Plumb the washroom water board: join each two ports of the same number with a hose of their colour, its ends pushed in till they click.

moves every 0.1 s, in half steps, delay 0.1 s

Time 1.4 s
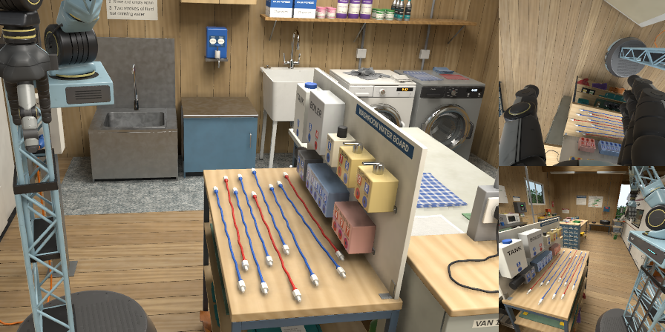C522 R389585501500600500465500594152t500408676i530590678m500590678r470590678e408478609

hold
B505500500
B518500500
B534500500
B547500499
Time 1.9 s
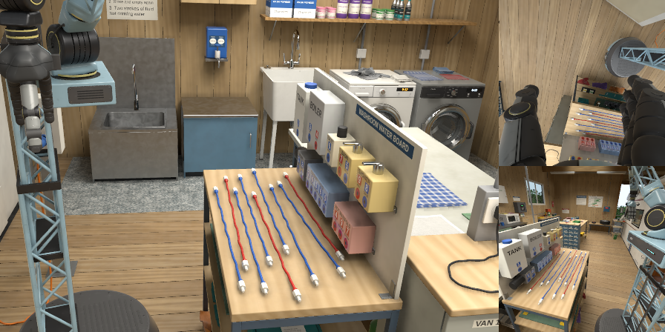C522 R392585502501600500465500594152t500408676i530590678m500590678r470590678e410478610

B553500499
B552500499
B544500499
B529500500
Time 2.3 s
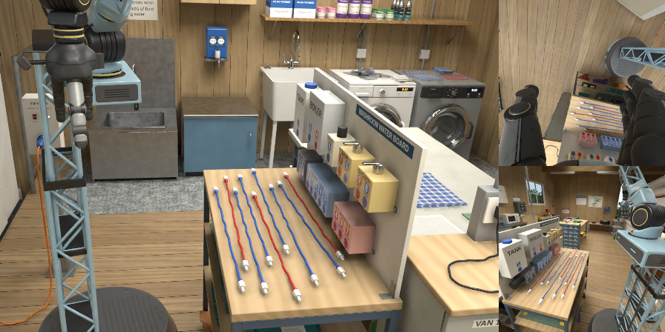C522 R412585510500600500465500594152t500408676i530590678m500590678r470590678e429478617

hold
hold
hold
hold
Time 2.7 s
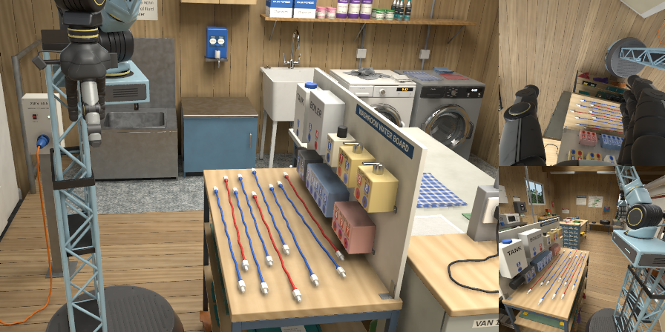C522 R416585511500600500465500594152t500408676i530590678m500590678r470590678e436478620

hold
hold
hold
hold
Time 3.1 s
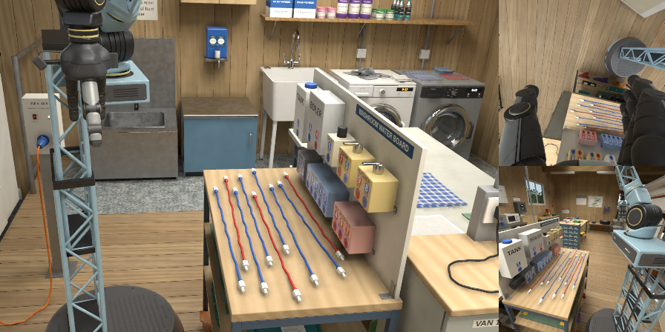C522 R417585512500600500465500594152t500408676i530590678m500590678r470590678e435478620

hold
hold
hold
Ri500504499r500504499
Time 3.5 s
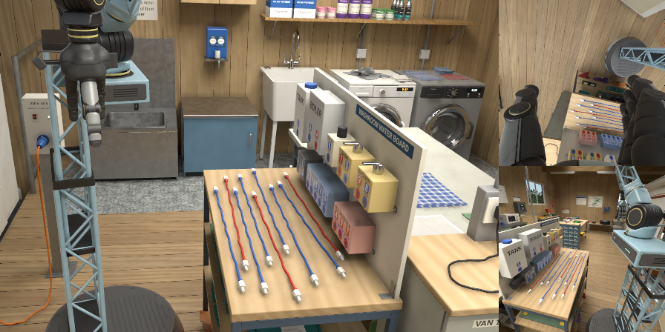C522 R417585512500600500465500594152t500408676i530590678m500590678r470590678e435478620

Ri500514494r500514494
Ri500522488r500522488
Ri500520488r500520488
Ri500516489r500516489
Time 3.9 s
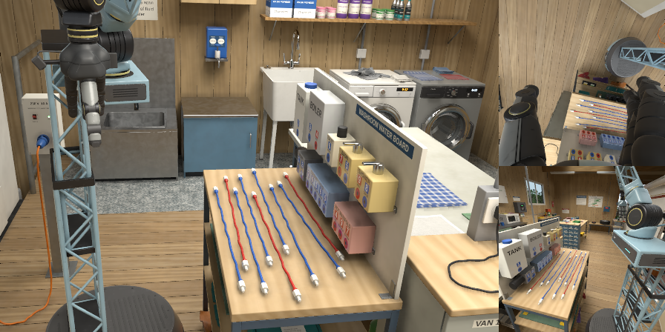C522 R416585512500600500465500594152t500408676i530607670m500590678r470607670e435478620

Ri500514489r500514489
Ri500510492r500510492
hold
Rt500501500
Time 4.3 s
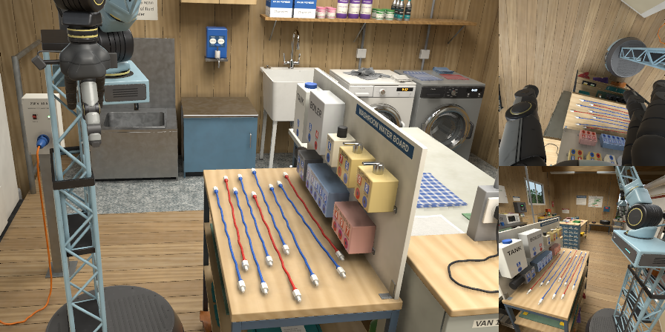C522 R416585512500600500465500594152t500407676i530624658m500590678r470624658e435478620

R504504508t500504500m500496500
R510508517t500507500m500493500
R520518533500496500500t500510500m500490500
R532528551500492500500t500511500m500490500
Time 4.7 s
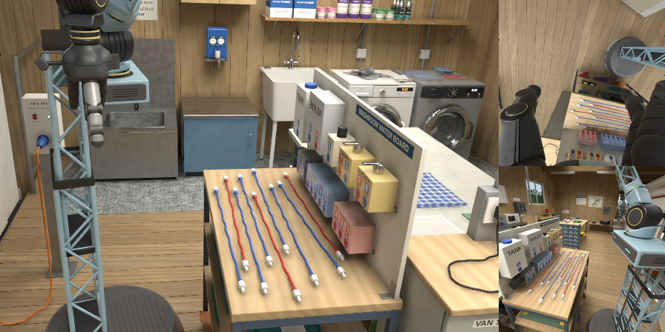C522 R418586514500600500465500594148t500413676i530625657m500584679r470625657e436478621

R544540571500484500500t500510499m500490499
R551546586500476500500t500507499m500490499
R551548588500466500500t500506500m500490500
R549544584501460498500t500506500m500490500
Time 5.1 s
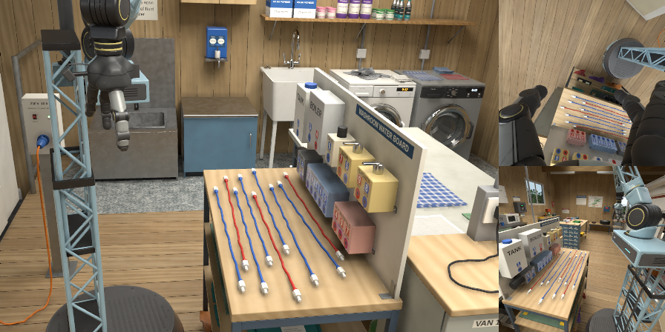C522 R427595528500600500453500588123t500424676i530625657m500571678r470625657e438473629

R547540578503454500500t500507500m500489500
R544536571503450500500t500508500m500489500
R542534567503448500500t500508500m500489500
R538532563503448500500t500508500m500488500
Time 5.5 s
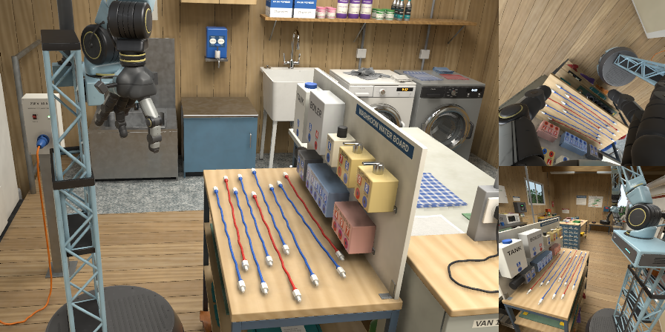C522 R436603544501600501426500568103t500432676i530625657m500558678r470625657e437468638

R534530558502446501500t500509500m500488497
R532528554501444498500t500509500m500488492
R532526554503444500500t500509500m500489487
R530524550503444500500t500509500m500490486e484490508
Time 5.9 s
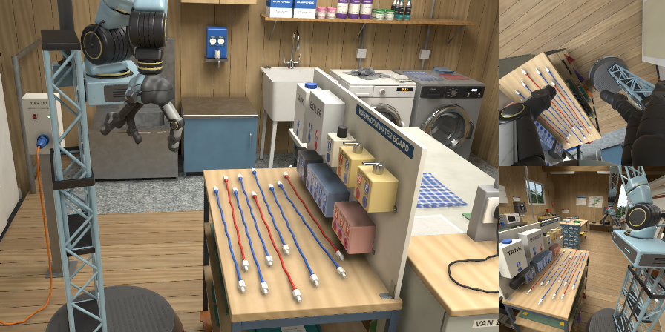C522 R443609556500600502406500534077t500441676i530625657m500542672r470625657e435466642

R530524547502442501500t500509499m500491490e485490506
R527524548503442500500t500509495m500490495e489492504
R526524545503442500500t500510490m500490498e494494505
R526522545501442498500t500511486m500494499
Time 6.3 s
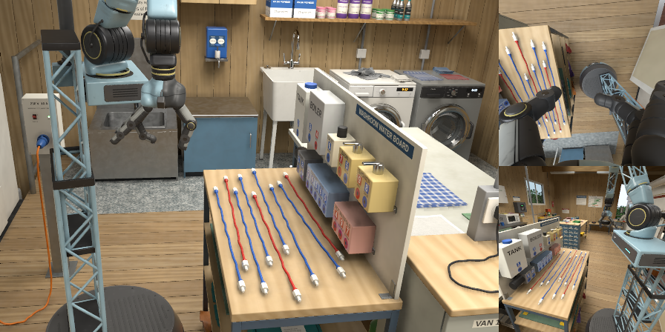C522 R449614565499600503400499493054t500452674i530625657m500529660r470625657e433464644

R526522545500442500500t500511486m500495500
R525522546502442501500t500510490m500496500
R526522545502442501500t500508495
R528522543502442501500t500507499
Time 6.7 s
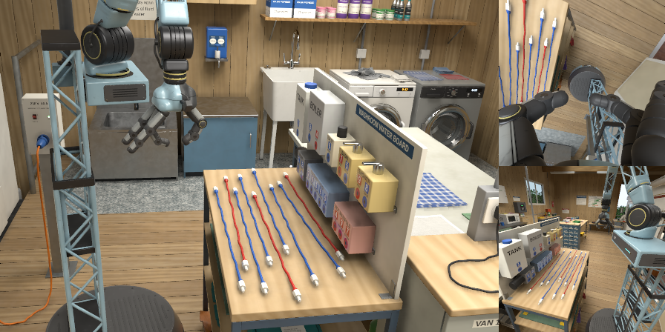C522 R454619575497600503412499453033t500466658i530625657m500523660r470625657e432463645

R526522545502442501500t500506501
R525524546502442501500t500506501
R525524546500444500500t500505500
R526522545500444500500t500501500m500497499
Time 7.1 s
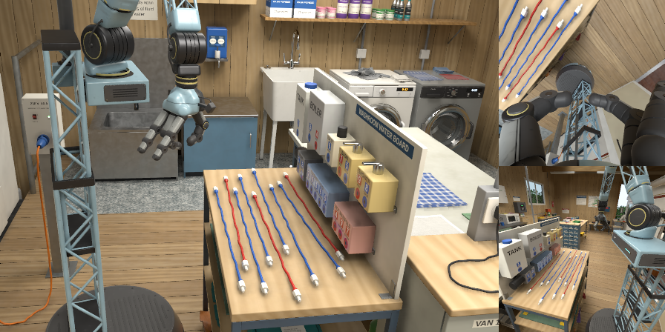C522 R460624584495600502438498421025t500473658i530625657m500522660r470625657e433463646

R526522545502442501500m500500501
R526522545502442501500m500499500
R528524546500442500500t500502500m500501500
R526522545500442500500m500501500e503502500
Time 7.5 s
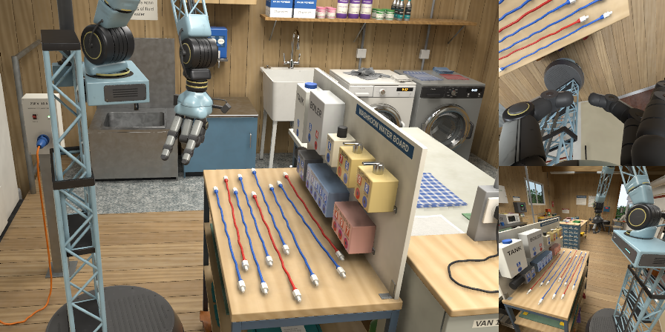C522 R465629593494600500475498403024t500474658i530625657m500521660r470625657e435463647

R525522546499442502500e506502499
R526522545499442502500
R527524548500442500500
R527522548502442501500
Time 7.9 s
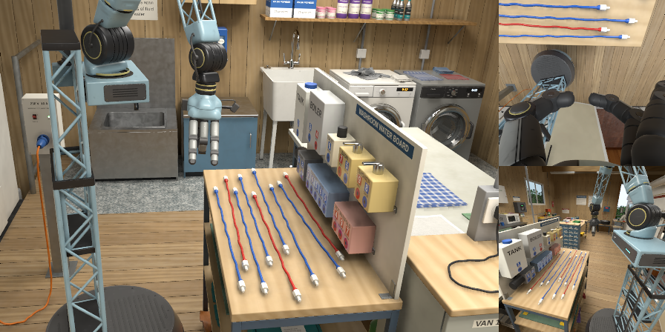C522 R471634602493600496517498401022t500476658i530625657m500521660r470625657e436464647

R525522546500442500500
R525522546500442500500
R525524546499442502500
R526522545499442502500
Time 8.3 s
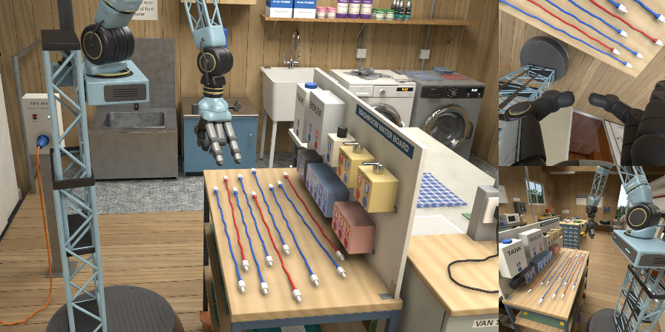C522 R476638611495600494555498417022t500476658i530625657m500521660r470625657e439465648

R525522546500442500500
R525522544498442499500
R524524545498442499500
R525524546500442500500
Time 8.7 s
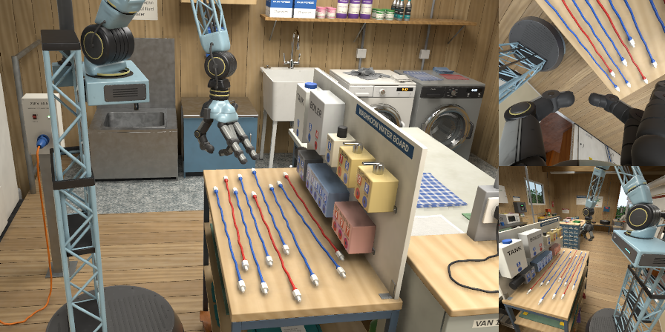C522 R481643620498600491585497447022t500476658i530625657m500521660r470625657e444467650

R526522545500442500500
R526522545498442499500
R526522545498442499500
R524524545498442499500
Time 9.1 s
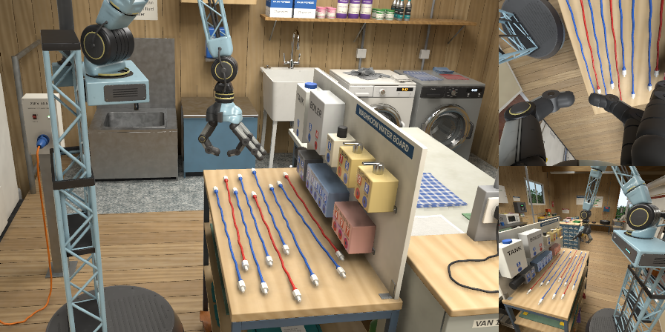C522 R487648629502599490599497486022t500476658i530625657m500521660r470625657e449469652

R516516532500458500500
hold
R502500501
hold
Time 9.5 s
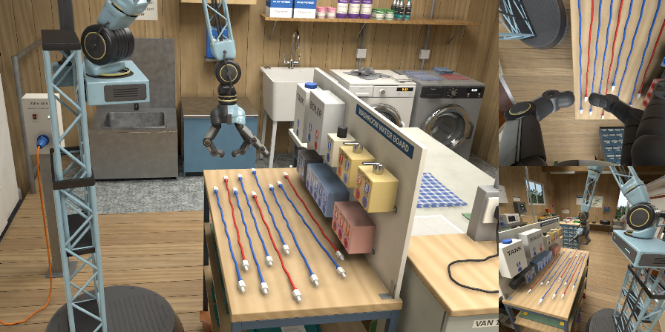C522 R490650635504599490599497510022t500476658i530625657m500521660r470625657e453471654

R502500501500500500500
R508506513500484500500
R517516530498462499500
R523522542498446499500
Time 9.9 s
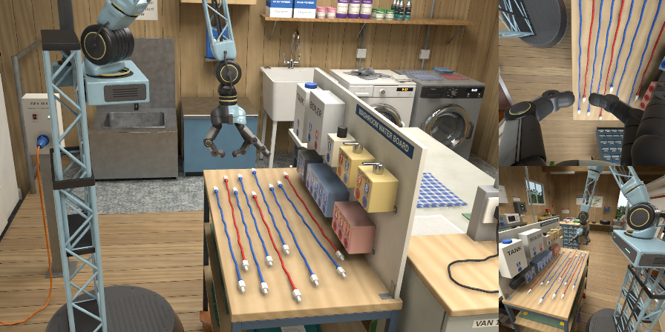C522 R491651636504599491599497517022t500476658i530625657m500521660r470625657e453472654

R527524548498440499500
R526522545498440499500
R525524544498442499500
R525524544501442498500
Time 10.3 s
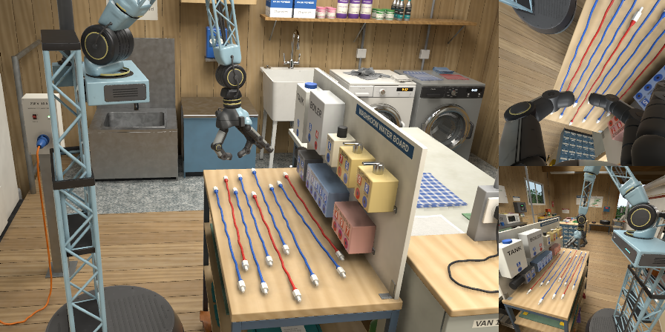C522 R496656645509599492583497556022t500476658i530625657m500521660r470625657e460475658

R525524544501442498500
R524522541500442497500
R525524544500442497500
R528524546500442497500
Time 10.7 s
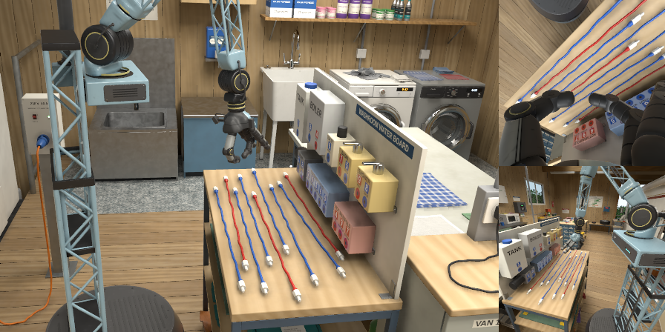C522 R501661654512599496553497585022t500476658i530625657m500521660r470625657e465479661

R526524542500442500500
R527524540501442498500
R524524541501442498500
R526524542501442498500
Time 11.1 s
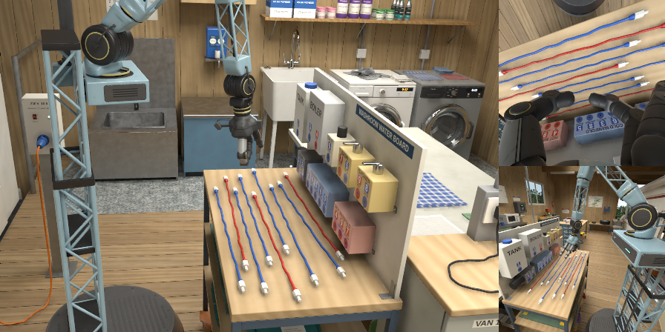C522 R507666663513599502514496599022t500476658i530625657m500521660r470625657e470484660

R528524543501442498500e516534452
R527526540501442498500e514542435
R529528542502442497500e512550421
R530528543502442497500
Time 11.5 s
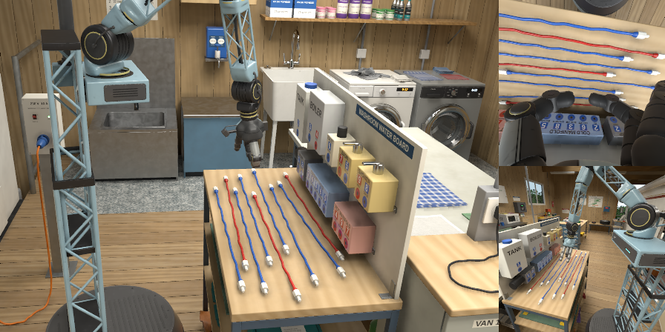C522 R512671672511599507473496596022t500476658i530625657m500522660r470625657e474491652

R530528543501444498500
R531530546501444498500
R533532550501444498500
R536534552503444500500
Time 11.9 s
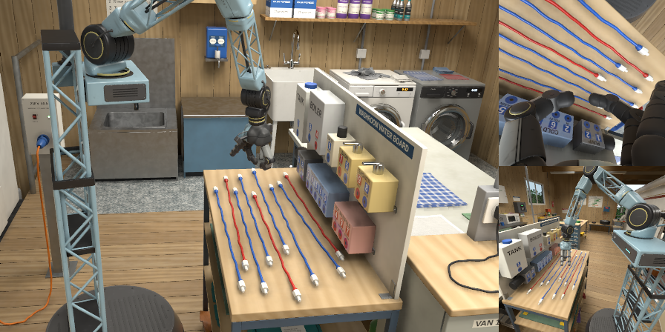C522 R519678681508599512437496577022t500476658i530625657m500522660r470625657e477504637

R538536553503446500500e527586458
R540542557503448500500e534588475
R543544562501450498500e539588492
R547550570501452498500
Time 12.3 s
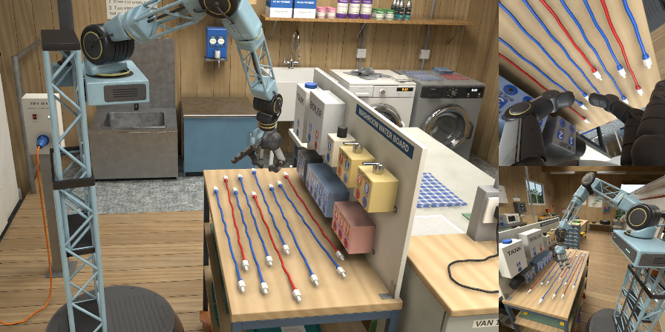C522 R526685693502599516412494548022t500476658i530625657m500522660r470625657e483521629

R550554573501456498500
R552560577501462498500
R554566581501468498500
R548564573501478498500
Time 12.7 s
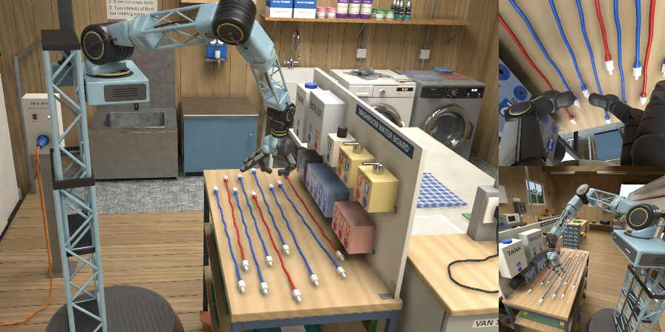C522 R537697707497599516402494519022t500476658i530625657m500522660r470625657e492540632

R538556556501488498500e530570540
R525538534e518542529
R511520516e509524514
R502506504500500497500
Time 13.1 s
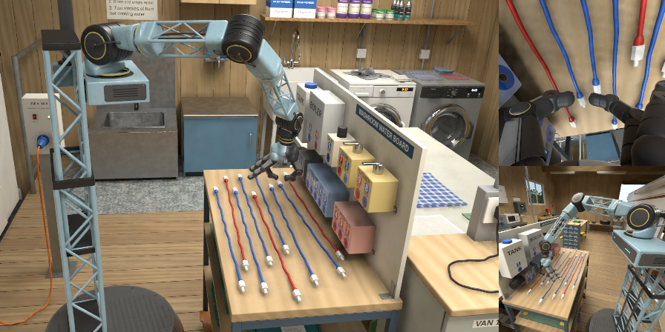C522 R544707718496598517401494511022t500476658i530624657m500522660r470624657e499556640

R498502499
hold
hold
R499500504t500499500m500501500
R499500512503502500500t500497500m500503500
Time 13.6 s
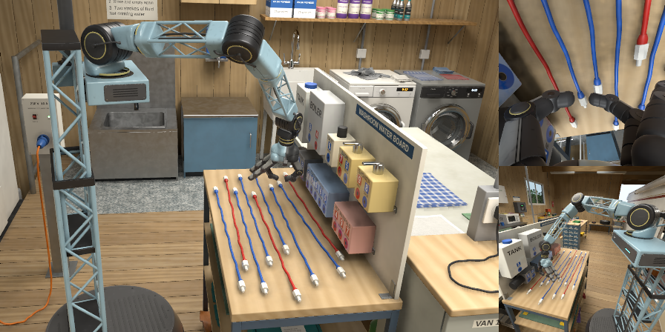C522 R544708718497599517401495511022t500476658i530624657m500522660r470624657e499556641

R499500524503504500500
R498500536506506499500t500498500
R498506546507508498500
R497514548508508499500
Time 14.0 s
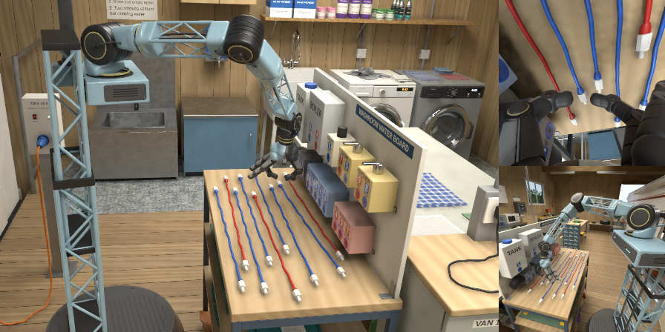C522 R544708722498598519401495513027t500473658i530624657m500524660r470624657e500556643

R498526543506506499500
R498536533506504499500
R499540522504504498500
R500538510e504534505
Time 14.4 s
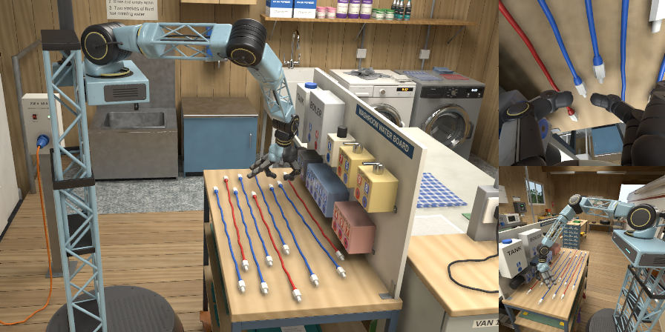C522 R543713731499597523402495518028t500473658i530624657m500524660r470624657e502560648

R499528504e502526501
R499518502t500503500m500498500e502520501
R502510501t500506500m500495500e502510504
R500510500e502510504
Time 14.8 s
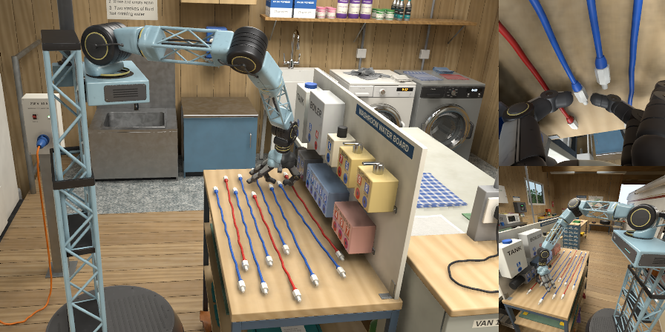C522 R543719732500597524402495519027t500474658i530624657m500524660r470624657e503566649

R500504500m500495500e500502500
Rt500501499m500495498e500500500
R500498500t500508495i500497503m500482490r500497503
R500498500t500516490i500493506m500472481r500493506
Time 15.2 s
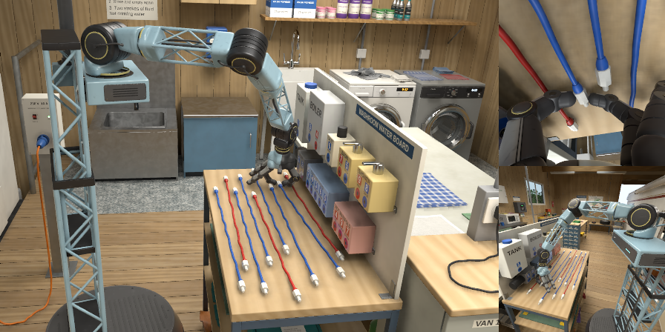C522 R543720733500597524402495519019t500478658i530624657m500520660r470624657e503567649

R500492500t500517490i500491508m500473482r500491508
R499486502t500515493i500492506m500477487r500492506
R497480508500496500500t500512495i500492506m500481490r500492506
R492480517500492500500t500511495i500493505m500482490r500493505
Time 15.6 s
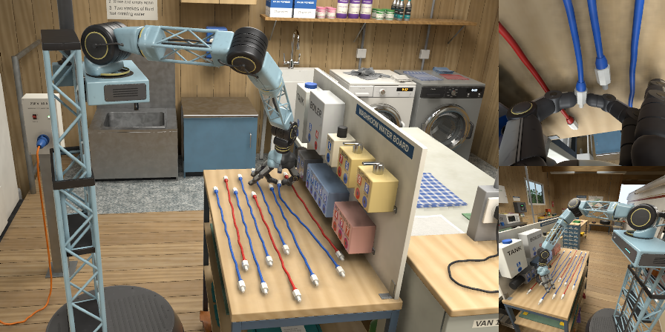C522 R543718733500597524402496519013t500480656i530615665m500516659r470615665e503565649

R487486530500488500500t500510495m500483490
R482494541500484500500t500509496m500484491
R477500550500478500500i500501499r500501499
R476500552500476500500t500507496m500486492
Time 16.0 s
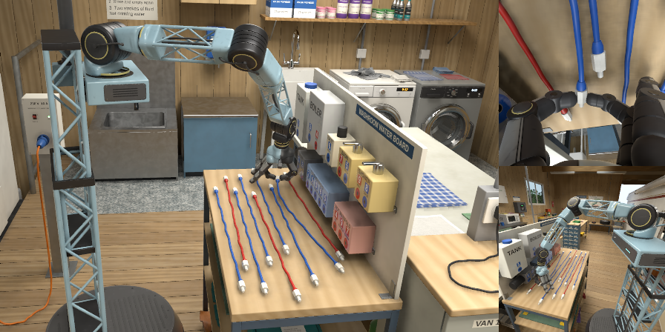C522 R541715738498597524401496511013t500480657i530606671m500517660r470606671e504564652

R477500550500478500500t500506497m500488494
R481502546500480500500m500489494
R485508536500484500500t500505497
R489514524500490500500m500490494
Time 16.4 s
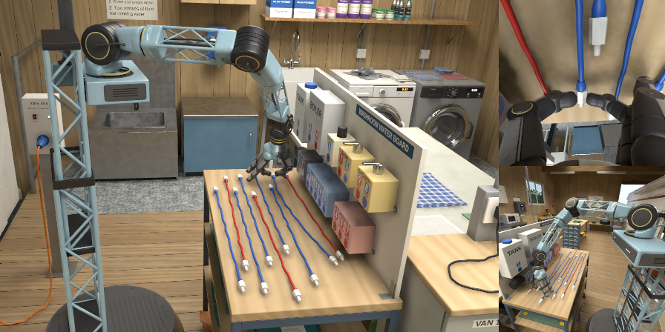C522 R536716748495597523400496495013t500480657i530603673m500517660r470603673e505566658

R494516511t500505498m500490495
R498516503500498500500t500504498i500504498m500493496r500504498e501522498
R499516502t500501500i500501500m500497499r500501499e498522493
R498516499t500499500i500498501m500501500r500499500e500510500
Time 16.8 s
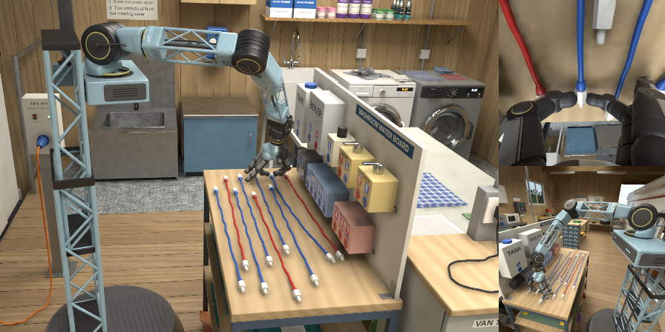C522 R535718751493597523401495490013t500480657i530605672m500517660r470603673e506570661

Ri500498501r500499501
R498506499t500499500i500497502r500496502
R498504499t500499500i500496502m500501500
R500500500t500497500i500499501m500504500r500501499
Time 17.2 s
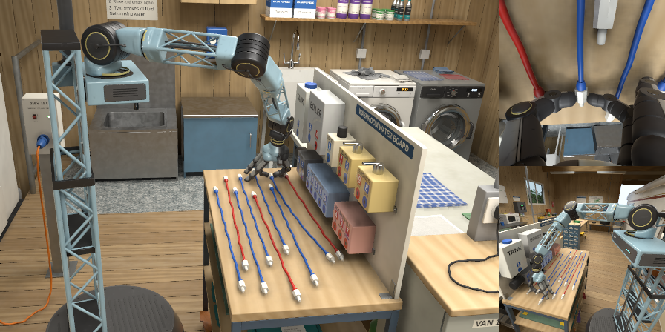C522 R535719751491597522401493489016t500479657i530607671m500518660r470603674e506572661

R500494500t500493500i500506496m500507499r500509495
R500486500t500498500i500508495m500502500r500513492
R500470497i500508495r500512492
R502454494500498497500i500508494r500508494
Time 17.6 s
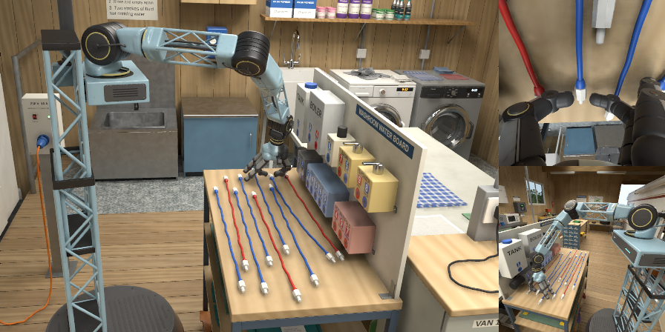C522 R535718752492597523401494489025t500474657i530610669m500523660r470609670e506569661

R505456484497494500500i500507494
R509468474494492501500t500501501i500509493r500505496
R510484467493490500500i500508493r500505496
R510490467493490500500r500505496e497492490
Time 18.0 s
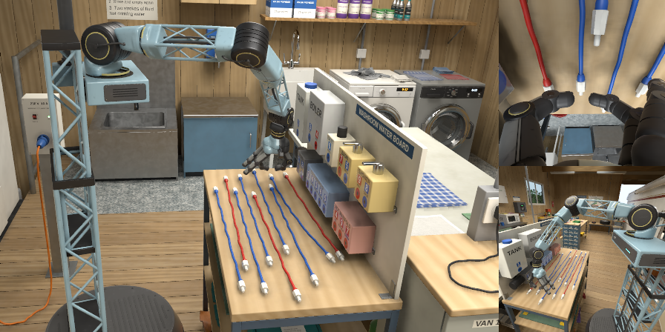C522 R536710748492598521401495486022t500476657i530618663m500522660r470614666e505563658

R505496474493492500500r500505496e497500488
R503498482i500502498r500505496e499502494
R502500491498498499500i500501499r500505496e500498500
Rr500505495
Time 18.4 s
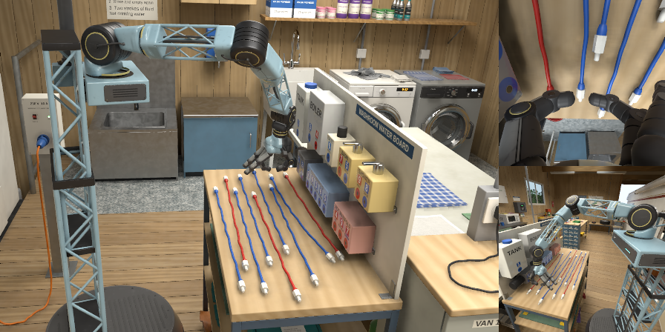C522 R537708743492598516402495481022t500476658i530624657m500522660r470619662e505561656

Rr500504496
Rr500505496
Rt500502500m500498500r500505496
R499506494t500501499m500498499
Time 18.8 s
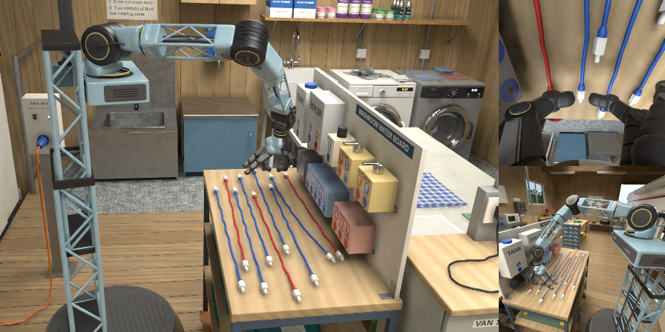C522 R537708743492598516402495481022t500476658i530624657m500522660r470621661e505561656

R500514490500504500500t500506497i500496504m500490495r500498501
R500528483500506500500t500502500i500501500m500498500r500501499
R502540481500508500500t500504499i500498502m500494498r500500499
R501546486t500499501i500501499m500503502r500504496
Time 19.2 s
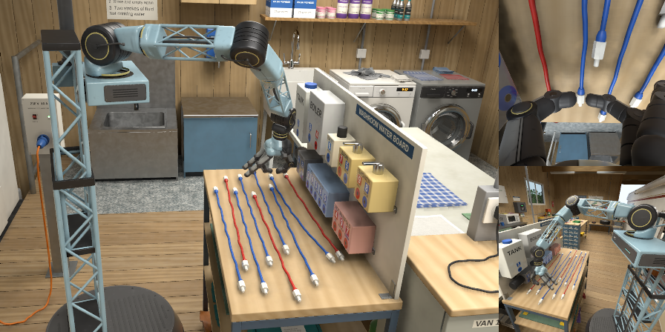C522 R537711741492598516402495483012t500480656i530623658m500515657r470620661e505563656

R499544492t500499501m500503502r500505496
R498534496i500502498r500503497
R500522500500502500500t500501500m500499501r500504496
R502514501t500505500m500495500
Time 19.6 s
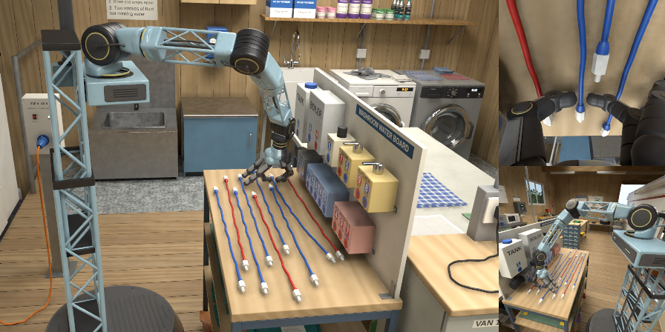C522 R537720739492598516401495485015t500479658i530623659m500518660r470622659e505568656

R500510500500500500500r500502498
R498506499m500495500
Rt500503501m500496500
Rm500495500
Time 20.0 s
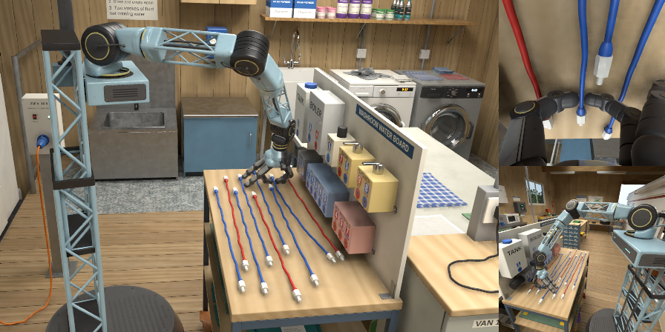C522 R537721739493598516401495486007t500484657i530622659m500514660r470624657e505569657

Rt500503501m500495500
Rt500499501m500499500
R498504499t500507497i500501499m500487493r500497503
R498496499t500514492i500497502m500476484r500494505
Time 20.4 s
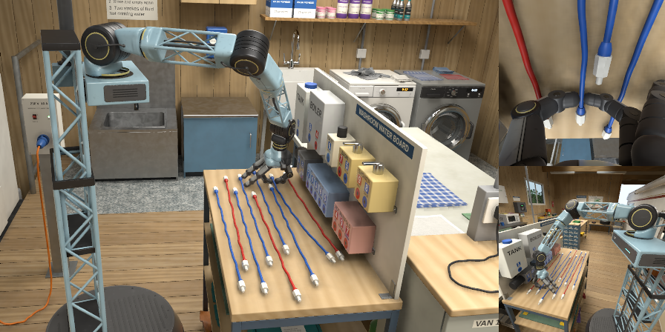C522 R537721739493598516401495486005t500485657i530622659m500513660r470624657e505569657

R500486497t500520487i500494505m500468476r500493506e497490490
R502468494i500492506r500492506e496484485
R503456492t500517489i500494505m500471479r500492506
R504452491t500514492i500494504m500475484r500492506
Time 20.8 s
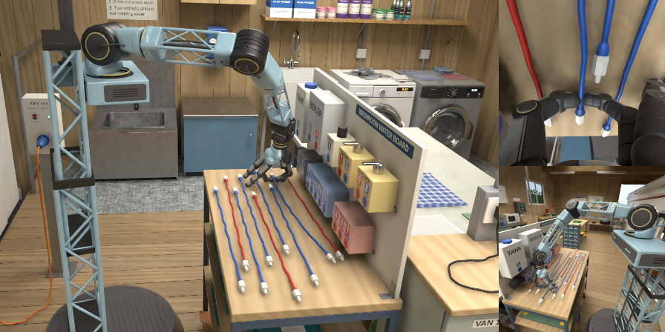C522 R537718738492598516401495486000t500487656i530614666m500510659r470617663e505567655

R503458492t500511494i500494504m500480488r500492505
R502474497t500508496m500485491r500492505
R500488500t500509496m500484491r500492505
Ri500501499r500492505
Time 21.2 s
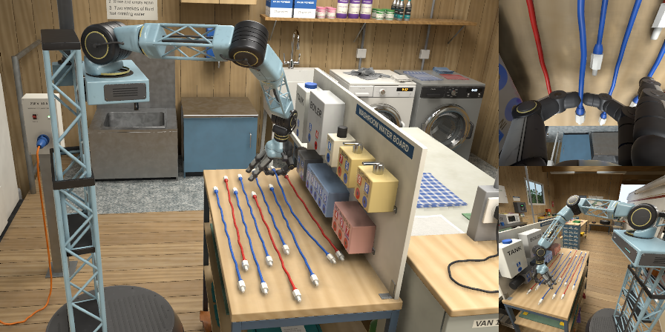C522 R538710737493598516401495485001t500486657i530606671m500511660r470607670e504561653

R500500500t500509495r500492504
Rr500494503
R497498500i500498501r500495502
R487492500500504500500i500496502r500496502
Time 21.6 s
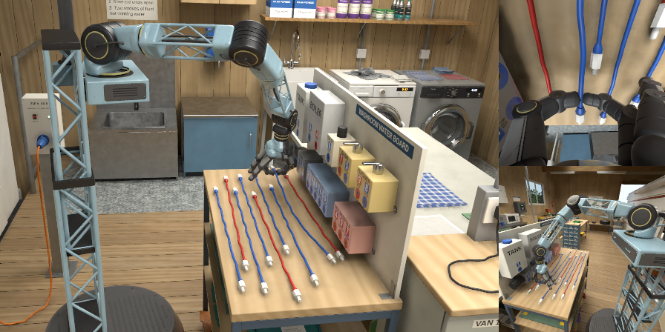C522 R538710737492598516401495485001t500486657i530607671m500511660r470598675e504561653

R470482500500510500500r500497501
R441470498500520500500i500497502e493444500
R417462498500528500500t500510494i500496502m500482489
R410466500500532500500t500512493i500497501m500479487
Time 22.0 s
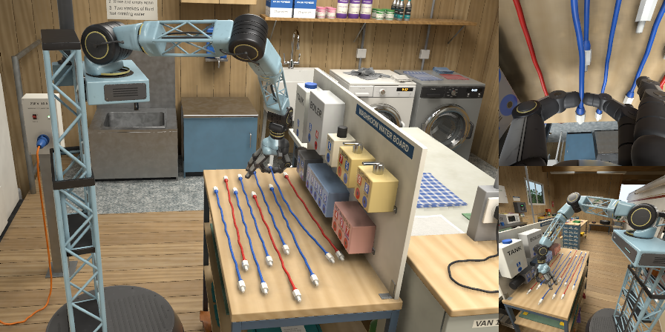C522 R532707737494598517400495493001t500486657i530603673m500511660r470594676e503555653

R414474501499532502500t500514491i500499500m500476484
R419482502500532503500t500517489i500498501m500472480
R426480499500532503500t500519488i500497501m500470477e492444537
R432478497499530502500t500520487m500469476e492468501
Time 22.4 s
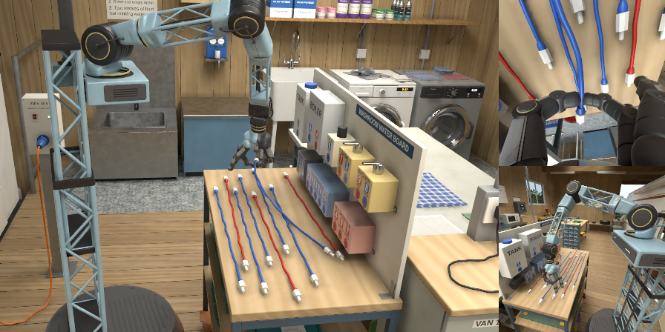C522 R515701737498598518401495516001t500486657i530600674m500510660r470594676e501537661

R438478496499530502500i500497501e491500458
R446478492500534500500t500519488i500497501m500469477e489518432
R458470486502540501500t500516490i500495502m500473481r500497501e484512428
R477468480502544501500t500513493i500492503m500478486r500493503
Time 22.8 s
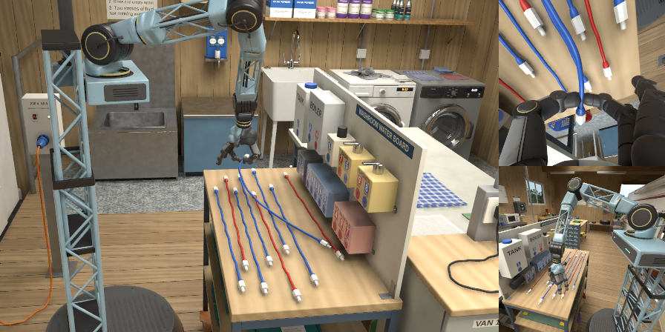C522 R502696736502598518407495537000t500487657i530595676m500511660r470594676e499535655

R512476477500548500500t500511494i500495502m500480488r500495502
R542490477500550500500t500513492i500499500m500477485r500500501
R566504475501550498500t500515490i500503499m500474482r500503499e493524462
R576512475503548500500t500517489i500504499m500471479r500504498e495532464
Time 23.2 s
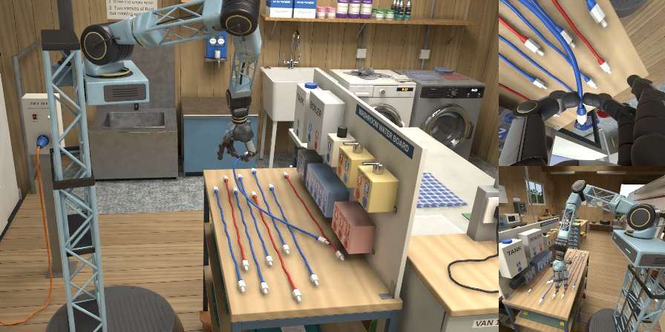C522 R503692731508598516424495565001t500487657i530589678m500511660r470590678e496536645

R576518475501548498500t500519487m500469476e499536472
R578520479501548498500t500520486i500502499m500468475r500502499e502538481
R578524483501548498500e506542492
R578528486501548498500t500520487e508546496
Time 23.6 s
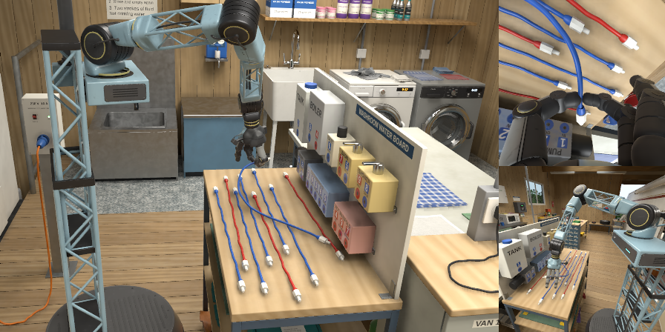C522 R519695726513598514451494587000t500487657i530593677m500510660r470593677e496543639

R577532490500544497500e510548500
R574534495500538497500
R569532502500528497500
R559528504500518497500
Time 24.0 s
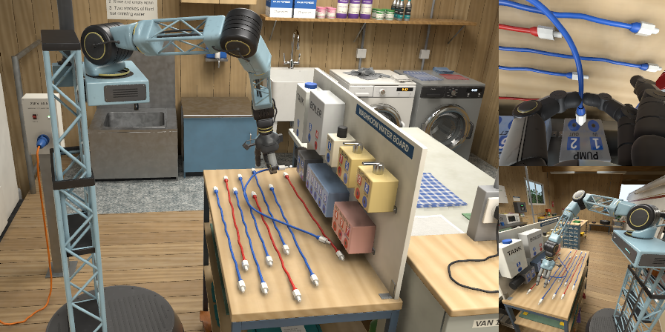C522 R534701724518598509480494598000t500487657i530594676m500511660r470594676e498552639

R542520504
R526512502
Rt500519487m500469476e501514498
Rt500516490i500497501m500473481r500497501
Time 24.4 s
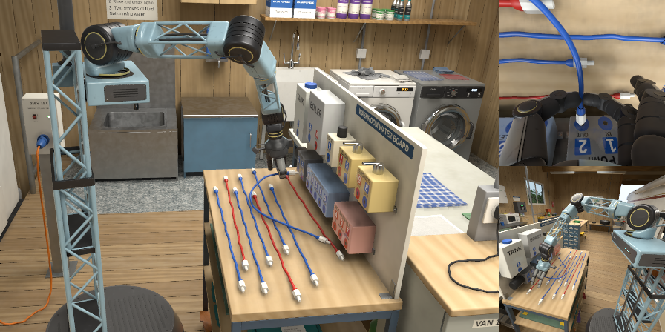C522 R544706725519598508488495599000t500487657i530594676m500511660r470594676e500557643

R500500500t500513492i500493503m500477485r500493503
Rt500510495i500494502m500482490r500494502
Rt500509495i500499501m500483490r500499500
Ri500503499r500503499
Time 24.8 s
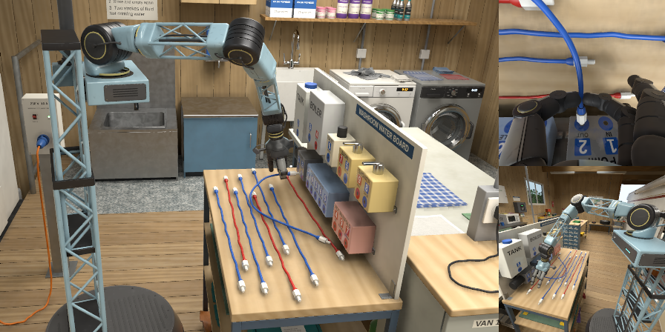C522 R544706725519598507487495599001t500487658i530589678m500511661r470589679e500558642

Rt500510494i500504498r500505498
R500502503500502500500i500503499
R502504504500506503500i500503499r500503499
R505506506
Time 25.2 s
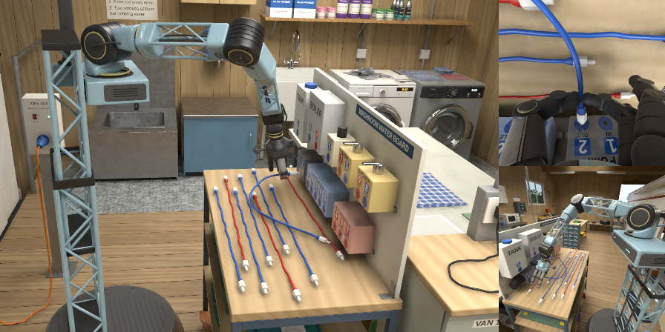C522 R544706725519598507488495599001t500486658i530592677m500511661r470592677e500558642

R506504505500504503500
R508502503
R509500502499502502500
R510500503
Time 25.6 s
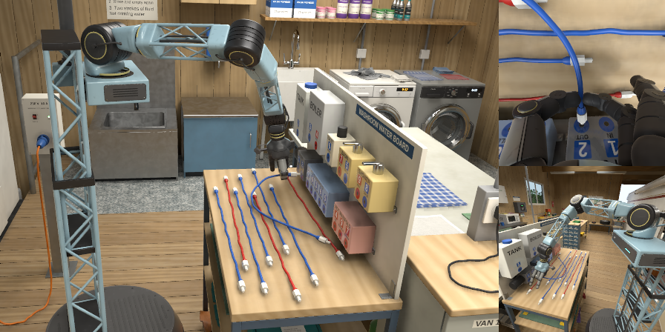C522 R546707726518598507491494599001t500486658i530594677m500511661r470594676e501559644

R510500503
R512500501
R514500501
R516500502
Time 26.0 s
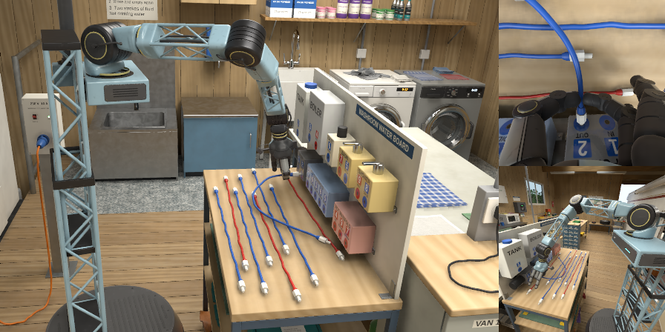C522 R548707726517598506491495599001t500486658i530594677m500511661r470594676e501560645

R520500503t500512493m500480487
R525498504t500514491m500477484
R525500504t500516490m500474482
R526498505t500518488m500471479
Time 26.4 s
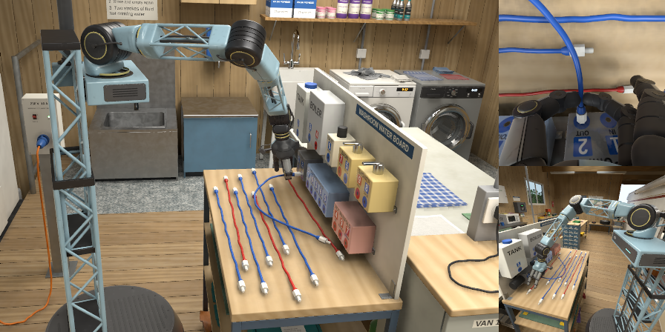C522 R550707727517598506491495599001t500487658i530594677m500511661r470594676e502560646

R529498504t500519487m500469476
R535498504t500520486m500468475e502510504
R535498504t500520487e502514501
R533496502e502510504
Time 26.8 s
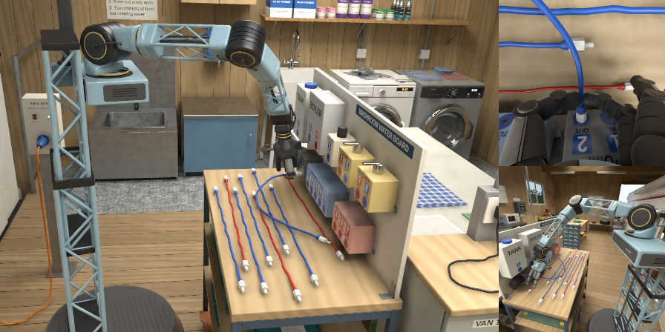C522 R552707727517598506491495599000t500487657i530594677m500510660r470594676e502561647

hold
R522496501m500468476
R508496499
R500496497
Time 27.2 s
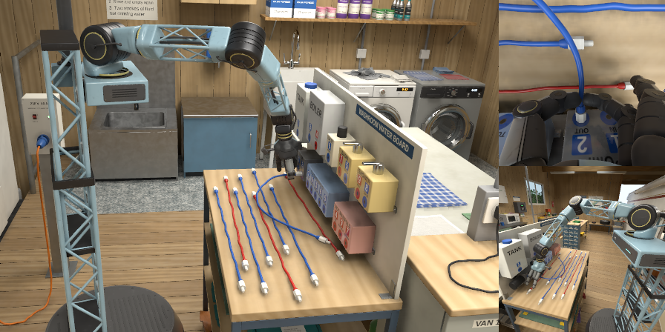C522 R553708727518598507491495599000t500487656i530594677m500510659r470594676e502562647

R494498498
R494498498
R494498498
hold
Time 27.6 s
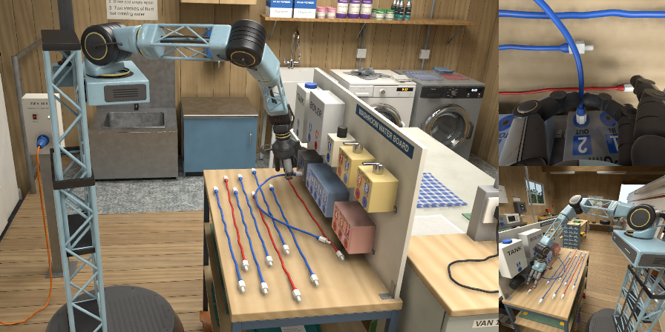C522 R551707727518598507491495599000t500487657i530594677m500510660r470594676e502560647

Rt500518489i500499500m500470479r500499500
Rt500516490m500473481
Rt500518488m500470478
Rt500519488i500501500m500469477
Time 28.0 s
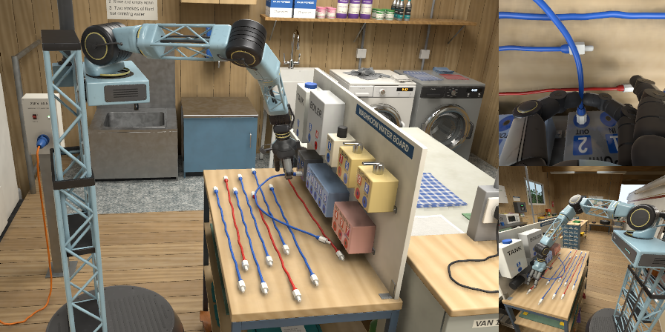C522 R551707727518598506491495599000t500487657i530593677m500511660r470593677e502560647

Rt500515490i500507497m500475482r500506497
Rt500504497i500517491m500490493r500519490
Rt500494500i500527483m500505499r500528483
Rt500492501i500523485m500508500r500521486
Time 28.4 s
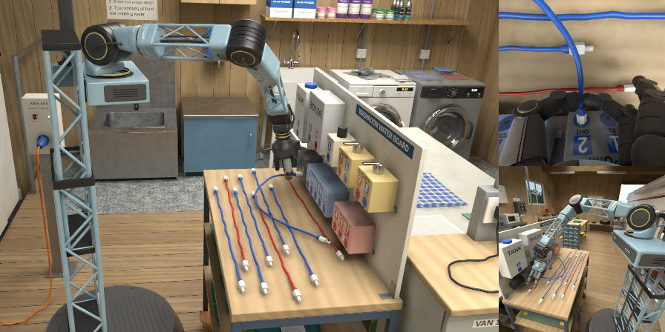C522 R551707727517598506491495599001t500487657i530600674m500511660r470600673e502560647

Rt500492501i500515489m500508500r500514489
Rm500505500
Rt500498500m500501500
hold
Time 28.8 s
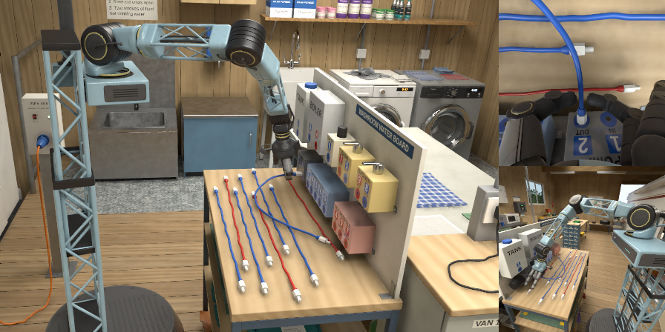C522 R550707727517598506491495600017t500479658i530624658m500519660r470623658e502560646

R497494498t500501500
R495484496e496490489
R492470487e490476477
R490460473t500499500m500501500e484464468
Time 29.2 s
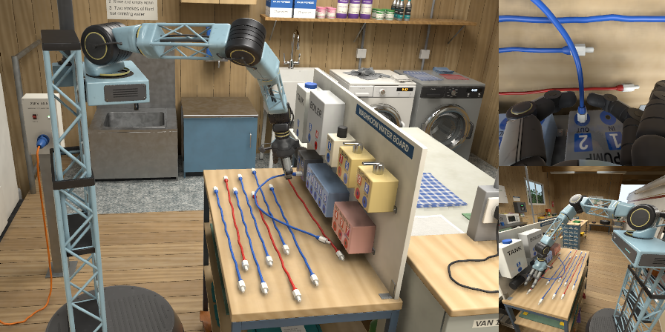C522 R550705726518598507491495599016t500479658i530624658m500519660r470624657e501559646

R486450445t500497500m500503500e475450454
R481444418500500500500e462440434
R483446390e450436417
R485456374498500499500e443446412
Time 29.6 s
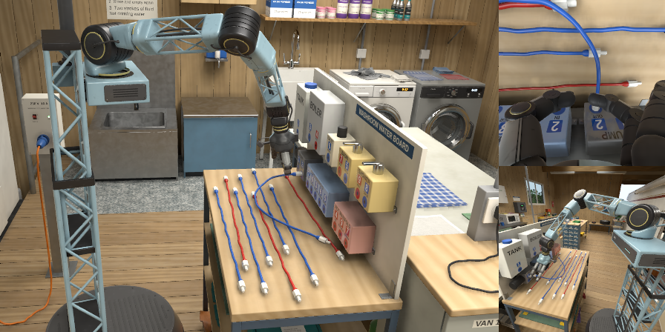C522 R547695714518598507491495599021t500477658i530624658m500521660r470624657e496549637

R492472367498500499500e442458414
R498488366498502499500e443472420
R506502362498502499500e447486428
R510512363e450498433
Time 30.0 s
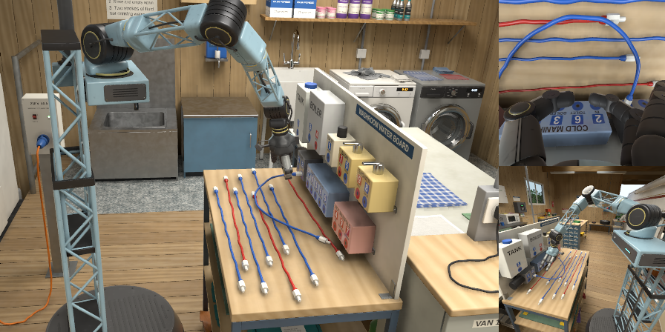C522 R545690687520598506492496600022t500476658i530624658m500521660r470624657e485540619

R516518362498500499500e452504437
R518522363e452516437
R522526364498502499500e456524442
R526528365e458530446
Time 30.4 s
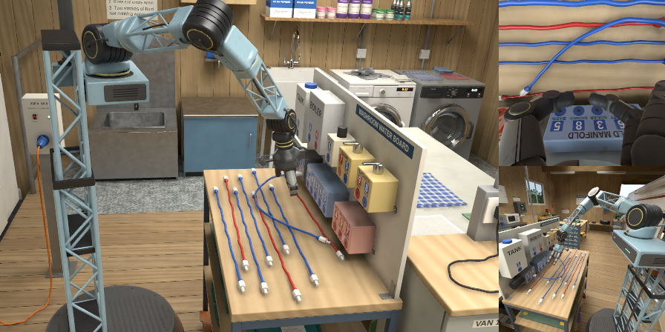C522 R549694659520598506492496600022t500476658i530624658m500521660r470624657e475541606

R538532369e464548451
R551534376498500499500e471558458
R558538386e483570470
R560542397e491580478
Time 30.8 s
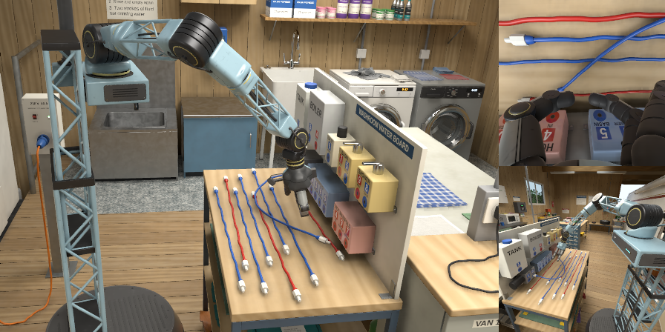C522 R557700632520598505492496600022t500476658i530624658m500521660r470624657e467551595

R545540426
R530532457
R514520485
R505510496
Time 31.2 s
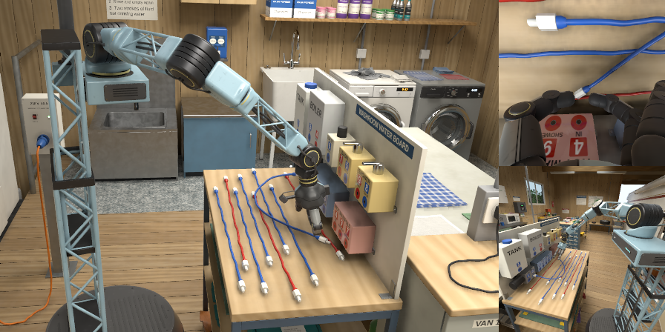C522 R565708619520598506492496600022t500476658i530624658m500521660r470624657e466565592

hold
hold
hold
hold
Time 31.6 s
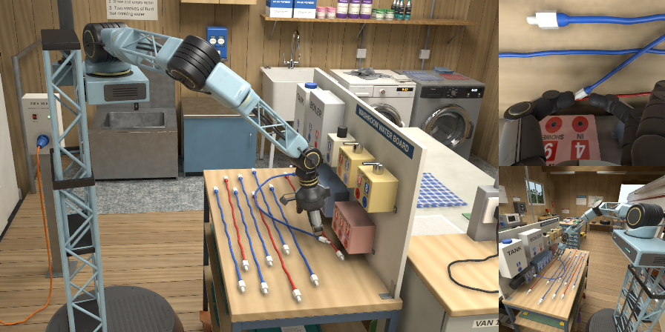C522 R565709619521598505492497600022t500476658i530624658m500521660r470624657e466566592

hold
R500500507t500498500m500502500
R499504514500502500500t500494500m500506500
R498510526
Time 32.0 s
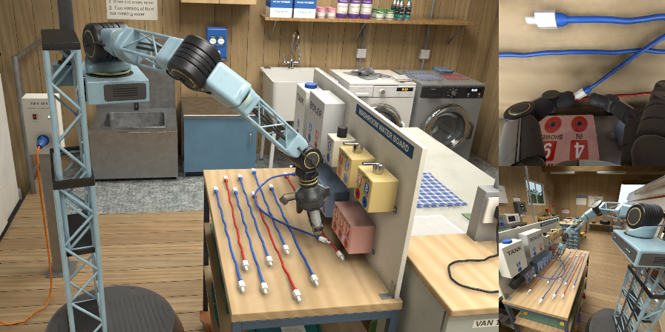C522 R565709619521598505492497600024t500475658i530624658m500522660r470624657e466565593

R498520533500504500500
R500530537502504501500
R500538533
R498540519500502500500e511530508
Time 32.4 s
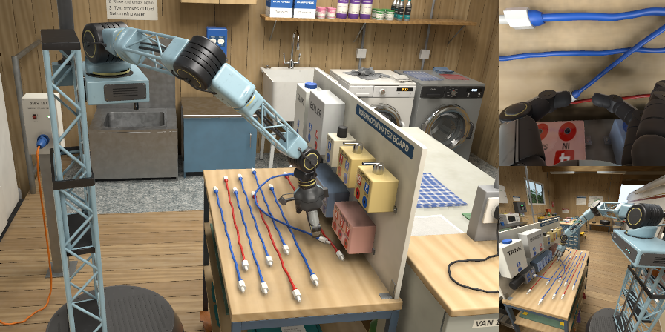C522 R565713626520598505495496600033t500471658i530624658m500527660r470624657e470566596

R498536509
R499526502
R502516501t500504500m500498500
R499510502t500507500m500495500
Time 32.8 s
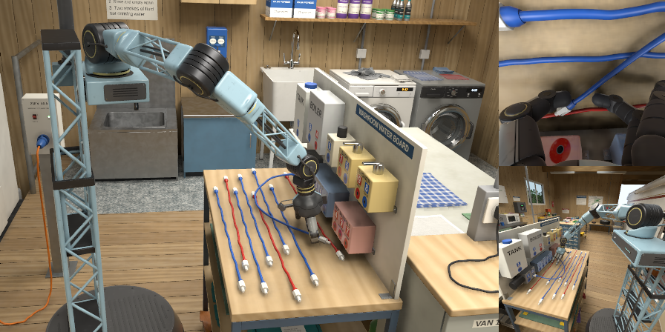C522 R565720627521598504495496600033t500471658i530624658m500527660r470624657e472572598

R499506502
Rm500495500
Rm500495500
Rt500502500m500495500
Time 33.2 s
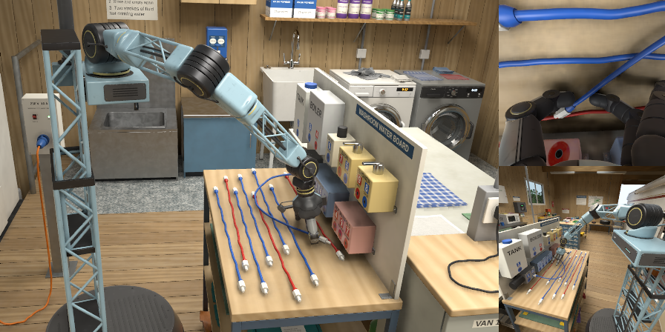C522 R565721628521598504495496600022t500477658i530624658m500522660r470624657e472573598

Rt500502500m500495500
Rt500503500m500495500
Rt500504500m500495500
Rm500495500
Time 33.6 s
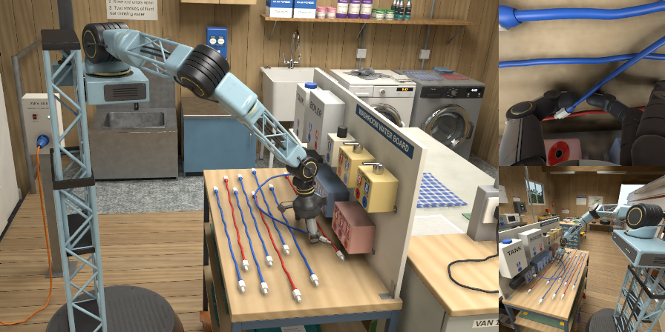C522 R565721628521598504495496600015t500478658i530624658m500517660r470624657e472573598

Rt500504500m500494499
Rt500504500m500494499
Rt500504500m500494499
Rt500503498m500493496r500499501
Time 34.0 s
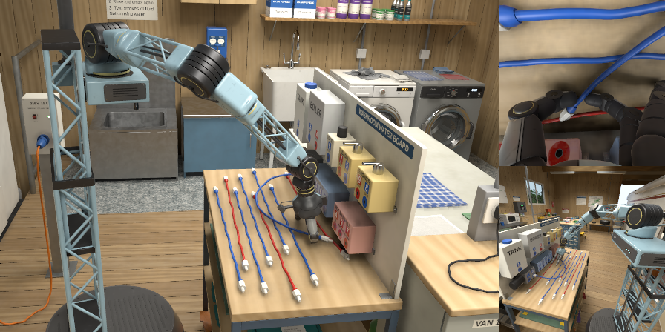C522 R565721628521598504495496600010t500481658i530624658m500514661r470624657e472572598

R497502500t500511493i500497502m500481488r500494505
R488498499t500519488i500493505m500470478r500493506
R478492496t500520488i500491507m500469477r500492506
R472488494i500491507r500492506
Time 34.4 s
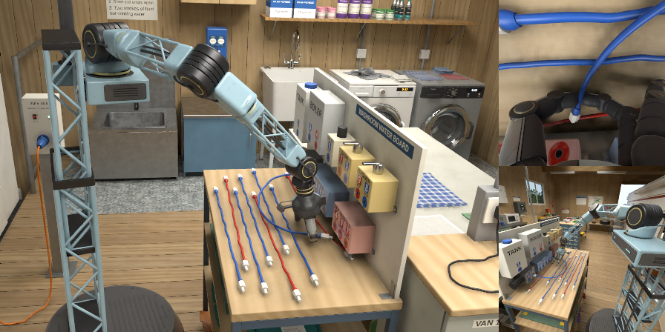C522 R564720628521598505496496600002t500484656i530618663m500509658r470619662e472572598

R469486494i500494505m500471479r500492506
R474474495t500519489i500496503r500492505e484470485
R478460496i500498501r500492505e479460484
R485452496t500518490i500498501m500472480r500492505
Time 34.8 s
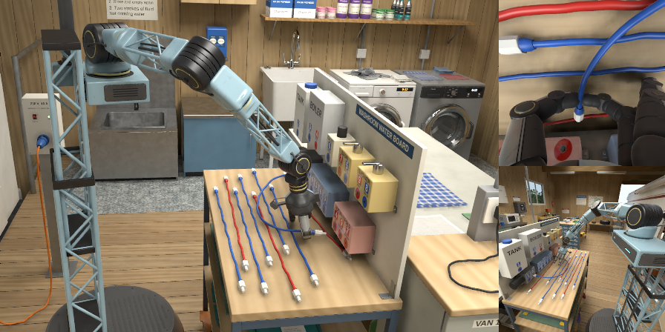C522 R558716627521598505496496600001t500485656i530609669m500509658r470609669e469567595

R490456497t500515492i500498501m500476484r500492505
R496474499t500514492i500495503m500477485r500492504
R497490500t500512494i500494503m500479488r500491504
Rt500509496i500494503m500484492r500492504
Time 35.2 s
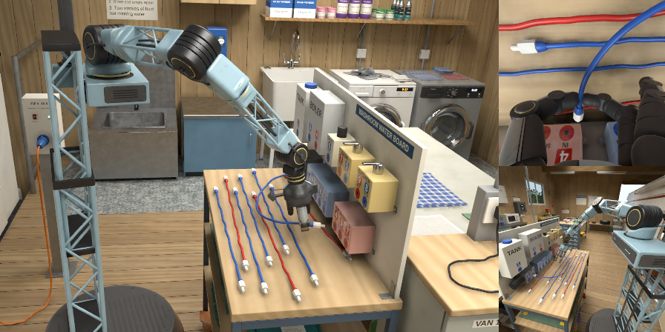C522 R556709626521598504495496600002t500484656i530605672m500509659r470599674e466559593

R500500500i500496502
Ri500496502r500498501
Ri500496502
hold
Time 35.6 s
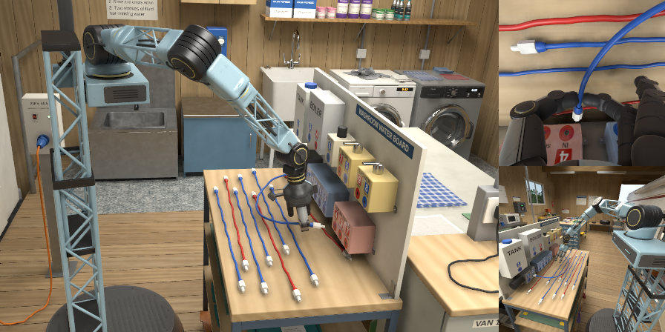C522 R556709626521598505496496600002t500484657i530599675m500510660r470593677e466559593

R499498502i500498501r500501499
R497490500i500498500
R495480504
R490466510i500498500
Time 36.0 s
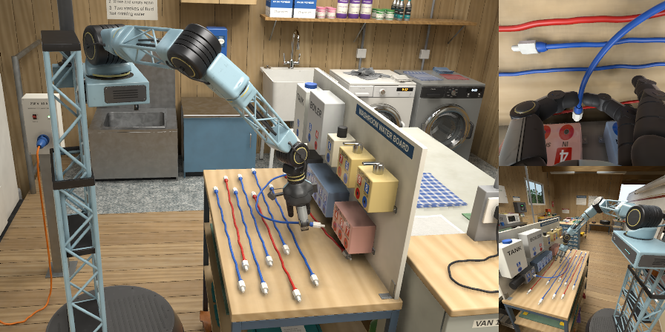C522 R556708626521598504496496600002t500484657i530596676m500510660r470594676e466558593

R484458525
R473450552504498501500e490450503
R466450582510496500500e490454503
R462456601517496498500t500511494m500482489e485472494
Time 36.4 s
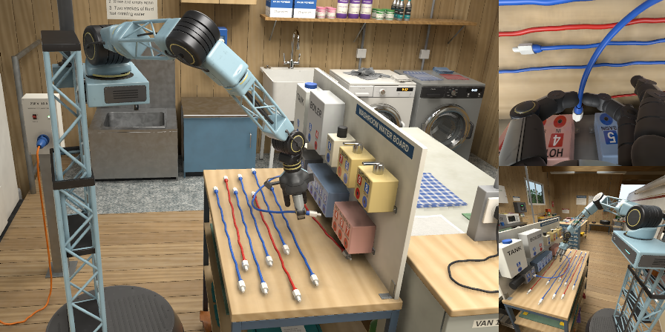C522 R552699634521598506495495600002t500484657i530594676m500509660r470594676e465550594

R463468612522494497500t500513493m500479487e484490488
R465486616527492498500t500515491m500477484e486514485
R468498619530492497500t500517490m500474482e490536483
R474508621530492497500t500519489m500471479e495554484
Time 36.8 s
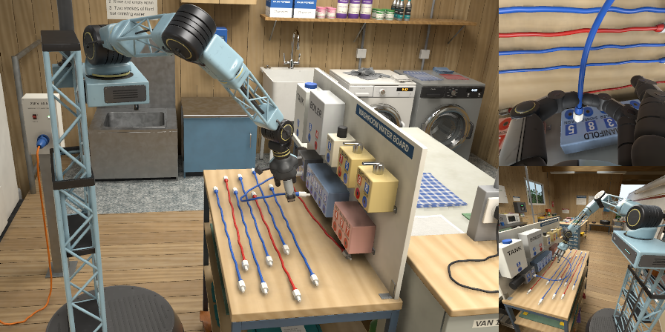C522 R545694656523595522491480598002t500484657i530594676m500509660r470594676e463546593

R480516620530492497500t500520487m500469476e498570483
R489524622531492496500e502588487
R498530619531492496500
R512538617527494498500
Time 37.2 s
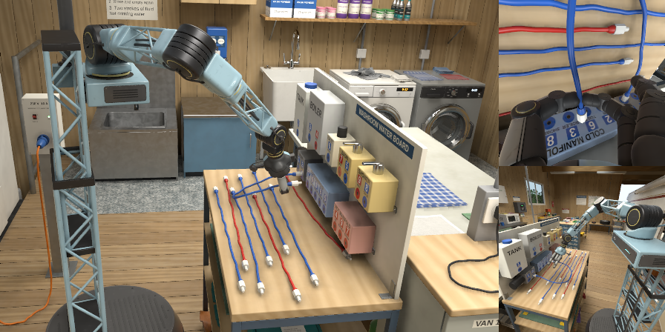C522 R541697681523588541485461591001t500485657i530594676m500509659r470594676e463558591

R524542608521496498500e532598527
R529536584514498498500t500518488i500499501m500470478e533576530
R526528555507498498500i500500501e527552528
R518516526t500520487m500469476e515528516
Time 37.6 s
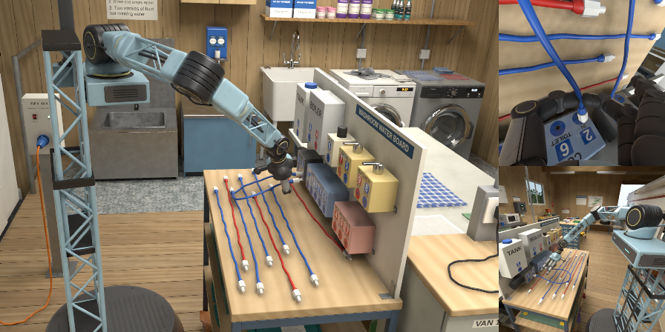C522 R546705701523582553482450585001t500485657i530594676m500509659r470594676e469576595

R513504510t500518489i500499500m500471479e505510506
Rt500515491i500497501m500475483r500498501e502502501
Rt500512494i500495502m500480488r500494503
Rt500509495m500484491r500496502
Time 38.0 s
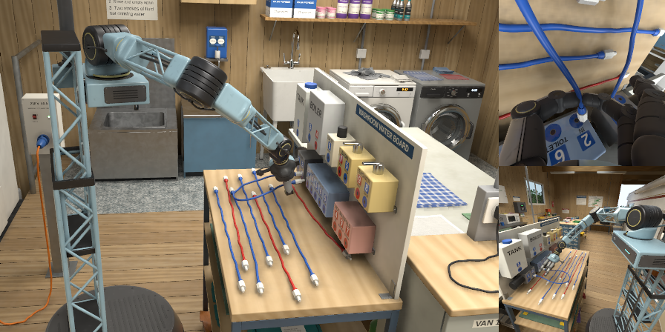C522 R548706703523581553481450584001t500485657i530593677m500509659r470593676e471580597

Ri500499500r500499500
Ri500502499r500503499
Ri500504498
R500502500499502502500r500503499
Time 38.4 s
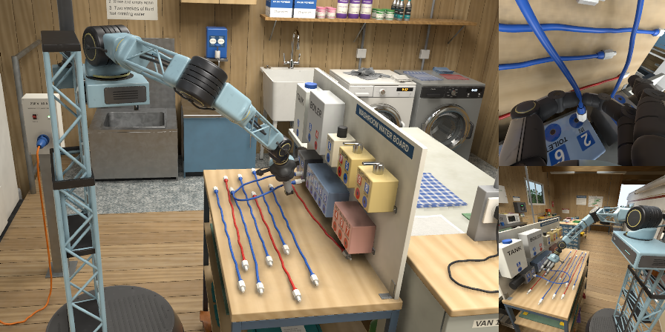C522 R548706703523581553481450584001t500484658i530591678m500509660r470592677e471580597

R500502500499508504500
R502502501500514507500
R503502502498516509500i500501500e522474521
R504504501497516510500
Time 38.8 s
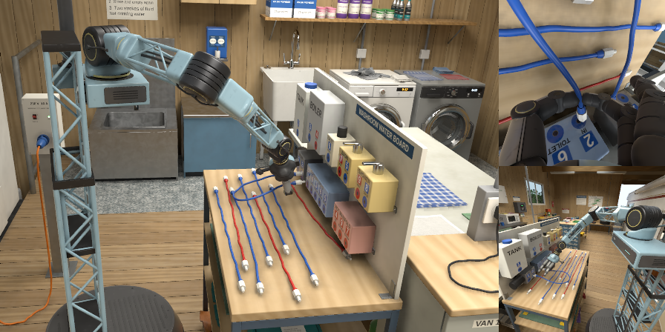C522 R549706703524582552489450586001t500484658i530594676m500509660r470594677e473577599

R504504501498512509500
R504504501498510506500
R507500500
R509498502
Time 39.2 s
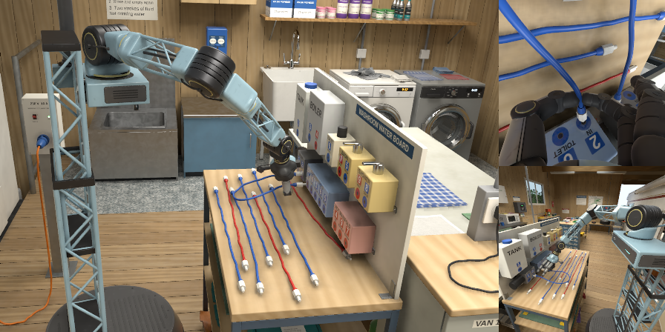C522 R550707703523584549498450587001t500484658i530594676m500509660r470594677e476574603

R510500503
R512500501
R513500502t500511494m500483489
R515500504t500510494m500483490
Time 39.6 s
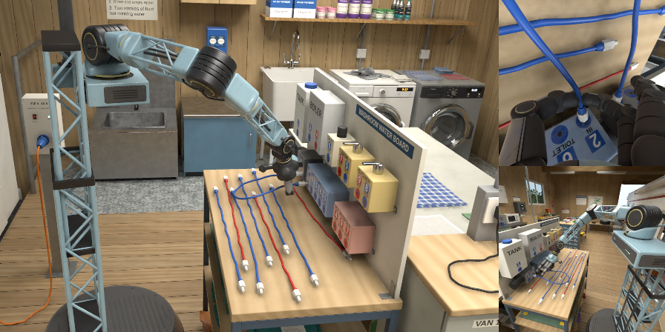C522 R552707704523584548498451587001t500484658i530594677m500509660r470594677e477574604

R518498503t500512493m500480487r500501500
R523498502t500515492m500477485
R526498502t500517490m500474482
R525500504t500518489m500472480
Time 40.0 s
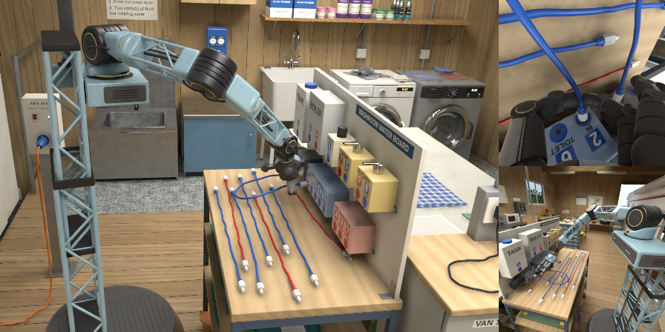C522 R554707704523584548499451587001t500485657i530594677m500509660r470595676e478576604

R526498505t500520487m500469476
R531498506m500469477
R534498505
R536498505t500519489
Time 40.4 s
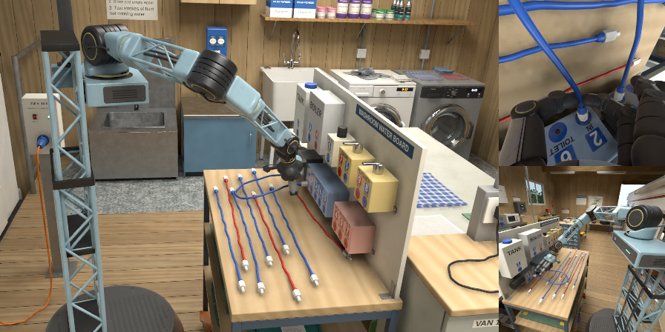C522 R556707704523584548499451587000t500485656i530594677m500509658r470595677e478577605

R533498502
R530498503
R519498502e498506499
R506498499e498502499
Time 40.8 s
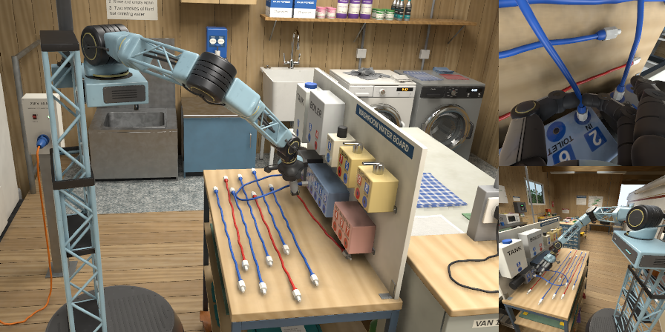C522 R557708705524584549497450587000t500485656i530594677m500509658r470595677e478578605

R497498498e500496500
R492498497e500492500
R491500498e500496497
R494498498500500503500e498498499
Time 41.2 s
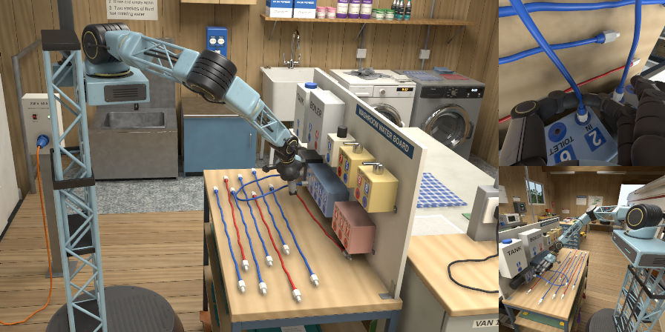C522 R555707704524584548498450587000t500485656i530594677m500509659r470595677e478577604

hold
Rt500518489m500470479r500499500
Rt500519488m500469477
R497500500t500518489m500470479
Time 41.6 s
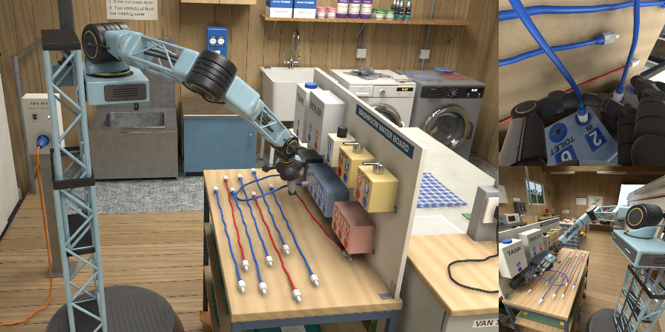C522 R555707704523584549499450587000t500485657i530594677m500509659r470594677e477577604

Ri500501500m500471479r500501499
Rt500511494i500510495m500481488r500511494
Rt500501499i500517491m500499497r500520488
Rt500495501i500527482m500509501r500526484
Rt500494501i500520486m500510501r500520487
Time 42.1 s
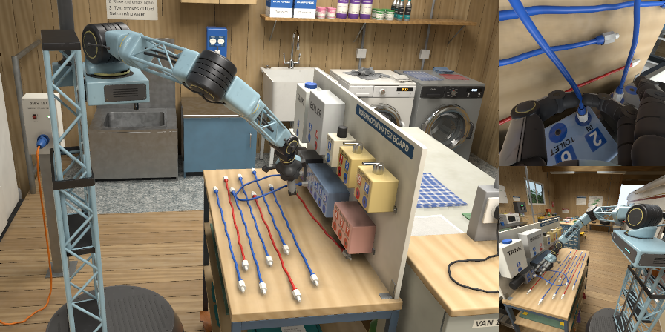C522 R554707704523584549499450587002t500485657i530603672m500510659r470603672e477577604

Rt500494501m500508501r500513491
Ri500505496m500504500
Rm500501500
R500496497t500501500m500499500
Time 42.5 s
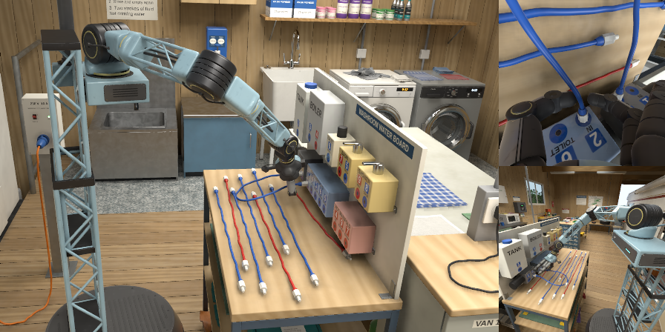C522 R554707704523584549499450587018t500479658i530623658m500520660r470624658e477577604

R498488493t500501500i500502498
R494474485
R490454477498500499500
R487436478497500498500t500498500m500503500e478444476
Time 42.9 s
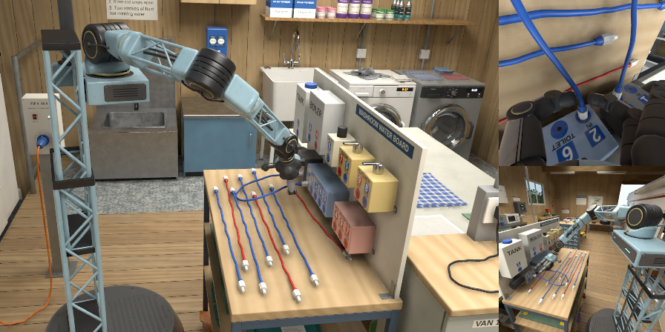C522 R554705703523584549499450587017t500479658i530623659m500519660r470624658e476574603

R485424494493500492500e484430485
R483428512488498489500t500498500e501420508
R486444532487498488500m500501500e517422528
R488462539488500486500t500499500e513462520
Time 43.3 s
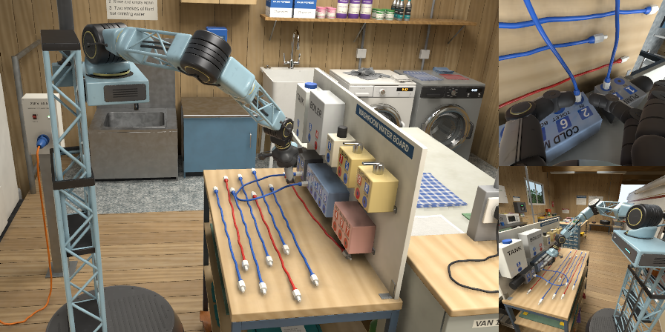C522 R551691701527585545496455589021t500477658i530623659m500521660r470624658e474560601

R488472539488500486500e498514496
R489474542488500486500e492550484
R490480557486500482500e502568494
R491490576481500478500e528558526
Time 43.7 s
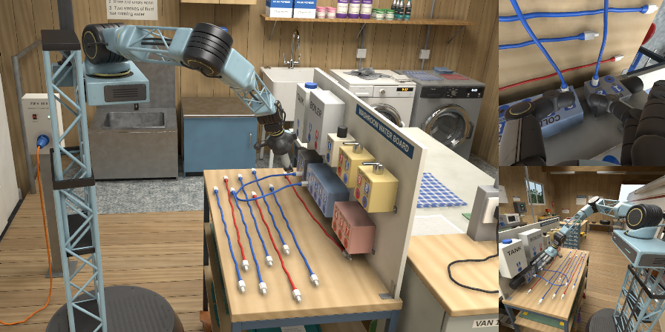C522 R548684708535586537492463593022t500477658i530623659m500522660r470624658e475559601

R492506591479500474500e549562552
R494522601479500472500
R499544612484500475500
R506560619489500484500
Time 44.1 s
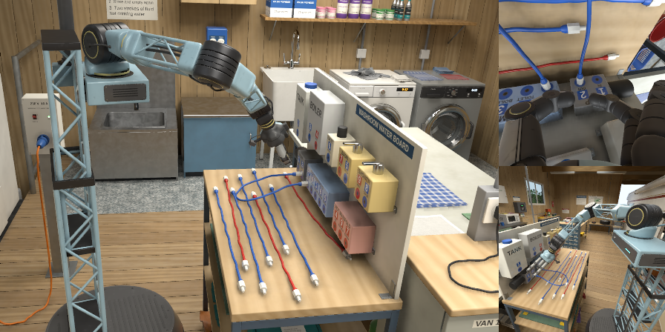C522 R547685725549583526487478597022t500476658i530623659m500522660r470624658e483572610

R515572616e554592605
R524578605
R521574576
R514564545
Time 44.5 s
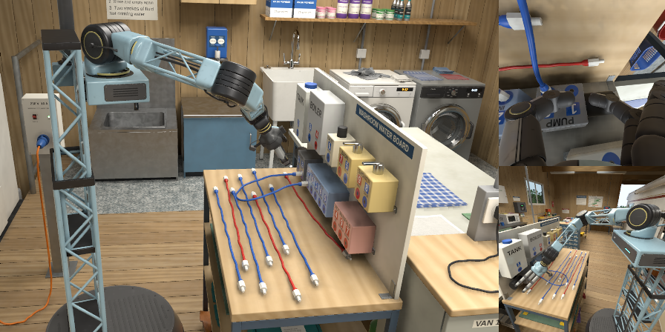C522 R550698748554581521486484598022t500476658i530623659m500522660r470624658e494590631

R506546519
R501530506
R500516500
hold
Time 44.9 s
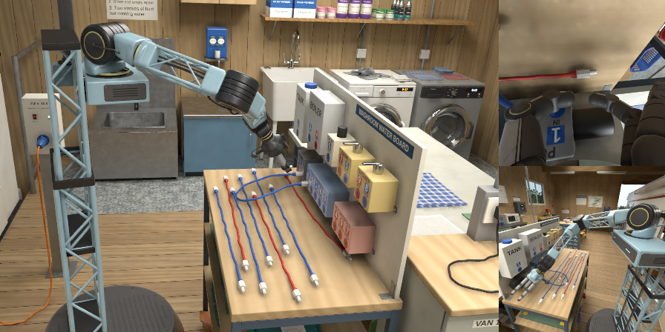C522 R552708754554581522486484598022t500476658i530623659m500522660r470624658e496597639

hold
hold
R504502501t500503500i500502498m500497500
R509508502500498500500t500504499i500501499m500494498r500499500
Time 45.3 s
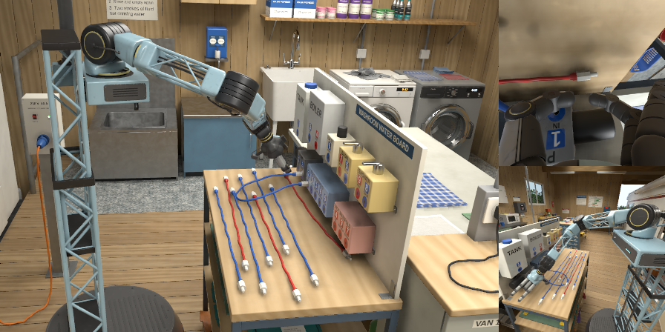C522 R552709754554581522485484598022t500476658i530623659m500522660r470624658e496598639

R515514504t500501500i500502498m500499500r500501499e499512504
R518520503500496500500t500502499i500502498m500497498
R523522502500496500500t500505498i500499501m500491496r500500499
R522522501498494499500t500499500i500503497m500499500r500503497
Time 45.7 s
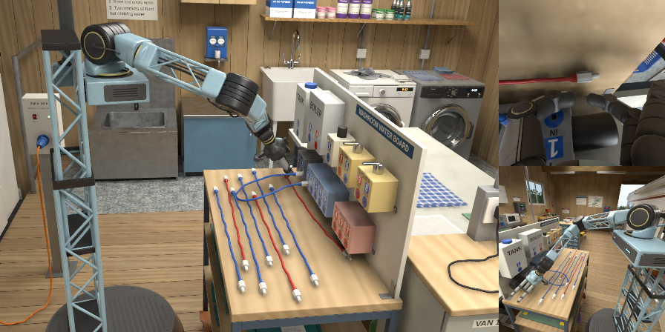C522 R556712754554581523483484597015t500479657i530622660m500518659r470622660e496599640

R516526502t500499501i500504496m500503502r500505496
R509526502501498498500r500503497
R506526502i500505496r500504496
R500524500i500503497
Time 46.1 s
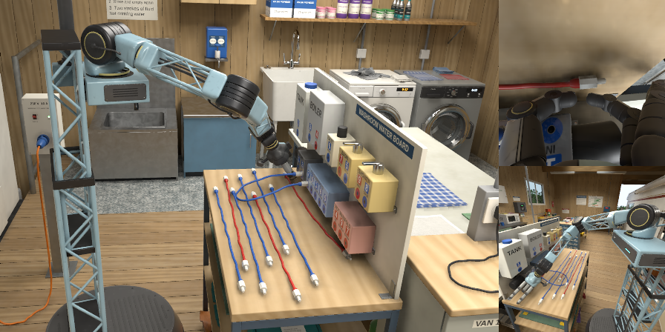C522 R559717755554581524481484597015t500479658i530621660m500518660r470623659e497601642

R494516501500504500500i500503497
R488508499500508500500i500501499
R480504497500512500500
R469502494500518500500e498510503
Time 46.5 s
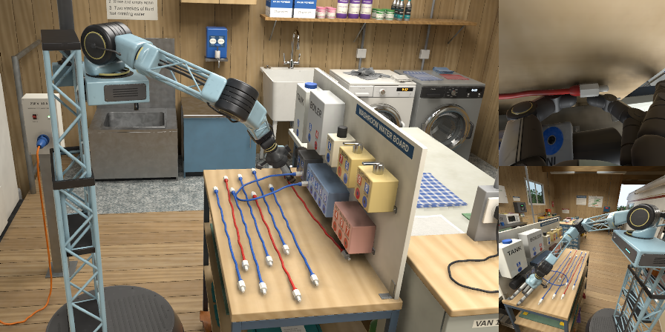C522 R557720755555581522484484597016t500479658i530625657m500518660r470625657e496605643

R458502493500524500500e505502514
R452502494500528500500e504506515
R450502493500528500500e507504520
R452502491500528500500e511496526
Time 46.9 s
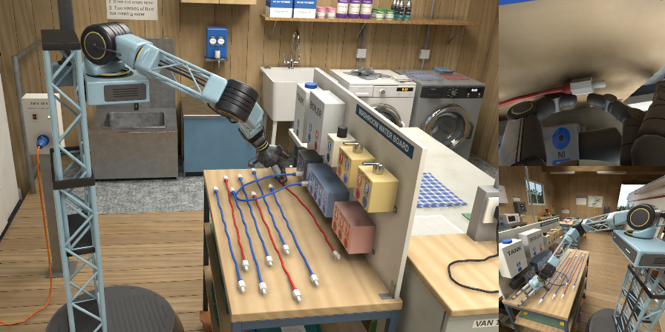C522 R549720753558581513501484599015t500480657i530625657m500518660r470625657e496606645

R458502493500526500500e509500524
R466502495499522502500t500499501
R475502496499514502500e502506514
R484502498500510500500e508490516
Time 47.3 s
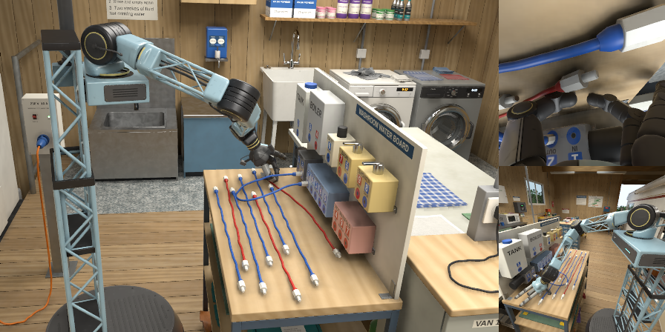C522 R541720751559581503517484597015t500480657i530625657m500518660r470625657e497606648

R490494500e512476517
R493482502t500497501m500502500e515466514
R492462504t500496501m500503500
R489444504500498500500t500497500
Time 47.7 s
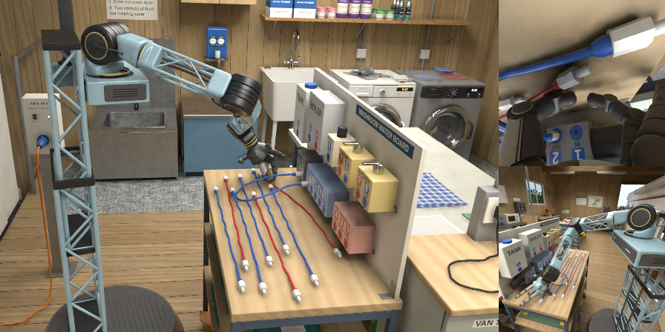C522 R540718751559581502520484597018t500478658i530625657m500519660r470625657e499603651

R486440505499494502500
R488446503495486504500e507450488
R492462501494476505500
R495478496491466508500
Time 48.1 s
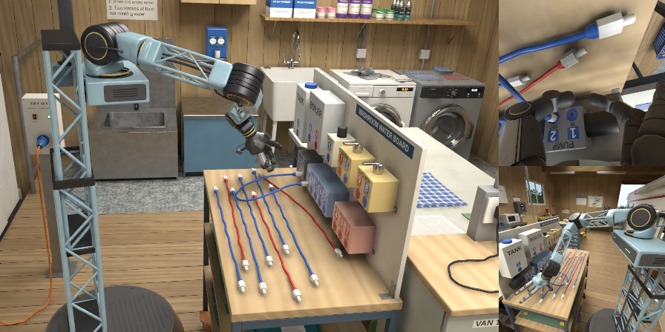C522 R537706752558582504513486598022t500476658i530625657m500521660r470625657e501593650

R496490492488454509500
R496498492487446510500
R496500492486442512500e504420498
R498498493488442513500
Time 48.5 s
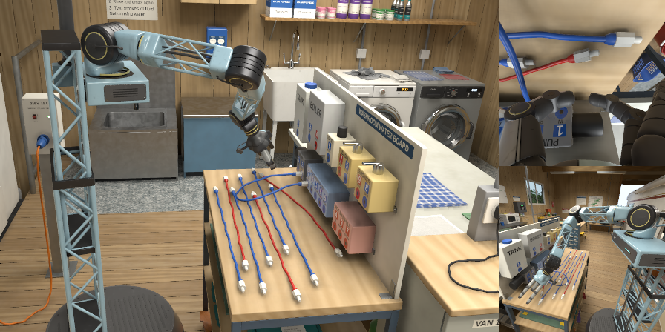C522 R536705751550585515481494598022t500476658i530625657m500521660r470625657e502579648

R498498493488442513500
R498500493486442512500
R498500493486442512500
R496500495486444515500
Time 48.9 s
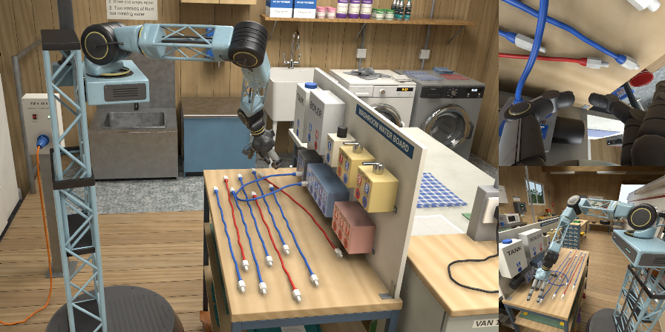C522 R535705750535591524444500583022t500476658i530625657m500521660r470625657e503561652

R498498493488450513500
R497498498490458510500
R498500496491462508500e496430615
R500498497492472507500e493442602
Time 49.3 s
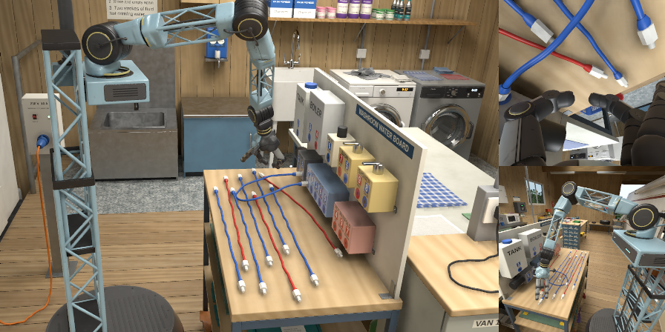C522 R534705749519595526419500559022t500476658i530625657m500521660r470625657e504542670

R503498500495482504500e493460582
R497500500495486504500e494472565
R497502498495488504500
R500500497496488502500e496490532
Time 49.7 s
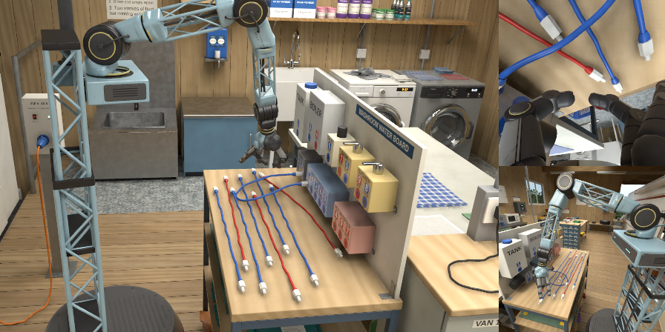C522 R534705748513596525412499547022t500476658i530625657m500521660r470625657e503534686

R500500500496488502500
R497500498496488502500
R499500494498488503500
R500498497498486503500
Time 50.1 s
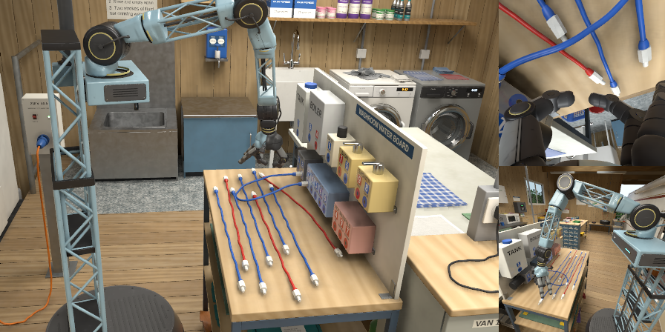C522 R534704748509597524408499540022t500476658i530625657m500521660r470625657e503535685

R498502499495480504500e507546428
R500502497491468506500
R498508496492464507500
R500514497494468508500
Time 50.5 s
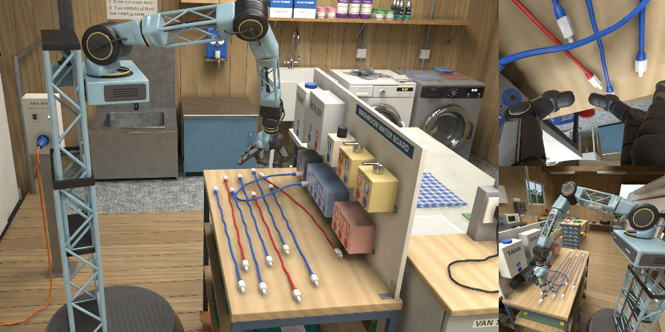C522 R533705748502598520403497523022t500476658i530625657m500521660r470625657e505543671

R498518499496478505500
R500516500496488502500
R500512500
hold
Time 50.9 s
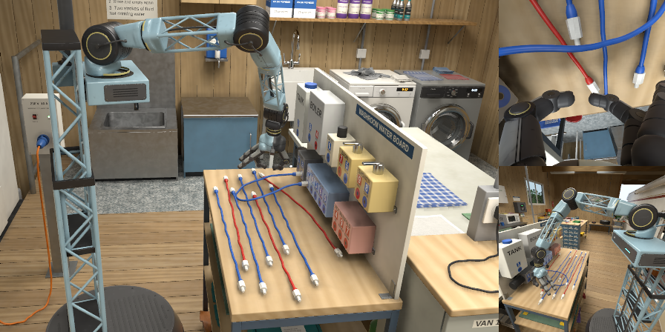C522 R533708747496598517401495509022t500476658i530625657m500521660r470625657e506551667

hold
hold
R500500497500496500500t500503500m500497500
R499500494500492500500t500504498i500498501m500496498r500498502
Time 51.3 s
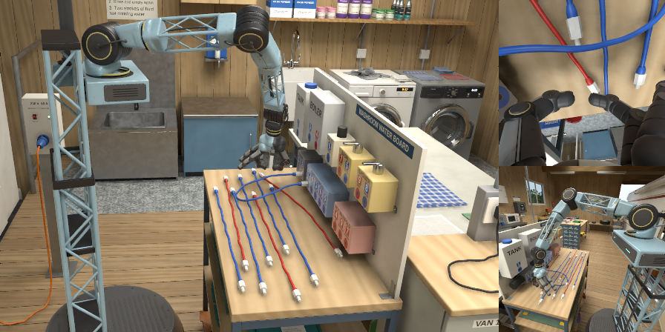C522 R533709747496598517401495509022t500476658i530625657m500521660r470625657e506551667

R499500492500484500500t500502500i500499500m500499500r500500501
R497500488500478500500t500502499m500498499
R496500485500468500500t500505498i500497503m500492497r500495504
R496502482500464500500t500499500i500501500m500500501r500499500e496526465
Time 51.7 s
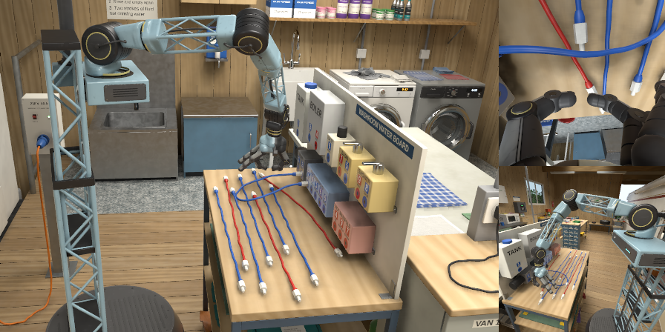C522 R532709745494598517400495497016t500479657i530623657m500518659r470624657e506553665

R496510479500462500500t500503499i500499502m500495499r500499500
R497518480500464500500t500498501i500502498m500504502r500505496
R496532485500470500500t500499501i500501499
R497542490500478500500r500505496
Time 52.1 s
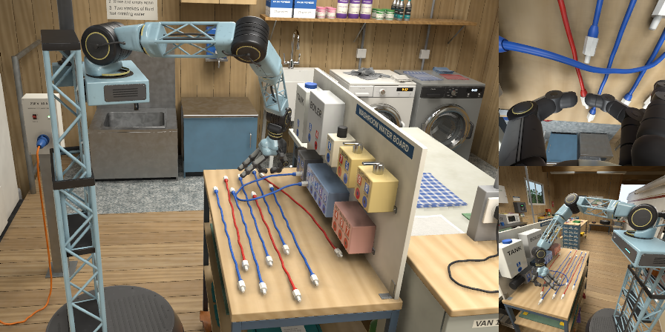C522 R531711741490598515405495470012t500480657i530623658m500516659r470619662e505559659

R498546493500488500500r500504496
R500542497498494499500
R498532499
R498522499t500502500m500499500
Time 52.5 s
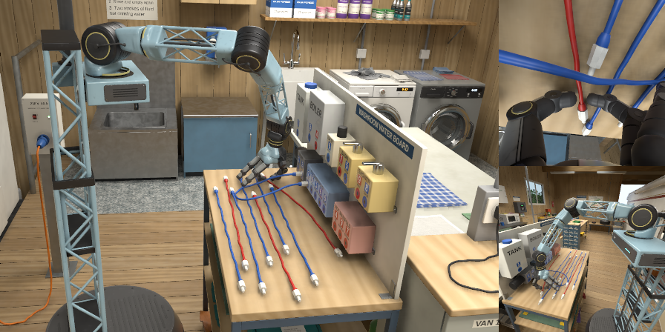C522 R531719741488598513408494462016t500479658i530626655m500518660r470624658e506566659

R498520499t500505500m500495500
R497518498
Rt500504500m500495500
R495512496t500503501m500495501
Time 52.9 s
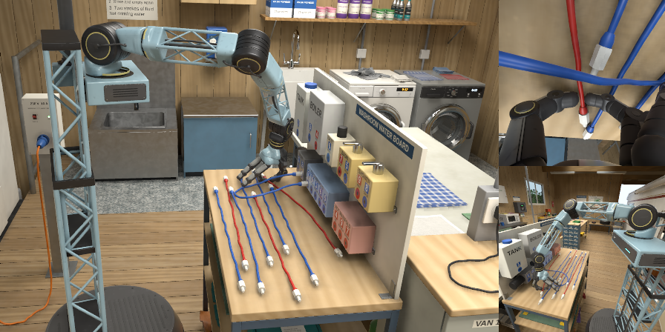C522 R532721741486598511408491462007t500484657i530628653m500514660r470624657e506569662

Rm500495500
Rt500503501m500495500
Rt500504500m500494499
R495512496t500503498i500495504m500492496r500499501
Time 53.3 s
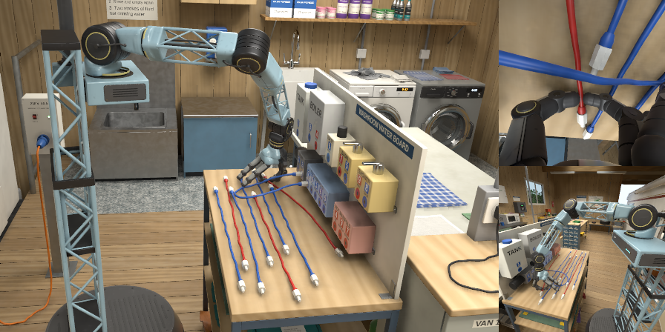C522 R532721741487598511408492462004t500485658i530628654m500512661r470624657e506568662

R496504495t500512493i500493507m500480487r500495505e496498482
R498492493t500519488m500470477r500493506e496492479
R500476493t500520486i500493506m500468474r500493506e494476475
R503462492t500520487i500493506m500469476r500492506e494462481
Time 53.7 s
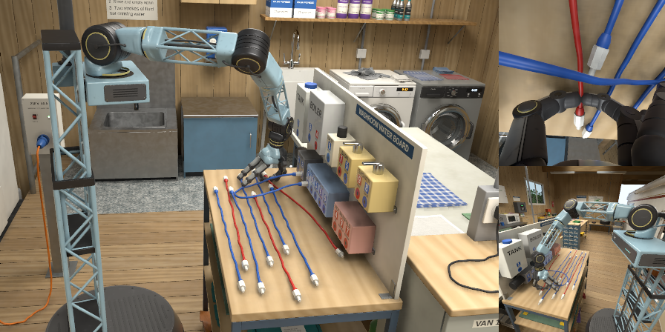C522 R531719740487598511408492463000t500487657i530625657m500508660r470619662e506568660

R506454492i500493506r500492506
R508456493t500518488i500492506m500471478r500492506
R502474497t500515490i500492506m500475482r500492505
Rt500512493i500492506m500479487r500492505
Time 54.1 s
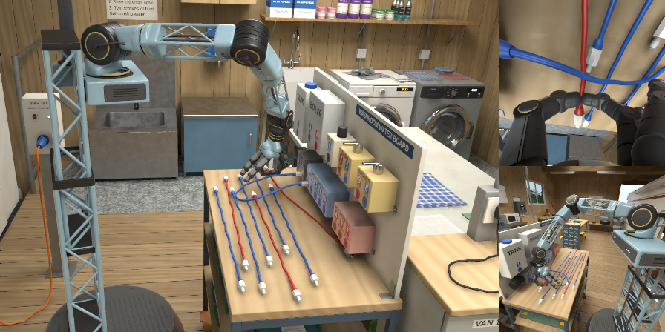C522 R532711739489599513407495463000t500488657i530616664m500508660r470610669e505561657

R499498502t500509495i500492505m500484490r500492505
Ri500492505m500484490r500492504
Ri500492505r500496502
Ri500492505
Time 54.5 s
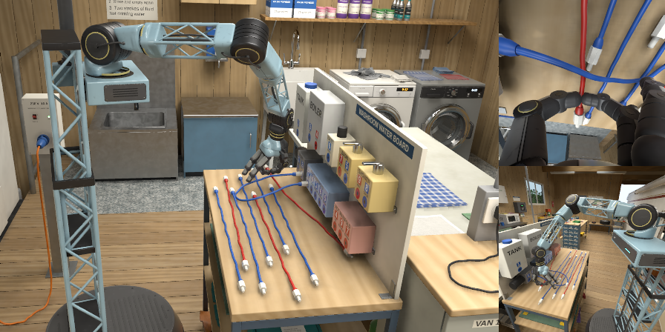C522 R532710739489599513407495462000t500487658i530606671m500508660r470600674e505560656

R496498499i500493504r500498501
R491492498500502500500i500496502
R478482496500504500500
R465472496500508500500i500499500
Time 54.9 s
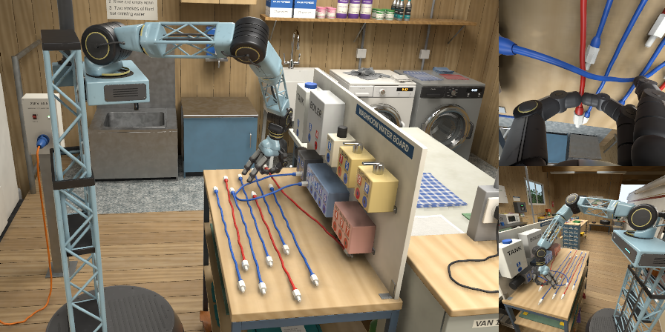C522 R531709739489599513407495463000t500487658i530599675m500508660r470598675e504559656

R445460496498510499500i500499500r500499500
R424452498497510500500i500498501e490426507
R404448498497512500500t500511493i500497501m500482488r500499500e486416515
R389450502497516500500t500510494m500483489r500498501e484410528
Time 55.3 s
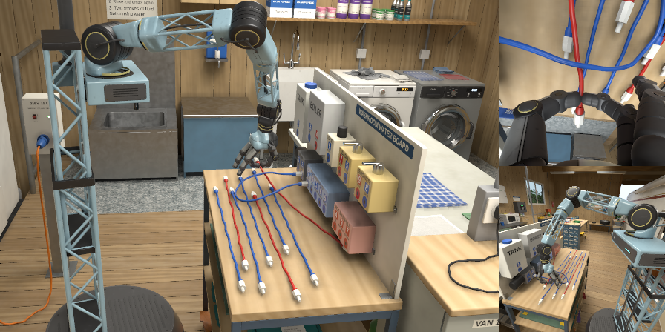C522 R519701738491599513405495470000t500487658i530597676m500508661r470597676e503547657

R383456502497518500500t500511493m500482488e484412541
R386462505497520500500t500513492m500479486e485424546
R393466500496522502500t500515490m500475482e487444528
R397462490498526503500t500517488m500472479e484460501
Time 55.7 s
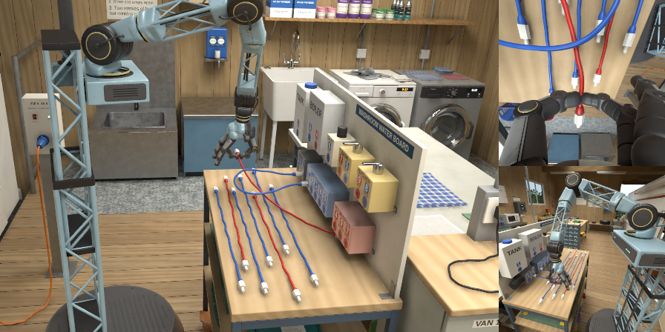C522 R496692738494599513402496483000t500487658i530595676m500508661r470595677e500529665

R402454481498530503500t500520487m500469476e481464478
R410444470497534500500t500520486m500468474e475460464
R422438464497536500500e469456452
R442430454499538502500t500520486e456444445
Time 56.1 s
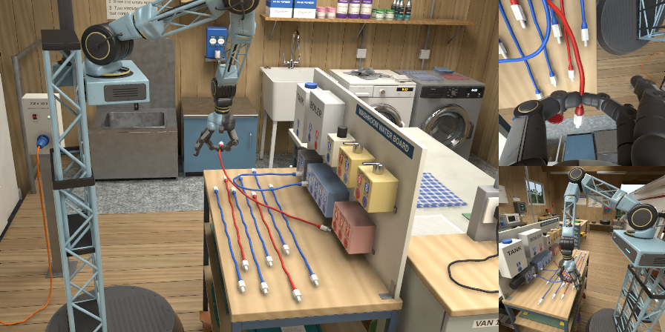C522 R477682734496599512400496504000t500488658i530595676m500508660r470595677e496521662

R461426446498542503500e447432440
R486424439498542503500e433420442
R506428439498542503500
R527432438498542503500
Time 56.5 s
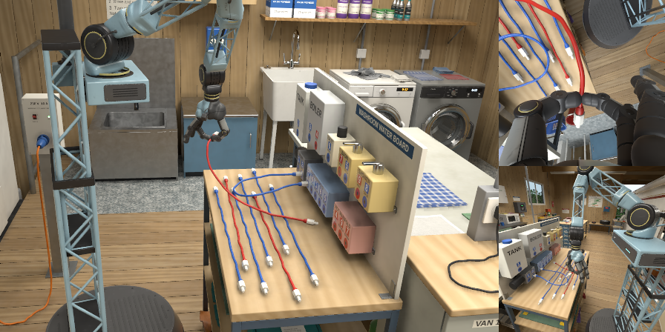C522 R470667723499599511406495533000t500488658i530595676m500508660r470595677e485507649

R541438436496542502500e421418466
R554444435499542502500e424438461
R562454437499542502500e436454459
R571464436499542502500e449472462
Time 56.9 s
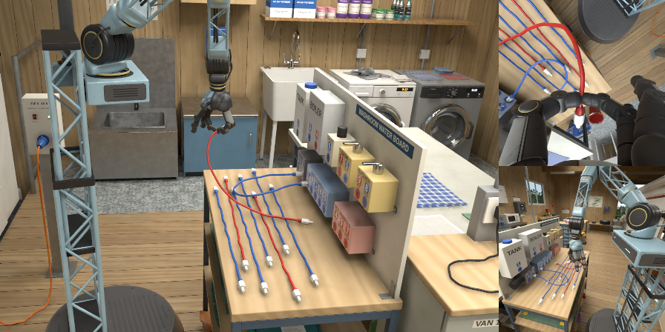C522 R479655710501599510420495559000t500488658i530595676m500508660r470595677e469491641

R573474440498540503500e463488462
R576484445499542502500e477500468
R580492447497544500500e489508474
R580500450497546500500
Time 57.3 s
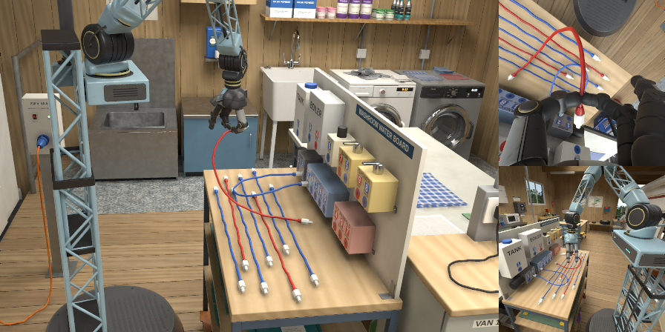C522 R494650698502600509441494580000t500488658i530595676m500508660r470595677e460487633

R584506455499544502500
R588512459499542502500
R598518463497536500500
R612522471498528499500e540550490
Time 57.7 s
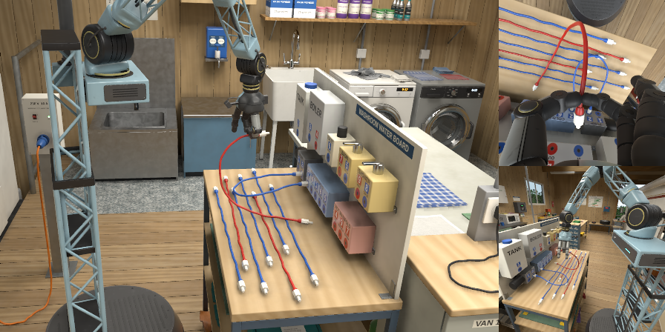C522 R512652689503600507468494595000t500488658i530595676m500508660r470595677e462492629

R620524483498518499500e547564488
R619524494500510500500
R609522504
R589516512500502497500
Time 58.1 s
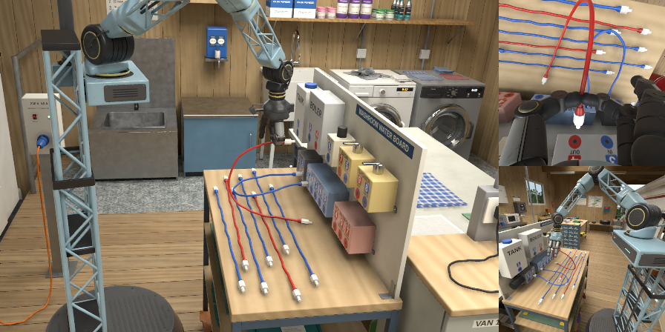C522 R535657685503600507480494598000t500488658i530595676m500508660r470595677e471504626

R568510513
R546506509
R528504506t500518487i500499500m500471477r500499500e514516505
Rt500516489m500473480e506510499
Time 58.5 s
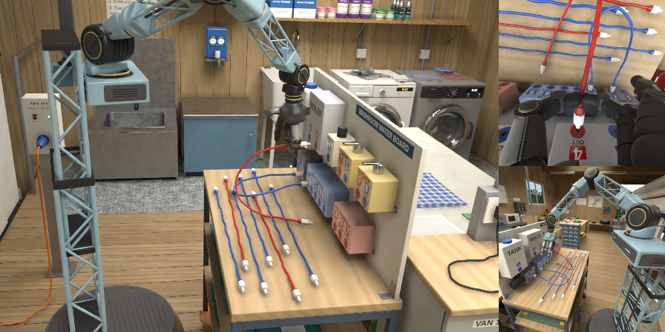C522 R548659687504600507480494598000t500488658i530595676m500508660r470595677e478512629

R503500502t500513492i500497501m500478485r500497501
Rt500510494i500497502m500482489r500497501
Ri500499501m500483489r500499500
Ri500501500r500501500
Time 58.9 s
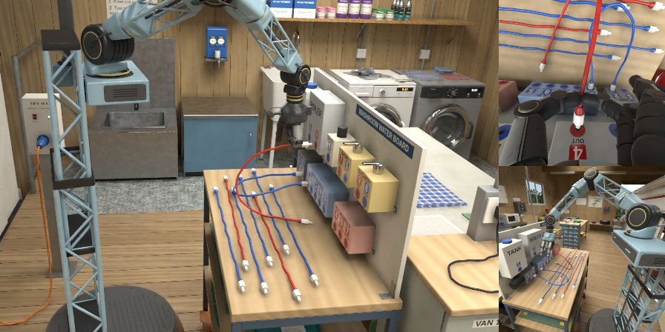C522 R549659688504600506480495598000t500488658i530592677m500508661r470592677e479513629

Ri500502499m500483489r500502499
R502502501r500502499
R506506502500502500500
R509506504
R512504504500502500500
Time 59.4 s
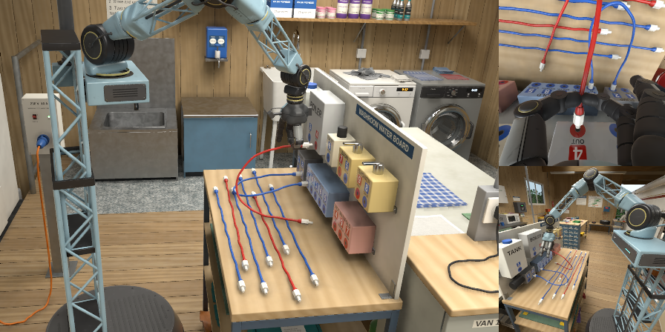C522 R550660688504600506481495598000t500488658i530594677m500508661r470594676e479514629

R510502503
R510502503i500501500
R510500503
R512500501
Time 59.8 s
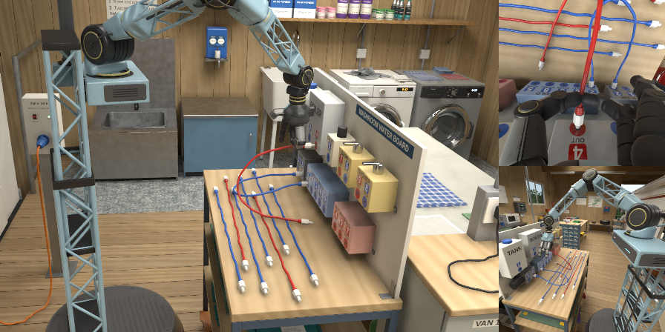C522 R552660689504600506482495598000t500488658i530594677m500508661r470594676e481515630

hold
R506498499
R504496501
R504494501
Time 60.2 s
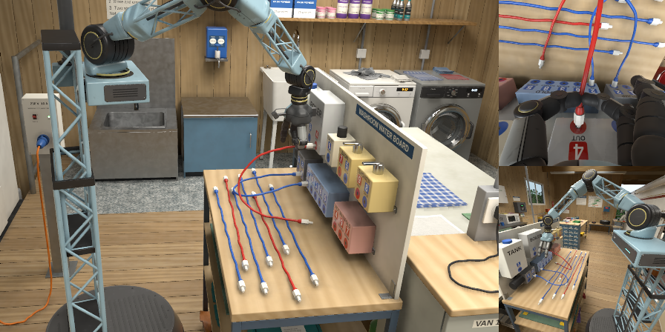C522 R554660689504600506482495598000t500488658i530595677m500508661r470594676e481516630

R506496502
R509498502t500512492m500480486r500501500
R513500502t500514491m500477484
R520498503t500516489m500474481
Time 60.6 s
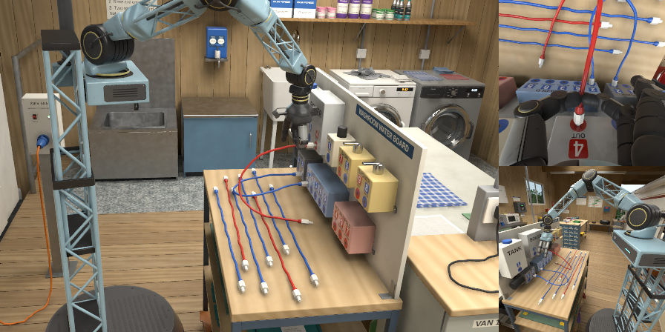C522 R554660689504600506482495598000t500488658i530595677m500508661r470595676e481516631

R522498504t500518488m500472478
R522500504t500520486m500469475
R526498505m500468474
R531498506
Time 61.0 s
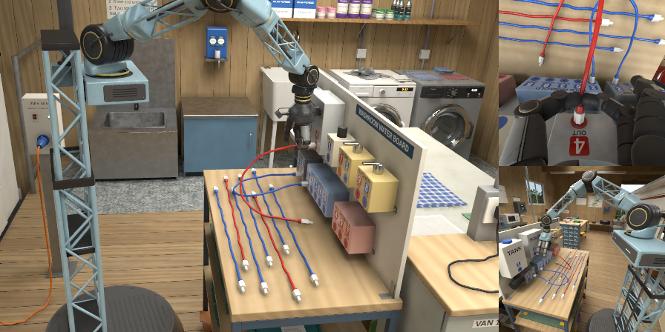C522 R557660689504600506482495598000t500488658i530595677m500508661r470595676e482517631

R532498507
R532500507t500520485
R531496506
R528496503
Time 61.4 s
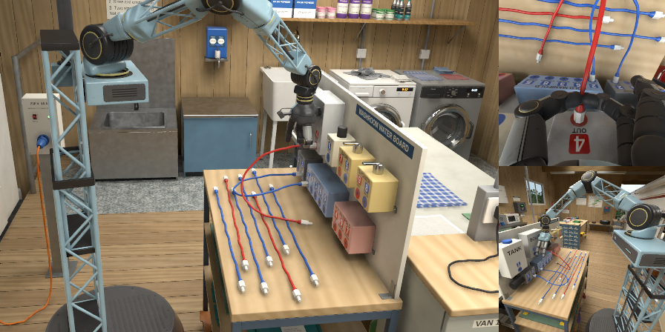C522 R559660690504600506482495598000t500489658i530595677m500508660r470595676e484519632

R516496502e501504496
R504496501e496498495
R496496499e494494495
R490498500e495494496
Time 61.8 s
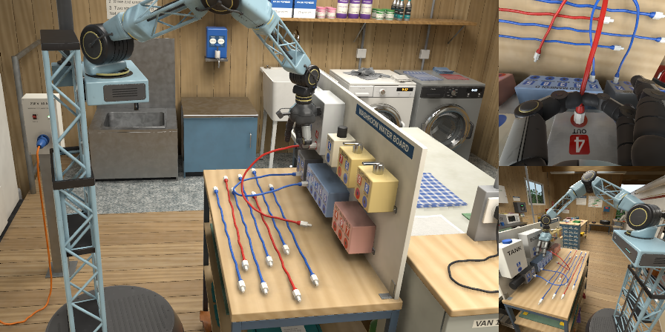C522 R558660689505600506482495598000t500489658i530595677m500508661r470595676e483518631

R490496500
R493496500
hold
hold
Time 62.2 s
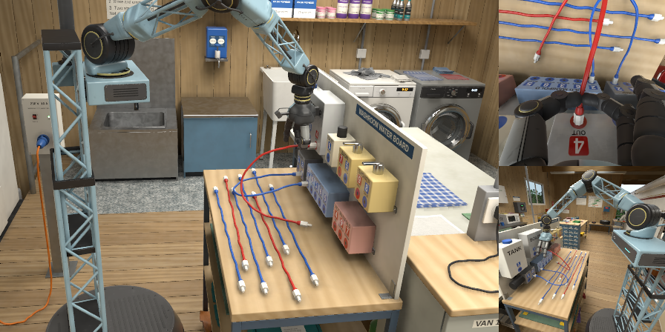C522 R556660689505600506481495598000t500488658i530595677m500508661r470595676e482517631

hold
Rt500520486i500500499m500468475
Rt500513490i500509495m500478483r500509496
Rt500500497i500517491m500497495r500519489
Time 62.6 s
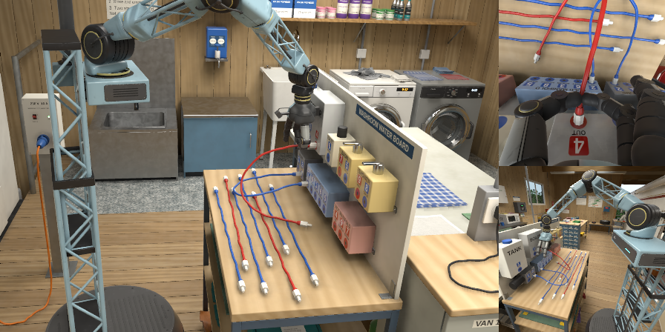C522 R556660689504600506481495598000t500488658i530595676m500508661r470595676e482517631

Rt500492500i500523486m500509499r500527482
Rt500491500i500519487m500511499
R496500499t500492500i500514489m500509499r500512490
Rt500496500m500505500
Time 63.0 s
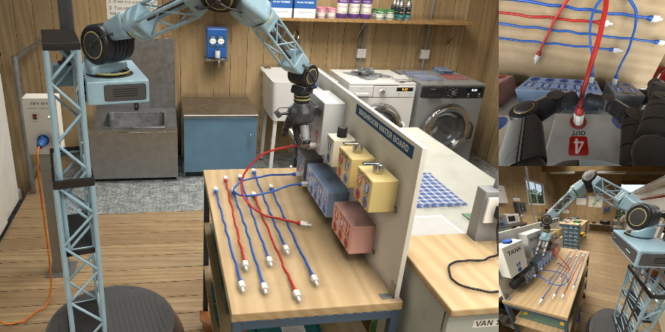C522 R556659689504600506481495598012t500481658i530619662m500517660r470622659e482517630

Rt500499500m500501500
R498498499
R497490498i500501499
R495480496
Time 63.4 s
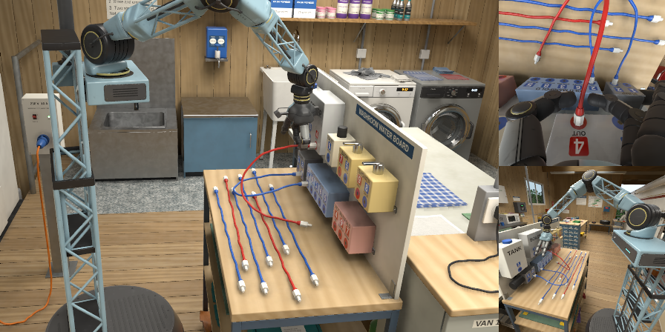C522 R556659689504600506482495598017t500479658i530624657m500519659r470624657e482517630

R489470492
R479464482t500497500m500502500
R459460462500504500500
R440462443500508500500e439446464
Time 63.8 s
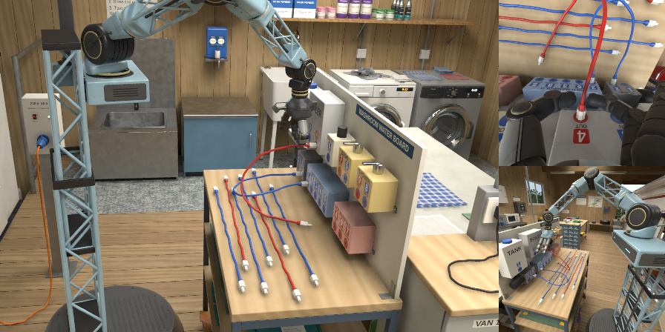C522 R553653686505600506482495598019t500478658i530625657m500520659r470624657e478512629

R424476425500516497500e430444460
R420492417501522496500
R425512414501526496500
R435530414501528496500
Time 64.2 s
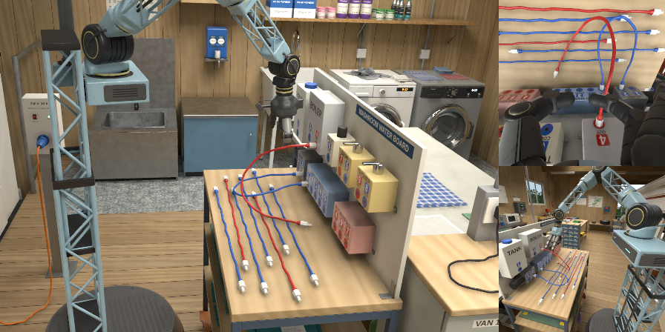C522 R538649671508599506494495600022t500476658i530625657m500521660r470625657e465501622

R445548416501528496500
R454560421501528496500e493500490
R470572433498528496500e517516500
R490582447498526496500e540528517
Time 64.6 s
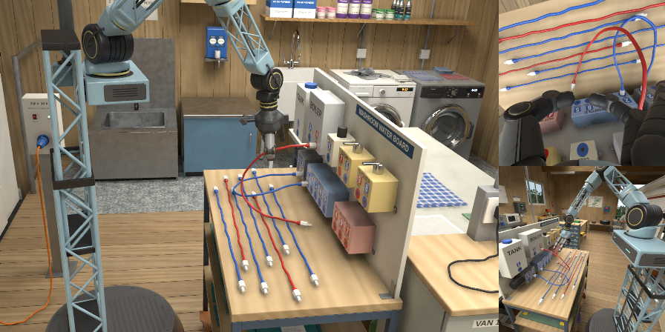C522 R527659654513599504514494599022t500476658i530625657m500521660r470625657e459497619

R514592468498526496500e566540539
R533598482498526496500e584552555
R551604498496524495500e595568566
R561610508496520495500
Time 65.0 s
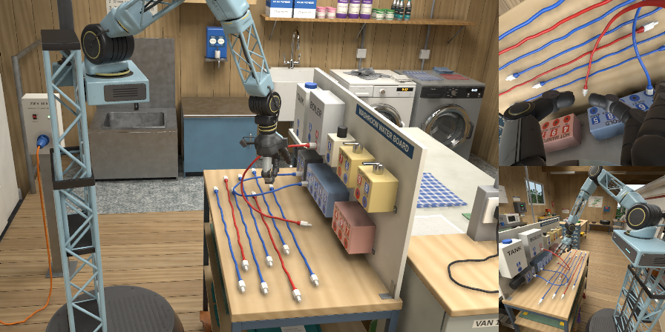C522 R530678648516599501532494595022t500476658i530625657m500521660r470625657e470505624

R566610515498512496500
R565604516500506497500
R553590512498502499500e552590521
R540570510e537570518
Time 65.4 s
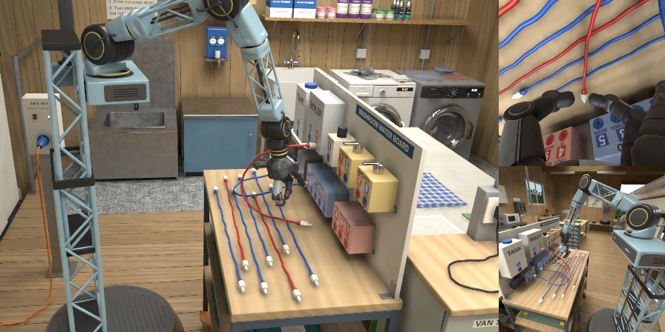C522 R543700650517599499540494592022t500476658i530625657m500521660r470625657e486524632

R524542508e524542515
R512520504e513518512
Re506504509
hold
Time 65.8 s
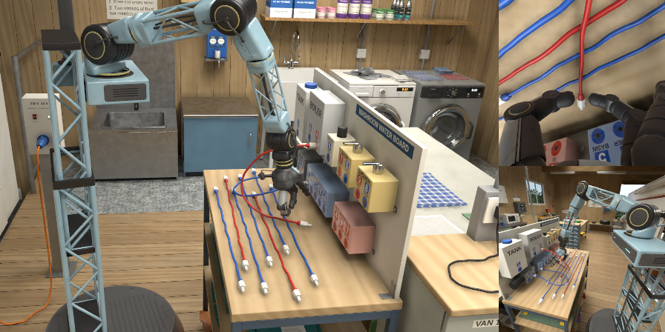C522 R547708651517598498540495592022t500476658i530625657m500521660r470625657e491534634

hold
hold
R506506499t500503500m500499500
R511516496500496500500t500502500m500500501
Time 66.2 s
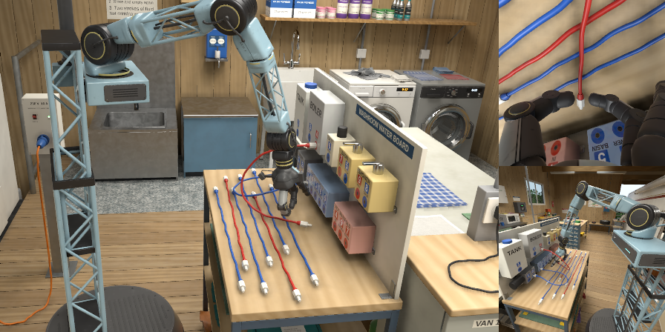C522 R547708651518598498539495592022t500476658i530625657m500521660r470625657e492534635

R520528493500492500500t500506498i500497503m500493497r500497503
R524538491500492500500t500501500i500501500m500499500r500500501
R519544492500494500500i500501500m500499500e506550485
R511544496t500505497i500498502m500491496r500497503e508544493
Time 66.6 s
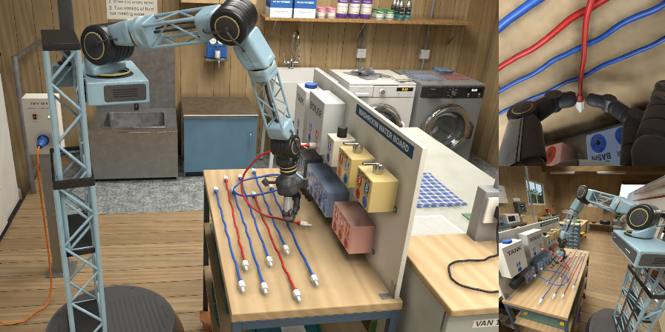C522 R551715650517599499535495593015t500480657i530625657m500518659r470624658e492541632

R506534499500498497500t500500501i500500499m500500501r500500499e509530504
R500522500i500501499e508518509
R489510504r500502498e508500516
R481506506t500500501m500499501e507492518
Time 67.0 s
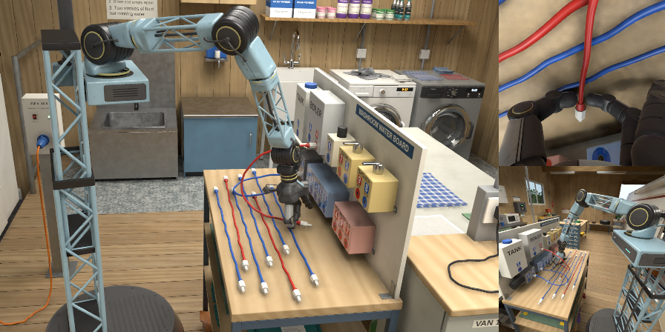C522 R552720650518598499534495594013t500481657i530622660m500517659r470620661e493548631

R486510505502500501500t500504501m500496501e504498511
R496510502t500505500m500495500e502506501
Rm500495500e500506497
Rt500500501m500495500
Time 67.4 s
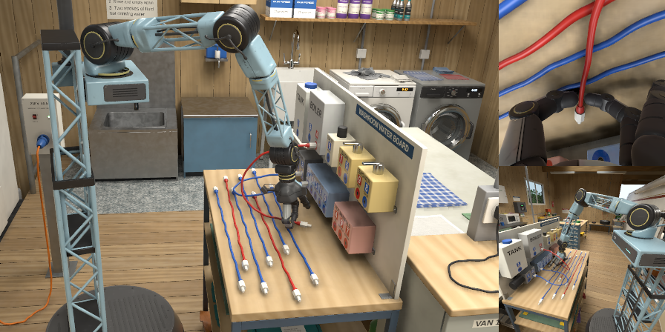C522 R550721649517598498534496594008t500483657i530622659m500514660r470622660e494547633

R502508504m500495500
Rt500499500m500494499
R500508503m500494499
R500506503m500497499
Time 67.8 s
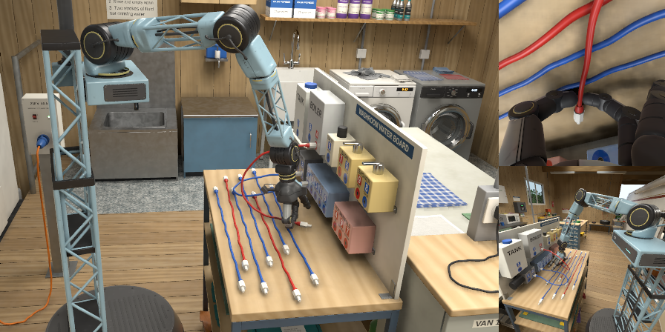C522 R550721650517598498534496594006t500481658i530622659m500510661r470622659e494547633

R499498502t500509496i500501499m500487492r500501499
R496488502t500517491i500497502m500477483r500497502
R492472501t500523486i500494505m500469474r500494505
R492456501t500521487i500493506r500493506e488462493
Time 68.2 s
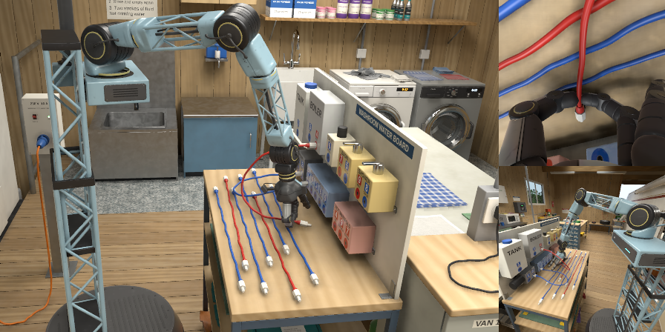C522 R550719650517598499534495594001t500483657i530618663m500508660r470618663e494546633

R492450501i500494504m500470476r500494504e484456491
R492456501t500519489i500495503m500470477r500495503e484462491
R494474501i500496503r500496503e489474494
R497490500i500493504m500469477r500493504e495494494
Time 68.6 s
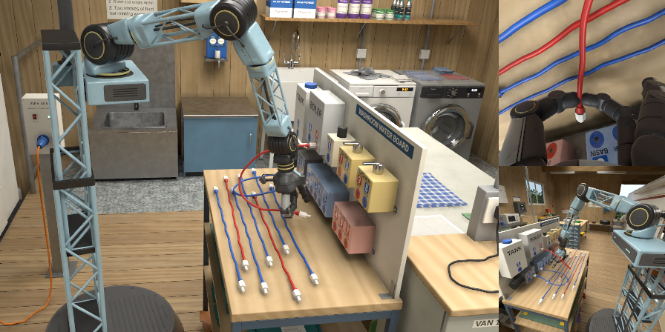C522 R548710650518598499534495594000t500485656i530610669m500508659r470610669e492538633

Rt500519488i500494504r500494504e500502497
Ri500497502r500497502
Ri500497501m500469476r500497501
R498498499i500499500r500499500
R497488498i500499500r500499500
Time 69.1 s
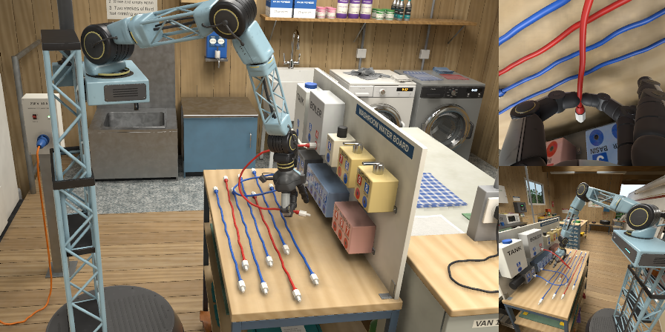C522 R548710650518598499534495594000t500485656i530604673m500508659r470604673e491537632

R496476495i500496502r500496502e489480492
R494462488e480472480
R495456474498496499500i500495502r500495502e469470464
R502456447500486497500
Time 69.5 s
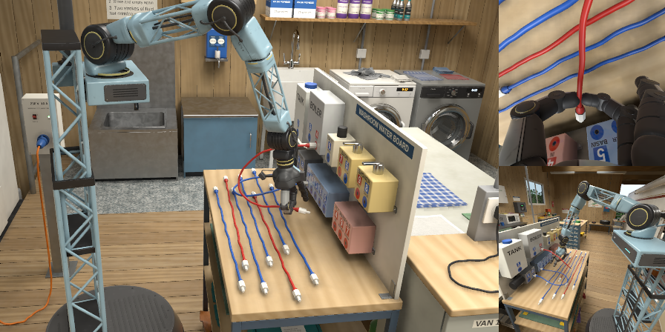C522 R547706649518598499534495594000t500485656i530600674m500508659r470600674e489533631

R506466422499474494500i500497501r500497501
R515480406500466493500i500497501r500497501
R521496406499464492500
R531516408499464492500e434572391
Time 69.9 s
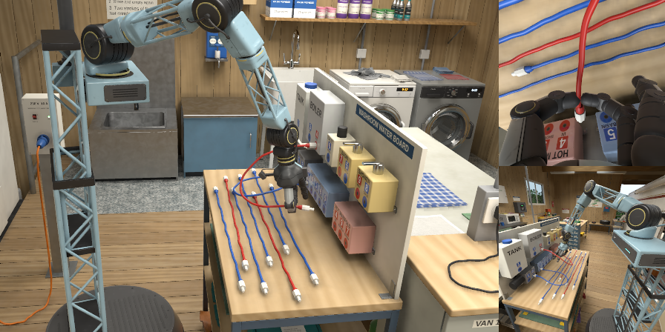C522 R549698635521598501518495598000t500485656i530596676m500508659r470596676e479531615

R541528418499464492500e440594400
R544536438499474494500
R544532461501486496500
R534522485
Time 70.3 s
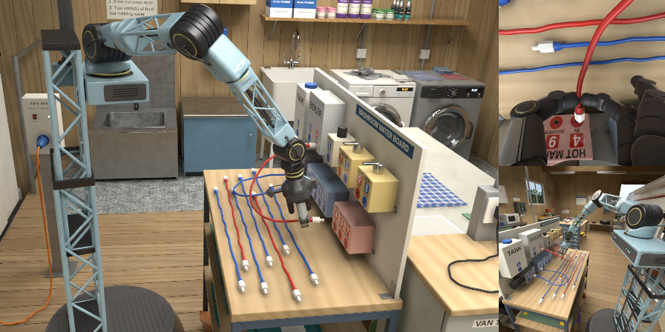C522 R556703619524597506495495600000t500485656i530595676m500508659r470595676e467548596

R521512496
hold
hold
hold
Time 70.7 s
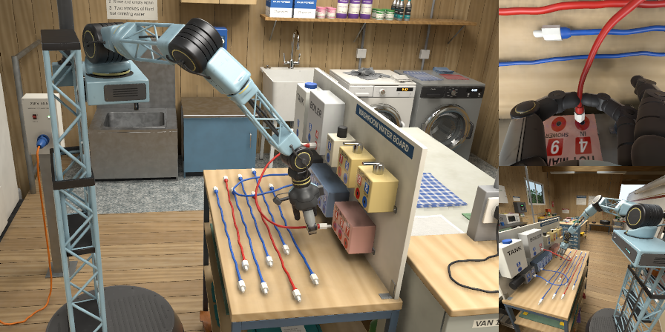C522 R561707617525597507493494600000t500485656i530595676m500508659r470595676e467555595

hold
R500500500
R503502502500498500500
R508506506498494499500
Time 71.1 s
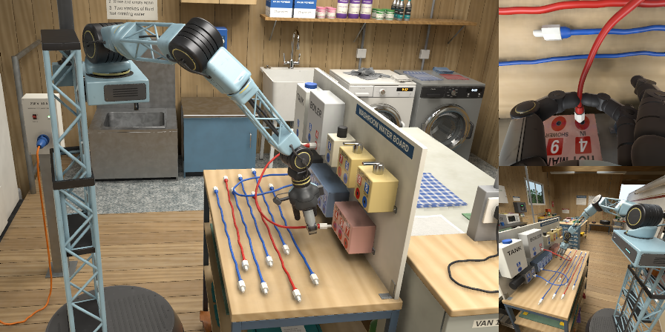C522 R561706617525596507493494600000t500485656i530595676m500508659r470595676e467554595

R512506507498492499500
R514502505
R512500501
R509500502
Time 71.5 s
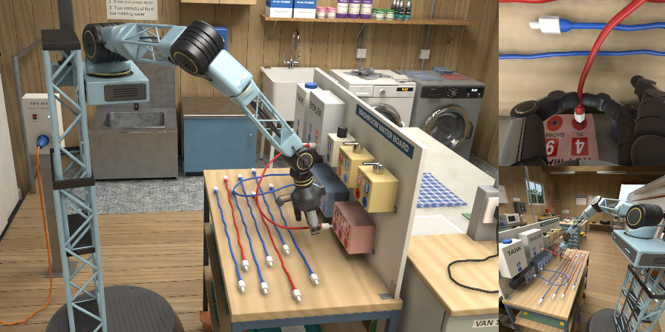C522 R564707618526596508489495599000t500485656i530595676m500508659r470595676e468557595

R510500503
R513500502
R516500502
R518498503
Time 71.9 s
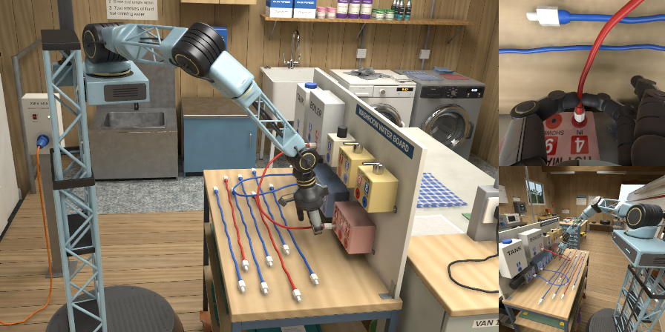C522 R566707618526596508489495599000t500485656i530595676m500508659r470595676e469558596

R519498504
R524498505
R525498506
R525498506
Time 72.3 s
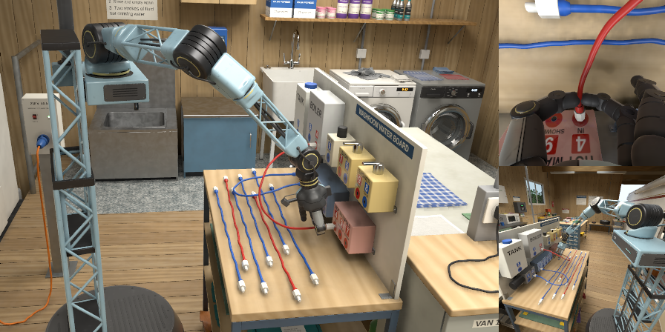C522 R568708618525596507489495599000t500485656i530595676m500508659r470595676e470560597

R527496508
R531496508m500469477
R533496510t500519489
R533496510
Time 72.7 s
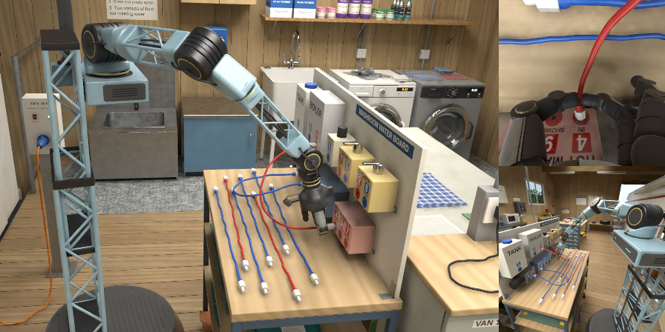C522 R570708618525596507490495599000t500485656i530595676m500508659r470595676e471561597

R526496509e505512504
R511496506
R499494502
R491496498
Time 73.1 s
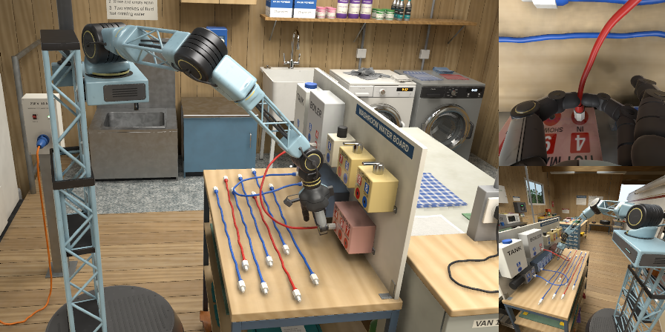C522 R570708619526596507490495599000t500485656i530595676m500508659r470595676e471561597

R490498500
R490498500
Rt500518489m500470478
R494498498
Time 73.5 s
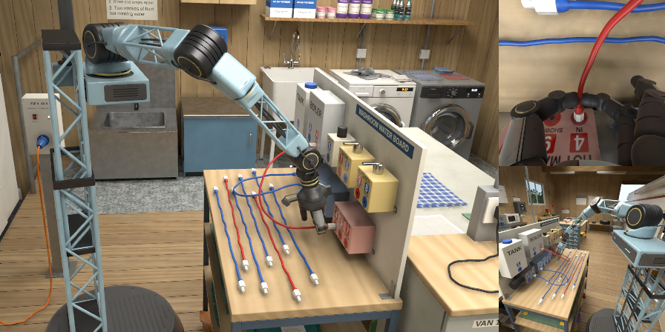C522 R568707619526596508489495599000t500485657i530595676m500508659r470595676e470559597

Rt500520488m500469476
hold
hold
R494500501t500517489i500503499m500471479r500503499
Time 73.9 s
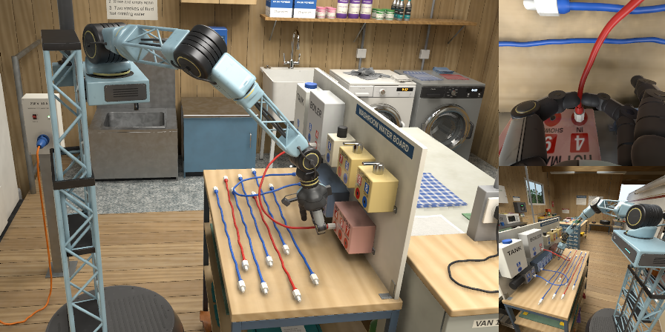C522 R568707619526596508489495599000t500485657i530595676m500508660r470595676e470559597

Rt500508494i500513493m500485489r500513493
Rt500498500i500521488m500503498r500519489
Rt500494501i500525483m500510500r500522486
Rt500494501i500518487m500510500r500519487
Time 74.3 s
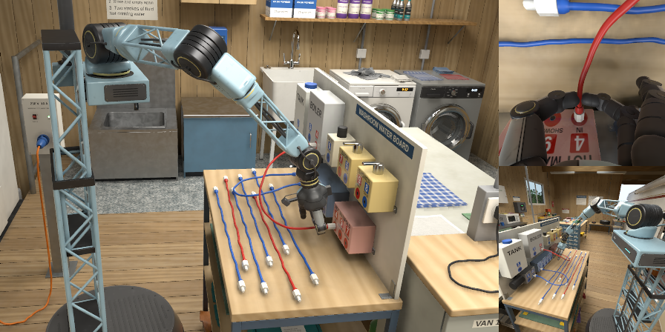C522 R568707619525596508489495599003t500484657i530606670m500510660r470606670e470559597

Ri500510492m500508500r500511492
Rt500498500m500503500r500506495
Rr500502498
R498494499m500499500
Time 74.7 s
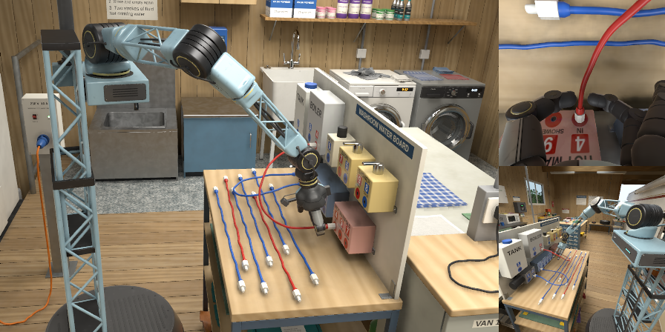C522 R567707618526596508489495599018t500479658i530624657m500520660r470624657e470559596

R496482499
R487462500t500501500r500502498
R478442506r500503497e477448488
R465420514502496501500t500498500m500502500e466428485
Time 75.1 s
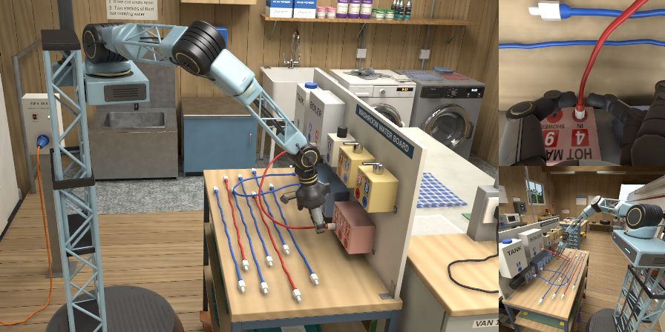C522 R566704619526596507489495599017t500479657i530624657m500519660r470622659e469555596

R451402526502492501500e460410487
R443394540502486501500m500502500e456396495
R435398556500482503500r500504496e454400498
R434406568500476503500t500499500e456416499
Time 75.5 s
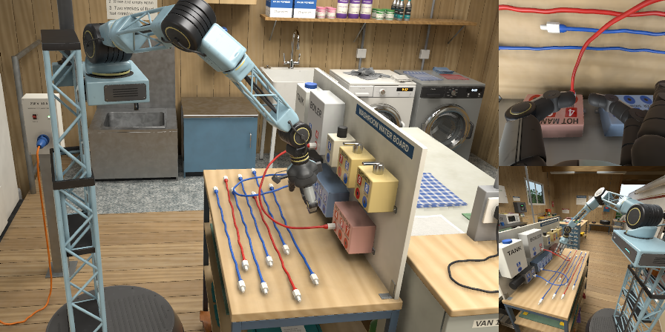C522 R558686623526596509484495599020t500477658i530624657m500521660r470622659e461537594

R433414572499472504500e456428499
R437424578499468504500
R440434583499466504500
R444444591500464503500e476462505
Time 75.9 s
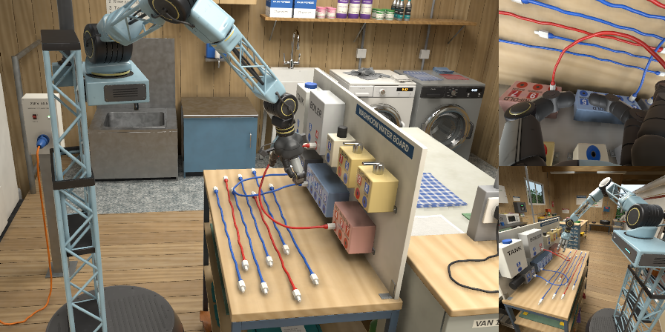C522 R544668637522597512467496594021t500477657i530624657m500521660r470622659e453520595

R448454596500462503500
R450466600502462504500
R455478606501464506500
R460490613499464504500e531496526
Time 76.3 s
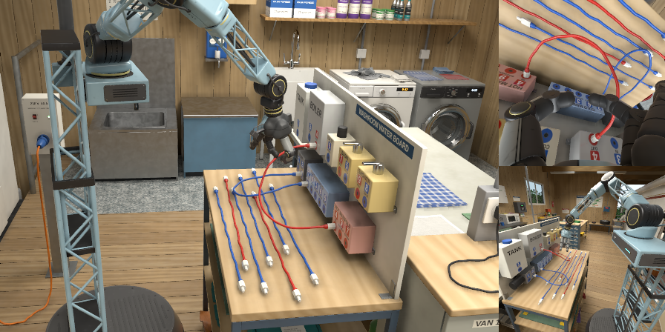C522 R533658656517597517444496583021t500477657i530624657m500521660r470622659e450512598

R465502616499464502500e542506531
R466512615499464502500e551514536
R470520613500464503500
R475526616500464503500
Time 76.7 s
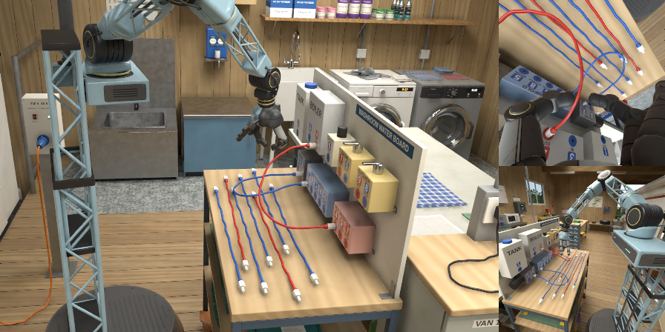C522 R526658679511598519425496566021t500476657i530624657m500521660r470622659e458512605

R479532614499464502500e572534554
R479536614499464502500e574540558
R482540611499464502500e573546560
R484544611499464502500e574552565
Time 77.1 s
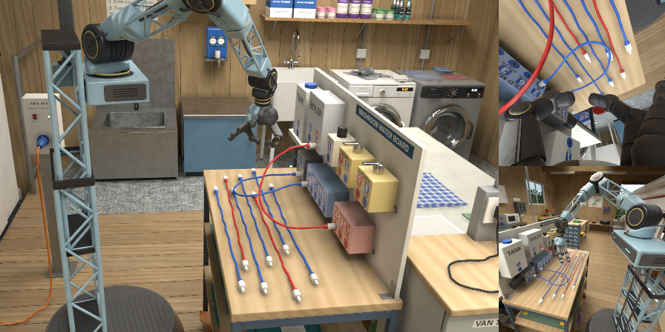C522 R521664702505598520411495545021t500476657i530624657m500521660r470622659e473518616

R488550609497464500500e573556572
R491556606497464500500e571560576
R494562605498466499500e567566580
R498568603498468499500e565574586
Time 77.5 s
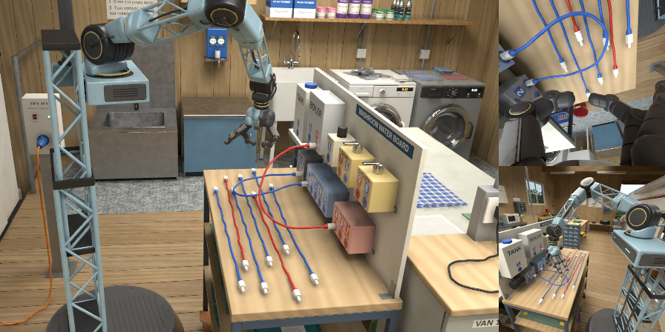C522 R518674724499598519402495520021t500476657i530624657m500521660r470622659e488529631

R498578603500472500500e560578590
R497586600500478500500e555584594
R495594594498482499500e548588593
R494588578498488499500
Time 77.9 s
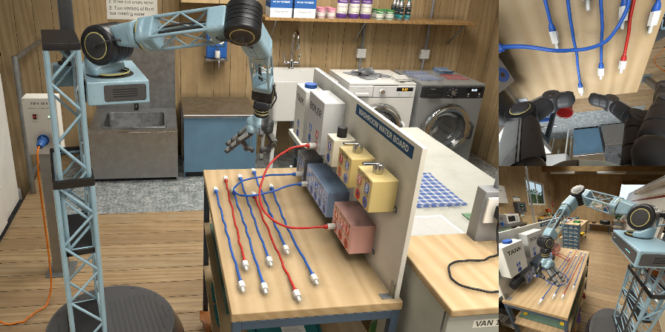C522 R518690745494598518400494500021t500476657i530624657m500521660r470622659e500545649

R493580552501494498500
R497560528501498498500
R497538510
R499518504
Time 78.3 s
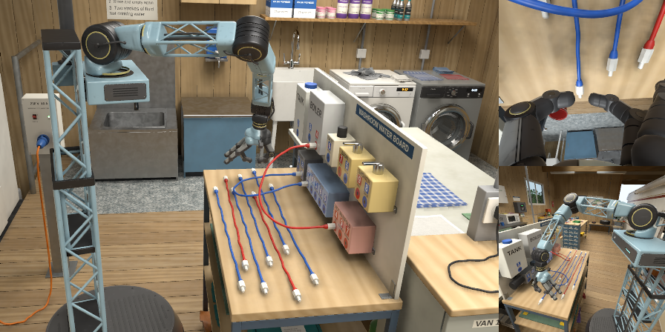C522 R516706757493598517400494494021t500476657i530624657m500521660r470622659e506559662

hold
R501500498
Re499506494
hold
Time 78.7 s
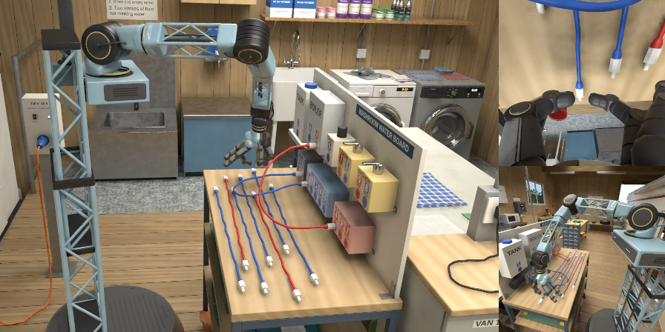C522 R516709758494598517400495494021t500476657i530624657m500521660r470622659e506561664

hold
hold
R502506494500498500500r500503498
R502514487500496500500t500504499i500498502m500495498r500501499
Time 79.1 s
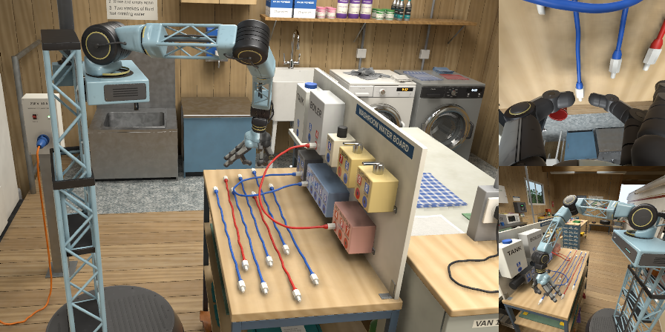C522 R516709758494598517400495494021t500476657i530624657m500521660r470622659e506561663

R504528478500494500500t500501500i500501500m500499500r500502498
R506538475500494500500t500502500i500499500m500497499r500501499
R506546479500496500500t500507497i500496503m500490495r500496504
R502544487t500499501i500501499m500500501r500501499
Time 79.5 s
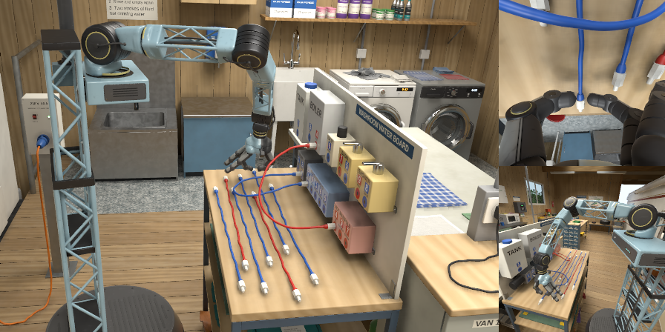C522 R517715753493598516401494490016t500478657i530622659m500518659r470624658e506565661

R501534496500498500500t500503499i500502498m500495499r500498502e501530498
R498524499t500499501i500505496m500502503r500503498e500524500
R500518500t500503501m500498502e500514503
R500514500t500504501m500497502e500504500
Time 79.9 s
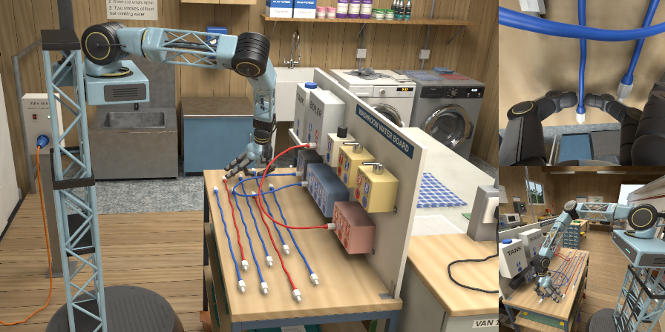C522 R518720753490598516401492489010t500481657i530625656m500514659r470624658e506571661

Rt500505501m500496501e500498500
Rt500504501m500495500
Rt500504501m500494500
R497508498502500494500t500499500m500498499
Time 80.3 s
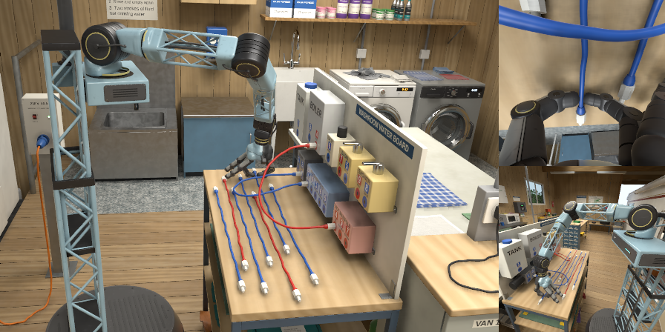C522 R518721753491598516401492489005t500484658i530627655m500512661r470624658e506572661

Rt500508495i500495504m500486491r500499501
R497508498t500516490i500492507m500474482r500496504
R500498497t500521486i500489510m500467474r500492507
R501486496i500488511m500469476r500491507
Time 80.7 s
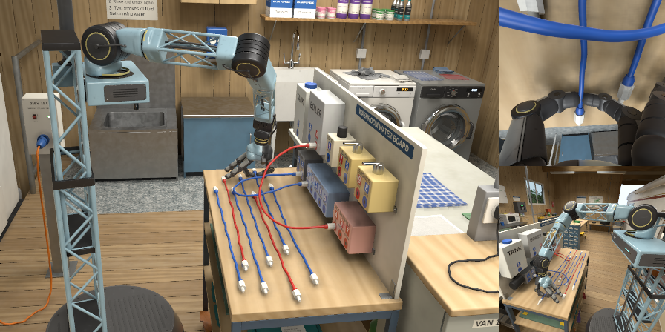C522 R518721752490598515401492489001t500486657i530625656m500510660r470621660e506572661

R502472494i500488510r500492506
R503460492i500490508r500492506
R504454491i500492506r500492505e494460481
R503456492t500517490i500494504m500473481r500492505e495468484
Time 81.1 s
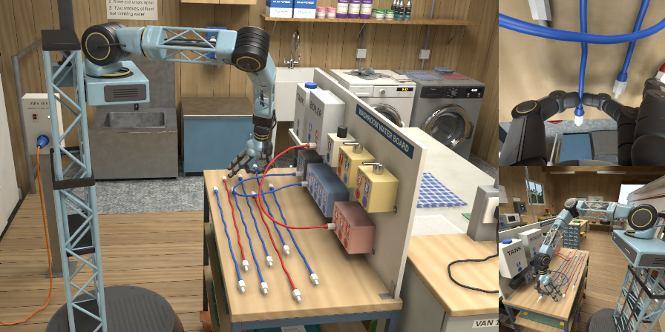C522 R518714751492598516401494489000t500486657i530613667m500509659r470611668e506566660

R502472494t500514492i500493505m500477485r500493504e495480486
Rt500511494m500482489r500492505
Rt500509495i500496502m500484491r500493504
Ri500499500r500497502
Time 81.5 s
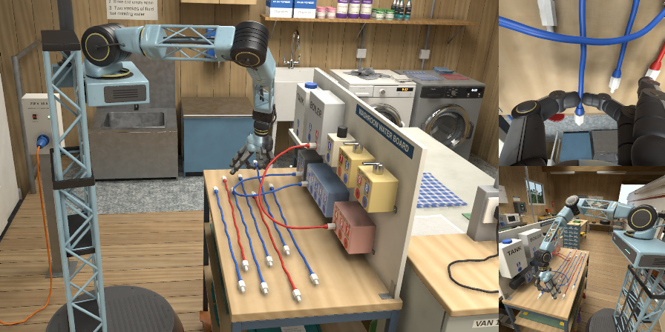C522 R518710750493598517401495489000t500486657i530605672m500509660r470602674e505562657

Rt500510495r500501499
Ri500498501
R497498500i500496502
R485490496r500499500
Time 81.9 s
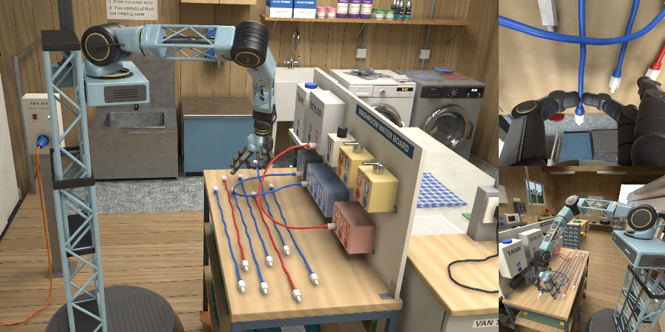C522 R519710750493598517401495489000t500486658i530603673m500509660r470601674e505562657

R464480491500502500500i500497501r500498501
R438468483500506500500i500497501r500497501e492456487
R412462477500510500500i500497501r500497501e489448482
R391464468500512500500i500496502e487450478
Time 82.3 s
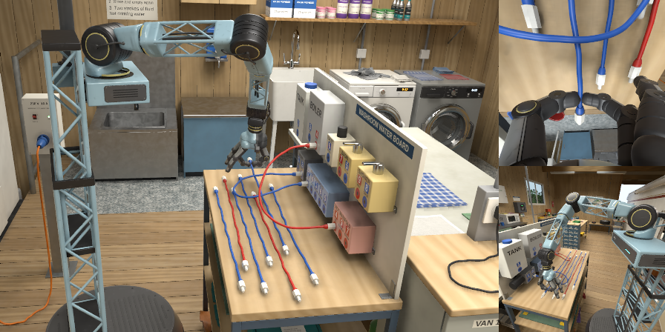C522 R510705748494598517400495492001t500486658i530598675m500509660r470598675e504557656

R379470464499512502500m500483489r500497501e486466472
R375474464500512503500t500513493m500480487e486482459
R377476460500514503500t500515491m500477484e484498448
R383474452499514502500t500517489m500474481e480512437
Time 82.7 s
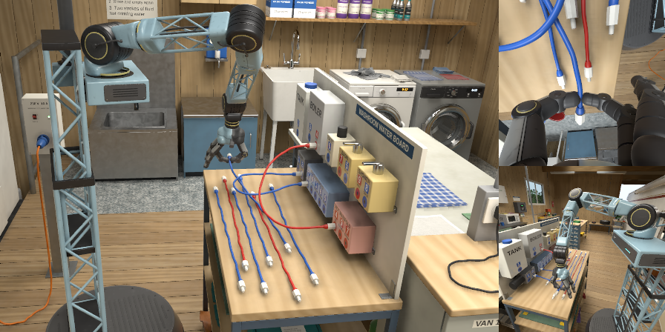C522 R486699741495598518400495501000t500486658i530595676m500509660r470595676e501549649

R399472444500514500500t500518488m500471478e473512430
R432470431500514500500t500520486m500468475e464492421
R467470418499516502500e455468416
R505466406499518502500e442444414
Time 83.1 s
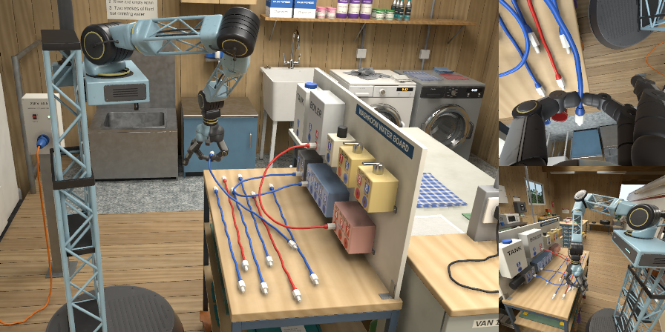C522 R468693729498598518401496511000t500486657i530595676m500509660r470595676e496550635

R530462403499522502500e434426418
R552460404499528502500t500520487i500499500m500469476
R558462409499534502500t500517489i500497501m500473480r500497501
R563464412499538502500t500514492i500496501m500477485r500496502e431428446
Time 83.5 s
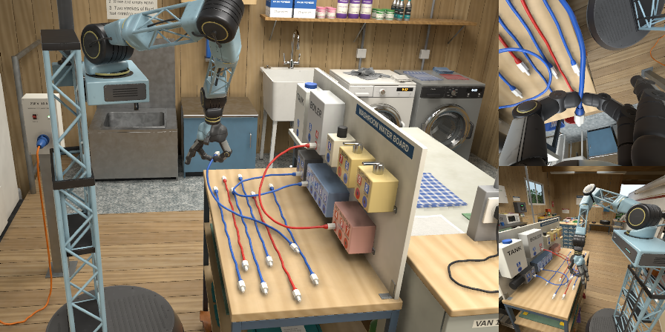C522 R474685709500598518404495528000t500487657i530594677m500509660r470595676e483537618

R560462413500538500500t500515491i500499500m500475483r500498501
R556462415500538500500t500517489i500501500m500472480r500501500
R556462415500538500500t500520487i500502499m500470477e437440470
R556464415497538500500t500521486i500502499m500468475r500502499e440448473
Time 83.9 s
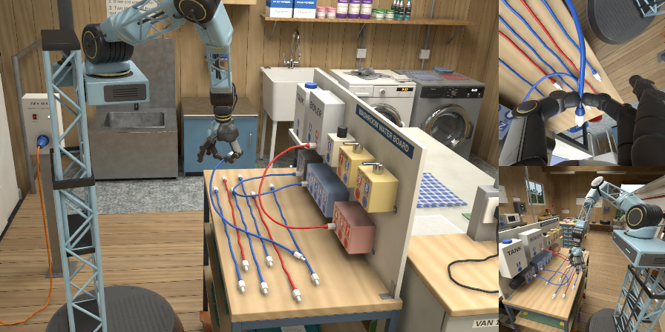C522 R486678692504598517415494553000t500486658i530593677m500509660r470593677e468523608

R556464415497540500500e444452475
R558466413500540500500e446458479
R558468416500538500500e450464480
R559470414500538500500e454474481
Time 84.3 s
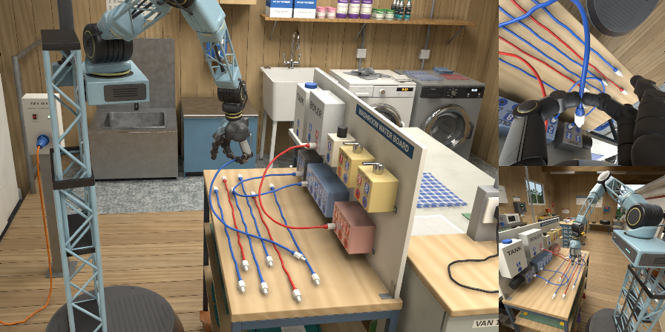C522 R498670674509598515433494574000t500487657i530594676m500509660r470594677e457513603

R561472416497538500500e460482480
R564474415498538499500
R567480418500538500500
R571486418500538500500e485506484
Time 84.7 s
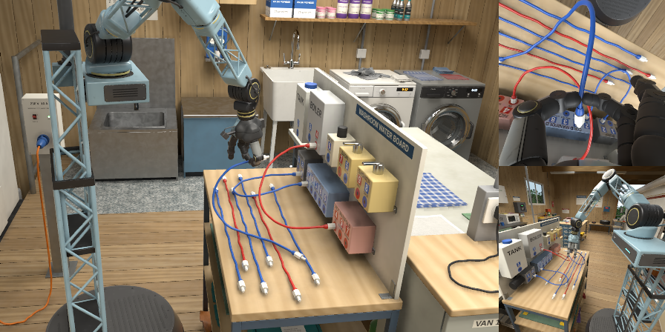C522 R511665657512599512456495589000t500487657i530594676m500509660r470594676e448509599

R575498424500536500500e499520484
R580512430498530499500e514534488
R582532441498524499500e530550493
R579558464497518500500e550564500
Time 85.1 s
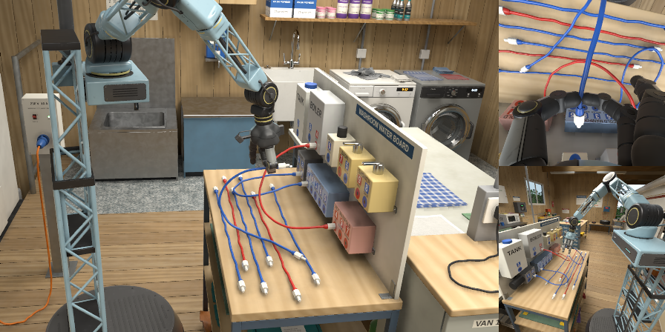C522 R526666642514599509478494597000t500487657i530594676m500509660r470594676e447513595

R575582486498514499500
R569602512
R562614527498502499500e584594528
R557616538e578602529
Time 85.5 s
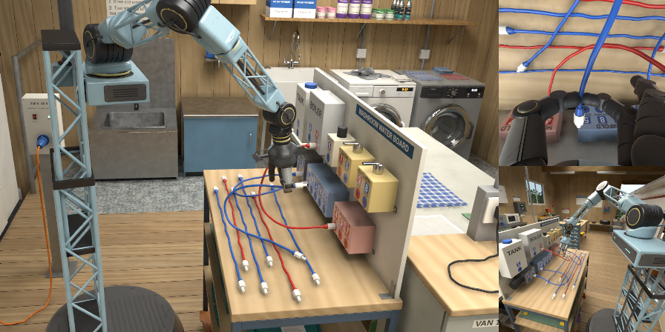C522 R541683640514599508486494599000t500487657i530594676m500509660r470594676e459528596

R556608539
R550586533
R542560527
R530534517
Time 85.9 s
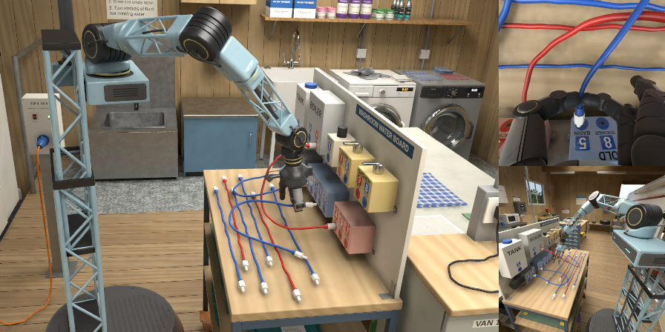C522 R552703646514599508487494599000t500487657i530594676m500509660r470594676e473548602

R517516508
hold
R502500501t500517489i500498501m500472480r500498501
Rt500514492i500493503m500477485r500493503
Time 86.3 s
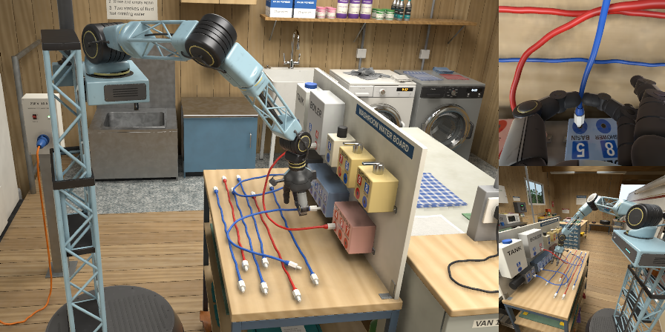C522 R556706647514599507486495599000t500487657i530594676m500509660r470594676e477553605

Rt500511494m500482489
Rt500510494i500498501m500483490r500498501
Ri500503499r500503499
R502502501i500504498r500504498
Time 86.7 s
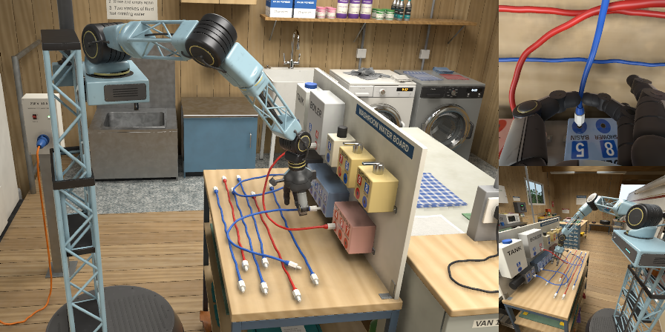C522 R556706648515599507486495599000t500486658i530589679m500510661r470589679e477553605

R508504503499500504500i500504498r500504498
R512506504500498507500
R514504505r500502499
R510500503i500501500
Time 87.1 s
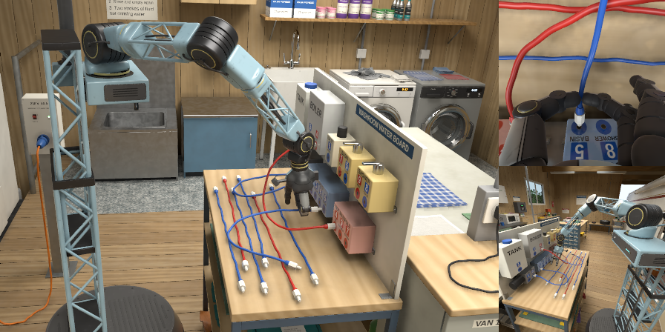C522 R557707648511599507485495599000t500486658i530593677m500509661r470593677e478555606

R510498503e502506501
R512498504e503508502
R513500502e505510504
R516500502e503510502
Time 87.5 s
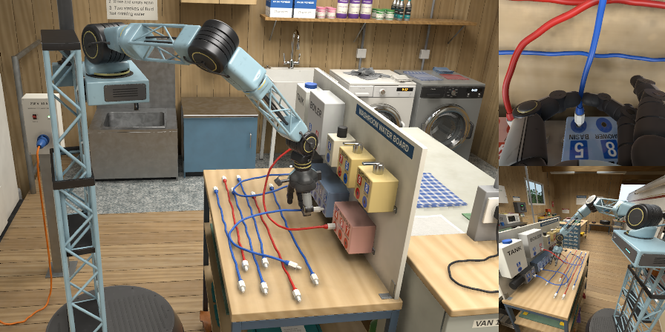C522 R560707649511599507485495599000t500486658i530594677m500509661r470594676e479557606

R518500503t500511493m500482488
R522498504t500513492i500501500m500478486r500501500
R525498504t500515490m500475483
R523498502t500517489m500473480
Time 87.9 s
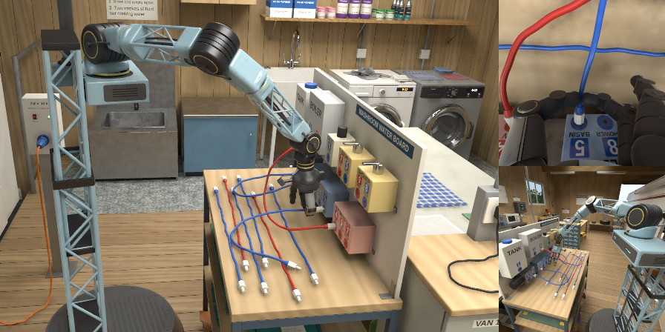C522 R562707649511599507486494599000t500486658i530595676m500509661r470595676e479558607

R526496505t500519487m500470477
R531496506500500500500t500521486m500468475
R535496506
R535496506t500520486
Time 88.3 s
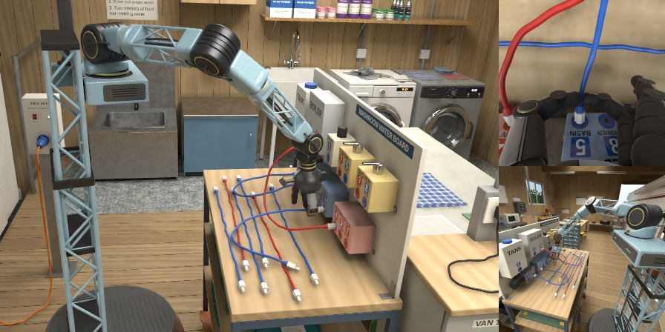C522 R564707649511599507486495599000t500487657i530595677m500510660r470595676e480560608

R531498506
R526498505
R515498504
R502496501
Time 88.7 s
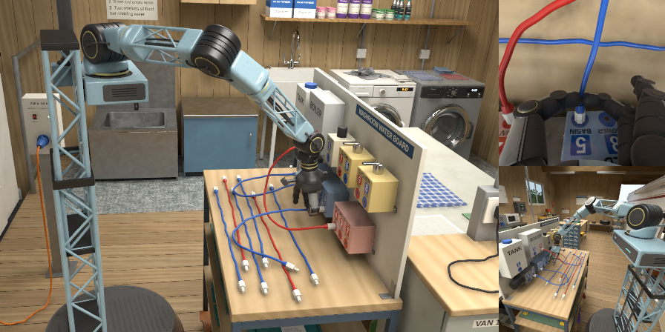C522 R564707649511599507486495599000t500487657i530595677m500510660r470595676e481560608

R494498501e493496492
R491498498
R491498498
R493498500
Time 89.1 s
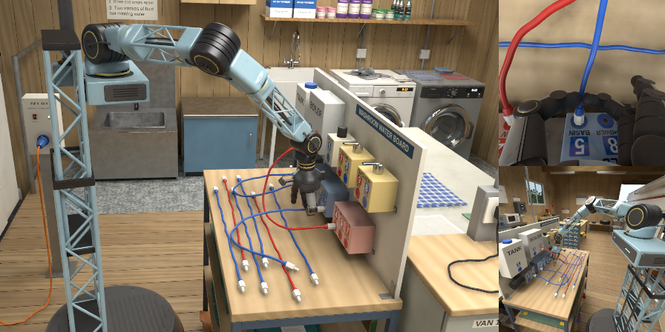C522 R563707649511599507486495599000t500487657i530595677m500510660r470595676e480559607

Rt500518488i500499500m500470478r500499500
Rt500520486m500468475
hold
hold
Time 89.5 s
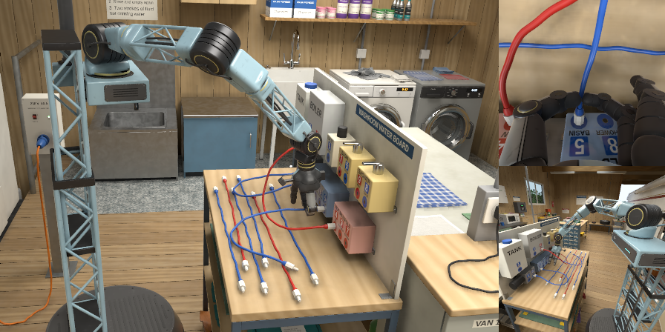C522 R562707649511599507486494599000t500487657i530594677m500510660r470594677e480558607

Rt500519487i500502499m500469477r500502499
Rt500510492i500512494m500481486r500512494
Rt500498498i500521488m500499496r500520489
Rt500493500i500519489m500509500r500523486
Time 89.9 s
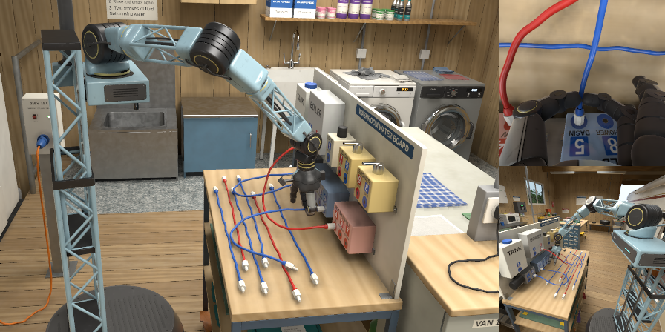C522 R562707649511599507486494599000t500486657i530601673m500509660r470601673e480558607

Rt500493501i500516489m500510500r500519487
Rt500494501i500512490m500508500r500512490
Rt500497500m500503500
Rt500499500r500502498
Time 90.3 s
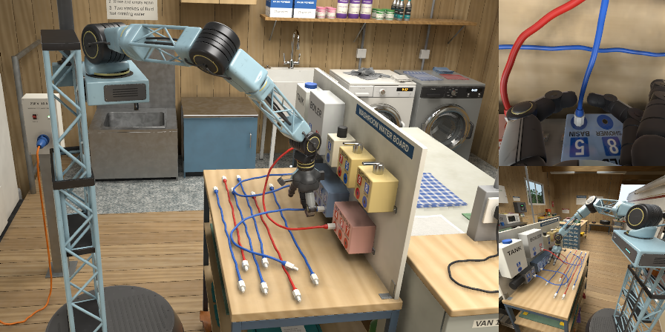C522 R562707649511599507486494599017t500479658i530621660m500519660r470622659e479558607

R498496499m500499500r500503497
R497486498i500501499r500503497
R495474494r500505496
R488460486r500503497
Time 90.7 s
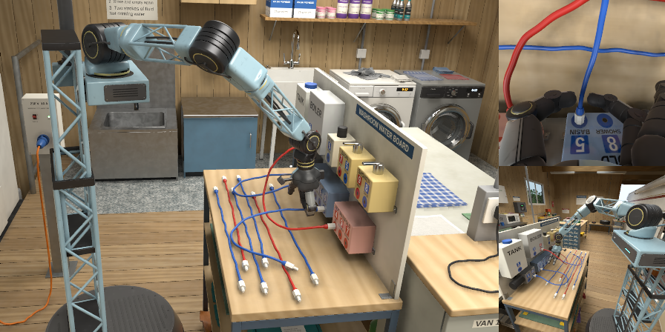C522 R561705649511599507486495599017t500479658i530624657m500519660r470620661e479557607

R476450475500504500500t500497500m500503500
R461440456500512500500r500505496e455438466
R447442440500522500500t500498500r500503497e448434463
R444452431501530498500e446438465
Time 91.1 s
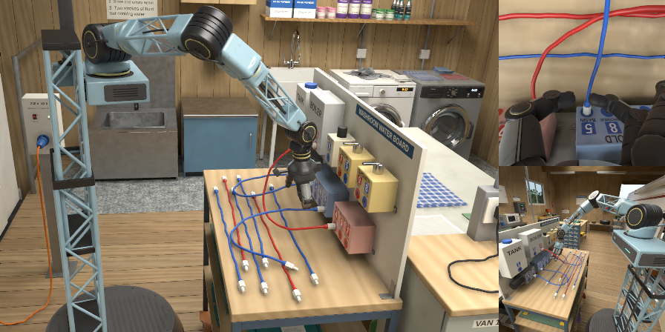C522 R556695642512599506491495599021t500477658i530624657m500521660r470621661e474547603

R444462431501538498500r500505496e450440473
R446472429500544500500r500505496
R448476429500546500500
R454480428500544500500r500503497
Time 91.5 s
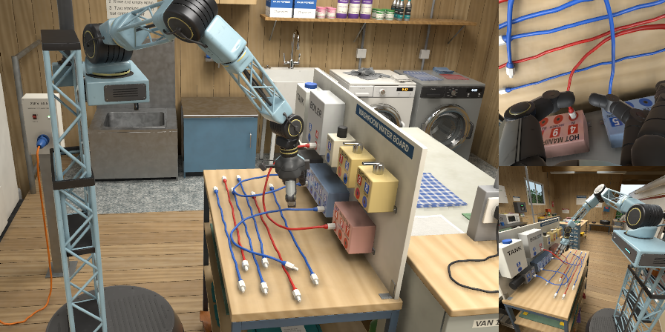C522 R545687628515599503519495598022t500476658i530624657m500522660r470623659e463534597

R459484424500544500500e467464488
R470494420500542500500e472480487
R480504420498542499500e481492488
R488516419498544499500
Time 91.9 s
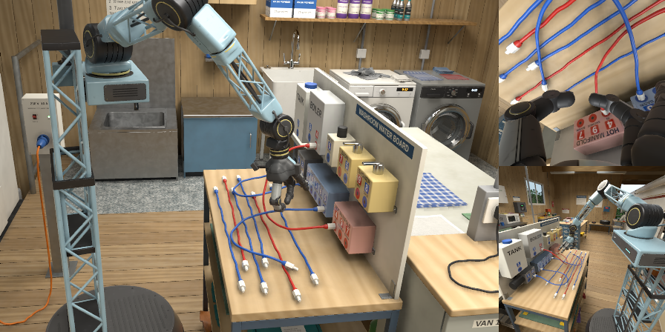C522 R537685612515599498548494588022t500476658i530624657m500522660r470625657e457526595

R496526419498544499500
R499538422498544499500
R504550425498542499500
R506560432498536499500e518552493
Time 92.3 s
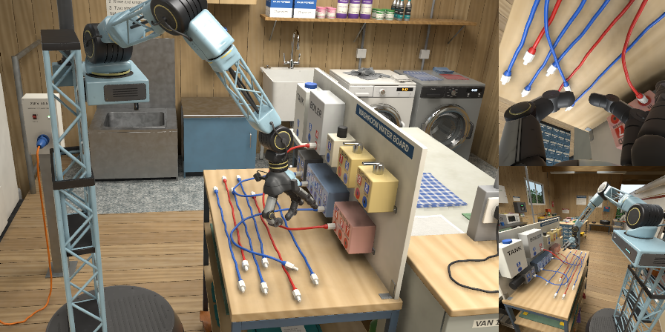C522 R536691595514599493573494568022t500476658i530624657m500522660r470625657e456529593

R506566442497528500500e517562490
R504566458498518499500
R502556477498510499500
R502540491
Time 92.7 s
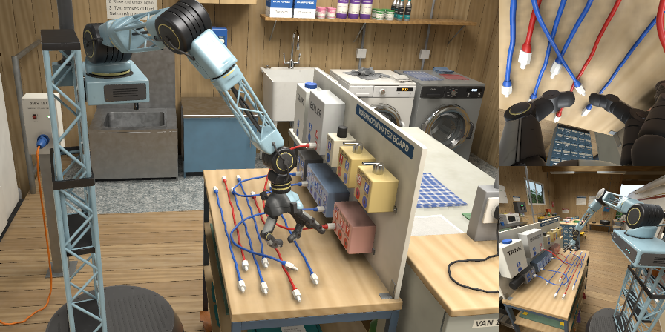C522 R537704584513599490584495554022t500476658i530624657m500522660r470625657e459541591

R501522498
R500510500
hold
hold
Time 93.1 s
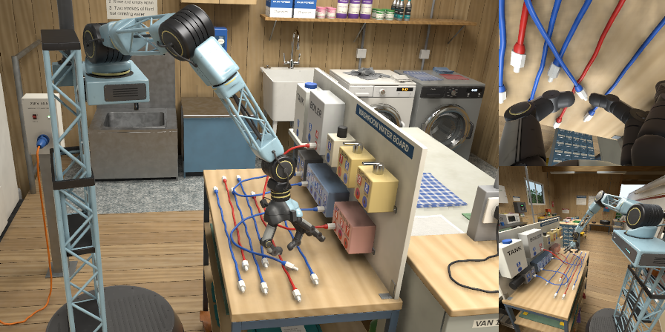C522 R537709584513599489584495554022t500476658i530624657m500522660r470625657e461546591

hold
hold
R497500500500496500500t500501500m500499500
R497500500500490500500t500504500m500496500
R494498501498482499500t500505498i500498502m500493497r500498502
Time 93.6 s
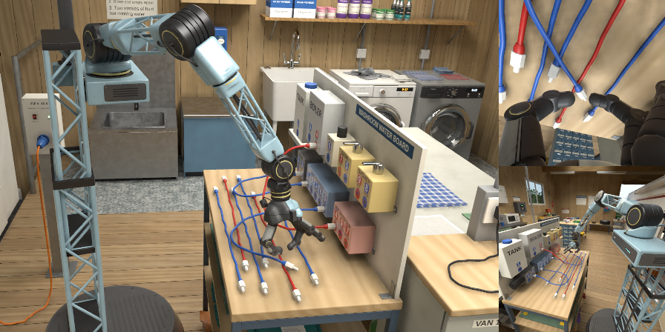C522 R537709584513599489584495554022t500476658i530624657m500522660r470625657e461546592

R492498501498474499500t500501500i500501500m500499500r500500501
R489500502498466499500m500500501
R488500503500462500500t500505498i500496503m500490496r500498502e466510472
R486500502500458500500t500500501i500499500m500500501r500500499e461514468
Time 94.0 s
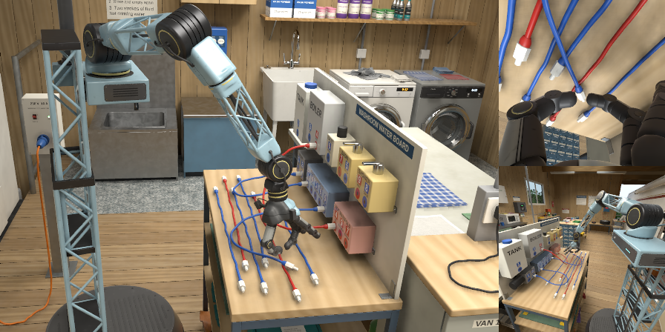C522 R536708584515598491573495568016t500479657i530625656m500518659r470624657e459545590

R486500502498456499500t500503499i500499501m500497499r500501499e463516470
R486504502500456497500t500499501i500503498m500505502r500503497
R488508503500460497500
R489520502500466500500t500499501
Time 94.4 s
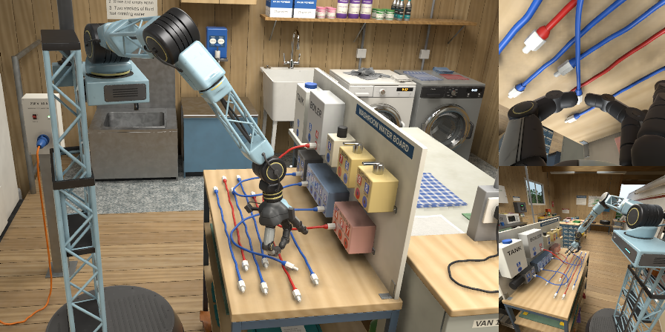C522 R533709585518598495549495587010t500481657i530624657m500515659r470622660e451548584

R493530502500474500500m500501501
R494542501500484500500
R497540500498492499500
R498532503500496500500
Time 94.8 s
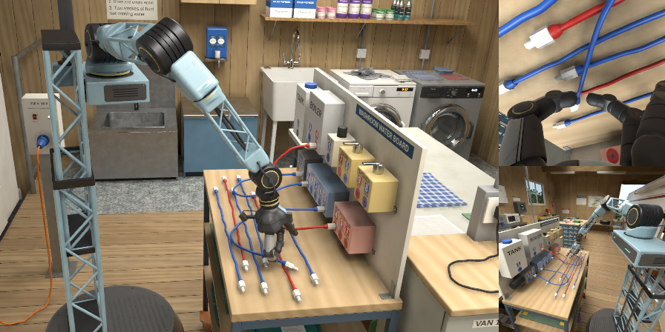C522 R531714585519598499531495595014t500480658i530625657m500518660r470622659e448554580

R500520500t500502500m500499500r500503497e500520497
R500512497t500505500m500495500e494514495
R498508499t500505500
Rt500504500m500495500r500503497
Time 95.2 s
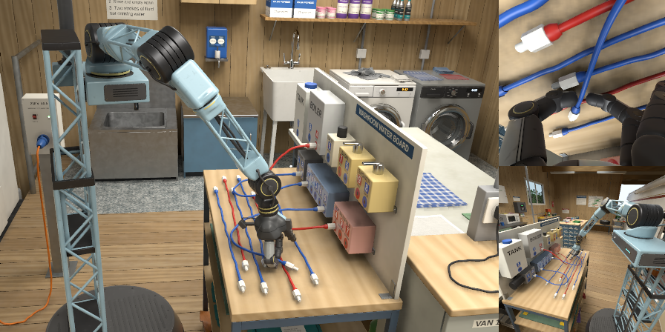C522 R531719585519598499529495595011t500482658i530625657m500516660r470622660e449559580

Rt500504500m500495500
Rm500495500
Rt500500499m500498499
Rt500508495i500498502m500486492r500502498
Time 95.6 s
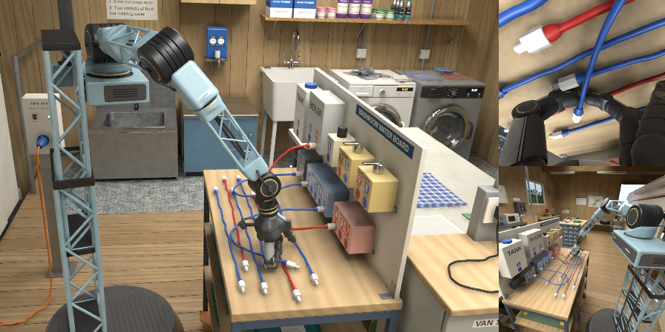C522 R531720585519598499529495595005t500485659i530625657m500513661r470621660e449559580

R500498500t500516489i500494505m500474482r500498501
R497490500t500521485i500491508m500467475r500495504
R494480501i500492507m500468476r500494505
R494466501t500520487i500492506m500469477r500495504
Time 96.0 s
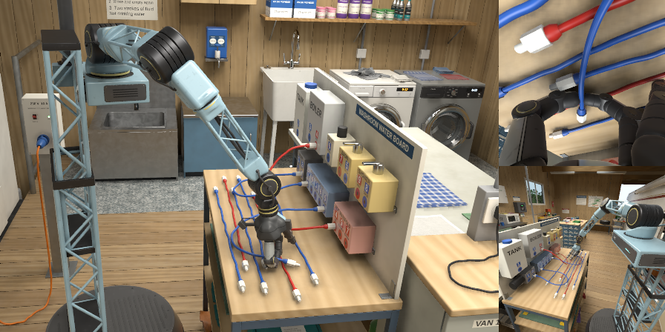C522 R531719585519598499529495595002t500486657i530619662m500511659r470615665e449559580

R492456501i500492506m500469478r500496503
R492452501e481458496
R492458501i500498501r500498501e482470494
R494474501r500498501
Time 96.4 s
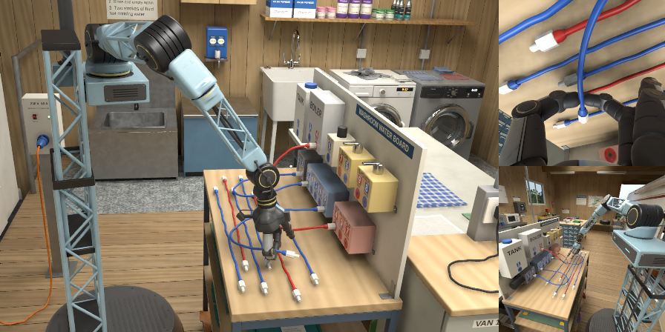C522 R529711585519598499529495595002t500486657i530609670m500511659r470610669e446551580

hold
Ri500497502r500496502
Ri500495503r500495503
R500498500r500495503
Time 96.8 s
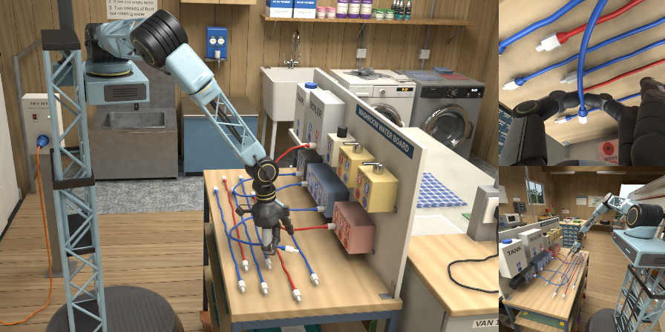C522 R529708585519598499529495595002t500486657i530607670m500511659r470607671e445549580

R500496500i500498501r500496502
R499486502i500498501
R498472503r500498501
R498448506i500498501r500497501
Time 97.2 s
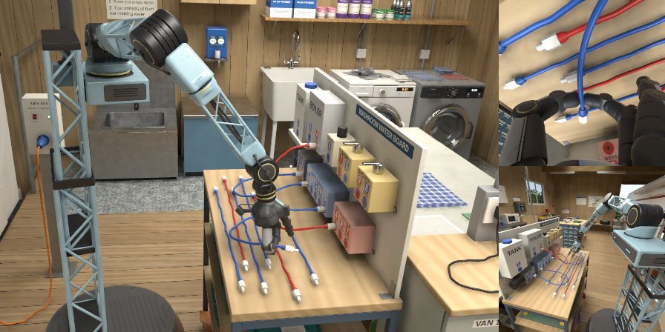C522 R529707585519598499529495595002t500486657i530603673m500511659r470601674e445548579

R503428512500498500500i500498501e480448503
R517406520500492497500r500497501e476438505
R532392531500484497500i500498501r500497501e477438508
R544386538499478494500r500497501e478442509
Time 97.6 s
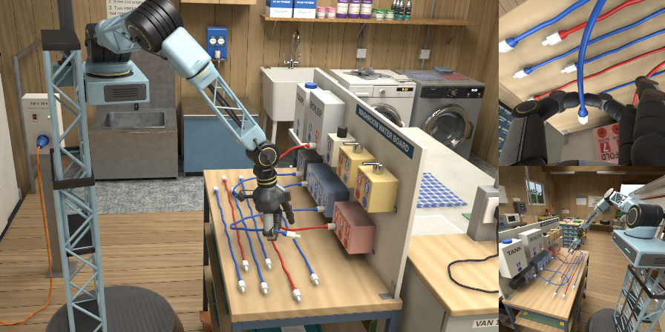C522 R530694588520598499527495596002t500486657i530601674m500511659r470598675e441538580

R553392542499474494500e482456507
R562398547500472493500i500499500e488468506
R570404547500472493500e498480506
R578418549500476493500i500498500e511494508
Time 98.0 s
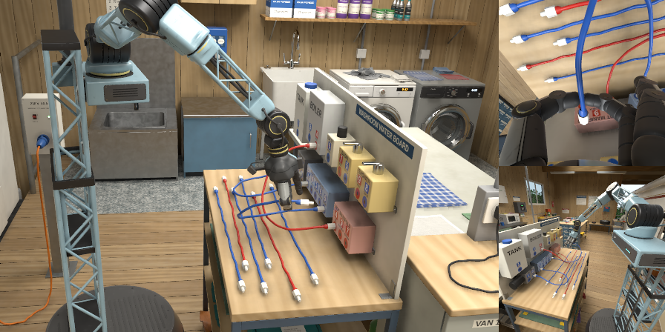C522 R540671596524597502510495599002t500486657i530599675m500511659r470595676e438527582

R581436546499480494500i500497501e526504512
R572464537501488496500i500496501
R558484523501494498500
R534498511
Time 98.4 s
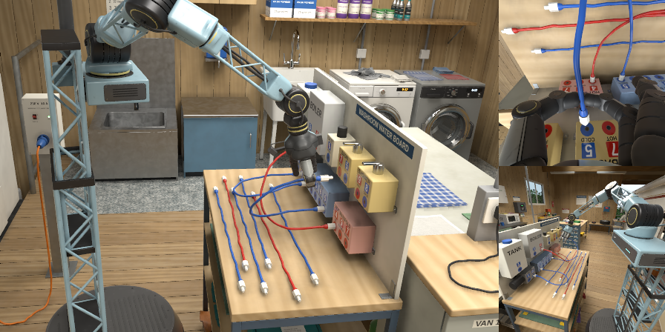C522 R556658605527596506496495600002t500486657i530596676m500511659r470595676e442527585

R518502506
R506504502
hold
hold
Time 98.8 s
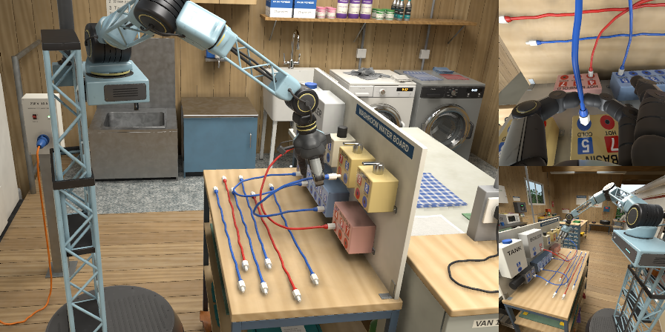C522 R561658607527596507495495600002t500486657i530594676m500511659r470595676e446529586

hold
R502502501500504503500
R506504502500508507500
R509506504498508509500
R511504506498506506500
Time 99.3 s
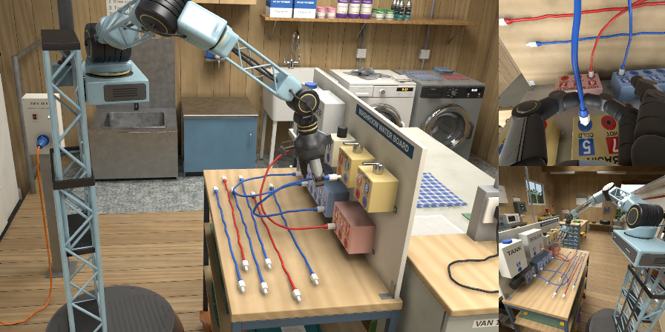C522 R562658607525597506498494600002t500486657i530594676m500511659r470595676e448530587

R510502503
R509500502
R510500503
R513500502
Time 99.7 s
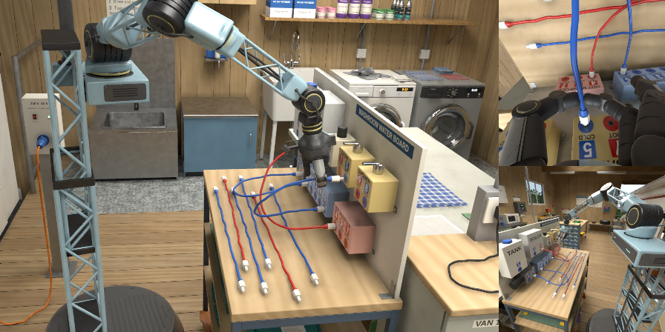C522 R564659607523597505500495600002t500486657i530594676m500511659r470595676e451530589

R513498502
R513498502
R515500504
R519500504
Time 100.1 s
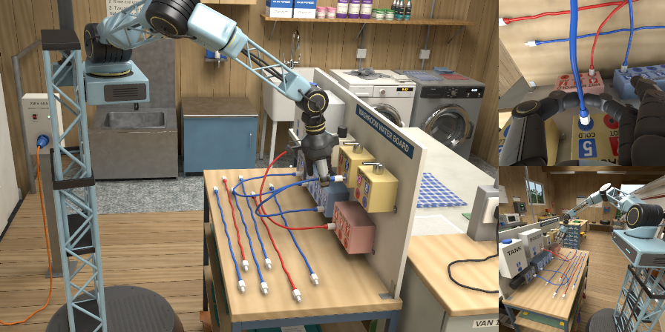C522 R566659607523597505500495600002t500486657i530594676m500511659r470595676e453531590

R524500505500500500500
R524500505e513518502
R524498505e515518504
R528498506500500500500
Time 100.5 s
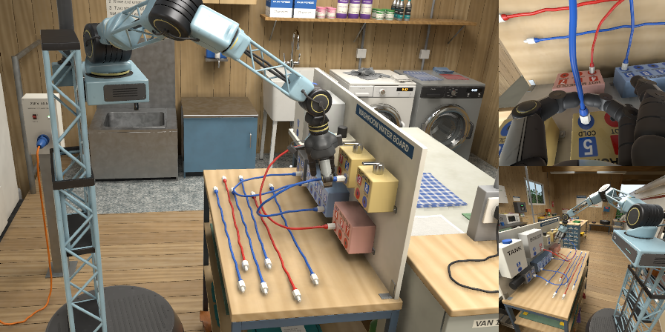C522 R569659608523597505501495600002t500486656i530594676m500511659r470595676e455533590

R532498507
R534498508
R536498509
Rt500519489
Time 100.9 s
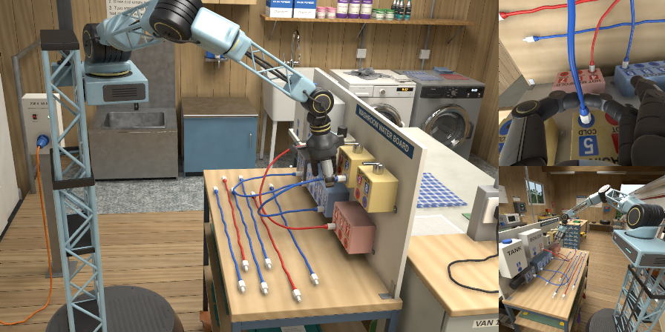C522 R570659608523597505501495600001t500486656i530594676m500511658r470594676e456535591

R518498506
R505498504
R496498502
R490498500
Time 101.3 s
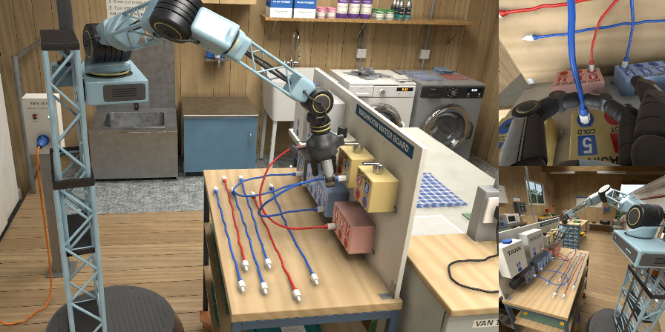C522 R570659608524597505500495600001t500486656i530594676m500511658r470594676e455534591

R490500500
R493500500t500519488
R494500498t500518489i500500501m500471480
Rt500515491i500498501m500475484r500498501
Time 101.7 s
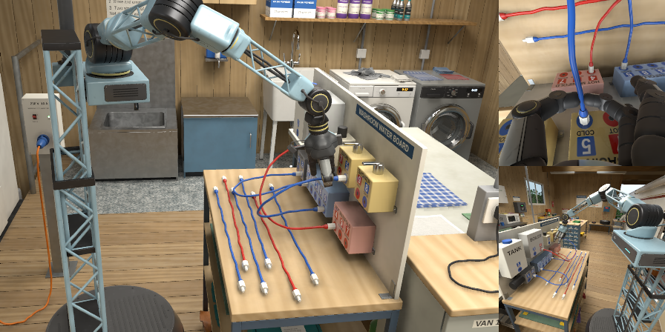C522 R569659608523597505500495600002t500486656i530594676m500511659r470594676e454532591

R494500498t500517490i500499501m500473482r500499500
Rt500519488m500470479
Ri500501500m500470478r500501500
R494500501t500513492i500509496m500477485r500509496
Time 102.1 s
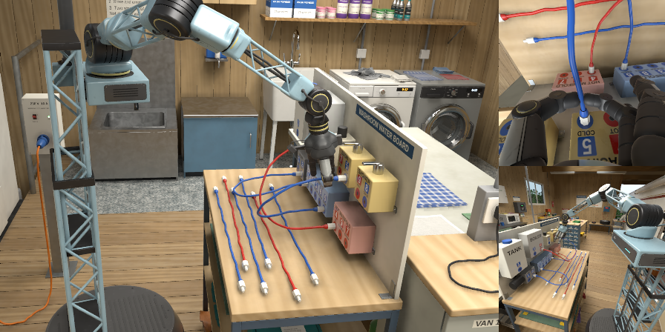C522 R568659608523597505501495600002t500486657i530594677m500511659r470593677e454532591

Rt500502498i500517491m500493496r500520489
Rt500494501i500528482m500505501r500526484
R494500498t500493501m500508501r500519487
Rt500493501m500508501r500513490
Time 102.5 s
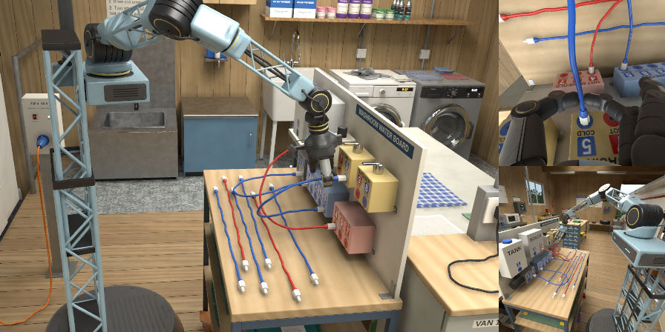C522 R568659608523597505501495600005t500484657i530611668m500512659r470611667e454532591

Rt500496500i500505495
Rt500499500i500502498m500501500
R500498500i500502498
R497488500i500504496
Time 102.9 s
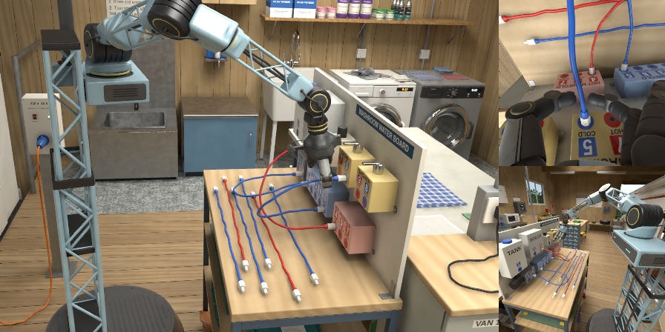C522 R568659608523597505501495600018t500478657i530622660m500520660r470624658e454532590

R492476497m500499500
R484458491500502500500e476476492
R473446482500504500500t500498500i500504496m500502500
R458444466502510501500
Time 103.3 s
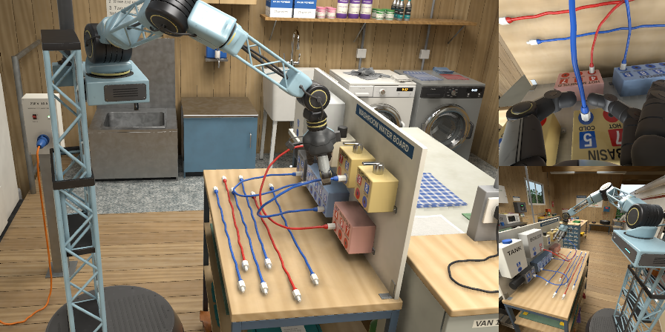C522 R566655607523597504501495600017t500479658i530622660m500519660r470624657e452529590

R446450452502520501500t500498500
R441464438502530501500e446452492
R442478431500538503500t500499500m500501500e454458495
R448492429500546503500e467466500
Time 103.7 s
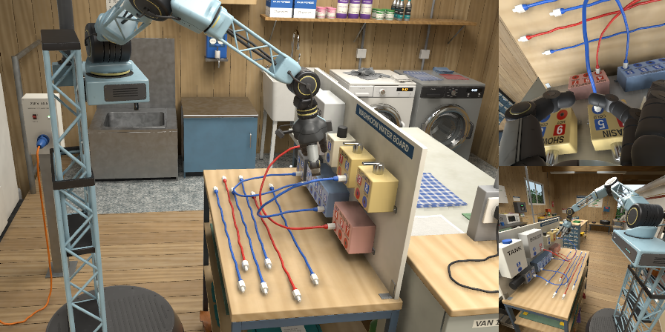C522 R556645598523597502514495599021t500477658i530622660m500521660r470624657e441519588

R458498429500550503500
R467504430500550503500
R476510429500548503500
R483524430500548503500
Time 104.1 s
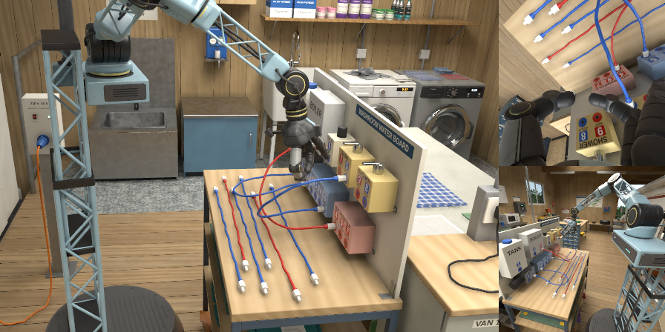C522 R547644583521598495546495588022t500477658i530622660m500522660r470624657e436513589

R489536434502548501500e520518500
R494548441502548501500e527528500
R499556444499548502500e538534503
R503564452499548502500
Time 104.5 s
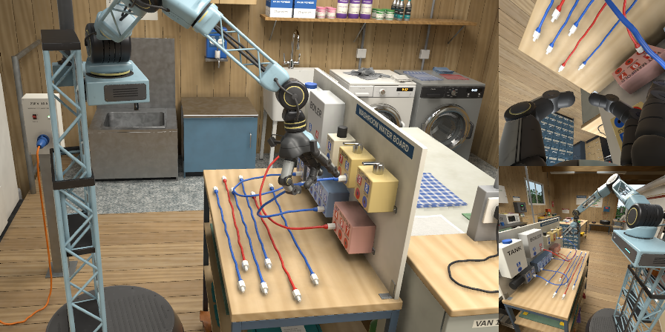C522 R545651569517598490574494568022t500476658i530622660m500522660r470624657e439515589

R509568462500550500500
R512572471502550501500
R516574482502548501500
R522576494500548500500e558558516
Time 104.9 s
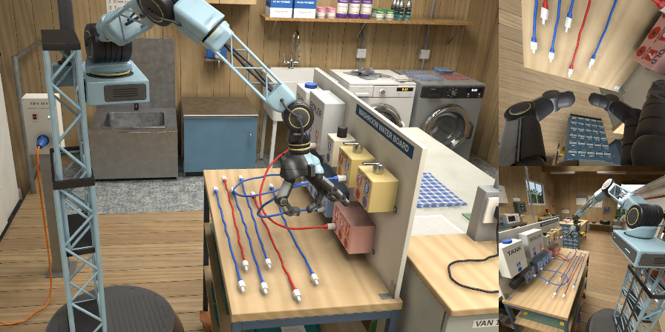C522 R546664561511598486593495538022t500476658i530622660m500522660r470624657e449525590

R524578505500548500500
R524584518500546500500
R527590528500542500500
R531600538500534500500
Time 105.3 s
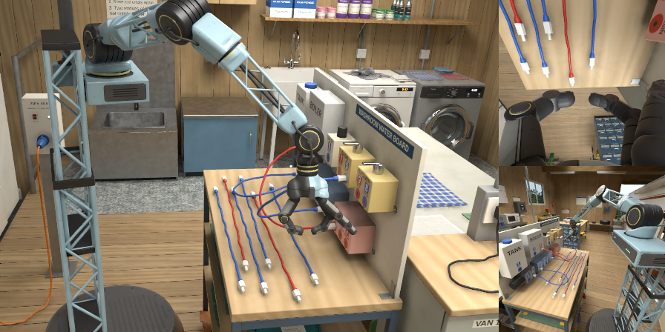C522 R550680561505599484600495504022t500476658i530622660m500522660r470624657e461537594

R530604543500524500500e553582530
R524598541498512499500
R517580530498504499500
R510552520
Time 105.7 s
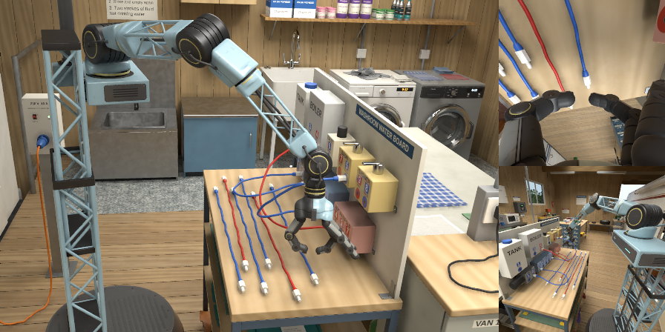C522 R556701568502599484599496485022t500476658i530622660m500522660r470624657e472553600

R504528511
R502510501
hold
hold
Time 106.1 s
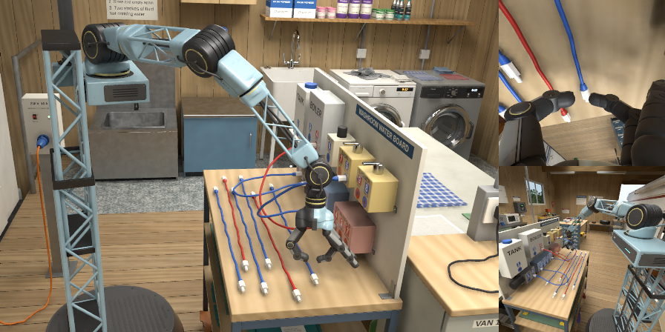C522 R557708571502599483599495485022t500476658i530622660m500522660r470624657e475559602

hold
R499506504i500503497m500499499
R500514510t500504499i500502498m500494498r500498501
R502530517500502500500t500502500i500503497m500498500r500501500
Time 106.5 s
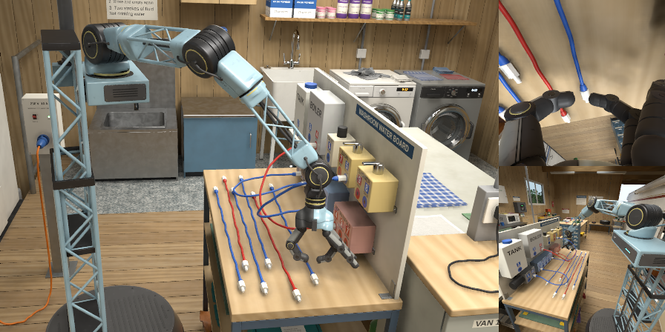C522 R557709571502599483599495485021t500477658i530621660m500521660r470624657e476559602

R504540518t500502499i500503497m500497499r500501500
R504548515t500507497i500500499m500490495r500496503
R501546508t500499500i500504496m500499500r500500501
R500534503t500503499i500503497m500495498r500498501
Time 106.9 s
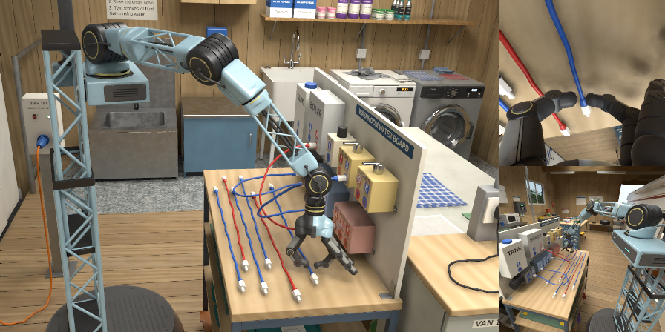C522 R558718574502599483599496485009t500481656i530618663m500514657r470621660e478565605

R499522502t500499502i500507494m500502503r500505495
R499512502t500503501m500498502e495512494
R500508500t500503502m500498503e495510494
Rt500504502m500496501e498508499
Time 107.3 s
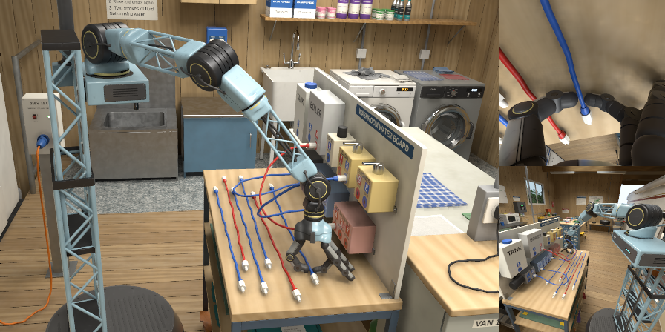C522 R558721574502599483599495485008t500482656i530623658m500514659r470619662e478569605

Rm500496500
Rt500504501m500495500
Rt500503499i500499500m500493497r500505496
Rt500511494i500496503m500481488r500502498
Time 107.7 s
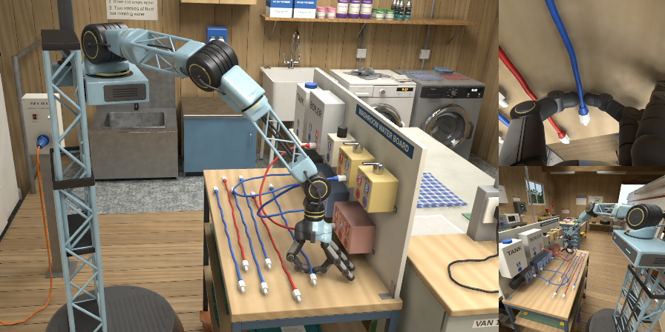C522 R558721574502599483599495485005t500484657i530625657m500512660r470619662e478570605

R500508500t500518489i500493506m500471479r500498502
R500498503t500519488i500493505m500470477r500493505
R499486504i500492506r500493505
R498470506500500500500t500518489i500492506m500470478r500493505
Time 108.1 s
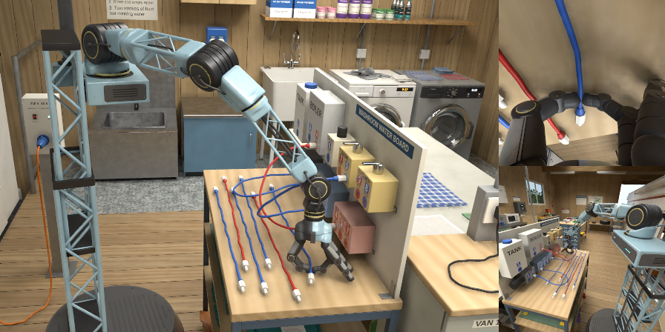C522 R558721574503599484599495485000t500486656i530616664m500509659r470615665e478569605

R497458508i500495503r500492505
R497452508t500518489r500492505
R498456509t500516491i500500499m500474482r500492505
R499472504t500513493i500500499m500478486r500492505
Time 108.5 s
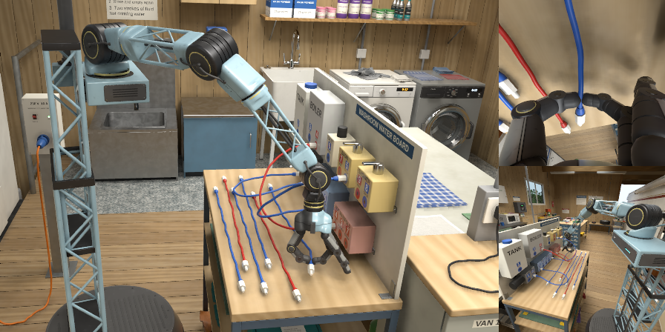C522 R558713576503599483599494485000t500486656i530604673m500509659r470606671e478562605

Rt500510495i500501499m500482490r500491505
Rt500509496i500504498m500485491r500496502
Ri500507496m500484491
hold
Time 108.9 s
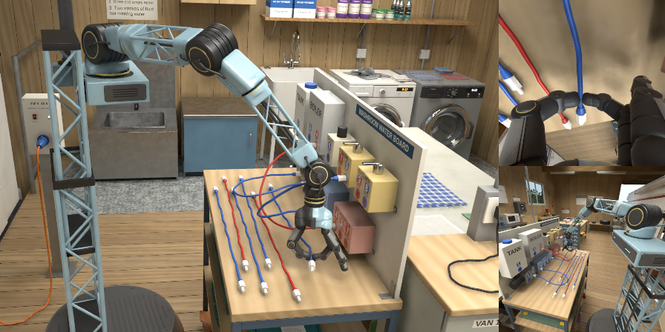C522 R558710576503599483599495485001t500485657i530600675m500510660r470598676e477558605

Ri500505496
Ri500503498
hold
hold
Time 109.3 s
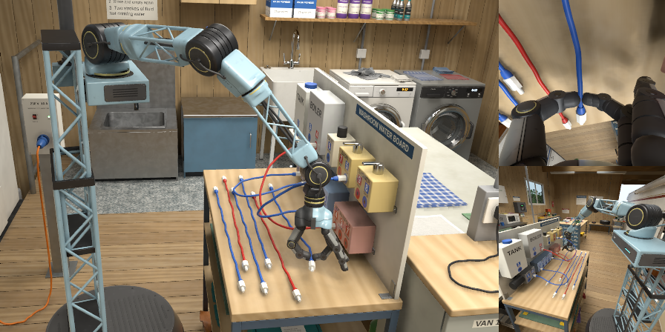C522 R557710576503599484599495485001t500485657i530604673m500510660r470598675e477558605

hold
R496494495
R494488485500498500500
R487476470500496500500
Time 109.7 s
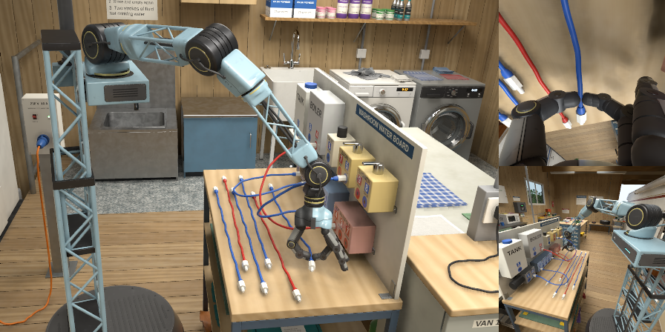C522 R557710576503599483599495485001t500485657i530605672m500510660r470598675e477558605

R482468454500494500500
R475458434500494500500t500511494m500482489e462480461
R469452414500492500500e447482450
R469448394500492500500t500513493m500479487e446490449
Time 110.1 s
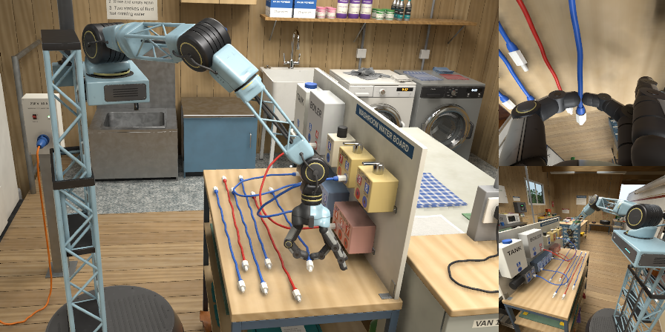C522 R553703565503599483599495489001t500486657i530605672m500510660r470598675e472555600

R470446383500490500500t500515491m500476484e443498450
R472444377500490500500t500517490m500474481e446502455
R471444378500490500500t500518488m500471478e448506459
R473436382500490500500t500520486m500468475e453508462
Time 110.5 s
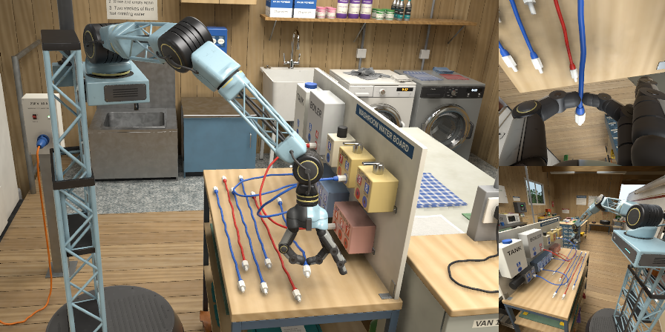C522 R547692541504599484600495496000t500486657i530605672m500510660r470598675e461553590

R472430387497490500500t500520487e455504466
R472416397497488500500
R470406407498488499500
R471392418500488500500
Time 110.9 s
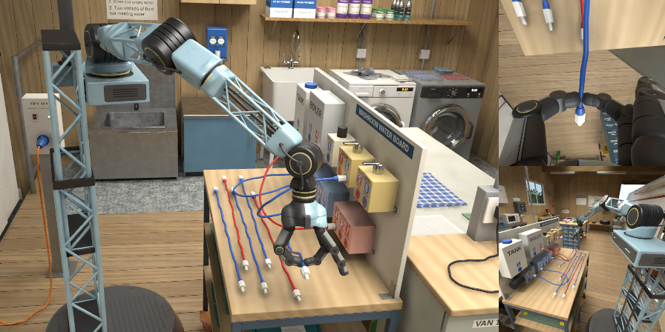C522 R542677519506598484600495504000t500487657i530605672m500510660r470598675e451554583

R470386430500488500500
R473378442500488500500
R473376452500490500500e462448494
R476370462499492502500e467448498
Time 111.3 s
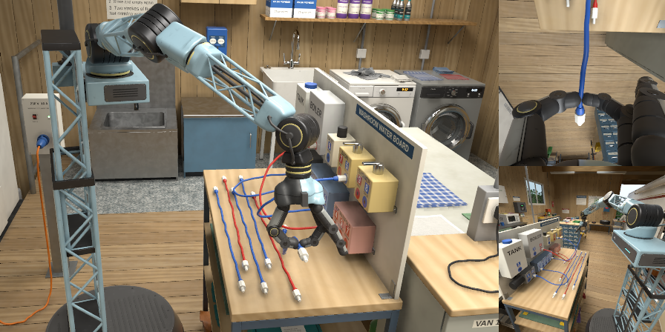C522 R536653505508598484599494513000t500487657i530605672m500510660r470598675e444545580

R478368469499492502500
R482364477500492500500
R485366484500492500500
R486372489500494500500
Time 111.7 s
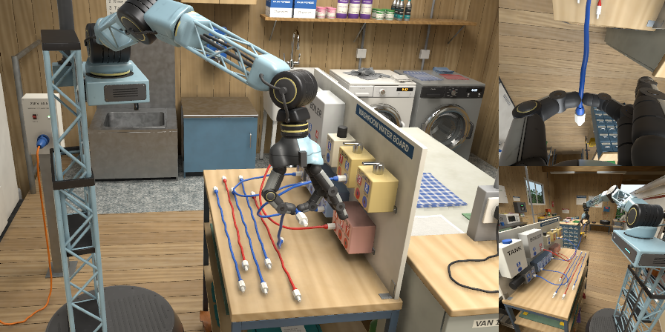C522 R532626499509598484598494519000t500487657i530605672m500510660r470598675e438534580

R489386492502494501500e492464511
R494408495502496501500e494474511
R495430496e497484508
R496450499
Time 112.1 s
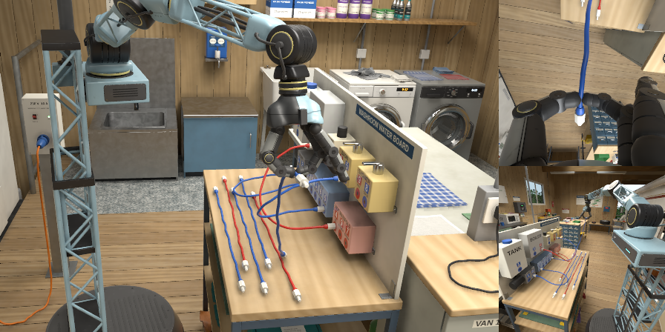C522 R530605497509598484597494523000t500487657i530605672m500509660r470598675e435525582

R497468500500498500500
R499486502
R500496500
hold
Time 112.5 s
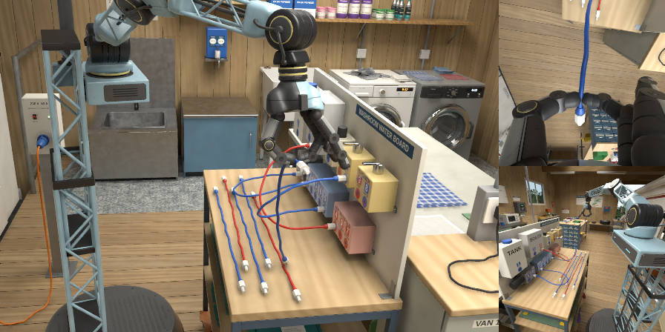C522 R529599497510598484597494524000t500487657i530605672m500509660r470598675e435522583

hold
hold
hold
R500492500
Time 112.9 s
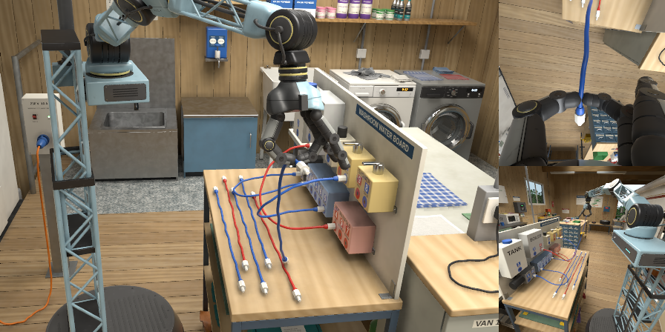C522 R529599497510598484597494524000t500487657i530605672m500509660r470598675e435522583

R500478497
R500456493
R499442494
R500436517502496501500
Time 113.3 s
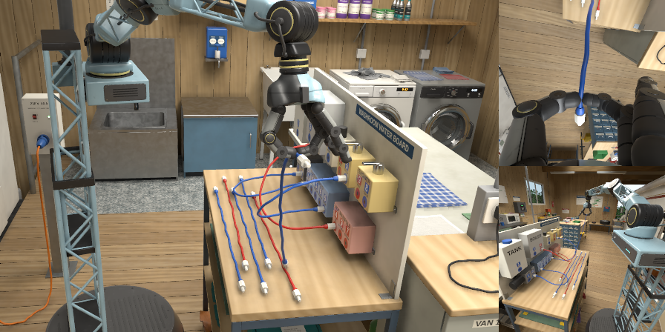C522 R529593496510598484597494524000t500487657i530605672m500509660r470598675e436522584

R501446546500492500500
R502480571501490498500
R501518586501490498500
R502546591502490497500e447450508
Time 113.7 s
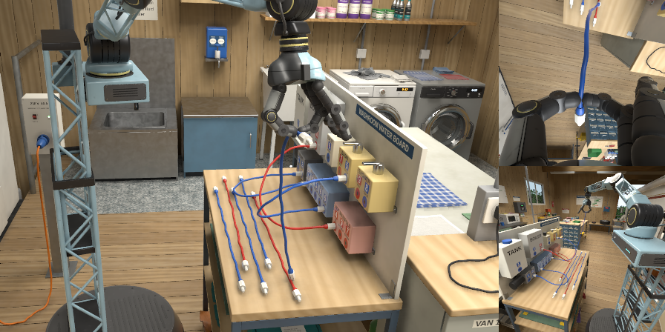C522 R530586506511598485596494529000t500487657i530605672m500509660r470598675e432513587

R504560601502488497500e450456507
R502568614504486495500e456460509
R503566622504484495500e466462512
R503566620504484495500e470470510
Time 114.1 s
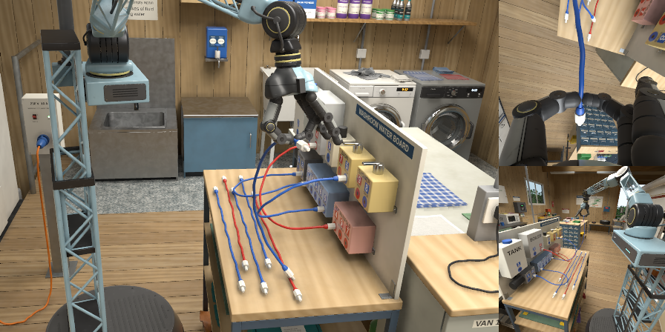C522 R531599527515598487593491537000t500487657i530605672m500510660r470598675e423502589

R504566618505480494500
R504564615505478494500
R504560615506476495500
R506558615506474495500e490500497
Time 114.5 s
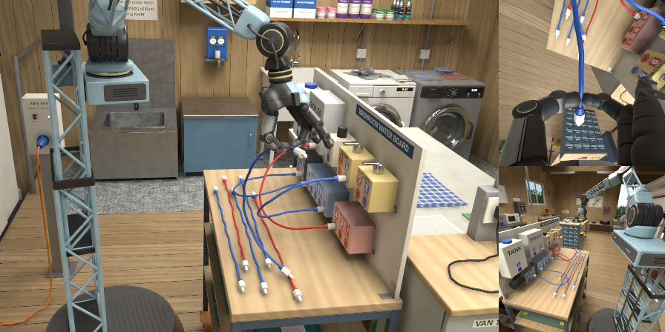C522 R531612551520598491586487549000t500487657i530605672m500510660r470598675e418497591

R508558613508472493500e492508491
R507556610508472493500e496514489
R508556609508472493500e502518487
R511558608508472493500e509524484
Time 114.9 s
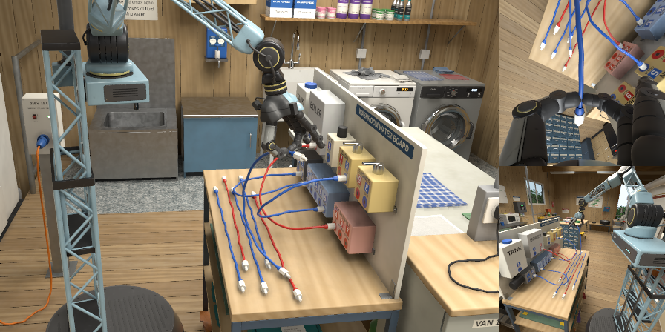C522 R533624575525597499575481564000t500487657i530605672m500510660r470598675e417497591

R514558608508472493500e515530484
R515560606508470493500e522536484
R518562606509470494500m500469476e529546482
R520564603509470494500t500516490i500502499m500473481r500499500e534554478
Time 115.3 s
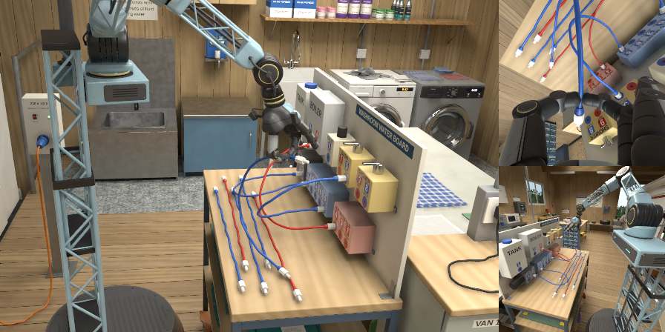C522 R536636597529595509559475577000t500487657i530605672m500510660r470598675e421502588

R521568598509470494500m500474482e536564475
R524570595509470494500t500515491m500475483r500499500e541570476
R523572592508470496500t500517489m500472480r500498501e542580477
R525574594510470497500t500515490m500474482r500497501
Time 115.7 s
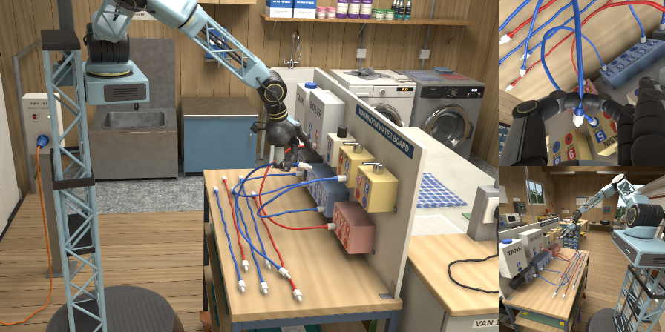C522 R541650617529593521541468586000t500486657i530607671m500510660r470597676e429514584

R524578588510470497500t500513492m500477485r500496501
R522582587511472496500t500510494i500499501m500482489r500496501
R522586584511472496500t500511494m500481489
R519588584510472497500t500513492i500500499m500478485r500501500e548612493
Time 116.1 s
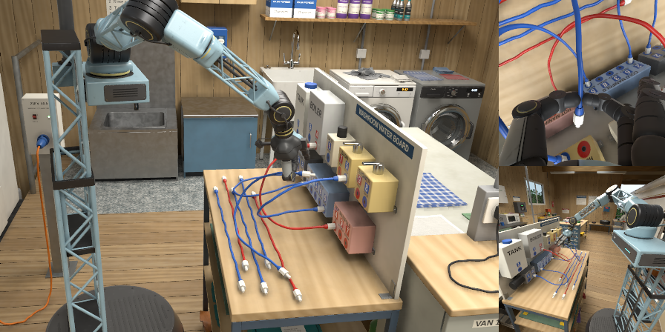C522 R545666636525591533522462590000t500486658i530607671m500510660r470592677e439533581

R515590584508472499500t500515491m500475483
R511594586508476499500t500517489m500472480
R507596590506480499500t500519487i500505497m500470477r500501500
R506594592504484498500t500520486m500468475e557580530
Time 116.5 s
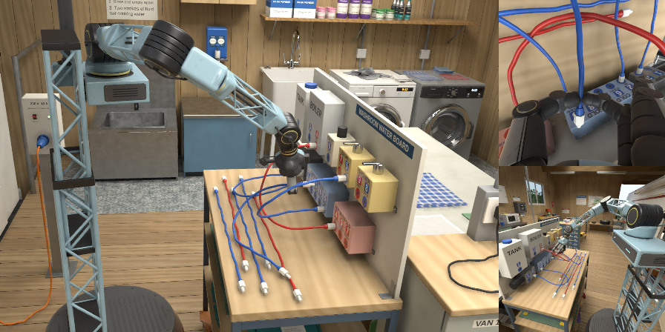C522 R549685653519589542504456590000t500486658i530602674m500509660r470594677e449555581

R507586590503486500500e555574534
R507572580502488501500
R512554561500486503500
R514538545500484503500
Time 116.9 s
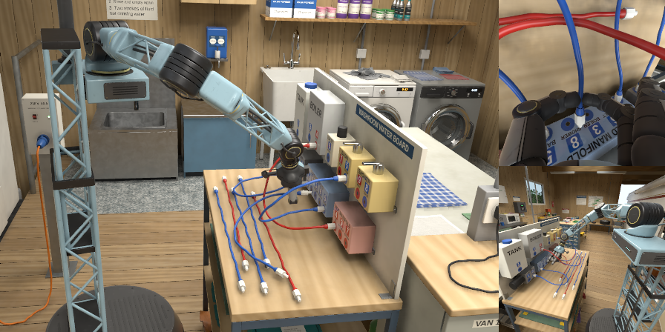C522 R550702671514588546495454589000t500486657i530607671m500509660r470595677e461570588

R511520528499488502500
R506508515499492502500
R502502507t500518488m500470478r500499500
Rt500515491i500498501m500475483r500497501
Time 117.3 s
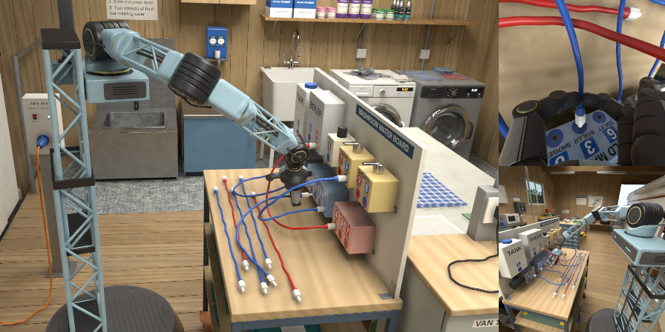C522 R552706676508588546489454588000t500486657i530607671m500509660r470595677e467577593

Rt500512493i500496502m500479487r500495502
Rt500510495i500498501m500483490
Ri500498501r500499500
Ri500497501r500502499
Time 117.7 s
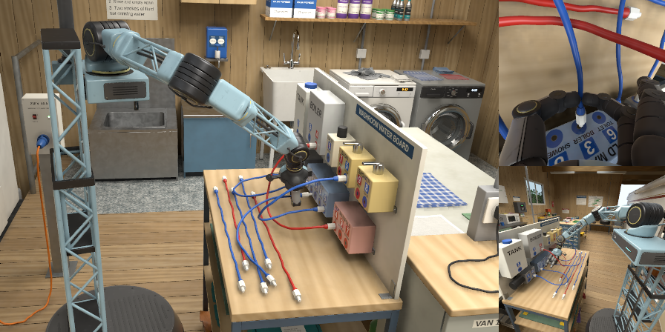C522 R552706676508588546489454588000t500486658i530604673m500509661r470590678e467577593

R503502500499500502500i500498501r500503498
R509504502500500507500i500498501r500503499
R513504502500498510500i500497501
R513502502i500498501
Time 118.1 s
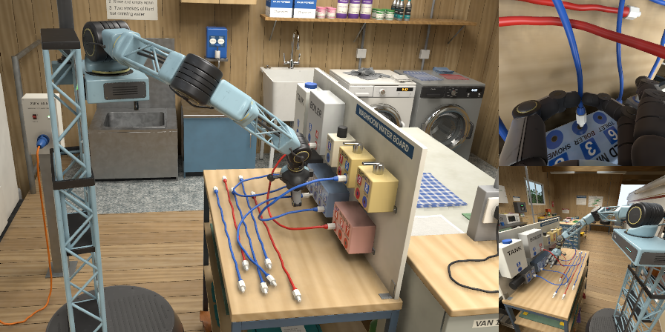C522 R553706676506588546490454588000t500486658i530601674m500509661r470593677e468578594

R512500501i500498501r500501500
R509500502i500497501
R512500501i500498501
R513500502i500498501
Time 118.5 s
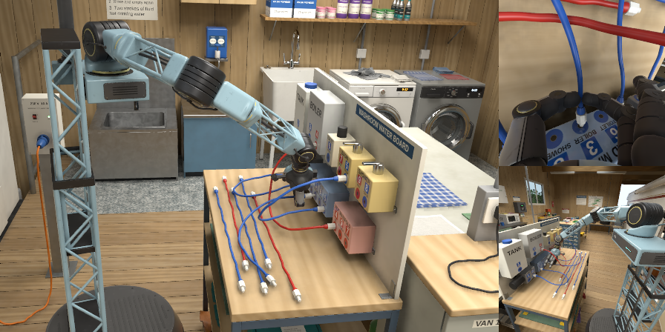C522 R555707676504588546490454588000t500486658i530597675m500509661r470595677e470580597

R516500502i500498501e508508506
R518498503t500512493i500498500m500481488e510510507
R522498504t500514492m500478486e508506509
R526494505t500516490m500475482e510502513
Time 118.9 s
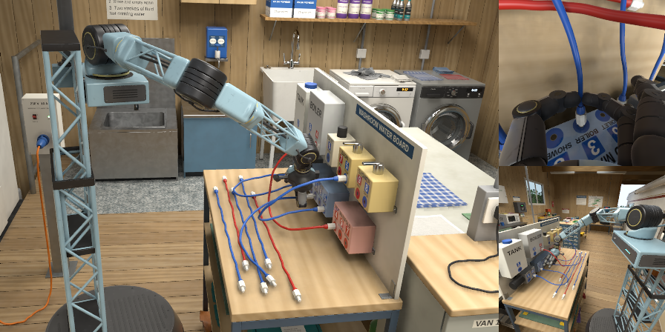C522 R557707677504589546490454588000t500486658i530595676m500509661r470595677e471582598

R524498505t500517489m500473480e510506513
R529498504t500519487m500470477e510506513
R532498504t500521486m500468474e512506514
R535498506e515508516
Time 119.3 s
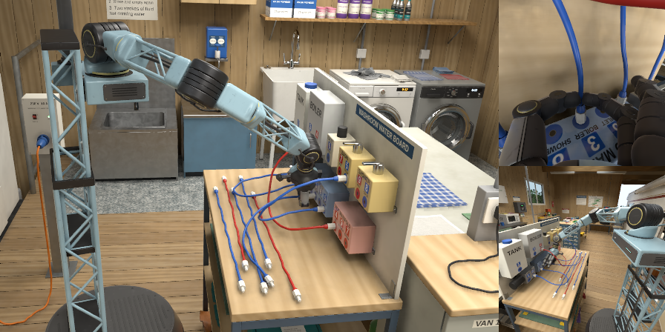C522 R560707677504588546490454588000t500487657i530595676m500509660r470595677e472582599

R532500504i500499501e512508514
R532498504498500499500t500520487e510506513
R526498502m500468476
R513498502
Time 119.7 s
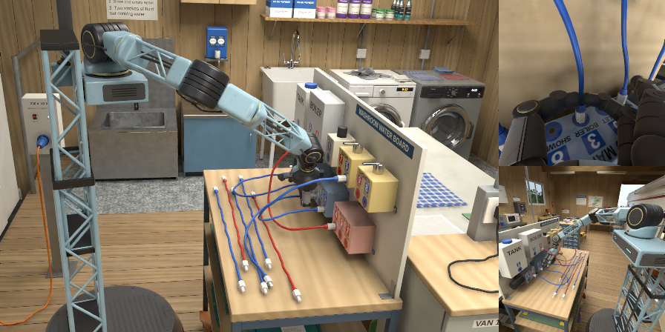C522 R561707677503589546490455589000t500487657i530594676m500510660r470595677e473583600

R503498500
R494500498
R491500498
R493500500
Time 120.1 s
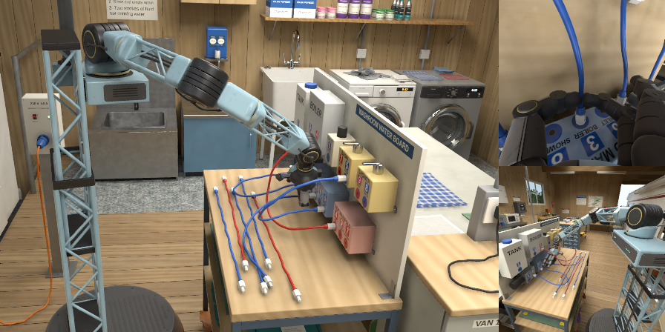C522 R559707677504589546490455589000t500487657i530594677m500510660r470595677e472581599

R496500499
Rt500518489i500499500m500471479r500499500
R497500500t500516490m500473481
Rt500518488m500470478
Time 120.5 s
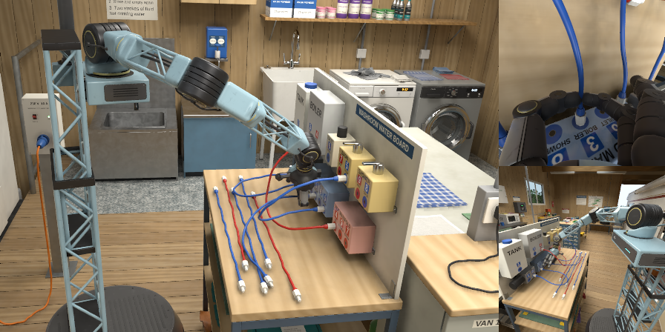C522 R559707677504589546490455589000t500487657i530593677m500510660r470594677e472581598

Rt500520486i500501500m500468475
Rt500518487i500503499m500470477r500503499
Rt500509494i500514493m500483488r500514493
Rt500498499i500524486m500501497r500517491
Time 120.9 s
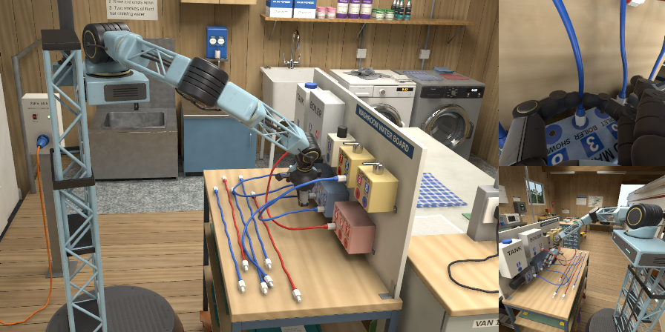C522 R559707677504589546490455589000t500487657i530595676m500510660r470596676e472581599

Rt500493501i500522486m500509500r500526483
Rt500493501i500516489m500509500r500519486
Rt500493501i500510492m500507500r500511491
Rt500497500m500503500r500505496
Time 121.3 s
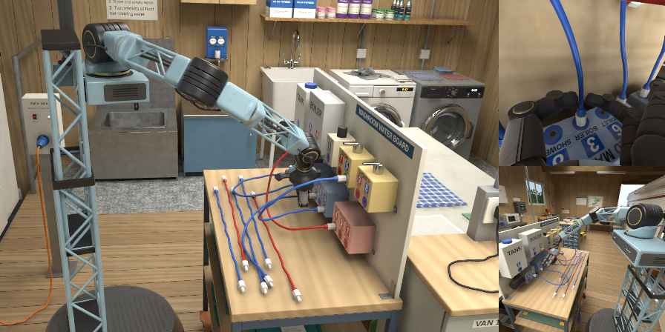C522 R558707677504589546490455589014t500481658i530620661m500518660r470621661e472581598

Rt500499500r500505496
R500494497m500499500
R499486492t500501500r500501499
R499472482r500501499
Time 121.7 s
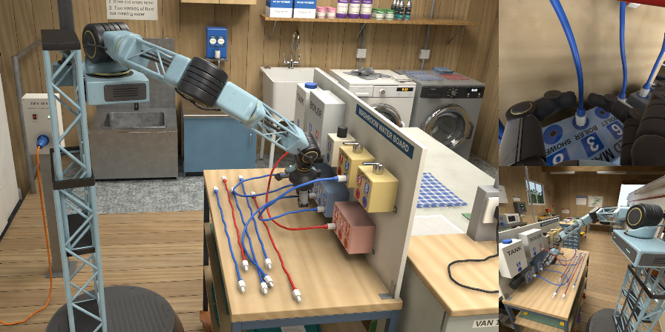C522 R558706676504589546490455589017t500479658i530625657m500519660r470624658e472581598

R497458468500502500500
R494446445500506500500t500497500m500503500e468464466
R491446418497512500500e452458457
R486446402494518501500
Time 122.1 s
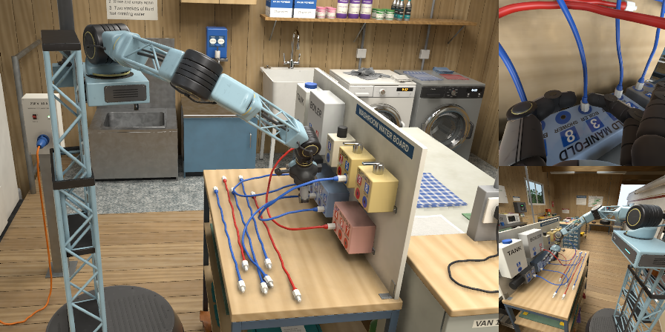C522 R558698668505589545492455589019t500478658i530625657m500520660r470623658e468575594

R484442401491526498500
R476446412491534498500
R475436424488540499500
R472432431487542500500e459384492
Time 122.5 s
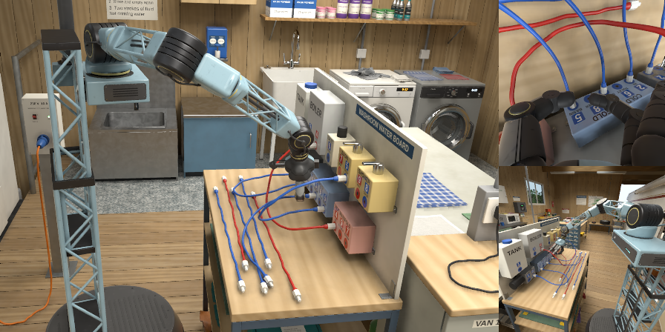C522 R554686649515591538511460591022t500476658i530625657m500522660r470623658e457560586

R470430440487542500500e463384502
R467432440488542503500e468380516
R466430439488542503500e478372533
R465432436488542503500
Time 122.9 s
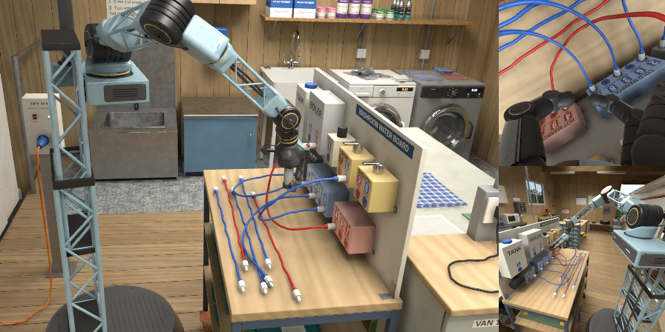C522 R548672635523594524538469587022t500476658i530625657m500522660r470623658e450535586

R462436434486542505500
R460442430488542506500
R460446430488542509500
R459450424488544509500
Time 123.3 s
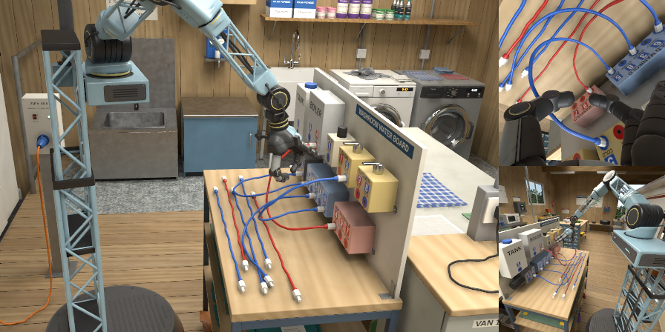C522 R540659621526596508564477573022t500476658i530625657m500522660r470623658e446511596

R459454422488544509500e484434541
R457460420490542510500
R457470418492542511500
R457480410492540511500
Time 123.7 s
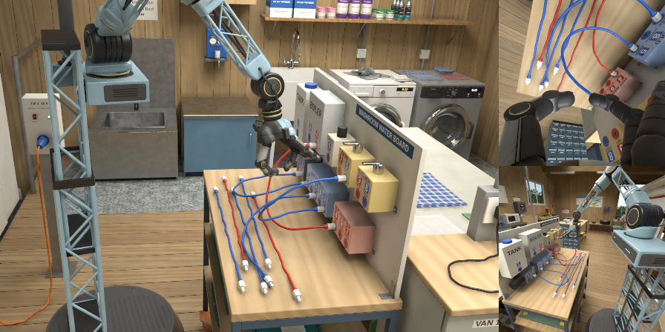C522 R531650605520598494584486552022t500476658i530625657m500522660r470623658e442497604

R460496407493536510500
R460516403494528508500
R465546404495520506500e503536470
R473574410496514505500e511558458
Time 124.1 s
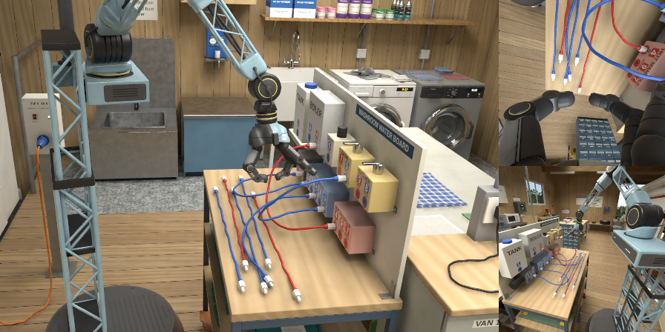C522 R522651585512598487595493531022t500476658i530625657m500522660r470623658e440494605

R483600422e522576454
R492616434e532588457
R500630447e542600461
R506634462e547604470
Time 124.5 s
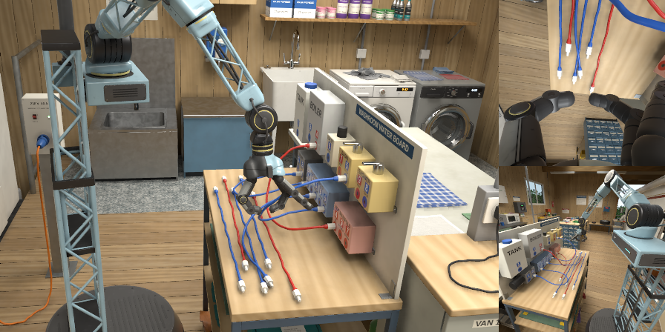C522 R519672570509599486596495526022t500476658i530625657m500522660r470623658e443509595

R510636477e553604482
R513626492e553596492
R512608501
R508584506
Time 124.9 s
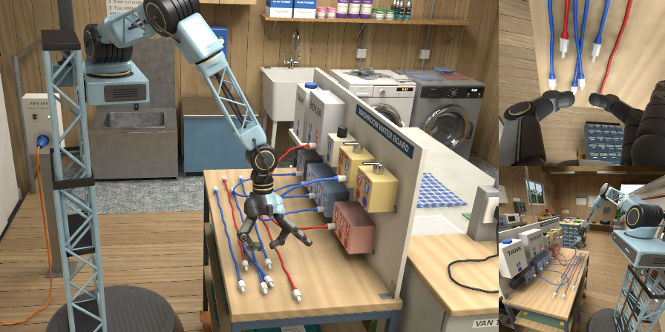C522 R521698565509599486596495526022t500476658i530625657m500522660r470623658e452530590

R505556506
R502532504
hold
hold
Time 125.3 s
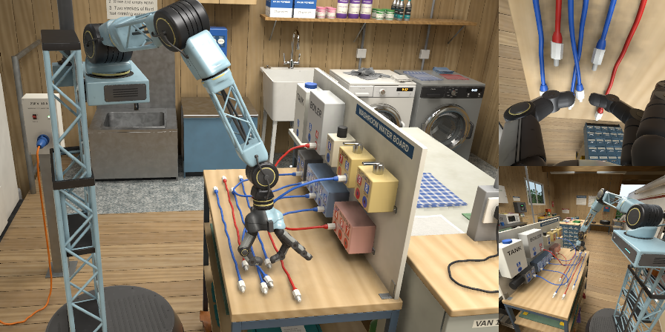C522 R522708566509598485596495527022t500476658i530625657m500522660r470623658e458540591

hold
hold
R496506505500498500500t500503500m500497500
R494512511500496500500m500497499r500501499
R491524518500492500500t500507498i500497503m500491496r500498501
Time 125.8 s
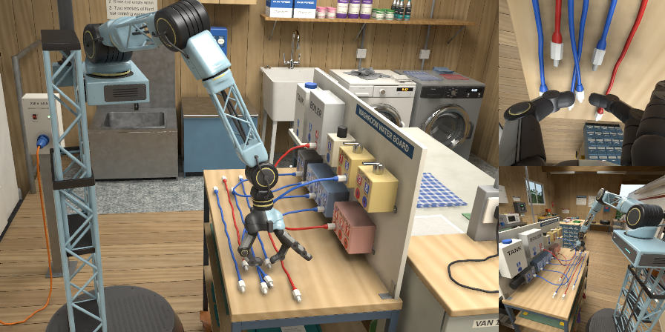C522 R522709566510598485596495527021t500477658i530625657m500521660r470623658e459540591

R493530522500492500500t500501500i500500499m500499500r500502498
R493536520500494500500t500503499i500499501m500495499r500501499
R496534509500496500500t500499501i500502498m500503502
R498528503t500499501r500505496e506522499
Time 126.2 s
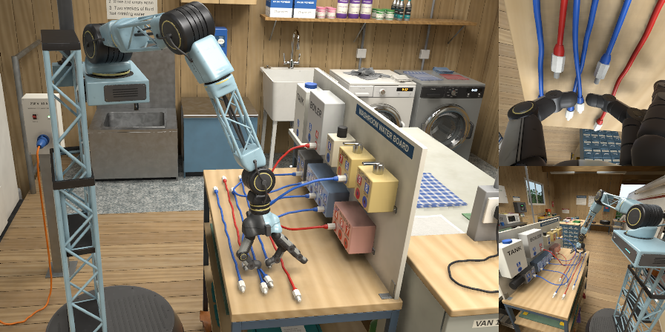C522 R520714570510598485595495532013t500480657i530623658m500516659r470620661e462543593

R499520502t500500501m500500502e502520497
R500510500t500504500m500496501
R500506500t500505500
Rt500505500m500495500
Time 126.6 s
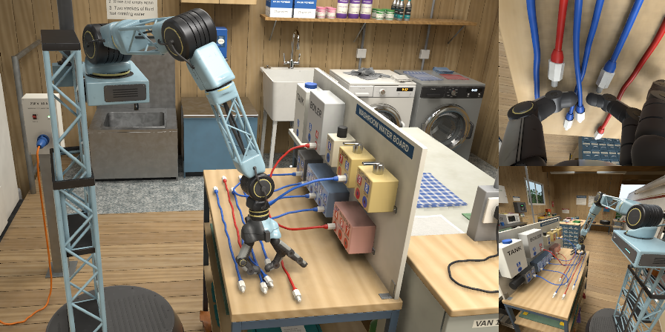C522 R520719570510598486594495533012t500481658i530622660m500516660r470624657e463547593

Rt500504500m500495500
Rm500495500
Rt500500501m500494499
Rt500499500m500494499
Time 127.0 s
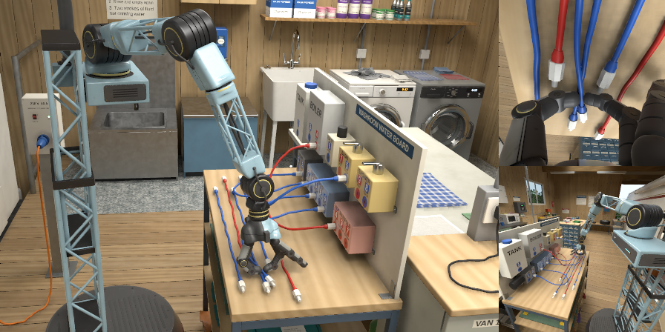C522 R520719570510598486594495533003t500485658i530622660m500512661r470625657e463547593

R500500500t500503498m500493496r500499501
R499492502t500512493i500499500m500481487r500496504
R498482503t500519488i500496503m500471477r500493506
R495466506t500521486i500493505m500468474r500491507
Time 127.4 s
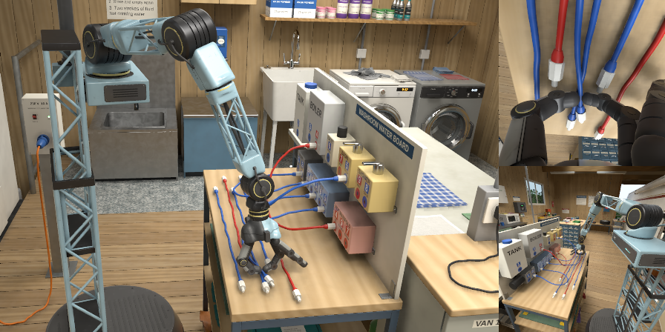C522 R520719570510598486594495533001t500485657i530620661m500510661r470624658e463547593

R494456508t500520487i500495504r500490507
R495452506i500497502r500494505
R497458508i500499501r500498502
R498474503t500520487i500498501m500468474
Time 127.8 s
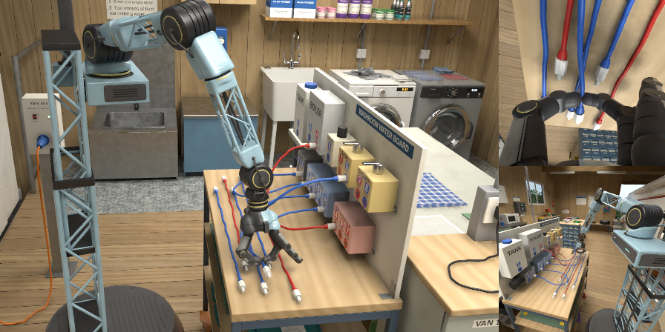C522 R519711571511598485594495533000t500487657i530610669m500509661r470608670e462539594

Ri500497502r500499500
R499500502
Ri500497502m500467474r500501499
Ri500498501
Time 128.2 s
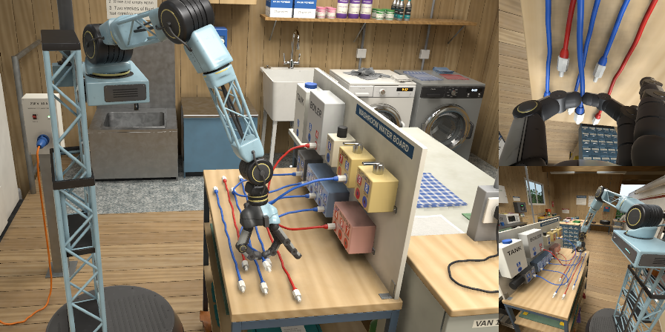C522 R518708572510598485594495533000t500487657i530608671m500510661r470604673e461536594

R500498500
Ri500499500
R500496500i500497501m500467473
R498488503i500496502
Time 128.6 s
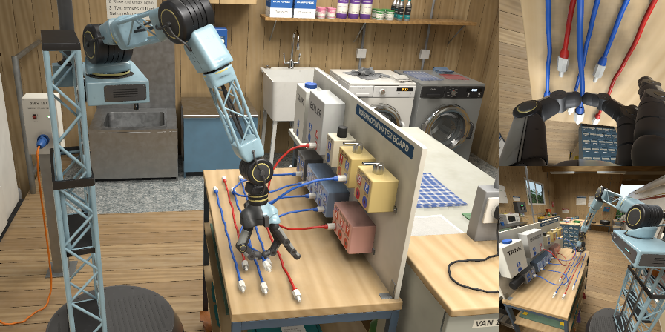C522 R519707572510598486594495533000t500487657i530605672m500509661r470603673e461536594

R495474504i500495503e487478498
R490450503i500495503e475458496
R484426501500498500500e462438497
R474400498500494500500i500499500e444418495
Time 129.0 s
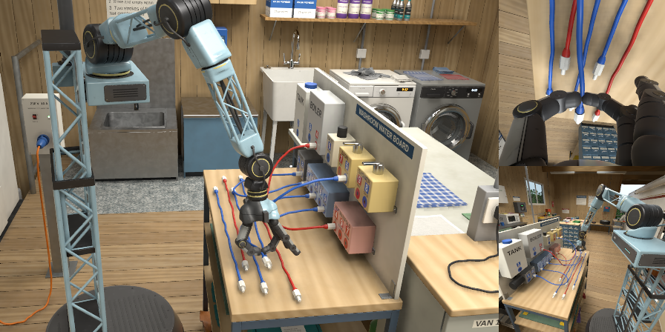C522 R518702572510598485594495533000t500487657i530600675m500509661r470603673e459531594

R464384498500490500500e423406492
R459376502500486500500i500499500
R460382513502482501500i500498501
R472394534502476501500i500497501
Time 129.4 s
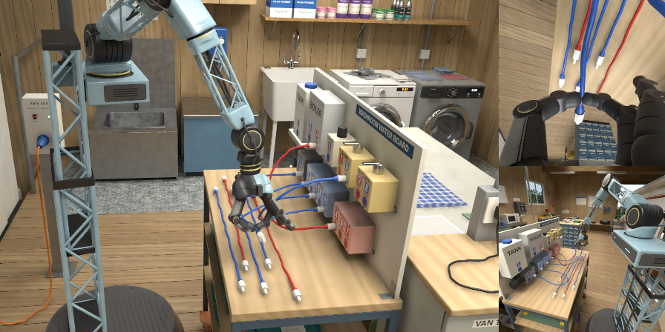C522 R511680572512598485592495539000t500487657i530598675m500509661r470603673e446513595

R484410555502474501500e441432516
R497426578502470501500e460442523
R505440594502468501500e477452528
R512454604502466501500e493460532
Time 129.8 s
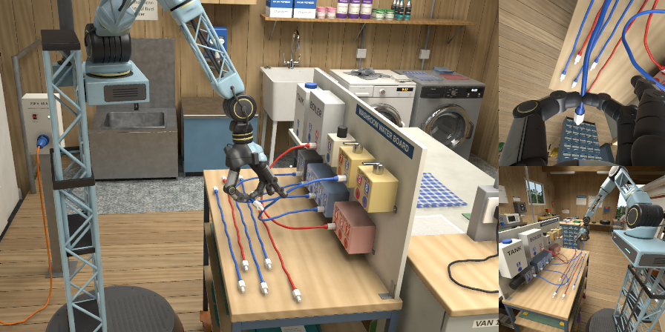C522 R508661582514598488584495555000t500487657i530595676m500509661r470603673e434497599

R516464609502466501500e503468532
R518472613502466501500e512474531
R519478614500464500500e517480530
R521484616500464500500
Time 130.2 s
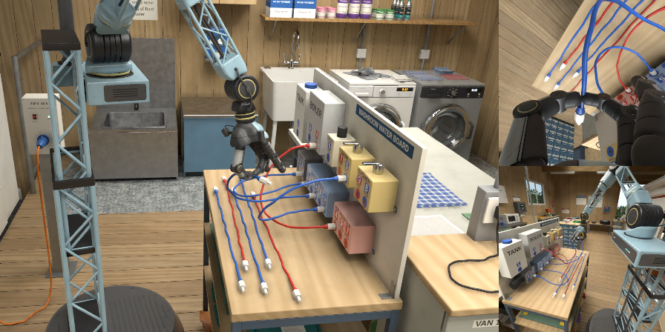C522 R510653604516598492568495573000t500487657i530595676m500509661r470603673e434489606

R521488616502464501500
R521492616502466501500
R521494616502466501500e531498528
R522494617500466500500e534502528
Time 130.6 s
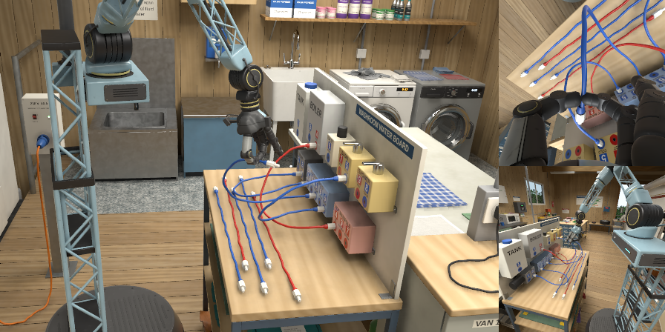C522 R515650627518598496548495588000t500487657i530595676m500509661r470603673e440486614

R521496616500464500500
R522498614503464500500
R522500614503466500500
R524502615502466501500e545516526
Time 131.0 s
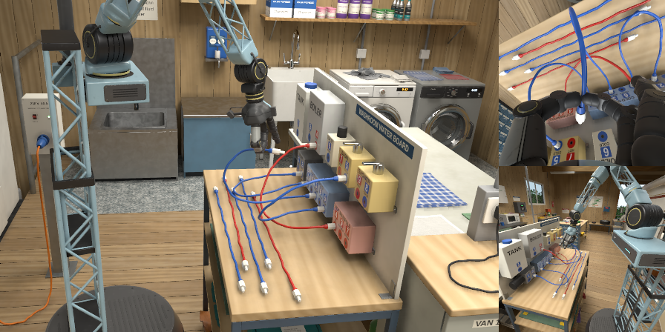C522 R519649651518598500524495597000t500487657i530595676m500509661r470603673e448486620

R525502616500466500500e550520527
R531506616501466498500e554528525
R538510613501468498500e558532529
R545516614500472500500e568544533
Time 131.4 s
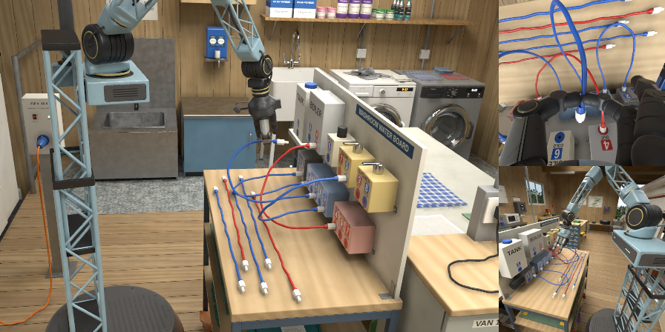C522 R525650674518598505500495600000t500487657i530595676m500509661r470603673e458490626

R555520614500476500500
R562524611501482498500
R564528601501488498500e571558548
R558526579500492500500
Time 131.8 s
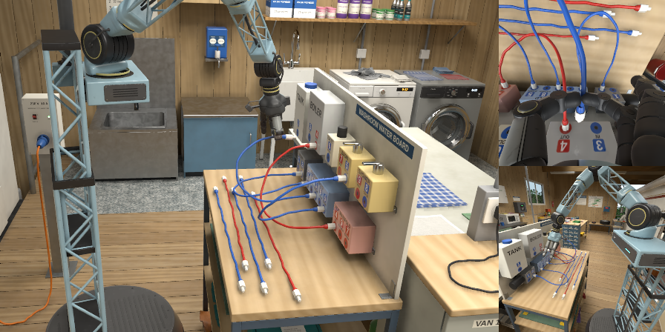C522 R535654697516598508483495598000t500487657i530595676m500509661r470603673e473500634

R546522555
R530512527
R514506511501500498500
hold
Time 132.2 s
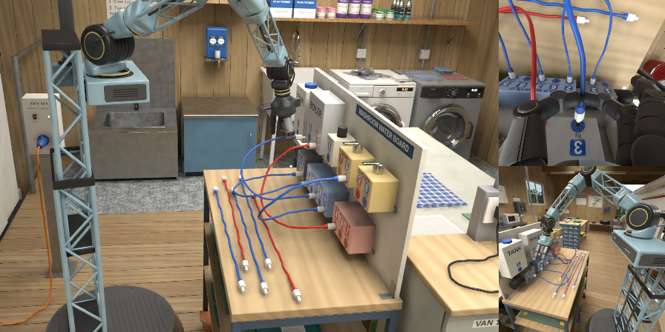C522 R545659710515598508479495598000t500487657i530595676m500509661r470603673e482509641

R501500498501500498500
hold
hold
R501500498501500496500
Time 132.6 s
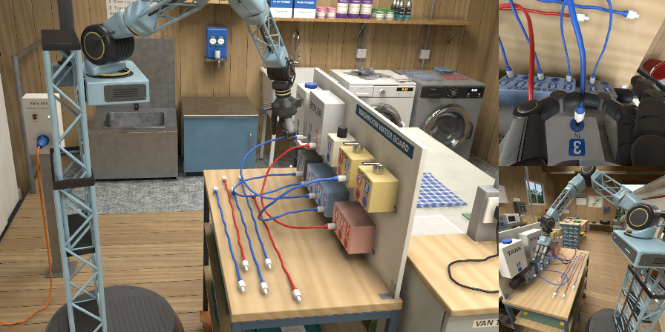C522 R546659710516598509479495598000t500487657i530595676m500509661r470603673e483509641

R504504498502502491500
R507504500502502491500
R506502502502500494500
R510500500501500496500
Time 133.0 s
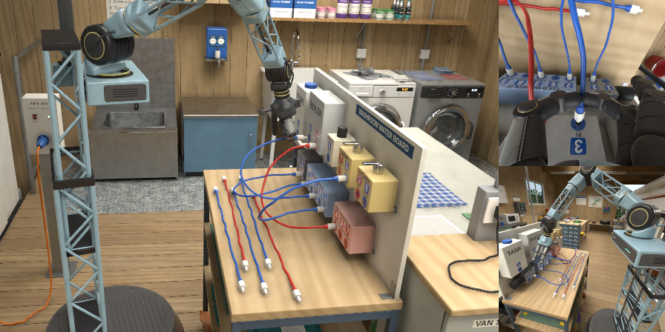C522 R547660710520597510480495598000t500487657i530595676m500509661r470603673e482507643

R510500500
R510498503
R510500503
R513500502
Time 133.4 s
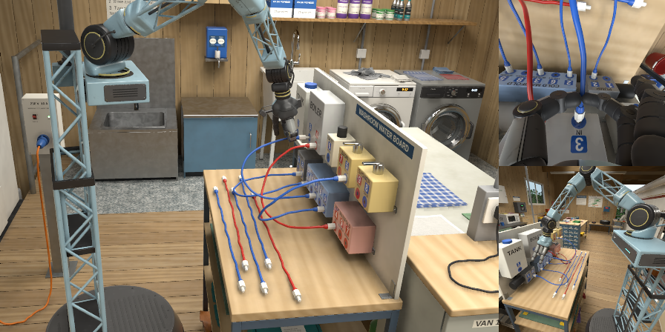C522 R549660710522597510480495598000t500487657i530595676m500509661r470603673e483507644

R513500502
R518498503e505514494
R522500504
R523500502
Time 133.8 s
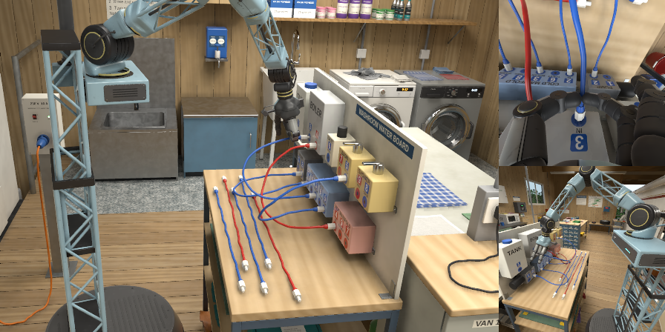C522 R551660711522597510480495598000t500487657i530595676m500509661r470603673e483509643

R523500502
R525498504
R528498503
R529500504
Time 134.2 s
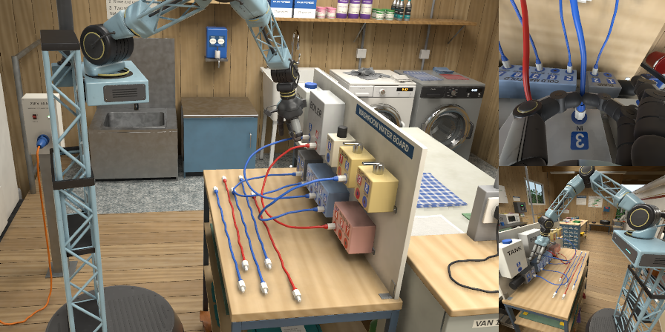C522 R554660711522597510480495598000t500487657i530595676m500510661r470603673e485511643

R529500504
R529498504
hold
R518498503
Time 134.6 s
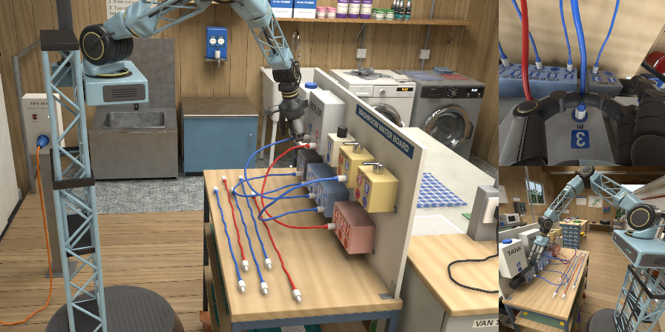C522 R555660711522597510479495598000t500487657i530595676m500510661r470603673e485512643

R507498500
R500500500
R493500500
R494500498
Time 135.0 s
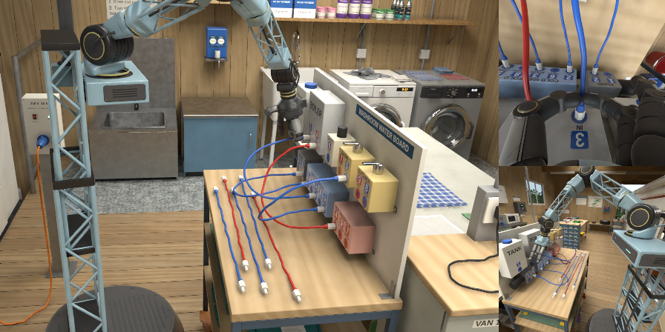C522 R553660711522597510479495598000t500487657i530595676m500510661r470603673e484510644

R494500498e499502492
Re500504493
hold
hold
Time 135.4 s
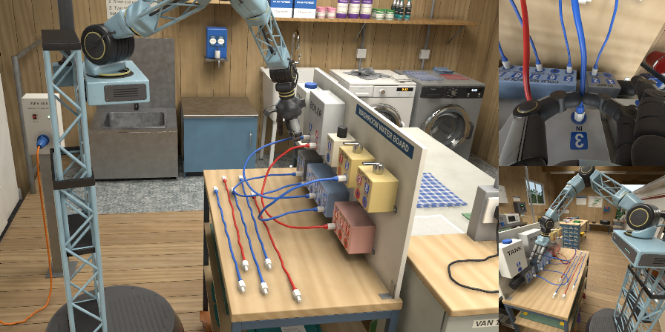C522 R553660711522597510480495598000t500487657i530595676m500509661r470603673e484510643

hold
Rt500518488i500503499m500470476r500503498
Rt500508494i500514493m500484488r500513491
Rt500496499i500524486m500502497r500520485
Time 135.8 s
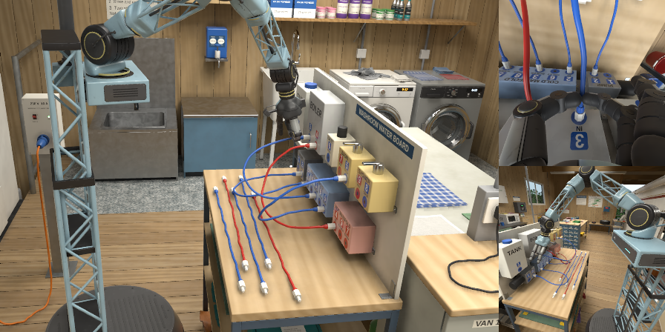C522 R553660711522597510480495598000t500487657i530595676m500509661r470603674e484510643

Rt500492501i500521486m500509499r500518487
Rt500492501i500516487m500510500
Ri500508493m500509500r500505496
Ri500509492m500503500r500505495
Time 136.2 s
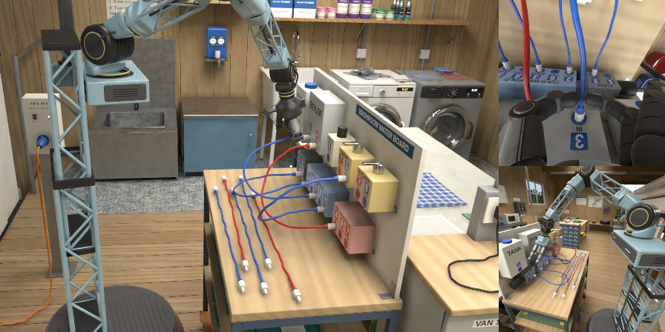C522 R552660711522597510480495598011t500482658i530617663m500516660r470620661e484510643

Rt500499500i500505496
R497494500i500504496m500499500
R496484499i500502498r500505496
R487470500
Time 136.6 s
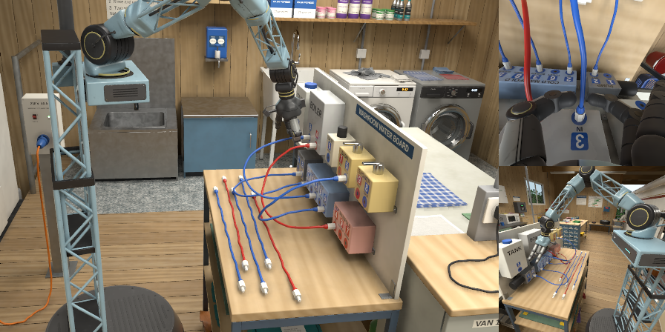C522 R552659711522597510480495598017t500479658i530623658m500519660r470620661e484509643

R476456502
R456452509500494500500t500497500m500502500
R434456518499486502500r500502498e465456494
R416472525499478502500t500498500e469466492
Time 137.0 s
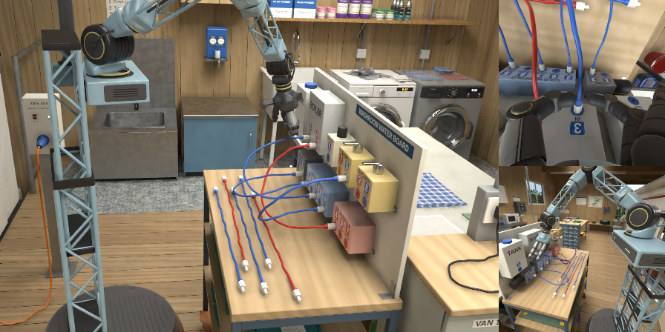C522 R547652711522597510478495597018t500478658i530625657m500519660r470624658e479502643

R410492530500468503500
R410512530500460503500
R417528530499454504500
R423540530498452503500
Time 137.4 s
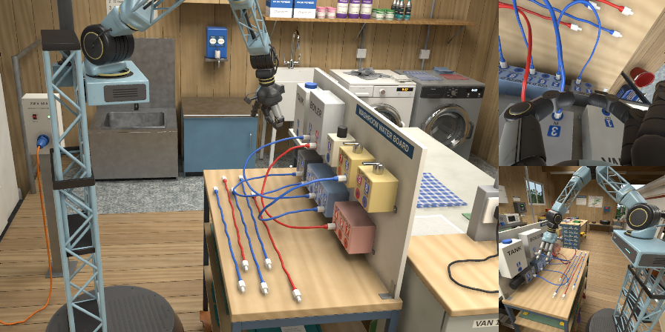C522 R530649717519597514459495591021t500476658i530625657m500521660r470623659e474497642

R427548528498452503500e523534492
R431554526500452503500
R438560523500452503500
R442566521499452502500
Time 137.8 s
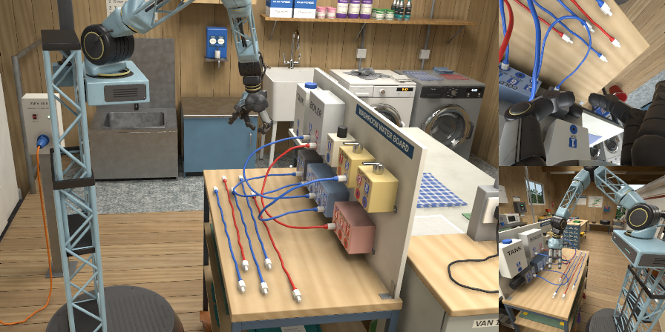C522 R514658723512598518431495572021t500476658i530625657m500521660r470623659e478502641

R445570524496452502500e543558512
R446572522498452503500
R450574517499452502500
R452576514497452500500
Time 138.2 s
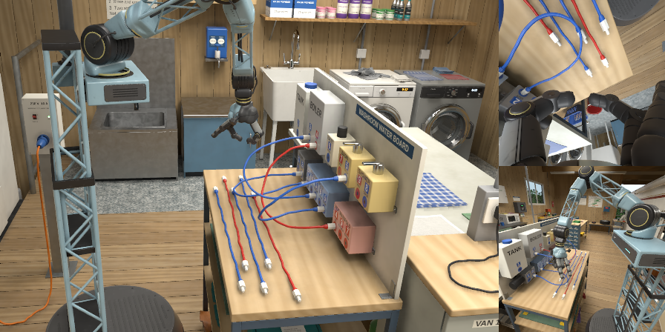C522 R503672727504598520410495544021t500476658i530625657m500521660r470623659e486514643

R451578516497452500500e542566531
R452582517497454500500e541574528
R454590515499460502500e541584528
R462590511499468502500e537586530
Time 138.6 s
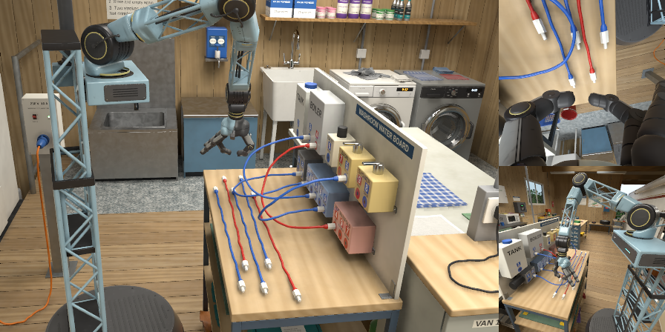C522 R493688730497598518401495511021t500476658i530625657m500521660r470623659e495527649

R473584510498480499500e530584520
R481566506498490499500e521566508
R490546500500496500500e512550504
R497524500
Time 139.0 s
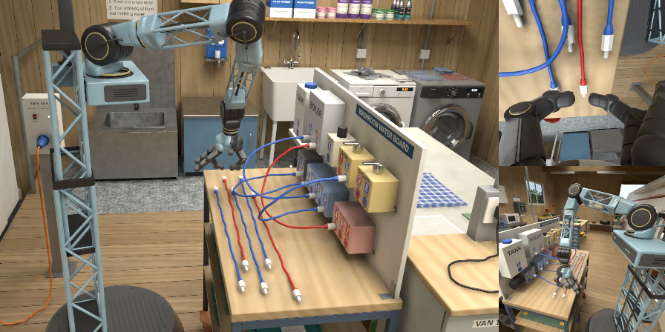C522 R486705732494598517400495495021t500476658i530625657m500521660r470623659e501544653

hold
hold
hold
R500500500
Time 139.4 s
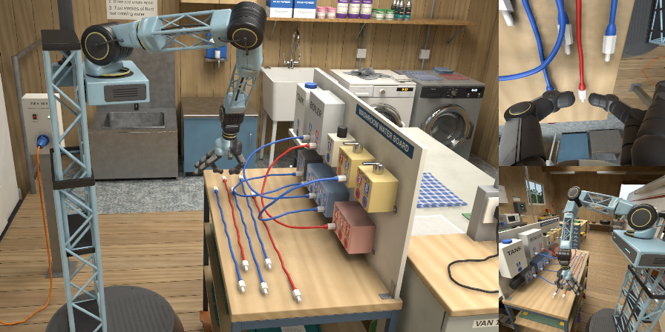C522 R486708732494598517400495494021t500476658i530625657m500521660r470623659e502547653

R501500498500498500500t500501500r500502498
R501502496500494500500t500504499i500498502m500495498r500501499
R502506491500486500500t500502500i500500499m500499500r500502498
R499516484500478500500t500502499i500499500m500497499
R500528483500474500500t500506497i500495504m500491496r500499500
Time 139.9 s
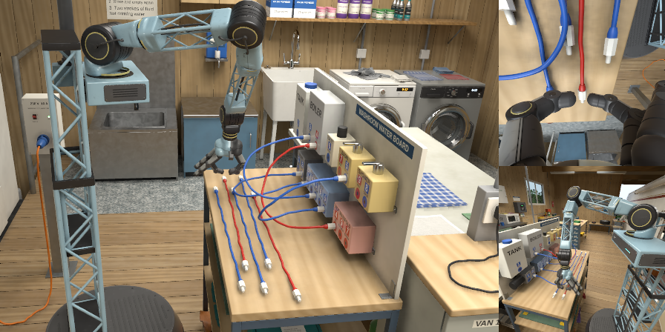C522 R486709731493598517401495489017t500479657i530624658m500519659r470622660e502546655

R499538484500474500500t500500501i500501499m500499500r500503497
R498542489500480500500t500503499i500498502m500495498r500501499e509528514
R500542493500490500500t500498502i500503498m500505503r500505496
R500534497500496500500r500505496
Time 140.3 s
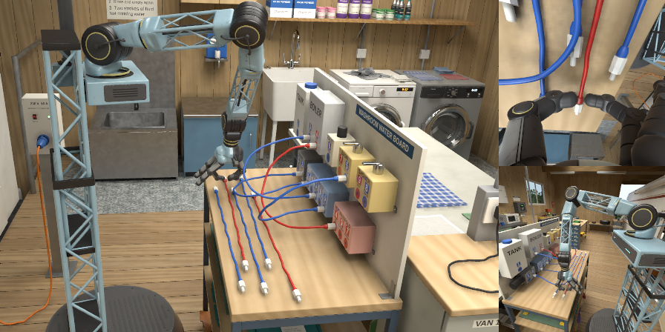C522 R486716728490598516404495472010t500481657i530622659m500515658r470619662e504548660

R500522500
R500514500t500503500m500497501r500503497
R500510500t500505501r500502498
Rt500504501m500495500
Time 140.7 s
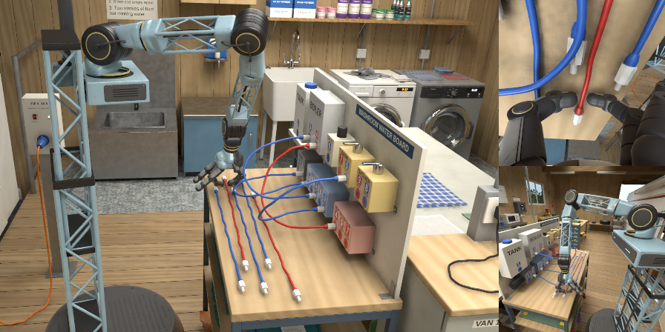C522 R486721728490598516405495471013t500481657i530625657m500518660r470623658e505553660

Rm500496501
Rt500502502m500496501
Rm500496501
Rt500503501m500495500
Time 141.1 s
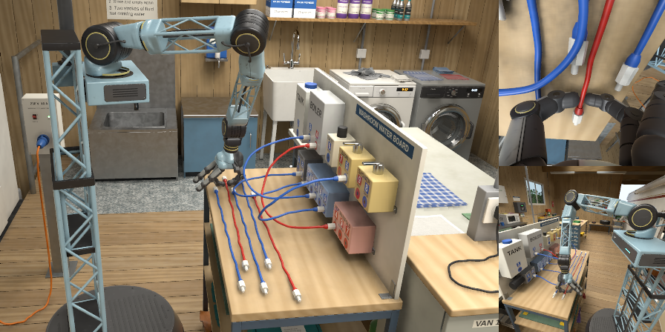C522 R486721728490598515405495470006t500484657i530625657m500514660r470624657e505553660

Rt500502499m500494497r500499501
R498502499t500510494i500496503m500481489r500494505
R500494497t500517490i500493506m500471480r500493506
R501478496t500519488i500493506m500470477r500492506
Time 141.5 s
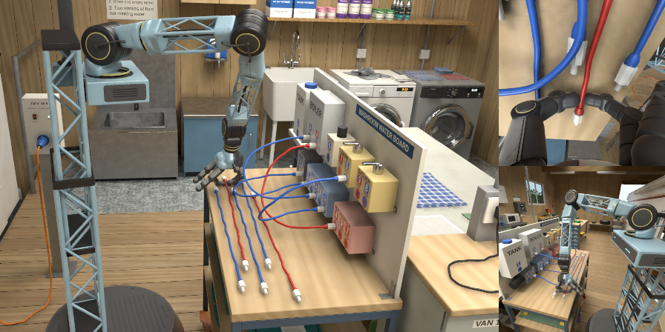C522 R486721728490598515405495471003t500485656i530623658m500512659r470623658e505553660

R502460494t500517490i500492506m500472480r500492506
R503452492t500514493i500492506m500476485r500492506e490450497
R506454492t500510495i500492506m500481489r500492505
R503466492t500508496i500492505m500485492r500492505
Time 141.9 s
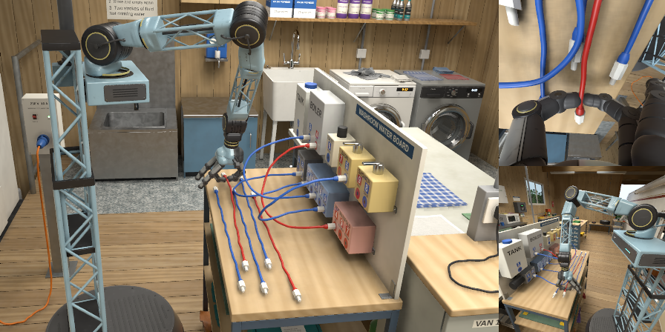C522 R487714727490598515405495471000t500487656i530614666m500511659r470613666e503546660

R502482497t500510494i500492505m500482489r500492505
Rt500512493i500496503m500478486r500492505
Rt500514492i500495503m500476484r500492505
Rt500516490i500497502m500473481r500494503
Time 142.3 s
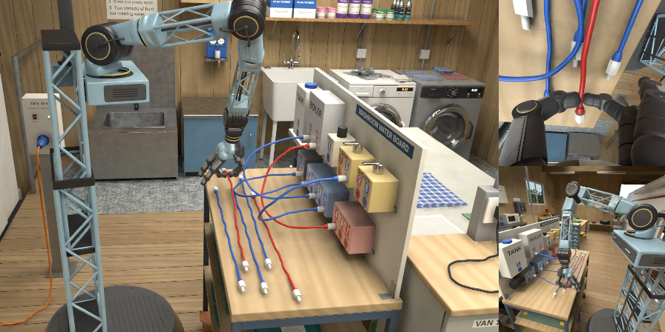C522 R487710726490598515405495471001t500487657i530605672m500511659r470603672e502541660

Rt500518488i500500499m500470478
Rt500519488i500500499m500469477
Ri500499500r500498500
R501492498i500495502r500498501
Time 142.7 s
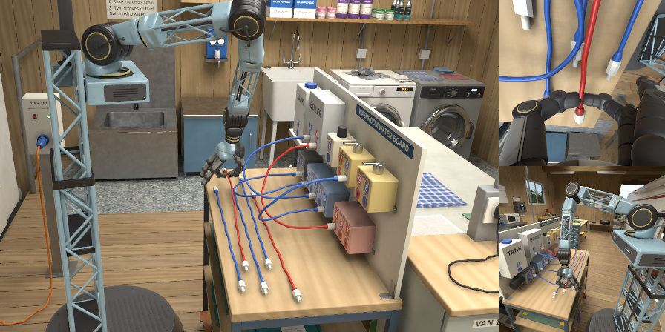C522 R487710726490598515405495471000t500487656i530603673m500511659r470597676e502541660

R500480497i500494503r500498501
R496458492i500494503
R491438486i500496502
R489416472501506498500i500497501m500470478r500499500e463414472
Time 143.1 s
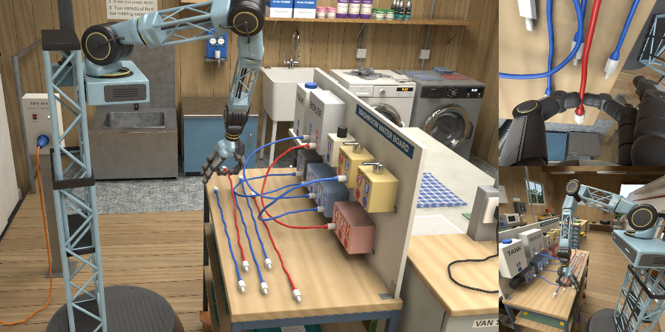C522 R487706725490598516405495471000t500487656i530597675m500511659r470595676e501536660

R484400461501512498500t500515491i500496502m500474483r500497501e449400454
R488394446502520497500t500512494i500495502m500478487r500496501e435392444
R500400437502526497500t500514492i500498501m500475484r500499500e428392446
R512412431501532496500t500517490i500500499m500472481r500501500e424404445
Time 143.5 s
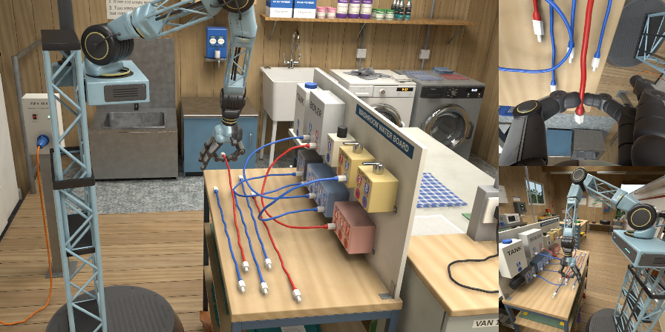C522 R485687718493598517402497478000t500487657i530593677m500511660r470592677e491516653

R524422428501536496500t500519487i500502499m500470477
R531432426502540494500m500468476r500502499
R535440424500540493500t500519487
R539448424500542493500i500501500e431448458
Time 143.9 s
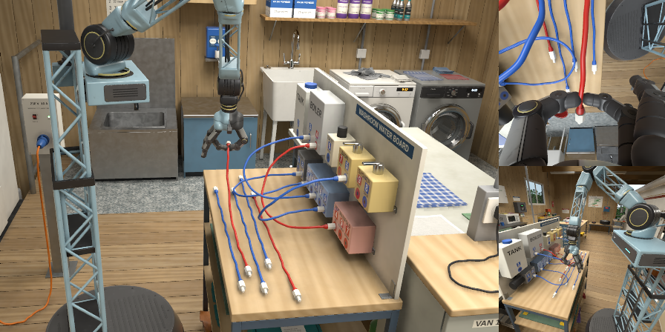C522 R489670704501598519400501503000t500487657i530593677m500511660r470593677e475498642

R543452422499542492500e436456459
R547458420499542492500
R551462418499542492500
R554470421498542493500
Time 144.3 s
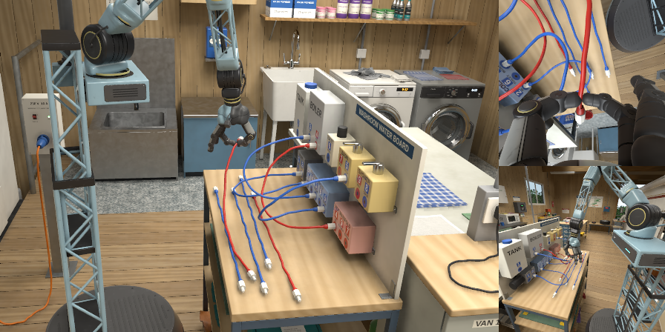C522 R498660688512598517406506532000t500487657i530595677m500511660r470594676e462488635

R556474419496542492500e464484478
R558478419496542492500e471492476
R560480417496542492500e478496479
R561482418495542494500e488498486
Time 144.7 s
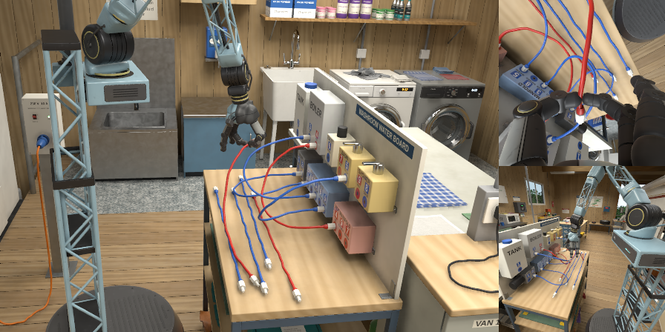C522 R509655671521597510420512559000t500487657i530595677m500510660r470594676e455484630

R563486422495542494500e494502488
R565490424493544492500e502508491
R566494422493544492500e509514494
R569498424492542494500e516518495
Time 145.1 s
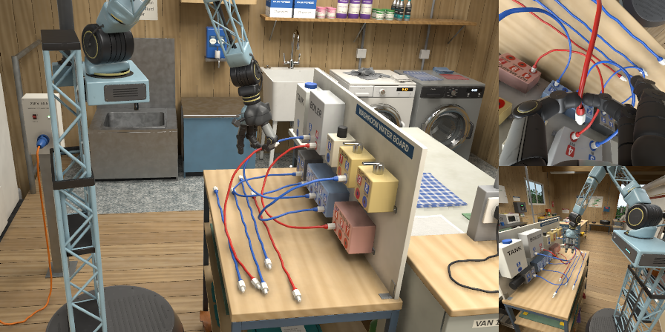C522 R522652655527596499442517579000t500487657i530595677m500510660r470594676e453485628

R574502425494540495500e524524495
R578506423494538495500e530532493
R583510420492534497500e534540488
R588512419492528497500e536548482
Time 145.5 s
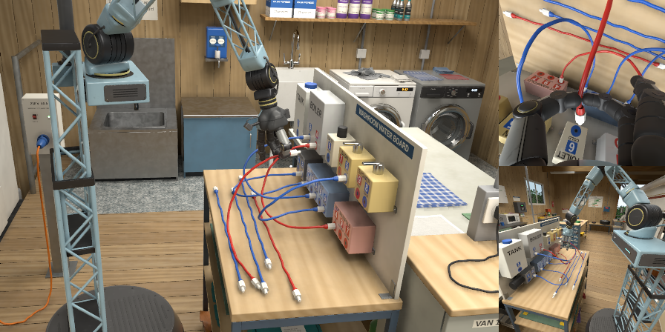C522 R536652639528595488467522592000t500487657i530594677m500510660r470594676e457490626

R590516423494522498500e537556478
R581516438497514498500e531554478
R565516456e528548483
R542512477498502499500e519530492
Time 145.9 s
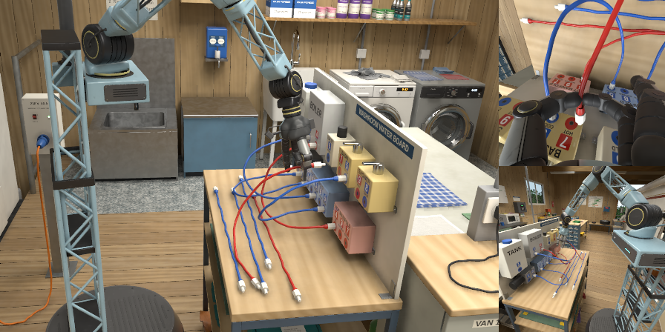C522 R554656623526594480483525595000t500487657i530594677m500510660r470594676e464501621

R523506492e513516500
Rt500519488m500469477e505504504
Rt500516490i500497501m500474482r500497501
R497498500498500499500t500513493i500495502m500478486r500493503
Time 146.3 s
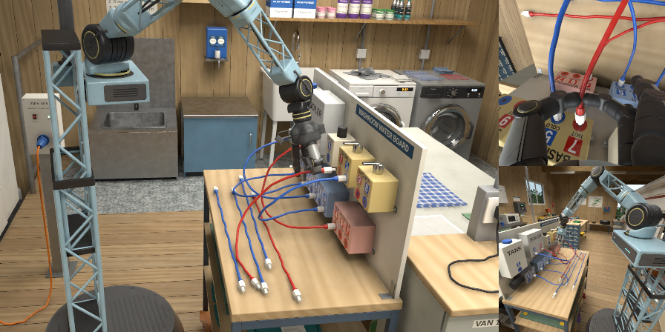C522 R560657620526594479484525595000t500487657i530594677m500510660r470594676e467505620

R500500500t500509495i500495502m500483490r500494503
Ri500498500m500484491r500499501
R500500500i500501499r500503499
Ri500503499r500504498
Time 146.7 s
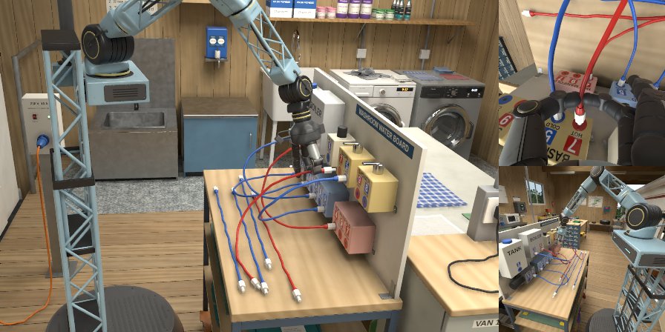C522 R560657620527594479484526595000t500487658i530590678m500511660r470589679e467505620

Ri500504499r500504498
R502502501500502503500
R505504504499506504500
R508506503498508506500
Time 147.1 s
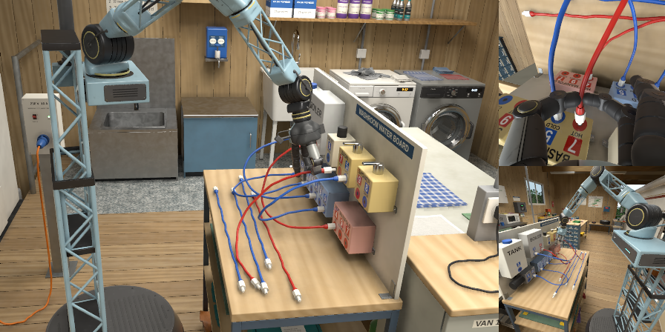C522 R560657620526594479485526595000t500487658i530594677m500511660r470593677e467505620

R509504504499506504500
R509502504500504503500
R510500503r500501500
R510500503
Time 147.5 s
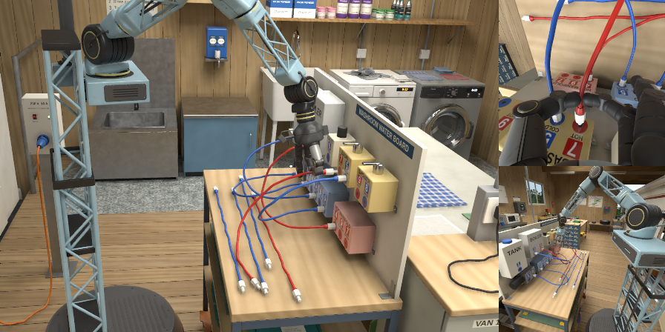C522 R562658621522595477488526596000t500487658i530594677m500511660r470594677e470507621

R512500504
R513498502
R513498502
R516500502
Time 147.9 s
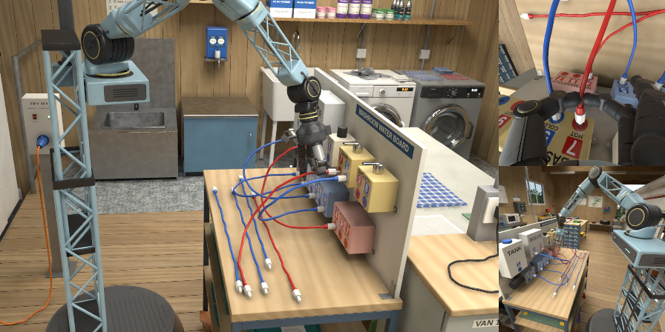C522 R564658621522595477488526596000t500487658i530594677m500511660r470595676e471509621

R519500504t500511494i500501499m500482489
R522500504t500513492m500479486
R524498505t500515491m500476484e508516496
R524500505t500516489m500473481
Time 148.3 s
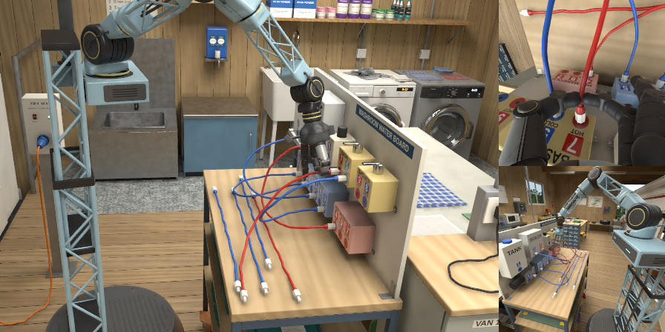C522 R567658621522595477488526596000t500487658i530594676m500511660r470595676e472510622

R525498506t500518488m500471478
R530498507t500520487m500468476
R531498508
R530498507
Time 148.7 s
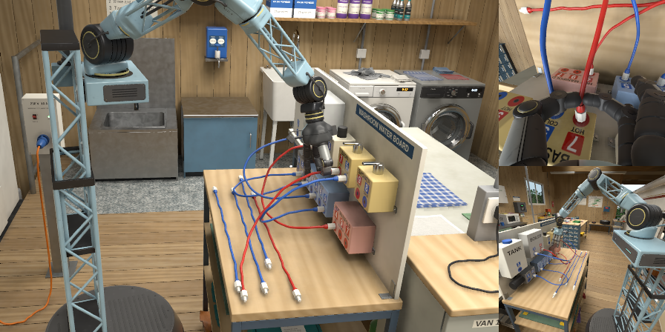C522 R569659621522595477489526596000t500488657i530595676m500510660r470595676e473512621

hold
R514498505
R503498502
R496498502
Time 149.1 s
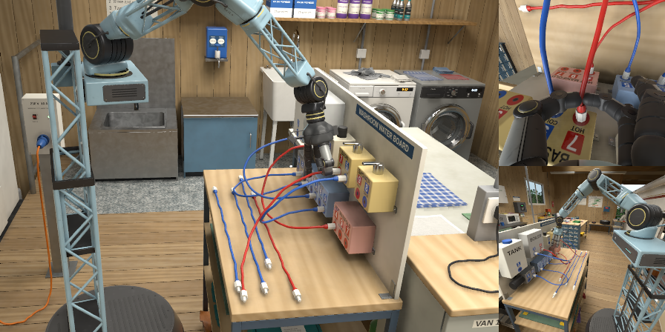C522 R569659622522595477489526596000t500488657i530595676m500511660r470595676e473513621

R490498500
R490498500
R493498500
R494500501t500517489i500498501m500471480r500498501
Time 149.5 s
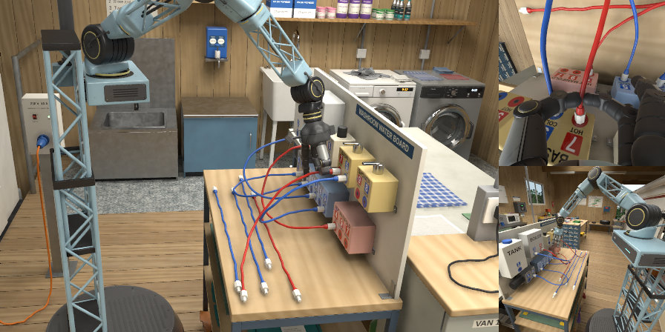C522 R567659622523595477488526596000t500488657i530595676m500511660r470595676e472510622

Rt500516490m500473482
R494500498t500518488i500499501m500471478r500499500
Rt500519487m500468476
R496500499i500501500r500501499
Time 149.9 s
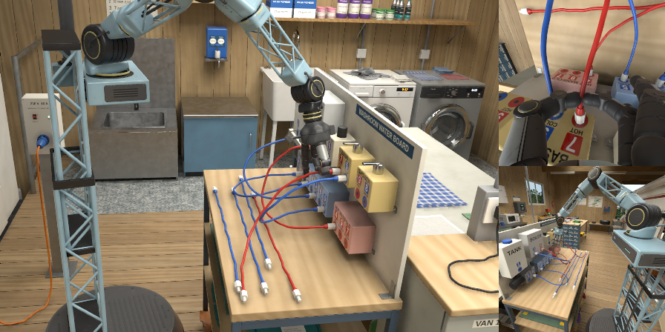C522 R567658622522595477488526596000t500488657i530594677m500511660r470593677e472510622

Rt500514490i500507496m500475482r500508496
Rt500503496i500517491m500492493r500520489
Rt500493500i500522486m500506499r500522487
Rt500492501i500520487m500509500r500521486
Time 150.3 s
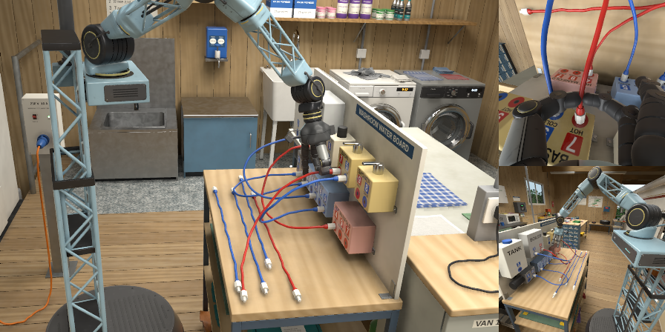C522 R567658622522595477488526596002t500486657i530605671m500512660r470606670e472510622

Rt500492501i500515489m500508500r500515489
Rt500496501i500509493m500505501
Ri500504496m500501500
Rm500499500
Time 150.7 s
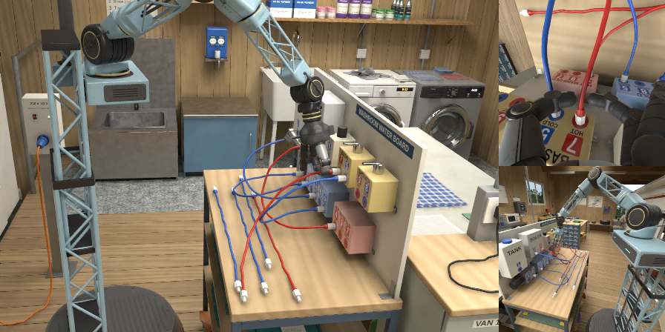C522 R566659621522595477488526596018t500479658i530624658m500520660r470625657e472510622

R496490502t500501500i500502498
R492480504i500505496
R484466501e479476494
R475458494t500498500i500503497m500502500
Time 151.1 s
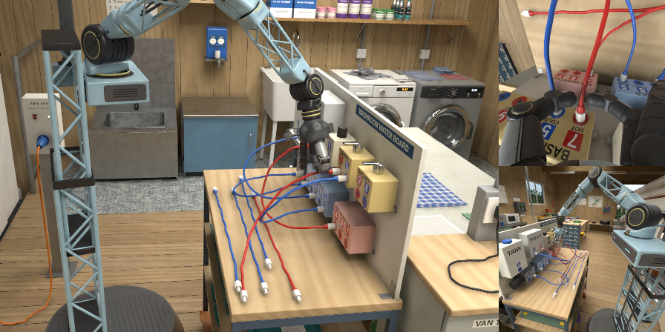C522 R565656622522595477488526596016t500479658i530623658m500519660r470625657e471508622

R458452473502506501500t500497500m500503500
R439452454502510501500
R427460438503518502500e436454475
R421472426506526502500e437466468
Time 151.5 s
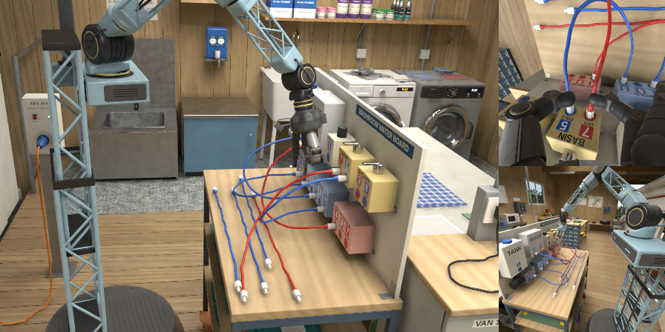C522 R556647616521595477493525596021t500477658i530625657m500521660r470625657e463500620

R424484421507534500500e444476468
R430492420507538500500
R435498426509540502500
R438502429510542500500
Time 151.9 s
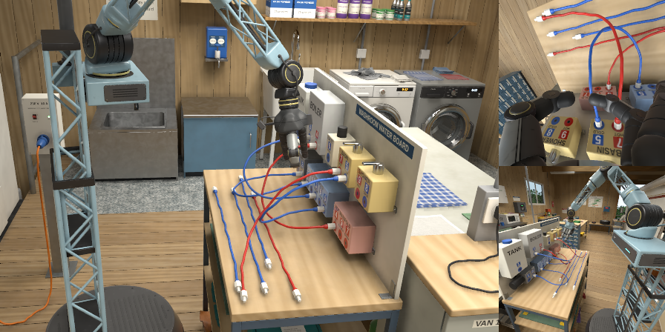C522 R541643600515596477516520597022t500476658i530625657m500522660r470625657e451494614

R441508426508544499500
R441512426507542498500e467504470
R445518426507542498500
R447526428507542498500
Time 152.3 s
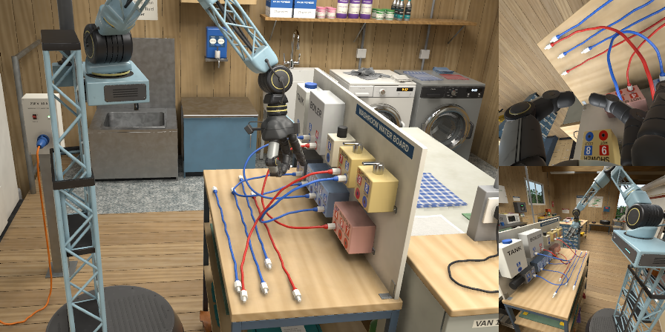C522 R528645585510597479545514588022t500476658i530625657m500522660r470625657e444493609

R450534430508542496500
R452542431508542496500
R458550436506542495500
R462560441505542494500
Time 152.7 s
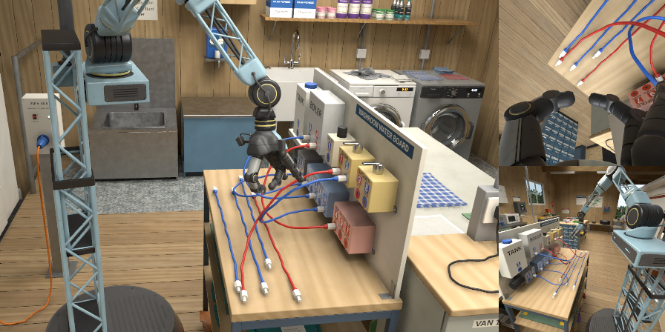C522 R518653571507598482569508572022t500476658i530625657m500522660r470625657e439497602

R470570450505540494500e510544470
R474576455505540494500e514552471
R476582462505542494500e522554477
R481586466503542492500e529556482
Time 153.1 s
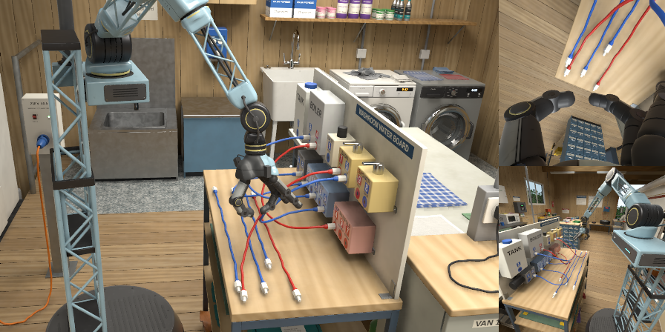C522 R512667561506599484588503548022t500476658i530625657m500522660r470625657e441506596

R483592472500540493500e535560484
R484598471500538493500e538566486
R483604472500532493500
R486606472500526493500
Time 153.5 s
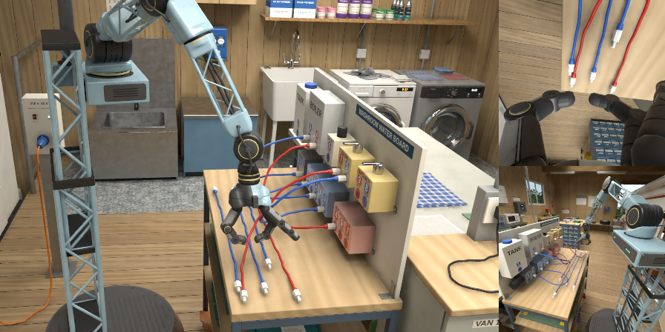C522 R508687554506599484598497521022t500476658i530625657m500522660r470625657e447519592

R488598479501518496500
R492584484500510497500
R494558491498504499500
R498534496498502499500
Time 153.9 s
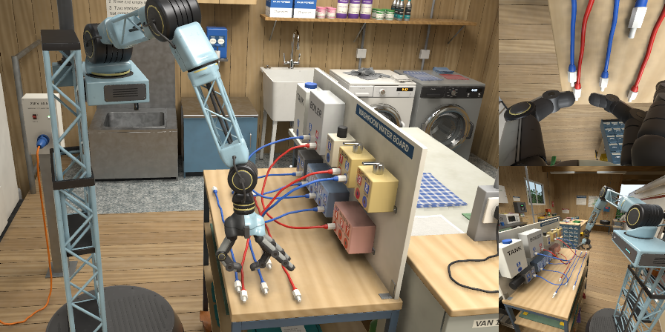C522 R506706550507599484599495510022t500476658i530625657m500522660r470625657e453534589

R498514499
hold
hold
hold
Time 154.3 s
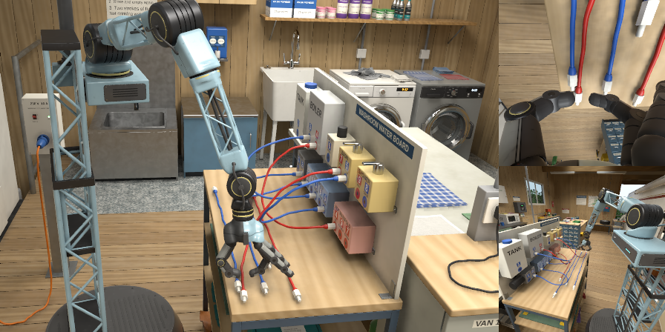C522 R506709549507598484599495509022t500476658i530625657m500522660r470625657e455538589

hold
R499498494t500499500m500501500
R501500486500502500500t500497500m500503500
R500506473
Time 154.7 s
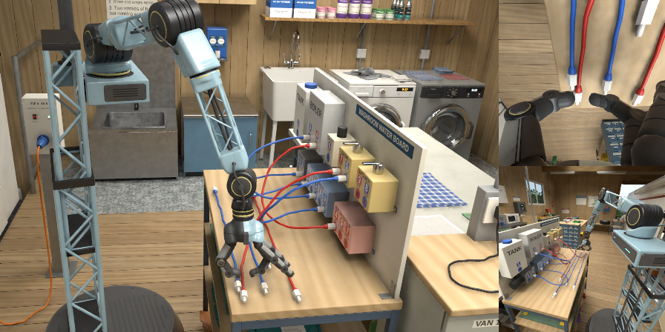C522 R506709549507598484599495509023t500476658i530625657m500522660r470625657e455538589

R498514463500504500500
R496526459500504500500
R499536464500504500500
R501540476
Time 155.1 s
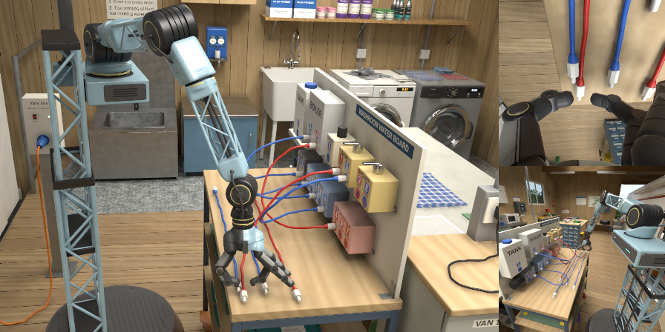C522 R506712542506598484600495507027t500474658i530625657m500525660r470625657e452543585

R502538487498502499500e502538494
R501528496e504526498
R500518500t500503500m500498500e506514502
R500510500t500506500m500495500e503510500
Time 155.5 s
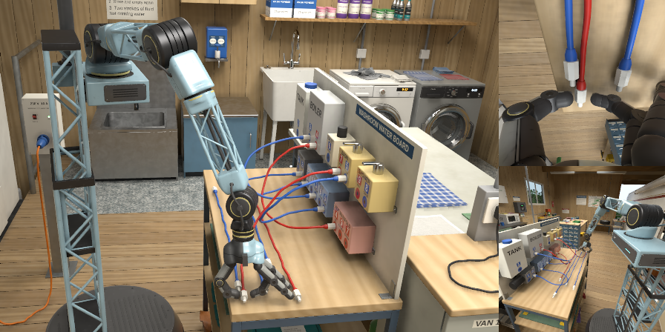C522 R506719539506598483600495505027t500474658i530625657m500525660r470625657e451552583

R499508502
Rm500495500
R500498500t500503500m500495500
R502498501t500504497i500497503m500488494r500498502
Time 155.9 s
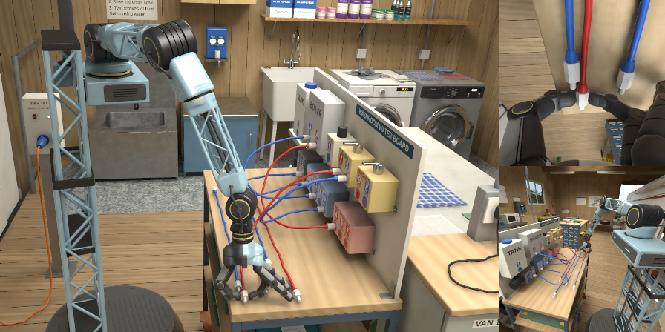C522 R506721539506598483600495506018t500479658i530625657m500520660r470625657e451553583

Rt500512492i500493506m500477486r500495505
R501500498t500515490i500493506m500475483r500491508
R502498494500498500500t500511494i500492506m500481489r500492507
R507498488500494500500t500509496i500492506m500484492r500492506
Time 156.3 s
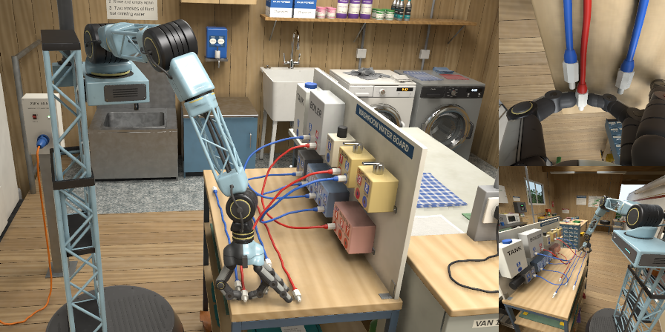C522 R506721539506598483600495506014t500480656i530619662m500517659r470618662e451553583

R509498482500490500500t500506498i500492506m500489496r500491506
R511498476500488500500i500492505m500489495r500492505
R510498473500488500500t500507497i500492505m500487493
R511500476500488500500t500508496i500492505m500486492r500503498
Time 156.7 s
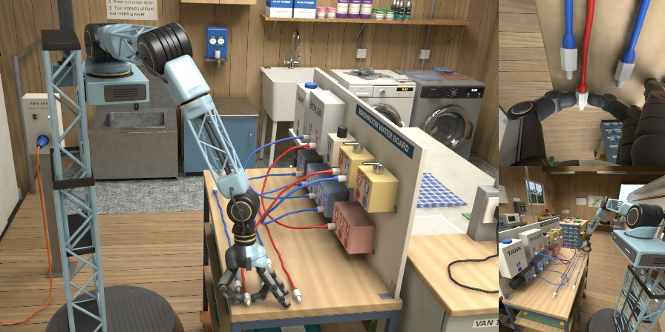C522 R508720535508598484599495513015t500480657i530611667m500518660r470603673e448555580

R511500478499490502500t500509496i500492505m500484492
R509500484499492502500t500510495i500492505m500483491
R506502489t500508497i500494503m500487494r500504498
R501506496t500503499i500499500m500495498r500501500
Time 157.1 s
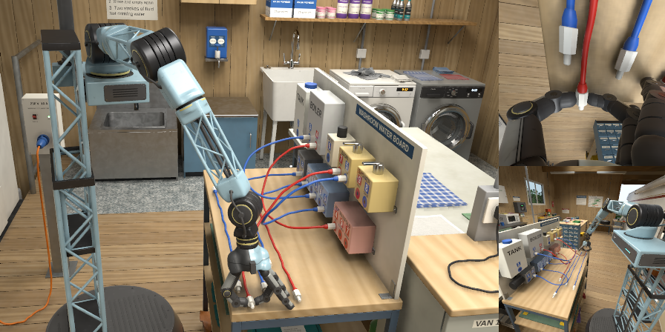C522 R511719531509598485598494520014t500480657i530608670m500518660r470604673e444559578

R500508497t500499500i500502499m500501500r500498501
Ri500501500
R500502500m500499499
R500496503i500499501r500502499
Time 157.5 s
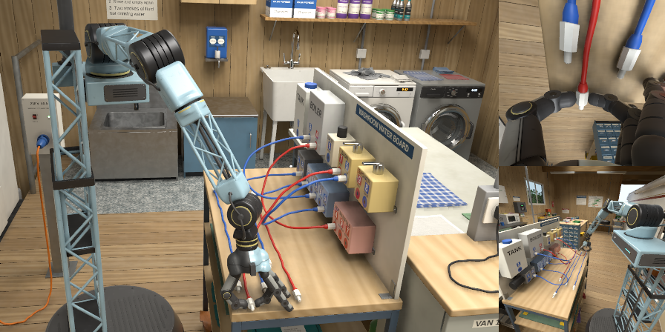C522 R510720530510598485598494520018t500479657i530611668m500520661r470599675e444560577

R499488504t500498500i500501499m500501499r500508495
R499474512t500497500i500502498m500502499
R496464522m500502499
R492464537t500499500i500504497r500508495
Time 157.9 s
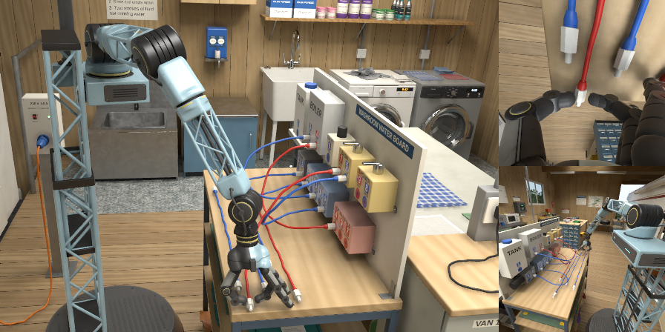C522 R510717532509598484598494520021t500477657i530612667m500521660r470602674e444557578

R489472544i500508495r500510493
R494484538i500509493r500516489
R495494524i500508494m500500501r500511492
R496500515i500505496r500509493
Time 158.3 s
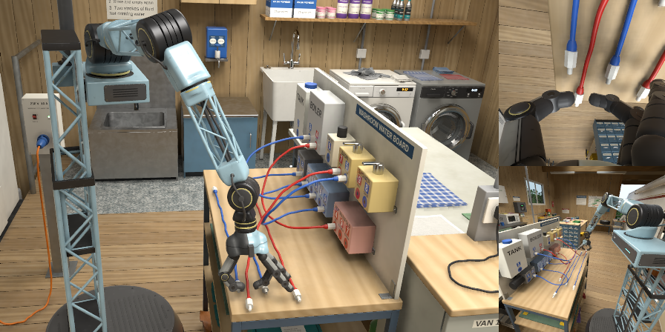C522 R509712539509598484598495520022t500476657i530620661m500522659r470612667e448547582

Ri500503497r500505496
Rr500505496
Ri500501499
R500500500t500501501m500498500r500507494
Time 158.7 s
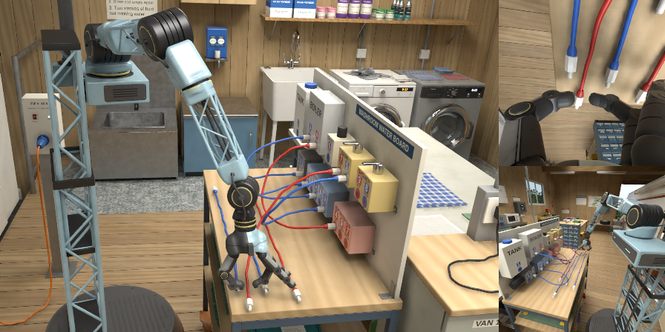C522 R508712541508598484598495520022t500476657i530621661m500522660r470619662e449546582

R502504501t500501500m500497499
R504510505t500506498i500501499m500490495r500501499
R503522510t500503500i500502498m500498500r500501498
R504530511498502499500t500504499i500501499m500495498r500499500e515524504
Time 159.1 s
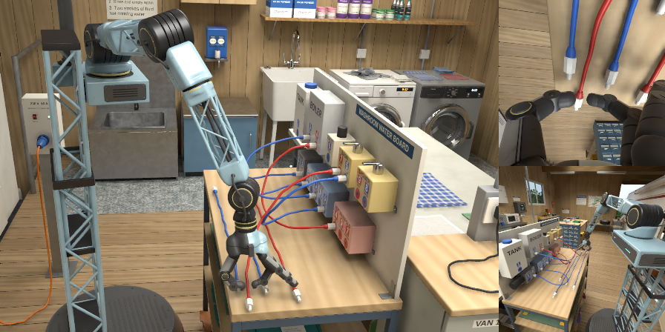C522 R509713541508598484598495520014t500479657i530621660m500516658r470623659e449547582

R503536510t500499501i500504497m500503502r500502498e515528504
R502532504t500499501i500505496e513528502
R500524503i500503497
R500516503t500502500m500499501
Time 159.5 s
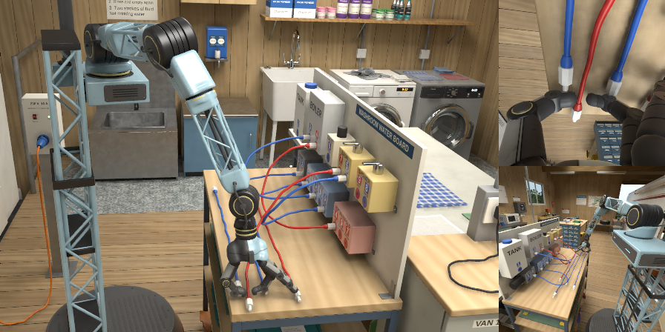C522 R509720542509598483598495519015t500479658i530625657m500517659r470625657e451552583

R500512503t500505500m500496501
R500512503t500505500
Rt500504501m500496501
Rm500495500
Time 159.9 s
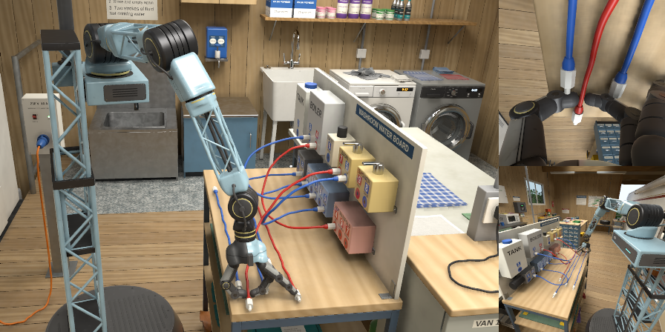C522 R509721542509598483598494519007t500483657i530621660m500514660r470625657e452553583

Rt500503501m500495500
Rm500495500
Rt500502499i500503498m500493497r500499501
R500508503t500510494i500499500m500481488r500494505
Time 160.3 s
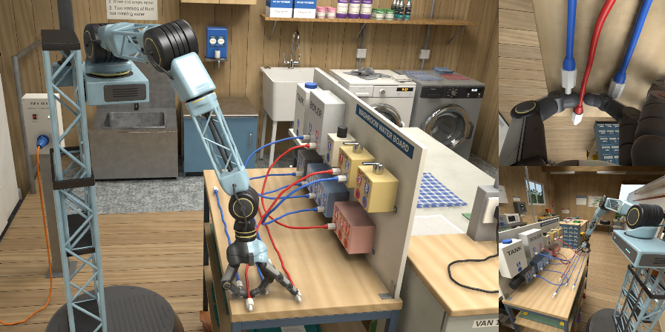C522 R509721542509598483598494519004t500484657i530621660m500512661r470625657e452553583

R499500504t500517489i500495504m500471479r500493506
R498486506t500519488i500492506m500469476r500493506
R497470508i500492506m500470478r500492506
R497456508t500519489i500492506r500492506
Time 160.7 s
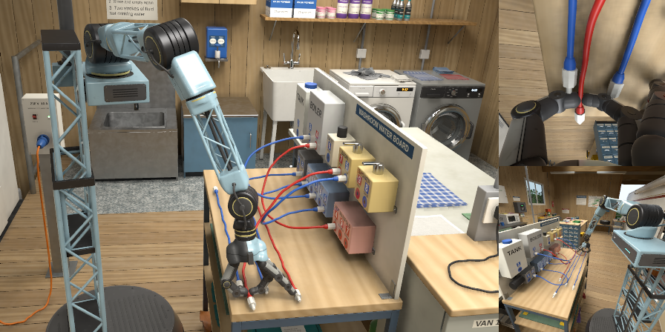C522 R509719543509598484598494519000t500486656i530617664m500509659r470619662e452552583

R495452506t500516491i500492505m500474482r500492506
R495456506t500513493i500492505m500478486r500492505
R496472505t500510495i500492505m500482489r500492505
Rt500509496i500492505m500484491r500492505
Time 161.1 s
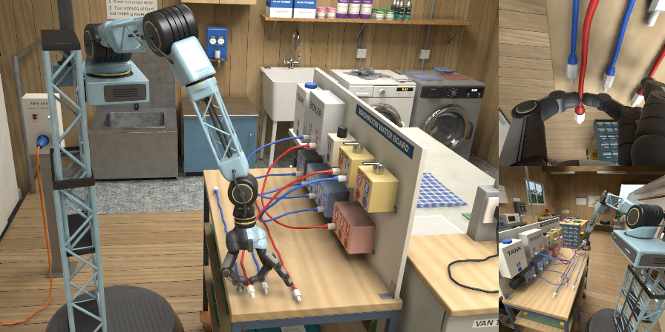C522 R508711544509598483598494519000t500486657i530607670m500509660r470609669e452544585

Ri500492505r500492505
Ri500492504r500492504
Ri500495502r500494503
Rr500495502
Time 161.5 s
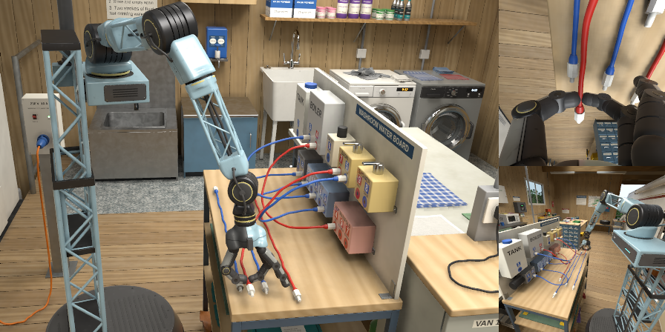C522 R508710544509598483598495519000t500486657i530598675m500509660r470599674e451542585

R502498501i500498501r500496502
R500488503
R501476508
R506462515
R515456526500496500500
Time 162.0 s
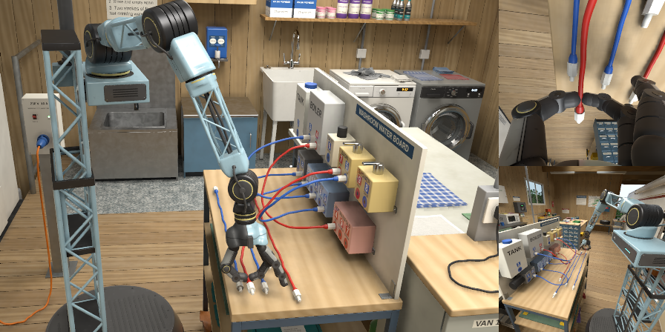C522 R508708545509598483598494519000t500486657i530595676m500509660r470595677e451540586

R532454541501484498500
R545458556502472497500
R551468558503460492500t500511494m500482489e477484490
R554480555504452491500t500513493m500479486e460504473
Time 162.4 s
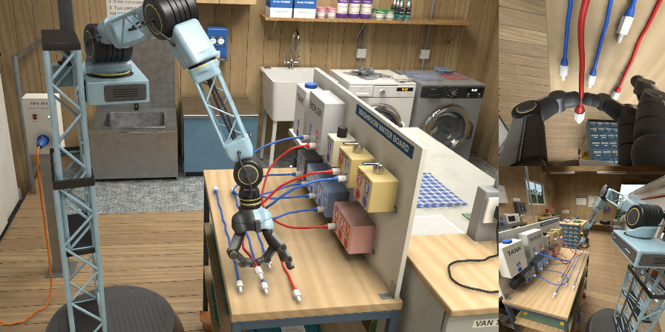C522 R514699553512598485596493529000t500486657i530595677m500509660r470594677e451532589

R550490550506448489500t500515491m500476483e447524458
R551496548507446490500t500517490m500473481
R552500547507444490500t500518488m500471478
R554502545510444490500t500520487m500468475
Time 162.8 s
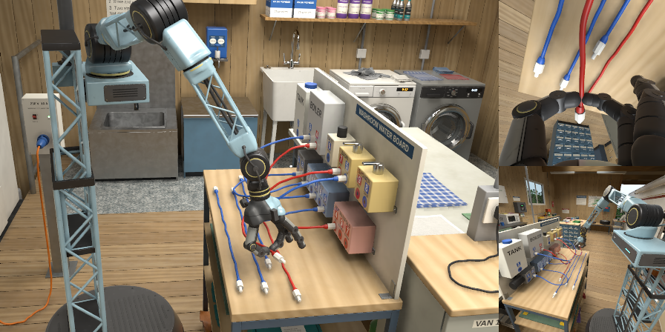C522 R525696564522597494579486560000t500486657i530595677m500510660r470594677e443535582

R553504542510444490500
R553506542510446493500
R555508544510446493500
R556510545512446494500
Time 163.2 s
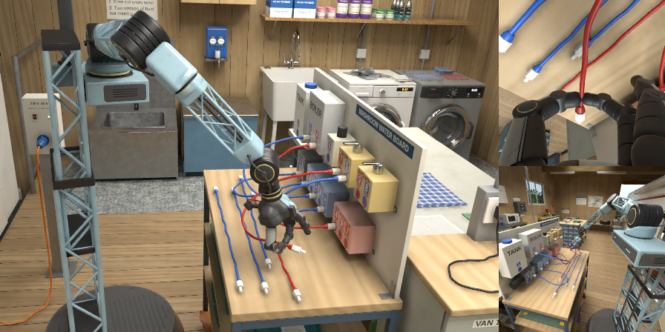C522 R536697573526596510549478584000t500487657i530595677m500510660r470594677e434552573

R556512542512444494500e506610495
R559514542512444497500e529606512
R563520542511448498500e554598528
R569522542508456499500
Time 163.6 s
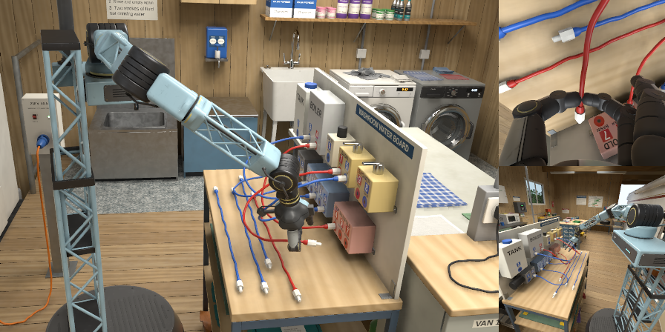C522 R548699582522594528512469594000t500487657i530595677m500510660r470594677e435573573

R566526535506466499500
R561522526504478498500
R544520515503490500500
R530514507
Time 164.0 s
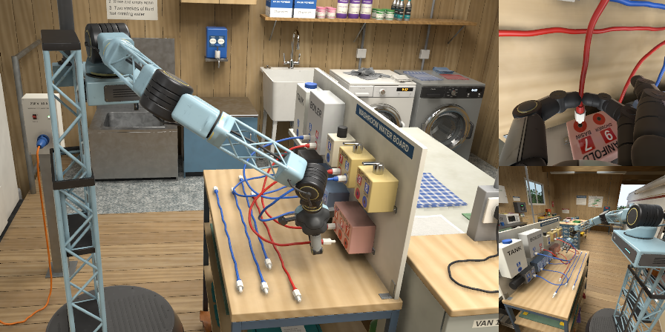C522 R561704589514592537488464593000t500487657i530595677m500510660r470594677e450588582

R513506502498500499500t500516490i500498501m500472480r500498500
Rt500513492i500495502m500476484r500495502
R498498499t500510494m500481488r500494502
Rt500509495i500498501m500483490r500498501
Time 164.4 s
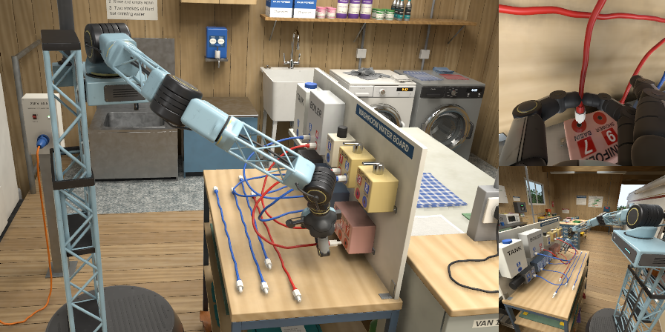C522 R565706590514591538486464592000t500487657i530593677m500510660r470592677e454591585

Ri500501499r500502499
Ri500502499r500504499
R502500501i500503499
R510502503500502500500r500502499
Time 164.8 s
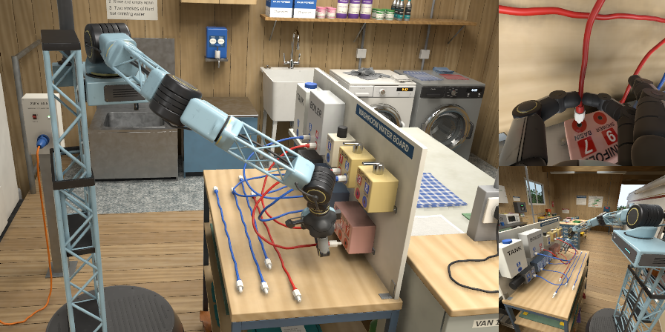C522 R565706590514592538486464592000t500486658i530591678m500510661r470592678e454590585

R516504505500504500500i500502499r500501499
R515502504
R512500501
R512498501
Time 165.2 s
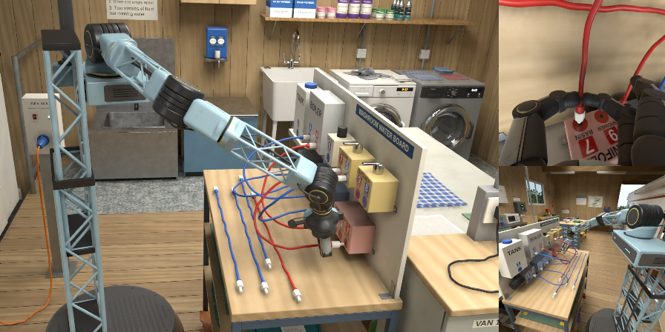C522 R567706591515592538488464592000t500486658i530594677m500510661r470594677e456591587

R512500504
R512500504
R513498502
R518498503
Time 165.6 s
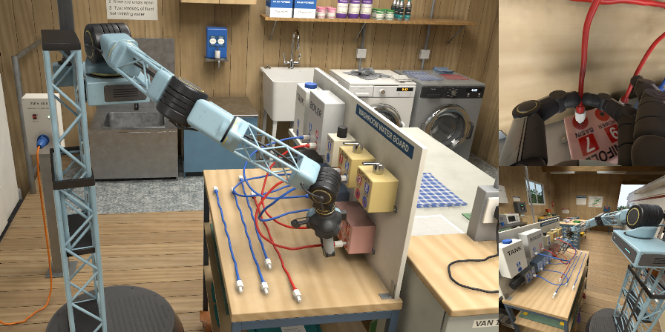C522 R570706591515592538488464593000t500486658i530594676m500510661r470594676e458592589

R521500506t500512493m500480487
R522500507t500514492m500477485r500501500
R521498506t500516490m500474482
R524498505t500517489m500471479
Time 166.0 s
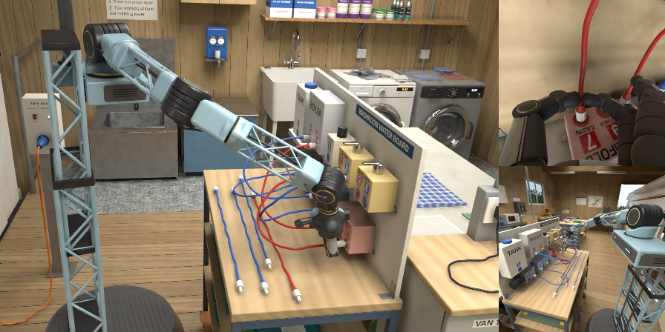C522 R572707591514592538488464593000t500486657i530594676m500510661r470594676e461593591

R530498507t500519487m500469476
R532498507t500520487m500468475
R534496508
R530498507
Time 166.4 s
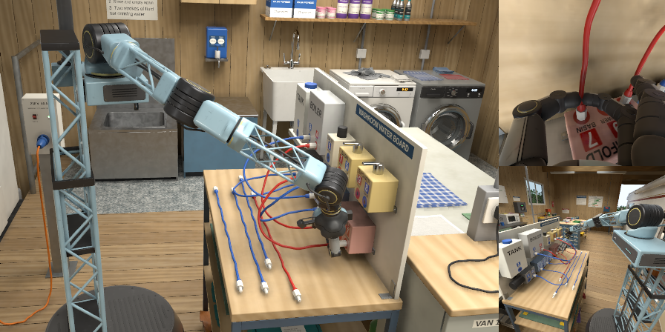C522 R574707591515592538488464593000t500487657i530594676m500510660r470595676e464595593

R525496506
R512498504e500502503
R500496503r500499500e492500491
R492496501
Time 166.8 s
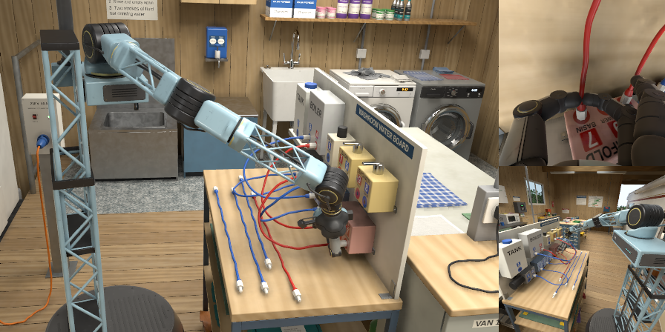C522 R574707591515592537489464593000t500488657i530594676m500510660r470595676e463595593

R490498500
R491498498
R493500500
R494500498t500517488i500499500m500470478r500499500
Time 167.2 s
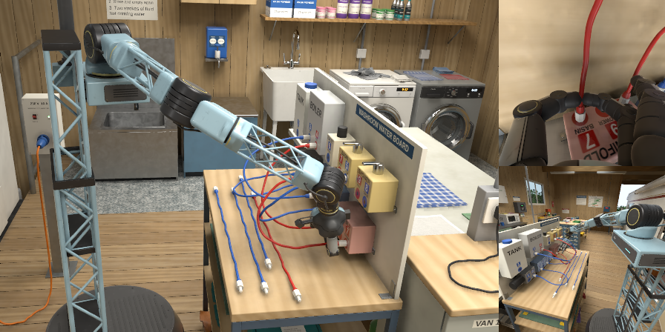C522 R573706592515591537488464593000t500487657i530594676m500510660r470594676e460594590

Rt500516490i500498501m500473481r500499501
Rt500518488i500499500m500470478
Rt500519487m500467475r500501500
Rt500518487i500503499m500469476r500502499
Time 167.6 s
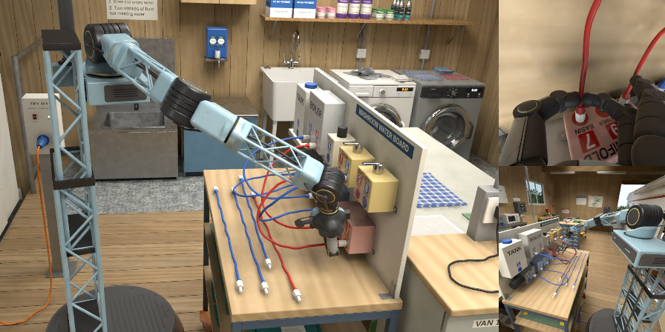C522 R572706592515592538488464593000t500487657i530593677m500510660r470594677e460594590

Rt500510493i500513494m500481486r500512494
R496500499t500498498i500525485m500499496r500521487
Rt500492500i500522486m500508499r500522486
Rt500492501i500516489m500509500r500516489
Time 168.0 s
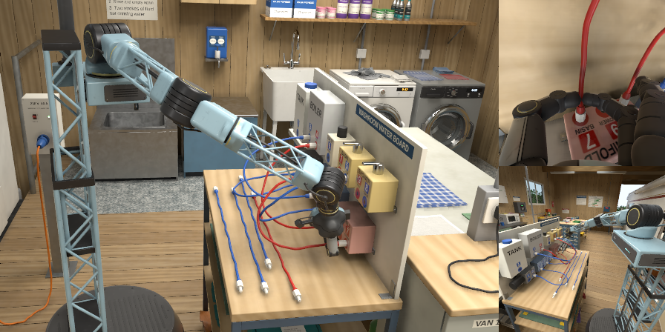C522 R572706591515592537488464593001t500486657i530605671m500511660r470604671e460594591

Rt500493501i500510492m500508500r500510492
Rt500497501i500506495m500503501r500508494
Rt500499500
R498496499t500501500m500499500
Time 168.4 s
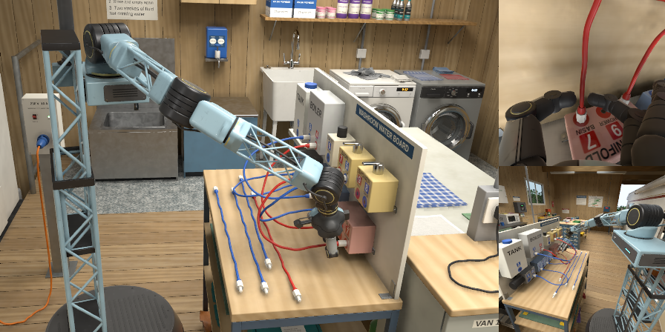C522 R572706591515592537488464593018t500478658i530623658m500520660r470622659e460594590

R496486495
R492472487500502500500
R484458475500504500500
R475452464497512500500t500497500m500502500
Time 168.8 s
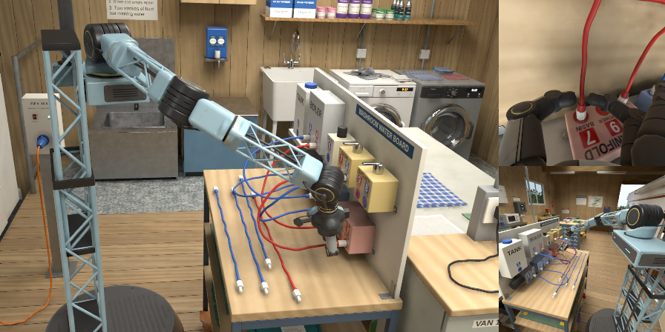C522 R571704590515592537488464593017t500479658i530624657m500519660r470625657e459592589

R463454452494528501500
R457462448492544501500m500502500e431428448
R456468449489554502500e436422455
R459474454489558502500
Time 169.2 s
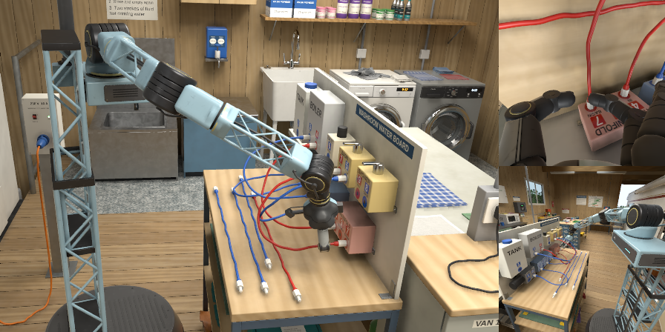C522 R565695581521593530506468595021t500477658i530624657m500521660r470625657e449579580

R464478458489558504500
R464486455491558506500
R465490456490558507500
R464498455490560507500
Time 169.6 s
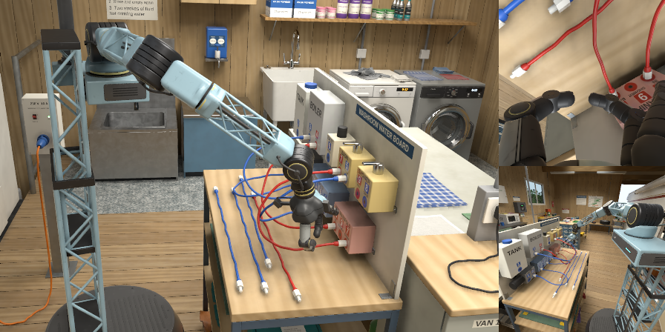C522 R557691571527595513545476586022t500476658i530624657m500521660r470625657e442562576

R464504458491560508500
R462512457493558510500
R467518458493558512500e545470536
R473528460493556512500
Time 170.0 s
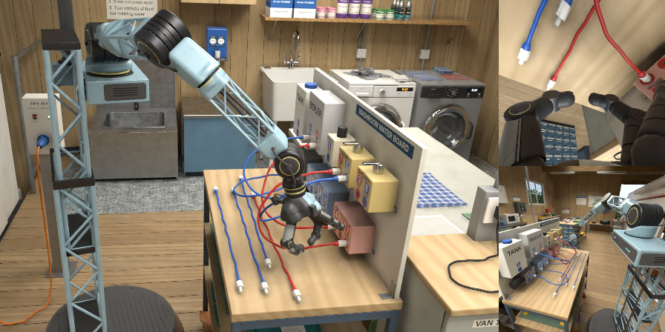C522 R549692561524597496577484561022t500476658i530624657m500521660r470625657e448548582

R478538463494554511500
R481548468496548509500
R485558476497538508500
R490556483498524506500
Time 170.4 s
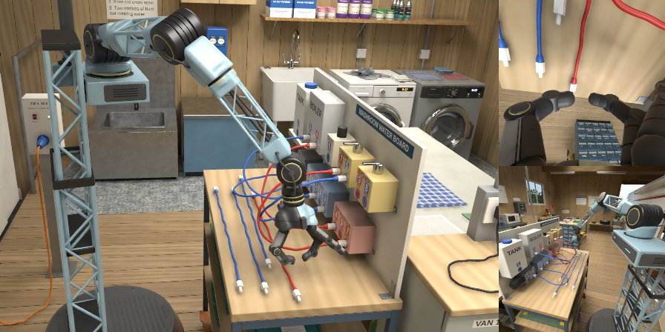C522 R544699553513598486596491528022t500476658i530624657m500521660r470625657e457549588

R496542492499512504500
R498524496
R500512500
R500504500
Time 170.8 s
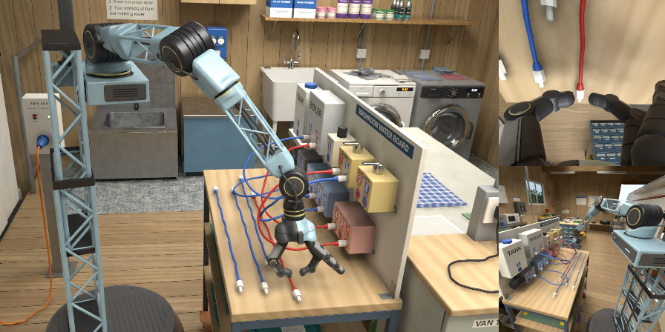C522 R542708551508599485598495516022t500476658i530624657m500521660r470625657e462556590

hold
hold
R499504504500502500500t500503500m500497500
R498514509t500504499i500499501m500495498r500499501
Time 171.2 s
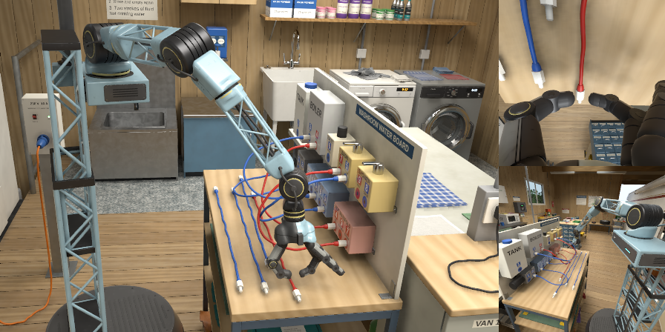C522 R542709551508598484598495517022t500476658i530624657m500521660r470625657e462557590

R498528516500504500500t500502500i500501500m500499500r500499500
R498540519500506500500t500502499i500499501m500496498r500499501e516526509
R499546514t500505498i500495504m500492496r500497503e514534508
R498546509t500499500i500500499m500499500r500503497e512536507
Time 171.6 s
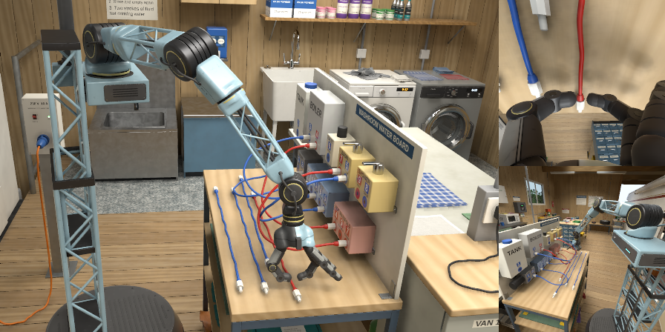C522 R542715554507598484599495513014t500479657i530623658m500517659r470622660e464560591

R500532503t500499501i500505496m500503502e505526504
R500522503498500499500t500500502i500506494m500502503r500503497e502518501
R500512500t500504501m500497501
R499508502t500505501
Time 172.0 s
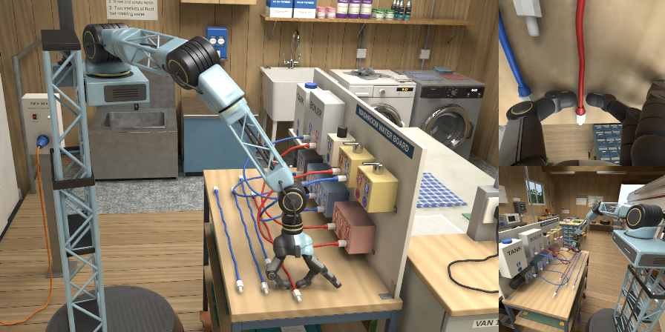C522 R542721554507598484599495513013t500480657i530621660m500516660r470624657e466566592

Rm500495500
Rt500503501m500495500
Rt500503501
Rm500495500
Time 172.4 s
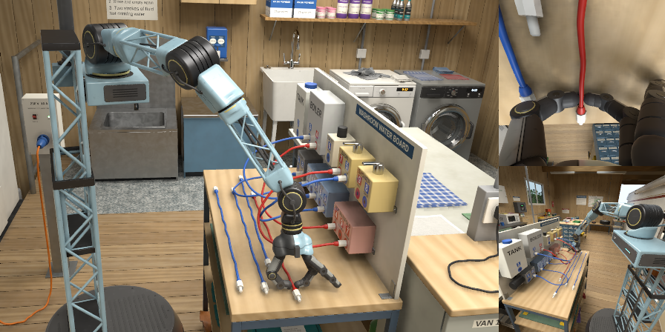C522 R542721554507598484599495513006t500484657i530619662m500513660r470625657e465566592

Rt500506497i500504497m500488493r500497503
R502506501t500514492i500501500m500476484r500493506
R500498503t500520487i500496503m500468475r500493506
R499486504i500491507m500469477r500492506
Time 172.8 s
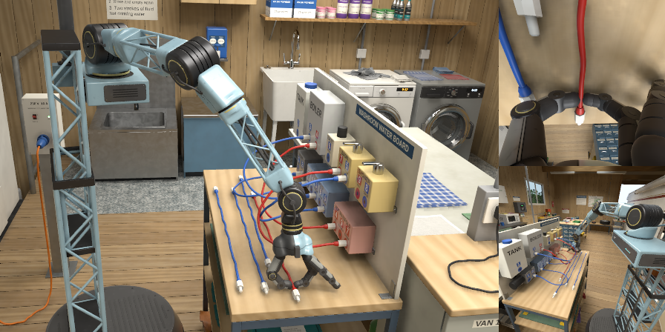C522 R542721554507598484599495513001t500485656i530620661m500510659r470620661e465566592

R497468508i500491506r500492506
R497456508i500494504r500492506
R496452509t500517489i500498501m500471479r500492505
R497456508t500514492i500499500m500475484r500492505
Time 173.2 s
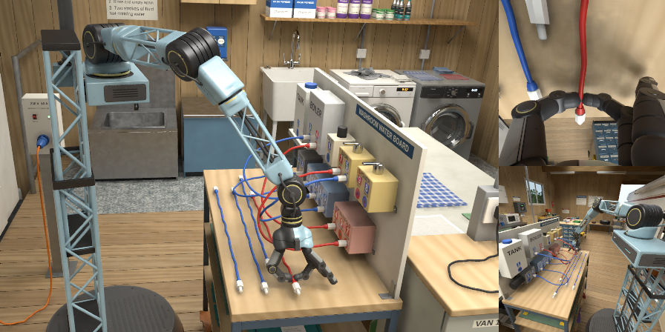C522 R542715556508598483599494513000t500486656i530605672m500510659r470611668e465560592

R496472505t500511494i500499500m500480488r500492505
Rt500508496i500502499m500485491r500492505
Rt500509496i500505497m500484491r500492505
Ri500507496r500495502
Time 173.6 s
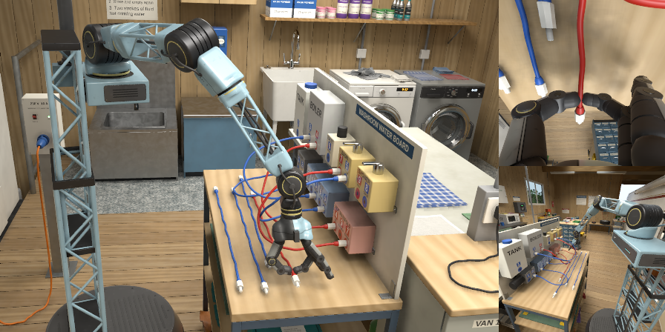C522 R541710556508598483599494513001t500486657i530601675m500510660r470601674e465554593

Rr500498500
Ri500504497
Ri500503498r500497501
R500498500
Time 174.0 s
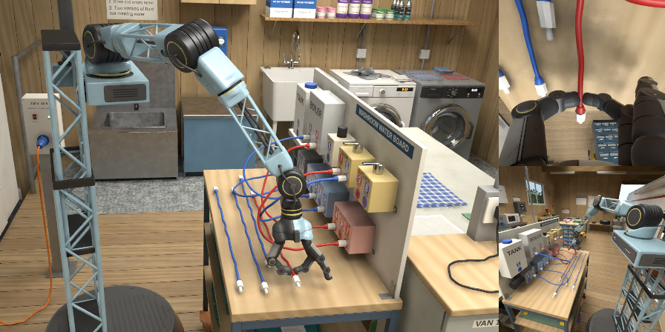C522 R541710556508598484599494513001t500486657i530605672m500510660r470598675e465554593

R497490498
R493480492
R489462484500498500500
R481446478500496500500e469460482
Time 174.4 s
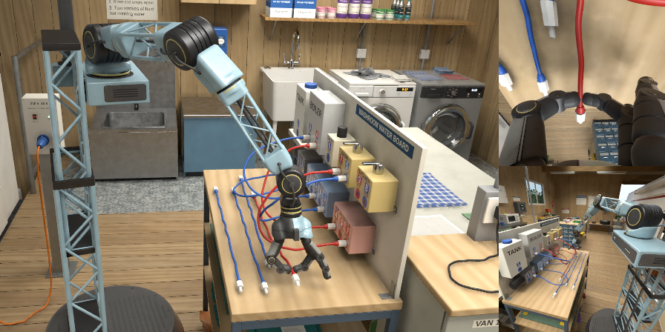C522 R540708555508598483599494513001t500486657i530605672m500510660r470595676e464553592

R471426468501494498500e452444474
R461412458501494498500e439432472
R450400450501492498500t500512494m500481488e427426470
R444398445501492498500t500514492m500478485e417426470
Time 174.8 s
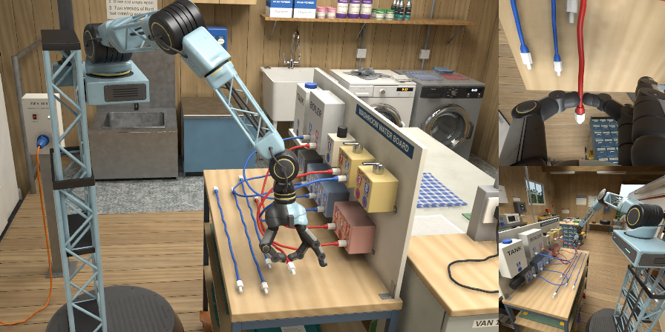C522 R534692548510598484598493517001t500486657i530605672m500510660r470595676e455541588

R434398441501492498500t500515490m500475482e408430469
R428402439501492498500t500517489m500472479e404436471
R426402445501490498500t500519488m500469477e402436477
R431400456501488498500t500520487m500468475e404436485
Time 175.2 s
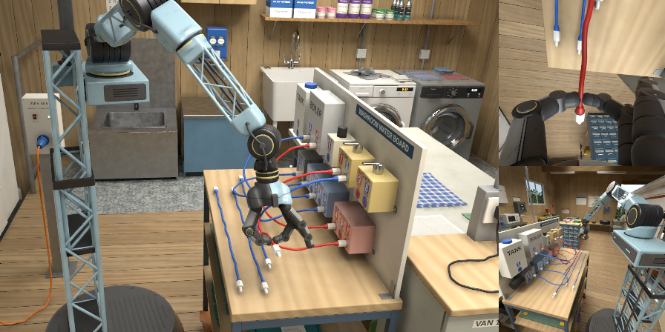C522 R521672537512598484597492523000t500486657i530605672m500510660r470595676e438526583

R443390472501484498500e409434494
R458390493501478498500e414438501
R481398516501468498500e428446506
R500418533501462498500e445464504
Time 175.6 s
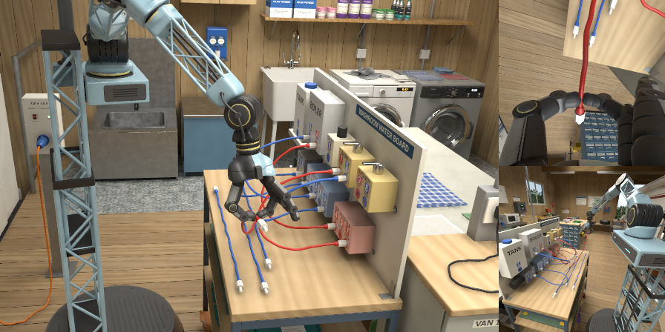C522 R510650532516598486593490536000t500487657i530605672m500510660r470595676e419513581

R527452548501458498500e471488498
R545486556501456498500e494512491
R561518558503458500500e518536483
R565540556503460500500e530552480
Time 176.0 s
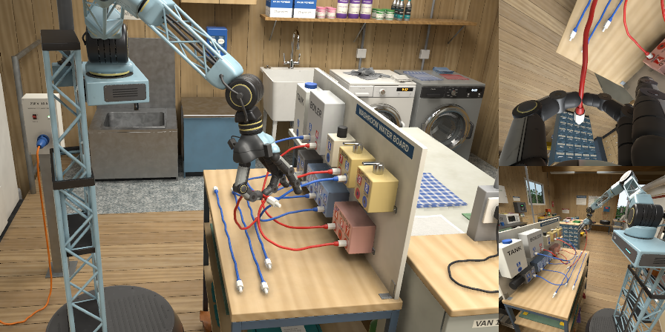C522 R516642542521598492578489562000t500487657i530606672m500510660r470595676e412508582

R568554553501462498500e538562479
R567560550501462498500
R565564546501462498500
R564568545501464498500
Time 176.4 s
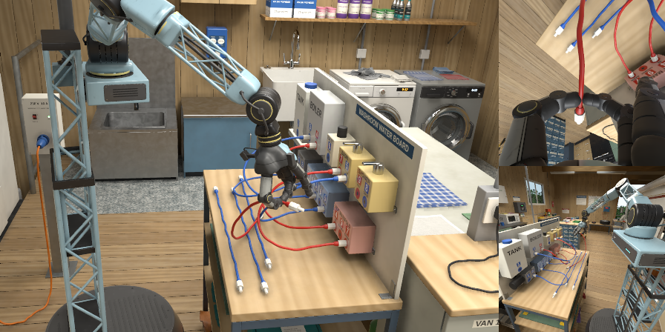C522 R530653553522598499558488581000t500487657i530606672m500510660r470595676e420520578

R560572543501464498500
R559570542503462500500e542592487
R556570539503460500500
R553568540503460500500
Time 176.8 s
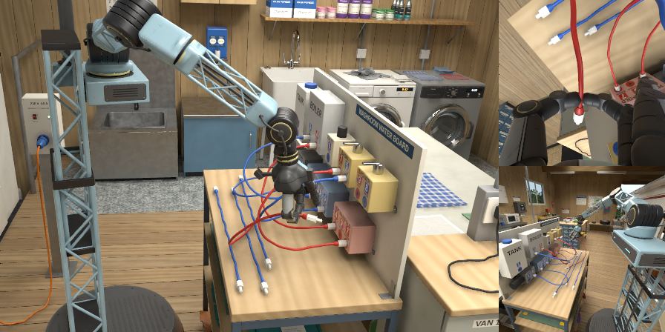C522 R542667562521597507534486593000t500487657i530606672m500510660r470595676e429537575

R554566545503462500500
R552564551502462501500
R548562559500462500500
R544558568500464500500
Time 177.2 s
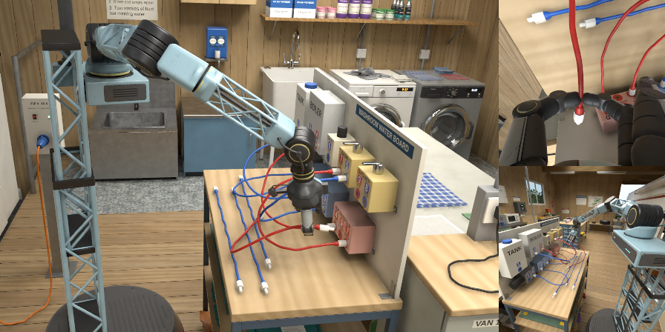C522 R553681571518597514507484599000t500487657i530606672m500510660r470595676e440555576

R534558585498472499500e544546521
R523562600498482499500e537534520
R514564601500490497500e536530519
R511562588
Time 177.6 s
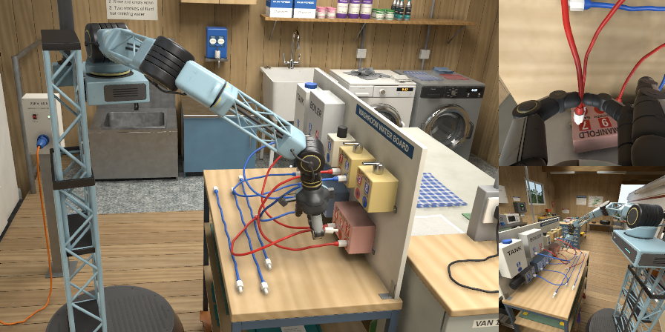C522 R559693589515597517489485598000t500487657i530606672m500510660r470595676e449565580

R513556570500498497500
R513546550501498496500t500517489m500470479
R509532532502496497500t500519487m500468475
R507518518
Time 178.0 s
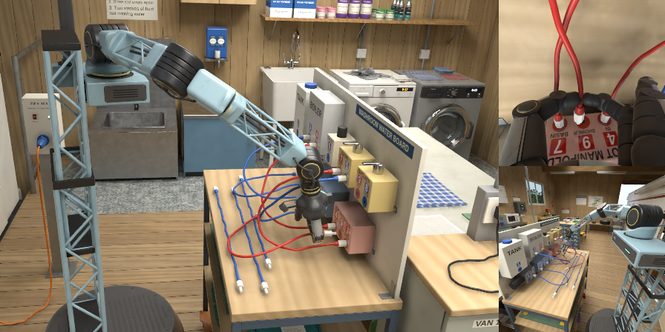C522 R562704602517597518487485598000t500487657i530606672m500510660r470595676e456570584

Rt500518488m500470478r500499500
Rt500515491i500500499m500474483r500496502
Rt500512493i500498501m500479487r500493503
Rt500509495i500499500m500483490r500495502
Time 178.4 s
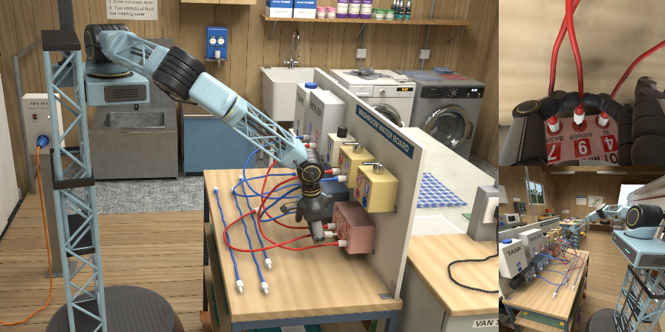C522 R563706603517597518485484598000t500487657i530603673m500510660r470592677e457572585

R499500502i500504497r500500499
Ri500507496r500503499
R502500501i500508495r500505498
R508504503498496499500
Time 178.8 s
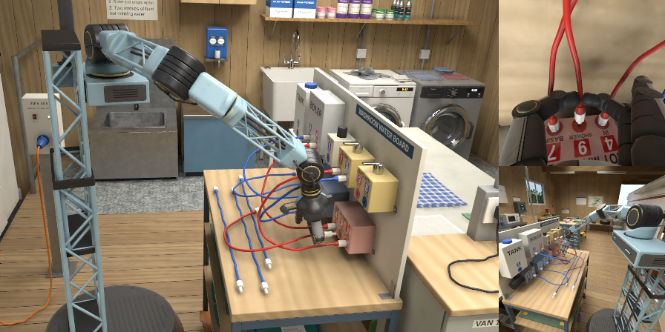C522 R563706603517597518485484598001t500486658i530602674m500510660r470591677e457572585

R514506505500492497500
R514504505i500504497
R512500501i500505497r500501500
R512498501
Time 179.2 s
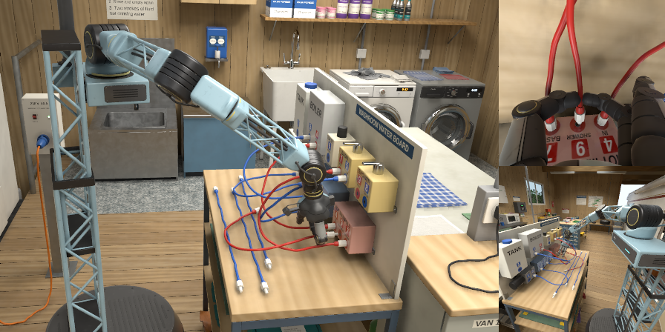C522 R565707604517597519482484597001t500486658i530602674m500510660r470593677e458574586

R513500502
R513500502
R513500502
R518498503t500511493m500480487
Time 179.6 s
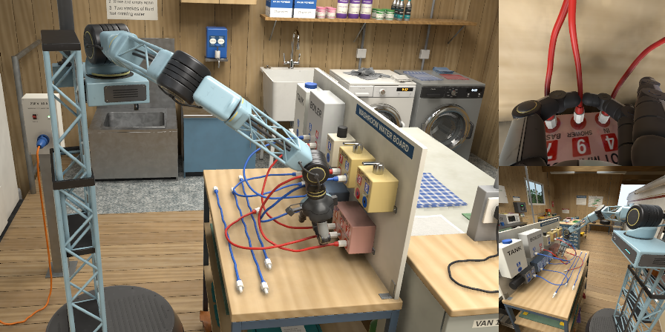C522 R567707604517597519482484597001t500486658i530607671m500510660r470594677e460575587

R522498504t500514492m500477485
R524500505t500516490m500474482
R522502504t500517489m500472479e514518511
R525500506t500519487m500469476e513514512
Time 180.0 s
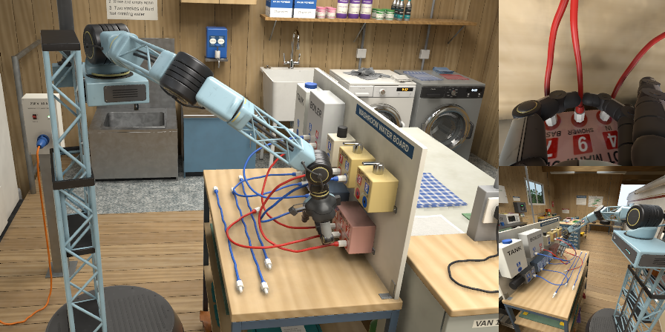C522 R570707604517597519482484597000t500486657i530607671m500510660r470594677e461576589

R530500507t500520487m500468475e516514515
R534498508m500468476e524514518
R536498509t500519488e523512520
R531498508e518514516
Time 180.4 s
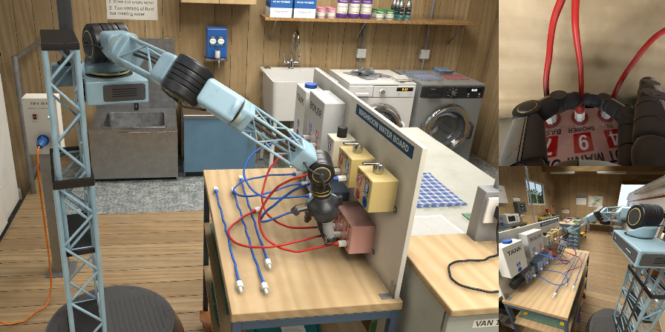C522 R572707605517597518483484597000t500487657i530607671m500510659r470594677e463578590

R525496506500498500500
R513498502
R502496501
R493496500
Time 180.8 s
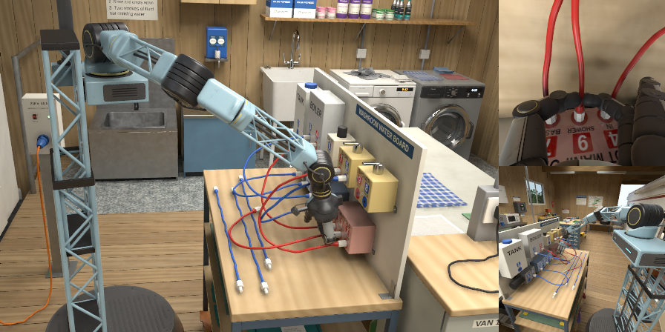C522 R572707605518597518483485597000t500487657i530607671m500510659r470594677e463578590

R490498497
R491498498
R493498500
R494498498
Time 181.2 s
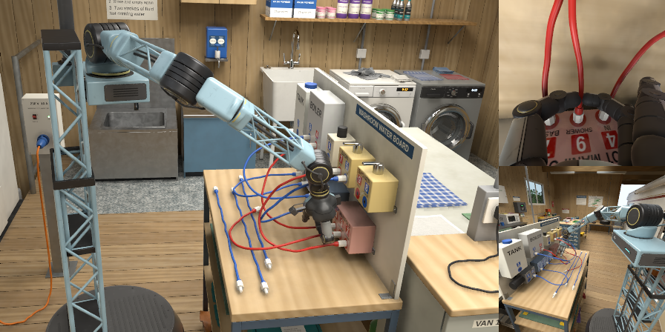C522 R570707605518597519482485597000t500487657i530607671m500510660r470594677e461576589

hold
hold
hold
hold
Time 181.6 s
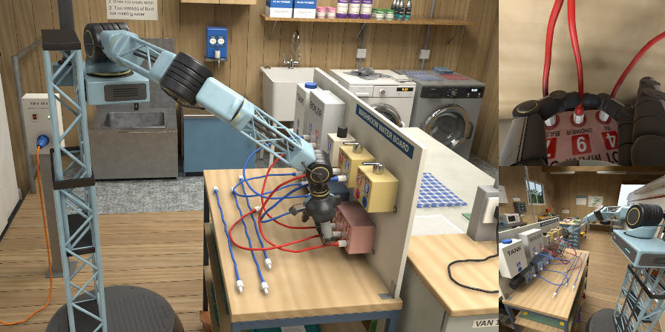C522 R570707605517597519482484597000t500487657i530607671m500510660r470594677e461576589

R496500499t500518487i500501499m500470477r500502499
Rt500510493i500505496m500481487r500512494
Rt500499498i500514489m500499497r500524486
Rt500493500m500508500r500522486
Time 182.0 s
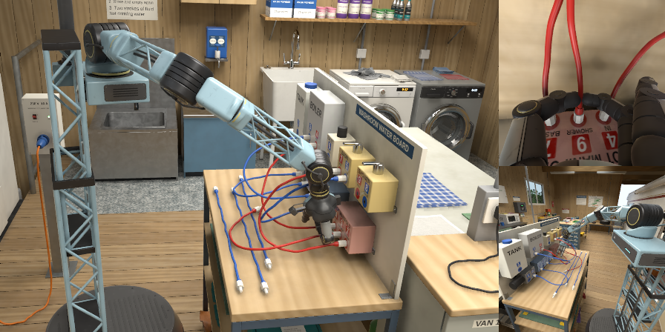C522 R570707605517597519482484597001t500486658i530607671m500510660r470601673e461576589

Rt500493500m500510500r500518486
Rt500494501m500508501
R497498498t500494501i500505496m500503501
hold
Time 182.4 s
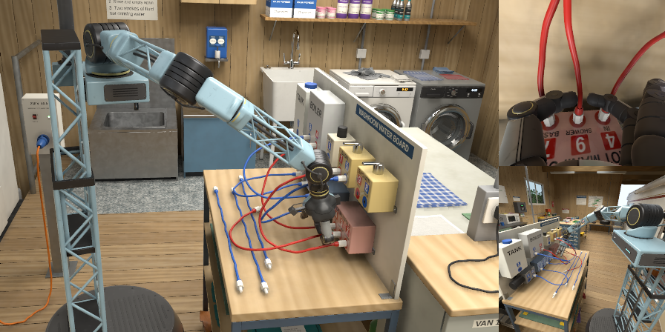C522 R569707605517597519482484597015t500481657i530617664m500519660r470619662e461576588

R498496493i500505496m500499500r500503497
R494486491i500505495
R492474484t500496502i500504496
R489464472i500504496r500503497
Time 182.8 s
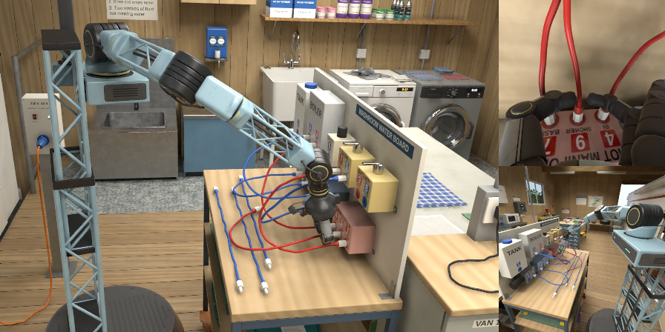C522 R569705605517597519482485597017t500479657i530621660m500519660r470617663e461575588

R484462455t500494502i500503497m500503500
R474464431500496500500t500495500m500506500e462492471
R464472405500492500500t500497499m500505500e451504466
R448488389499488502500t500499499i500503497r500506495e446516465
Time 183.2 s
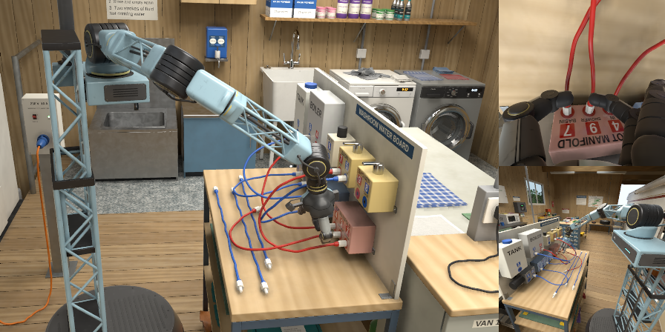C522 R565698594517597519480485597026t500473659i530619662m500523660r470615665e455571584

R440498387499486502500i500503497
R426508399497482500500i500503497
R414512415497478500500i500503497r500505496
R398512439497476500500i500503497r500505496e422500461
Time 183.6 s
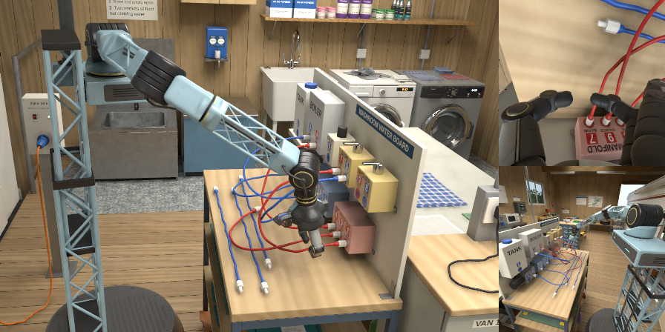C522 R552698572515597519469486594028t500473658i530617664m500524660r470618663e444574577

R390508463496476499500i500504496r500505496e416488459
R382504484496476499500r500504496e407474460
R380500503497474500500i500506495
R382498521497474500500
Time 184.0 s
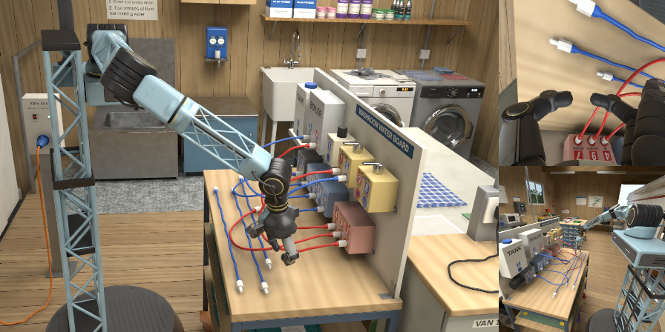C522 R529700565512597519453489588028t500473658i530615665m500524660r470623658e427571569

R387498540497474500500e418458479
R394494558497474500500i500505496e437444488
R405490574497474500500i500505496e466424499
R420488590497474500500i500505496
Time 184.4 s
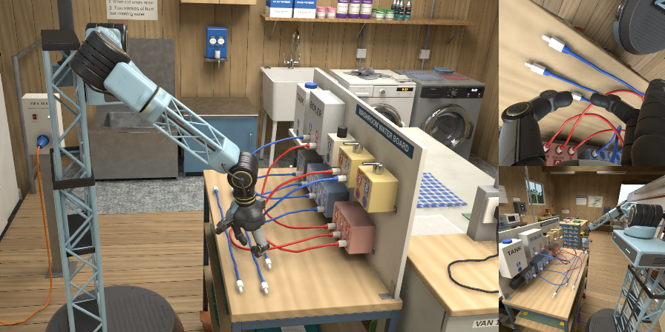C522 R506699574510598518438491578028t500473658i530619662m500524660r470624657e410561565

R435486604499474502500i500504496
R449484612499474502500i500503497e506452509
R464482618500474500500
R478482626500476500500
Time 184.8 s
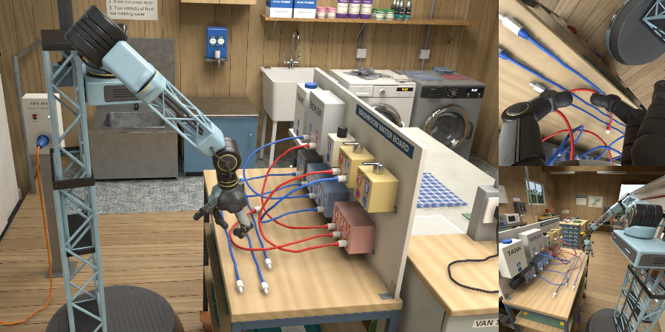C522 R493696595507598517425493566028t500473658i530624658m500524660r470624657e409547566

R489484632500478500500e559460524
R501486636498482499500e570472527
R511496636500486500500e583488530
R526510629500492500500e595506534
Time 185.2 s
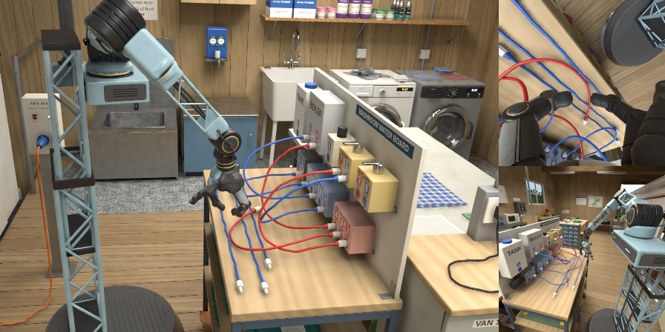C522 R491693622505598517416495554028t500473658i530625657m500524660r470624657e419539571

R536528622502496501500e599530534
R540548613e601554536
R538556593e589564532
R526556565e561560518
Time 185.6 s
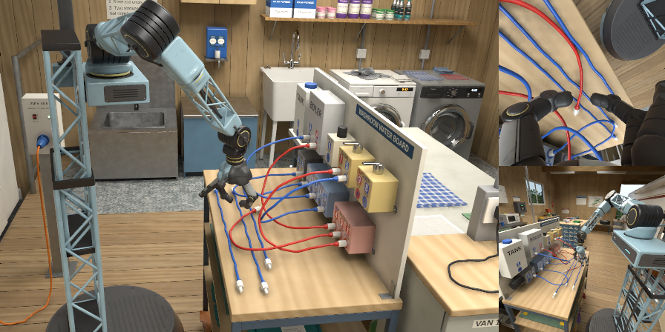C522 R498700646504598517415494552028t500473658i530625657m500524660r470624657e439543578

R515544536e538548513
R505526514e515526504
R502514504e504514501
hold
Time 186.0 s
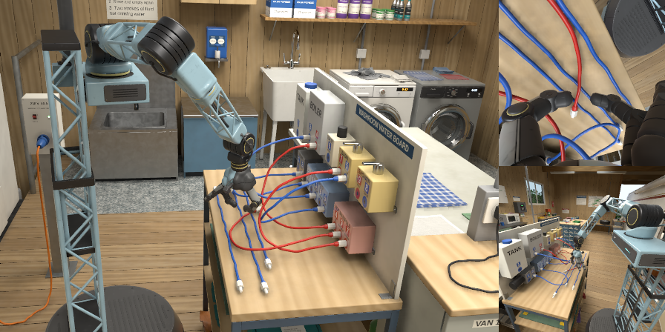C522 R501708652504598518415494552028t500473658i530625657m500524660r470624657e449553581

hold
hold
hold
R496500495500498500500t500503500m500497500
R492500487500494500500t500505500m500495500
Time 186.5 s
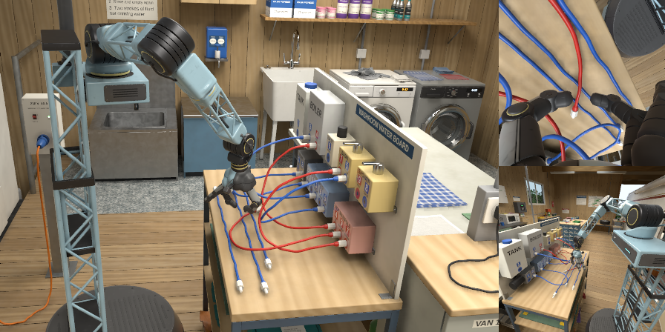C522 R502708652504598518415494552028t500473658i530625657m500524660r470624657e449554581

R488506476500490500500t500505500
R484516468500488500500t500504498i500498502m500493496r500498502
R481530466500488500500t500499500i500501500m500499500r500501500e482518487
R481540468500488500500t500499500m500499500e485526486
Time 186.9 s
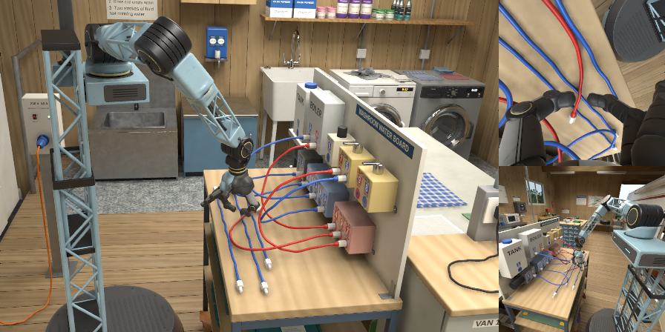C522 R499710647503598518411494546017t500478657i530624657m500518659r470624657e447553580

R487544478t500504498i500497502m500493497r500496503e493536492
R495542486498496499500t500501501i500499500m500501501r500499500e502530497
R497534498t500501501i500502498r500503497e506526499
R501520498t500500501i500505496m500501502r500506495e506516502
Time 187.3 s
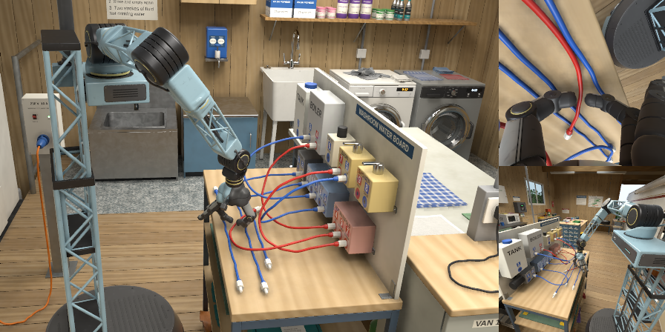C522 R497719643502598518409495541014t500479657i530619662m500516659r470619662e445560578

R500514500t500504500m500496500
R499508502t500505500m500495500
Rt500505501m500495500
R496506502t500500501m500495500
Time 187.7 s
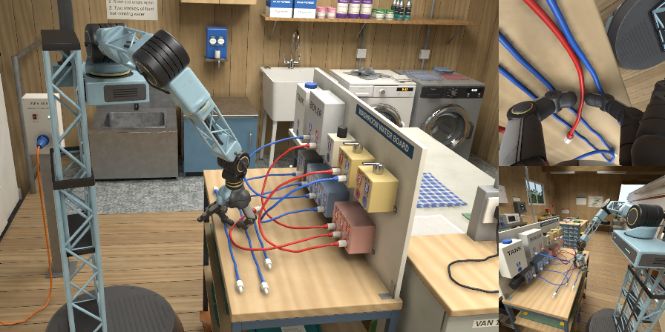C522 R497720643504598517409496541010t500480657i530624657m500514660r470625657e446561578

Rt500499500m500495500
Rm500495500
Rm500495500
R496504502m500495500
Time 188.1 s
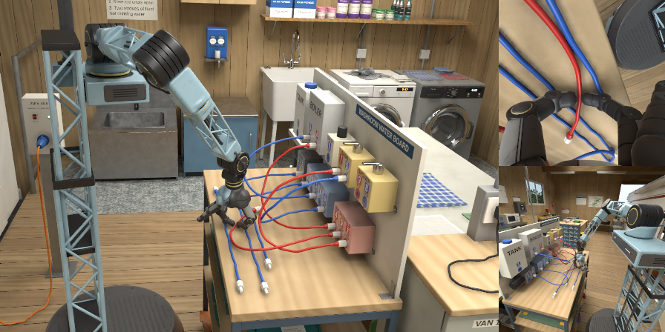C522 R497720643504598517409496541007t500479657i530624657m500509660r470625657e446561578

R497492500m500494500
R499478502t500504499m500496497r500499500
R499454502t500511496i500497502m500487491r500497503e491460498
R500434500502496501500t500519491i500494505m500477482r500494505e484446498
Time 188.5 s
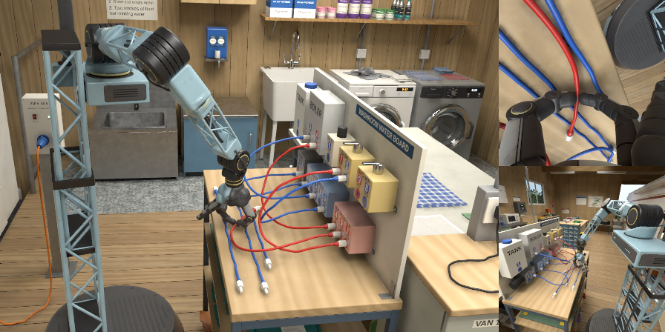C522 R497718643503598518409495541002t500480657i530624657m500505660r470624658e446559579

R497432498502486501500t500523487i500493506m500470475r500493506e483444500
R495446496500476500500i500492506m500469473r500490508e488454503
R494468495500464500500t500522486i500492506m500468473r500493505e493474502
R493486492499456502500i500492506m500467473r500495503e498494499
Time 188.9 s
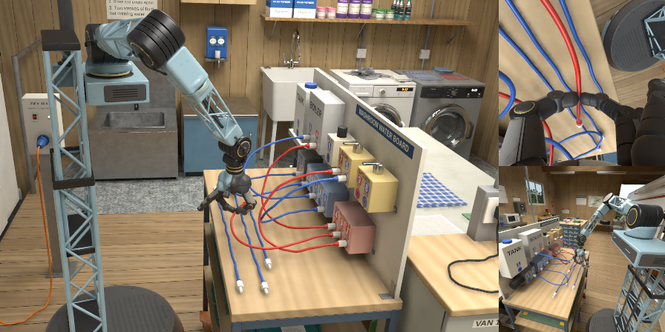C522 R496705643501598518405496530000t500483658i530615665m500506661r470612667e443549579

R493498490500454503500t500522485i500492505m500467472r500498501
R494500491500458500500i500492505r500501499
R495502496500468500500i500492505m500466472
R497498498500480500500i500492504r500504497
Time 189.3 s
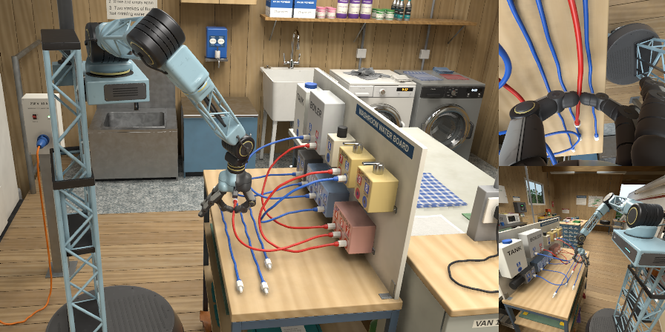C522 R495705641495598517400495500000t500483658i530606671m500506661r470603673e443548579

Ri500494503
Rt500523484i500496502m500466471
Ri500495502
hold
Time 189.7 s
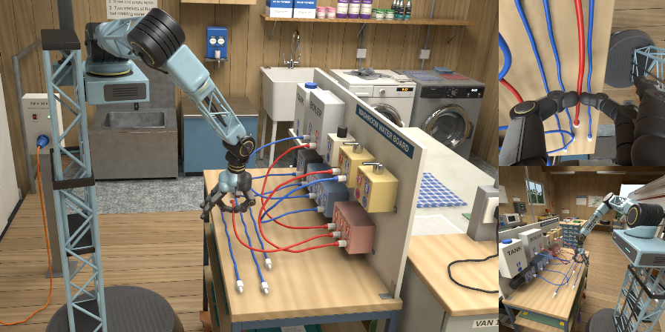C522 R494705641494598517400495494000t500483659i530599675m500506662r470602674e443548579

hold
hold
R500508500
R500516500e501518498
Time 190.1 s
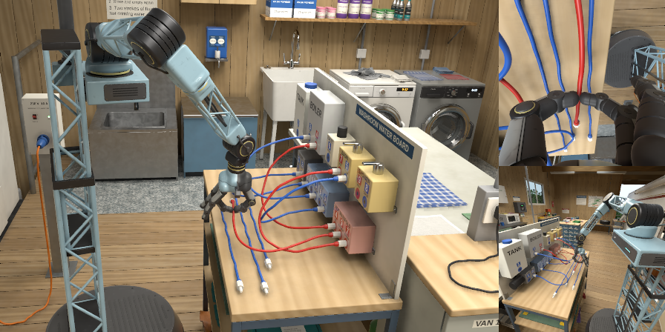C522 R494705641494598517400495494000t500483659i530595676m500506662r470602674e443548579

R498532499e506530499
R498544499e510538500
R498552499e514540501
R498550499e512542501
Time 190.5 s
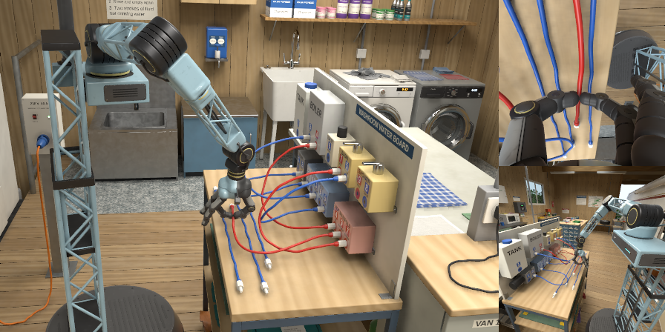C522 R494712640494598517400495494000t500483659i530595676m500506662r470602674e444553579

R498538499e509530502
R498526499e506522502
R501512498e504506501
R500508500t500523485m500467472r500506497e500508500
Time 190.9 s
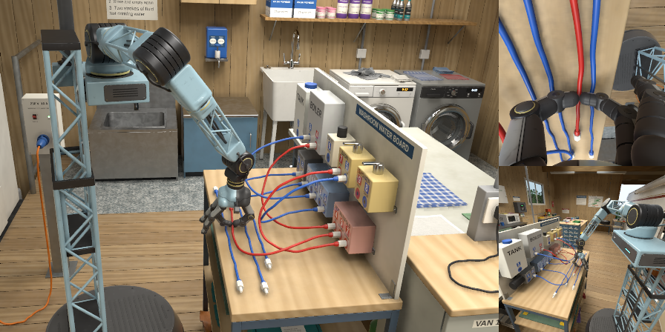C522 R494719640494598517400495494000t500483659i530595676m500506662r470602674e446560579

Rt500517489i500508496m500476480r500509494
R499502502t500512495i500520489m500489492r500514490
Rt500503499i500522487m500505498r500518486
R500498500t500506499i500516489m500503498r500515488
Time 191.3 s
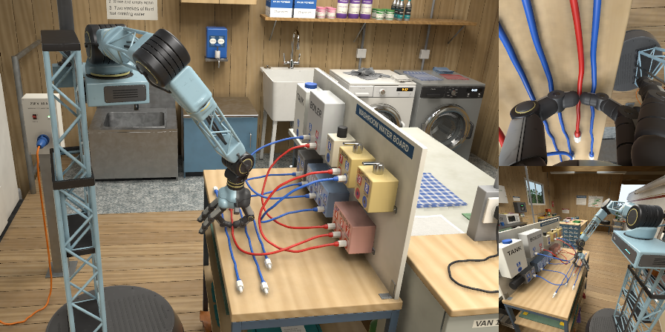C522 R494720640494598517400495494000t500484659i530608670m500507662r470613667e446561579

R499492502t500502499i500513490m500506498
R500488507t500497499m500508498
R499478524500502500500t500491499m500511498
R499470544500504500500t500490500m500509500
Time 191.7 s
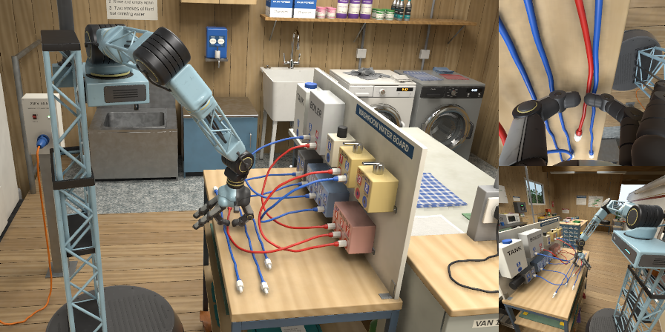C522 R494718641494598517400495494007t500485658i530624657m500515659r470624657e446560579

R497468570500508500500m500505501e528478519
R497474588500510500500m500501501e538492526
R496484592500510500500e541500526
R496492585500508500500e541512528
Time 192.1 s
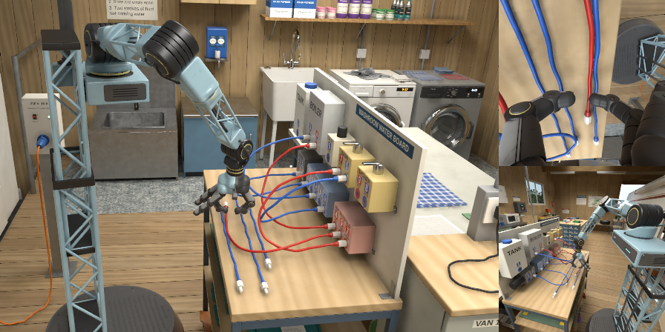C522 R493712656495598517400495500022t500477658i530625657m500522660r470625657e452556583

R499496562500506500500e530512520
R497500540502504501500
R500500517
hold
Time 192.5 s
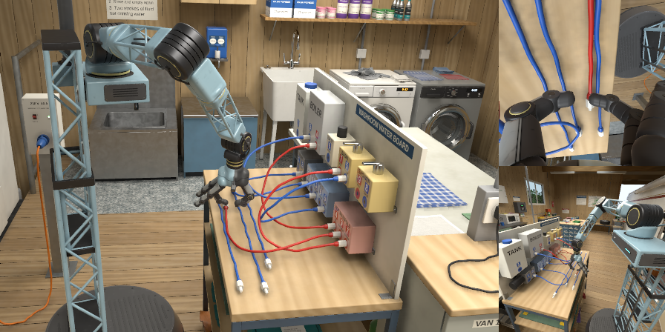C522 R493712667495598518400495504022t500476658i530624657m500522660r470625657e458557587

R500500500
hold
Rt500499500m500501500
R496500505t500496500m500503500
R493500512500498500500
R485504524500496500500t500496500
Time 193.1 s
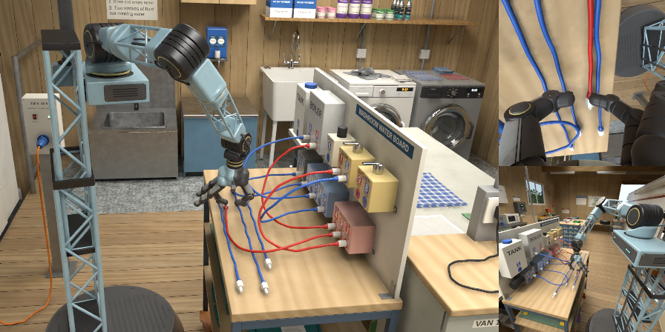C522 R493712667495598518400495504024t500476658i530624657m500523660r470625657e459558587

R479510532500494500500t500499500e511516506
R476518535500494500500e514526508
R480524530498494499500e516530509
R487526520e512528507
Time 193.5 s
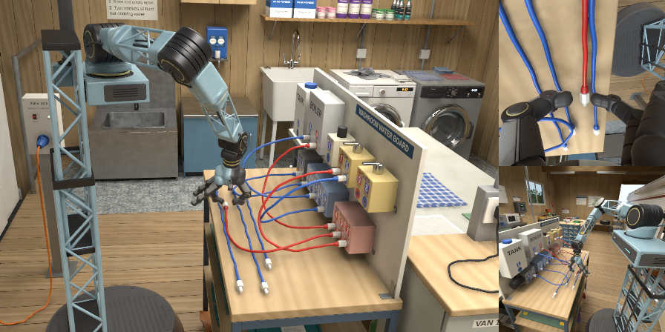C522 R489714673495598518400495501028t500473658i530624657m500524660r470625657e461561589

R492526511e506526502
R498520503e503522502
R499514502t500501500
R507506500500502500500m500499500
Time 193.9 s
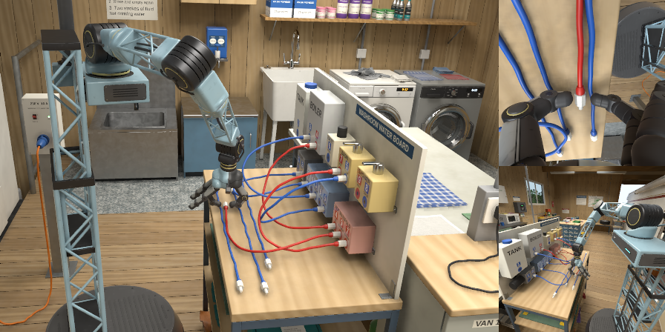C522 R487719676495598517400495499028t500473658i530624657m500525660r470625657e463566590

R514500501500504500500t500501500
R520502500500504500500
R526502499500504500500t500501500
R525502494500504500500m500498500r500499500e500506500
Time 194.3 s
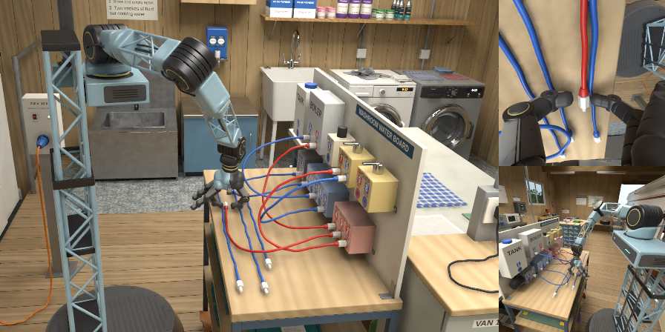C522 R489719676495598517400495501028t500474658i530624657m500525660r470625657e464567591

R521504486500506500500t500505498i500498502m500492497r500496503e495506496
R512506474500506500500t500502500i500500499m500497500r500501499e489502492
R505508466t500504501m500496501
R499506464500502500500t500499501m500499501r500502499
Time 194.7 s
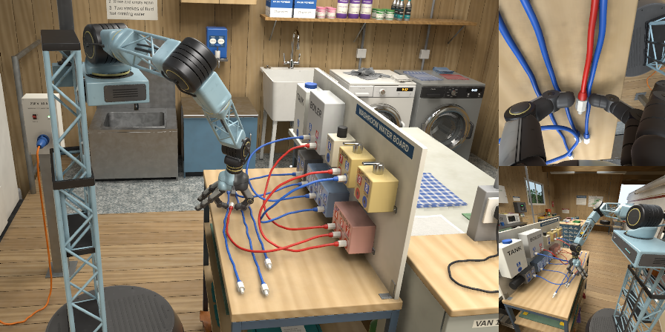C522 R493720673496598517400495505020t500477657i530623659m500521658r470623658e463567590

R498506463t500505498i500501499m500491497r500495504
R496508475t500499501i500505496m500501502r500499500
R500508487t500503501m500499502r500501499
R499508494t500503502m500499503
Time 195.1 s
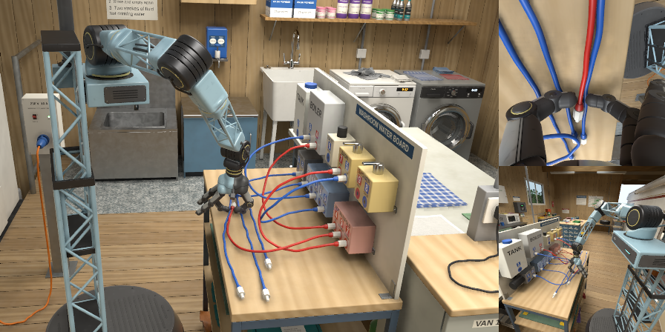C522 R493720668496598518400495505013t500480656i530620662m500516657r470621659e460565588

R499510494t500503501m500498503
R498510496t500504501m500503503
Rt500505498i500500499m500495499r500497502
Rt500502499i500501499m500498501r500499501
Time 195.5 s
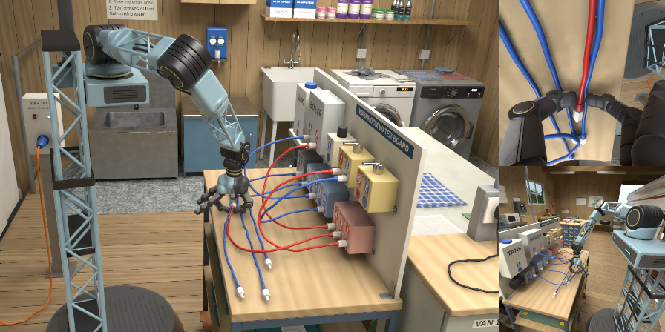C522 R493720668497598517400496505011t500481658i530623658m500515658r470625657e460565588

R498510496t500509495i500499501m500486494r500495504
Rt500516490i500497502m500477486r500494505
R500506497t500501500i500504496m500500501r500501499
R498496496t500508497i500502498m500490496r500499501e495502496
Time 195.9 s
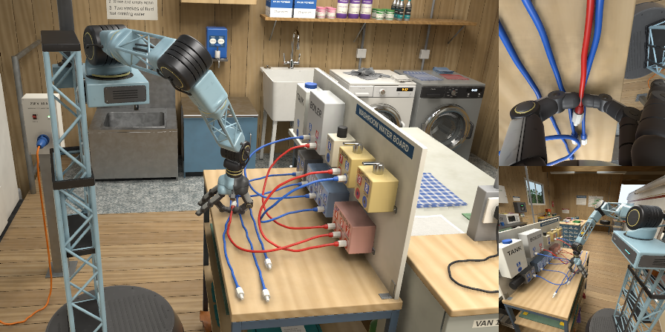C522 R494720667497598517400496506001t500485655i530619662m500510656r470619661e460565588

R498486496t500515492i500494504m500479487r500494505
R500472493t500519489i500492506m500473482
R500460493t500519488i500492506m500473481r500492506
R502452491i500492505r500492505e486458495
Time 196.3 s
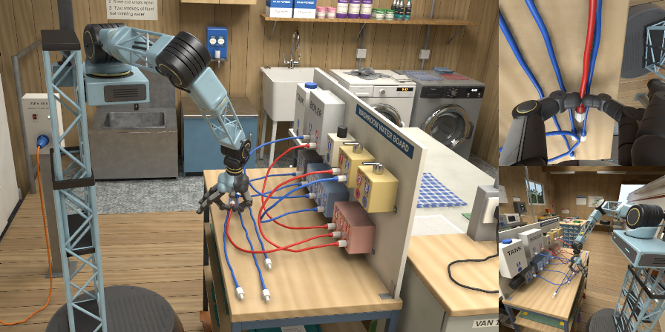C522 R493717666496598517400495506000t500488656i530615664m500509657r470615665e459563587

R500456493t500518489i500492505m500473482r500492505e486464495
R501472496i500492505r500492505
R500490500i500492505r500492505
Rt500519487i500492505m500472480r500492505
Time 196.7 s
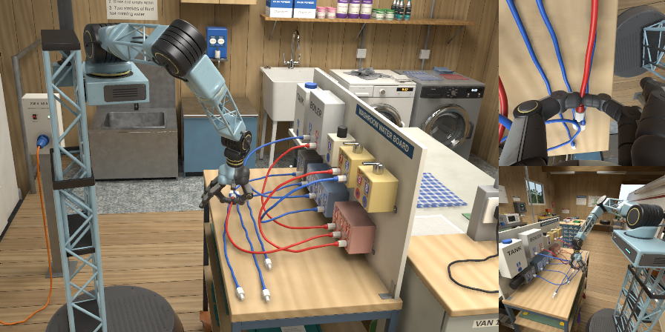C522 R494709665496598517400495506000t500488657i530606670m500509658r470605671e457555586

Ri500492504r500493504
Ri500492504
Rt500519487
hold
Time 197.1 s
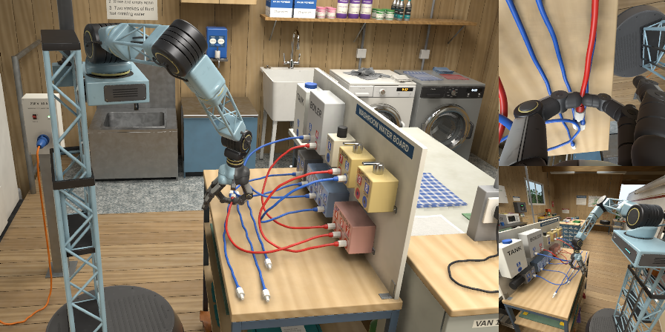C522 R494709665496598518400495506000t500489657i530597675m500509658r470598675e457555586

R500498500m500471479
R500488497r500499500
R502476491
R503464480r500499500e480468493
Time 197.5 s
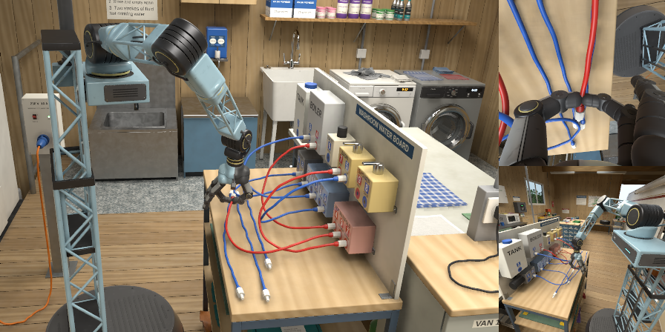C522 R494708665496598517400495506000t500489657i530595676m500509658r470597676e457554586

R503452462500502500500r500498501e463456482
R506440435500508503500t500519487e445444476
R510430413500514503500e427440468
R518426403501520506500r500499500e420446467
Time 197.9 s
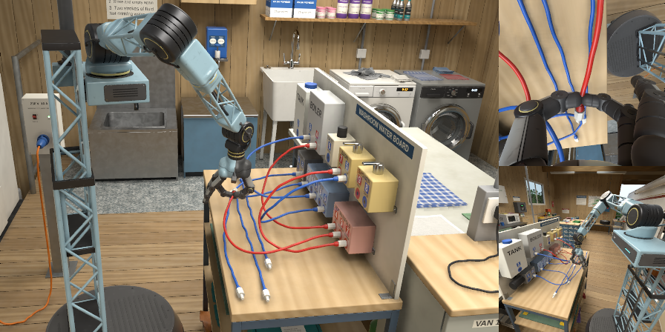C522 R495698655496598517401494509000t500489657i530595676m500509658r470595676e450545584

R522424404502528507500e423452472
R526428415504534508500e433460480
R529430422504536508500e440466483
R531432426503538510500e450474487
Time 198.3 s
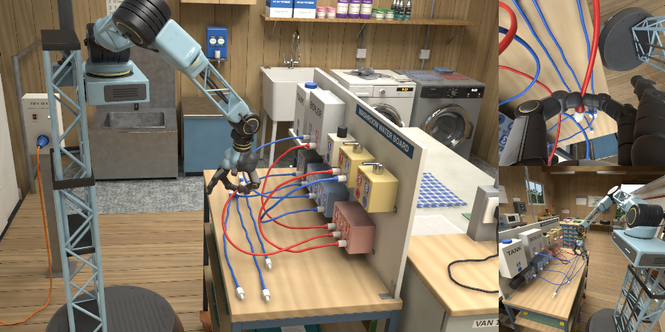C522 R499682637495598520405489529000t500489657i530595676m500509658r470594676e435535578

R535432426503538510500e456478489
R541434428504540508500
R545438426505540506500
R550444427505540506500t500519486
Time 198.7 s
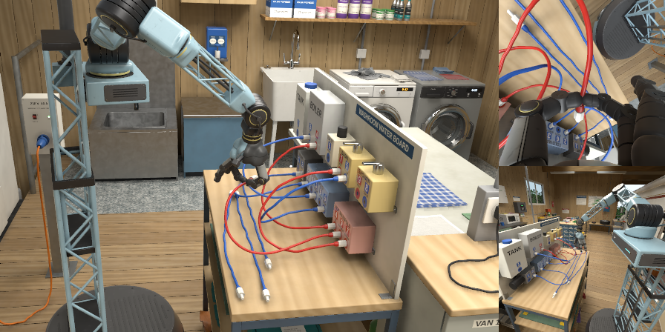C522 R507668622495597524417483553000t500489657i530595676m500509658r470594676e425530576

R554448428507538508500
R558452429507538508500e498508496
R561458428506538505500e504516495
R564462428506540505500e511516498
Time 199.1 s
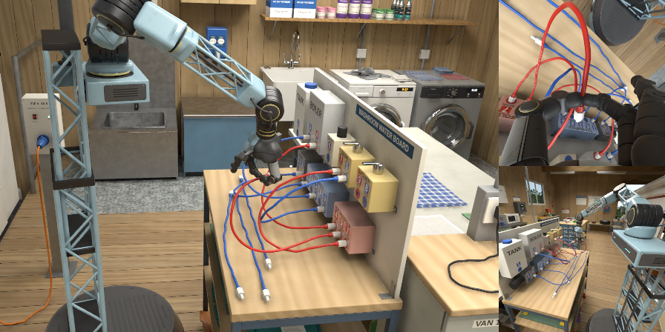C522 R518658607498595530436476573000t500489657i530595676m500509658r470594676e423529575

R568468429506540505500e520520500
R576474432508538503500
R578482436508538503500t500520486m500470477
R585488436506536502500
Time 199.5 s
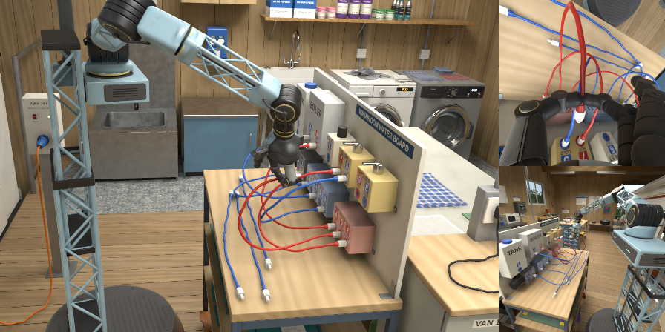C522 R533651593503594535459469586000t500489658i530595676m500509659r470594676e426533575

R592494441506534502500m500469477
R598506453504528501500
R597516468503522500500
R589524484501514498500e571558526
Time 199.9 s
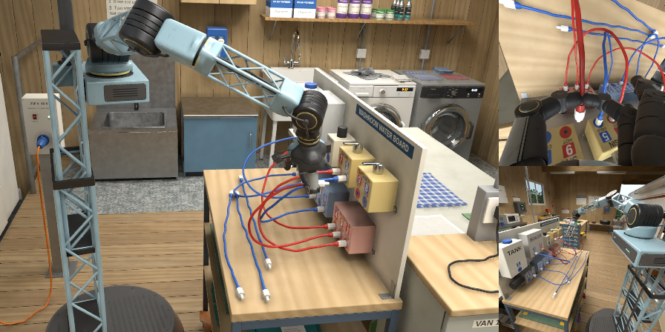C522 R552651581510592538479464591000t500489658i530595676m500509660r470594676e438542577

R574528498498508499500t500521485e561552526
R552524504498504499500
R532516504m500469476
R513508502
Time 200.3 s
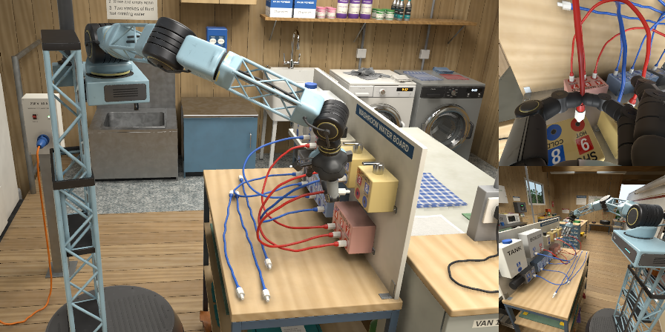C522 R565656580512592538484463592000t500489658i530595676m500510660r470594676e451553583

R503502502
hold
hold
hold
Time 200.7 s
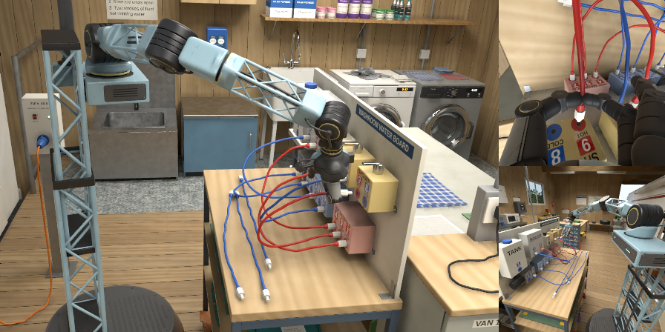C522 R566656581512592538484464592000t500489658i530595676m500510660r470594676e453554583

hold
R509502502501498498500
R519506504500496497500
R522506504500496497500
R515502504
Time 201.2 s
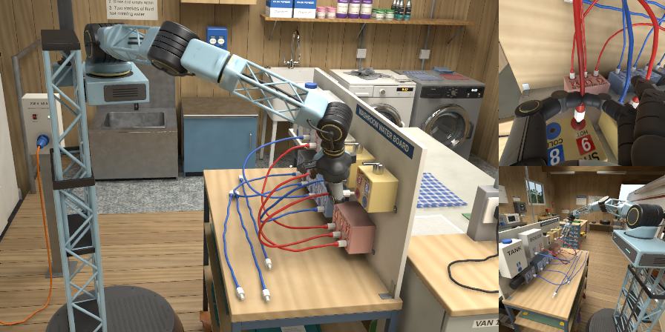C522 R569657581513592538482464592000t500489658i530595676m500510660r470594676e454556584

R510498500
R509498502
R513500502
R515500504
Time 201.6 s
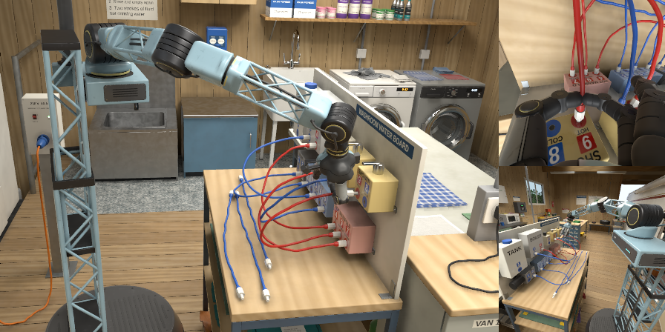C522 R571657581513591538482464592000t500489658i530595676m500510660r470594676e457557586

R515500504
R518500503
R522500504
R525500506
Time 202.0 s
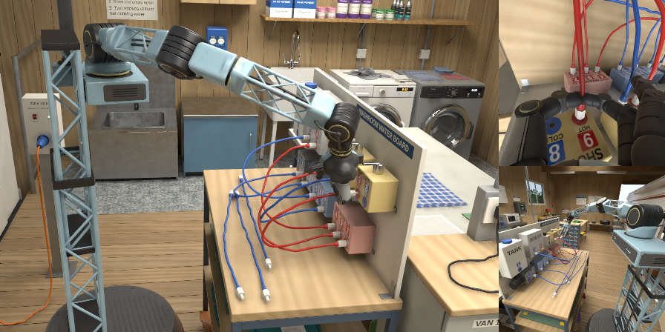C522 R573657581513592538482464592000t500489658i530595676m500510660r470594676e459559588

R524500508
R524498508
R530498510
R536498512t500519486m500471478
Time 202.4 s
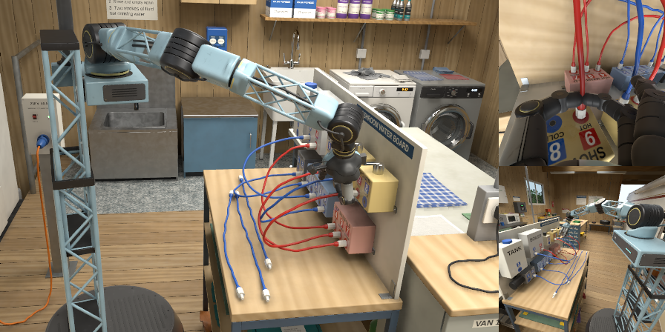C522 R575657581513592538482464592000t500489658i530595676m500510660r470594676e462560589

R536498515t500517488i500501499m500473481r500502499
Ri500503499m500474482r500503498
R517496508i500504498r500504498
R506498505m500473481
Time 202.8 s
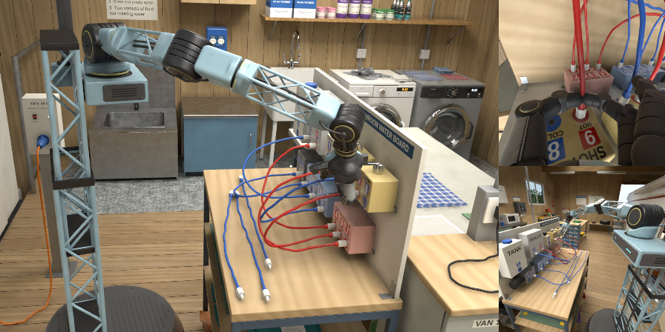C522 R577657582513592538482465592000t500489658i530597675m500510660r470596675e464561591

R495498504
R490498503t500518487m500472480
R490498500t500519487m500471479
R493498500t500519486i500499501m500471478r500499501
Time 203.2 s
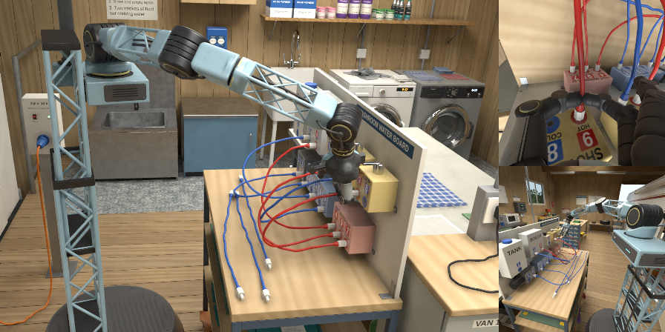C522 R575657582513592538481465592000t500489658i530599674m500510660r470598674e461559589

R494498501t500520486m500470478
R496500499t500520485i500498501m500469477r500498501
Ri500498501m500469476
Rt500521484i500498501m500468475r500498501
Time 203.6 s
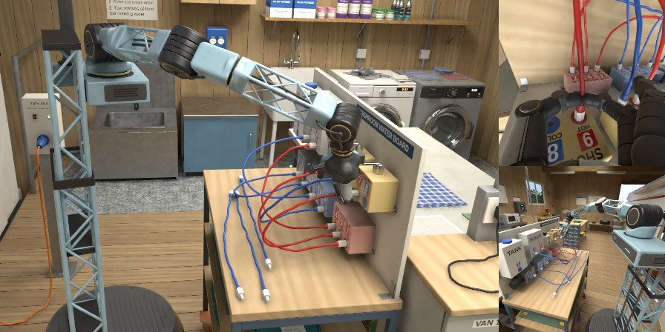C522 R574657582513592538481465592000t500489658i530597675m500510660r470597675e460558588

Ri500498501
Rt500521485i500499500m500469476
Rt500514489i500507496m500477483r500507496
R496498502t500501496i500517491m500494494r500517491
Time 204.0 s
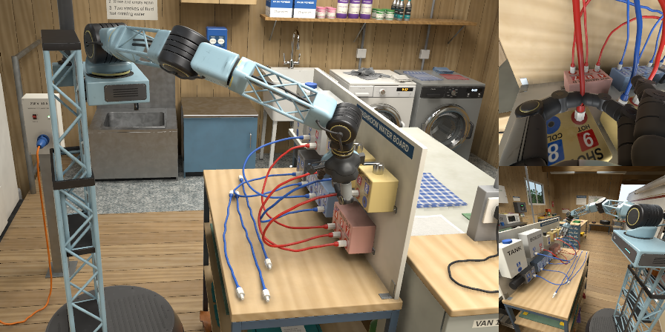C522 R574657582513592538481465592000t500489658i530595676m500510660r470596676e460558588

Rt500491499i500526483m500507499r500522486
Rt500490499i500522485m500510500
Rt500492500m500509501r500513489
Rt500496500m500505501r500509493
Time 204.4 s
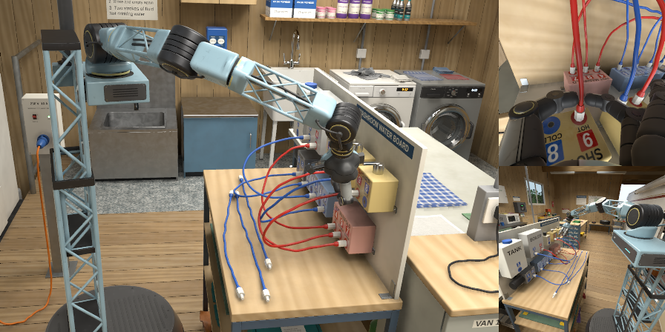C522 R574657582513592538482465592012t500481657i530621660m500516659r470617663e460558588

Rt500499500m500501500
R500498500
R497490498m500499500
R493480490
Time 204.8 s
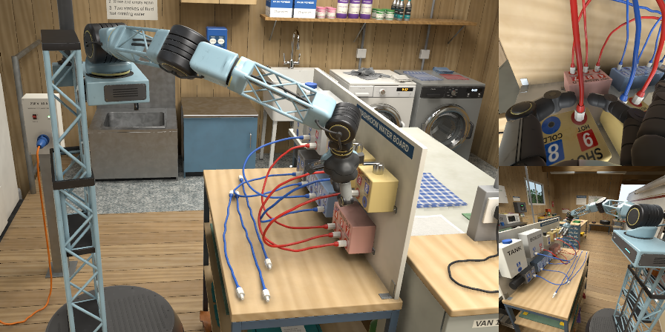C522 R574657581513592538482464592017t500479657i530624657m500519660r470625657e460558588

R483466480e480484487
R470454467500504500500t500498500m500502500
R449448452497514500500m500503500
R433452440494526501500
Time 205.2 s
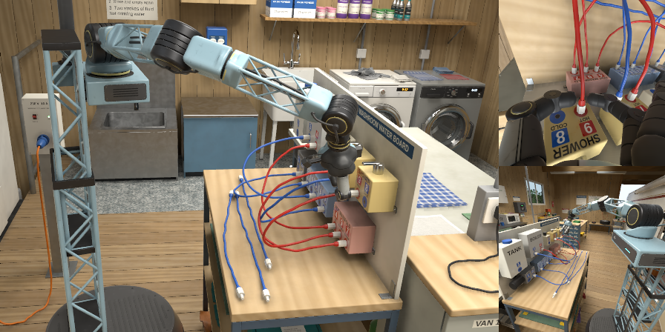C522 R570650577514592537483465592018t500478657i530624657m500519660r470625657e456554585

R428462433493536500500
R431474436492544501500
R440488437490548503500e428436483
R447500438489550502500
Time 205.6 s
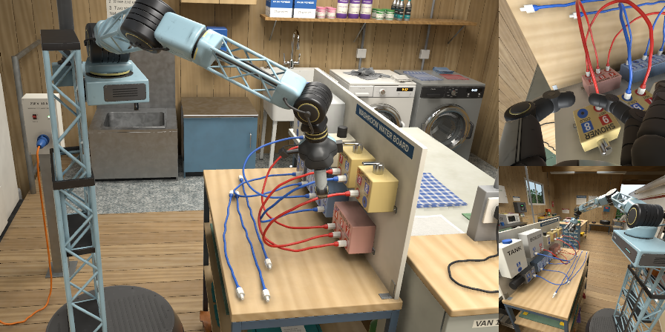C522 R556643563522594527509470595021t500477657i530624657m500521660r470625657e439539579

R450514437490550503500
R451522438489550504500
R452534441491550506500
R456540445490550507500
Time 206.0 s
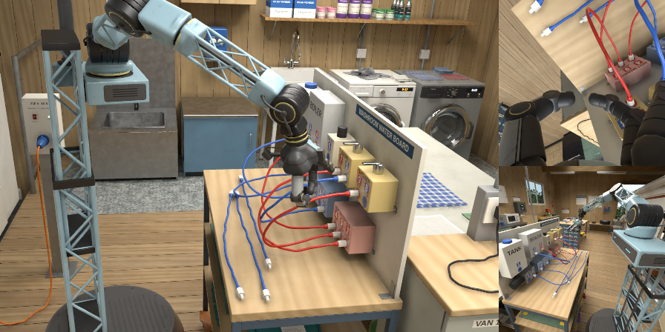C522 R546646550527596511543478587021t500477657i530624657m500521660r470625657e431529578

R454550451490550507500
R457556460490550507500
R457564470491550508500
R458568479493550510500
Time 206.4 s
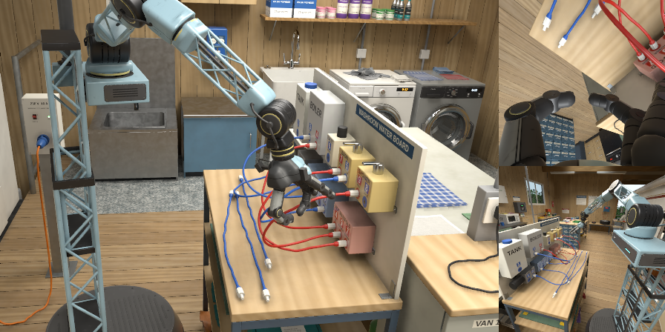C522 R536657540523597496572485567021t500477657i530624657m500521660r470625657e433524581

R459578492493548510500
R459586502494544511500e558512529
R458602519496534509500
R458614529496522505500
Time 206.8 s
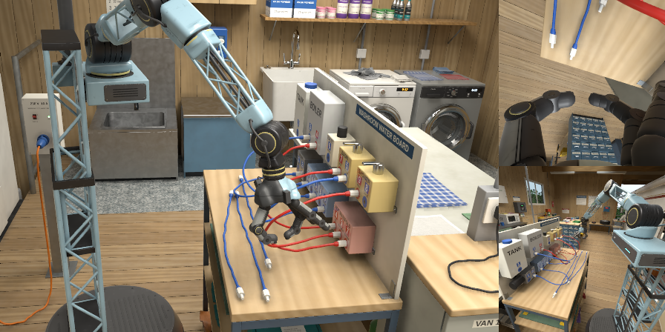C522 R527673538514598487591493540021t500477657i530624657m500521660r470625657e443524587

R462624544498512503500
R468622549
R477608548
R486586535
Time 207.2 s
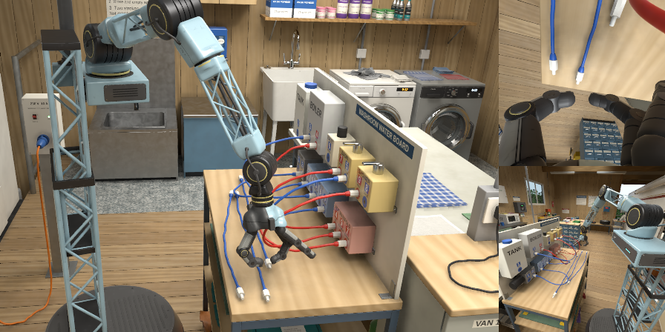C522 R520698546511598485594495533021t500477657i530624657m500521660r470625657e454533590

R494554521
R497530510
R499512504
hold
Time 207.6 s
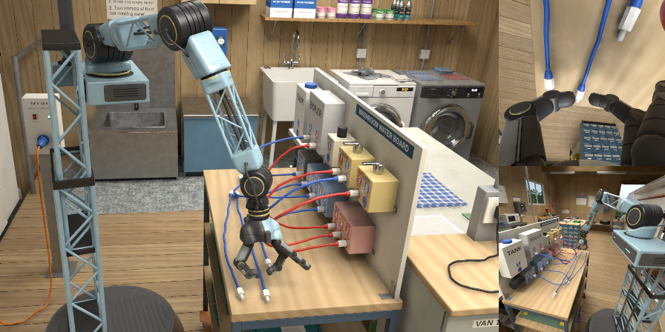C522 R519708550511598485594495533021t500477657i530624657m500521660r470625657e460541592

hold
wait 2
R502504504t500502500m500498500
R504514508m500498499
R506528515500498500500t500505498i500496503m500492497r500498502
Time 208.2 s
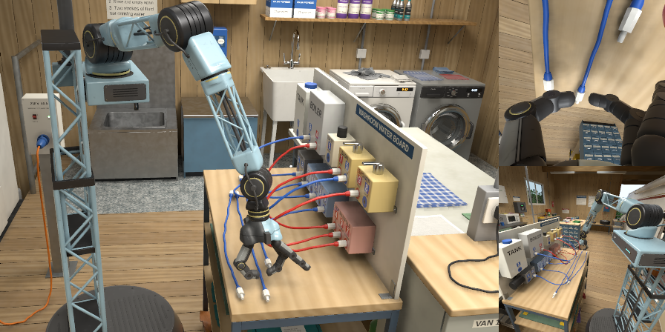C522 R519709550511598485594495533020t500478657i530624657m500521660r470625657e460541592

R507538518t500501500i500500499m500498500r500500499
R506546515t500503499i500498501m500495498r500499501
R503546510t500499501i500503498m500502502r500501499
R502534504i500502499r500504497
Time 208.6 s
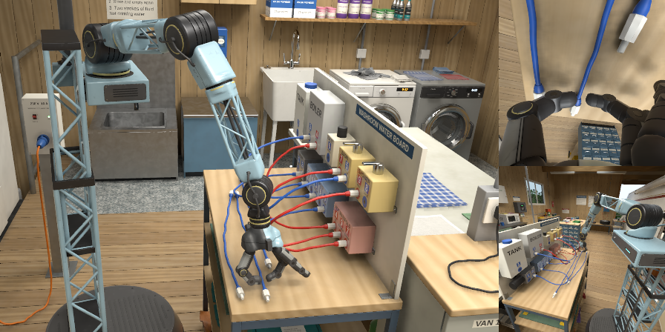C522 R520717553511598485594495534012t500480657i530622658m500516658r470622660e464547593

R500522500t500500501m500501502r500502498
R500510500t500504501m500496501
R499508502t500505500m500495500
Rm500495500
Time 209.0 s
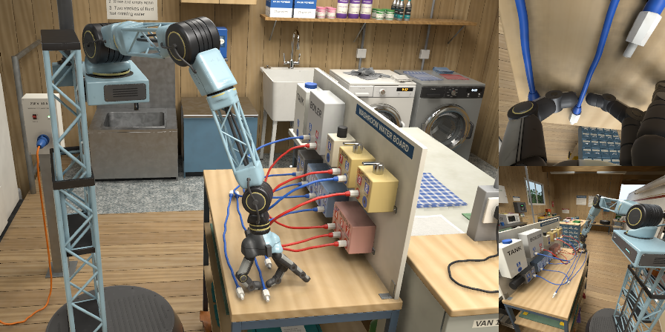C522 R520721553511598485594495534011t500482657i530624657m500516660r470624657e465552594

R500506503t500503501m500495500
Rt500503501m500495500
Rm500495500
Rt500503499i500499501m500493497
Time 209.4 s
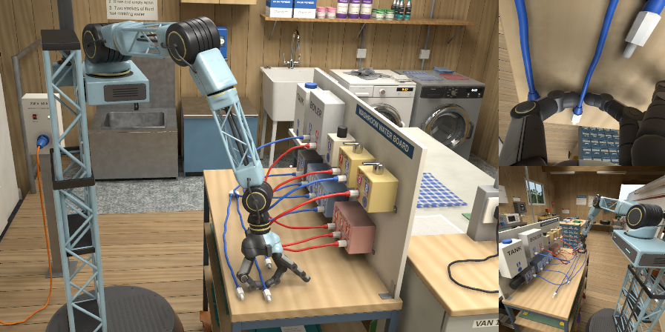C522 R520721553511598484594495534005t500484658i530624657m500513661r470624657e465552594

R499506502t500511494i500495504m500481488r500495504
R498498503t500518488i500493506m500471478r500493506
R496484505t500519487i500492506m500469476r500492506
R497468508t500519488i500492506r500492506
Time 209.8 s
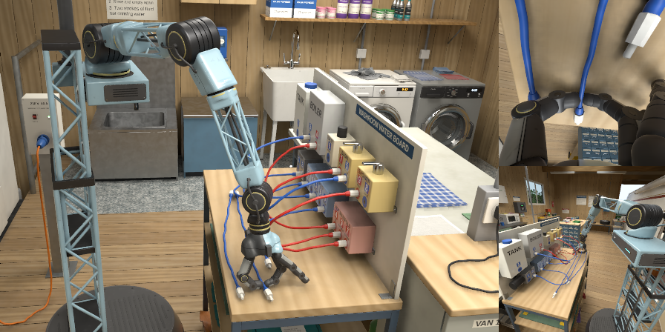C522 R520721554511598485594495534001t500486656i530619662m500510659r470619662e465551594

R494456508t500515491i500492506m500474482r500492506
R494452508t500512493i500492505m500478486r500492505
R495456506t500509495i500492505m500483490r500492505
R496472505t500508497i500492505m500485492r500492505
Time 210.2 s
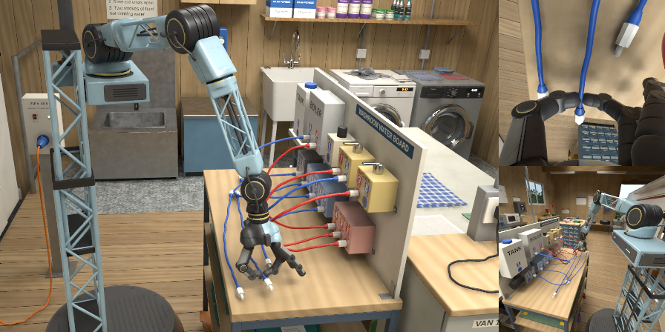C522 R519712555511598484594495534000t500486656i530609669m500510659r470609669e465544595

Rt500508496i500492505r500492505
Ri500492505m500484491r500492505
Rt500509495i500494503r500493504
Rr500496502
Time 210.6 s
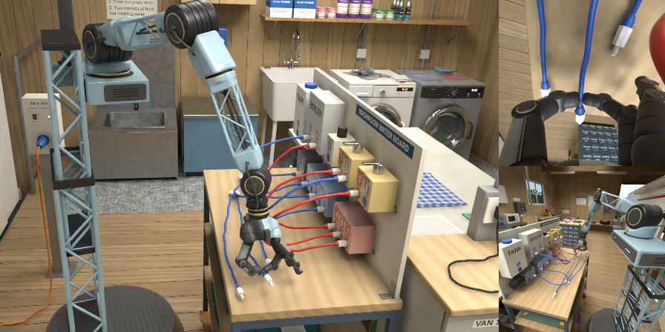C522 R519710555511598485594495534001t500486657i530600674m500510660r470600674e464540595

R500496500
R495482496500498500500i500498501e486488492
R487462490i500497501r500499500e476470489
R477432480500496500500e456444485
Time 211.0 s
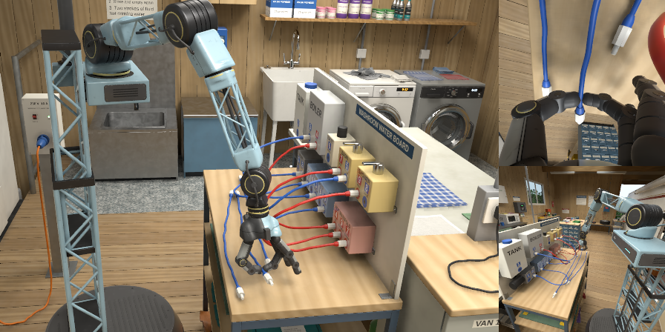C522 R518708555511598485594495535001t500486657i530597676m500510660r470597676e463539595

R472406471500494500500r500498500e439426482
R466390465500492500500t500510494m500483489e422418477
R467382460500490500500t500512493m500479487e411420476
R468380456500490500500t500514492m500477484e407424478
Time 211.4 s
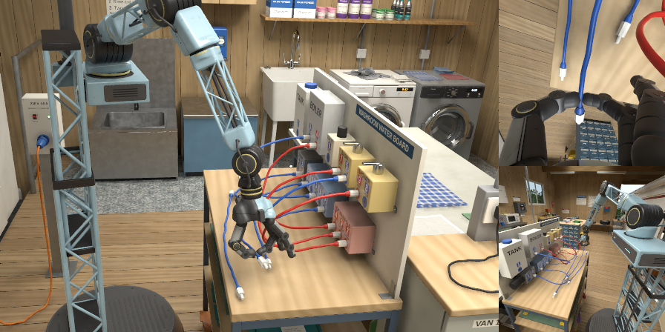C522 R512689549512598484592495539001t500486657i530594676m500510660r470594676e452526592

R469380454502490501500t500516490m500474481e406432482
R469380454502490501500t500518489m500471479e408436486
R472380457502490501500t500519487m500469476
R479378464502488501500
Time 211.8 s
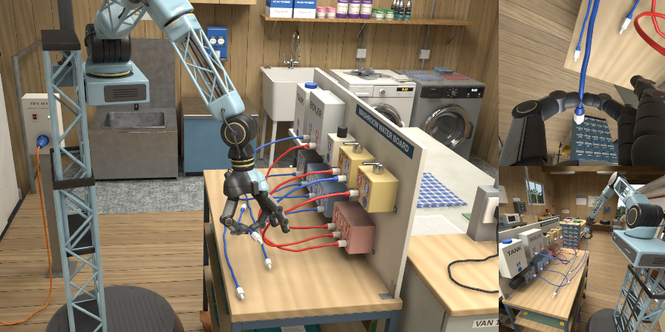C522 R506665540513598485589495546000t500487657i530594676m500510660r470594676e434511589

R494380475501488498500
R515394494501484498500
R538416513504480498500
R560448530505470496500
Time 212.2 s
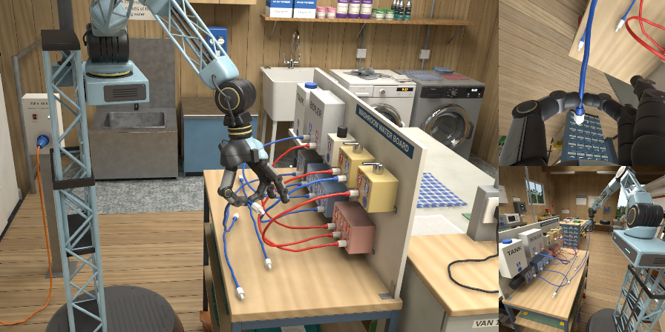C522 R507642537515598487584494555000t500487656i530594676m500510660r470594676e421500591

R573474540505460494500t500519488e488526476
R578500546508454493500
R578514546509450492500
R579522544512450491500
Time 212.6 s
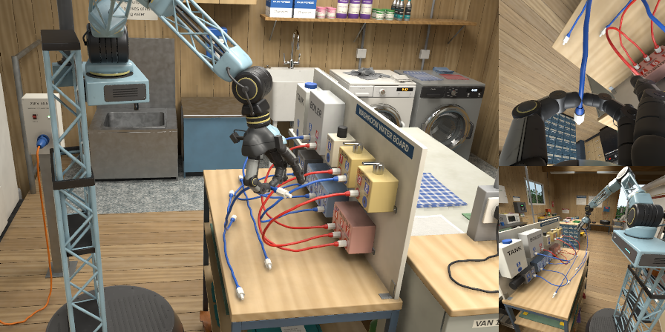C522 R521637545521598497565489575000t500487657i530594676m500510660r470594676e419503587

R579526544510450493500
R579528544510450493500
R581530546510450493500
R579532542511450496500
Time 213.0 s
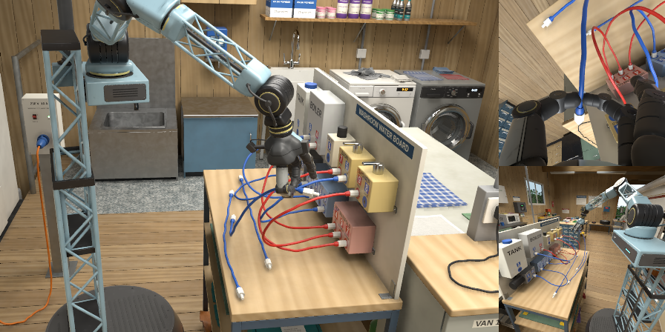C522 R538643555524596512533480592000t500487657i530594676m500510660r470594676e423519579

R580536540512450497500
R584540538511454498500e577612500
R585542536510460497500
R580540533507470498500
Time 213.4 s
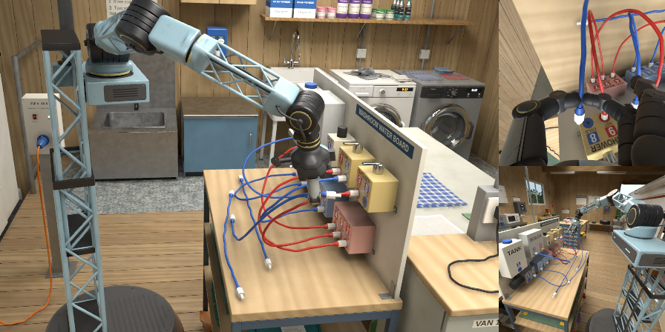C522 R554650563519594528500472596000t500487656i530594676m500510660r470594676e436541577

R571534526503480500500
R551524516500490500500
R531516508
R513508502t500517489m500471479r500499501
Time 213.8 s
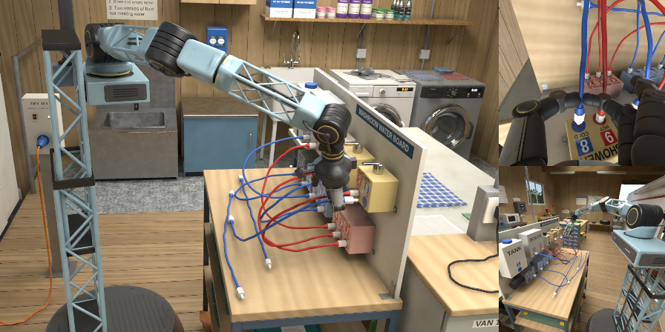C522 R567657567516593533487469594000t500487656i530594676m500510660r470594676e452556583

Rt500514491i500496502m500475483r500496502
Rt500511494i500493503m500479488r500493503
Rt500508496i500495502m500484491r500495502
R498498499t500509495i500500499r500500501
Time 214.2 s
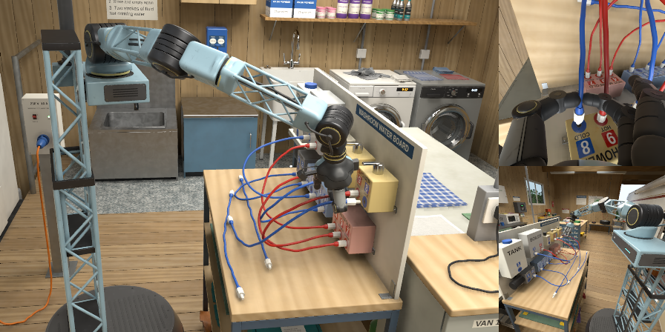C522 R568657568516593532487469594001t500486657i530590678m500510660r470590678e454557584

Ri500503498m500483490r500503499
R502500501i500504498r500504498
R509502502500496500500i500503499
R515504504500492500500i500503499
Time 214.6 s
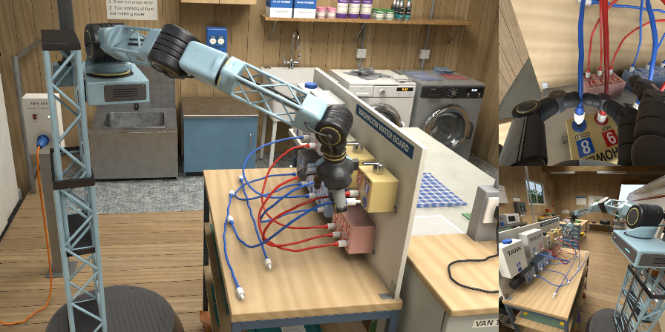C522 R569657567516593532487469594001t500486657i530592677m500510660r470592677e454557584

R516504502r500502499
R512502504
R510500503
R510498503
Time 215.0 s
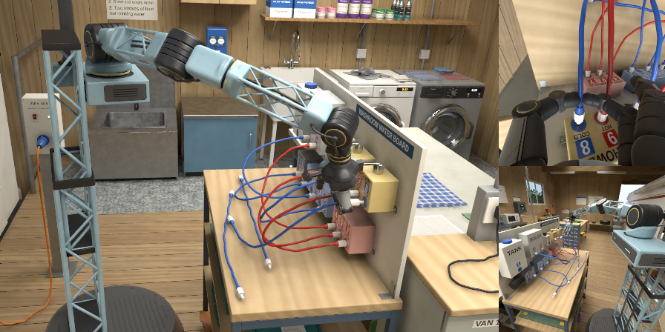C522 R572658568515593533484469594001t500486657i530594676m500510660r470594676e458560586

R513500502
R515500504
R516498505
R519498504t500512493m500480487
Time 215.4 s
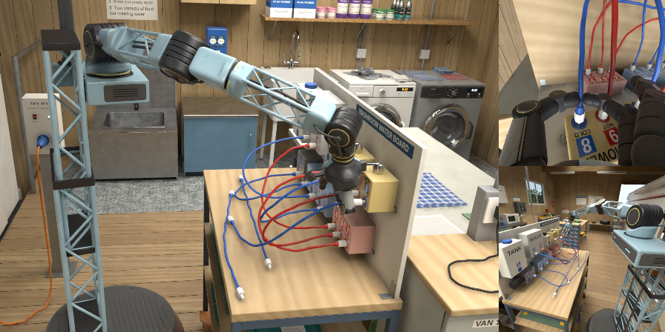C522 R574658568515593533484469594001t500486657i530594676m500510660r470594676e461562588

R524500505t500514492m500477485
R521502506t500516490m500474482
R524500508t500517489m500472479
R528500509t500519488m500469477
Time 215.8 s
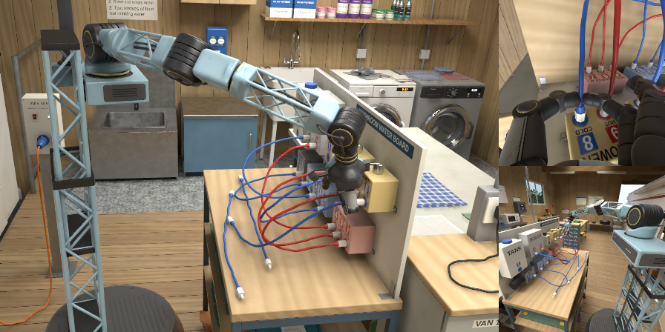C522 R576658568515593533485469594000t500487657i530594676m500510660r470594676e463564590

R533500512t500519487m500468475
R534498511m500468476
R533498512
hold
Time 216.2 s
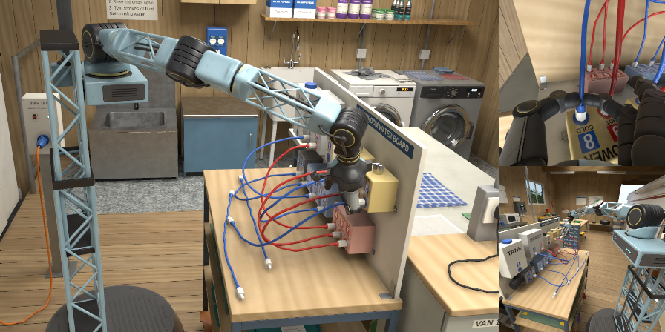C522 R578658568516593533485469594000t500487656i530594676m500510659r470594676e466566592

R517498508
R502496504
R495498504
R492498501
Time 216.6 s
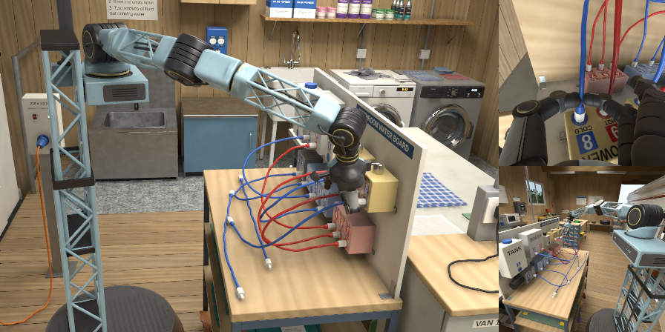C522 R577658569516593533485470594000t500487656i530594676m500510659r470594676e464564591

R492498501
R493498500
R494500498
Rt500517489m500470478
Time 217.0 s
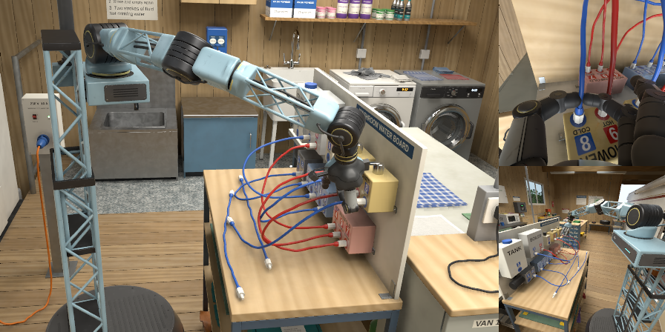C522 R576658569515593533484469594000t500487656i530594676m500510660r470594676e462562590

Rt500518489
Rt500519488m500468476
Rt500518488i500501500m500469477r500501500
Rt500512492i500509496m500478484r500509496
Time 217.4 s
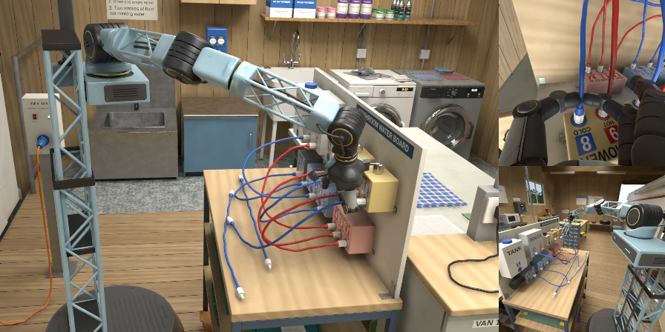C522 R576658569515593533484469594000t500487657i530594676m500510660r470594676e463562590

Rt500500498i500517491m500495495r500520489
R497500500t500493501i500522487m500507500r500519489
Rt500493501i500519487m500509500r500516489
Rt500494501i500513489m500508500r500513490
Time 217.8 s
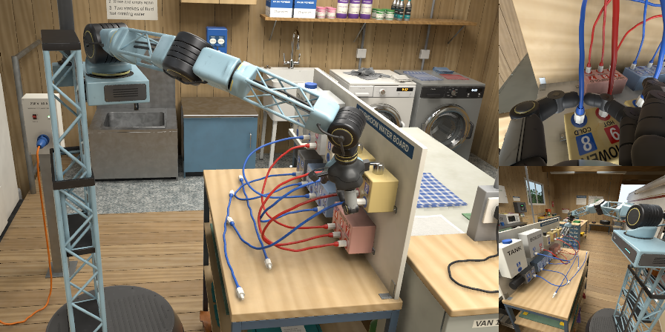C522 R576658568515593533484469594008t500483657i530614666m500514660r470613666e463563590

R497498500i500506495m500504500r500510492
Rt500499500i500503497m500501500
R500498500i500505496m500499500
R497490498i500505496
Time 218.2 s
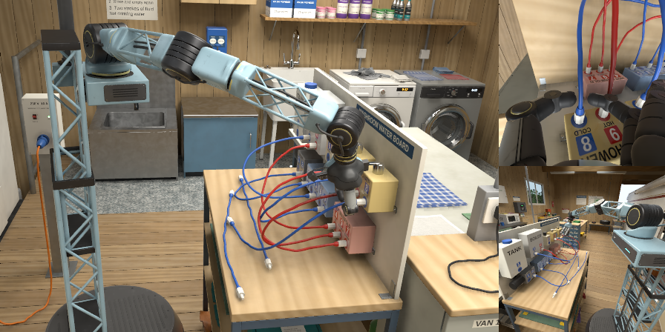C522 R575658568515593533484469594017t500479658i530620661m500519660r470624657e462562589

R492480497i500505496e490494490
R484468498i500503497
R470462503500498500500t500498500m500502500
R448454516500494500500t500497500i500502498m500503500
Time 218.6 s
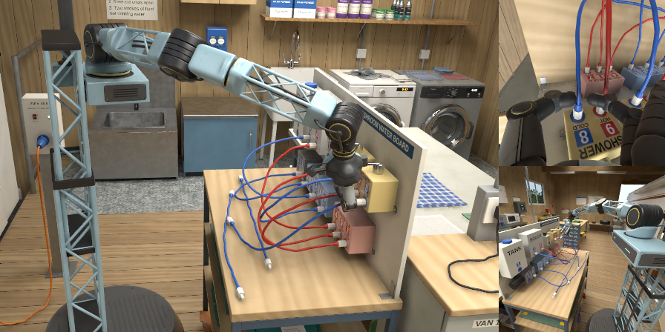C522 R573654568515593533484470594016t500479657i530623659m500519660r470624657e460560588

R428454533500490500500
R412460551497484500500
R405472564497476500500
R410488570497468500500
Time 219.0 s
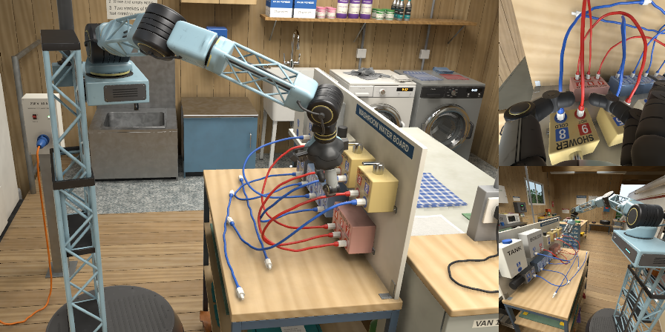C522 R558646576513594532476472593022t500476658i530623659m500522660r470624657e446545581

R419498572497464500500e446458485
R426510572496460499500e458470489
R430516573496458499500e468476493
R433522572494458498500e475480496
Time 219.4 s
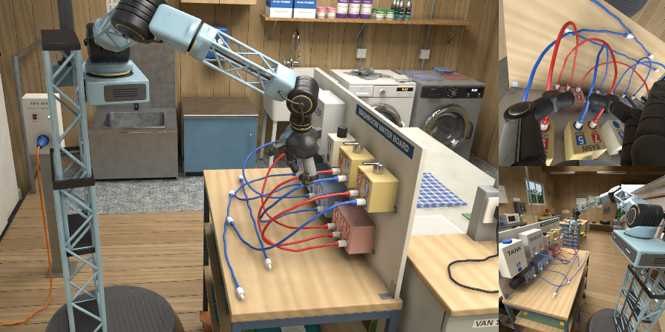C522 R542646590506595531453476585022t500476658i530623659m500522660r470624657e433534578

R433526572494458498500e478484496
R433530572494458498500
R434532571496458499500
R437536570497458498500
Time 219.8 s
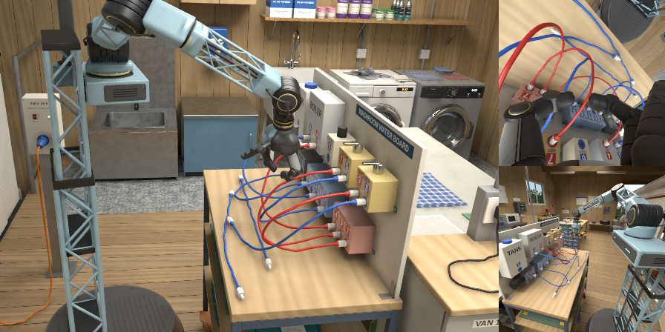C522 R528651604499596527430481568022t500476658i530623659m500522660r470624657e428529577

R440540570495458496500e492500497
R441544566496460495500
R441548566496460495500
R444556561496460495500
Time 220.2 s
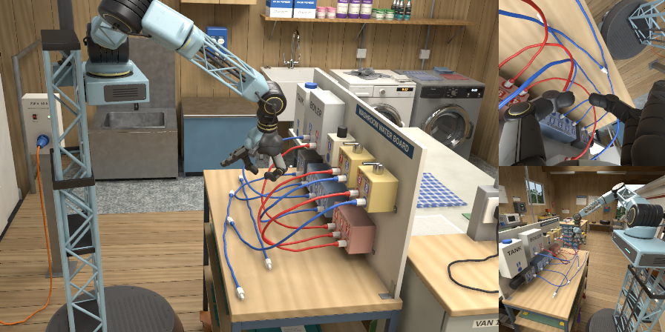C522 R515660618495597523412485546022t500476658i530623659m500522660r470624657e426528577

R450562560496458495500
R452570554498460496500e518532496
R456574549499460494500e521540496
R459582544499462494500e525544496
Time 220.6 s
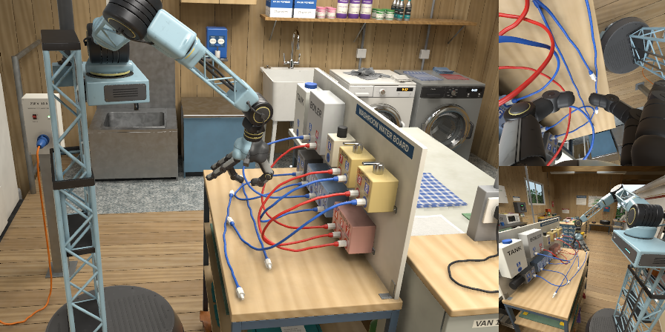C522 R505673630493598519402490519022t500476658i530623659m500522660r470624657e429531577

R462590544499464494500e534552498
R466600539499470494500e537560500
R470604533499476494500e539568502
R478596526500484497500e536566502
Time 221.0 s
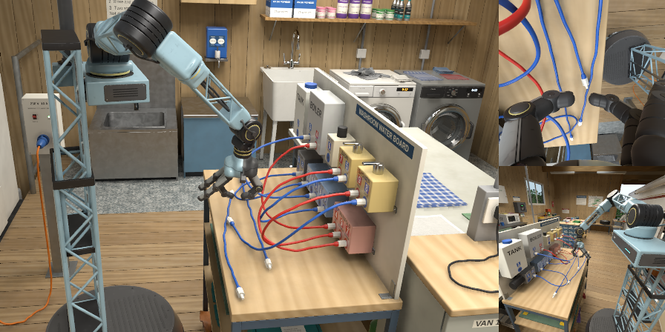C522 R498693638493598517400494495022t500476658i530623659m500522660r470624657e435542576

R487580518498492499500e530558503
R493556510498496499500
R496534502
hold
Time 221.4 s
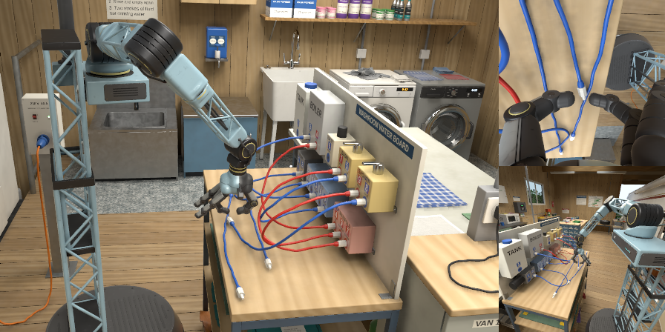C522 R495707641493598516401495488022t500476658i530623659m500522660r470624657e441554577

R500504500
hold
hold
R502504497t500503500i500502498m500498500
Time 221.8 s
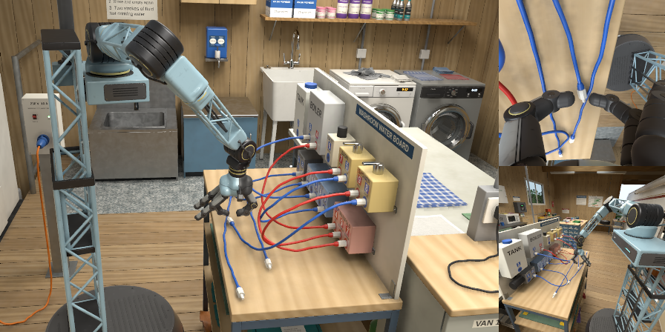C522 R495709641493599516401495488022t500476658i530623659m500522660r470624657e442555577

R506512489500498500500t500502500m500499500
R509528482500496500500t500505498i500500499m500493497r500499501
R510540477t500501500i500502498m500499500r500500499e501538498
R508546483500498500500t500501500m500497499e506538499
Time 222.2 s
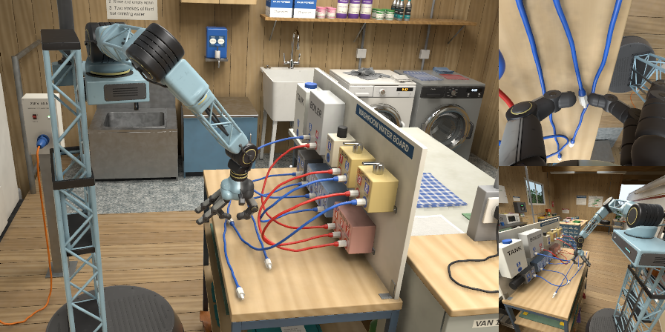C522 R496712639493598516401495487015t500479657i530621661m500518659r470624658e443557577

R506542489t500506497i500501499m500490495r500498502e509534502
R502532497t500501501i500504496m500500501r500503497e506526502
R498524499t500503499i500502498m500495499r500503498e504522501
R497512500t500499502i500505495m500503504r500504496e500512500
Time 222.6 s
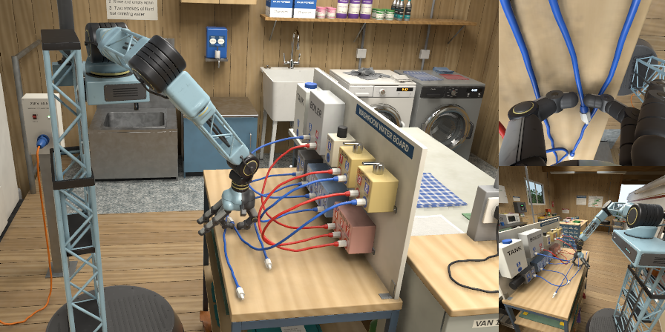C522 R497721637493598516401495486009t500482656i530619662m500514658r470621661e444565577

R500506500t500502501m500498502
R499508502t500504501m500497502
Rm500502501
Rt500504501
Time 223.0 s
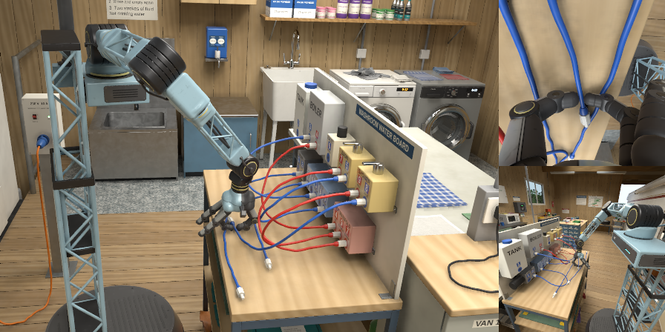C522 R497721636493599516401495486006t500484657i530619662m500513660r470624657e444566577

Rt500504501
hold
R497504500t500503501
R496496499t500503501
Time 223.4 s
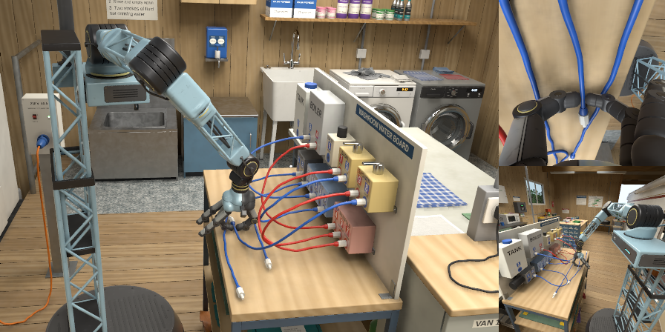C522 R497721637493599516401495486005t500487657i530619662m500515660r470624657e444566577

R497484498t500504500
R501468496t500504500
R504456495t500504500e486470495
R503452492t500504499m500499499
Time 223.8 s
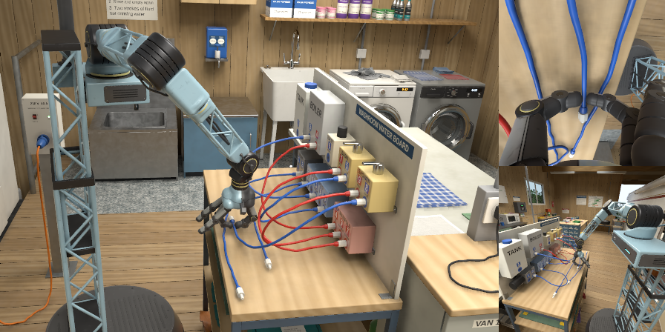C522 R497717636493599516401495486005t500489658i530619662m500517661r470624657e443563577

R503458492t500504499
R502474497t500505499
Rt500504496i500505496m500491495r500499501
R499498502t500511491i500502499m500478487r500494505
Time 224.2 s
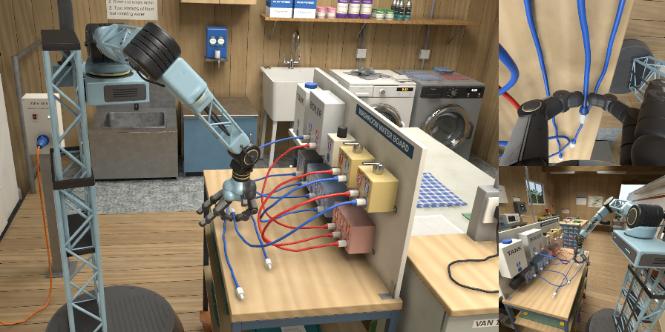C522 R498710635493599516401495486004t500492659i530619662m500519661r470624657e441556576

Rt500518486i500497502m500467478r500493506
Rt500519485i500492506m500467477r500492506
Rt500518486i500492506m500469478r500492506
Ri500492506r500492506
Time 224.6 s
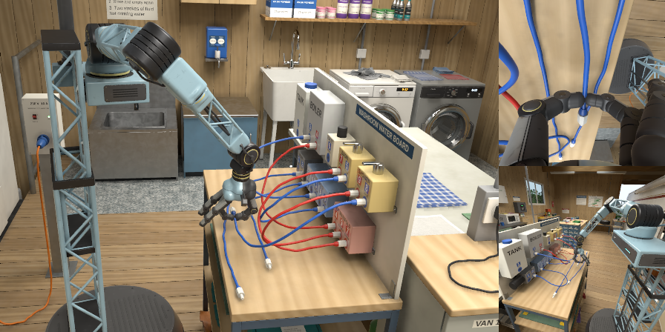C522 R498710635493599516401495486000t500493657i530615665m500515659r470616663e441556576

R501498498t500518487i500492505m500470479r500492505
R501488498i500492505r500492505
R502470497i500493504r500492505e491480498
R502444497i500493504r500492505e484462498
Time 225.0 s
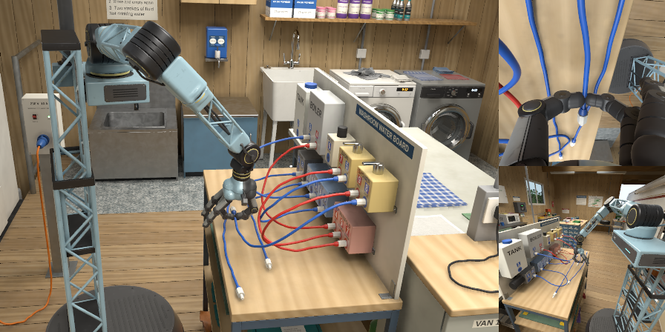C522 R498708635493598516401495486000t500493657i530606671m500515659r470607670e440556576

R504422498500506500500i500494503r500492504e478444499
R505402506500516500500i500495502r500493504e472426501
R506390515501526498500i500496502r500494503e466416505
R506390522501536496500i500496502e464410511
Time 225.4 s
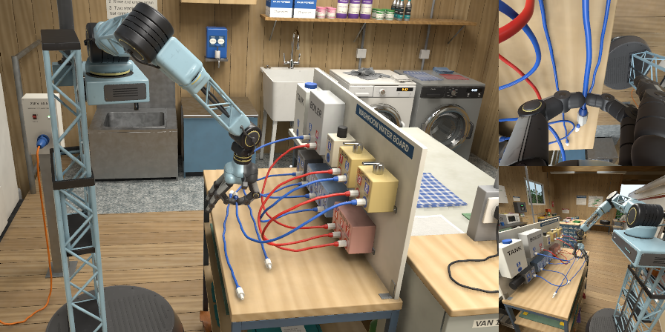C522 R499691635494599516400495494000t500493657i530598675m500515659r470598675e436545576

R506398525501542496500e469412514
R511408526502546497500i500497501e476418519
R520416523504548495500e482422524
R533424520502548494500e491432528
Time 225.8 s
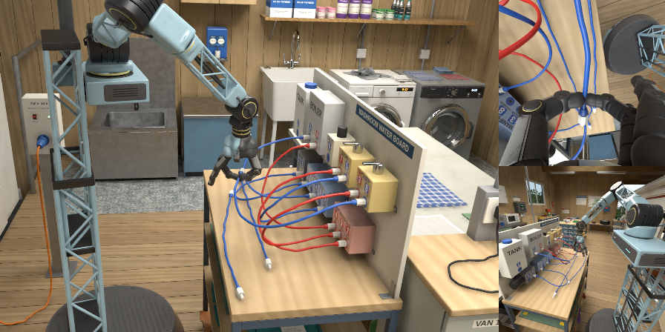C522 R501671640503599517403499524000t500493657i530595676m500515659r470595676e430526579

R544434515499546494500e503440532
R560448513501546496500
R573464510501546496500
R584480508499546494500
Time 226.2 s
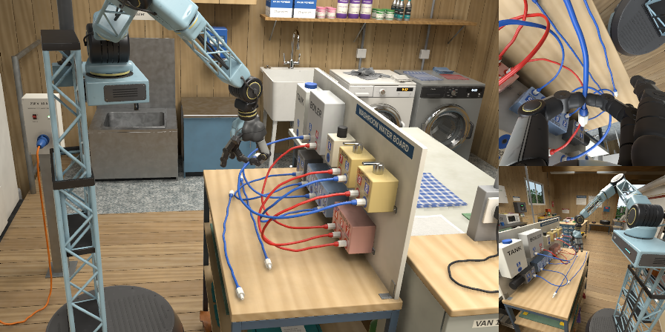C522 R511659643512598514416502555000t500493657i530594677m500515659r470595676e431514586

R588492509496548495500e564484545
R589504512496548495500e572494547
R584516511498548496500
R579530514496548495500
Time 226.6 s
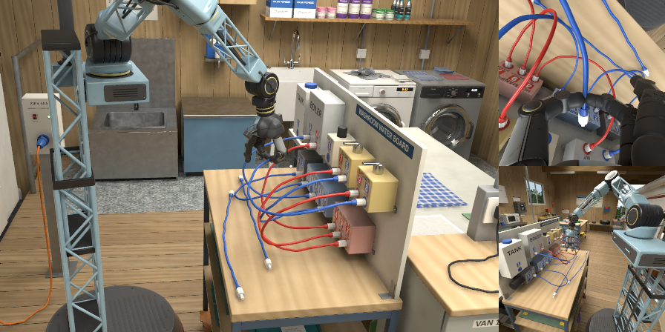C522 R529658644518598508439505579000t500493657i530594677m500515659r470595676e443510594

R573546520495548496500
R564562525495546496500e590532557
R552578527495542496500e587550550
R540598530495536496500e587566548
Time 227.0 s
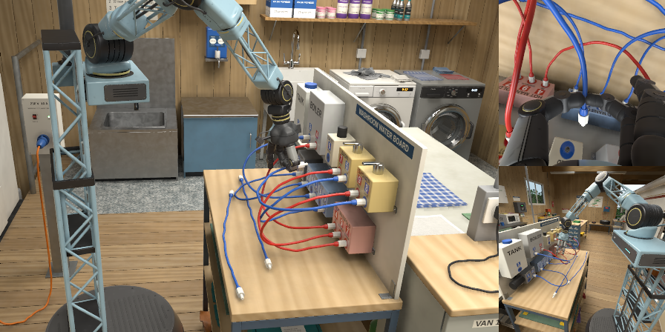C522 R544668648521598499469508595000t500493657i530594677m500515659r470595676e461514606

R532614537497528498500e585584544
R526628542497516498500e576600535
R520626540498506499500e564604528
R516606532
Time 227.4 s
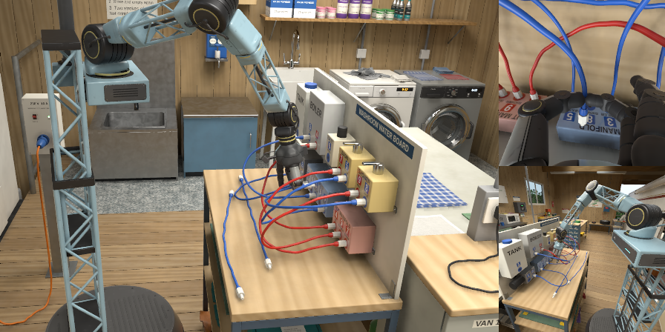C522 R551691655521597493485510598000t500493657i530594677m500515659r470595676e478530614

R515576524
R510542513
R505518506
hold
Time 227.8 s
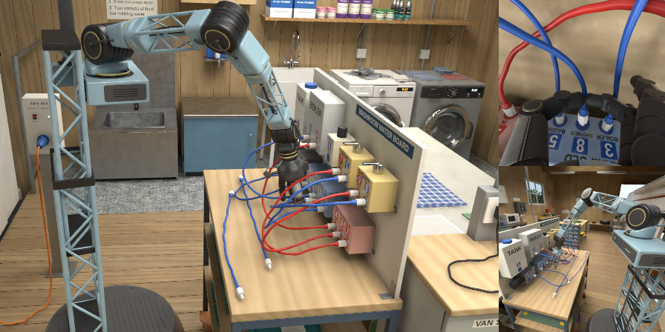C522 R553705659521597493485510598000t500493657i530594677m500515659r470595676e486545619

hold
R500500500
hold
hold
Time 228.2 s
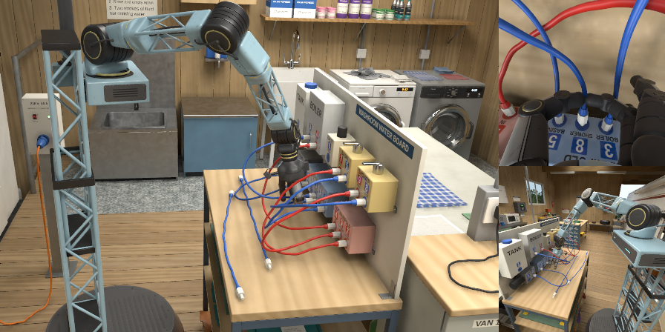C522 R554705659521597493485511598000t500493657i530594677m500515659r470595676e486545619

R502502501499502502500
R503504502499502504500
R504506505500500507500
R502506504500500507500
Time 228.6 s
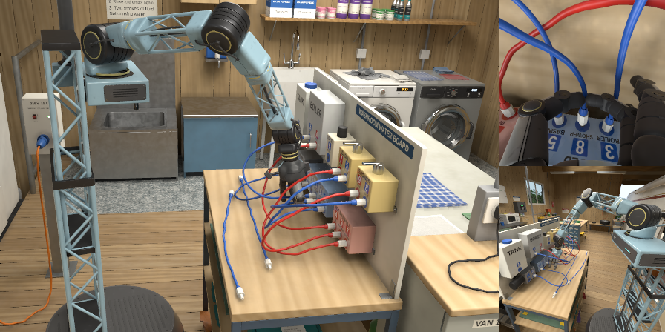C522 R554706659519598492485511598000t500493657i530594677m500515659r470595676e486546620

R505504504
R509502502
R510500503
R513500502
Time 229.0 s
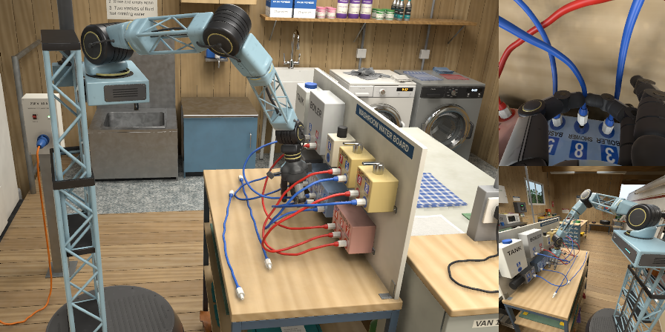C522 R555706660517598492485510598000t500493657i530594677m500515659r470595676e487547621

R513500502
R515500504e501510498
R516498505
R518500503
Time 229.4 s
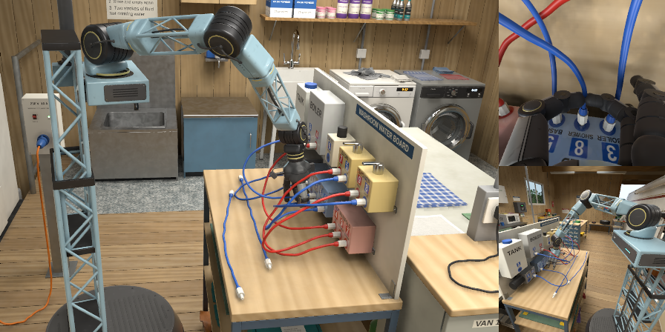C522 R558706660517598492485510598000t500493657i530594677m500515659r470595676e488548621

R520500503
R522500504
R522500504
R522500504
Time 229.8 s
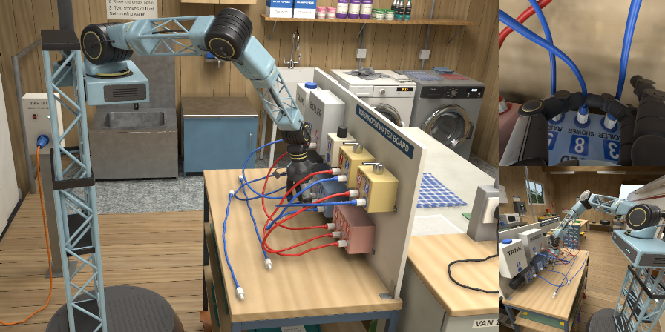C522 R561707660517598492485510598000t500493657i530594677m500515659r470595676e489550622

R526498505
R529498504
R529498504
R524498505
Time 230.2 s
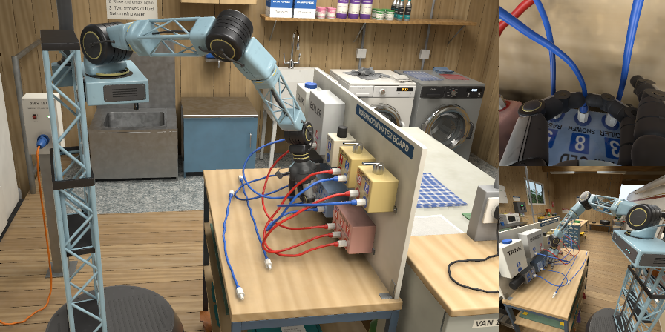C522 R563707661517598492485510598000t500493657i530594677m500515659r470595676e489551623

R515496504
R503496502e498496499
R494496501e495494494
R488498499
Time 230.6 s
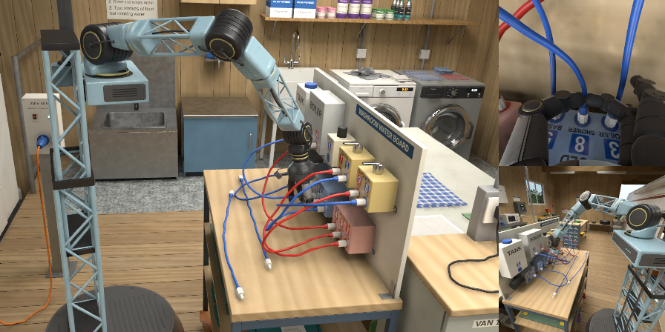C522 R561707661517598492484510598000t500493657i530594677m500514659r470595676e489551622

R488498499
R488498499
R490500500
hold
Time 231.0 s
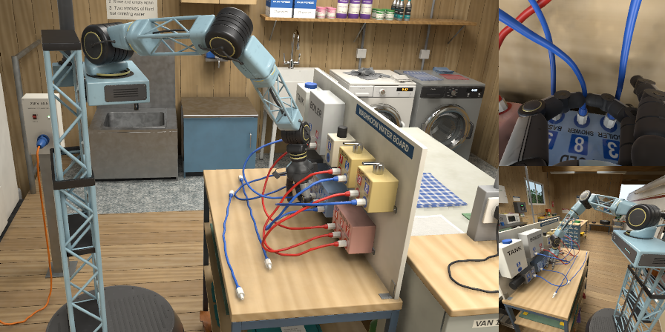C522 R560706661517598492485510598000t500493657i530594677m500514659r470595676e489549622

hold
hold
Rt500514489i500505498m500474482r500504498
Rt500502496i500516491m500487493r500516491
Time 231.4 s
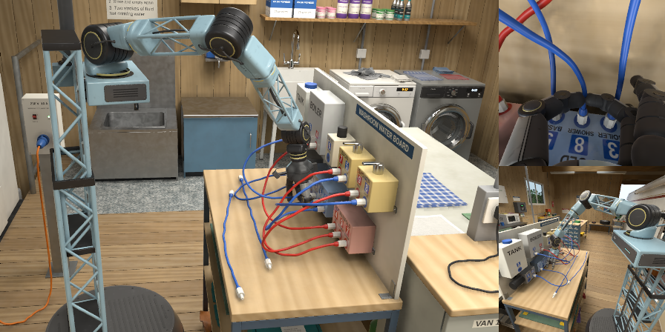C522 R560706661517598492485510598000t500493657i530594676m500514659r470595676e489549622

Rt500489500i500522487m500500499r500522487
R491500498t500487501i500521487m500505501r500521486
Rt500488501i500517488m500505501r500515488
Rt500491501m500505501r500509492
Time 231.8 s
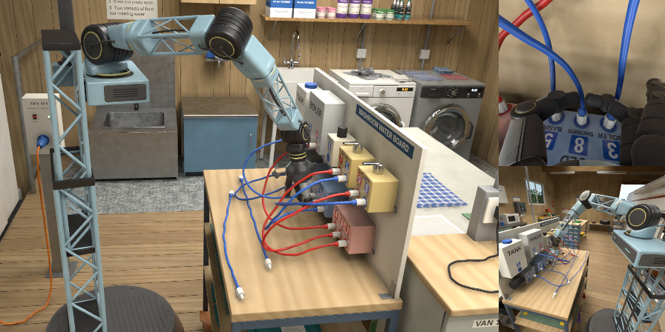C522 R559706660517598492485510598010t500483657i530618663m500516659r470618663e489549622

Rt500496500
Rt500500501m500503501
R497492500t500502500
R497480500i500502498r500501500
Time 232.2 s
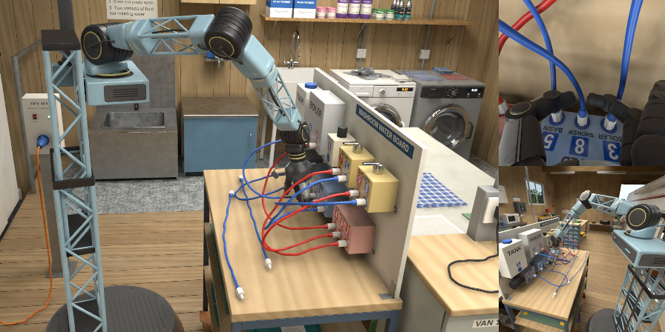C522 R559706660517598492485510598018t500478658i530623658m500519660r470624657e488549622

R496458495
R498436486t500499500m500501500e478452483
R497410470t500497500m500502499e463434472
R496388455500498500500m500501499e449424462
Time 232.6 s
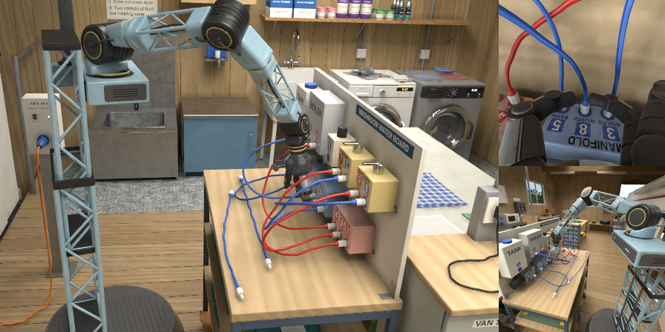C522 R559697659517598492485511598019t500479658i530623659m500521661r470625657e486543620

R488380446502492501500m500501500e435416454
R479380442502484501500e422420447
R462398447503478502500e418428446
R443418460503474502500e417440448
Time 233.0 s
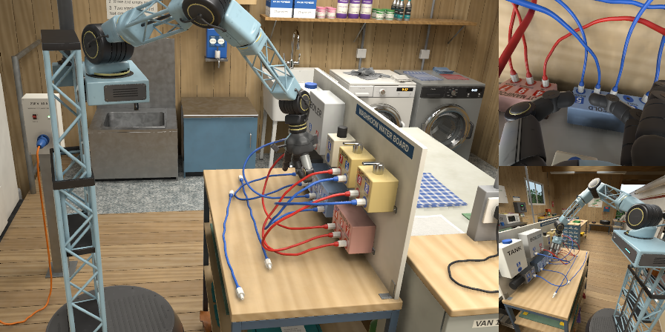C522 R555673648518598494478510597022t500476658i530623659m500522660r470625657e474526612

R422446477505470504500e420452450
R407468490505468504500e425462454
R396492502505466504500e434474458
R392508511505462504500e442482464
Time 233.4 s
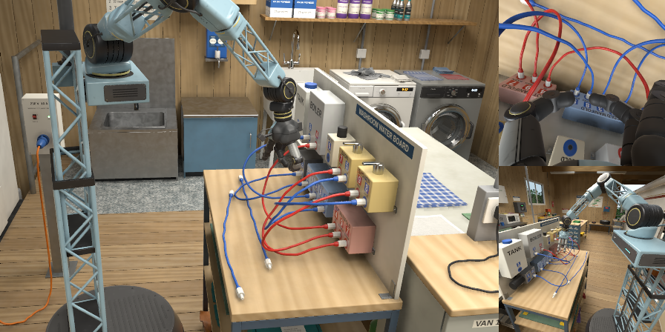C522 R539663644517599500458507590022t500476658i530623659m500522660r470625657e457515602

R390524520505462504500e451496466
R392530524505462504500e458506466
R394538528506462505500
R396544532505460506500
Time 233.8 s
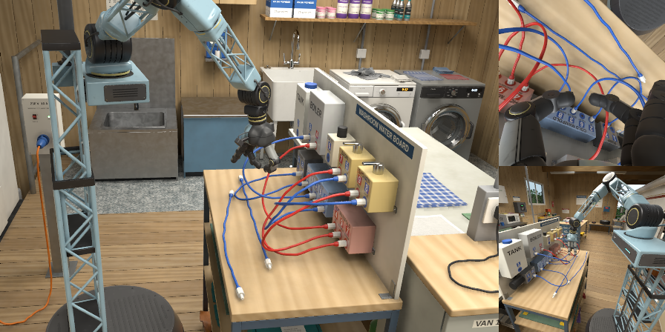C522 R517667648514599508435504576022t500476658i530623659m500522660r470625657e447513595

R401550536504460505500
R406552542504462505500e504532485
R408554549504464505500e512542484
R412556554502464507500e522550487
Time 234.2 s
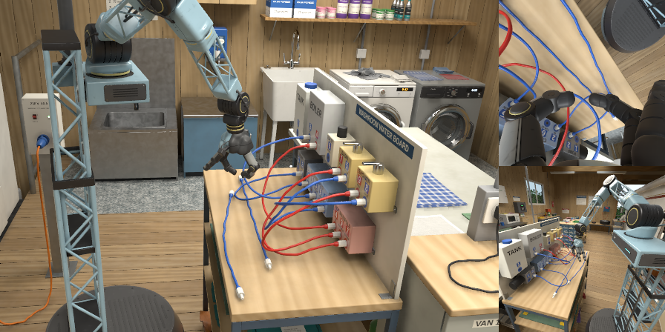C522 R497677656508599514417499555022t500476658i530623659m500522660r470625657e445517592

R416560565502466507500e536562495
R421564578502472504500e545578496
R433566590500480503500e552600497
R447566600500488503500e559620502
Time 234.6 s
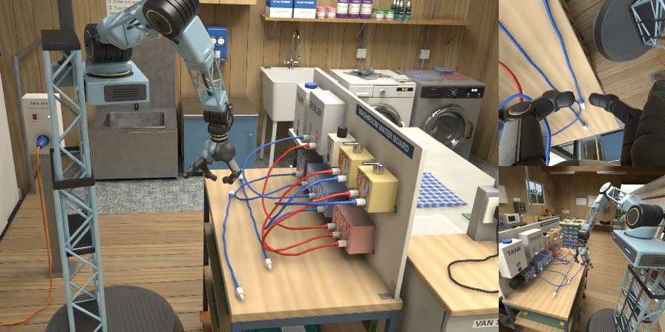C522 R480690670502599516406496535022t500476658i530623659m500522660r470625657e452530590

R479560602e567618518
R512550597e572600537
R553542582500500500500e575570554
R583538570e573546562
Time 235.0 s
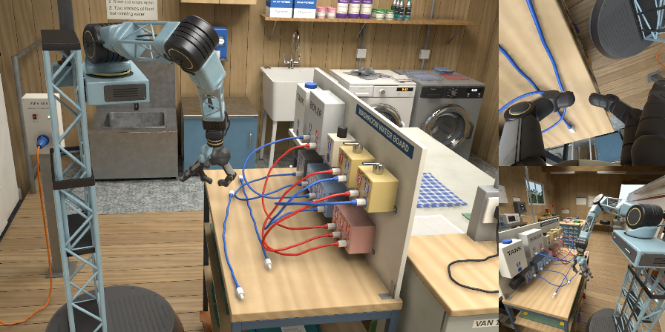C522 R478701690500599516405495532022t500476658i530623659m500522660r470625657e465553593

R580532547
R552524527
R522516507
R507508500
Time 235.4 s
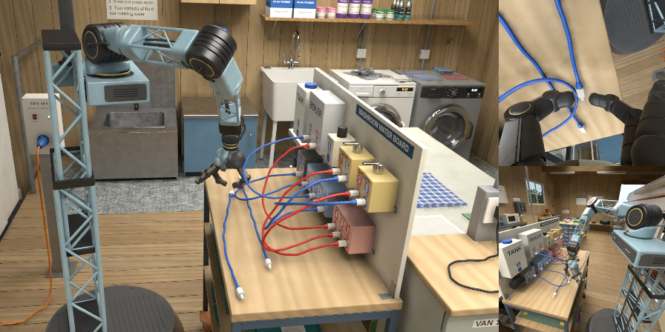C522 R491708698500599516405495532022t500476658i530623659m500522660r470625657e477560604

hold
hold
hold
R499506494500502500500t500503500i500502498m500497500
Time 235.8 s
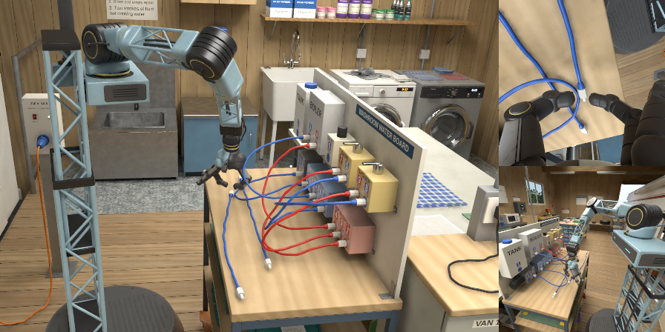C522 R492708698500599516405495532022t500476658i530623659m500522660r470625657e477561604

R500516487t500502500m500497499
R500528480500506500500t500506498i500499501m500490496r500497503
R501538476500506500500t500499500i500502498m500499500r500499500e484534478
R500546480500506500500t500504499i500501499m500494498r500498501
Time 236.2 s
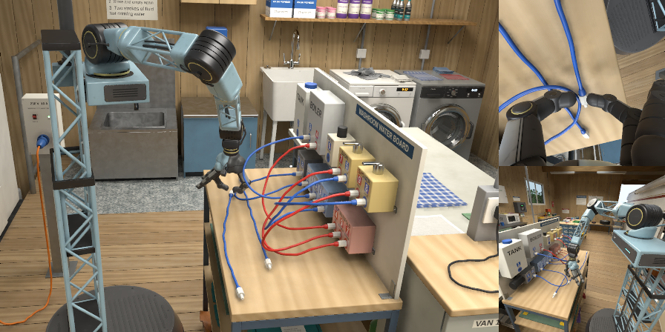C522 R492712696501599516406495534013t500480657i530622660m500516658r470623658e476563603

R500546487t500499501i500503497m500503502r500502498
R501534496t500500501i500504496
R498522499t500500501i500504497m500500502
R498512499t500504500m500496500
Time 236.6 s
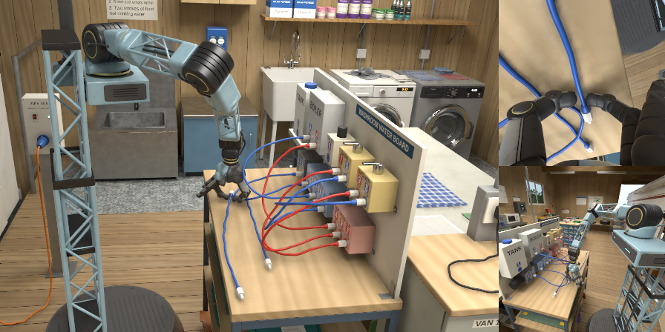C522 R492721693501599516407495536014t500480658i530622660m500517660r470625657e475571601

R498510499t500505500m500495500
Rt500504501m500495500
R497506500m500496500
Rt500503501
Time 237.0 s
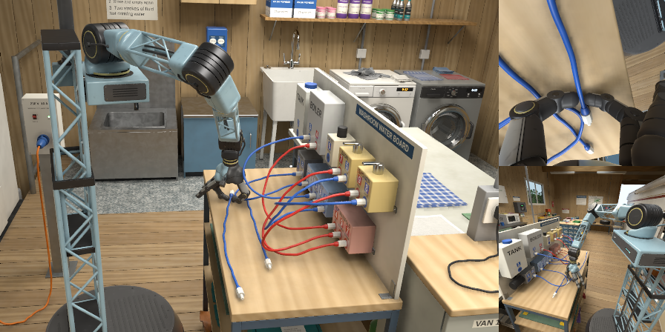C522 R492721693501599516407495536007t500483657i530624657m500514660r470625657e475571601

Rt500499501m500499500
Rt500506497i500497503m500487493r500496503
Rt500514492i500493506m500476485r500493506
R498496499t500519488i500493506m500469477r500493506
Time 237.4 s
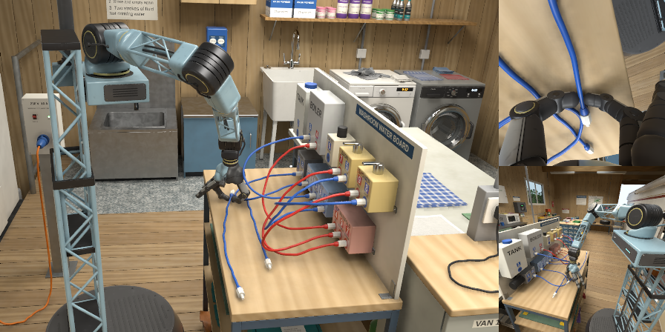C522 R492721693501599516407495536004t500484656i530624658m500511659r470622659e475571601

R497484498t500519489i500492506r500492506e493490490
R499468494i500492506m500471479r500492506
R499456492t500515492i500492506m500475483r500492506
R500452493t500512494i500492505m500479487r500492505
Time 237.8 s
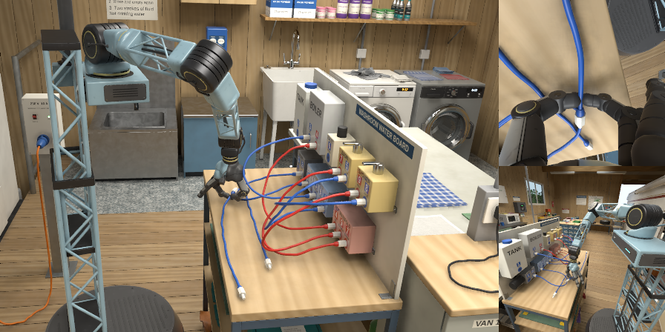C522 R491717692501599516407495536000t500486656i530614666m500510658r470613666e474569600

R499458494t500509496i500492505m500483491r500492505
R500474497i500492505m500484491r500492505
Rt500512494i500492505m500480488r500492505
Rt500514492i500493504m500477485r500492504
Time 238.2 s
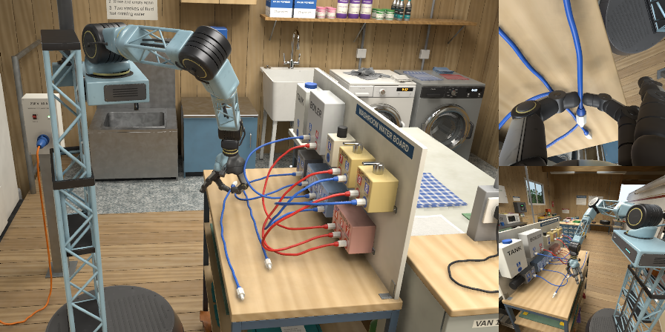C522 R491710691501599516407495536001t500486657i530604672m500510659r470604672e473560600

R500500500t500516490i500496502m500474482r500495502
Rt500518489m500472479r500497501
Rt500519488i500499500m500469477r500497501
Ri500499500
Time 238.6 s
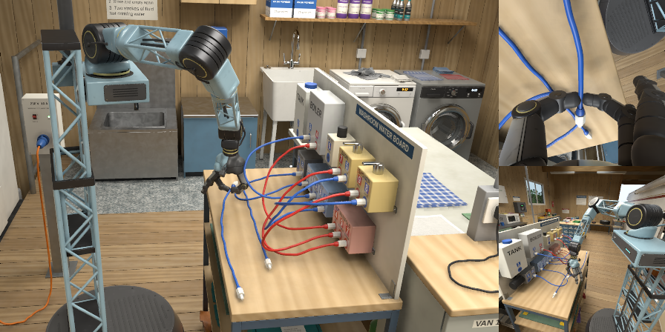C522 R491710691501599516407495536000t500487656i530599675m500510659r470597675e473560600

Rt500519488i500498500
Ri500497501
hold
hold
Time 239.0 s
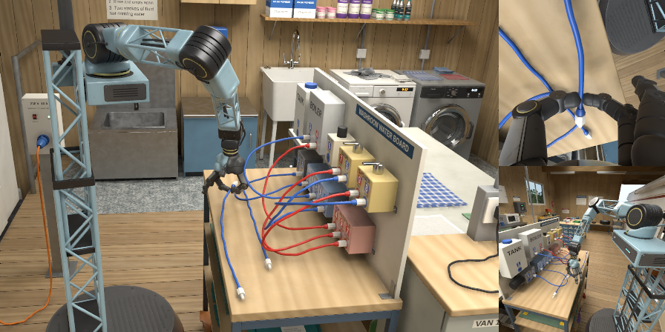C522 R491710691501599516407495536000t500487656i530596676m500510659r470595676e473560600

hold
R494494498e490504490
R488488496e485498484
R476480489503500500500e475486476
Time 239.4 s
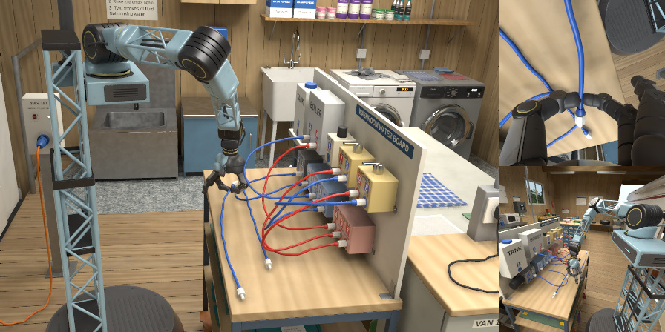C522 R491709691501599516407495536000t500487656i530595676m500510659r470595676e473560599

R466470482503502500500
R458456466
R458442453
R470432437500506500500t500517490i500499500m500471480e435410464
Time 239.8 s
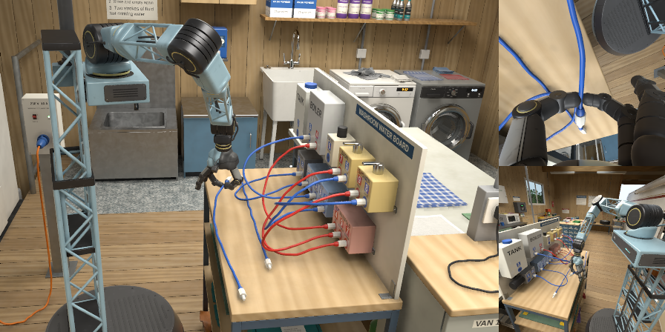C522 R484702686501598518407495537000t500487656i530595676m500510659r470595676e466555594

R486428425500510500500t500519488m500469477e427398468
R504426418502512501500e427390480
R518428419502514501500e435390496
R532432424500518503500e445400506
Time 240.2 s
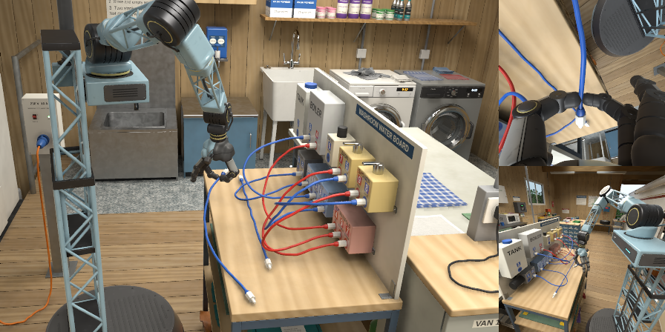C522 R482687671503598518410495543000t500487657i530594676m500510659r470595676e452535588

R541434428500520503500e450416507
R550438433502524504500e452438501
R557442440502526504500e455462494
R567446448502528504500e461482488
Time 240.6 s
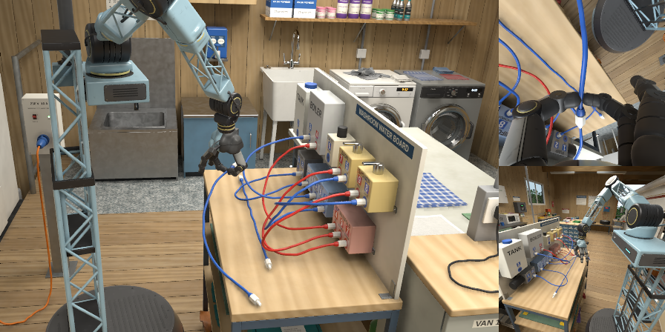C522 R491674656504598519418493556000t500487657i530594676m500510659r470595676e441518589

R572450454502528504500
R577456460503528502500
R581464466503530502500
R585472474503532502500
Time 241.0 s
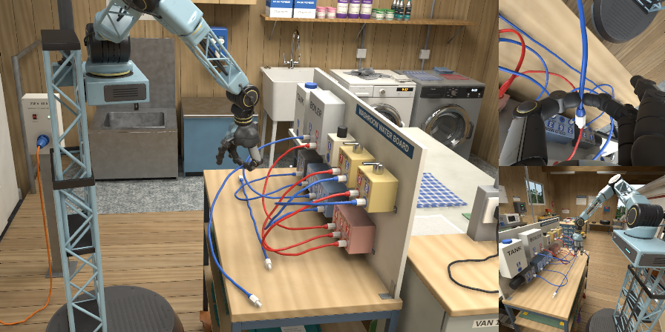C522 R506664647505598520431489571000t500487657i530594676m500510659r470595676e435515587

R588478483505534504500e523518502
R589488492505534504500e532526504
R588498499506534505500
R588512509508534503500
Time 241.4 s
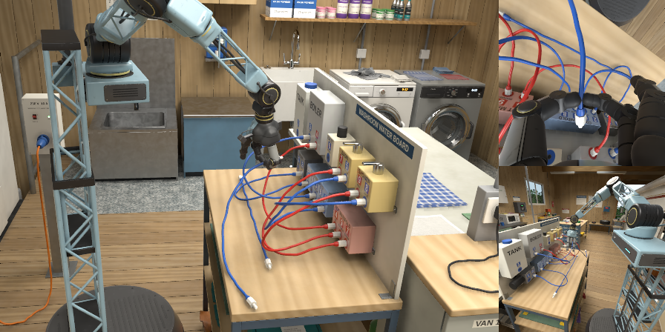C522 R523661644507597522450485585000t500487657i530594676m500510659r470595676e439519587

R585524514508534503500
R577542518504532501500
R570556517503530500500
R556572522501530498500e563542530
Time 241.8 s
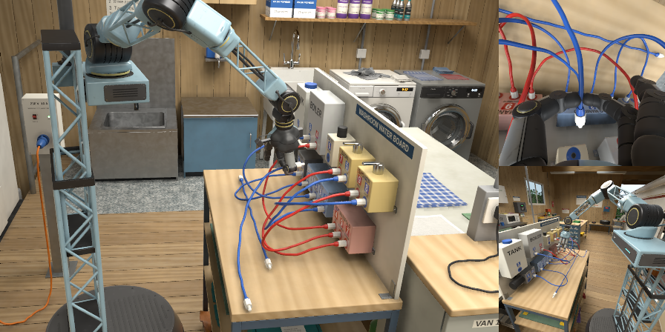C522 R540667647510597524471479594000t500487657i530594676m500510659r470595676e451526591

R546582525501528498500
R532588537501522498500
R523588552504516498500
R512578571508510499500
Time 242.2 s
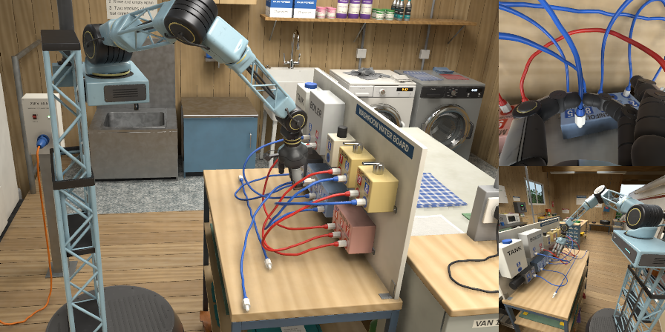C522 R550683653514596524488478597000t500487657i530594676m500510659r470595676e464536597

R501564586510506500500
R496546599507504500500e553520550
R497536608e563500572
R496534602497502500500e564496581
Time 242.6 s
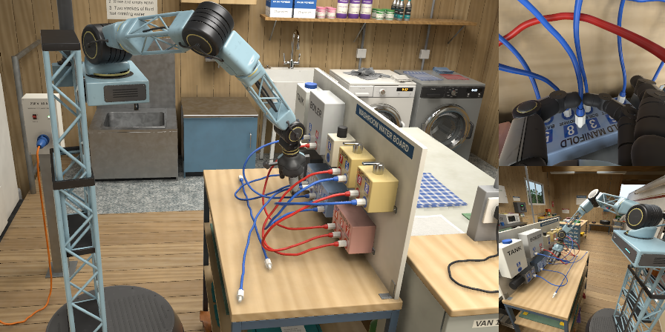C522 R551696671515595529493472596000t500487657i530594676m500510659r470595676e475545605

R497538588496502502500e560498583
R498538563494500505500
R498536543492498507500t500518488m500470478
R498526526492496507500
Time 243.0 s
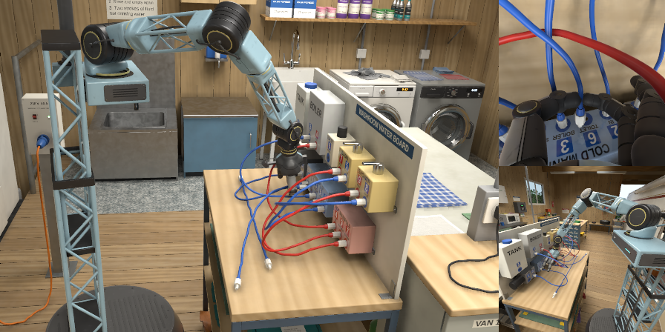C522 R550703686512596525494475597000t500487657i530594676m500510659r470595676e487545621

R496518515t500519487m500469476
R498510506
hold
R498504503496500499500t500519488
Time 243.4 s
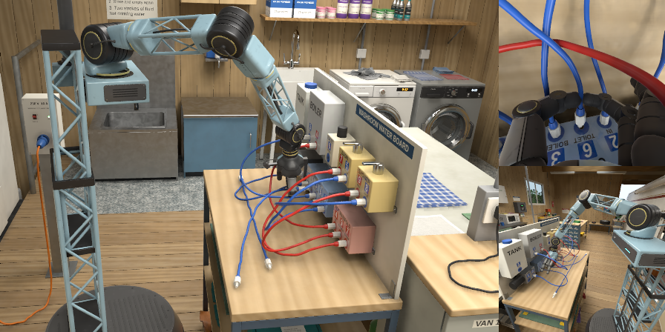C522 R550706689508597525493476597000t500487657i530594676m500510659r470595676e490549624

hold
hold
hold
R503506500496494495500
R508508499496488495500
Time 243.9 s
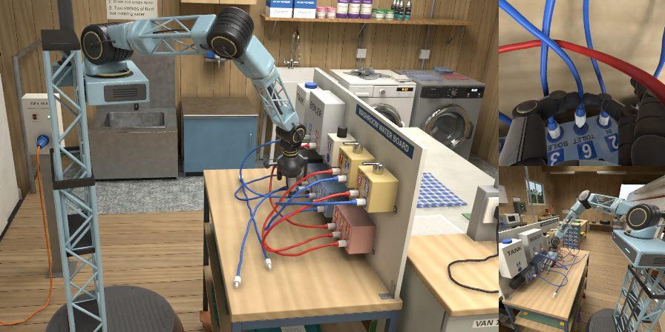C522 R550706689508597525493476597000t500487657i530594676m500510659r470595676e490549624

R510508500
R512504501
R510502503
R513502502
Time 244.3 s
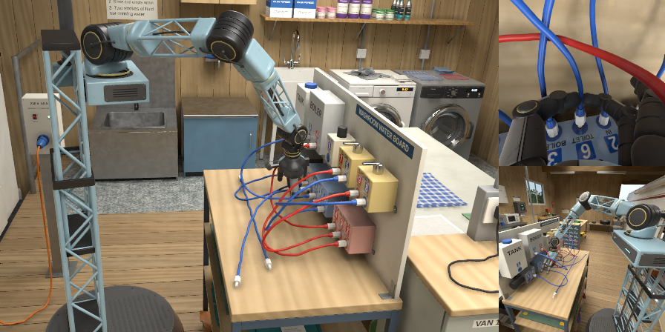C522 R552707689508596525488476596000t500487657i530594676m500510659r470595676e490552623

R514502501
R518500503
R520500503
R520498503
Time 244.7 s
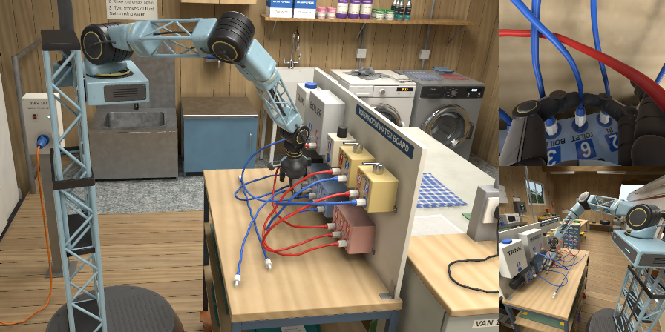C522 R554707690509597524488477597000t500487657i530594676m500510659r470595676e490552624

R523498502
R526500502
R526500502
R530498503
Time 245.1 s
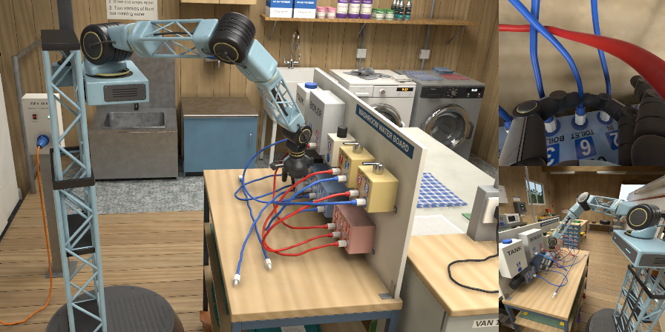C522 R556707690509597523488478597000t500487657i530594676m500510659r470595676e491553626

R535498504
R538498503
R533498502
Rm500469477
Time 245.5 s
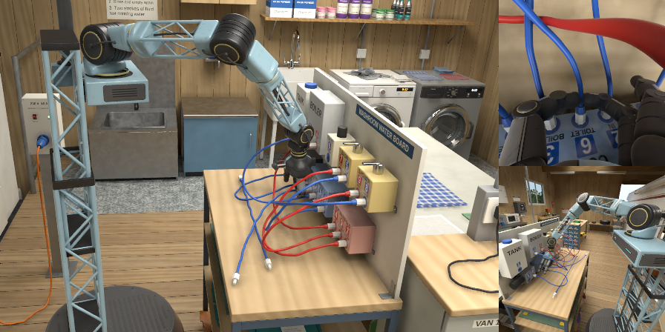C522 R558707690509597523489478597000t500487656i530594676m500510659r470595676e492554627

R520498500
R507496498e492506484
R498498496e490502483
R491498496
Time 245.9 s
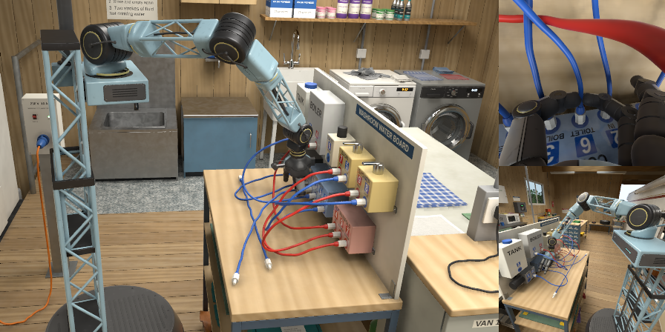C522 R558707690510597523488478597000t500487656i530594676m500510659r470595676e492553626

R491498496
R492500497
hold
R494500498
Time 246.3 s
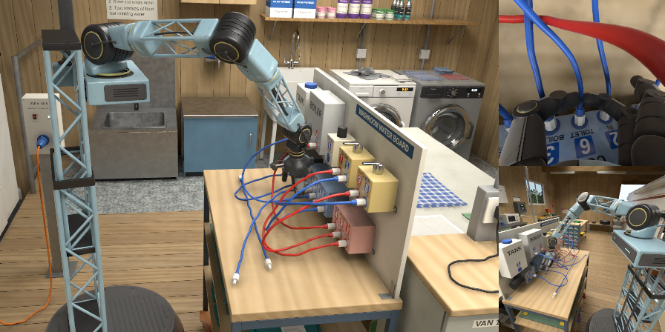C522 R557707690509597523488478597000t500487657i530594676m500510660r470595676e491553625

hold
hold
Ri500501500
Rt500513492i500508496m500477484r500508496
Rt500502498i500517491m500494495r500520489
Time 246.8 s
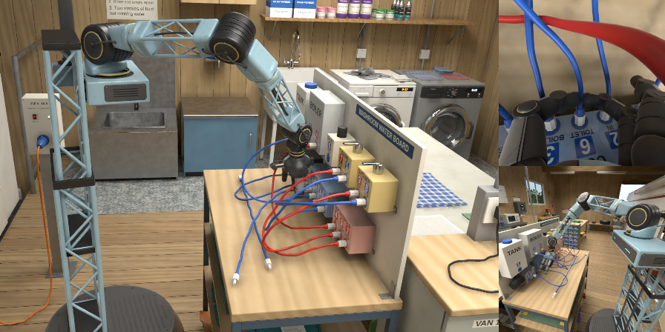C522 R556707690509597523488478597000t500487657i530594676m500510660r470595676e491553625

Rt500493501i500523487m500507500r500520488
Rt500492501i500518489m500509500r500516489
Rt500492501i500514489m500508500r500514489
Ri500508493m500504500
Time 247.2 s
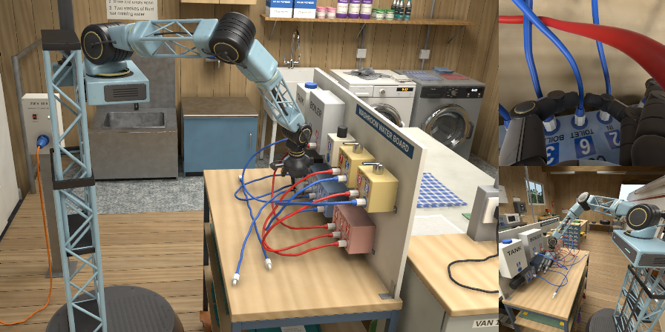C522 R556707690509597523488478597009t500483657i530617664m500515659r470615665e491553625

Rt500494501m500501500
R498500493i500505496
R496492492t500495502i500505496
R495482486i500503497
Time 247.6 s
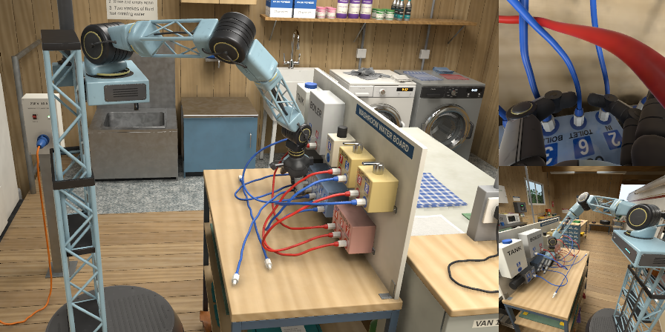C522 R556707690509597523487478597016t500480657i530622659m500519660r470625657e491553625

R494470478
R494464471
R496472472501502498500i500503497
R496482475502502497500t500498500m500502500
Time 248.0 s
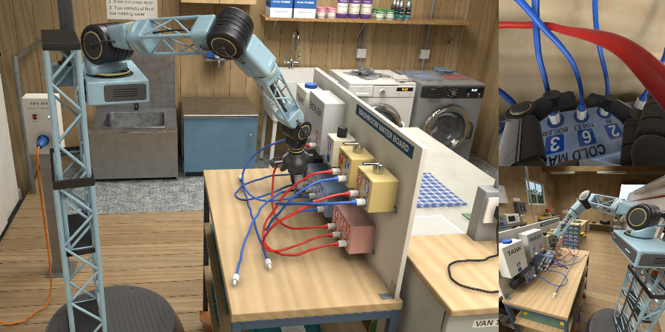C522 R555702687509597523488478597019t500477658i530622659m500519660r470625657e489549623

R497482468502506494500t500500499
R496474452502510491500
R491466428502514491500t500501500e463456462
R486460409500516493500e452452451
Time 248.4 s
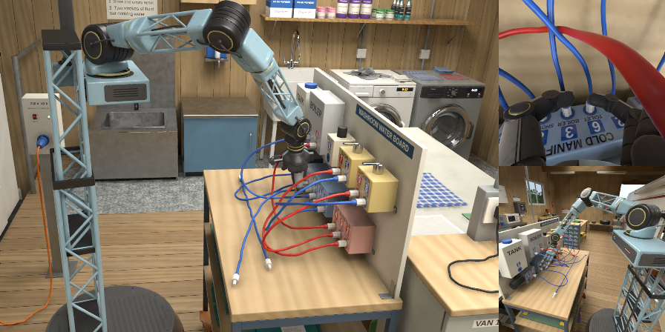C522 R555698681512597522492479597022t500476658i530622659m500521660r470625657e486543620

R480454400498522493500e452438461
R476450402494526498500e461422488
R474444418492534501500e473406520
R472438431492538501500e482402541
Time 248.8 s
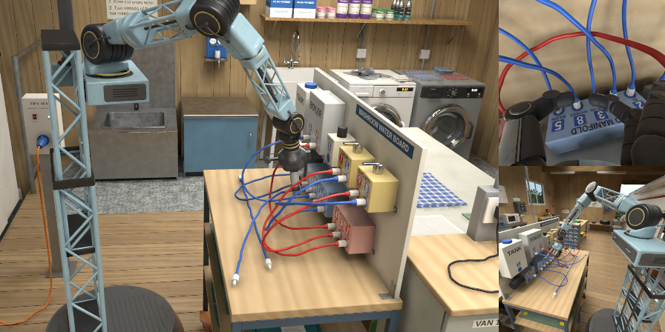C522 R551690662518597517506481598022t500476658i530622659m500521660r470625657e478531615

R468436446490542503500e487398560
R465436454490544503500e489400572
R460438463492546504500e488410573
R456440462492546504500e482418567
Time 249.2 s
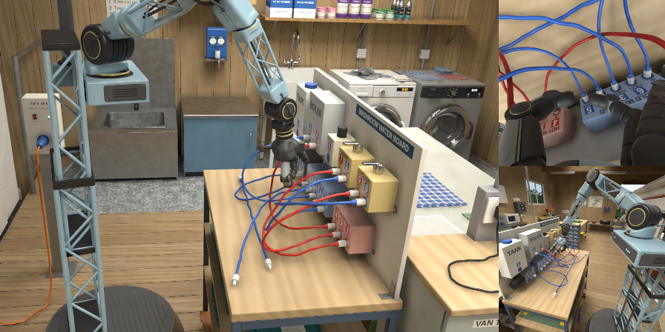C522 R545677649521598506534487593022t500476658i530622659m500521660r470625657e474510625

R453444460494546505500
R450448457494546505500
R448454456495546506500
R446460452496544505500
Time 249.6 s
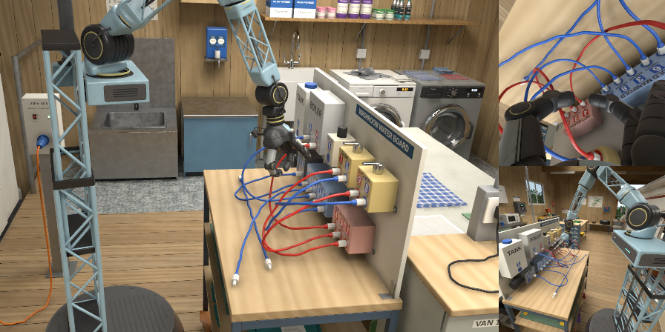C522 R536665640519598495563492578022t500476658i530623659m500521660r470625657e470495637

R444466445498544503500
R443472440498544503500
R441478436499544502500
R442484431499544502500
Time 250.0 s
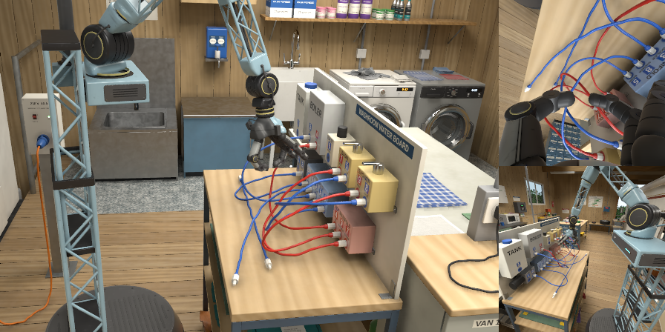C522 R524658629514598488584494554022t500476658i530623659m500521660r470625657e464486641

R438492426499542502500
R439500422500540503500
R437508418502536501500
R433516412500534500500
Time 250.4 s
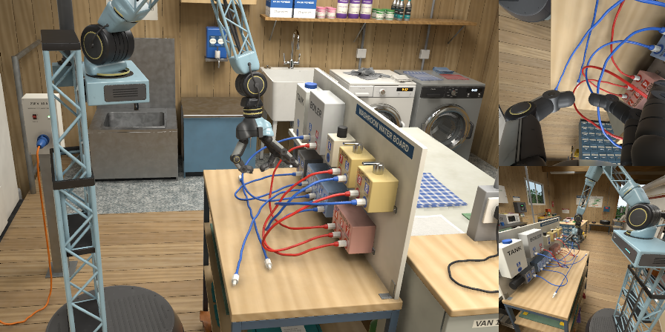C522 R512656615510598485596495527022t500476658i530623659m500521660r470625657e459482639

R432528411500532500500e490516460
R433538412499528502500e496526455
R434552411499524502500e507538450
R440566413500520500500e517550450
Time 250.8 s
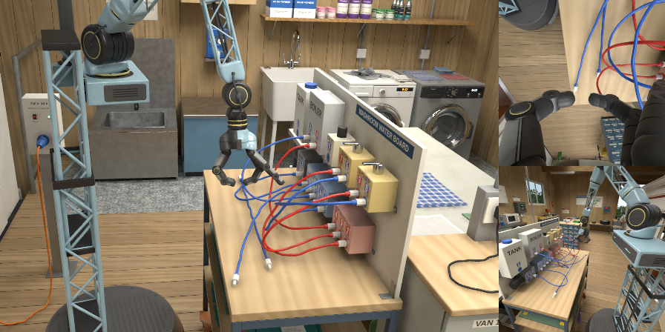C522 R498661597506598483600495504022t500476658i530623659m500521660r470625657e456486630

R448584419500516500500e530568447
R461598426498512499500e538584449
R478610433497508500500
R496616445497506500500
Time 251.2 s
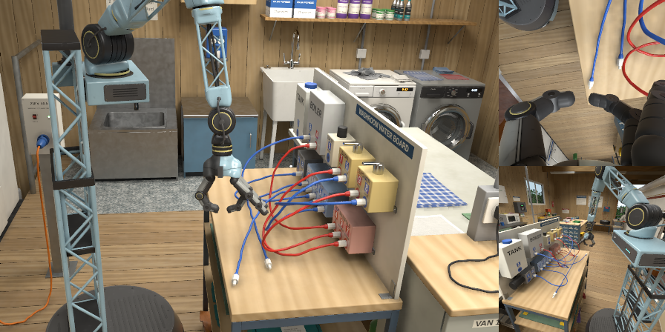C522 R487677580504598483600495492022t500476658i530623659m500521660r470625657e460499618

R523610460498504499500
R542598474498504499500
R550576483
R549556492
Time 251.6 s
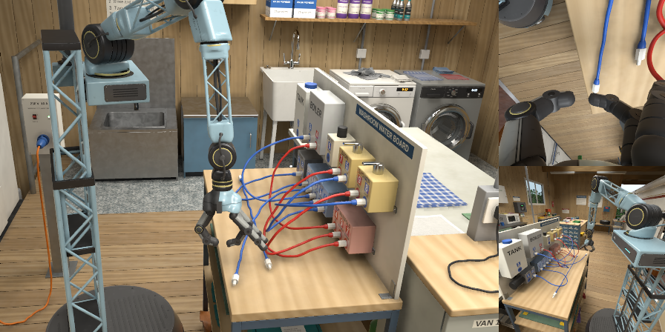C522 R490700571503598483599495488022t500476658i530623659m500521660r470625657e469520610

R538534499498500499500i500504496
R523520500
R512510501i500505495
R504504501i500505494
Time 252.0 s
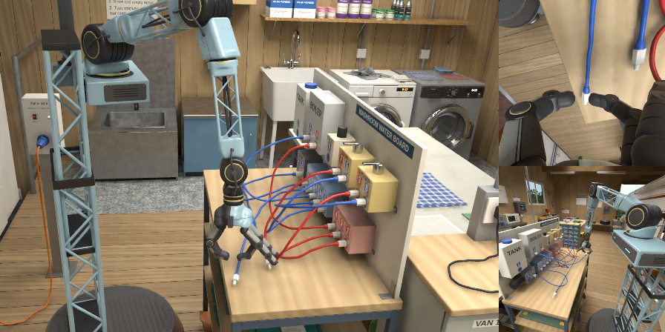C522 R497708569503598482599495487022t500476658i530623659m500521660r470625657e473530609

hold
Ri500506494
Ri500506493
Ri500506493
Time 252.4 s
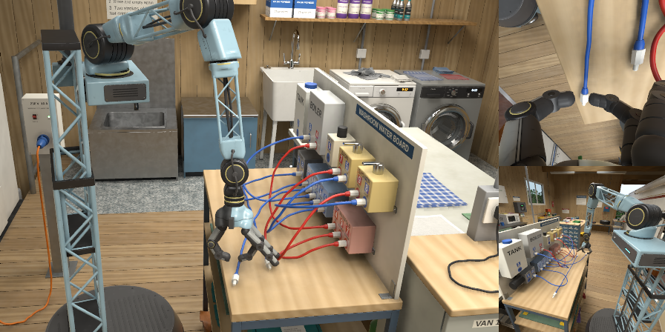C522 R498709569503598482599495487022t500476658i530624658m500521660r470625657e473530609

hold
Ri500503497
Ri500502498
Ri500501499
Rt500501500i500499500m500499500
R502504501
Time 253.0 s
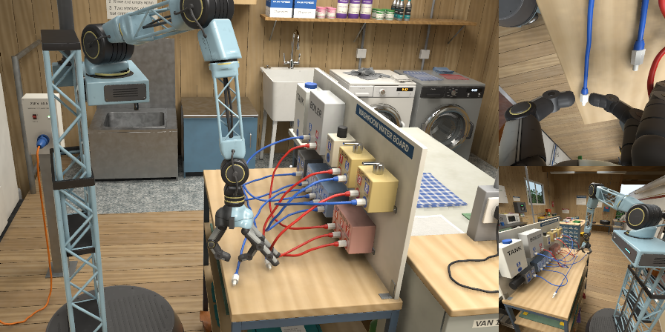C522 R498709569503598482599495487022t500476658i530625657m500521660r470625657e473530609

R506510502500502500500t500505498i500499501m500493497r500496503
R511524506500504500500t500502500i500504497m500498500r500500501
R515536506500504500500t500503498i500503497m500495498r500499501
R511546506500504500500t500499501i500503497m500502502r500502498
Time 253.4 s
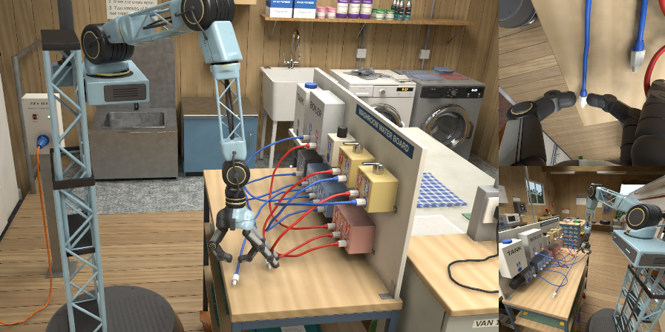C522 R499711570503598482599495486015t500479657i530622660m500517658r470622659e475532610

R506544502t500500501
R502536501m500502502
R502524501t500501500m500500501
R499516502t500504500m500495500
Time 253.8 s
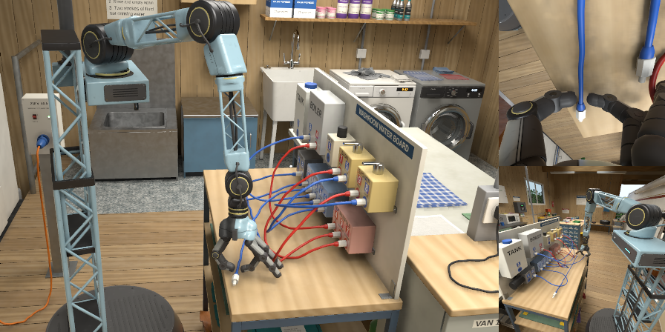C522 R501719570503598482599495484016t500479658i530625656m500518660r470624657e478541610

R500510500t500505500
R500508500m500495500
Rt500503501m500495500
Rm500495500
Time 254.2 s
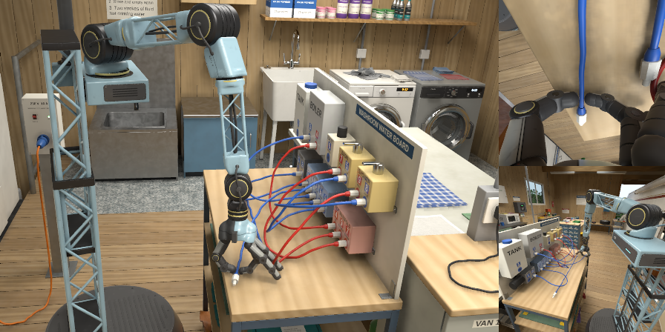C522 R500721571503598482599494484007t500483657i530626655m500514660r470624657e478542610

R500506500t500503501m500495500
Rm500494500
R500506500t500501500i500498502m500495498r500500501
R499500502t500509495i500493506m500483490r500497503
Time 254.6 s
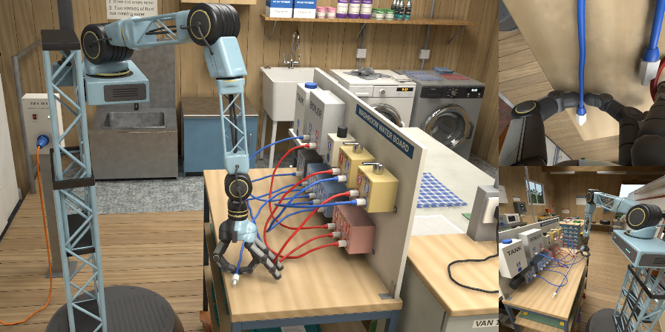C522 R501721571503598482599494484005t500485657i530626655m500513661r470624657e478542610

R498490503t500516490m500472480r500493506
R498472506t500520487i500493506m500468475r500493506
R498458509t500519488i500492506m500470477r500492506
R498454509t500515491i500492506m500474482r500492506
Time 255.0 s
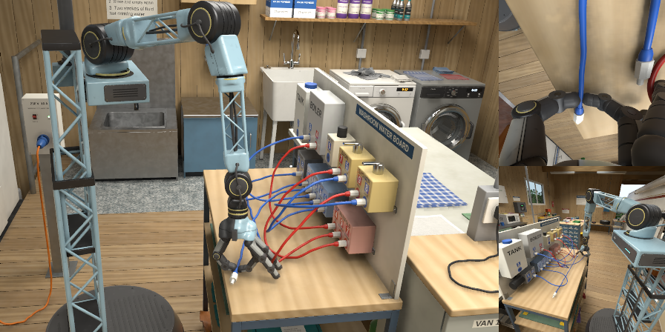C522 R501718571503598482599494484000t500486656i530621660m500510660r470619662e478539611

R500456507t500512493i500492506m500479486r500492506
R499470504t500509495i500492505m500483490r500492505
Rt500509496i500492505m500484491r500492505
R499498502i500492505r500492505
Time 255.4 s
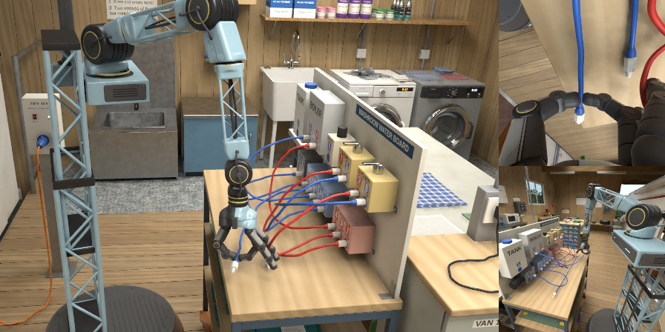C522 R501710572503598482599494484001t500486657i530612667m500510660r470610668e477531613

Ri500492505r500492505
Ri500492505r500492504
Ri500491504r500496502
Ri500492504r500497501
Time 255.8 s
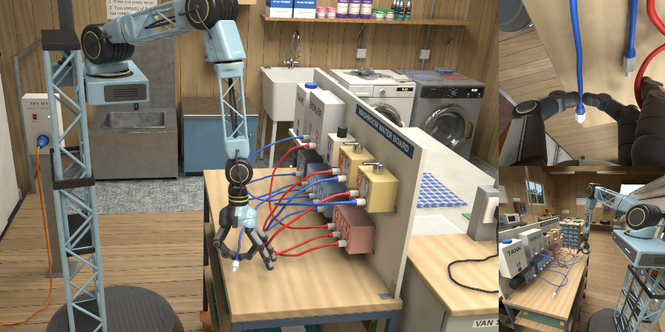C522 R500710573502598482599495484001t500486657i530603672m500510661r470600674e477531612

Ri500494503r500497501
Ri500496502
R499492502r500498501
R497484500
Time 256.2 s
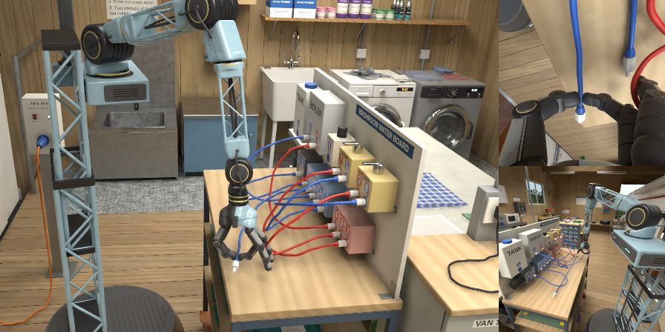C522 R500710573503598482599495484001t500486657i530597675m500510661r470595676e477531612

R497466500
R498448503
R496424505t500510494m500482489
R493404510t500510495m500483490
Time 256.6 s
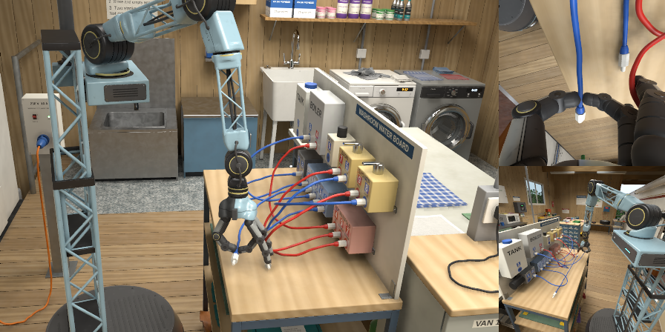C522 R500702573503598482599494484001t500486657i530595676m500510661r470595676e474525613

R484390518500498500500t500510494m500482489e443400510
R474386531502494501500t500513493m500479486e440396517
R469396544502484501500t500515491m500476483e442400527
R469408554502474501500t500517490m500473481e448408533
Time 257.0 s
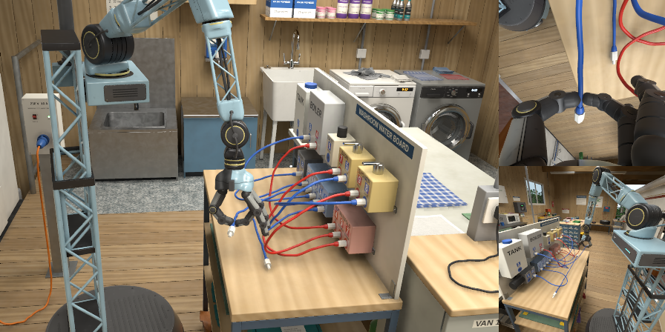C522 R496680578503598482599494487001t500486657i530595676m500510660r470595677e465506616

R478424563502464501500t500518489m500470478e454422535
R487432568500460503500t500520487m500468475e456432535
R498444569500458503500e461446528
R510452567500454500500e463456520
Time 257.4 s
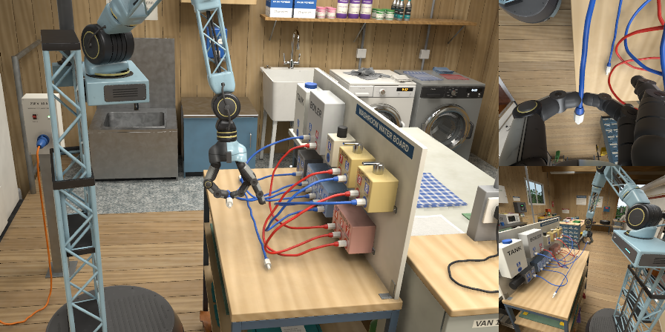C522 R492664590507598483599495512000t500487657i530595676m500510660r470595677e456489625

R518462566500452500500
R522466564502452501500
R529470564502452501500
R534472561502452501500
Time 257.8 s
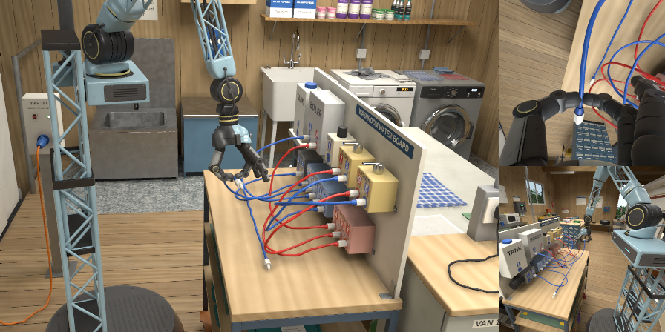C522 R496656604512598486589495545000t500487657i530595676m500510660r470595677e450481630

R539478562502452501500
R544482558503452500500
R548486556501452498500
R549490554501454498500
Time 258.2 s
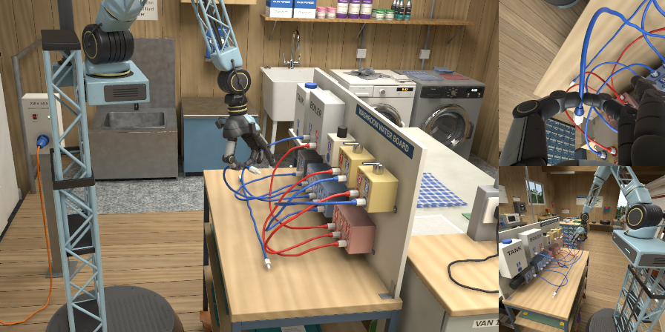C522 R505652616516598491569495572000t500487657i530595676m500510660r470595677e445479627

R554492558500454500500
R558494559502454501500
R562496557503456500500e504532461
R564498558501458498500e513538462
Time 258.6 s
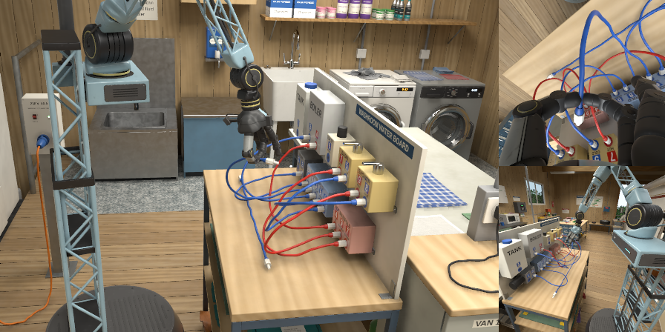C522 R516650628517598497542496591000t500487657i530595676m500510660r470595677e445482623

R568500559501458498500e521542468
R572502561500458500500e529546472
R575508556500460500500
R579512554501462498500
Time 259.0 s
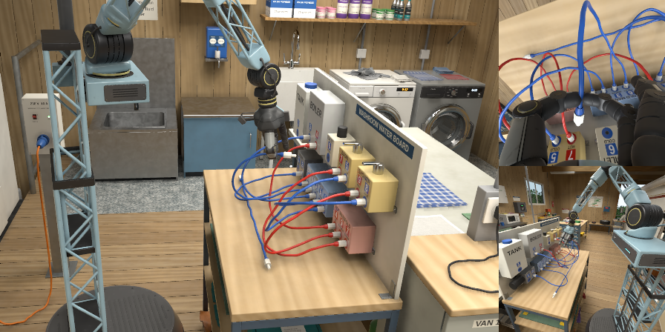C522 R530650640517598502513495599000t500487657i530595676m500510660r470595677e449490616

R584518548502468497500
R584522541501474496500
R574522531500482493500
R560520520500488490500e533538500
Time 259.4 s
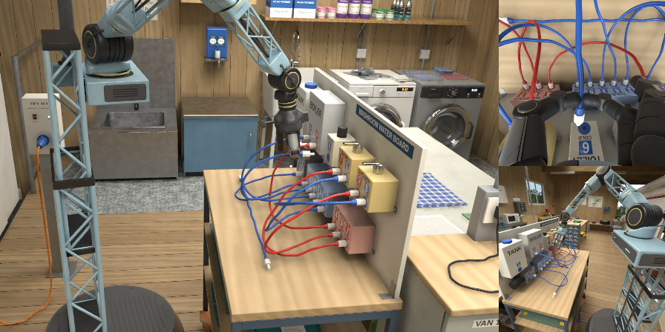C522 R547654649518598507491495599000t500487657i530595676m500510660r470595677e459503613

R542514511
R525510504502498494500
R513506502t500519488m500468476
R504502501500500497500t500516490i500497502m500472481r500497501
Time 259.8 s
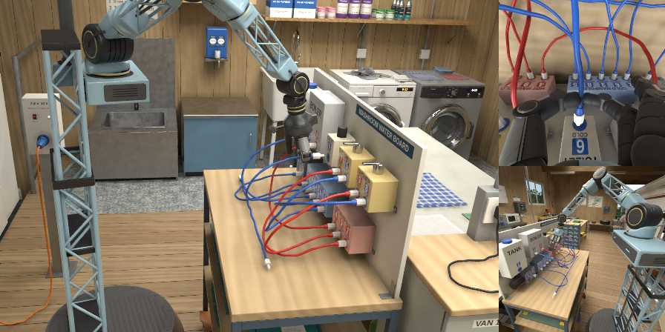C522 R555657651522597509487494599000t500487657i530595676m500510660r470595677e464509613

Rt500513492i500493503m500477485r500494502
Rt500509495m500482489
Ri500498500m500483490r500498501
Ri500503499r500502499
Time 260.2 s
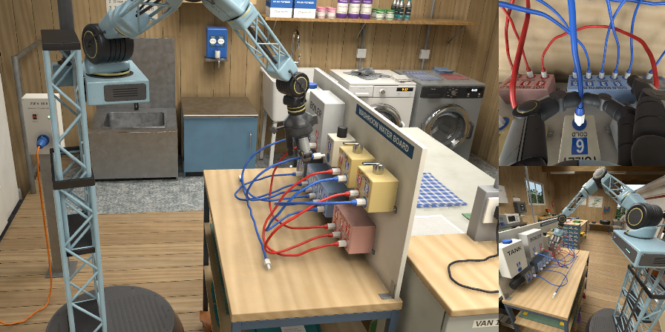C522 R555657651522597508487495599001t500486657i530589679m500510661r470590678e464509613

Ri500504498r500503499
R500500500500498503500i500504499r500503499
R502502501500494507500r500503499
R504504501498492509500i500502499
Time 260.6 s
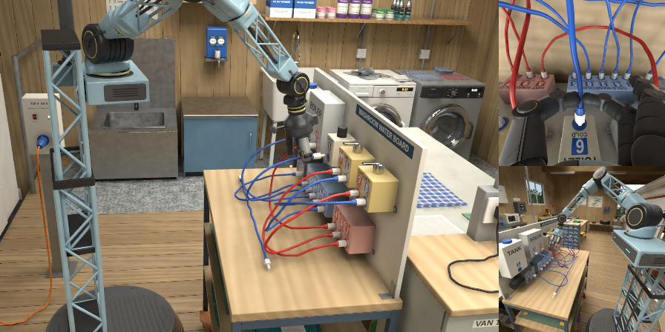C522 R555657651521597508486495599001t500486658i530593677m500510661r470593677e464509613

R506502502498494509500t500511494m500481488
R506502502t500513492m500477485
R509500502t500512493i500499500m500479487r500499500
R512500501499500502500t500510494m500483489
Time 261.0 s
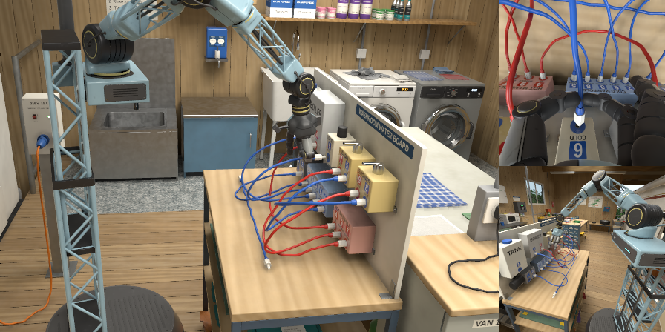C522 R556658652516598508483494598001t500486658i530594676m500510661r470594677e466513611

R512498501
R512500504i500501500r500501500
R512500504
R515500504
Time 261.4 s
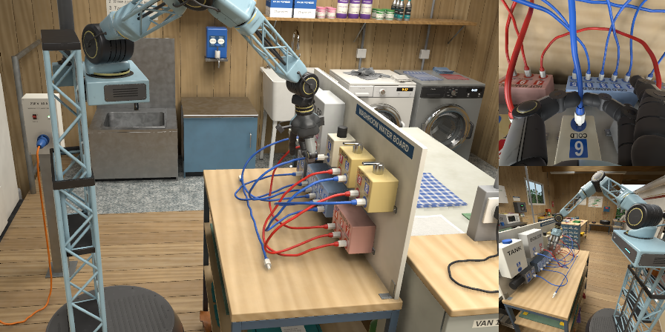C522 R559658652515599508483495598001t500486658i530594676m500510661r470594677e467514612

R518500503
R520498503m500482489
R522498504t500512493m500479486r500501499
R522500504t500514491i500501500m500476483
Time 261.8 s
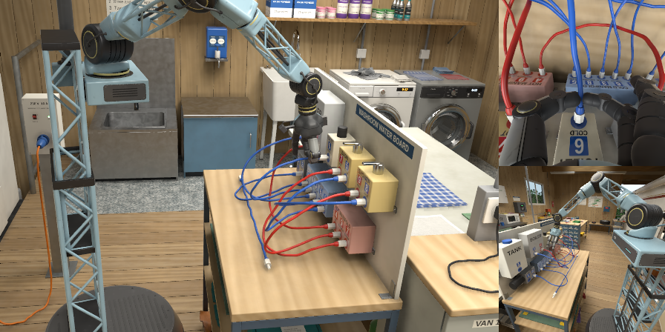C522 R562658652515599508483495598001t500486658i530594676m500510661r470594677e469516613

R524500505t500516490m500473481
R526498505t500518488m500470478
R529498504t500520487m500468475
R528498506i500499500
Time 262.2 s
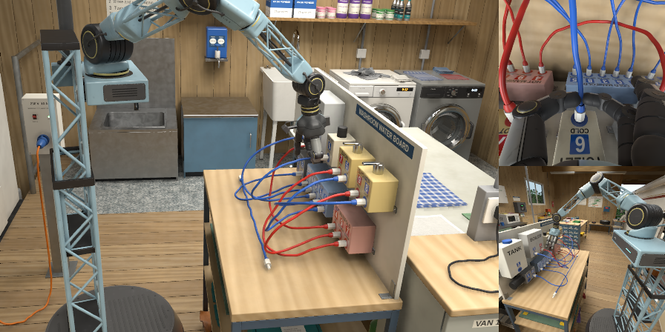C522 R564658652515599508483495598000t500487657i530595676m500510660r470595676e470518613

R527498508
R514498505
R500496503e494498495
R492496501
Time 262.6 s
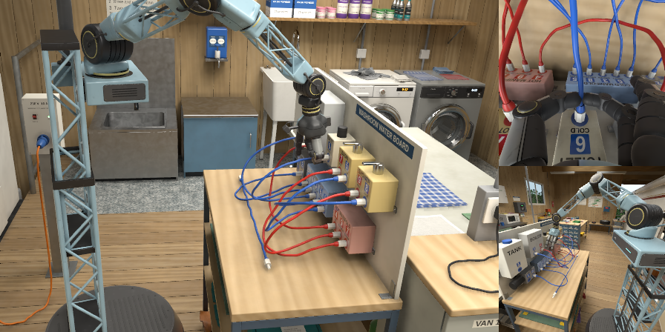C522 R564658652515598508483495598000t500487657i530594676m500510660r470595676e471518614

R488496499
R488496499
R488498499
hold
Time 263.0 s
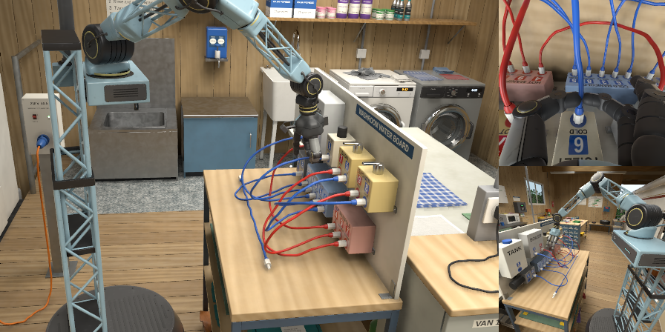C522 R562658653516598508482495598000t500487657i530594676m500510660r470595676e469516613

hold
hold
Rt500516490i500505498m500472480r500504498
Rt500505496i500516491m500488491r500517491
Rt500495500i500527483m500504498r500521488
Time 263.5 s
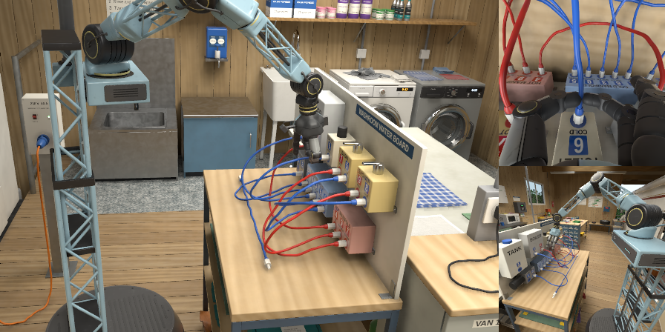C522 R562658653515599508483495598000t500487657i530595676m500510660r470596676e469516613

Rt500493501i500523485m500509500r500521486
Rt500493501i500516488m500509500r500515489
Rt500494501m500506501r500510492
R498500499t500498500i500502498m500502500
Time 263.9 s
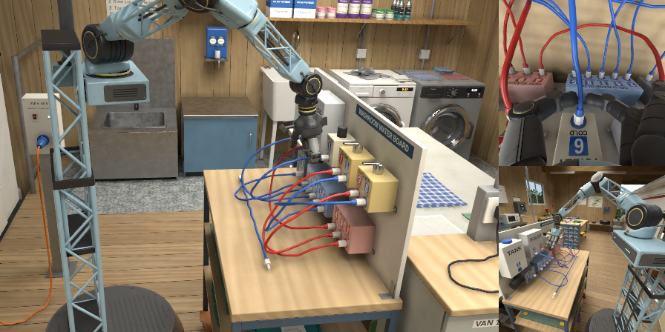C522 R561658652515599508483495598013t500481658i530623659m500517660r470620661e468516613

Ri500502498m500499500
R497492500t500501500
R494482501r500502498
R489466504i500503497
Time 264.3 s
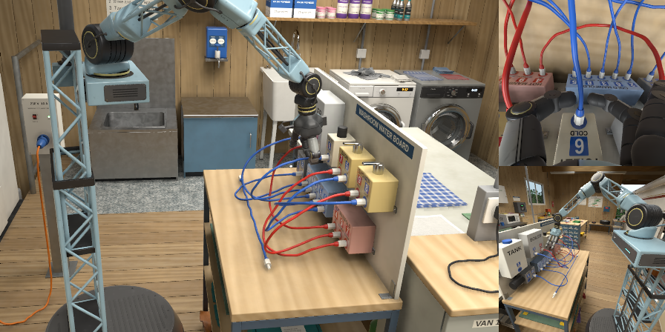C522 R561658652515599508483495598017t500479658i530623659m500519660r470623659e468515613

R478454509500498500500t500499500m500501500
R461442526500496500500t500497500m500503500
R442436544500492500500e458440506
R429442562500484500500r500503497e457440510
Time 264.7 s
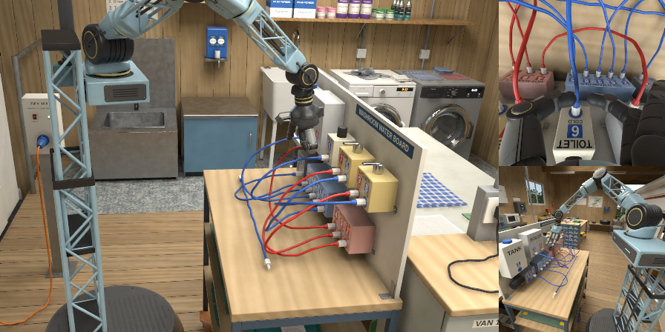C522 R557649654515598508481495598018t500478658i530622659m500519660r470623659e463508613

R420456570500476500500e463448512
R420476577502470501500
R424492581502466501500
R430508580500462503500
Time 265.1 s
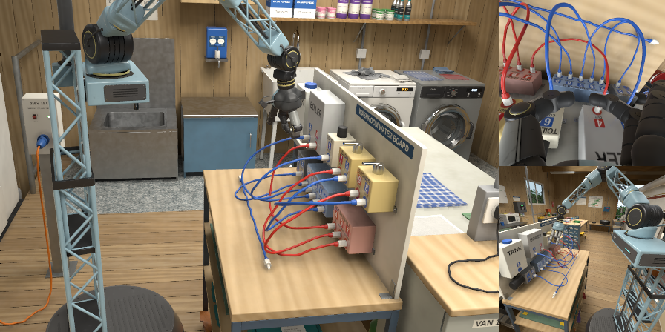C522 R541640668515598510467495594022t500476658i530622659m500521660r470622659e456496616

R434516581500460503500e510504507
R439524582502458501500e519514504
R443532580502458501500e527518510
R449536582500458500500e538522519
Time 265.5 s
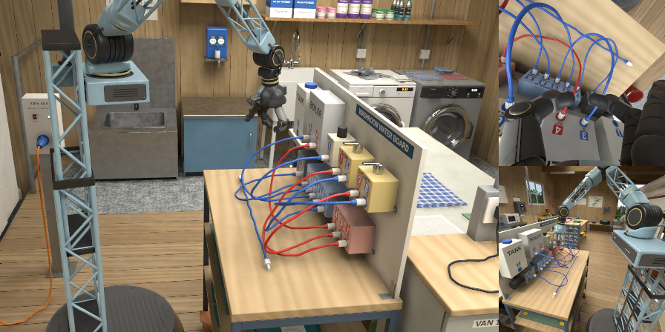C522 R528642684511598514443495582022t500476658i530622659m500521660r470622659e457495619

R452540584500460500500
R455544586502460501500
R456548585502460501500
R460550580500458500500e558544536
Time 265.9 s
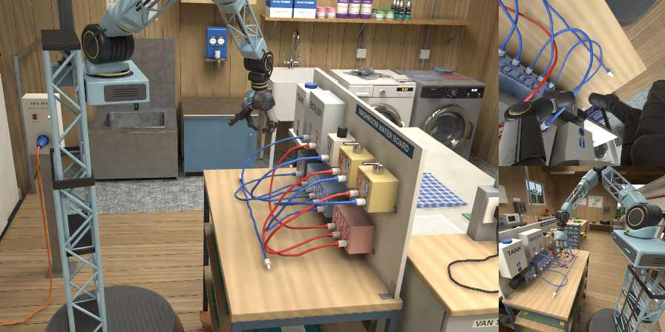C522 R517650701507598516421495562022t500476658i530622659m500521660r470622659e466500624

R462554581500458500500e560550537
R466558579500460500500e563556540
R468562576500460500500
R472570571500460500500
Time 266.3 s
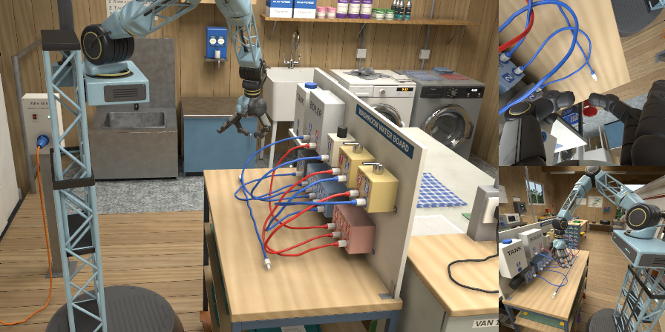C522 R510661718502598517407495536022t500476658i530622659m500521660r470622659e478509632

R474576568502460501500
R479584562502462501500e560582547
R484592555500466500500e557590550
R488602543500470500500e551592548
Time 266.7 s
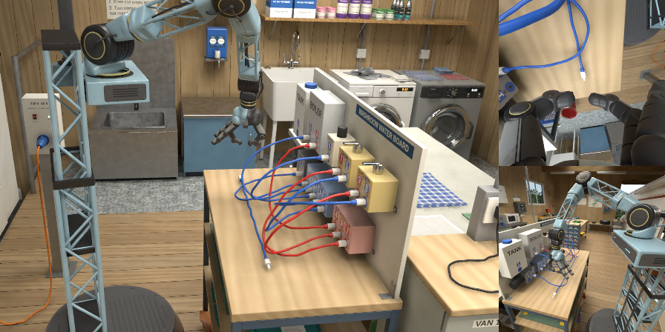C522 R504677732496598518401494508022t500476658i530622659m500521660r470622659e491524643

R489606532501476498500e543592542
R494600515501484498500e533582532
R498588503501490498500e523572522
R498566499e515554514
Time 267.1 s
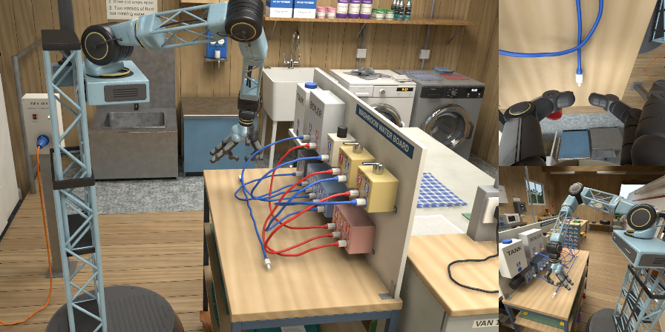C522 R502698739493598517401494490022t500476658i530622659m500521660r470622659e500543651

R498542499e508536509
R500518500e504516505
R498508499e502508501
hold
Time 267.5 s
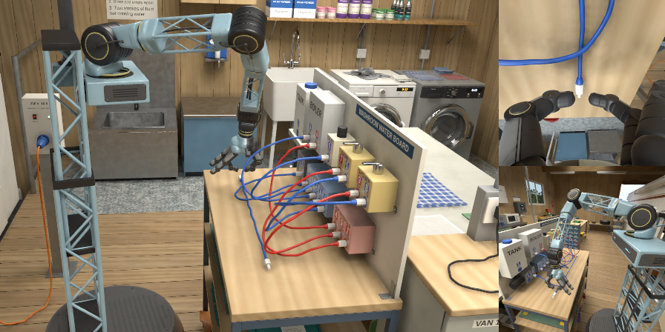C522 R502708739493598517401495489022t500476658i530622659m500521660r470622659e503551653

hold
R502504491500494500500t500502500i500502498m500499500r500502498
R505512484500488500500m500498499
R507526470500482500500t500505498i500500499m500492496r500500499
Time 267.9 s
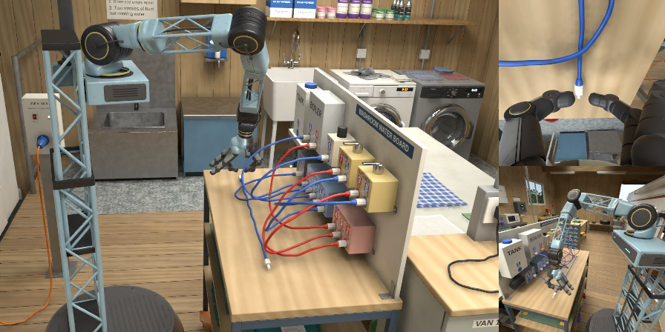C522 R502709738493598517401495487021t500477658i530622659m500521660r470622659e503551653

R506536465500480500500t500501500i500503497m500498499r500503497e499528482
R504544471500484500500t500504499i500502498m500494498r500502498e501538486
R502546481500490500500t500499501i500505495m500502502r500505495e502540491
R502536494t500500501i500503497r500503497e503530500
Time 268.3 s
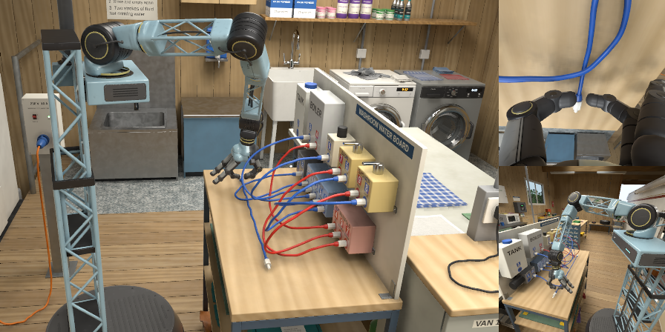C522 R503715732490598516403495475014t500480657i530619662m500517658r470620662e503556650

R500524500t500500501i500505495m500501502r500505495e504516505
R502510501t500504500i500506495m500496501r500506495e502508501
R500508500t500505500e502506504
Rt500505500m500495500
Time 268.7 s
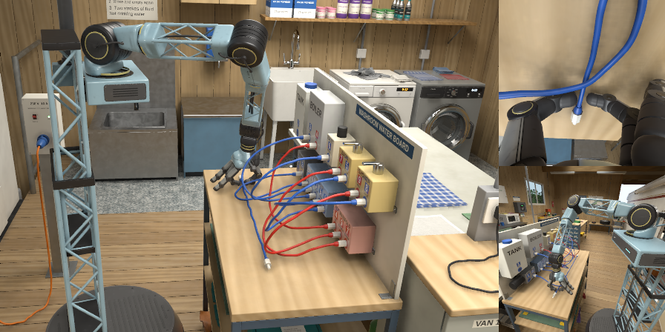C522 R503721731490598516404495473013t500481658i530620661m500517660r470619662e503561651

Rm500495500
Rt500503501m500495500
Rm500495500
Rt500503498m500493496
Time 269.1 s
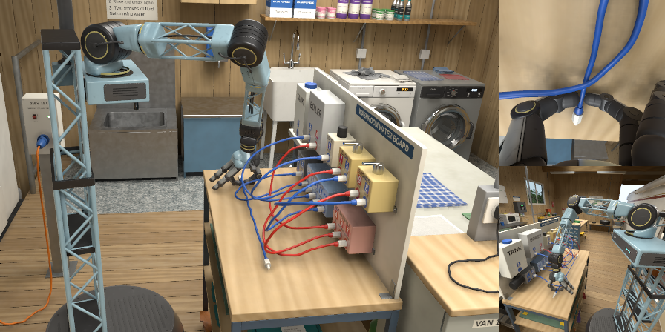C522 R503721731491598516404495473006t500484658i530624657m500513661r470625657e503561651

R498504499t500511493i500497503m500481488r500497503
R498496499t500518488i500493506m500470478r500493506
R501482496t500519487i500491508m500468476r500491508
R502466494t500519488i500492506r500492506
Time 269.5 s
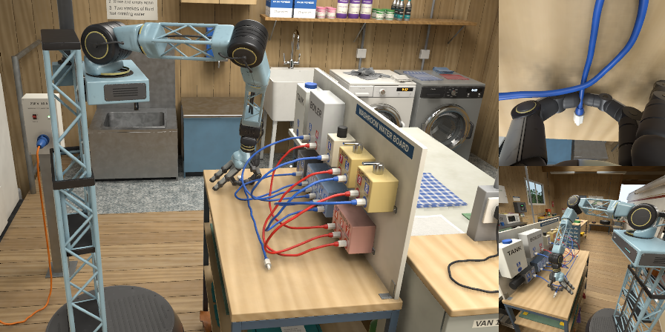C522 R503721731490598516404495473001t500486656i530622660m500511659r470622660e503560651

R503456492t500516491i500492506m500474482r500492506
R505452494t500513493i500490507m500478486r500490507e488464479
R504458495t500510495i500494504m500483490r500494504e488470479
R504474495i500498501m500483490r500498501e492482487
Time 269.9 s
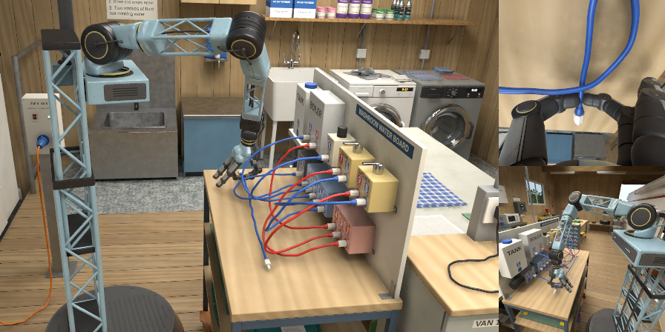C522 R504713730491598516404495473000t500486656i530608670m500510659r470608670e502553648

Rt500512493i500502499m500480487r500502499e498492499
R500498500t500514492m500477485
Rt500516490i500505497m500474482r500505497
Rt500518489m500471479
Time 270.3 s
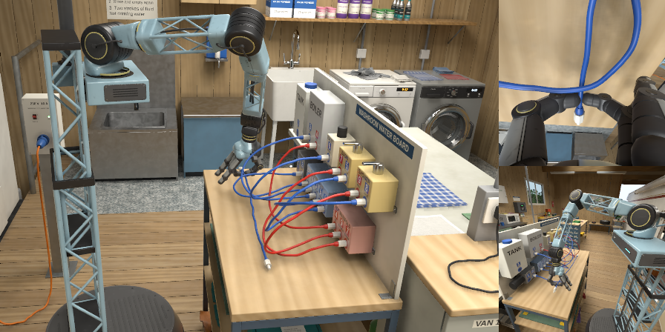C522 R504710729490598516404495473001t500486657i530604673m500510660r470604673e501551647

Rt500519487m500469476
Rt500519487
R498498503
R492496507
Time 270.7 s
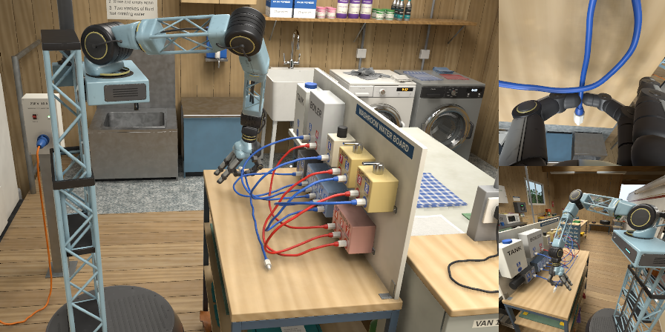C522 R504709729490598516404495473000t500487657i530607671m500510659r470607671e501551647

R482494517
R469488532
R455482546500502500500e508488533
R439474564e510488543
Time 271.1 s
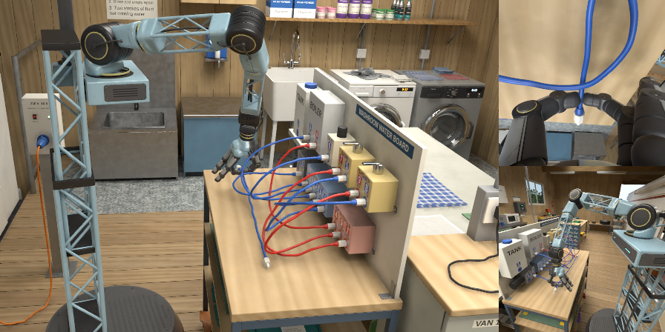C522 R501708732490598516404495473000t500487657i530607671m500510659r470607671e501549650

R427468578502504501500e512488551
R419456592502506501500e512486564
R417450598500508500500e511486568
R417440600500508500500e509482574
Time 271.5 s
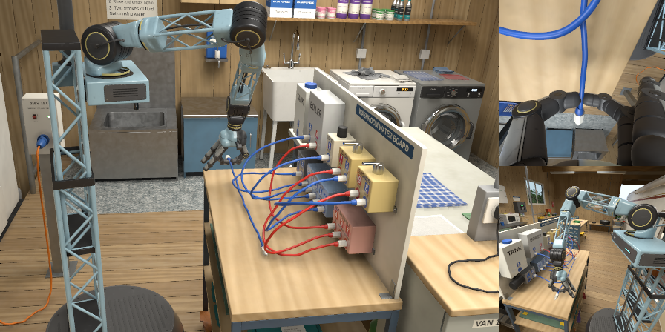C522 R487702747491598517403495476000t500487657i530607671m500510659r470607671e504547660

R423434600502510501500e506480572
R430428600502510501500e503476572
R437424598502512501500e498470576
R442416597502512501500e494460575
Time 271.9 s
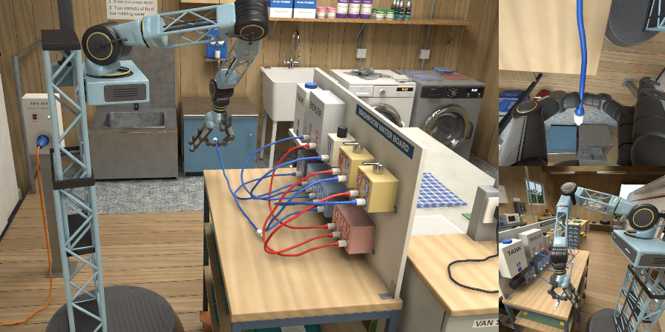C522 R472689768492598517402495483000t500487657i530607671m500510659r470607671e505543675

R450410593502512501500e488454569
R460402587500514500500e484446561
R475396576500518500500e479440544
R500390557502522501500e476434512
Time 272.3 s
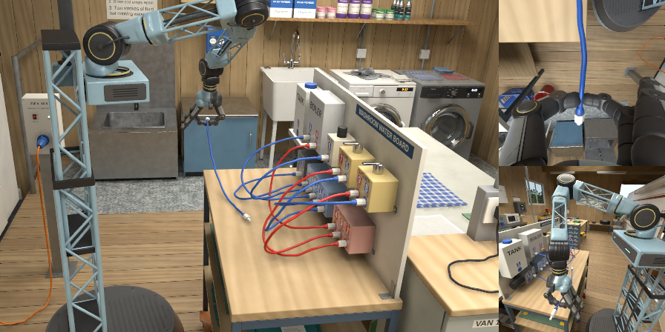C522 R462671787494598518400495492000t500487657i530607671m500510659r470607671e503533690

R522394534500528503500e474432488
R545406506502536501500e474436465
R558424489502542501500e475442454
R566440475500544500500e475450446
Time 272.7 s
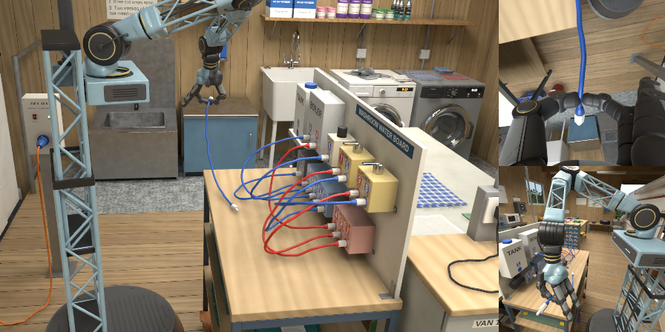C522 R465649795497598519401495512000t500487657i530607671m500510659r470607671e498519689

R571454466500544500500e477458448
R574470455500544500500e480466447
R577484448500544500500e481472448
R576502445500544500500e485482454
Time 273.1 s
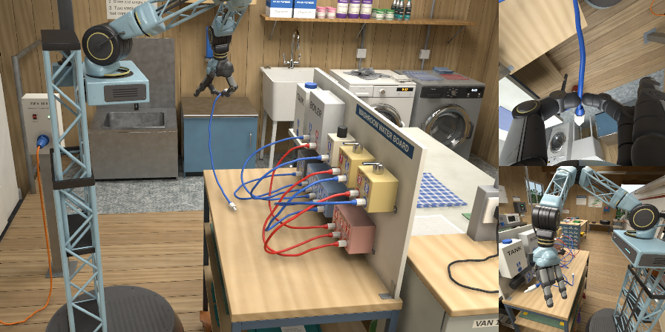C522 R479639789503598520409495542000t500487657i530607671m500510659r470607671e493510678

R576516445500542500500e489492462
R575528444500542500500e496500469
R572536444498542499500e501506476
R572544444498542499500e504512478
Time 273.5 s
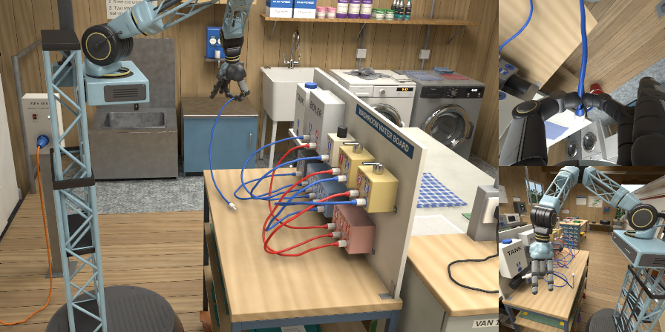C522 R495642777509598518426494567000t500487657i530607671m500510659r470607671e491508670

R574548448500540500500e508520483
R577552450500538500500e512526484
R582554451500536497500e515534486
R586556455500536497500e518540489
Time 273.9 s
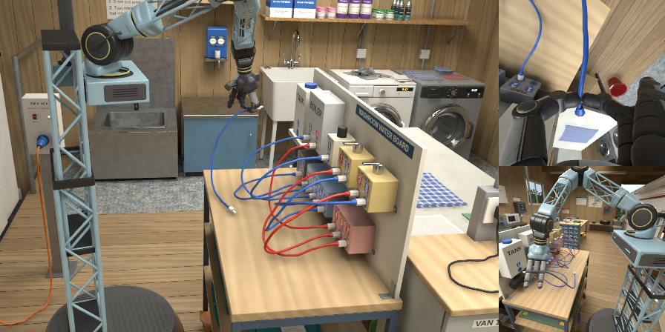C522 R510651766513598515449494586000t500487657i530607671m500510659r470607671e492512665

R587556460498536499500e519544494
R584552468500532500500e520544497
R578546473500526500500e517542500
R566536479500520497500e514534501
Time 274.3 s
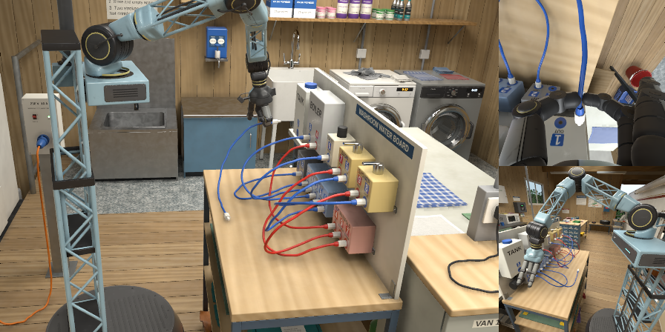C522 R527663758516598510471495596000t500487657i530607671m500510659r470607671e496522664

R551528486500516497500
R533518492500510500500
R521510496500506500500t500519488m500469477
Rt500516491i500499500m500474482r500499500
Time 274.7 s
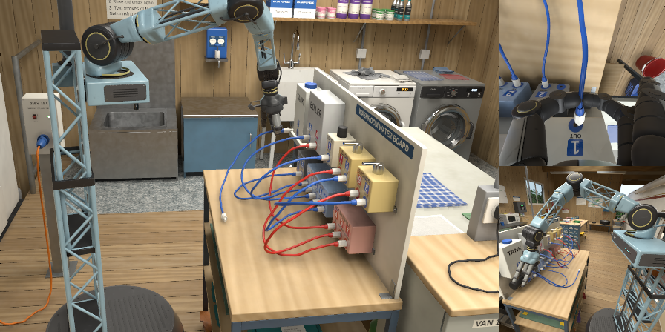C522 R538669755518598508483495598000t500487657i530607671m500510659r470607671e499528664

R501500498t500513493i500497502m500478486r500497502
Rt500510495m500483490
Rt500509495i500497502m500484491r500497502
Ri500501499r500501499
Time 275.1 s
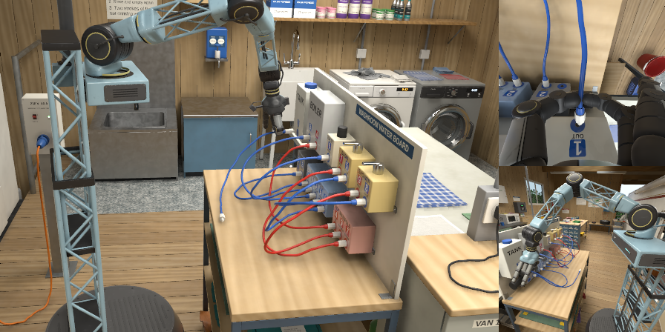C522 R539670754518598508484495599000t500486657i530606672m500510660r470606672e499528664

R500500500500502500500
R504504501499504502500
R508506499499504504500i500498501r500499501
R510504500r500497502
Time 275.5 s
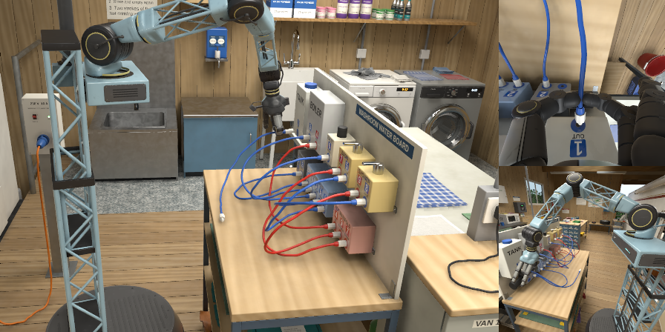C522 R540670754518598508485495599001t500486658i530606671m500510660r470606671e499529664

R510502500i500497502r500498501
R510498503i500497501r500502499
R510500503i500498501r500501499
R513500502
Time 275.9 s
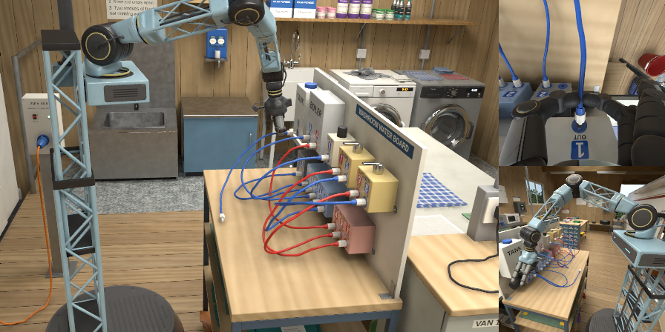C522 R542671754516598507486495599001t500486658i530603673m500510660r470604672e500530664

R514500501i500497501
R516498502i500498501r500498501
R520498503i500498501m500483490r500497502e504512498
R523498502t500512493i500497501m500480487
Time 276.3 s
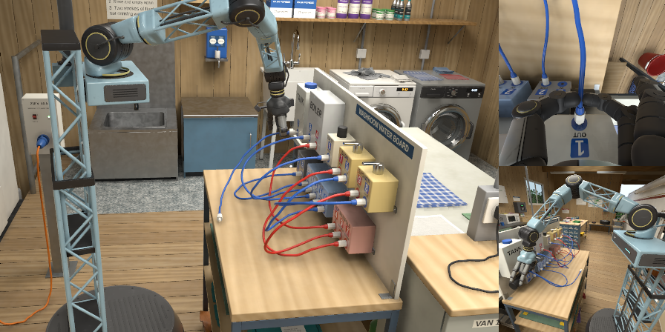C522 R544671755516598508486495599001t500486657i530599675m500510660r470604672e500531665

R526500502t500514491i500498501m500477484r500498501
R523500502t500516490i500498501m500474482r500500499
R528498503t500518489i500498501m500471479r500501499
R533498502500502500500t500520487m500469476r500498501
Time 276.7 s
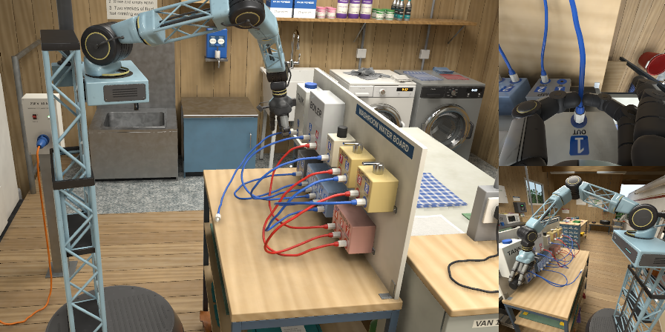C522 R547671755516598508486495599000t500486657i530597676m500510660r470601674e501533665

R534500501i500499500r500496502
R533498502i500499500
R526498502500500500500i500499500
R513496500r500498501
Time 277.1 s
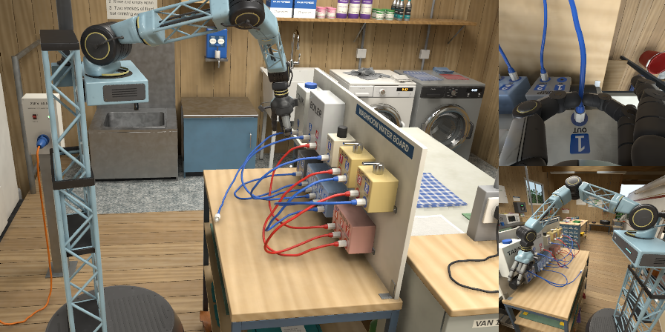C522 R548671755516598507487495599000t500487657i530595676m500510659r470598675e501533666

R501498498r500498501e499500494
R494498498e498498493
R490498497e498498493
R488498496r500499500
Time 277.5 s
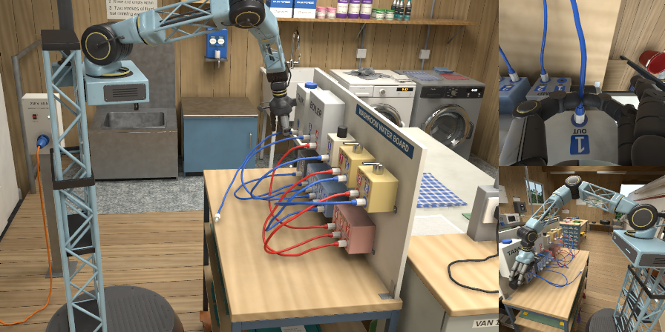C522 R547671755517598508487495599000t500487657i530594676m500510659r470596676e501532665

R490500497m500469477
Rt500518488m500470478r500498500
Rt500519487m500469476
hold
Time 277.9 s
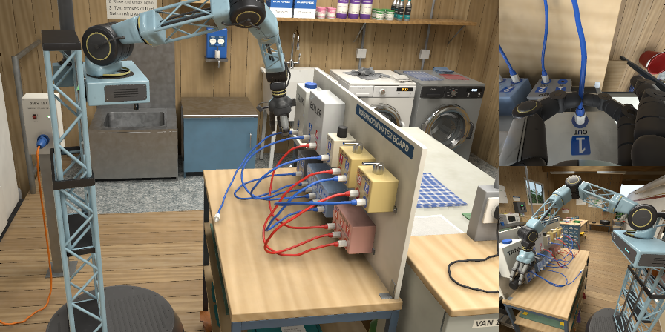C522 R546671755517598508487495599000t500487657i530594676m500510660r470595676e501532664

hold
Rt500519488i500501499m500470477r500502500
Rt500511493i500511495m500480486r500511495
Rt500500498i500520489m500497496r500517491
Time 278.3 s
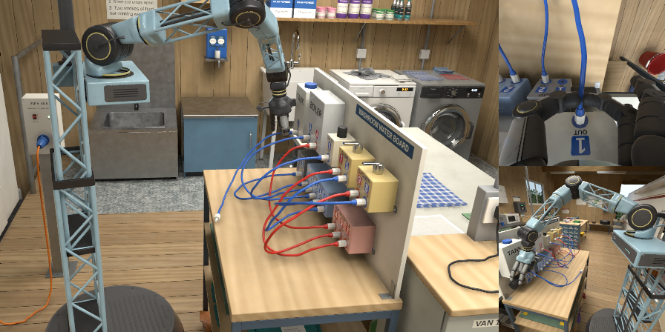C522 R546671755517598508487495599000t500487657i530594676m500510660r470594676e501532664

Rt500493501i500522486m500508500r500522486
Rt500493501i500520485m500509500r500519487
Rt500493501m500508500r500514489
Rt500497500m500504500
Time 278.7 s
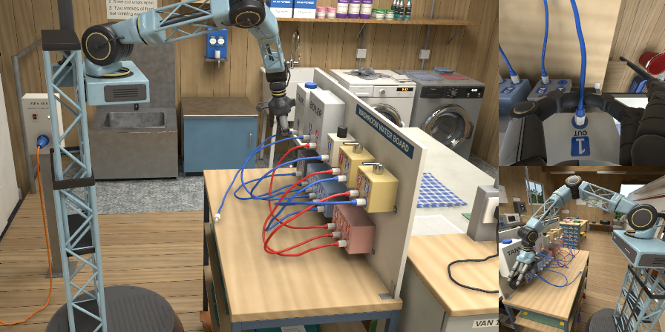C522 R545671755516598508487495599011t500482658i530618663m500516659r470617663e500532664

Rt500499500m500501500
R500496500m500499500
R497486498
R494474495
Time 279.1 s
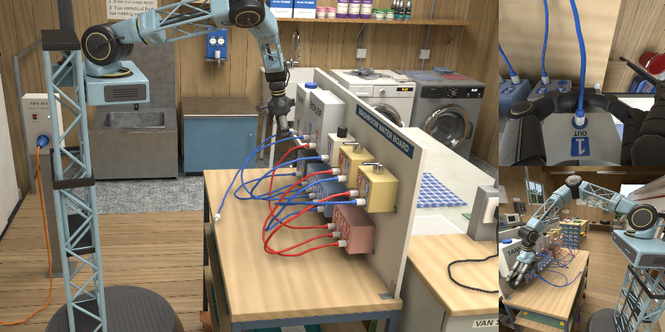C522 R545671755517598508487495599017t500479658i530624657m500519660r470624657e500532664

R487460488
R478450473t500497500m500503500e477456470
R463448450e467448450
R451452426500504500500t500498500e457440438
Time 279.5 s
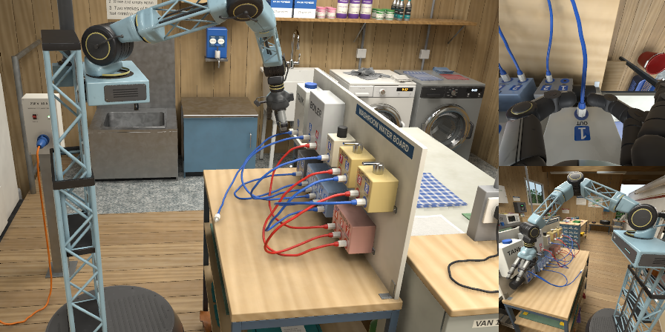C522 R543663752517598508487495599018t500478658i530624657m500519660r470624657e497525661

R440454410500512500500e448432433
R435454404499520502500e440426437
R437452410499530502500e437424448
R444450418500538503500
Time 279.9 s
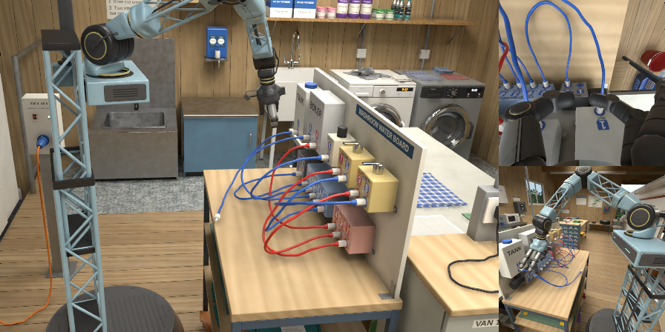C522 R531654735518598506494495600022t500477658i530624657m500522660r470624657e487511649

R450450430500544503500
R452452434500546503500
R452458437499548502500e441438486
R452462437499548502500e442444487
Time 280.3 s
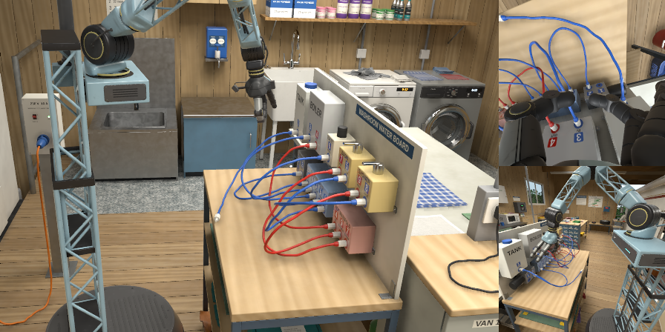C522 R520643720519598502523494597022t500477658i530624657m500522660r470624657e474496642

R451470436499548502500e444448491
R451478436500548503500e448452493
R447492438500546503500e454462495
R447504438499546502500e462470497
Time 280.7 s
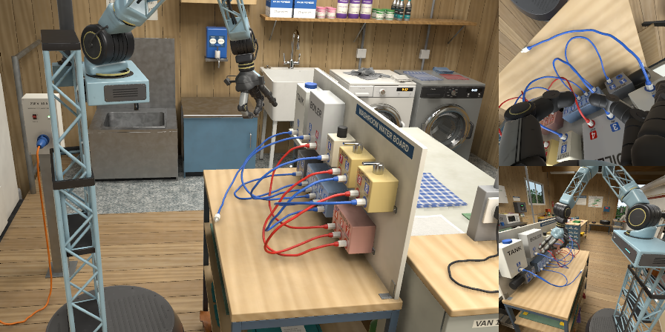C522 R510637707518598495554494584022t500477658i530624657m500522660r470624657e462484640

R446520439499546502500e477482498
R448532443499546502500e491492498
R448544449500546503500e507506498
R450552457502546501500e519520494
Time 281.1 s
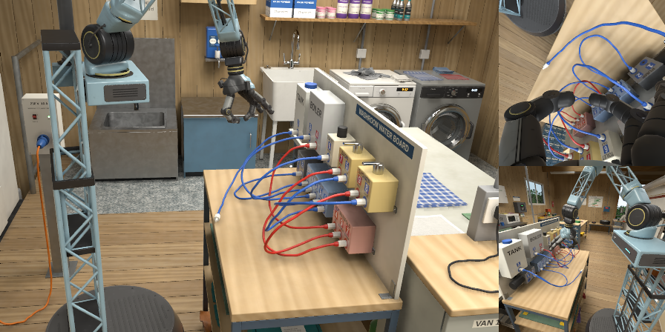C522 R499640694515598490579494562022t500477658i530624657m500522660r470624657e456480639

R450560463500548500500e531534488
R454564468500548500500e541548486
R456570472499548502500e548558479
R459572474500548500500e550568473
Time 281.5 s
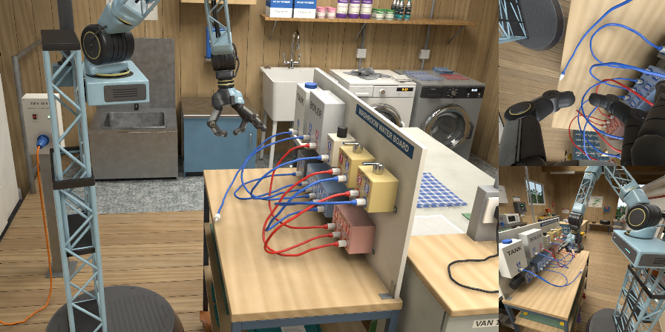C522 R489652686510599486595495532022t500477658i530624657m500522660r470624657e461486637

R460576477500548500500e551578468
R460578480500546500500e550586463
R460586480500546500500
R461592478500542500500e548600466
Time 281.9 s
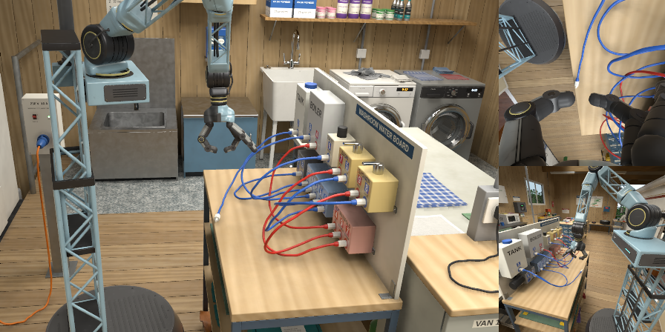C522 R481667681505599484600495499022t500477658i530624657m500522660r470624657e472502630

R464602475502536501500e555586506
R469608472500528500500e560576530
R485608464500518500500e547586508
R505600454500510500500e525590474
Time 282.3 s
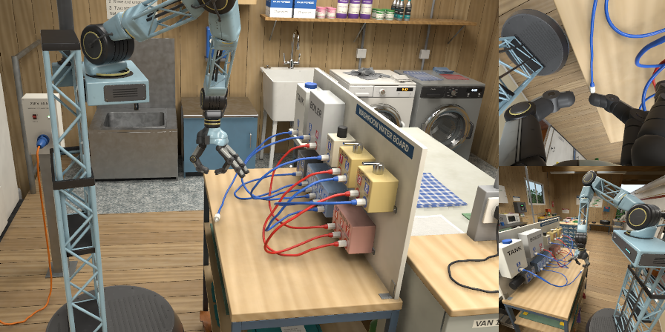C522 R473688676500599484596495473022t500477658i530624657m500522660r470624657e483520629

R533580440e506564465
R549558442e500538477
R543536462e500518490
R526522482
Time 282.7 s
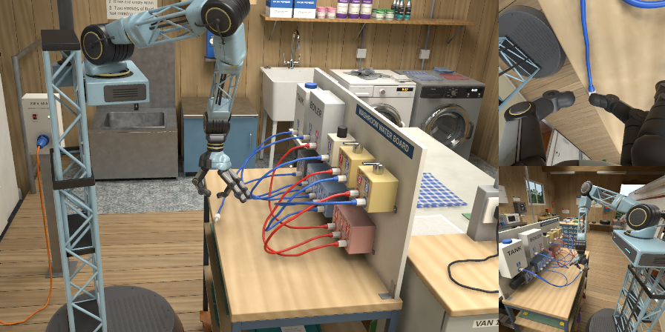C522 R478705665499599484595496468022t500477658i530624657m500522660r470624657e486534624

R510510493
R504504498
hold
hold
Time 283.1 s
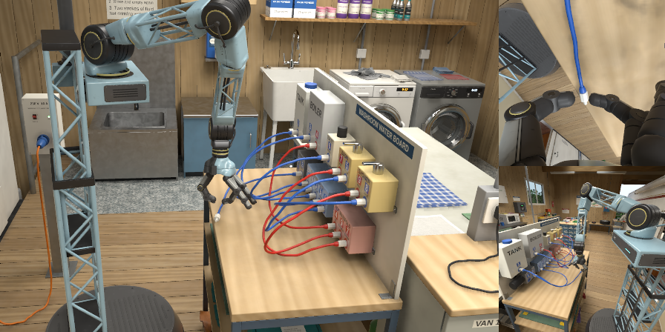C522 R481708663499599484595496469022t500477658i530624657m500522660r470624657e486536624

hold
R499506502t500503500m500498500
R501516506t500502499m500498499
R501530508498498499500t500506497i500496503m500491496r500496504
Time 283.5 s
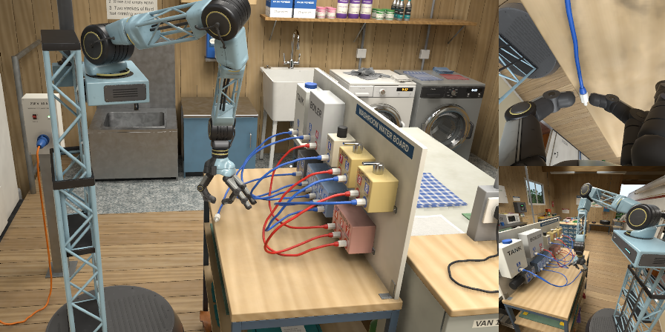C522 R481709663499599484595495469020t500478658i530624657m500521660r470624657e486536624

R503538510t500501500i500501500m500498500r500501500
R501544508500498500500t500503499i500499502m500496498r500498502
R502544504500498500500t500498502i500502499m500502503r500501499
R500534503t500499501m500502502r500502498
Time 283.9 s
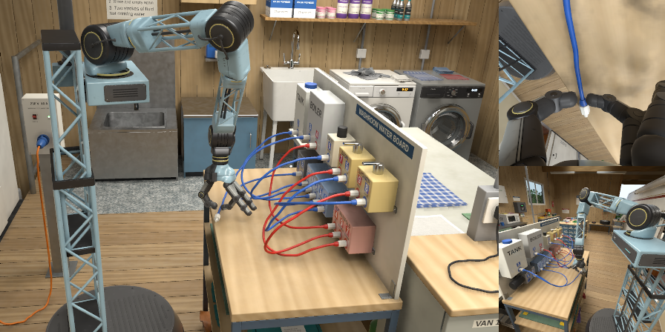C522 R482717665500599483595495470013t500480657i530624657m500516658r470622659e489545624

R502522501t500500501m500501502r500503497
R500512500t500504500m500496500r500503497
R500508500t500504501m500495500
Rm500495500
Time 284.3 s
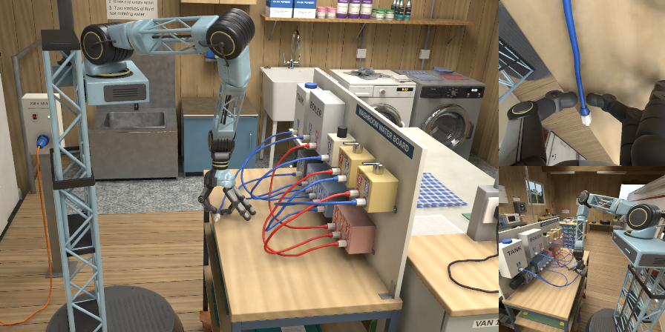C522 R481721665500599483595495470011t500482656i530624658m500516660r470621660e490550624

Rt500503502m500496501
Rm500496501
Rt500503501m500495500
Rt500503501m500495500
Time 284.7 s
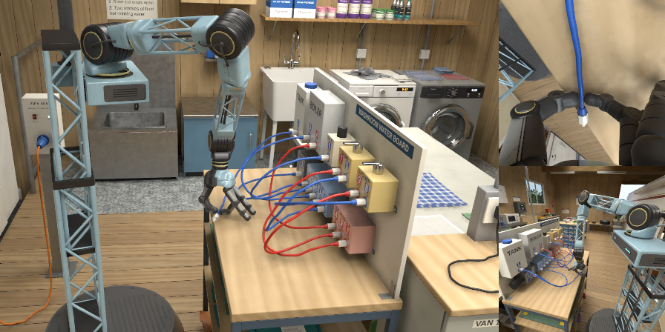C522 R482721665500599483595495470006t500484657i530624658m500513660r470621660e490550624

R501506498t500502499m500493497r500503497
R502498501t500510495i500497503m500481489r500500499
R500488503t500517489i500493506m500471479r500497503
R500470507t500519487i500491508m500469476r500494505
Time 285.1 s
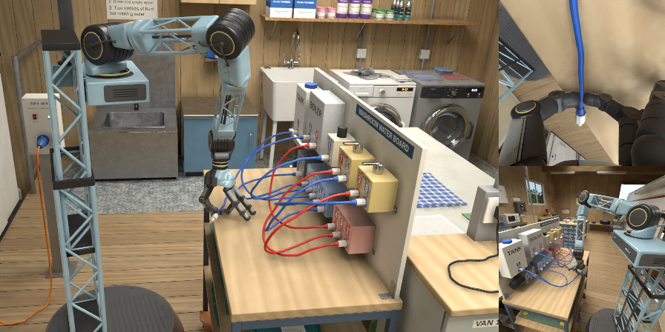C522 R482721665500599483595495470002t500485657i530623659m500511660r470618663e490550624

R500456507t500518489i500492506m500471479r500494505
R500452507t500515492i500491507m500476484r500491506
R500456507t500511494i500490507m500481488r500491506
R500472507t500511495i500495503m500482489r500493505
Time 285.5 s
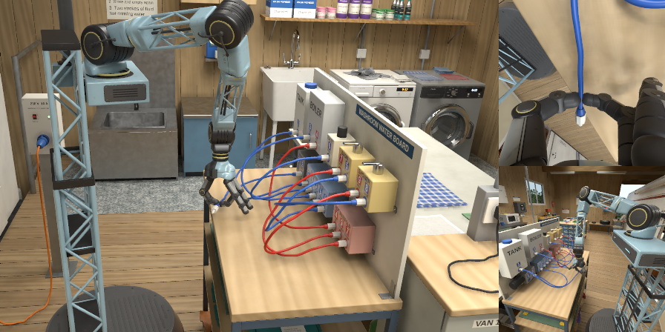C522 R482712666500599483595495470000t500486656i530610669m500510659r470609669e489542625

R500490503t500513493i500498501m500479486r500494504
Rt500515491m500476483r500497501
Rt500517489i500498501m500473480r500501499
Rt500519488m500470477r500501499
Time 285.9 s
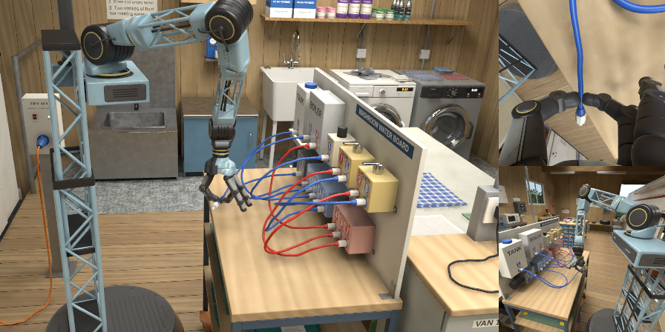C522 R482710667500599483595495470000t500486657i530606671m500510660r470603673e488539626

Ri500497502m500469476r500497501
Ri500497501
R500496500t500519487i500498501r500496502
R499486502r500495502
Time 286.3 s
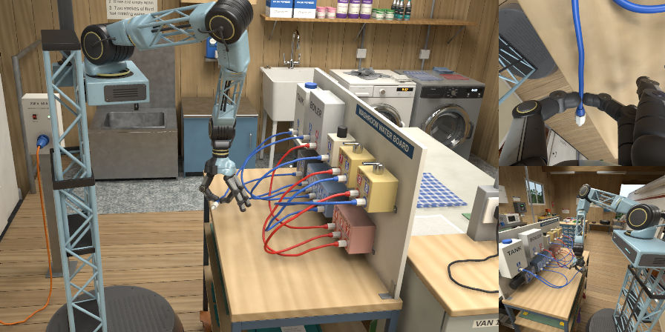C522 R482710667500599483595495470000t500487657i530602673m500510660r470600674e489539626

R498470506i500497501
R496446512i500497501r500496502
R492422517i500497501r500498501
R486400525500496500500i500496501
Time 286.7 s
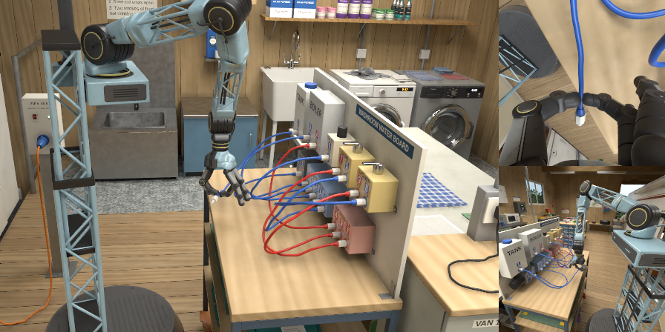C522 R481702669500599483595495470000t500487657i530599675m500510660r470596676e487533627

R480388533500492500500i500496502e463390530
R481386538500482503500e457384540
R486390542499474504500e456382555
R497398548499466504500
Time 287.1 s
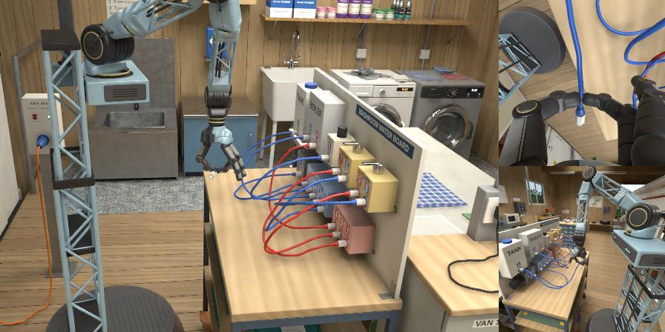C522 R478680675501599483598495479000t500487657i530595676m500510660r470595676e480511633

R504410555499460504500
R512426561499456504500
R515442566501454506500
R519460572499454504500e492468554
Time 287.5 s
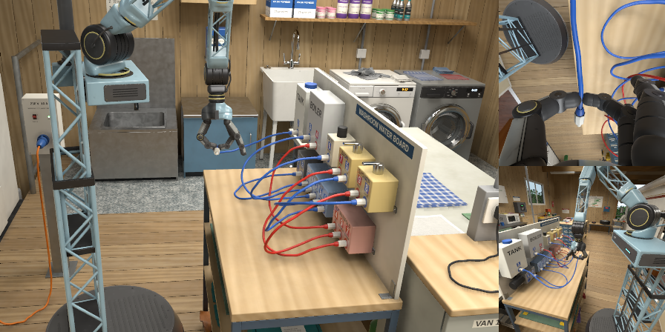C522 R479662686504598483600497507000t500487657i530595677m500510660r470595676e472491648

R521476578499454504500e508490549
R523498580499454504500e527512548
R527514580499454504500e539530544
R532532574498454503500e550546543
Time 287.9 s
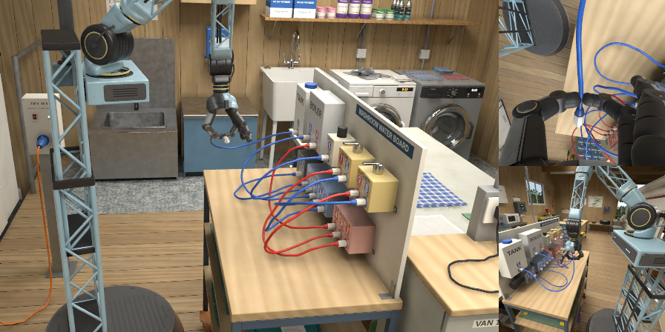C522 R484659702506599484592500539000t500487657i530595677m500510660r470595676e473487659

R538542569498452503500e554556541
R542552561499452502500
R545558556499452502500
R546560552499452502500
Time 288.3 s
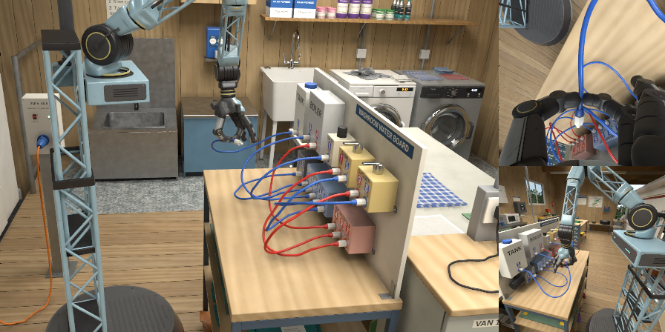C522 R492668716509598485574503568000t500487657i530595677m500510660r470595676e484498668

R548560549497450500500
R551560546497450500500e540564537
R554560545497450500500e538564533
R557558540497452500500e532560534
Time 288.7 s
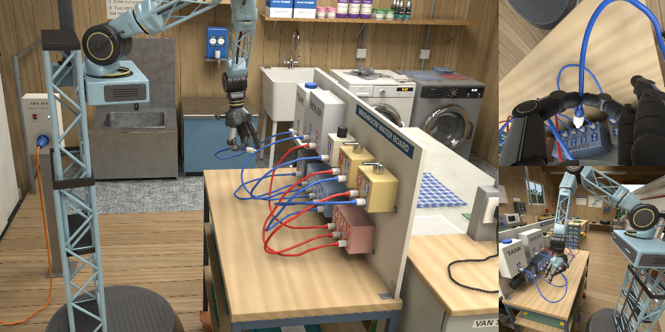C522 R502681726512598487545506589000t500487657i530595677m500510660r470595676e493511676

R562556537497452498500e528554533
R569552534497454498500e524552531
R578550533498454499500e521550528
R588550529498460499500e520552523
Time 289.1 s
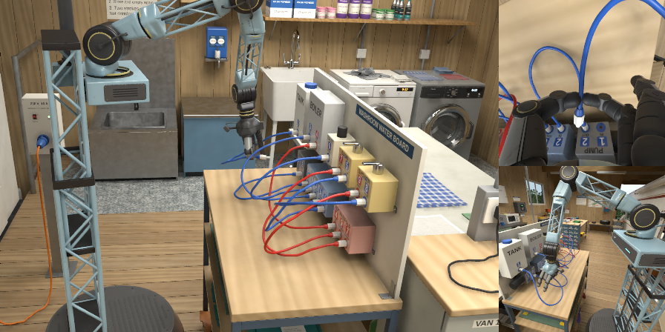C522 R515692733516598489514509599000t500487657i530595677m500510660r470595676e499522683

R596554525498464499500e521560518
R594548521498474499500e519558514
R582540517500484497500e516554509
R562528511
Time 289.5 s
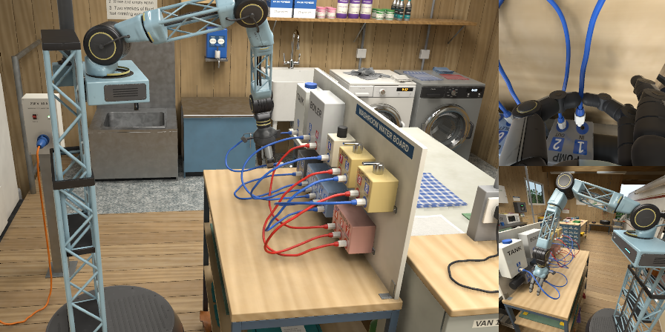C522 R534703738518598491491510599000t500487657i530595677m500510660r470595676e503534688

R539518504501498498500
R520508503
R507504500
Rt500517490i500498500m500472480r500498501
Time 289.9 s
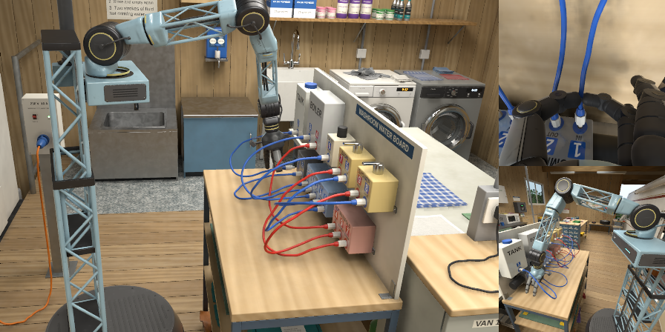C522 R541706739519598492489510599000t500487657i530595677m500510660r470595676e505540688

Rt500514492i500496502m500476484r500495502
Rt500511494i500494502m500481488r500494502
Rt500509496i500496501m500484491r500496501
R500500500499500502500t500509495i500500499r500501500
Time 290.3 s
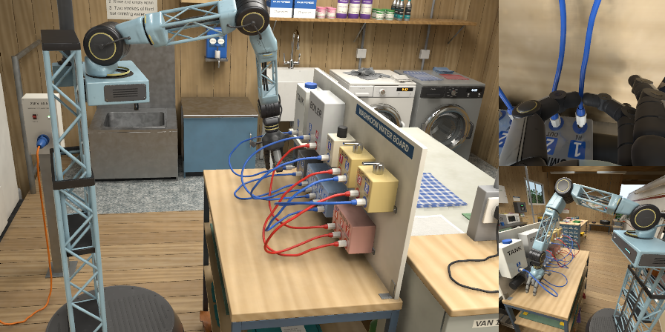C522 R542706739519598492489510599000t500486657i530590678m500510660r470590678e505540688

R503502500496502505500i500504499r500503499
R508504499498504509500t500511494i500504499m500482489r500504499
R512504501t500513492i500503499m500479486r500503499
R512502501499502504500t500515491m500476483
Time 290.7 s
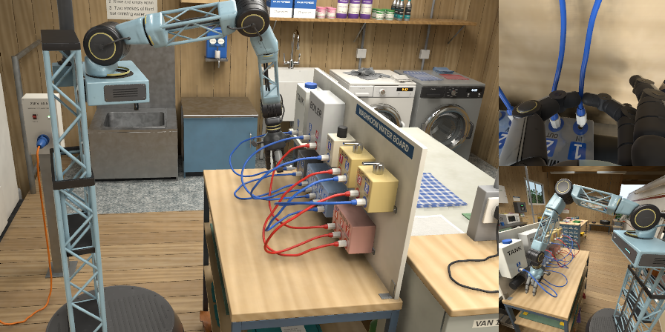C522 R543707739516598491490510599000t500486657i530593677m500510660r470593677e505542688

R509500504t500517490m500473481
R509500504t500518488m500471478
R512500501t500520486i500501500m500468475
R514498501
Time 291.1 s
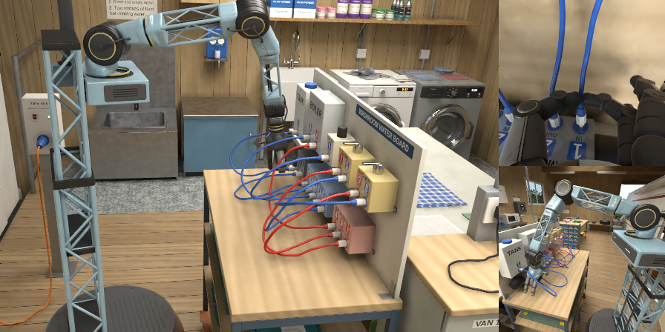C522 R545707740515598491490511599000t500487657i530594677m500510660r470594677e506543687

R518498503
R519500504
R520500503
R523498502
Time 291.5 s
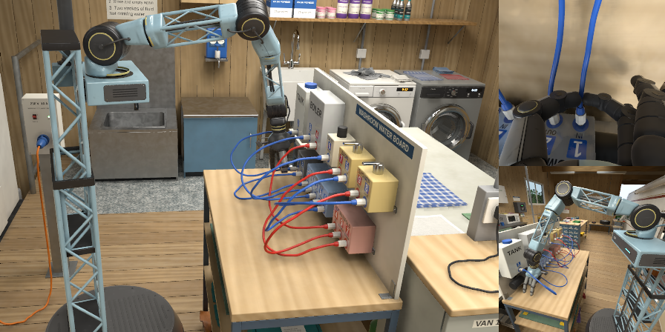C522 R547707740515598491490510599000t500487657i530595677m500510660r470594677e506544687

R522498504
R526496505
R529496504
R532496504
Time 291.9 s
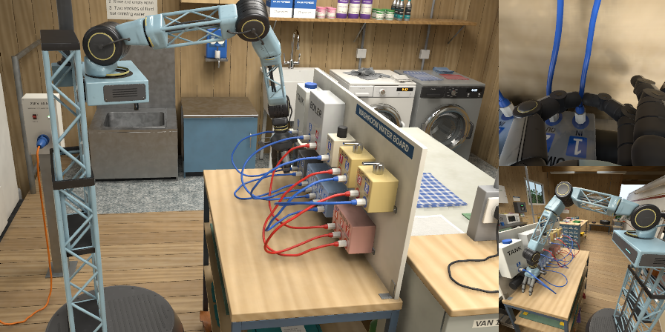C522 R550707740515598491490510599000t500487657i530595677m500510660r470594677e506546687

R529496504
hold
R513496500t500519487e501506488
R501498498e500500487
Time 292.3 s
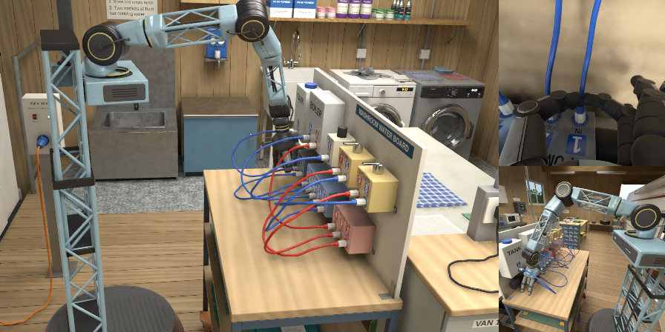C522 R551707741516598492490510599000t500487657i530595677m500510660r470594677e506546688

R494498498
R490498497
R488498499
R488498499
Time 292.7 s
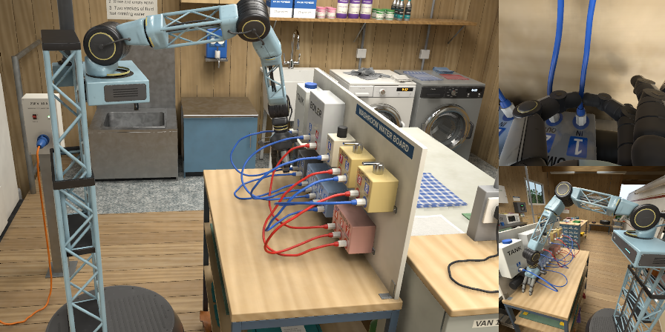C522 R549707740515599491491510599000t500487657i530595677m500510660r470594677e506545687

hold
R491500498
hold
hold
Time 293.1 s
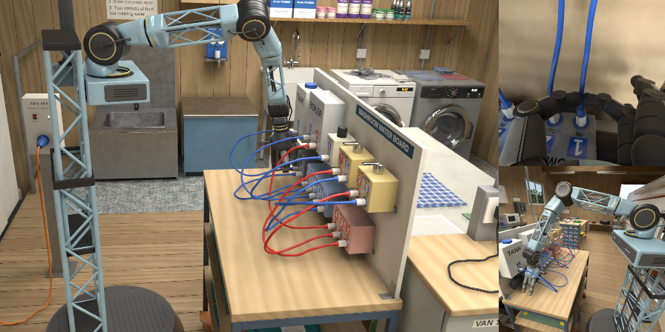C522 R548707740514599491491511599000t500487657i530595677m500510660r470594677e506545687

hold
Rr500501499
Rt500514491i500507497m500475483r500507496
Rt500503497i500517491m500492494r500517491
Rt500494500i500524484m500506499r500522487
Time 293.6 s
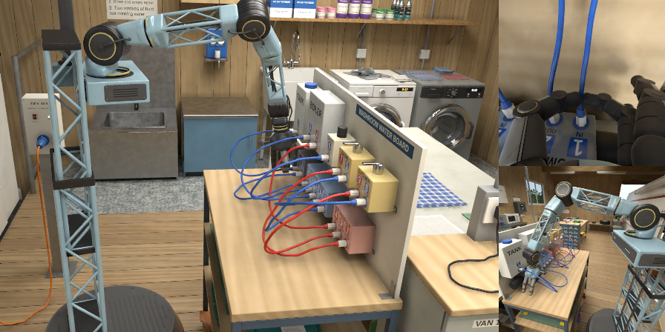C522 R548707740514599491491511599000t500487657i530596676m500510660r470596676e506545686

Rt500492501i500522484m500509500
Rt500493501i500513490m500508500r500514489
Rt500495501i500507494r500510492
Rt500498500m500501500
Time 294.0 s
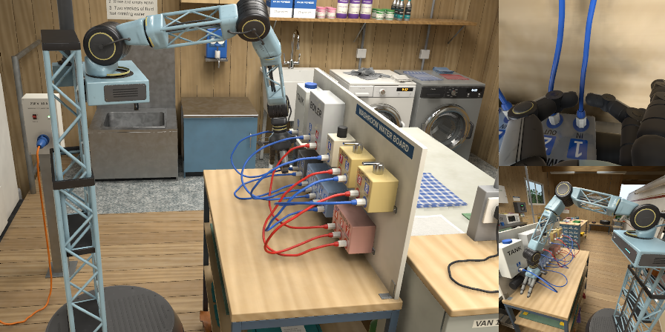C522 R547707740514599491491511599014t500480658i530622659m500517660r470618663e506545687

R500498500
R499490502t500501500i500501499
R496480502
R495468496
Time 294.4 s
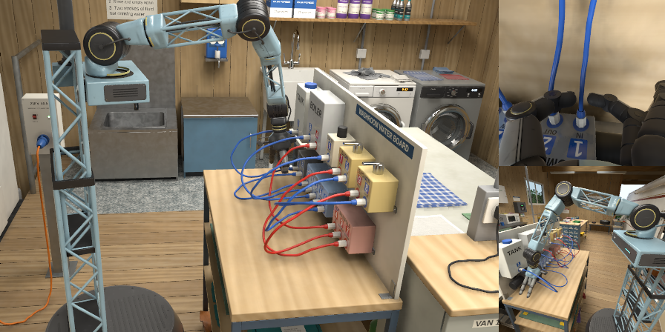C522 R547707740514599491491511599017t500479657i530624657m500519660r470625657e506545687

R493464490
R487470488502498497500
R482480491t500498500m500501500
R468484489506500495500t500497500m500503500e491468486
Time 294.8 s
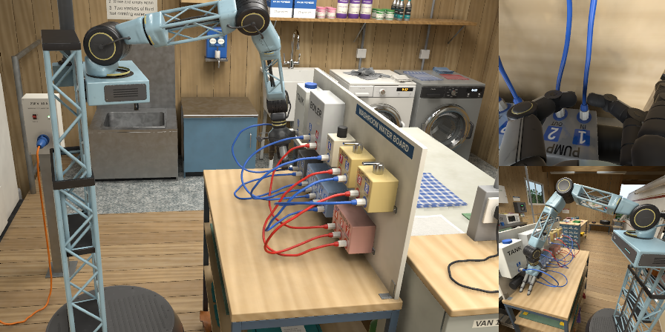C522 R546702738514599490490511599016t500479658i530624657m500519660r470625657e505539685

R455484484509504494500e489464482
R440482473509510494500e486456479
R428482466510514497500e484456478
R420482460508520499500e484458468
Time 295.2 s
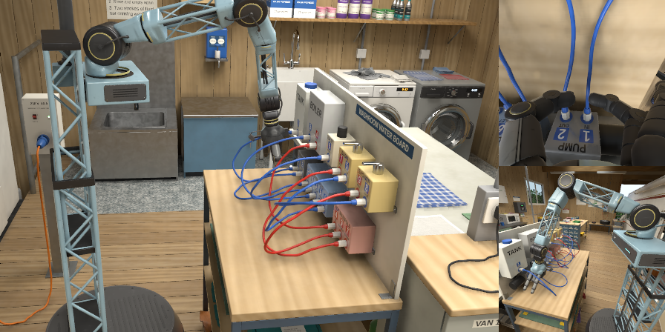C522 R538698735517598494494507600021t500477658i530624657m500521660r470625657e503532683

R418480453507528500500e485464456
R420476450507532500500e484468448
R423468452507532500500e480468440
R427460458507534500500
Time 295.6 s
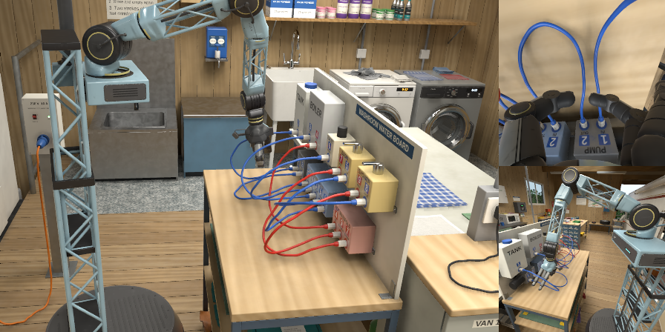C522 R521694726518598497512501599022t500477658i530624657m500522660r470625657e499524674

R432450461507534500500
R438436466506530499500
R440424470504524501500
R446410479503514500500
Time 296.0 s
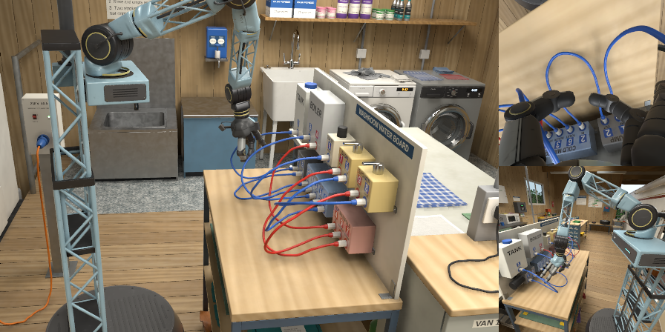C522 R507684718518598498534496594022t500477658i530624657m500522660r470625657e493515662

R451400488t500499500
R464400495499498502500t500495500m500504500e427394510
R472406501t500492500m500508500e425400516
R479420504499496502500t500489501m500510500e432416517
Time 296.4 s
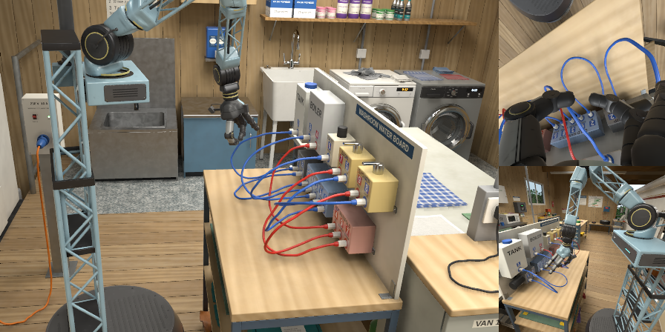C522 R497664715519598498539494592024t500476658i530624657m500522660r470625657e480496660

R486436505499496502500t500489503m500511503
R491456506t500488508m500511508
R498472503499498502500t500491508m500509508
R499488502500498500500
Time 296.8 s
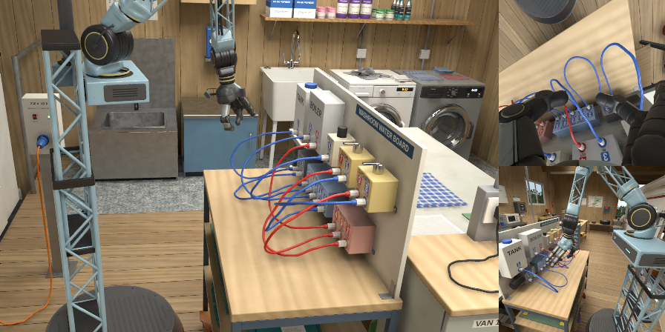C522 R494651716518598498537495593049t500463661i530624657m500535664r470625657e468481663

R500496500
hold
hold
hold
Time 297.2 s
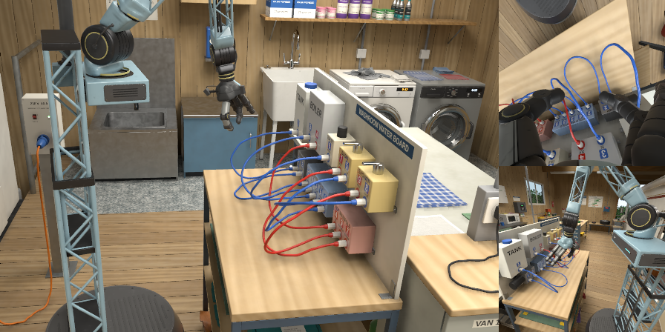C522 R494649716518598498536495593060t500457667i530624657m500541669r470625657e467480663

Rt500500499
hold
hold
hold
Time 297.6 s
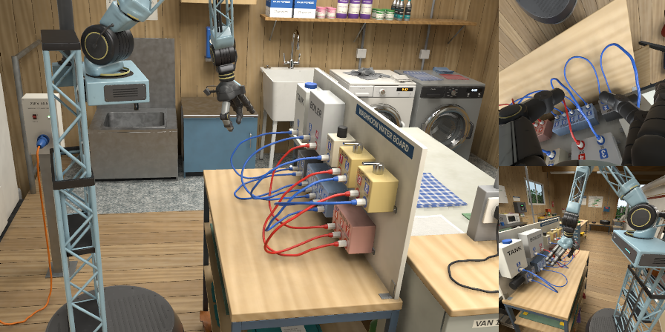C522 R494649716518598498536495593060t500457667i530624657m500541669r470625657e467480663

hold
hold
hold
hold
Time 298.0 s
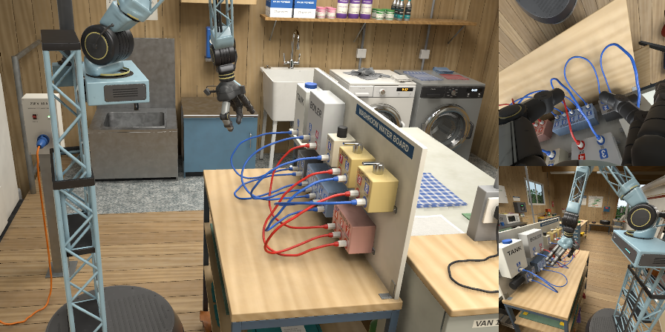C522 R494649716518598498536495593060t500457667i530624657m500541669r470625657e467480663

hold
hold
hold
hold
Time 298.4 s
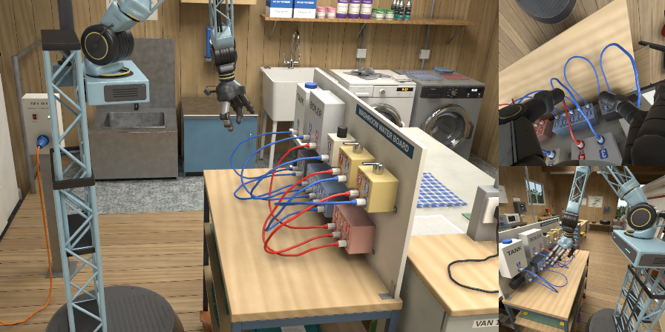C522 R494649716518598498536495593060t500457667i530624657m500541669r470625657e467480663

done
